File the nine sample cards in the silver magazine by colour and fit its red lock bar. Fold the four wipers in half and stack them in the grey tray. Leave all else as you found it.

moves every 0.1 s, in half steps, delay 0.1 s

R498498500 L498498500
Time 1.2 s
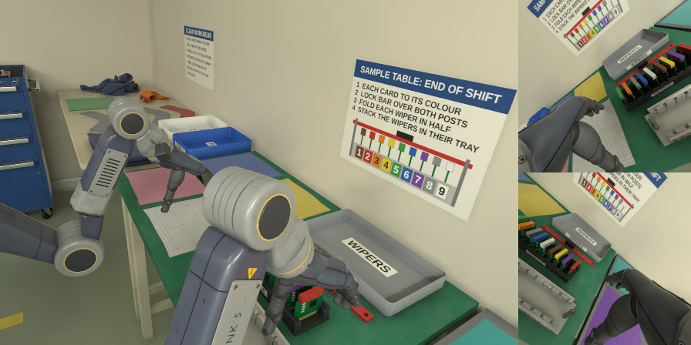C525 R522593339500600500582500557096t515488623i521606624m504606625r487607622l472604602e485608290 L467600422500600500418500443096t515512623i521394624m504394625r487393622l472396602e412617396

Rm500498500
Ri498500500m500481499r500489501l500498501
Ri496500500m500456485r500458494l502476507
Ri495500500m502446462r502437467l506446496
Rm502460457r503451448l507440468
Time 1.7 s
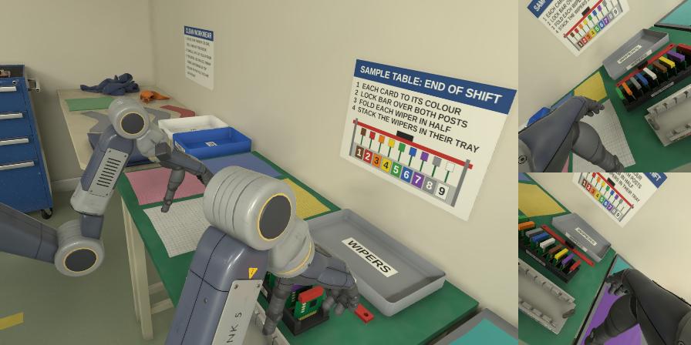C525 R522593339500600500582500557080t515488623i517606624m504560608r488561612l474575609e485608290 L467600422500600500418500443096t515512623i521394624m504394625r487393622l472396602e412617396

Ri498500500m502484470l505463455
Rl501490466
Rm500499494l500500486
Rm500500496r500500495l500501494
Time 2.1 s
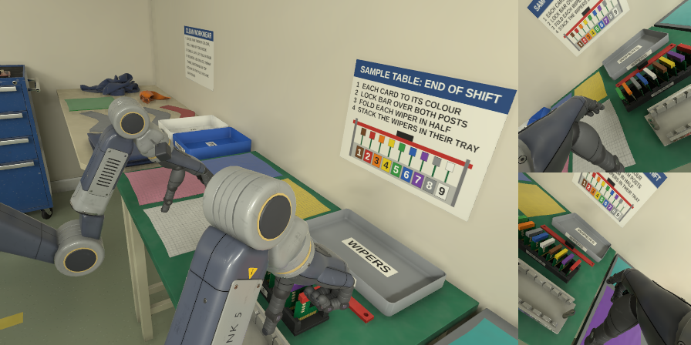C525 R522593339500600500582500557072t515488623i515605624m506544577r490540570l478538562e485608290 L467600422500600500418500443096t515512623i521394624m504394625r487393622l472396602e412617396

R497500505m500500497 L490498508
R494502517t500501500i500499500 L480494524e509498490
R491502529t500504501i500497501m500500499 L469488544e527490465
R491502539t500509503i500492503m500500498r500500498l501500498 L460486556e531482464
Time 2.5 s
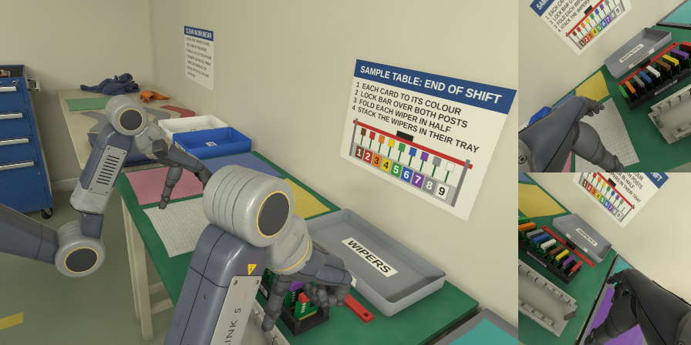C525 R521593344500600500582500557068t515490624i515603624m506544574r490540566l479539560e485608292 L462599429500600500418500443096t515512623i521394624m504394625r487393622l472396602e415616393

R490504543t500507502i500493502 L454488561e525478483
R489504545t500502501i500497501r500501499l500500499 L451488564e518474500
R489504545t500497499i500504499m500500501r500501501l500500501 L451484564e513472513
R489504545500502500500 L451484564e506470526
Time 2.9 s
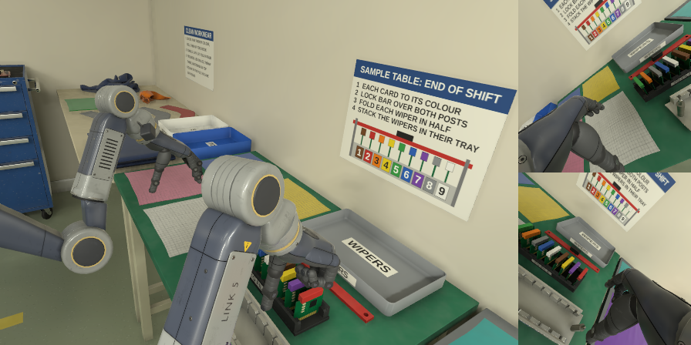C525 R520594353500600500582500557062t515494625i515598626m506544573r490540565l479539559e484607297 L453596441500600499418500443096t515512623i521394624m504394625r487393622l472396602e419610393

R490504543r500500501 L451484564e500472533
R490502543 L453484565e495472538
R488504542500500498500t500503501i500497501 L453484565
R490504543t500501500i499500500 L451484564
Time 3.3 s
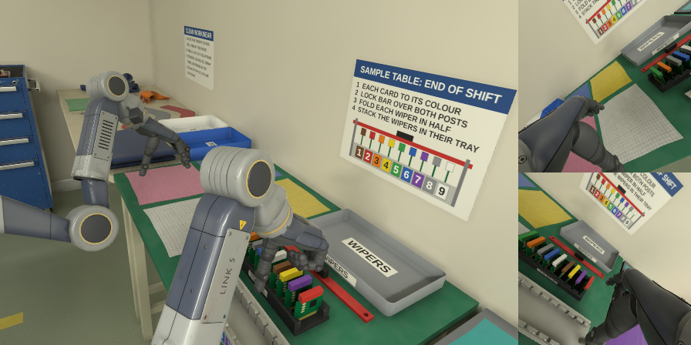C525 R518595362500600500583500556065t515493624i515600625m506544574r490540566l479539559e483605303 L443593456500600500418500443096t515512623i521394624m504394625r487393622l472396602e418604401

R490504541t500504501i500498501 L455486559
R492504535t500509501i500493501m500500498r500500498l500500499 L461488552
R493502527t500502500i500499500m500499500r499500500l500501500 L470490540
R496500517t500507501i500494501m500500499r500500499l500500499 L479492528
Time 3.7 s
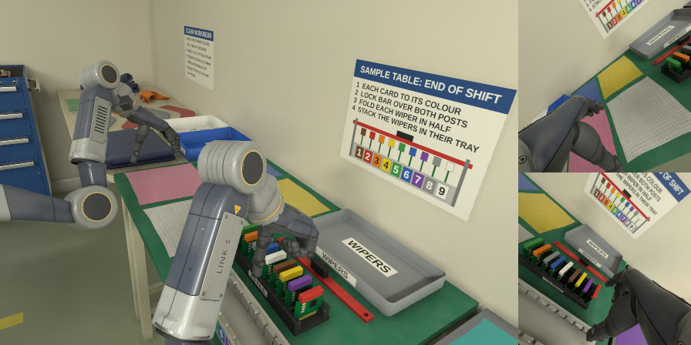C525 R516596371500600500583500556055t515500626i515595626m506544573r490540565l479539559e482604307 L435591468500600499418500443096t515512623i521394624m504394625r487393622l472396602e414599410

R498500510t500494499i500504499m500500501r500500501l500500501 L486494515
Rm500500501 L493496504
hold
hold
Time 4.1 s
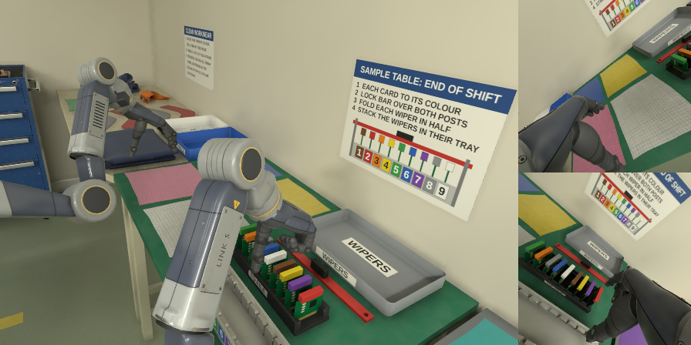C525 R516596372500600500583500556062t515495625i515599626m506543574r490540566l478539560e481604308 L433590470500600500418500443096t515512623i521394624m504394625r487393622l472396602e413598412

hold
hold
R497498495 L499498496
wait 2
R498500500i500499500
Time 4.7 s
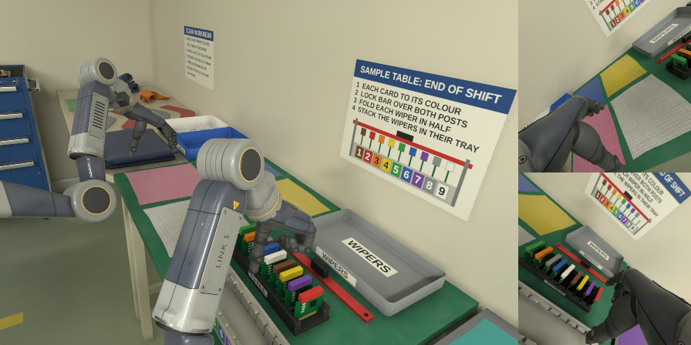C525 R516596372500600500583500556062t515494625i515599625m506543574r490540566l478539560e482604308 L433590470500600500418500443096t515512623i521394624m504394625r487393622l472396602e413599412

R498506516500502500500t500503501i500497501
R498514534t500508501i500492501m500500498r500500498l500500498
R497522555t500501500i500498500m501500500r499500500l501500500
R498528569t500508501i500492501m500500498r500500498l501500499
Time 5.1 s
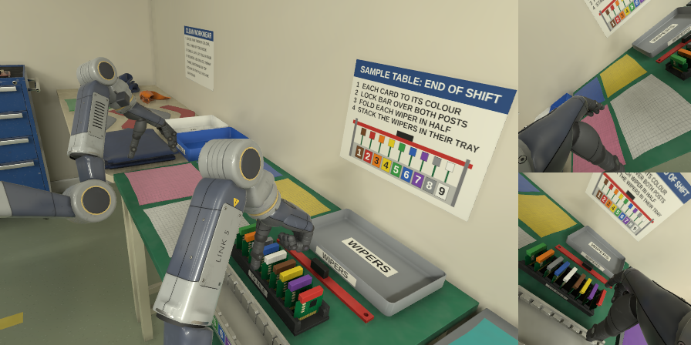C525 R516600379500600500583500555054t515499626i515593626m506543573r490540565l479539559e480603312 L433590470500600500418500443096t515512623i521394624m504394625r487393622l472396602e413599412

R497528573t500498499i500502499m500500501r500500501l500500501
R497528571502502500500t500502500i500498500
R499526565t500511500i500489500m500500499r500500499l500500499
R498522557500502498500t500501499i500500499m500500501r500500501l501500500
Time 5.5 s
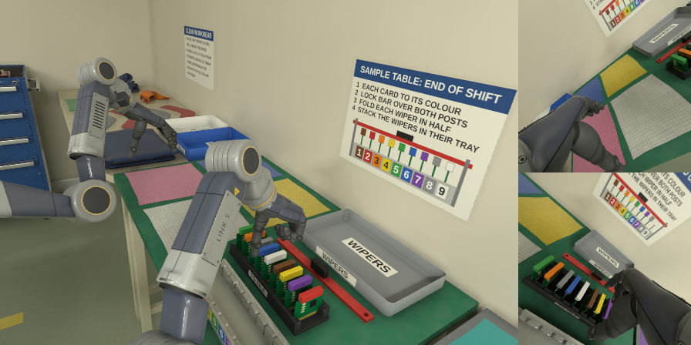C525 R515607397499600499584501554043t515506626i515585627m506543573r490540565l478539559e476600320 L433590470500600500418500443096t515512623i521394624m504394625r487393622l472396602e413599412

R498518543t500497499i500503499m500500501r500500501
R498512526t500495499i500507499r500500501l500500501
R499504512
hold
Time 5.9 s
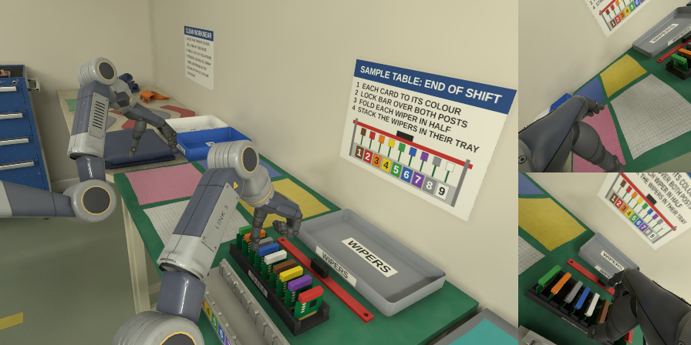C525 R515609403500600499584500554051t515502625i515592625m506543574r490540566l479539560e474598324 L433590470500600500418500443096t515512623i521394624m504394625r487393622l472396602e413599412

hold
R499500496
hold
hold
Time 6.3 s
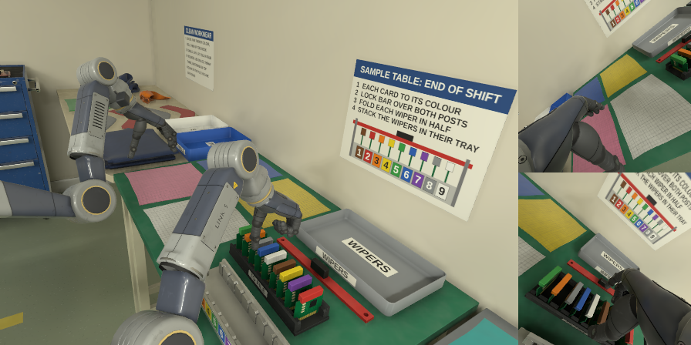C525 R515609403500600499584500554051t515502625i515592625m506543574r490540566l478539560e474598324 L433590470500600500418500443096t515512623i521394624m504394625r487393622l472396602e413599412

R501506496i500499500
R505514497500502500500
R506524499t500506500i500494500m500500499r500500499
R508530500502502500500t500503500i500497500m500501500r500501500
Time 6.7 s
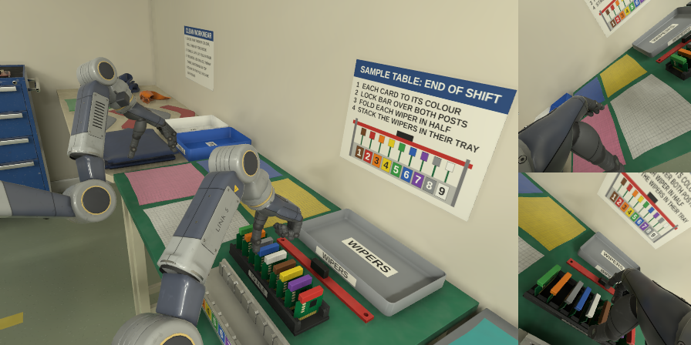C525 R516612403500600499585500553049t515503625i515590625m506543574r490540566l478539560e474600323 L433590470500600500418500443096t515512623i521394624m504394625r487393622l472396602e413599412

R506532499t500505500i500494500m500500499r500500499
R505530497500502500500t499500500i500501500m500500501r500500501
R500522498
R499514498t500499500
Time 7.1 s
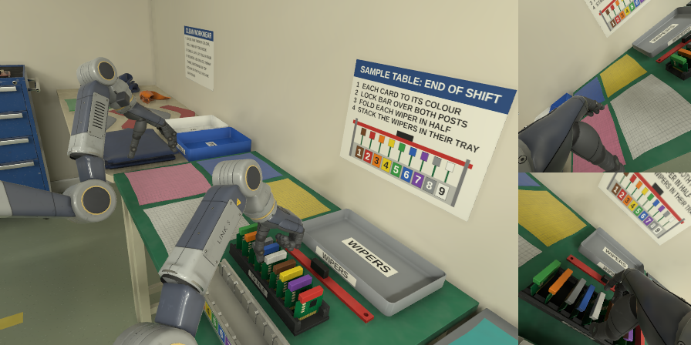C525 R517619403500600500585500552045t515506625i515588625m506544574r490540566l478539560e473603322 L433590470500600500418500443096t515512623i521394624m504394625r487393622l472396602e413599412

hold
hold
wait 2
Rt500503500i500496500
Rt500511500i500488500
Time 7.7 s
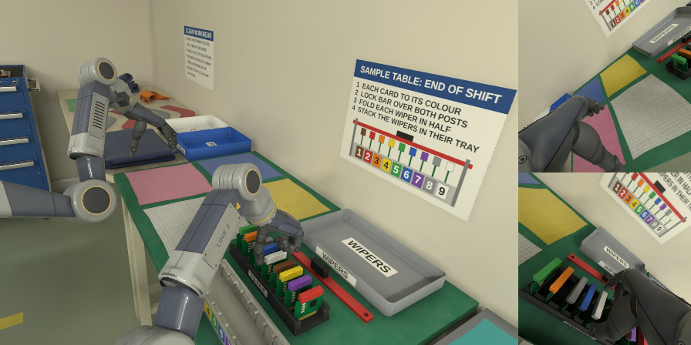C525 R517620403500600500585500552045t515506625i515588625m506544575r490540566l478539560e473603322 L433590470500600500418500443096t515512623i521394624m504394625r487393622l472396602e413599412

Ri500488500
Rt500510500i500495500
Rt500497500
Rt500503499i500493499m500500499r500500499l501500499
Rt501510499i501485498m500500497r500500497l501500497
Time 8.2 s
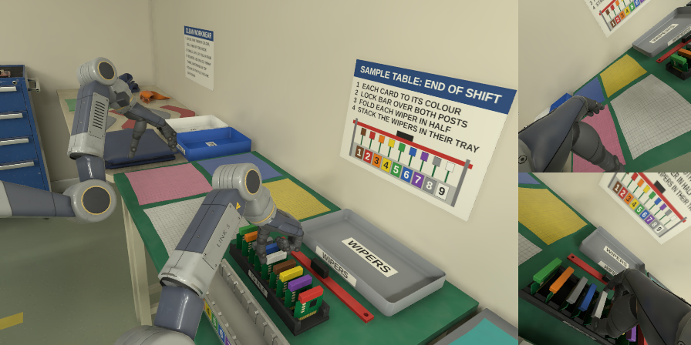C525 R517620403500600500585500552033t515513625i515578625m506544575r490540566l479539559e473603322 L433590470500600500418500443096t515512623i521394624m504394625r487393622l472396602e413599412

Rt501516498i502482497
R499500498m500500497r500500497l501500497
Rt501518497i502481497m500500497r500500497l501500497
Rm500500497r500500497
Rm500500497r500500497l500500498
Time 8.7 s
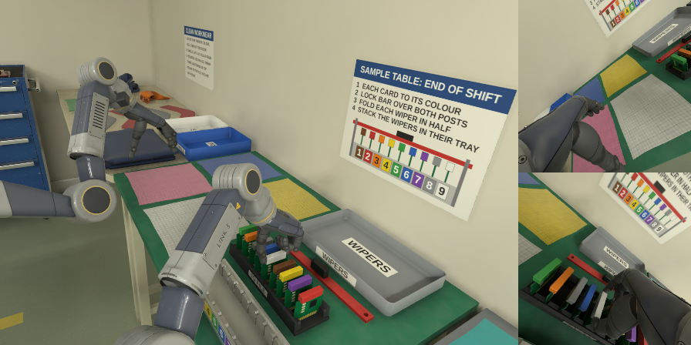C525 R517620403500600500585500552030t515515624i515576625m506544570r490540562l479539555e473603322 L433590470500600500418500443096t515512623i521394624m504394625r487393622l472396602e413599412

Ri502481496m500500497r500500497l500500498
R499496498
R499480498m500500497r500501498l500501498
R499458498
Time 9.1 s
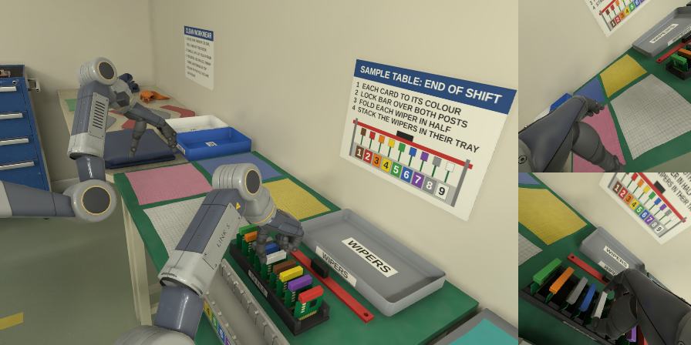C525 R517619403500600500585500552030t515515624i515576625m506544567r491540559l479539553e473603322 L433590470500600500418500443096t515512623i521394624m504394625r487393622l472396602e413599412

R499436498m500500497r499501498e512458511
R499422496
R500420490m500501498r500501499l500501499
R498430483
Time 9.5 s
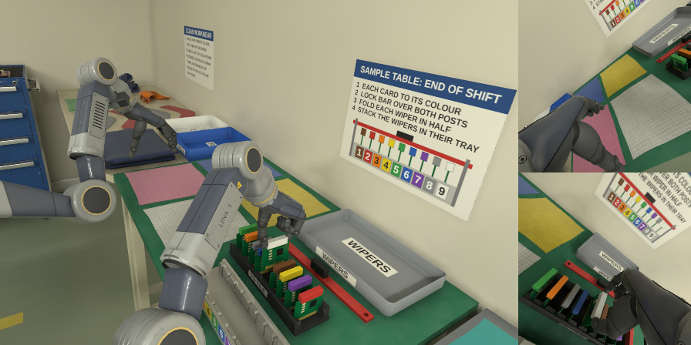C525 R517605403500600500585500552030t515515624i515576625m506544563r490541557l479540551e475593325 L433590470500600500418500443096t515512623i521394624m504394625r487393622l472396602e413599412

R495452462
R494474441r499502499l500501500
R494492424
R493500418
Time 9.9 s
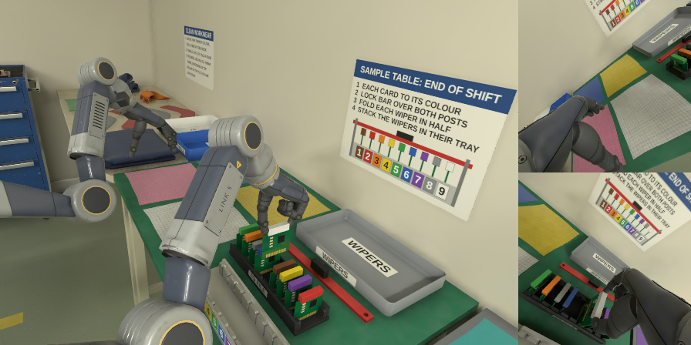C525 R516596394500600500585500552031t515515624i515576625m506545562r490543556l478542551e478596320 L433590470500600500418500443096t515512623i521394624m504394625r487393622l472396602e413599412

R492502416
R492502416
R492502414
R492502414e510530449
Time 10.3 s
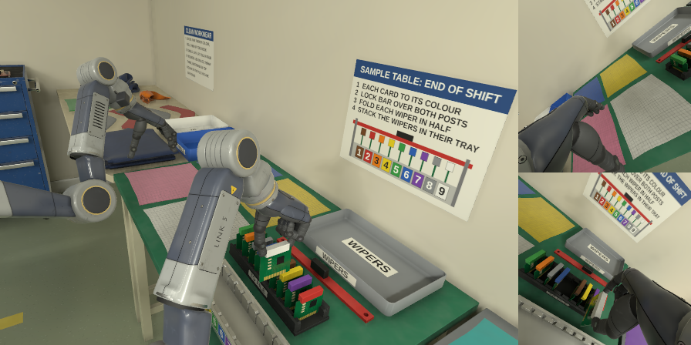C525 R515597373500600500585499552031t515515624i515576625m506545562r490543556l478542551e481604310 L433590470500600500418500443096t515512623i521394624m504394625r487393622l472396602e413599412

R492502416e510526449
R492504416
R493506420
R493512428e499526452
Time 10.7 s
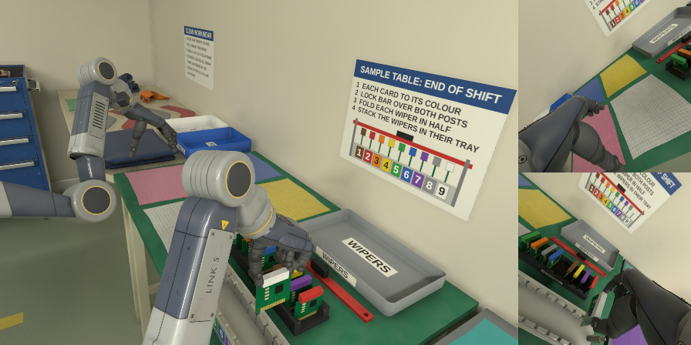C525 R513598355500600500585500552031t515515624i515576625m506545562r490543556l478542551e482610299 L433590470500600500418500443096t515512623i521394624m504394625r487393622l472396602e413599412

R494524447e494528457
R495534468e487532468
R497534485
R499528496
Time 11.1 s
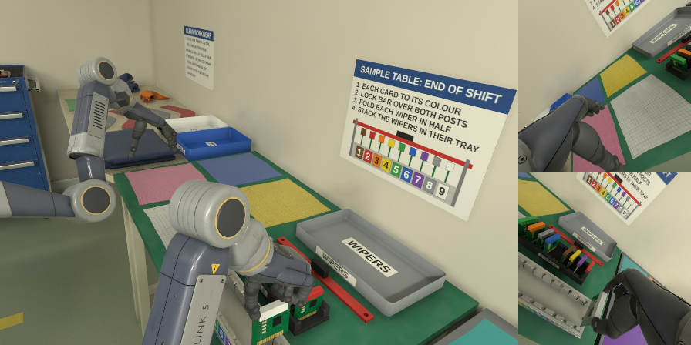C525 R513604347500600500585500552031t515515624i515576625m506545562r490543556l478542551e479617292 L433590470500600500418500443096t515512623i521394624m504394625r487393622l472396602e413599412

R498516500
hold
R499498498
hold
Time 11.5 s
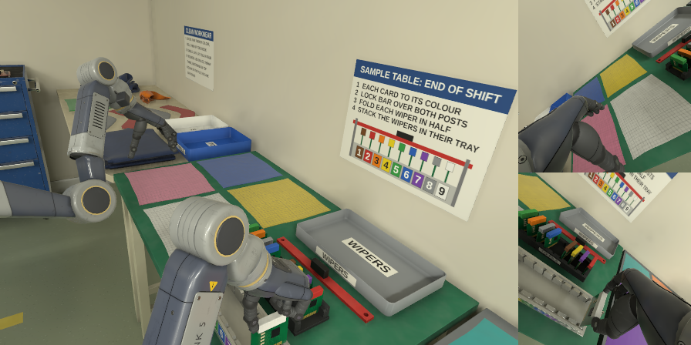C525 R513606347500600500585500552031t515515624i515576625m506545562r490543556l478542551e478618291 L433590470500600500418500443096t515512623i521394624m504394625r487393622l472396602e413599412

hold
R500504498502500500500
R501508496505500503500
R501510496505500503500
R501510496506500501500
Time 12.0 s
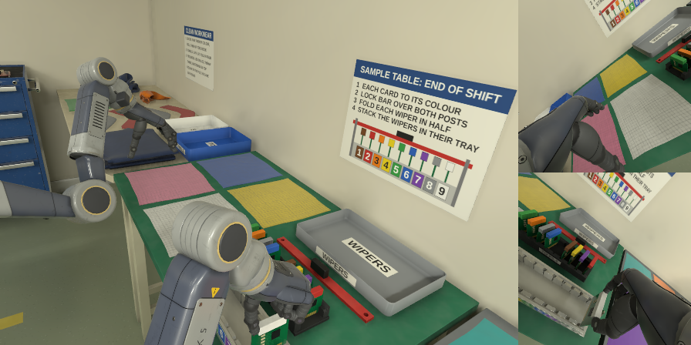C525 R513608347498600503585500552031t515515624i515576625m506545562r490543556l478542551e477620290 L433590470500600500418500443096t515512623i521394624m504394625r487393622l472396602e413599412

R500510498504500501500
R500510498
R499510498
R499510498
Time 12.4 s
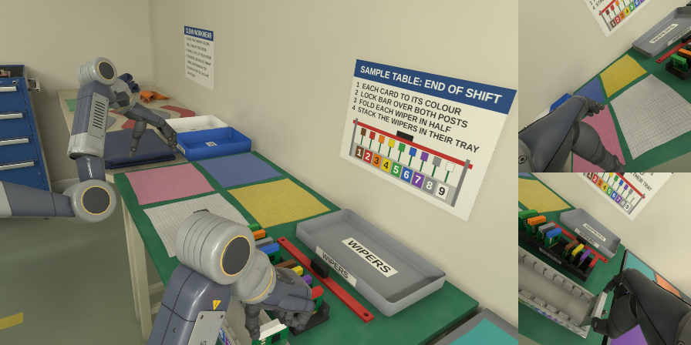C525 R513611347498600504585500552031t515515624i515576625m506545562r490543556l478542551e476622289 L433590470500600500418500443096t515512623i521394624m504394625r487393622l472396602e413599412

R498510500
R498510500
R499510498
R499510498
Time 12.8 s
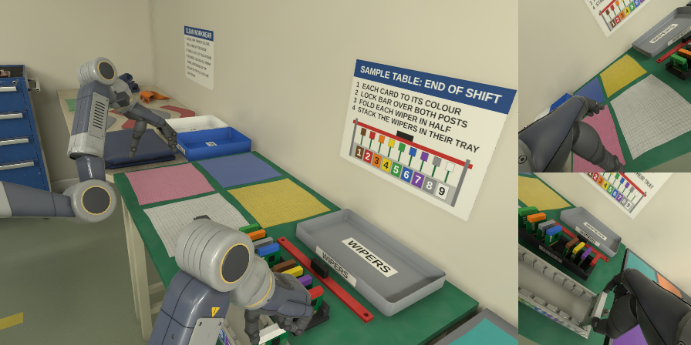C525 R513613347498600504585500552031t515515624i515576625m506545562r490543556l478542551e474624288 L433590470500600500418500443096t515512623i521394624m504394625r487393622l472396602e413599412

R498510500
R498510500
R499510498
R499510498
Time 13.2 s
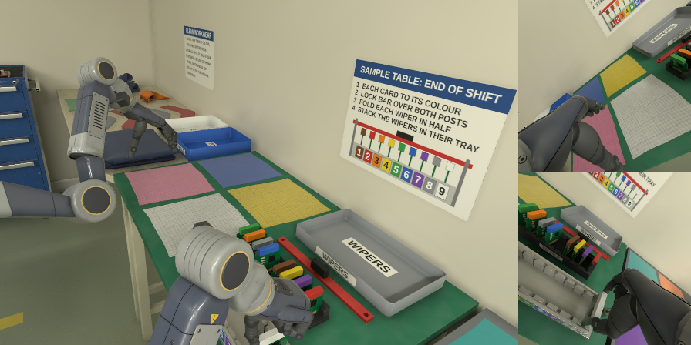C525 R513615347498600504585500552031t515515624i515576625m506545562r490543556l478542551e473625288 L433590470500600500418500443096t515512623i521394624m504394625r487393622l472396602e413599412

R498510500
R498510500
R499510498
R499510498
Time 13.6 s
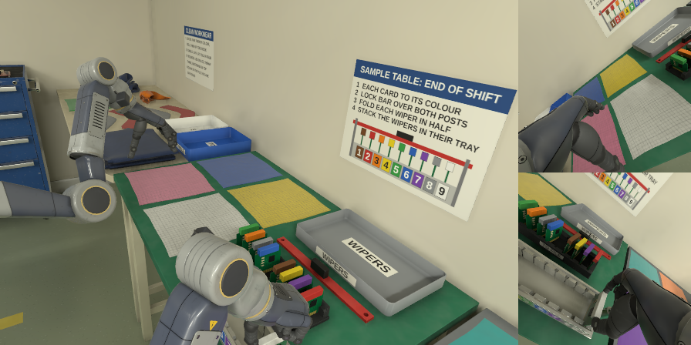C525 R513618347498600504585500552031t515515624i515576625m506545562r490543556l478542551e471627287 L433590470500600500418500443096t515512623i521394624m504394625r487393622l472396602e413599412

R499510498
R499510498
R499508498
hold
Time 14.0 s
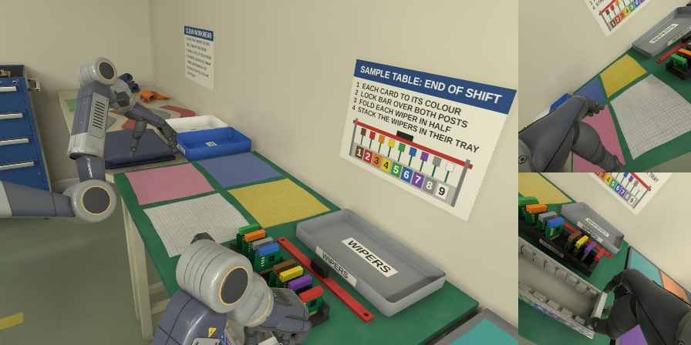C525 R513620347498600504585499552031t515515624i515576625m506545562r490543556l478542551e470628287 L433590470500600500418500443096t515512623i521394624m504394625r487393622l472396602e413599412

hold
R498504500
hold
R499502498t500510499i501490499
R499498498t500501500i500499500
R499496498t500499500i500501500
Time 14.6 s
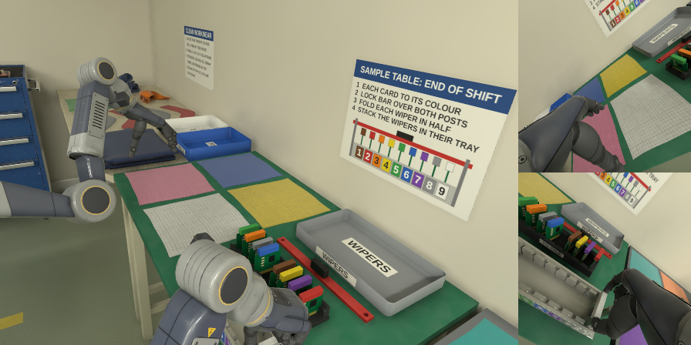C525 R513620347498600504585500552031t515515624i515577626m506545562r490543556l478542551e470628287 L433590470500600500418500443096t515512623i521394624m504394625r487393622l472396602e413599412

Rt500497500i500502500
Rt500497500i500503500
Rt500493500i500508500m500499502r500499502l500499501
R498498500i500508500m500499506r500498504l501498503
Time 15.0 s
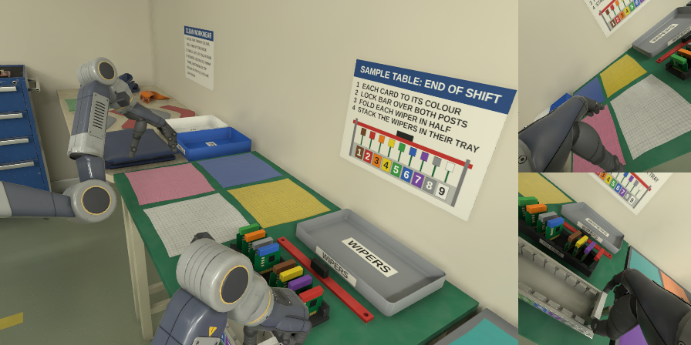C525 R513619347498600504585500552038t515510624i515582626m506545563r490543556l478542551e471628287 L433590470500600500418500443096t515512623i521394624m504394625r487393622l472396602e413599412

Rt500496500r501497505l501498506
Rm500500506r500499506l500499504
Rm500500506
R498500500m500500505r500501503l500500502
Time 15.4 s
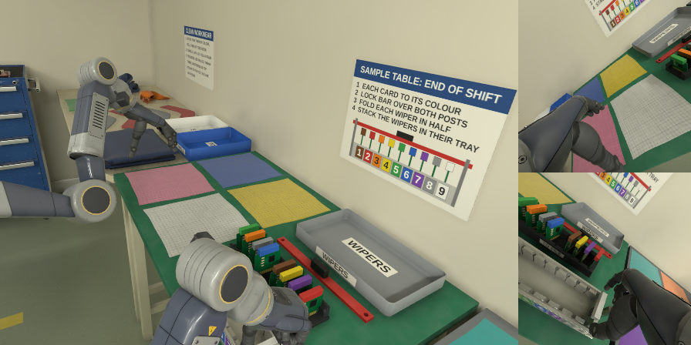C525 R513619347498600504585500552045t515506624i515587626m506544570r490540562l478540556e471628287 L433590470500600500418500443096t515512623i521394624m504394625r487393622l472396602e413599412

Rr500500502
R498498500r500500502
Rl501500501
hold
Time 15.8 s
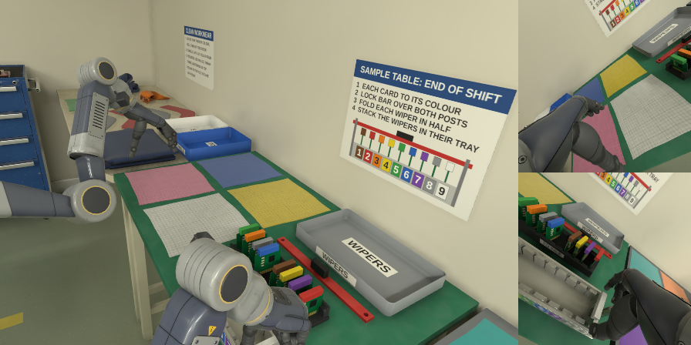C525 R513619347498600504585500552045t515506624i515587626m506544574r490541565l478540558e471628287 L433590470500600500418500443096t515512623i521394624m504394625r487393622l472396602e413599412

R499484498r500499501l500500501
R498464500t500499500i500501500
R498452508l500499501
R498450518
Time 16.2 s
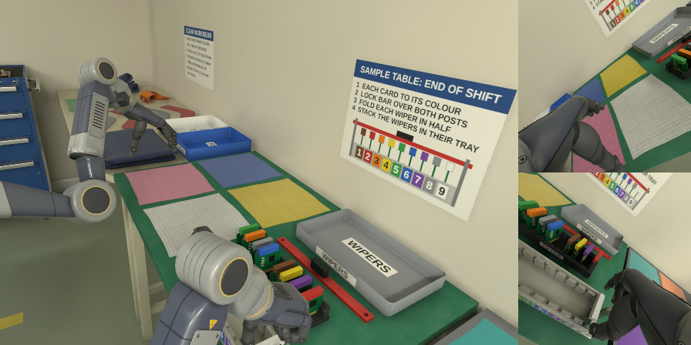C525 R513614348498600504585500552045t515505624i515587626m506544574r490540566l478540559e474624289 L433590470500600500418500443096t515512623i521394624m504394625r487393622l472396602e413599412

R497464538
R496484559498500500500
R495496571
R495498573
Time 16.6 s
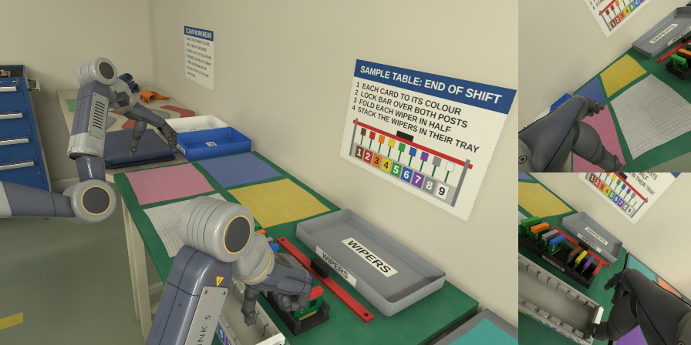C525 R513608358498600503585501552046t515505624i515588626m506544574r490540566l478539560e477617298 L433590470500600500418500443096t515512623i521394624m504394625r487393622l472396602e413599412

R494500575500500498500e505474538
R497500573
R497500573499500498500
R495500573
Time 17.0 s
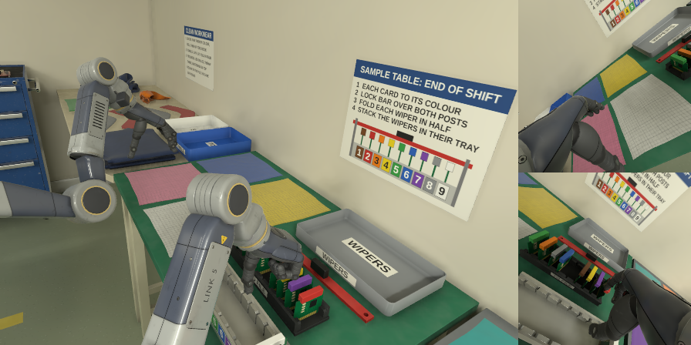C525 R512609377498600502585501552046t515505624i515588626m506544574r490540566l478539560e478611307 L433590470500600500418500443096t515512623i521394624m504394625r487393622l472396602e413599412

R494500575
R497500573500500498500
R497500573
R495500573500500498500
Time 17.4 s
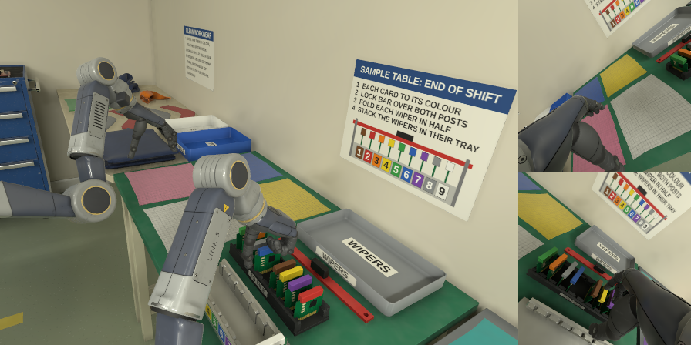C525 R511609394499600501585500552046t515505624i515588626m506544574r490540566l478539560e476604318 L433590470500600500418500443096t515512623i521394624m504394625r487393622l472396602e413599412

R495498573
R495500571500500498500
R497506565
R497514557500500498500
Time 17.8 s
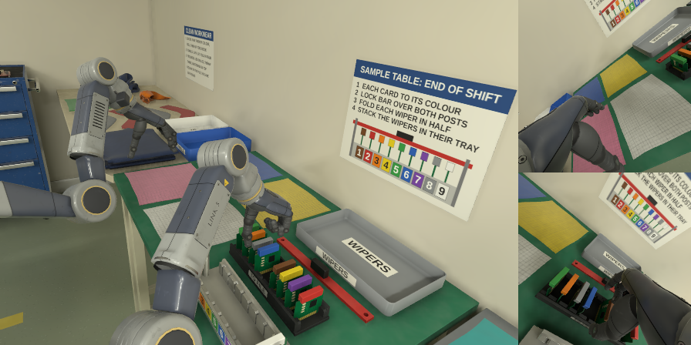C525 R510609408500600500585500552046t515505624i515588626m506544574r490540566l478539560e471595328 L433590470500600500418500443096t515512623i521394624m504394625r487393622l472396602e413599412

R498530534
R499542514
R500542500
R500530498
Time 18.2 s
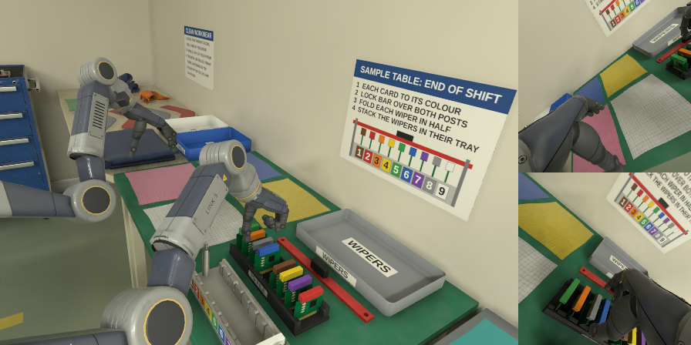C525 R510617415500600500585500552046t515505624i515588626m506544574r490540566l478539560e469596330 L433590470500600500418500443096t515512623i521394624m504394625r487393622l472396602e413599412

R499514496
R499504496500500500500
hold
R499498498
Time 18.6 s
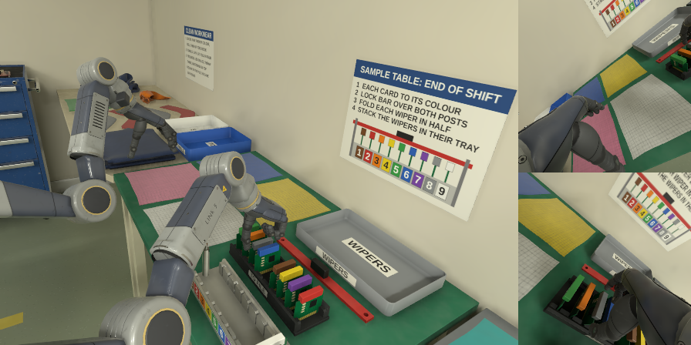C525 R510620415500600500585500552046t515505624i515588626m506544574r490540566l478539560e468598330 L433590470500600500418500443096t515512623i521394624m504394625r487393622l472396602e413599412

hold
hold
R499498496
hold
R501498494
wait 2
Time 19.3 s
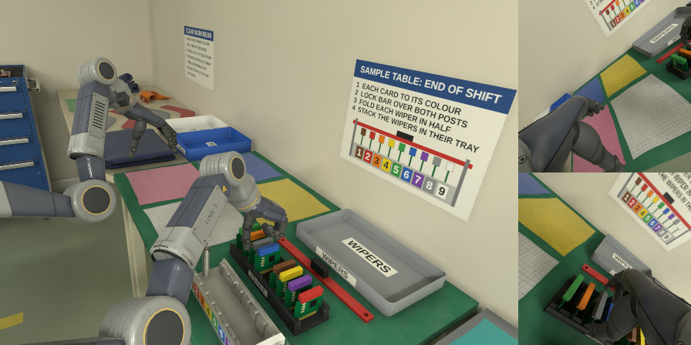C525 R510620415500600500585500552046t515505624i515588626m506544574r490540566l478539560e469598330 L433590470500600500418500443096t515512623i521394624m504394625r487393622l472396602e413599412

hold
Rt500507500i500494500
R500498498t500511500i500489500
Rt500511500i500489500
Rt500501500i500499500
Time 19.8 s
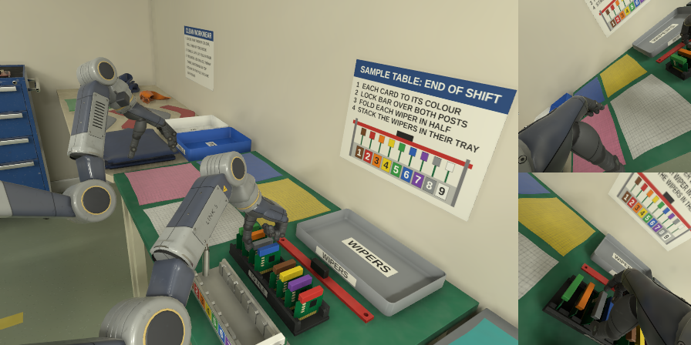C525 R511620415500600500585500552034t515513624i515580626m506544574r490540566l478539560e469598330 L433590470500600500418500443096t515512623i521394624m504394625r487393622l472396602e413599412

Rt501506499i501494499m500500499r500501498l501500499
Rt501512498i502488498m500500497r500500497l501500497
R499496498t501517497i502483497r500500497
R499478498m500500497r500500497l501500497
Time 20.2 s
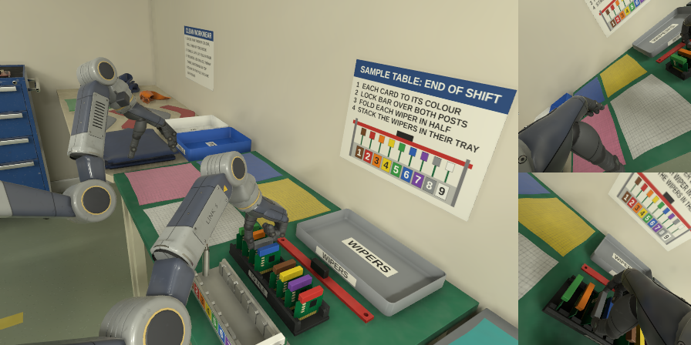C525 R511619415500600500585500552030t515516624i516578625m506544571r490540564l479539557e469597330 L433590470500600500418500443096t515512623i521394624m504394625r487393622l472396602e413599412

R499454496t501517498i501482497m500500497r500500497
R499432496m500500497r500500497l501501498
R499418496m500500497r500500497l500500498
R498418489t501518497m500500497l500500498e508446508
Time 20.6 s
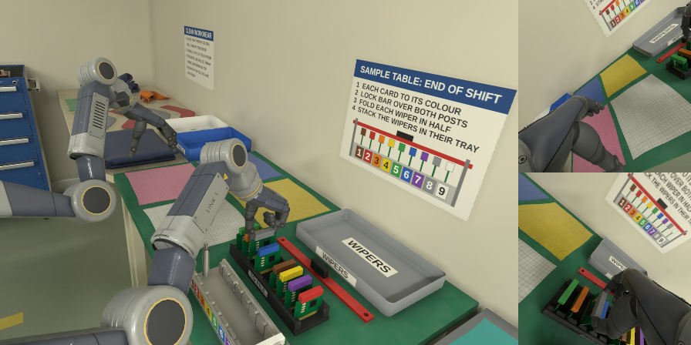C525 R511609415500600500585500552030t515515624i515577625m506544568r490540561l479539555e469590332 L433590470500600500418500443096t515512623i521394624m504394625r487393622l472396602e413599412

R499430477m500500497r500501497l500500498
R500456451
R498480425m500501498l500501499
R498494413m500501498r500501498l500501499
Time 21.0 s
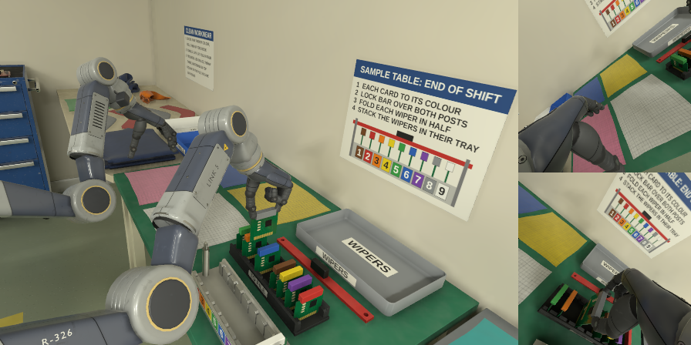C525 R510596405501600500585499552030t515516624i515577625m506544564r490541558l479540552e474589328 L433590470500600500418500443096t515512623i521394624m504394625r487393622l472396602e413599412

R497498409
R495500408
R495502408r499502499l500501499
R496502406
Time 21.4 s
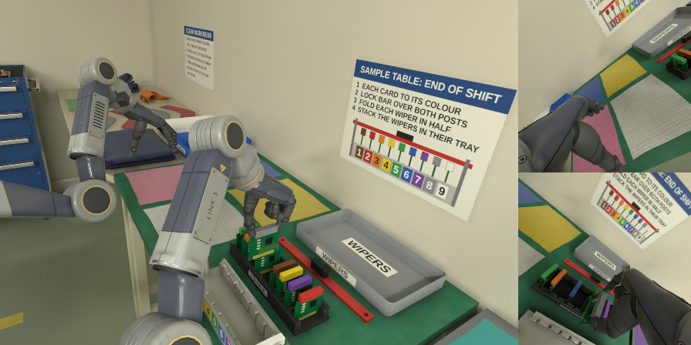C525 R510596388501600501585499552030t515516624i515577625m506545563r490541556l479540551e478599317 L433590470500600500418500443096t515512623i521394624m504394625r487393622l472396602e413599412

R498502407
R497500409e515528448
R497502409
R496506413
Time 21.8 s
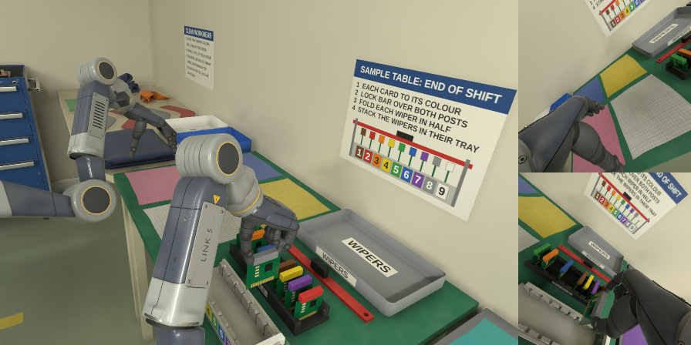C525 R509596369501600501585499552030t515516624i515577625m506545563r490543556l478541551e481607305 L433590470500600500418500443096t515512623i521394624m504394625r487393622l472396602e413599412

R497510421e513520439
R497526444e508520442
R499540469e493530461
R498540489e484530480
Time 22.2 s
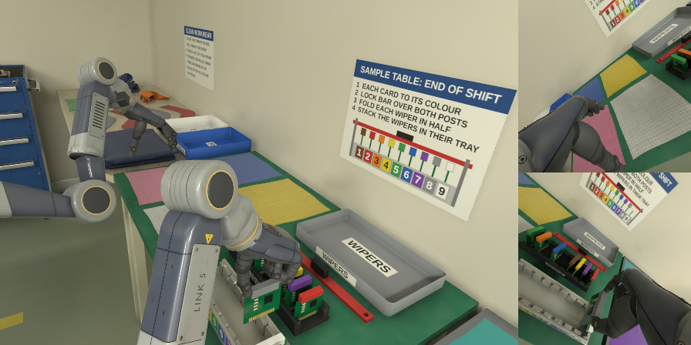C525 R509602354500600500585500552030t515516624i515577625m506545563r490543556l478541551e482613294 L433590470500600500418500443096t515512623i521394624m504394625r487393622l472396602e413599412

R499532498e486524488
R499518498e493512494
L499498498
hold
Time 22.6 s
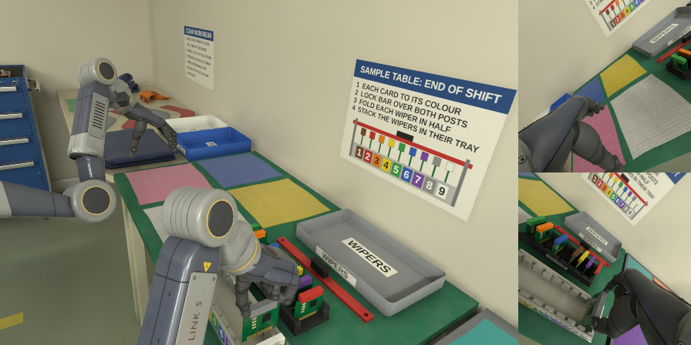C525 R509606354500600500585500552030t515516624i515577625m506545563r490543556l478541551e480616292 L433590470500600500418500443096t515512623i521394624m504394625r487393622l472396602e413599412

R498498500
hold
hold
hold
R498500500
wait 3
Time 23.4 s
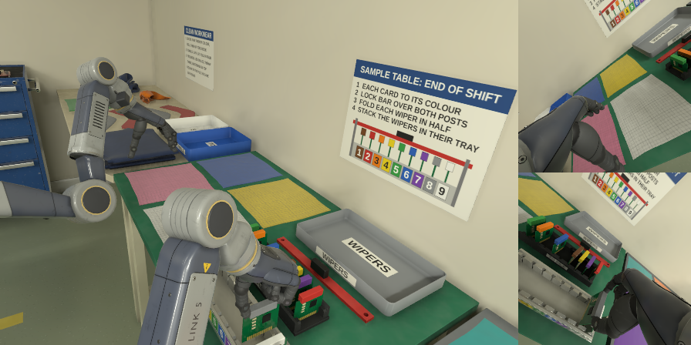C525 R509606354500600500585500552030t515516624i515577625m506545563r490543556l478541551e480616293 L433590470500600500418500443096t515512623i521394624m504394625r487393622l472396602e413599412

R499500498
R499504498498502500500
R499508498
R499510498
R499510498499500498500
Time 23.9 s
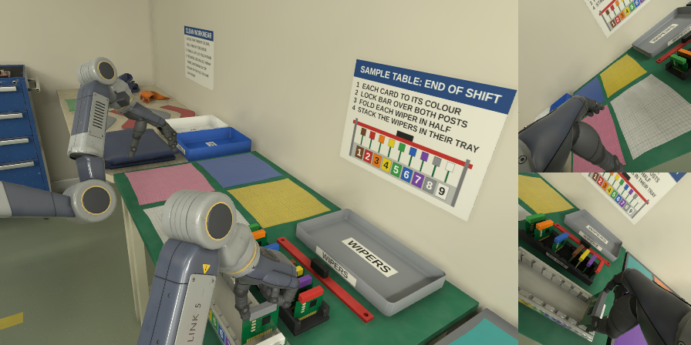C525 R509608354500600499586500551030t515516624i515577625m506545563r490543556l478541551e479617292 L433590470500600500418500443096t515512623i521394624m504394625r487393622l472396602e413599412

R499510498
R499510498500500500500
R499512498
R500512500
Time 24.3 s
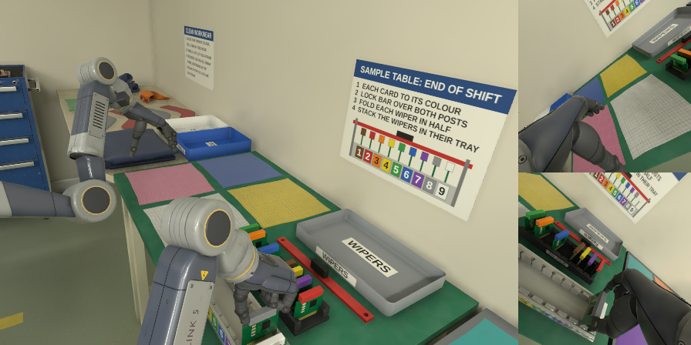C525 R509611354501600498586500552030t515516624i515577625m506545563r490543556l478541551e478619291 L433590470500600500418500443096t515512623i521394624m504394625r487393622l472396602e413599412

R500510500
R499510498
R499510498
R499510498
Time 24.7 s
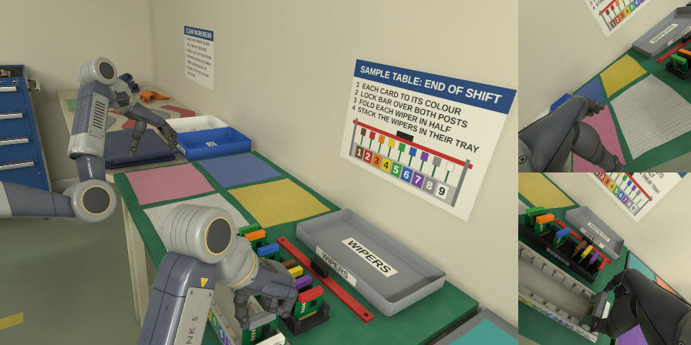C525 R509614354501600498586500552030t515516624i515577625m506545563r490543556l478541551e477620291 L433590470500600500418500443096t515512623i521394624m504394625r487393622l472396602e413599412

R499510498
R499510498
R498510500
R498510500
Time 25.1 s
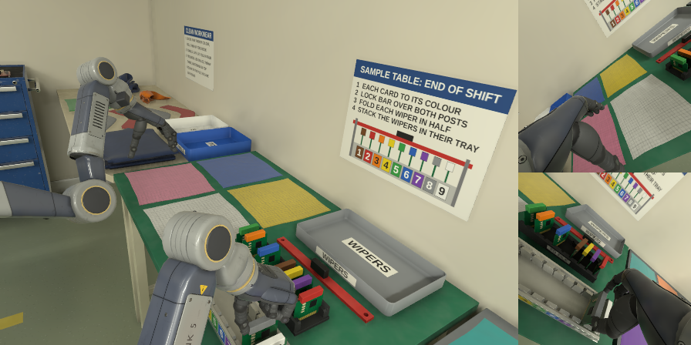C525 R509616354501600498586500551030t515516624i515577625m506545563r490543556l478541551e476622290 L433590470500600500418500443096t515512623i521394624m504394625r487393622l472396602e413599412

R499510498
R499510498
R498510500
R498510500
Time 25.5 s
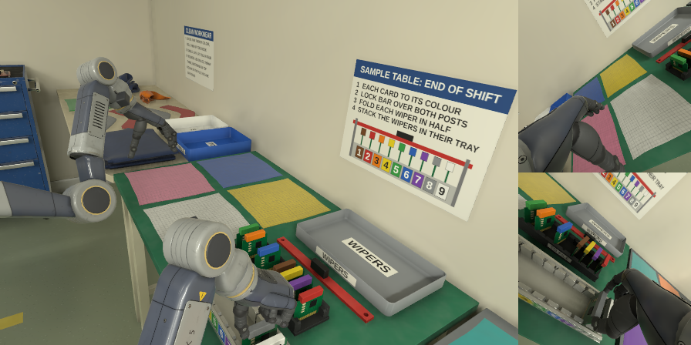C525 R509619354501600498586500551030t515516624i515577625m506545563r490543556l478541551e474624289 L433590470500600500418500443096t515512623i521394624m504394625r487393622l472396602e413599412

R499510498
R499508498
hold
hold
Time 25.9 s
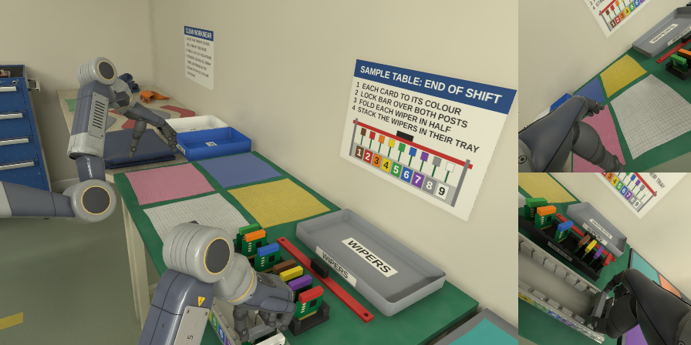C525 R509620354501600498586500551030t515516624i515577625m506545563r490543556l478541551e473625289 L433590470500600500418500443096t515512623i521394624m504394625r487393622l472396602e413599412

Rt500518497
hold
R499502498t500510499i501490499
R499498498t500501500i500499500
R499496498t500499500i500501500
Rt500497500i500502500
Rt500497500i500503500
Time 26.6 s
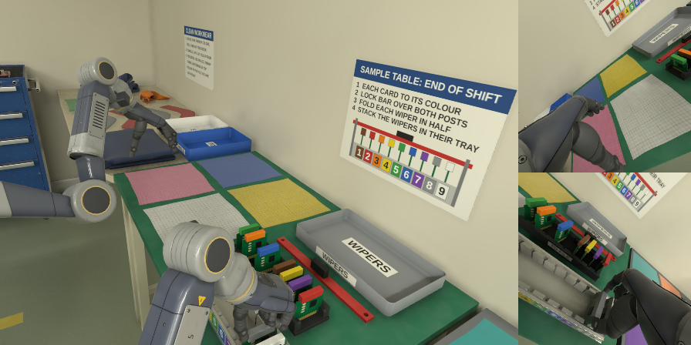C525 R509619354501600498586500551034t515514624i515579625m506545563r490543556l478541551e474624289 L433590470500600500418500443096t515512623i521394624m504394625r487393622l472396602e413599412

Rt500493500i500507500m500499502r500499502l500499501
Rt500493500i500507500m500499506r500498504l500499503
Rt500495500m500498507r500499503l501498506
Rm500499507r500499506
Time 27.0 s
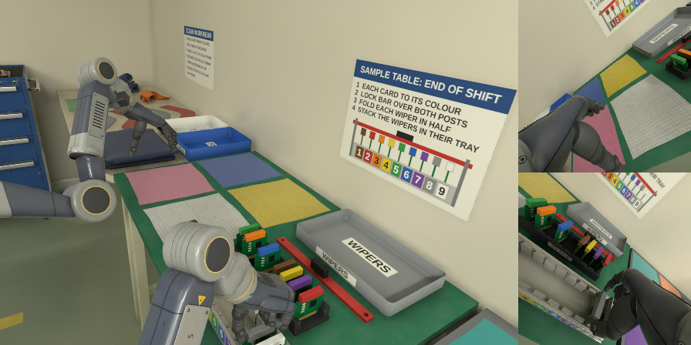C525 R509619354501600498586500551043t515507624i515586625m506544567r490541559l478540553e474624289 L433590470500600500418500443096t515512623i521394624m504394625r487393622l472396602e413599412

R500494500i500501500m500500505
R498476500r500500503l500500503
R500460500i500501500m500501502r500500502
R506450508r500500502
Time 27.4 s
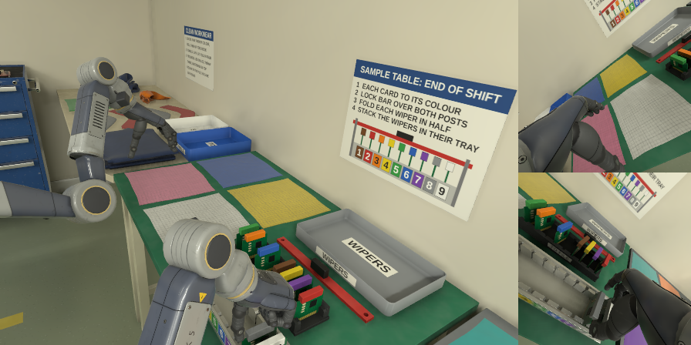C525 R509615354501600498586500551045t515506624i515587625m506543573r490541564l478539558e476621290 L433590470500600500418500443096t515512623i521394624m504394625r487393622l472396602e413599412

R513452522l501500501
R525470541r500500501
R538490556502500500500r500499501
R543500562e511468530
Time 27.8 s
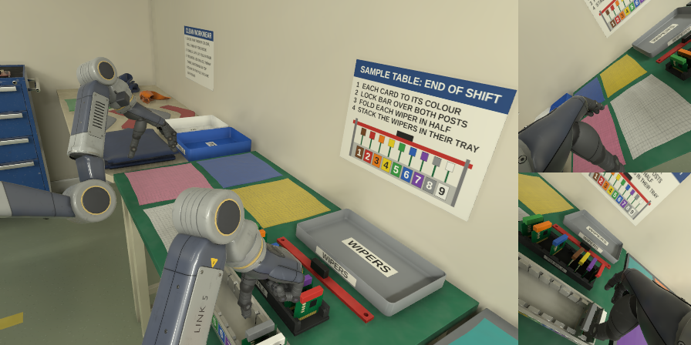C525 R515608363500600498586501552045t515506624i515588625m506544574r490541566l479539559e480613298 L433590470500600500418500443096t515512623i521394624m504394625r487393622l472396602e413599412

R543502562e511466530
R543502562
R540502563
R537508558502500499500
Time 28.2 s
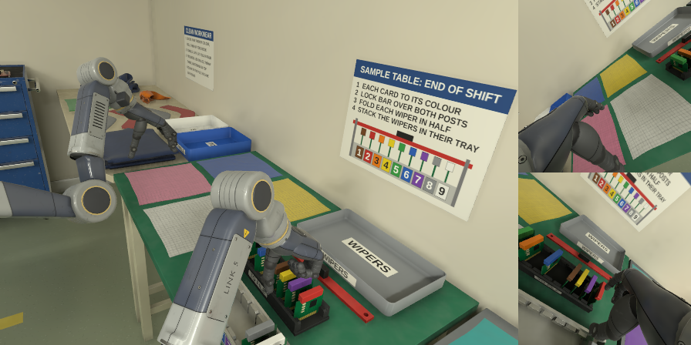C525 R523609375500600498586501552045t515506624i515588625m506544574r490540566l479539559e482605305 L433590470500600500418500443096t515512623i521394624m504394625r487393622l472396602e413599412

R532518547
R519534525502500499500
R508544508
R502540500
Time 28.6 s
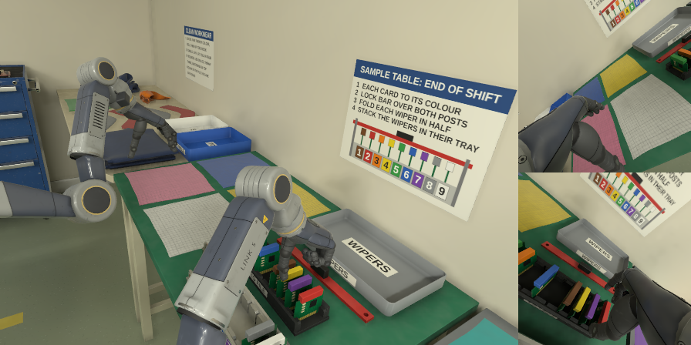C525 R529614384500600499586501552045t515506624i515588625m506544574r490540566l479539559e481605308 L433590470500600500418500443096t515512623i521394624m504394625r487393622l472396602e413599412

R499528498
hold
hold
hold
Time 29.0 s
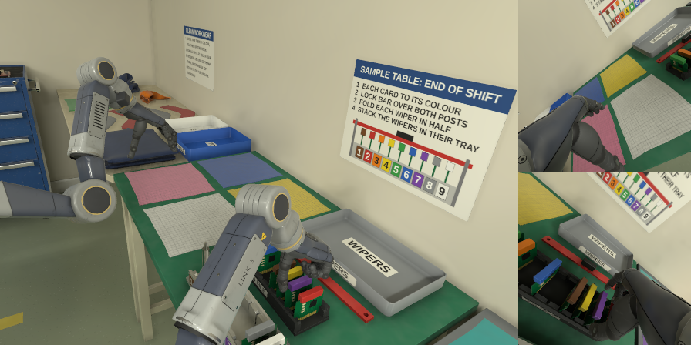C525 R529619384500600499586500552045t515506624i515588625m506544574r490540566l479539559e480607308 L433590470500600500418500443096t515512623i521394624m504394625r487393622l472396602e413599412

R500500498t500501500i500498500
R500502500t500509500i500490500
Rt500511500i500488500
Rt500511500i500490500
Rt500502500i500499500
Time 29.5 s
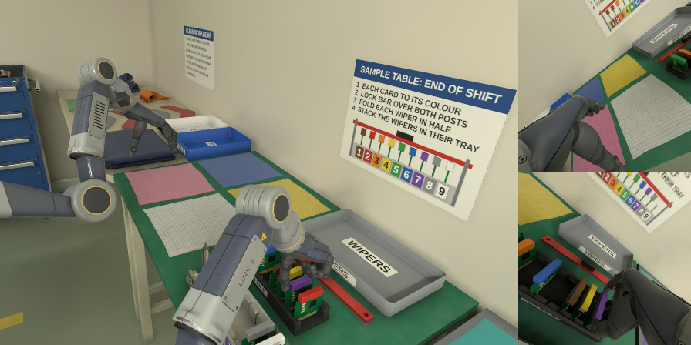C525 R529620384500600499586500552033t515513625i515579625m506544574r490540566l479539559e480608308 L433590470500600500418500443096t515512623i521394624m504394625r487393622l472396602e413599412

Rt500503499i501494499
Rt501509499i502487498m500500497r500500497l500500498
Rt501516498i502481497
R499494498i502482497m500500497r500500497l501500497
R497476497m500500497r500500497
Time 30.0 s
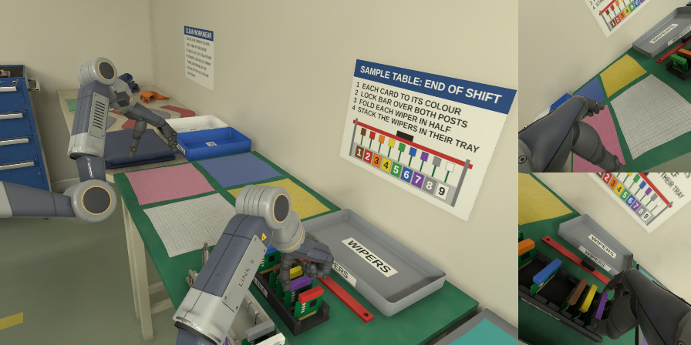C525 R529620384500600499586500552033t515513624i515578625m506544571r490540563l479539557e480607308 L433590470500600500418500443096t515512623i521394624m504394625r487393622l472396602e413599412

R497454497m500500497l501501497
R499430498m500500497r500500497
R497416497m500500497r500500497l500500498
R490418491m500500497l500500498e516448510
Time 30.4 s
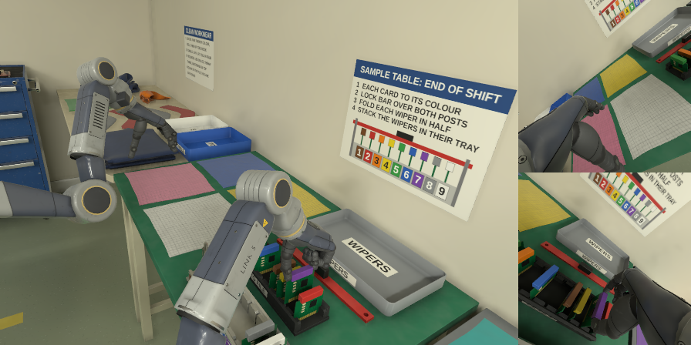C525 R529606384500600500586500552033t515513624i515578625m506544567r490540560l479540554e482600311 L433590470500600500418500443096t515512623i521394624m504394625r487393622l472396602e413599412

R482430481m500500497r500501498l500500498
R464456460
R445482446m500501498r500501498l500501499
R437496435
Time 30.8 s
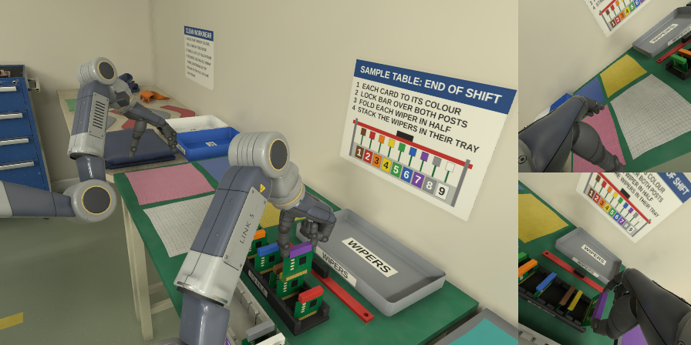C525 R523596378501600500586500552033t515513624i515578625m506544564r490541558l479540552e484598308 L433590470500600500418500443096t515512623i521394624m504394625r487393622l472396602e413599412

R436500435
R437506435m500500499r500502499l500501499
R442512441
R458526459
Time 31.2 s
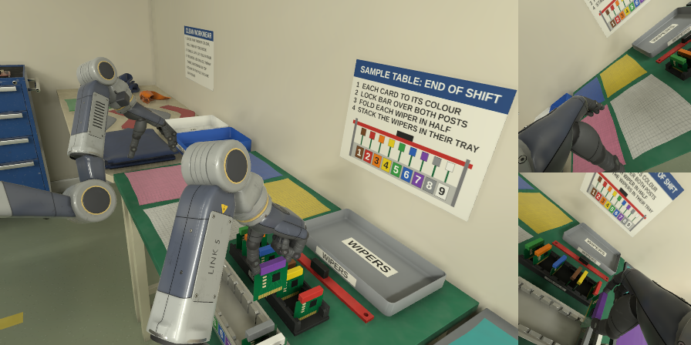C525 R510597365501600500586499552033t515513624i515578625m506545563r490542556l478541551e483607302 L433590470500600500418500443096t515512623i521394624m504394625r487393622l472396602e413599412

R477540478
R490542489
R497534495
R499518498
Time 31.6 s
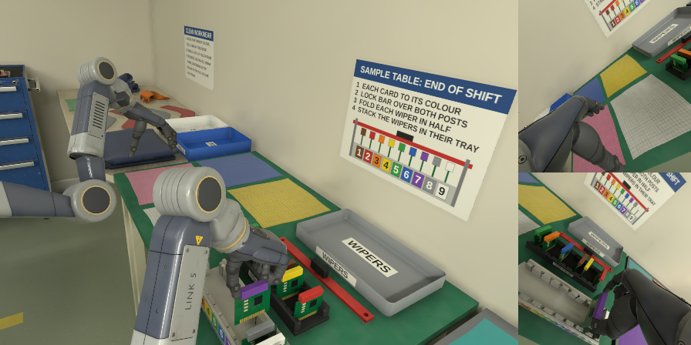C525 R505606360500600500586500552033t515513624i515578625m506545563r490543556l478542551e479614298 L433590470500600500418500443096t515512623i521394624m504394625r487393622l472396602e413599412

hold
hold
R498500500
R500504498501500502500e502502492
R500508498503500503500
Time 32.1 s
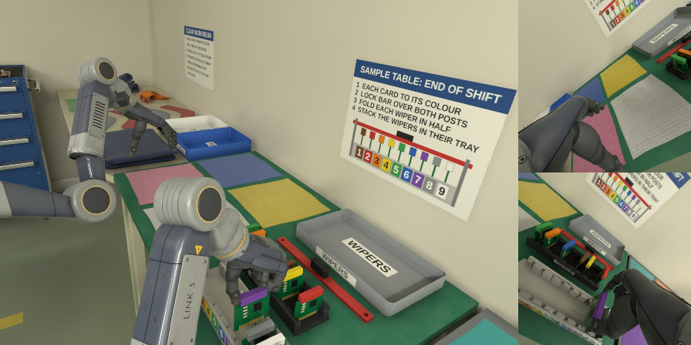C525 R505606361500600500586500552033t515513624i515578625m506545563r490543556l478542551e479615297 L433590470500600500418500443096t515512623i521394624m504394625r487393622l472396602e413599412

R500510498506502501500
R499510498506502501500
R499510498
R499510498502500500500
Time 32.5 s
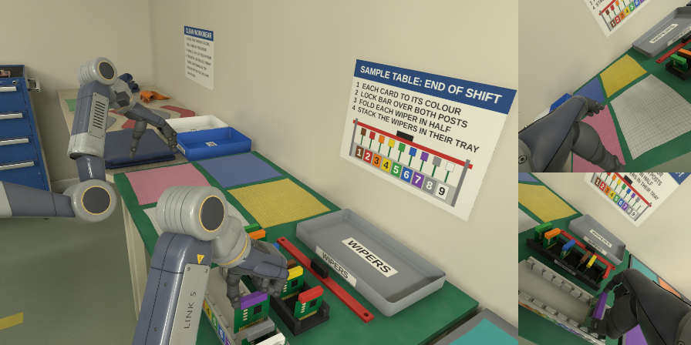C525 R505609360499600503586500551033t515513624i515578625m506545563r490543556l478542551e478618296 L433590470500600500418500443096t515512623i521394624m504394625r487393622l472396602e413599412

R500510498
R500510498
R499510498
R499510498
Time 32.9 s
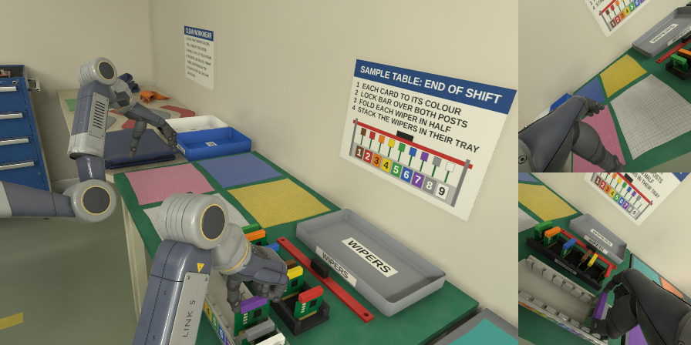C525 R506611360498600504586500551033t515513624i515578625m506545563r490543556l478542551e477619295 L433590470500600500418500443096t515512623i521394624m504394625r487393622l472396602e413599412

R498510500
R498510500
R499510498
R499510498
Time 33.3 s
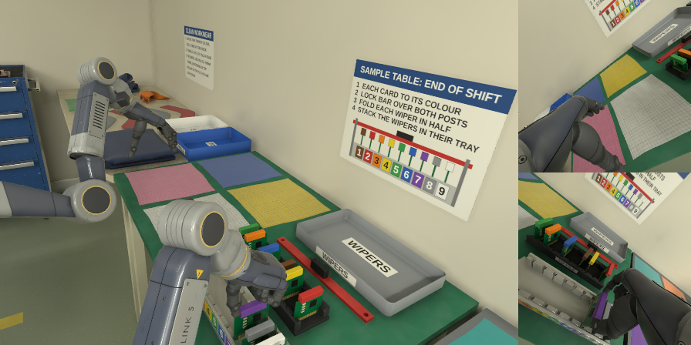C525 R506614360499600504586499551033t515513624i515578625m506545563r490543556l478542551e476621294 L433590470500600500418500443096t515512623i521394624m504394625r487393622l472396602e413599412

R499510498
R498510500
R498510500
R499510498
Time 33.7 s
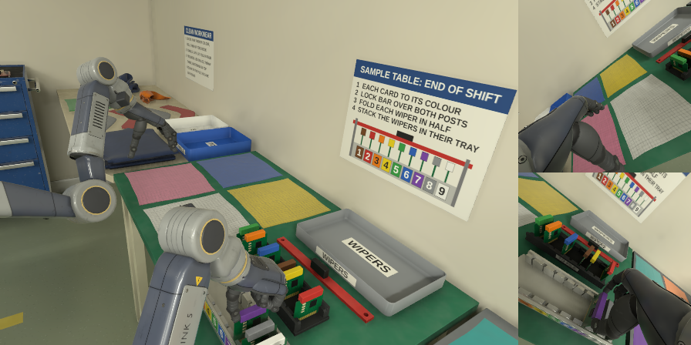C525 R505617361498600503586500551033t515513624i515578625m506545563r490543556l478542551e474623293 L433590470500600500418500443096t515512623i521394624m504394625r487393622l472396602e413599412

R499510498
R499510498
R499510498
R499510498
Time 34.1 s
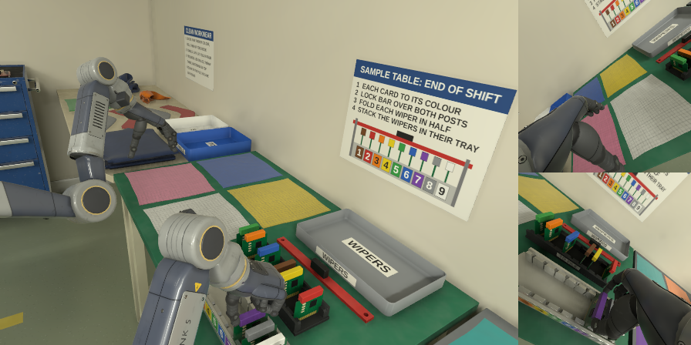C525 R505619360499600504586499551033t515513624i515578625m506545563r490543556l478542551e473624292 L433590470500600500418500443096t515512623i521394624m504394625r487393622l472396602e413599412

R498508500
R498504500
hold
hold
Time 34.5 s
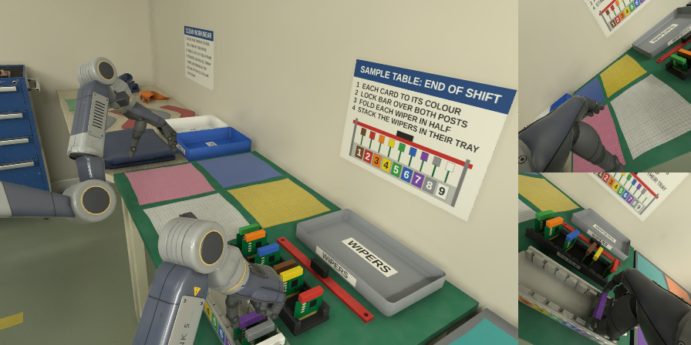C525 R505620361499600504586499551033t515513624i515578625m506545563r490543556l478542551e473625292 L433590470500600500418500443096t515512623i521394624m504394625r487393622l472396602e413599412

R499500498t501514498i501485497m500500501l500500501
R499496498t501506500i501494500m500499505r499499502l501499503
Rt500496500i500505500m500498508r500498505l501498507
Rt500493500i500509500m500500506r500498509l500498505
Rt500492500i500510500m500500506
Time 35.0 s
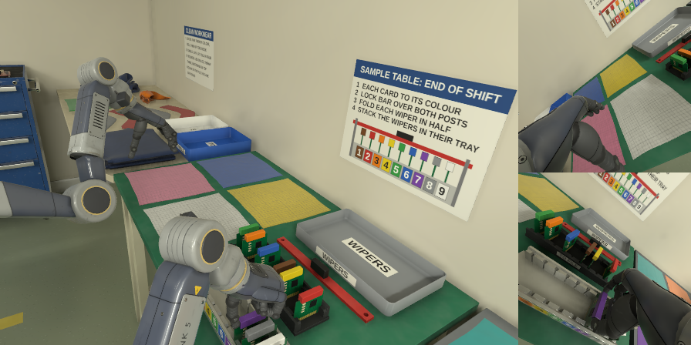C525 R505620360498600503586500551040t515509625i515585626m506544570r490540563l478539557e473625292 L433590470500600500418500443096t515512623i521394624m504394625r487393622l472396602e413599412

Rt500495500i500506500m500500505l500500502
R500496498
R500482498r500500501l501500502
R498464500
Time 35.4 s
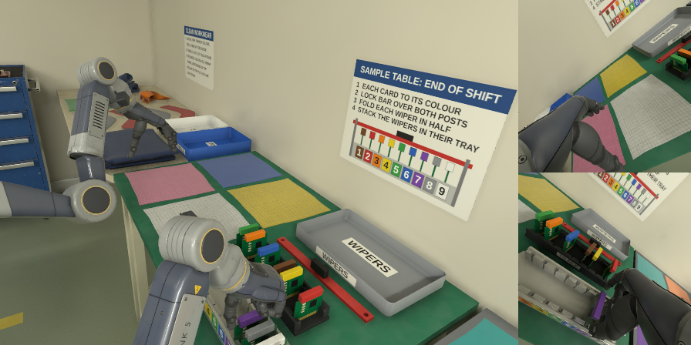C525 R506618360498600504586500551045t515505625i515588626m506543575r490540566l478539559e474624293 L433590470500600500418500443096t515512623i521394624m504394625r487393622l472396602e413599412

R498452508
R502450519
R505466538
R509484558498500500500
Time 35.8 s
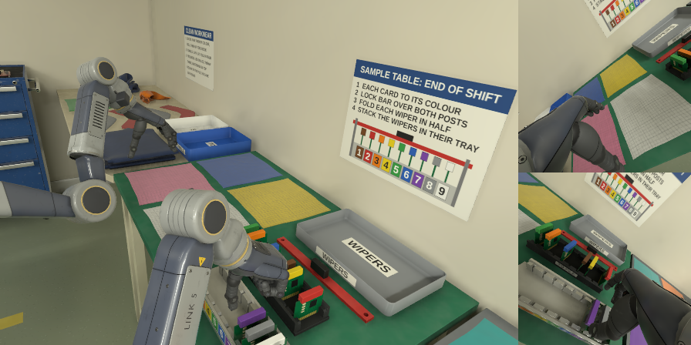C525 R506609365498600503586500551045t515505625i515588626m506543575r490540566l479539559e478616299 L433590470500600500418500443096t515512623i521394624m504394625r487393622l472396602e413599412

R510496568e509464539
R512500571
R512500571500498498500
R509500572499498498500
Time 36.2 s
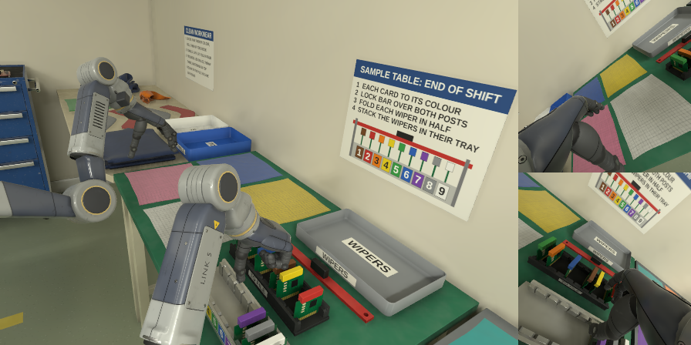C525 R509609381498600502586500551045t515505625i515588626m506543575r490540566l479539559e479609308 L433590470500600500418500443096t515512623i521394624m504394625r487393622l472396602e413599412

R509500572
R511500573500500498500
R512500571500500498500
R512500569
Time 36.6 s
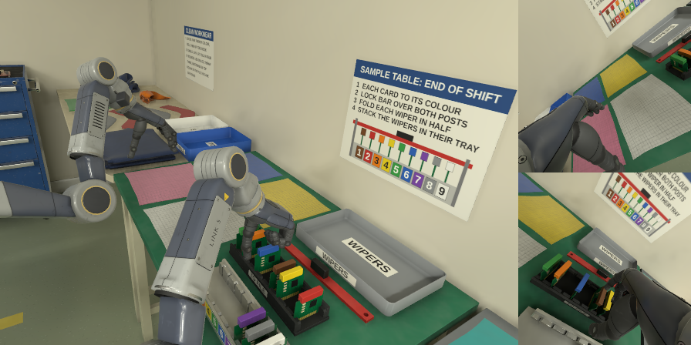C525 R511609397499600500586501552045t515505625i515588626m506543575r490540566l479539559e477600319 L433590470500600500418500443096t515512623i521394624m504394625r487393622l472396602e413599412

R511508564500500498500
R510518554
R505532532500500498500
R502542511
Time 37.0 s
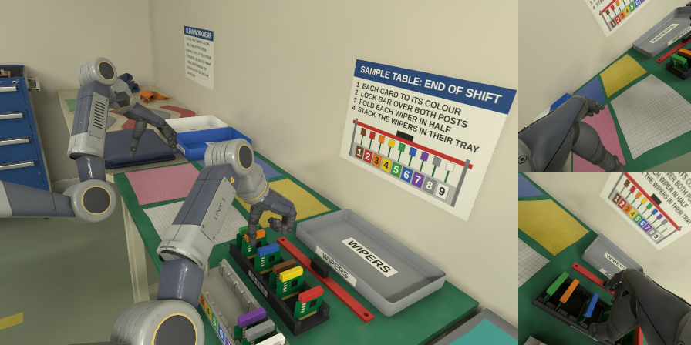C525 R513613409499600499586501552045t515505625i515588626m506543575r490540566l479539559e473595326 L433590470500600500418500443096t515512623i521394624m504394625r487393622l472396602e413599412

R502540499
R501528496
R499514498
R499504498
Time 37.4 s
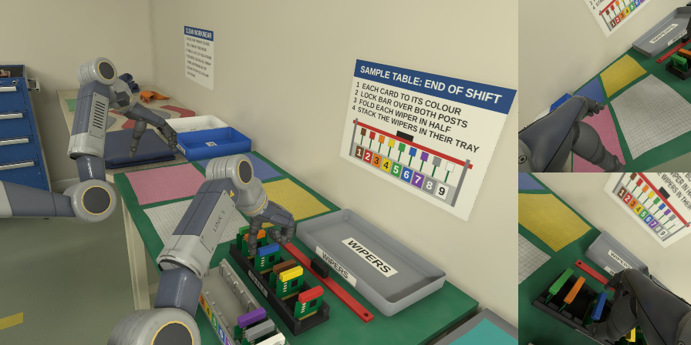C525 R513620410500600500586500552045t515505625i515588626m506543575r490540566l479539559e472599325 L433590470500600500418500443096t515512623i521394624m504394625r487393622l472396602e413599412

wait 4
R499498496
hold
hold
R501498496
hold
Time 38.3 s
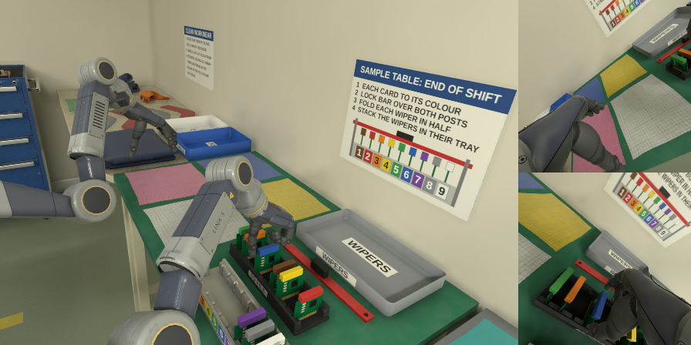C525 R514620409500600500586500552045t515505625i515588626m506543575r490540566l479539559e472599325 L433590470500600500418500443096t515512623i521394624m504394625r487393622l472396602e413599412

Rt500503500i500497500
Rt500511500i500489500
Ri500489500
Rt500510500i500490500
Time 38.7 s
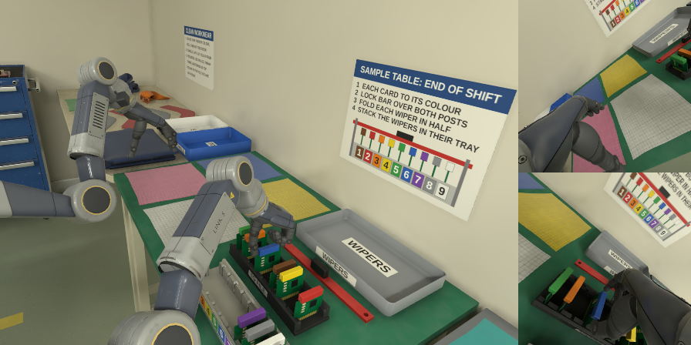C525 R514620409500600500586500552032t515514625i515579626m506543575r490540566l479539559e472599325 L433590470500600500418500443096t515512623i521394624m504394625r487393622l472396602e413599412

Rt500497500i500499500
Rt500503499i500494499m500500499r500500499
Rt501510498i501488498m500500497r500500497l500500498
Rt501518497i502484497
Rm500500497r500500497l501500497
Rt501518498i502482497m500500497r500500497
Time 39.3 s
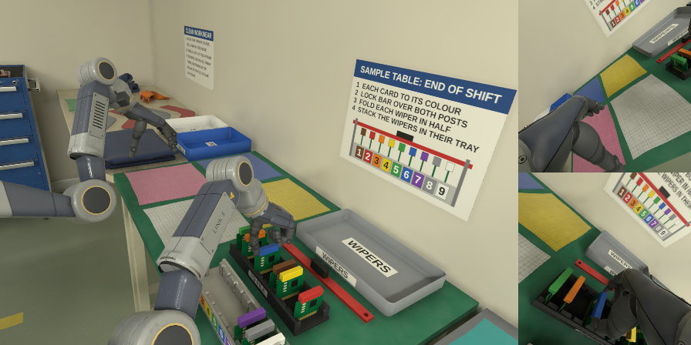C525 R514620409500600500586500552030t515515624i516577625m506543571r490540563l479539557e472599325 L433590470500600500418500443096t515512623i521394624m504394625r487393622l472396602e413599412

Rm500500497r500500497l501501498
Rm500500497r500500497l500500498
Rt501518497m500500497r500500497l500500498
R499494498
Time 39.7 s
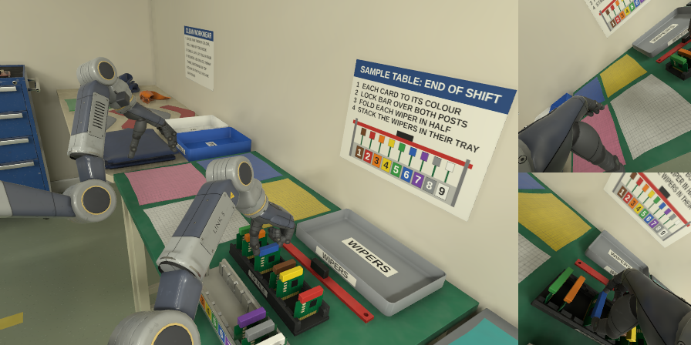C525 R514620409500600500586500552030t515515624i515576625m506543567r490540560l479540554e472599325 L433590470500600500418500443096t515512623i521394624m504394625r487393622l472396602e413599412

R499476498m500500497r500501497l500501498
R499454498
R499430498
R497416495m500501498r499501499l500501499
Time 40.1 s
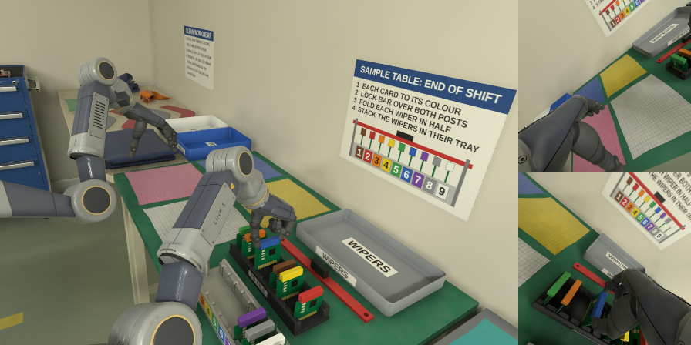C525 R514610409500600500586500552030t515515624i515576625m506543565r491541557l479541552e473594327 L433590470500600500418500443096t515512623i521394624m504394625r487393622l472396602e413599412

R495418486e509452506
R493432471e514470491
R486458447m500501499r500502499
R480482423
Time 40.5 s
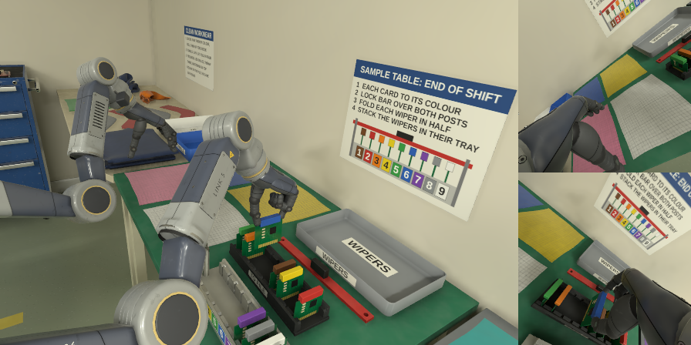C525 R512596404500600500586500552031t515515624i515576625m506545563r490542556l478541551e476589325 L433590470500600500418500443096t515512623i521394624m504394625r487393622l472396602e413598412

R474496411
R473500407
R473502407
R473502409
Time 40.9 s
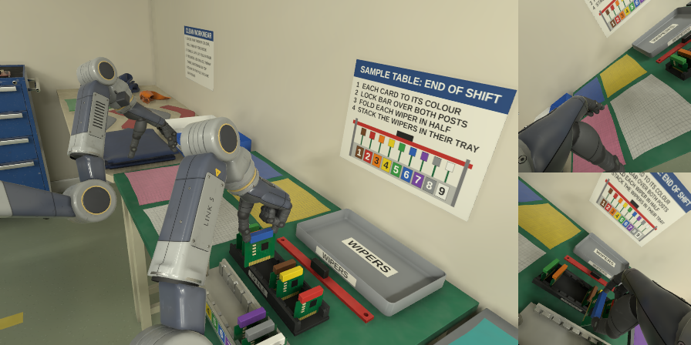C525 R506596384501600501586499552031t515515624i515576625m506545562r490543556l478541551e480599315 L433590470500600500418500443096t515512623i521394624m504394625r487393622l472396602e413598412

R474506413
R476512420
R483526442
R492540467e494536466
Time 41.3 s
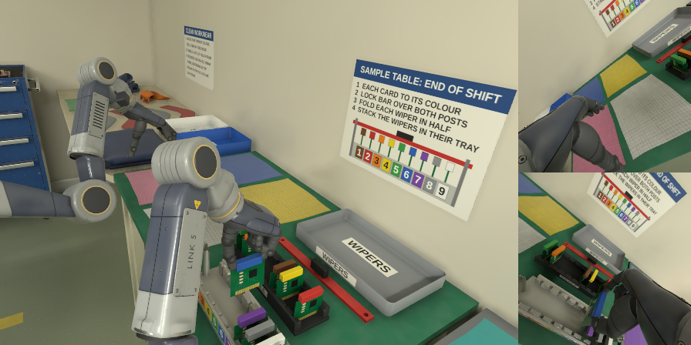C525 R502599368500600501586499552031t515515624i515576625m506545562r490543556l478541551e480608306 L433590470500600500418500443096t515512623i521394624m504394625r487393622l472396602e413598412

R495544486
R497534495
R499518498
hold
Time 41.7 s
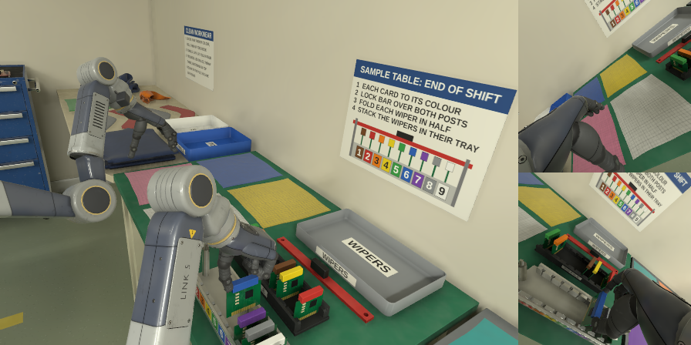C525 R501606367500600500586500552031t515515624i515576625m506545562r490543556l478541551e479613302 L433590470500600500418500443096t515512623i521394624m504394625r487393622l472396602e413598412

hold
hold
R500502498
R500506498504500501500
R500510498505502503500
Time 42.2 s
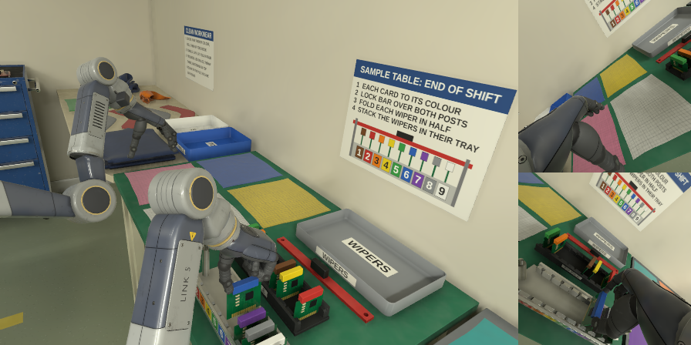C525 R502607367500600501586500552031t515515624i515576625m506545562r490543556l478541551e478614301 L433590470500600500418500443096t515512623i521394624m504394625r487393622l472396602e413598412

R499510496505502503500
R499510496504502501500
R499510498
R498510500
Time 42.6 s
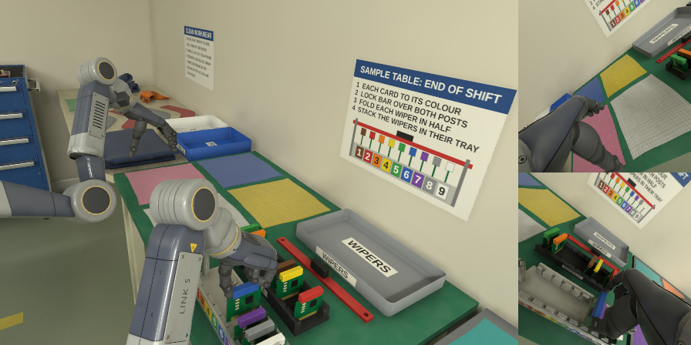C525 R502610366498600503586500550031t515515624i515576625m506545562r490543556l478541551e477617300 L433590470500600500418500443096t515512623i521394624m504394625r487393622l472396602e413598412

R500510498
R500510498
R499510498
R499510498
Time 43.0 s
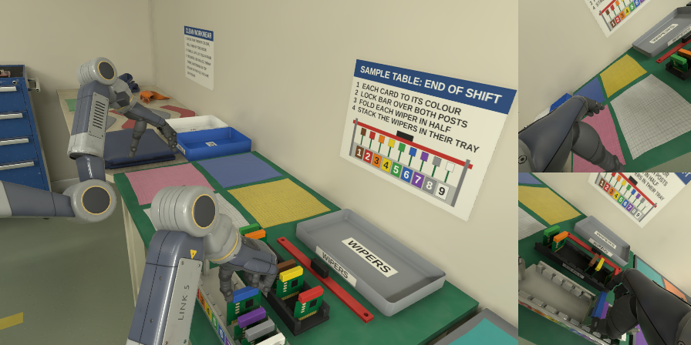C525 R502612366498600503586500551031t515515624i515576625m506545562r490543556l478541551e476618299 L433590470500600500418500443096t515512623i521394624m504394625r487393622l472396602e413598412

R499510498
R499510498
R499510498
R499510498
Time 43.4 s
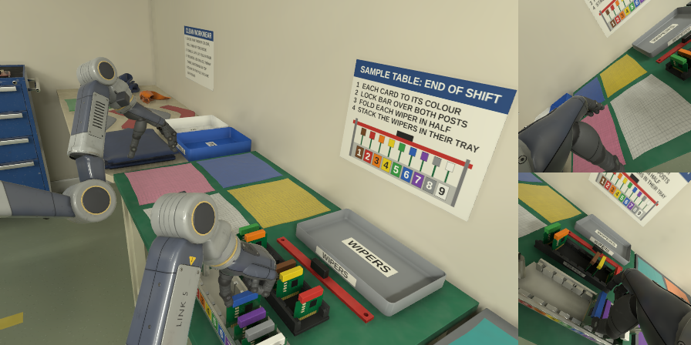C525 R502615366498600503586500550031t515515624i515576625m506545562r490543556l478541551e475620298 L433590470500600500418500443096t515512623i521394624m504394625r487393622l472396602e413598412

R499510498
R499510498
R498510500
R500510500
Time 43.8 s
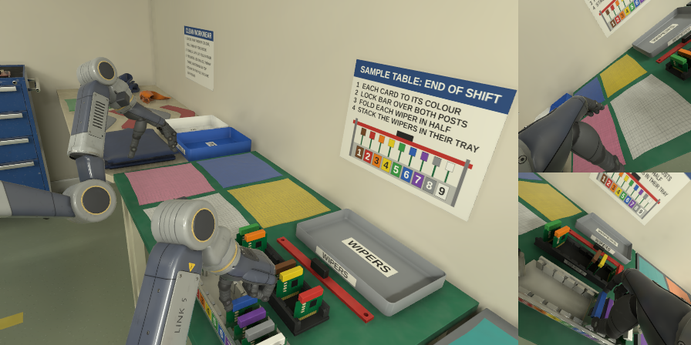C525 R502617366498600503586500551031t515515624i515576625m506545562r490543556l478541551e474622297 L433590470500600500418500443096t515512623i521394624m504394625r487393622l472396602e413598412

R500510498
R499510498
R499510498
R499508498
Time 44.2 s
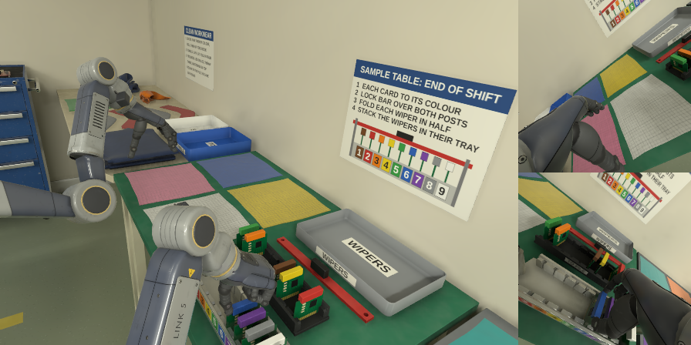C525 R502620366498600503586500550031t515515624i515576625m506545562r490543556l478541551e473623296 L433590470500600500418500443096t515512623i521394624m504394625r487393622l472396602e413598412

R499504498
hold
R498504500500500502500
Rt502517497
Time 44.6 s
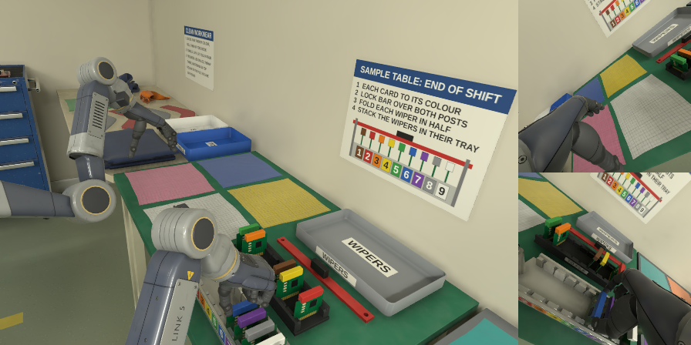C525 R502620366498600504586500550031t515515624i515576625m506545562r490543556l478541551e473623296 L433590470500600500418500443096t515512623i521394624m504394625r487393622l472396602e413598412

R499504498t502513498i501486498
R499500498t500505500i500495500
R499496498t500499500i500501500
Rt500498500i500502500
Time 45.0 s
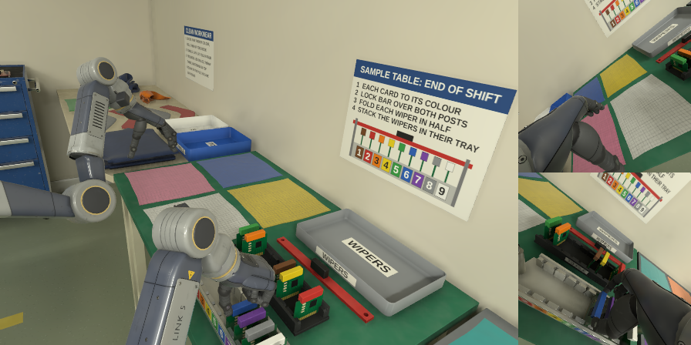C525 R502620366498600503586500550033t515514624i515578626m506545562r490543556l478541551e473623296 L433590470500600500418500443096t515512623i521394624m504394625r487393622l472396602e413599412

Rt500497500i500503500
Rt500496500i500504500
Rt500493500i500508500m500499505r500498504l500499502
Rt500495500m500498507r500499503l500498505
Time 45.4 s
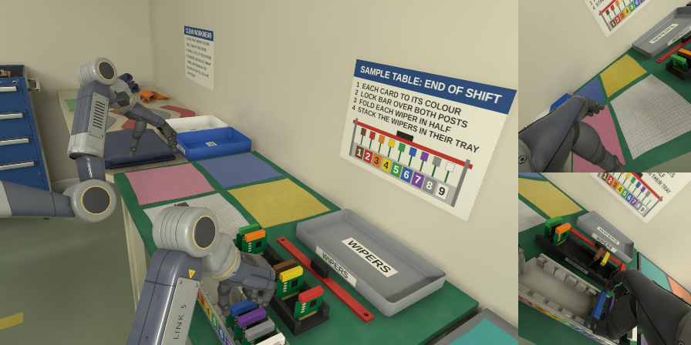C525 R502619366498600503586500550040t515509624i515583626m506545564r490542557l478541552e473623296 L433590470500600500418500443096t515512623i521394624m504394625r487393622l472396602e413598412

Rm500499508r500498507l500499504
Rm500500506r500500504
R498498500m500500504r500500504l501500502
Rm500500503r500500502
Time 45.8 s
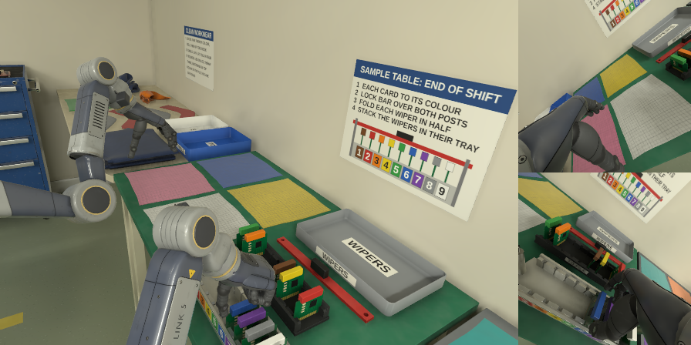C525 R502619366498600503586500550044t515506624i515587626m506544572r490541563l478540556e473623296 L433590470500600500418500443096t515512623i521394624m504394625r487393622l472396602e413598412

Rr500500502l500500502
Rl500500502
Rr500499501
R500490498i500501500r500499501
R500472498
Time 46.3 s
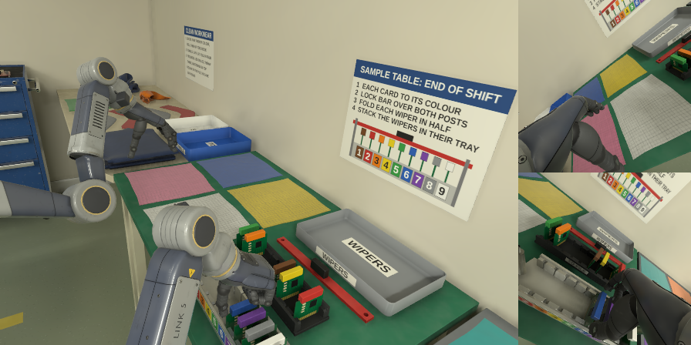C525 R502619367498600503586500550044t515506624i515587626m506544574r490540565l478540559e473623297 L433590470500600500418500443096t515512623i521394624m504394625r487393622l472396602e413598412

R499456504t500499500l500499501
R499448514
R498458533
R499478555e511462538
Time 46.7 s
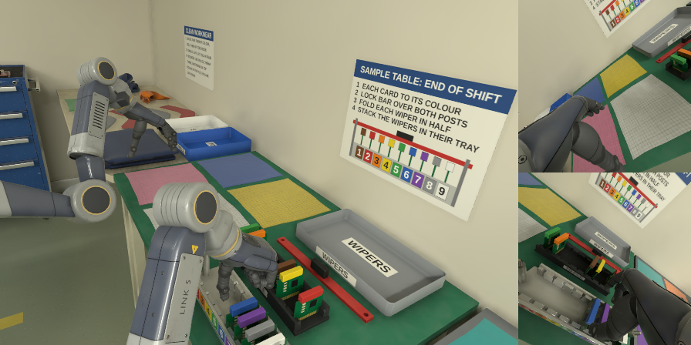C525 R502609372498600503586500550045t515505624i515588626m506544574r490540566l478539560e477615303 L433590470500600500418500443096t515512623i521394624m504394625r487393622l472396602e413598412

R500492570499500498500l501500500
R498498576
R498500578500498498500
R500500576
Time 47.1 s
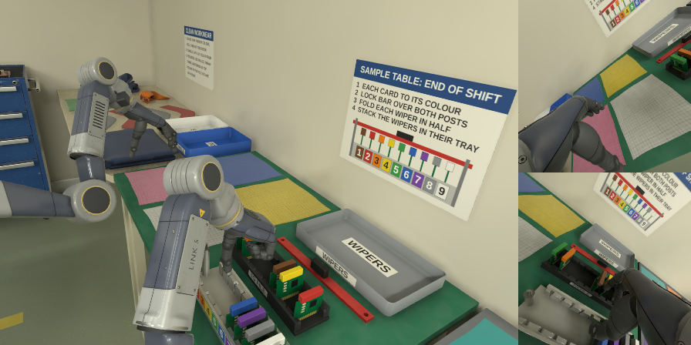C525 R502608387498600502586500551045t515505624i515588626m506544574r490540566l479539560e477608313 L433590470500600500418500443096t515512623i521394624m504394625r487393622l472396602e413598412

R500500576500500498500
R498500576499500498500
R498500576
R500500576
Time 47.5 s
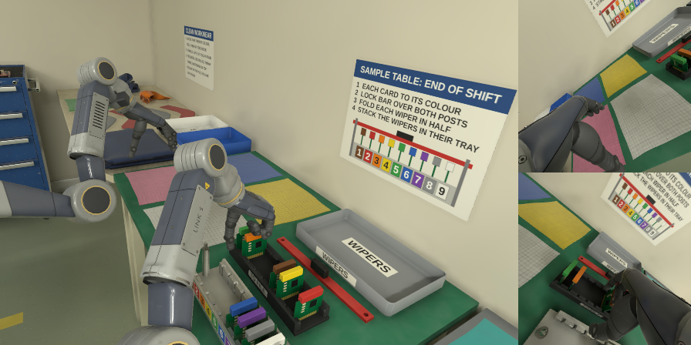C525 R502609404499600501586501551045t515505624i515588626m506544574r490540566l479539560e473599324 L433590470500600500418500443096t515512623i521394624m504394625r487393622l472396602e413599412

R500500576500498498500
R500500576
R501504572500500498500
R500510566500500498500
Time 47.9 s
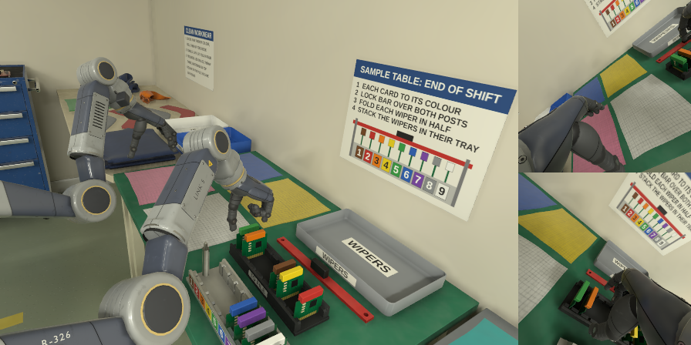C525 R502609422499600499586501552045t515505624i515588626m506544574r490540566l479539560e466588336 L433590470500600500418500443096t515512623i521394624m504394625r487393622l472396602e413599412

R501522548
R501538523
R501544506
R500538498
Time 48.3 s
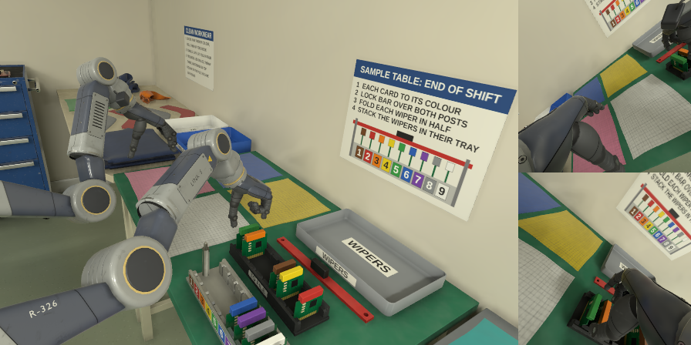C525 R502617429500600499585500552045t515505624i515588626m506544574r490540566l479539560e460584340 L433590470500600500418500443096t515512623i521394624m504394625r487393622l472396602e413599412

R499522496
hold
R499500498
hold
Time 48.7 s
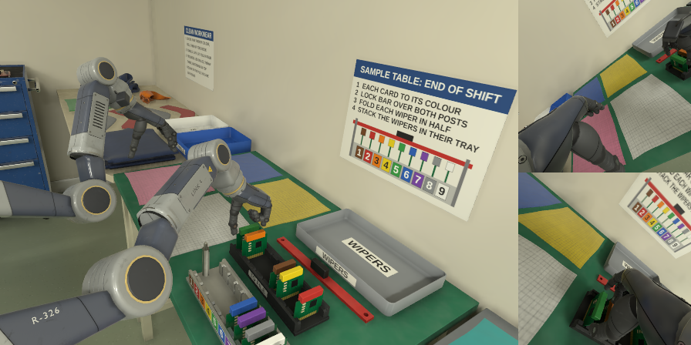C525 R502620429500600500585500552045t515505624i515588626m506544574r490540566l479539560e460586340 L433590470500600500418500443096t515512623i521394624m504394625r487393622l472396602e413598412

hold
Rt500508500i500493500
Rt500512500i500489500
Rt500511500i500489500
Rt500501500i500499500
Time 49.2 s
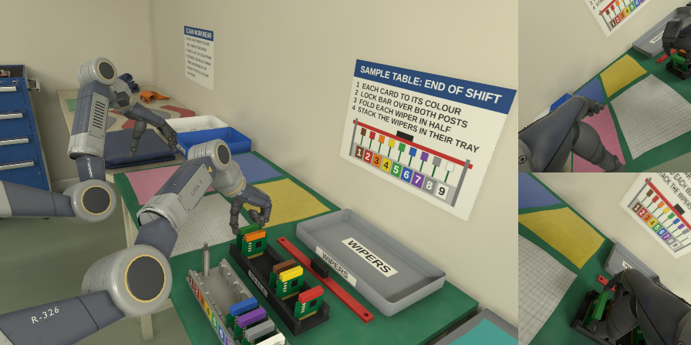C525 R502620429500600500585500552033t515514625i515580626m506544574r490540566l479539560e460586340 L433590470500600500418500443096t515512623i521394624m504394625r487393622l472396602e413598412

Rt500505499i500494499m500500499r500500499l500500499
Rt501513498i501487498m500500497r500500497l500500497
Rt501516497i502484497l501500497
Rt501515498m500500497r500500497
Rt501518497i502482497m500500497r500500497l501501497
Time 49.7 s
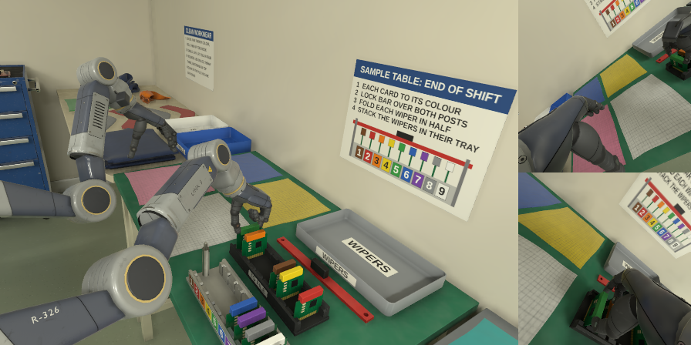C525 R502620429500600500585500552030t515516624i516577625m506544571r490540563l479539557e460586340 L433590470500600500418500443096t515512623i521394624m504394625r487393622l472396602e413598412

R499498496m500500497
Rm500500497r500500497l500500498
Rm500500497r500500497l500500498
hold
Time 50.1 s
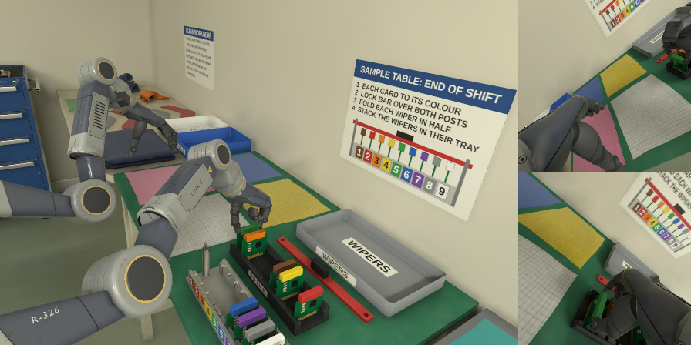C525 R502620429500600500585500552030t515516624i516577625m506544567r490540560l479539554e460586340 L433590470500600500418500443096t515512623i521394624m504394625r487393622l472396602e413598412

Rm500500497r500501498l500501498
R499498496
R499498494
Rm500501498r499501499l500501499
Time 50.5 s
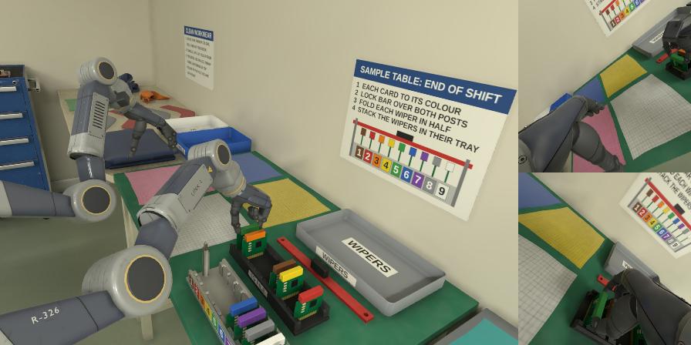C525 R502620429500600500585500552030t515516624i516577625m506544564r491541557l479540552e460587340 L433590470500600500418500443096t515512623i521394624m504394625r487393622l472396602e413598412

hold
hold
R499476496r500502499
R499450496
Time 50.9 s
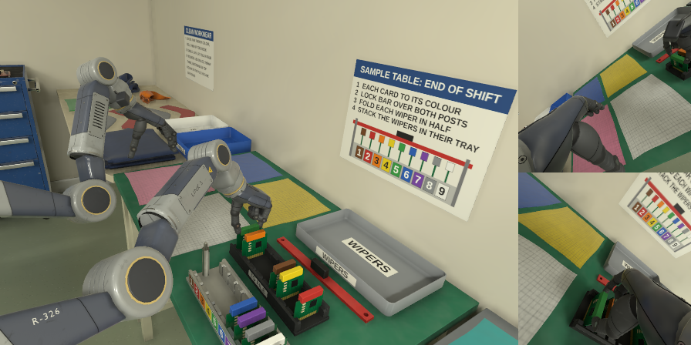C525 R502616429500600500585500552030t515516624i516577625m506545563r490542556l478541551e461586340 L433590470500600500418500443096t515512623i521394624m504394625r487393622l472396602e413598412

R499426498
R497414495
R496416485
R495432470
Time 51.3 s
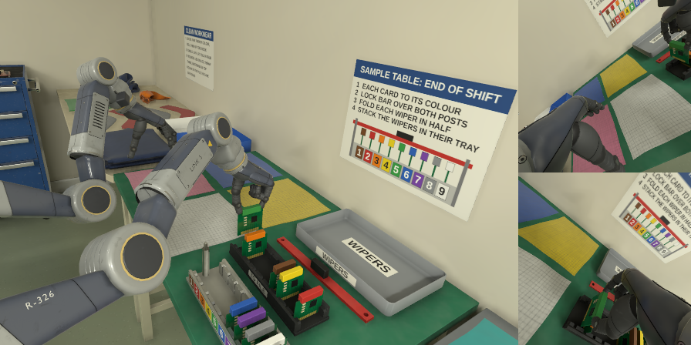C525 R502601428500600500585500552030t515516624i516577625m506545562r490543556l478541551e460576341 L433590470500600500418500443096t515512623i521394624m504394625r487393622l472396602e413598412

R496460448e538520472
R495484427e552550455
R493498412
R492500405
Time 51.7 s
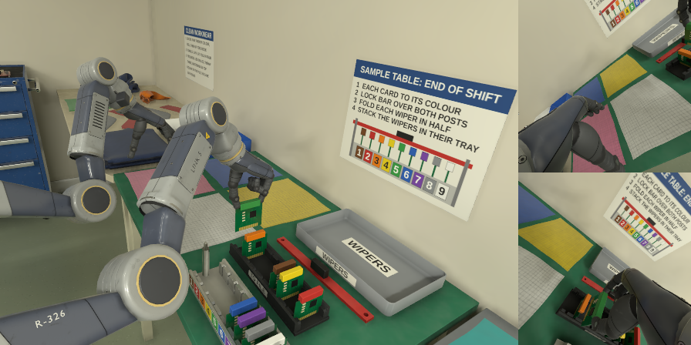C525 R501596411501600501585499552030t515516624i516577625m506545562r490543556l478541551e470586333 L433590470500600500418500443096t515512623i521394624m504394625r487393622l472396602e413599412

R491500403
R491502403
R491502403
R493502404
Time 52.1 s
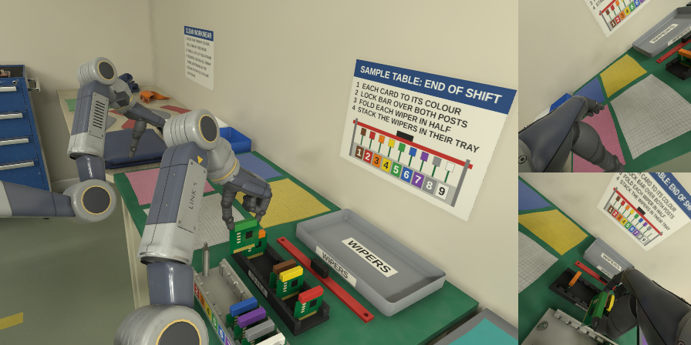C525 R499596391501600501585499552030t515516624i516577625m506545562r490543556l478541551e477597321 L433590470500600500418500443096t515512623i521394624m504394625r487393622l472396602e413598412

R492504405
R493508410
R494520431
R495538460e501534463
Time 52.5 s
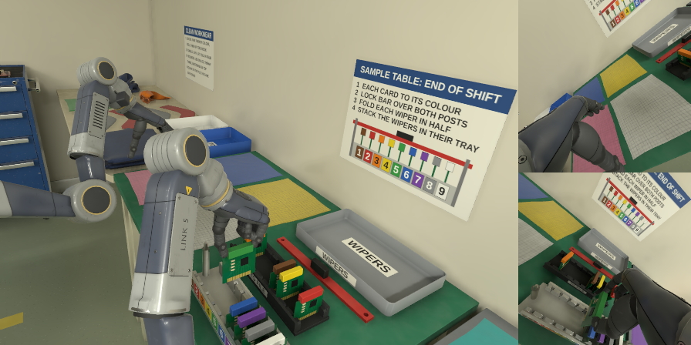C525 R498598375501600501585499552030t515516624i516577625m506545562r490543556l478541551e479606311 L433590470500600500418500443096t515512623i521394624m504394625r487393622l472396602e413599412

R498544481
R499538494
R499522498
R499508498
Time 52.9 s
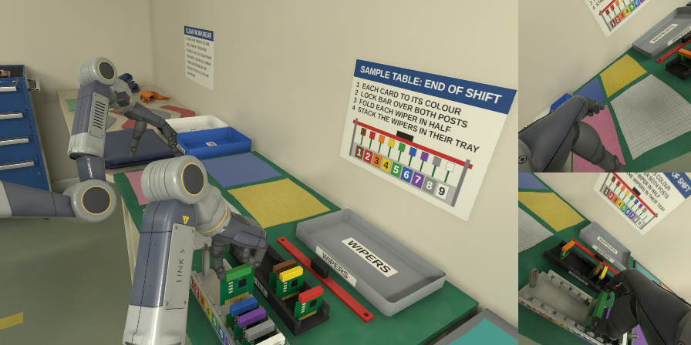C525 R497606373500600500585500552030t515516624i516577625m506545562r490543556l478541551e478612306 L433590470500600500418500443096t515512623i521394624m504394625r487393622l472396602e413599412

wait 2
Rt502518497
hold
R498498500
hold
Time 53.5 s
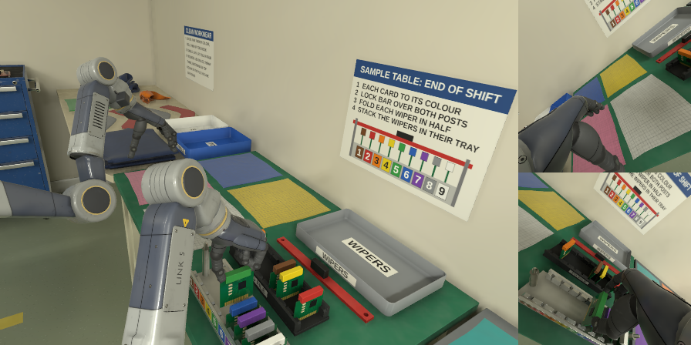C525 R497606373500600500585500552030t516516624i516577625m506545562r490543556l478541551e478612306 L433590470500600500418500443096t515512623i521394624m504394625r487393622l472396602e413599412

hold
hold
R500502498
R499506498502500500500
R499510498503502503500
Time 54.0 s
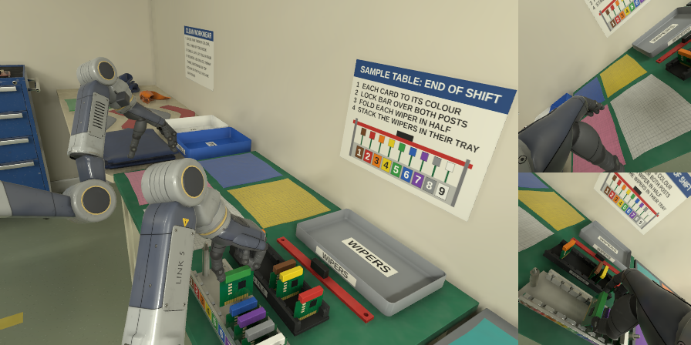C525 R498607373500600500585500552030t516516624i516577625m506545562r490543556l478541551e477613306 L433590470500600500418500443096t515512623i521394624m504394625r487393622l472396602e413599412

R499510498
R499510498
R499510498
R499510498
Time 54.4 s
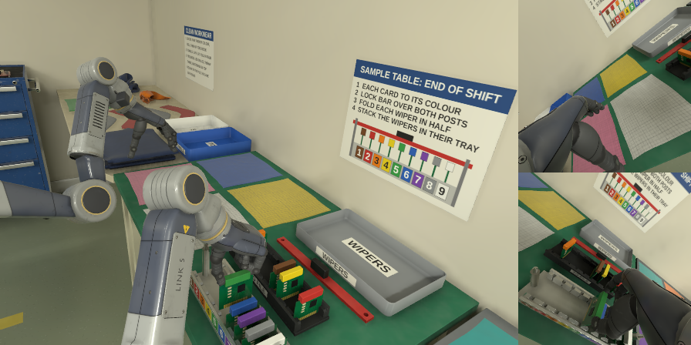C525 R497610373499600501586500551030t516516624i516577625m506545562r490543556l478541551e476614305 L433590470500600500418500443096t515512623i521394624m504394625r487393622l472396602e413599412

R499510498
R499510498
R499510498
R499510498
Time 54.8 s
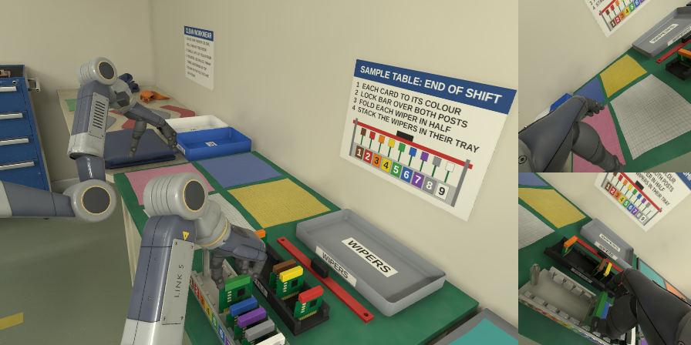C525 R497612373499600501586500551030t516516624i516577625m506545562r490543556l478541551e476616304 L433590470500600500418500443096t515512623i521394624m504394625r487393622l472396602e413599412

R499512498
R499512498
R499510498
R499510498
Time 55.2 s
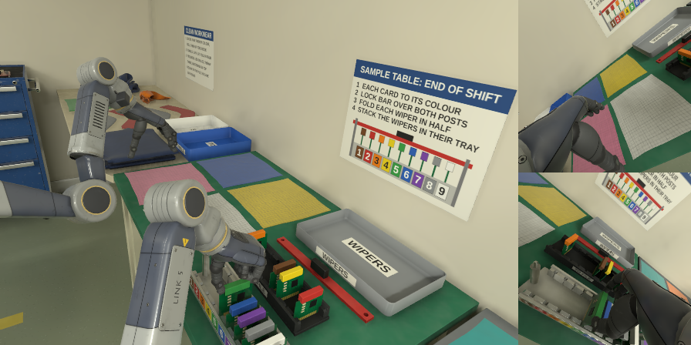C525 R497615373499600501586500551030t516516624i516577625m506545562r490543556l478541551e475618303 L433590470500600500418500443096t515512623i521394624m504394625r487393622l472396602e413599412

R499510498
R499510498
R498510500
R498510500
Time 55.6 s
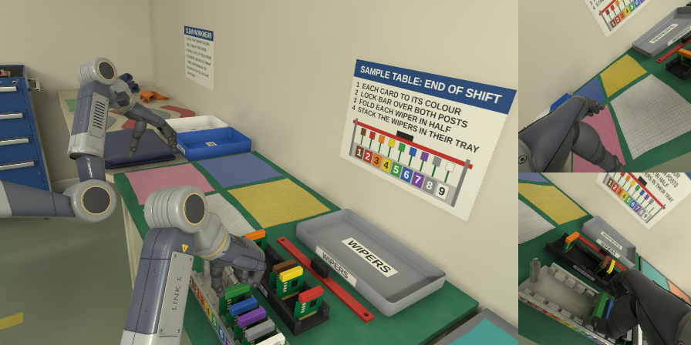C525 R497617373499600501586500551030t516516624i516577625m506545562r490543556l478541551e474620302 L433590470500600500418500443096t515512623i521394624m504394625r487393622l472396602e413599412

R499510498
R499510498
R499510498
R499508498
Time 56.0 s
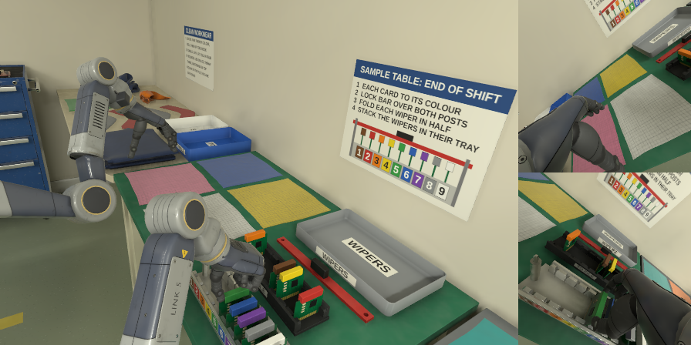C525 R497619373499600501586500551030t516516624i516577625m506545562r490543556l478541551e473621301 L433590470500600500418500443096t515512623i521394624m504394625r487393622l472396602e413599412

R499504498
hold
hold
R500500498t501511499i501489499
R500496498t500502500i500498500
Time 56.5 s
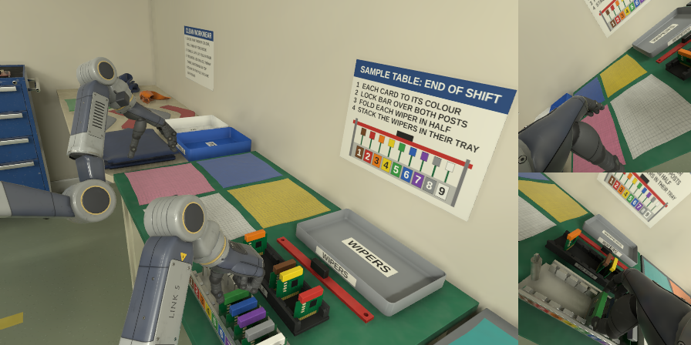C525 R497620373499600502586500551030t516516624i516577625m506545562r490543556l478541551e473621301 L433590470500600500418500443096t515512623i521394624m504394625r487393622l472396602e413599412

Rt500499500i500501500
Rt500498500i500502500
Rt500497500i500503500
Rt500494500i500506500m500500502r500499501l500499501
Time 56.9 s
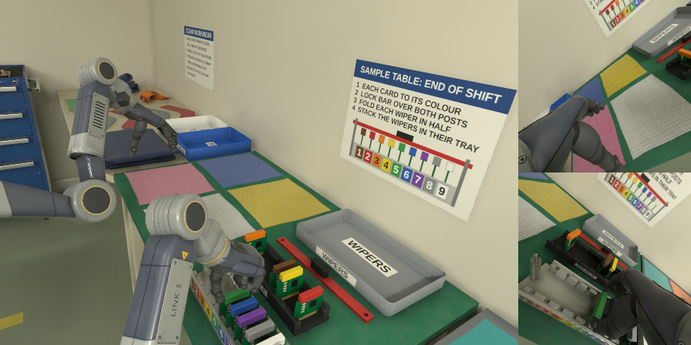C525 R497619373499600501586500551036t516512624i515581625m506545563r490543556l478541551e473621301 L433590470500600500418500443096t515512623i521394624m504394625r487393622l472396602e413599412

R499498498t500493500i500507500m500499506r500499502l501498503
Rm500498507r500498506l500498505
R499498498t500499500i500501500m500499507r500499504
R499484498t500499500i500501500m500500506l500500502
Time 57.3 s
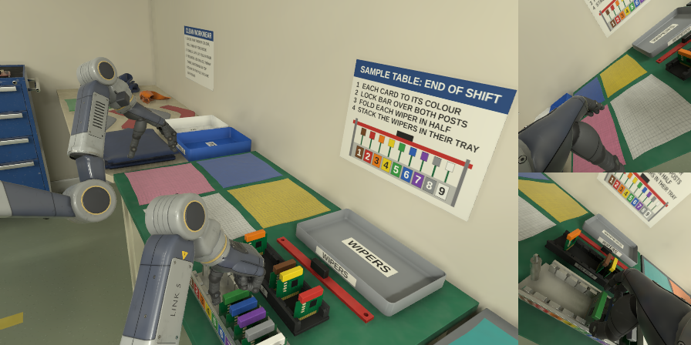C525 R497619373499600501586500551043t516507624i515587625m506543570r490541561l478539556e473621302 L433590470500600500418500443096t515512623i521394624m504394625r487393622l472396602e413599412

R499468498t500499500i500502500r500498503l501500502
R504454501r500498503
R513448507r500499503
R531462518l500500502
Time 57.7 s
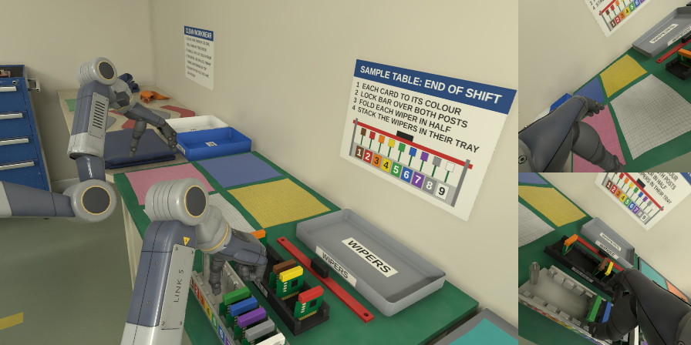C525 R499610374499600501586500551045t516506624i515588625m506543574r490539564l479539557e476615305 L433590470500600500418500443096t515512623i521394624m504394625r487393622l472396602e413599412

R547482526r500501501
R558496533500500498500r500501501e516468510
R561500535r500501501
R563500536500500498500
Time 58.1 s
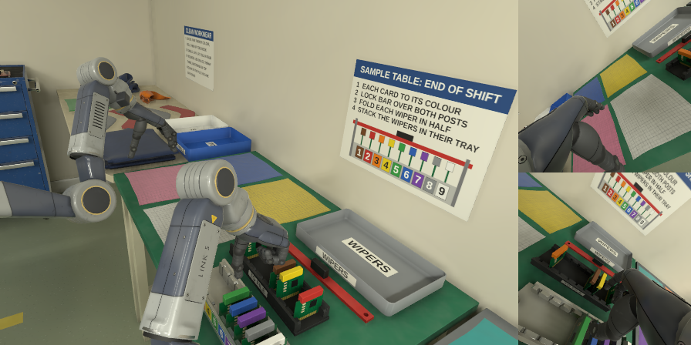C525 R512609382499600501586501551045t516506624i515588625m506543574r490540565l478539559e479608308 L433590470500600500418500443096t515512623i521394624m504394625r487393622l472396602e413599412

R561500535499498498500
R556508532
R549516528
R533530518
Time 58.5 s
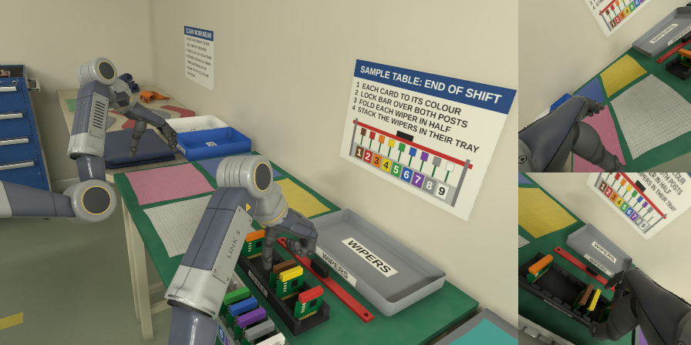C525 R523611389499600499585501552045t516506624i515588625m506543574r490540566l478539559e480602313 L433590470500600500418500443096t515512623i521394624m504394625r487393622l472396602e413599412

R515542508
R502542500
R499530498
R499516498
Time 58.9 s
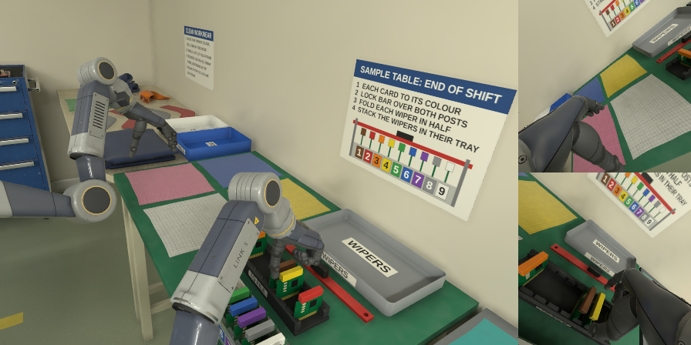C525 R525619390500600500585500552045t516506624i515588625m506543574r490540566l478539559e479605312 L433590470500600500418500443096t515512623i521394624m504394625r487393622l472396602e413599412

hold
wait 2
Rt500507500i500494500
Rt500512500i500488500
Rt499512500i499488500
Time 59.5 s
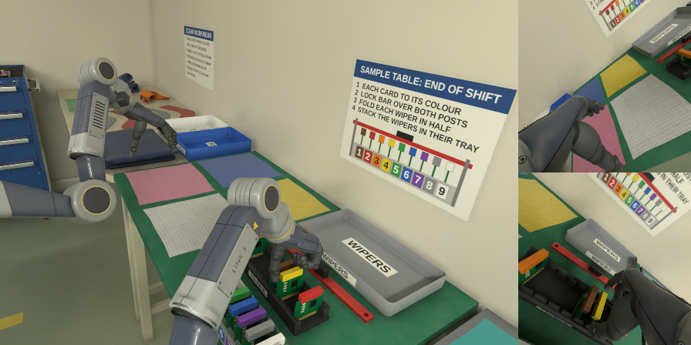C525 R525620390500600500585500552040t516509624i515585626m506543574r490540566l478539559e479606312 L433590470500600500418500443096t515512623i521394624m504394625r487393622l472396602e413599412

Rt500501500i500498500
Rt500506499i501494499m500500499r500500499l500500499
Rt501513498i502487498m500500497r500500497l501500497
Rt501517498i502484498
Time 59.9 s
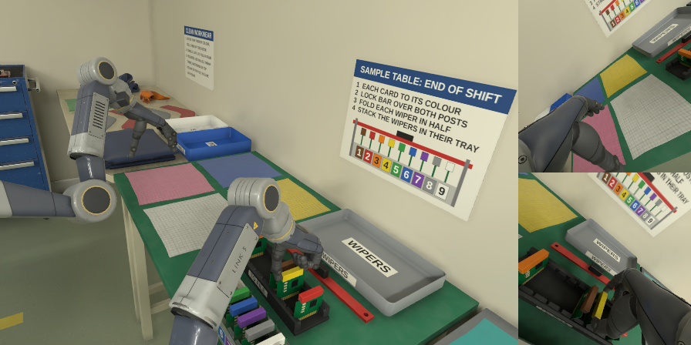C525 R525620390500600500585500552031t515515624i515578625m506543573r490540565l478539559e479606312 L433590470500600500418500443096t515512623i521394624m504394625r487393622l472396602e413599412

Rt501518497i501482497m500500497r500500497l501501497
Rt501518497m500500497r500500497
Rm500500497l500500498
Rm500500497r500500497l500500498
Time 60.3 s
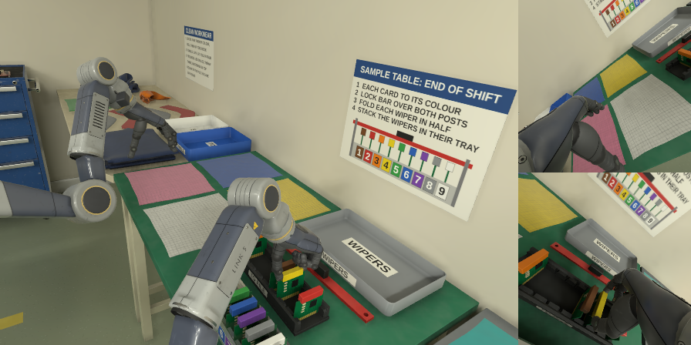C525 R525620390500600500585500552029t515516624i515578625m506543569r490540561l479540555e479606312 L433590470500600500418500443096t515512623i521394624m504394625r487393622l472396602e413599412

hold
Rm500500497r500501497l500501498
R499490498
R499470498
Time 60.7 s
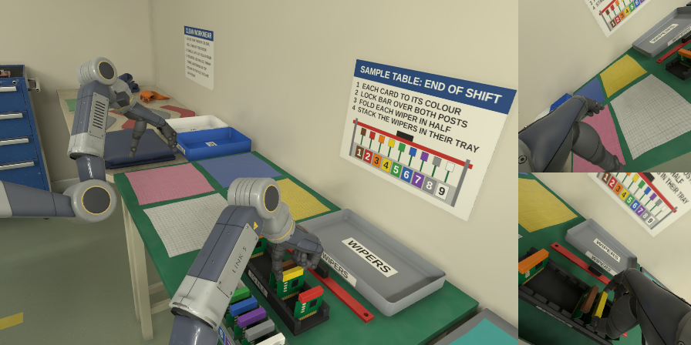C525 R525619390500600500585500552029t515516624i515578625m506544565r491541558l479540552e479606312 L433590470500600500418500443096t515512623i521394624m504394625r487393622l472396602e413599412

R498446500m500501498r499501499l500501499
R498426500
R495416497
R485420492m500501499r500501499e514448512
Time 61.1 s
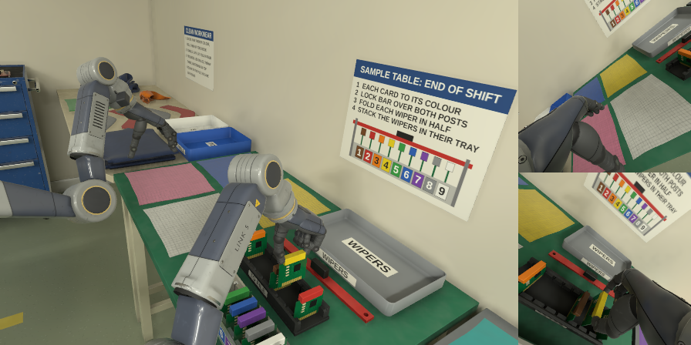C525 R525604390500600500585500552030t515516624i515578625m506544563r490542557l478541552e481597315 L433590470500600500418500443096t515512623i521394624m504394625r487393622l472396602e413599412

R468438486e509468504
R446466479
R424488473
R415498469
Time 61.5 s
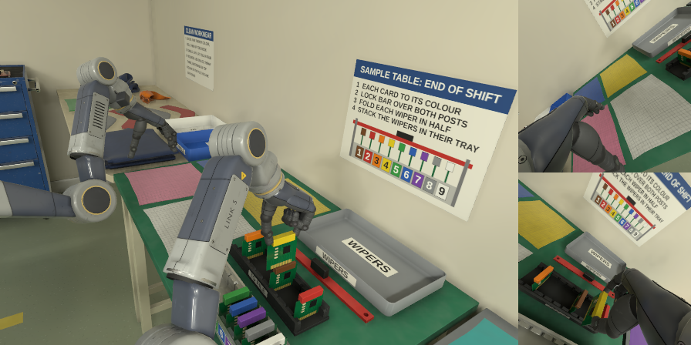C525 R514596387500600500585499552030t515516624i515578625m506545563r490542556l478541551e481596315 L433590470500600500418500443096t515512623i521394624m504394625r487393622l472396602e413599412

R415502469
R417508470
R428516474
R452532484
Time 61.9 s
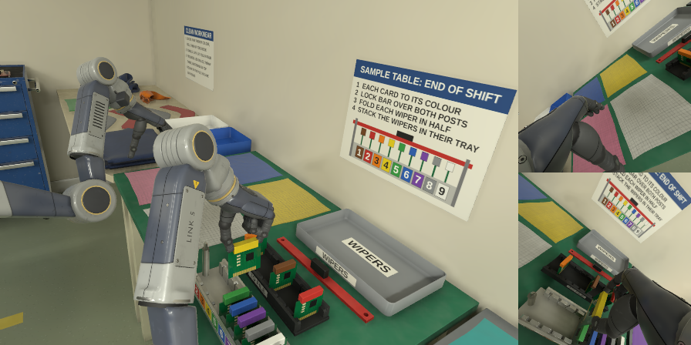C525 R496598381501600501585499552030t515516624i515578625m506545563r490542556l478541551e478604314 L433590470500600500418500443096t515512623i521394624m504394625r487393622l472396602e413599412

R478544490
R493540494
R499528498
R499514498
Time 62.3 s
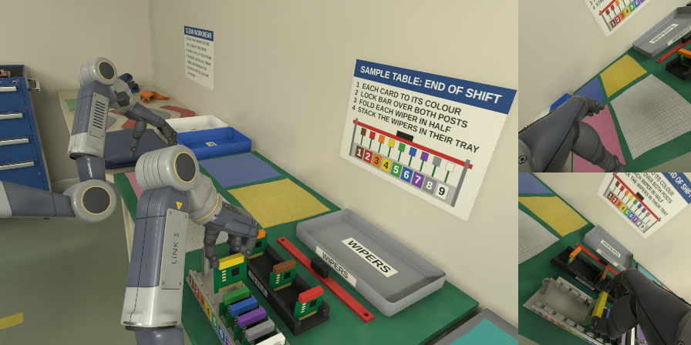C525 R494606380500600500585500552030t515516624i515578625m506545563r490542556l478541551e476610312 L433590470500600500418500443096t515512623i521394624m504394625r487393622l472396602e413599412

hold
hold
hold
R499502498502500500500
R497506497504500501500
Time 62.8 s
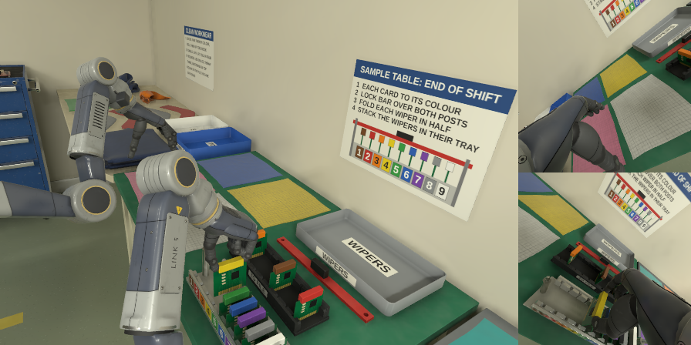C525 R494607380500600500585500552030t515516624i515578625m506545563r490542556l478541551e476611311 L433590470500600500418500443096t515512623i521394624m504394625r487393622l472396602e413599412

R497510497504500501500e501510488
R497510497504500501500
R497510497504500501500
R499510496
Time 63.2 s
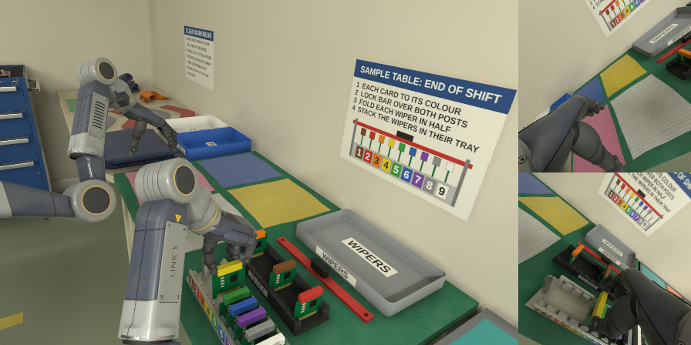C525 R493609380499600503585499552030t515516624i515578625m506545563r490542556l478541551e475613309 L433590470500600500418500443096t515512623i521394624m504394625r487393622l472396602e413599412

R499510496
R499510498
R500510498t500518497
R500510498
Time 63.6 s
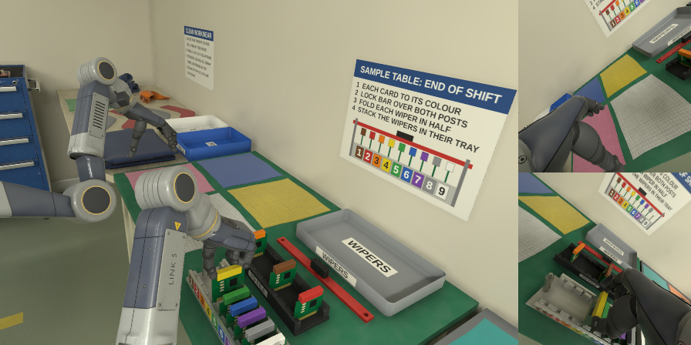C525 R493612379499600503586499552030t515516624i515578625m506545563r490542556l478541551e475615308 L433590470500600500418500443096t515512623i521394624m504394625r487393622l472396602e413599412

R499510498
R499510498
R499510498
R499510498
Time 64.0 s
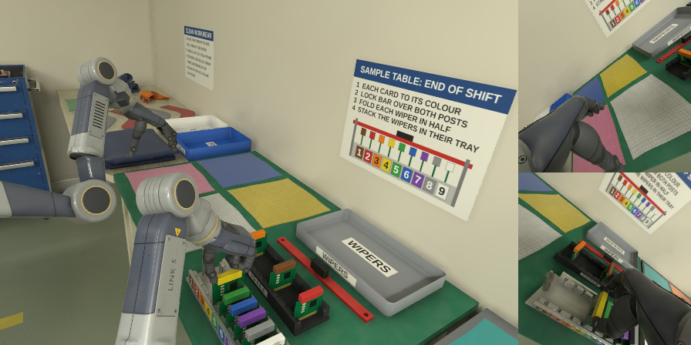C525 R493614379499600503586499552030t515516624i515578625m506545563r490542556l478541551e474617307 L433590470500600500418500443096t515512623i521394624m504394625r487393622l472396602e413599412

R499510498
R499510498
R499510498
R499510498
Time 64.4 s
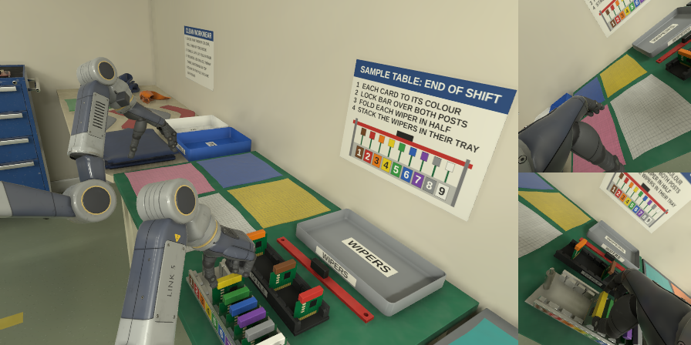C525 R493617379499600503585499552030t515516624i515578625m506545563r490542556l478541551e473618306 L433590470500600500418500443096t515512623i521394624m504394625r487393622l472396602e413599412

R499510498
R499510498
R499510498
R499510498
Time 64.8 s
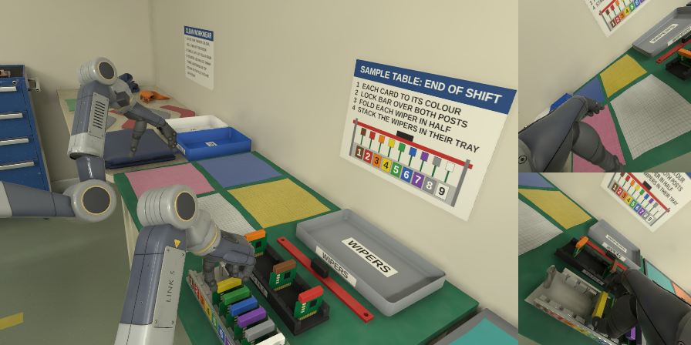C525 R493619379499600503586499552030t515516624i515578625m506545563r490542556l478541551e472620305 L433590470500600500418500443096t515512623i521394624m504394625r487393622l472396602e413599412

R499508498
hold
R499504498
hold
hold
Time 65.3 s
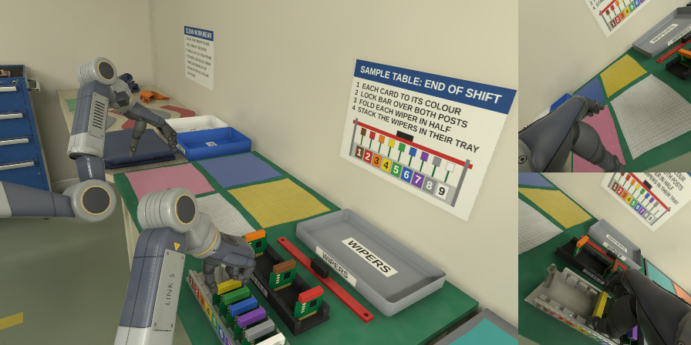C525 R493620379499600504586499552030t515516624i515578625m506545563r490542556l478541551e472620305 L433590470500600500418500443096t515512623i521394624m504394625r487393622l472396602e413599412

R499500498t500509499i501491499
R499496498t500499500i500499500
Rt500498500i500501500
Rt500497500i500502500
Rt500497500i500504500
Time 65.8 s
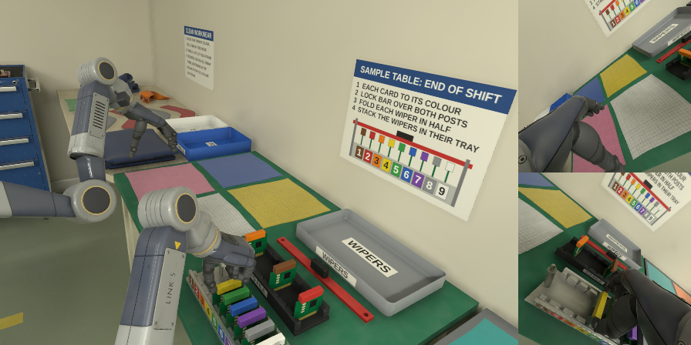C525 R493619379499600503585499552034t514514624i514580625m506545563r490542556l478541551e472620305 L433590470500600500418500443096t515512623i521394624m504394625r487393622l472396602e413599412

Rt500493500i500508500m500499503r500499502l500499502
Rt500493500m500499506r500497503l500499504
Ri501504500r500499506l500499503
R499496498m500500506r500499504l501498503
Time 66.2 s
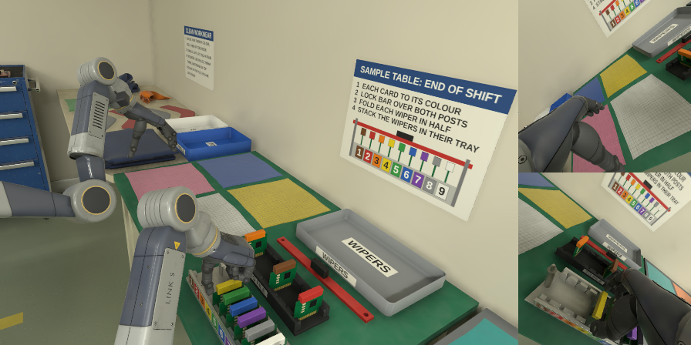C525 R493619379499600503585499552044t514507624i515588625m506544568r490540561l478540555e472620305 L433590470500600500418500443096t515512623i521394624m504394625r487393622l472396602e413599412

R499480498m500500505l501498503
R500462500t501499500m500499505r500500502
R502450509r500500502
R505450520r500500502l500500502
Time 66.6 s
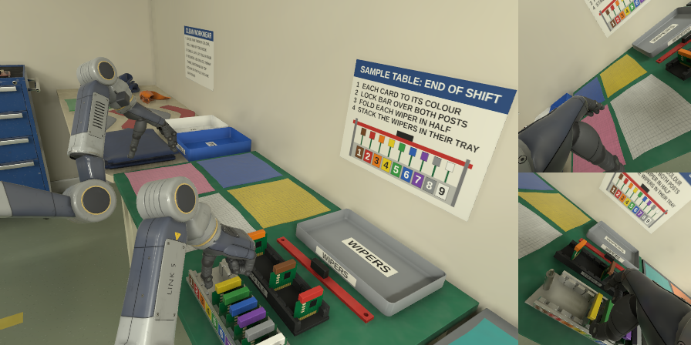C525 R493612380499600504586499552045t515506624i515588625m506543574r490540563l479538557e474616308 L433590470500600500418500443096t515512623i521394624m504394625r487393622l472396602e413599412

R512468542r500500502
R518488562r500500502
R520498571498500500500l500501501e501458539
R521500573
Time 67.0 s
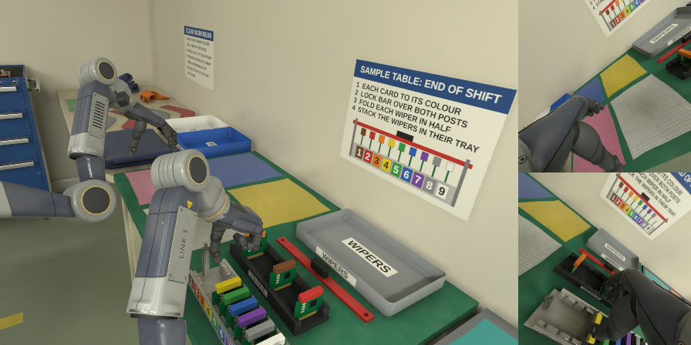C525 R498608395499600502585500552045t515505624i515588625m506543574r490540566l478539559e475607317 L433590470500600500418500443096t515512623i521394624m504394625r487393622l472396602e413599412

R521500573499500498500
R521500573
R523500574500500498500
R524502572500500498500
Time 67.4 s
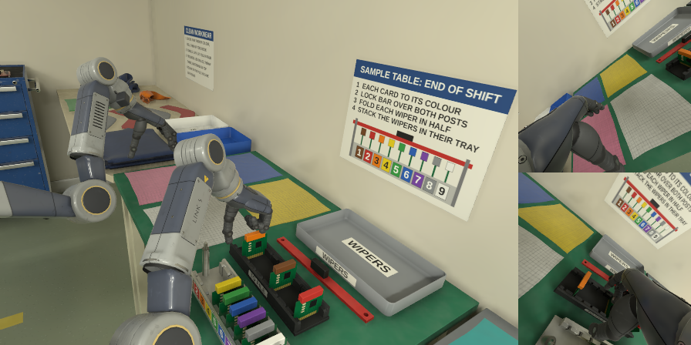C525 R502609409499600500585501552045t515505624i515588625m506543574r490540566l478539560e472596327 L433590470500600500418500443096t515512623i521394624m504394625r487393622l472396602e413599412

R521508567
R517516558500500498500
R510530533
R505542512
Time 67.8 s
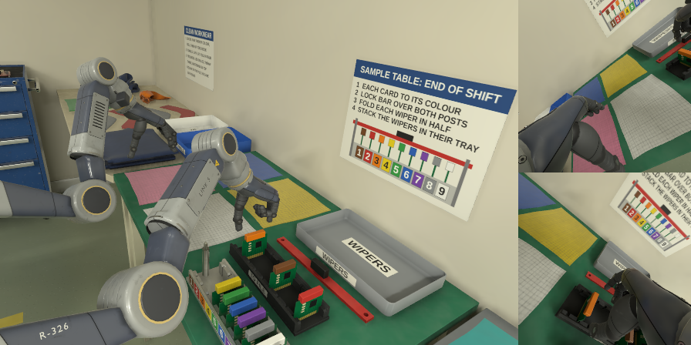C525 R505612422499600499585501552045t515505624i515588625m506543574r490540566l478539560e466588335 L433590470500600500418500443096t515512623i521394624m504394625r487393622l472396602e413599412

R504542501
R500530498
R499516498
hold
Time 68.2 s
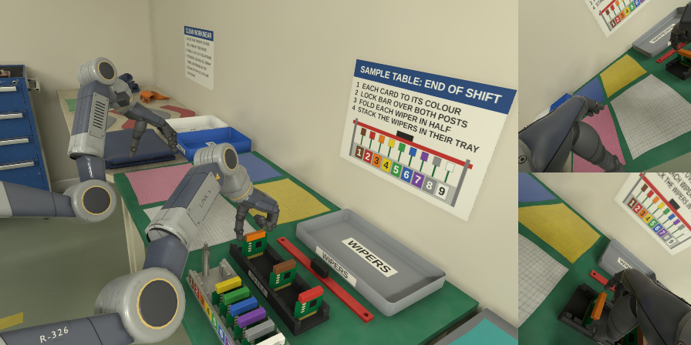C525 R506620423500600500585500552045t515505624i515588625m506543574r490540566l478539560e466592335 L433590470500600500418500443096t515512623i521394624m504394625r487393622l472396602e413599412

hold
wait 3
R499498496
R499498494
hold
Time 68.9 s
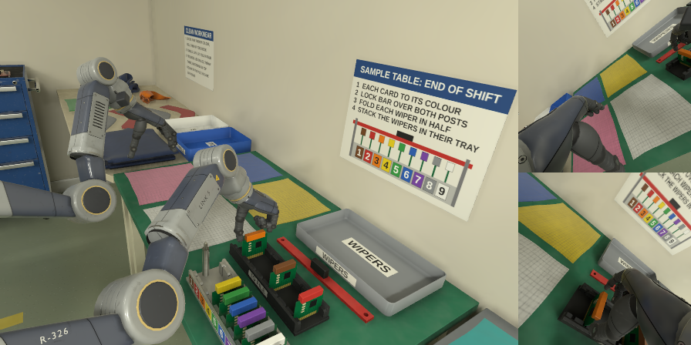C525 R506620422500600500585500552045t515505624i515588625m506543574r490540566l478539560e466592335 L433590470500600500418500443096t515512623i521394624m504394625r487393622l472396602e413599412

hold
hold
Rt500504500i500496500
Rt500512500i500488500
Ri500488500
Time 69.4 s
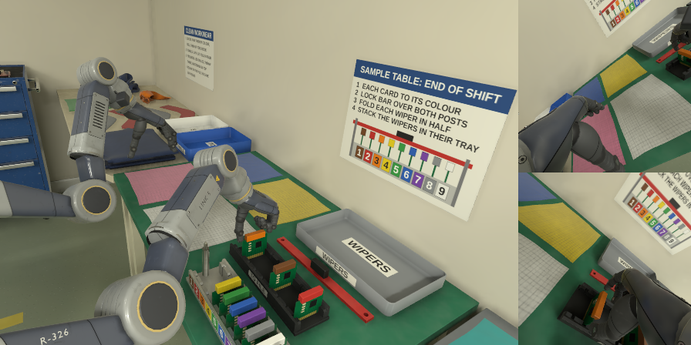C525 R506620422500600500585500552034t515513624i515580625m506543574r490540566l478539560e466592334 L433590470500600500418500443096t515512623i521394624m504394625r487393622l472396602e413599412

Rt500501500i500499500
Rt500504500i500495500m500500499r500500499l501500499
Rt501511499i501489499m500500497r500500497l501500497
Rt501518497i502482497
Rm500500497r500500497l501500497
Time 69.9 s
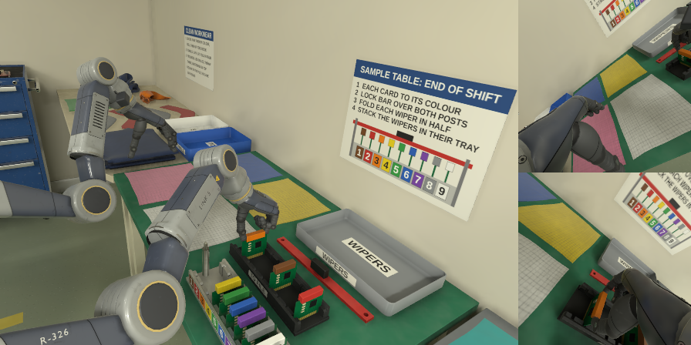C525 R506620422500600500585500552030t515515624i515577626m506543572r490540563l479539557e466592334 L433590470500600500418500443096t515512623i521394624m504394625r487393622l472396602e413599412

Rt501519497i502482496m500500497r500500497
Rt501518497m500500497r500500497l500500498
Rm500500497r500500497l500500498
R499494498i501482497m500500497r500500497l500500498
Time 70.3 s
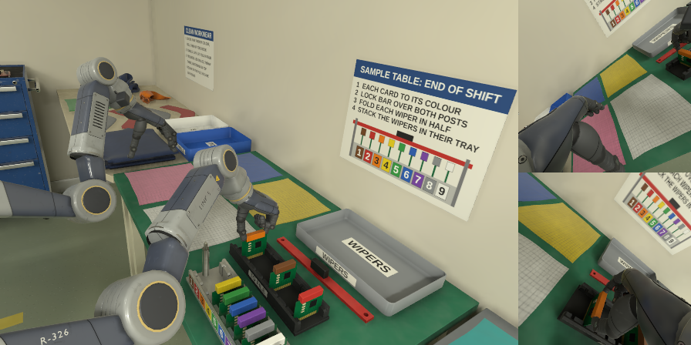C525 R506620422500600500585500552030t515515624i516577625m506543567r490540560l479539554e466592334 L433590470500600500418500443096t515512623i521394624m504394625r487393622l472396602e413599412

R499478498
R499456498m500500497r500501498l500501498
R499434496
R499418496
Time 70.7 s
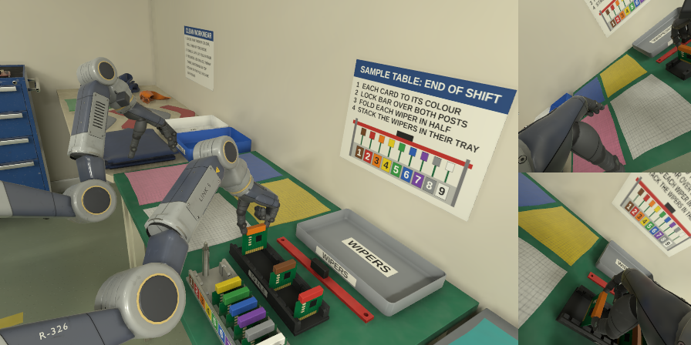C525 R506611422500600500585500552030t515515624i515577625m506543564r490540557l479540552e466587336 L433590470500600500418500443096t515512623i521394624m504394625r487393622l472396602e413599412

R497418489m500501499r499501499l500501499
R491430479
R481456458e523502483
R474478438m500501499r500502499l500501499
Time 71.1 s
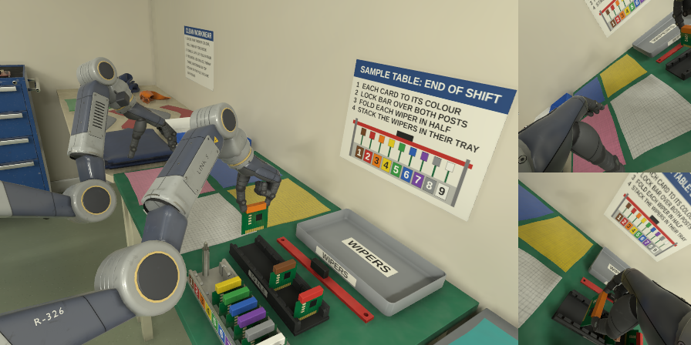C525 R503596416500600500585500552030t515515624i515577625m506544563r490541557l478541551e468582335 L433590470500600500418500443096t515512623i521394624m504394625r487393622l472396602e413598412

R467494422
R465500417
R463502417
R465502417
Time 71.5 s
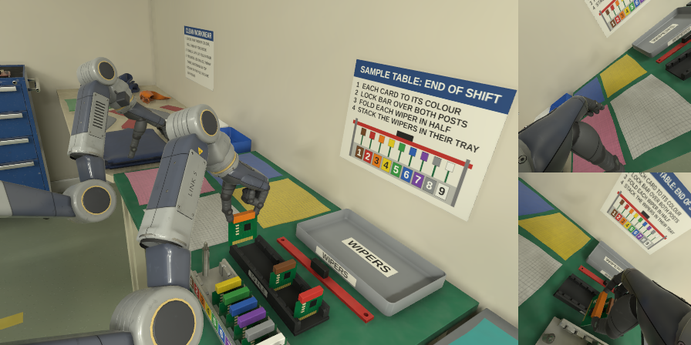C525 R496596401501600501585499552031t515515624i515577625m506545563r490543556l478542551e474594326 L433590470500600500418500443096t515512623i521394624m504394625r487393622l472396602e413598412

R466506422
R470514429
R479528452
R488540472
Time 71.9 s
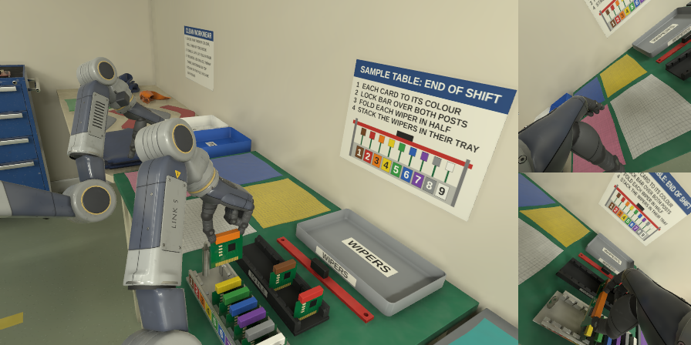C525 R490599387500600501585499552031t515515624i515577625m506545563r490543556l478542551e475603319 L433590470500600500418500443096t515512623i521394624m504394625r487393622l472396602e413598412

R495542488
R497532495e499518485
R499518498
hold
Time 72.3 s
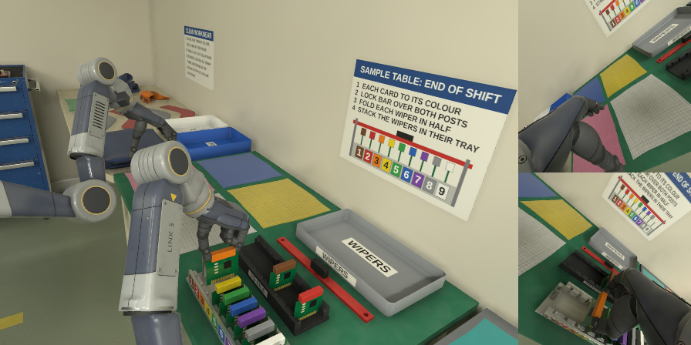C525 R490606386500600500585500552031t515515624i515577625m506545563r490543556l478542551e475608315 L433590470500600500418500443096t515512623i521394624m504394625r487393622l472396602e413599412

hold
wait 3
R499502496502500500500
R499508496503502503500
R499510496503502503500
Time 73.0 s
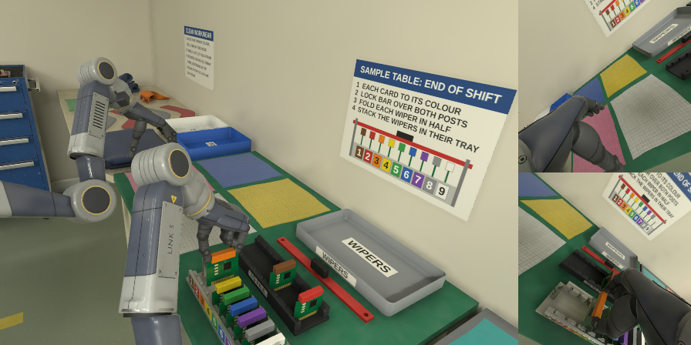C525 R490607386499600501586500552031t515515624i515577625m506545563r490543556l478542551e475609315 L433590470500600500418500443096t515512623i521394624m504394625r487393622l472396602e413599412

R499510498504500501500
R500510498504500501500
R501512496
R499512496
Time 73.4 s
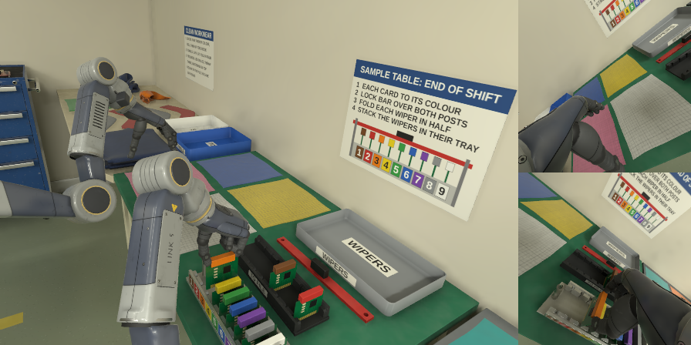C525 R490610386498600503586500551031t515515624i515577625m506545563r490543556l478542551e474612313 L433590470500600500418500443096t515512623i521394624m504394625r487393622l472396602e413599412

R499510498
R499508498
R499510498t500518497
R499512498
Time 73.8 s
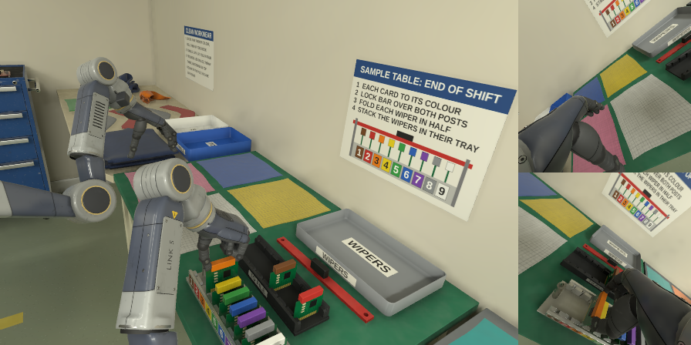C525 R490612386498600503586500551031t515515624i515577625m506545563r490543556l478542551e473613312 L433590470500600500418500443096t515512623i521394624m504394625r487393622l472396602e413599412

R499512498
R499510498
R499508498
R499510498
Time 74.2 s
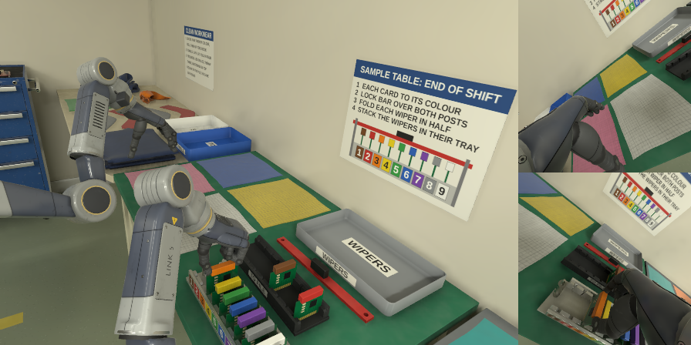C525 R490615386498600503586500552031t515516624i515577625m506545563r490543556l478542551e473615311 L433590470500600500418500443096t515512623i521394624m504394625r487393622l472396602e413599412

R499510498
R501510496
R499510496
R499510498
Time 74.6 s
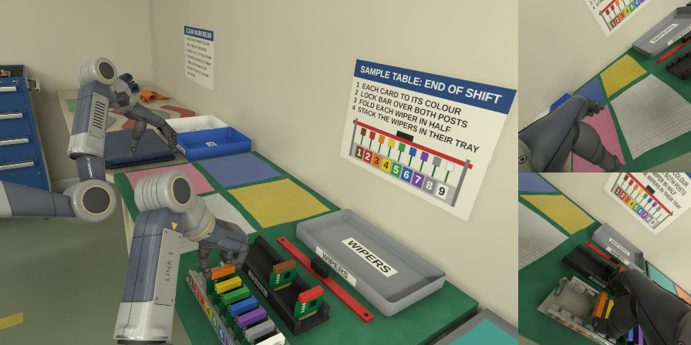C525 R490617386498600503586500551031t515516624i515577625m506545563r490543556l478542551e472617310 L433590470500600500418500443096t515512623i521394624m504394625r487393622l472396602e413599412

R499510498
R499512498
R499510498
hold
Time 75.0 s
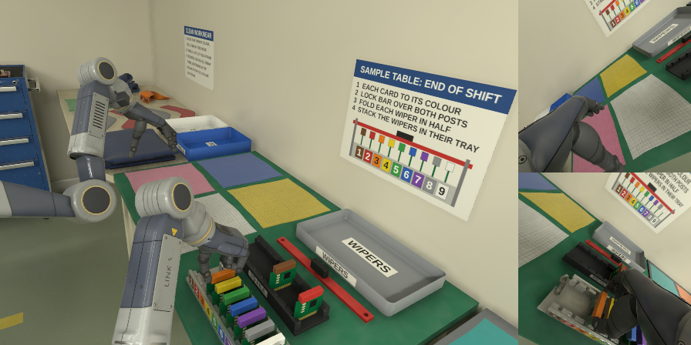C525 R490620386498600504586500552031t515516624i515577625m506545563r490543556l478542551e471618310 L433590470500600500418500443096t515512623i521394624m504394625r487393622l472396602e413599412

R499504498
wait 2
R499500498t501509499i501491499
R499496498t500499500i500499500
Rt500498500i500501500
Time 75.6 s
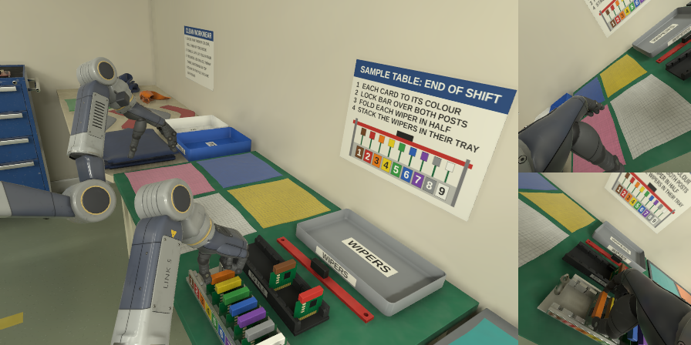C525 R490620386498600503586500551031t515515624i515577626m506545563r490543556l478542551e471618310 L433590470500600500418500443096t515512623i521394624m504394625r487393622l472396602e413599412

Rt500497500i500502500
Rt500497500i500504500
Rt500493500i500508500m500499503r500499502l500499501
R500498498i500508500m500499506r500497503l501497503
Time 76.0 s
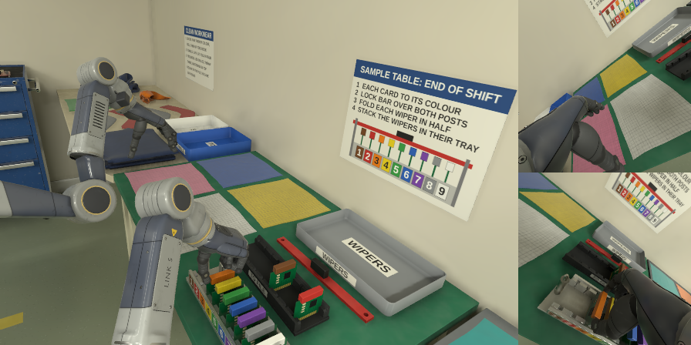C525 R490619386498600503586500551037t515511624i515581626m506545563r490543556l478542551e471618310 L433590470500600500418500443096t515512623i521394624m504394625r487393622l472396602e413599412

Ri500505500r500498506l500499504
Ri500501500m500500506r500499504l500499503
R500498500m500500506l501499506
Rr500500502
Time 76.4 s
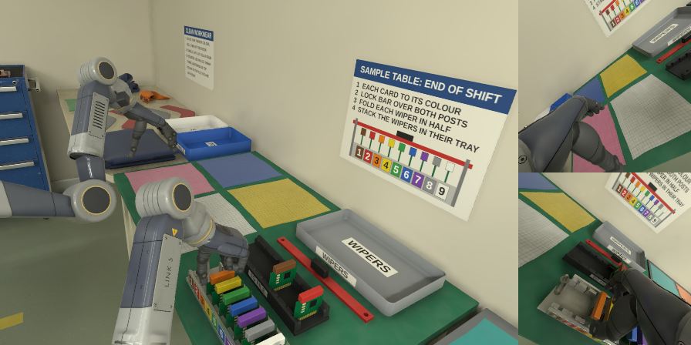C525 R490619386498600503586500551045t515506624i515587626m506544570r490540561l478540555e471618310 L433590470500600500418500443096t515512623i521394624m504394625r487393622l472396602e413599412

Rr500500502
Rr500500502
Rr500500502
R499490496r500500502
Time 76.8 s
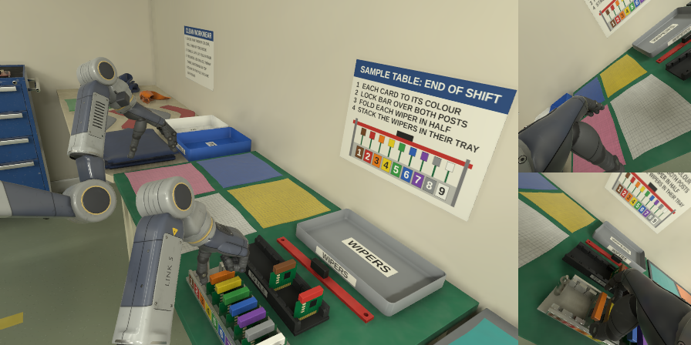C525 R490619386498600503586500551045t515506624i515587626m506544574r490540564l479539559e471618310 L433590470500600500418500443096t515512623i521394624m504394625r487393622l472396602e413599412

R499472498r500500502
R505456497t500499500i500501500m500500501
R514448495
R533456490
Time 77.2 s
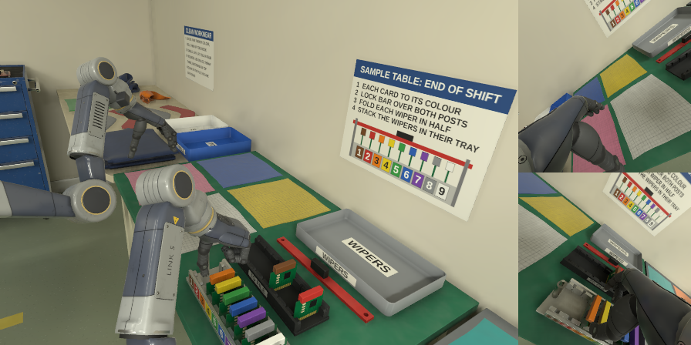C525 R491611386498600503586500551046t515505624i515588626m506544574r490540566l479539559e474613313 L433590470500600500418500443096t515512623i521394624m504394625r487393622l472396602e413599412

R555478485498500500500
R573494481e524484477
R577500482
R577500482499500498500
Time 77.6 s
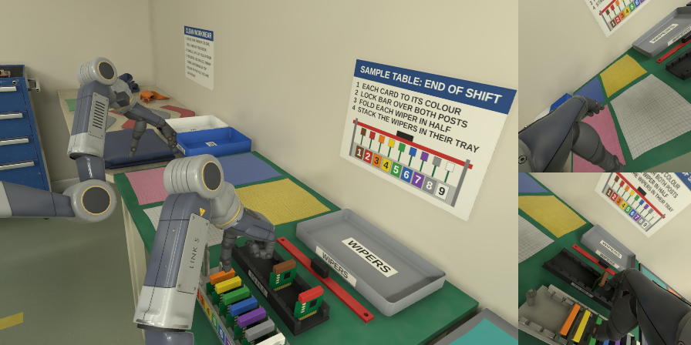C525 R506608383498600502586501552046t515505624i515588626m506544575r490540566l479539559e478609309 L433590470500600500418500443096t515512623i521394624m504394625r487393622l472396602e413599412

R575500481
R575500479
R575500481499500498500
R573504481
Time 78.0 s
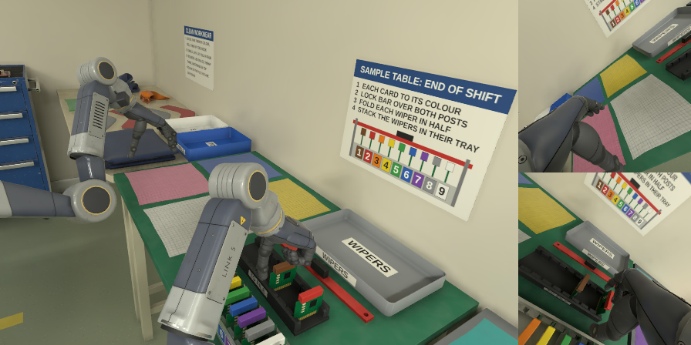C525 R523609379499600500586501552046t515505624i515588626m506544575r490540566l479539559e482605306 L433590470500600500418500443096t515512623i521394624m504394625r487393622l472396602e413599412

R566510483
R548522487500500498500
R525536492
R509542496
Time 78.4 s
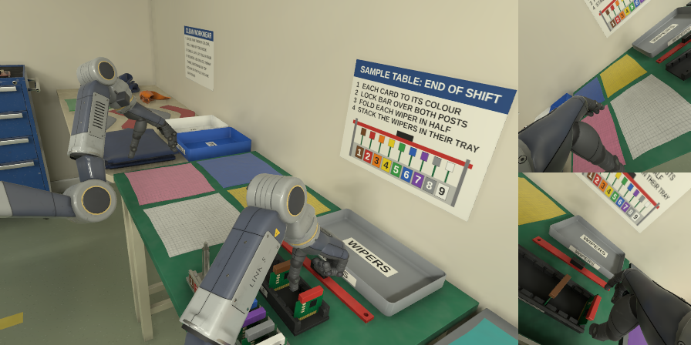C525 R534615376500600500586500552046t515505624i515588626m506544575r490540566l479539559e483606304 L433590470500600500418500443096t515512623i521394624m504394625r487393622l472396602e413599412

R500538498
R499524498
hold
hold
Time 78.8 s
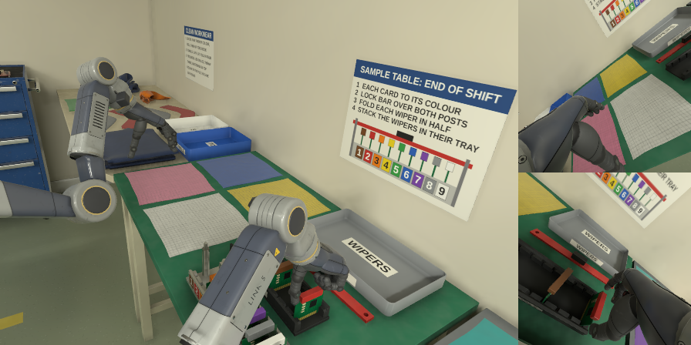C525 R534620376500600500586500552046t515505624i515588626m506544575r490540566l479539559e481609302 L433590470500600500418500443096t515512623i521394624m504394625r487393622l472396602e413599412

hold
hold
hold
R496498499
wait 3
Rt500508500i500493500
R498500500t500512500i500489500
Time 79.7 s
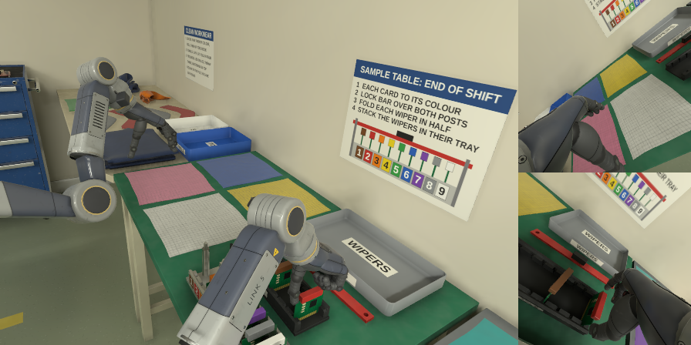C525 R534619376500600500586500552046t515505624i515588626m506544575r490540566l479539559e481609303 L433590470500600500418500443096t515512623i521394624m504394625r487393622l472396602e413599412

Rt500512500i500489500
Rt500502500i500498500
Rt501507499i501493499m500500498r500500499l500500499
R499498498t501513498i501487498m500500497r500500497l500500497
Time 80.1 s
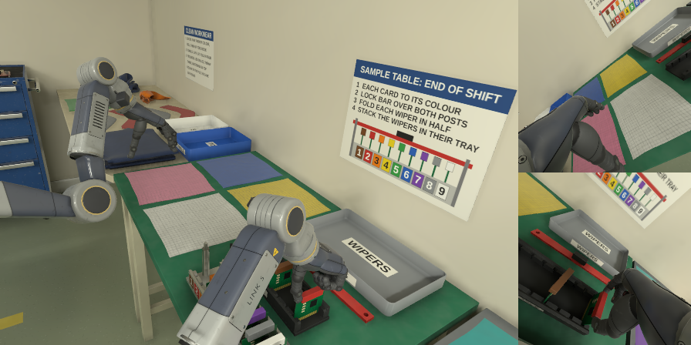C525 R534620377500600500586500552033t515514624i515579626m506544574r490540566l479539559e481609303 L433590470500600500418500443096t515512623i521394624m504394625r487393622l472396602e413599412

Rt502517497i502484497m500500497l501500497
Rt501515498m500500497r500500497
Rt501518497i502482497m500500497r500500497l501501497
Rm500500497
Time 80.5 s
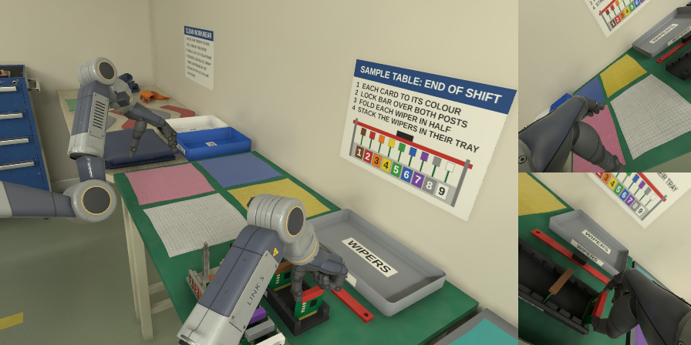C525 R534620376500600500586500552030t515516624i515577625m506544570r490540562l479539556e481609303 L433590470500600500418500443096t515512623i521394624m504394625r487393622l472396602e413599412

Rm500500497r500500497l500500498
Rm500500497r500500497l500500498
hold
Rm500500497r500501498l500501498
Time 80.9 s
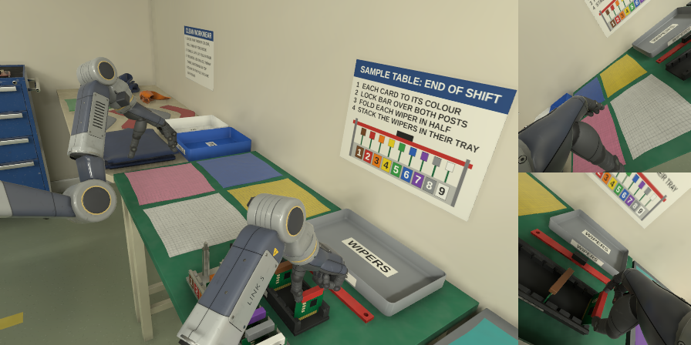C525 R534620376500600500586500552030t515516624i515577625m506544567r490540559l479540553e481609303 L433590470500600500418500443096t515512623i521394624m504394625r487393622l472396602e413599412

hold
R499488498
R499468498m500501498r499501499l500501499
R498444500e516462510
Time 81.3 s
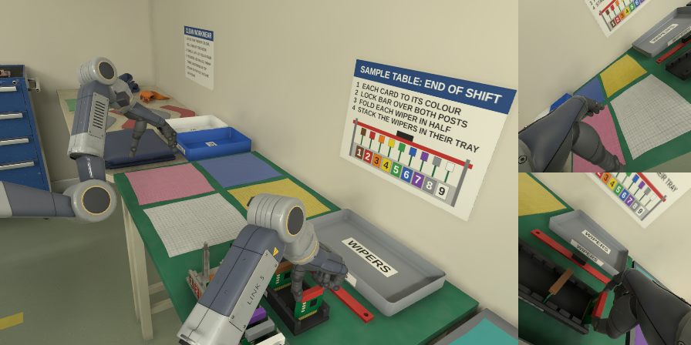C525 R534618376500600500586500552030t515516624i515577625m506544564r490541557l479540552e482607303 L433590470500600500418500443096t515512623i521394624m504394625r487393622l472396602e413599412

R498424500
R494416499r500502499l500501500
R487422501
R469442509
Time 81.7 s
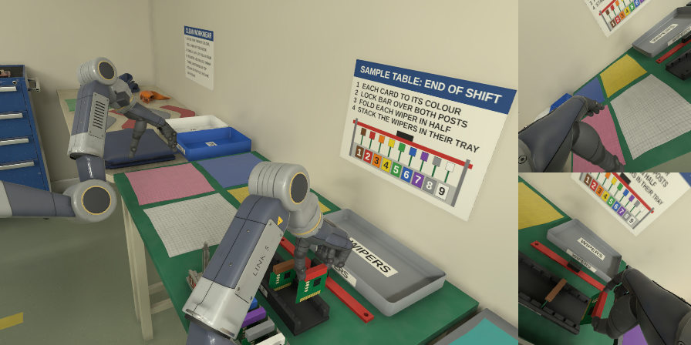C525 R533602377500600500586500552030t515516624i515577625m506545563r490543556l478542551e485597307 L433590470500600500418500443096t515512623i521394624m504394625r487393622l472396602e413599412

R442468517
R424488523
R418498525
R417500527
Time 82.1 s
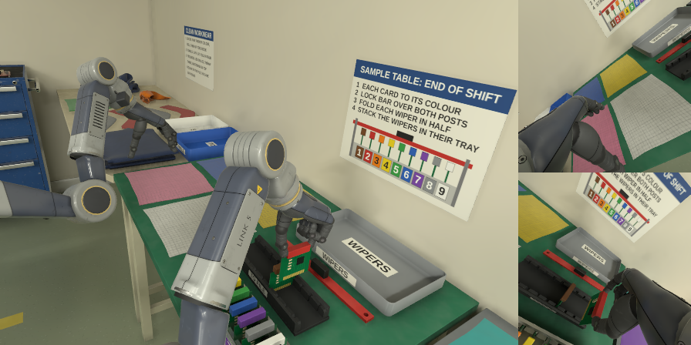C525 R518596382500600500586500552030t515516624i515577625m506545563r490543556l478542551e483597311 L433590470500600500418500443096t515512623i521394624m504394625r487393622l472396602e413599412

R415500527
R415500527e483502527
R416500525
R418502525
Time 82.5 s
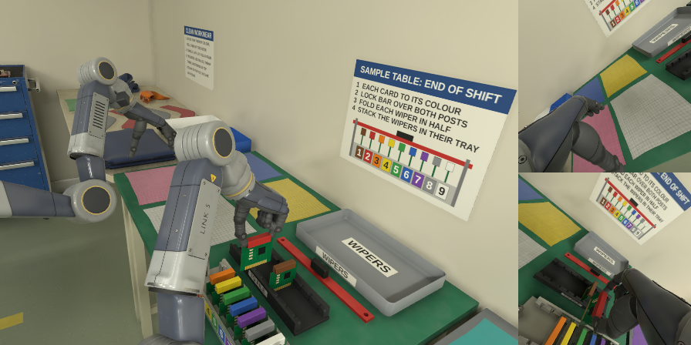C525 R502596387500600500586499552030t515516624i515577625m506545563r490543556l478542551e478599317 L433590470500600500418500443096t515512623i521394624m504394625r487393622l472396602e413598412

R422506524
R438518518
R463534509
R483542502
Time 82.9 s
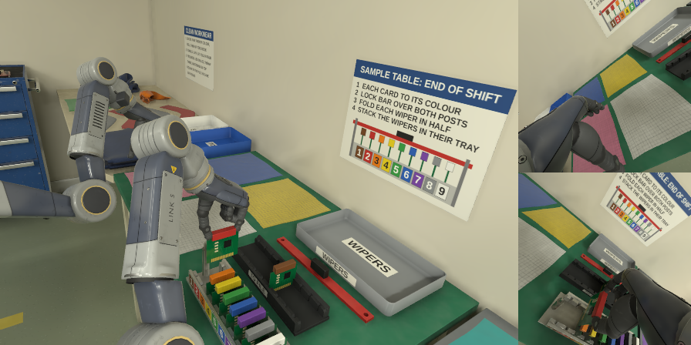C525 R487599392501600500586499552030t515516624i515577625m506545563r490543556l478542551e474602322 L433590470500600500418500443096t515512623i521394624m504394625r487393622l472396602e413599412

R494536499
R499524498
hold
hold
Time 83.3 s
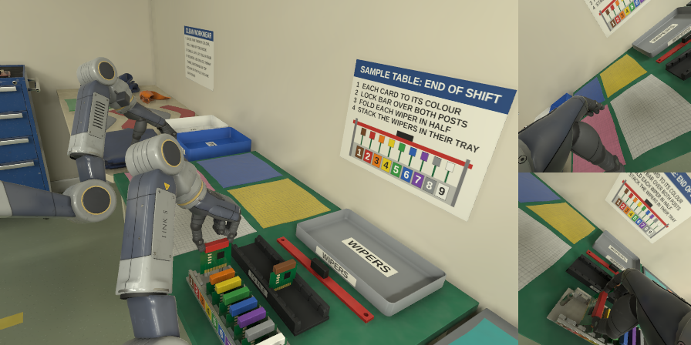C525 R485606393500600500586500552030t515516624i515577625m506545563r490543556l478542551e473606320 L433590470500600500418500443096t515512623i521394624m504394625r487393622l472396602e413599412

R501498496
hold
R501500496498500500500
R499506498
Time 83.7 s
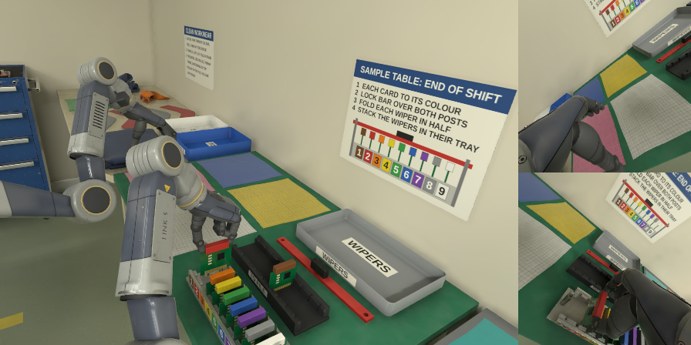C525 R486607392500600499586500552030t515516624i515577625m506545563r490543556l478542551e473606320 L433590470500600500418500443096t515512623i521394624m504394625r487393622l472396602e413599412

R497508497499500498500
R497510497497500497500
R499510496497502497500
R501510496
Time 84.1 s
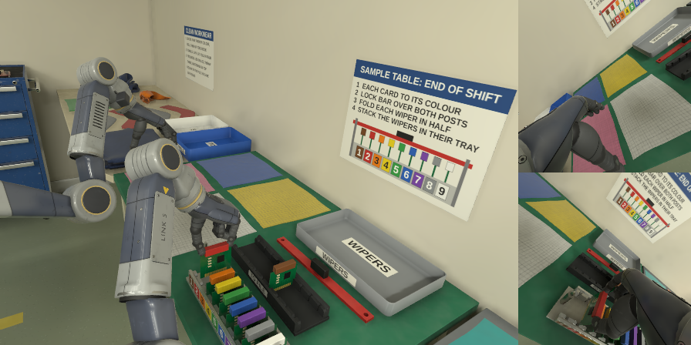C525 R486609392502600497586500551030t515516624i515577625m506545563r490543556l478542551e472607320 L433590470500600500418500443096t515512623i521394624m504394625r487393622l472396602e413599412

R499510498
R499510498
R499510498
R500510498
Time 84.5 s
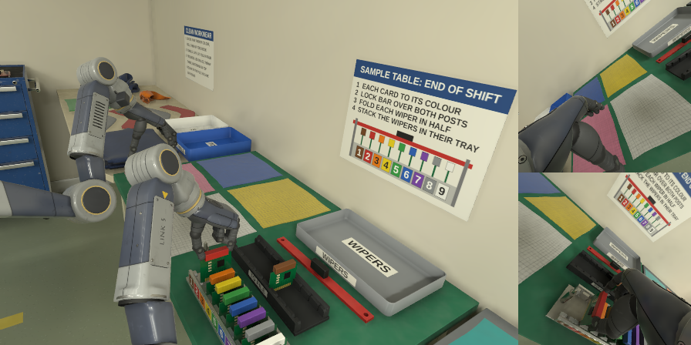C525 R486611392502600497586500551030t515516624i515577625m506545563r490543556l478542551e472609319 L433590470500600500418500443096t515512623i521394624m504394625r487393622l472396602e413599412

R500510498
R501510496
R499510496
R499510498
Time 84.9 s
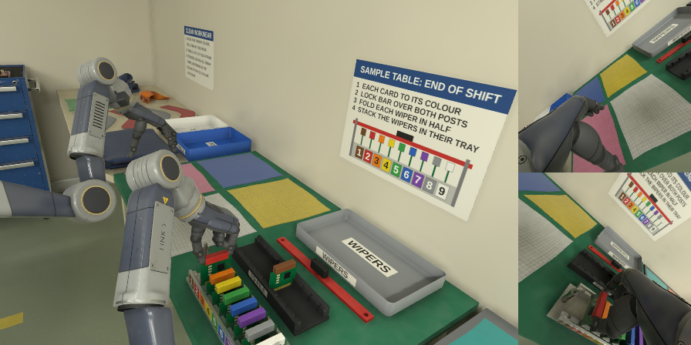C525 R486614392502600497586500551030t515516624i515577625m506545563r490543556l478542551e471610318 L433590470500600500418500443096t515512623i521394624m504394625r487393622l472396602e413599412

R499510498
R499510496
R501510496e504502493
R500510498
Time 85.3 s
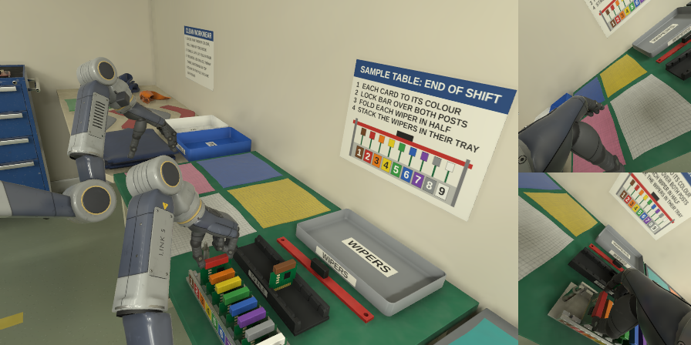C525 R486616392502600497586500551030t515516624i515577625m506545563r490543556l478542551e471612317 L433590470500600500418500443096t515512623i521394624m504394625r487393622l472396602e413598412

R499510498
R499510498
R499510498
R499510498
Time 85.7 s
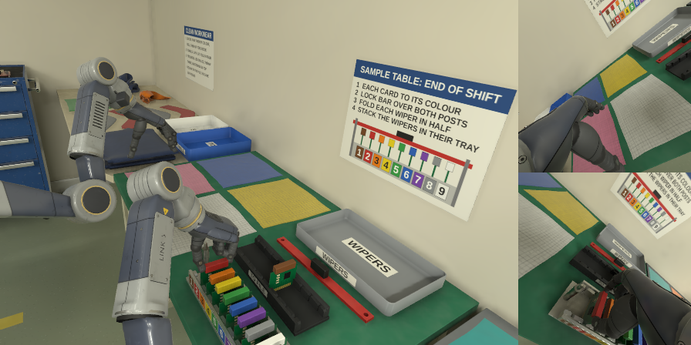C525 R486619392502600497586499551030t515516624i515577625m506545563r490543556l478542551e471613316 L433590470500600500418500443096t515512623i521394624m504394625r487393622l472396602e413599412

R499508498
hold
hold
R500500498t501515498i501485498
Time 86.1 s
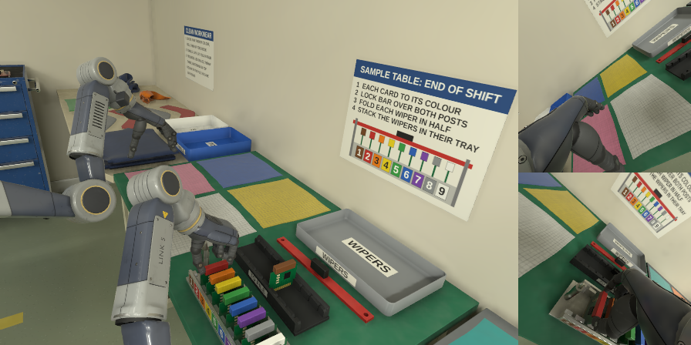C525 R486620392502600497586499551030t515516624i515577625m506545563r490543556l478542551e471613316 L433590470500600500418500443096t515512623i521394624m504394625r487393622l472396602e413599412

R500496498t500506499i500494499
Rt500499500i500501500
Rt500498500i500502500
Rt500497500i500503500
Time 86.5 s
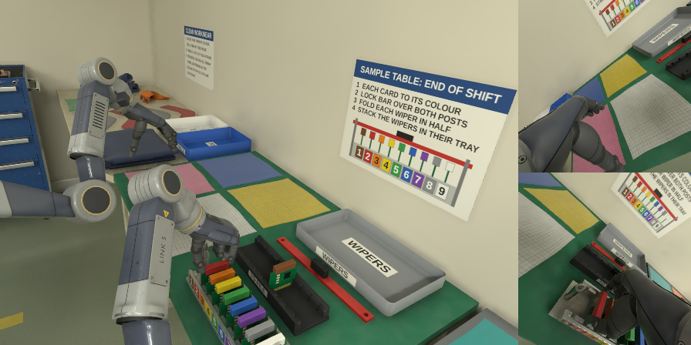C525 R486619392502600497586500551033t515514624i515579625m506545563r490543556l478542551e471613316 L433590470500600500418500443096t515512623i521394624m504394625r487393622l472396602e413599412

Rt500497500i500504500
Rt500493500i500507500m500499504r500498503l501498502
Rm500498507r500497504l500499503
R499496498t500498500i500501500m500498507r500498507l501498505
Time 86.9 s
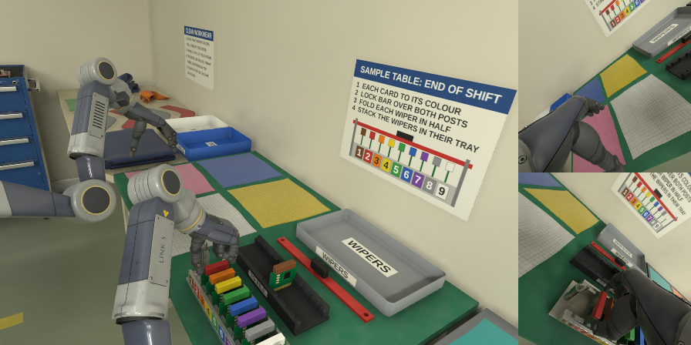C525 R486619392502600497586500551042t515508624i515586625m506543568r490541559l478541553e471613316 L433590470500600500418500443096t515512623i521394624m504394625r487393622l472396602e413598412

R499482498t500498500i500502500m500500506l500499504
R499464498t500498500m500500505r500500504
R509452498l500500502
R521448499m500500502r500500502
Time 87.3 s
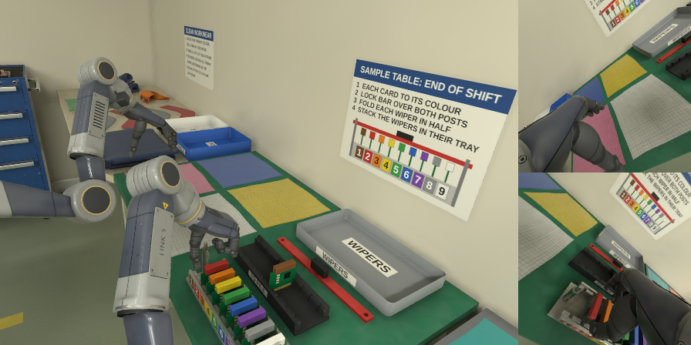C525 R487611392502600497586499551045t515506624i515588625m506543574r490540564l478540557e472609319 L433590470500600500418500443096t515512623i521394624m504394625r487393622l472396602e413598412

R543466500r500500502l500500502
R565486503502498500500
R577498504
R578500502504500501500l501500501
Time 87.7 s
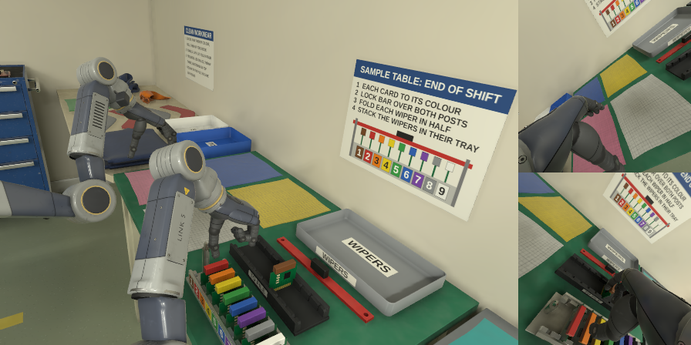C525 R499608394502600498585500552045t515506624i515588625m506543574r490540566l478540559e475604318 L433590470500600500418500443096t515512623i521394624m504394625r487393622l472396602e413599412

R578500502e519480488
R577500504502500500500
R573506503502500500500
R563514503504500501500
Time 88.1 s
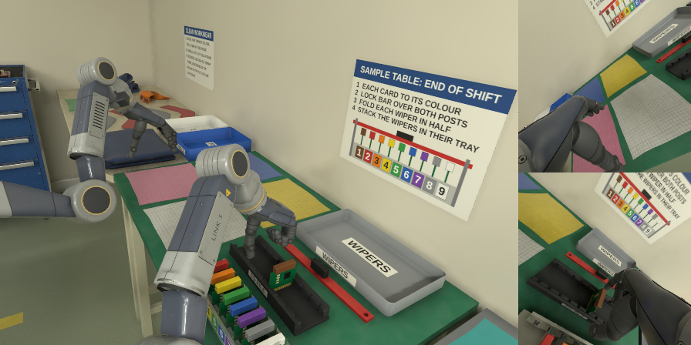C525 R516609395500600499586500552045t515506624i515588625m506543574r490540566l479540560e479600317 L433590470500600500418500443096t515512623i521394624m504394625r487393622l472396602e413599412

R541530502
R517542498
R503542497
R499532498
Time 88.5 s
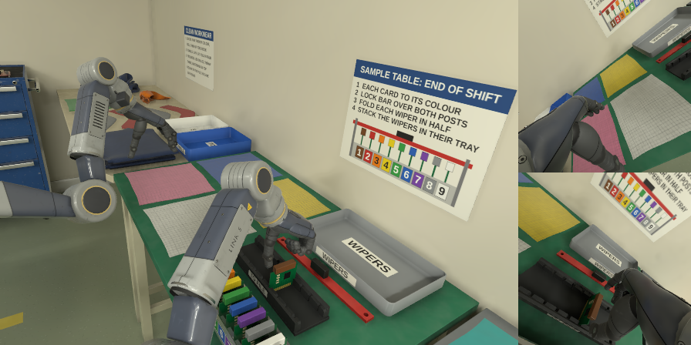C525 R522617395500600500586500552045t515506624i515588625m506543574r490540566l479540560e478603315 L433590470500600500418500443096t515512623i521394624m504394625r487393622l472396602e413599412

R499516498
R499504498
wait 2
R498498500t500508500i500492500
Rt500512500i500488500
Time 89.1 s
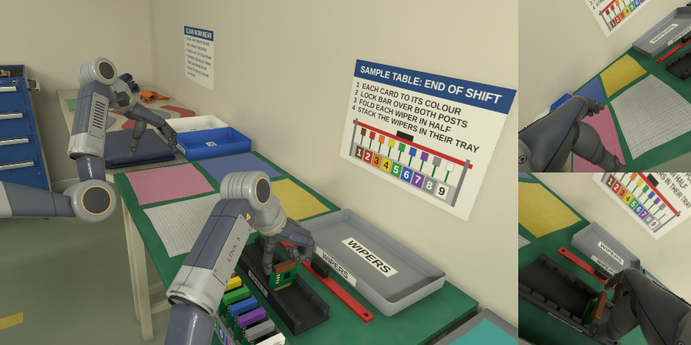C525 R522620396500600500586500552043t515507624i515586625m506543574r490540566l479540560e478604315 L433590470500600500418500443096t515512623i521394624m504394625r487393622l472396602e413599412

Rt500512500i500488500
Rt500502500i500497500
Rt501507499i501493499m500500498r500500498l500500498
Rt501514498i501486498m500500497r500500497
Rt501516498i502485498m500500497r500500497l500500497
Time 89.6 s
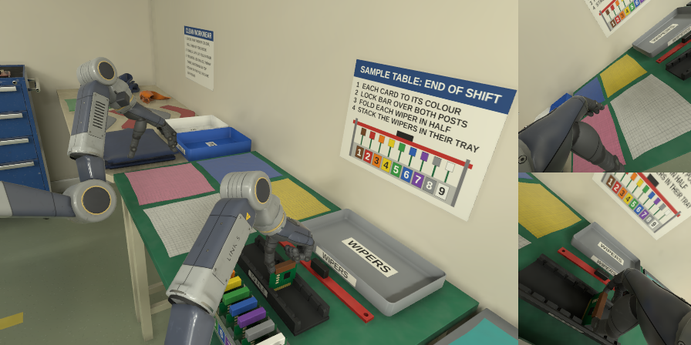C525 R522620396500600500586500552030t515515624i515578625m506543572r490540564l479540558e478604315 L433590470500600500418500443096t515512623i521394624m504394625r487393622l472396602e413599412

Rt501518497i502482497m500500497r500500497
R499494498t501519497m500500497r500500497l501501498
R499478498m500500497r500500497l501501498
R499456498t501518497m500500497r500500497l500501498
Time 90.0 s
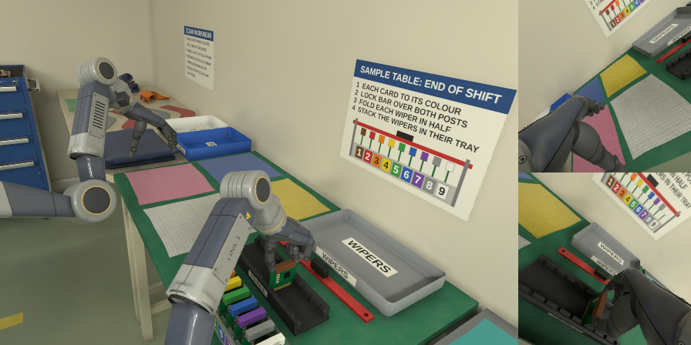C525 R522618396500600500586500552030t515516624i515577625m506543569r490540561l479540555e478603315 L433590470500600500418500443096t515512623i521394624m504394625r487393622l472396602e413599412

R499434498
R496420499m500500497r500501497l500500498
R490418500
R480430499m500500497l500501498e505456514
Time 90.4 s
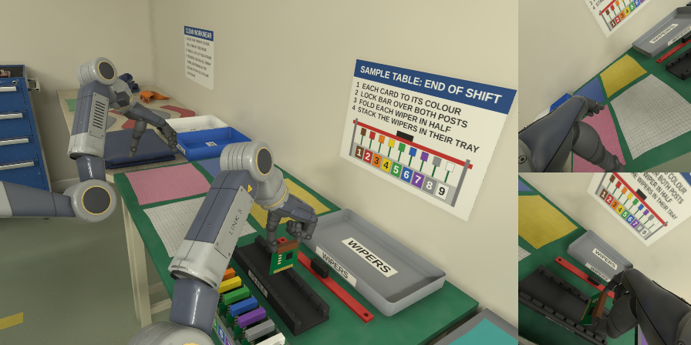C525 R521602396500600500586500552030t515516624i515577625m506543565r490541558l479541553e479594319 L433590470500600500418500443096t515512623i521394624m504394625r487393622l472396602e413599412

R457456500
R434478502m500501499r499501499l500501498
R419494505
R412500505
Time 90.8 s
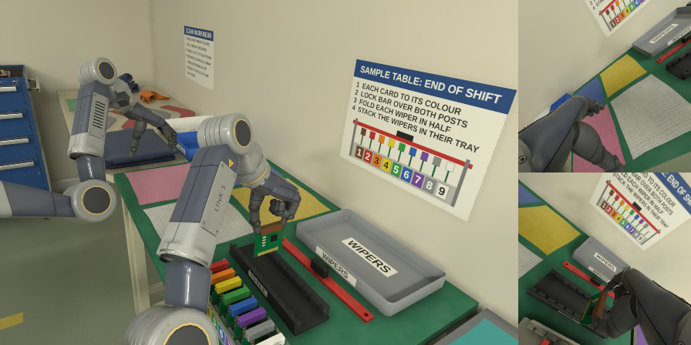C525 R508596397500600500586500552030t515516624i515577625m506544563r490542556l478542551e478593321 L433590470500600500418500443096t515512623i521394624m504394625r487393622l472396602e413599412

R412500505m500501499r500501499
R413500504
R417504503
R427512505
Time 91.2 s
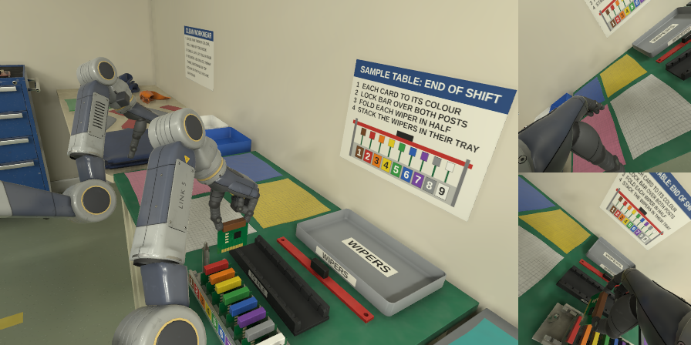C525 R489597398501600500586499552030t515516624i515577625m506545562r490543556l478542550e473597326 L433590470500600500418500443096t515512623i521394624m504394625r487393622l472396602e413599412

R450528502e488516505
R473540500
R490540498
R497530497
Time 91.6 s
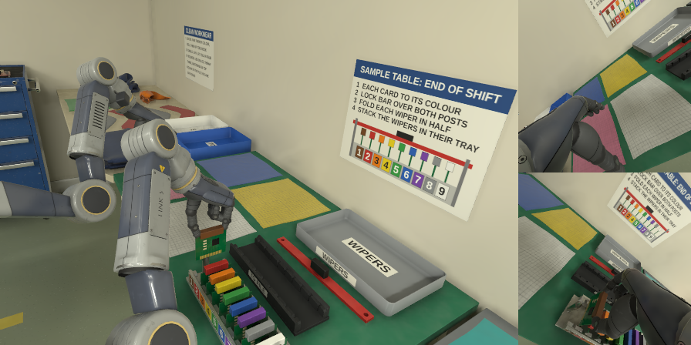C525 R482604399500600500586500552030t515516624i515577625m506545562r490543556l478542550e471602325 L433590470500600500418500443096t515512623i521394624m504394625r487393622l472396602e413599412

R499516496
hold
hold
hold
R500498498
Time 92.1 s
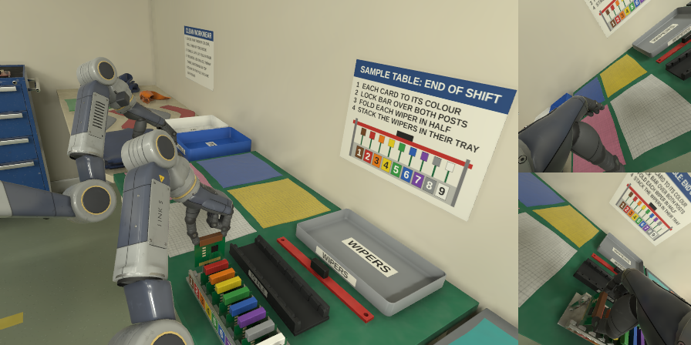C525 R482606399500600500586500552030t515516624i515577625m506545562r490543556l478542550e471603324 L433590470500600500418500443096t515512623i521394624m504394625r487393622l472396602e413599412

hold
R499502498498500500500
R499508498497502497500
R499510498497502497500
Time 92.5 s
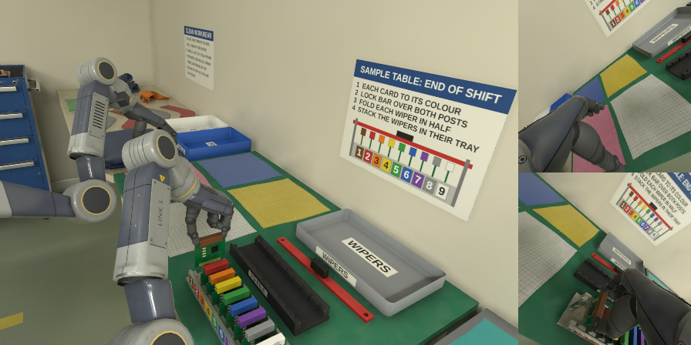C525 R482608399501600498586500551030t515516624i515577625m506545562r490543556l478542550e471603325 L433590470500600500418500443096t515512623i521394624m504394625r487393622l472396602e413599412

R499510498497500497500
R499510498
R499510498498500500500
R499510498
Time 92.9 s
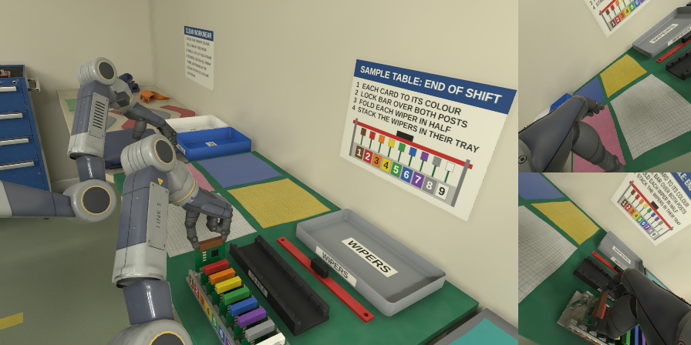C525 R482610399502600496586500551030t515516624i515577625m506545562r490543556l478542550e470604325 L433590470500600500418500443096t515512623i521394624m504394625r487393622l472396602e413599412

R500512498
R500510498
R499510496
R499510496
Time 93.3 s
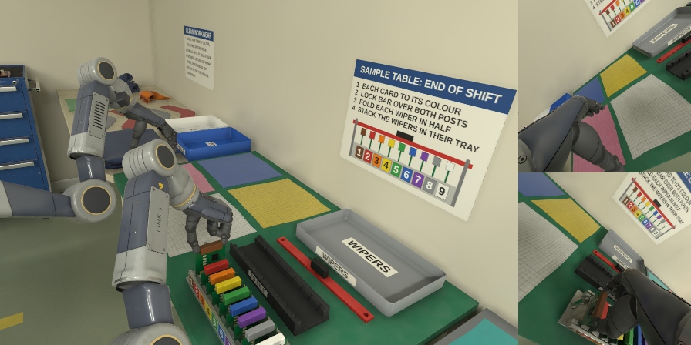C525 R482613399502600496586500551030t515516624i515577625m506545562r490543556l478542550e470606324 L433590470500600500418500443096t515512623i521394624m504394625r487393622l472396602e413599412

R499510498
R499510498
R499510498
R500510498
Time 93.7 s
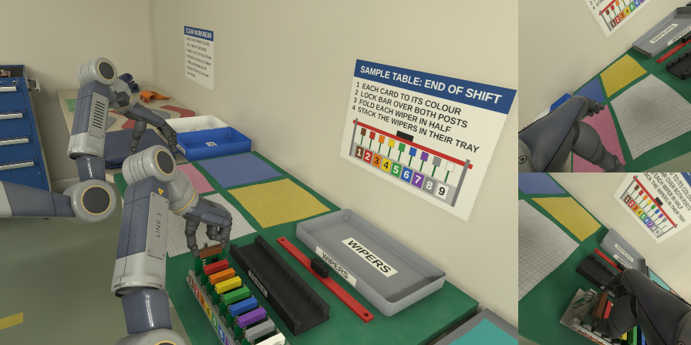C525 R482615399502600496586500551030t515516624i515577625m506545562r490543556l478542550e469607323 L433590470500600500418500443096t515512623i521394624m504394625r487393622l472396602e413599412

R500510498
R501510496
R499510496
R499510498
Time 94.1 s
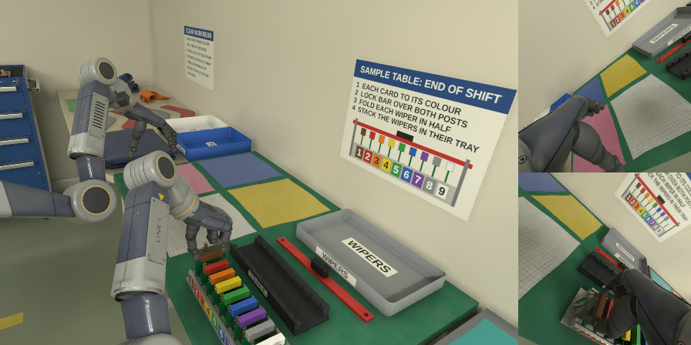C525 R482618399502600496586500551030t515516624i515577625m506545562r490543556l478542550e469609322 L433590470500600500418500443096t515512623i521394624m504394625r487393622l472396602e413599412

R499510498
R500510498
R501508496
R499504496
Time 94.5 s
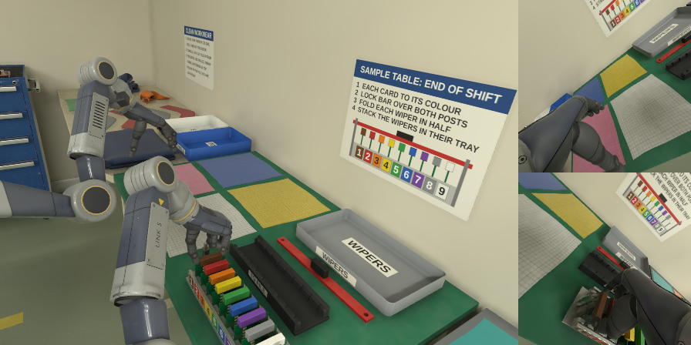C525 R482620399502600496586500551030t515516624i515577625m506545562r490543556l478542550e469610322 L433590470500600500418500443096t515512623i521394624m504394625r487393622l472396602e413599412

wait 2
R499500498t501509499i500491499
R499498498t500501500i500500501
R499496498t500498500i500501500
Rt500497500i501502500
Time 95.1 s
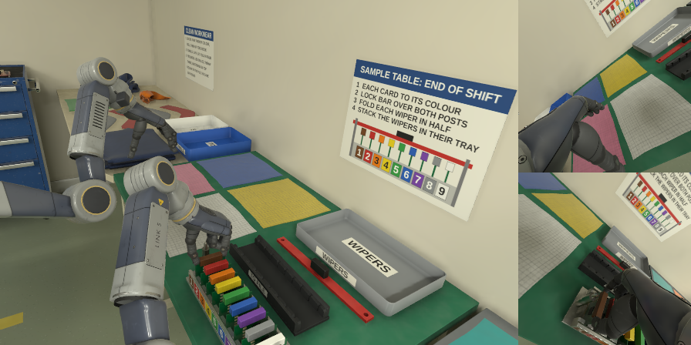C525 R482619399502600496586500551033t515515624i515579626m506545562r490543556l478542550e469610322 L433590470500600500418500443096t515512623i521394624m504394625r487393622l472396602e413599412

Rt500496500i500503500
Rt500493500i500508500m500499503r500499502l500499501
Rm500499506r500498506l501498505
Rr500499505l500498504
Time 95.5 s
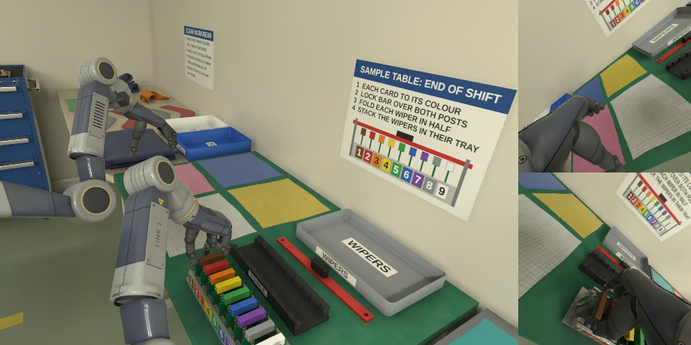C525 R482619399502600496586500551042t515508624i515586626m506544565r490541558l478541552e469610322 L433590470500600500418500443096t515512623i521394624m504394625r487393622l472396602e413599412

R501496496t500498500m500500506l501498506
R501482496m500500506r500500502
R500466498t500499500i500501500r500500502l501500504
R509452498502500500500m500500503r500500502l500500502
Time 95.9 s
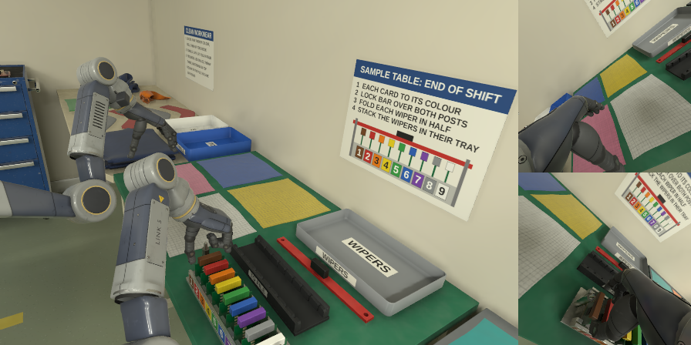C525 R482616399502600496586500551045t515506624i515588626m506544573r490541563l479539558e469608323 L433590470500600500418500443096t515512623i521394624m504394625r487393622l472396602e413599412

R519448496502500499500r500500502
R538456497504498499500r500500502
R552468498506496499500e524480485
R548480497506496499500r500500502
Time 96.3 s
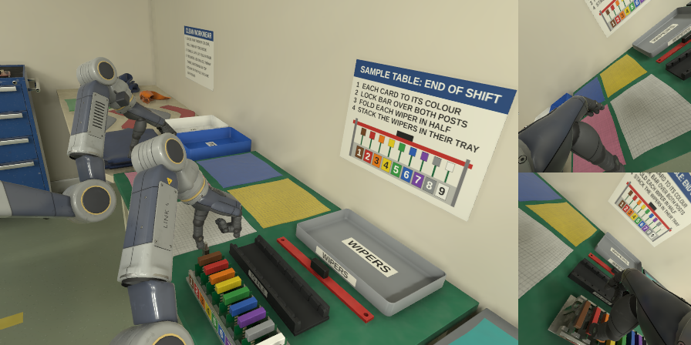C525 R490607399503600499585498552046t515505624i515588626m506544574r490541565l478539559e473602323 L433590470500600500418500443096t515512623i521394624m504394625r487393622l472396602e413599412

R530488497506498499500r500499501
R513494497
hold
hold
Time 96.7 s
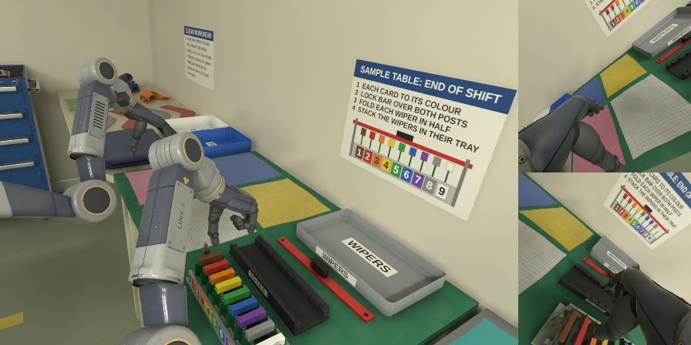C525 R494605399503600502585497553046t515505624i515588626m506544574r490540566l478539559e474602321 L433590470500600500418500443096t515512623i521394624m504394625r487393622l472396602e413599412

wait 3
R499498498t500499500i500501500m500500501
Rt500496500i502506500m499500511
Rt500490500i505512500m498510532
Rt500486499i506512500m499539546
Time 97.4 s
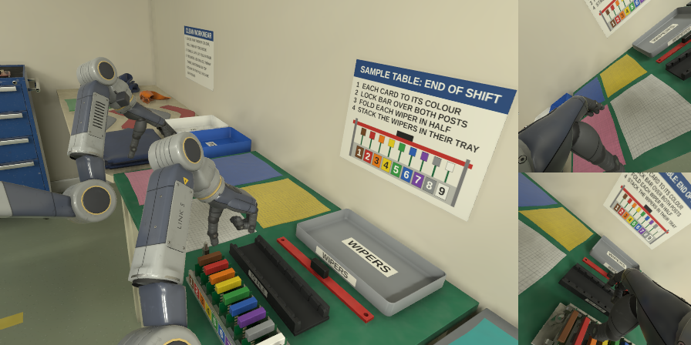C525 R494605399503600502585497553054t515501624i517595626m506544589r490540566l478539559e474602321 L433590470500600500418500443096t515512623i521394624m504394625r487393622l472396602e413599412

Rt500487498i506510498m501559536
Rt500492499i504506499m502543517
Rm501524501
Rm500510499
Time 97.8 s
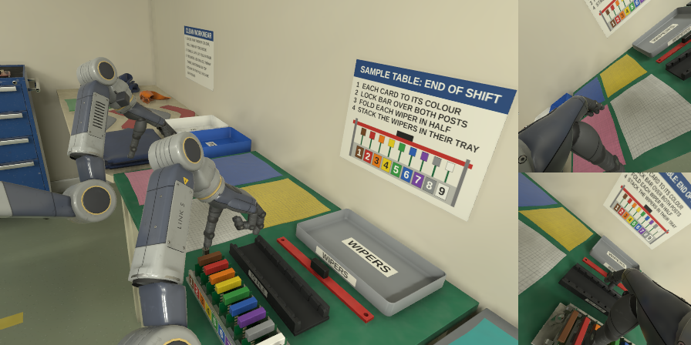C525 R494605399503600502585497553096t515488623i524606624m506601625r490540566l478539559e474602321 L433590470500600500418500443096t515512623i521394624m504394625r487393622l472396602e413599412

hold
hold
hold
R510500500500500498500t500512501i500489501m500491500
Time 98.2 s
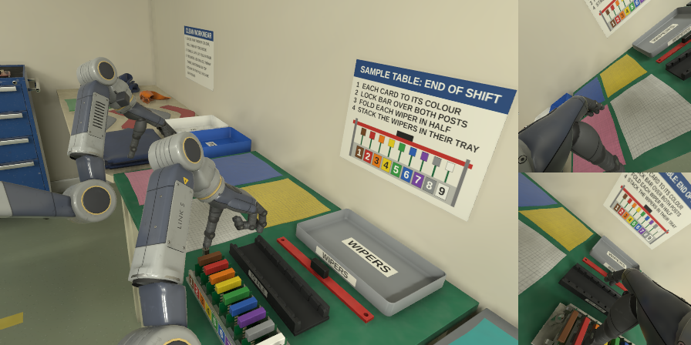C525 R494605399503600502585497553096t515488623i524606624m506606625r490540566l478539559e474602321 L433590470500600500418500443096t515512623i521394624m504394625r487393622l472396602e413599412

R522504501t500516501i500484501m500487500
R536506505502498499500t500514500i500486500m500487500
R544506506503498497500t500512500i500488500m500488500
R546506507t500514500i500487500m500488500
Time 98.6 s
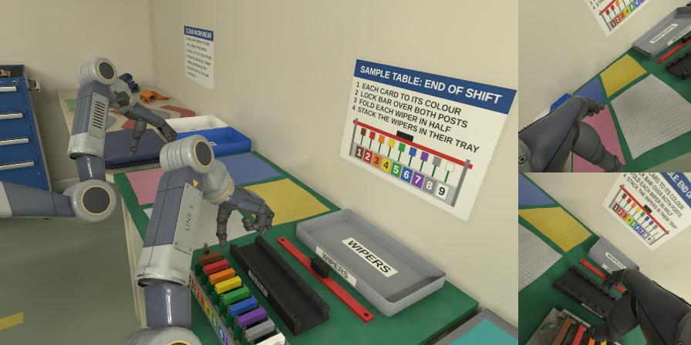C525 R501607401505600503584495554069t515505624i524588625m506590625r490540566l478539559e475601320 L433590470500600500418500443096t515512623i521394624m504394625r487393622l472396602e413599412

R546506507503500497500t500514500i500487500m500488500
R546506507503500495500t500511500i500488500m500488500
R546508507503500495500t500509500i500490500m500488500
R546508507503500497500t500507500i500496500m500490500
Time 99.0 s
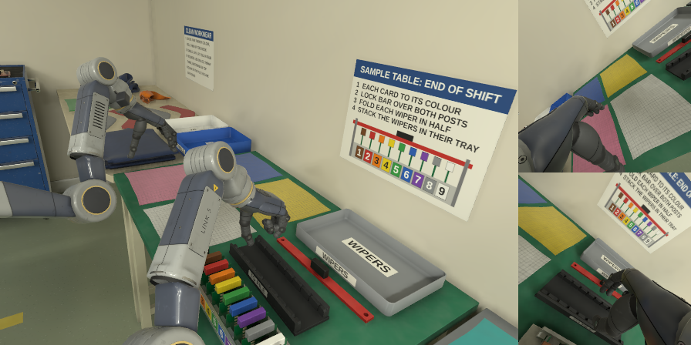C525 R511608403507600504584492554038t515520624i524572625m506574625r490540566l478539559e476600320 L433590470500600500418500443096t515512623i521394624m504394625r487393622l472396602e413599412

R546506507503500497500t500502500i500497500m500495500
R546506507503500497500t500502500m500497500
R546508507503498495500t500502500i500498500
R546508507t500502500
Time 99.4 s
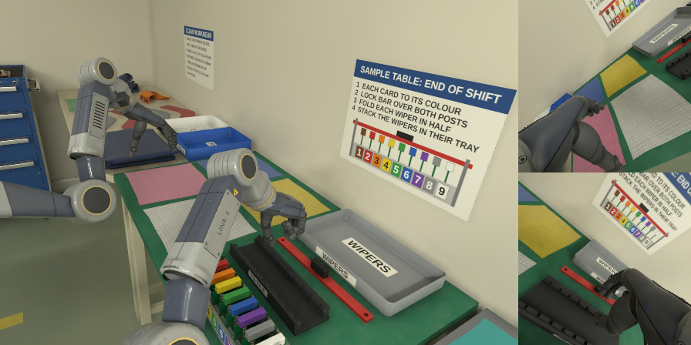C525 R522610406510599506583489554029t515524624i524569625m506568625r490540566l478539559e477598320 L433590470500600500418500443096t515512623i521394624m504394625r487393622l472396602e413599412

R546506507503500497500t500505499i500497499m500497499
R544508506503500495500t500501500i501500500m501500500
R542512506503500495500t500499500i500501500m500501500
R540518506
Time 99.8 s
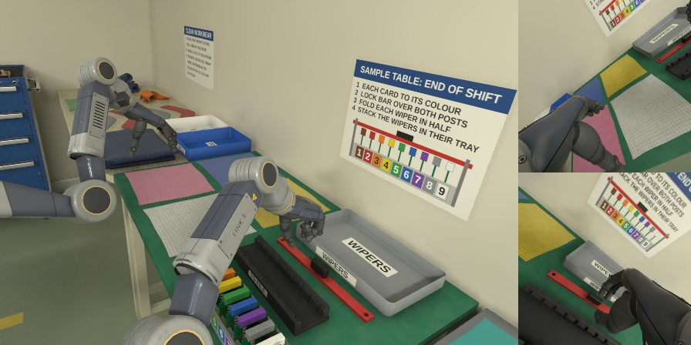C525 R532613408512599507583486554026t515526624i524568625m506568625r490540566l478539559e477595321 L433590470500600500418500443096t515512623i521394624m504394625r487393622l472396602e413599412

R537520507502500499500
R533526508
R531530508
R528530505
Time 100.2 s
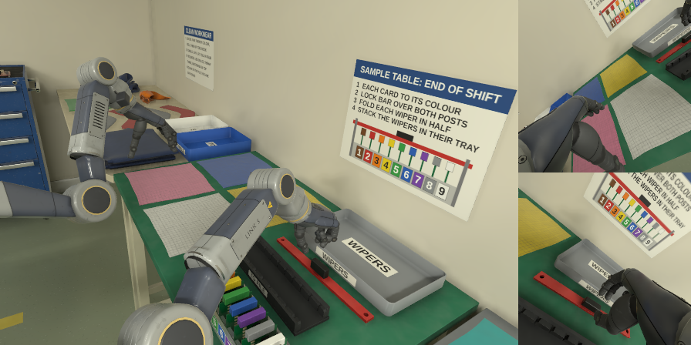C525 R540619410512599508583485554028t515525624i524568625m506568625r490540566l478539559e476592324 L433590470500600500418500443096t515512623i521394624m504394625r487393622l472396602e413599412

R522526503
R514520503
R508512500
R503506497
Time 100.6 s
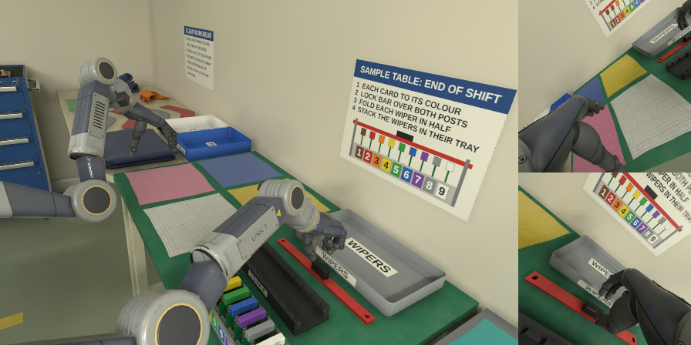C525 R544624411513599508583485554028t515525624i524569625m506568625r490540566l478539559e475590326 L433590470500600500418500443096t515512623i521394624m504394625r487393622l472396602e413599412

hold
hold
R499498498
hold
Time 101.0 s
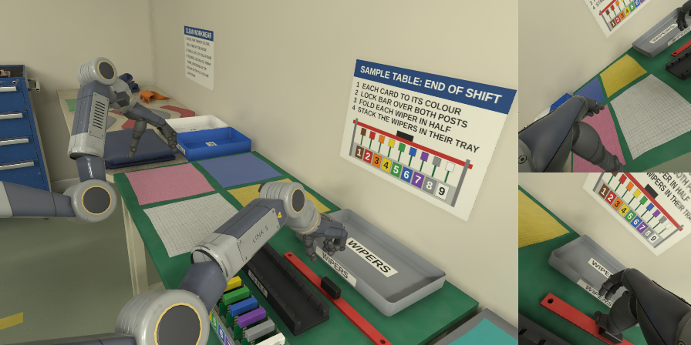C525 R544624411513599508583485554028t515525624i524569625m506568625r490540566l478539559e475590326 L433590470500600500418500443096t515512623i521394624m504394625r487393622l472396602e413599412

hold
R502498484500500502500
R506498468497500505500
R512500451494500509500
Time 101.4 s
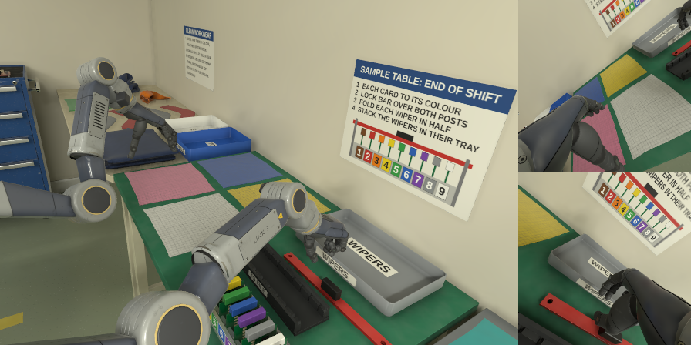C525 R545624408511599507583487554028t515525624i524568625m506568625r490540566l478539559e476591324 L433590470500600500418500443096t515512623i521394624m504394625r487393622l472396602e413599412

R513502446493500511500
R514508444493500511500
R512512449494500509500e514504477
R508514467e511502482
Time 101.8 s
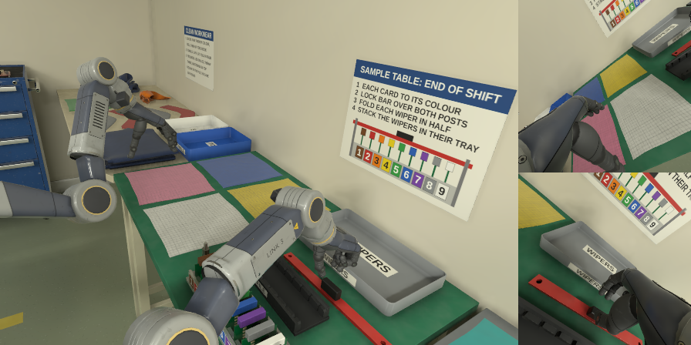C525 R549626396503600502584496554028t515525624i524569625m506568625r490540566l478539559e480593319 L433590470500600500418500443096t515512623i521394624m504394625r487393622l472396602e413599412

R504514483
R501510494
hold
hold
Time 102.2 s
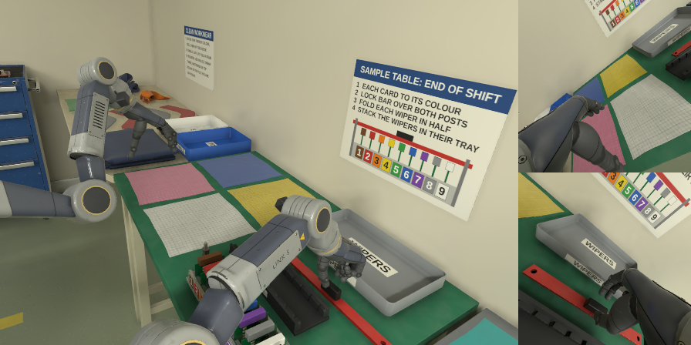C525 R549628396503600502584496554028t515525624i524569625m506568625r490540566l478539559e481594317 L433590470500600500418500443096t515512623i521394624m504394625r487393622l472396602e413599412

hold
R497508495
R497518495
R498524493
R497522495
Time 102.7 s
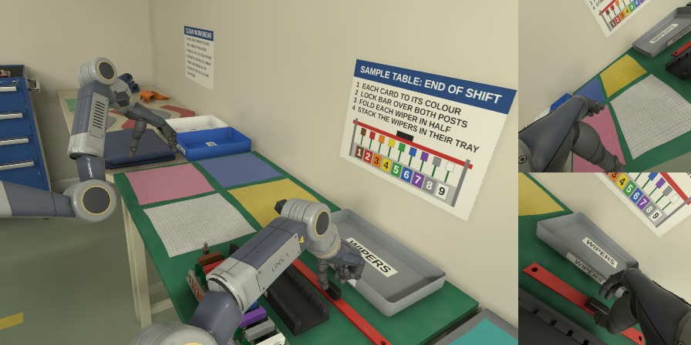C525 R549631395503600501584497554028t515525624i524569625m506568625r490540566l478539559e480596317 L433590470500600500418500443096t515512623i521394624m504394625r487393622l472396602e413598412

R499514498
hold
hold
hold
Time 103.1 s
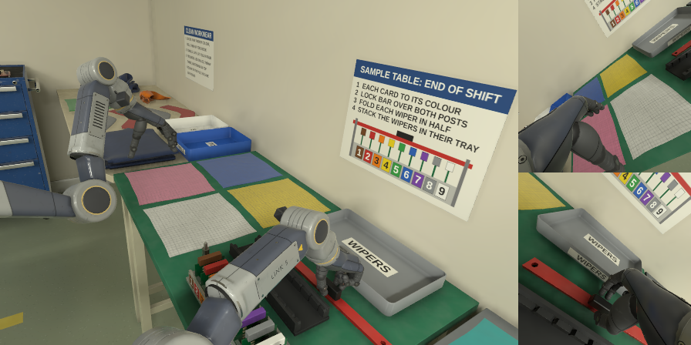C525 R549634395503600501584496554028t515525624i524569625m506568625r490540566l478539559e480597316 L433590470500600500418500443096t515512623i521394624m504394625r487393622l472396602e413598412

Rt500503500i500497500m500497500
Rt500504500i500496500m500496500
Rt500504500m500496500
Rt500504500i500496500m500496500
Rt500503500i500496500m500496500
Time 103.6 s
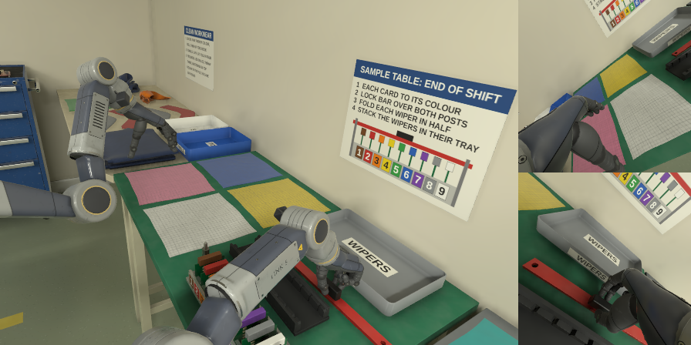C525 R549634395503600502584496554020t515529624i524565625m506564625r490540566l478539559e480597317 L433590470500600500418500443096t515512623i521394624m504394625r487393622l472396602e413598412

Rt500503500i500496500m500496500
Rt500499500i500496500m500496500
Rt500498500i500496500m500496500
Ri500496500m501500500
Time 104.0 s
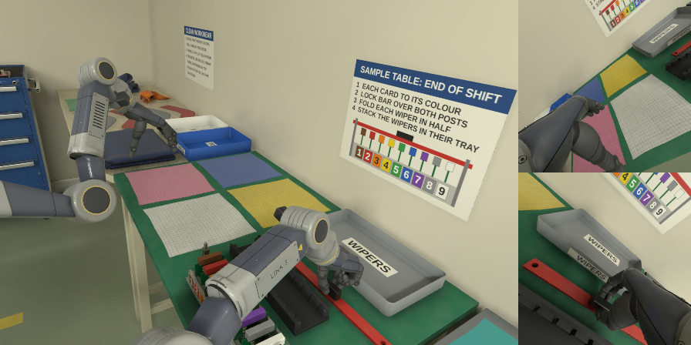C525 R549634395503600502584496554015t515529624i524559625m506559625r490540566l478539559e480597317 L433590470500600500418500443096t515512623i521394624m504394625r487393622l472396602e413598412

Rt500505499i500499499m500498499
Rt501516496i499494498m500494497r500501498l501501498
Rt503525491i498489495m499489494r500500497
R497498495t503526490i497487495m499487494r500500497l501500497
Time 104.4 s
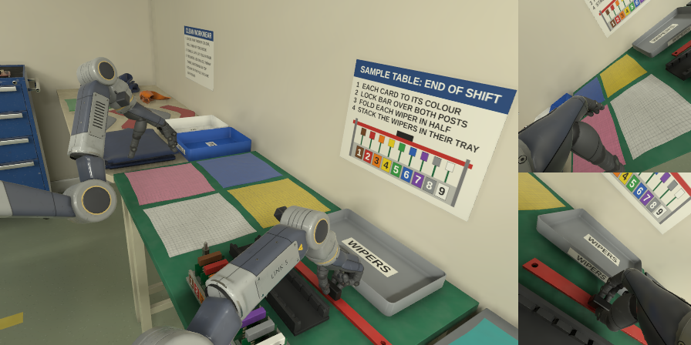C525 R549634395503600501584497554011t515533624i524558625m506559625r490541564l479540558e480597316 L433590470500600500418500443096t515512623i521394624m504394625r487393622l472396602e413598412

Rt503526490i497486495m499487494r500500497l500500498
Rr500500497l500500498
Rr500500497l500501498
R499498498r500500497l501501498
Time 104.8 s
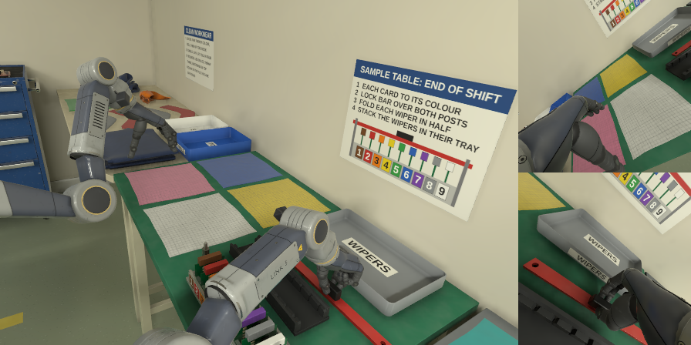C525 R549634395503600502584496555010t515533624i523558625m506558625r490540561l479540555e480597316 L433590470500600500418500443096t515512623i521394624m504394625r487393622l472396602e413598412

hold
R499496498r500501497l500501498
R497480497
R495462497
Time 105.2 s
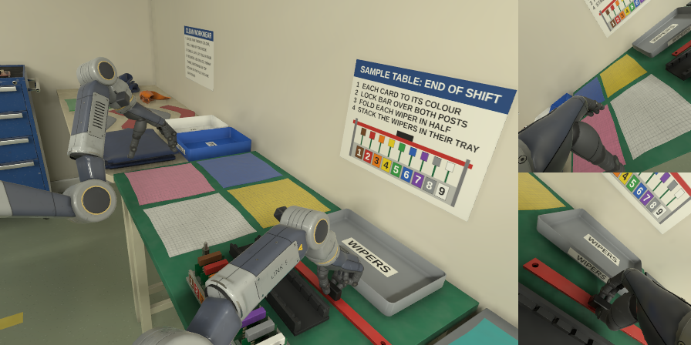C525 R549632395503600501584497554010t515533624i523558625m506558625r490541557l479541552e480596316 L433590470500600500418500443096t515512623i521394624m504394625r487393622l472396602e413599412

R491444494r500501499l500501499
R484434490
R470432487
R459438482r499501499
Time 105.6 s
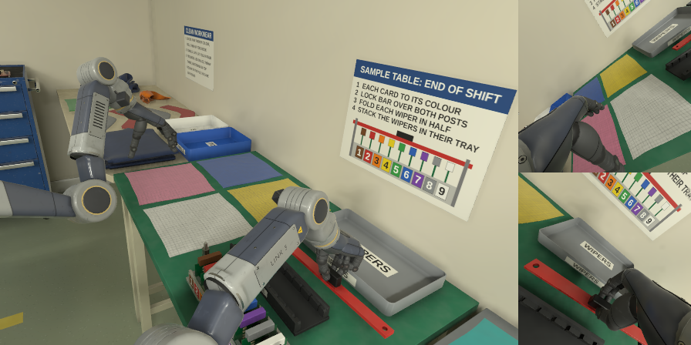C525 R545619394504600502584496554010t515533624i523558625m506558625r490542557l478542551e482595315 L433590470500600500418500443096t515512623i521394624m504394625r487393622l472396602e413598412

R453446480
R449446479
R447448479
R447450479
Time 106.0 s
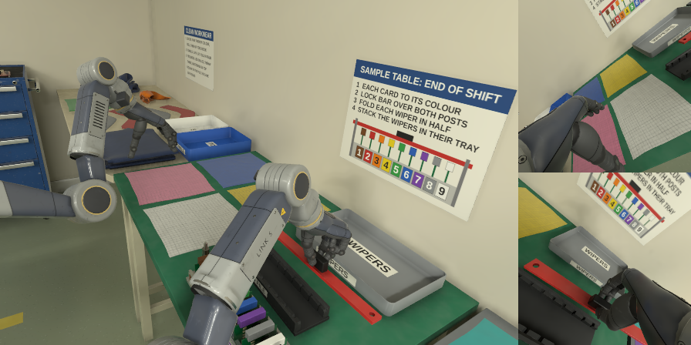C525 R535608389504600502584496554010t515533624i523558625m506558625r490543556l478542551e483597312 L433590470500600500418500443096t515512623i521394624m504394625r487393622l472396602e413598412

R444462476e505504489
R441474473e504510484
R437486470500502502500
R431494469
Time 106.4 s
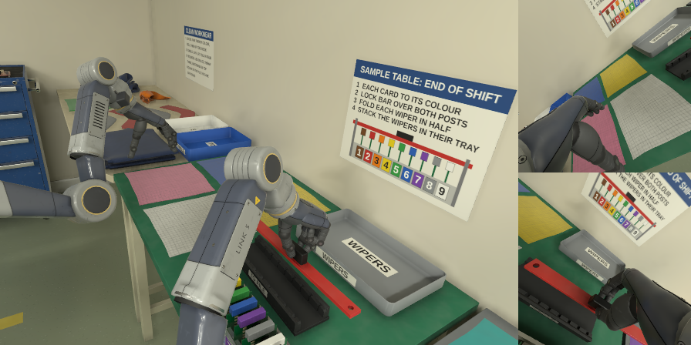C525 R522602384504600502584496554010t515533624i523558625m506558625r490543556l478542551e483600309 L433590470500600500418500443096t515512623i521394624m504394625r487393622l472396602e413598412

R431500469
R431500469498502501500
R431500469
R431500469500502502500
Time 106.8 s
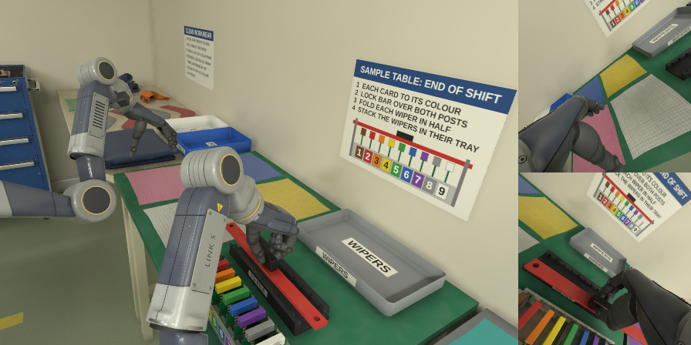C525 R507602378504600502585496553010t515533624i523558625m506558625r490543556l478542551e481606307 L433590470500600500418500443096t515512623i521394624m504394625r487393622l472396602e413598412

R443504474
R456510479
R472516487
R487518495t502526489
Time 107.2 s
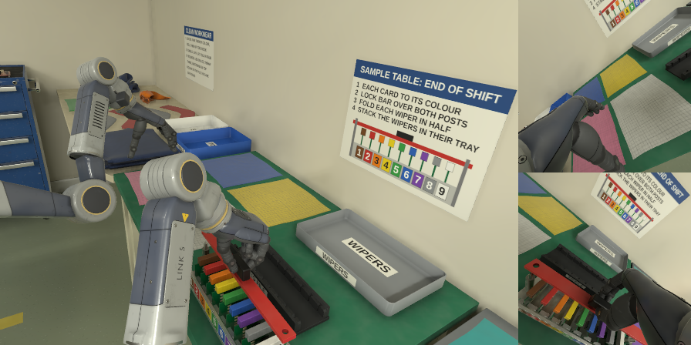C525 R497605373503600502585496552010t515533624i523558625m506558625r490543556l478542551e479611305 L433590470500600500418500443096t515512623i521394624m504394625r487393622l472396602e413598412

R497510497
R499502498
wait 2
R499500498
R500504500e503500495
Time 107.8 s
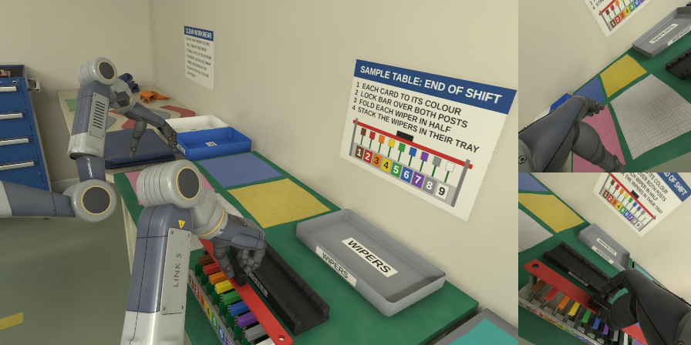C525 R497606373503600502585497552010t515533624i523558625m506558625r490543556l478542551e478612305 L433590470500600500418500443096t515512623i521394624m504394625r487393622l472396602e413598412

R500506500
R500506500500502500500
R498506500
R498506500
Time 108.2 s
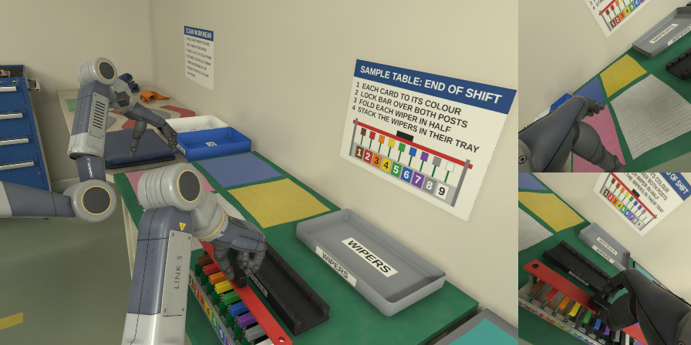C525 R497608374503600501586497552010t514533624i523558625m506558625r490543556l478542551e478613304 L433590470500600500418500443096t515512623i521394624m504394625r487393622l472396602e413599412

R499506498
R499506498
R499506498
R499506498
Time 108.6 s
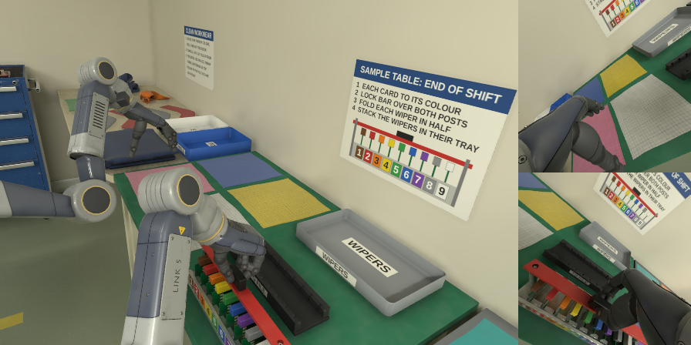C525 R497609374503600501586497552010t514533624i523558625m506558625r490543556l478542551e478614304 L433590470500600500418500443096t515512623i521394624m504394625r487393622l472396602e413599412

R500506498
R500506498
R499508498
R499508498
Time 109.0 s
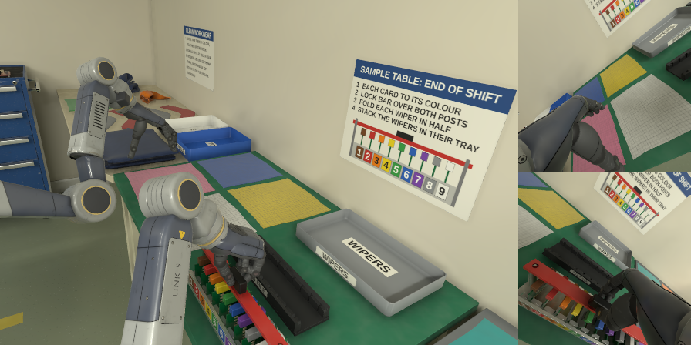C525 R498611374503600501586497552010t514533624i523558625m506558625r490543556l478542551e477615303 L433590470500600500418500443096t515512623i521394624m504394625r487393622l472396602e413599412

R499506498
R499506498
R499506498
R499508498
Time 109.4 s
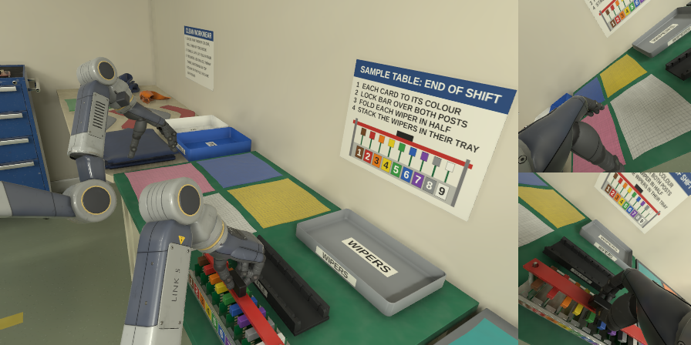C525 R497613374503600502586497552010t514533624i523558625m506558625r490543556l478542551e477616302 L433590470500600500418500443096t515512623i521394624m504394625r487393622l472396602e413598412

R499510498
R500498498500500500500
hold
hold
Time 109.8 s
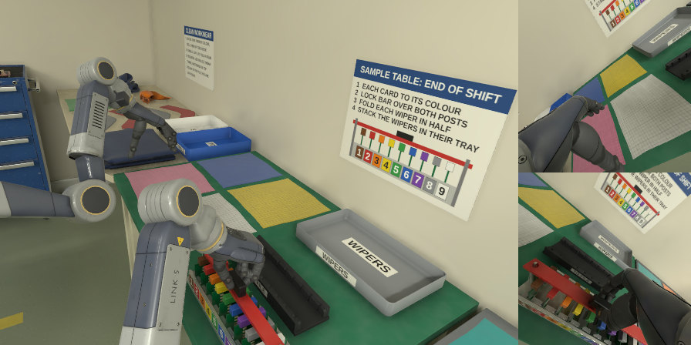C525 R498613374503600502586496552010t514533624i523558625m506558625r490543556l478542551e477616302 L433590470500600500418500443096t515512623i521394624m504394625r487393622l472396602e413599412

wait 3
R499500498t501513496i499493497m500493497
Rt500501500i500499500m500499500
Rt500499500i500502500m500501500
Rt500498500i500503500m500503500
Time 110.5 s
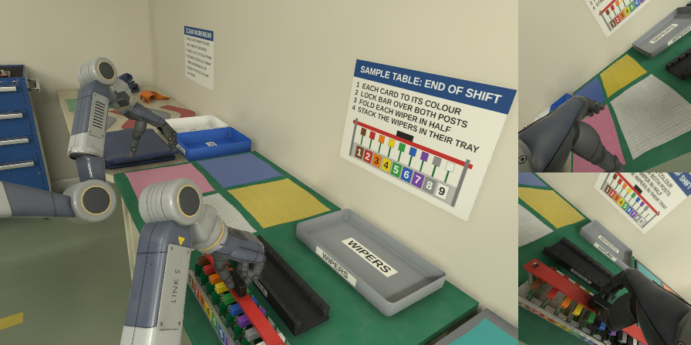C525 R498613374503600502586496552013t514531624i523559626m506559625r490543556l478542551e477616302 L433590470500600500418500443096t515512623i521394624m504394625r487393622l472396602e413599412

Rt500497500i500504500m500504500
Rt500493500i500508500m500509500r500499502l500499501
Rt500492500i500510500m500510500r501497503l501497503
R499498498t501494500m500507500r500498506l500499503
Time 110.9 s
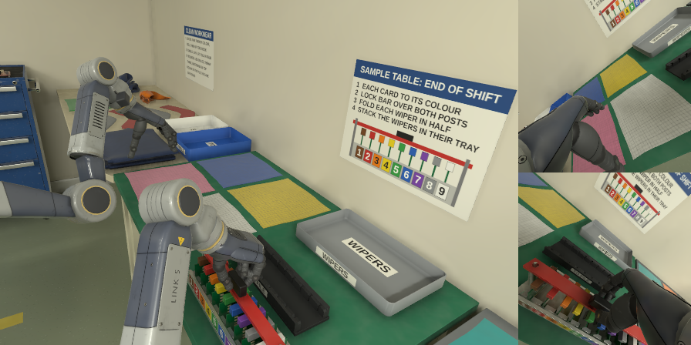C525 R498613374503600502586496552025t514526624i523566625m506566625r490542557l478542552e476616302 L433590470500600500418500443096t515512623i521394624m504394625r487393622l472396602e413599412

Rr500499504l501499505
Rr500500503l500499504
Rr500500502l501499504
Rr500500502
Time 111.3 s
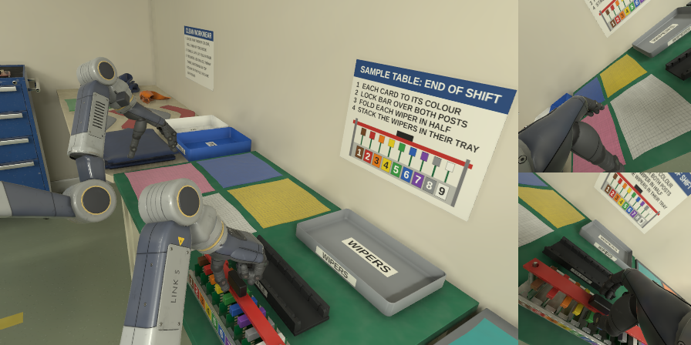C525 R498613374503600502586496552034t515522624i523571625m506571625r490540562l478539557e476616302 L433590470500600500418500443096t515512623i521394624m504394625r487393622l472396602e413599412

Rr500500502
Ri501500500r500500502l500500501
Rr500500502
R499484498t500498500i500502500m500503500
R499460498
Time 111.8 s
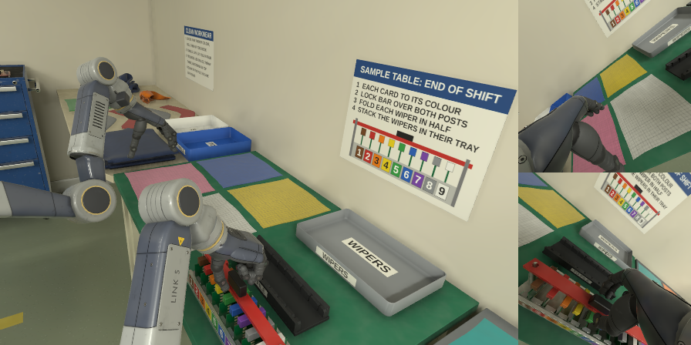C525 R498612373503600502586496551035t515522624i524572625m506572625r490540566l479539560e477616303 L433590470500600500418500443096t515512623i521394624m504394625r487393622l472396602e413599412

R498442500t500496500i500504500m500505500
R498436500m500503500
R499450498
R499476498i500501500
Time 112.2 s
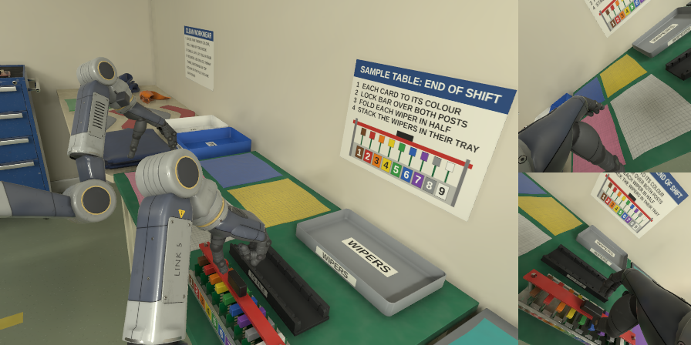C525 R497600374503600502586496552043t515518624i524576625m506576625r490540566l479539560e480607308 L433590470500600500418500443096t515512623i521394624m504394625r487393622l472396602e413599412

hold
hold
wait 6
Li501500500r500508501l500501501
Li502500500m501500500r500538496l502520507
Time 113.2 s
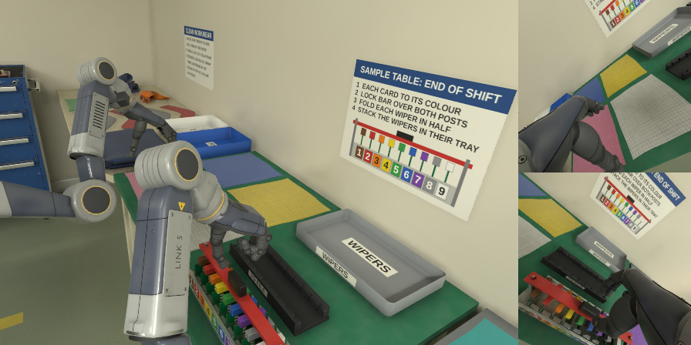C525 R497599374503600502586496552044t515518624i524576625m506576625r490540566l479539560e480607308 L433590470500600500418500443096t515512623i521394624m504394625r487395622l472396602e413599412

Lm502500500r502562471l505552498
Li502500500r502552451l507562471
Lr503524452l505539452
Ll502512464
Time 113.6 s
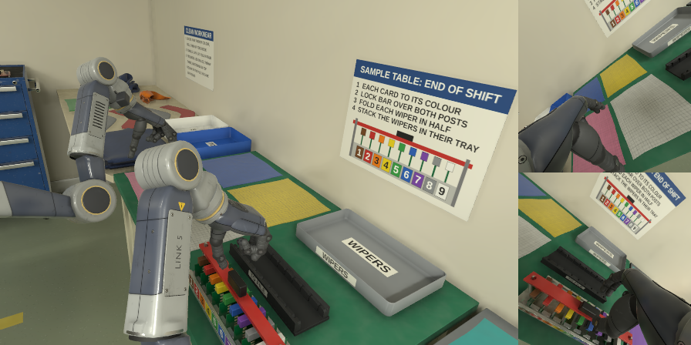C525 R497599374503600502586496552044t515518624i524576625m506576625r490540566l479539560e480607308 L433590470500600500418500443096t515512623i524395624m506394625r490460571l479462569e413599412

Ll500499484
hold
R504500499 L508500494t500492501i500511501m500508500r500500499l500499497
R514500503500498500500 L524502487500502500500t500488501i500515501m500512500
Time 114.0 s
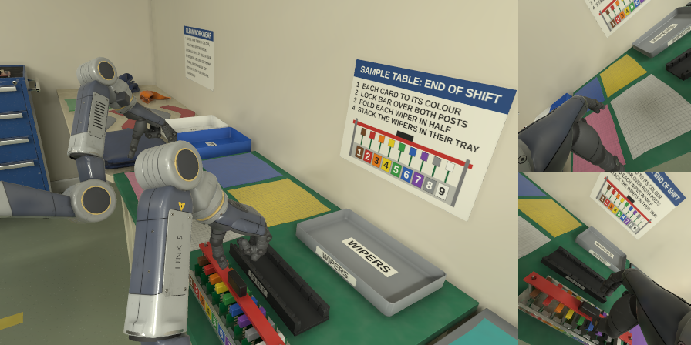C525 R498599374503600502586496552044t515518624i524576625m506576625r490540566l479539560e480607308 L434590469500600500418500443096t515510624i524398625m506396625r490460566l478461561e413599411

R525500508500496500500 L543504477t500487501i500513500m500512500
R533502510500494500500 L559506469500504500500t500488500i500511500m500512500
R538502513500494502500 L568508465t500487500i500512500m500512500
R539500516 L570510466500504500500t500488500i500512500m500512500
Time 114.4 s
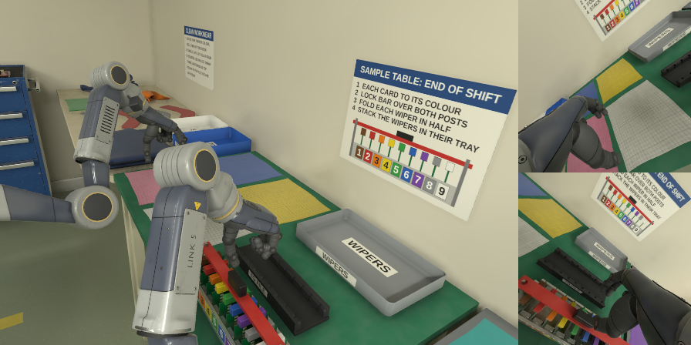C525 R505600377502600501584498555044t515518624i524576625m506576625r490540566l479539560e481606308 L446592464500600500416499445064t515493624i524416626m506413625r490460566l478460560e417600406

R537500515500496500500 L570510466t500490500i500505500m500511500
R536500515500494500500 L570508466500504498500t500497500i500503500m500505500
R538500513500494500500 L570508466500504498500t500497500m500504500
R537500515500494500500e509482498 L570510468500504500500t500499500i500502500
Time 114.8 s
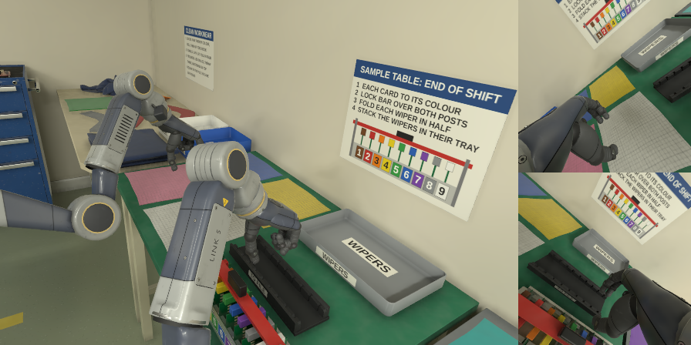C525 R514600381501600500581499559044t515518624i524576625m506576625r490540566l479539560e482602308 L464595456500600499415500448047t515484624i524423625m506423625r490460566l478460560e421601400

R537502515500494500500 L568510467502504500500t500490499i499506499m500505499r500500498l501500498
R537502515500496498500 L568508467502504499500t500498500i500502500m500501500r499500500l501500500
R537502515500496500500 L568508465500504498500t500501500i500499500m501499500r500500501
R537500515500494500500 L570508466r500500501
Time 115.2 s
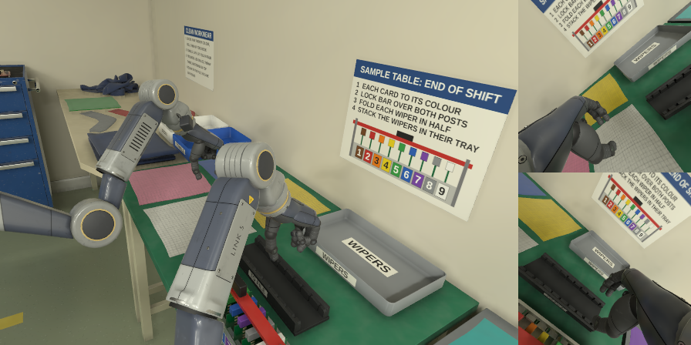C525 R522601384501600500579499561044t515518624i524576625m506576625r490540566l479539560e483598309 L477597450500600500413500450041t515481624i524426625m506425625r490460566l479461559e424600394

R537500515502494500500 L570508468500504500500t500502500i500498500m500499500
R537500515502494500500 L568510467
R536500515 L568510467500504498500
R536500515500496498500 L568508465500504498500
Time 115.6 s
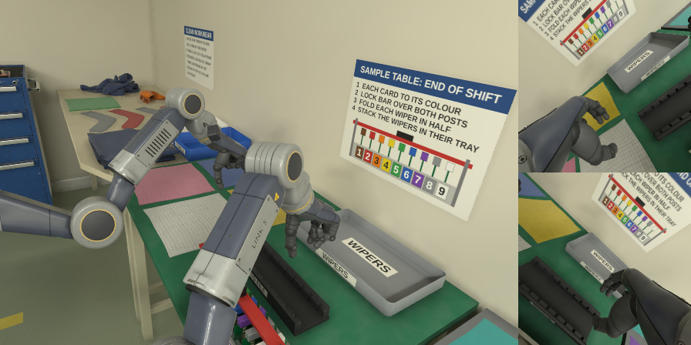C525 R532601388500600500576500565044t515518624i524576625m506576625r490540566l479539560e484593312 L495599442499600500412499453044t515483624i524424625m506424625r490460566l479461560e427596391

R534500514500494498500 L563508468500504498500
R532500514500496500500 L556506472
R524500512500496500500 L544506478500502498500
R517498508 L533504483
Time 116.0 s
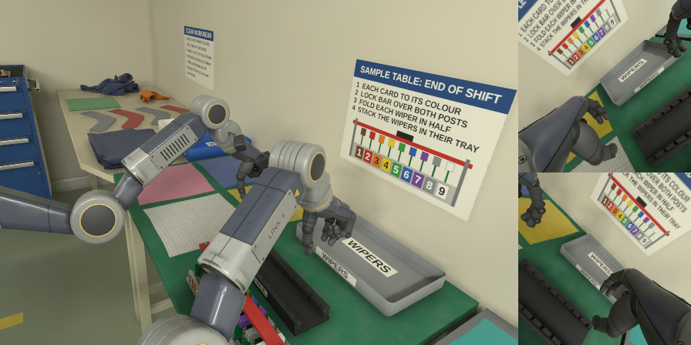C525 R538602391500600500574500567044t515518624i524576625m506576625r490540566l479539560e484588315 L506601437499600500411499455044t515483624i524424625m506424625r490460566l479461560e429591389

R510498502 L519502490
L505498495
hold
hold
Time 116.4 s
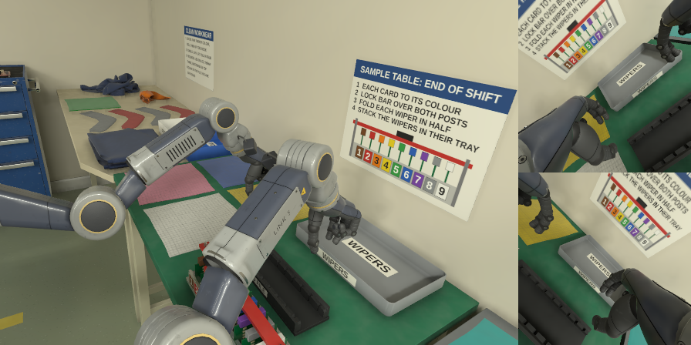C525 R540602392500600500574500568044t515518624i524576625m506576625r490540566l479539560e484587315 L509601436500600500411500455044t515483624i524424625m506424625r490460566l479461560e430589389

L496500499500502500500
hold
hold
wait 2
R496498499 L496498501
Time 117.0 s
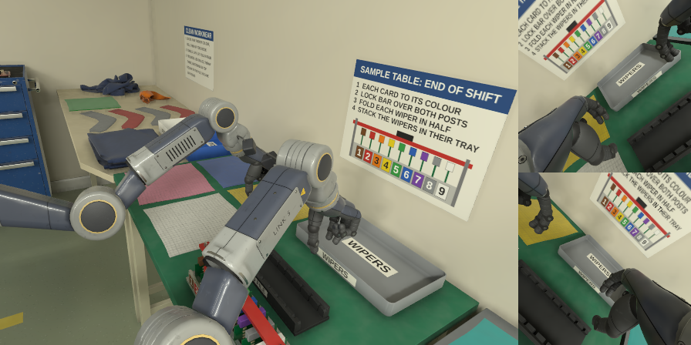C525 R540602392500600500574500568044t515518624i524576625m506576625r490540566l479539560e484587315 L509601436500600500410500456044t515483624i524424625m506424625r490460566l479461560e430589389

hold
hold
R496498499
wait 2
B503505500
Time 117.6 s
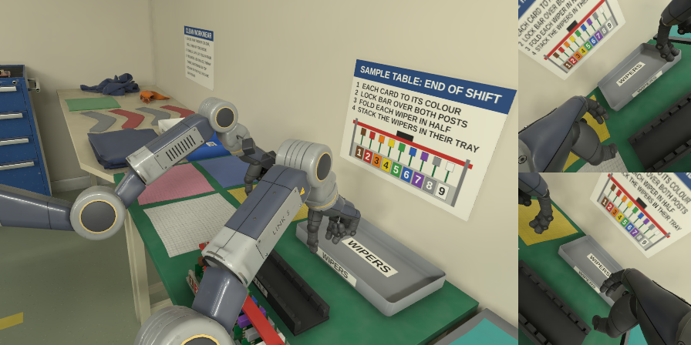C525 R539602392500600500574500568044t515518624i524576625m506576625r490540566l479539560e484587315 L509601436500600500410500456044t515483624i524424625m506424625r490460566l479461560e429589389

B507513499
B512521498
B517530497
B522538497
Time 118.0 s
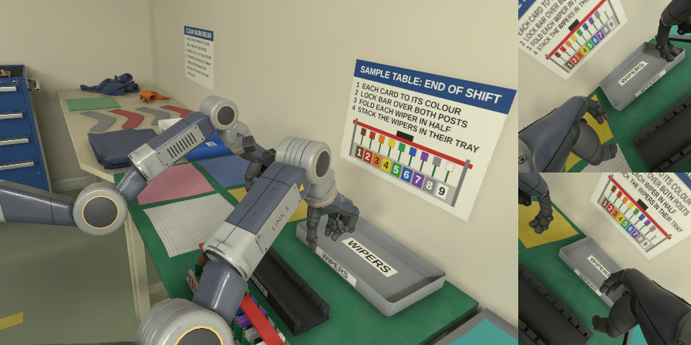C525 R539602398500600500574500567044t515518624i524576625m506576625r490540566l479539560e483587325 L509601443500600500410500456044t515483624i524424625m506424625r490460566l479461560e429589399

B526544497
B529549496
B531553495
B533556495
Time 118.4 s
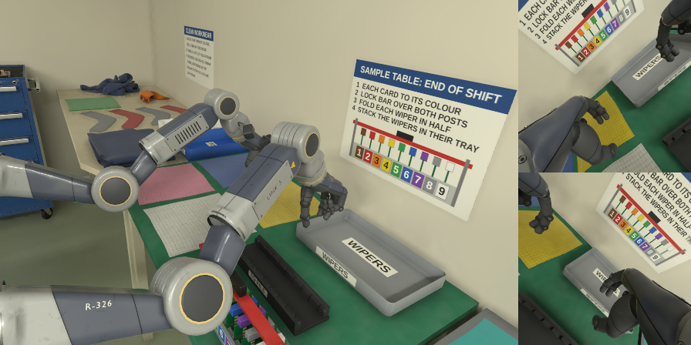C525 R538602420500600500575500566044t515518624i524576625m506576625r490540566l479539560e481587348 L509601465500600500410500457044t515483624i524424625m506424625r490460566l479461560e428589422

B533558496
B533558496
B533556496
B531553496
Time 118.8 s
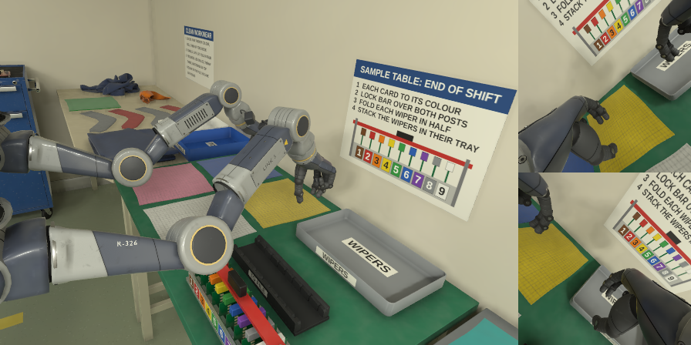C525 R538602447500600500576500565044t515518624i524576625m506576625r490540566l479539560e480587375 L508601492500600500409500458044t515483624i524424625m506424625r490460566l479461560e428589451

B528549496
B525543496
B522537497
B517529498
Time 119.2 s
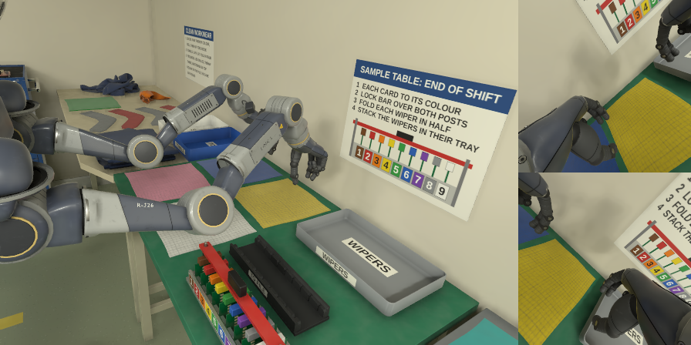C525 R537602470500600500576500564044t515518624i524576625m506576625r490540566l479539560e479587397 L509602515500600500409500459044t515483624i524424625m506424625r490460566l479461560e428589473

B512521498
B507513499
hold
hold
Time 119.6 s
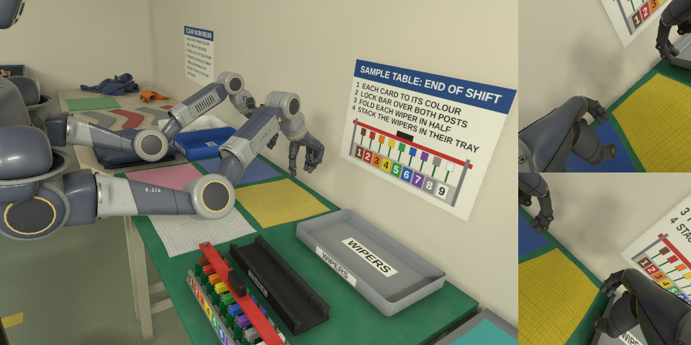C525 R537602478500600500577500564044t515518624i524576625m506576625r490540566l479539560e478587403 L509601524500600500408500460044t515483624i524424625m506424625r490460566l479461560e428589480

hold
hold
hold
hold
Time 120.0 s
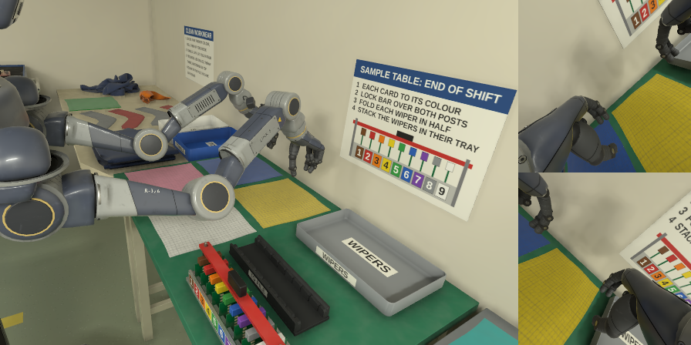C525 R537602477500600500577500564044t515518624i524576625m506576625r490540566l479539560e478587403 L509601523500600500408500460044t515483624i524424625m506424625r490460566l479461560e428589479

hold
hold
hold
hold
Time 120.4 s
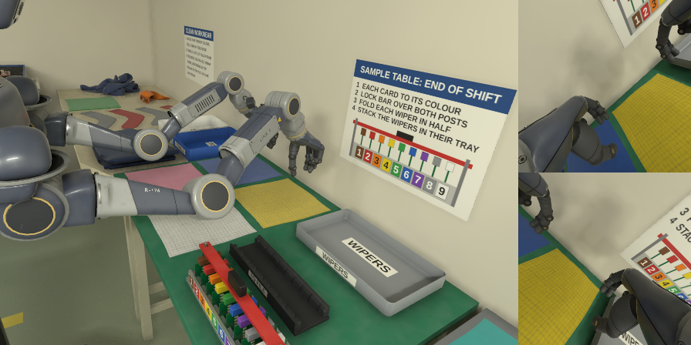C525 R537602477500600500577500564044t515518624i524576625m506576625r490540566l479539560e478587403 L509601523500600500409500460044t515483624i524424625m506424625r490460566l479461560e428589480

R499514498 L498514500
R499532498500502500500 L500532498
R499550496500504500500 L503550497500502500500
R499560494500504500500 L503560497
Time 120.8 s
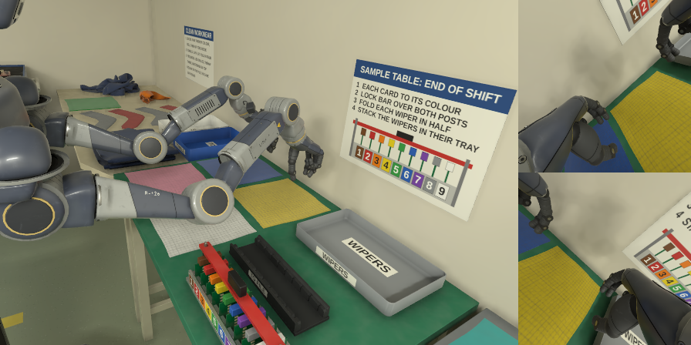C525 R538608477500600500578500563044t515518624i524576625m506576625r490540566l479539560e478591402 L510608523500600500408500460044t515483624i524424625m506424625r490460566l479461560e427593479

R498564493500504500500 L503566497
R498564493500504500500 L503566497
R498564493500504500500 L503566497500502500500
R499564496500504498500 L503564497
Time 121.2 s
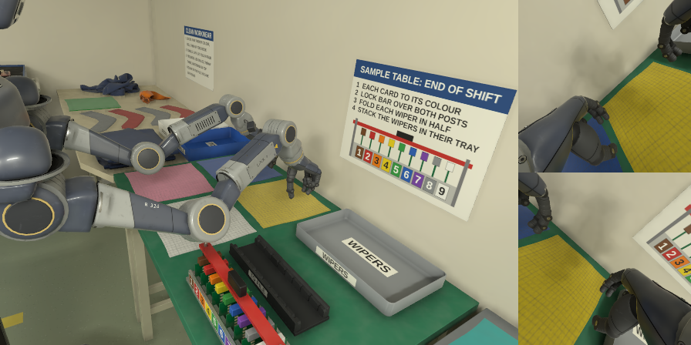C525 R538623476500600500580500561044t515518624i524576625m506576625r490540566l479539560e476601400 L511623522499600500408499461044t515483624i524424625m506424625r490460566l479461560e424601478

R499558496 L500558498
R498564493 L500552498
R506554493 L507542496
R507504496500500502500 L505488495
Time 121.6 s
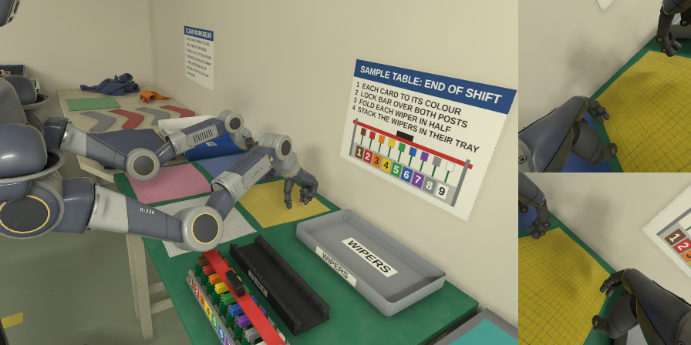C525 R537628476502600500580499560044t515518624i524576625m506576625r490540566l479539560e475604399 L510634522500600500408500461044t515483624i524424625m506424625r490460566l479461560e422605477

hold
hold
L502504499
R503504497
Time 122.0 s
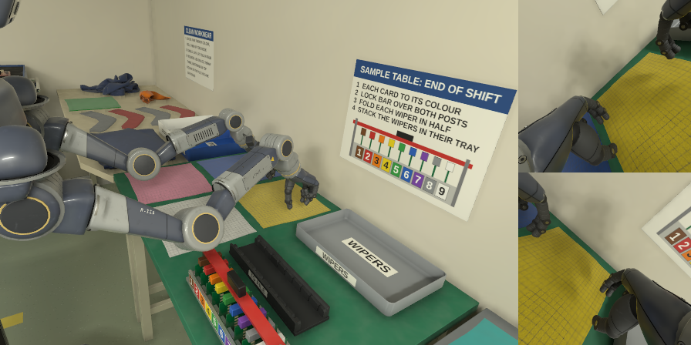C525 R537628476501600500580499560044t515518624i524576625m506576625r490540566l479539560e475604399 L510630522500600500408500461044t515483624i524424625m506424625r490460566l479461560e423604477

R502502499
hold
hold
R503504497
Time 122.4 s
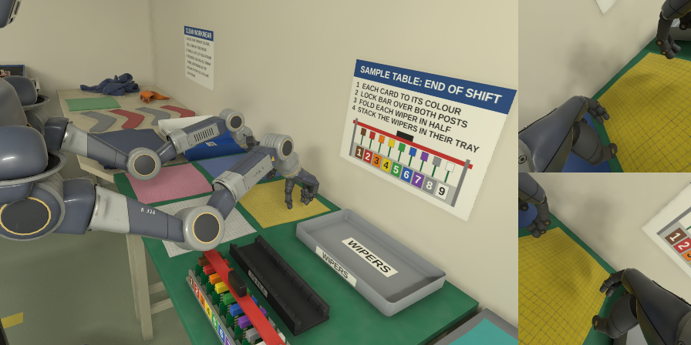C525 R538628476501600500580499560044t515518624i524576625m506576625r490540566l479539560e475603399 L511630522500600500408500461044t515483624i524424625m506424625r490460566l479461560e423604478

Re499496498 Le498492500
Re497492497 Le496488499
Re495486497 L500502498e496484499
Re495484497 Le494482501
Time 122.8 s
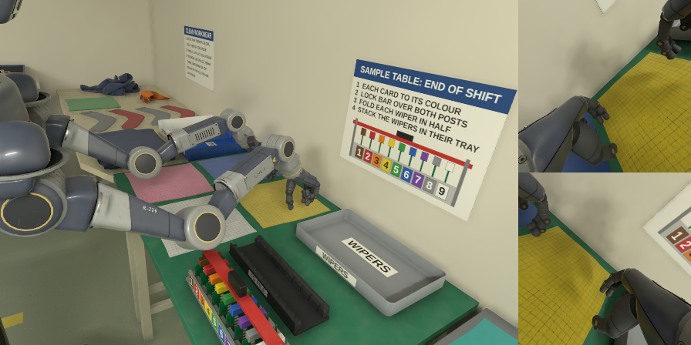C525 R539629476501600500580499560044t515518624i524576625m506576625r490540566l479539560e474602399 L512631522499600500408499461044t515483624i524424625m506424625r490460566l479461560e422602477

Re493480496 Le494478501
Re492478498 L494498499e494474501
Re492474500 Le494470501
Re492472500 Le493468502
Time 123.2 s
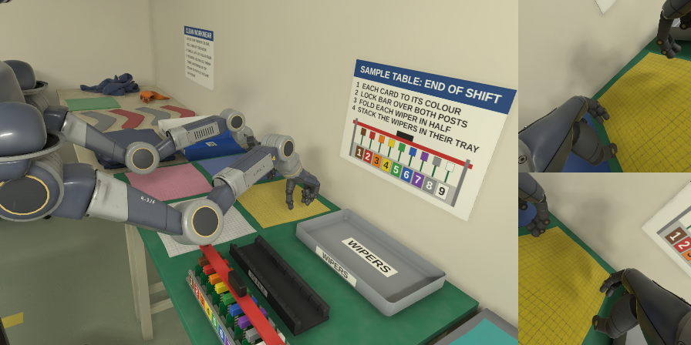C525 R538629476501600500580499560044t515518624i524576625m506576625r490540566l479539560e473597398 L511630522499600500408499461044t515483624i524424625m506424625r490460566l479461560e421598477

Re492472500 Le495466503
Re492472500 Le495466503
Re494470501 Le495466503
Re494472501 Le495468505
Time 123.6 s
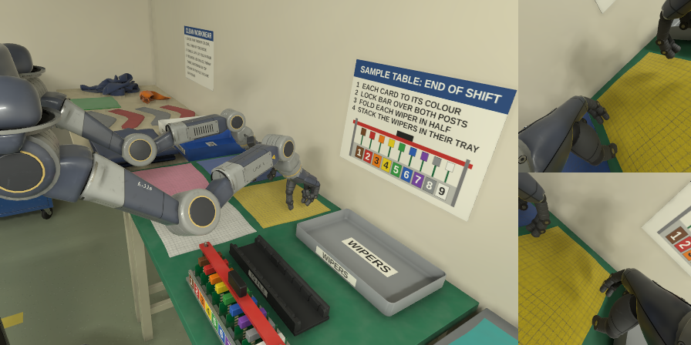C525 R538629476501600500580499560044t515518624i524576625m506576625r490540566l479539560e471591397 L511630522499600500408499461044t515483624i524424625m506424625r490460566l479461560e419591477

Re493474502 Le497468505
Re495476503 Le499470504
Re497480503 L498496500e499474504
R496498499e497484503 Le501480504
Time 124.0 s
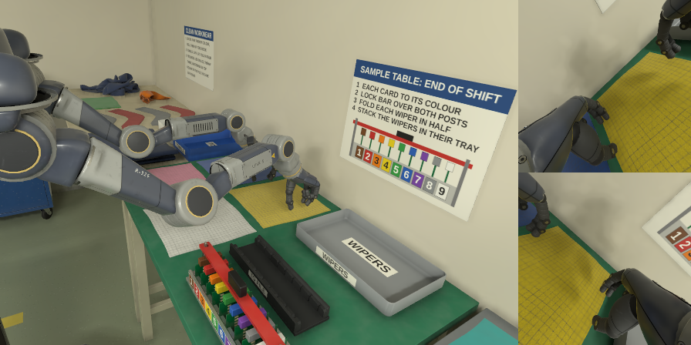C525 R538629476501600500580499560044t515518624i524576625m506576625r490540566l479539560e470586397 L511630522500600500408499461044t515483624i524424625m506424625r490460566l479461560e418586477

Re499488504
hold
L497498497
R499496498
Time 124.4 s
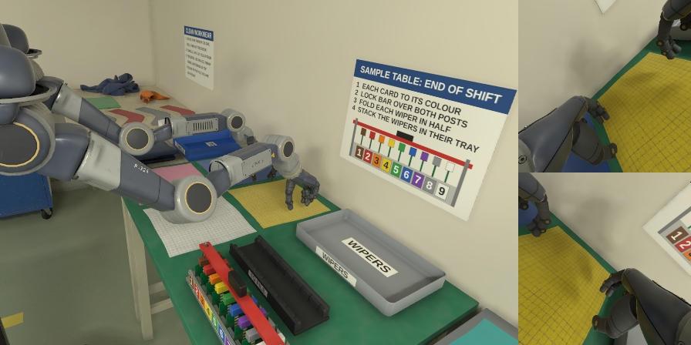C525 R538629476501600500580499560044t515518624i524576625m506576625r490540566l479539560e469586397 L511631522500600500408500461044t515483624i524424625m506424625r490460566l479461560e418585477

hold
hold
R497510497 L496508499
R497524497 L498518500
R497532497 L498522500
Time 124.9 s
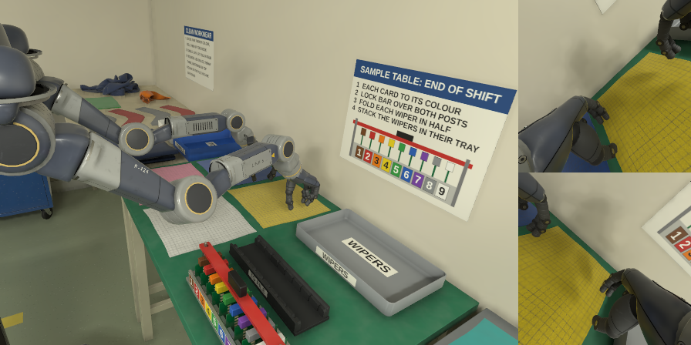C525 R538631476501600500580499560044t515518624i524576625m506576625r490540566l479539560e469586397 L511632522499600500408499461044t515483624i524424625m506424625r490460566l479461560e418585477

R497528497 L498518500
R497518497 L496512499
hold
hold
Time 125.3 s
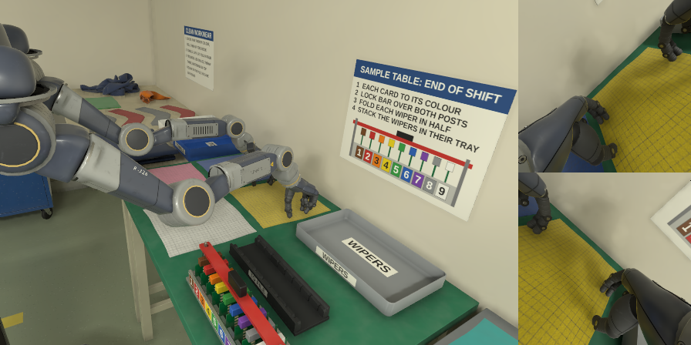C525 R538636475501600500580499560044t515518624i524576625m506576625r490540566l479539560e468587397 L511636522499600500408499461044t515483624i524424625m506424625r490460566l479461560e418586477

hold
R498498500500500502500
hold
R498500500 L498500500
R496502499 L498504500
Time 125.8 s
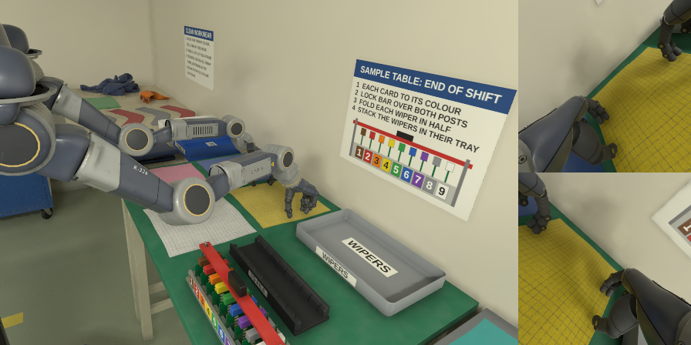C525 R538636476500600500580500560044t515518624i524576625m506576625r490540566l479539560e468587398 L511636522500600500408500461044t515483624i524424625m506424625r490460566l479461560e418585477

R496504499 L496506499
R496504499 L496504499
R497504497 L496504499
L496506499
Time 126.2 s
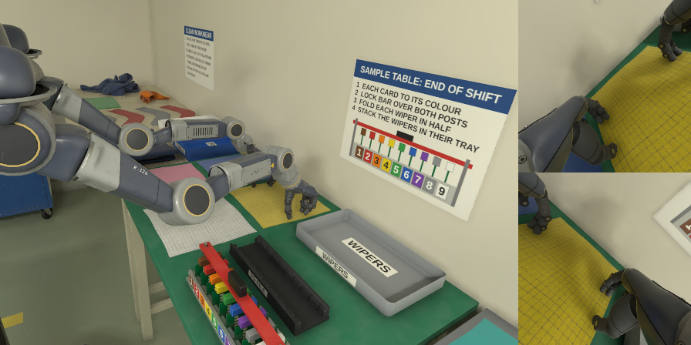C525 R538637476500600500580500560044t515518624i524576625m506576625r490540566l479539560e468587398 L511637522500600500408500461044t515483624i524424625m506424625r490460566l479461560e418586477

R499502498
R498504500 L496506499
R498506500 L496508499
Lt500499500
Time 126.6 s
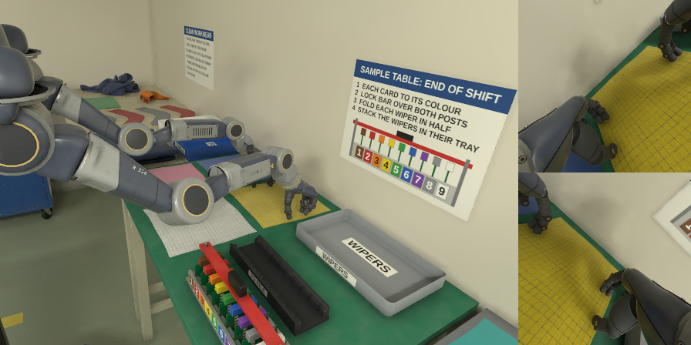C525 R538637476500600500580500560044t515517624i524576625m506577625r490540566l479539560e468587398 L511637522500600500408500461044t515483624i524424625m506424625r490460566l479461560e418585478

Rt500507500i500497500m500497500r500501499l500500499 Lt501492499i500503500m500503500r500500499l500500499
Rt501514498i499493499m500494499r500500497l500500497 Lt501485498i499506499m500506499r500500497l500500497
Rt501519497i499491499m500492498l501500497 Lt501480496i499509499m500509498
Rt502521495i499491498m500490497r500500497 L497508497t501480495i499511498m500510497r500500497l501500497
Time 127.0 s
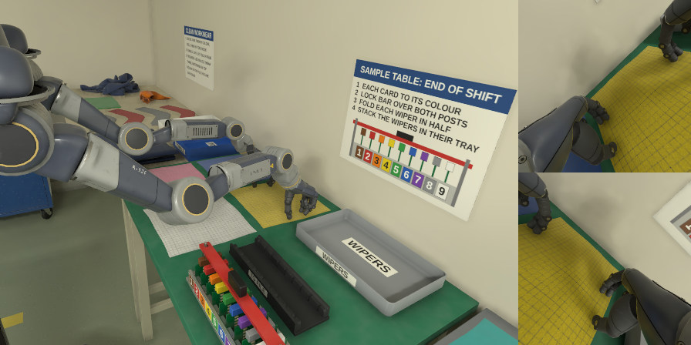C525 R538637476500600500580500560035t515522624i523571625m506573625r490540564l478539558e468587398 L512637522500600500408500461033t515474623i523426625m506427624r490460564l479460558e418585478

R499506498t501514497i500493499m500493499r500500497l501501498 L495508497t501488497i499511498m500507498r500500497
R495506497500502500500t499489503i501501501m500502502r500500502l500500502 L493508496500502502500t499511503i500498500m500496502r500500503l500500503
Ri501503501r500501504l500500504 L491508496t499516505i501499501m500495503r500500502l500500502
R498498500500500500500i501503501 L496498499500500500500r500500502
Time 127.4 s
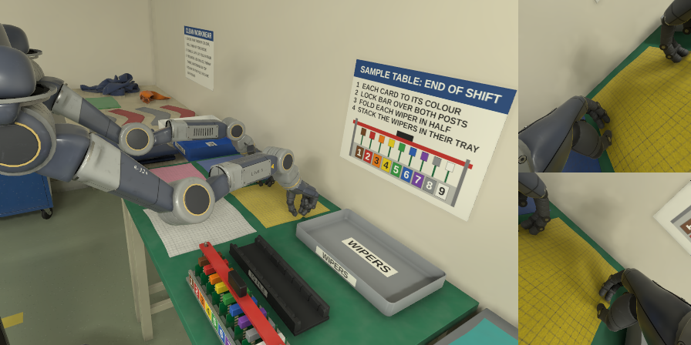C525 R538637476501600501581499559022t516532623i523569625m506568624r490540563l479539557e468587398 L512637522501600500408501462021t516467622i523430624m506432624r490460564l479461558e418586478

Rt499492501i501502501m500503501r500500502 Lt500507501i501500501m500498501r500500502l500500502
Rt500494501 Lt500506501m500498501
R497500497t500495501 Lt500505500m500499500
Rt500495501i499500500 Lt499505501
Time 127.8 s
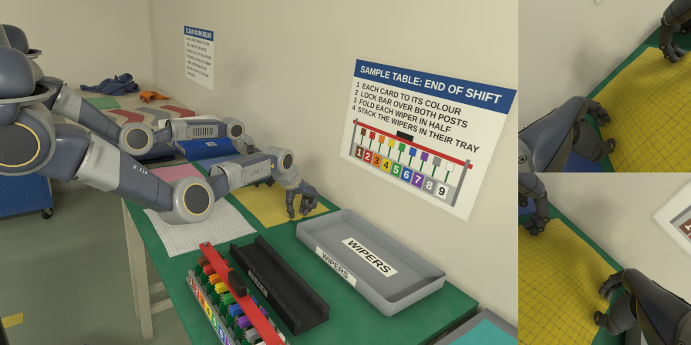C525 R539637476501600501580499559032t515524624i524571626m506571625r490540566l479539560e468587398 L512637523501600500408501462031t515476624i524430625m506430625r490460566l479461560e418585478

Rm500500501
Rm500499500
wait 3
Ri500499500 Lt499500500i500501500
R495504497500498498500t499497500 L495504497500500498500
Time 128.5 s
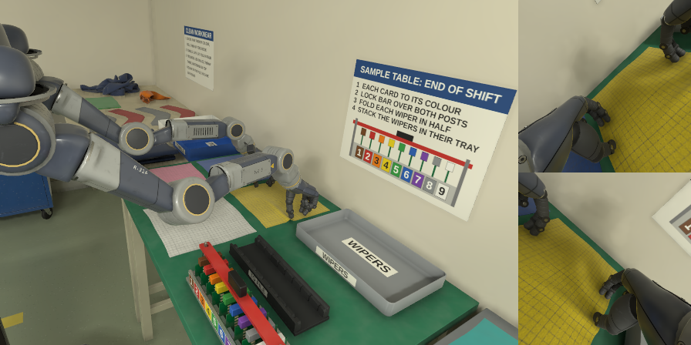C525 R538637476501600501580499560032t515523625i523570626m506570625r490540566l479539560e468587398 L512637522501600500408501461032t515477624i524430625m506430625r490460566l479461560e418585478

L493506496501500496500
R495506497500500498500 Lt500501500
R497508497 L496508499
L498510500
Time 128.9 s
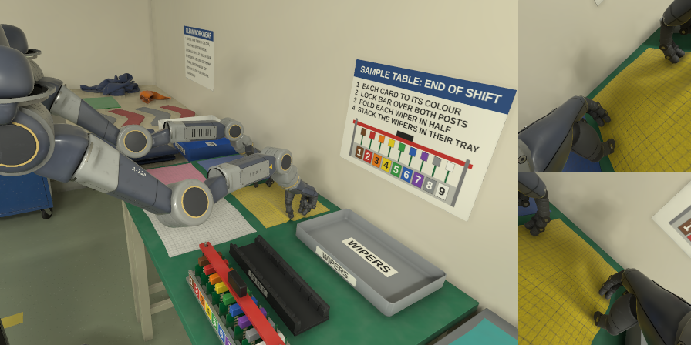C525 R538637476502600501580497560031t515525624i523570626m506570625r490540566l479539560e468588397 L512637522502600501408503461031t515476624i524431625m506430625r490460566l479461560e417587477

Rt500500501i500498500m500497500 Lt500499501i500502500m500503501
Rt501507499i500494499m500495499r500500499l500500499 Lt501491499i499505499m500504499r500500499l500500499
R499510498t502516496i499490497m500491497r500500497l500500497 Lt502480495i498510498m500509497r500500497l500500497
Rt502520494i499488497m500490496 Lt503474492i498513497m500511496l501500497
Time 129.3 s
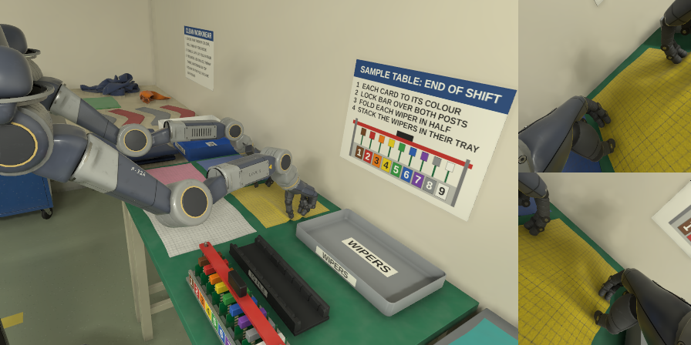C525 R537637475502600501580498560017t515530623i523562624m506563623r490540564l479540558e468588397 L511637522502600501408502462015t515467623i523438624m506437623r490460564l478461558e417586477

R502508500t502521494m500492497r500500497l501500497 L500510500t503476492i499510497m500509497r500500497
Rt502516495i499493498m499495498r500500497 Lt501489496i500508498m500506499r500500497l501499498
Rt501506498i500496499m499496499r500500497l501501498 L494508499t500500501i500504499m500502500r500500497l500500498
R497504497t500502500i500498500m500497500r500500497l500500498 Lt499504503i500501501m500500501r500500497l500500498
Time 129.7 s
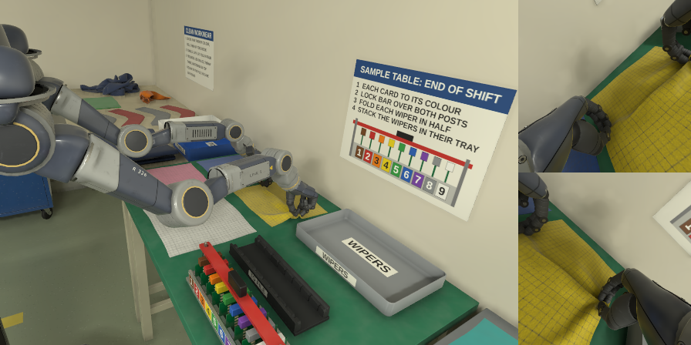C525 R538638476502600501580498560001t516542620i522557623m506559622r490540561l479540556e468588397 L512638522503600501408503461000t517454619i523443623m506442622r490460561l479460556e417587477

R497506497t500498501i500500501m500499501r500500497l500500498 Lt498506503i500500501m500499501r500500497l500500498
R497508497500500500500t499496502i500500501l500500498 L494510499t498506503m500499502l500499498
Rt499495502i501501501m500500501r499501498l500501498 Lt499505502i500500501r500499498l500499498
R497510497t499494502m500501501 L494512499t499505502i501499501m500499501r499498500l500499499
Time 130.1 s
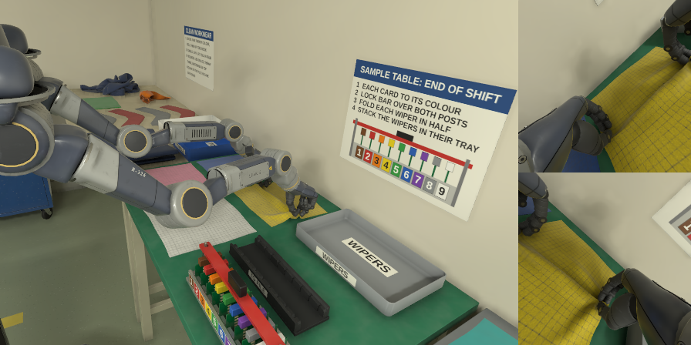C525 R538637476503600502580497560003t516540621i523557624m506559624r490541558l479541552e468588397 L512637522503600501408504461002t516460622i523444624m506442624r490459558l479459553e417587477

Rt499494502i501502501r499502501l500500501 Ll500500501
R497512497t499493502m500502501r500501502 Lr500500503l500501502
Rt499494502r500500502 Lt499505501m500499501r500500502l501501502
Rt499493502i500503501r500500502l501499502 Lt499506502i500497501m500498501r500500502l501501502
Rt499493503i501505502m500503502r500500502l501498503 Lt499508502i500495501m500497501r500500503l500501504
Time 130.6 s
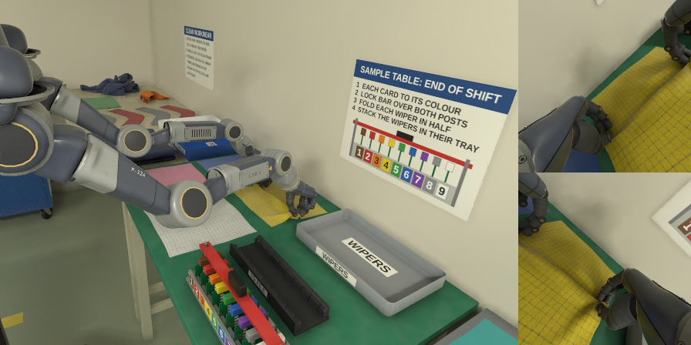C525 R538637476503600502580497560004t516539622i523557624m506559624r490541561l479540555e468588397 L512637522503600501408504461003t516460622i523444624m506441624r490459561l479460555e417587477

Rt499492503i501506502r500500502l501498503 Lt499508502i500494501m500496501r500499503
Rt499493502i501504501r500499505l500500504 Lt499505502i501497501m500498501r500501504l500500503
Rt500502500i500499500m500498500r500499503l500501502 Lt499501501i500500501m500501501r500501502
Rt501509497i499495498m500494498r500500499l500501499 Lt500495499i500503500m500503500r500501499l501499498
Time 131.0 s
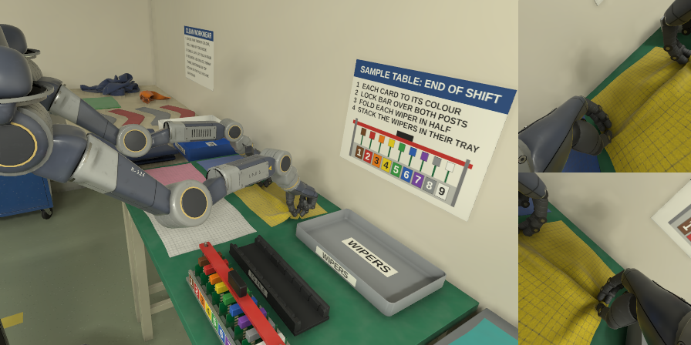C525 R538637476503600502580497560003t516540622i523557624m506559624r490540565l479539559e468588397 L512637522503600501408503461003t516460623i523443624m506441624r490460565l479461559e417587477

Rt501513496i499493498m500493497 Lt500491497i499505499m500506498r500500497
Rt502516493i499491497m500491496r500500497l501501497 Lt501488495i499506498m500507497r500500497
Rt502521490i498490496m500489495r500500497 L495512497t502481491i498511496m499511495r500500497l500500498
Rt503522490i498490496m499489495l501501498 Lt502482491i498512495m499511495r500500497l500500498
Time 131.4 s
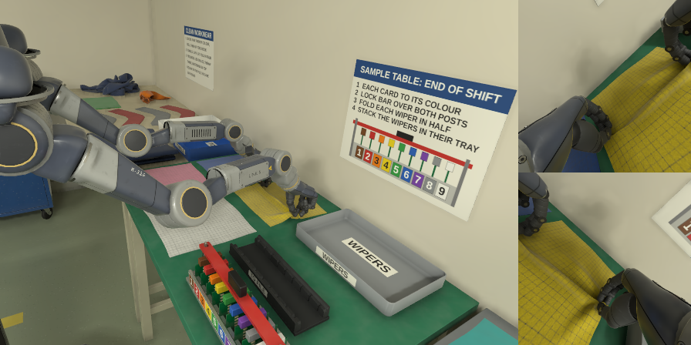C525 R538637476503600502580497560000t516541622i523554623m506557624r490540561l479540556e468588397 L512637522504600501408504461000t517450619i523444624m506446623r490460562l479460556e417586477

Rr500500497l500500498 Ll500500498
R499510498t503523489i498489496m499488494l500500498 L493514496t502486493i498513495m500508497r500499497l500499498
Rr500501497l500500498 Lt502485492m499508496l500499498
Rl500501498 Lm499508496r500499497l500499498
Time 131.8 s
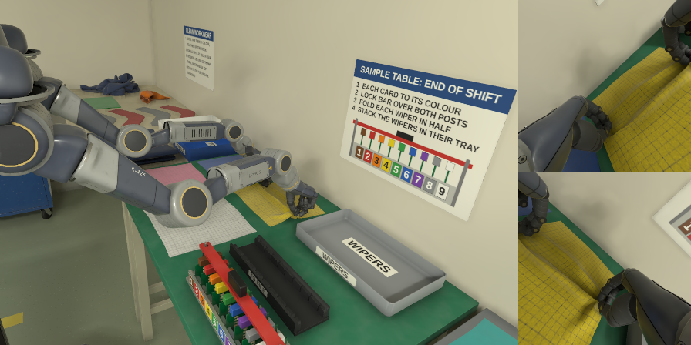C525 R538637476502600502580497560000t515544621i523555624m505554623r490541558l479540553e468588397 L512637522504600501408504461000t516450619i523444625m506448622r490459558l478459553e417587477

Ri498488495m500490495 Lt502484492i498514495m499508496l500499498
R497512495t503521490r500501499l500501499 Lr500499498
Rl500501499 Li497514494
Rr499501499 Lt502484491m500508496r499498499
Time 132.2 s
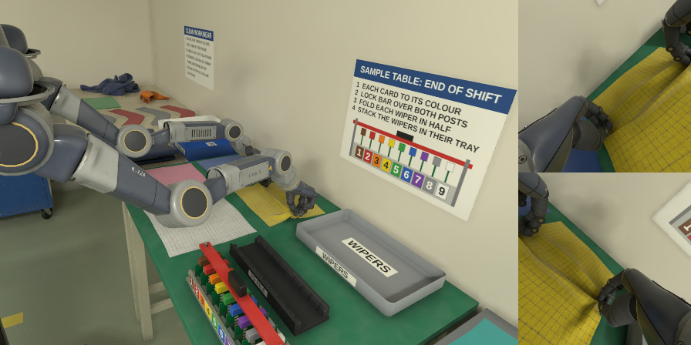C525 R538637476503600502580497560000t516544621i523555624m506554623r490542556l478542551e468588397 L512637523504600501408504461000t516449620i524445625m505449622r490458556l478458551e417587477

Ri498487495m499489495r499501499
R499512498 Li497514494
hold
Rt503522489
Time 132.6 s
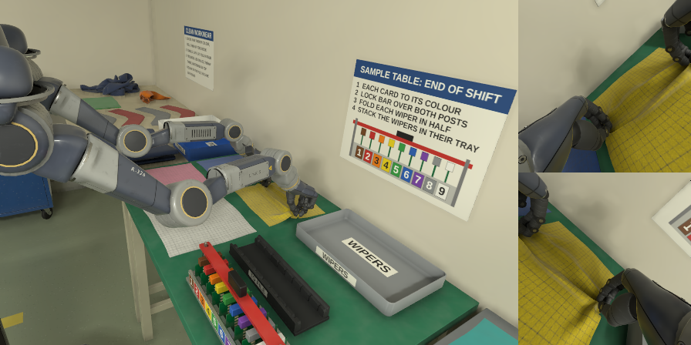C525 R538637476503600502580497560000t516544621i524554624m506554623r490543556l478542551e468588398 L512637522504600501408504461000t516449620i523445625m505451621r490457556l478458551e417587477

R497512495
Rm499489494 Li498515494
Ri497487495
L495516497
Lt502483491
hold
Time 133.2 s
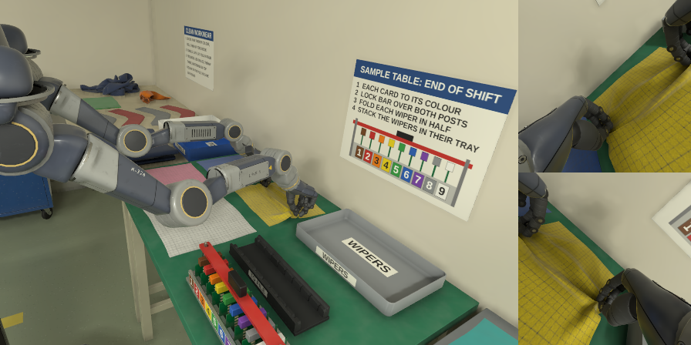C525 R538637476503600502580497560000t515544622i524554624m504552623r490543556l478542551e468588397 L512637523504600501408504461000t517449620i525446625m505452621r490457556l478458551e417586477

Rm502491495
R497508495 L494512492
R497504495t503522489 L494506492
R497496495m499490495 L496498493
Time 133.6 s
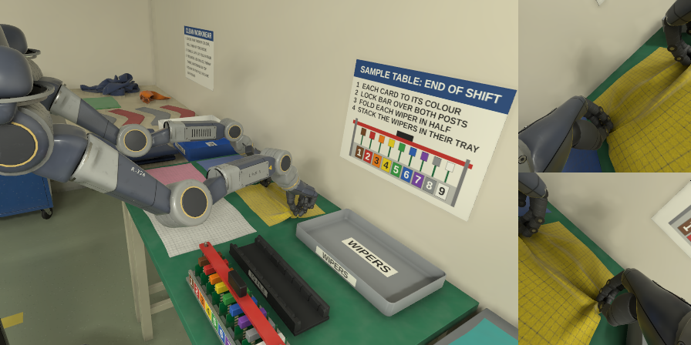C525 R538637476502600502580497560000t517545622i524554625m507552623r490543556l478542551e468588397 L512637523504600501408504461000t517449620i525446625m505452621r490457556l478458551e417587477

R497486497t502523489i496486494 L495488495m500506498
R497480497m498489494 L495480497
R497474497 L497476497
R498474500i498486494 L498474500t502483491i495515494
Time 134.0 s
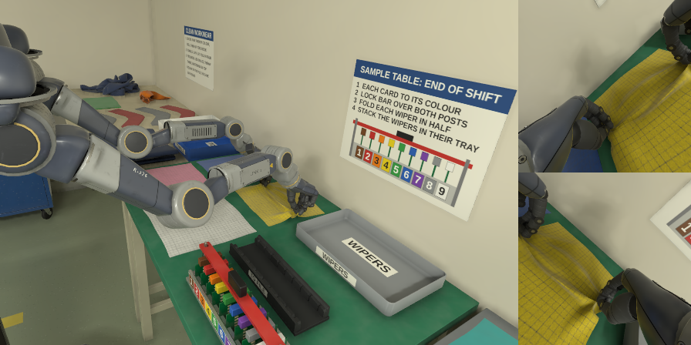C525 R538634476502600501580498560000t518548621i522554625m506552623r490543556l478542551e468588397 L512634522502600501408502461000t516447619i525447625m506455620r490457556l478458551e417587476

R498476500 L498474500
R498478500m499490495 L498478500
R499480498 L499480498m500502499
R498486500 Lt502485491
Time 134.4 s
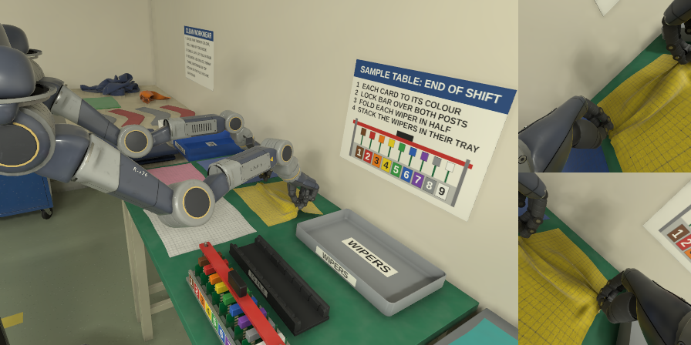C525 R538629476502600501580498560000t516551620i523555626m505544620r490543556l478542551e469587396 L512629522502600501408502461000t516446619i525447625m505457619r490457556l478458551e417586476

Rt502517491i497483493 L496494499
L496498499t502484491
R496500499
Rt502517491 Lt500491495i497511496m499498502r500499498l500499498
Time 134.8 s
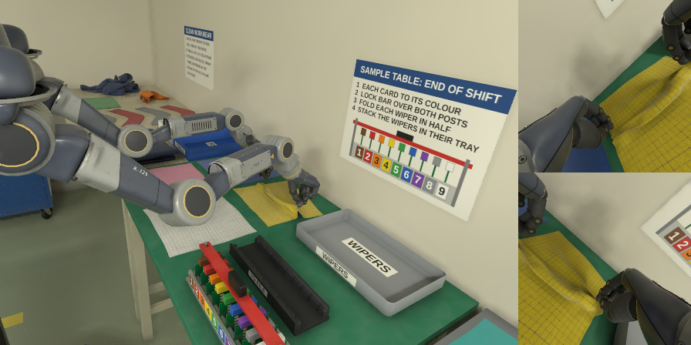C525 R538629476502600501580498560000t516552620i525554626m505542619r490543556l478542551e469587397 L512629522502600501408502462000t517446619i525447625m506458619r490457556l478458551e418586476

R498498500 Lt499498498i498507498m500495504l500499499
Lt499502500i499502500m499494505l500500499
Lt498515504i501488503m499486507r500504505l501502501
Lt497533507i500466503m499465511r500507529l504508515
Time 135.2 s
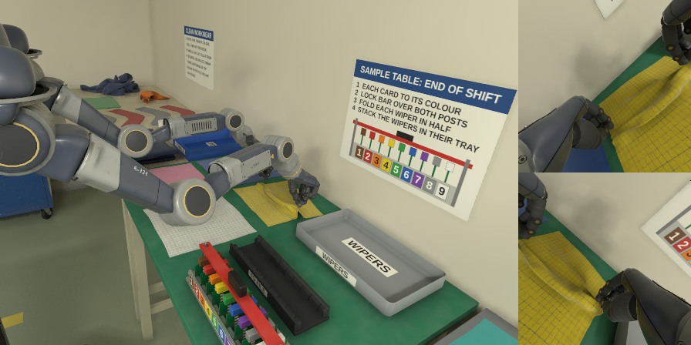C525 R538629476502600501580498560000t516552620i525554626m505542619r490543556l478542551e469587397 L512629522502600501408502462000t517448619i526445626m505457620r490456554l478457550e418586476

Rt502516490 Lt494557504i498456499m498445507r498480561l502500543
R497498497i496485494m500498500 Lt499549500i497464496m499452500r497438560l496466555
Rm499498500 Lt501531497i497479495r498439535l492432535
Rt501514490i495487494 Lt502515497i498491497r500462506l494445510
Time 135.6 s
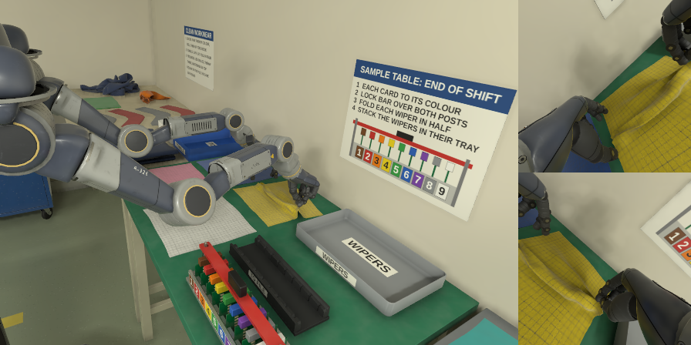C525 R538628476502600501580498560000t516554619i526551625m505542619r490543556l478542551e469587397 L512629522502600501408502462088t513503625i524399626m503400628r487422623l479443605e418586476

Rt501511492i496492496 Li498497499m500496499r500485498l495469494
Rt502506496 Lm500498499r500490498l499489495
Rt501501500i499498499m501501501r500501499l500500499 Lt501501501m501499499l499494497
Rt500495503i500501500m500504502r500501498l500501499 Li499500500m501500499
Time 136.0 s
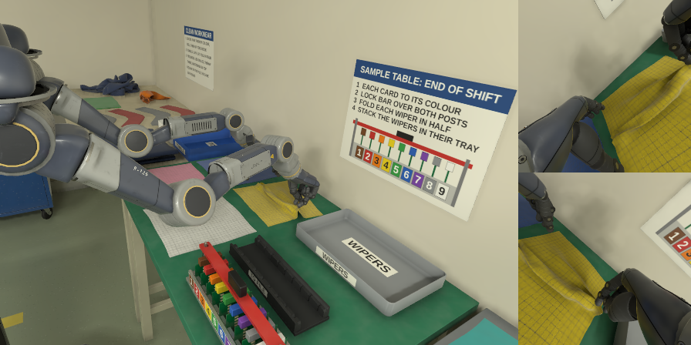C525 R538629476502600501580498560000t515560614i524545622m504542620r490543556l478542551e469587397 L512629522502600501408502462096t514512622i522394624m503393626r488395622l472397603e418586476

Rt500493504i500506502m500504502l500501499
Rt497479509i502519506m500514506r500495504l501499500
Rt495458512i504538506m501536509r500494533l504491515
Rt493436508i502547502m499549508r498525563l502499543
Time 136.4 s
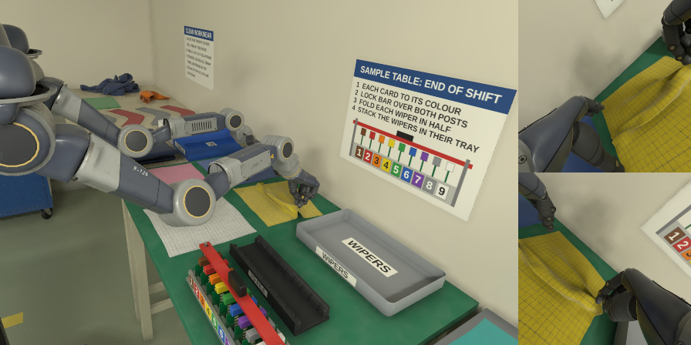C525 R538629476502600501580498560000t516555618i526557627m504547622r490539558l478541551e469587397 L512629522502600501408502462096t515512623i521394624m504394625r488394622l472396602e418586476

Rt497444501i498535497m499545502r496558560l497533556
Rt502467496i497520496m499525498r498567530l492567536
Rt504485497i496512497m500512498l493560508
Ri496508497m500508497r501516498
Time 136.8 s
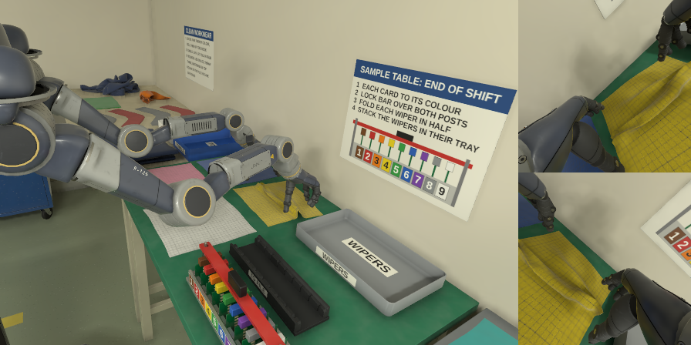C525 R538629476502600501580498560095t512490624i525600626m504600628r487596623l475585610e469587397 L512629522502600501408502462096t515512623i521394624m504394625r488394622l472396602e418586476

Rt501501500i497501499m500504498r500501499l499502499 Lt500495501i500502500m500502500r500502500l500501501
R498500501500496500500t500510502i499491501m500494499r500490500l500490504 L499498496500502500500t500485501i500510501m500510500r500510500l500507504
R499502504500492500500t500516501i500491500m500489500r500489500l500489504 L500498492500504500500t500484501i500514501m500512500r500512500l500508504
R499502504502492499500t501514501i499494499m500489500r500489500l499487502 L500500492t500487500i500513500m500512500r500512500l501508504
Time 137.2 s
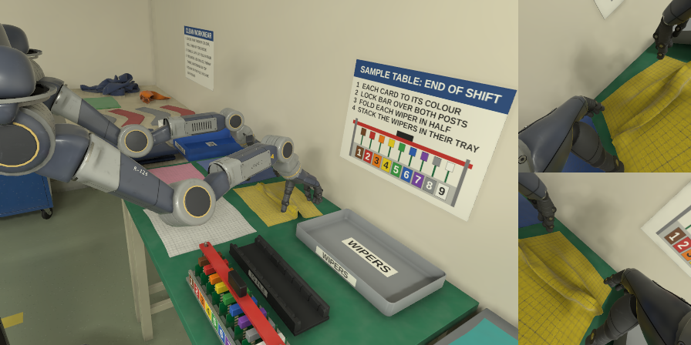C525 R538629476502600501579498562089t514494624i522595627m504600626r488597622l473590609e469586397 L512629522502600501407502462086t515502624i521402625m504400625r488400622l472400605e418586476

Rt501511500i499497498m500489500r500489500l499491500 Lt500487500i500512500m500512500r500512500l501508503
R499500498500500500500t501512500i499493499m500488500r500489500 Lt500487500i500512500m500512500r500512500l500508503
Rt500512500i500490500m500488500r500489500l500500499 Lt500493500i500511500m500512500r500512500l500509502
R496498499t500510500i500489500m500489500r500495500l500499499 Lt500496500i500505500m500506500r500505500l500507501
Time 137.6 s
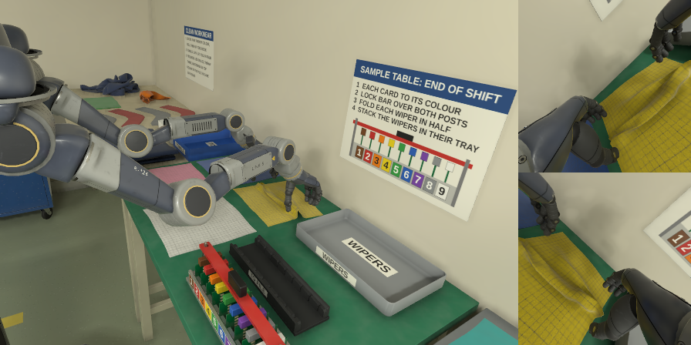C525 R538629477502600502577497564060t515511625i521587626m504585626r488583622l472579610e469586397 L512629521502600501407502463054t515486624i521419625m504416625r488416622l472410609e418586476

Rt500503500i500490500m500494500r500495500l500499500 Lt500498500i500503500m500505500r500505500l500505500
Rt500502500i500495500m500496500r500496500l500499500 Lt500499500m500501500l500506500
Ri500499500 Lt500491499i500506500m500503500
R499500498t500509499i500496499m500496499 Lt500497500i500502500m500501500
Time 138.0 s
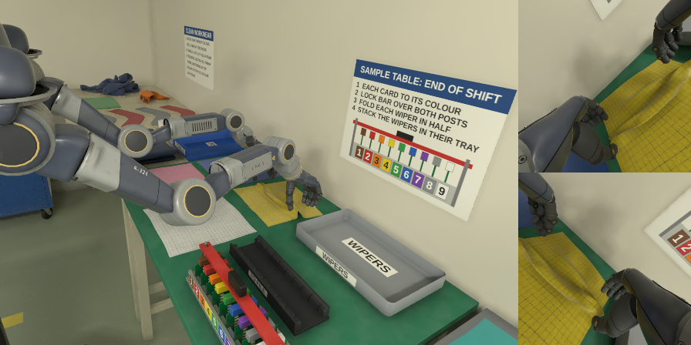C525 R538629477502600502577497563045t515517625i521577626m504576626r488576622l472578609e469587397 L512629521502600501407502463046t515483624i521423625m504421625r488422622l472419610e418586476

R499504498t500503499i500497499m500499499 L496502499t501489498i500506499m500505499
R496506499t500499500i500499500 L496506499t500504500i500498500m500501500
R496510499m500502500 L496510499i500497500
R498510500 L498512500t499507501
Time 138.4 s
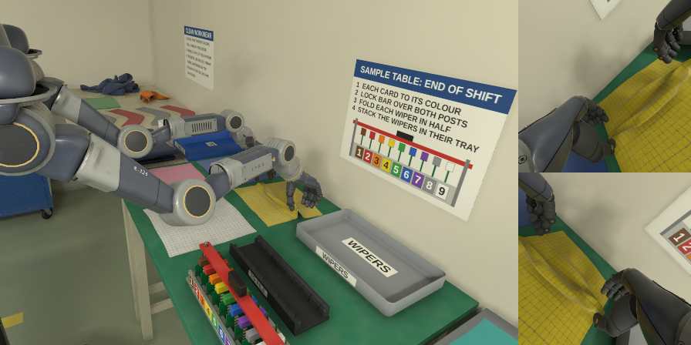C525 R538631477502600502577497563040t515520624i521575625m504575625r488576622l472578609e469587397 L512630521502600501407502463038t516478624i521426625m504425625r488423622l472421610e417586476

R498512500 L498512500
R496512499 L496510499
R497512497 L496512499
R499508498 L499512498
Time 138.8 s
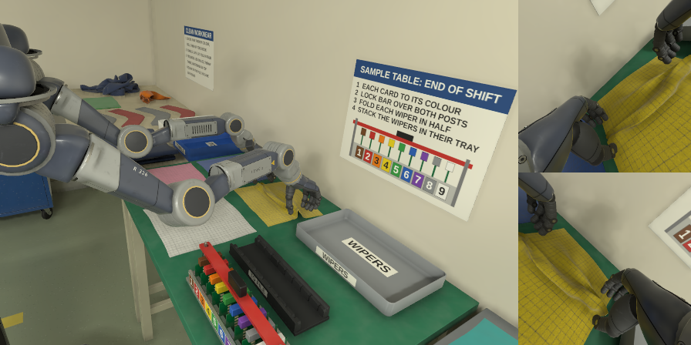C525 R538634477502600502577497564042t515519624i521575625m504576625r488576622l472578609e468588397 L512633521502600500407502463044t515483624i521424625m504424625r488423622l472421610e417587476

R498508500 L499510498
R498506500 L496506499
R498504500 L496504499
R496502499
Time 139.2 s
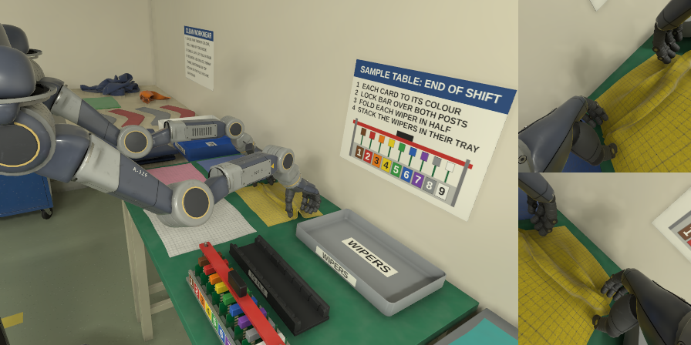C525 R538636477502600502577497564042t515519624i521575625m504576625r488576622l472578609e468588397 L512636521502600500407502463044t515483624i521424625m504424625r488423622l472421610e417587476

hold
R499498498
hold
hold
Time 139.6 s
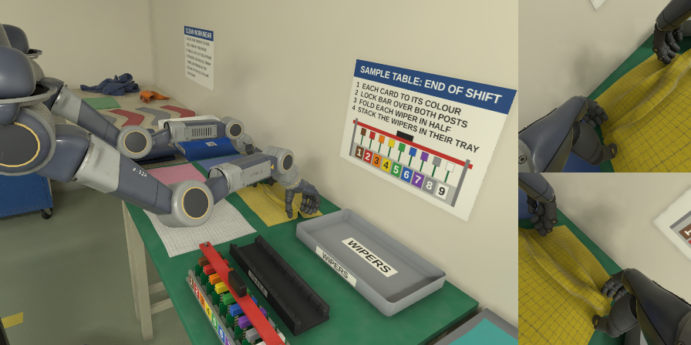C525 R538636477502600502577497564042t515519624i521575625m504576625r488576622l472578609e468588397 L512636521502600501407502463044t515483624i521424625m504424625r488423622l472421610e417587476

R496500499 L496500499
R496502499 L496504499
R498506500 L498506500
R498506500 L498506500
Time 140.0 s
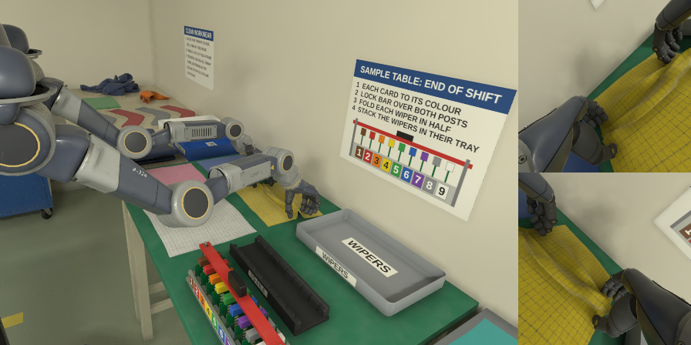C525 R538637477502600502577497563043t515518624i521575625m504576625r488576622l472578609e468588397 L512637521502600500407502463045t515483624i521424625m504424625r488423622l472421610e417587477

R497508497 L496504499
Rt500501500i500499500r500499500l500499500 L496506499t500498500m500501500r500501500l500499500
Rt500503500i500498500r500495500l500494500 Lt500497500i500501500r500506500l500506500
R498510500t501509499i500496499m500499500 Lt501491499i500504500m500502500
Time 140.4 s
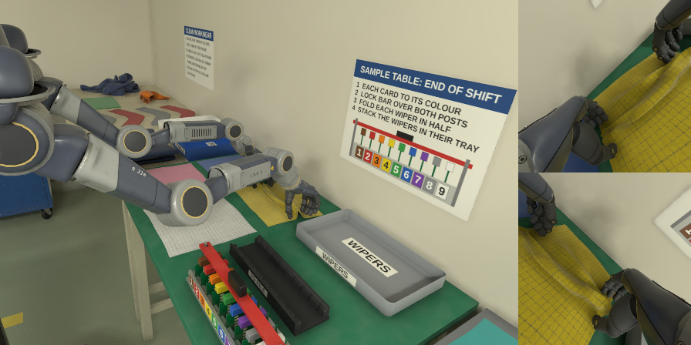C525 R538637477502600502577497564041t515519624i521574625m504576625r488573622l472574609e468588398 L512637521502600501407502463043t515482624i521424625m504425625r488426622l472424610e417587477

Rt500503500i500498500m500500501r500496500 L498508500t500497500i500501500m500501500r500505500
Rt501510499i500496500m500498500 Lt501490499i500504500m500502500l500502500
Rt500499500i500501500m500498500r500503500l500503500 Lt501496500i500502500m500501500r500502500l500502500
Rt501506500i500498500r500498500l500498500 Lt501489498i500505499m500503499r500502500l500502500
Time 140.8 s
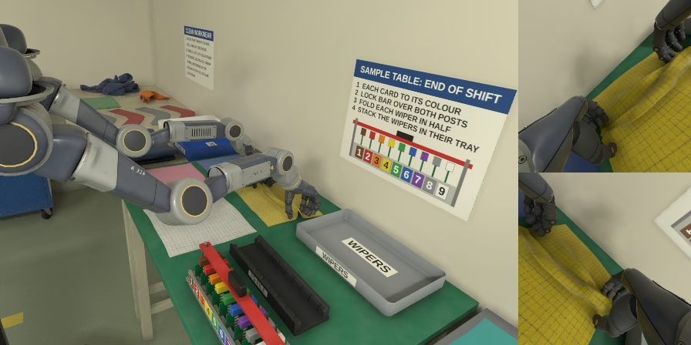C525 R538637477502600502577497564039t515519624i521571625m504574625r488572622l472573609e468587398 L512637521502600500407502463039t515481624i521428625m504427625r488430622l472428610e417586477

Rt501511498i500496499m500498499 Lt501484497i500506499m500504499r500502500l500503500
Rt500502500i501500500m500499500r500499500l500499500 Lt501487498i500504499
Rt501503499i500501500r500498500l500498500 Lt501485497i500505499m500503499r500502500l500502500
Rt501510499i500498500m500499500 Lt501489498i500505500m500504500r500503500l500503500
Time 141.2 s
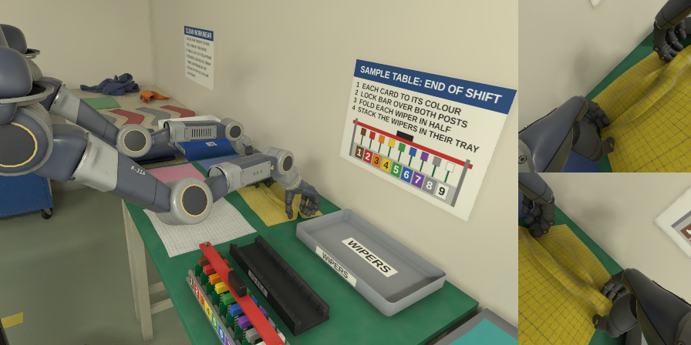C525 R538637477502600502577497564038t515519624i521570625m504573625r488569622l472570609e468587398 L512637521502600500407502463021t515469622i521435624m504430624r488432622l472431610e417586477

R499510498t502517497i500493499m500497499 Lt501493499i500503500
Rt502520496i500492498m500496499 L498506500t500500501r500503500l500503500
Rt500504500i500501501m500500501r500499500l500499500 Lt500504501m500502500r500504500l500504500
Rt500506499i500500501m500499500r500497500l500497500 L496508499500500500500t500504502i500499501
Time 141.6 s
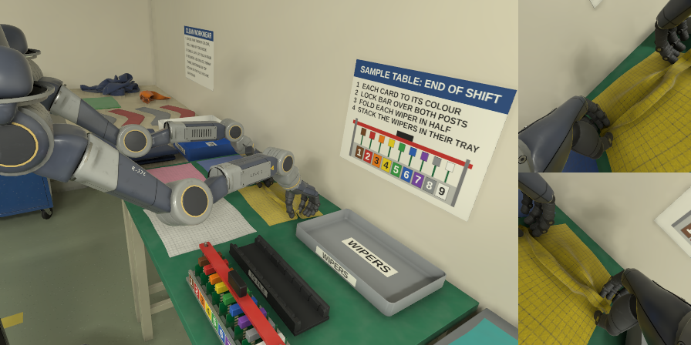C525 R538637477502600502577497564025t515527623i521565625m504570625r488567622l472569609e468587398 L512637521503600501407503463015t516465622i521437624m504433624r488437622l472435610e417587477

R498508500t501508499i500497500m500497500r500496500l500496500 Lt500505502m500501501
Rt500506499i500496499m500497500 L494510499t499505502i500498501r500501500
Rt500504500i500499500r500498500 Lm500501501r500502500l500501500
Rt500502500r500498500l501498500 Li500499500l500502500
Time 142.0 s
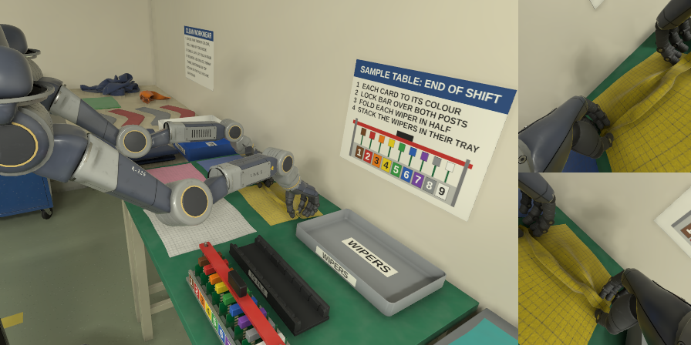C525 R538637477502600502577497564022t515528624i521563625m504567625r488562622l472564609e468588398 L513637521504600501407504463016t516465623i521436625m504434625r488440622l472438610e417587477

R498510500t500506499i500499500m500498500 L494512499t499506501m500501500r500501500l500501500
Rr500498500l500498500 Li500499500r500496500l501496500
Rt501511498i500495499m500497500 Lt499502501r500499500l501499500
Rt502515496i500494498m500497499l500499500 Lt500498500i500502500m500502500
Rt502515496i500494499m500497499r500499500l500499500 L494514499t500493498i500504499m500503499
Rt501512497m500497499r500498500l500498500 Lt500491498i500505499m500504499
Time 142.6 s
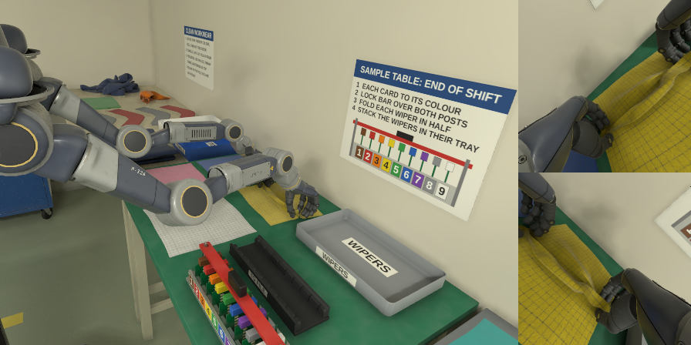C525 R538637476502600502577497564009t516536622i521557623m504564624r488561622l472563609e468588398 L513637521504600501407504463015t516465623i521436625m504434625r488438622l473436610e417587477

Rt500506499i500497500m500497500r500497500l500498500 L494512499t501489497i500505499m500504499r500501500
Rm500497500l500498500 Lm500504499l500501500
R497508497t500506498i499496499m500496500r500498500l500497500 Lt501494498i500504499m500504499r500502500l500502500
R497510497r500498500 Lt500494498m500504500
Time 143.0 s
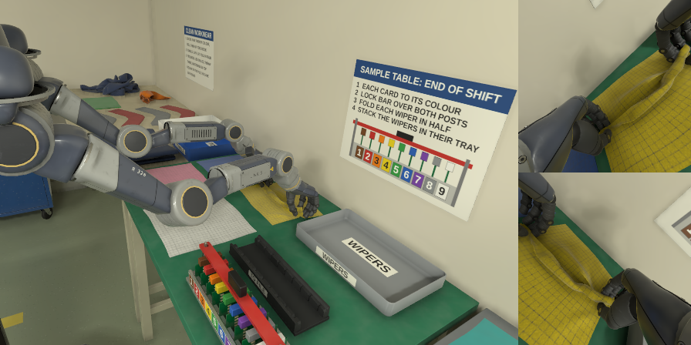C525 R538637477503600502577496564003t516541621i521555624m504562624r488558622l472560609e468588398 L513638521504600501407504463004t516458621i521441624m504437624r488440622l473438610e417587477

Rt500507498m500496500
Ri500495499r500498500l500499500 Li500504499m500503500r500501500l500501500
Rm501496499l500499500 Lt500494498i500505499r500502500l500502500
Rt501508497i500494498m501495499r500498500l500498500 L492512498
L493514496
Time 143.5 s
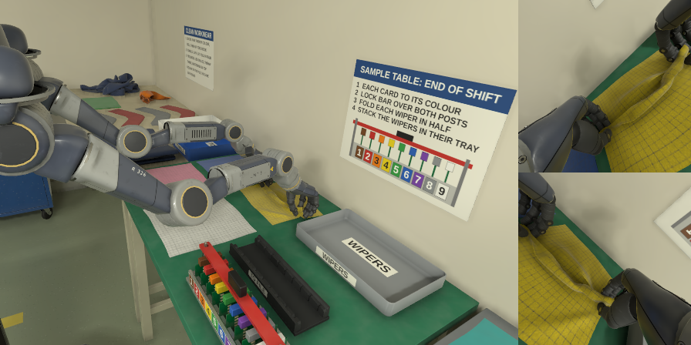C525 R539637477503600503577496564001t516541622i521555624m504559624r488555622l472558609e468588398 L513637521504600501407504463003t517457621i521441624m504438624r488442622l473440610e417587477

Rt501509497i500494498 Lt500493497m500504499
Rr500499500l501499500
Ri500493498
Rm500497500
Rt500509497r500499500l500499500
Rm500497499
Rt500510497i499492498m500497499l500499500
Rr500499500l500499500
Rt500511496i499492497m500496499
Rt501512496i500492497r500498500l500499500
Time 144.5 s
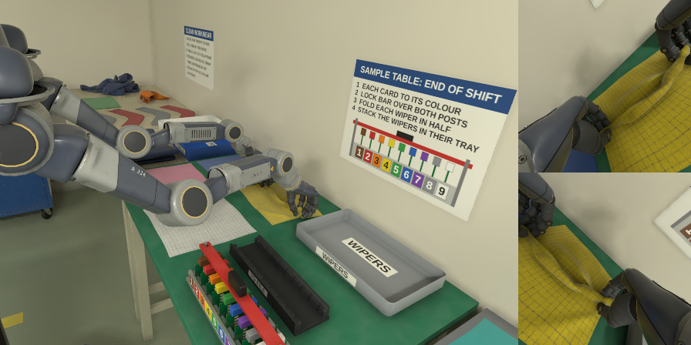C525 R539637477503600503577496563000t517541623i521554625m504557625r488551622l472553609e468588398 L513637521504600501407504463002t517457621i521441624m504438624r488442622l473441610e417587477

Rl500499500
hold
Ri499491497l500499500 L492512498
R495510497m500496499
Rt500512495 L495510497i500505498
R497508497m500495498l500499500
Rt501513495r500499500 L493508496
hold
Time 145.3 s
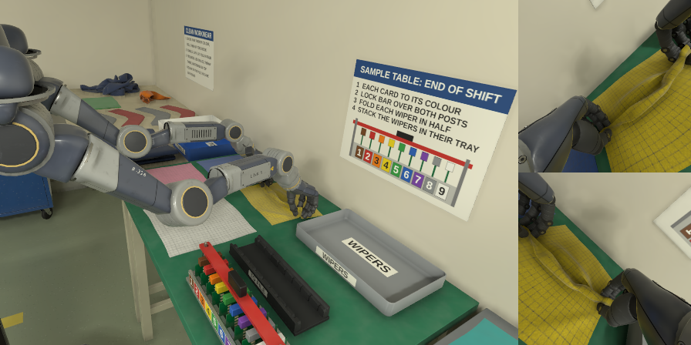C525 R539637477503600502577496564000t516541623i521554625m504556625r488551622l472552609e468588398 L513637521504600501407504463002t517457621i521441624m504438624r488442622l473441610e417587477

R495506497 L492506498
R495502497 L492502498
R497498497i500490496 L494498499
R497492497 L494492499
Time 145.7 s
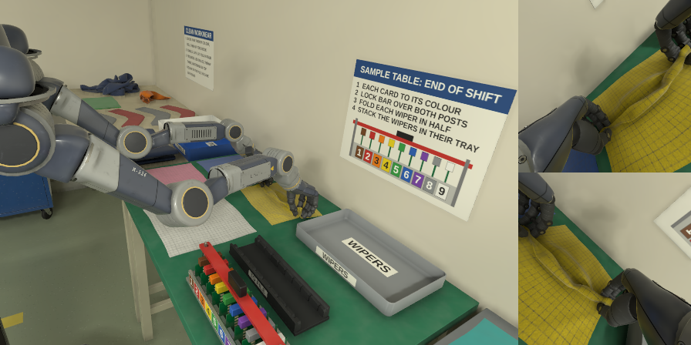C525 R538637477502600502577497564000t516541623i521554625m504556625r488550622l472552609e468588398 L512637521503600501407503463001t517456621i521441624m504440624r488442622l473441610e417587477

R497486497 L496486499
R497480497 L497482497
R499478498 L497478497
R498476500 L499476498
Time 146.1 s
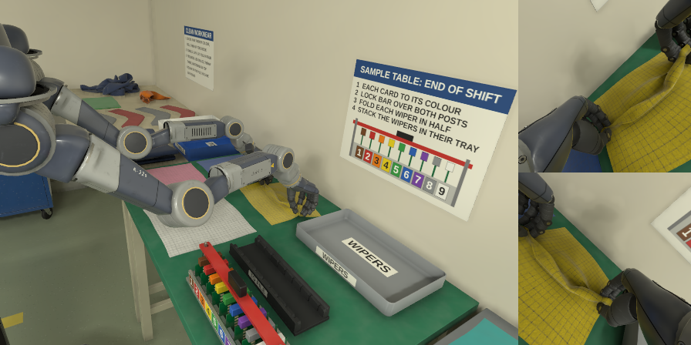C525 R538634477502600502577497563000t517541623i522554625m504555625r488550622l472552609e468588397 L512634521503600501407503463000t517456621i521441624m504441624r488442622l473441610e417587476

R498476500 L498476500
R496476499 L498476500r500501500l500501500
R497478497 L496478499
R498482500 L496482499
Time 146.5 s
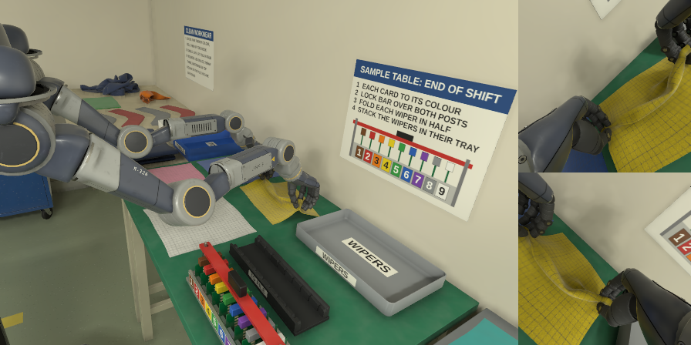C525 R538628476502600502577497563000t517541623i522554625m504555625r488550622l472552609e469587397 L512629521503600501407503463000t517456621i521441624m504441624r488443622l473441610e417587476

L498490500
R496496499
L496498499
hold
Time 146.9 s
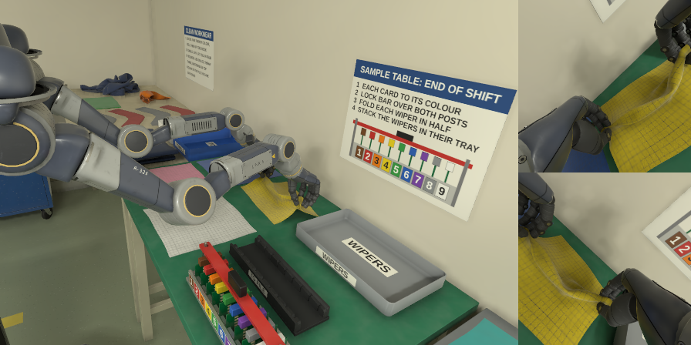C525 R538628477502600502577497563000t517541623i522554625m504555625r488550622l472552609e469586397 L512628521503600501407503463000t517456621i521441624m504441624r488443622l473441610e418586476

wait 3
Li499506499
hold
Lt500493498
Lm500502500
Li500506498r500501500l500501500
Lt500492497i500507498m500503500
Lr500501500
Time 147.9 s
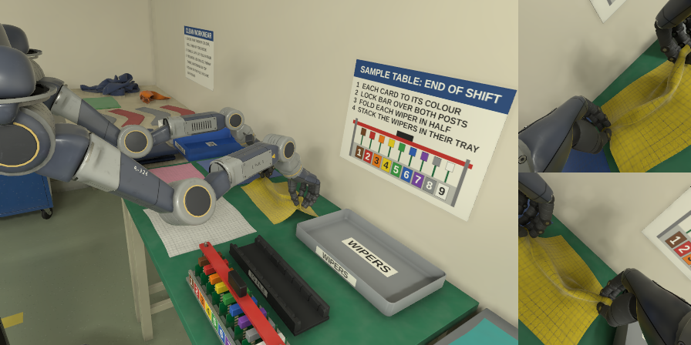C525 R538628477502600502577497563000t517541623i522554625m504555625r488550622l472552609e469586397 L512628521503600501407503463000t516456622i521441625m504442625r488445622l472443610e417586476

Lt500491497r500501500l500501500
Li500508498
Lm500503499r500501500l500501500
Lt500490496i500509497r500501500l500501500
Lm500504499r500502500l500502500
hold
hold
Lt500489496i499509497
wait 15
R498488500 L496488499
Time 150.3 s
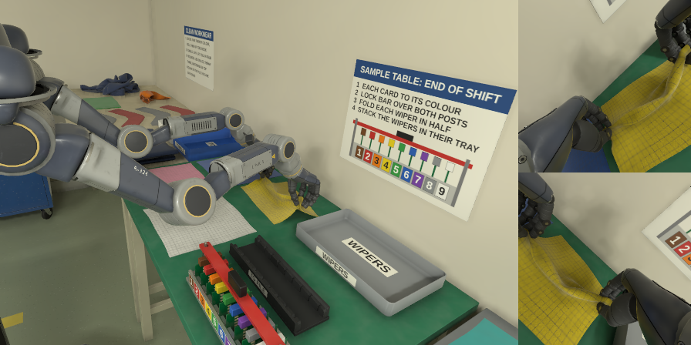C525 R538628477502600502577497563000t517541623i522554625m504555625r488550622l472552609e469586397 L512628521503600501407503463000t517456622i521441626m504444625r488447622l472445610e417586476

R499476498 L496476499
R499464498500500498500 L496464499500500498500
R497458497502500499500 L494458499503500497500
R497454497503500497500 L494456499
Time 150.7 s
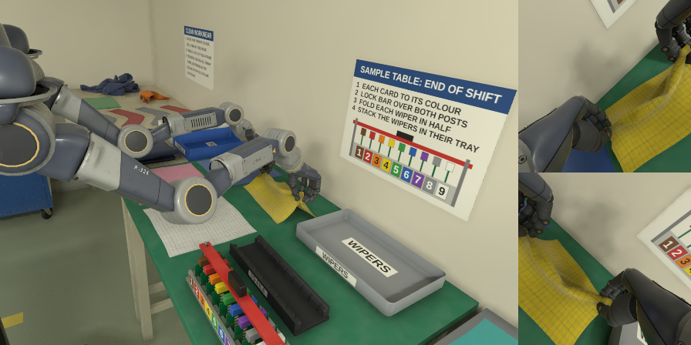C525 R538620476503600503577496563000t517541623i522554625m504555625r488550622l472552609e470585396 L512620521504600502407505463000t517456622i521441626m504444625r488447622l472445610e418586475

R499456496 L494456499500498498500
R499456496500500498500 L496454499501498496500
R499456498502500499500 L496454499
R499456498502500499500 L494454499500500498500
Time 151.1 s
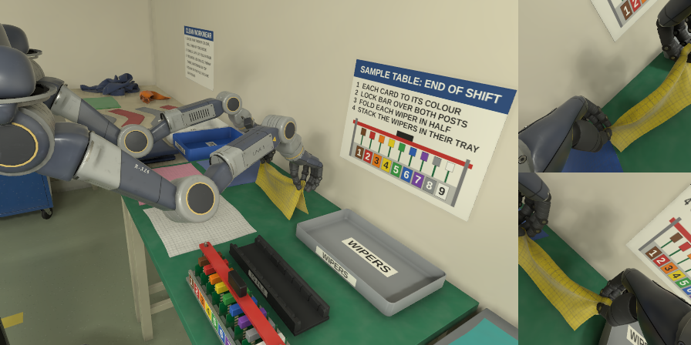C525 R539610476505600504577493563000t517541623i522554625m504555624r488550622l472552609e471584396 L511610521506600503408507462000t517456622i521441626m504444625r488447622l472445610e419585475

R499454498 L494456499500500498500
R497460497500500498500 L494460499500500498500
R496466499 L496464499500500498500
R498474500500500498500 L496474499
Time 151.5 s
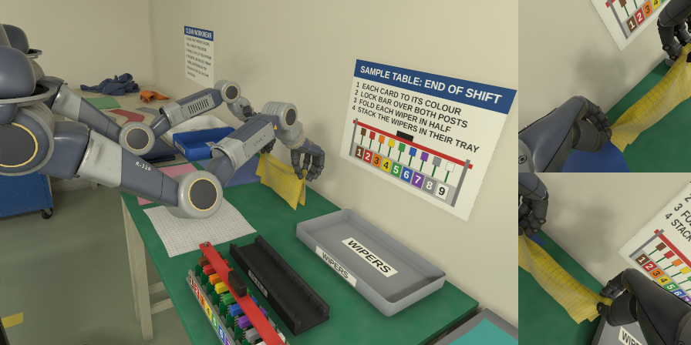C525 R539603476506600505577492563000t517541623i522554625m504555624r488550622l472552609e473581396 L511603521508600503408508462000t517456622i521441626m504444625r488447622l472445610e420583475

R498480500 L496482499
L496490499500498498500
hold
L498500500500500500500
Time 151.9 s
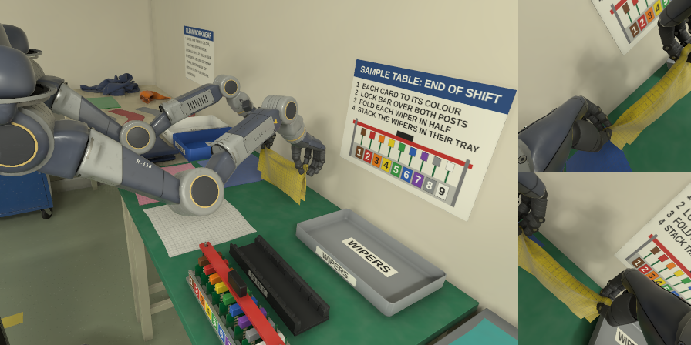C525 R539601476506600505577492563000t517541623i522554625m504555624r488550622l472552609e473580397 L511601521508600503408509462000t517456622i521441626m504444625r488447622l472445610e420583475

hold
hold
hold
hold
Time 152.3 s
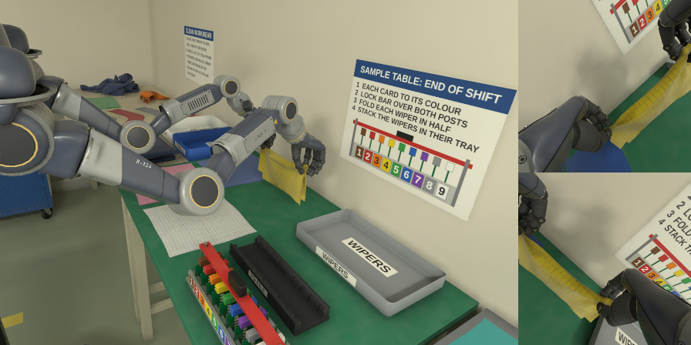C525 R539601476506600505577492563000t517541623i522554625m504555624r488550622l472552609e473580397 L511601521508600503408509462000t517456622i521441626m504444625r488447622l472445610e420583475

hold
hold
hold
hold
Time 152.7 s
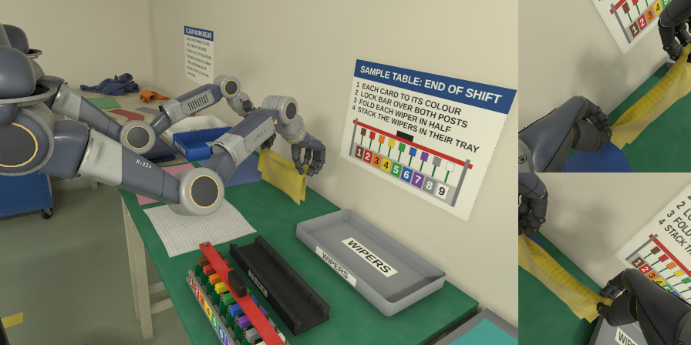C525 R539601476506600505577492563000t517541623i522554625m504555624r488550622l472552609e473580397 L511601521508600503408509462000t517456622i521441626m504444625r488447622l472445610e420583475

hold
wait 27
R489498493 L489498493
R480498489502500499500 L480498489
R473498483 L473500483
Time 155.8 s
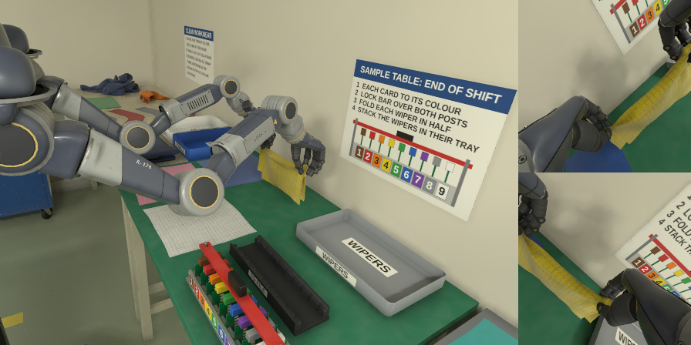C525 R538601475507600505577491563000t517541623i522554625m504555624r488550622l472552609e472583395 L509601520508600503408509462000t517456622i521441626m504444625r488447622l472445610e419585474

R470498478e497518479 L470498480
R468500478 L466500479500498500500
R466502479 L466500479
R466502479 L466500479
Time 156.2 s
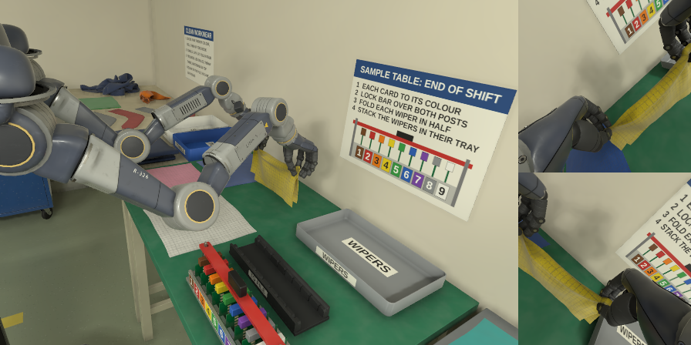C525 R531601471507600506577490563000t517541623i522554625m504555624r488550622l472552609e471588390 L503601516509600504408509461000t517456622i521441626m504444625r488447622l472445610e416591470

R466500479 L466500479
R466500479 L468502480
R466502479 L468502480
R468506480500498502500 L468506480500498502500e488516483
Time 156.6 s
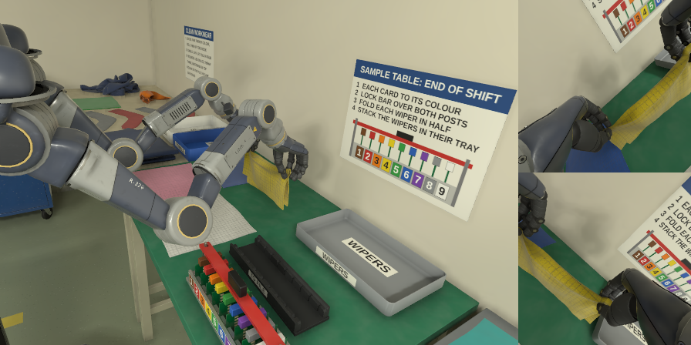C525 R524601466507600506577490563000t517541623i522554625m504555624r488550622l472552609e468593387 L496602512509600504408509461000t517456622i521441626m504444625r488447622l472445610e412596467

R469510482498498501500 L468508480
R469512482498500501500 L467512482499500504500
R467512482497500503500 L469512482
R469512482 L471512483497500503500
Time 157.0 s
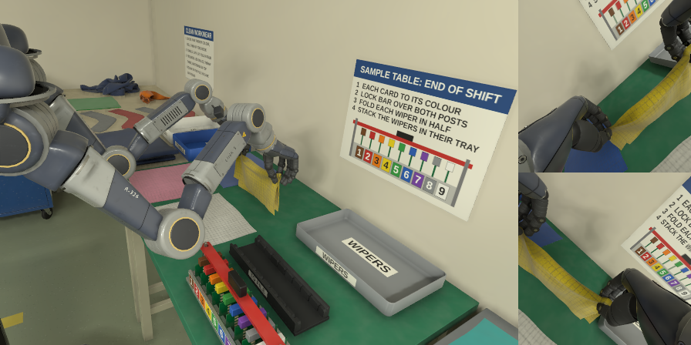C525 R518604462506600505577492564000t517541623i522554625m504555624r488550622l472552609e464598384 L489604508507600503409508460000t517456622i521441626m504444625r488447622l472445610e408600464

R475514486498500501500 L475514486
R485516492497500503500 L485518492499500504500
R496518499 L498518500499500504500
R511520507497500503500 L511522507499500504500
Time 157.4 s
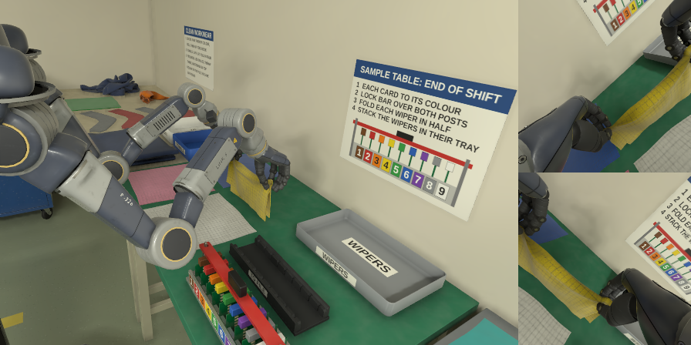C525 R514607460504600503577495564000t517541623i522554625m504555624r488550622l472552609e462600382 L486607505505600502408505460000t517456622i521441626m504444625r488447622l472445610e405603463

R519524513 L519524513499500504500
R523522516498500501500 L523522516499500504500
R521522513497500503500 L523522516
R521522513 L521522513498500501500
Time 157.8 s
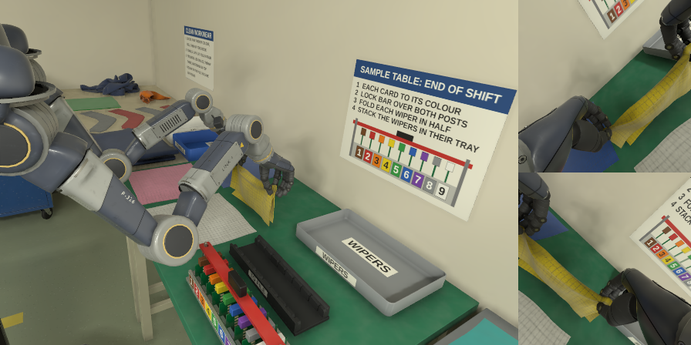C525 R518613462502600501577498564000t517541623i522554625m504555624r488550622l472552609e464598385 L490613508501600501408502460000t517456622i521441626m504444625r488447622l472445610e407600465

R523522514500500502500 L521522513498500501500
R523520514 L523520514500500502500
R523520516 L523520516
R523520516 L525518516
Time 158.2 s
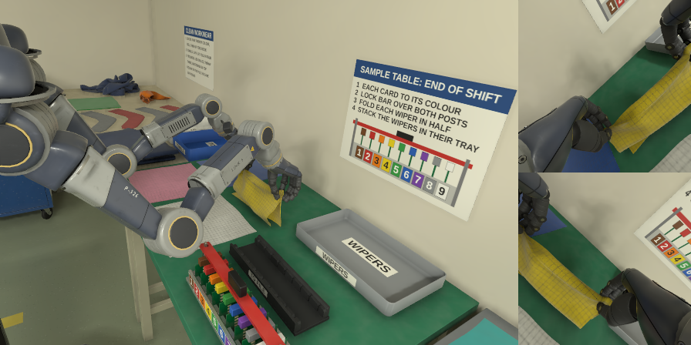C525 R523618466500600500577500564000t517541623i522554625m504555624r488550622l472552609e465596387 L496618511499600500408499460000t517456622i521441626m504444625r488447622l472445610e410597467

R525518514 L523520514
R525518514 L523518514
R523518516 L523518516
R523518516 L525518516
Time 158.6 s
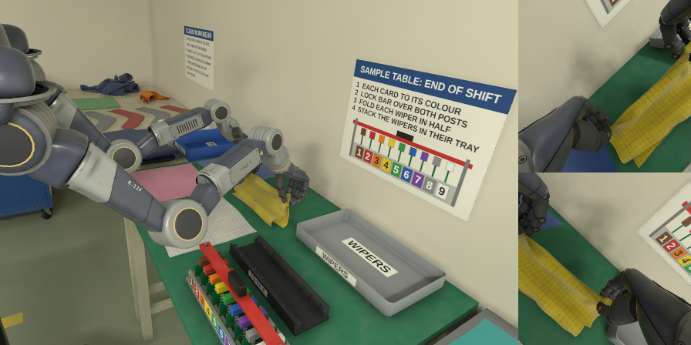C525 R529623469500600500577500564000t517541623i522554625m504555624r488550622l472552609e467593390 L501623515499600500408499460000t517456622i521441626m504444625r488447622l472445610e413594470

R525518514 L523520514
R523522514 L521520513
R521522513 L521522513
R519522513 L521522513
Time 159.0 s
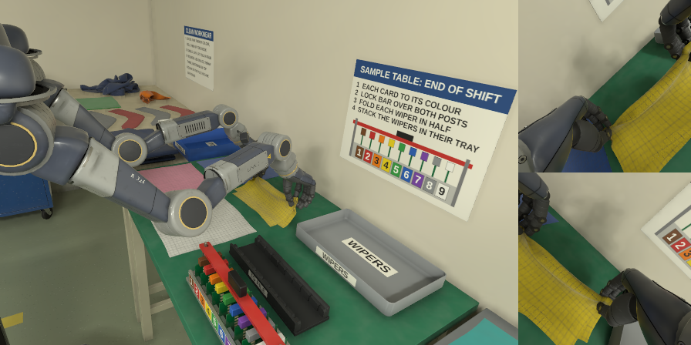C525 R536628473500600500577500564000t517541623i522554625m504555624r488550622l472552609e468589395 L508628519499600500408499460000t517456622i521441626m504444625r488447622l472445610e416590474

R521522513 L519522513
R519520513 L518520512
R516516512 L516518510
R511512507 L511512507
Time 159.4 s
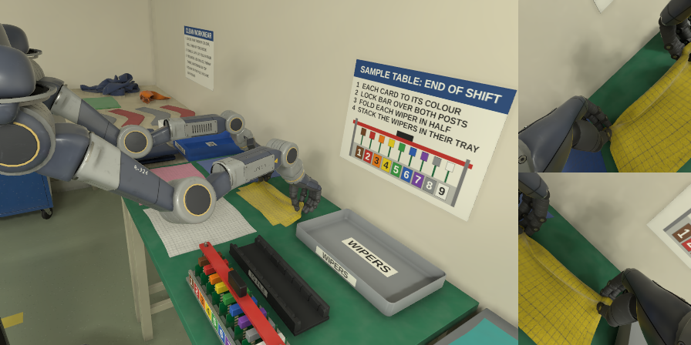C525 R541633476500600501577500564000t517541623i522554625m504555624r488550622l472552609e469584399 L512633522499600500408499460000t517456622i521441626m504444625r488447622l472445610e418584477

R505508503 L505508503
L501502502
hold
L496498499500500498500
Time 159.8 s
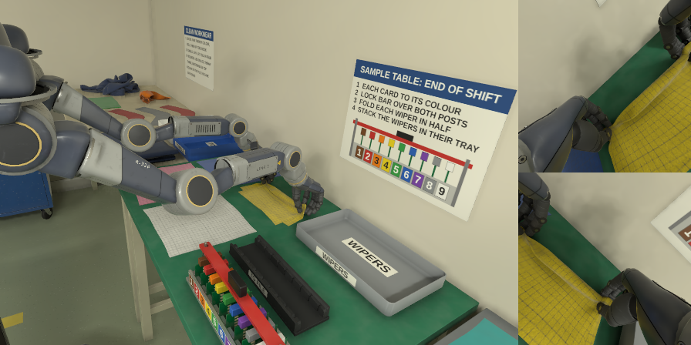C525 R542634477500600501577499564000t517541623i522554625m504555624r488550622l472552609e469583401 L514634522500600500408500460000t517456622i521441626m504444625r488447622l472445610e419582479

hold
L497498497
hold
Rt500506498i499496498m500501500r499504500l500504500 Lt500496498i500506498m501500499r499497500l500497500
Rt499495500i499506499m500507500r499513501l499509500 Lt499508501i500498499m500494500r500492500l500491500
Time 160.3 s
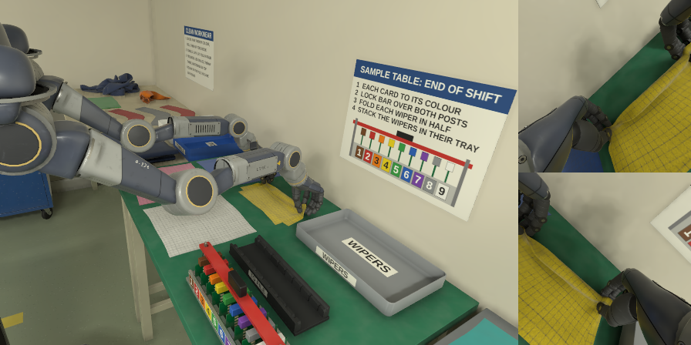C525 R542634477500600501577499564000t517541623i522554625m504555624r488551622l472553609e469583401 L514634522500600500408500460000t517456622i521441626m504443625r488446622l472445610e419583478

Rt498486501i499512500m500512501r500516500l500517500 Lt498516502i500492500m500490501r500488500l500487500
Rt499484502i499512500l500513500 Lt498517502i500490500m500490501r500489500l500491500
Rt499490502i500508501r500507499l501508500 Lt499511501i500493500m500495500r500493500l500493500
Rt500496500l501503500 Li500498500
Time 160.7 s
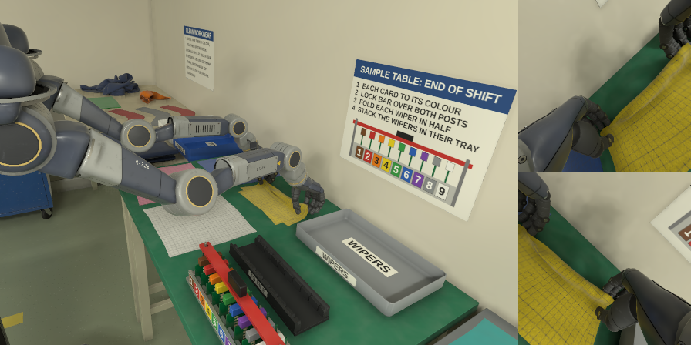C525 R542634477500600501577499564024t515528624i521566625m504566625r488566622l472568609e469583401 L514634522500600500408500460023t515471624i521433625m504433625r488434621l472433610e419583478

hold
hold
hold
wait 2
R502488500i500501500m500501500r500501500l500501500 L500490500t500501500i500499500m500499500r500499500l500499500
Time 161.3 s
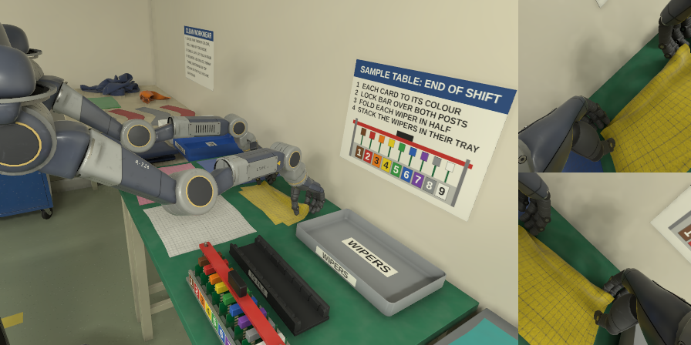C525 R542634477500600501577499564027t515526624i521568626m504567625r487568622l473570609e469583401 L514634522500600500408500460026t515474624i521433625m504433625r488433622l472430610e419583478

R503478503t500498501i500502500m500503500r500502500l500503500 L501480502t500502500i500498500m500497500r500497500l500498500
R500466502 L501472504
R496460499t500497500i500502500m500503500r500503500l500503500 L501466502t500502500i500498500m500497500r500497500l500498500
R491456494 L496460499
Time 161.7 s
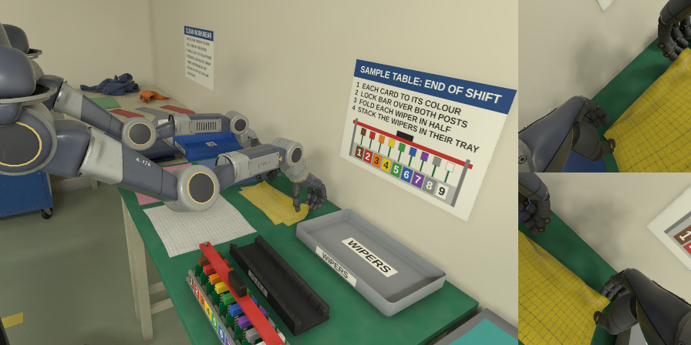C525 R542629478500600501577499564031t515524625i521570626m504570626r487570622l473572609e470581401 L515630523500600500408500460030t515475624i521431625m504430625r488430622l472428610e420581479

R484460490t500498500i500502500m500502500l500502500e508502483 L491462496t500502500i500498500r500498500l500498500
R475470484500502500500 L483470494m500499500r500499500
R469480482500506500500t500498500i500502500m500501500r500501500 L477476492500498500500t500502500i500498500m500499500r500499500l500498500
R462492480500508500500l500501500 L471484491500496500500m500499500
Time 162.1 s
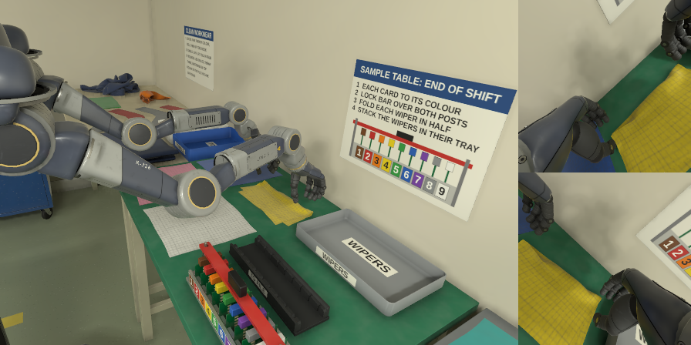C525 R539622475501600501578499563035t515522625i521572626m504572626r487572622l473575609e471585396 L513623522500600500408500460034t515477624i521429625m504429625r488428622l472426610e419584477

R460496480500508498500m500501500r500502500 L465492492500494500500t500502500i500498500m500498500r500498500l500498500
R458500479500508500500i500501500l500501500 L461496491500492500500
R458500477500508500500t500499500m500502500l500501500 L461498491500494500500t501502500
R462500480500506500500l500501500 L467498490500494500500i500499500m500499500
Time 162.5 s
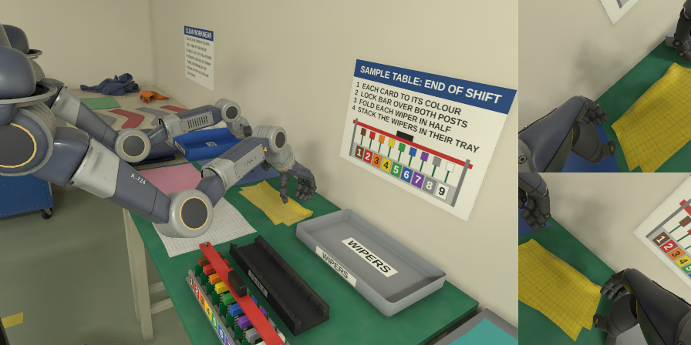C525 R530621471501600501582498558038t515521624i521573626m504573626r487574622l473575609e467593390 L505622521501600501410501456038t514479624i521427625m504427625r488426622l472424610e414592473

R467500484500506500500t500499500i500501500r501501500l500501500 L471498491500494498500r500499500l501499500e488518483
R476500488 L477498494t500501500
R483498492500502500500r500501500 L485498494500498500500
R489498495 L490500498
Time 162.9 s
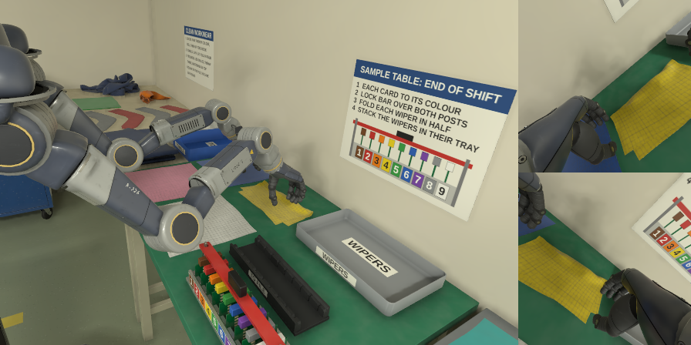C525 R524622468502600502584497555040t515520624i521574626m504574626r488575622l472576609e464597388 L500621519502600501412502453040t515480624i521426625m504426625r488425622l473423610e412595470

hold
hold
hold
Lt500501500i500498500
Lt500508502i499490502m500509497r500506498l500501499
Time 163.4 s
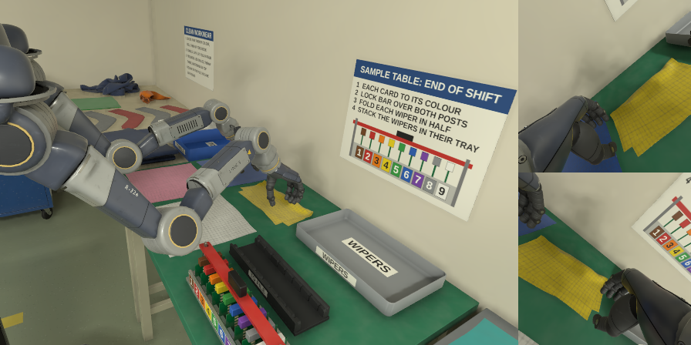C525 R524621467502600502584498554040t515520624i521574626m504574626r487575622l472576609e464597387 L499622519502600501412502452040t515481624i521425625m504426625r488425622l473423610e412596470

Lt500519502i497482502m501522480r501520487l502515496
Lt500525500i495475499m502528461r502534464l505532482
Lt500522497i495479496m502519457r502527456l506535461
L498498500r502512465l504519457
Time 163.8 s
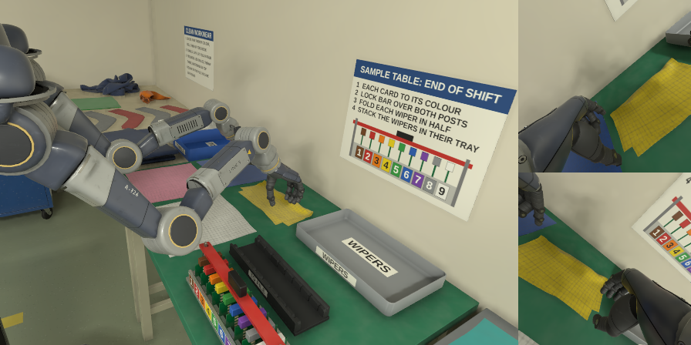C525 R524621467502600502584498554040t515520624i521574626m504574626r487575622l472576609e464597387 L499622519502600501412502452064t515506625i517398625m506455586r489459586l478457589e412595470

Lr501502484l501504472
Lm500500497r500500495
Lr500499495l500500497
Rt501499500i500502500m500499499 Lm500500499
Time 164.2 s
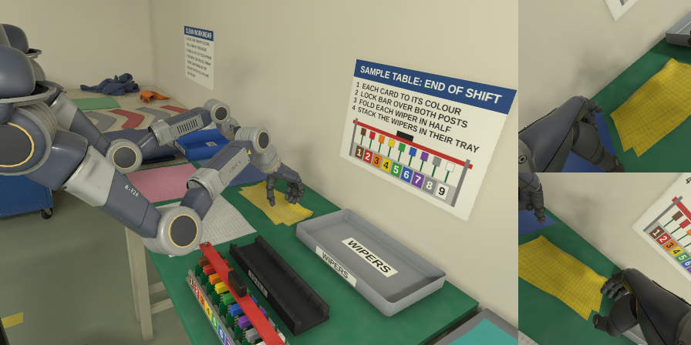C525 R524621467502600502584498554040t515520624i521574626m504574626r487575622l472576609e464597387 L500622519502600501412502452070t515512623i515397624m506456575r490460568l479461560e412595470

Rt500492501i498509501m500490495r500494498l500499500 Ll500500499
Rt500481502i497520501m501478480r501478487l503485496 Li500498499
Rt500475500i495525499m502472461r502467467l506467481
Rt501477497i496521497m502482457r502473454l506467463
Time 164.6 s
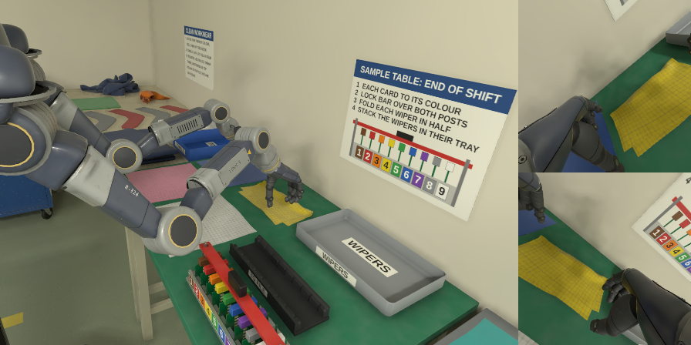C525 R524621467502600502584498554056t515501626i518595627m505550603r488551606l475557603e464597387 L500622519502600501412502452070t515512623i515398625m506457574r490460566l479461560e412595470

Rm501494473r502489462l504481459
Rm500499490r501499480l501496472
Rt500498499m500500497r500501493
Rr500500498l500500496
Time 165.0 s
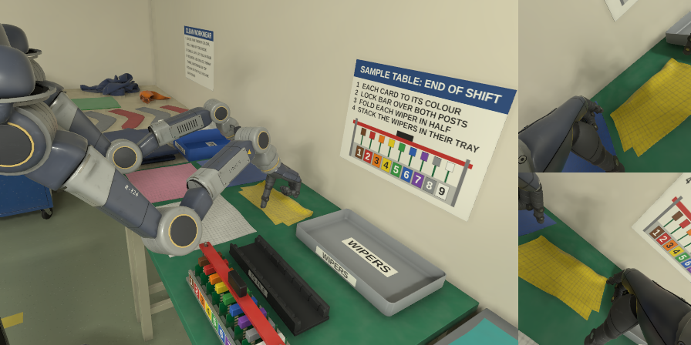C525 R524621467502600502584498554071t516488623i516604624m506544575r490540567l479539562e464597387 L500622519502600501412502452069t515512623i515399625m506457574r490460566l479461560e412595470

Rr500500499l500500498
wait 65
R498500500
Re500490500 L498500500e500490500
R498500500e496482499 Le496482499
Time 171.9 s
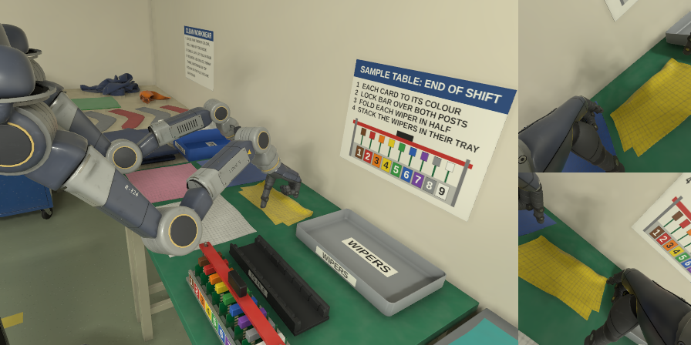C525 R524622467502600502584498554071t515488623i516604624m506544574r490540567l479539560e464596387 L500622519502600501412502452069t515512623i515399625m506457574r490460566l479461560e411595469

R499500498e494476499 Le494476501
Re492476498 Le494474501
Re494476499 Le494474501
R498498500e496478501 L498498500e496478501
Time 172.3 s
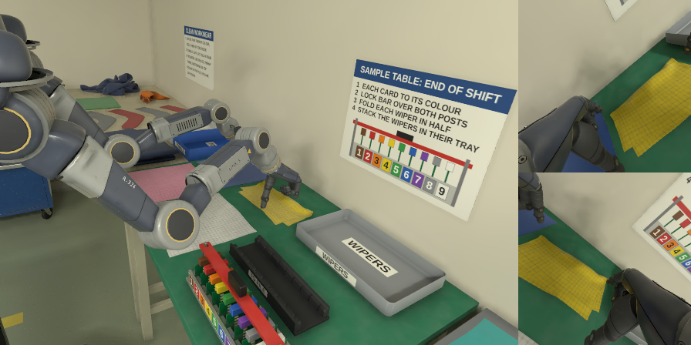C525 R524622467502600502584498555071t515488623i516604624m506544574r490540567l479539560e462591386 L500622519502600501412502452069t515512623i515399625m506457574r490460566l479461560e410590469

Re498484501 Le498484501
hold
hold
hold
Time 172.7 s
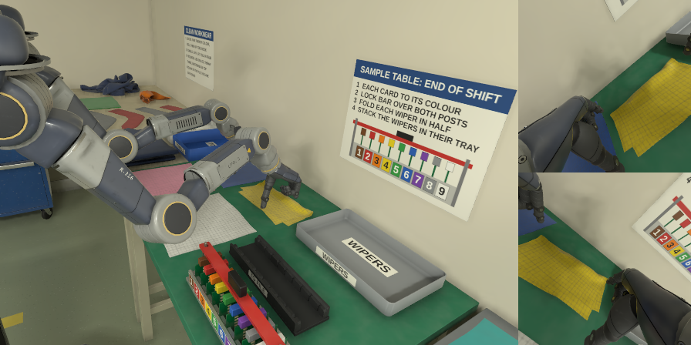C525 R524622467502600502584498554071t515488623i516604624m506544574r490540567l479539560e461590386 L500622519502600501412502452069t515512623i515399625m506457574r490460566l479461560e409588469

hold
hold
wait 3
R496500499t500504501i500498500 L498500500t500499500i500501500
R494502499t499516502i499490501 L498502500500502500500t500491501i500509500
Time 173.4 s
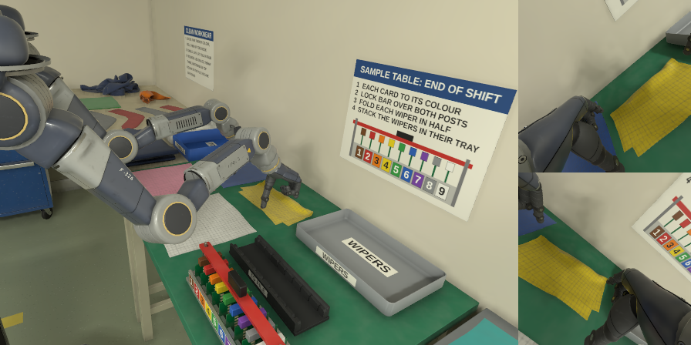C525 R524622467502600502584498554070t516489623i516603625m506544574r490540567l479539560e461590386 L500622519502600501412502452068t515511623i515400626m506457574r490460566l479461560e409588469

R495506497t499517502i499488501 L496506499t500486501i500510500
R495508497t500514501i500490500 L497510497500502500500t500485501
R495510497t500511500i500491500 L497510497500502500500t500488500i500509499
R493510496t500510500i500490500 L498508500500502500500t500488500i500511500
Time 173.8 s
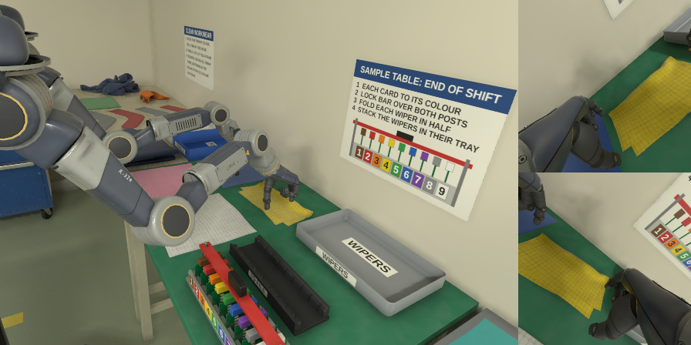C525 R523624467502600502584498554044t515508625i515589626m506544574r490540567l479539560e460591386 L499624519501600501411502454046t515495625i515412626m506457574r490460566l479461560e409589469

R493510496t500511500i500490500 L498508500500502500500t500488500i500512500
R495508497t500509500i500490500 L496508499500504500500t500489500i500512500
R495508497498498500500t500508500i500488500 L496510499t500491500i500512500
R493508496i500495500 L498510500500502498500t500491500i500505500
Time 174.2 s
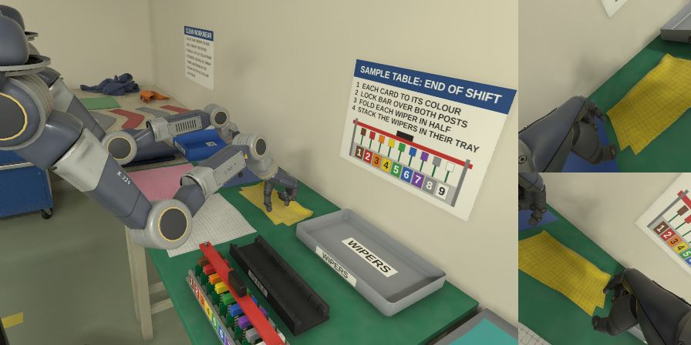C525 R522626466502600501584498555025t515520625i515575626m506544574r490540567l479539560e459592385 L499626519501600501410501456024t515481625i515428626m506457574r490460566l479461560e408589470

R493510496t501504499i501493499m500500499r500500499l500500499 L498510500500502498500t500499500
R495510497t500502499i500495499m500499500l501500500 L496510499500502500500t500496499i500507499m500500499r500500499l500500499
R495510497t500503499i500495499 L497510497500502500500t500498500i499503500m500499500l501500500
R495510497t501509498i501491498m500500498r500501498l500500498 L497508497500504500500t500495499i500504499m500500499l501500500
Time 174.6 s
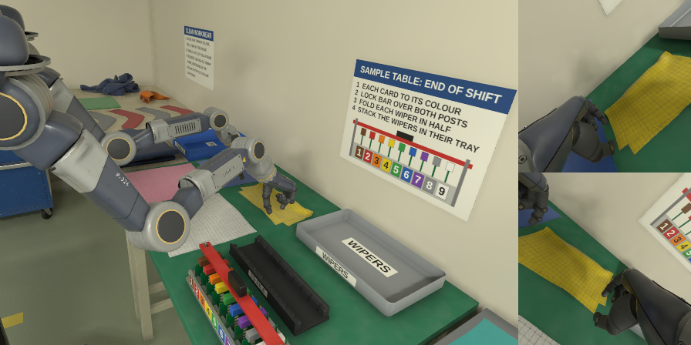C525 R521628466502600501583498555017t515524624i515568625m506543574r490540566l479539560e458593384 L499629519502600501410502457016t515476624i515434625m506457574r490460566l479461559e408590470

R492508498t500499500i500499500m500501500r500501500l499500500 L496508499t501489498i501509498m500500498r500500498l500500498
R492508498500498500500t500505499i500495499m500500499r500500499l500500499 L498510500500502500500t500499500i500499500m500500501r500500501l499500500
R493508496t499498501i499504501m500500502r500500501l500500501 L498510500500502500500r500500501l500500501
R495510497t500503500i500498500m500500501 L496508499
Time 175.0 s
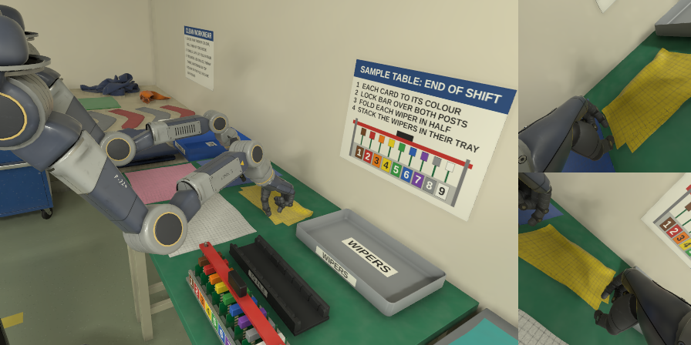C525 R520631465502600501583498556011t515528623i516564624m506543573r490540565l478539559e457594383 L499631519502600501409502459012t515472624i516434625m506456574r490460566l479461559e407590470

R495510497t500497501i500503501r500500501 L496508499500502500500
R494510499t500498501i500502501 L499510498
R496508499 L498510500
R496510499i499501500 L498508500
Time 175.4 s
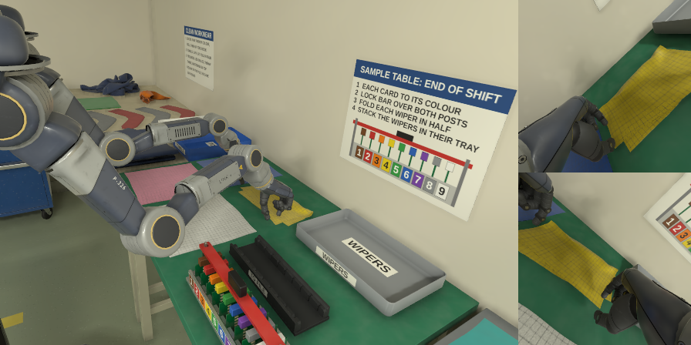C525 R519633465502600501583498556015t515526625i516568626m506543574r490540566l478539559e456595383 L499634519501600501408502460014t515474624i515433625m506456575r490460566l479461560e407590470

R498508500 L498506500
R498506500 L498506500
R499504498 L496506499
R499504498
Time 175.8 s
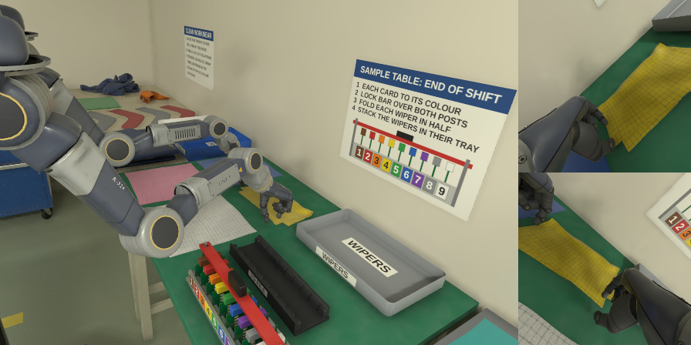C525 R519635465502600501583498556015t515526625i515568625m506543574r490540566l478539559e456595383 L499635519501600501408501460014t515474624i515433625m506456575r490460566l479461560e406591470

L498500500
hold
L498498500
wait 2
R496502499 L498500500
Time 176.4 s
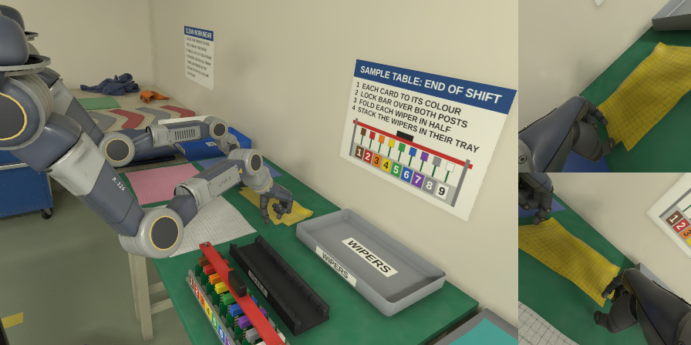C525 R519635465502600501583498556015t515526625i515568625m506543574r490540566l478539559e455595383 L499635519501600501409502460014t515474624i515433625m506456575r490460566l479461560e406591470

R496504499 L499504498
R496506499 L499504498
R496506499 L498504500
R499506498 L498504500
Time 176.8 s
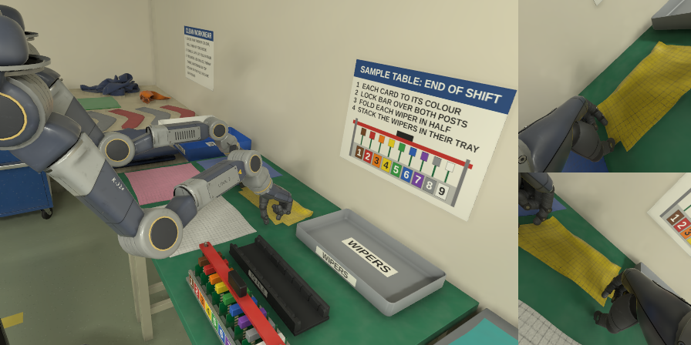C525 R519637465502600501583498556015t515526625i515568625m506543574r490540566l478539559e455596383 L499636518501600501409502460014t515474624i515433625m506456575r490460566l479461560e406591470

R499504498 L498504500
R499506498 L498506500
R499508498 L498508500
R497508497 Lt500493499i500505499m500500499r500500499l500500499
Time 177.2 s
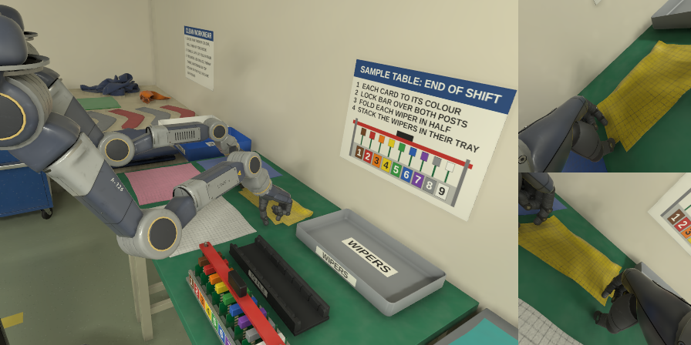C525 R519637465502600501583498556015t515526625i515568625m506543574r490540566l478539559e455596383 L499637518502600501409502460015t515474624i515433625m506456575r490460566l479461560e406591470

R495508497 Lt501487497i501512497m500500497r500500497l500500497
R493508494 Lt502482495i502516495
R491508494t500499500 Lm500500497r500500497l501500497
R489508493 Lt501489497i501506498m500500497r500500497
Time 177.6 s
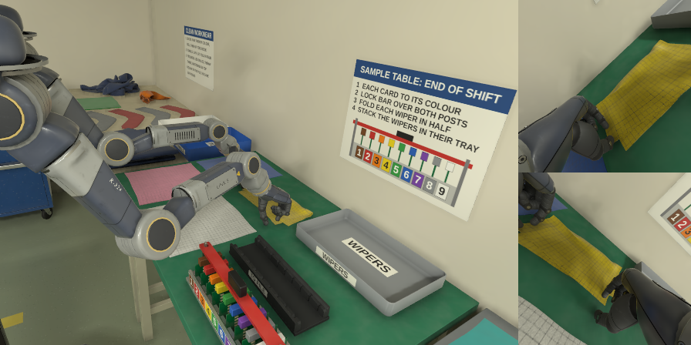C525 R518637464502600501583498556013t515528624i515568625m506544574r490540566l478539559e454596382 L499638518501600501409501460000t516462621i517447621m506456572r490460564l479461557e406591470

R488508491 L498502500m500500497r500500497l501499498
R488508491t500495501 Lt500494499i500503500m500500497r500500497l500500498
R488508491 Lt501493498i501504499m500500497r500500497l500500498
R488508491t500494501i501496499 L498504500t501493498i501505499m500500497l500500498
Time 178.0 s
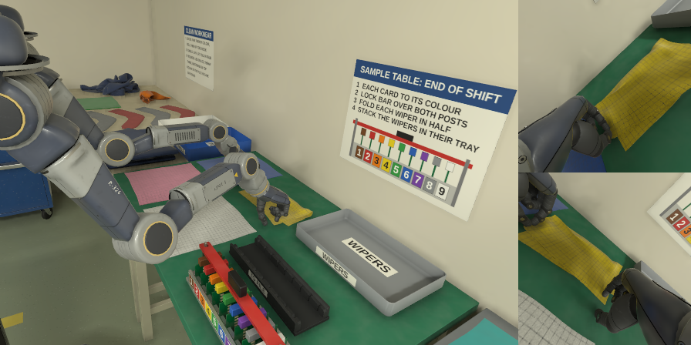C525 R517637463502600501583497556013t515529624i515570626m506544574r490540566l478539559e453598381 L499638518502600501409502460000t516458621i517448621m506456568r491460560l479461554e406591470

R486508490t500493501 Lt501493498i501505499m500500497r499499498l500499498
R488510491t499493501i500496499 Li501506498m500500497
R489510493t499492501 L498506500t501492498r500499498l500499499
R489508493t499490502 Lt501491497i501507497m500499498r500499499l500499499
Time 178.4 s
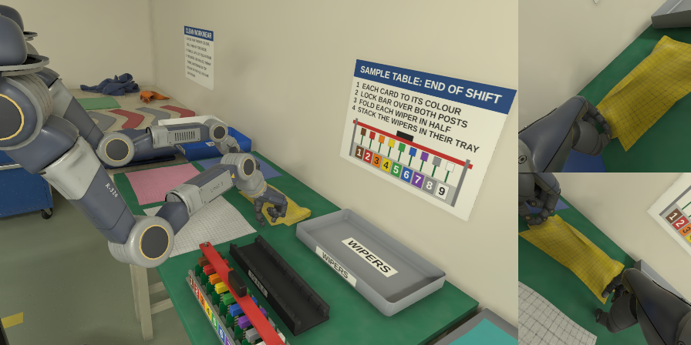C525 R515637462502600501583497556011t515530623i515567625m506543574r490540566l478539559e451599380 L499638519502600501409502460000t516459622i518448622m506456564r490459557l479459552e406591470

R489510493i500498500
R493510494t499490502 Lr500499499l500499499
Rt499489502 L498506500r500499499
Rt499488502i500499500 Lr500498499
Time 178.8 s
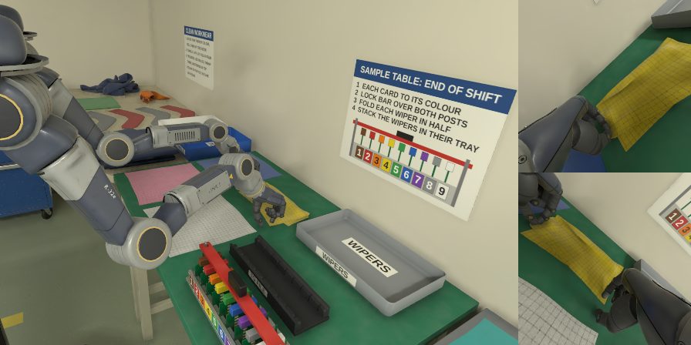C525 R514637462502600501583497556012t515528624i515567625m506543574r490540566l478539559e451599380 L499638519502600501409502460000t516459622i517448622m506455563r490457556l478458551e406591470

Rt499488502
Rt500488502
Rt500487501
R495510495t500484501i500503500
R495504497t499484501i500504500 L496504499
R495496497t499485501i500504500 L496502499
R498490500 L498500500
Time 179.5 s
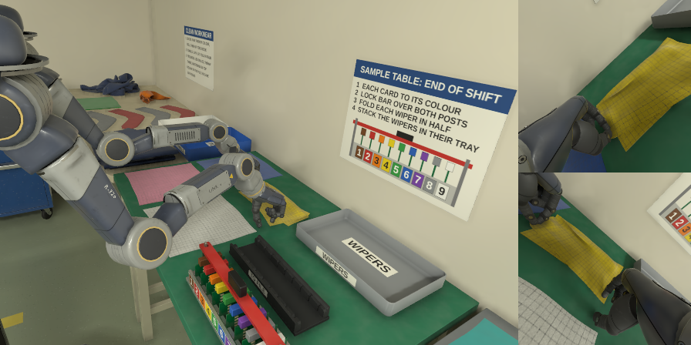C525 R514637461501600501583499556027t515515625i515570625m506543574r490540566l478539559e451599380 L499638518502600501409502460000t516458622i517448622m506455563r490457556l478458551e406591470

R503484503t500499500 L498496500
R514486510t500509499 L498494500
R523492516t501511499 L498490500t501491497i501508497
R526496519 L499488498
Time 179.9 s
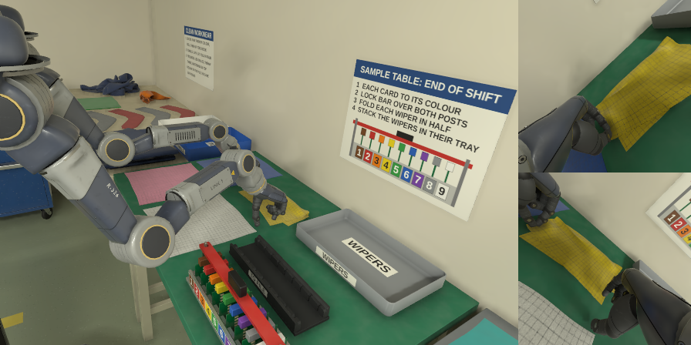C525 R516635463502600501583498556026t515517625i515571625m506543574r490540566l478539559e454597382 L499637519501600501409501460000t516458622i517448622m506455563r490457556l478458551e406591470

R522498518t500504500 L499486498
R514502510 L496486499t499502503i499497503m500502511r500503510l501503509
hold
Lt500500502i500500502
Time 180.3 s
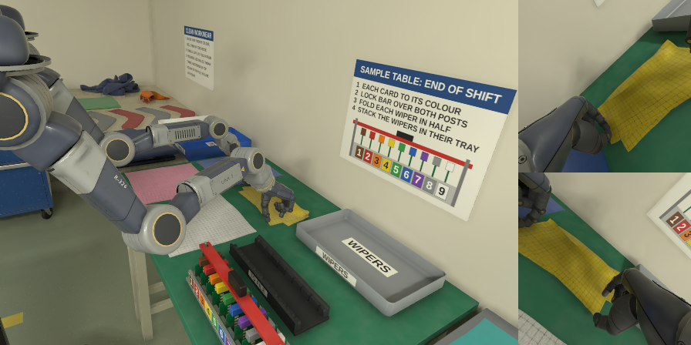C525 R521635466501600501583498556020t515523624i515571625m506543574r490540566l478539559e457594385 L499634518502600501409502460000t515460624i516445625m507457571r490460564l479461557e406591470

Rt500498500i500502500 L498498500t501500500
R497488497 L495486497t500506500i499495500
R493472494t500498500 L489468493t500502500i499498500
R484458490t500495500i499505500 L479456487t500508500i499492500
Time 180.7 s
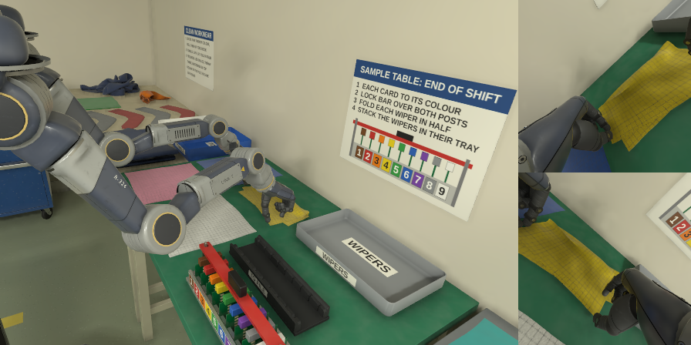C525 R521633466502600501583498556022t515521624i515573625m506543574r490540566l478539559e456594384 L498632518501600501409502460000t515462625i516444626m506457574r490460566l479461559e406591469

R473452483t500498500i499502500 L464454477t500504500i500495500
R461456476500498500500t500495500i500505500 L451462465t500508499i499492499
R451468472500496502500t500499500i500501500 L442472459t500504500i500496500
R445476470498494501500t500496500i500504500 L439478456500502502500t500507500i499494500
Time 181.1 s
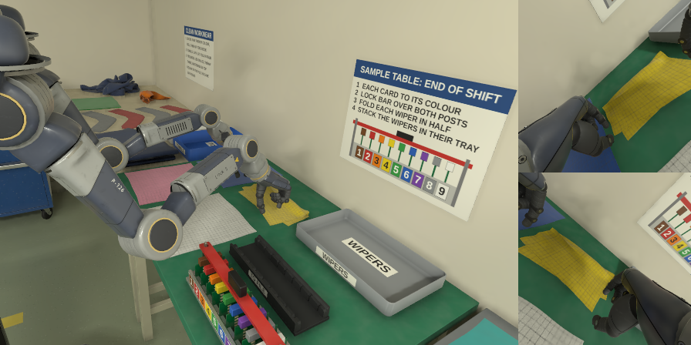C525 R514624462502600501582498557029t515517624i515577625m506543574r490540566l478539559e453597380 L490624512502600501409502460007t515469624i515437625m506457574r490460566l479461559e399597465

R442478467t500499500i500501500 L436480458t500503500i500497500
R440480467500496502500t500496500i500504500 L436482458t500509500i499491500
R440480467500494502500t500498500i500501500 L437482456t500502500i500497500
R442480467498494501500t500496500i500504500 L435480455t500507500i500493500
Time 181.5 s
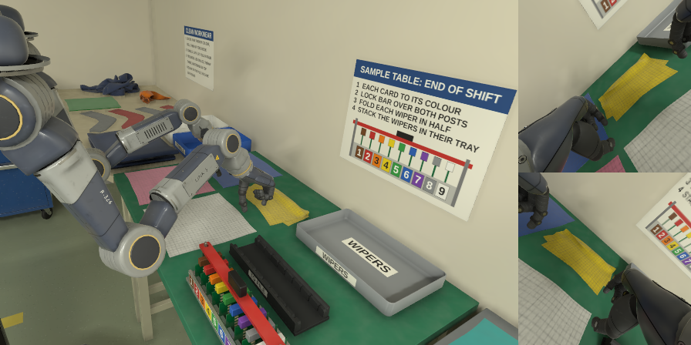C525 R502619455501600501580499560033t515514624i515580625m506543574r490540566l478539559e445603375 L477619503502600501408502460018t515476624i515429626m507457574r490460566l479461559e389603460

R443480465498494501500t500499500i500501500 L435480455498502501500t500501500i500499500
R440480467t500496500i500504500 L437482456t500509500i500492500
R440480467500496502500t500498500i500501500 L436482458t500501500i500498500
R446482468500496502500t500496500i500503500 L440482459t500508500i500492500
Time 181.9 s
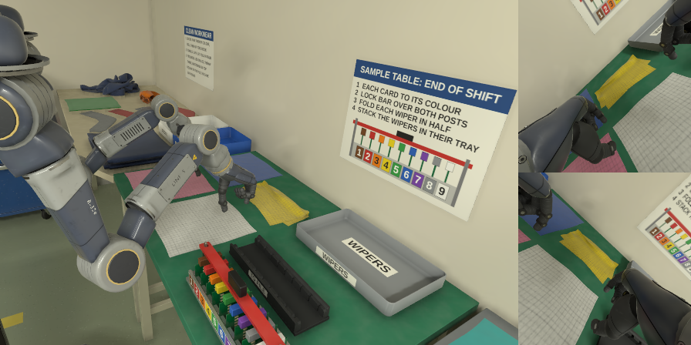C525 R487614446500600500578499563038t514510624i515584625m506543574r490540566l478539559e437606372 L461614492502600501408502461028t515482625i515423626m506457574r490460566l479461559e377607458

R453484472500496500500t501498500i500501500e477508486 L447484464t500501500i500500499
R462486478498496500500t501498500i500503500e484504488 L460488472499500504500t500509500i500492500
R473490485i500502500 L470492480t501508500i500493500
R485496492500498502500t500499500 L484494488
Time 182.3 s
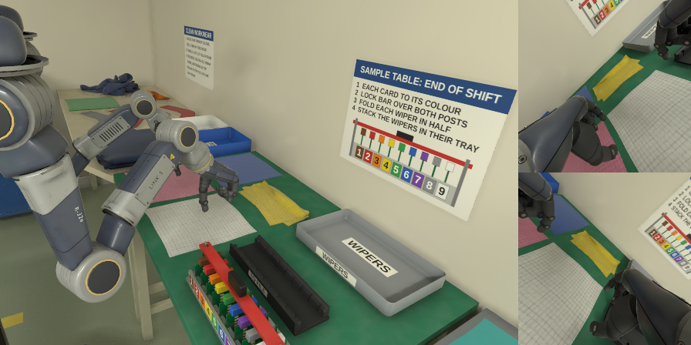C525 R480612442501600500576499565041t515508625i515586625m506543574r490540566l478539559e431608369 L453612486501600500408501461036t515488625i515418625m506457574r490460566l479461559e371609457

R495498497 L493498494t500503500
R498498500
hold
hold
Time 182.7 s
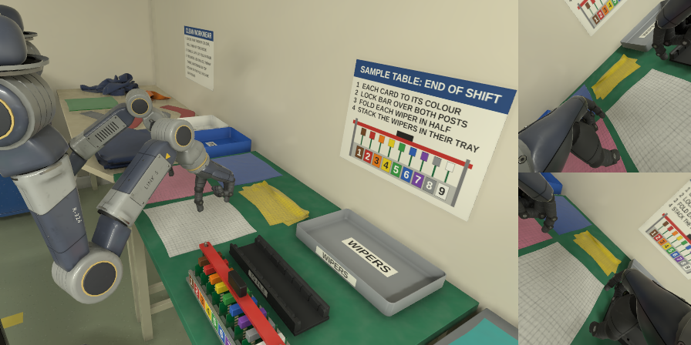C525 R479611441500600500576500565043t515507625i515586625m506543574r490540566l478539559e431608369 L451611485500600500408500461043t515493625i515414625m506457574r490460566l479461559e370609457

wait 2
Lt500503500i501496500m499500507r500501502
L498500500t500509501i503489501m499496525r500502516l501502509
Lt500515499i504487500m498471544r498483545l500496531
Lt500515498i505489499m498448541r496447552l496469546
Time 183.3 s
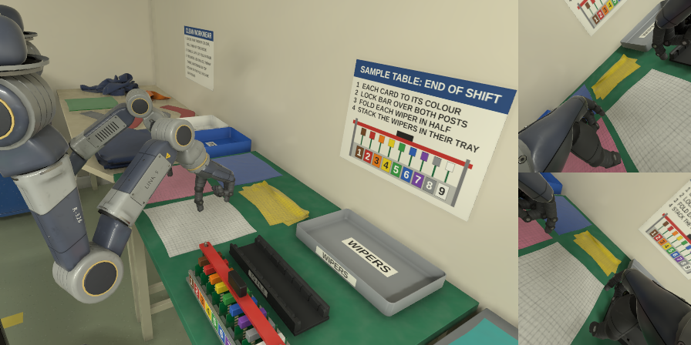C525 R479611441500600500576500565043t515507625i515586625m506543574r490540566l478539559e431608369 L451612485500600500408500461060t515502625i518403626m505451602r490461588l479464573e370609457

Li503491498m499449523r497433534l493438533
Lm501467507r500459511l494446512
Lm500483500r501483499l497471496
Lr500492498l499488495
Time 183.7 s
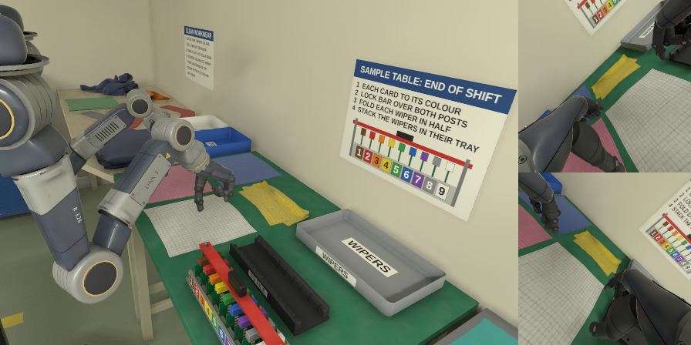C525 R479611441500600500576500565043t515507625i515586625m506543574r490540566l478539559e431608369 L451612485500600500408500461096t515512623i521394624m504396626r488399623l473402606e370609457

Ll499493496
Lr500496499
Rt500497500i501504501m500500507r500499502
Rt500490501i503509501m499507527r500498516l501498509
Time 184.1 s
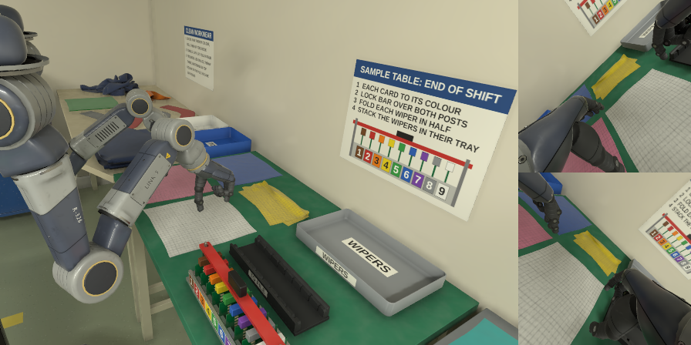C525 R479611441500600500576500565044t515507625i515588626m506543576r490540566l478539559e431608369 L451612485500600500408500461096t515512623i521394624m504394625r487393621l473399604e370609457

Rt500484499i505516499m498533545r498517545l500503531
Rt500485498i505514498m498556541r496554552l496531547
Rt500490498i502509498m499548521r497567534l494565531
Ri501503499m499528505r500541511l494555511
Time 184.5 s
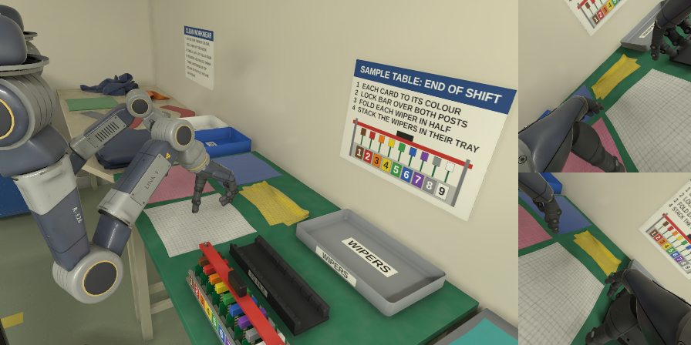C525 R479611441500600500576500565096t515488623i520605624m504597626r487596624l475585609e431608369 L451612485500600500408500461096t515512623i521394624m504394625r488393621l473399604e370609457

Rm500513500r501516498l496529496
Rr500507498l499509497
R499502498t500506501i501490501m500494499r500499498l500491504 L498502500t500490501i500505501m500506500r500507500l500506503
R497508497t500512501i500484501m500489499r500489500l500496502 L498508500t500484501i500512501m500512500r500513500l500511505
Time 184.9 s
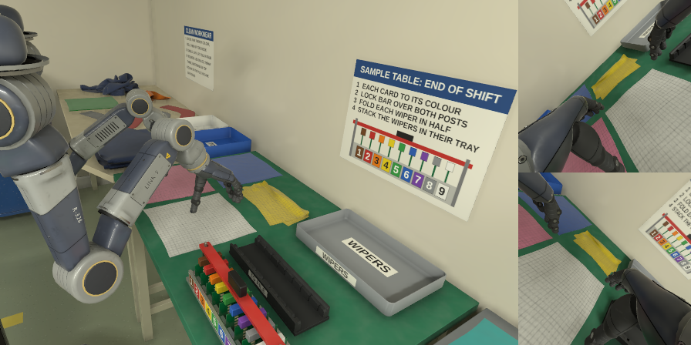C525 R479612441500600500576500565096t515489623i521602625m504603626r487603622l472599605e431608369 L451612485500600500408500461096t515509624i521396625m504395625r488395621l473401605e370609457

R496516499t500515501i500486501m500489500r500488500l500493503 L499516498t500486501i500513501m500512500r500512500l500511504
R496526499t500513500i500494500m500489500r500488500l500496501 L497524497t500494500i500512500m500512500r500512500l500504502
R497530497t500506500i500496500m500495500r500495500l500495502 L497530497t500495500i500505500m500505500r500506500l500502501
R497532497t500504500m500495500r500496500 L497532497500502498500i500504500m500505500r500505500
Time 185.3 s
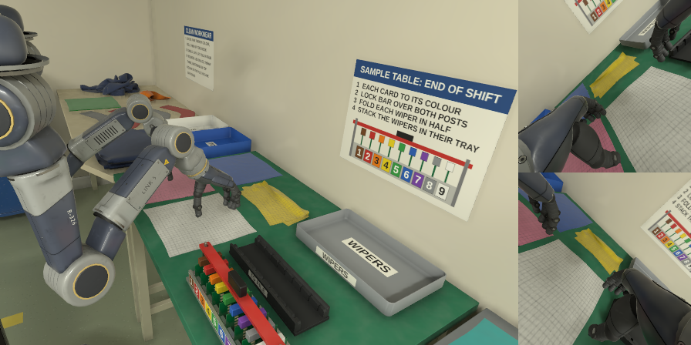C525 R478618441500600500576500565068t515505624i521588625m504589625r488588622l472590609e426609368 L451618485500600500408500461069t515494624i521411625m504410625r488411621l473410609e366610457

R496532499t500505500i500498500m500499500 L497534495i500501500m500501500
R496532499t500501500r500499500 L497532495t500499500r500501500l500499500
R496532499m500499500 L499532498t500497500i500501500m500501500r500501500l500499500
R497532497t500499500 L499532498t500499500
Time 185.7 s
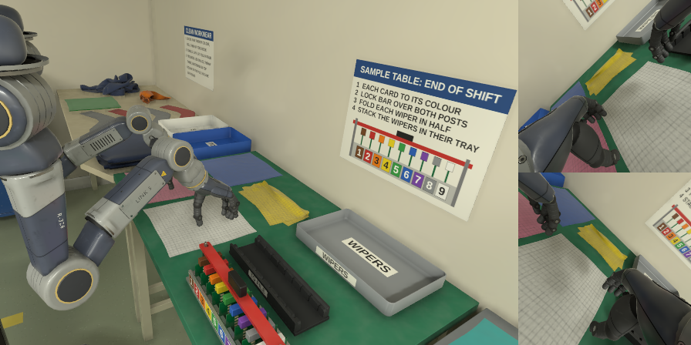C525 R478625441500600500576500565065t515507624i521587625m504587625r488587622l473589609e420610367 L451625484500600500408500462065t515492624i521413625m504412625r488413621l473410609e361610457

R497532497500500498500l500501500 L499532496t500497500i500502500l500501500
R497532497 L497532497t500501500i500501500m500502500l500499500
R499532498 L496530499l499497499
R498528500 L498528500t500502500l499496499
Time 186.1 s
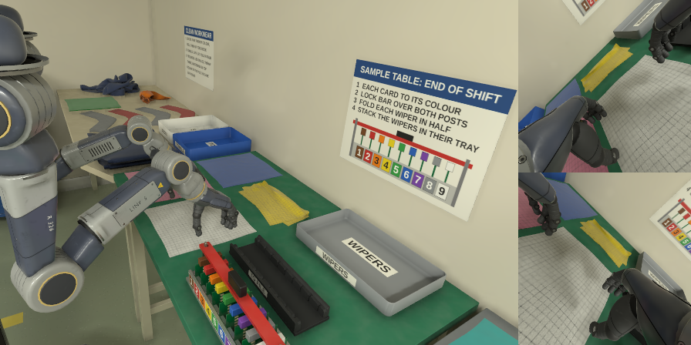C525 R478632440500600500576500565064t515507624i521587625m504587625r488587622l473589609e414610366 L451632484500600500408500462063t515492624i521414625m504414625r488413621l473412609e356610457

R498524500 L499524498
R498516500 L499516498
R498510500 L498512500l500501500
Ll500501500
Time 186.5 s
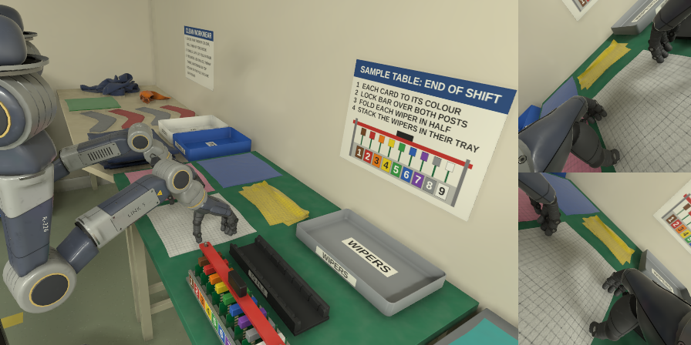C525 R477636441500600500576499565064t515507624i521587625m504587625r488587622l473589609e411610366 L451636484501600500408501462064t515492624i521414625m504414625r488413621l472410609e355610457

Ll500501500
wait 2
R499500498
R499504498 L498502500
R498506500 L498506500
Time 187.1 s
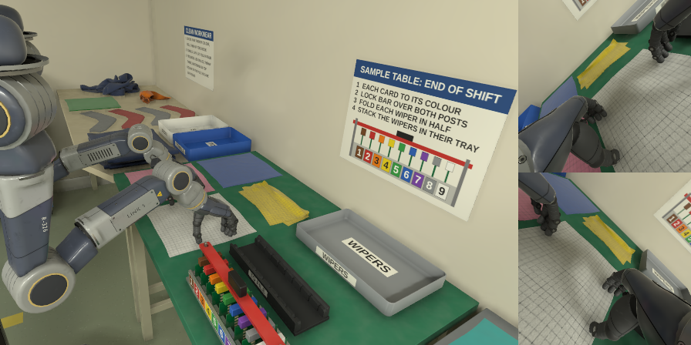C525 R477636440500600500576500565064t515507624i521587625m504587625r488587622l473589609e411610366 L451636484501600500408501462064t515493624i521414625m504414625r488413621l472411609e354610457

R498506500 L499508498
R498506500 L500506498
R500506500 L500506498
R498508500 L498508500
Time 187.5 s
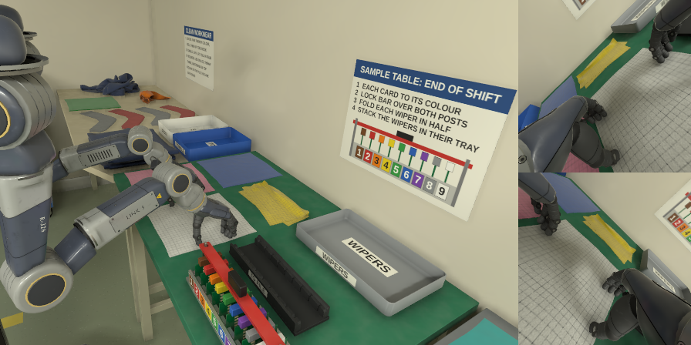C525 R477637441501600500576499565065t515507624i521587625m504587625r488587622l473589609e410610366 L451637484501600500408501462064t515493624i521414625m504414625r488413621l472411609e354610457

hold
Rt500502500i500499500m500499500r500495500l500496500 Lt501498500r500504500l500504500
Rt500510500i500495500m500497500r500494500l500494500 Lt501490500i500504500m500502500r500506500l500506500
Rt501518499i500491500m500495500 Lt501482499i500508500m500505500
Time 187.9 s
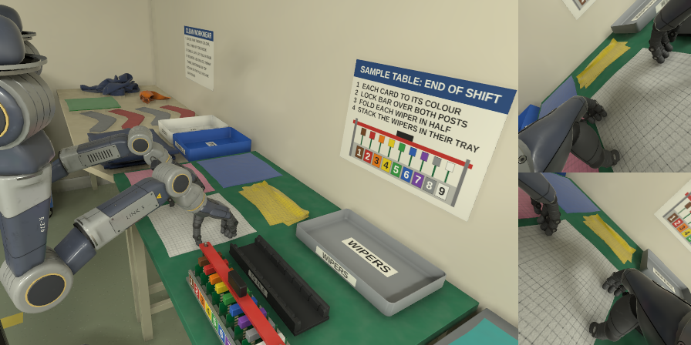C525 R477637441501600500576499565064t515507624i521586625m504586625r488584622l473585610e411610366 L451637484501600500408501462064t515493624i521414625m504414625r488415621l472414609e354610457

Rt501522498i500490499m500494499r500497500 Lt502478498i500511499m500506499r500503500l500502500
Rt501522497i500491499m500492499r500497500l500499499 Lt502478497i500509499m500508499r500503500l500502500
R502506500t501518497i500493499m500492499r500495500l500495500 Lt502482497i500508499m500508499r500506500l500506500
Rt501512499m500494500r500493500l500493500 Lt501490499m500506500r500508500l500508500
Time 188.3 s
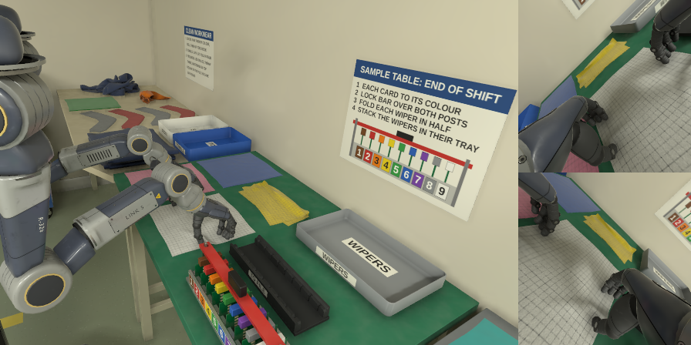C525 R477637440500600500576500565040t515522623i521575625m504580624r488579622l473581609e411610366 L450637484501600500408501462039t515477623i521425625m504421624r488420621l472418609e354610457

Rt500501501m500495501r500492500l500493500 Lt500499501m500505501r500508500l500508500
R497506497t500497502i500499501m500496501r500494500l500494500 L496508499t499504502i500501501m500504501r500506500l500506500
Rt500496501i500500501r500495500l500496500 Lt499504502r500504500l500504500
R497508495l500496500 L494510499t499505501m500503500r500503500l500503500
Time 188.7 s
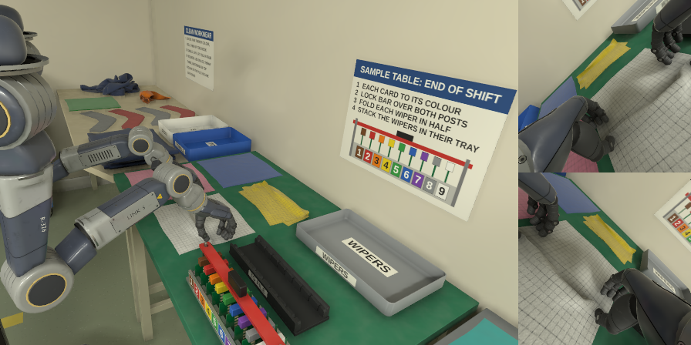C525 R478637441501600501576499565029t516529623i521571625m504576625r488571622l473573609e410610366 L452637484502600500408502462029t516471623i520429625m504425625r488430621l472428609e354610457

Rt499495501m500496500r500497500l500497500 Lm500504500r500503500l500503500
hold
Rt499493501i500502500m500498500r500502500l500502500 Lt499506501i500498500m500502500r500498500l500498500
Rt499491501i500504500m500500501r500507500l500507500 Lt499509501i501496500m500499500r500493500l500493500
Rt499489501i500505500m500501500r500509500l500509500 Lt499511501i501495500m500498500r500491500l501491500
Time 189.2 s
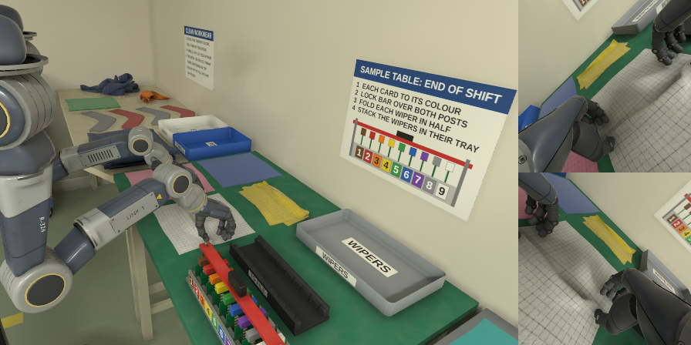C525 R478637441501600501576498565032t516527623i521572625m504575625r488570622l472572609e410610366 L452637484502600501408502462030t516472623i521428625m504426625r488430621l472428609e354610457

Rt499489501 Lt499512501i500495500
Rt499489501m500501500 Lt499513502i500495501m501498501
Rt499488502 Lt499514502l500499500
R497510497t499487502i500501501 Lt499515502i500496501
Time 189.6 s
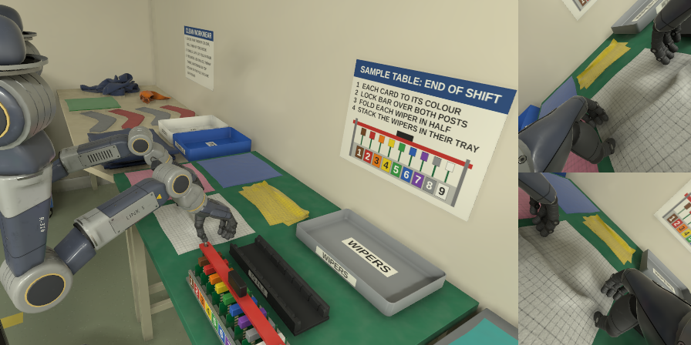C525 R478637441501600501576498565038t515523623i521576625m504576625r488577622l472579609e410610366 L451637484502600500408502462037t516477623i521424625m504424625r488423621l473422609e354610457

Rt500495501r500496500l500496500 Lt499508501i500501500m500501500r500502500l500502500
Rt500503500i500497500m500499500r500494500l500495500 Lt499507501i500501500r500501500l500501500
R495510497t500509499i500494499m500497500l500495500 Lt500500501i500503500r500506500l500506500
Rt501511498i500493499m500496499 Lt500495500i500505500m500502500
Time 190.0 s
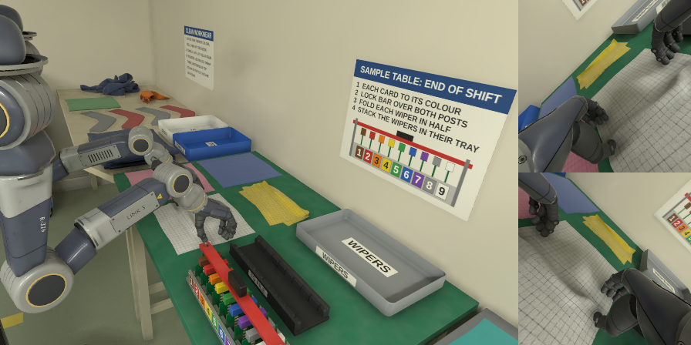C525 R478637441501600501576499565037t515524624i521575625m504576625r488572622l472574609e411610366 L452637484502600500408502462037t515477624i521424626m504425625r488426621l473424609e354610457

R497508497t501514497i500491498m500495499r500499500l500498500 L494510499t501490499i500508499m500503500
Rt501515496i500493499m500493499r500498500l500498500 Lt501484496i500512498m500506499r500503500l500502500
Rt501512497i500493499m500494499r500497500l500497500 L496510499t501483495i500513497m500506498r500503500l500503500
Rt500507498i500494499m500494499r500496500l500497500 Lt501487496i500511498m500506499r500504500l500504500
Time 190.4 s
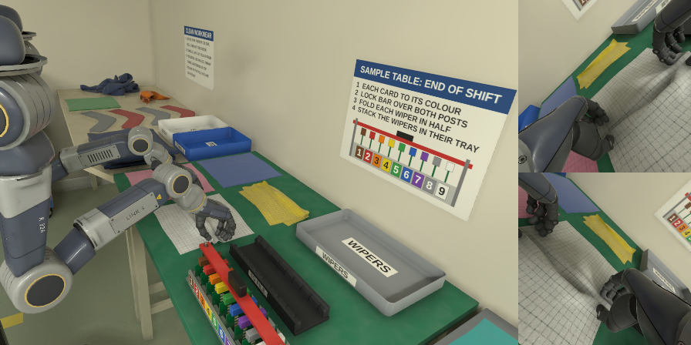C525 R478637441501600501576499565015t516540620i521566624m504572624r488569622l472571609e410610366 L452637484502600500408502462017t516462621i521430625m504430624r488431621l472429609e354610457

R495508497t500503500m500495500l500497500 Lt500496499
Rt500499501i500496500m500496500r500497500l500497500 Lt500501501i500508499r500503500l500503500
Rt499495502i500498500l500497500 L493510496t499505502i500506499r500503500l500503500
R495510497t499493503i500501501m500498501r500497500l500497500 Lt499507503i500504500m500500501
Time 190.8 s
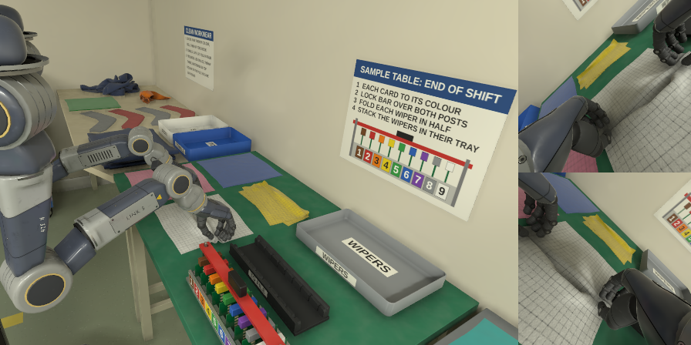C525 R478637441502600501576498565012t516539621i521564624m504569624r488565622l472567609e410610366 L452637484502600500408502462013t516461621i521432625m504433624r488436621l472434609e354610457

Rt499493503 Lt499508503i500503500r500502500l500502500
Rt499493502i500502501 Lt500506502i500502500
Rr500499500 L494512499t500504501
Rt500494501m500498500r500501500l500501500 Lt500504501r500499500l500499500
Rt500494502i500499501m500496501 L494510499i500499500m500503500
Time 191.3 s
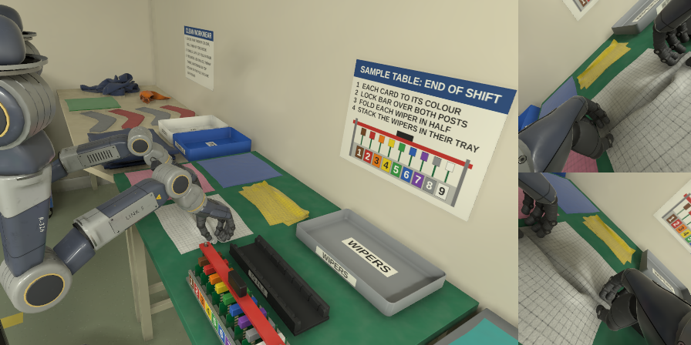C525 R478637441502600501576498565017t515535622i521564625m504569625r488564622l472566609e410610366 L452637484502600501408502462019t515466623i521432625m504433625r488437621l472435609e354610457

Lt500499500i500502500m500501500r499500500l501500500
Rt500496501i500502500m499500500r500499500l501498500 Lt501491498i499506499m500502500r500501500l500501500
Rt500506499i500497499m500498499r500497500l501497500 Lt502484495i499510498m500504499
Rt501512496i500494498m500495498
Rt502516495i500491498m500494499 Li500510498m500505499r500501500l500501500
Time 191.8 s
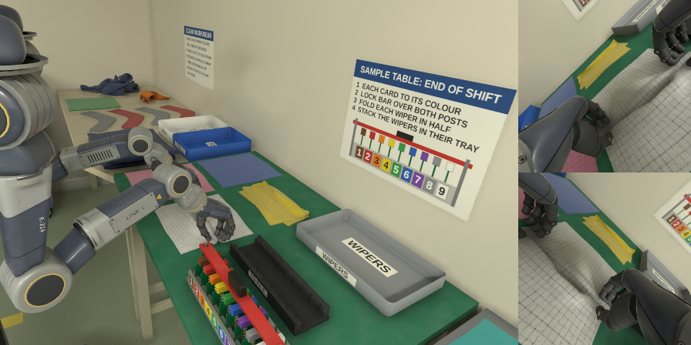C525 R478637441502600501576498565016t515535623i521564625m504569625r488562622l473564609e410610366 L452637484502600500408502462006t517455620i521434625m504435624r488437621l472435609e354610457

Lt500497499i500510497r500502500l500502500
Rm500496499r500499500l500499500
Ri499492498m500496499l500498500 Lt499498500i500509498m500502500r500502500l500502500
Rr500498500 L492510498
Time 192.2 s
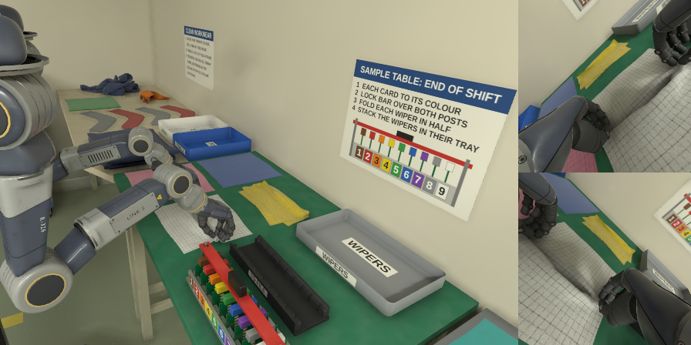C525 R478637441502600501576498565000t517548619i521561624m504563624r488561622l473562609e410610366 L452638484502600500408502462000t517450618i521439624m504439624r488439621l472437609e354610457

Rt500504499i499491498m500497500 Li500507499m500502500r500502500
R495512495l500499500 Lt500498499i499508498m500502499l501502500
Rt500505498r500499500 Lt500497499m500502499r500502500
Rt500506498i500490497m500497499r500498500l500498500 Lm500502500l500502500
hold
Li500509498r500501500
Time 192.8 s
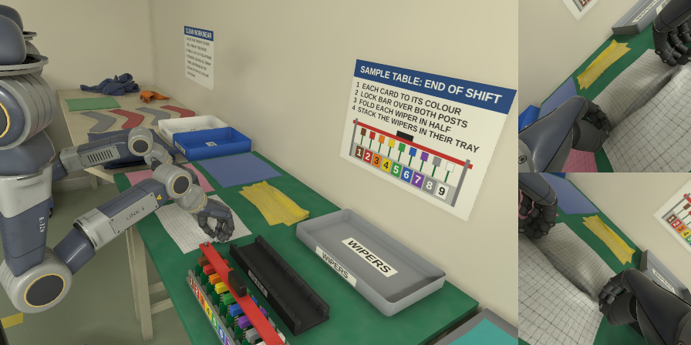C525 R478637441502600502576498565000t517548620i521561625m504561624r488557622l473559609e410610366 L452637484502600500408502462000t516449619i520439624m504442624r488442621l472440609e354610457

Rm500497499r500499500l500499500 Lt501497499m500501500l500501500
R495512497t500506497 Lr500501500
Ri499489497 Lt501496499i500509497m500501500r500501500
Li500510497m500502500r500501500l500501500
Lr500501500
Rm500497499 Lt500496498i499510497r500501500l500501500
R495510495 L493510496t500495498r500501500l500501500
R495508495 L493508496m500501499r500501500
R495506495r500499500l500499500 L492506498i499511497
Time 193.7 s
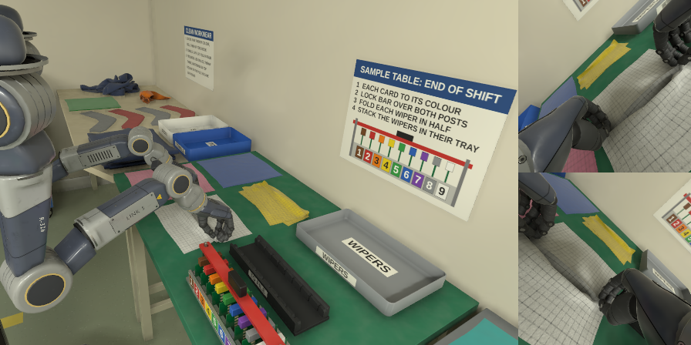C525 R478637441501600501576498565000t516548620i521560625m504560624r488557622l473559609e410610366 L452637484502600500408502462000t516448619i521439625m504444624r488445621l472443609e354610457

hold
R495504497t501507497 L492504498l501501500
R495502497 L492502498m500502500r500501500
R495500497 L494500499t499509505i501500500m500501502r500505500l500505500
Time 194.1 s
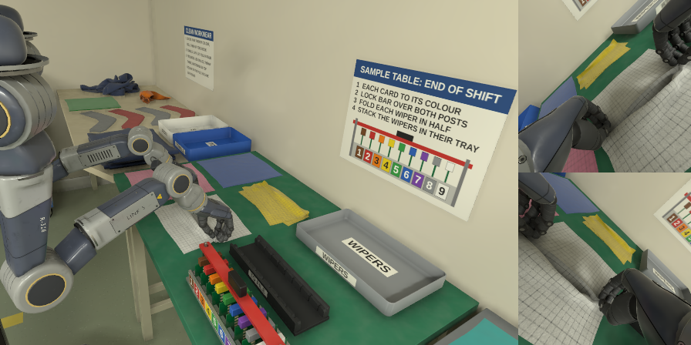C525 R478637441501600501576499565000t516548620i521559625m504560624r488556622l472558609e410610366 L451637484501600500408501462000t516448619i521441625m504444623r488445621l473443609e354610457

Rm500497499 Lm500502502l500505500
Lt499506504m500503501r500505500l500505500
R498498500500500500500 L498500500t500499501m500505500r500504500l500504500
Rt501508497i499490497 L498500500m500505500
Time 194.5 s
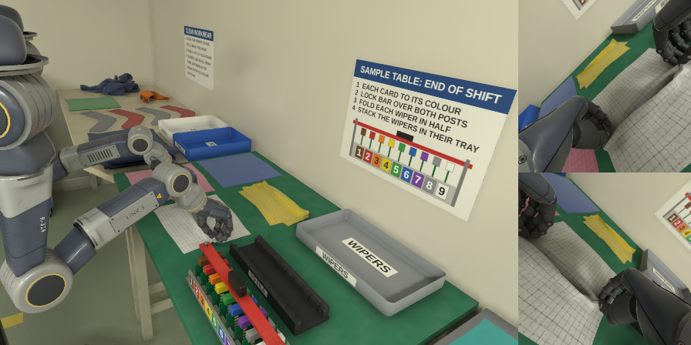C525 R477637441501600501576499565000t516547620i521559625m504559624r488556622l472558609e410610366 L451637484501600500408501462000t515456624i522440625m504447626r488451622l472449609e354610457

Lt500497500m500506500
Li499501500m500502499r500498500l500499500
Ri500490496r500499500l500499500 Lt501492497i499505499m500504498l501498500
Rt501509496m501497499 Lt501482493i499511497m501507496r500501500l501500500
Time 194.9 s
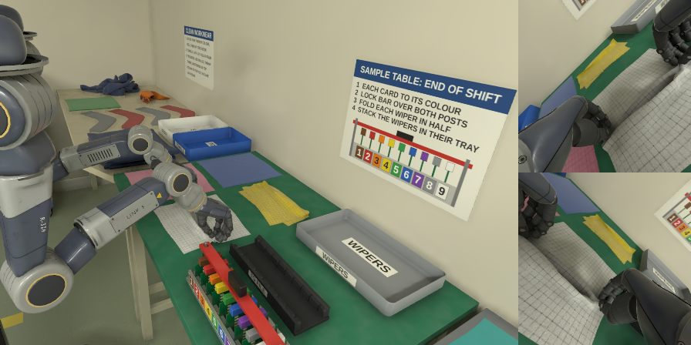C525 R477637441501600501576499565000t516548621i521558625m504559624r488556622l472558609e410610366 L451637484501600500408501462000t515454625i521442625m504448626r488451622l472450609e354610457

L498494500t502479491i500512496m501508496r500502500l500501500
L498486500t502481492
L499478498t501488495i499508497m500504498r500498500l499498500
L497474497t500498499i499508499m500501499r500496500l500497500
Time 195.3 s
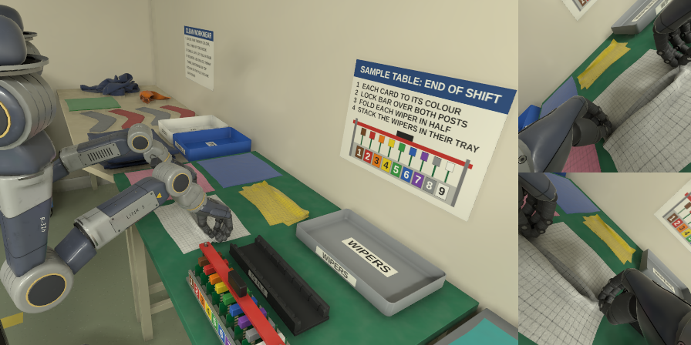C525 R477637441501600501576499565000t516548621i521558625m505558624r488555622l472557609e411610366 L451634484501600500408501462000t516451624i522442625m504450625r488452622l472450609e355610457

L495478497t500510500i499498500m500495499r500491500l499488501
L495486497t500520501i500491499m500483500r500482500l500482500
L497492497t499524501i500485500m500480501r500479500l500483500
Lt499519500i500487500
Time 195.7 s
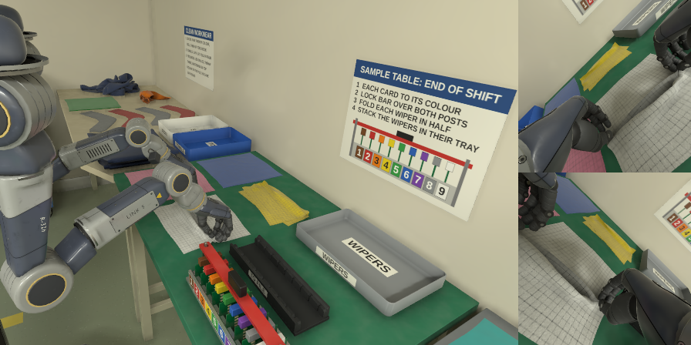C525 R477637441501600501576499565000t516547621i521558625m505558624r488555622l472557609e411610366 L450631483501600500408501462018t516468625i521434625m504436625r488435622l472433610e356610457

Lm500492500l501492499
hold
hold
Ll500499500
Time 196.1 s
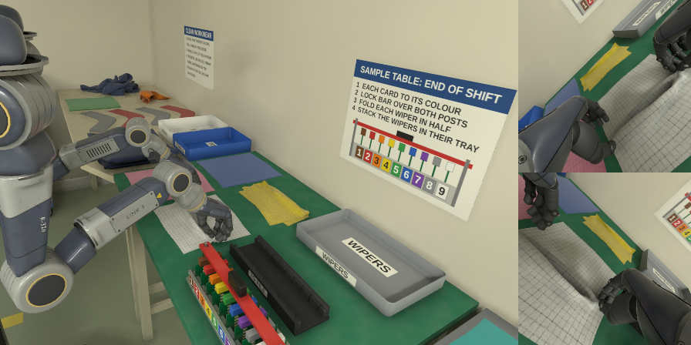C525 R477637441501600501576499565000t516547621i521558625m505558624r488555622l472557609e411610366 L450631483501600500408501462036t515478624i521428625m504428625r488427622l472425609e356610457

hold
hold
hold
L500500498
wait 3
L493508496501498496500r500503500l500503500
L489516493503496495500t500495500i500503500m500501500
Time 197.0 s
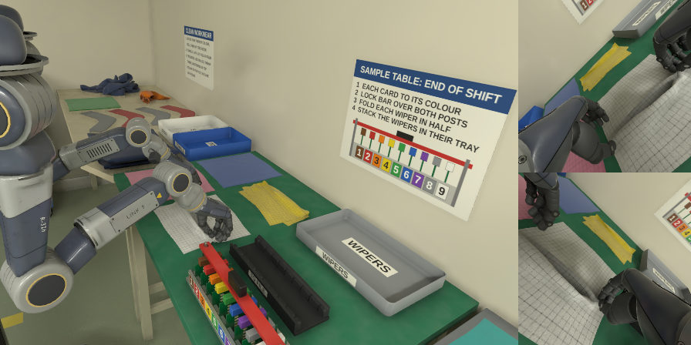C525 R477637441501600501576499565000t516547621i521558625m505558624r488555622l472557609e411610366 L450632483502600500408502461036t515478624i521427625m504428625r488428622l472426609e354610457

L491520494t500498500m500503500
L497518495t500495500m500502500
L499516498t501489498i500506499m500504499
L498512500t500498500i500502500m500501500
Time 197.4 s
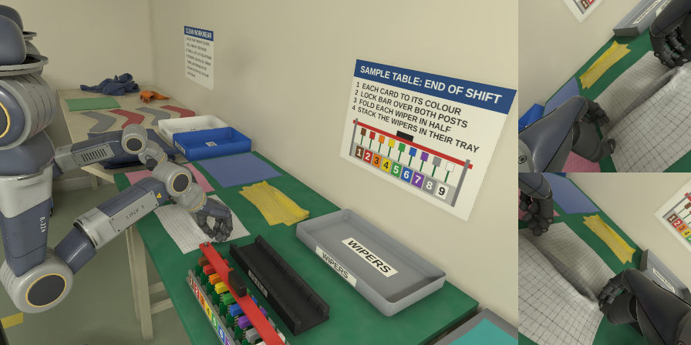C525 R477637441501600501576499565000t516547621i521558625m505558624r488555622l472557609e411610366 L449636482503600502408503460029t515474624i521431625m504430625r488430621l472428609e351610458

L498506500t500504500i500499500
L498502500t499507501
Lt500504501
hold
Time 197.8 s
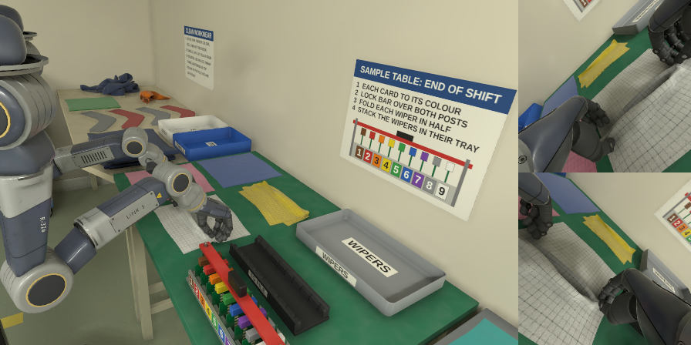C525 R477637441501600501576499565000t516547621i521558625m505558624r488555622l472557609e411610366 L449637482503600502408503460029t515475624i521431625m504431625r488430621l472428609e350610458

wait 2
Lt500496500i500504500m500505500r500505500l500505500
hold
Lt500495500i500504500m500505500r500505500l500505500
Lt500495500i500504500m500505500r500505500l500505500
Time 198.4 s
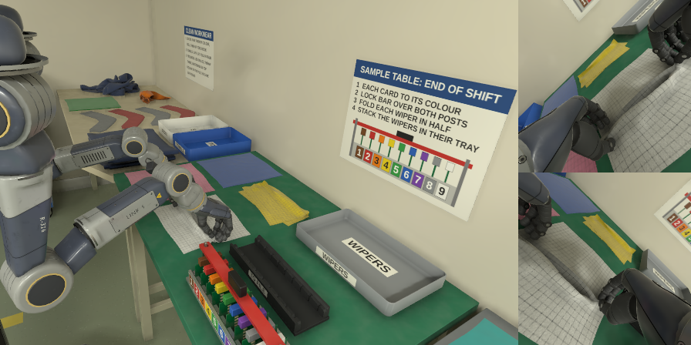C525 R477637441501600501576499565000t516547621i521558625m505558624r488555622l472557609e411610366 L449637482503600502408503460022t515472624i521435625m504436625r488435622l472433609e350610458

Lt500495500i500504500m500505500r500505500l500505500
Lt500494500i500504500m500505500r500505500l501505500
Lt500493499i500504500m500505500r500505500l501505500
Lt500493499i500504500m500505500r500505500l500505500
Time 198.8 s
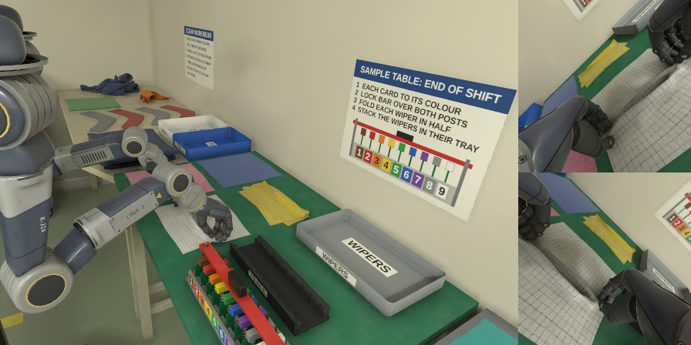C525 R477637441501600501576499565000t516547621i521558625m505558624r488555622l472557609e411610366 L449637482503600502408503460013t515468625i521440625m504442625r488442622l473439609e350610458

Lt500493499i500504500m500505500r500505500l500504500
Lt500495500i500505500m500505500r500505500l500505500
Lt500495500i500505500m500505500r500505500l500505500
Lt500494500i500505500m500506500r500505500l500505500
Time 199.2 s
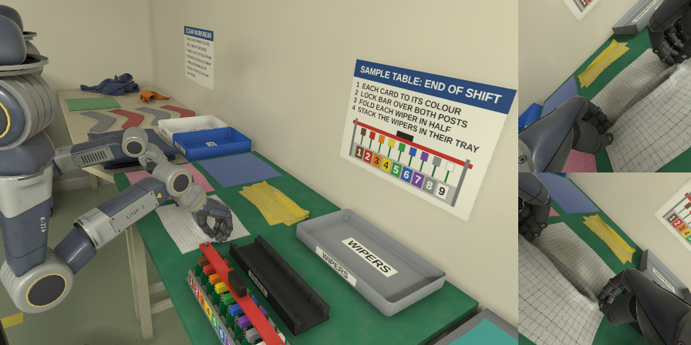C525 R477637441501600501576499565000t516547621i521558625m505558624r488555622l472557609e411610366 L449637482503600502408503460003t515464625i521444626m504448626r488448622l472445609e350610458

Lt500493499i500506499m500506499r500505500l500505500
Lt500496499i500507499l500504500
Li500507498m500503498
Lt500493498i499505498m500503498
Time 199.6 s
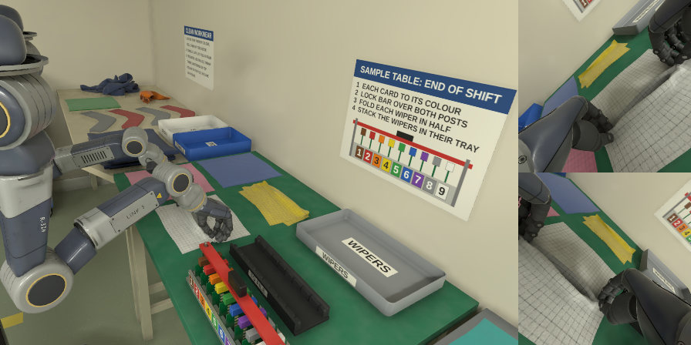C525 R477637441501600501576499565000t516547621i521558625m505558624r488555622l472557609e411610366 L449637482503600502408503460001t515465626i522448626m504450627r488453622l472451609e350610458

Lt501485496i499506498m501505498
Lt502478493i498509497m501507497
Lt502473490i498513495m501509496
hold
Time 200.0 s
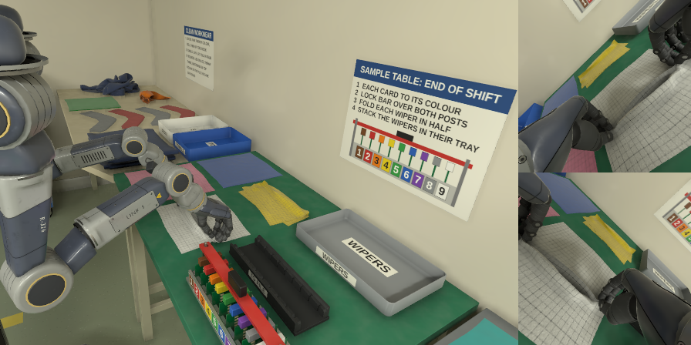C525 R477637441501600501576499565000t516547621i521558625m505558624r488555622l472557609e411610366 L449637482503600502408503460000t515462625i521447626m504450626r488453622l472451609e350610458

hold
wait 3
R500498498 L498500500
R500494498 L498496500
R498490500 L498492500
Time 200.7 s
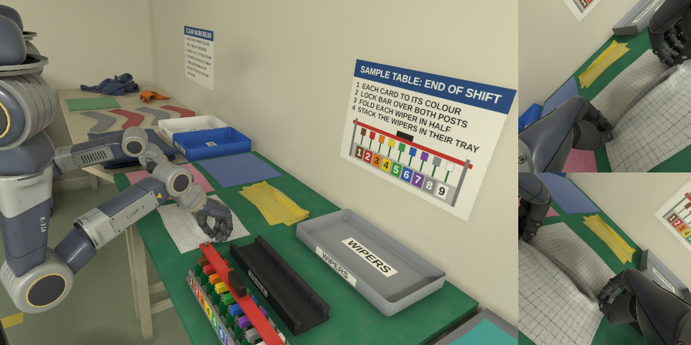C525 R478637441501600500576499565000t516548621i521558625m505558624r488555622l472557609e411610366 L449636482503600502408503460000t515461625i520447626m503450626r488453622l472451609e350610458

R498486500 L498488500
R498482500 L498482500
R498480500 L498478500
R498478500 L500476500
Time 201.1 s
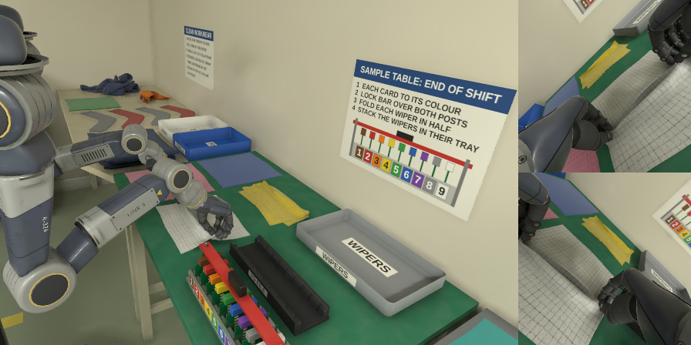C525 R478633441501600500576499565000t516548621i521558625m505558624r488555622l472557609e413610366 L449634482503600502408503460000t515461625i520447626m503450626r488453622l472451609e352610457

R498476500 L500476498
R498476500 L499476498
R499478498 L496478499
R499482498 L498482500
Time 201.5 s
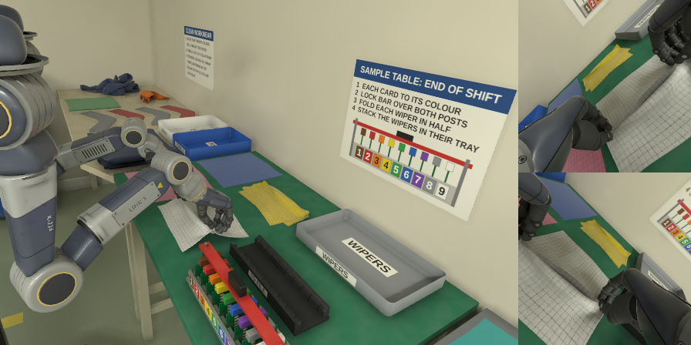C525 R477629441501600501576499565000t516548621i521558625m505558624r488555622l472557609e415610366 L449629482503600502408503460000t515461625i520447626m503450626r488453622l472451609e354610457

R498488500 L500488500
hold
R498498500 L498498500
hold
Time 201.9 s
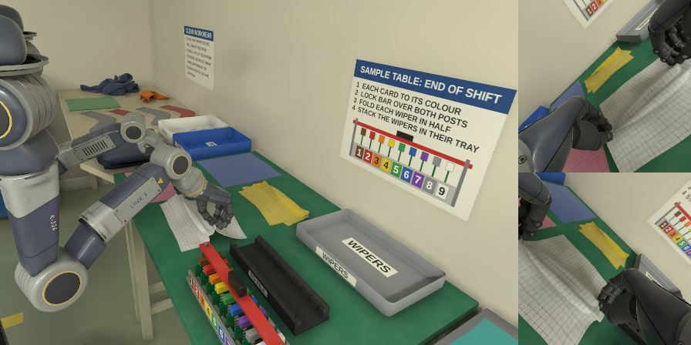C525 R477626441501600501576499565000t516548621i521558625m505558624r488555622l472557609e416610367 L449626482503600502408503460000t515461625i520447626m503450626r488453622l472451609e355610457

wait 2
R504502501 L501504502
R509506504 L507508506
R512512509 L510512509
R514514512 L512514511
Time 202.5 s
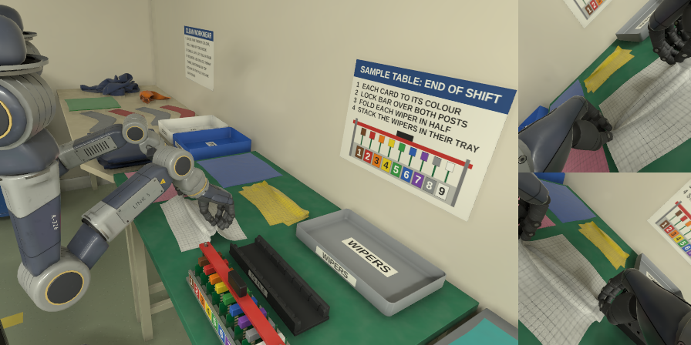C525 R479628442500600500576499565000t516548621i521558625m505558624r488555622l472557609e418610367 L450628484503600502408503460000t515461625i520447626m503450626r488453622l472451609e356610457

R512516509 L512516511
R511520507 L510518509
R509520506 L508518508500500498500
R505516505 L506516508
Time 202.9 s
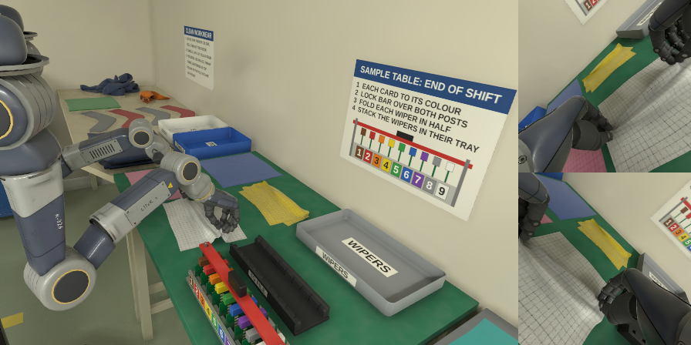C525 R482632444500600500576499565000t516548621i521558625m505558624r488555622l472557609e420610367 L453632486503600502408503460000t515461625i520447626m503450626r488453622l472451609e357610457

R503512503 L503512505
R502508500 L501508502
hold
R500500500
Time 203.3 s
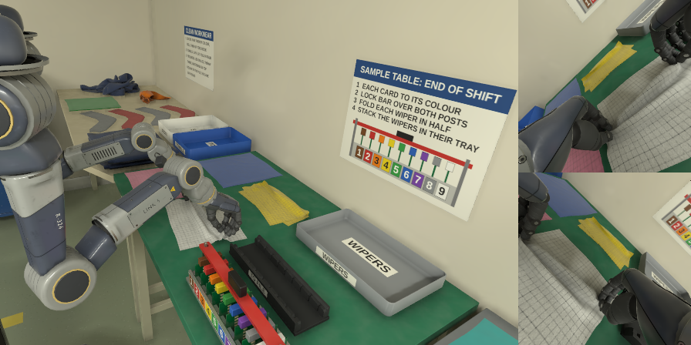C525 R483634444501600501576499565000t516548621i521558625m505558624r488555622l472557609e420610367 L454634487503600502408504460000t515461625i520447626m503450626r488453622l472451609e357610457

hold
hold
L500500500
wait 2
Rt501503499i499495498m500501500r500503500l500503500 Lt502483493i500508496m501503497r499496500l499496501
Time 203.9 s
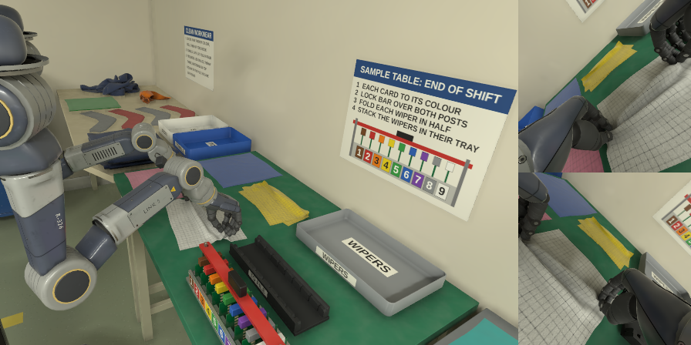C525 R483634444501600501576499565000t516548621i521558625m505558624r488555622l472557609e420610367 L454635487503600502408504460000t515461625i520447626m503450626r488453622l472451609e357610457

Rt500490502i500503500m499506501r500509500l500507500 Lt501498498i501496499m500492499r499487501l499490501
Rt499480503i500509500m499510501r500511500l500512500 Lt500511499i501493498m500485499r500483500l500483500
Rt499479503i500511501r500509500l500510500 Lt500514500i501488500m500488500r501488500
Rm500505501r500506500l500507500 Lt500513500i500488500m500489500r501492499l501493499
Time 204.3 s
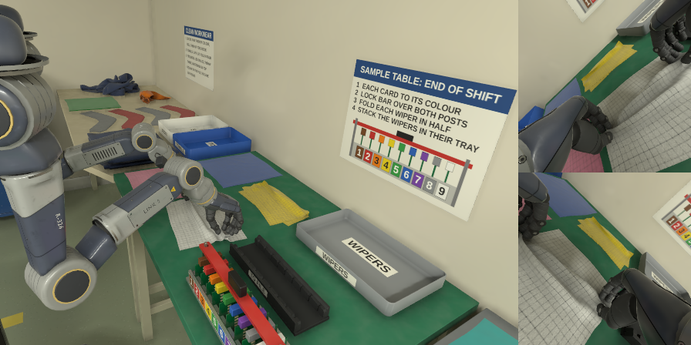C525 R483634444501600501576499565024t515528624i521567625m504567625r488566622l472569609e420610367 L454635487503600502408504460020t515471624i521437625m504436626r488436622l472434609e357610457

Lt500505500m500495500r500495500l501495500
Li500498500
hold
hold
hold
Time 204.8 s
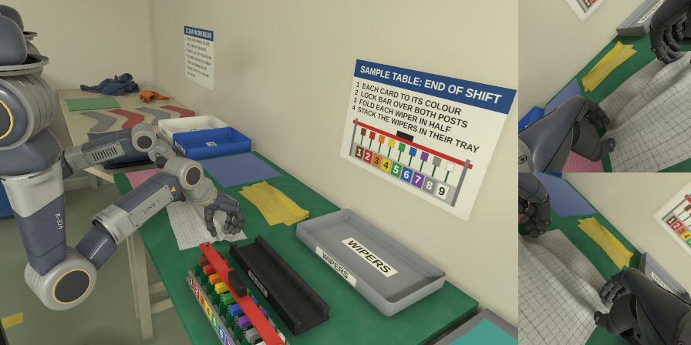C525 R483634444501600501576499565029t515525624i521568625m504568625r488569622l472571609e420610367 L454635487503600502408504460026t515474624i521433625m504433625r487432622l472431610e357610457

R500488500t500499500i500501500m500501500r500502500l500501500 L498490500t500501500i500498500m500498500r500498500l500498500
R500476500t500497500i500504500m500504500r500504500l500504500 L500480500t500504500i500496500m500496500r500496500l500495500
R498466500 L500470500i500496500
R493462496t500496500i500504500m500504500r500503500l500504500 L498466500t500504500i500497500m500497500r500497500l500497500
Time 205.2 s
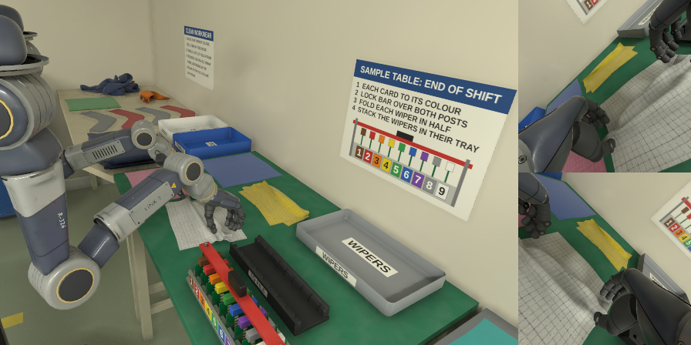C525 R483629445501600501576499565035t515522624i521572625m504572625r488572622l472574610e422609368 L454630487503600502408504460033t515477624i521429625m504429625r487429622l472426610e359610457

R482462489t500496500i500503500m500503500r500503500l500503500 L493464496t500504500i500497500m500497500r500497500l500497500
R473466485i500503500m500503500r500503500l500503500 L485466492t500504500i500496500m500496500r500496500l500497500
R465474483500502500500 L478470489l500497500
R461480482 L472476487
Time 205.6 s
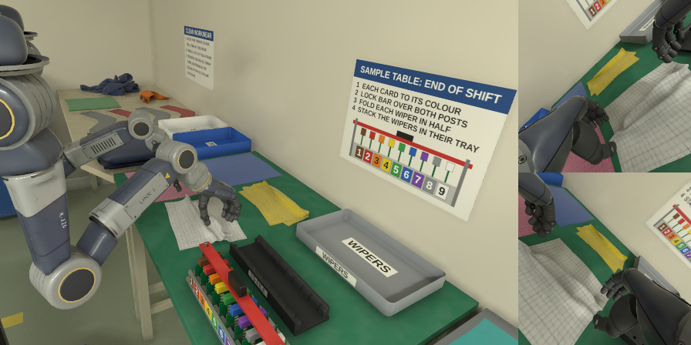C525 R477622441501600501577499564041t515519624i521575625m504575626r488576622l472578610e420610367 L451623485504600502408504460041t515481624i521425625m503425625r487425622l472423610e359610457

R460486480500504498500 L469484484
R458492477500504498500 L469488484500502500500
R462494480502504499500 L469492484
R467494484502504499500 L472494487
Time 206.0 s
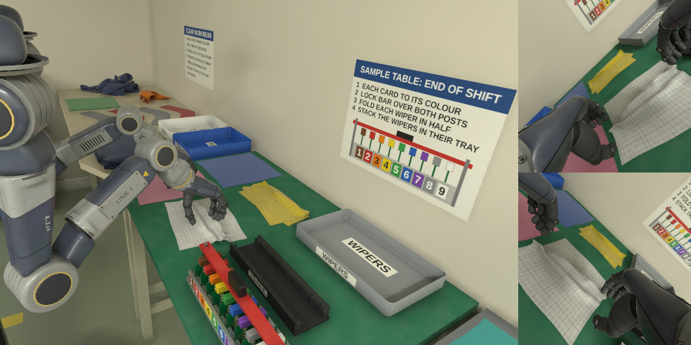C525 R469621437502600502578497562042t515519624i521575625m504575626r488576622l472578610e409610365 L444621482504600502408504461042t515481624i521425625m503425625r487424622l472422610e354610457

R474496488 L480496491
R483498492500502500500 L485496492
R491498494
hold
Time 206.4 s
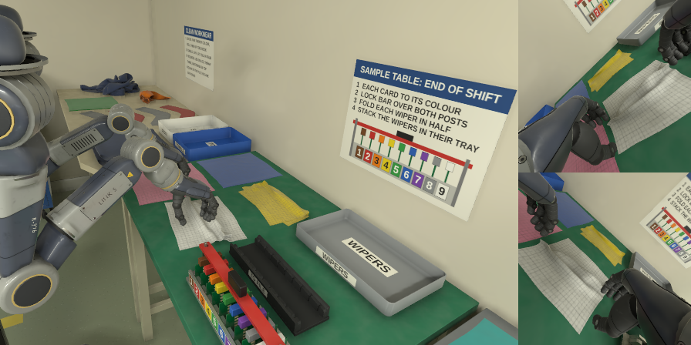C525 R466620436503600503579496561042t515519624i521575625m504575626r488576622l472578610e404609364 L442620481504600502408504461042t515481624i521425625m503425625r487424622l472422610e351610457

hold
R500500500
R498502500 L498502500498502500500
R496510499500504500500 L500510500498506500500
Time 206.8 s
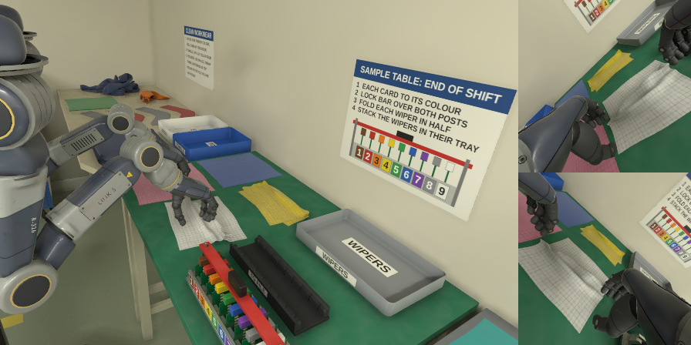C525 R466620436502600503579497561042t515519624i521575625m504575626r488576622l472578610e404609364 L442620481504600501408504462042t515481624i521425625m503425625r487424622l472422610e351610457

R494522501500508500500 L501522502500510500500
R489536502500510500500 L503534505500514500500
R487544501500512500500 L505544505500516500500
R490548500500510500500 L505548503500514500500
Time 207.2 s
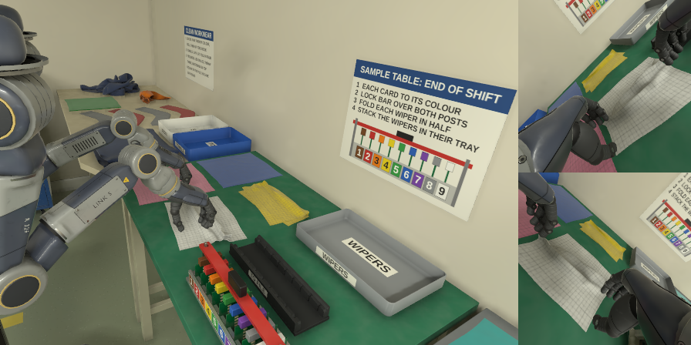C525 R464628436502600502584497555042t515519624i521576625m504575626r488576622l472578610e398608363 L443628482503600500404503471042t515481624i521425625m503425625r487424622l472422610e348610457

R494546501500506500500 L503546503500510500500
R496534499 L500534500
R498522500500502498500e483496502 L500522500
Re489498503 L499510498
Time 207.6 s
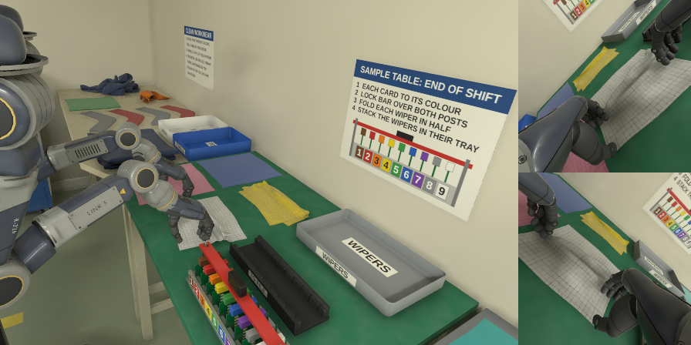C525 R464636436503600502585497552042t515519624i521576625m504575626r488576622l472578610e393607362 L444636482503600500403503475042t515481624i521425625m503425625r487424622l472422610e346609457

R498502500500500500500
hold
hold
R499498498
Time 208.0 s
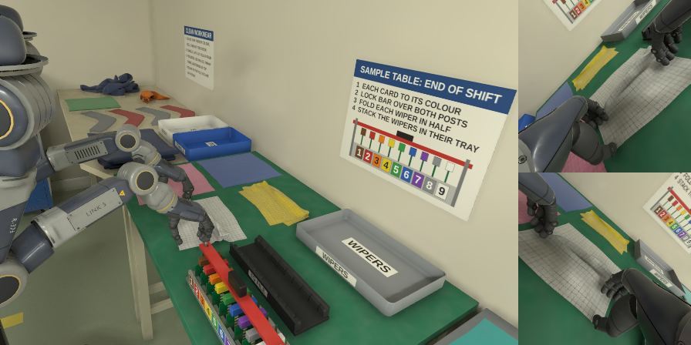C525 R463636436503600502585497552042t515519624i521576625m504575626r488576622l472578610e393607363 L444636482503600500403503475042t515481624i521425625m503425625r487424622l472422610e346609457

hold
R498500500 L498500500
R500502500 L500502500
R500504500 L500506500
R499506498 L498506500
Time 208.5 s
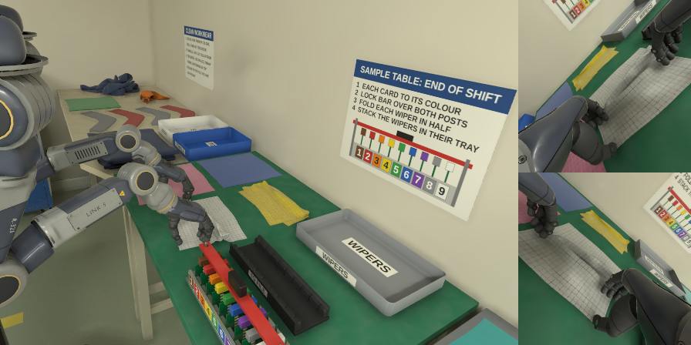C525 R464636436503600502585497552042t515519624i521576625m504575626r488576622l472578610e393607363 L444637482503600500403503475042t515481624i521425625m503425625r487424622l472422610e346609457

R499506498 L499506498
R499506498 L499506498m501500500
Rt500499501
R500506500t500498501
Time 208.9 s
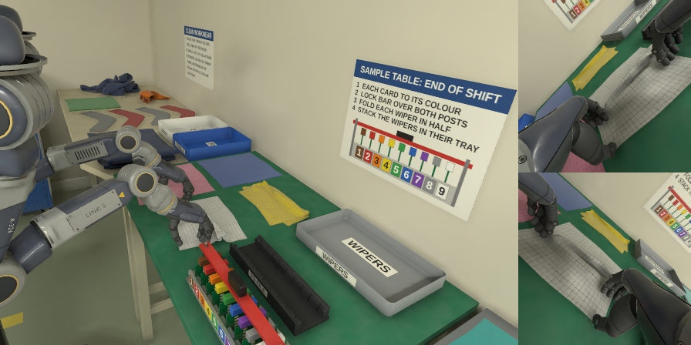C525 R463637436503600502585497552041t515520624i521576625m504576626r488576622l472578610e392607362 L444637482503600500403503475041t514481624i521425625m504425625r487424622l472422610e346609457

R500506500t500502500i500498500m500499500r500494500l500494500 Lt501497500i500502500m500501500r500506500l500506500
Rt501508499i500495499m500497499 Lt501490499i500505499m500503499
Rt501513498i500493499m500496499 Lt502484497i500508499m500504499
R500504500t501513498m500496499r500498500 Lt502483497i500507499m500505499r500502500
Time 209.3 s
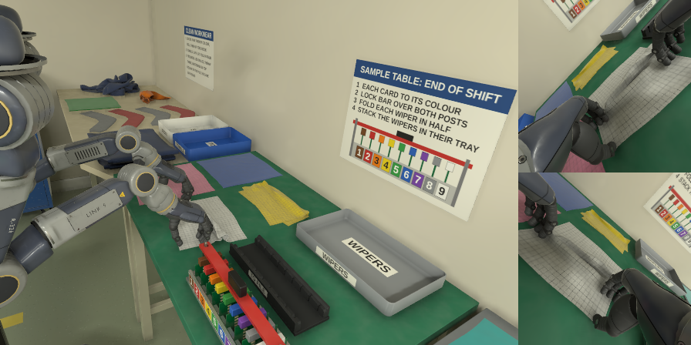C525 R463637436502600502585497552036t515521624i521571625m504573625r488570622l472572610e393607363 L444637482503600500403503475032t515476623i521430625m504427625r487430622l472428610e346609457

R502504500t502518496i500493499m500496499r500498500l501498500 Lt502483496i499507499m500505499r500502500l500502500
Rm500496499r500497500l501497500 Lt501492499m500505500r500504500l500504500
Rt500491502i500504501m500501501r500503500l500502500 L498504500t500500501r500504500l500505500
R499502498t499484504 Lt499505502i500500501r500504500l500504500
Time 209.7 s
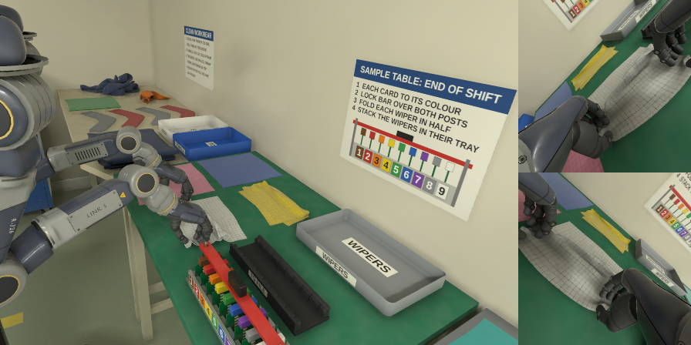C525 R464638436502600502585497552017t516535622i521565624m504569624r488568622l473570610e393607362 L444637482504600500403504475014t517462621i520436624m504432624r487434622l472432610e345609457

R499504498i500507502m500503502 L496506499t499506502r500504500l500503500
Rt498486502m500502501 Lt499506502l500503500
Rt498485502i500501500m500502501
Rt498484502i500499500 Lt499506502m500502501r500501500
R495508497t498484502
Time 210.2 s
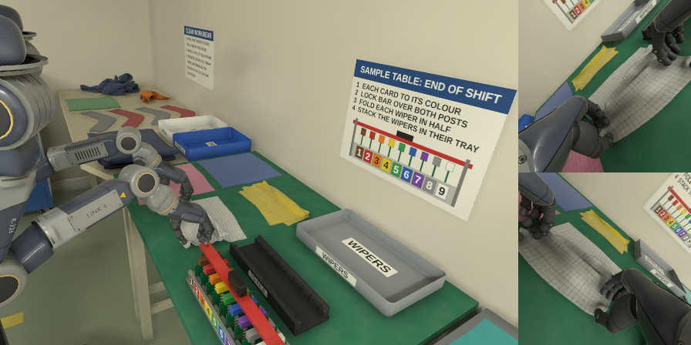C525 R464637436503600502585496552029t516527624i521572626m504571626r488572622l472573610e393607363 L445637482504600500403504475016t516465623i520436625m504433625r487438622l472436610e345609457

Rt498483501 Lt499506502r500501500l501501500
Rt498492501i500498500m500498500r500498500l500499500 Lt499506501i501499500m500501500l501500500
Rt498492501 Lt499508501i501497500m500499500r500497500l500497500
Rt499499500i500497499m500498499r500493500l500493500 L492506498t499510501i500496500m500498500r500493500l500493500
Rt500504500i500495499m500497499 Lt499510502r500492500l500493500
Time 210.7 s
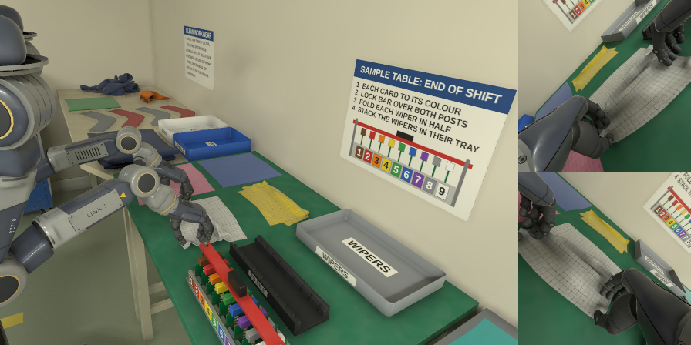C525 R464637436503600502585496552029t516526623i521569626m504571626r488569622l472571610e393607363 L444637482504600500403504475020t516467623i521433625m504432625r487435622l472433610e345609457

R495506497t500506499i500495499 Lt499510502m500498500
R496506499r500498500 L496506499t499510502
Rt500509498i500495499m500496499r500498500l501499500 Lt500504501m499500500r500505500l500504500
Rt501510498i500495499m500495499l501498500 L496508499t500498500i500502500m500502500
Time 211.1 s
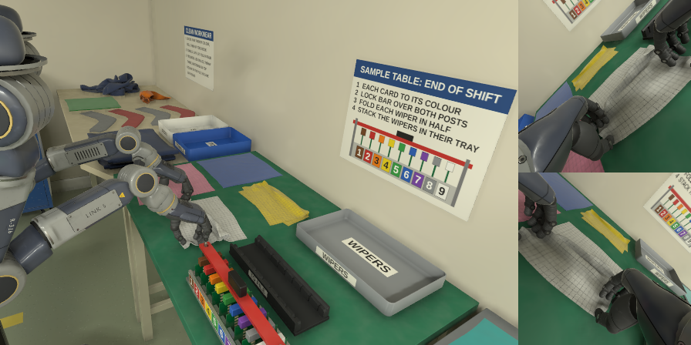C525 R463637436503600502585497552022t516530623i521564625m504569625r488564622l472566610e392607362 L444637482504600500403504475023t515469623i521431625m504431625r487430622l473429610e345609457

Rr500498500 Lt501493498i500505499m500503499
Rt500506499i500499500r500498500l500498500 Lt501488497i500507498m500504499
Rt500504499i500499500m500498500r500497500l500498500 Lt501487496i500507498m500505499
Rt500502500l500498500 Lt501489497i500505499m500505499l500501499
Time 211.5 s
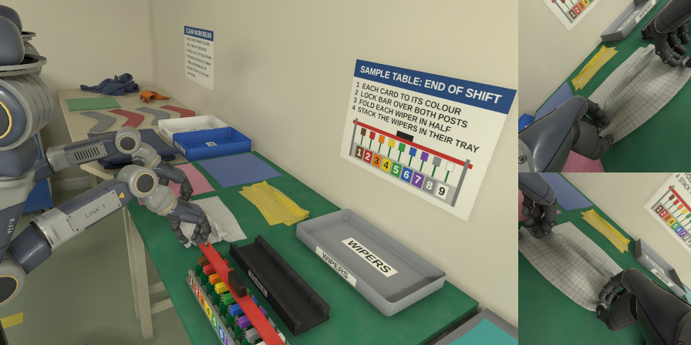C525 R463637436503600502585497552012t516536622i521560624m504565624r488562622l473564610e392607362 L444638482504600500403504475012t516461621i521437624m504432624r487436622l472433610e345609457

Rt500500501l500498500 Li500504500m500505500r500502500l500502499
R498506500t500499501i500501501r500499500 L496506499t500499500i500502500l500502500
Rt499498501i500502501m500499501r500499500l500499500 L496508499t500502501i500501500r500503500l500502500
Rt499497501r500498500l500499500 Lt499505502i500499500m500503500l500502500
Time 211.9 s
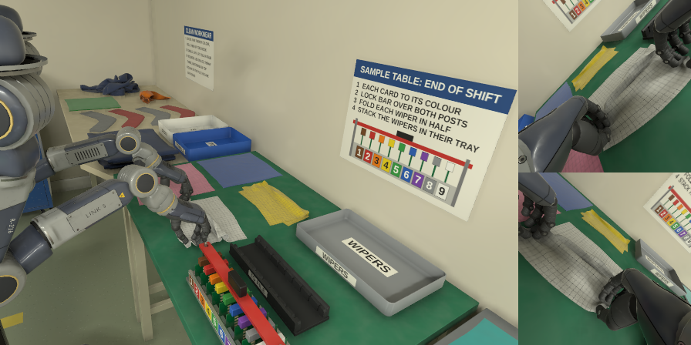C525 R464637436503600502585496552012t516535623i521561625m504564625r488559622l473561610e392607362 L445638482504600501403504475004t516456620i521440623m504435624r487438622l472436609e345609457

Rl500498500 Lt499507503i500498501m500502500l500502500
R499506498t499497501 Lt499507503i500497501m500501501r500501500
Rt499497501 L494510499t500501501i500500501m500502501
Rt499496501i500501500r500502500l500503500 Lt500498500m500503500
Ri500502500r500505500l500505500 Lt500499500r500501500l500501500
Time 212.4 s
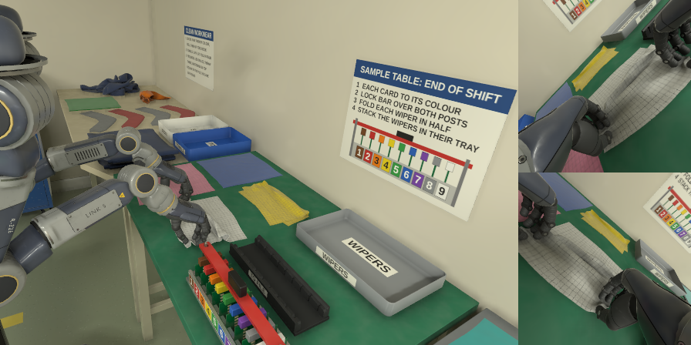C525 R464637436503600502585496552013t516535623i521562625m504564625r488559622l472561610e392607362 L445637482505600501403505475008t516460622i521439624m504435624r487440622l472437609e345609457

Rt499495501r500506500l500506500 L494510501t500501500r500502500l500502500
Ri500501501r500504500 Lt500503501i500499500m500503500
Rt499494502 Lt500504501i500498500m500502500
Rt498493502 Lt500504502
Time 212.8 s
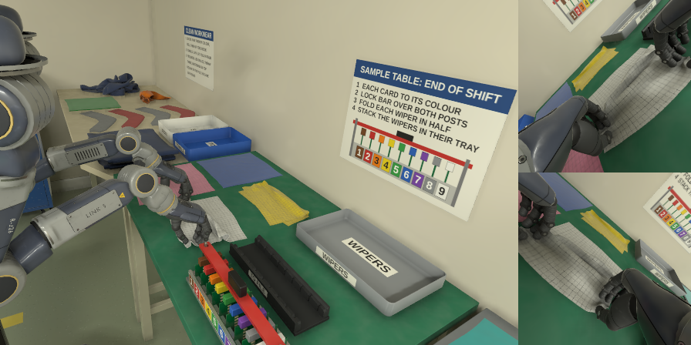C525 R464637436503600502585496552014t516534623i521563626m504563625r488564622l472566610e392607362 L445637482505600501403505475009t516461622i521439624m504435624r487441622l472439609e345609457

Rt499498501i500498500r500494500l500494500 Lt500500501i500500501m500503500
Rt500506498i500494498m500497499r500493500l500493500 L494508499t501494498i500504499m500505499
Rt501514496i500490497m500495499 L494508499t501488495i500508498m500507499
Rt501516494i500490496m500494498 L494506499t501488495r500501500l500501500
R498504500
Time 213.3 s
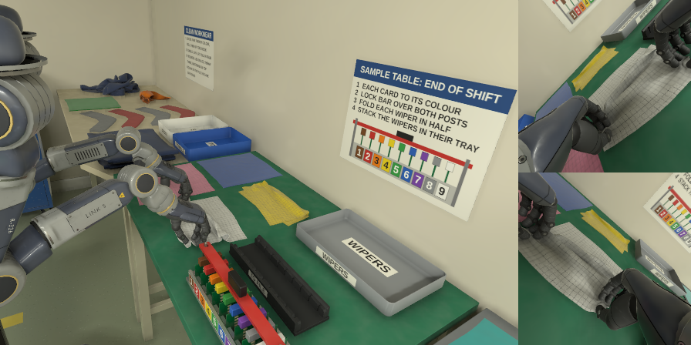C525 R464637436503600502585496552002t517542622i521556624m504561624r488557622l472560610e392607362 L445637482504600500403504475001t516455621i521439625m504440624r487441622l472439609e345609457

Ri499494498r500499500l500498500 Li500508497m500503499
L494504499t501492497i500509497r500501500l500501500
Rt501507498m501497500r500499500
R499502498i500493498r500499500
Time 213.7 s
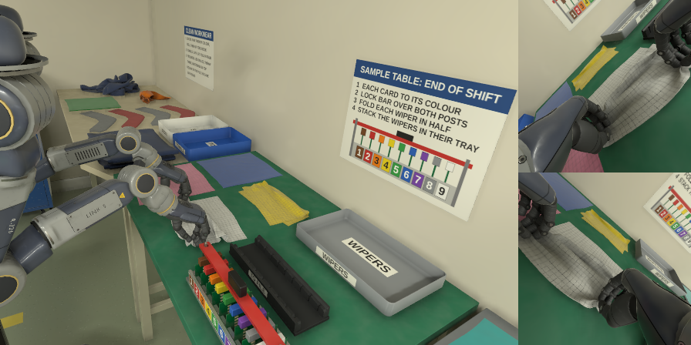C525 R464637436503600502585496552000t516545620i520557624m504558623r488556622l472558610e392607362 L444637482504600500403504475000t516454621i521439624m504441624r487443622l472441609e345609457

Rt501507498r500499500 Lr500501500
Rt501508497i500492497m500497499r500498500l500499500 Lt500492497l500501500
Ri499491497l500498500
Lm501503499
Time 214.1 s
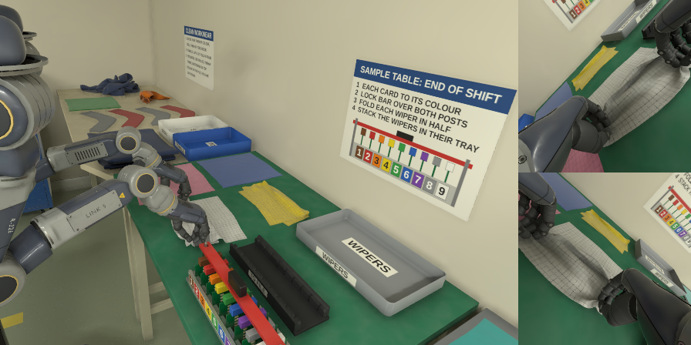C525 R464637436503600502585496552000t516546621i521556624m504558624r488554622l472556610e392607362 L444637482504600500403504475000t516454621i522439624m504441624r487444622l472442609e345609457

Rm500497499r500499500
R499500498t501508497 L496502499t501492496
R499498498m500497499 L496498499
R499494498t501508497m500496499 L496494499
R498490500i500491497r500499500l500499500 L498490500
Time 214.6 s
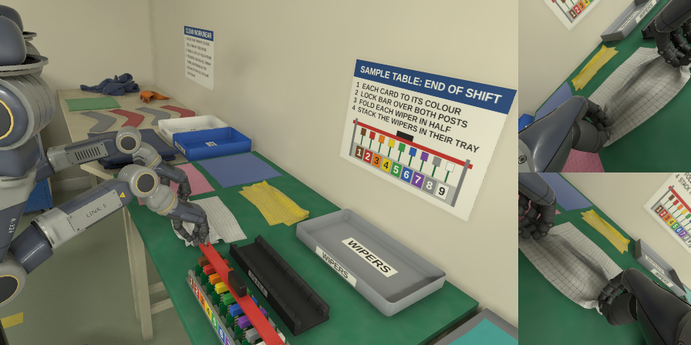C525 R464637436503600502585497552000t516546621i520555624m504557624r488554622l472555610e393607362 L444637482503600500403503475000t517454621i522440624m505442624r487444622l472442609e345609457

R498488500t501508497 L498488500i499508498
R499484498t501508497r500499500 L498484500
R498480500i499492497m500497499r500499500l500499500 L499480498
R498478500i499491497 L500478498t501491497r500501500
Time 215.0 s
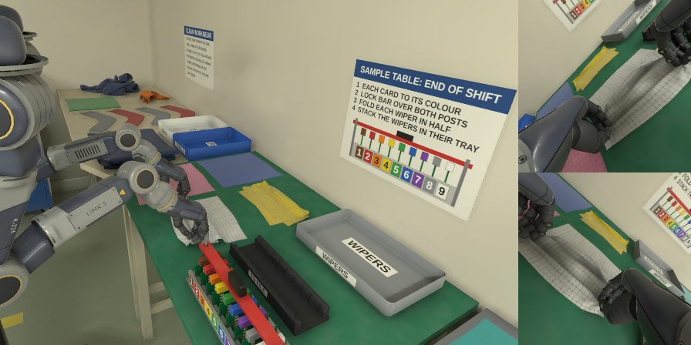C525 R464634436503600502585497552000t515548621i521555625m504555624r488553622l472555610e394608363 L444634482503600500403503475000t516454621i521441625m505443624r487444622l472442609e347609457

R498480500t502508497r500499500 L500478498i499508497
R498482500l501499500 L498480500l500501500
R498488500t502509496i500490496r500499500 L498488500t501491496i499509497m500503500r500501500
R499496498m500497499 Lt501491496
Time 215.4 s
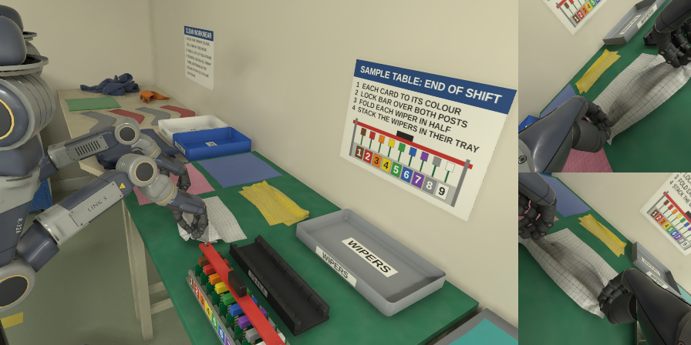C525 R463630436503600502585497552000t514548621i521555625m504554624r488551622l473553610e396608363 L444630482503600500403503475000t516454621i521440625m505443624r487445622l472443609e348610457

hold
Lt501490496i500510497m500503499l501501500
Lr500501500
hold
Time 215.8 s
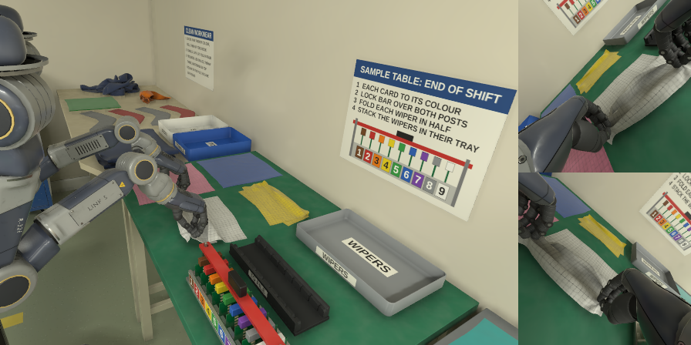C525 R463630436503600502585497552000t514549620i522554625m504553624r488551622l473553610e396608363 L444630482503600500403503475000t516454621i521441625m504444624r487446622l473444609e348610457

R500500500 Li499510497m500503499l500501500
hold
R500500498 Lt501489495
Li499510496m500504498r500501500
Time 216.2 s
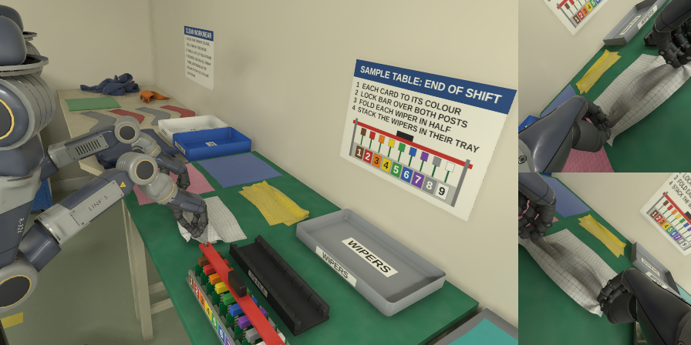C525 R464630436503600502585497552000t514549620i522554625m504553624r488551622l473553610e396608363 L444630482503600500403503475000t516454622i521441625m504444624r487446622l472445609e348610457

Lt501488495
hold
Lm500503499
hold
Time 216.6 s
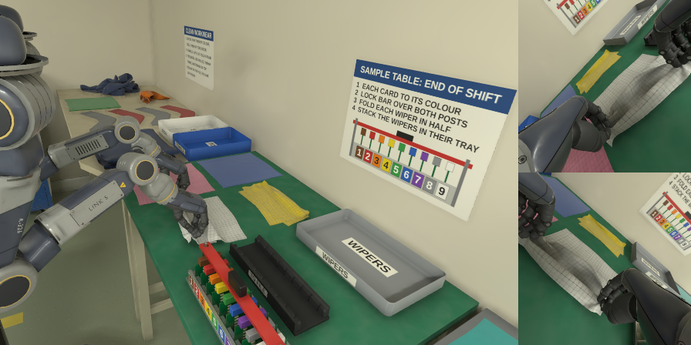C525 R464630436503600502585497552000t514549620i522554625m504552624r488551622l473553610e396608363 L444630482503600500403503475000t516454622i521441625m504444624r487447622l472445609e348610457

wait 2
Ll500501500
R500492500 L500492500500500498500
R503480503500498498500 L502480500503500497500
R509464504503496495500 L503464503503498495500
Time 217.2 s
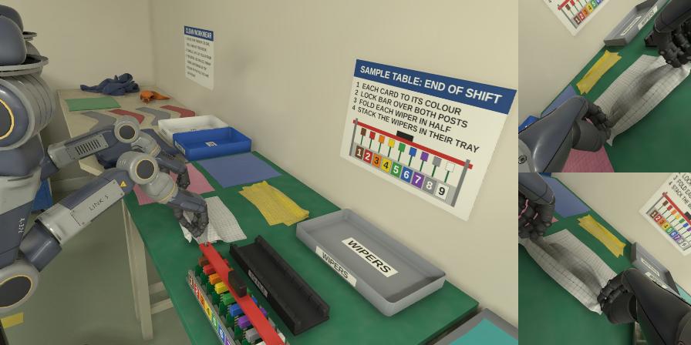C525 R465627437504600502585496553000t514549620i522554625m504553624r488551622l473553610e398609363 L444627483505600501403505475000t516454622i521441625m504444624r487447622l472445609e349610457

R513450505504496493500 L507450504501496494500
R517442508506494493500 L509442506502496492500
R518438509506494493500 L511438507504496493500
R518440509504494493500 L511440507504496493500
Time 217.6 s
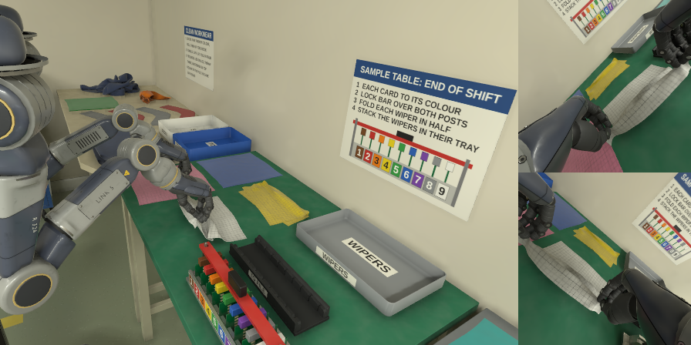C525 R468616438508599506582490556000t514549620i522554625m504553624r488551622l473553610e407610365 L447616484510599503404510472000t516454622i521441625m504444624r487447622l472446609e355610457

R520442511504494493500 L513442507502496492500
R522444511506496493500t501491505i499499501m500500502r500497500l500497500 L516444510502496490500
R515464508t501493505i499497501m500498502r500498500 L513462507
Rt501496503i499496500r500501500l500501500
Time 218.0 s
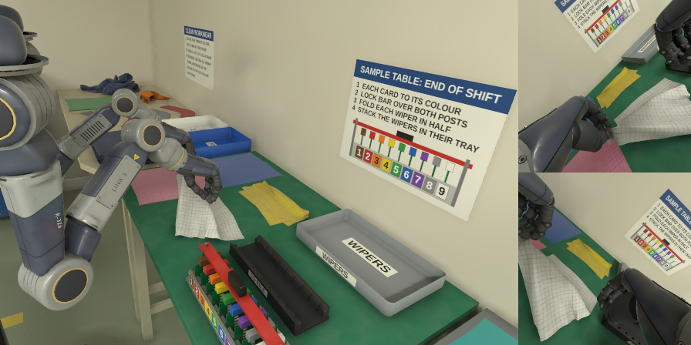C525 R473605441513599509580484558000t514544624i521554626m504553626r488549622l473551610e420610367 L450605486515599505406516470000t516454622i521441625m504444624r487447622l472446609e363610458

R498498500t501505498i499494498m501497499r500502500
Rt502512496i499491497m501496498
Rt501505498i500495498m500498499
Rt501503499i500496498
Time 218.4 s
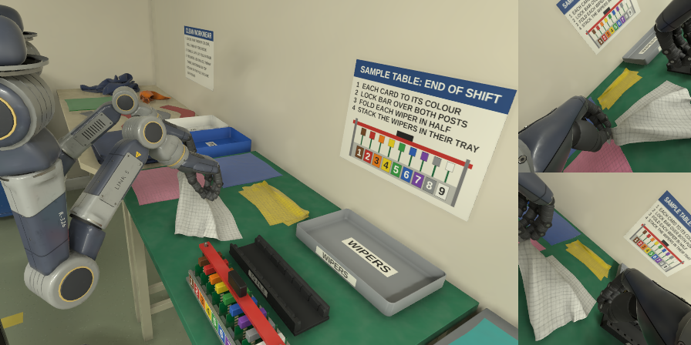C525 R473605441513599509580484558000t514544624i521552626m504551625r488551622l473553610e421610368 L450605486515599505406516470000t516454622i521441625m504444624r487447622l472446609e363610458

hold
Ri499496499
Ri500497499
R494502501t501502499i500497499m500500499r500501500 L496502501500502500500
R489506502500502502500t501500500i500499500m501500500l500501500 L491508502500504502500
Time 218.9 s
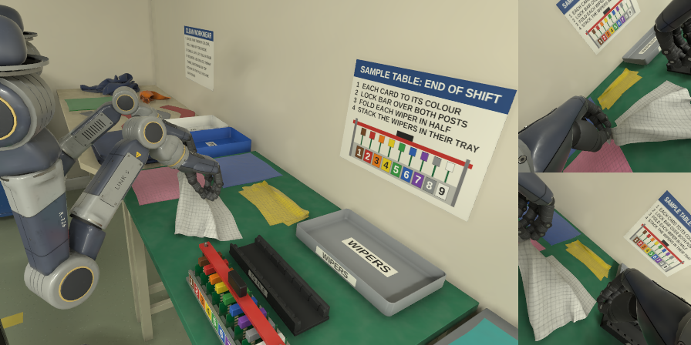C525 R472606441512599509580485558000t514543624i522552626m504551625r488551622l473553610e420610367 L450606486515599505406515471000t516454622i521441625m504444624r487447622l472446609e363610458

R485510504497504503500t500491500i500507500m500507500r500507500l500507500 L489516503499506504500
R480514507497506505500t500492500i500505499m500505500r500507500l499507500 L484524506499510506500
R475516508497506505500t500491500i500510500m500509500r500508500l501505499 L482528506499512506500
R475516508495506505500i499506500r500505500l500504500 L482528506499512506500
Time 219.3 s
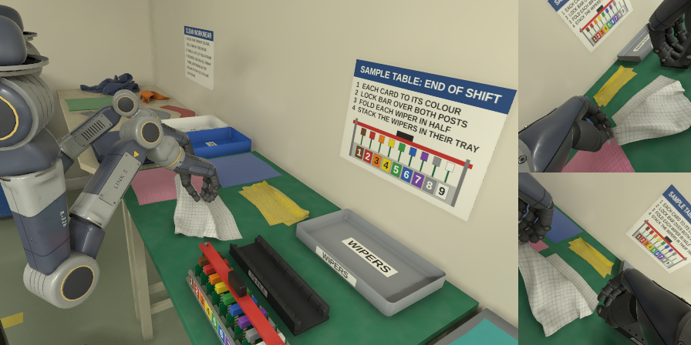C525 R468609443509599506583489555011t515534624i522561626m504559625r488560622l473560609e420610368 L447611487511599503403511478000t516454622i521441625m504444624r487447622l472446609e360610457

R475518508495506505500t500493500i499507500m500509500r500508500l500507500 L484526506499510506500
R478520507497506505500t500496501i500503500m500505501r500505500 L485526504499508506500
R476520505499504506500t501492500i500507500m500508500r500508500l500508500 L483526504499508504500
R477520503499504504500t501497500i500503500m500503500r500502500l500503500 L483528504499508504500
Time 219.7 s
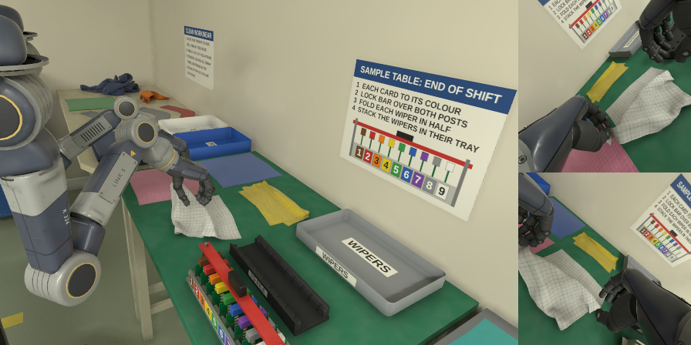C525 R464613444506600504585493552023t515528624i521566626m504566626r488567622l472567609e420610368 L444617489508600501402508484000t516454622i521441625m504444624r487447622l472446609e357610457

R477522501498504501500t500494500i500506500m500506500r500506500l500507500 L483528504499508504500
R477522501498504501500t500499500i500501500m500501500r500501500l500501500 L483526504500506502500
R479520501500504502500t500495500i500505500m500505500r500505500l500506500 L483524504500506502500
R482518500t500499500i500501500m500501500r500501500l500501500 L485522503499506504500
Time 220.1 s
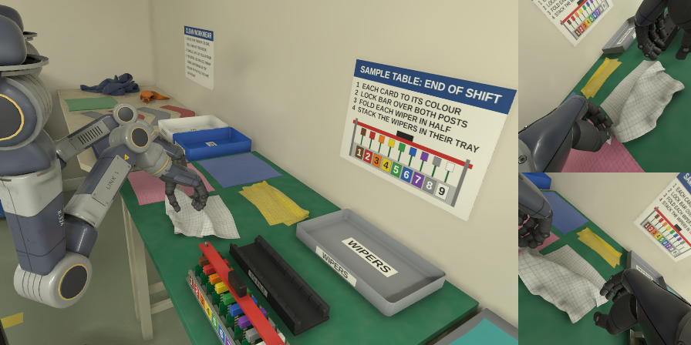C525 R459618445504600502587495549032t515524624i521571626m504571625r488571622l472572610e416610367 L440623490505600500401505489000t516454622i521442625m504444624r487447622l472446609e353610456

R485514501500502502500t500496500i500504500m500504500r500504500l500504500 L489518502501504502500
R490510500t500497500 L492512500501504502500
R494504499 L494506501
hold
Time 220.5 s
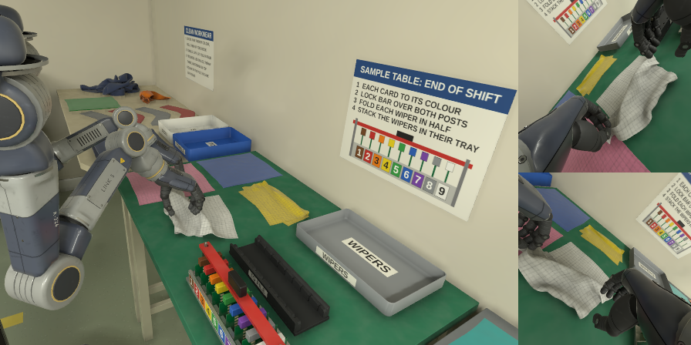C525 R457620445503600502588496548039t515520624i521574626m504574625r488575622l472576610e414610366 L438626490503600501400503492000t516454622i521442625m504444624r487447622l472446609e351610456

hold
hold
R498500500500502500500
R496506499500504500500
R494514501500506500500i500499500m500499500
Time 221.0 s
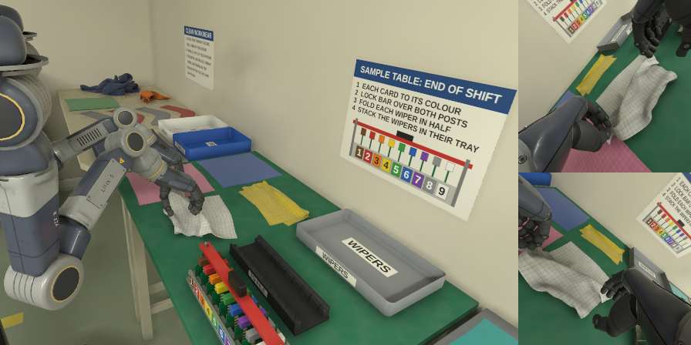C525 R456621445503600502588496547040t515520624i521574626m504575625r488575622l472576610e414610366 L438626490503600501400503492000t516454622i521442625m504444624r487447622l472446609e351610456

R489524502500510500500
R487530503500512500500t500501500r500499500
R485530503500512502500
R487530503500512502500
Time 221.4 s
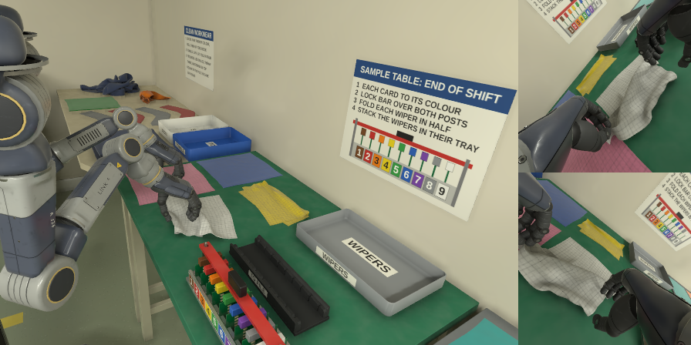C525 R454627445502600501592497539039t515520624i521574626m504574625r488574622l472576610e412610365 L438626490503600501400503492000t516454622i521442625m504444624r487447622l472446609e351610456

R491532502500508500500
R494532501500504500500
R496530499500502500500
R498524500
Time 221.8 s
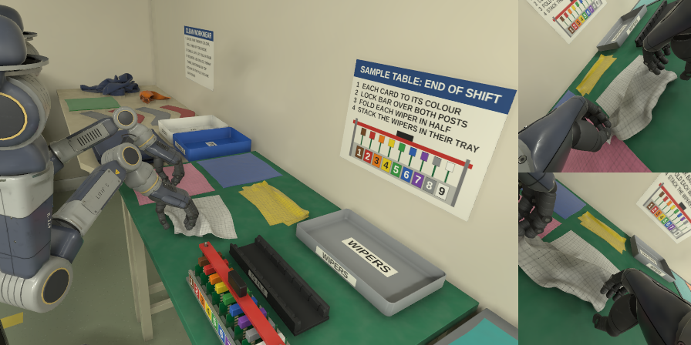C525 R453634446502600501593498535038t515520624i521574626m504574625r488574622l472576610e409610364 L438626490503600501400503492000t516454622i521442625m504444624r487447622l472446609e351610456

R499518498
R499512498
R499506498
hold
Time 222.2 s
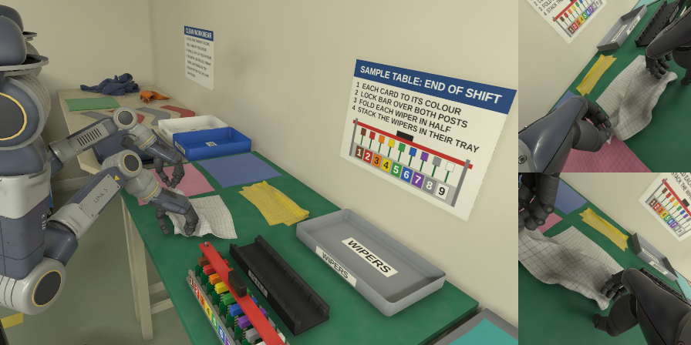C525 R453637446502600501593498535038t515520624i521574626m504574625r488574622l472576610e407610363 L438626490503600501400503492000t516454622i521442625m504444624r487447622l472446609e351610456

hold
R500502500
Rt500503500i500496500m500496500r500496500l500497500
Rt501505499i500497499m500499499r500494500l500493500
Rt501514498i500493499m500497499r500494500 L500500498
Rt502521495i500489498m500495499r500496500l500496500
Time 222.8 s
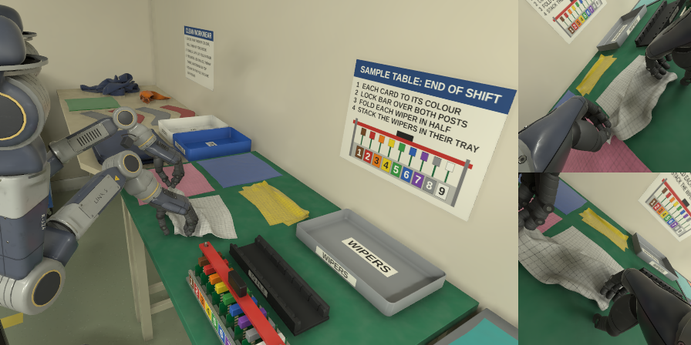C525 R453637446502600501593497535033t515523624i521571625m504571625r488569622l472571610e407610363 L438626490503600501400503492000t516454622i521442625m504444624r487447622l472446609e351610456

Rt501519495i500489498l501498500
Rt499491502i500503501m500500501r500503500l501503500
Rt499487504i500504501m500499501r500500499l500500499
Rt499493503i500502501m500500501r500495500l500495500
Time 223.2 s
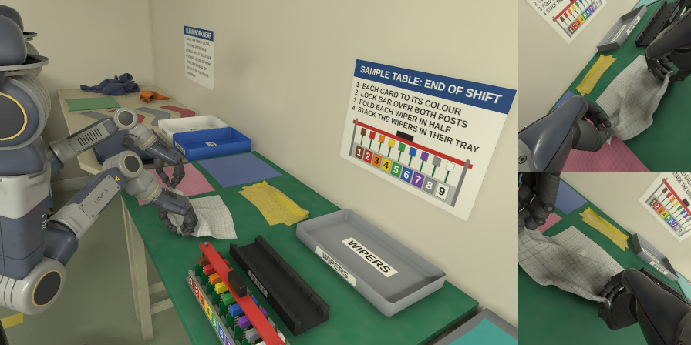C525 R453637446502600501593497535017t516534622i521564624m504568625r488568622l473570610e407610363 L438626490503600501400503492000t516454622i521442625m504444624r487447622l472446609e351610456

Rt500507499i500497500m500499500l500494500
Rt501515496i500494499m500497499
Rt502519493i500490497m500495498r500498500l500498500
Rt502515494i499490497m500495498r500498500l500498500
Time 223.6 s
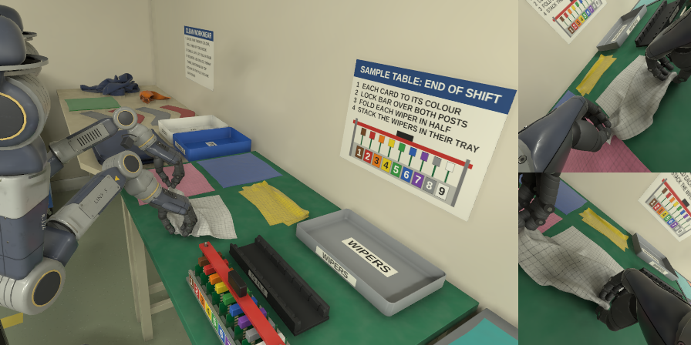C525 R453637446502600501593497535009t516540621i521561624m504565624r488563622l473565609e407610363 L438626490503600501400503492000t516454622i521442625m504444624r487447622l472446609e351610456

Rt501508497r500498500l500498500
Rt501507498m500498500l500498500
R499498498t501508497i500493498m500498500r500498500l500498500
R499496498t501508497i500492498m500497500
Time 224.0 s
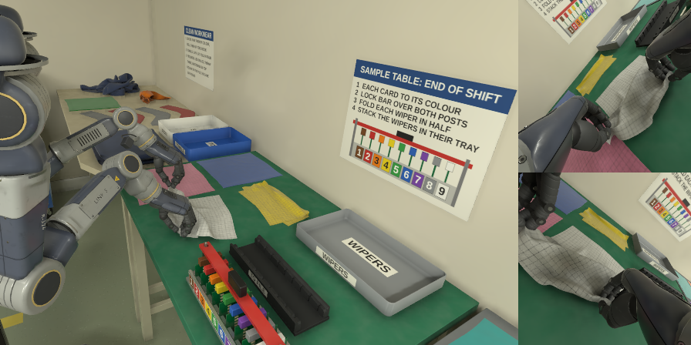C525 R453637446502600501593498535000t516545620i521559624m504561623r488560622l472562609e407610363 L438626490503600501400503492000t516454622i521442625m504444624r487447622l472446609e351610456

Rt501509497r500498500l500498500
Ri500491498m500497500r500498500
Rt501510496i500490497l500498500
Rt501511496m500497499r500498500l500498500
Ri499489497m500496499r500498500
hold
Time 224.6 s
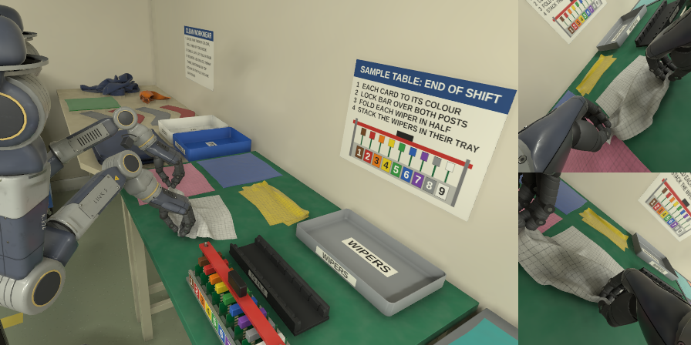C525 R453637446502600501593497535000t516545621i521559625m504559624r488555622l472558609e407610363 L438626490503600501400503492000t516454622i521442625m504444624r487447622l472446609e351610456

Rt501512495i499488496r500498500l500499500
Rm501496499l500498500
R498498500t501513494i500488495
R498496500m500495498
R498492500r500499500
R499488498
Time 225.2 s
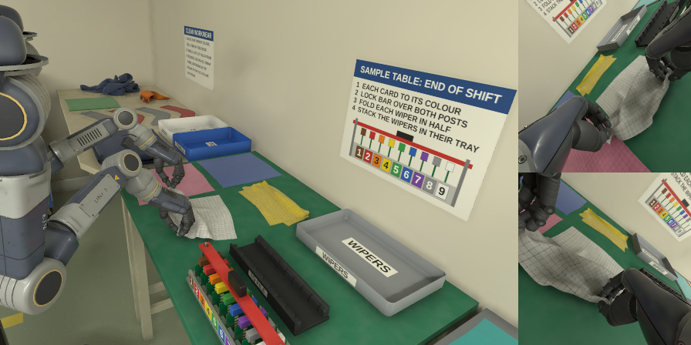C525 R453636446502600501594497535000t516545621i522559625m504559625r488554622l472556609e408610363 L438626490503600501400503492000t516454622i521442625m504444624r487447622l472446609e351610456

R499484498
R500480500
R500478500
R499476498
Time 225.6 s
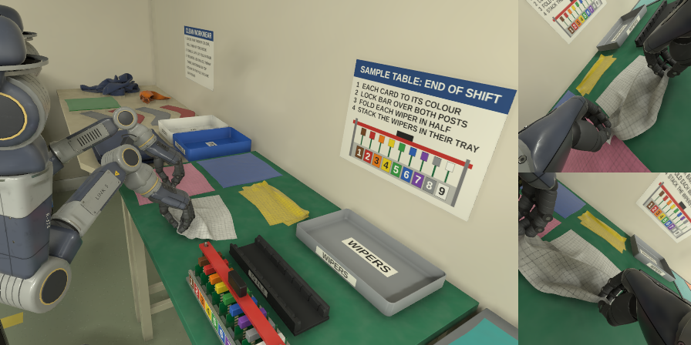C525 R453632446502600501594497535000t516545621i522559625m504559625r488554622l472556609e410610364 L438626490503600501400503492000t516454622i521442625m504444624r487447622l472446609e351610456

R499474498
R498474500
R498482500
R499490498
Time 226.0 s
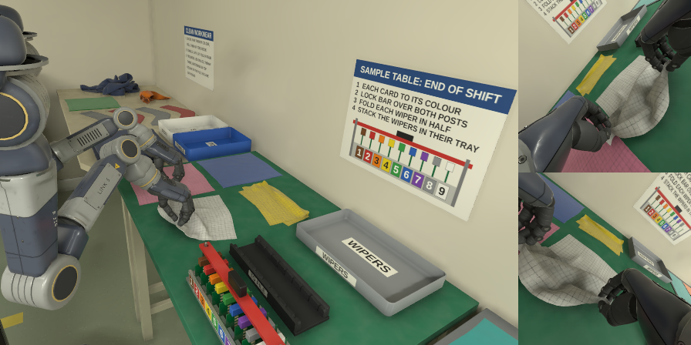C525 R453627446502600501593497535000t516545621i522559625m504559625r488554622l472556609e414610366 L438626490503600501400503492000t516454622i521442625m504444624r487447622l472446609e351610456

hold
hold
hold
R504488499500496498500 L500488498500498498500
R511476498501492496500 L505474495499496496500
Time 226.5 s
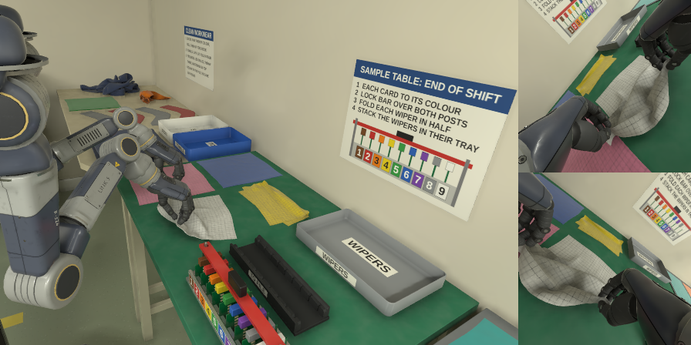C525 R453627446502600501593497536000t516545621i522559625m504559625r488554622l472556609e414610366 L438626490503600501400503492000t516454622i521442625m504444624r487447622l472446609e352610456

R517464496503486495500 L510462494499494494500
R522454495504482493500 L512454493502492492500
R524452495504482493500 L512452493502490492500
R524452495504482493500 L512452493502490492500
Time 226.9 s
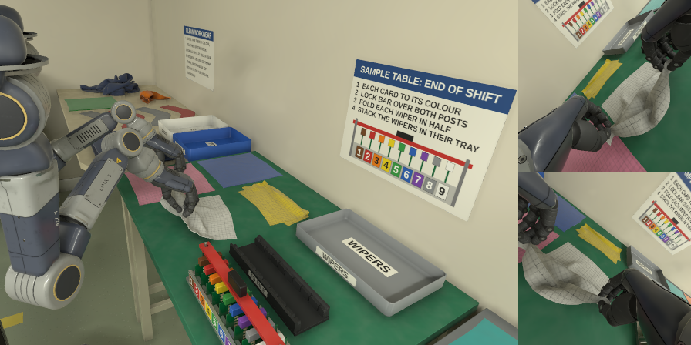C525 R457618446507600504589492546000t516545621i522559625m504559625r488554622l472556609e415610366 L441617489508600501401508487000t516454622i521442625m504444624r487447622l472446609e355610456

R523452497504482493500 L515452496502490492500
R525452498504482491500 L517454498500492492500
R529454501506488491500 L519454498502492490500
R530458503506494493500 L521456499502492490500
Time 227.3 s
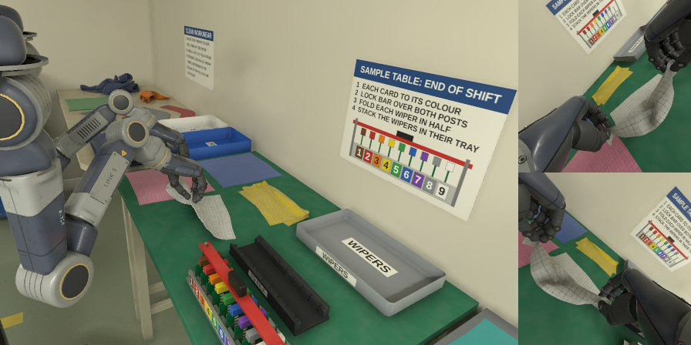C525 R463608445512599508581486557000t516545621i522559625m503559625r488554622l472556609e420610368 L445607489514599503403515480000t516454622i521442625m504444624r487447622l472446609e361610458

R530458505506496493500 L524456502502492492500
R531458508506498493500e554490513 L526458504502492492500
R533460508506498493500 L526458504502492490500
R534460506504498493500 L526458504502492490500
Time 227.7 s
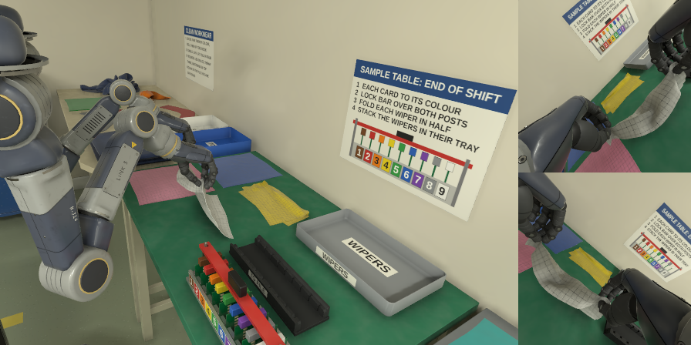C525 R471599447517598512579479558000t516545621i522559625m503559625r488554622l472556609e431608371 L451598489520598505406521474000t516454622i521442625m504444624r487447622l472446609e369609459

R532460506504498493500 L526458504504492493500
R531460508506498493500t501513495 L526460504504492493500
R533460510506498493500 L527462507502492490500
R535462510506496493500 L529464509502492490500
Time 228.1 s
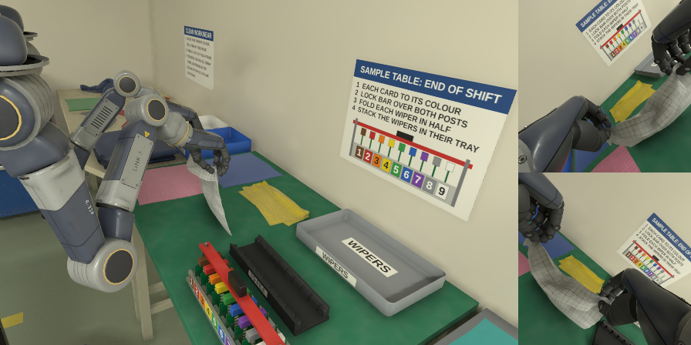C525 R478590449521596516577473559000t516545621i522559625m503559625r488554622l472556609e440605374 L457589491526596509409528469000t516454622i521442625m504444624r487447622l472446609e378607460

R536466513505496495500i498487496l500499500 L530466511
R538468513503498497500 L534470514501498496500
R539470516503498497500t501513494 L537474517501498496500
R540474520i499486495m501494498r500499500 L537476517
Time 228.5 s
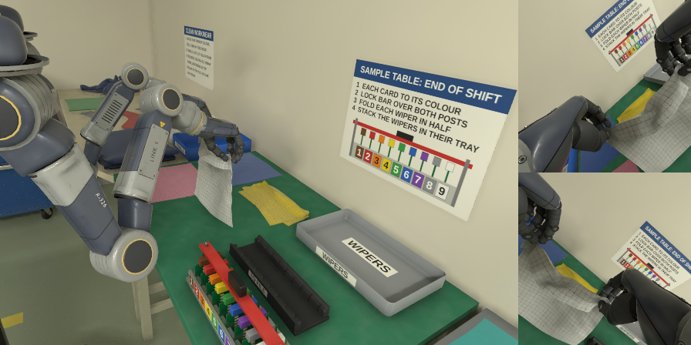C525 R488582453524595520574469560000t516545622i521559626m503559625r488554622l472555609e448601377 L466581495530595511412532466000t515454622i521442625m504444624r487447622l472446609e388604461

R540476522503498497500t502514494 L537476519502498499500e545478503
R540478520 L538478520
R540478520l500499500 L539478518501498496500
R542478521502498499500 L538478520
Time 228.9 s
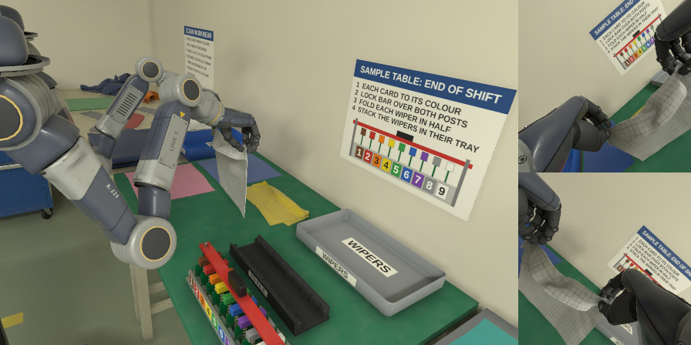C525 R497578457525595521573467560000t516545622i521559626m504558625r488553622l472555609e456596381 L474577498530595512412533465000t515454622i521442625m504444624r487447622l472446609e397599462

R542480523 L538480522500498498500
R542480523501498496500 L538484524500498498500
R542484523 L540488522
R544488523 L540490522
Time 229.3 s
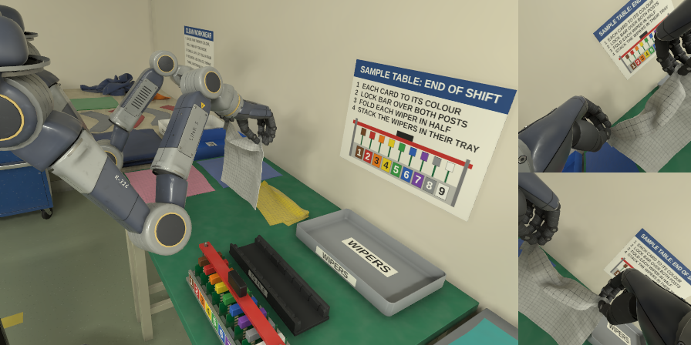C525 R507574463526594522572466561000t516545622i521559626m504558625r488553622l472554609e462590384 L483573504531594513413534464000t516454622i521442625m504444624r487447622l472446609e404594465

R543492525e524474510 L539492524
R543494525 L539494524
R545494525 L541496524
R543494525 L539496524
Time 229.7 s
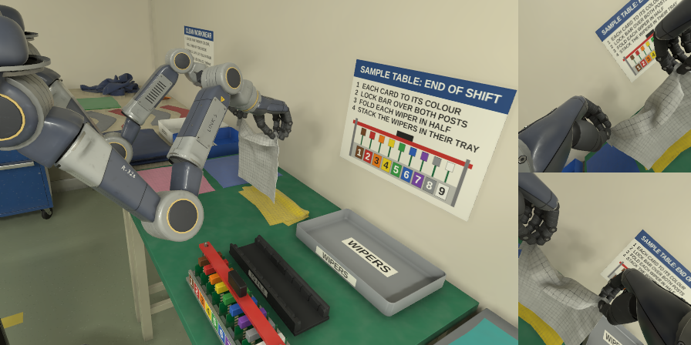C525 R517572468526594522572466561000t516545622i521559626m504558625r488553622l472554609e466585387 L493572509531594513413534464000t516454622i521442625m504444624r487447622l472446609e409589468

R538496524 L536496521
R532496520 L531496518
R523496514 L521496513
R517496508 L514496510
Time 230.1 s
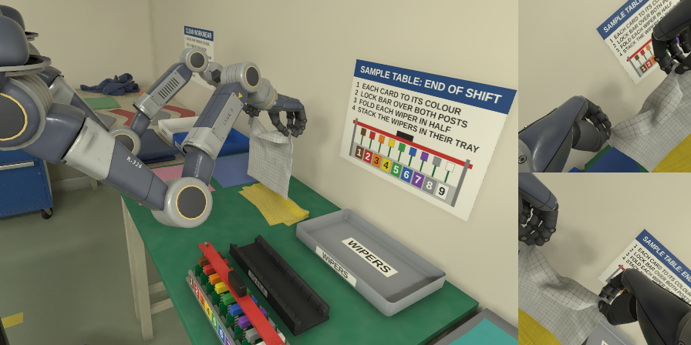C525 R526572473526594522572466561000t516545622i521559626m504558625r488553622l472554609e469581390 L501572514531594513413534464000t516454622i521442625m504444624r487447622l472446609e413584470

R507498504
hold
hold
hold
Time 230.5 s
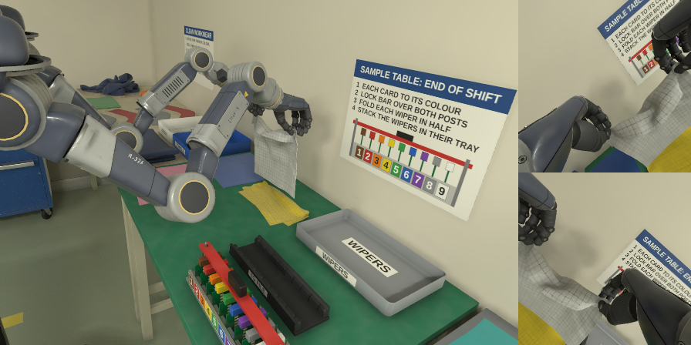C525 R527572474526594522572466561000t516545622i521559626m504558625r488553622l472554609e469580390 L502571515532594513413534464000t516454622i521442625m504444624r487447622l472446609e413584471

hold
hold
R496498501
L498498500
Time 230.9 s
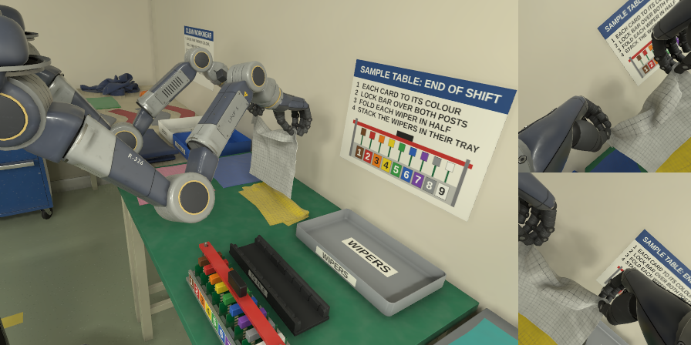C525 R527572474526594522572466561000t516545622i521559626m504558625r488553622l472554609e469580390 L502571515532594513413534464000t516454622i521442625m504444624r487447622l472446609e413584471

R496498499
hold
hold
hold
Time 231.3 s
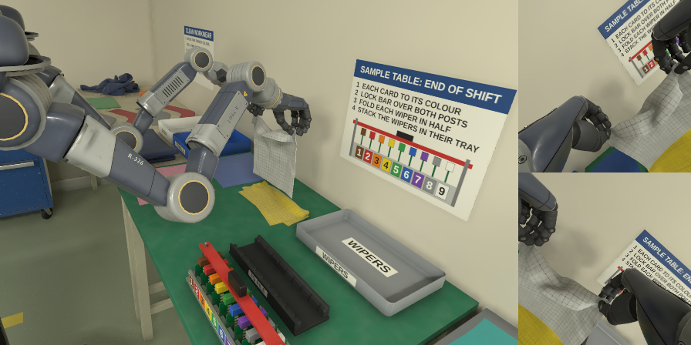C525 R527572474526594522572466561000t516545622i521559626m504558625r488553622l472554609e469580390 L502571515532594513413534464000t516454622i521442625m504444624r487447622l472446609e413584471

hold
hold
hold
hold
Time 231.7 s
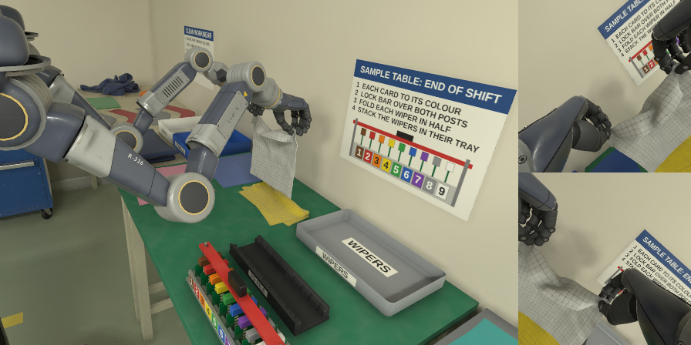C525 R527572474526594522572466561000t516545622i521559626m504558625r488553622l472554609e469580390 L502571515532594513413534464000t516454622i521442625m504444624r487447622l472446609e413584471

hold
hold
hold
hold
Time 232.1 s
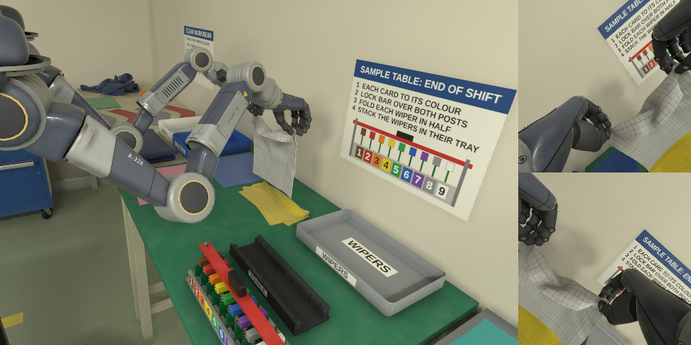C525 R527572474526594522572466561000t516545622i521559626m504558625r488553622l472554609e469580390 L502571515532594513413534464000t516454622i521442625m504444624r487447622l472446609e413584471

hold
hold
hold
B500499500
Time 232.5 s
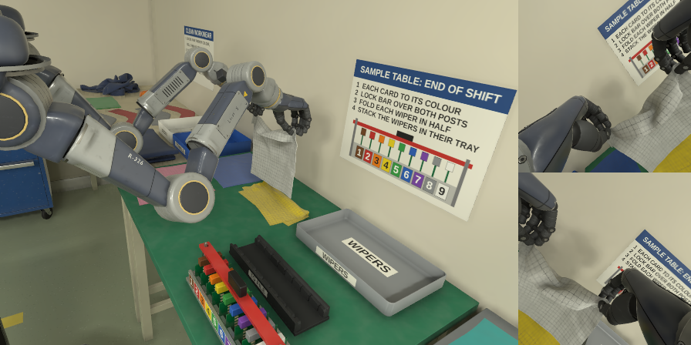C525 R527572474526594522572466561000t516545622i521559626m504558625r488553622l472554609e469580390 L502571515532594513413534464000t516454622i521442625m504444624r487447622l472446609e413584471

B500493500
B500483500
B500472500
B500463500
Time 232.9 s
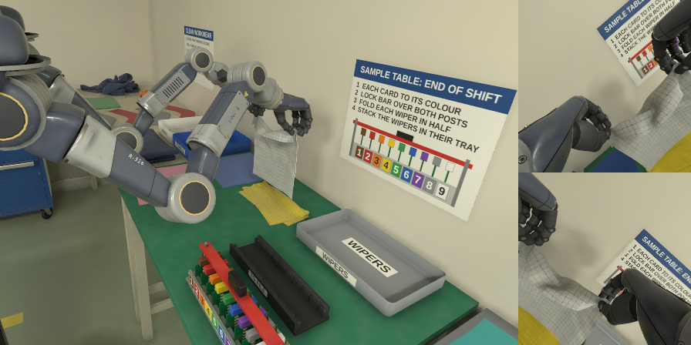C525 R530572470527594521571466561000t516545622i521559626m504558625r488553622l472554609e473580384 L505572510532594512413534464000t516454622i521442625m504444624r487447622l472446609e417584465

B500455500
B500448499
B500442499
B500439500
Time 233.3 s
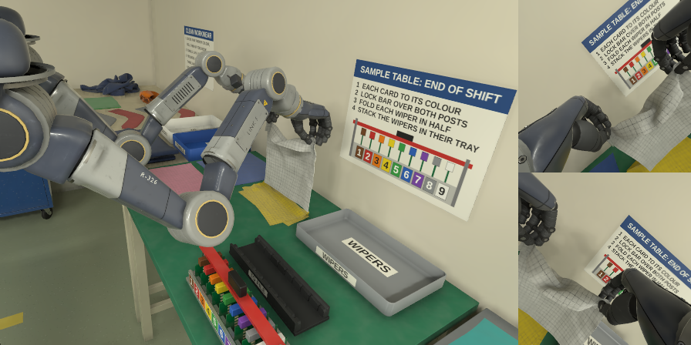C525 R542572450526594522572466561000t516545622i521559626m504558625r488553622l472554609e485580365 L518571490532594513413534464000t516454622i521442625m504444624r487447622l472446609e429584446

B500437500
B500436500
B500437500
B500440500
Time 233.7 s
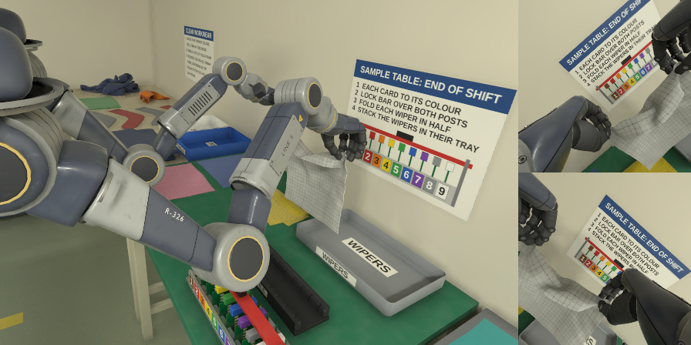C525 R555572429526594522572466561000t516545622i521559626m504558625r488553622l472554609e499580342 L531571469532594513413534464000t516454622i521442625m504444624r487447622l472446609e443584422

B500444499
B500450499
B500457500
B500466500
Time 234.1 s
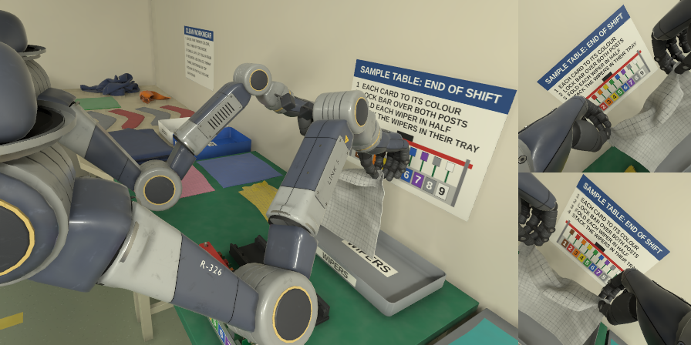C525 R569572408526594522572466561000t516545622i521559626m504558625r488553622l472554609e511580322 L544571448532594513413534465000t516454622i521442625m504444624r487447622l472446609e455584403

B500475500
B500485500
B500494500
hold
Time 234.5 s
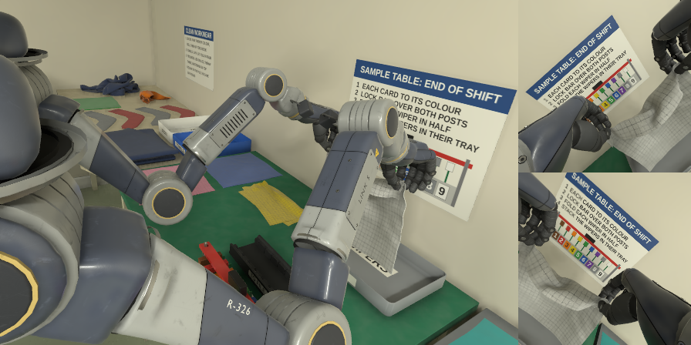C525 R573572400526594522572466561000t516545622i521559626m504558625r488553622l472554609e515580316 L549571440532594513413534465000t516454622i521442625m504444624r487447622l472446609e459584397

hold
hold
hold
hold
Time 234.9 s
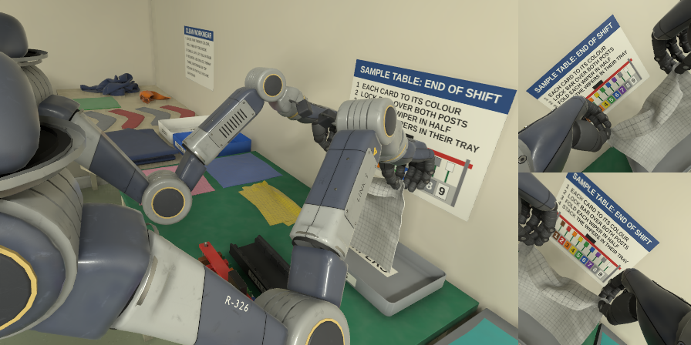C525 R573572401526594522572466561000t516545622i521559626m504558625r488553622l472554609e515580316 L548571441532594513413534464000t516454622i521442625m504444624r487447622l472446609e459584397

hold
hold
hold
hold
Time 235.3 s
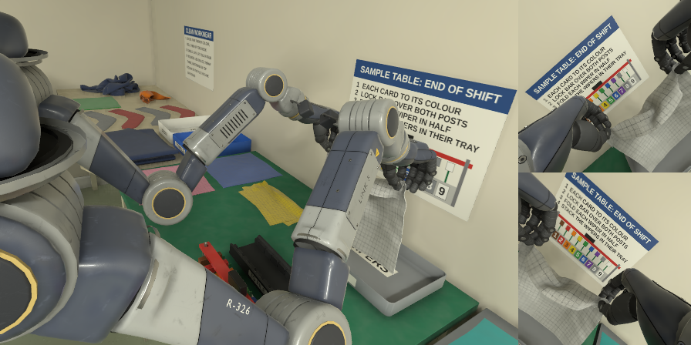C525 R573572400526594522572466561000t516545622i521559626m504558625r488553622l472554609e515580316 L548571440532594513413534465000t516454622i521442625m504444624r487447622l472446609e459584397

hold
hold
hold
hold
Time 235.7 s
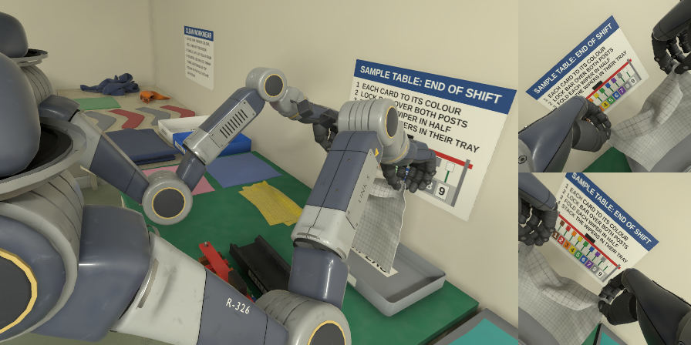C525 R573572400526594522572466561000t516545622i521559626m504558625r488553622l472554609e515580316 L548571440532594513413534465000t516454622i521442625m504444624r487447622l472446609e459584397

hold
hold
hold
hold
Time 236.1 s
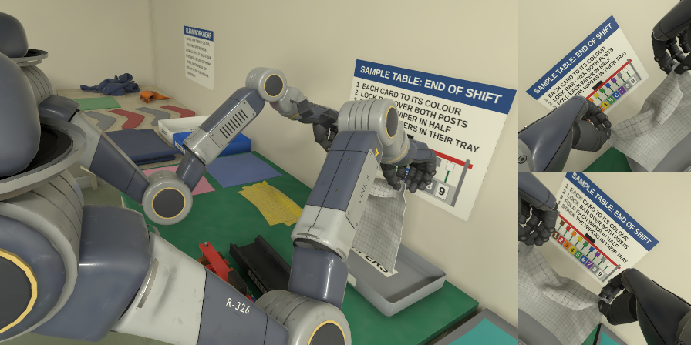C525 R573572400526594522572466561000t516545622i521559626m504558625r488553622l472554609e515580316 L548571440532594513413534464000t516454622i521442625m504444624r487447622l472446609e459584397

hold
hold
R500506500 L498504500
R502514500 L500510502
R504522501 L501518504
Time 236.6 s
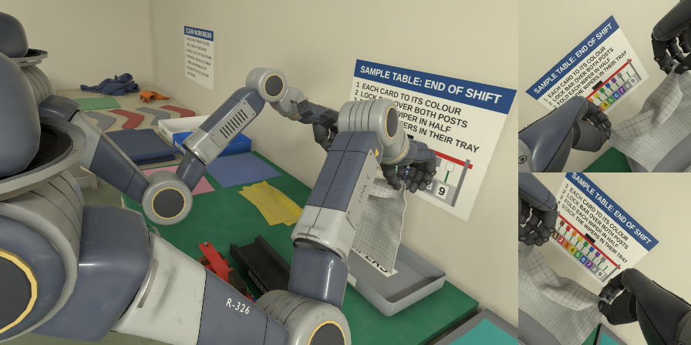C525 R573573400526594522572466561000t516545622i521559626m504558625r488553622l472554609e515581316 L549572440532594513413534465000t516454622i521442625m504444624r487447622l472446609e459584397

R506528501500498500500 L501522504500498500500
R506530501 L501522504
R506528501 L503522505
R506530499 L503522505
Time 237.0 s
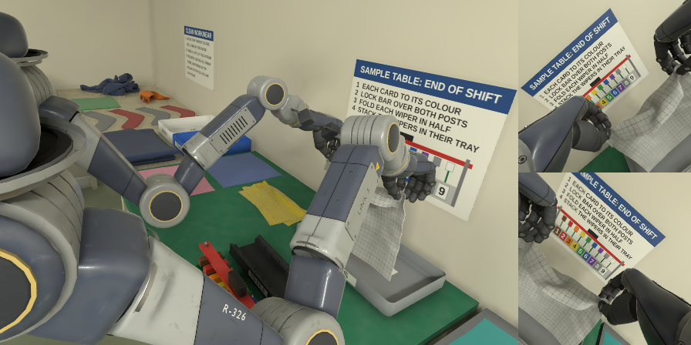C525 R575580401526594522571466561000t516545622i521559626m504558625r488553622l472554609e513583315 L550578442531594513413534464000t515454622i521442625m504444624r487447622l472446609e457586397

R506530501500498498500 L501522504500498500500
R506526501 L501520504
R504522501 L501518502
R502516500 L500512502
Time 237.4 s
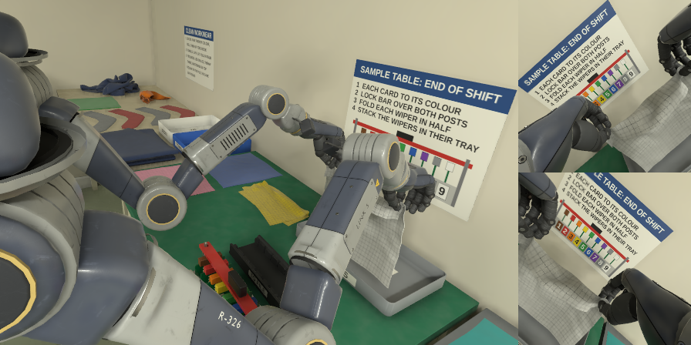C525 R577585401526594522570466562000t516545622i521559626m504558625r488553622l472554609e511585314 L550582443531594513413534463000t516454622i521442625m504444624r487447622l472446609e456587396

R500510500 L498508501500498498500
hold
R498500500
L498498500
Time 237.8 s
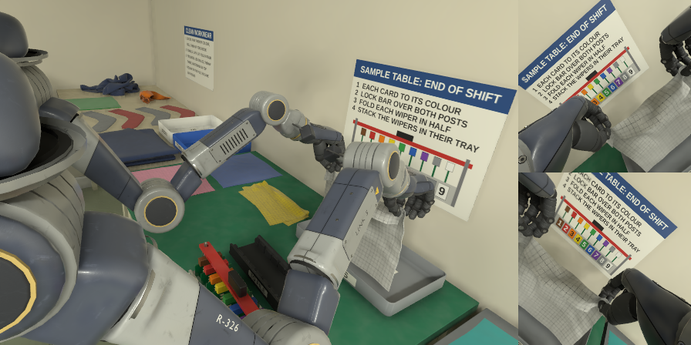C525 R577588401526594522570466562000t516545622i521559626m504558625r488553622l472554609e511586314 L551584443532594513414534462000t516454622i521442625m504444624r487447622l472446609e455588396

hold
hold
hold
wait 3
R493504494 L491504496
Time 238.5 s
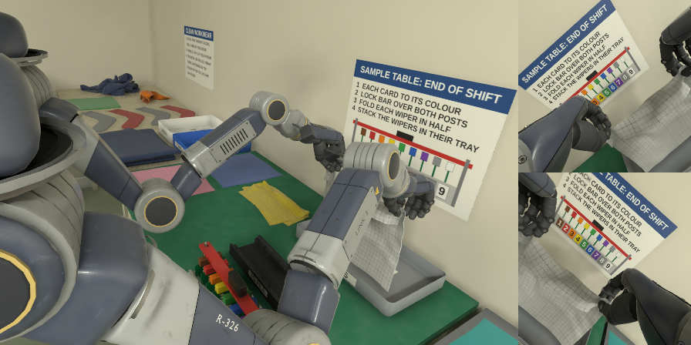C525 R577588402526594522570466562000t516545622i521559626m504558625r488553622l472554609e511586314 L551584443532594513414534462000t515454622i521442625m504444624r487447622l472446609e455588396

R487512493 L487512493
R493522496 L495518497500502500500
R503524503 L507522504
R514528510 L518526512
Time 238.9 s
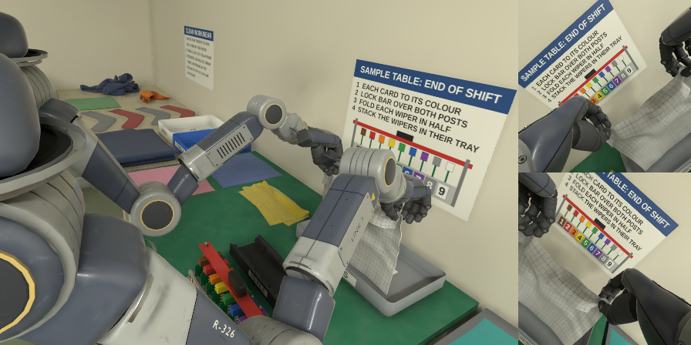C525 R577591401526594522571465562000t516545622i521559626m504558625r488553622l472554609e509588313 L550587443532594513414535463000t515454622i521442625m504444624r487447622l472446609e454590396

R521530513502500499500 L523528516500500498500
R525528514503502497500 L525528516501500494500
R523528514503502495500 L523526514504500493500
R521528513505500495500 L521526513504500493500
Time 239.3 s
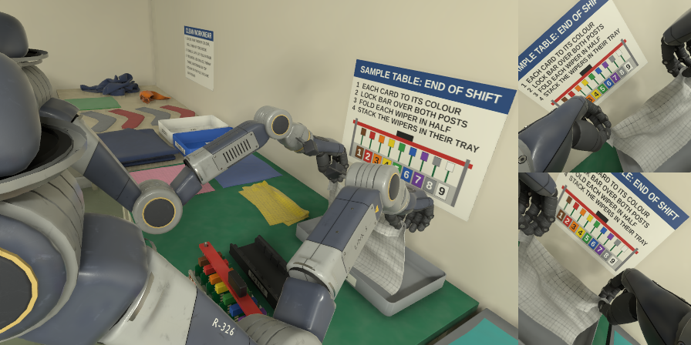C525 R583599404528593523570463561000t516545622i521559626m504558625r488553622l472554609e509587314 L556594447534593514415537464000t515454622i521442625m504444624r487447622l472446609e454589397

R521528513505500495500 L521528513503500495500
R523528514505500495500 L523530516501500494500
R523528514506500493500 L523528514502502492500
R523528514 L523528514504502493500
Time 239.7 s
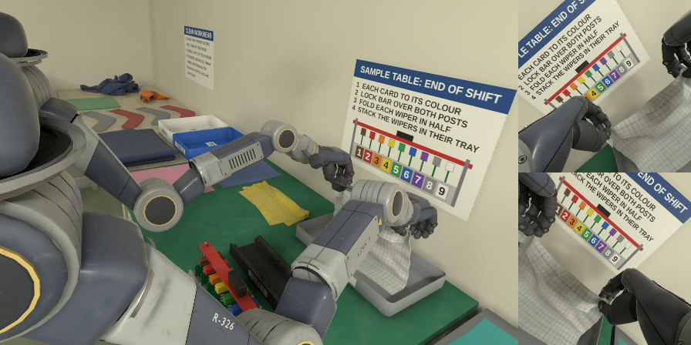C525 R588605408532591527569458560000t516545622i521559626m504558625r488553622l472554609e509587316 L562601450539591515416541465000t515454622i521442625m504444624r487447622l472446609e454589399

R521528513503500495500 L521528513503500495500
R521528513506500493500 L521528515501500494500
R523530514506500493500 L523528514502500492500
R523528514503500495500 L523528514504500493500
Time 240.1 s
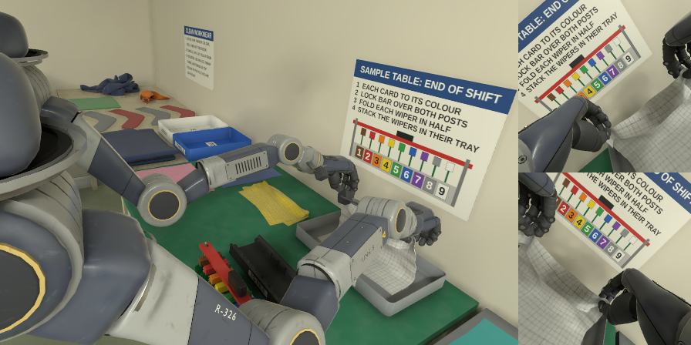C525 R593611411535589530567454558000t516545622i521559626m504558625r488553622l472554609e510585319 L567607453542589517418545466000t515454622i521442625m504444624r487447622l472446609e456586401

R524528512503502495500 L523530514504500493500
R521530513505502495500 L523528514504500493500
R521528513505500495500 L521528513501500494500
R519524513503500495500 L519524513501500494500
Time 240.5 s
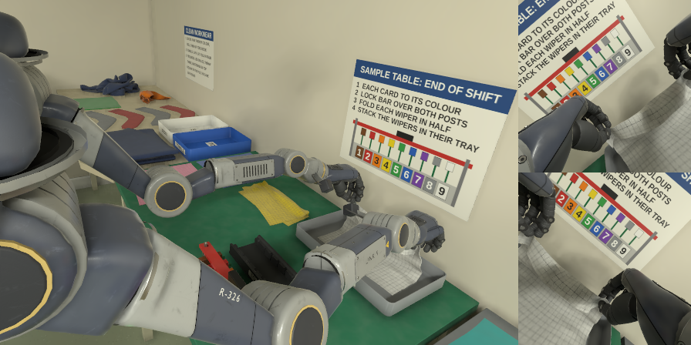C525 R599618414538587532566451557000t516545622i521559626m504558625r488553622l472554609e511580325 L573613456546587519420550467000t515454622i521442625m504444624r487447622l472446609e459582405

R516522510503500495500 L516520510503500495500
R506518510 L511514505
R505508503502500499500e515458524 L505508505500500498500
R503500497e511470513 L500502502500500498500
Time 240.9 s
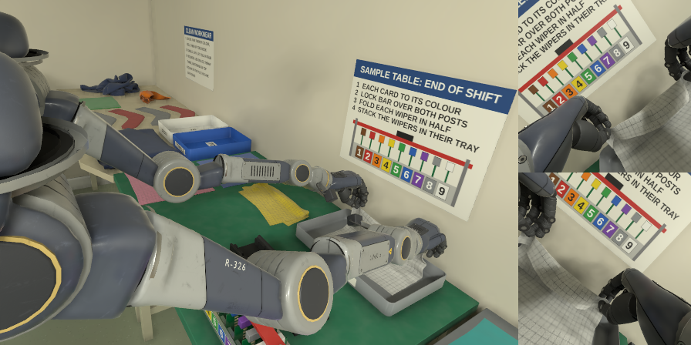C525 R603623418540585534565448556000t516545622i521559626m504558625r488553622l472554609e514572331 L577618459548585520421552468000t515454622i521442625m504444624r487447622l472446609e461576409

R500494492500502498500
L495496495
hold
hold
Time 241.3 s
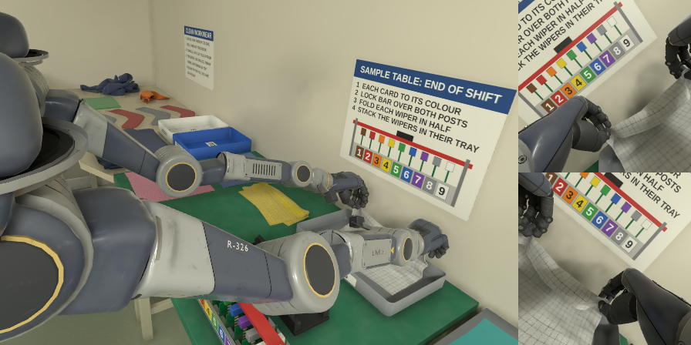C525 R604623417541585534564447555000t516545622i521559626m504558625r488553622l472554609e514571332 L577618460549585520422553468000t515454622i521442625m504444624r487447622l472446609e461576410

hold
hold
R489496495497500503500 L490496489497500503500
R485496492494500507500 L483498486496500507500
R480496489491500510500 L475502484495500513500e499514477
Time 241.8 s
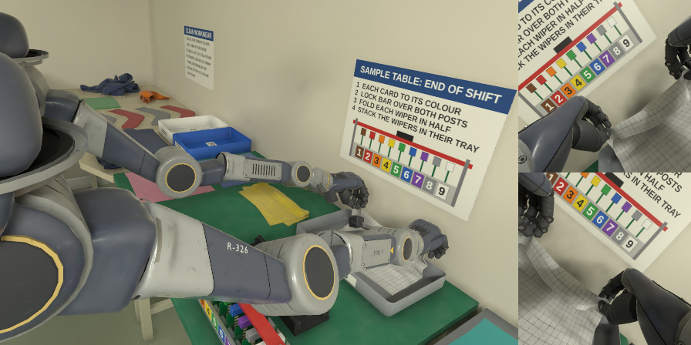C525 R603623416538587532566450556000t516545622i521559626m504558625r488553622l472554609e514572330 L576619458547586519420550467000t515454622i521442625m504444624r487447622l472446609e460578408

R476496488488500514500 L470506480494500517500
R475500486488500516500 L467508482493500519500
R474502488488500514500 L469510482494500517500
R474504488489500512500 L471514483494500515500
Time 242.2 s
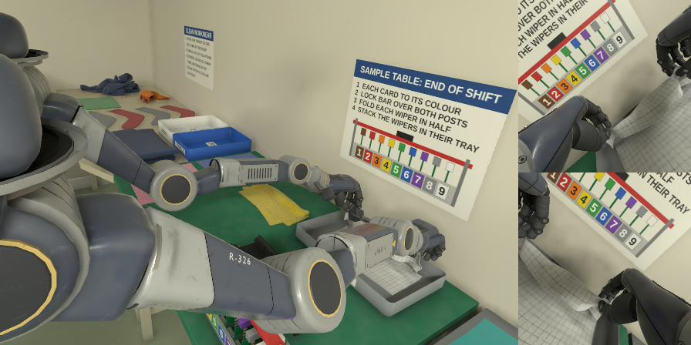C525 R599624414530592525570461560000t516545622i521559626m504558625r488553622l472554609e515574326 L570621455536592515415539465000t515454622i521442625m504444624r487447622l472446609e459582403

R474504488489500512500 L473516483494500515500
R477506486491500512500 L475514486494500515500
R480504489491500510500 L479512487495500511500
R483504492494500509500 L484508490496500507500
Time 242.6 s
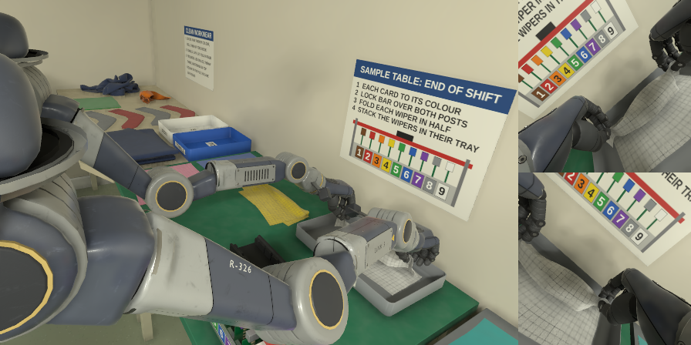C525 R594626411521596517573473562000t516545622i521559626m504558625r488553622l472554609e516575324 L564625451525596510411527463000t515454622i521442625m504444624r487447622l472446609e458584402

R489500495497500505500 L487506493497500505500
R493500496 L493502496499500504500
hold
R497498497
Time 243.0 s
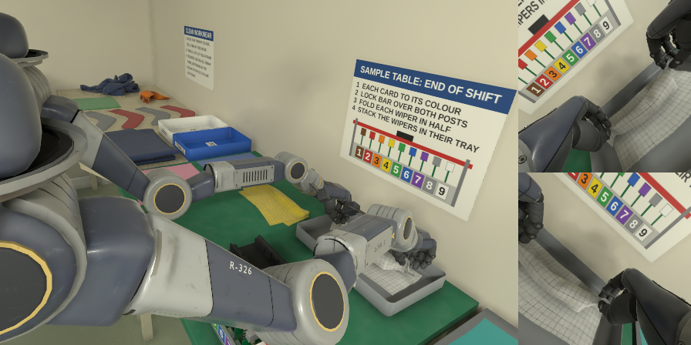C525 R593626411519597516574476563000t516545622i521559626m504558625r488553622l472554609e516575324 L563626450522597509410524463000t515454622i521442625m504444624r487447622l472446609e457585401

hold
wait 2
L496496499
R497496497
hold
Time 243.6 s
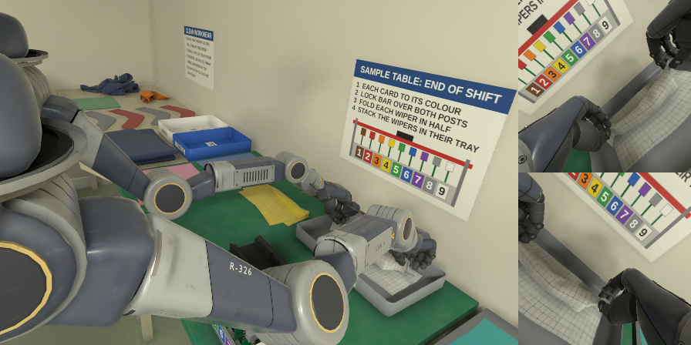C525 R593626410519597516574476563000t516545622i521559626m504558625r488553622l472554609e516575324 L562626450522597509410524463000t515454622i521442625m504444624r487447622l472446609e457585401

hold
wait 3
R500500500500500498500 L500500502
R503504503503500495500 L503504503500500498500
R505508503506500493500 L509508506
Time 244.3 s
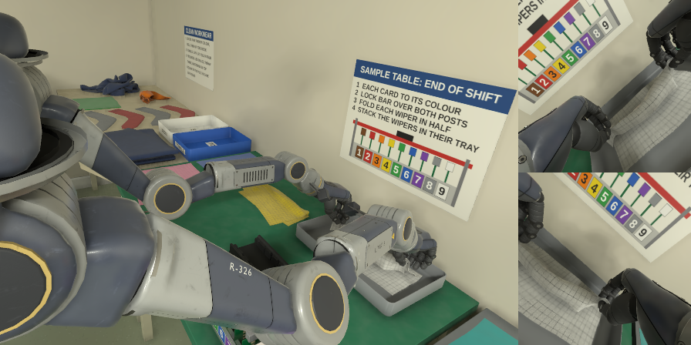C525 R593626411520597516574474563000t516545622i521559626m504558625r488553622l472554609e515575324 L563626450523597509410524463000t515454622i521442625m504444624r487447622l472446609e458584402

R507512504508500492500 L511512507501500496500
R507514504508500492500 L509514506
R505516503506500493500 L505516505500500498500
R503514503504500493500 L505514505
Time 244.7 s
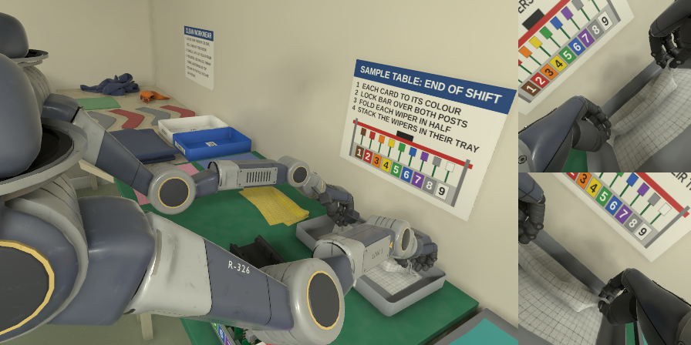C525 R596630412526594522572467561000t516545622i521559626m504558625r488553622l472554609e514575326 L566630452525596510411526463000t515454622i521442625m504444624r487447622l472446609e460581404

R500510502503500495500 L503514503500500498500
R498508500503500497500 L501508502
R498504500503500497500 L500504500502500499500
L498502500
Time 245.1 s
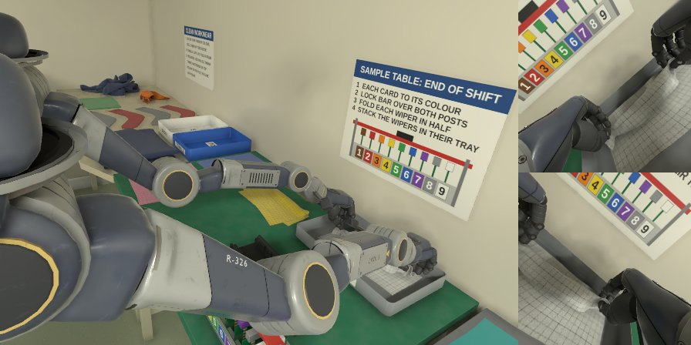C525 R597633413528593523571463560000t516545622i521559626m504558625r488553622l472554609e514575328 L567632453525596510411527463000t515454622i521442625m504444624r487447622l472446609e461579406

R497498497
hold
hold
hold
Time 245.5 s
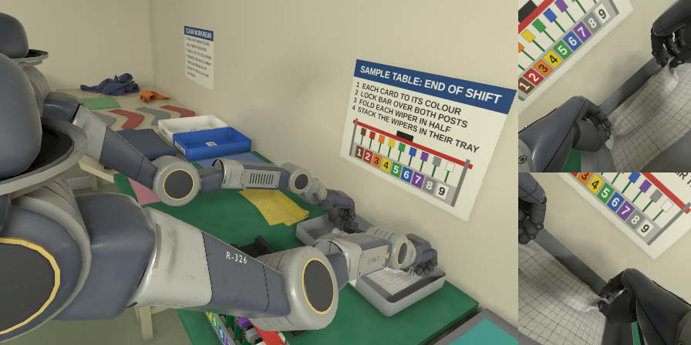C525 R597633413529593524571463560000t516545622i521559626m504558625r488553622l472554609e514574329 L567633453525596511411528463000t515454622i521442625m504444624r487447622l472446609e461579406

hold
R493496496
R491496496
hold
hold
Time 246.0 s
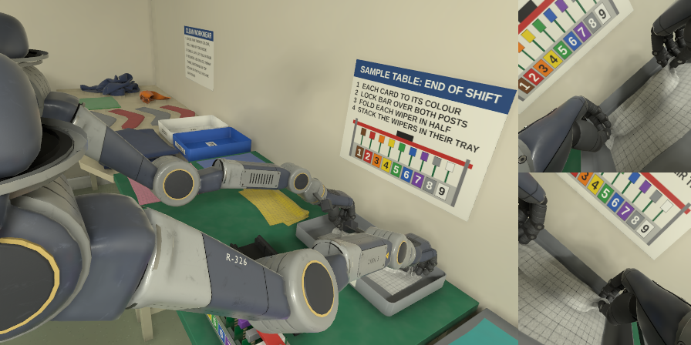C525 R597633413529593524571463560000t516545622i521559626m504558625r488553622l472554609e514575328 L567633453525596511411528463000t515454622i521442625m504444624r487447622l472446609e461579406

hold
R492500498500500502500 L495500497497500503500
R491502496497500503500 L493504496496500507500
R489502493494500507500 L491504496496500507500
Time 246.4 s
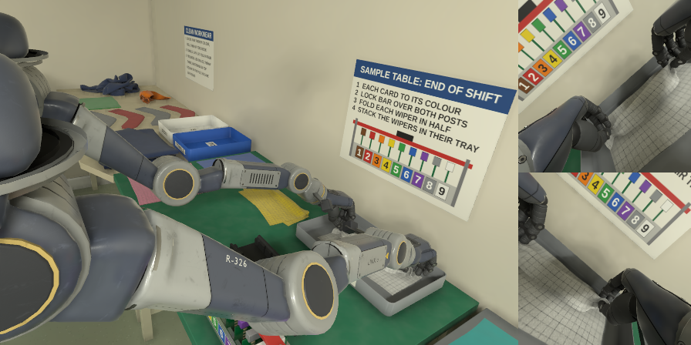C525 R597633413528593523571464561000t516545622i521559626m504558625r488553622l472554609e513575328 L567633453523597509410525463000t515454622i521442625m504444624r487447622l472446609e461578406

R485502492492500508500 L488504491496500507500
R484500490494500509500 L484502488498500508500
R484500488494500507500 L482500488498500508500
R486498490495500505500 L486498490
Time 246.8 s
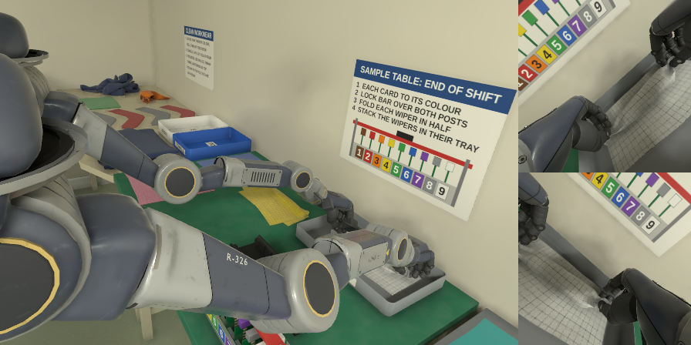C525 R595634411522596519573471562000t516545622i521559626m504558625r488553622l472554609e514575327 L564634451518598507409519463000t515454622i521442625m504444625r487447622l472446609e461579405

R489498495497500503500 L489500495500500502500
R493498496
L496498499
hold
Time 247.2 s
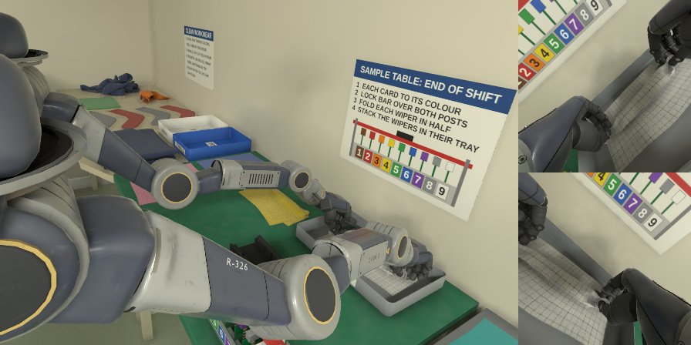C525 R593634410520596517573474563000t516545622i521559626m504558625r488553622l472554609e514576326 L563635450516598507409518462000t515454622i521442625m504444625r487447622l472446609e460580405

hold
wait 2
R498496500
hold
hold
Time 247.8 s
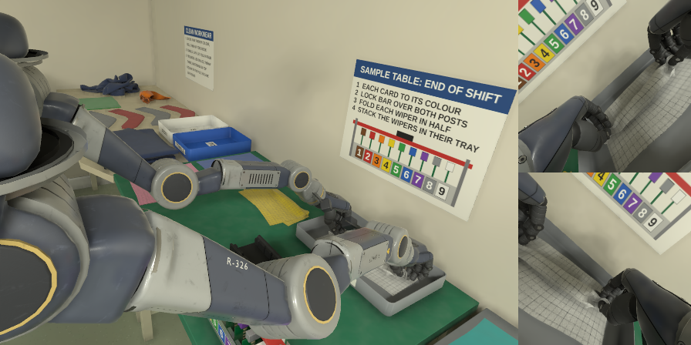C525 R593634411520596517573474563000t516545622i521559626m504558625r488553622l472554609e514575327 L563635450516598507409518462000t515454622i521442625m504444625r487447622l472446609e460580405

hold
R497490497 L498488500
R499480498 L500478500
R497470497498500501500 L498468500
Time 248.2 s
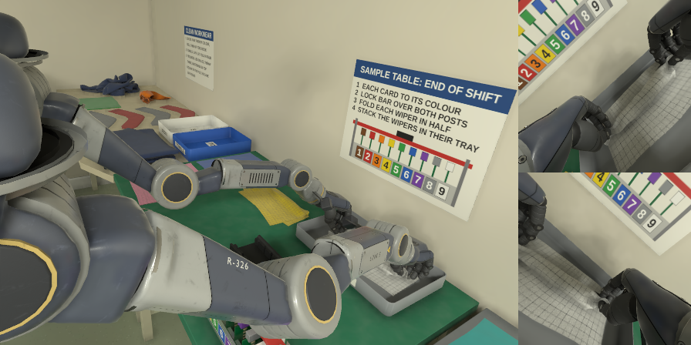C525 R594633411520596517573474563000t516545622i521559626m504558625r488553622l472554609e514575326 L563633451516598507409518462000t515454622i521442625m504444625r487447622l472446609e460580405

R495462497 L495464497
R489460495498500501500 L489462493
R484466490497500503500 L486464490
R479474487497500505500 L479474487498500501500
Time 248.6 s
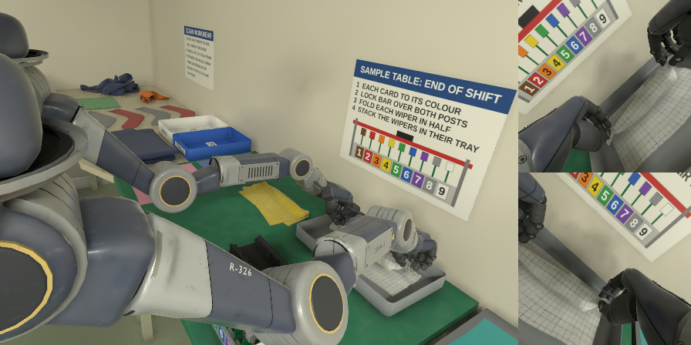C525 R592625410518597515574476563000t516545622i521559626m504558625r488553622l472554609e516576323 L562625450516598507409518462000t515454622i521442625m504444625r487447622l472446609e459582403

R475482484 L475482484
R471492483497500503500 L472492481499500504500
R468500480497500505500 L468498480
R469502482497498505500 L470502480500500502500
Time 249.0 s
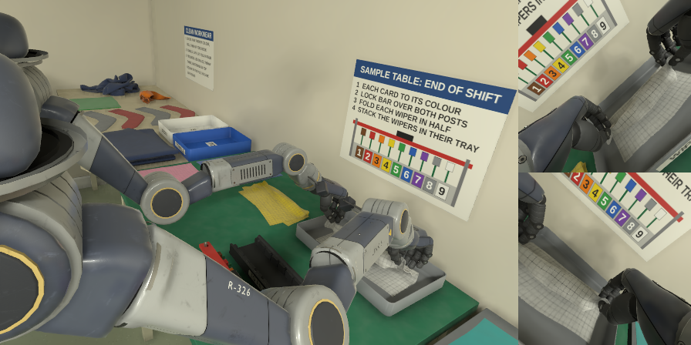C525 R586623406515598513575480563000t516545622i521559626m504558625r488553622l472554609e515580317 L556623446515599506409516462000t515454622i521442625m504444625r487447622l472446609e455588399

R473502483497498503500 L473502483499500504500
R481500487498500501500 L479500487
R485500492 L485500492
R491500496 L491500496
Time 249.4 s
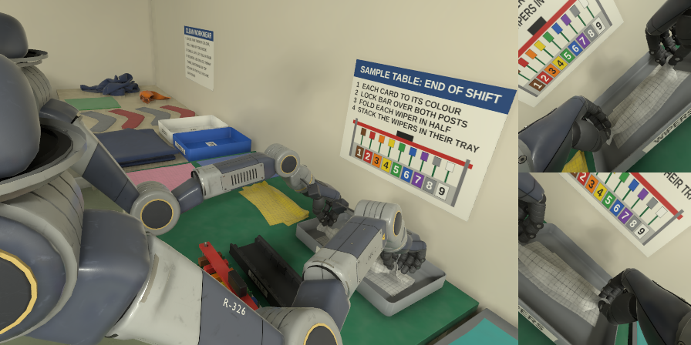C525 R582624403514598511575482564000t516545622i521559626m504558625r488553622l472554609e513583314 L551623443513599506409514462000t515454622i521442625m504444625r487447622l472446609e452591397

R497500497500500502500
R498498500
hold
hold
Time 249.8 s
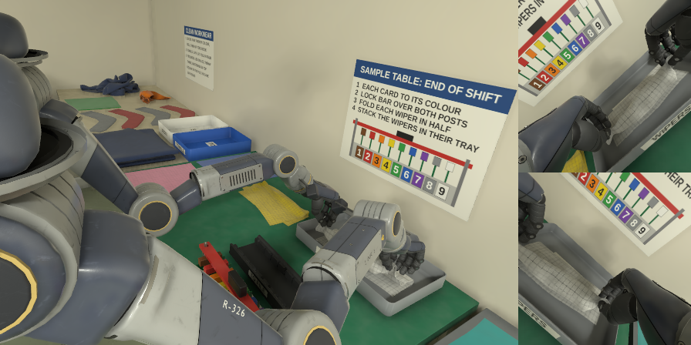C525 R582624403513599511575483564000t516545622i521559626m504558625r488553622l472554609e513583314 L551623443513599505408514462000t515454622i521442625m504444625r487447622l472446609e452591397

L498498500
hold
R500498500
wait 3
R496504499 L498502500
R496508499 L498508500
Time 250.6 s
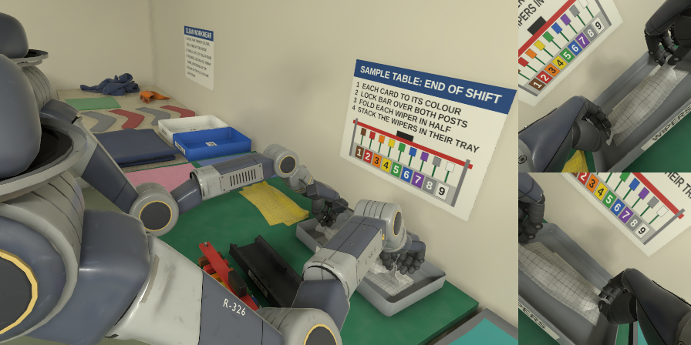C525 R582624403513599511575483564000t516545622i521559626m504558625r488553622l472554609e513583314 L551624443513599506408514462000t515454622i521442625m504444625r487447622l472446609e452591397

R500510500 L500510500
R503510503 L503510503
R507510506 L509508506
R511508507 L510508509
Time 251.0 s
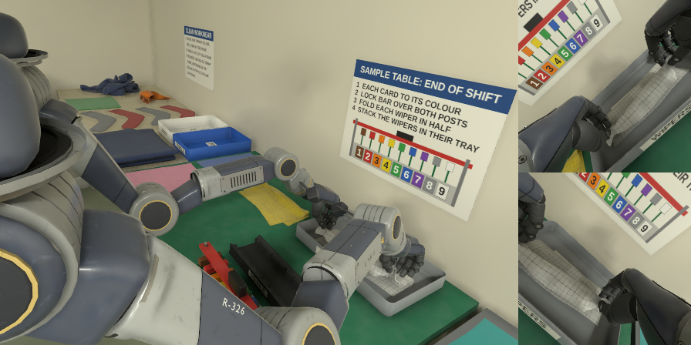C525 R583627404513599511575483564000t516545622i521559626m504558625r488553622l472554609e513583316 L553626444513599505408514462000t515454622i521442625m504444625r487447622l472446609e453591398

R513506507500500498500 L510506509
R510508509 L509508506
R508510508500500498500 L509510506
R509510506 L508512508
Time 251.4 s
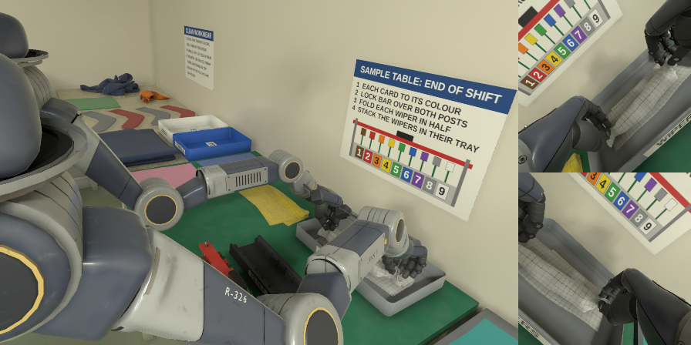C525 R586629406514598511575482564000t516545622i521559626m504558625r488553622l472554609e514580319 L555628445513599505408514462000t515454622i521442625m504444625r487447622l472446609e455588399

R509510506502500499500 L509512506
R509510506503500497500 L507510506
R507510504 L505512503
R505510503502500499500 L503512503
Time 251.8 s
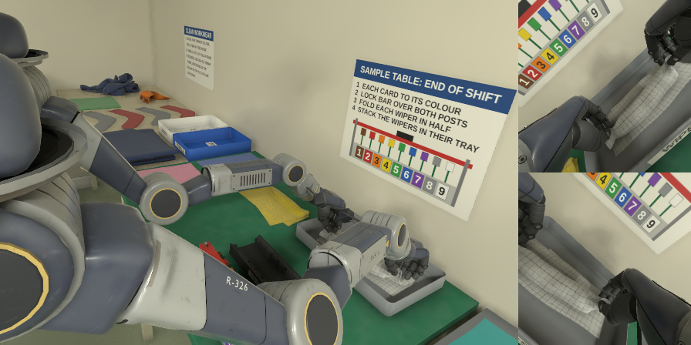C525 R589632408515598512574480564000t516545622i521559626m504558625r488553622l472554609e514579322 L557632447513599505408514462000t515454622i521442625m504444625r487447622l472446609e456586401

R501506502502500499500 L501506502
R500504500 L500504502
hold
R498498500
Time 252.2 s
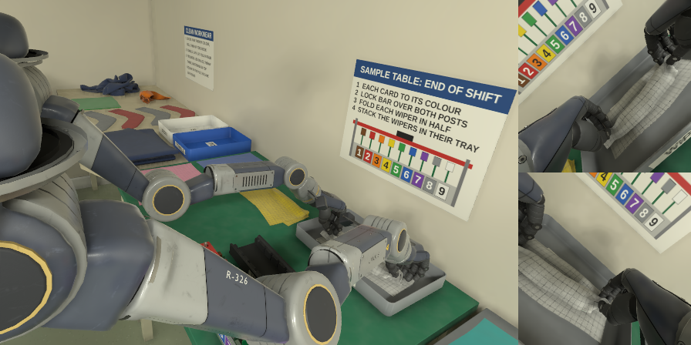C525 R590634408516598513574480564000t516545622i521559626m504558625r488553622l472554609e514578323 L558633448513599505408514462000t515454622i521442625m504444625r487447622l472446609e457585402

hold
L499498498
hold
L498496500
R500490500501500496500 L501488502501500496500
R505482503503500495500 L507478506502500492500
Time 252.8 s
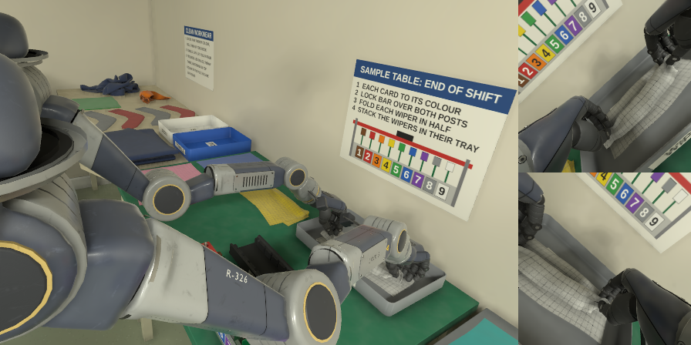C525 R590633408516598513574479564000t516545622i521559626m504558625r488553622l472554609e514578323 L558633448513599506409514462000t515454622i521442625m504444625r487447622l472446609e457585402

R511474507506500493500 L514468510505500489500
R514468510508500492500 L519460513506500485500
R516468510509500490500 L521460515506500483500
R516474510509500488500 L524466518509500482500
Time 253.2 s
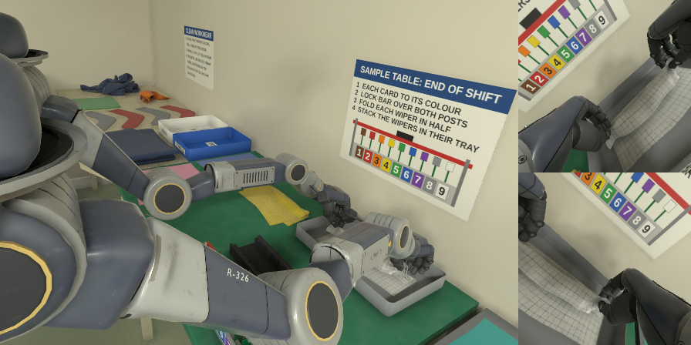C525 R593628411522596518573472563000t516545622i521559626m504558625r488553622l472554609e515577323 L563626450522597509410524463000t515454622i521442625m504444625r487447622l472446609e457584402

R518482512512500486500 L530476520510500478500
R521488513514500483500 L534484521510500476500
R525490514515500481500 L536486523510500476500
R524492512514500483500 L534488521510500476500
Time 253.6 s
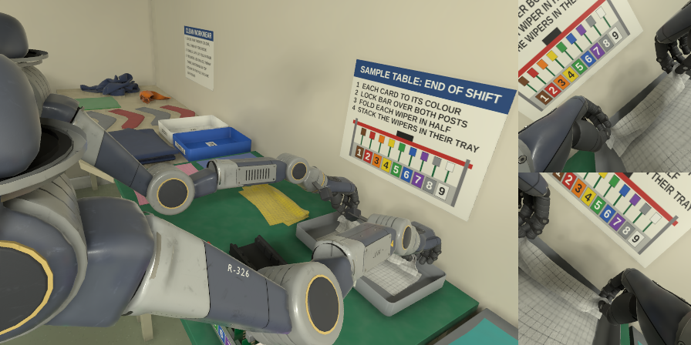C525 R599624414532591527569458559000t516545622i521559626m504558625r488553622l472554609e514575326 L571621455538591516416541465000t515454622i521442625m504444625r487447622l472446609e459581405

R517498508513502487500 L522500510507502479500
R504508501509500490500 L505516505505500487500
R488514497506500493500 L491526502
R482520491 L485528492
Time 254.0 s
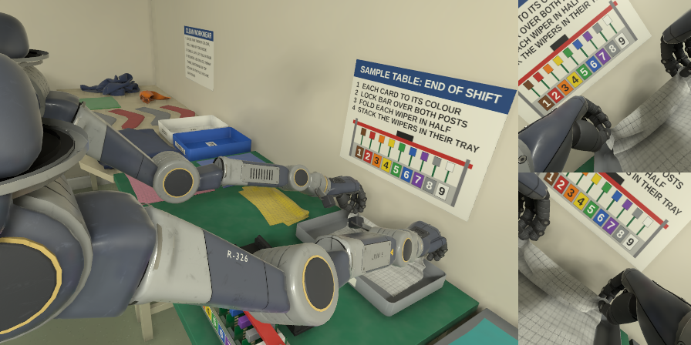C525 R603626416540585534564447555000t516545622i521559626m504558625r488553622l472554609e512575330 L576624459549585520421553468000t515454622i521442625m504444625r487447622l472446609e460578410

R482518491 L486524490
R487510493 L488516491
R493504494t501507497i500491496m500498498r500503500l500504500 Lt501495498i499506498m500500499r500497500l500496500
Rt500493501i500500499m500504500r500508500l500508500 L493500494t500508501i500498499m500494500r500492500l500492500
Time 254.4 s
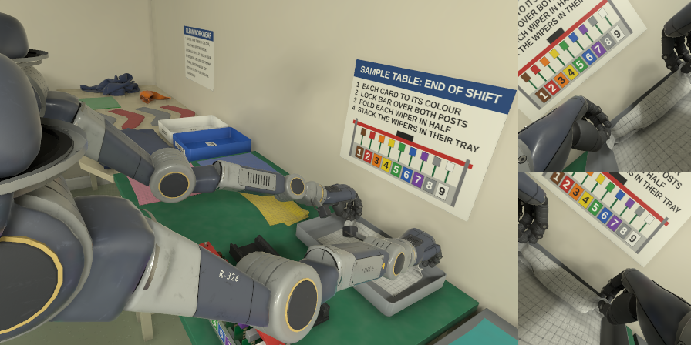C525 R601629415541585534565447555000t516545622i521559626m504558625r488553622l472555609e509578330 L574628458549585520421553468000t515454622i521442625m504444625r487447622l472445609e458579412

R495496497t499483503i500506500m500507500r500513500l500511500 Lt500517502i500493500m500490500r500487500l500488500
Rt499482503i500508500m500507500 Lt500519503i500491501m500491501l500490500
Rr500506500l501507500 Lt500512502i500494501m500495501r500494500
Rt500495500i500502500 Ll500497500
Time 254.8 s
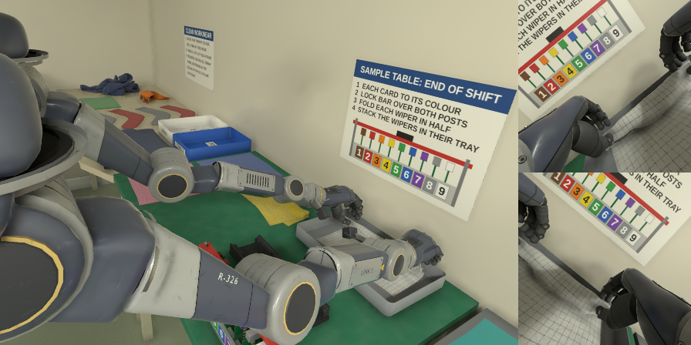C525 R601629415541585534565447555021t515529624i521565625m504566625r488566622l472566609e509579330 L574628458549585520421553468022t515471624i521435625m504434625r487434622l472433609e457579412

Rt500499500
hold
Lt500499500
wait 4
R493496496
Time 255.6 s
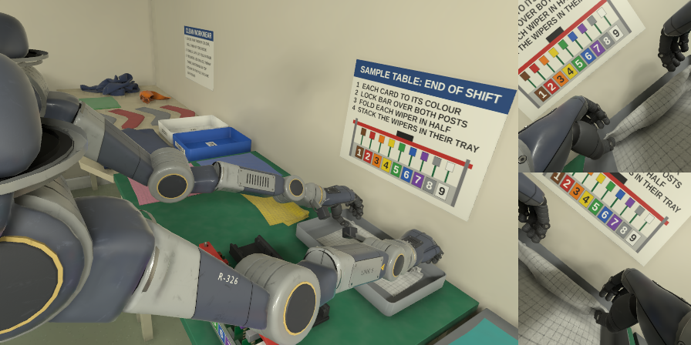C525 R601629415541585534565447555025t515527624i521566625m504567625r488567622l473569609e509579330 L574628458549585520421553468024t515472625i521434625m504433625r487433622l472431609e457580412

hold
hold
hold
R498492501 L499490498500500498500
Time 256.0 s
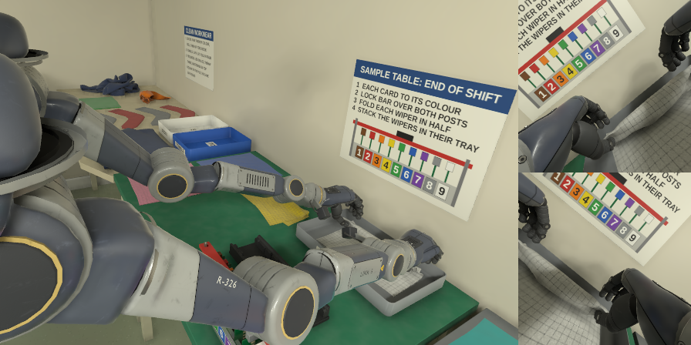C525 R600629414541585534565447555025t515527624i521566625m504567625r488567622l473569609e509580330 L574628458549585520421553468024t515472625i521434625m504433625r487433622l472431609e457579412

R501486504500500498500 L502484499e504480517
R503484505 L504482501500500498500e505472530
R503486503 L501482504e505472530
R500490500 Le504482519
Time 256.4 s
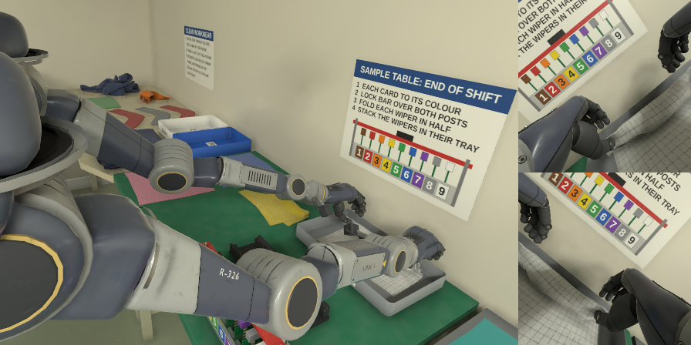C525 R602627416541584534564446555025t515527624i521566625m504567625r488567622l473569609e510576331 L576626458550584520422554468024t515472625i521434625m504433625r487433622l472431609e458575417

L496492499
R495496497 L495496495
hold
hold
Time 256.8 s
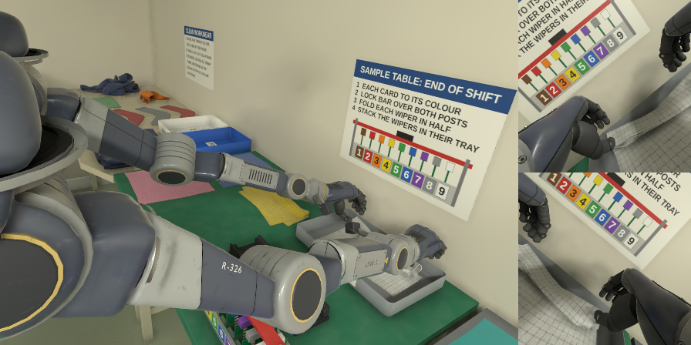C525 R602626416541584534564446555025t515527624i521566625m504567625r488567622l473569609e511576331 L576626459550584520422554468024t515472625i521434625m504433625r487433622l472431609e458573418

Le501506494
hold
hold
hold
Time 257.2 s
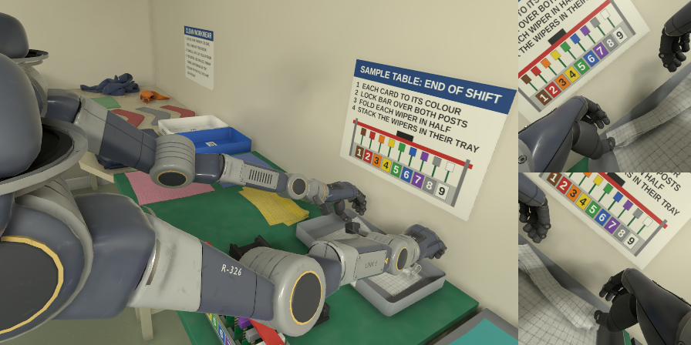C525 R602626416541584534564446555025t515527624i521566625m504567625r488567622l473569609e511576331 L576626459550584520422554468024t515472625i521434625m504433625r487433622l472431609e458574418

R497482497t500498500i500502500m500501500r500502500l500502500 L494484492500500502500t500502500i500498500m500498500r500498500l500498500e498512493
R496458499495500505500e520490478 L494460492496500507500e493518488
R489450495491500512500t500497500i500504500m500503500r500504500l500504500 L486450490495498513500t500504500i500496500m500496500r500496500l500496500e489522493
R476462488488500516500m500503500 L473448491495496521500e484522496
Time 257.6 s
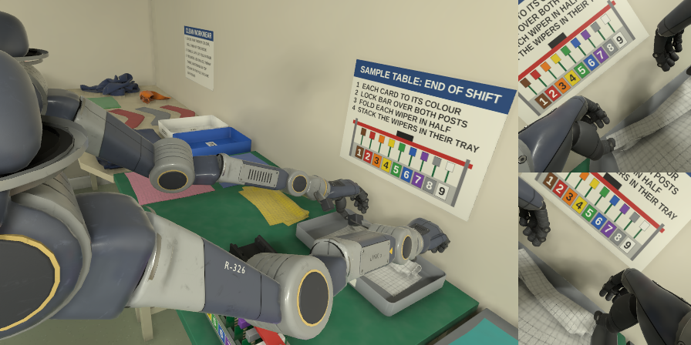C525 R602620415538587531567451556028t515525624i521568625m504568625r488569622l473571609e514576326 L576621457547587517419550468029t515475625i521431625m504431625r487431622l472429609e457577416

R467476482485498519500t500496500i500504500m500504500r500504500l500504500 L462462487492494525500t500504500i500496500m500496500r500496500l500496500e486518499
R461492476481498520500 L457490473490498526500
R457502473480498522500t500495500i500504500m500504500r500504500l500504500 L456504469489500528500t500504500i500496500m500496500r500496500l500496500
R458506471480498522500 L456506469489498528500
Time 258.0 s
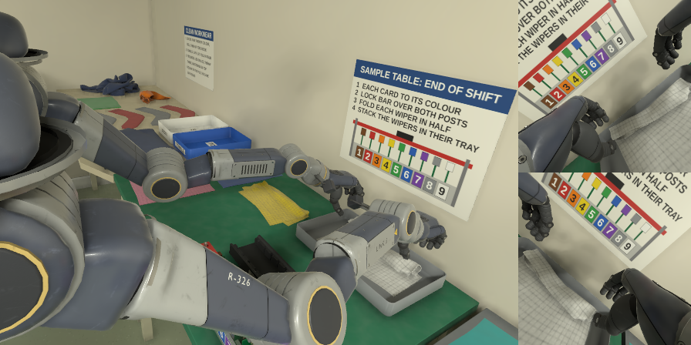C525 R594618410524595520572469562037t514521624i521573625m504573625r488573622l473576609e515578321 L566618452528595511412531463037t515479625i521427625m504427625r487427622l472424609e453582416

R461512472482498522500m500503500 L460512470490498526500t500503500
R467526475483498520500i500501500r500501500 L466526471490500524500i500499500r500499500
R474534479486496517500 L473534477491500520500
R479536485488496514500 L479536485492498517500
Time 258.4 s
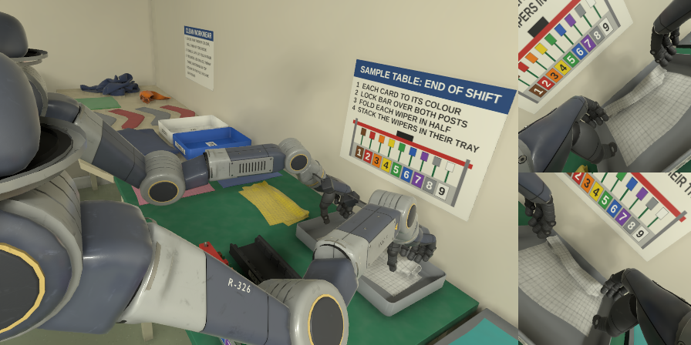C525 R586623405509599508574488566042t514519624i521575625m504575625r488575622l473577609e515578320 L558623446511599504409512460042t515481625i521425625m504425625r487425622l472423609e453583415

R482530488491498510500 L484532488495498513500
R486522490492500506500 L488524491496500509500
R491514494495500505500 L491512494499500506500
R495504497 L495504497
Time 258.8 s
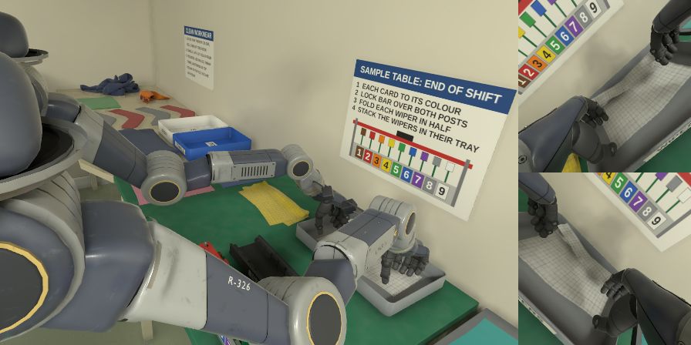C525 R584629402503600502574497567042t514519624i521575625m504576625r488576622l473577609e515578322 L556629444503600501409503459042t515482625i521425625m504425625r487424622l472423609e454582414

L499500498500500500500
hold
L498496500
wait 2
R500500500
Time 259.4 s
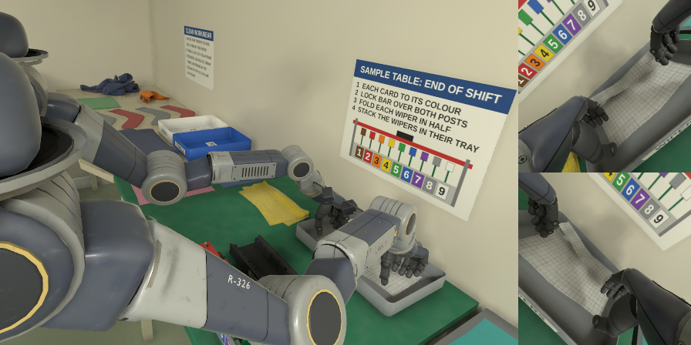C525 R584629402502600502574497568042t514519624i521575625m504576625r488576622l473577609e515578322 L556629444503600501409503459042t515482625i521425625m504425625r487424622l472423609e454582414

hold
hold
hold
R502508499503496497500 L499510496501498496500
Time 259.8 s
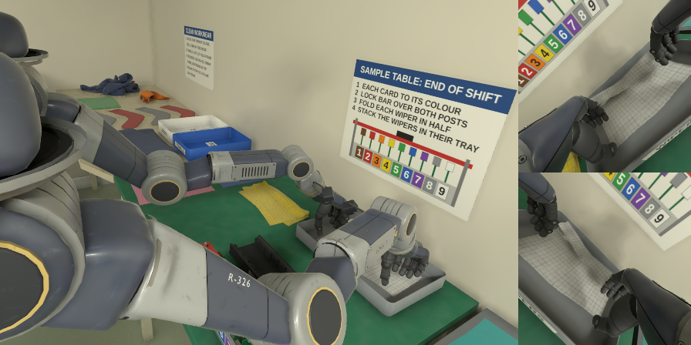C525 R584629403502600502574497568042t514519624i521575625m504576625r488576622l473577609e515577322 L556629444503600501409503459042t515482625i521425625m504425625r487424622l472423609e454582414

R508518500503494495500 L499522496503496495500
R506526499503496497500 L497526495
R502522500 L497522497
R500514498 L497514497
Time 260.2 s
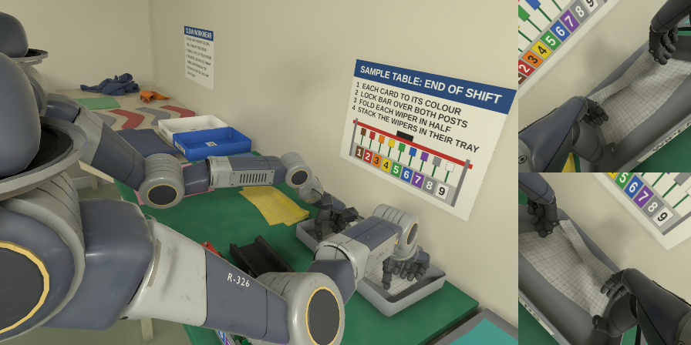C525 R586634403505600504571494570042t514519624i521575625m504576625r488576622l473577609e514577323 L556633444505600503410506457042t515482625i521425625m504425625r487424622l472423609e453584413

hold
R496498499
hold
L498498500
hold
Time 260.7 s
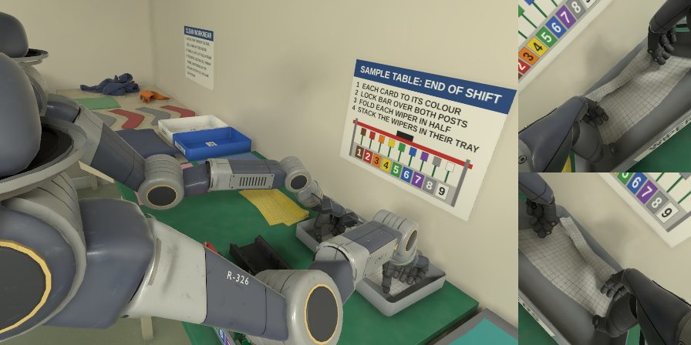C525 R586635403505600504571494570042t514519624i521575625m504576625r488576622l473577609e514577323 L556635444505600503410506457042t515482625i521425625m504425625r487424622l472423609e453584413

R497500497 L498498500
R497502497 L498502500
R499504498 L498504500
R498504500 L496504499
R496506499t501500500 L498504500
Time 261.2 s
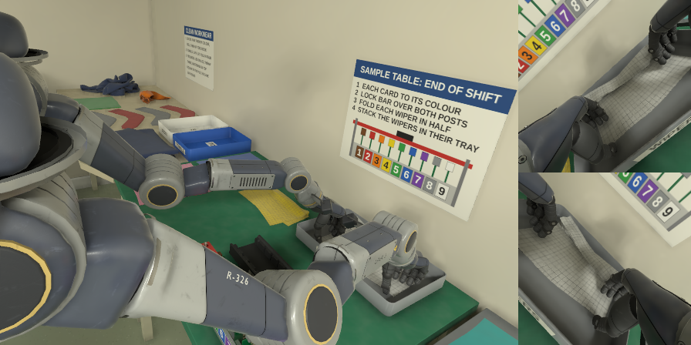C525 R586636403505600504572494570042t515518624i521575625m504576625r488576622l473577609e514577324 L556636444505600503410506457042t515482625i521425625m504425625r487424622l472423609e453584413

R496508499 L498506500
hold
L498508500
Rt501503500i500498500r500498500l500499500 Lt500496500i500501500m500501500r500502500l500502500
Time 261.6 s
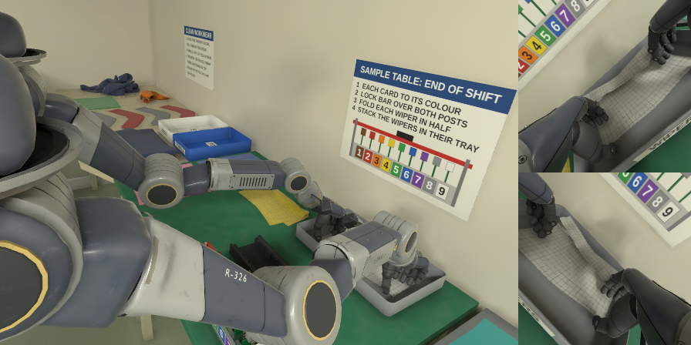C525 R586636403505600504572494570043t514518624i521575625m504576625r488576622l473577609e514576324 L556636444505600503410506457042t515482625i521425625m504425625r487424622l472423609e454583413

Rt501509499i500495499m500498500 Lt501491499i500503500m500502500
Rt502516497i500492498m500496499 Lt501486497i500506499m500503499
Rt502519496i500491498m500495499l500499500 Lt500499500i500501500m500501500
Rt501513497m500495499r500494500l500493500 Lt500501500i500500501r500502500l500502500
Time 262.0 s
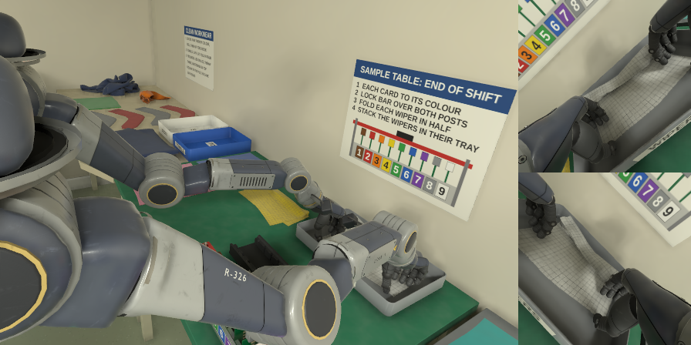C525 R586636403505600504572494570027t515528623i521568624m504573625r488574622l473576609e514577324 L556636444505600502410506457030t515473623i521429625m504427625r487426622l472424609e454583413

Rt500505499r500493500l500492500 Lt500499500i500501500m500501500r500506500l500506500
R497502497t500506499i500495500m500496500r500493500l500493500 Lt501492499i500506499m500503499
R497504497t500503500i500496500r500495500l500496500 Lt501485497i500509498m500505499r500504500
Rt500500501i500498501l500497500 Lt501484496i500508498m500505499r500502500l500502500
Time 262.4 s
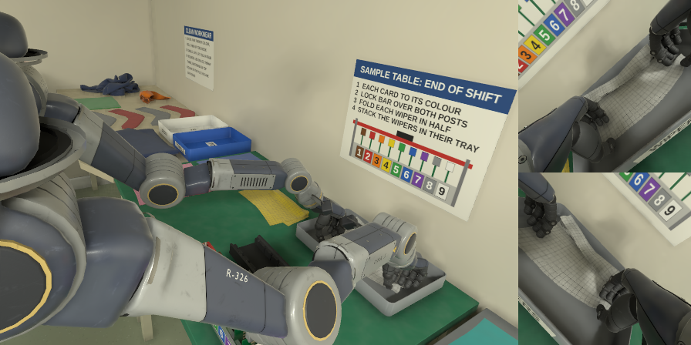C525 R586637403505600504571494570012t516538621i521562624m504568624r488566622l472568609e514577324 L556636444505600502410506457025t516470623i521432625m504429625r487432622l472430609e454584413

R497506497t500496502m500498501r500496500l500496500 L498504500t499509502i500497501m500501501r500498500l500498500
Rt500495502i500501501 L499504498
Rt499494502i500502501r500497500l500497500 L497504497
R497508497r500499500l500499500 Lt499507502i500500501m500501500r500501500l501501500
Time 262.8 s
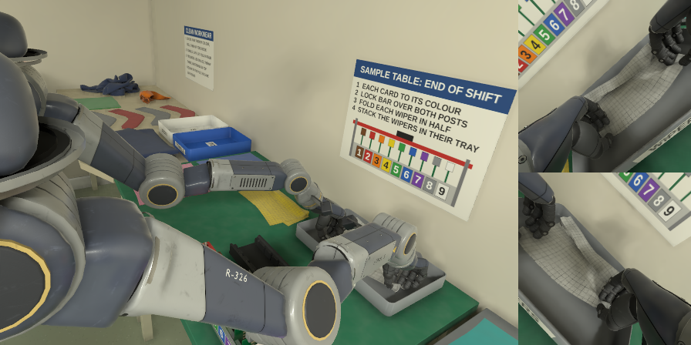C525 R586637403505600504571493570011t516538622i521561624m504565624r488562622l472564609e514577324 L557636444506600503410507457022t515469623i521432625m504431625r487431622l472429609e454583412

Rt499492503i500503501m500501501r500502500l500502500 Lt500502501i500502500m500501500r500506500l501506500
Rt499490503i500505501m500502501r500506500l500506500 L494510499t500497500i500504499m500502499
R495510495t499489503i500505501r500506500l500506500 Lt500505502i500501500m500501500r500499500l500499500
Rt499488502i500504500m500502500 L496510499t500507502r500497500l500497500
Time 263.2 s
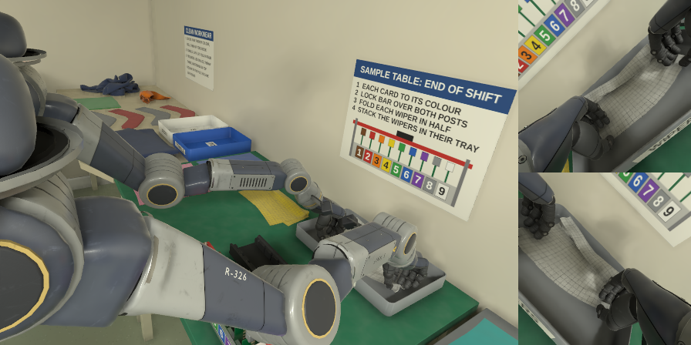C525 R586636404505600505571493570014t516536622i521565625m504566625r488565622l472567609e514576325 L556636444506600503410506457020t515468623i521434625m504433625r487436622l473434609e454584412

Rt499486502i500502500 Lt499509502
Rt499485502m500501500 L496510499t499509502
Rt499485503 Lt499509501
Rt500496502i500498500r500495500l500495500 Lt500501500i500503499r500507500l500507500
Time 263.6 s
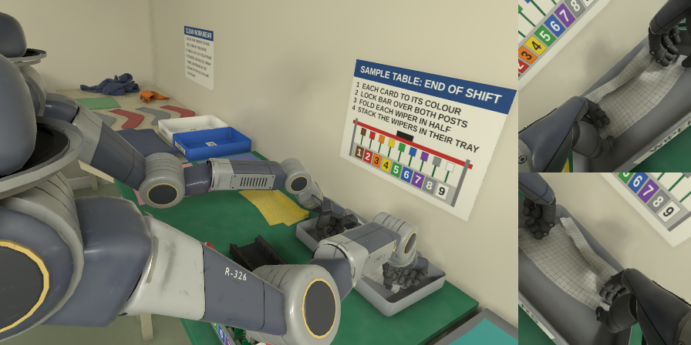C525 R586636404505600505571493570021t515532623i521567625m504568625r488568622l472570609e514576325 L557636444506600503410506457023t515470624i521433626m504433625r487432622l473430609e454583413

Rt500505500i500495499m500498500 L492510498t500496499i500505499m500502500
Rt501513497i500491498m500496499 Lt501491498i500506498m500503499l500505500
Rt501514496i500492498m500495499r500498500l500498500 L496508499500500500500t501490498i500506499m500503499
R500510498t501513496i500493498m500495499r500498500l500498500 Lt501487496i500507498m500504499
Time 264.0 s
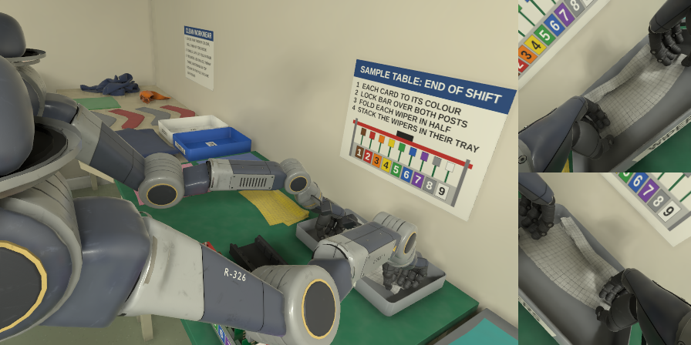C525 R586637403505600504572494570009t516539622i521561624m504565624r488563622l472565609e514577325 L556636444506600503410506457013t516465622i521439624m504435625r487439622l473437609e454584412

Rt501506498r500497500l500497500 Lt501489496i500506498r500501500l500501500
Rt500502500i500498500m500498500r500497500l500497500 L496506499t500494498i500504499m500503500r500502500l500502500
Rt500498501i500500501 Lt500499500i500502500m500501500
Rt499496502i500501501m500500501r500498500l500498500 Lt499501501i500501501m500500501r500502500l500502500
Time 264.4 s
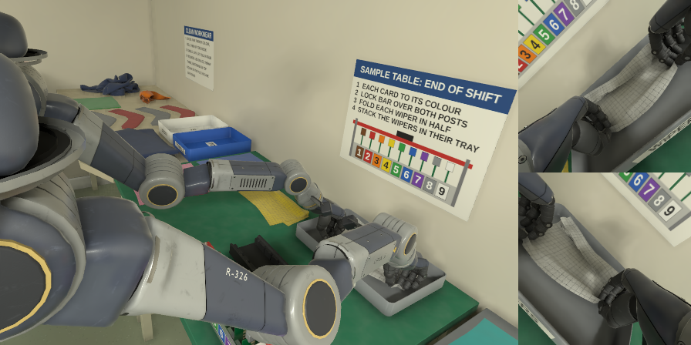C525 R586637404505600505571493570001t516544621i521558624m504561624r488559622l472561609e514577325 L557637444506600503410507457001t517457620i521443623m504439624r487440622l472438609e453584412

Rt499495502 Lt499503502i500500501
Rt499495502r500498500l501498500 L496508499t499504502i500499501r500502500l500502500
Rt499495502i500502501 Lt499504502l500502500
Rt499494502m500501501 Lt499505502m500500501r500502500l500502500
R495510497 Lt499506502i500498501
Rt499494502i500502501 L496510499
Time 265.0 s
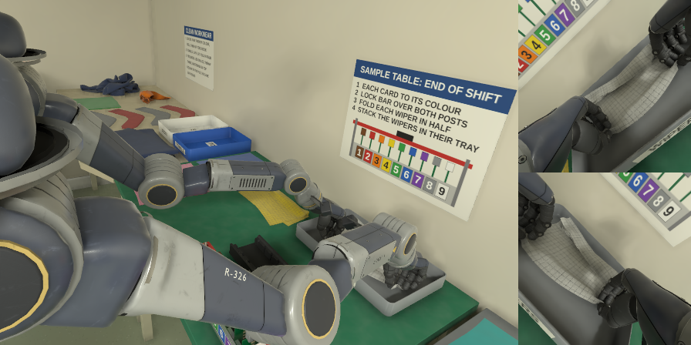C525 R586636404505600505571493570005t515540622i521559625m504561625r488557622l473559609e514577325 L557636444506600503410507457004t516460622i521442625m504439625r487444622l472443609e454584412

Ll500501500
R497510495t500494502 Lr500501500
Rr500499500l500499500
Lt499506502
hold
Rt500497501i500501500m500499500 Lr500499500
Ri500499500 Li500498501r500497500l500497500
Rt500502500i500497500m500498500 L494510499t500503501i500501500r500500499l501500500
Rt501508497i500494498m500497499 Lt500496499i500504499m500502500r500501500l500501500
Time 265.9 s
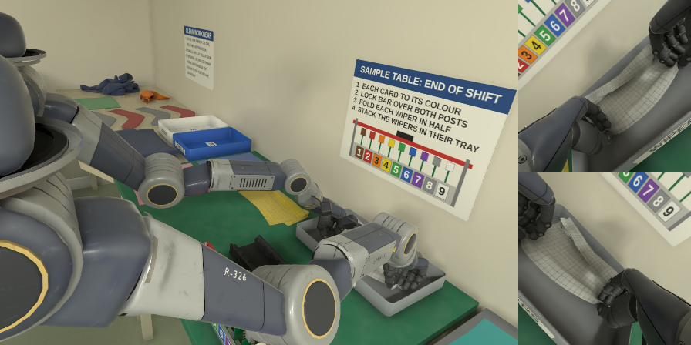C525 R586636404505600505571493570004t516540622i521558625m504560625r488556622l473558609e514576325 L557636444506600503410507457005t515460623i521442625m504439625r487443622l472441609e454583412

Rt501514495i499492497m500495499r500499500 Lt501488496i500508497m500504499r500502500
Ri499493497l500499500 Lt502486495i499509497m500505499
Lm500504499r500501500l500501500
Rm500497499 Lt501487495r500501500
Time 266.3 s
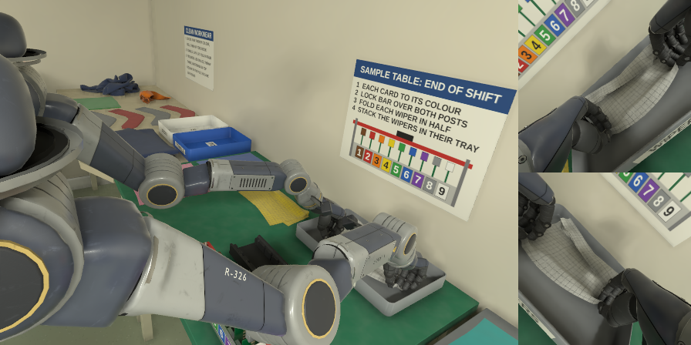C525 R586637404505600505571493570000t515543622i520556624m504558624r488555622l473557609e514577325 L557636444506600503410507457000t516458622i521444625m504441625r487445622l472443609e454584412

R497508495t502512495i500492498r500499500l500499500 Li500509497m500504499l500501500
Lr500501500l500501500
Lr500501500
Rm500497499l500499500 Lt501486495r500501500l500501500
Rr500499500 Lr500501500
Rt501513495i500492497 Li499510496m501504498
Rm501497499 Lt501486494r500501500l500501500
hold
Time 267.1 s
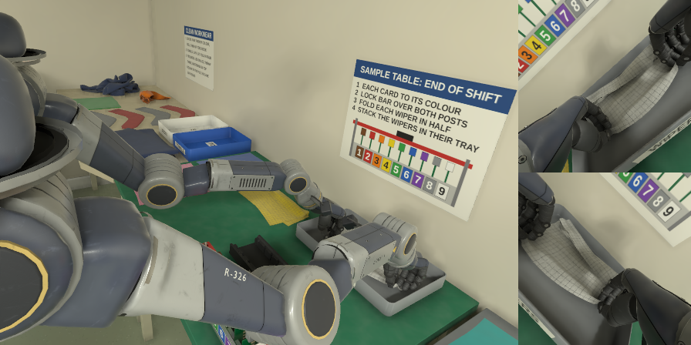C525 R586636403505600505571493570000t516543622i521556624m504557624r488553622l473555609e514577325 L557636444506600503410507457000t516457623i521444625m504443624r487447622l472445609e454584412

R495504497i499491497 L496504499
R495498497l500499500 L496498499
R496492499t501513495 L497494497
R496488499m500497499r500499500 L497488497m500504499
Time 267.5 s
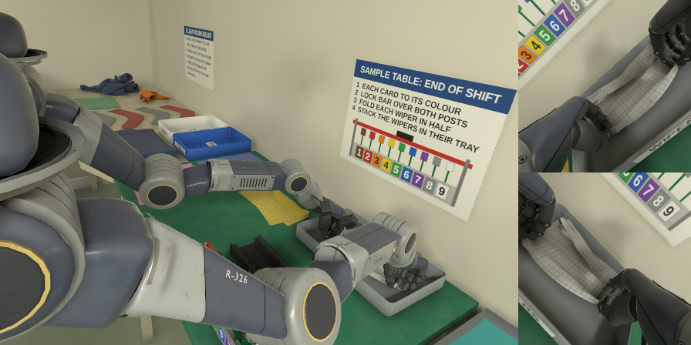C525 R586636403505600504572494570000t516543622i521556625m505556624r488553622l472554609e514577324 L556636444505600502410506457000t516457622i521444625m505444624r487448622l472446609e453584412

R496482499 L497484497
R494480499m500497499 L497480497
R496480499t501514494 L498480500
R498480500 L498480500
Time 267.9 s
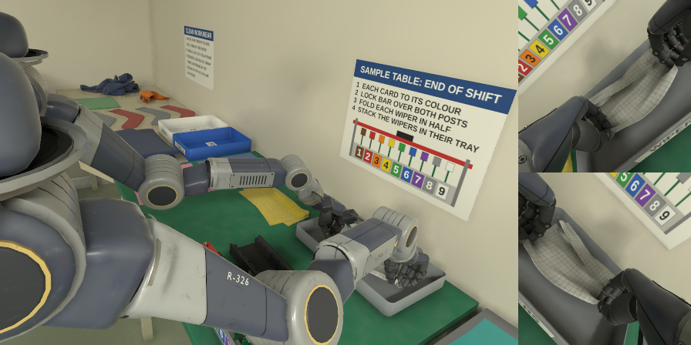C525 R586633404505600504571494570000t516544622i521556625m505556624r488552622l473554609e514577323 L556632443506600503410506457000t515456622i521444625m504446623r487448622l472446609e453584413

R499486498m500497499 L498486500
hold
hold
hold
R501488502502498499500 L503488503500500498500
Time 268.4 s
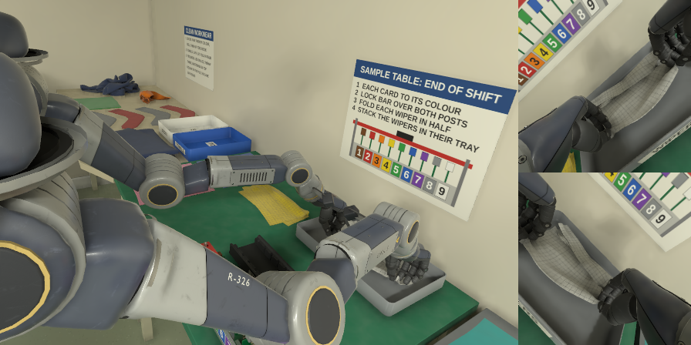C525 R586631403505600504572494570000t516544622i521556625m504556624r488552622l473554609e515577323 L556631444505600503410506457000t515456622i521444625m505446623r487448622l472446609e453584413

R506476508503498497500 L509476506501500496500
R512462509505500495500 L514464510503498495500
R516456512505500495500 L516460512504498493500
R518452512505500495500 L518456512504498491500
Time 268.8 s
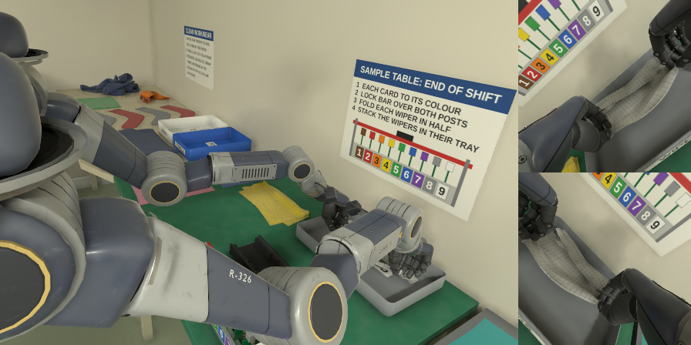C525 R588625405507600507571490570000t516544622i521556625m504556624r488552622l473554609e516574324 L559625445508600504410509457000t515456622i521444625m505446623r487448622l472446609e455581414

R515454514506500493500 L517454514504498491500
R514452512508500494500 L516454512504498493500
R510450509508500494500 L512452509504500493500
R505448503506500493500 L507452506504500493500
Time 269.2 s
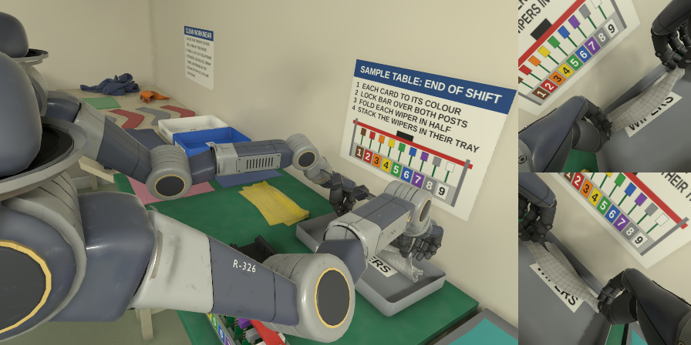C525 R593614409512598512570483569000t515544622i521556625m504556624r488552622l473554609e518571325 L564614449515599507412517456000t515456622i521443625m504446623r487448622l472446609e457578415

R500448500503500495500 L501448502503500495500
R494448499505500495500 L498448500503500495500
R492448498505500495500 L496448499501502494500
R493448496505502497500 L495448497501502494500
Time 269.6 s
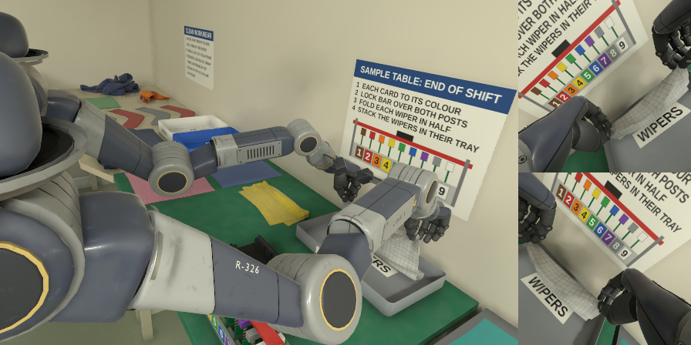C525 R593604409516598516569478569000t515544622i521556625m504556624r488552622l473554609e519572322 L565605449519598509413521457000t515456622i521443625m504446623r487448622l472446609e457578416

R495446497505502495500 L495448497504500493500
R494446499503500495500e510488492 L496448499504500493500
R495448497503500495500 L496448499503500495500
R493446496505500495500 L495446497503502495500
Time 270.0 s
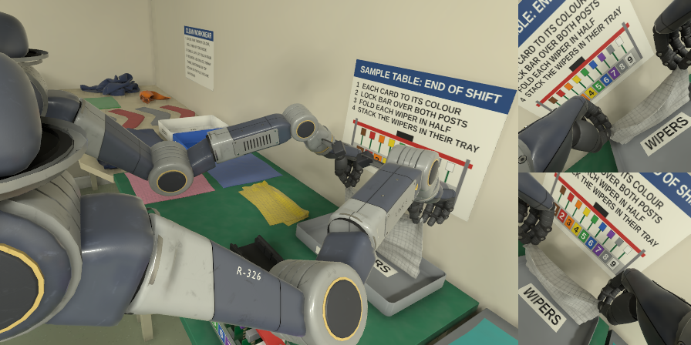C525 R593592409519596518569473567000t515544622i521556625m504556624r488552622l473554609e520570320 L565593449524596512413527458000t515456622i521443625m504446623r487448622l472446609e457577417

R491448496505500495500 L493448496501502494500
R487448493505502497500 L491450496501500494500
R482450491503502497500i499490496 L487450495503502495500
R476456488503502497500 L480454489503502495500
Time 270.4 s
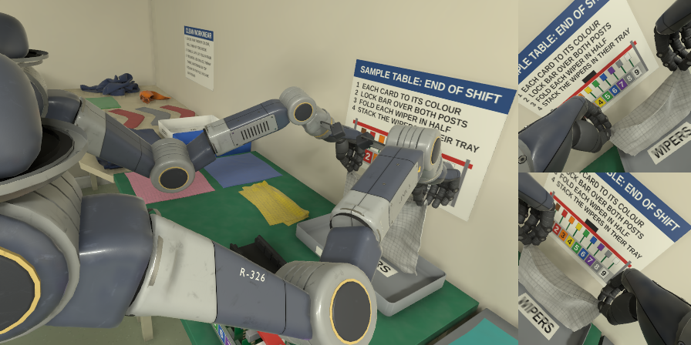C525 R590580408523595522569468565000t515544622i521556625m504556624r488552622l473554609e521570318 L563581448529595513414532459000t515456622i521443625m505446623r487448622l472446609e457576418

R471464483503502497500 L475460486501502496500
R464476479502502499500 L467472482500502498500
R461488476500502500500 L463484481500504498500
R462494478500502500500 L462494478
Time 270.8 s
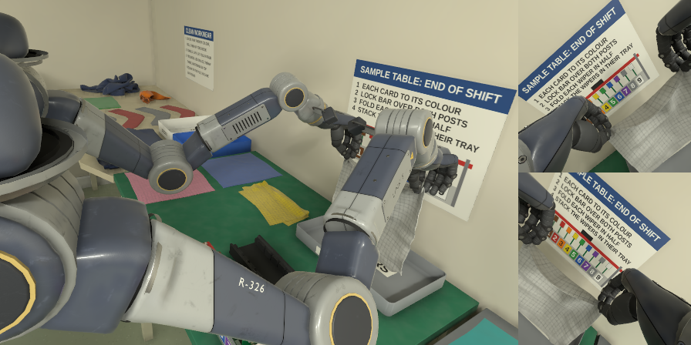C525 R584575404525594523569466564000t515544622i521556625m504556624r488552622l473554609e520574315 L558575445531594514415534461000t515456622i521443625m504446623r487448622l472446609e454580418

R466500479500502500500 L465498481
R471502485 L473500485e485512503
R480500489 L480502489
R489500493 L489502493500502502500
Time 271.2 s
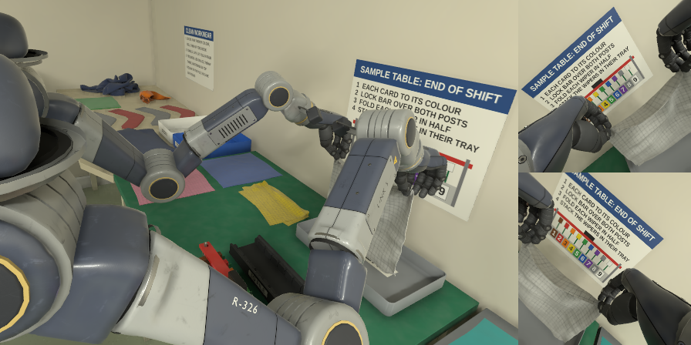C525 R578575401525594523570466563000t515544622i521556625m504556624r488552622l473554609e518578312 L551574442532594514414535462000t515455622i521443625m504446623r487448622l472446609e451583417

hold
hold
hold
R496498499
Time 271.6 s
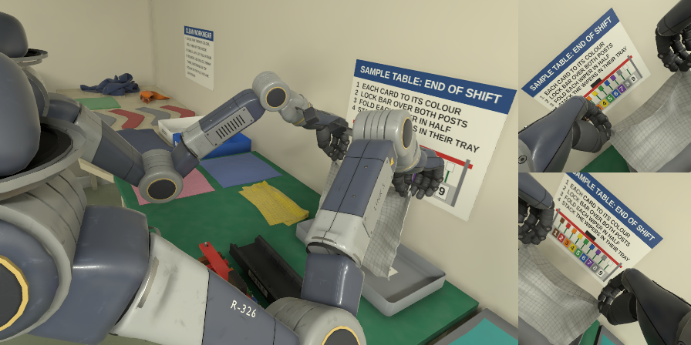C525 R577575400525594523570466563000t515544622i521556625m504556624r488552622l473554609e518578312 L551575441531594513414534462000t515455622i521443625m504446623r487448622l472446609e451583418

hold
hold
hold
hold
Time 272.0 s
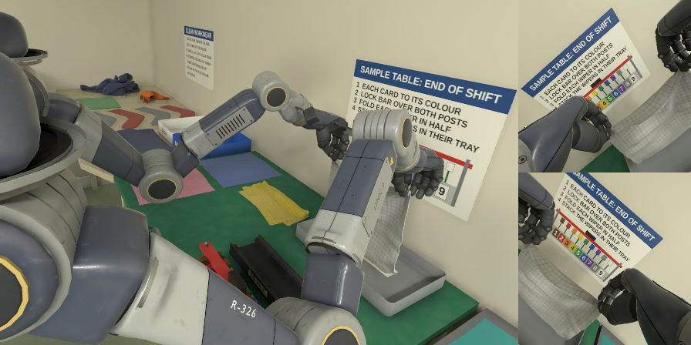C525 R577575400525594523570466563000t515544622i521556625m504556624r488552622l473554609e518578312 L551575441531594513414534462000t515455622i521443625m504446623r487448622l472446609e451583418

hold
R498498500
hold
hold
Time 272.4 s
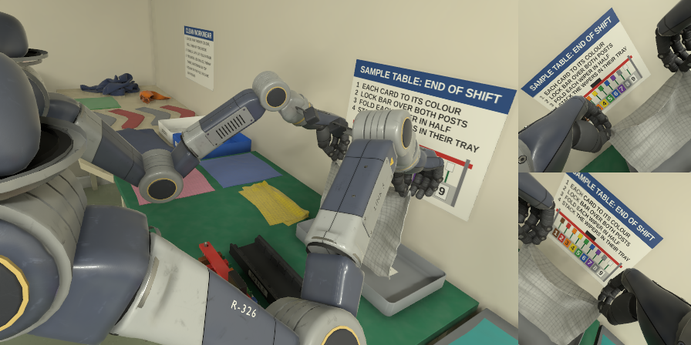C525 R577575400525594523570466563000t515544622i521556625m504556624r488552622l473554609e518578312 L551575441531594513414534462000t515455622i521443625m504446623r487448622l472446609e451583418

hold
hold
hold
hold
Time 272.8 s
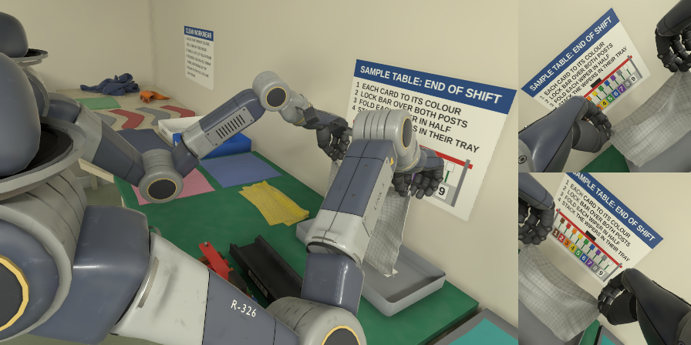C525 R577575400525594523570466563000t515544622i521556625m504556624r488552622l473554609e518578312 L551575441531594513414534462000t515455622i521443625m504446623r487448622l472446609e451583418

hold
hold
hold
hold
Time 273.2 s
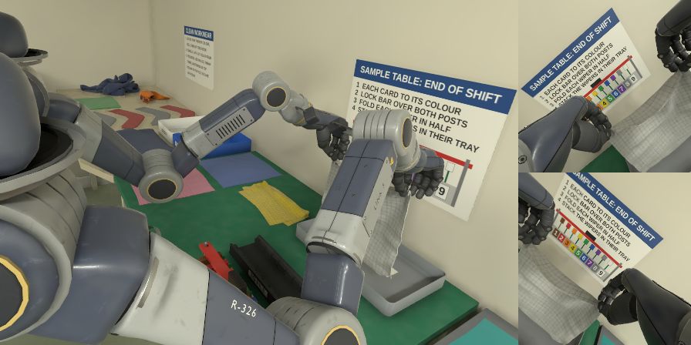C525 R577575400525594523570466563000t515544622i521556625m504556624r488552622l473554609e518578312 L551575441531594513414534462000t515455622i521443625m504446623r487448622l472446609e451583418

hold
hold
hold
hold
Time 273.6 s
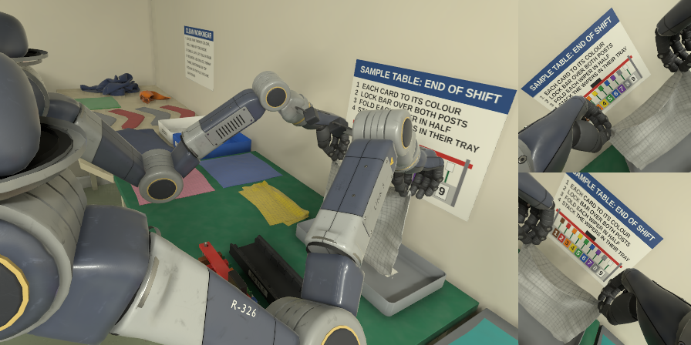C525 R577575400525594523570466563000t515544622i521556625m504556624r488552622l473554609e518578312 L551575441531594513414534462000t515455622i521443625m504446623r487448622l472446609e451583418

hold
hold
hold
hold
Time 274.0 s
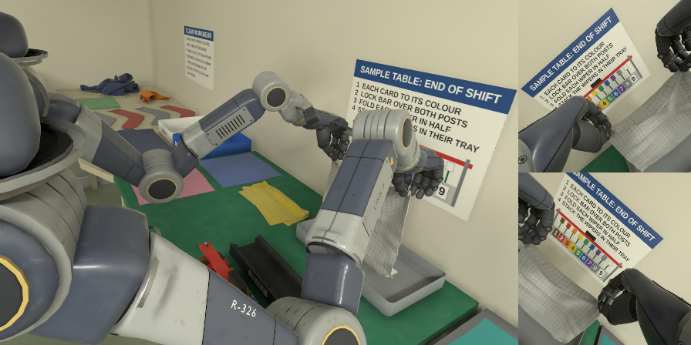C525 R577575400525594523570466563000t515544622i521556625m504556624r488552622l473554609e518578312 L551575441531594513414534462000t515455622i521443625m504446623r487448622l472446609e451583418

hold
hold
hold
hold
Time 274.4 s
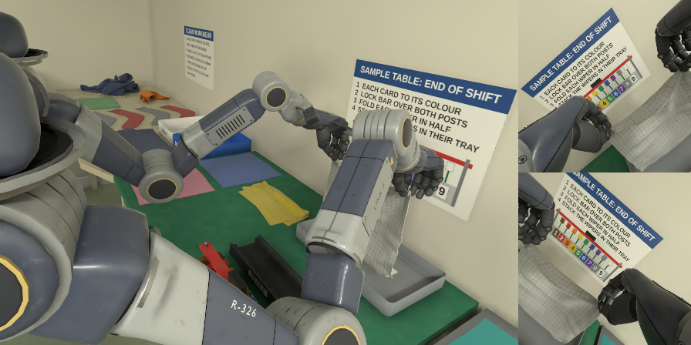C525 R577575400525594523570466563000t515544622i521556625m504556624r488552622l473554609e518578312 L551575441531594513414534462000t515455622i521443625m504446623r487448622l472446609e451583418

hold
hold
hold
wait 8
R495508497 L493506496
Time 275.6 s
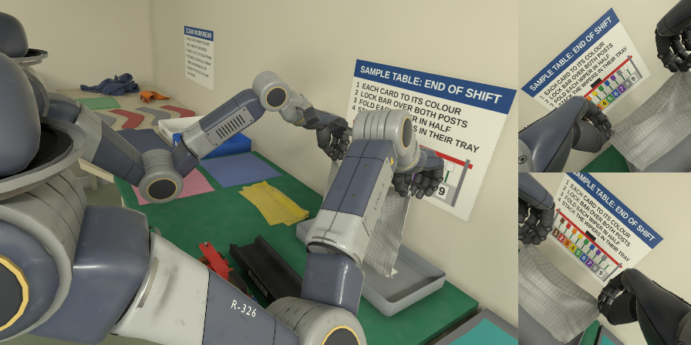C525 R577575400525594523570466563000t515544622i521556625m504556624r488552622l473554609e518578312 L551575441531594513414534462000t515455622i521443625m504446623r487448622l472446609e451583418

R489518493 L487516493
R484528488 L483528492
R485532486e488522483 L483534492
R494532492e491516487 L493532496
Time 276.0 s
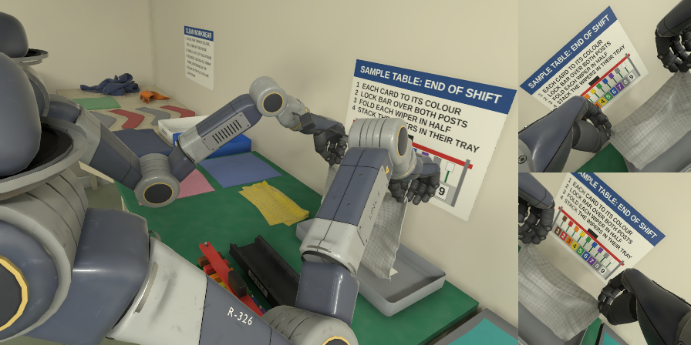C525 R575580398525594523570466563000t515544622i521556625m504556624r488552622l473554609e515583309 L549580440531594513414534462000t515455622i521443625m504446623r487448622l472446609e447588416

R506530501500502500500e494508499 L505528503
R518528511e499500506 L518528512
R523526516e502494511 L525526516500502498500
R525526516503500497500e500496510 L527524517503502497500
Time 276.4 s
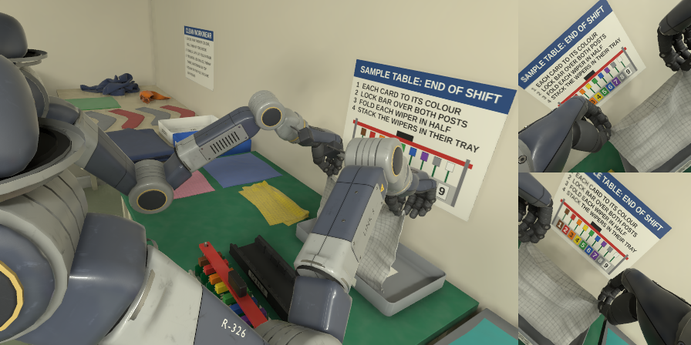C525 R578586399525594522570466562000t515544622i521556625m504556624r488552622l473554609e515583310 L551586442531594513414534462000t515455622i521443625m504446623r487448622l472446609e447588416

R523526516505502495500e498500508 L525526516503500495500
R523528516505502495500 L523528514502500492500
R523528514503500495500 L521530513502500492500
R523528514504500493500 L523530516504500493500
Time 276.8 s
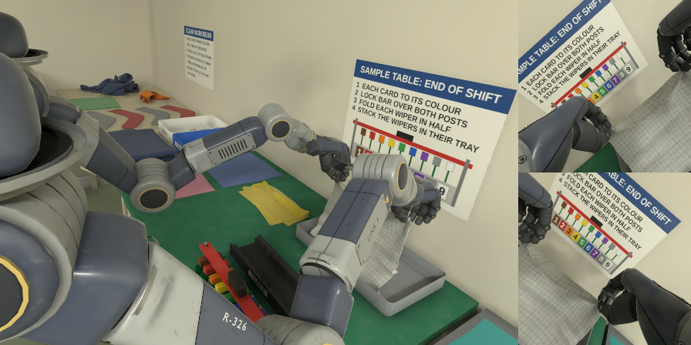C525 R584593403528593525570463561000t515544622i521556625m504556624r488552622l473554609e514583311 L557593445535593514415538464000t515455622i521443625m504446623r487448622l472446609e447588415

R523528516506500493500 L523530516503500495500
R523530514505500495500 L523528516501500494500
R523528514505500495500 L523528514502500492500
R521528513505500495500 L523528514504500493500
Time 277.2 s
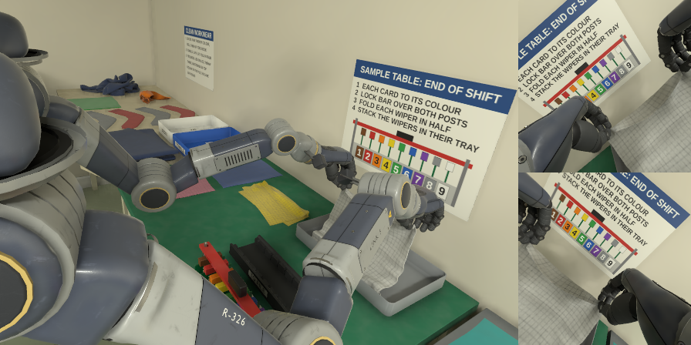C525 R589600407531591528568458560000t515544622i521556625m504556624r488552622l473554609e514583313 L563599449539591516416542464000t515455622i521443625m504446623r487448622l472446609e448587415

R521528513503500495500 L523528514504500493500
R523528514503502495500 L523528516504500493500
R523530516506502493500 L523528516503500495500
R521530515506500493500 L523528516501500494500
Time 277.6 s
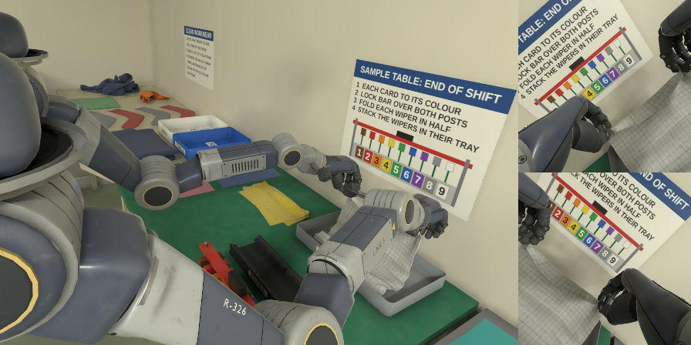C525 R595606411535589530567454558000t515544622i521556625m504556624r488552622l473554609e513582317 L569606453543588518419547466000t515455622i521443625m504446623r487448622l472446609e451585415

R523528514505500495500 L523528514502500492500
R523528514505500495500 L523530514504500493500
R523528514503500495500 L523528514504500493500
R521528515503500495500 L522528511501502494500
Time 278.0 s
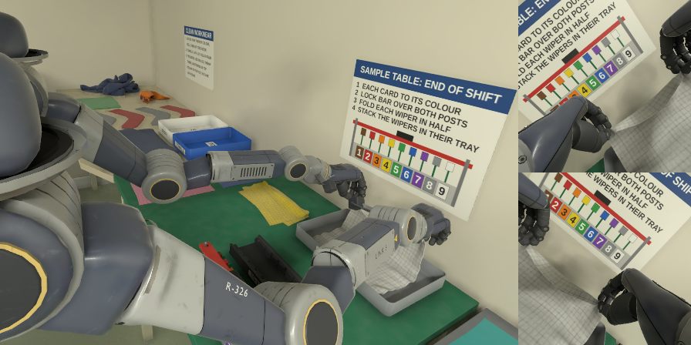C525 R602614415538586534565449556000t515544622i521556625m504556624r488552622l473554609e514577323 L576614457548586520421552467000t515455622i521443625m505446623r487448622l472446609e456580415

R516526512 L519526507501502496500
R500516498497502503500 L499516504499498504500
R483504486491502510500 L479508493495498513500
R466502477486500515500 L467504482493500519500
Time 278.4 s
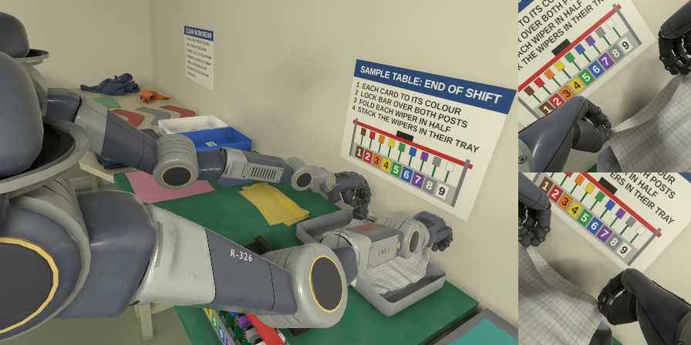C525 R604618416538587533566450557000t515544622i521556625m504556624r488552622l473554609e515574326 L578618458546587519420550466000t515455622i521443625m505446623r487448622l472446609e459575416

R461500476486500517500 L462500476493500521500
R461506476486500517500 L462504476491500520500
R464512479486500515500 L464512477491500520500
R465516481486500515500 L466516479493500519500
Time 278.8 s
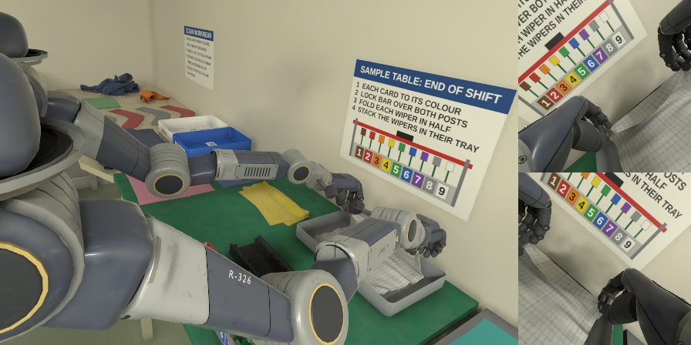C525 R595620410525594522571466562000t515544622i521556625m504556624r488552622l473554609e515578321 L569621453531594512413533463000t515455622i521443625m505446623r487448622l472446609e454580416

R468516480488500516500 L468516480494500517500
R469514482488500514500 L470514480492500517500
R473512483489500510500 L473512483493500513500
R480508489492500508500 L480508489496500509500
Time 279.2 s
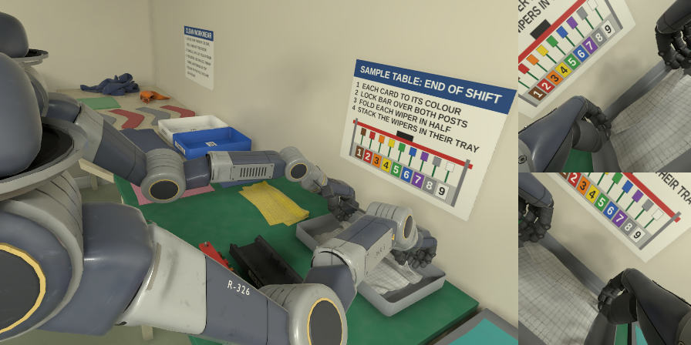C525 R589624407517598514574478564000t515544622i521556625m504556624r488552622l473554609e515580319 L563624449521597508410522462000t515455622i521443625m505446623r487448622l472446609e452583416

R486506490496500507500 L486506490498500508500
L491502494
R497500497 L495500497500502502500
hold
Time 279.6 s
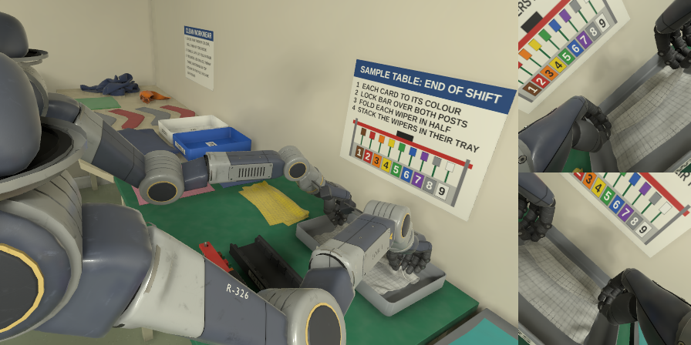C525 R587625405513598512575483564000t515544622i521556625m504556624r488552622l473554609e514580318 L561625448516598507409518462000t515455622i521443625m505447623r487448622l472446609e452583416

R496498499
L498498500
R499498498498500500500
R499498498
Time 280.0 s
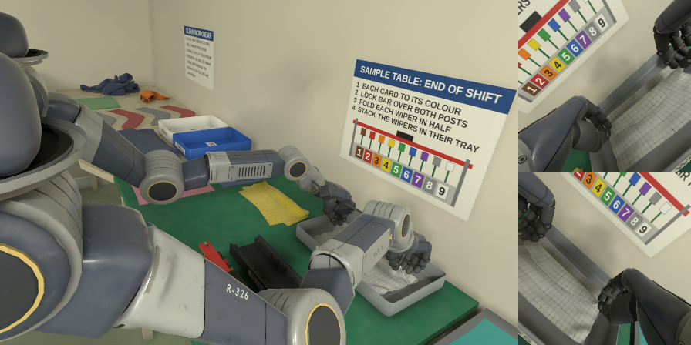C525 R587625405513599511575483564000t515544622i521556625m504556624r488552622l473554609e514580319 L561625448516598506409517462000t515455622i521443625m505447623r487448622l472446609e452583416

hold
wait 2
R491500496500500502500 L493500496500500502500
R485504494497500503500 L487504493497500503500
R480506491495502505500 L482506491496502507500
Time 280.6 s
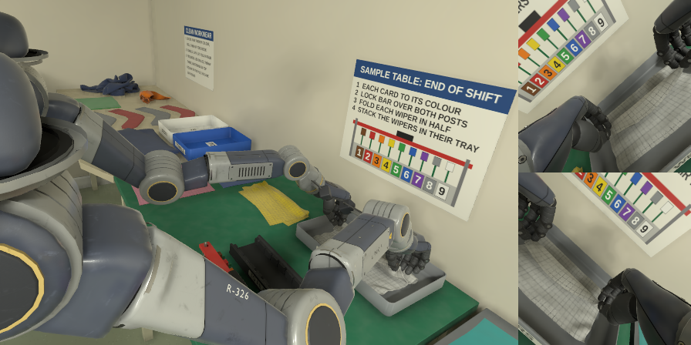C525 R585626404511599509575485564000t515544622i521556625m504556624r488552622l473554609e514580318 L559626447514599505409515462000t515455622i521443625m505447623r487448622l472446609e452584416

R474508488494502507500 L478506490498502510500
R474510488494502507500 L476508488498502508500
R476510488494500507500 L476512488496502507500
R478510490494500507500 L480512491496500507500
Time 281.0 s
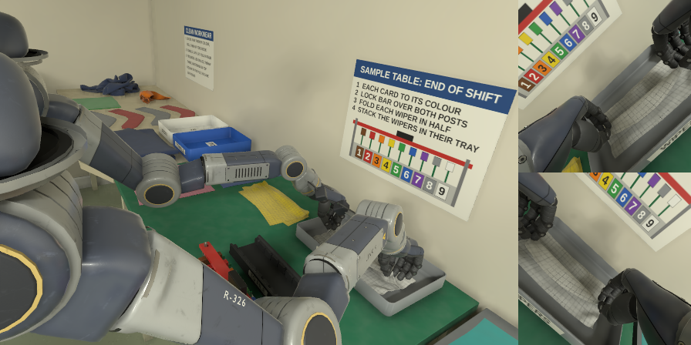C525 R580628402507600506576491564000t515544622i521556625m504556624r488552622l473554609e513582317 L555628445508600503407509464000t515455622i521443625m505447623r487448622l472446609e450585416

R482512491497500505500 L485510494497500505500
R485510492497500503500 L489510495499500504500
R491506494 L491506496
R495502497 L495502497500500502500
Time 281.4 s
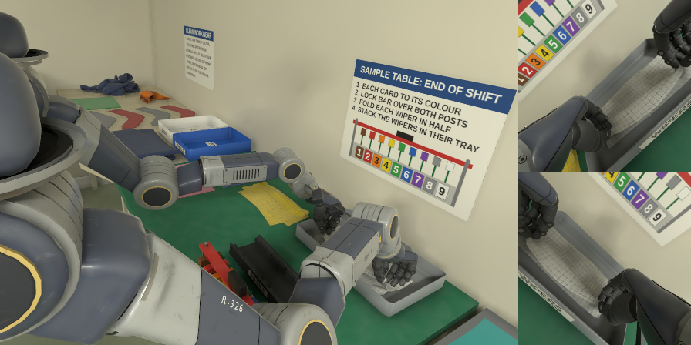C525 R578631401504600503577495564000t515544622i521556625m504556624r488552622l473554609e512584316 L552631444505600502407506463000t515455622i521443625m505447623r487448622l472446609e449586415

hold
hold
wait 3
R500504502 L500504500
R503510503 L501510502
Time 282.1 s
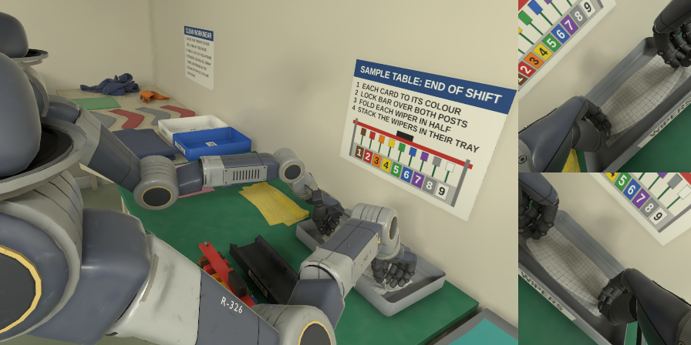C525 R578631401504600503577495564000t515544622i521556625m504556624r488552622l473554609e512584316 L552631444505600502407505463000t515455622i521443625m505447623r487448622l472446609e449586415

R505512503 L505512503
R503512503i500490497 L505512503i500511496
R502506500t501507497i500494498m500500499r500503500l500503500 L501506502t502495498i500506498m500498501r500497500l500497500
Rt500494500i500503499m500505500r500507500l500506500 Lt501507501i500498499m500492501r500492500l500492500
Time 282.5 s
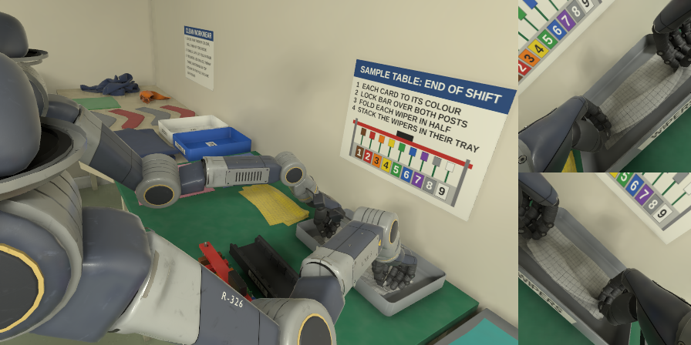C525 R579634402504600503577495564000t515544622i521556625m504556624r488553622l473555609e512583318 L554634445505600501407505463000t515455622i521444625m504446624r487447622l472445609e451585415

Rt500486502i500508500m500509501r500509500l500509500 Lt500516502i500492500m500492501r500491500l500489500
Rt500484502i500509500m500509501r500508499 Lt500517503i500491501m499490502r500492500
Rt500489502i500506501r500507500l500507500 Lt500512502i500493501r500493500l501493500
Rt500496500m500502500r500505500l500505500 Lt500504500
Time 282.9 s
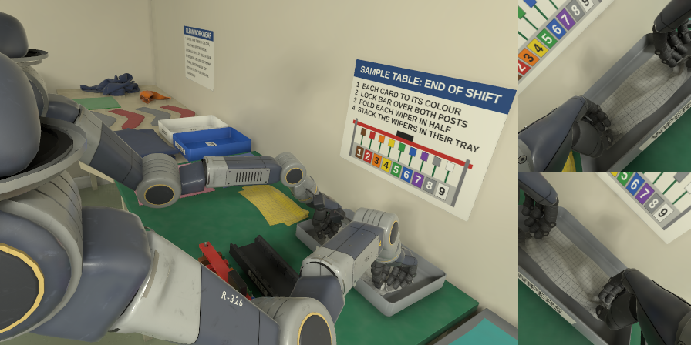C525 R579634402504600503577495564020t515530624i521564625m504565625r488562621l472563609e512583318 L554634445505600502407505463019t515470624i521436625m504436625r487438622l472435609e451585415

Lt500501500m500499500
hold
Li500501500
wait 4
R498480500t500498500i500502500m500501500r500502500l500502500 L499480498t500501500i500498500m500498500r500498500l500498500
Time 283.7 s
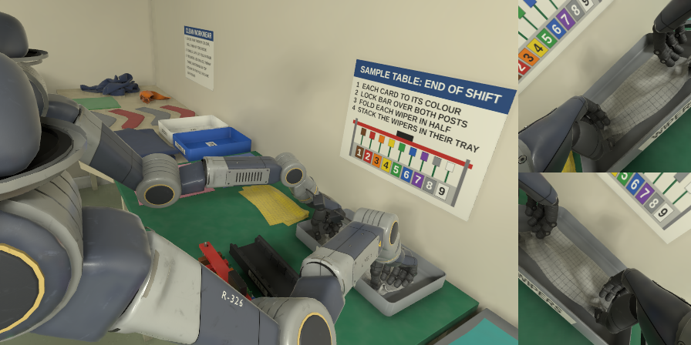C525 R579634402504600503577495564022t515528624i521565625m504566625r488566622l472568609e512583318 L554634445505600502407505463023t515472624i521435625m504434626r487434622l473432609e451585415

R498460500t500495500i500505500m500504500r500505500l500505500 L498460500t500504500i500496500m500496500r500496500l500496500
R498442500 L498440500500500498500i500495500m500496500r500496500l500496500
R495430497502500499500t500496500i500504500m500504500r500504500l500504500 L494430499501500496500r500497500
R492424492505500495500t500496500i500503500m500504500r500503500l500503500 L489424495503500495500t500504500i500496500m500496500r500496500l500496500
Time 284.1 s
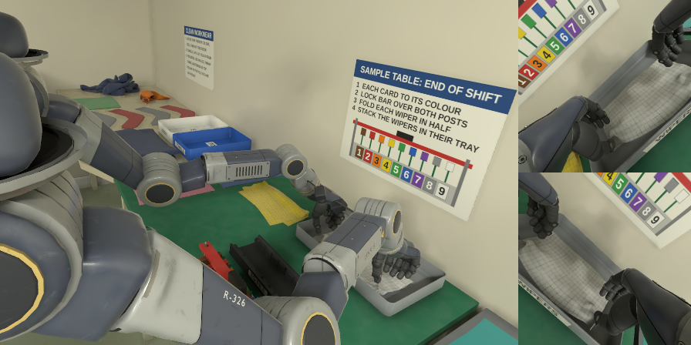C525 R579625402504600504577494564031t515524624i521570625m504569625r488571622l472572609e514582317 L554624445506600502407506463030t515476624i521431625m504430626r487430622l473428609e450584416

R488426489506500493500t500496500i500504500m500505500r500504500l500504500 L483426492504500493500
R488432491503500495500 L484434490502500492500t500504500i500496500m500496500r500496500l500496500
R489442493503500495500t500497500i500503500r500503500l500503500 L487442495501500494500t500503500
R491456494503500497500m500501500 L491456496501500496500t500503500i500498500m500498500r500498500l500498500
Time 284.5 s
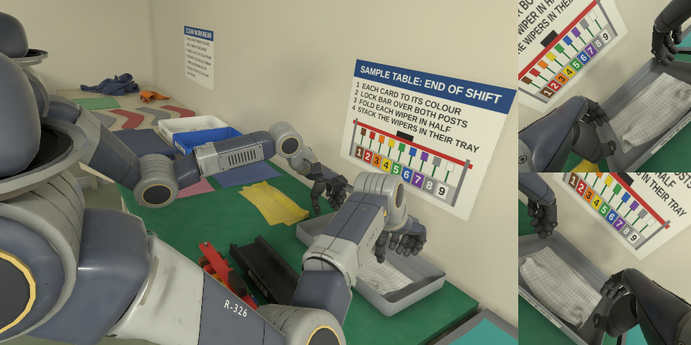C525 R577609400509599507576488564039t515520624i521574625m504575625r488575622l472576609e514582313 L551609443511599504408512463038t515480624i521426626m504426626r487426622l473424609e448586417

R493472494502500499500 L493470496501500496500i500499500
R497484497 L495484497
Re507492498
L498498500
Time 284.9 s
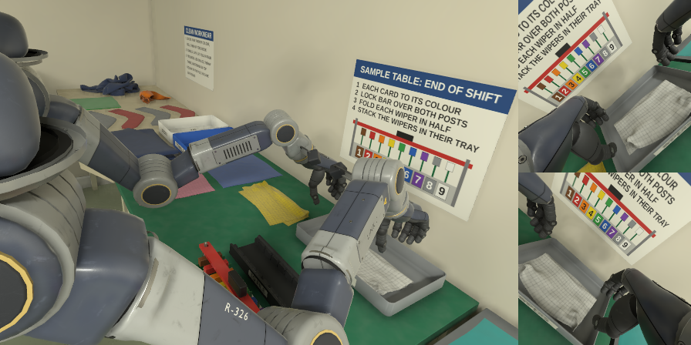C525 R576604399510599509576487563042t515518624i521575625m504575625r488576622l472578610e515582312 L550604443513599505408514463042t514482624i521425626m504425626r487425622l473423609e448586417

hold
hold
B500505500
B500515500
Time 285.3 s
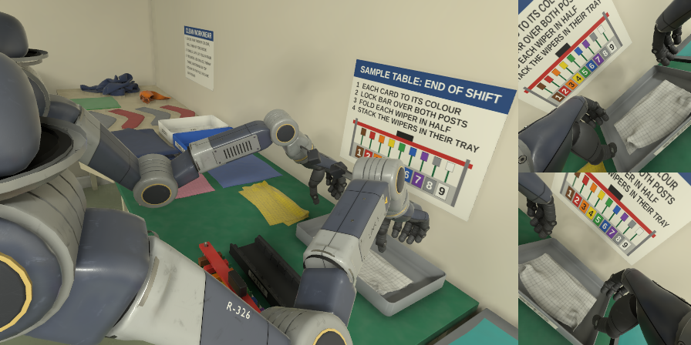C525 R576604399510599509576487563042t515518624i521575625m504575625r488576622l472578610e515581313 L550604443513599505408514463042t514482624i521425626m504425626r487425622l473423609e447586418

B499526500
B499535500
B499544501
B499552501
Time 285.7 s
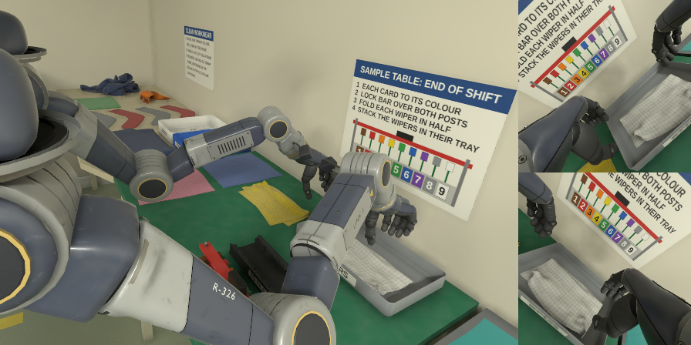C525 R570604410510599509576487563042t515518624i521575625m504575625r488576622l472578610e507581325 L543604453513599505408514463042t514482624i521425626m504425626r487425622l473423609e439586430

B498557501
B498561500
B498565500
B499566501
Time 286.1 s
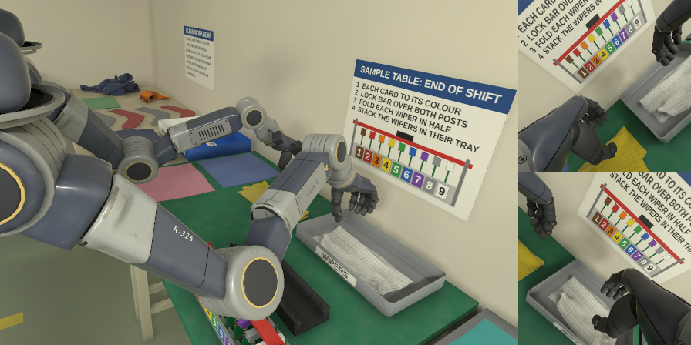C525 R553604435510599509576487564042t515518624i521575625m504575625r488576622l472578610e492581348 L527604478513599505408514463042t514482624i521425626m504425626r487425622l473423609e424586452

R496498501 B499565501
B498562501
B498559501
B498553501
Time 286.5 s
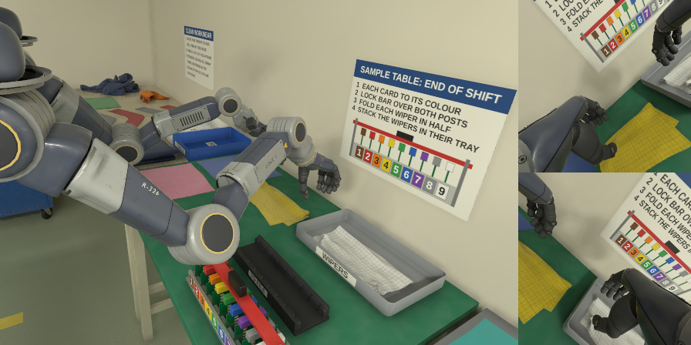C525 R539604456510599509576487564042t515518624i521575625m504575625r488576622l472578610e477581371 L513604500513599504408514463042t514482624i521425626m504425626r487425622l473423609e409586476

B499546500
B499537500
B499528500
B500518500
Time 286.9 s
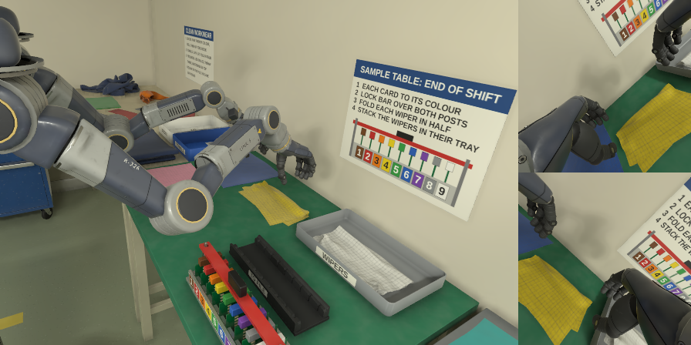C525 R528604473510599508576487564042t515518624i521575625m504575625r488576622l472578610e468581385 L501604517513599504408514463042t514482624i521425626m504425626r487425622l473423609e399586490

hold
hold
hold
hold
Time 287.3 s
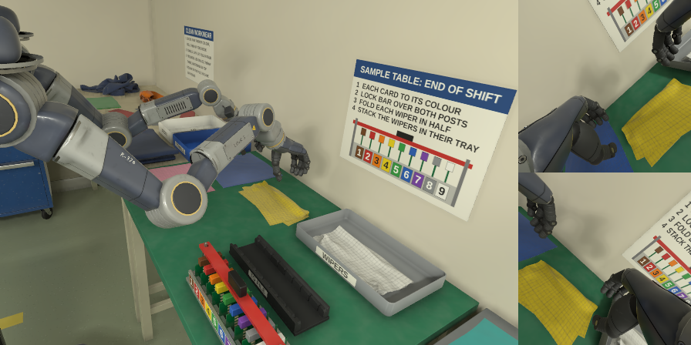C525 R527604474510599509576487564042t515518624i521575625m504575625r488576622l472578610e467581387 L501604518513599505408514463042t514482624i521425626m504425626r487425622l473423609e399586491

hold
hold
hold
hold
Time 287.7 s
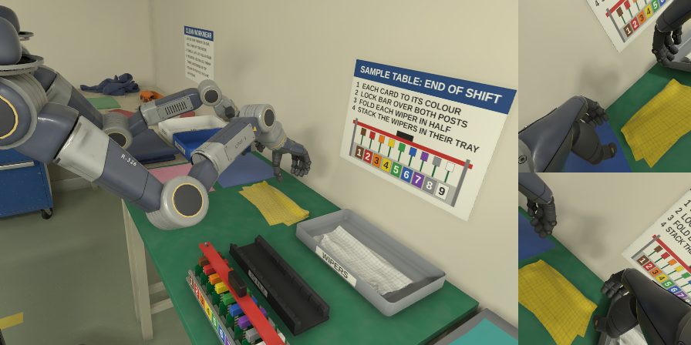C525 R527604475510599509576487564042t515518624i521575625m504575625r488576622l472578610e467581387 L501604518513599505408514463042t514482624i521425626m504425626r487425622l473423609e399586492

hold
R495516497 L502516500500500498500
R491536496503500497500 L503536503501500496500
R489558495 L507556506501498496500
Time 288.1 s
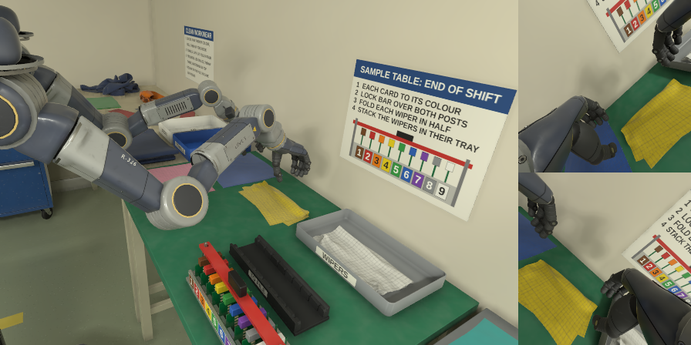C525 R527607474510599509576486564042t515518624i521575625m504575625r488576622l472578610e465584386 L501607518514599505408515463042t514482624i521425626m504425626r487425622l473422609e398587491

R489570495503498495500 L511566507503498495500
R487574495505498495500 L513574505503500495500
R487574493505500495500 L511574505503500495500
R489568495503500497500 L507566506501498494500
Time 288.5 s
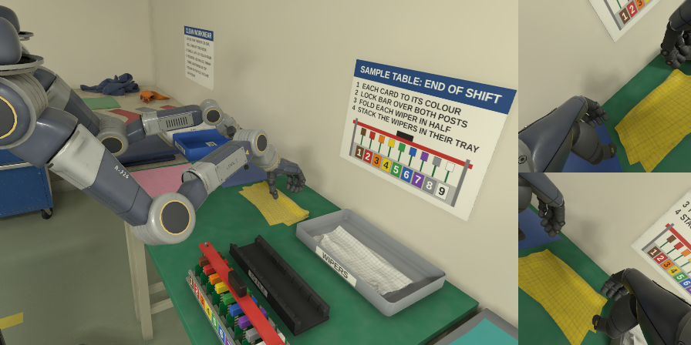C525 R525622473514598512575482564042t515518624i521575625m504575625r488576622l472578610e458591383 L504622520517598507409518463042t514482624i521425626m504425626r487425622l473422609e396590488

R493558496 L503556503
R494542499500500498500 L502540500
R496530499 L498528500
R498514500 L496514499
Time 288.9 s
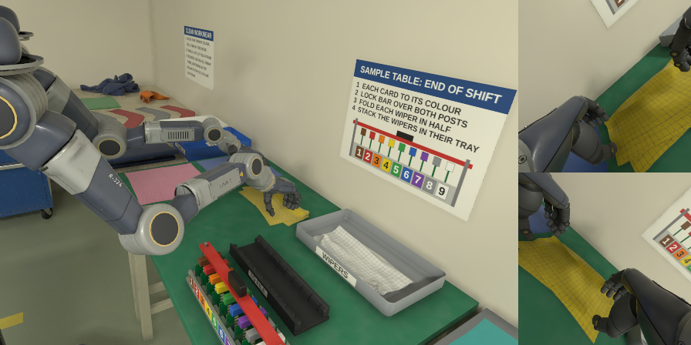C525 R524634473515598513574480564042t515518624i521575625m504575625r488576622l472578610e455594382 L506634521519598507410520462042t514482624i521425626m504425626r487425622l473422609e396591487

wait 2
R499498498
hold
R498502500 L498500500
R498504500 L500502500
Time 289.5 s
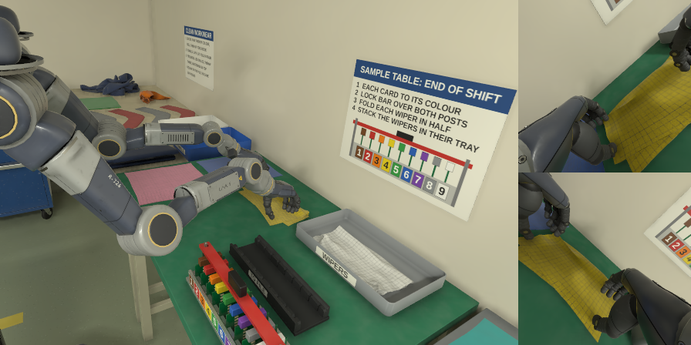C525 R524635473515598513574480564042t515518624i521575625m504575625r488576622l472578610e455594382 L505635521519598507410520462042t514482624i521425626m504425626r487425622l473422609e396591487

R498506500 L500504500
R498506500 L500504498
R498508500t500500501 L499504498
L500504500t501500500
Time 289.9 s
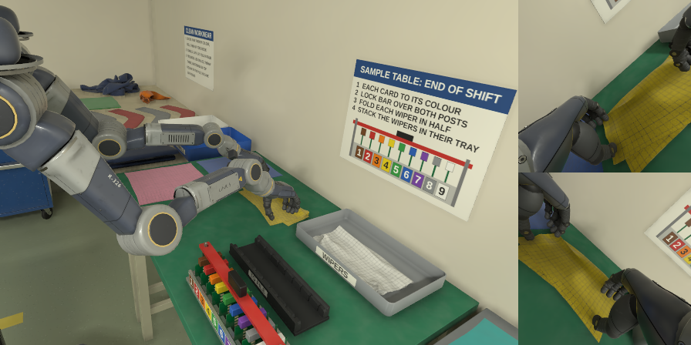C525 R524636473515598513574480564042t514518624i521575625m504575625r488576622l472578610e455594383 L506635521519598507410520462042t514482624i521425626m504425626r487425622l473422609e397590487

L500506500
L498506500
R497508495 L487506493
R492510492t501500500 L475508484
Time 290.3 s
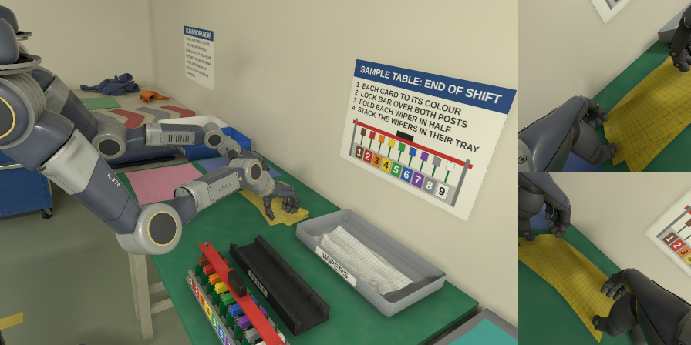C525 R524635473515598513574480564042t514519625i521575625m504575625r488576622l472578610e455594382 L505636520519598507410520462040t514480624i521425626m504425626r487425622l473422609e396591487

R486510488 L465508475t502502501
R483510486t501498500 L456508469500500500500t502505501
R481508483t501494501 L453512466t502507501
R480508483t501491501 L451514465t502510501
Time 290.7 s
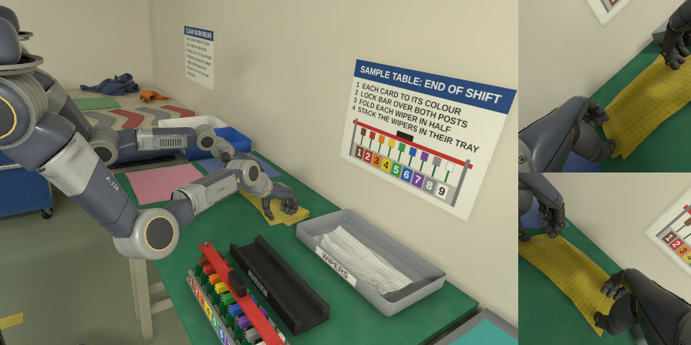C525 R522636471515598513574480564035t515526623i521575625m504575625r488576622l472578610e453596380 L499636516520598508410521462035t515475623i521425626m504425626r487425622l473422609e387598483

R481510485t501489502 L452514468t502512502
R482510488t500488502 L456516471t502515502
R486512488t500486502 L467518475t502516502
R490512491t500484502 L478518482t501519502
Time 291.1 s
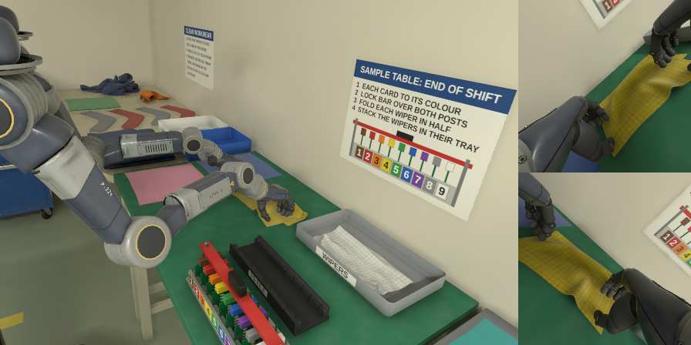C525 R519636469516598514574479564034t516526624i521575625m504575625r488576622l472578610e450598378 L491636510521597508410522462033t515472623i521425626m504425626r487425622l473422609e380603479

Rt500482501 L484518488t502521502
R493514494t500481501 Lt502523502
Rt499479501 Lt502525502
Rt499479501 Lt502526502
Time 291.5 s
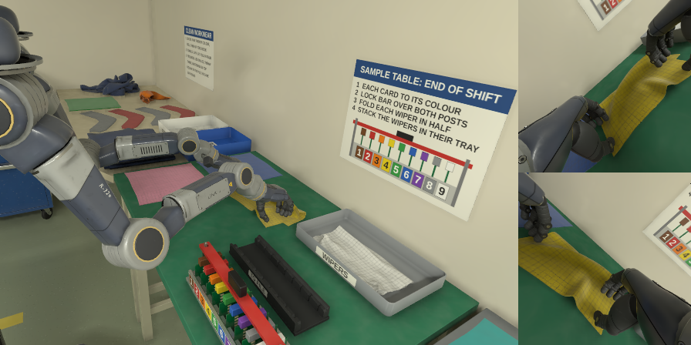C525 R519636469516598514574479564036t516525623i521575625m504575625r488576622l472578610e450598378 L490636509521597508410522462034t515474623i521425626m504425626r487425622l473422609e379603479

Rt499477501 L489518493t502528501
R494514490t499477501 L483518494t502528501
R495514486t499476501 L477518494t501529500
R494514484 L472520497t501528500
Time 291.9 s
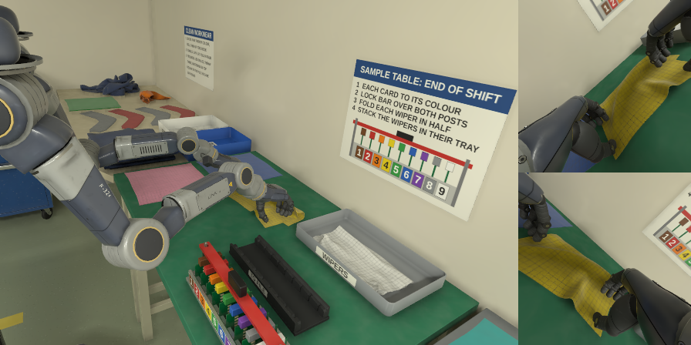C525 R519636468516598514574479564040t517521624i521575625m504575625r488576622l472578610e450598378 L488636509521597508410522462039t517479624i521425626m504425626r487425622l473422609e378604478

R494516482t497477500 L469520499t500528499
R496518483t496477500 L472520497t498527499
R496518485 L476522496
Rt493478499 L482522498t495526498
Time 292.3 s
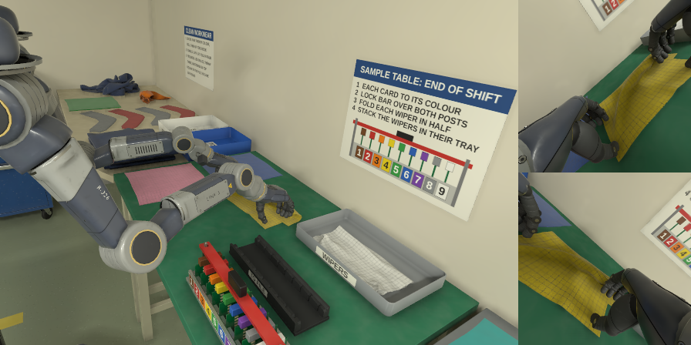C525 R519635467516598515574479563042t519518625i521575625m504575625r488576622l472578610e449599376 L485635509521597507410522462042t519482625i521425626m504425626r487425622l473422609e376605477

Rt494487500i500499500r500497500l500498500 Lt494525498
Rt496501500i500497500m500499500r500494500l500494500 Lt493525498
Rt497509498i500494499m500497499 Lt493523498
Rt497515497i500491498m500496499 Lt492521498
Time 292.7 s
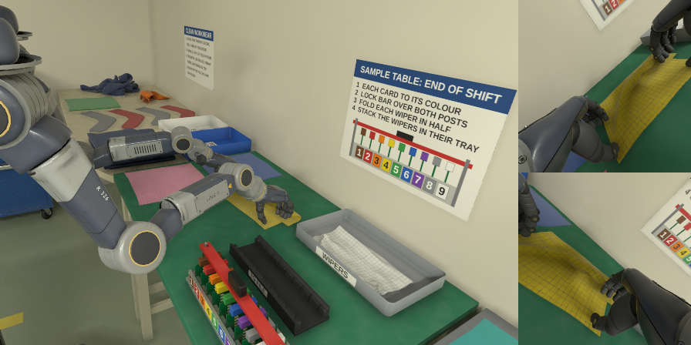C525 R518636466515598514575480563036t519522624i521572625m504574625r488571622l472573610e449599376 L485635509521598507410522462044t518483624i521425626m504425626r487425622l473422609e376605477

Rt495495500i500503500m500501500r500505500l500505500 Lt493519498
Rt494491502m500503501 Lt493516499
Rt493489502 Lt494514499
R501512496t492489502 Lt494512499
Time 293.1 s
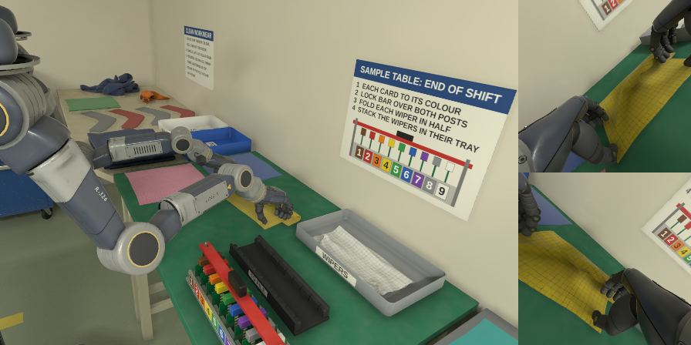C525 R518636466515598514574480564037t518523624i521575625m504575625r488576622l472577610e449599376 L484636508520598507410522462044t517484622i521425626m504425626r487425622l473422609e376605477

R499508494t492489501 L491512502t494510499
R501502494t492489501 L491504502t494509500
R501492494498498501500t492488500 L494492501501500504500t494507500
R498482493497498503500t492489500 L495482497499498506500t496504500
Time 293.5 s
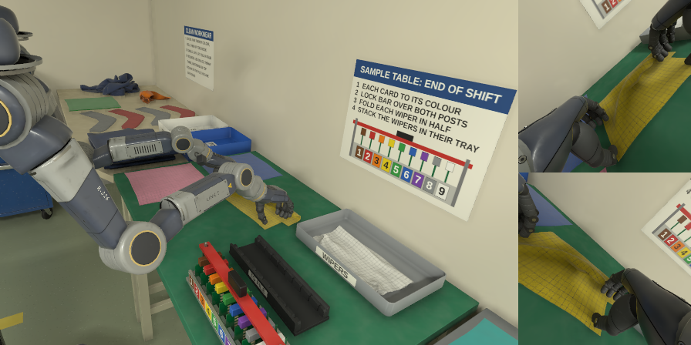C525 R518635466514598512574482564047t511514625i521575625m504575625r488576622l472578610e449599376 L484635509517598507410519461050t511490622i521425626m504425626r487425622l473422609e376605477

R491476494492496506500 L499478487497496512500t499498501
R485480494487496511500t503504500 L500482482495494519500t503493502
R484486496488496514500t505507500 L502488482494494517500t504493502
R490492498491496510500 L501492488495496511500t503495501
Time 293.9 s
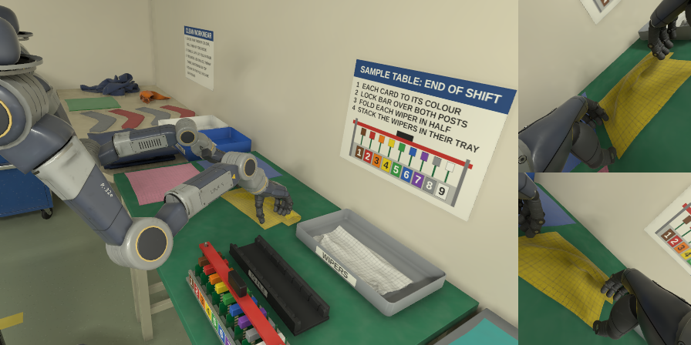C525 R516631464506600506574491567046t513515625i521575625m504575625r488576622l472578610e453596378 L484632506507600504410508458045t513485624i521425626m504425626r487424622l473422609e381602479

R495496497 L497496495498498508500
L497498497t501498500
hold
hold
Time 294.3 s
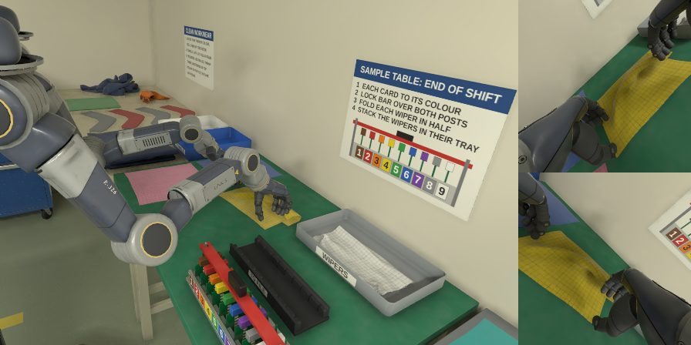C525 R515631464504600504573494568043t514518624i521575625m504575625r488576622l472578610e454596378 L484632505504600503410504457042t515482624i521425626m504425626r487424622l473422609e383601479

hold
hold
hold
R498500501 L500500502
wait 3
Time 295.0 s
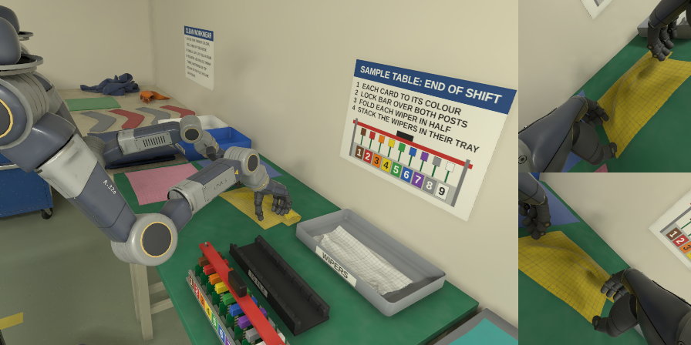C525 R515631464504600504573494568043t514518624i521575625m504575625r488576622l472578610e454596378 L484632505504600503410505457042t515482624i521425626m504425626r487424622l473422609e383601480

R495506497500490500500 L492504490499492498500
R491512496500482500500 L485510484499484496500
R491520496500486500500 L487518485501488496500
R492522498 L494522492500494498500
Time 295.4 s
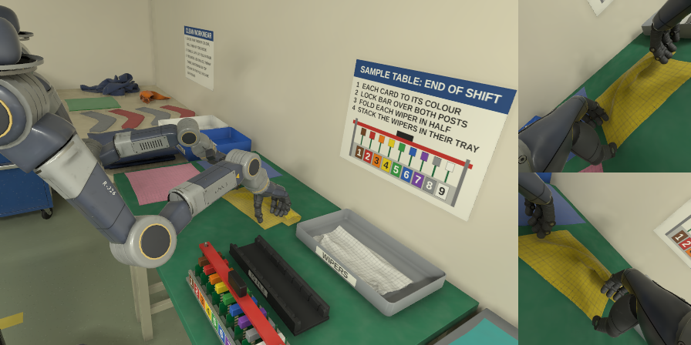C525 R514634464504600504567494574043t514518624i521575625m504575625r488576622l472578610e453596377 L482634503506600503414507450042t515482624i521425626m504425626r487424622l473422609e381603477

R494516499500498500500 L497516497
hold
hold
hold
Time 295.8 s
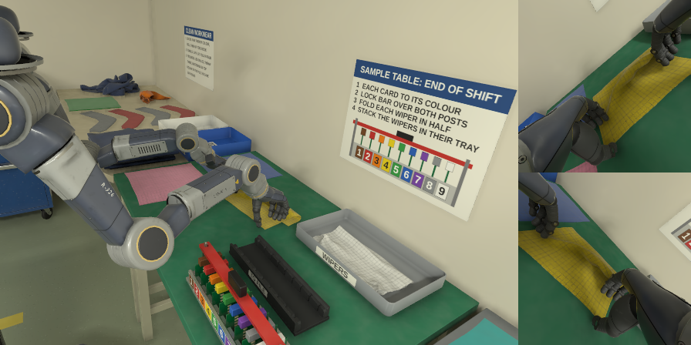C525 R514636464504600504566494575043t514518624i521575625m504575625r488576622l472578610e453597376 L482636502506600503414506449042t515482624i521425626m504425626r487424622l473422609e380603476

hold
hold
R498496500 L498498500
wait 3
R498500500
R498504500 L499502498
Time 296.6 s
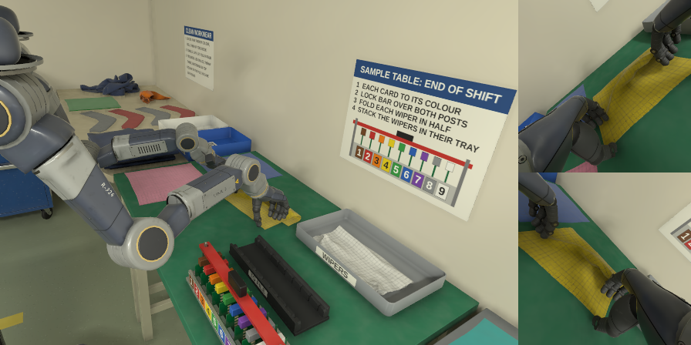C525 R514636464504600504566494575043t514518624i521575625m504575625r488576622l472578610e453597376 L482636503506600503414506449042t515482624i521425626m504425626r487424622l473422609e380603476

R498506500 L498504500
R498506500 L498506500
R498506500 L498504500
R498508500t501501500 L498506500
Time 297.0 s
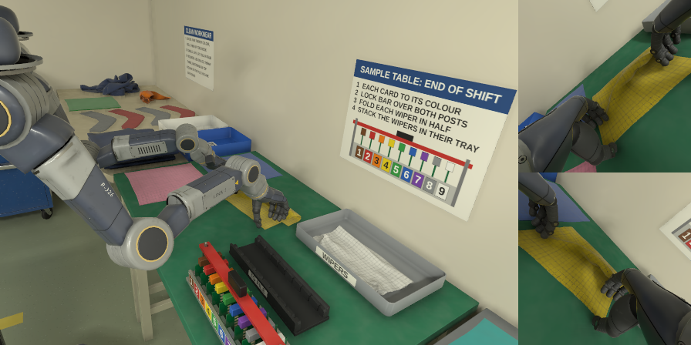C525 R514637464504600505566494575043t514518624i521575625m504575625r488576622l472578610e452597377 L482637502506600503414507449042t515481624i521425626m504425626r487424622l473422609e380603476

hold
hold
Rt501502500i500499500r500498500l500498500 Lt500498500i500502499m500501499r500506500l500506500
Rt501509499i500496500m500498500 Lt500493499i500505499m500503499
R498506500t502516497i500493499m500496499 Lt501486498i499507499m500504499r500505500l500505500
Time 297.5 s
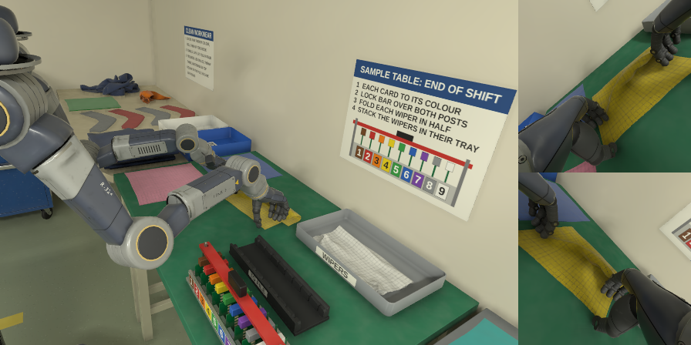C525 R514637464504600504566494575042t515518624i521574625m504575625r488575622l472577610e453597377 L482637502506600503414506449041t515481624i521426625m504426625r487428622l473426609e380603476

Rt502522496i499491499m500494499 Lt501482497i499508499m500505499
Rt501515497r500498500l500498500 Lt501486497r500502500l500502500
Rt500507499i500495500m500496500r500492500l500492500 Lt500494499i500504500m500504500r500504500l500504500
R496502499t499486503i501506501m500502501r500498500l500499500 L496502499t499513503i501494501m500498501r500497500l500497500
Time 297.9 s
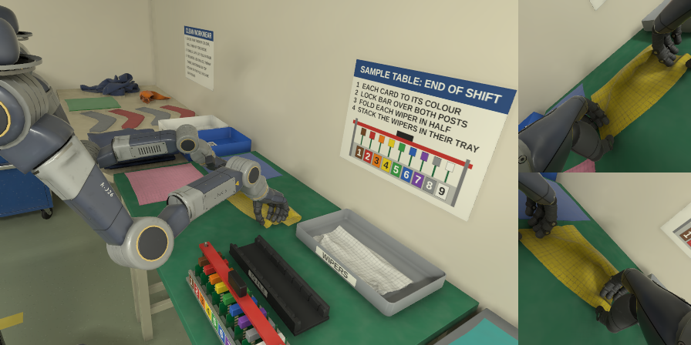C525 R514638464504600504566494575016t516537621i520565624m504569624r488571622l472573610e452597377 L482638503506600503414506449018t516466621i520435624m504431624r487432622l472430609e380604476

Ri501508501 Lt499516504
R497504497t499486503i500508501m500503501 Lt499518503
Rt499487502i500502500 L497506497t499516502
R497508497t499495502i500498500m500499500r500495500l501495500 L497508497t499503501r500502500l500502500
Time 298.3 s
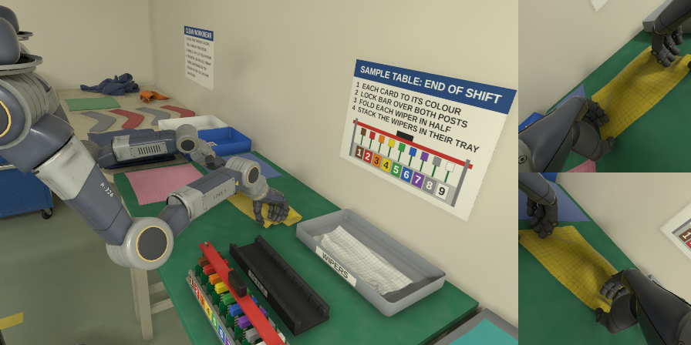C525 R514637464504600505566494575027t516530623i521573625m504572625r488571622l472574610e452597377 L482637503506600503414507449030t516474624i521429625m504429625r487428622l472426609e380603476

Rt500501500i500495499m500498499 Lt500495500i500503500m500501500l500502500
Rt500507499i500493499m500497499 Lt501488497i499506499m500503499
Rt501509498i500493499m500496499r500498500l500498500 Lt501484496i499508499m500505499
R500508500l500498500 Lt501487497r500502500l500502500
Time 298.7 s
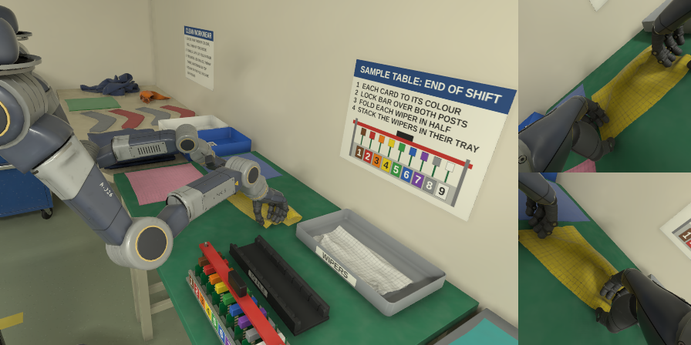C525 R514637464504600505566494575020t515533622i521567624m504570624r488567622l473569610e452597377 L482637502506600503414506449023t515470623i521433624m504431624r487430622l472428609e380604476

Rt501509498i500496499m500497500r500498500l500498500 Lt501490497i500504499m500503499r500504500l500505500
Rt501512497i499495499m500496500r500498500l500498500 Lt501492498i500505499m501504500r500505500l500506500
R500506500t501513497i499495499r500498500l500498500 L498504500r500504500
R498504500t500507498m500496500r500497500l500497500 L498506500t500498500r500503500l500503500
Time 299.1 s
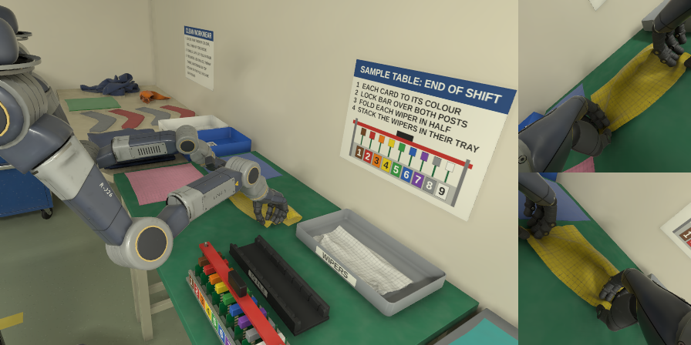C525 R514638464504600505566494575004t517544620i520560623m504564624r488564622l473566610e452597377 L482638503506600503414507449003t517455619i520439624m504435624r487435622l472434609e380604476

Rt499500500i500499500r500497500l500496500 Lt499501501m500502500r500503500l500503500
Rt499496502i500500501m500499501r500497500 Lt499504502i500500501r500503500
R497506497t499494502i501502501r500498500 Lt499506503i500498501m500501501
Rt499493503r500498500l500499500 Lt499507502m500500501l500501500
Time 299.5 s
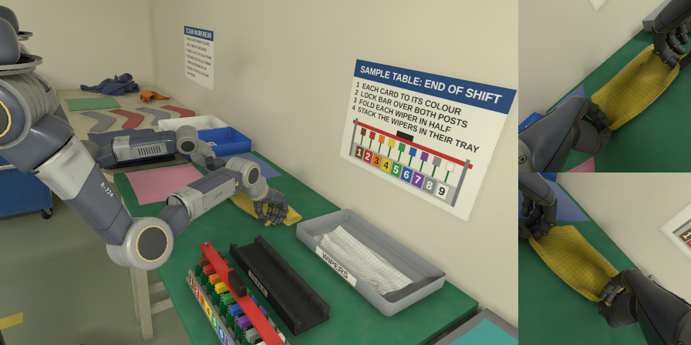C525 R514638464504600505566493575005t516542621i520560624m504564624r488561622l473563610e452597377 L482638503506600504414507449006t516458621i520439624m504436624r487439622l472437609e380604476

Rl500498500 Lt499505502m500501501r500502500l500502500
Rt500495502l500499500 L497508497t499505502r500501500l500501500
R497508497t500493502i500501501r500502500l500501500 Lt499507502r500499500l500499500
Rt499490502i500502501r500504500l500504500 Lt499509502i500499501r500497500l500497500
Rr500504500l500504500 L495510497t499510502r500496500l500496500
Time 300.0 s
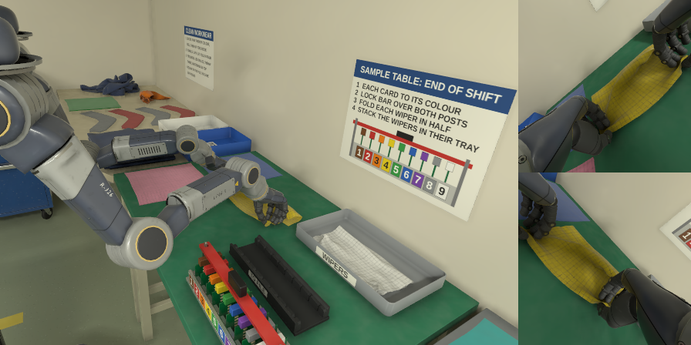C525 R514637464505600505566493575007t516540622i521561625m504564625r488560622l472562610e452597377 L482637503507600504414507449008t516460622i520437624m504436625r487439622l472437609e380603476

Rt499489503m500500501 Lt499511503
Rt499488503i500503501 Lt499512503r500499500
Rt499487503 Lt499513503
Rt499486503 Lt499515503i501499500
Rt500495502i500499500m500499500r500494500l500494500 Lt500506502i501501500r500506500l500506500
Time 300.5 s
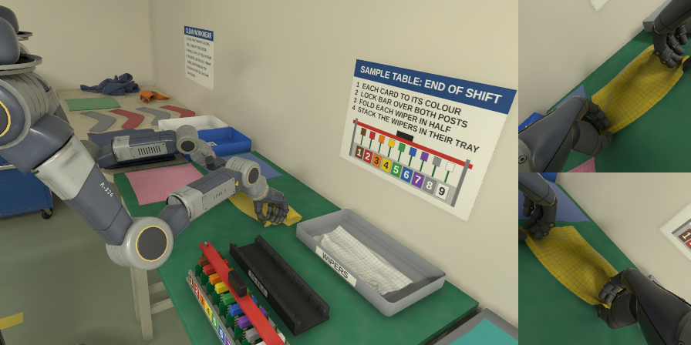C525 R514637464505600505566493575012t515537623i521563625m504563625r488564622l472565610e452597377 L483637503507600503414508449011t515462622i521437625m504437625r487436622l472434609e380603476

Rt501505499i500494498m500497499 Lt500496499i500505498m500502499
Rt501512496i499491497m500496498 L495510497t501489497i499509498m500504499r500504500
Rt502514495i499491497m500495498 Lt501487495i499509497m500505498
hold
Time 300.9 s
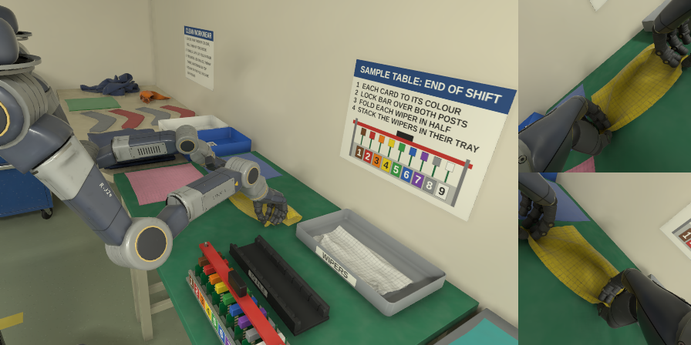C525 R514638464504600505566493575002t516542621i520557624m504562624r488558622l472560610e452597377 L482638503507600504414507449002t516457621i521442624m504437624r487442622l472440609e380604476

Rr500499500 Lt501491496m500505499r500501500l501501500
R497506497i500494498m500496499l500499500
hold
Rm500496499r500499500
Rt501510496
Li500506498
hold
Ri500493498l500499500
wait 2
R496500499m500496499 L495502497
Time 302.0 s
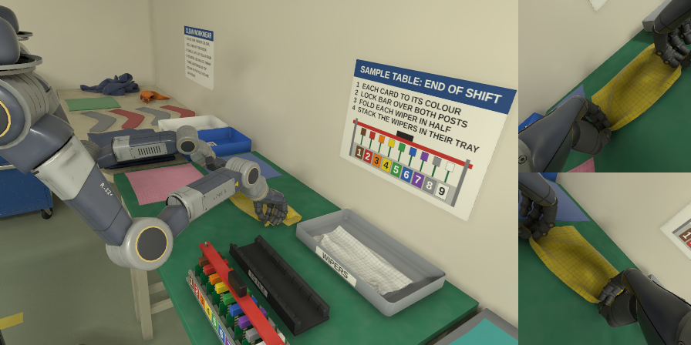C525 R514638464504600505566493575001t516543621i521557624m504560624r488556622l472558610e452597377 L483638503507600504414508449001t516457621i521442624m504439624r487443622l473441609e380604476

R496494499r500499500 L495496497
R498490500t501511496 L497490497t501491497r500501500
R498486500 L499486498m500502500l500501500
R498484500i499492498r500499500l500499500 L499482498i500507499
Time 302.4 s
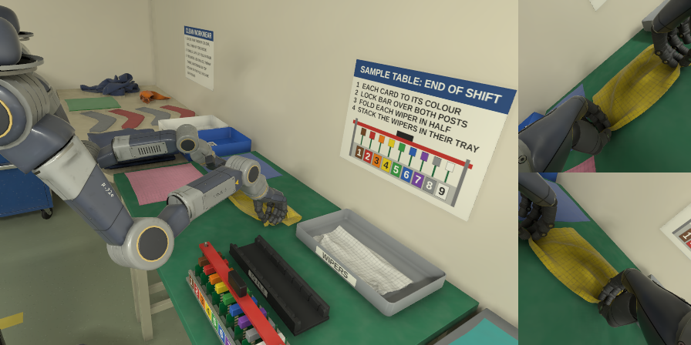C525 R514636464504600504566494575000t516543622i521558624m504557624r488555622l472558610e452597377 L482636502506600503414506449000t516456621i521442624m504442624r487443622l473441609e380604476

R498482500m500497500 L499482498t501490496i500508498r500501500
R498480500 L500480500m500503499l500501500
R498480500t502512495i500491497r500499500l500499500 L500480500t501489496i499509497r500502500l500502500
R498488500i500490497m500497499 L498488500
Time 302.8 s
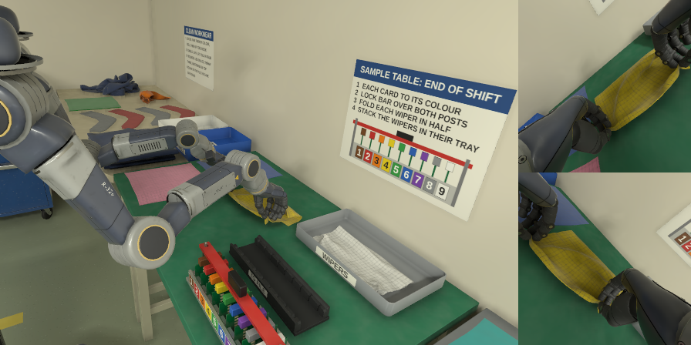C525 R514632464504600504566494575000t515543622i521557625m504556624r488554622l472556610e453596377 L482632502506600503414507449000t516456621i521442625m504443624r487444622l473443609e381603477

Rr500499500l500499500
R498498500t502513495r500499500
Rl500499500 Lm500503499
Rm501497499r500499500
Ri499490496 Lt502489495r500501500
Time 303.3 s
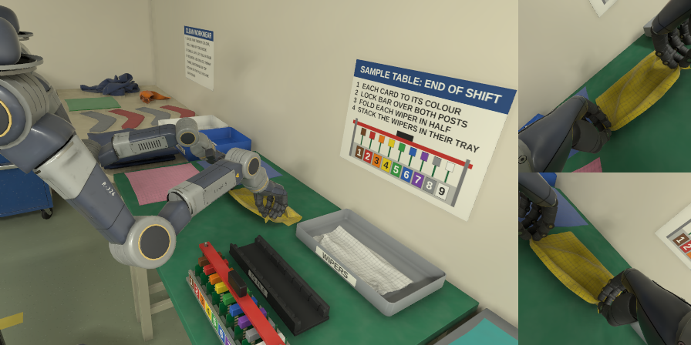C525 R514632464504600504566494575000t515543622i521557625m504556624r488553622l472555610e453596377 L482632502506600503414506449000t515456622i521441625m504443624r487446622l473444609e381603477

R501492502t502514495r500499500l501499500 L501494502
R509484506502500499500 L511484507500500498500
R518474512503500497500i499489496 L519472513503502497500
R524464518503502495500m500496498 L526464519503502495500
R528458519505502495500 L530458522503502495500l500501500
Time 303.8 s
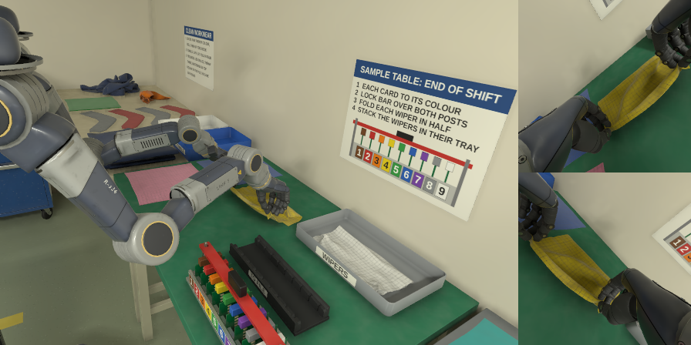C525 R517628466505600506566492575000t515544622i521558625m505556625r488552622l473554610e457593379 L486628504507600504414508450000t515456622i521441625m504443624r487446622l473444609e385601479

R528456519505502495500 L530458522503502495500
R528456521505502495500 L530456522504502493500
R528456521505502495500 L532456522504502493500
R526454519505502495500 L530456522503502495500
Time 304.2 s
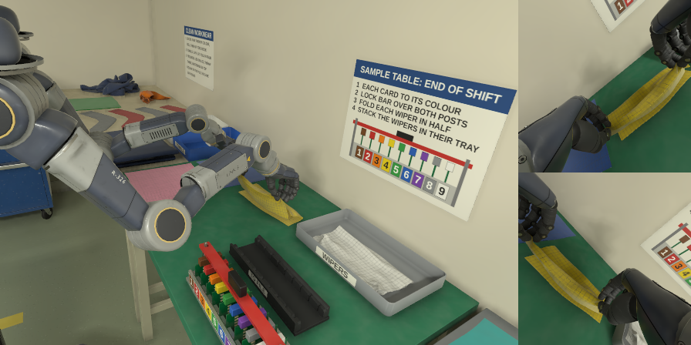C525 R524618471509599510567487573000t515544622i521558626m504556624r488552622l473554610e461588383 L493619510512599507414514452000t515456622i521441625m504443624r487446622l473445609e391596483

R523452516506502493500 L526456519503502495500
R518450512506504493500 L521452515504502493500
R512448509506504493500 L518448512504502493500
R507444506508502494500 L514444510504504491500
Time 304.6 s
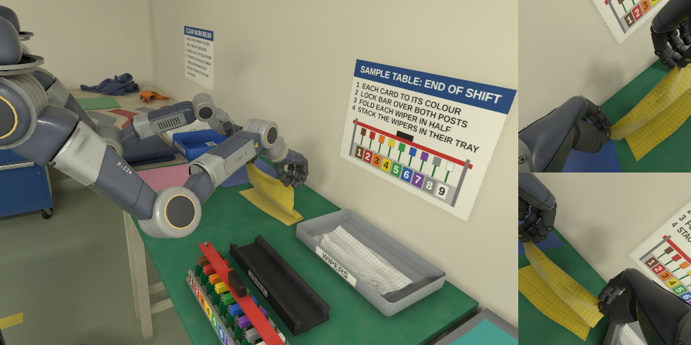C525 R529607475514598514568480571000t515544622i521558626m504556624r488552622l473554610e464584386 L500607514517598509413519454000t515455622i521441625m504443624r487446622l473445609e396592485

R505444503508502494500e516482502 L510442509504504491500
R503444503505504495500 L508444508504504493500
R503442503505504495500 L509444506504504493500
R500444500506504493500 L505444505504502493500
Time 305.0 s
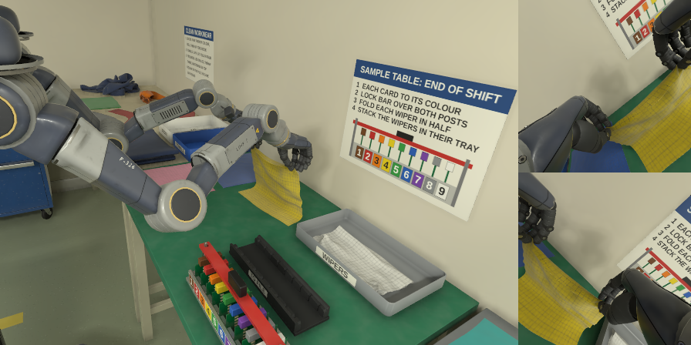C525 R531594476518597518569474568000t515544622i521558626m504556624r488552622l473554610e467581386 L502595516523597511413526457000t515455622i521441625m504443624r487446622l473445609e399588488

R497444497506504493500l500499500 L501442504504502493500
R491444496 L496442499501504494500
R487444493503502497500 L491442496501504496500
R484444490503504497500 L487444493501502496500
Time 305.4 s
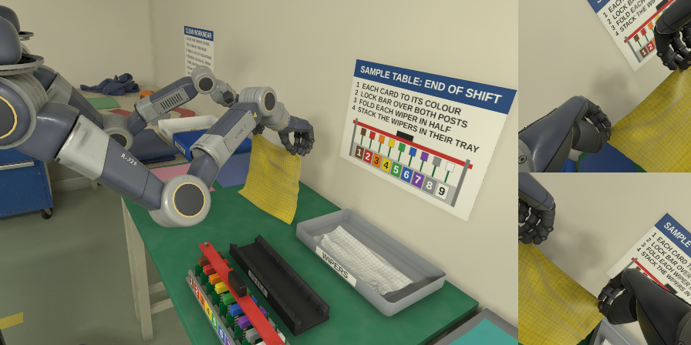C525 R530584476522595521569470566000t515544622i521558626m504556624r488552622l473553610e469579386 L503584516527595512414530459000t515455622i521441625m504443624r487446622l473445609e401585489

R482446488503504497500 L485444492503502497500
R480448489 L484448490503502497500
R482454489502502499500 L485452492501502496500
R485462492 L487460493
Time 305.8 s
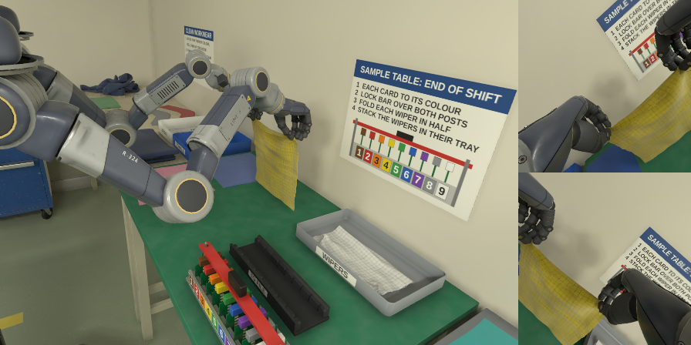C525 R526571473525594522570467563000t515544622i521558626m504556624r488552622l473553610e470577387 L500571515530594514414533461000t515455622i521441625m504443624r487446622l473445609e403583491

R489474493500500498500 L491472494500502498500
R493484496500500498500e507490498 L495482497
R497492497 L496492499
hold
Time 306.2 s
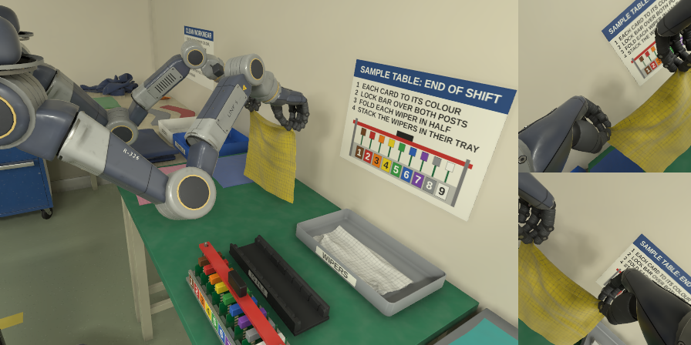C525 R525567473526594523570466563000t515544622i521558626m504556624r488552622l473553610e471576386 L499567514531594514414534462000t515455621i521441625m504443624r487446622l473445609e404581491

hold
hold
hold
hold
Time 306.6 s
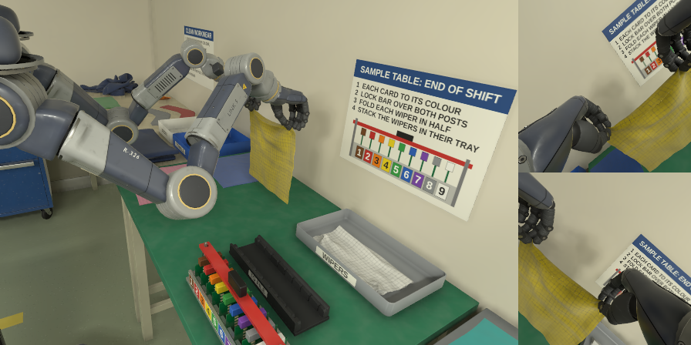C525 R525567473526594523570466563000t515544622i521558626m504556624r488552622l473553610e471576386 L499567514531594514414534462000t515455621i521441625m504443624r487446622l473445609e404582491

hold
hold
hold
hold
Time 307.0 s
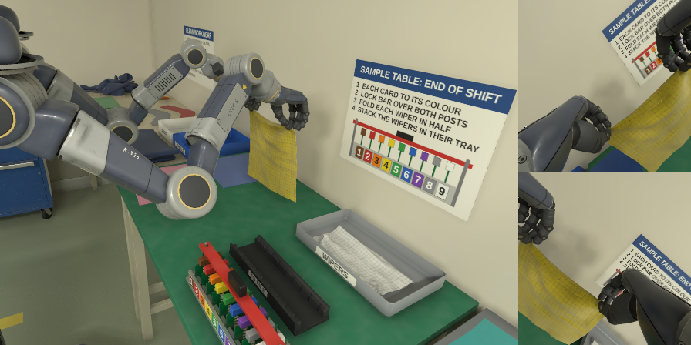C525 R525567473526594523570466563000t515544622i521558626m504556624r488552622l473553610e471576386 L499567514531594514414534462000t515455621i521441625m504443624r487446622l473445609e404582491

hold
hold
hold
hold
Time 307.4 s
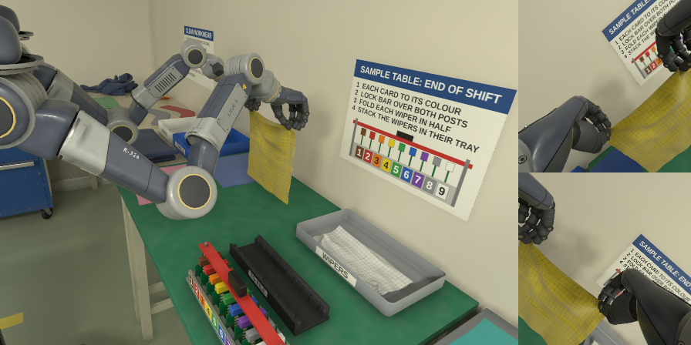C525 R525567473526594523570466563000t515544622i521558626m504556624r488552622l473553610e471576386 L499567514531594514414534462000t515455621i521441625m504443624r487446622l473445609e404582491

hold
hold
hold
hold
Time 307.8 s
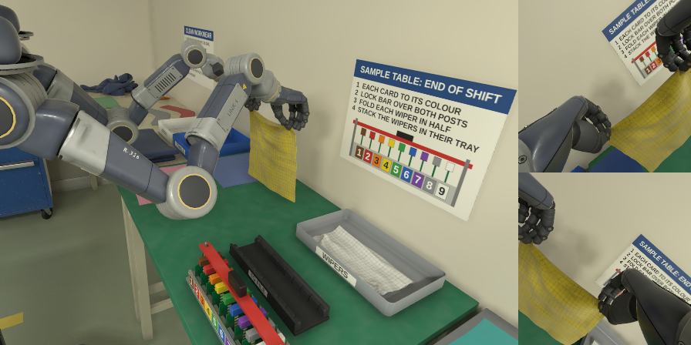C525 R525567473526594523570466563000t515544622i521558626m504556624r488552622l473553610e471576386 L499567514531594514414534462000t515455621i521441625m504443624r487446622l473445609e404582491

hold
hold
hold
hold
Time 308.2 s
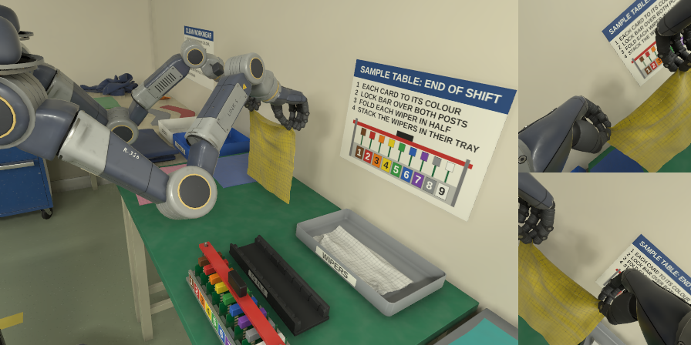C525 R525567473526594523570466563000t515544622i521558626m504556624r488552622l473553610e471576386 L499567514531594514414534462000t515455621i521441625m504443624r487446622l473445609e404582491

hold
hold
hold
hold
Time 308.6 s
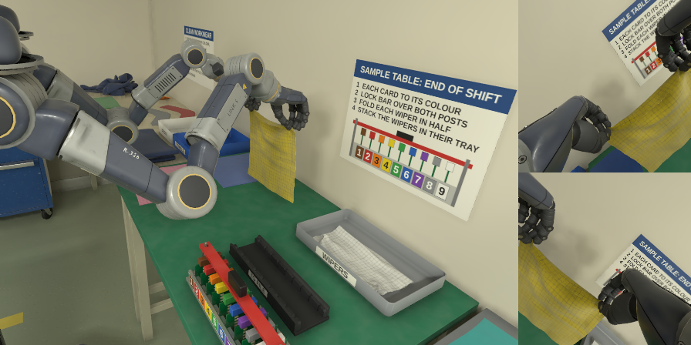C525 R525567473526594523570466563000t515544622i521558626m504556624r488552622l473553610e471576386 L499567514531594514414534462000t515455621i521441625m504443624r487446622l473445609e404582491

hold
hold
hold
hold
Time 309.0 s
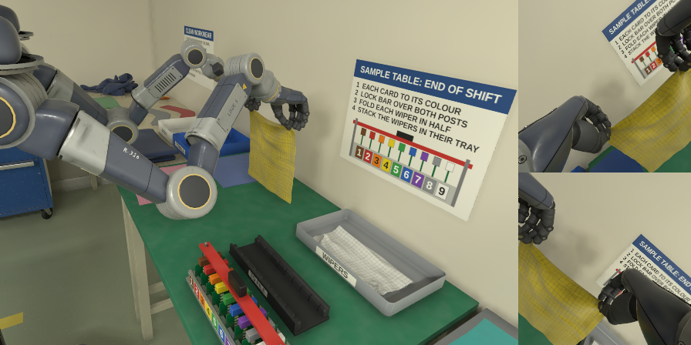C525 R525567473526594523570466563000t515544622i521558626m504556624r488552622l473553610e471576386 L499567514531594514414534462000t515455621i521441625m504443624r487446622l473445609e404582491

hold
hold
hold
hold
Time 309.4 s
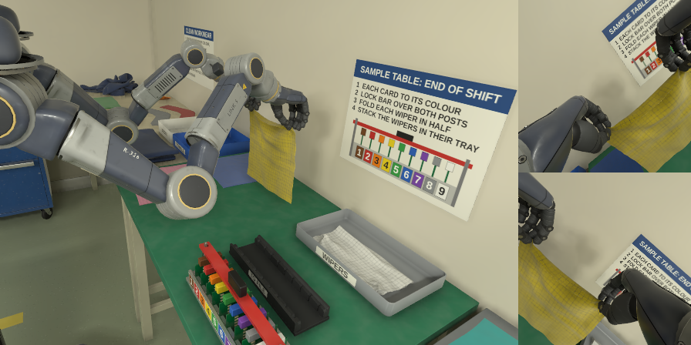C525 R525567473526594523570466563000t515544622i521558626m504556624r488552622l473553610e471576386 L499567514531594514414534462000t515455621i521441625m504443624r487446622l473445609e404582491

hold
hold
hold
hold
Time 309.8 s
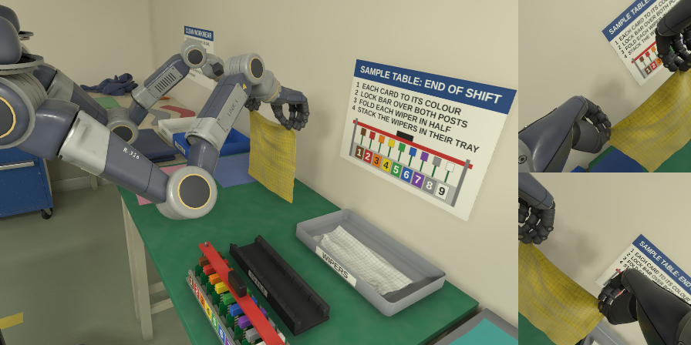C525 R525567473526594523570466563000t515544622i521558626m504556624r488552622l473553610e471576386 L499567514531594514414534462000t515455621i521441625m504443624r487446622l473445609e404582491

hold
hold
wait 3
B500496500
B500487500
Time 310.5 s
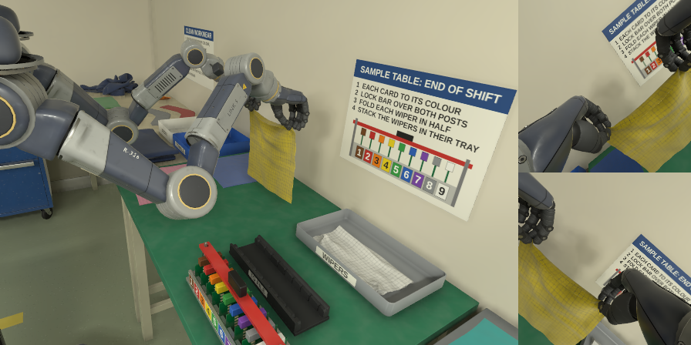C525 R525567473526594523570466563000t515544622i521558626m504556624r488552622l473553610e471576386 L499567514531594513414534462000t515455621i521441625m504443624r487446622l473445609e404582491

B501476500
B501467500
B501459500
B501451500
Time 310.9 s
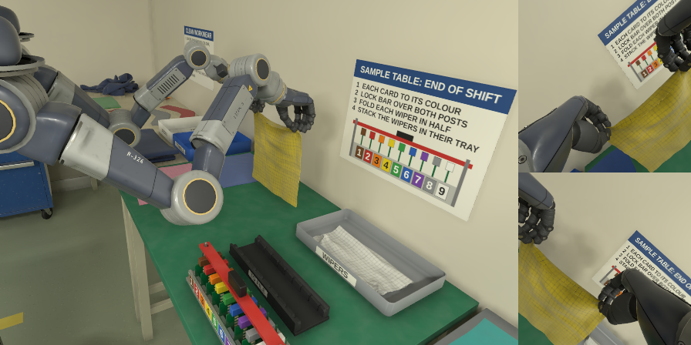C525 R533567461526594523570466563000t515544622i521558626m504556624r488552622l473553610e479576374 L507567502531594513414534462000t515455621i521441625m504443624r487446622l473445609e411581479

B502445500
B502440500
B502437499
B501436499
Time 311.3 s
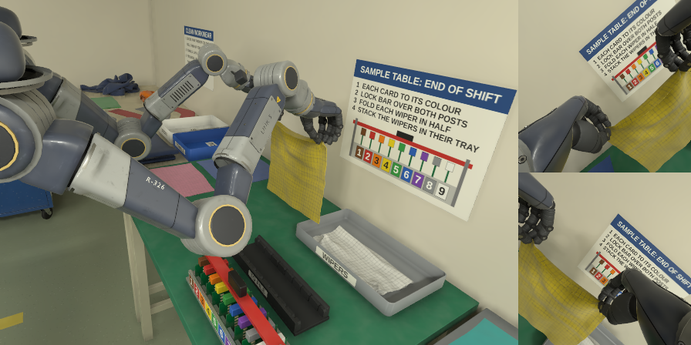C525 R545567443526594523570466563000t515544622i521558626m504556624r488552622l473553610e493576353 L519567484531594513414534462000t515455621i521441625m504443624r487446622l473445609e426582458

B501437500
B502438500
B502441500
B501446500
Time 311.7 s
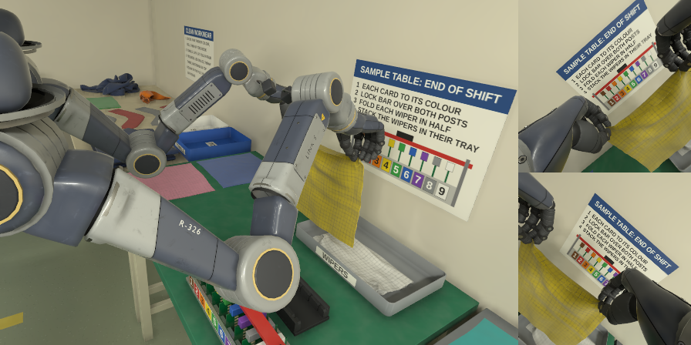C525 R561567419526594523570466563000t515544622i521558626m504556624r488552622l473553610e508576330 L535567460531594514414534462000t515455621i521441625m504443624r487446622l473445609e441582435

B501452500
B501460499
B501469500
B500478500
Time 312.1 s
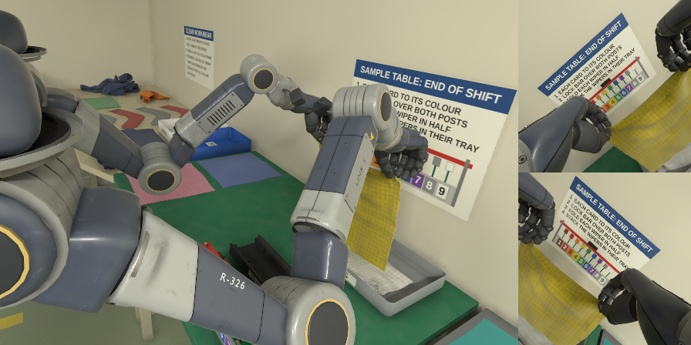C525 R572567401525594523570466562000t515544622i521558626m504556624r488552622l473553610e518576315 L546567443531594514414534463000t515455621i521441625m504443624r487446622l473445609e451582420

B500488500
hold
hold
hold
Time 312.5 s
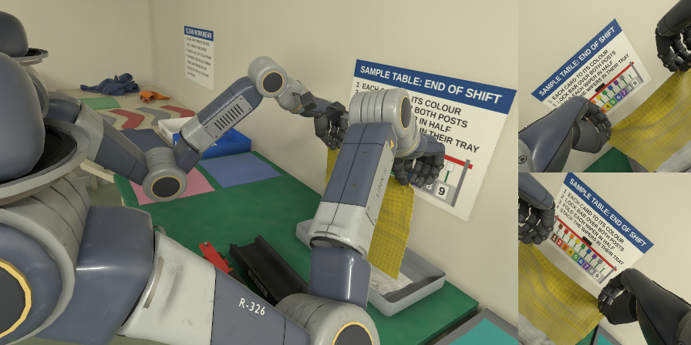C525 R574567398526594523570466563000t515544622i521558626m504556624r488552622l473553610e520576312 L548567440531594514414534462000t515455621i521441625m504443624r487446622l473445609e453582417

hold
hold
hold
hold
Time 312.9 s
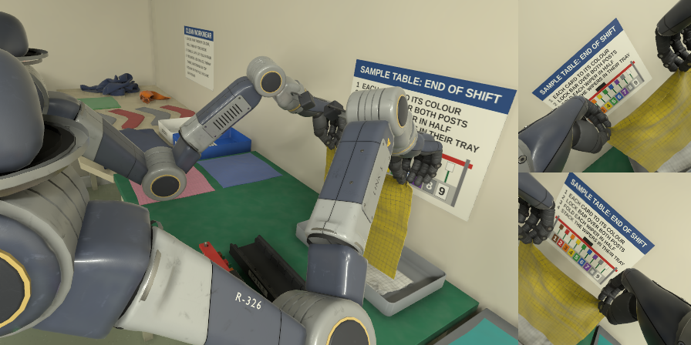C525 R574567398526594523570466562000t515544622i521558626m504556624r488552622l473553610e520576312 L548567440531594514414534462000t515455621i521441625m504443624r487446622l473445609e453582417

hold
hold
hold
hold
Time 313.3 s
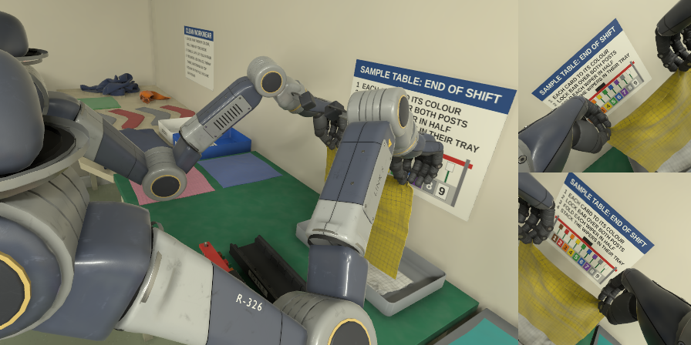C525 R574567399526594523570466563000t515544622i521558626m504556624r488552622l473553610e520576312 L548567440531594513414534462000t515455621i521441625m504443624r487446622l473445609e453582417

R497508497 L497508497
R495520497 L495520497
R495530497 L492530498
R493538496 L492536498
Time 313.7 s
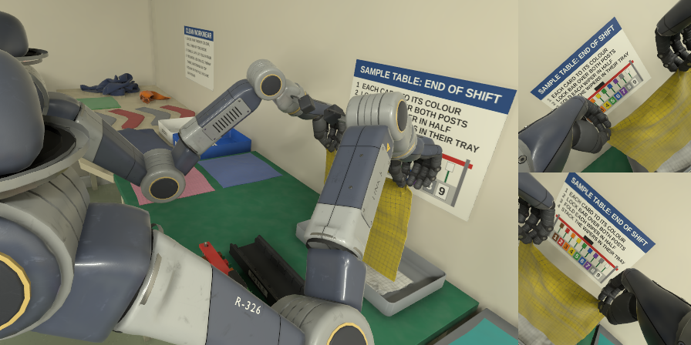C525 R574570398526594523570466563000t515544622i521558626m504556624r488552622l473553610e518578311 L548570440531594514414534462000t515455621i521441625m504443624r487446622l473445609e451584416

R493540496 L501536502500502500500
R496540499500502500500 L510534509
R507538504 L518532512500502498500
R516534510500502500500 L521532513
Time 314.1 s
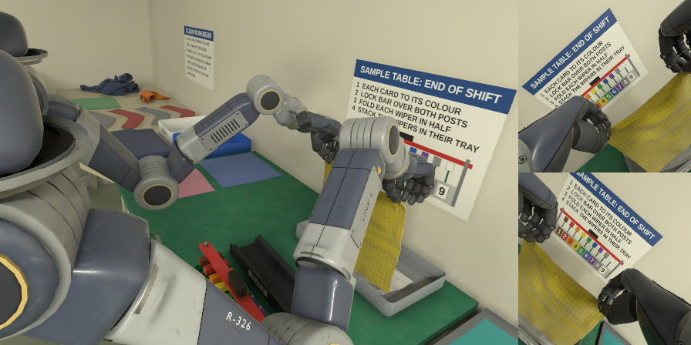C525 R574580398526594522571466562000t515544622i521558626m504556624r488552622l473553610e515583310 L550579441532594513413534463000t515455621i521441625m504443624r487446622l473445609e449587415

R519530513 L523530514501500496500
R521530515503500497500 L523528514503500495500
R521528513503500495500 L521528515503500495500
R521528513503500495500 L521528513501500494500
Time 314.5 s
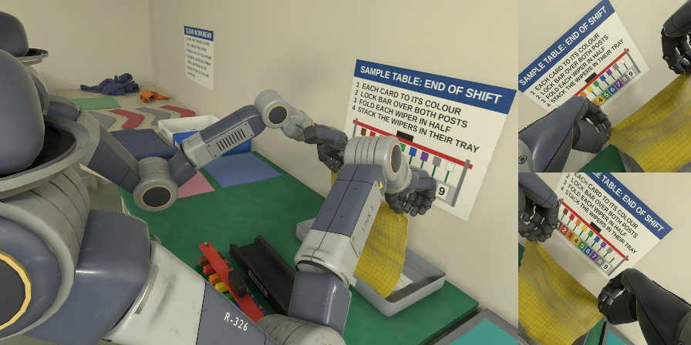C525 R578587401527593523570464561000t515544622i521558626m504556624r488552622l473553610e514584311 L555585444534593514414537464000t515455621i521441625m504443624r487446622l473445609e448587415

R523530514503500497500 L521528513501500494500
R523530514505500497500 L521530513503500495500
R521528513505500495500 L523528516503500495500
R521528513503500495500 L523528514501500494500
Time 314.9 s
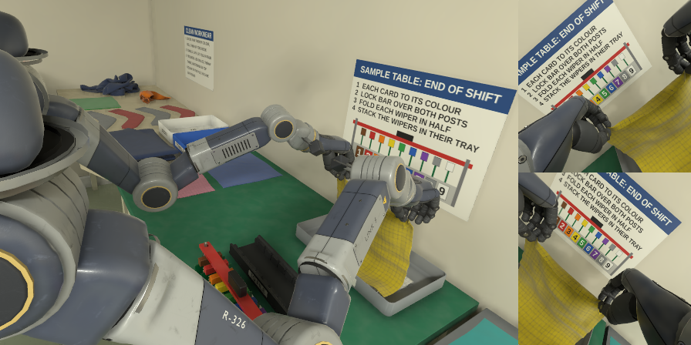C525 R584593405529592526569461560000t515544622i521558626m504556624r488552622l473553610e513584312 L560592448537592516416540465000t515455621i521441625m504443624r487446622l473445609e449587415

R521528513503500495500 L521528513501500494500
R523528514505502495500 L521530513503500495500
R523530514505502495500 L521530515503500495500
R521528513503500495500r500499500 L521528513501500494500
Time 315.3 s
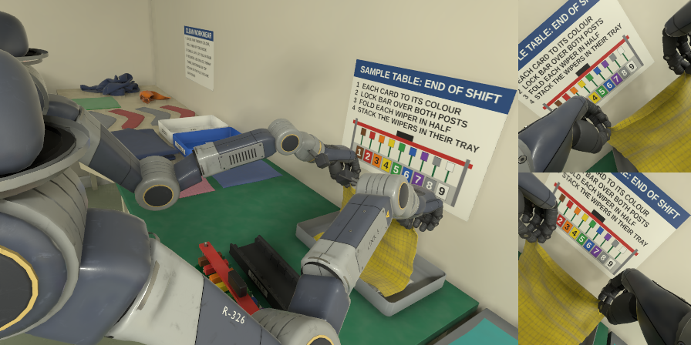C525 R590600408533590528568457559000t515544622i521558626m504556624r488552622l473553610e513584315 L566599451540590517417544466000t515455621i521441625m504443624r487446622l473445609e450585415

R521528513503500495500 L521528513501500494500
R523528514503500495500 L521528513503500495500
R523528514503500497500 L521528513503500495500
R521528513505500497500 L523528514501500494500
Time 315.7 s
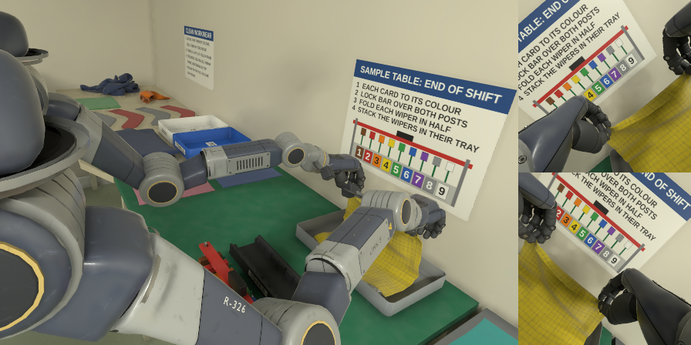C525 R596608412536588530567453558000t515544622i521558626m504556624r488551622l473553610e513581318 L572606455544588519419548467000t515455621i521441625m504443624r487446622l473445609e453582415

R521528513505500495500 L521530513501500494500
R521528513503500495500 L516526512
R516526512 L500520502499498504500
R509522506500500500500 L482514489495498511500
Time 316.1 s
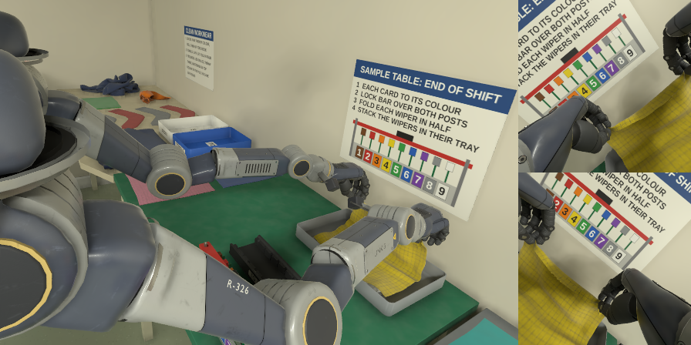C525 R601613415538587533565450557000t515544622i521558626m504556624r488551622l473553610e514577324 L576612458546587519420550467000t515455621i521441625m504443624r487446622l473445609e457578415

R492514492494500507500 L470512480492498515500
R474508481488498514500 L466512479493496519500
R466510479486498517500e509500482 L466514479493496519500
R466514479484496517500 L470518480492498517500
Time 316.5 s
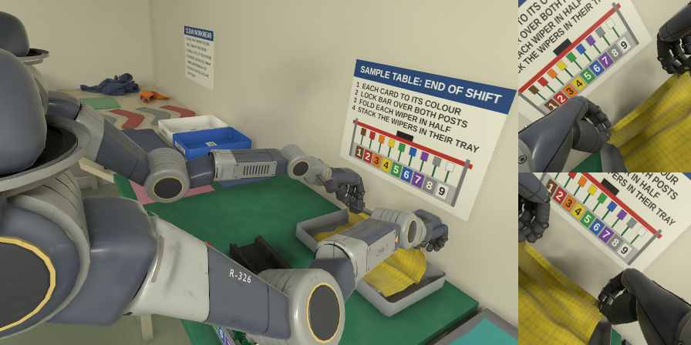C525 R598617413531591528568458560000t515544622i521558626m504556624r488551622l473553610e515577321 L570616454534593515415538463000t515455621i521441625m504443624r487446622l473445609e454582414

R468516480484496517500 L471522485492498517500
R469520482486498517500 L471522485492498517500
R473518485488498514500 L473522483492498515500
R477514486489498512500t502513494 L477516484495500513500
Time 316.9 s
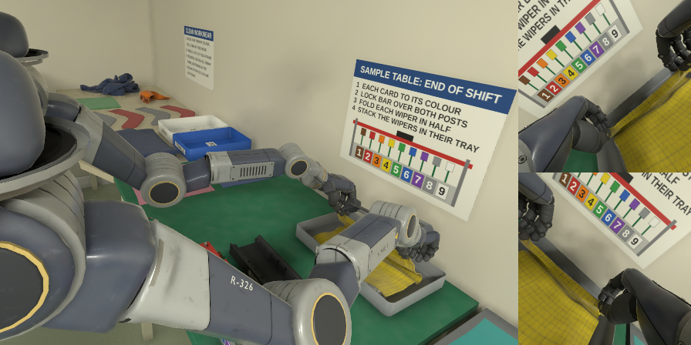C525 R591622409519597518571474565000t515544622i520558626m504556624r488551622l473553610e516578320 L563621450523597510412525459000t515455621i521441625m504443624r487446622l473445609e453584413

R481512487491498510500 L482512489495500511500
R486506490494498507500 L487508493496498507500
R493502494i500488496 L493502496
hold
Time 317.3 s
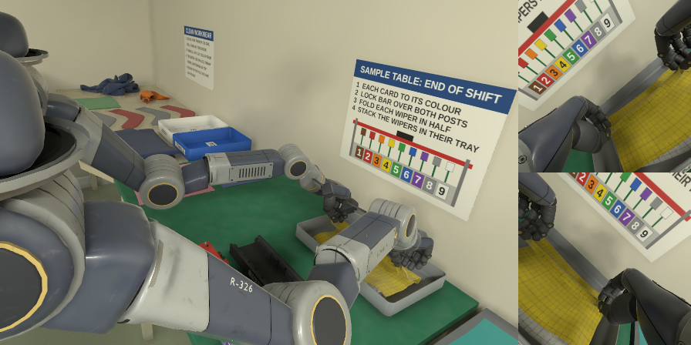C525 R588624407513598512571482568000t515544622i520558626m504556624r488551622l473553610e516578319 L560624448516598507411517458000t515455621i521441625m504443624r487446622l473445609e453584413

hold
R496498499
L496500499
R493502494497500503500 L493502496499502504500
R490506491495502505500 L489506493499502506500
R484508490494502507500 L484510488496500507500
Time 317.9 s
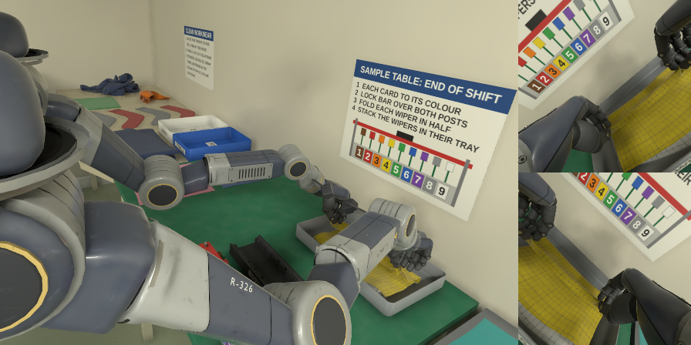C525 R587625406511599510572485568000t515544622i522557626m504556624r488551622l473553610e516578319 L559625447514599506410515458000t515455621i521441625m504443624r487446622l473445609e453584413

R481512487492500506500 L481514485496500509500
R481514485492500506500 L481514487496502509500
R482516488494500507500 L482518488496502507500
R486516490497500505500 L486518490497500505500
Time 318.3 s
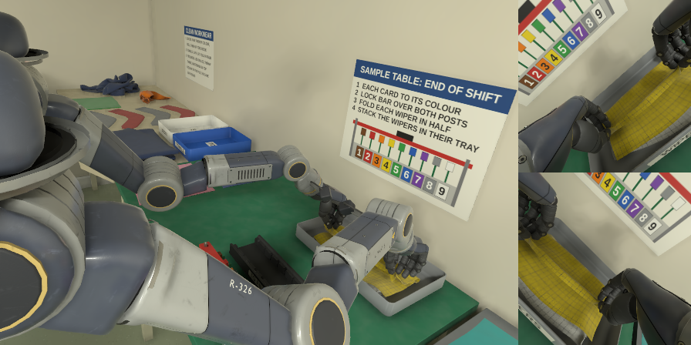C525 R584628404507600506573491568000t515544622i522557626m504556624r488551622l473553610e515579319 L556628445508600503409509459000t515455621i521441625m504443624r487446622l473445609e452586412

R488516491497500503500 L488516491499500504500
R490512491 L491512494499500504500
R493508494 L493508496
L495502497
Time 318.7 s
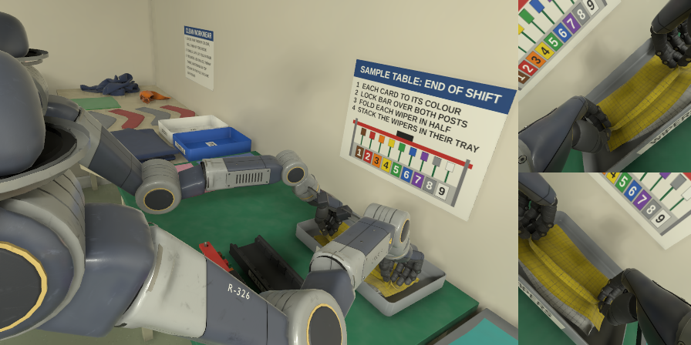C525 R582632402504600504573494568000t515544622i522557626m504556624r488551622l473553610e514581318 L554631443505600502409505458000t515455621i521441625m504443624r487446622l473445609e451586412

hold
R496498499
hold
hold
R494498499 L494500501
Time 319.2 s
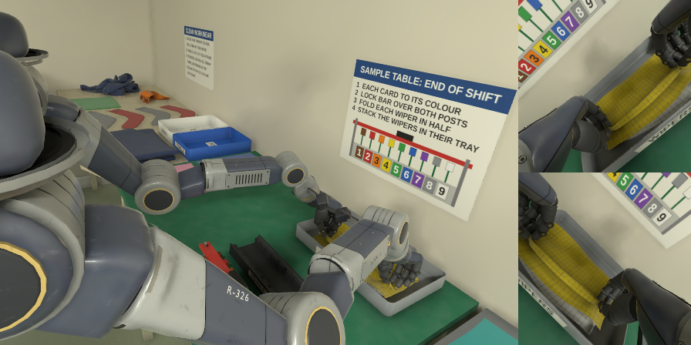C525 R581632402504600504573494568000t515544622i522557626m504556624r488551622l473553610e514581318 L553632443505600502409505458000t515455621i521441625m504443624r487446622l473445609e451587412

R490500500 L489500502
R489500502 L485500501
R489498502 L488500499t502489496
Rt502506497i499493497m500499499r500504500l499504500 L492500500t501495498i500506498m501500500r500497500l500497500
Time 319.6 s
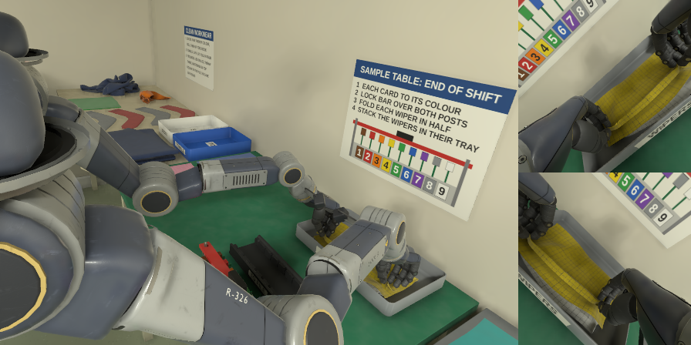C525 R580632402504600504573494568000t515544622i522557626m504556624r488551622l473553610e514582317 L551632443505600502409505458000t515455622i521441625m504443624r487446622l473445609e449588411

Rt501494501i499502499m500505501r500510500l500508500 Lt500507502i500499500m500495501r500492500l499492500
Rt500486502i499507500m500509501r500509500l500510500 Lt500515502i500494500m500492501r500489500l500492500
Rt500484503i500509501m500508501r500511500l500506500 Lt499516503i500493501m500493501l500493500
Rl500507500 Lr500495500l500494500
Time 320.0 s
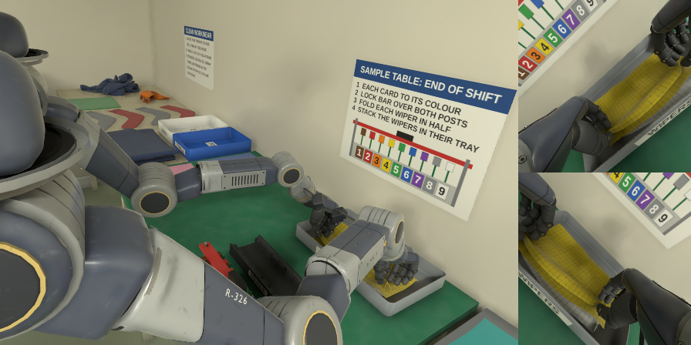C525 R580632402504600504573494568016t515532624i521563625m504564625r488562622l472563610e514582317 L551632444505600502409505458017t515468624i521437625m504436625r487436622l472436609e449588411

Rt500496500i500502500r500504500 Li500498500l500496500
Lt500501500
hold
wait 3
R498480500t500498500i500502500m500502500r500502500l500502500 L498482500t500502500i500498500m500498500r500498500l500498500
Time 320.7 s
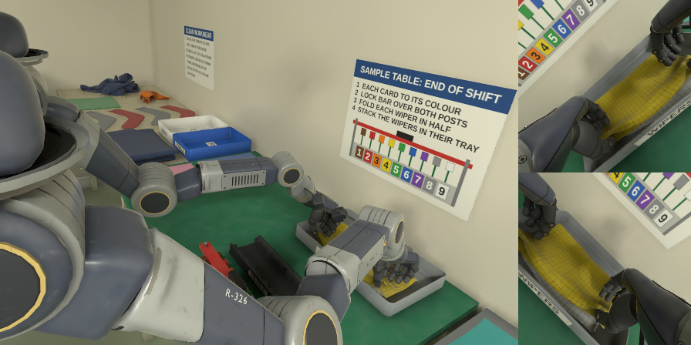C525 R580632402504600504573494568022t515528624i521565625m504565626r488566622l472567610e514582317 L551632443505600502409505458023t515472625i521435625m504435625r487434622l472432609e449588411

R498460500t500496500i500504500m500504500r500504500l500505500 L498462500t500504500i500496500m500496500r500496500l500496500
R493442496t500495500i500505500m500505500r500505500 L495444497t500504500i500496500m500496500r500495500l500495500
R486432490500502500500l500504500 L487434493500500498500i500497500m500497500
R476430482500502498500t500496500i500504500m500504500r500504500l500504500e508498477 L478430489t500504500i500496500m500496500r500496500l500496500
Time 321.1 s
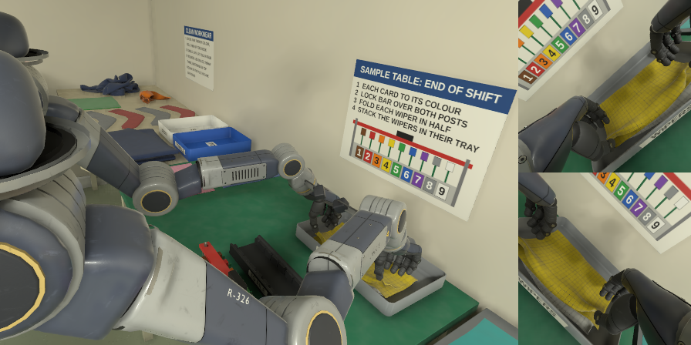C525 R579623402504600504573494568031t515524624i521570625m504570626r488570622l472572610e515581316 L551623443505600502409505458030t515476625i521431625m504431625r487430622l472428609e449588412

R466434477502502499500t500496500i500503500m500503500r500503500l500504500 L471432485500502498500
R466442477502502499500t500496500i500503500m500503500r500503500l500503500 L471440483t500504500i500496500m500496500r500497500l500496500
R470450480t500497500i500503500m500503500r500503500l500503500 L475450486500502498500t500503500r500497500
R477462484500500500500 L482462489i500498500m500498500
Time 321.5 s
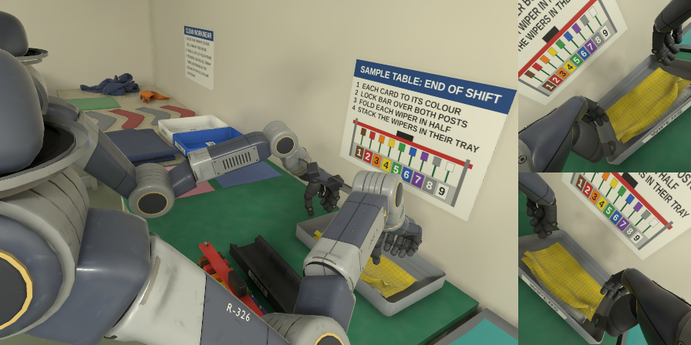C525 R573609398506600506574491567039t515520624i521573625m504574626r488574622l472576610e515583310 L545609440507600503409508459038t514480625i521426625m504426625r487426622l472424609e447590412

R486474490 L487474493500502498500t501502500e498498508
R491486494500500500500 L493484494e500498508
hold
hold
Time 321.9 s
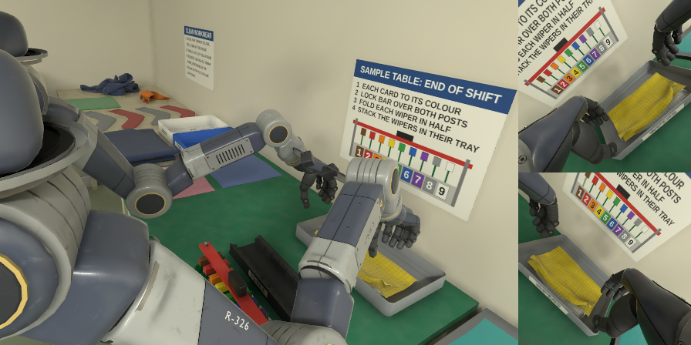C525 R570605396506600506574491567042t515519624i521575625m504575626r488576622l472578610e515583309 L543605439508600503409509460042t515482625i521425625m504425625r487424622l472423609e446590413

hold
hold
B500503500
B500510500
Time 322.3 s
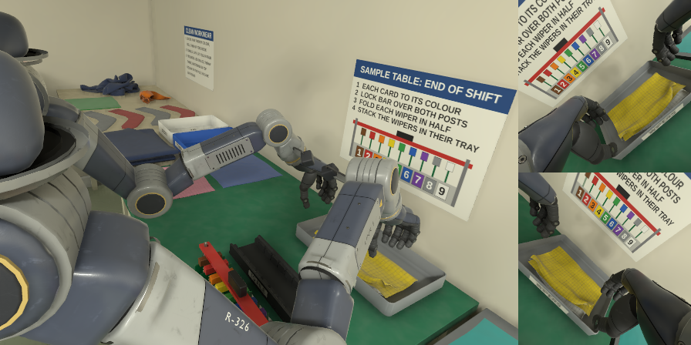C525 R570605396506600506574491567042t515519624i521575625m504575626r488576622l472578610e515583309 L543605439508600503409509460042t515482625i521425625m504425625r487424622l472423609e446590413

B500517500
B500524500
L494500507 B500531500
L495500503500500500500 B499537501
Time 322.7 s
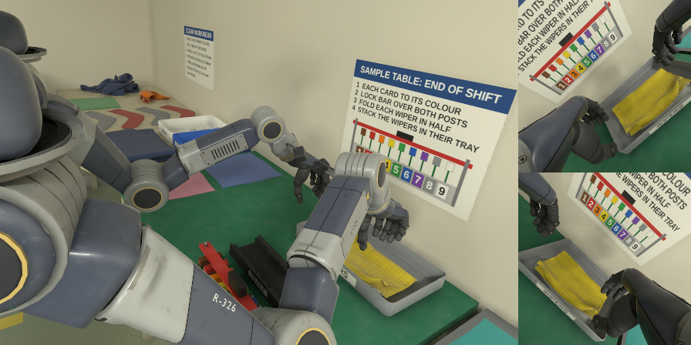C525 R565605404506600506574491567042t515519624i521575625m504575626r488576622l472578610e509583318 L538605447508600503409509460042t515482625i521425625m504425625r487424622l472423609e440590422

R498498501 B499542501
B500547500
B500553500
B499557501
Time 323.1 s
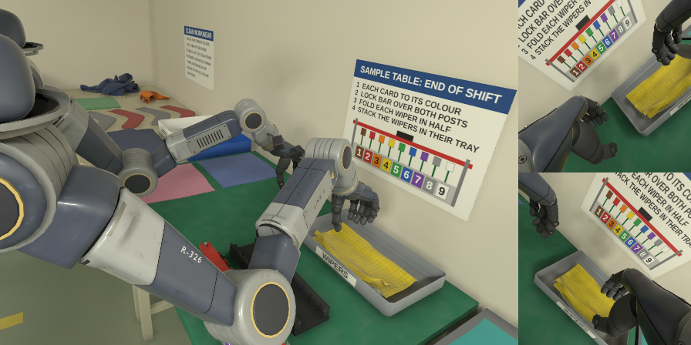C525 R554605422506600506574491567042t515519624i521575625m504575626r488576622l472578610e498583335 L527605465508600503409508460042t515482625i521425625m504425625r487424622l472423609e429590439

B499561501
B499565501
B499567501
L498498501 B500569501
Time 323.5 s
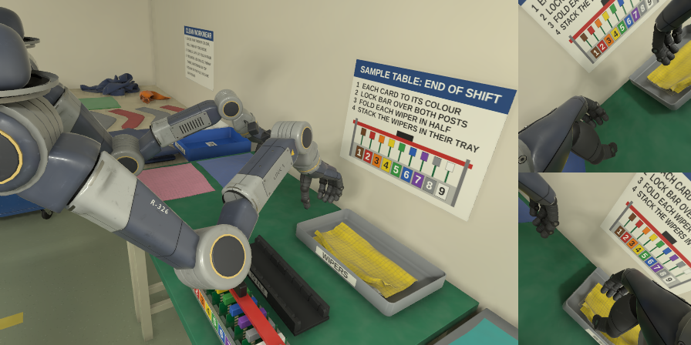C525 R538605446506600506574491567042t515519624i521575625m504575626r488576622l472578610e483583359 L511605489508600503409509460042t515482625i521425625m504425625r487424622l472423609e414590463

B500570500
B499571500
B499571501
B499570501
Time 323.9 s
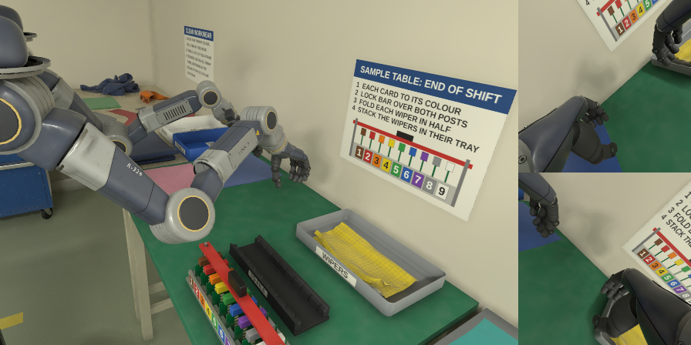C525 R521605473506600506574491567042t515519624i521575625m504575626r488576622l472578610e466583386 L494605516508600503409508460042t515482625i521425625m504425625r487424622l472423609e397590489

B499569501
B499567501
B500564501
B500560500
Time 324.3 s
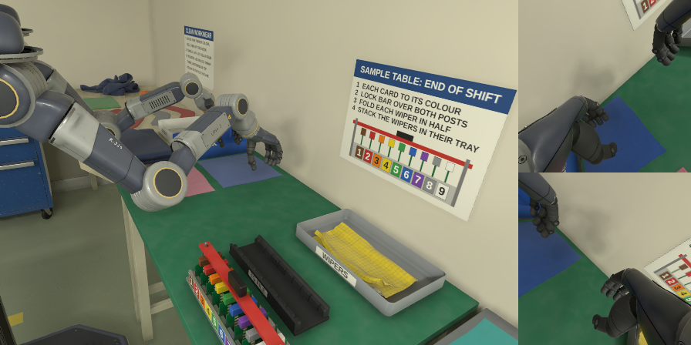C525 R504605498506600506574491567042t515519624i521575625m504575626r488576622l472578610e450583411 L477605541508600503409509459042t515482625i521425625m504425625r487424622l472423609e380590514

B500556500
B499551501
B499546501
B500541500
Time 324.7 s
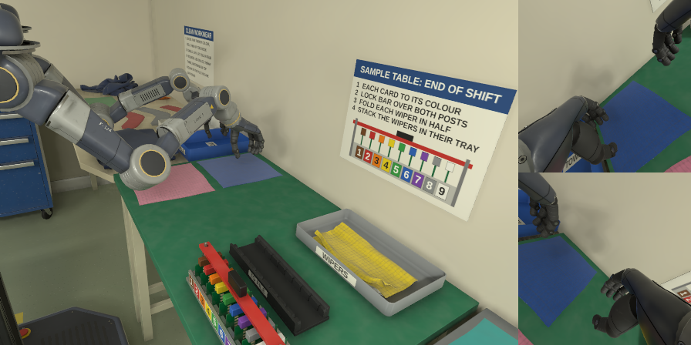C525 R492605518506600506573491567042t515519624i521575625m504575626r488576622l472578610e438583430 L465605561508600503409509459042t515482625i521425625m504425625r487424622l472423609e368590534

B500535500
B499529500
B499522500
B500515500
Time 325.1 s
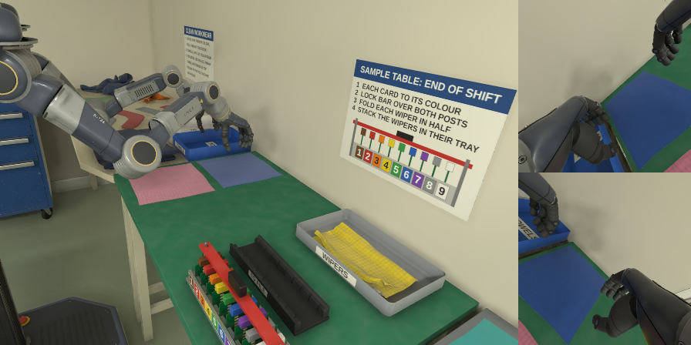C525 R485605529506600506573491567042t515519624i521575625m504575626r488576622l472578610e430583441 L457605572508600503409508459042t515482625i521425625m504425625r487424622l472423609e361590545

B500508500
hold
hold
hold
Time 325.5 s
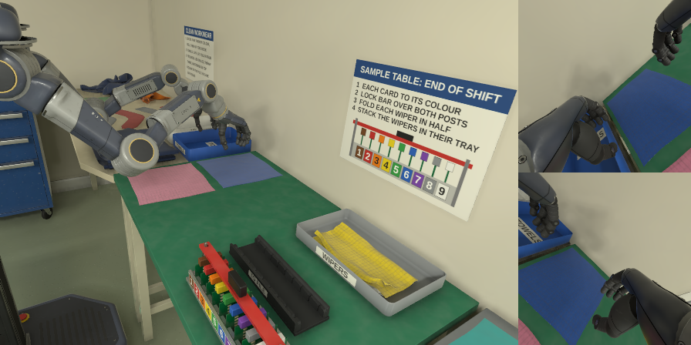C525 R484605530506600506573491567042t515519624i521575625m504575626r488576622l472578610e429583443 L456605573508600503409508459042t515482625i521425625m504425625r487424622l472423609e359590546

hold
hold
R494508499 L496508499
R495520495 L495520495
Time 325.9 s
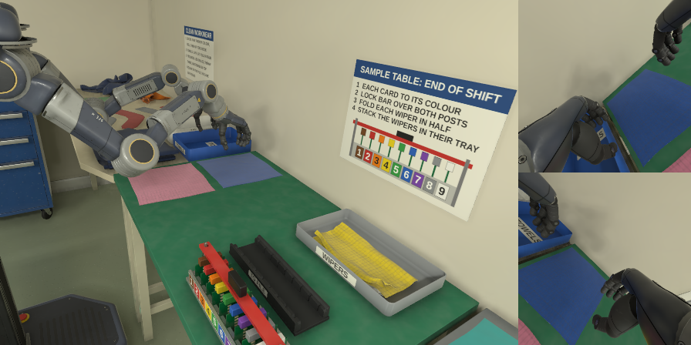C525 R483605530506600506573491567042t515519624i521575625m504575626r488576622l472578610e429584443 L456605573508600503409509459042t515482625i521425625m504425625r487424622l472423609e359590546

R495532488 L495532488
R493538488500502502500 L493536488500502502500
R490540489 L493540488
R490540489 L492542490
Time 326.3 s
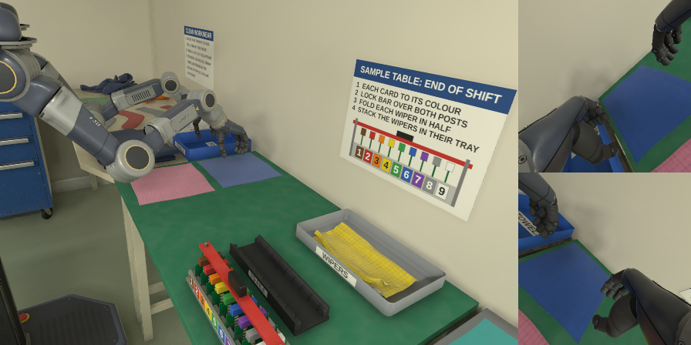C525 R482615528505600506574492567042t515519624i521575625m504575626r488576622l472578610e426588441 L455615570507600503409507460042t515482625i521425625m504425625r487424622l472423609e356593544

R491540487498500500500 L493542488
R491540487498502500500 L493540488500502500500
R491542487 L493542488500502502500
R491542487 L495542488
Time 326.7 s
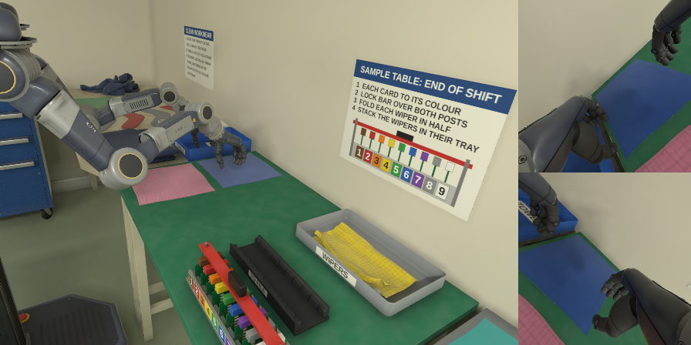C525 R481623526505600505575493566042t515519624i521575625m504575626r488576622l472578610e422592438 L454623568506600503408507461042t515482625i521425625m504425625r487424622l472423609e353596542

R490540489500500502500 L495540488
R490540489 L492540490500502500500
R494536492500502500500 L494536492
R496532493 L495530495
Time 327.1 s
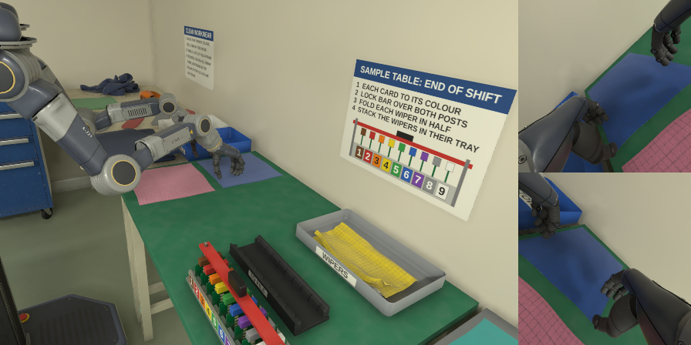C525 R479632523505600504575494566042t515519624i521575625m504575626r488576622l472578610e418595437 L453632566506600502408506462042t515482625i521425625m504425625r487424622l472423609e351598540

R497524497 L495524495
R497516497 L497516497
L498506500
R498500500
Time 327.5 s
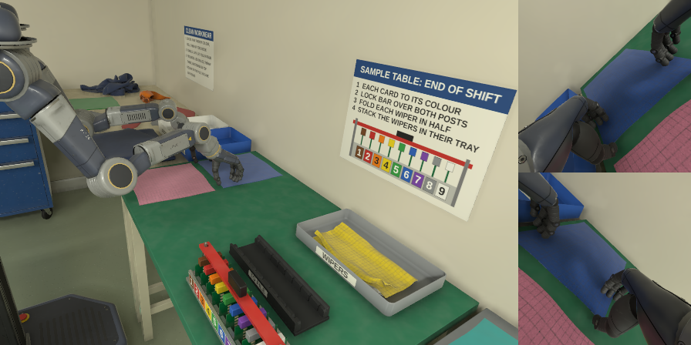C525 R479636523505600504575494566042t515519624i521575625m504575626r488576622l472578610e417596436 L453636566506600502408506462042t515482625i521425625m504425625r487424622l472423609e350599539

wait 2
L498500500
R498502500
R498504500 L498502500
R498506500 L498504500
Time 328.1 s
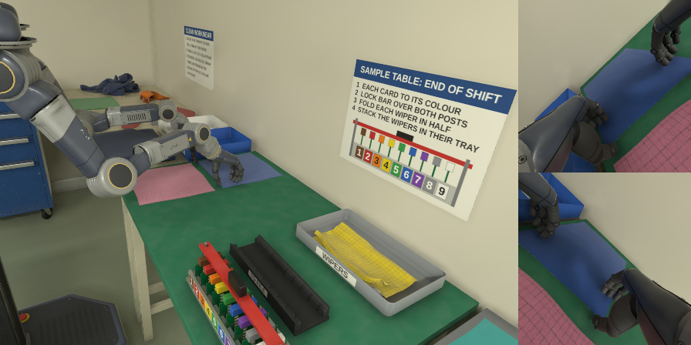C525 R479637523505600504575494566042t515519624i521575625m504575626r488576622l472578610e417596436 L453637566506600502408506462042t515482625i521425625m504425625r487424622l472423609e350599539

R498506500 L498506500
R498508500 L498506500
hold
hold
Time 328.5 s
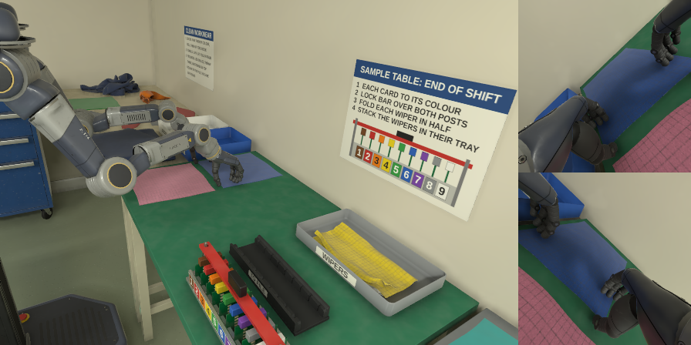C525 R479637523505600505575493566042t515519624i521575625m504575626r488576622l472578610e417596437 L453637566506600502408506462042t515482624i521425625m504425625r487424622l472423609e350599539

Ri500499500m500499500r500498500l500498500 L500508500t500499500r500502500l500501500
Rt501505500i500497500m500498500 Lt500494500i500502500m500502500
Rt501511499i500494499m500497499r500496500l500496500 Lt500489498i500505499m500503499r500504500l500503500
Rt502517497i500492498m500495498 L498506500t501483497i500508499m500504499
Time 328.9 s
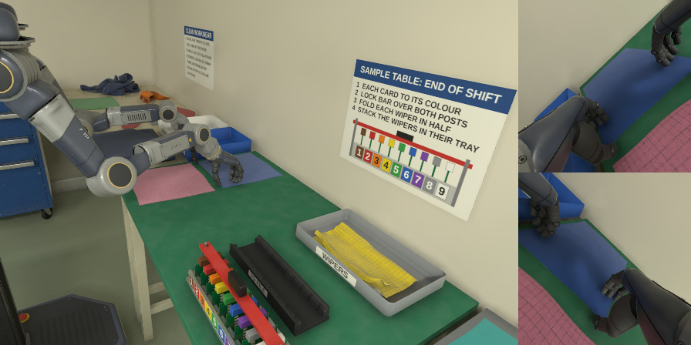C525 R479637523504600504575494566038t515520624i521572625m504574625r488573622l472576610e417596437 L453637566506600502408506462039t515481624i521427625m504427625r487427622l472424609e350599539

R500508500500500500500t502521495i500491498m500494498 L500506500500500500500t502478495i500509498m500505498
Rt502518496i500493499 Li500507499m500505499
Rt500506499i500497500m500497500r500494500l500494500 L500502500t500495499i500503500r500506500l500507500
Rt499496502i500501501m500499501r500493500l500493500 L496502499m500503501r500507500l500508500
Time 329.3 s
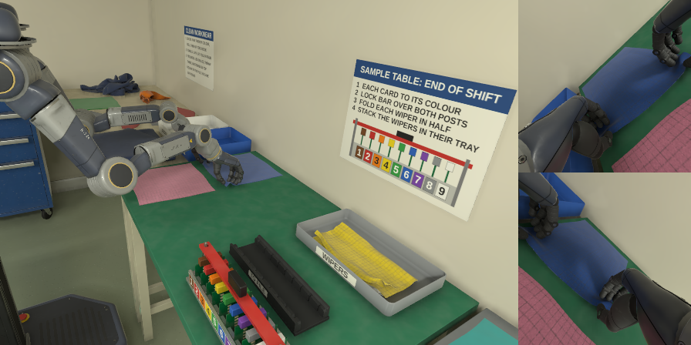C525 R479638523504600504575494566012t516538620i521563623m504567623r488568622l472570610e417596437 L454638566506600502408506462012t516461620i521437624m504432624r487432622l472430610e350599539

R495502497t499493503r500493500l500493499 Lt499505502i500499501m500501501r500506500
R496504499t499493502i500502501r500496500 L496504499t499506503r500504500l501504500
R498506500t499493502m500499501r500497500l500497500 L496506499t499506502i500499500
R496508499 Li500499501r500502500l500502500
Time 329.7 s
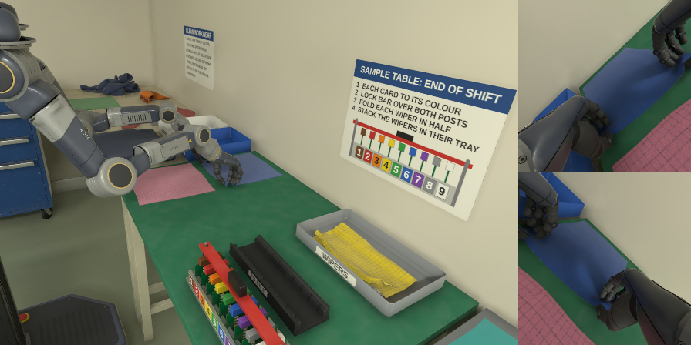C525 R479637523505600505575493566015t516535622i521565625m504566625r488562622l472564609e417596437 L453637566506600502408507462015t516464622i521435625m504433625r487437622l472435609e350599539

Rt499493503i500501501 L496508499t499506502i500499501
R497510497t499493502 Lt499507502
Li500498500r500501500l500501500
Rt499492502i500501500r500501500l500501500 L496510499t499508502r500499500l500499500
Rt499493502i501500500r500502500l500502500 Li500499501m500502501r500496500l500496500
Rt499492502m500499500r500504500l500504500 L496508499t500503501i500501500m500500501r501500500l501500500
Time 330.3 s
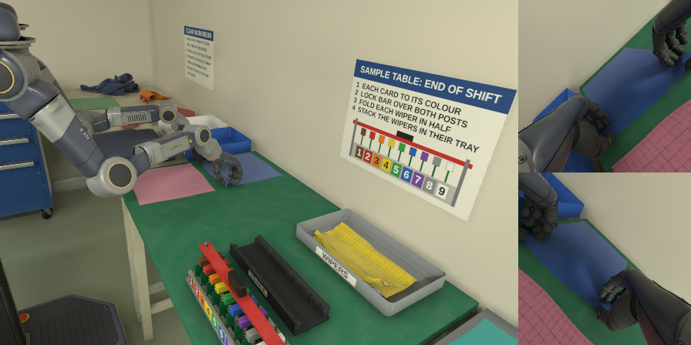C525 R480637524505600505575493566015t516535622i521565625m504566625r488563622l472565609e417596437 L453637566506600502408507462016t516465622i521435625m504434625r487436622l472434610e350599539

R495510497t499490503 Lt500499500i500504499m500501500r500502500l500502500
Rt499489503i500501500 Lt500496499i500505498m500501499
R495510497t499493503i499498501m500498501r500498500l501498500 Lt500495499i500505499m500502499
Rt500499501i499497500m500499500r500494500l501495500 Lt501489497i499506499m500504499
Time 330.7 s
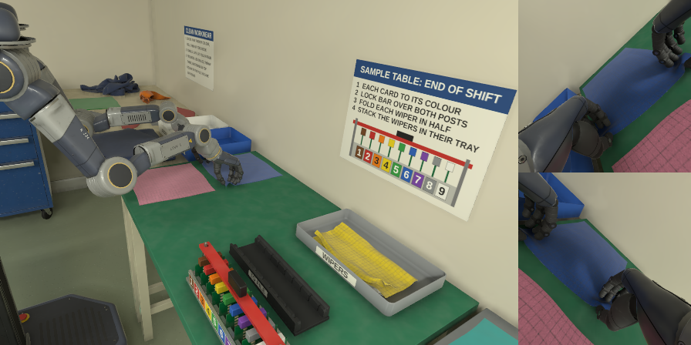C525 R479637524505600505575493566015t516535623i521565626m504565625r488566622l472567609e417596437 L453637566506600502408506462012t516463622i521440624m504434625r487438622l472436610e350599539

Rt500508498i499492498m500496499r500494500l500494500 Lt501488496i499505499
Rt501511497i500491497m500494498r500495500l500495500 L498506500i500504499m500504499r500501500l500501500
Rt500506498i500495498m500496499 Lt500496499r500502500l500502500
Rt500501500i500500501r500498500l500498500 Lt500499501i500502500
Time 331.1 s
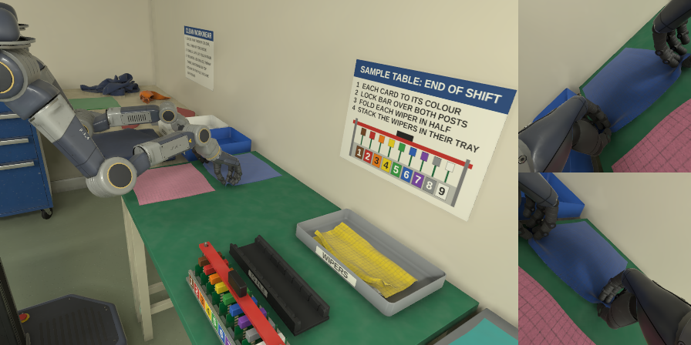C525 R479638524505600505575493566003t516542621i521557624m504563624r488559622l472561609e417596437 L453638566506600502408507462003t516456620i521442624m504436624r487439622l472437610e350599539

Rt499496502i500502501 Lt500502501i500501500m500502500
Rt499495502m500499501 Lt499503502i500500501m500501501r500501500l501502500
Rr500498500l500498500 Lt499505502r500502500
Rt499494502 Lt499505502i500499501
Rt499496501 Lt500502501i500500501r500502500l500502500
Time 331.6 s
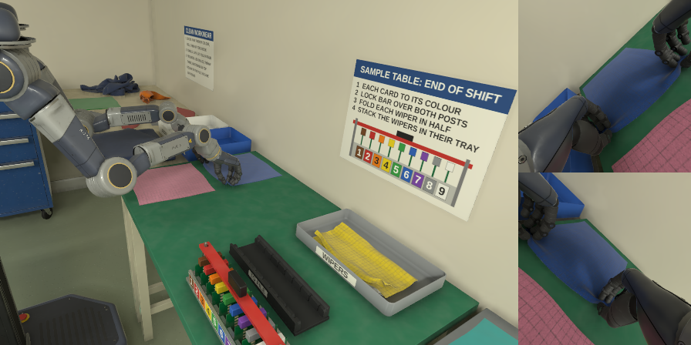C525 R479637524505600505575493566005t516540622i521559625m504562625r488556622l472558609e417596437 L453637566506600502408507462004t516459622i521442625m504438625r487443622l473441610e350599539

Rt499500500i500498500m500498500 Lt500499500i500501500m500501500
Rt500503499i500496499m500497499 L496506499t500497499i500502499m500502500r500501500
Rt501509497i500493498m500495499 Lt501490497i500506498m500504499r500501500l500501500
R495508497t501511495i500492497m500494498 Lt501487495i500508497m500504499
R495506495t501510496 Lm500504499r500501500
Rr500499500l500499500 Lt501488495i499509497m500503499r500501500l500501500
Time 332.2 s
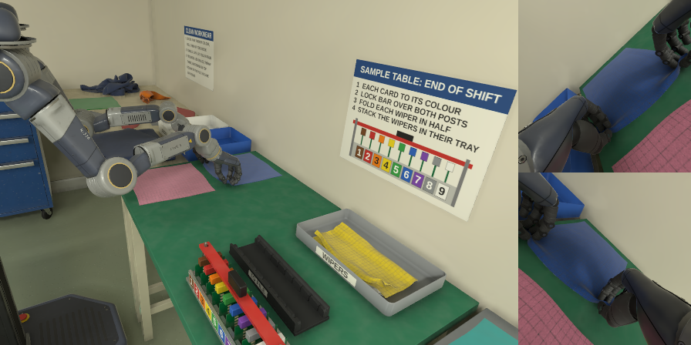C525 R479637524505600505575493566001t516543621i521557624m504561624r488556622l472558609e417596437 L453637566506600502408507462001t516458622i521442625m504441624r487444622l473442610e350599539

Lt501488495r500501500
hold
Lt501487495r500501500
hold
Ll500501500
Rt501510496 Li500510497m500502500
hold
Lr500501500
R497506497 Lt501486494m500502499l500501500
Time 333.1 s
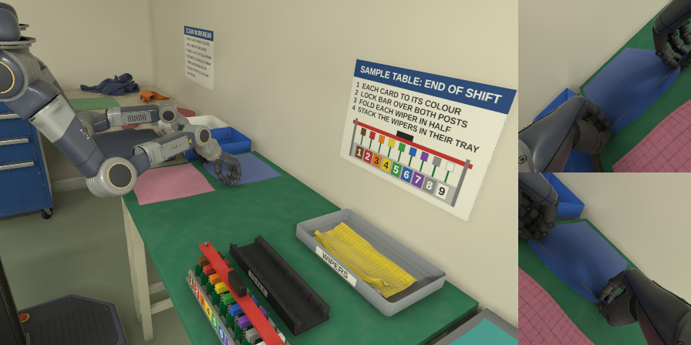C525 R479637524505600505575493566001t516544621i521557624m504561624r488555622l472557609e417596437 L453637566506600502408507462000t516457622i521442625m504444624r487446622l472444610e350599539

R497502497 L497502497i499511496
R497496497 L497496497
R496492499m500495499 L499490498
R496486499i499492497 L499486498
R496482499m500496499r500499500l500499500 L499484498
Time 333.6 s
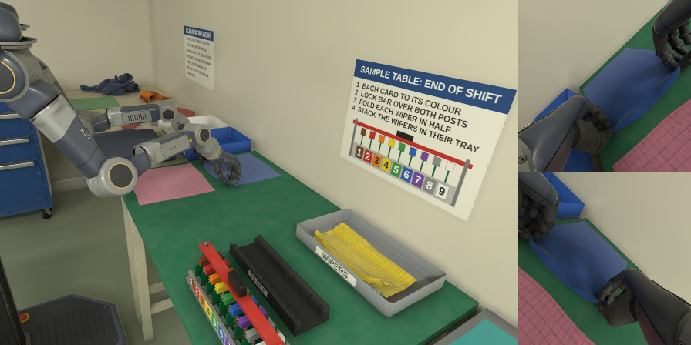C525 R479636523504600504575494566000t516543621i521558624m504559624r488555622l472557609e417596437 L453636566506600502408506462000t516457622i521442625m504444624r487446622l472445609e350599539

R498482500i499491497 L498482500
R498482500 L498480500
R498480501t501511496 L498480500
R498486500m501496499 L498486500
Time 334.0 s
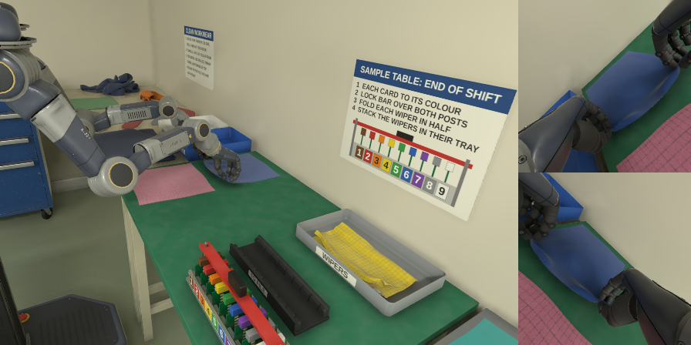C525 R479632524504600504575494566000t516543622i521558625m504558625r488554622l472556609e417595437 L453632566506600502408506462000t515457622i521442625m504444624r487446622l472445609e351599539

R498494500
Rr500499500l500499500
Ri500490497m500495498
hold
Rt501512495
Rr500499500
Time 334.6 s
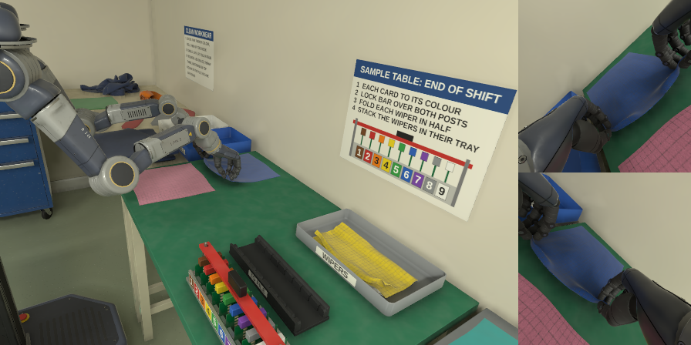C525 R479632524504600504575494566000t516543622i522557625m504557625r488552622l472555609e418595437 L453632566506600502408506462000t515457622i521442625m504444624r487446622l472445609e351598540

hold
Ri499490496
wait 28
R505488503500500498500 L505488503500500498500
R512476509501500496500 L514476510501500496500
R521466515503500497500 L521466515503500495500
R526458519505500495500 L524458518503500495500
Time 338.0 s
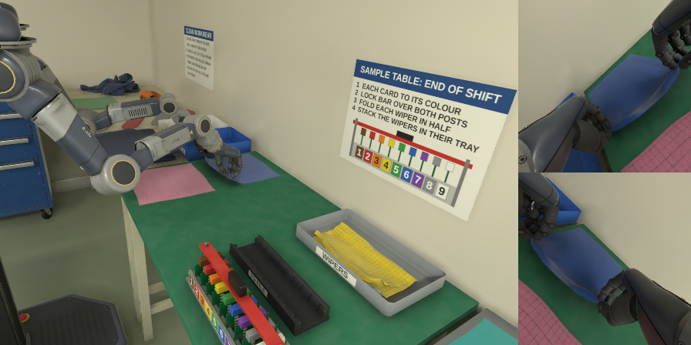C525 R481629525506600505575492566000t516543622i522557625m504557625r488552622l472555609e420593439 L456628567507600503408508462000t515457622i521442625m504444624r487446622l472445609e353597541

R528454519506500493500 L526454519503500495500
R529456517504500493500 L529454517504500493500
R527454517503500495500 L529454517502500492500
R525454516505502495500 L527454517502498492500
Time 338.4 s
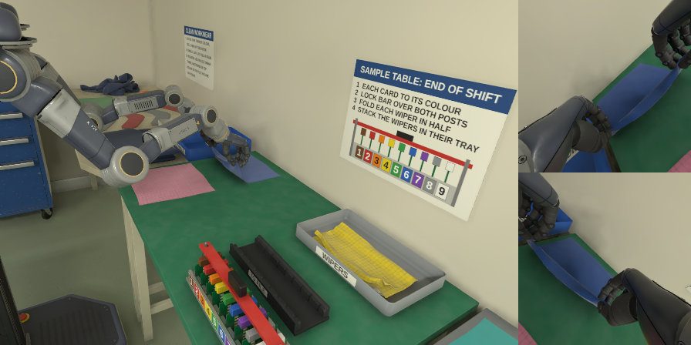C525 R489618530510599508575487565000t516543622i522557625m504557625r488552622l472555609e425588442 L463618572513599505409514462000t515457622i521442625m504444624r487446622l472445609e359592544

R523452516506502493500 L521452515504498493500
R518450512506500493500 L516450512504500493500
R512446509505500495500 L510446509504500493500
R509444506505500495500e517478504 L507444506504500493500
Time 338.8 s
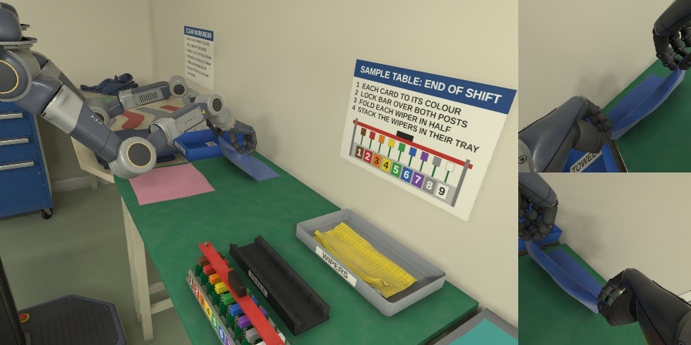C525 R493609533514598512574481564000t516543622i522557625m504557625r488552622l472555609e428584445 L467608575517598507410519462000t515457622i521442625m504444624r487446622l472445609e362588546

R505442503506500493500e518478502 L505444503502500492500t502487495
R503442503504500493500 L505442503502500492500
R501444502504500493500 L503442503504500493500
R501444502505500495500 L501442502504500493500
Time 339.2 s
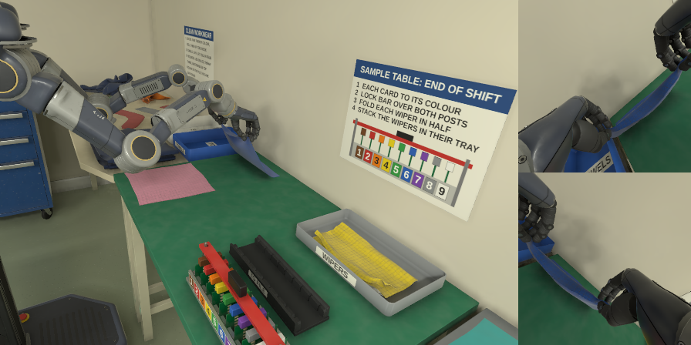C525 R495596534519597515573476563000t516543622i522557625m504557625r488552622l472555609e431580445 L469596576522597510411524462000t515456622i521442625m504444624r487446622l472445609e365585547

R500442502505500495500 L498444501502500492500
R496442499505500495500 L494444499501500494500
R489444495503500495500 L489444495503500495500r500501500
R484448490503498497500 L484444490
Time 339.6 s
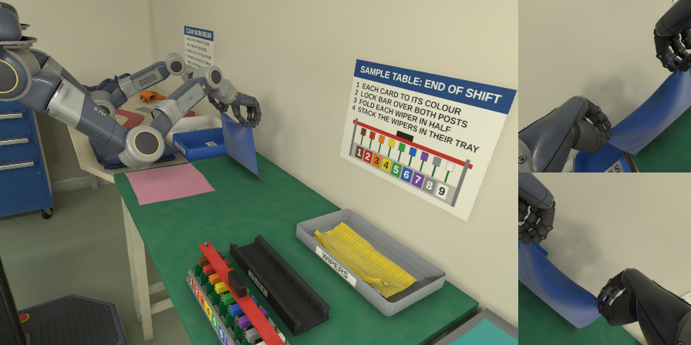C525 R495583534523595519572470562000t516543622i522557625m504557625r488552622l472555609e433578445 L469582576528595512412530463000t515456622i521442625m504444624r487447622l472445609e366583548

R480446489503498497500 L478448489501500496500
R478446489503500497500 L479448487501500496500
R480452489 L478454489501498496500
R482460489500500498500e511486497 L482458489
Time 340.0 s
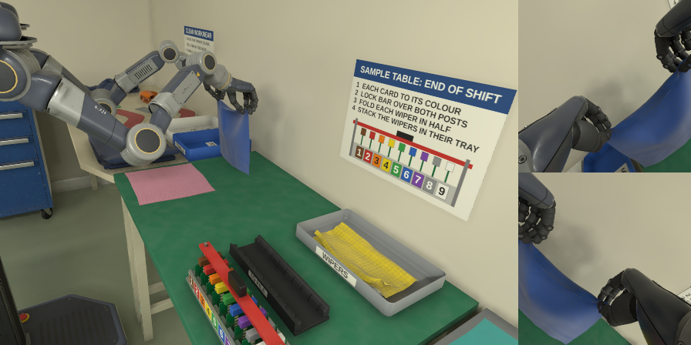C525 R491571532525594521571467562000t516543622i522557625m504557625r488552622l472555609e434576445 L465571574531594513413533463000t515456622i521442625m504444624r487447622l472445609e367582548

R485470492 L485470492500500498500
R491478496502498499500 L489478493
R494488499
R496496499500500500500 L496496499
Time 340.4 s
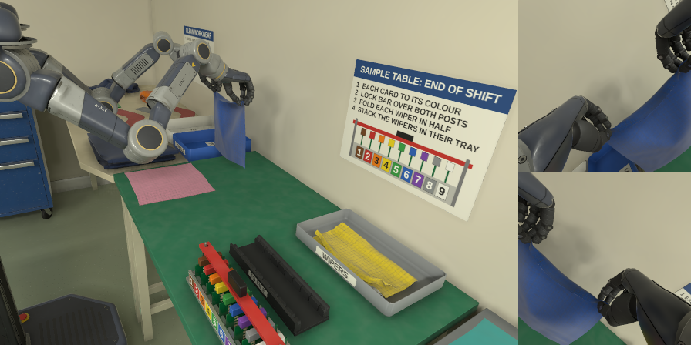C525 R489567531526594523570466562000t516543622i522557625m504557625r488552622l472555609e436575444 L463567572531594513414534463000t515456622i521442625m504444624r487447622l472445609e368581549

hold
L498498500
hold
hold
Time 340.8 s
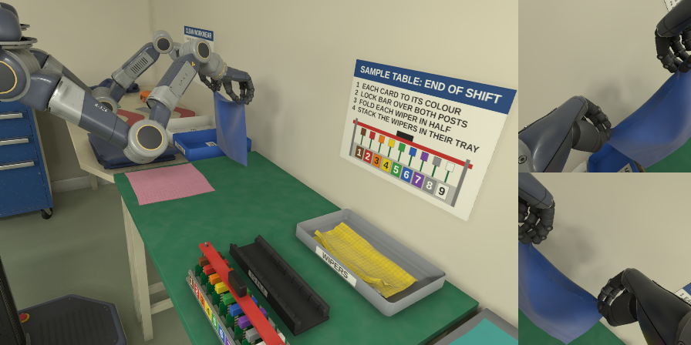C525 R489567531526594522571466562000t516543622i522557625m504557625r488552622l472555609e436574444 L463567572531594513414534463000t515456622i521442625m504444624r487447622l472445609e368581549

hold
hold
hold
hold
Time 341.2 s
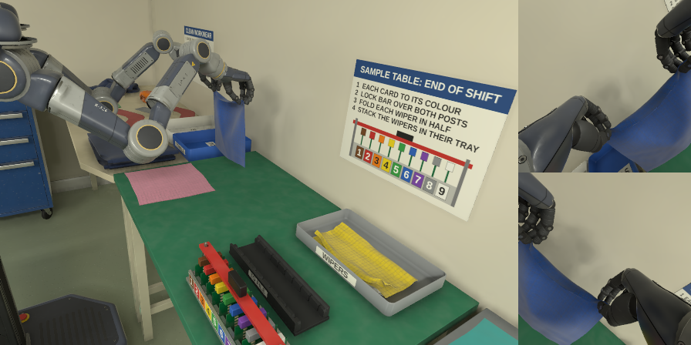C525 R489567531526594522571466562000t516543622i522557625m504557625r488552622l472555609e436574444 L463567572531594513414534463000t515456622i521442625m504444624r487447622l472445609e368581549

hold
hold
hold
hold
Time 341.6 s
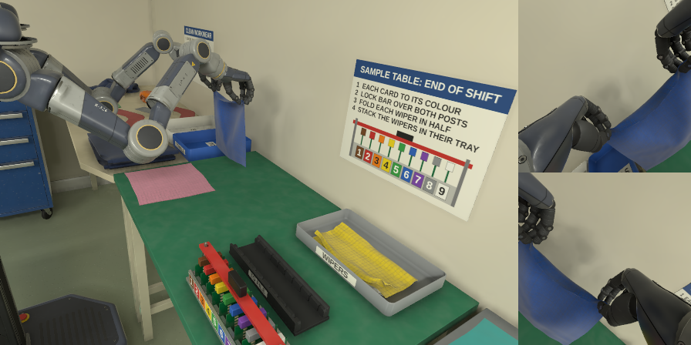C525 R489567531526594522571466562000t516543622i522557625m504557625r488552622l472555609e436574444 L463567572531594513414534463000t515456622i521442625m504444624r487447622l472445609e368581549

hold
hold
hold
hold
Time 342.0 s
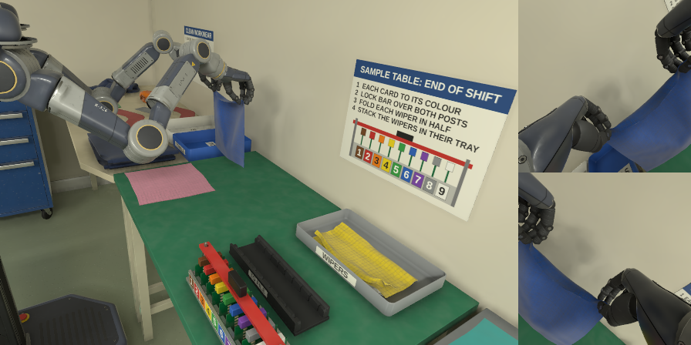C525 R489567531526594522571466562000t516543622i522557625m504557625r488552622l472555609e436574444 L463567572531594513414534463000t515456622i521442625m504444624r487447622l472445609e368581549

hold
hold
hold
hold
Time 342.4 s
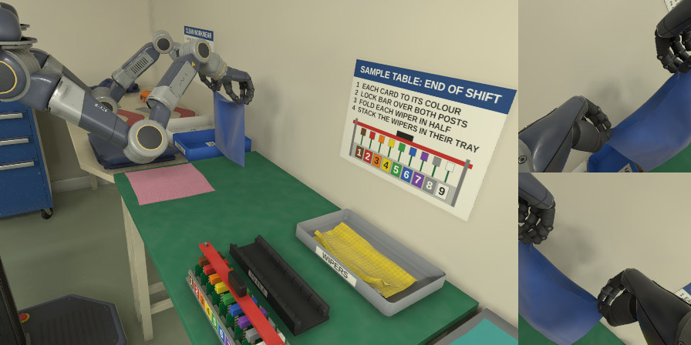C525 R489567531526594522571466562000t516543622i522557625m504557625r488552622l472555609e436574444 L463567572531594513414534463000t515456622i521442625m504444624r487447622l472445609e368581549

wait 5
B500498500
B500494500
B500488500
B500481500
R502498492 L501498494502500500500 B500475500
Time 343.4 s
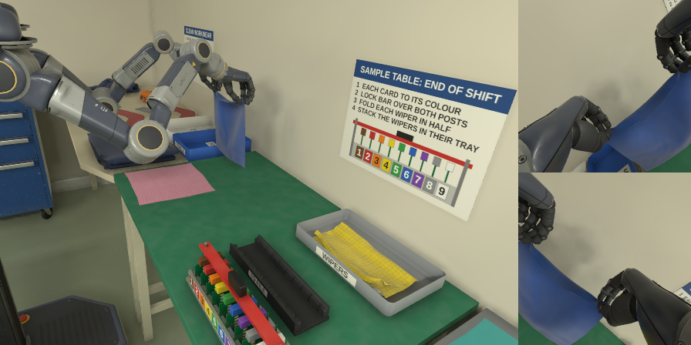C525 R491567528526594522571466562000t516543622i522557625m504557625r488552622l472555609e438574440 L465567569531594513414534462000t515456622i521442625m504444624r487447622l472445609e370581545

L502498492 B501469500
B501463500
B500457500
B500453499
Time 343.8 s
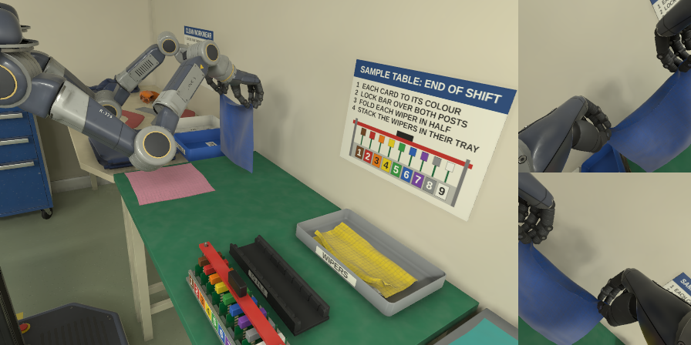C525 R500567514526594522571466562000t516543622i522557625m504557625r488552622l472555609e447574427 L474567555531594513414534463000t515456622i521442625m504444624r487447622l472445609e379581531

B501449499
B501444500
B500440500
B500437500
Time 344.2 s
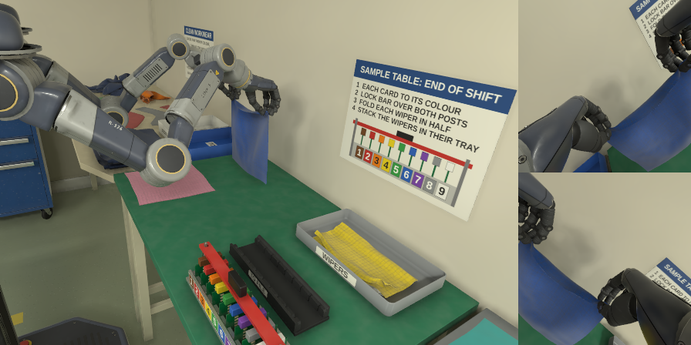C525 R512567496526594522571466562000t516543622i522557625m504557625r488552622l472555609e460574406 L486567538531594514414534463000t515456622i521442625m504444624r487447622l472445609e392581511

B501435500
B501433500
B500432499
B500431499
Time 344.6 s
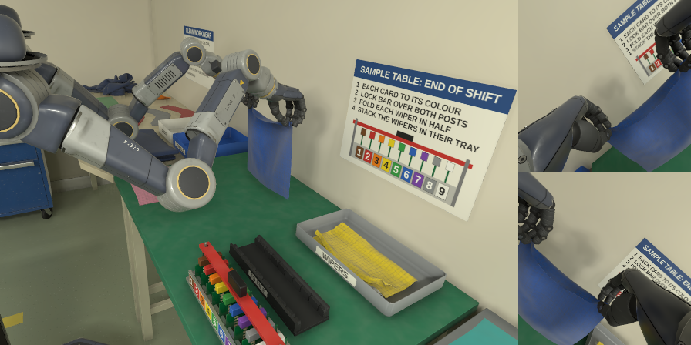C525 R530567468526594522571466562000t516543622i522557625m504557625r488552622l472555609e476574381 L504567510531594514414534463000t515456622i521442625m504444624r487447622l472445609e409581486

B501431500
B501432500
B501433500
B501434500
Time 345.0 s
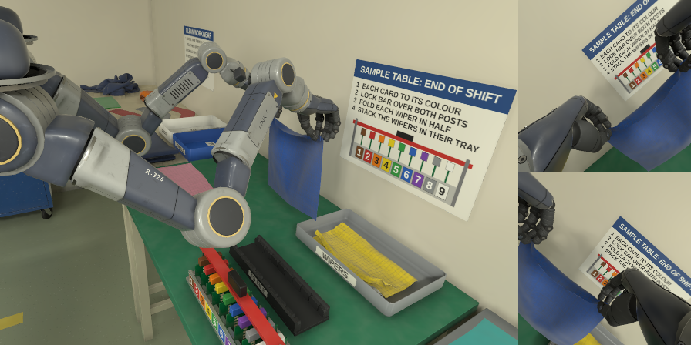C525 R544567446526594522571466562000t516543622i522557625m504557625r488552622l472555609e493574356 L518567487531594514414534463000t515456622i521442625m504444624r487447622l472445609e425581461

L496498501 B501436500
B500440499
B500444499
B501447500
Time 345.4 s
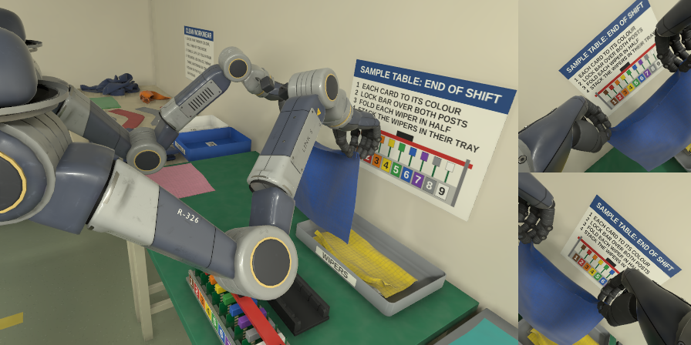C525 R560567422526594522571466562000t516543622i522557625m504557625r488552622l472555609e507574333 L534567464531594514413534463000t515456622i521442625m504444624r487447622l472445609e440581438

B501451500
B500456500
B500462500
B500468500
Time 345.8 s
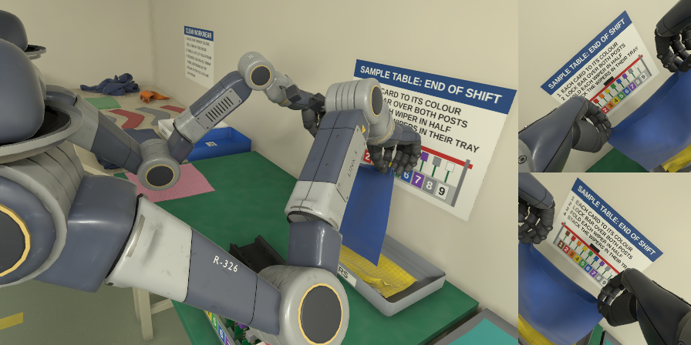C525 R571567405525594522571466562000t516543622i522557625m504557625r488552622l472555609e518574317 L545567446531594514413534463000t515456622i521442625m504444624r487447622l472445609e450581422

B500474500
B500479500
B501485500
B500492500
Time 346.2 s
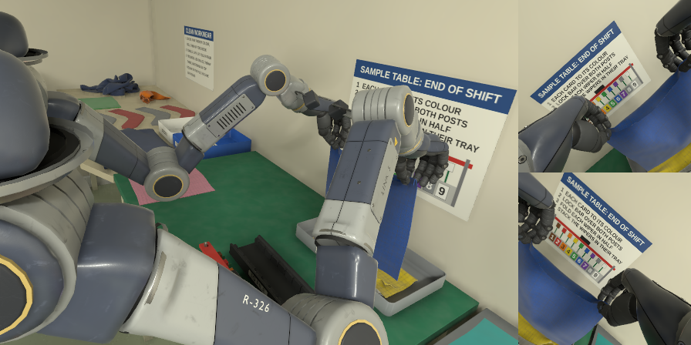C525 R577567395526594522571466562000t516543622i522557625m504557625r488552622l472555609e523574309 L551567437531594514413534463000t515456622i521442625m504444624r487447622l472445609e456581414

hold
hold
hold
hold
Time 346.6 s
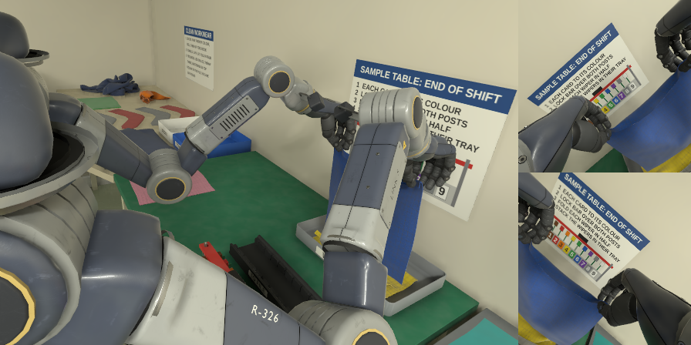C525 R577567395526594522571466562000t516543622i522557625m504557625r488552622l472555609e523574308 L551567437531594514414534463000t515456622i521442625m504444624r487447622l472445609e456581413

hold
hold
hold
hold
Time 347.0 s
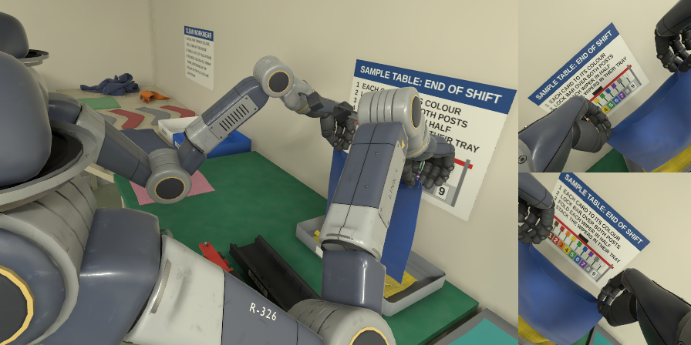C525 R577567395526594522571466562000t516543622i522557625m504557625r488552622l472555609e523574308 L551567436531594514413534463000t515456622i521442625m504444624r487447622l472445609e456581413

hold
hold
hold
hold
hold
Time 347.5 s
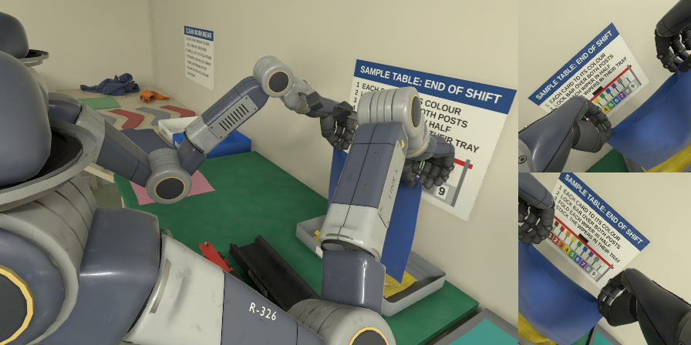C525 R577567395526594522571466562000t516543622i522557625m504557625r488552622l472555609e523574308 L551567436531594514413534463000t515456622i521442625m504444624r487447622l472445609e456581413

hold
hold
hold
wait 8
R491506502 L489504502
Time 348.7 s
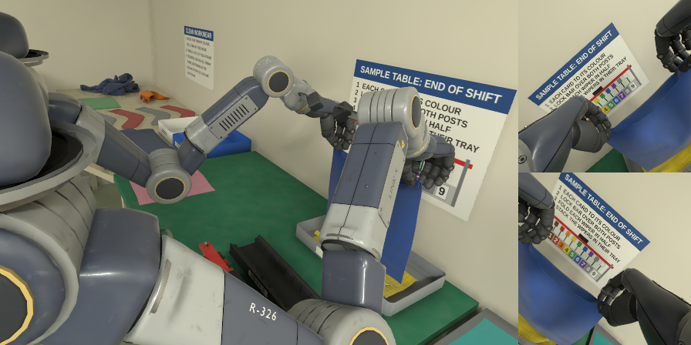C525 R577567395526594522571466562000t516543622i522557625m504557625r488552622l472555609e523574308 L551567436531594514413534463000t515456622i521442625m504444624r487447622l472445609e456581413

R485516503500498500500 L481512502500498500500
R482526506 L476522505
R482530506500498500500 L478528505500498500500
R490536506500498500500 L490534506
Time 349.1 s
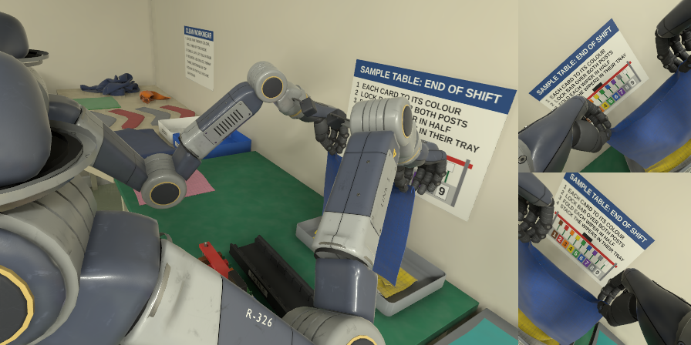C525 R574573396525594523570466563000t516543622i522557625m504557625r488552622l472555609e521578308 L547572438531594514414534462000t515456622i521442625m504444624r487447622l472445609e452585413

R501536504 L505536505
R513536507 L516534510
R520534511 L521532513
R521532513500502498500 L523530514500500498500
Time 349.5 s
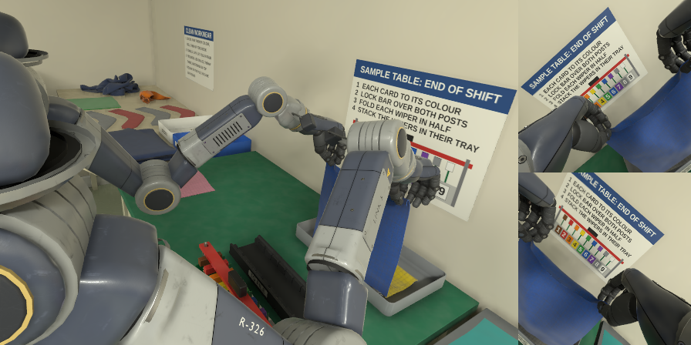C525 R577580398525594523570466563000t516543622i522557625m504557625r488552622l472555609e519581308 L550579440531594514414534462000t515456622i521442625m504444624r487447622l472445609e451587412

R521528513503502497500 L523528514501502494500
R521528513505500495500 L521528515503502495500
R521528513505500495500 L521528515503500495500
R521528513503500495500 L523528514503500495500
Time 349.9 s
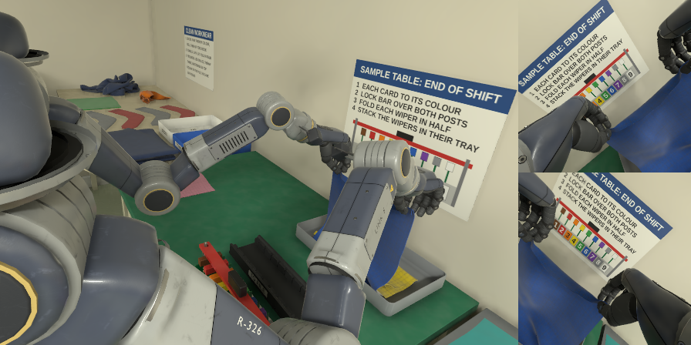C525 R582587402528593525569463562000t516543622i522557625m504557625r488552622l472555609e518582309 L556586443534593515415537463000t515456622i521442625m504444624r487447622l472445609e450587412

R523528514503500495500 L523528514501500494500
R523530514503502497500 L523528516501500494500
R523530514505502497500 L521528515503500495500
R521528513505500495500 L521528513504500493500
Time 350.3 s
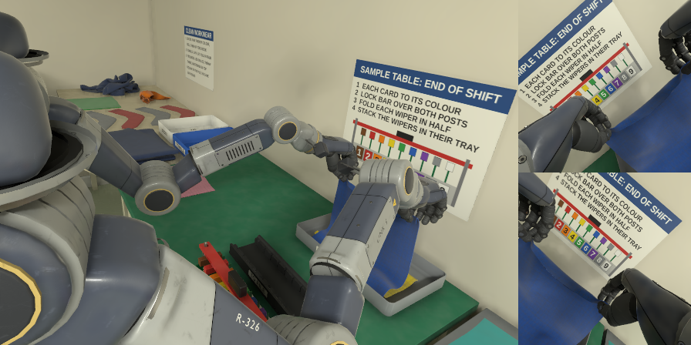C525 R588594405530591527569460560000t516543622i522557625m504557625r488552622l472555609e517582310 L562592447537591516416541464000t515456622i521442625m504444624r487447622l472445609e451587411

R521528513503500495500 L523528514
R521528513503500495500 L521530513501500494500
R521528513505500495500 L521528513502500492500
R521528513505500495500 L521530513503500495500
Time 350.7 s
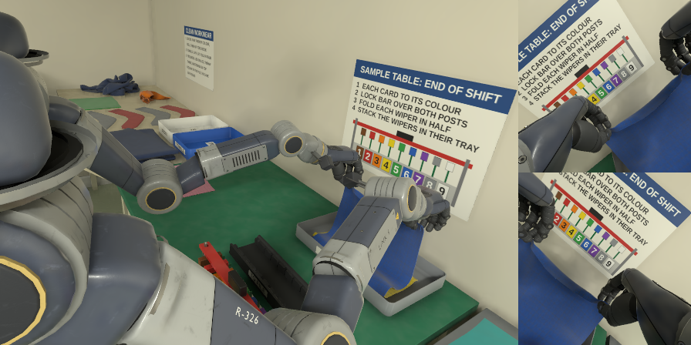C525 R594601409534589530567455559000t516543622i522557625m504557625r488552622l472555609e517582313 L568600451542589518418545465000t515456622i521442625m504444624r487447622l472445609e452586411

R523526514503500495500 L523528516503500495500
R523526514503502495500 L523528516501500494500
R521528513503502495500 L521528513501500494500
R521530513503500497500 L521528513503500495500
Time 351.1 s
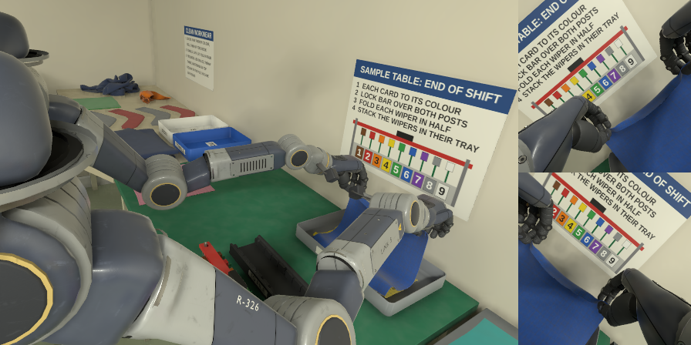C525 R599607412537588531566452558000t516543622i522557625m504557625r488552622l472555609e517580317 L573606454544588519420548465000t515456622i521442625m504444624r487447622l472445609e455583412

R520526511503500497500 L519528513
R511522507502500499500 L507522504500500500500
R499520498497500503500 L491518494497500505500
R482514489492500508500 L475514486495500513500
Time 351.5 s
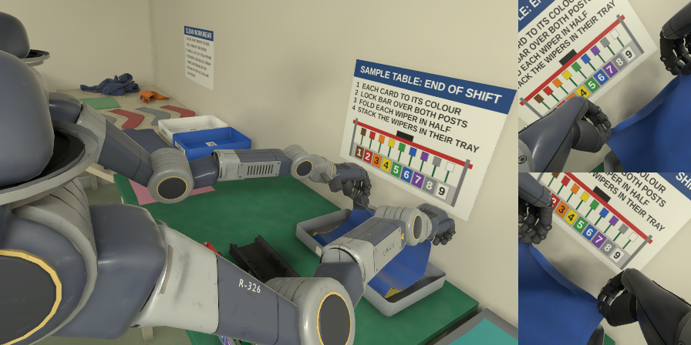C525 R602613414536588532566452558000t516543622i522557625m504557625r488552622l472555609e517577321 L575612455544588519419548465000t515456622i521442625m504444624r487447622l472445609e457580412

R469510482488500514500e505502487 L467512482494500517500
R464512479486500515500e506502485 L465514481491500518500
R466514477486500515500 L467518482491500518500
R467518482488500516500 L470520480491500518500
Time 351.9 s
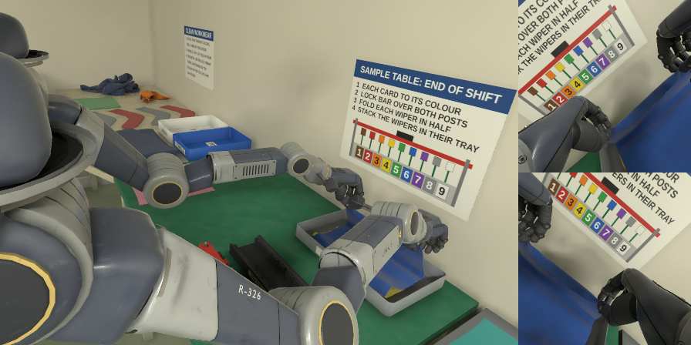C525 R594617409525594522571466562000t516543622i522557625m504557625r488552622l472555609e517579317 L567616451530595513413533463000t515456622i521442625m504444624r487447622l472445609e455583412

R471522483488500516500 L472522481494498517500
R471520483486498515500 L472522481494498517500
R470520480487498513500 L471522483492500517500
R471518483489500512500 L473520483492500515500
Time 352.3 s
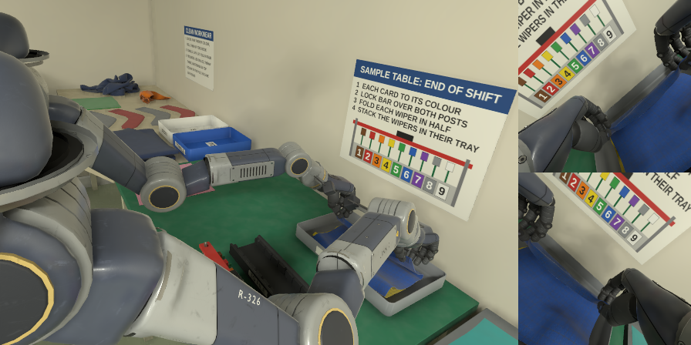C525 R589621405516598514573479565000t516543622i522557625m504557625r488552622l472555609e517580316 L562621447519598508410521461000t515456622i521442625m504444624r487447622l472445609e453585411

R477516486491500512500 L477518486495500513500
R482512489492500508500 L482512489496500509500
R487508493495500505500 L487508493498500508500
R491504496497500503500 L493504496499500504500
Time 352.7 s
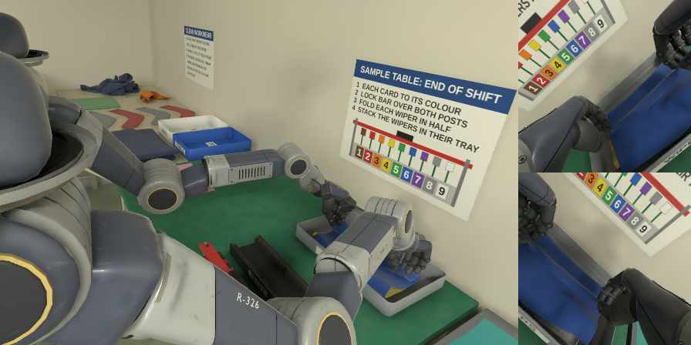C525 R585625403510599508574488566000t516543622i522557625m504557625r488552622l472555609e517580316 L558624445511599505409512460000t515456622i521442625m504444624r487447622l472445609e453586410

hold
L496498499
hold
hold
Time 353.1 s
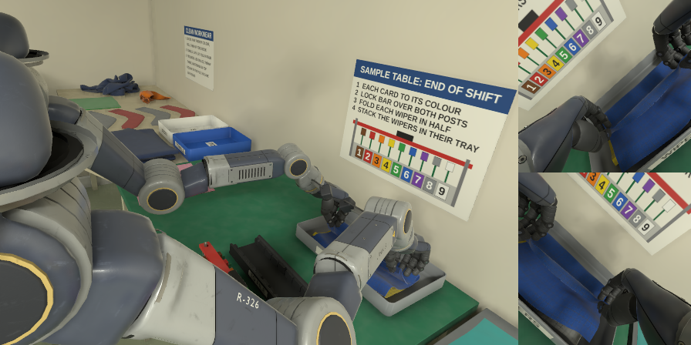C525 R584625403509599508574488566000t516543622i522557625m504557625r488552622l472555609e517580316 L558625445511599505409512460000t515456622i521442625m504444624r487447622l472445609e453586410

hold
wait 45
R493500496500500502500 L493500496500500502500
R488504491497498503500 L488504491499500504500
R485508486495498503500 L483508486497498505500
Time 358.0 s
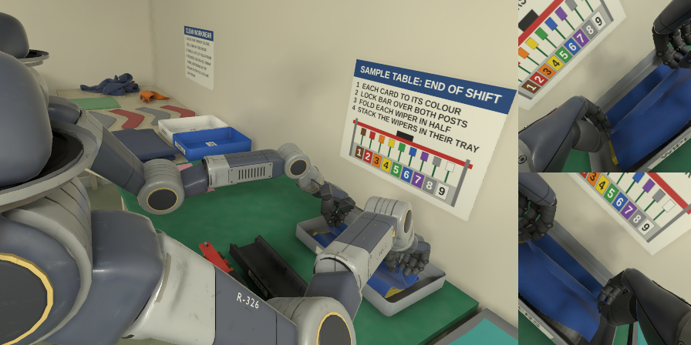C525 R583625402508599507574490566000t516543622i522557625m504557625r488552622l472555609e517581315 L557625444509599505409511460000t515456622i521442625m504444624r487447622l472445609e452586410

R481510485495498505500 L480510483496498507500
R481512485497500505500 L477514484
R481512485497500503500 L479514487499500504500
R484510488498498501500 L482512489499498504500
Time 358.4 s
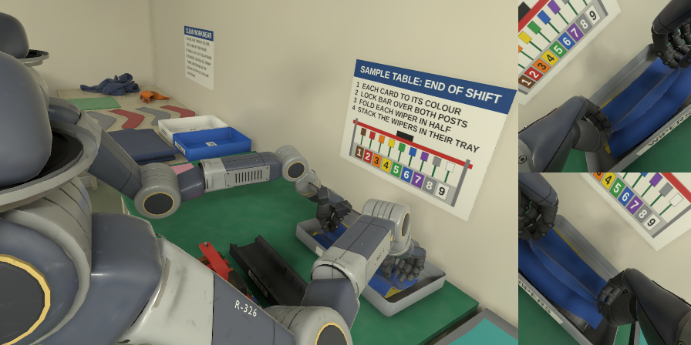C525 R580628399505600504574494567000t516543622i522557625m504557625r488552622l472555609e515583313 L553628441506600503409507459000t515456622i521442625m504444624r487447622l472445609e450589409

R489506493 L489506493
R495504497500500502500 L493504496
hold
hold
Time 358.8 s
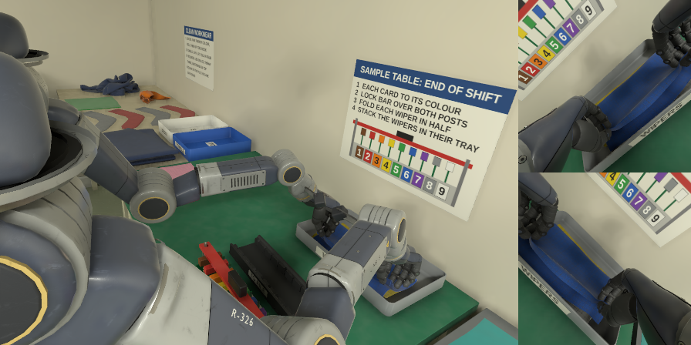C525 R579629398504600503574495568000t516543622i522557625m504557625r488552622l472555609e515584312 L551629440505600503409505458000t515456622i521442625m504444624r487447622l472445609e449590408

hold
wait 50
Rt501511496i499491497r500501500 Lt502489495i500510497r500499500l500499500
Rt500502499i499497498m500501499r500506500l500505500 Lt501498499i500504499m500498501r500494500l500495500
Rt499490502i499505500m500506500r500511500l500508500 Lt500510501i500496500m500493501r500493499l500491500
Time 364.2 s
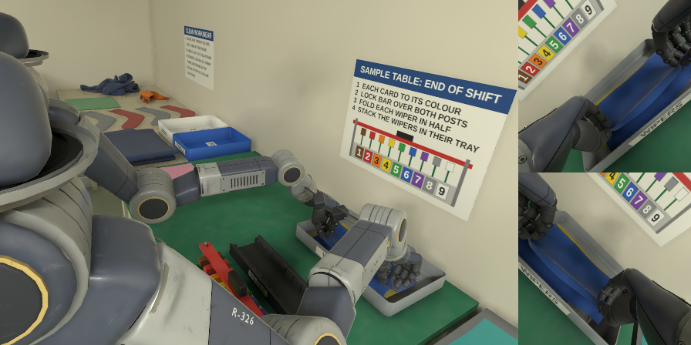C525 R579629398504600503574495568000t516543622i521558625m504558624r488556622l472558609e515584312 L551629440505600503409505458000t516457622i521443625m504442624r487444622l472442609e449590408

Rt499485502i500508500m500508500r500510500l500511500 Lt499515502i500492500m500492501r500492499l500493500
Rt499485502i500508501m500506501r500508500 Lt499515502m500494501r500492500l500493500
Rt499493501r500504500l501505500 Lt500508501r500494501l500495500
hold
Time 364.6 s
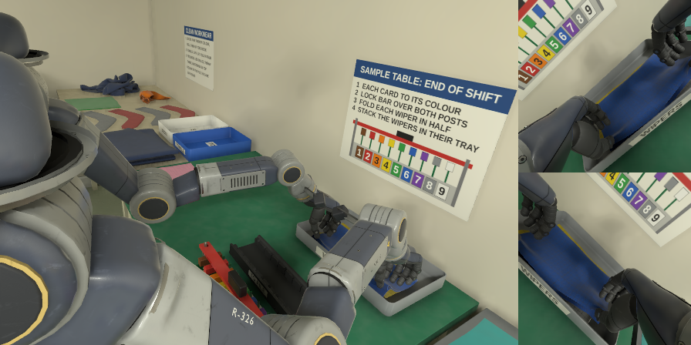C525 R579629398504600503574495568022t515528624i521565625m504565625r488565622l472567609e515584312 L551629440505600503409505458022t515472624i521435625m504435625r487435621l472433610e449590408

Rl500501500
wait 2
R498480500t500498500i500502500m500502500r500502500l500502500 L500480500t500501500i500498500m500498500r500498500l500498500
R498458500t500496500i500504500m500504500r500504500l500504500 L498458500t500504500i500496500m500495500r500495500l500496500
R493438496t500495500i500505500m500505500r500505500l500505500 L495440497t500505500i500496500m500495500r500495500l500495500
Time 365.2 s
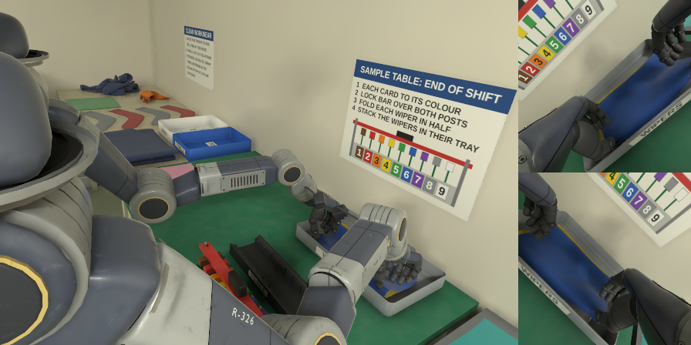C525 R579627398504600503574495568024t514527624i521567625m504566625r488567622l472569609e516583312 L551627440505600503409505458024t515473624i521433625m504434625r487433622l472431610e450589409

R484428490i500503500r500503500 L487430493i500497500
R471424483500502500500t501495500i500504500m500505500r500504500l500505500e510492484 L477426486500502500500t500505500i500496500m500496500r500496500l500496500
R462430476l500503500 L466430479i500496500l500497500
R453442472500502500500t500496500i500504500m500504500r500504500l500504500 L457442475500502502500t500504500i500496500m500496500r500496500l500496500
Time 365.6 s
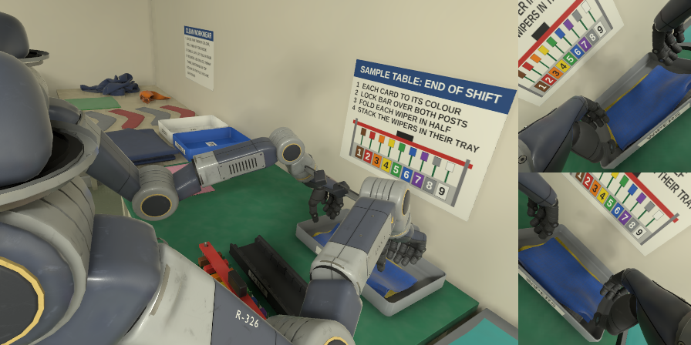C525 R573610395504600504574494567037t515521624i521572625m504573625r488573622l472576609e517583308 L547610437505600503409506459037t515479624i521428625m504428625r487427622l472425610e449589409

R446454468r500503500 L451452472498504501500m500497500
R437470464498502501500 L444466468e473522500
R431482461t500499500 L435480464500502500500
R428486458500502502500 L431486461
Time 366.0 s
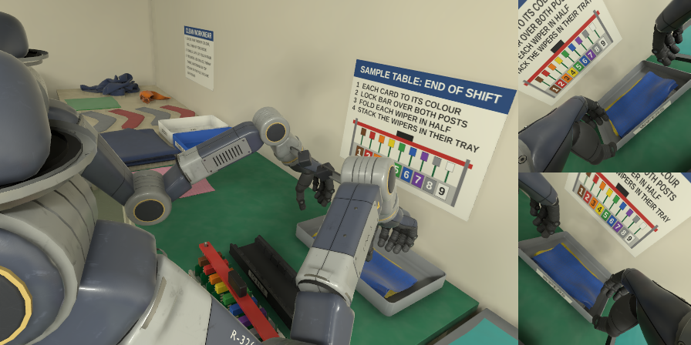C525 R562603388504600503575495566041t515519624i521575625m504575625r487576622l472578609e513588303 L537603431505600502408506461041t515481624i521425625m504425625r487425622l472423610e443595408

R428488458500502500500 L432486459500504502500
R435490462498502500500e477522478 L439490463
R444492468498502501500e484514482 L448492469
R458494477 L461494476500502502500
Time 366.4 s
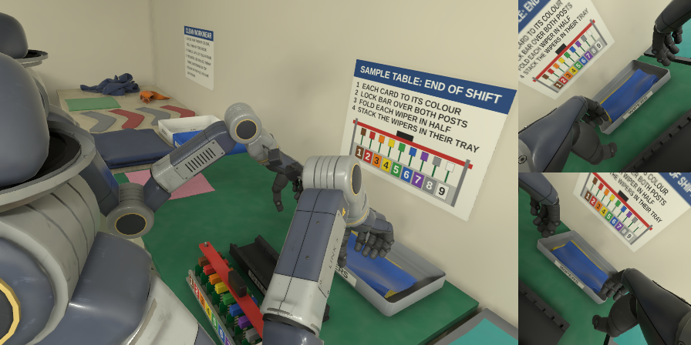C525 R547600379505600503577494564042t515518624i521575625m504575625r487576622l472578609e508594298 L522600422505600502408506462041t515481624i521425625m504425625r487425622l472423610e436600404

R471496485 L471496483
R483498492 L483498492
hold
hold
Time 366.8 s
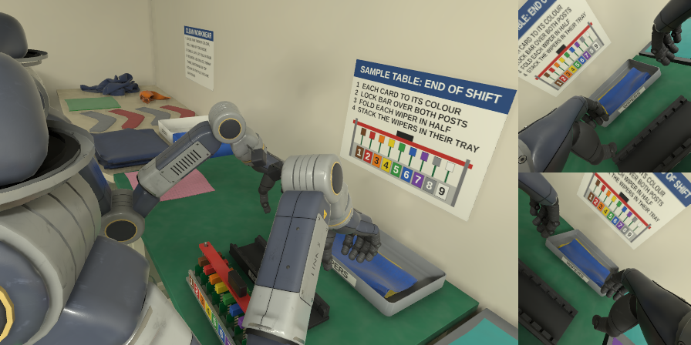C525 R543599377504600503577495564042t515518624i521575625m504575625r487576622l472578609e506595297 L518599420505600502407505463041t515481624i521425625m504425625r487425622l472423610e434601403

R498498500
hold
B499504500
B498510500
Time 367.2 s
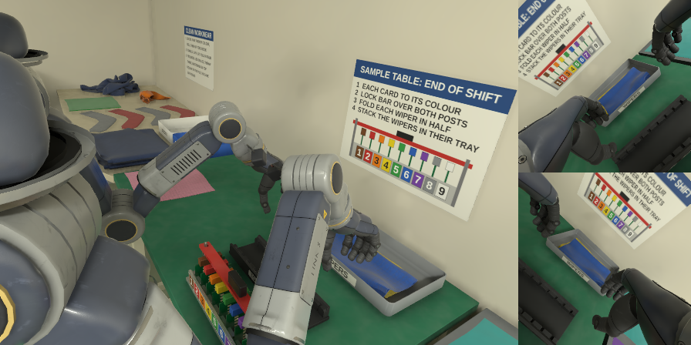C525 R543599377504600503577495564042t515518624i521575625m504575625r487576622l472578609e506595297 L518599420504600502407505463041t515481624i521425625m504425625r487425622l472423610e434601404

L496498501 B497516500
B495523500
B493530500
B492536500
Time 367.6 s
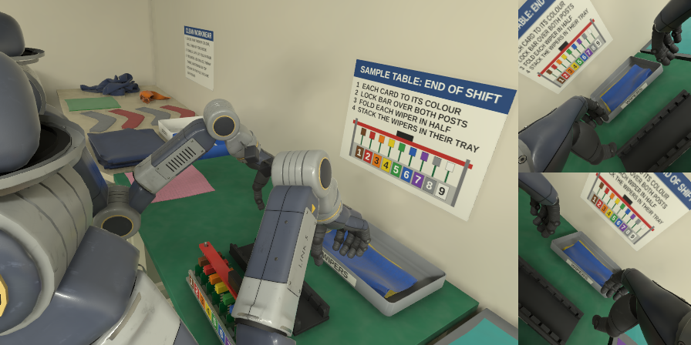C525 R537599383504600503577495564042t515518624i521575625m504575625r487576622l472578609e499595304 L512599426504600502407505463041t515481624i521425625m504425625r487425622l472423610e427601411

B491541500
B490546500
B489551500
B489556500
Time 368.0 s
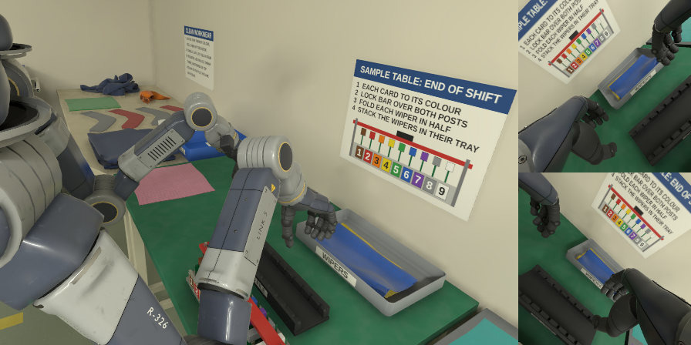C525 R522599399504600503577495564042t515518624i521575625m504575625r487576622l472578609e484595319 L496599442504600502407505463041t515481624i521425625m504425625r487425622l472423610e412601425

B488560501
B486563501
B486565500
B486568500
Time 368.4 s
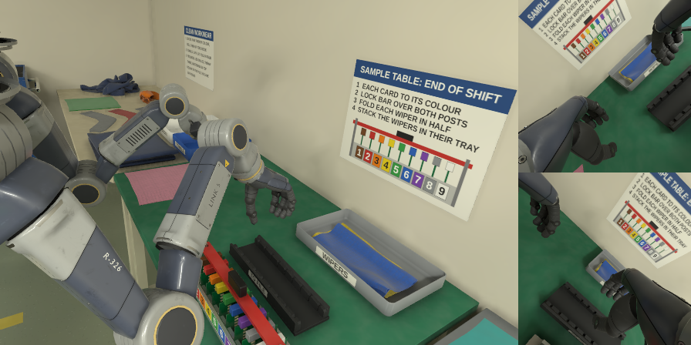C525 R504599416504600503577495564042t515518624i521575625m504575625r487576622l472578609e465595339 L479599460504600502407505463041t515481624i521425625m504425625r487425622l472423610e393601445

B485569500
B485570500
B485570500
B485570500
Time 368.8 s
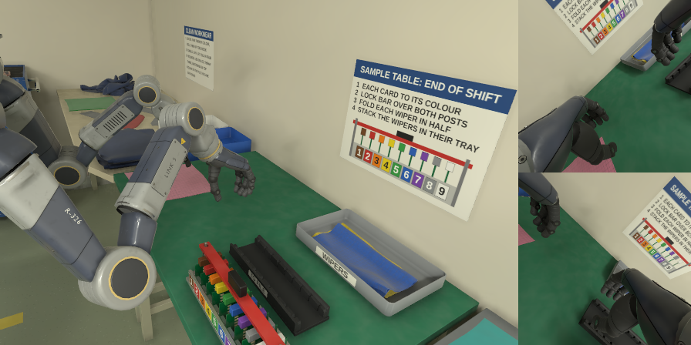C525 R482599439504600503577495564042t515518624i521575625m504575625r487576622l472578609e443595362 L457599482504600502407505463041t515481624i521425625m504425625r487425622l472423610e371601468

B485568500
B486566500
B486564501
B487561501
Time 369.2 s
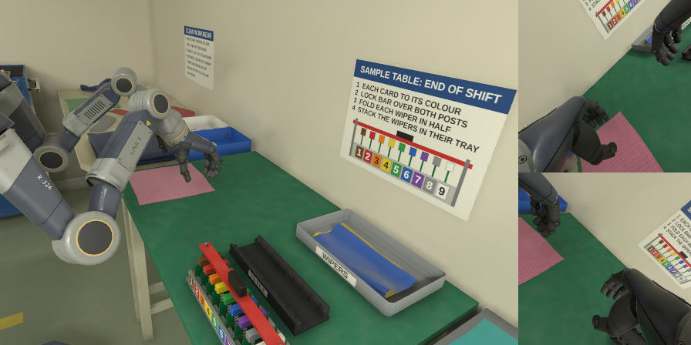C525 R461599461504600503577495564042t515518624i521575625m504575625r487576622l472578609e422595383 L436599504504600502407505463041t515481624i521425625m504425625r487425622l472423610e349601490

B488557500
B489553500
B489549500
B491543500
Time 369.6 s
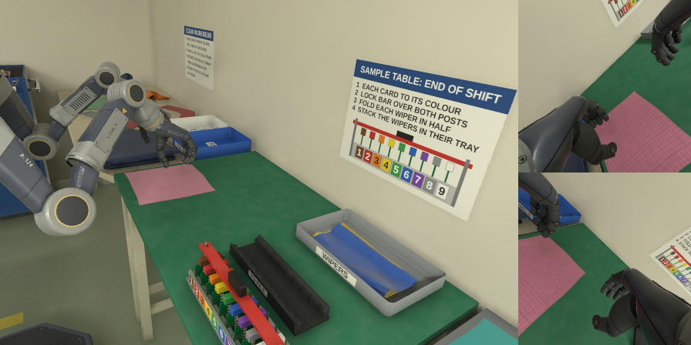C525 R441599481504600503576495564042t515518624i521575625m504575625r487576622l472578609e405595401 L416599524504600502407505463041t515481624i521425625m504425625r487425622l472423610e332601507

B492537500
B493532500
B495526500
B496519500
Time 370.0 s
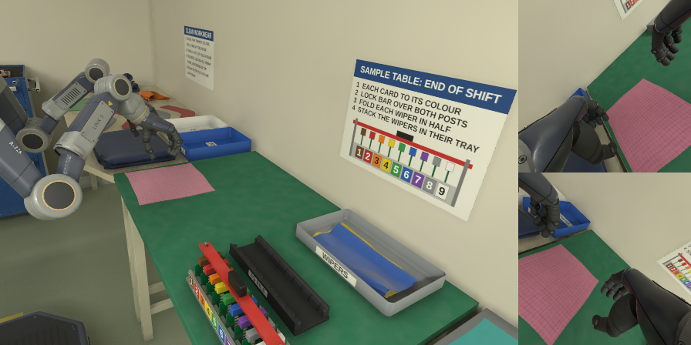C525 R432599491504600503576495564042t515518624i521575625m504575625r487576622l472578609e394595411 L406599534504600502407505463041t515481624i521425625m504425625r487425622l472423610e322601517

B497512500
hold
hold
hold
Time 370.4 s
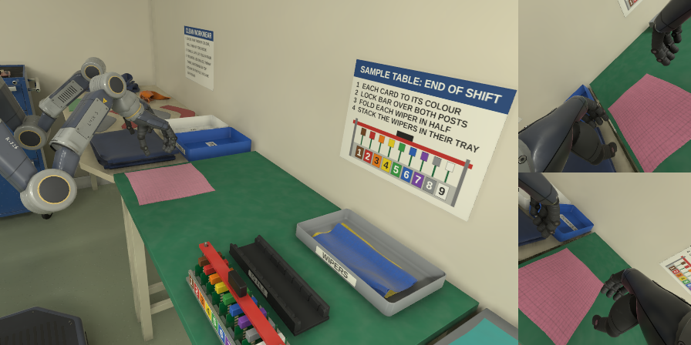C525 R429599494504600503576495564042t515518624i521575625m504575625r487576622l472578609e392595413 L403599537504600502407505463041t515481624i521425625m504425625r487425622l472423610e320601520

hold
hold
hold
R494508499 L494508499
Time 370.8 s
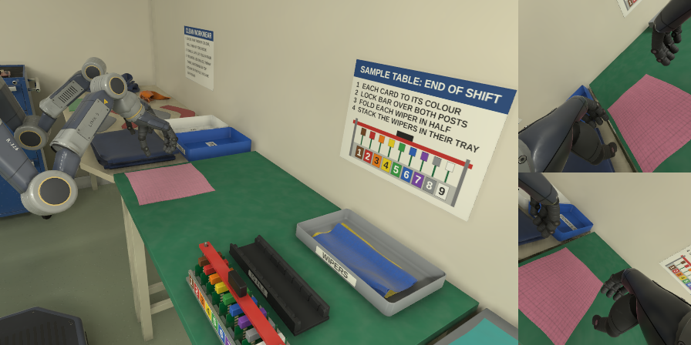C525 R429599493504600503576495564042t515518624i521575625m504575625r487576622l472578609e392595413 L404599537504600502407505463041t515481624i521425625m504425625r487425622l472423610e320601520

R493518494 L493518494
R490528491 L491528494
R486534490 L487534493
R485536492500502498500 L485536492500502500500
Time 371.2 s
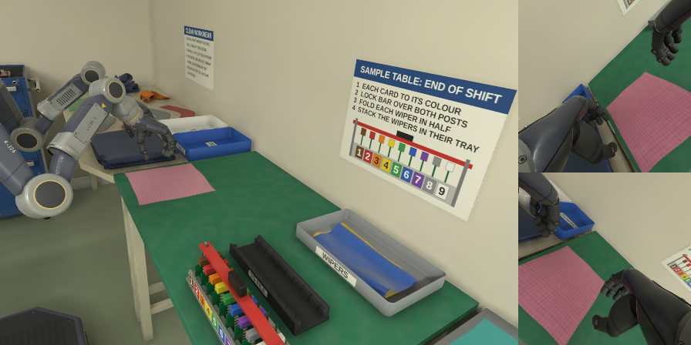C525 R427605492504600503577495564042t515518624i521575625m504575625r487576622l472578609e387599411 L402605536504600502407505463041t515481624i521425625m504425625r487425622l472423610e315604517

R485536492 L487536493
R487538493 L487538493
R487538493 L487538493500502498500
R486538490500502500500 L487538493
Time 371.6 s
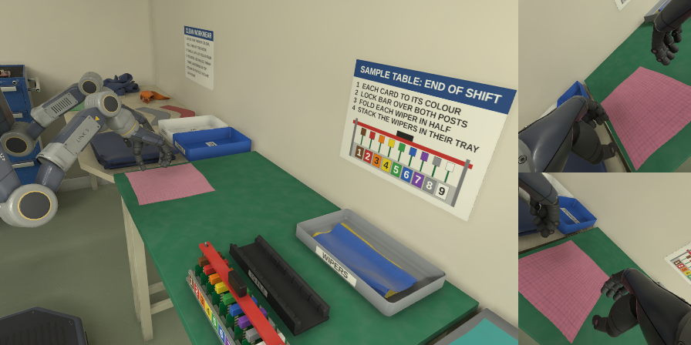C525 R425613491504600503577495564042t515518624i521575625m504575625r487576622l472578609e379603408 L400613534504600502407505464041t515481624i521425625m504425625r487425622l472423610e309607513

R486536490 L486538490
R485536492 L486538490
R485538492 L487536493
R486538490 L487536493
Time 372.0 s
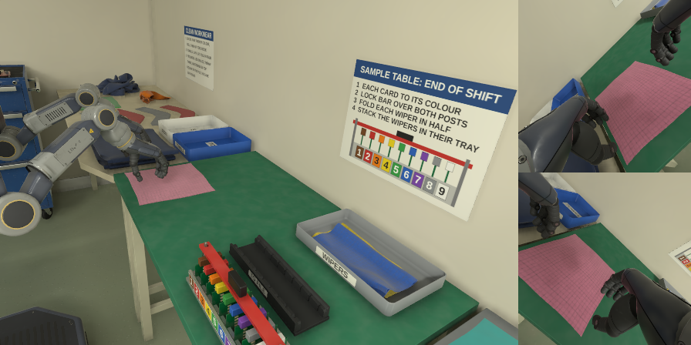C525 R422621489504600503578495563042t515518624i521575625m504575625r487576622l472578609e370607406 L397621533505600502407506464041t515481624i521425625m504425625r487425622l472423610e302609509

R488538491500502500500 L487538493500502500500
R487536493 L487538493
R485536492 L487538493
R489534493 L489534493
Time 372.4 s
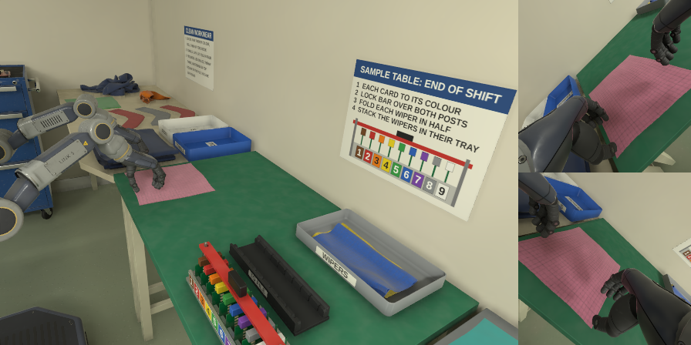C525 R419629488504600503578495562042t515518624i521575625m504575625r487576622l472578609e360609405 L395629531505600502406505465041t515481624i521425625m504425625r487425622l472423610e297610505

R493530496 L493528496
R497522497 L496522499
R497514497 L496516499
R499506498 L498506500
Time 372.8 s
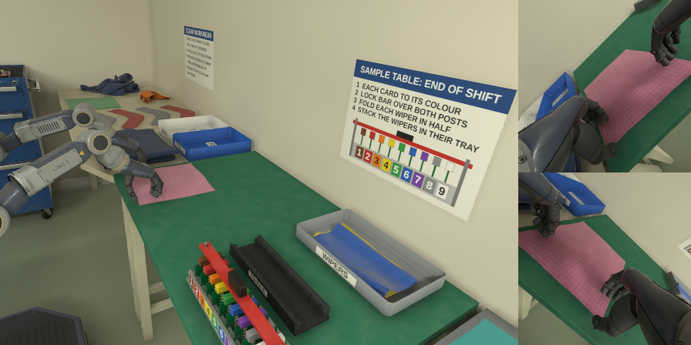C525 R418635487504600503578495562042t515518624i521575625m504575625r487576622l472578609e356610405 L394636531505600502406505465041t515481624i521425625m504425625r487425622l472423610e294610503

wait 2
R498500500
L499500498
R498502500 L499502498
R498504500 L498504500
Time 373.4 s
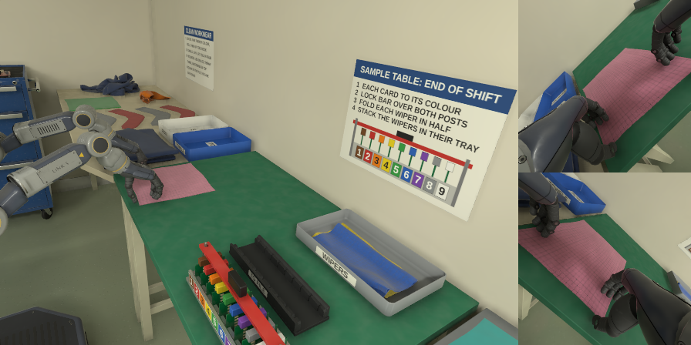C525 R418636487504600503578495562042t515518624i521575625m504575625r487576622l472578609e355610405 L394636531505600502406505465041t515481624i521425625m504425625r487425622l472423610e294610503

R499504498 L498504500
R499504498 L498504500
R500506500 L498506500
R500506500
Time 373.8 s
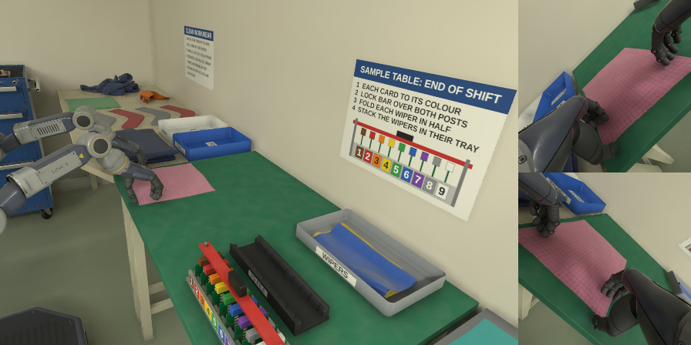C525 R418637487504600503578495562041t515519624i521575625m504575625r487576622l472578609e355610405 L394637531505600502406506465041t515481624i521425625m504425625r487425622l472423610e294610503

Lt500501500
Rr500498500l500498500 Lt500499500r500502500l500502500
Rt500505500i500497500m500499500 Lt500494500i500502500m500502500
Rt501512498i500494499m500497499 Lt501489498i499505499m500503499r500501500
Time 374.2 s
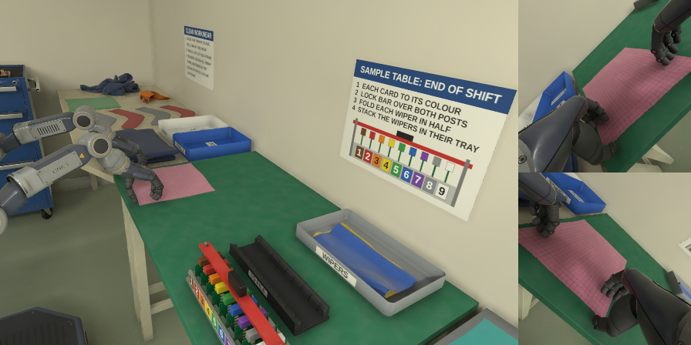C525 R418637487504600503578495562042t515518624i521575625m504575625r487575622l472577609e356609405 L394637531505600502406505465041t515481624i521425625m504425625r487426622l472424610e294610503

R498504500t501518497i500491499m500495499 Lt501483497i499508499m500504499
R500504500t501514497i500495499r500498500l500498500 Lt501487498i500505499r500502500l500502500
Rt501511497i500495499m500496499 Lt501488497i500506499m500504499r500505500l500505500
R498502500t499492502i500502501m500499501r500496500l500497500 Lt501490498i500506499m500505499r500508500l501507500
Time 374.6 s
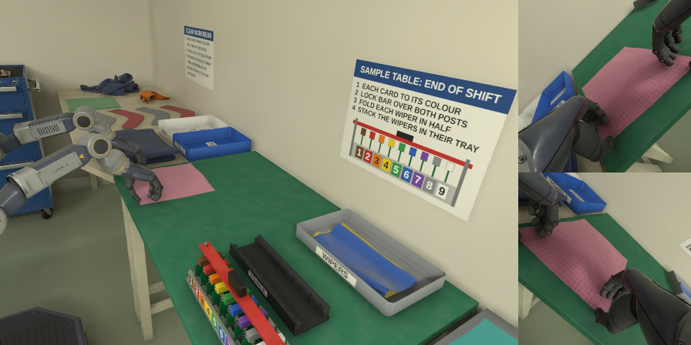C525 R418637487504600503578495562021t516533622i521567624m504570624r488573622l472575609e355610405 L394637531505600502406505465023t516469622i521433624m504429624r487427622l472426610e294610503

Rt499494502i500502501m500501501r500493500l501493500
R499502498t499499501i500499500m500500501 L499502498t500497500m500503500r500505500l500505500
R499506498t500503500i500496499m500499500r500495500l500495500 Lt499502502i500500501m500502501r500504500l500504500
Rt500501501i500498500 L498504500t499506502i500499501
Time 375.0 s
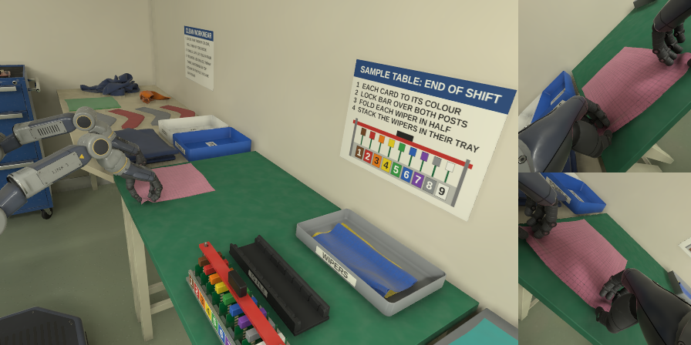C525 R418637487504600503578495562020t516533622i521566625m504570625r488566622l473568610e355610405 L394638531505600502406506465010t517460621i521438623m504433624r487435622l472433610e294610503

Rt499498501l500498500 Lt499506502r500503500l500503500
Rt499497501r500499500 Ll500503500
Rr500498500l500498500 Lt499506502i500498501r500502500
Rt499496501 Lt499506502
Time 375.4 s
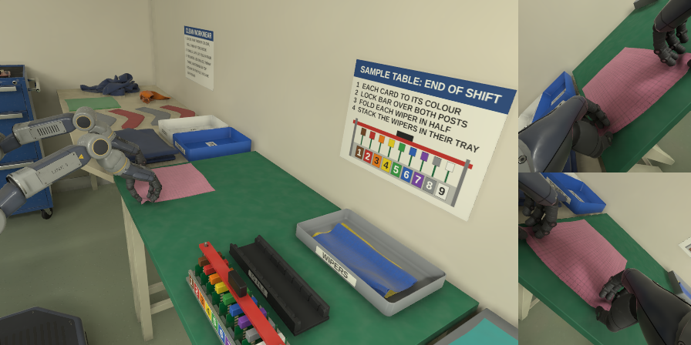C525 R418637487504600503578495562019t516533623i521565625m504569625r488564622l472566610e355610405 L394637531506600502406506465012t516463622i521437624m504434625r487439622l472437610e294610503

Ri500501500m500499500r500501500l500501500 Lt499507502i500498501r500499500l500498500
Rt499495502i500500501m500497501r500503500l500503500 Lt499508502r500497500l500496500
Rt499498501m500499500r500500499l500500499 Lt499509503m500500501r500495500l500495500
Rt500507499i500495499m500497499r500498500l500498500 Li500497501
Rt500513496i500491497m500495498r500497500l500497500 L497508497t499511503
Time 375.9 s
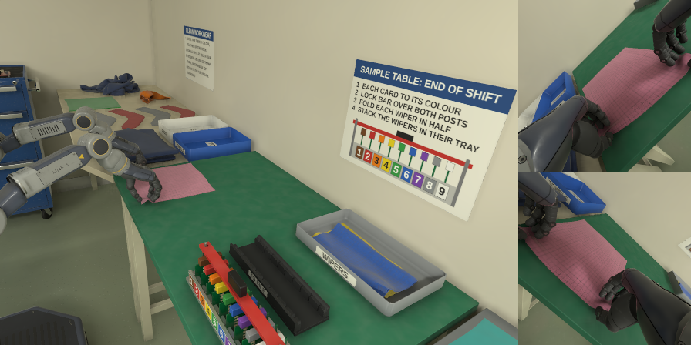C525 R418637487504600503578494562019t516533623i521565626m504568625r488564621l472566609e355610405 L394637531506600502406506465013t516464623i521437625m504434625r487435622l472433610e294610503

Rt501513496 L497508497t499507502r500502500l500502500
Rt501513495i500494498m500496499r500498500l500498500 Lt499502501i500502500m500501500r500506500l500506500
Rt500506498 Lt500498500i500504499m500502500
Rt500505499i500498500
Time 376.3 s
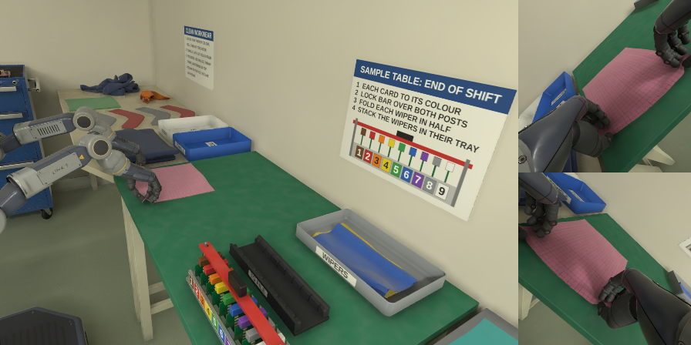C525 R418638487505600503578494562004t517542620i521558623m504564624r488561622l472563609e355610405 L394637531506600502406506465013t516463623i521437625m504435625r487439622l472437610e294610503

Rt500504499m500498500r500499500l500499500 L496506499t499500500r500502500l500502500
R498506500t499503500r500499500 Lt499501500
Rt499500500i500499500r500498500l500498500 Lt499502500i500499500
Rt499498501i500501501m500499501 L496508499t499503501
R499506498t499496501i500502501
Rt498495502m500500501 Li500499501m500501500
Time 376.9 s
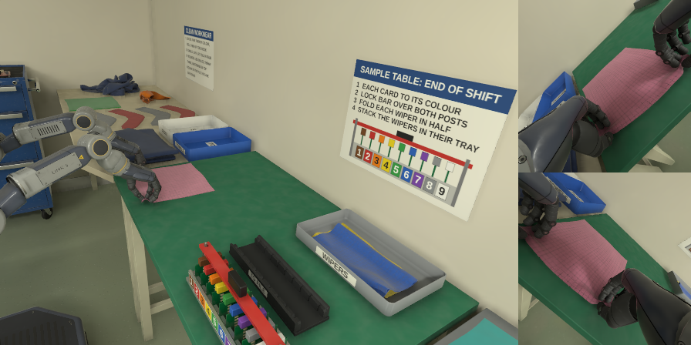C525 R418638487505600504578494562006t517540622i521558624m504563624r488559622l472561609e355610405 L394637531506600502406506465012t516463623i521437625m504435626r487441622l472439610e294610503

Ri500503501r500499500 Lt499504501
Rt498494502
Rl500499500 Lr500501500l500501500
Rt499495502i500501501 Lt499502501i500501500
Rt499501500i500499500m500499500 Lt500496499i500504499m500503499
Rt500507498i500496499m500497500 Lt501490497i500507498m500505499
Rt500508497i500495498m500496499r500499500 Lt501486495i500509497m500507498
Rt500510496i500494498l501499500
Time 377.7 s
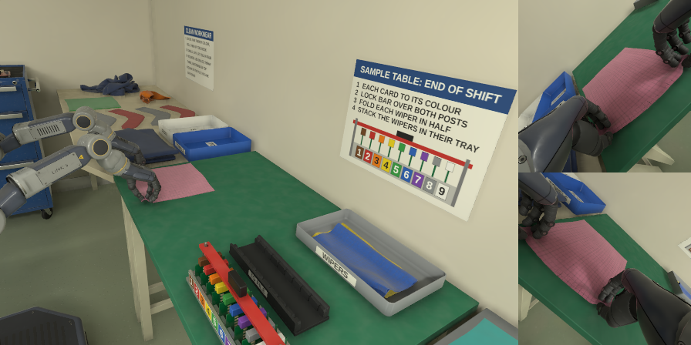C525 R418638487505600504578494562003t517542622i521558624m504563624r488558622l472560609e355610405 L394637531506600502406506465003t516457621i521442624m504437625r487442622l472440610e294610503

Rt500510496i499493498m500495499 Lt501490496i500506498r500501500l500501500
Rt500511496 Li500507498m501504499
R497506497 L497504497t501490496m501504499
Ri500492497m500496499r500499500l500499500 Lt501490496r500501500l500501500
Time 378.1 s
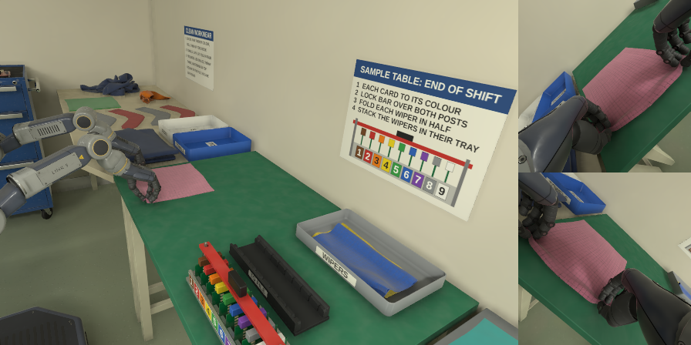C525 R418637487505600504578494562001t516543622i520558624m504560624r488557622l473559609e355610405 L394637531506600502406506465000t517456621i521442624m505442623r487443622l472441610e294610503

Rt501511495i500491497 Li499508497
Rr500499500 Lt500489496i499509497m500502500r500501500l500501500
Rr500499500 Lr500501500
hold
Lr500501500l501501500
Lt501489495i500510497
Lm500502499r500501500
R497500497 L497500497
R496494499 L497494497l500501500
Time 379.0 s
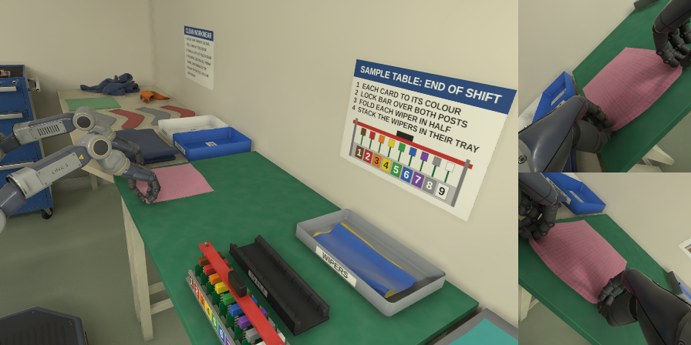C525 R418637487505600503578494562001t517543622i521558624m504559624r488555622l473558609e355610405 L394637531505600502406506465000t517456622i521441625m505443624r487445622l473443610e294610503

R498490500l500499500 L499490498
R498486500t501512495 L500486498
R498484500 L499484498
R498484500 L499482498
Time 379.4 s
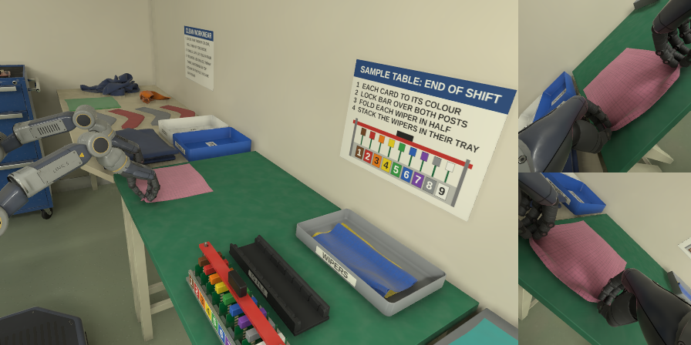C525 R418635487504600503578495562000t517543622i521558625m504558624r488555622l473557609e356609405 L394635530505600502406505465000t516456622i521442625m505443624r487445622l473444610e295610504

R498482500 L500480500
R498480500 L500482500
L498488500
R498496500r500499500
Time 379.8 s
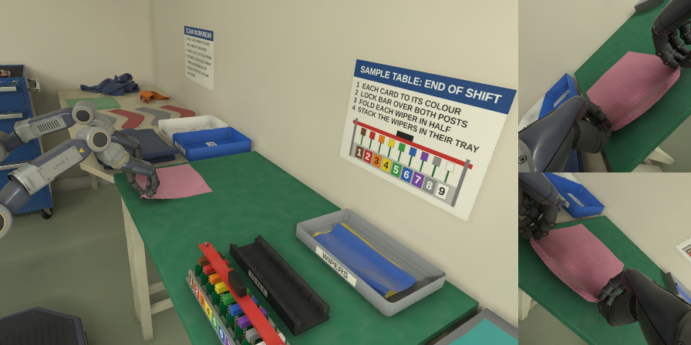C525 R418632487504600503578495562000t517543622i521558625m504558624r488555622l473557609e358609406 L394632530505600502406505465000t516456622i521442625m505443624r487445622l473444610e296610504

hold
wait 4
R499500498
hold
hold
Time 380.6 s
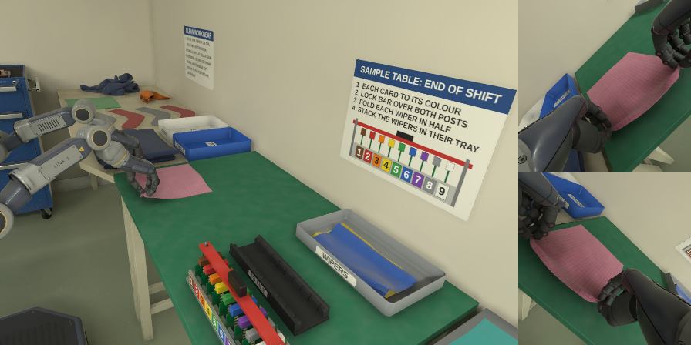C525 R418632487504600503578495562000t517543622i521558625m504558624r488554622l473557609e358609406 L394631530505600502406505465000t516456622i521442625m505443624r487445622l473444610e296610504

R500500500
hold
hold
hold
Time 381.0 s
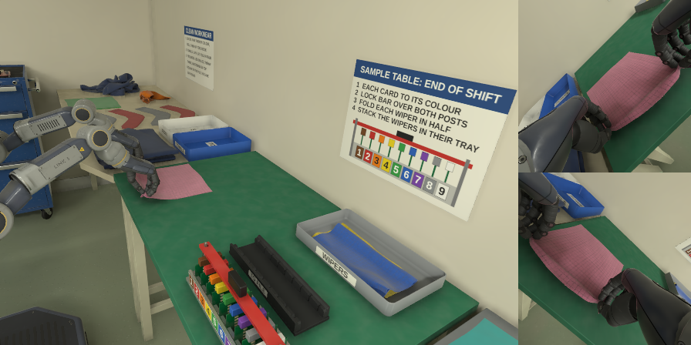C525 R418632487504600503578495562000t517543622i521558625m504558624r488554622l473557609e359609406 L394631530505600502406505465000t516456622i521442625m505443624r487445622l473444610e296610504

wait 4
Rm500498500
hold
Ri499490497
hold
Rt501512495l500499500
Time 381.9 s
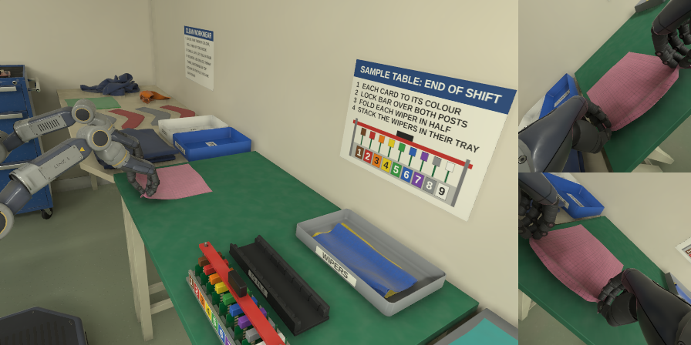C525 R418632487504600503578495562000t516543622i521558625m504557624r488554622l473557609e359609406 L394631530505600502406505465000t516456622i521442625m505443624r487445622l473444610e296610504

Rt501513495m500498499
R503492503502500499500r500499500 L504492501500500498500
R511482507503500497500i500489496 L513484505503500497500
R522472511503500497500 L522472511503500497500
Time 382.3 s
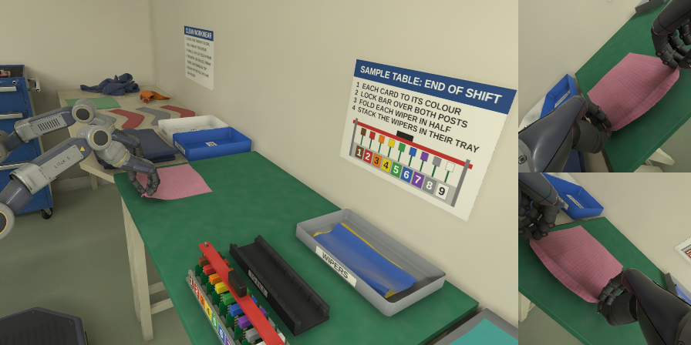C525 R420630488505600504578493562000t516543622i521558625m504557624r488554622l473556609e360609406 L395630531506600503407507465000t516456622i521442625m505443624r487445622l473444610e297610505

R531464516503500495500 L531464518501500494500
R534458521505500495500l500499500 L535458519502500492500
R536456521505500495500 L535458519502500492500
R534456521506500493500 L533456518504500493500
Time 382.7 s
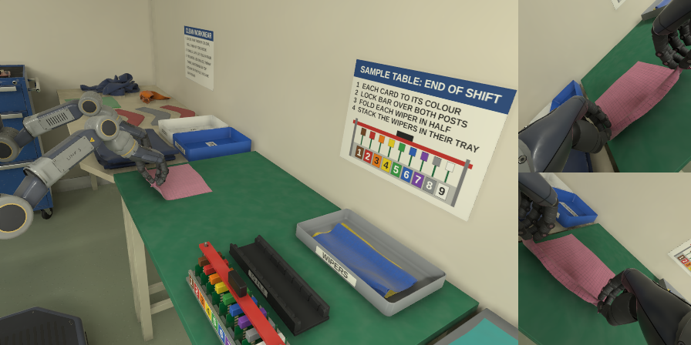C525 R427622492509599507578489562000t516543622i521558625m504557624r488553621l473555609e372606407 L403621535511599504407512465000t516456622i522442625m505443624r487445622l473444610e305608510

R535456519506500493500 L533456518504500493500
R535456519506500493500 L535458519502500492500
R535456519505500495500 L535456519502500492500
R534456521503500495500e549474512 L533456518502500492500
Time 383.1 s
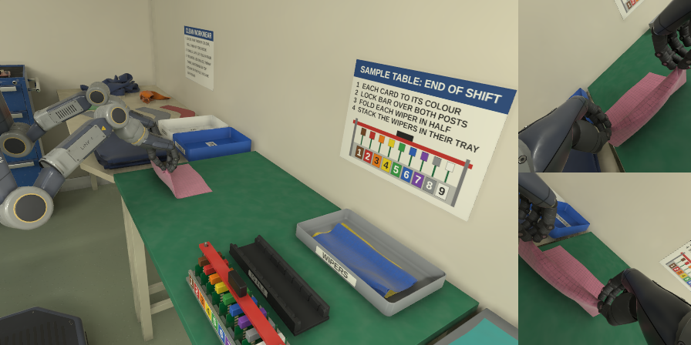C525 R437611498514598511577482561000t516543622i521558625m504557624r488553621l473555609e382602410 L412611540517598507408518466000t516456622i522442625m505444624r487445622l473444610e312605515

R532454520504500493500e547472511 L531454518504498493500
R531452518506498493500 L529454517503498495500
R531452518505498495500 L529452517501498494500
R533454518505498495500 L529452517502498492500
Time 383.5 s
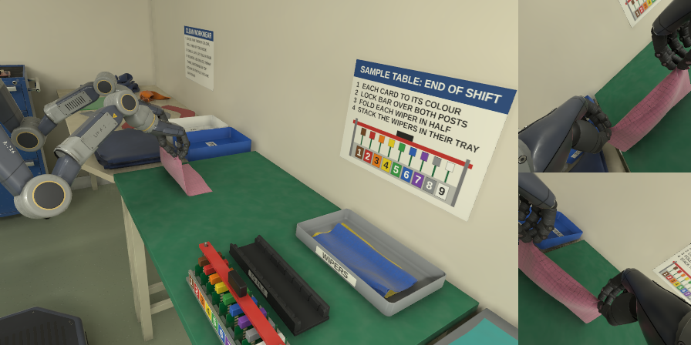C525 R443602502517597514576478561000t516543622i521558625m504557624r488553621l473555609e391596413 L418602544520598508409522465000t516456621i522442625m505444624r487445622l473444610e320601519

R531454518503498495500 L531452518504500493500
R531452518503500495500 L531454518503500495500
R531452518505500495500 L529452517501498494500
R529452517505498495500 L525452516502498492500
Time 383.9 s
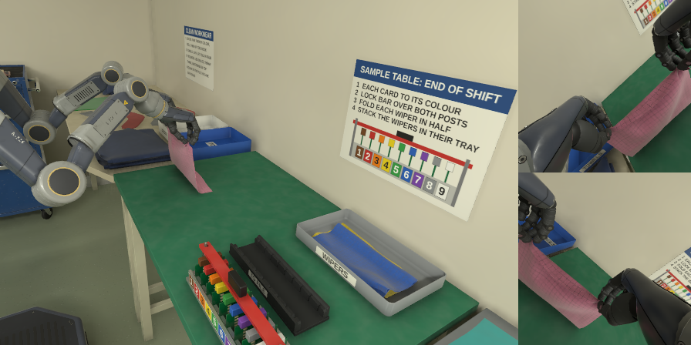C525 R451592506520596517574473561000t516543622i521558625m504557624r488553621l473555609e398590417 L426592548525596510410527465000t516455621i522442625m505444624r487445622l473444610e327596523

R527450515503498495500 L523450514504498493500
R523448514503498495500 L520446511503498495500
R520444511503498495500 L516444510501498494500
R516442510503498497500 L514442510
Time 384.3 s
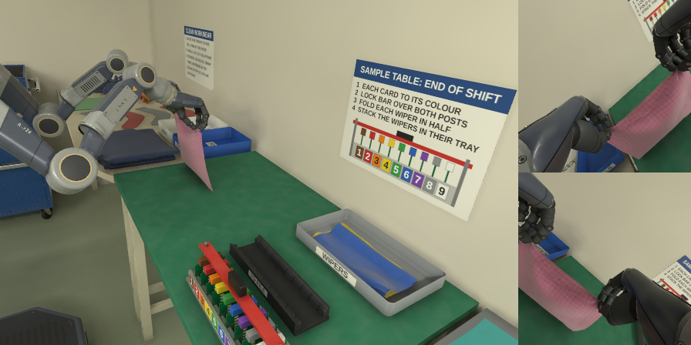C525 R457579510524595520572469562000t516543622i521558625m504557624r488553621l473555609e404583421 L431579551529595512412532464000t516455621i522442625m505444624r487445622l473444610e334590526

R514442510503498497500e528462513 L513442507501498496500
R513446507503498497500 L511446505503498497500
R513452505503500497500 L509452504503498497500
R509462506503500497500 L507460506
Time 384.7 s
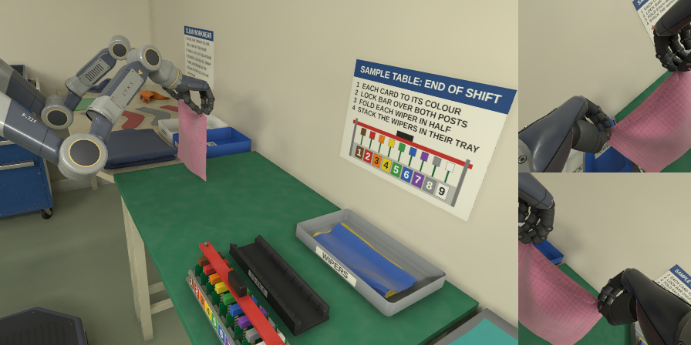C525 R461568512526594522571466562000t516544622i521558625m504557624r488553621l473555609e409576423 L434568553531594514414534463000t516455621i522442625m505444624r487445622l473444610e340583529

R505470503 L503472505500498498500
R501482502 L501484502
R500494500500498500500i499489496 L498492500500500498500
R498498500
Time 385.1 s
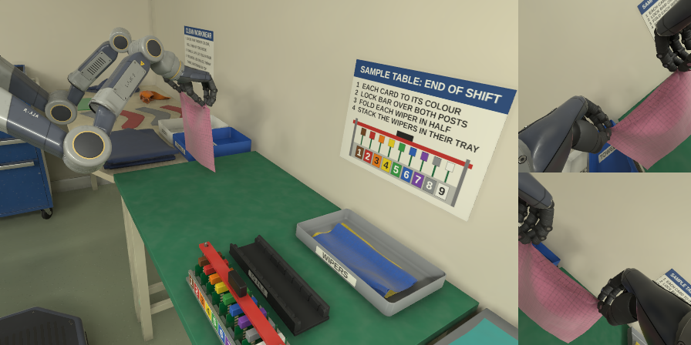C525 R461565512526594523570466562000t516544622i521558625m504557624r488553621l473555609e410573425 L435565553532594514414535463000t516455621i522442625m505444624r487445622l473444610e341581530

hold
L498498500
Rt501513495
hold
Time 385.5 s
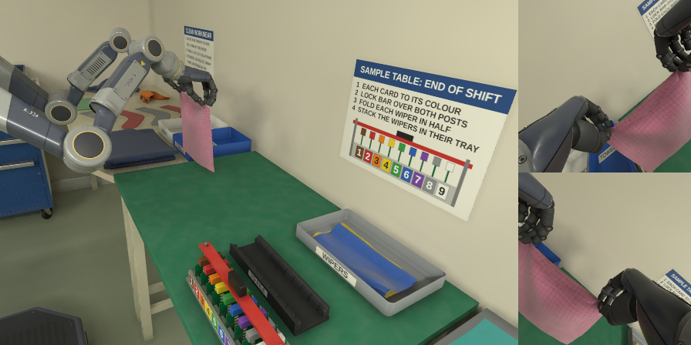C525 R462565512526594523570465562000t516544622i521558625m504557624r488553621l473555609e410573425 L435565553532594514414535463000t516455621i522442625m505444624r487445622l473444610e341581530

R496498499m500498499
hold
hold
hold
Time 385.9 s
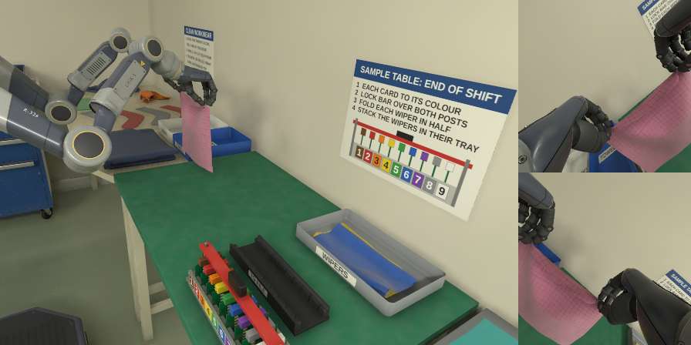C525 R461565512526594523570465562000t516544622i521558625m504557624r488553621l473555609e410573425 L435565553532594514414535463000t516455621i522442625m505444624r487445622l473444610e341581530

hold
hold
hold
hold
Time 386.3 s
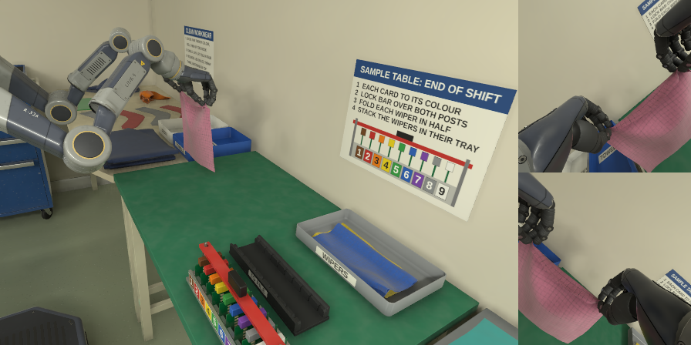C525 R461565512526594523570465562000t516544622i521558625m504557624r488553621l473555609e410573425 L435565553532594514414535463000t516455621i522442625m505444624r487445622l473444610e341581530

hold
hold
hold
hold
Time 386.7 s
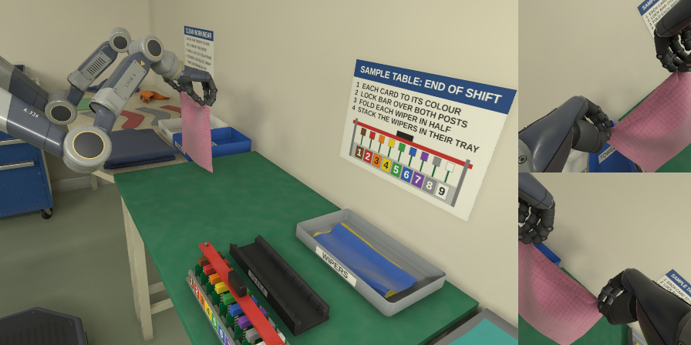C525 R461565512526594523570465562000t516544622i521558625m504557624r488553621l473555609e410573425 L435565553532594514414535463000t516455621i522442625m505444624r487445622l473444610e341581530

hold
hold
hold
hold
hold
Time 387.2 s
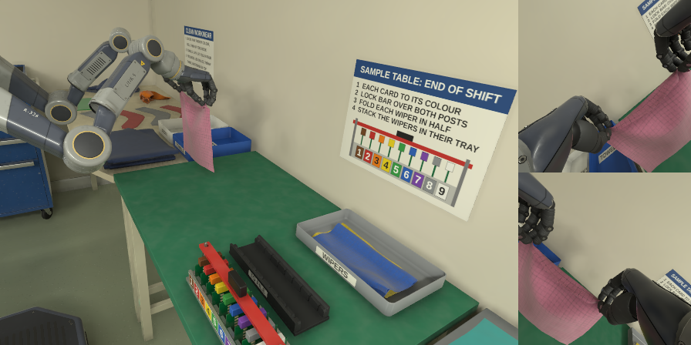C525 R461565512526594523570465562000t516544622i521558625m504557624r488553621l473555609e410573425 L435565553532594514414535463000t516455621i522442625m505444624r487445622l473444610e341581530

hold
hold
hold
hold
hold
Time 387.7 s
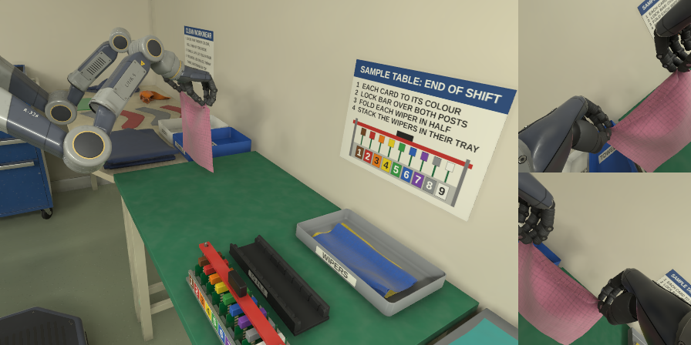C525 R461565512526594523570465562000t516544622i521558625m504557624r488553621l473555609e410573425 L435565553532594514414535463000t516455621i522442625m505444624r487445622l473444610e341581530

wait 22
B501496500
B502490500
B503483500
B505477500
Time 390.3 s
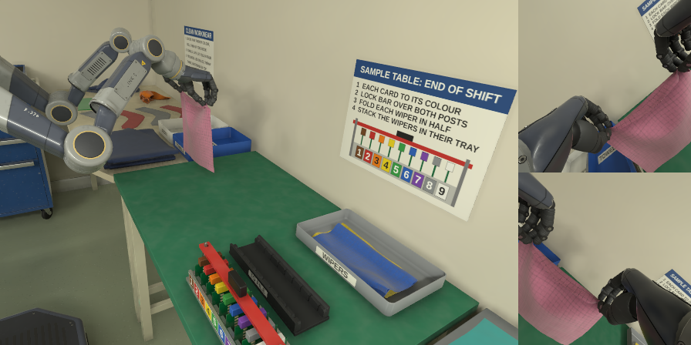C525 R464565509526594523570466562000t516544622i521558625m504557624r488553621l473555609e413573422 L438565550532594514414535463000t516455621i522442625m505444624r487445622l473444610e344581527

B506470501
B508465501
B509459501
B510454500
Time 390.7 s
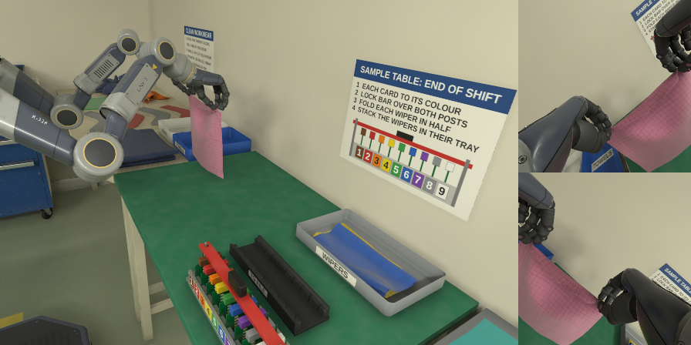C525 R475565499526594523570465563000t516544622i521558625m504557624r488553621l473555609e424573411 L448565540532594514414535463000t516455621i522442625m505444624r487445622l473444610e355581516

B510450501
B511446501
B512441501
B513438501
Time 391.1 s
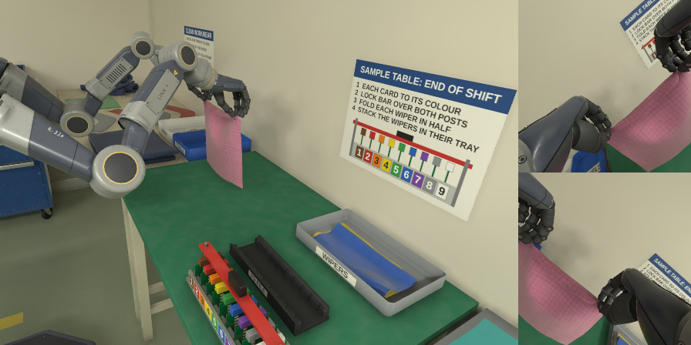C525 R494565480526594523570465563000t516544622i521558625m504557624r488553621l473555609e441573394 L467565521532594514414535462000t516455621i522442625m505444624r487445622l473444610e372581498

B513435501
B514433501
B514432501
B515432501
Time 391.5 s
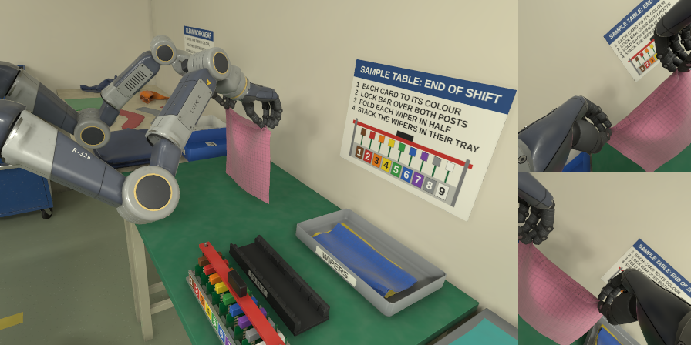C525 R515565458526594523570466563000t516544622i521558625m504557624r488553621l473555609e462573373 L488565499532594515414535462000t516455621i522442625m505444624r487445622l473444610e392581477

B515431501
B514431501
B514433501
B514435501
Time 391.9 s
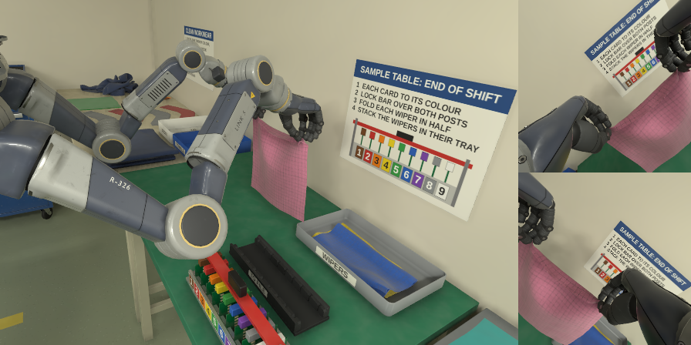C525 R537565437526594523569465563000t516544622i521558625m504557624r488553621l473555609e483573351 L510565478532594515414535462000t516455621i522442625m505444624r487445622l473444610e414581455

B513437501
B512440501
B512443500
B511447500
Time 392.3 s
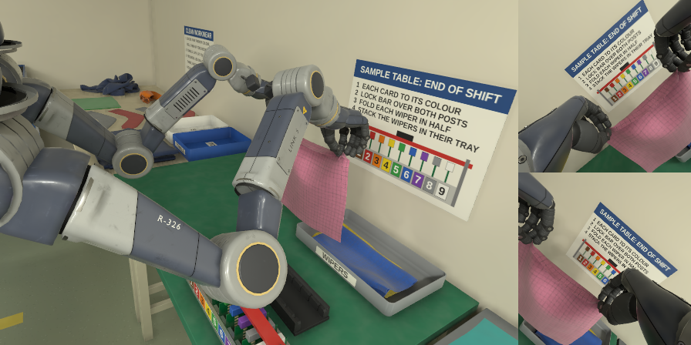C525 R553565420526594523569465563000t516544622i521558625m504557624r488553621l473555609e503573332 L526565461532594515415535462000t516455621i522442625m505444624r487445622l473444610e433581436

B510452501
B509457501
B508462501
B507468500
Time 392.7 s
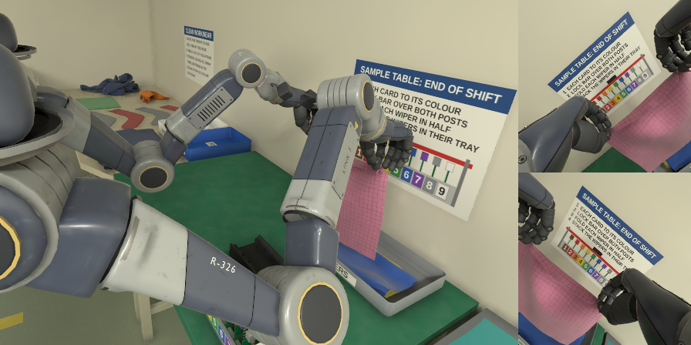C525 R567565407525594523569465563000t516544622i521558625m504557624r488553621l473555609e517573318 L540565447531594515415535461000t516455621i522442625m505444624r487445622l473444610e447581422

B505474500
B504481500
B503487501
B502493500
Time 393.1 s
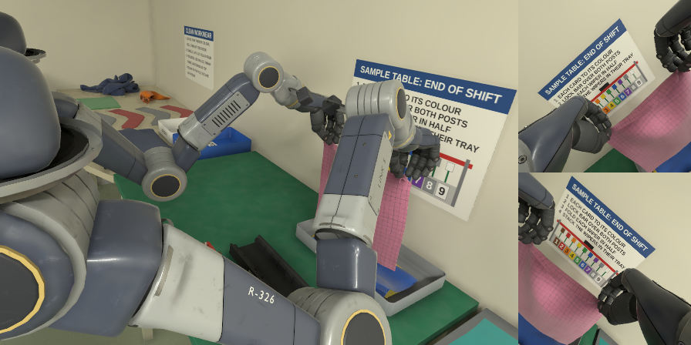C525 R574565400525594523569465563000t516544622i521558625m504557624r488553621l473555609e524573312 L547565441531594515415535461000t516455621i522442625m505444624r487445622l473444610e453581416

hold
hold
hold
hold
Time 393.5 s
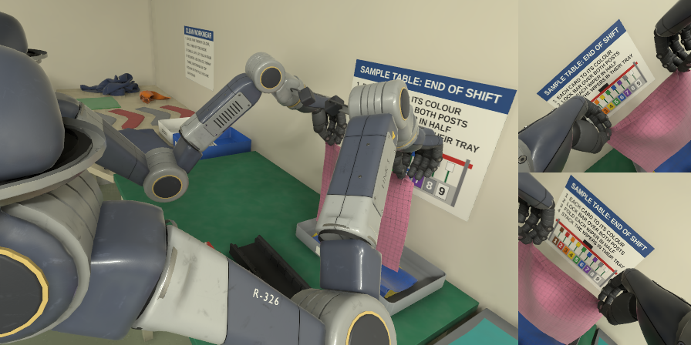C525 R574565400526594523569465564000t516544622i521558625m504557624r488553621l473555609e524573312 L547565441532594515415535461000t516455621i522442625m505444624r487445622l473444610e454581415

hold
hold
hold
hold
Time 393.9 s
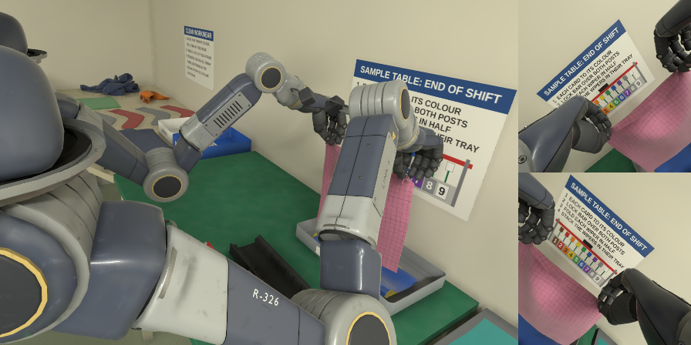C525 R574565400526594523569466563000t516544622i521558625m504557624r488553621l473555609e524573312 L547565441532594515415535461000t516455621i522442625m505444624r487445622l473444610e454581415

hold
hold
hold
hold
R496506493500502500500 L500504492500502500500
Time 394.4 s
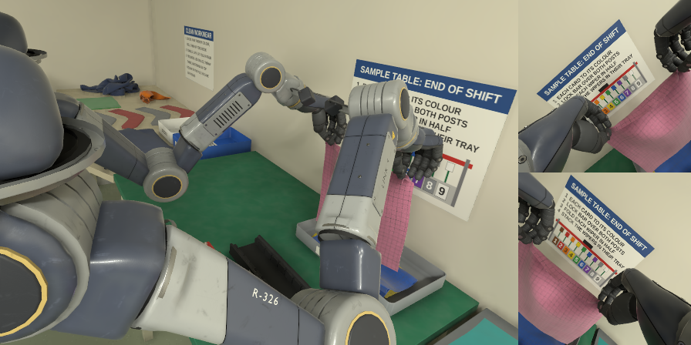C525 R574565400526594523569465563000t516544622i521558625m504557624r488553621l473555609e524573312 L547565441532594515415535461000t516455621i522442625m505444624r487445622l473444610e454581415

R496514485500504500500 L504510484500506500500
R495522476500506500500 L506518477500508500500
R496526472500506500500 L508524477500506500500
R499532479500504500500 L511528490500504500500
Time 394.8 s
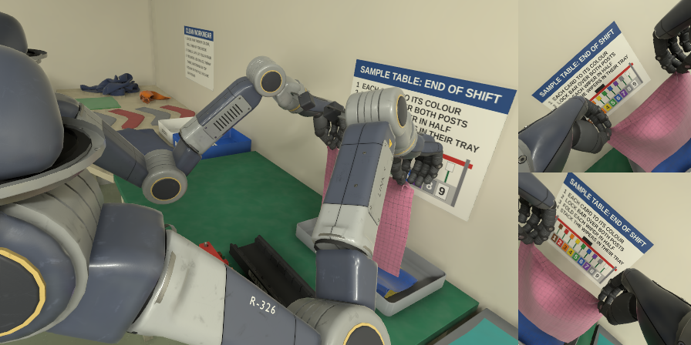C525 R574569396526594522571465561000t516544622i521558625m504557624r488553621l473555609e522578308 L548568437532594513413535465000t516455621i522442625m505444624r487445622l473444610e453583414

R502536490 L514534503
R510534502500502500500 L516534512500500498500
R516532510 L519530515
R521530515500500498500 L521530515501500496500
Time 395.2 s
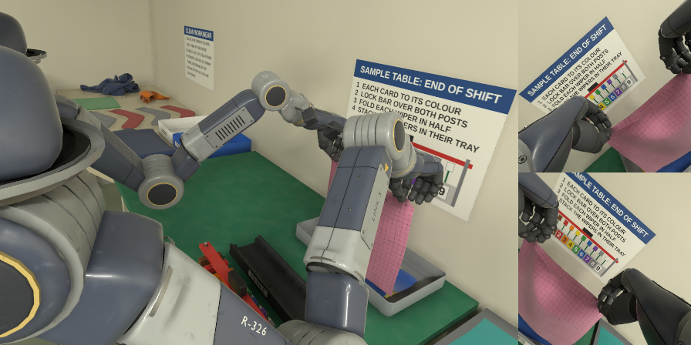C525 R576577395526594522573466560000t516544622i521558625m504557624r488553621l473555609e519581307 L552576438532594513413535466000t516455621i522442625m505444624r487445622l473444610e452585413

R523530514 L523528514501500494500
R521528513503498497500 L521528513503498495500
R521528513503498495500 L521528513503498495500
R521528515503500495500 L521528513501500494500
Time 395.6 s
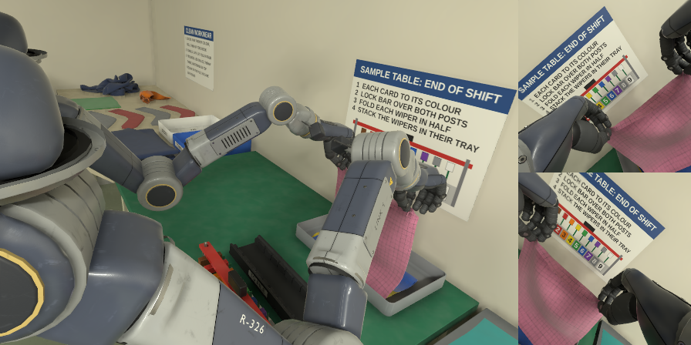C525 R581583399528593523571464560000t516544622i521558625m504557624r488553621l473555609e518583308 L558582442535592515414538466000t516455621i522442625m505444624r487445622l473444610e451585412

R523528516505500495500 L521528515501500494500
R523528514505500495500 L521528515501500494500
R523528514503500495500 L523528514503500495500
R523528514503500495500 L523528514503498495500
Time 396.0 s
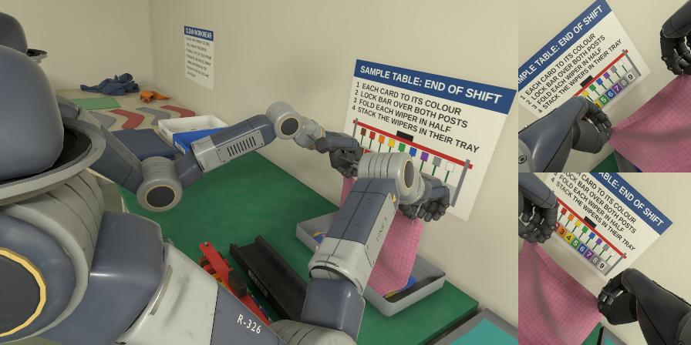C525 R587590402531592526570460559000t516544622i521558625m504557624r488553621l473555609e517583309 L563589445539591516416542466000t516455621i522442625m505444624r487445622l473444610e452585412

R523528514 L521528515501498494500
R521528513505500497500 L521528515501500494500
R521526515505500495500 L521528515503500495500
R521528515503500495500 L521528513503500495500
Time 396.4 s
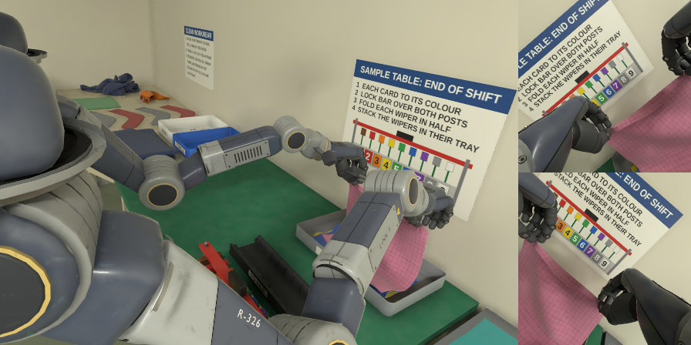C525 R592597406533590528569456558000t516544622i521559625m504557624r488553621l473555609e517583312 L569596449542589517417545467000t516455621i522442625m505444624r487445622l473444610e453584412

R523526514503498495500 L521528513501500494500
R524528512503500495500 L521528513501498494500
R523528514503500495500 L521528513503498495500
R521528515505500495500 L521526513504500493500
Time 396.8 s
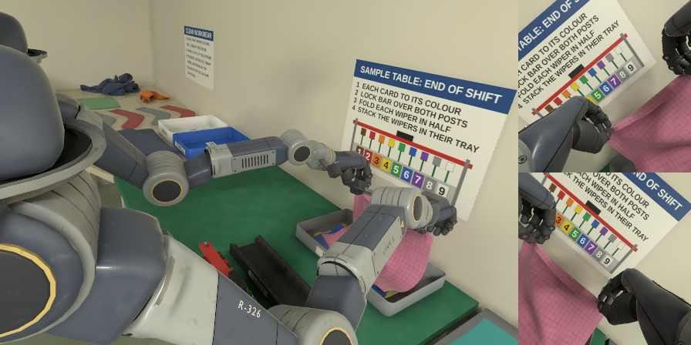C525 R598603409536588530567453557000t516544622i521559625m504557624r488553621l473555609e517581315 L575602452545587519419549467000t516455621i522442625m505444624r487445622l473444610e456580412

R521526513505500495500 L518528512
R518526512 L501522502498498501500
R513524507 L485516492496498509500
R495518497495498505500 L473514485494498515500
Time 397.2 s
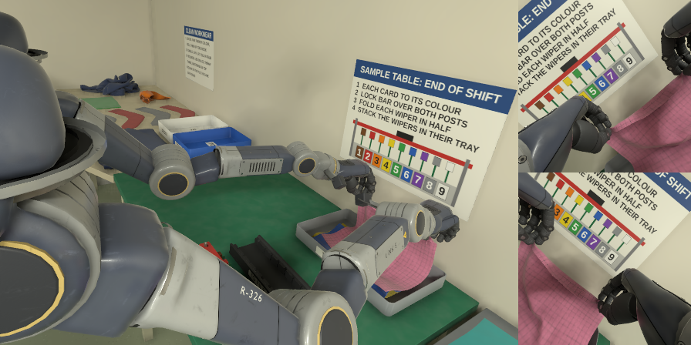C525 R603610413538587533566450556000t516544622i521559625m504557624r488553621l473555609e518579320 L577608454545587519420549466000t516455621i522442625m505444624r487445622l473444610e458579412

R477512484489498512500e511492488 L465514481493498519500
R468510478486498515500 L466516479491498518500
R466514479486498517500 L470518480492498517500
R465518481486498517500 L471522483492498517500
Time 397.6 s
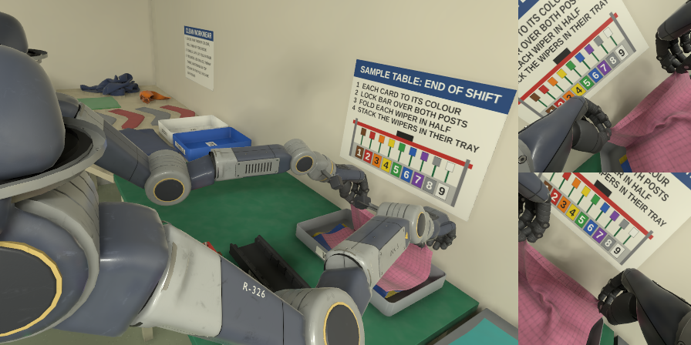C525 R598614409528593525569462561000t516544622i521558625m504557624r488553621l473555609e519579316 L570613449532594514414535462000t516455621i522442625m505444624r487445622l473444610e456582411

R469520482486498517500 L473524483494498517500
R469520482486498515500 L471522483494500517500
R471520483486498515500 L471522483492500517500
R473518483488498514500 L475520486492498515500
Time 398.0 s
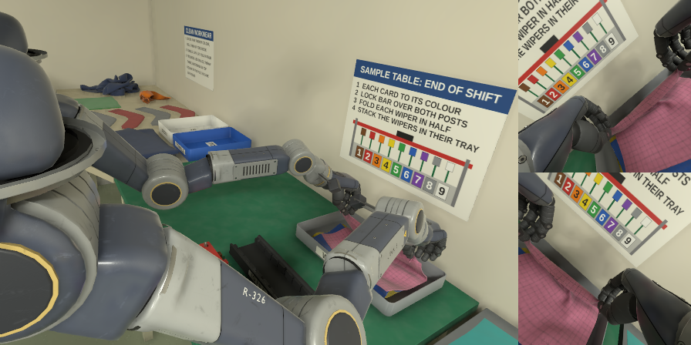C525 R591619405517597515572478566000t516544622i521558625m504557624r488553621l473555609e519579315 L564618446519598509411522460000t516455621i522442625m505444624r487445622l473444610e455583410

R477516486489498512500 L479518487495498513500
R482512489492500508500 L482514489496500509500
R487508493494500507500 L487508493497500505500
R491504496 L492504498499500504500
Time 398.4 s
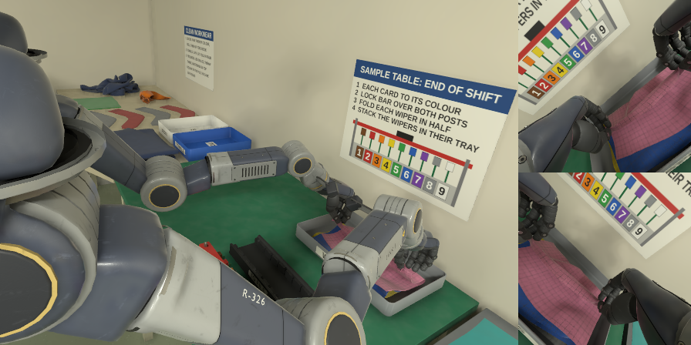C525 R588622402510599509573486567000t516544622i521558625m504557624r488553621l473555609e519579315 L560622443513599506410514459000t516455621i522442625m505444624r487445622l473444610e454584410

hold
hold
hold
R493500496498502500500 L495500497500502502500
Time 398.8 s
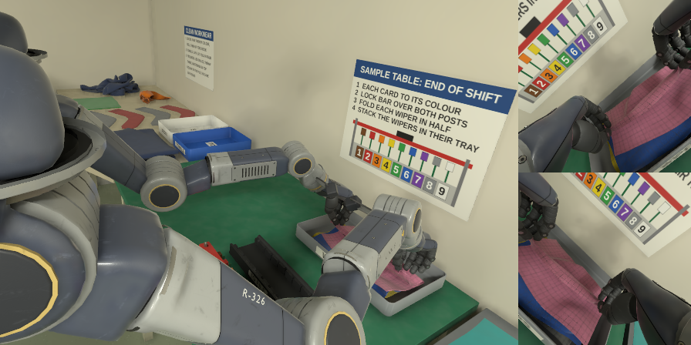C525 R587623402509599508573488567000t516544622i521558625m504557624r488553621l473555609e519579315 L560622443511599506410513459000t516455621i522442625m505444624r487445622l473444610e455584410

R489502493498504501500 L495504497497506503500
R484506490497508503500 L495508497497508503500
R481508487497510505500 L493510496499510506500
R479510487497508505500 L493512496499508506500
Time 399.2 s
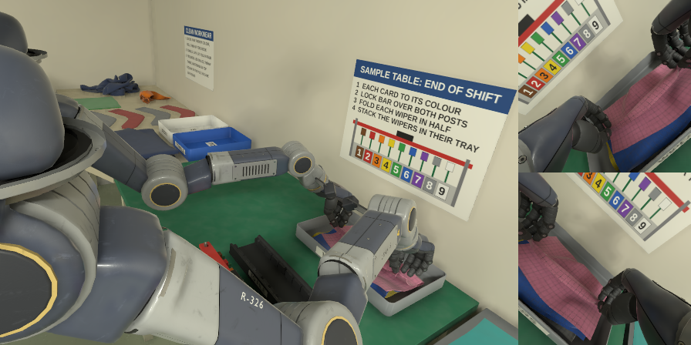C525 R584624400507600506577491564000t516544622i521558625m504557624r488553621l473555609e518581314 L559624443508600504407509464000t516455621i522442625m505444624r487445622l473444610e455583411

R481510487497506503500 L493512496499506504500
R482510489497506503500 L495512497500504502500
R483508492498506501500 L494510499500504502500
R487506495 L494506499
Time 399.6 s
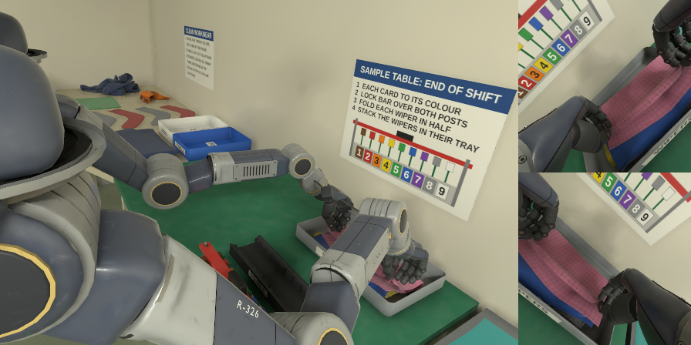C525 R580626398505600504580494560000t516544622i521558625m504557624r488553621l473555609e516584313 L558627442506600503406506467000t516455621i522442625m505444624r487445622l473444610e455582411

R491506496500502502500 L494504499500502500500
R494502499500502502500
hold
hold
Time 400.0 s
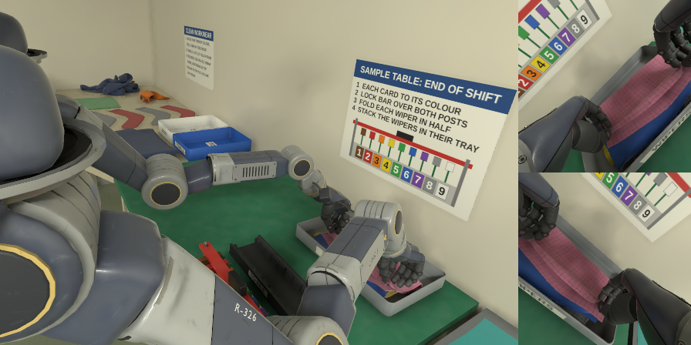C525 R580627398504600503581495559000t516544622i521558625m504557624r488553621l473555609e516584313 L558628442506600503405506468000t516455621i522442625m505444624r487445622l473444610e455583411

hold
R496502499 L492502498
R496504501 L488504499t501489496
Rt500506497i500493497m501500500r500503500l500503500 L490502500t500495498i499506498m500499500r500498500l499497500
Rt499494500i500501499m500505501r500508500l499509500 Lt499507501i499499499m500495501r500492500l499492500
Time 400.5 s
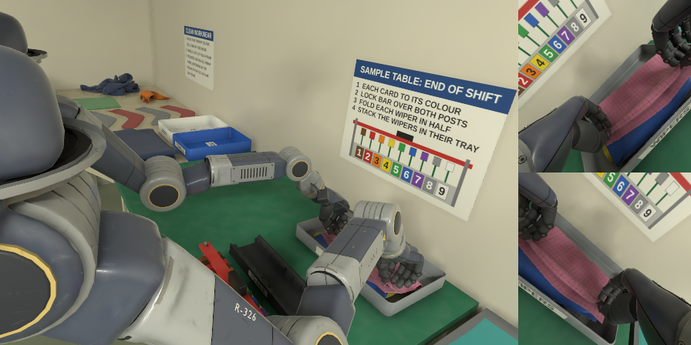C525 R579628398504600503581495559000t516544622i521558625m504557624r488554621l473556609e515584313 L556629442506600503405506468000t516455622i521441625m505443624r487445622l472443610e454584411

R498498500t499486502i500506500m500508502l500508500 L496498499t499515502i500494500m500492501r500489500l501493500
Rt499484502i500508500m500507501r500509500l500507500 Lt499516503i500492501l501493500
Rt500489502i500506501l501506500 Li500494501l500495500
Rt500496501l500504500 Lt500504501
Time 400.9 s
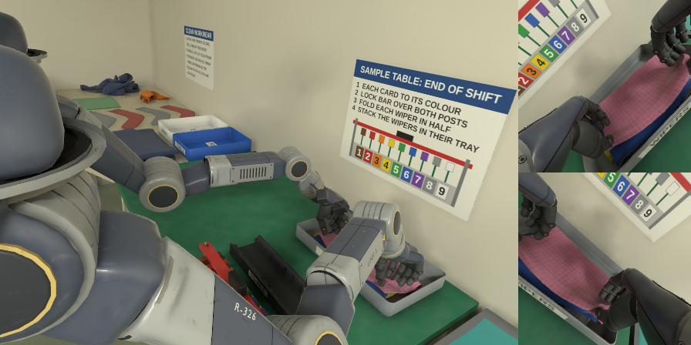C525 R579628398504600503581495559022t515528624i521566625m504565625r488565621l473567609e515584313 L556629442506600503405506468022t515472624i521434625m504435625r487434622l472433610e453584411

hold
hold
hold
R498480500t500498500i500501500m500502500r500502500l500502500 L498480500t500502500i500499500m500498501r500498500l500498500
R498460500t500497500i500503500m500503500r500503500l500504500 L498460500t500504500i500496500m500496501r500496500l500496500
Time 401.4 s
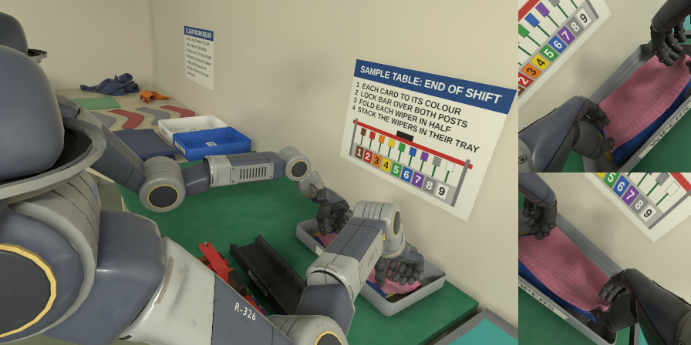C525 R579625398504600503581495559024t515527625i521566626m504566625r488567621l472569609e516584313 L556626442506600503405506468024t515473625i521434625m504434625r487433622l472431610e454584411

R496442499500500498500t500495500i500505500m500505500r500505500l500505500e517482498 L496440499t500505500i500495500m500495500r500495500l500495500
R493432496500498498500t500497500i500503500m500503500r500503500l500503500 L490428498500498500500t500503500i500497500r500497500
R488426491500496498500t500493500i500506500m500507500r500507500l500506500 L481422493500496498500t500506500i500494500m500494500r500494500l500494500
R482428488502494499500t500497500i500502500m500503500r500503500l500503500 L472426489501496496500t500503500i500497500m500497500r500497500l500497500
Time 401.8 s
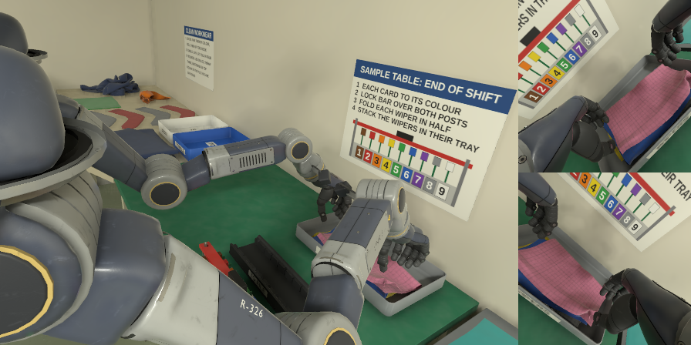C525 R578613397506600504580493560033t515523625i521571626m504571625r488572622l472574609e519581311 L555613442506600503406507467034t515477625i521429625m504429625r487428622l472426610e454584412

R480434489502494499500t500493500i500507500m500507500r500507500l500507500 L470436489500496498500t500507500i500493500m500493500r500493500l500493500
R484444490500494498500t500498500i500503500m500502500r500502500l500502500 L475444492500496498500t500503500i500498500m500497500r500497500l500497499
R487458493500496498500t500494500i500506500m500505500r500505500l500505500 L481458493500496498500t500505500i500495500m500495500r500495500l500495499
R491470496i500503500 L486472497
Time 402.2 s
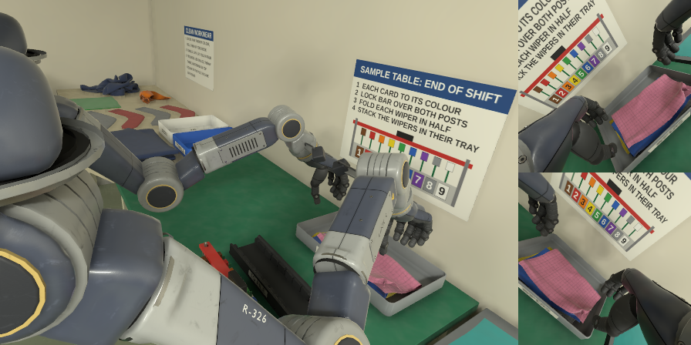C525 R575601395507600505577491563044t515517625i521577626m504577625r488577622l472579609e520580309 L549600440509600504407510464045t515483625i521423625m504423625r487422622l472421609e452585412

R495484497500498500500 L492486498
L496494499
hold
hold
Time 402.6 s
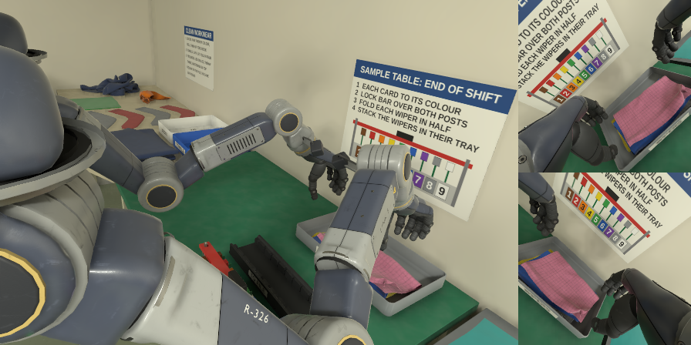C525 R575599395507600505576491564050t515514625i521579626m504579625r488580622l472582609e520580309 L549599440508600504407509463049t514485625i521421625m504421625r487420622l472418609e452585412

R485490486t500498500i500502500m500502500r500502500l500502500 L479490493500498500500t501503500i500498500m500498500r500498500l501498500
R470480472t500497500i500504500m500503500r500504500l500504500 L458480486t501504500i500497500m500497500r500497500
R455472458500502500500t500495500i500505500m500505500r500505500l501503500e495512470 L439472479500496500500t500506500i500495500m500495500r500495500l501497501
R447466448500502502500t500497500m500503500r500503500l501503500 L426466476500496502500t500503500i500497500m500497500r500497500l500497500
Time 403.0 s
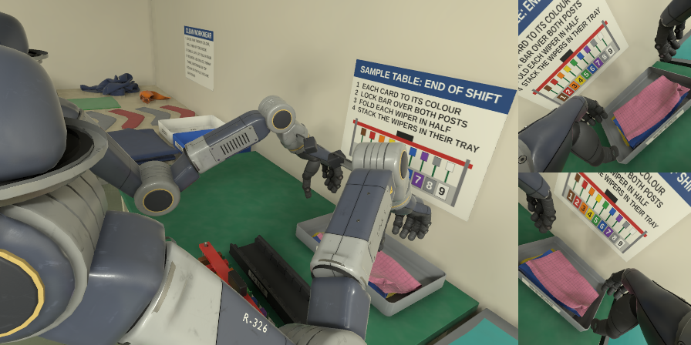C525 R568594388507600505577491563058t515510625i521583626m504583625r487584622l472585609e519582305 L539594436509600504408510461058t515490625i521417625m504417625r487416622l473415609e448589411

R441464445t500494500i500506500m500506500r500506500l501503500 L420464474497496503500t500506500i500494500m500494500r500494500l500496500e473520502
R441464445t500496500i500504500m500504500r500504500l500504499 L420464474t500504500i500496500m500496500r500496500l500496500
R443464445497500503500t500493500i500507500m500507500r500507500l500504499 L420464474500496502500t500507500i500493500m500493500r500493500l500495499
R443462445i500504500r500504500l500504499 L420464474499496504500t500504500i500496500m500496500r500496500
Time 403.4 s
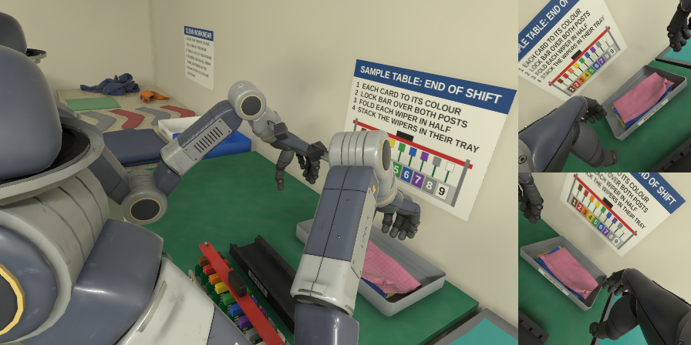C525 R555587376506600505577492563071t515504625i521590626m504590625r487591622l473591609e517586298 L522586430508600504409509459071t515496625i521410626m504410625r487410622l473410609e442594410

R443462445t500493500i500507500m500507500r500507500l500505498 L420464474499496504500t500507500i500493500m500493500r500493500l500493497
R443464445498502501500l500505498 L422464475499496504500i500496500r500496500l500495498
R448468450t500494500i500506500m500506500r500506500l500506497e504496484 L430468477t500506500i500494500m500494500r500494499l500495498
R455472456497500503500t501495500i500504500m500505500r500505500l499507497 L439472481498498501500t500504500i500496500m500495500r500495499l500497499
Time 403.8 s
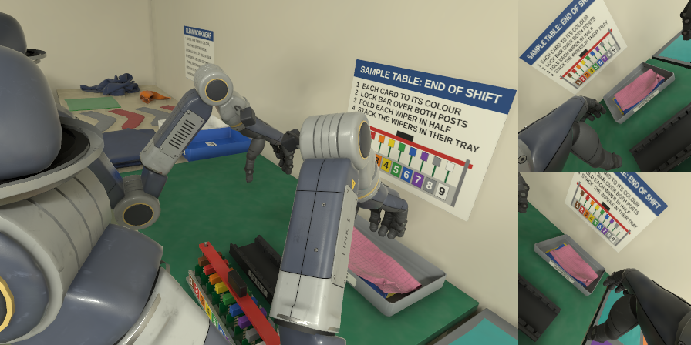C525 R545580366506600505578493562084t514498625i521597626m504596625r487597622l473595607e515587294 L507580426506600504410508457083t515502625i521404626m504404625r487404622l473404606e440596409

R467478467 L452478486498498501500t500503500i500497500l500497499
R477484478 L467486490499498504500t500502500
R486490488 L483492494
R495496497
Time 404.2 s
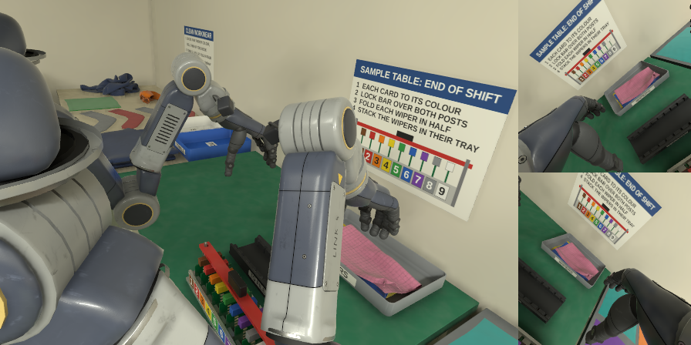C525 R540577360505600504578494562090t515494625i521599626m504599625r487600622l472600605e516587292 L500577423505600503411506455090t515506625i521401626m504401625r487400621l472401605e440596410

L498498500
hold
hold
hold
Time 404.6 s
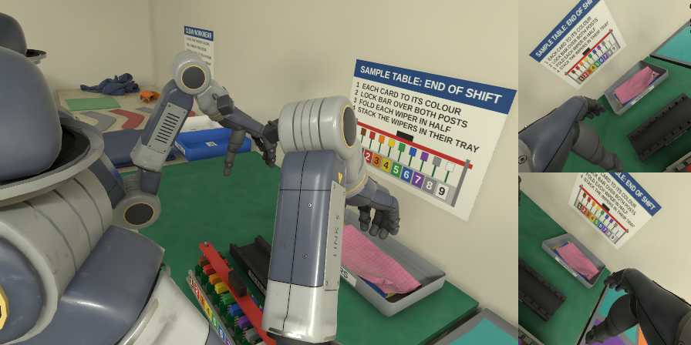C525 R540577360504600503578494563090t515494625i521599626m504599625r487600622l472600605e516587293 L500577423505600503411506455090t515506625i521401626m504401625r487400621l472401605e440595410

hold
hold
hold
hold
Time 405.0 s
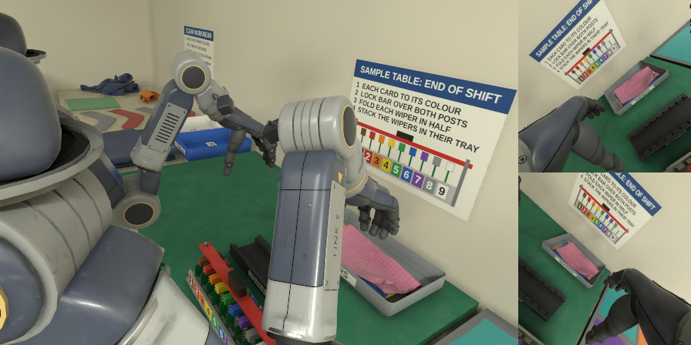C525 R540577360504600503578494563090t515494625i521599626m504599625r487600622l472600605e516587293 L500577423505600503411506455090t515506625i521401626m504401625r487400621l472401605e440595410

hold
hold
hold
hold
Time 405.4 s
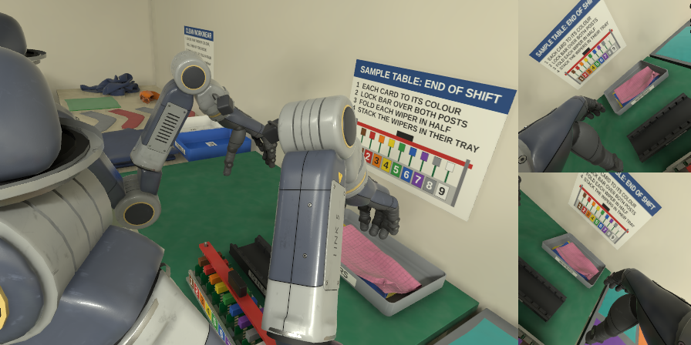C525 R540577360504600503578494563090t515494625i521599626m504599625r487600622l472600605e516587293 L500577423505600503411506455090t515506625i521401626m504401625r487400621l472401605e440595410

done
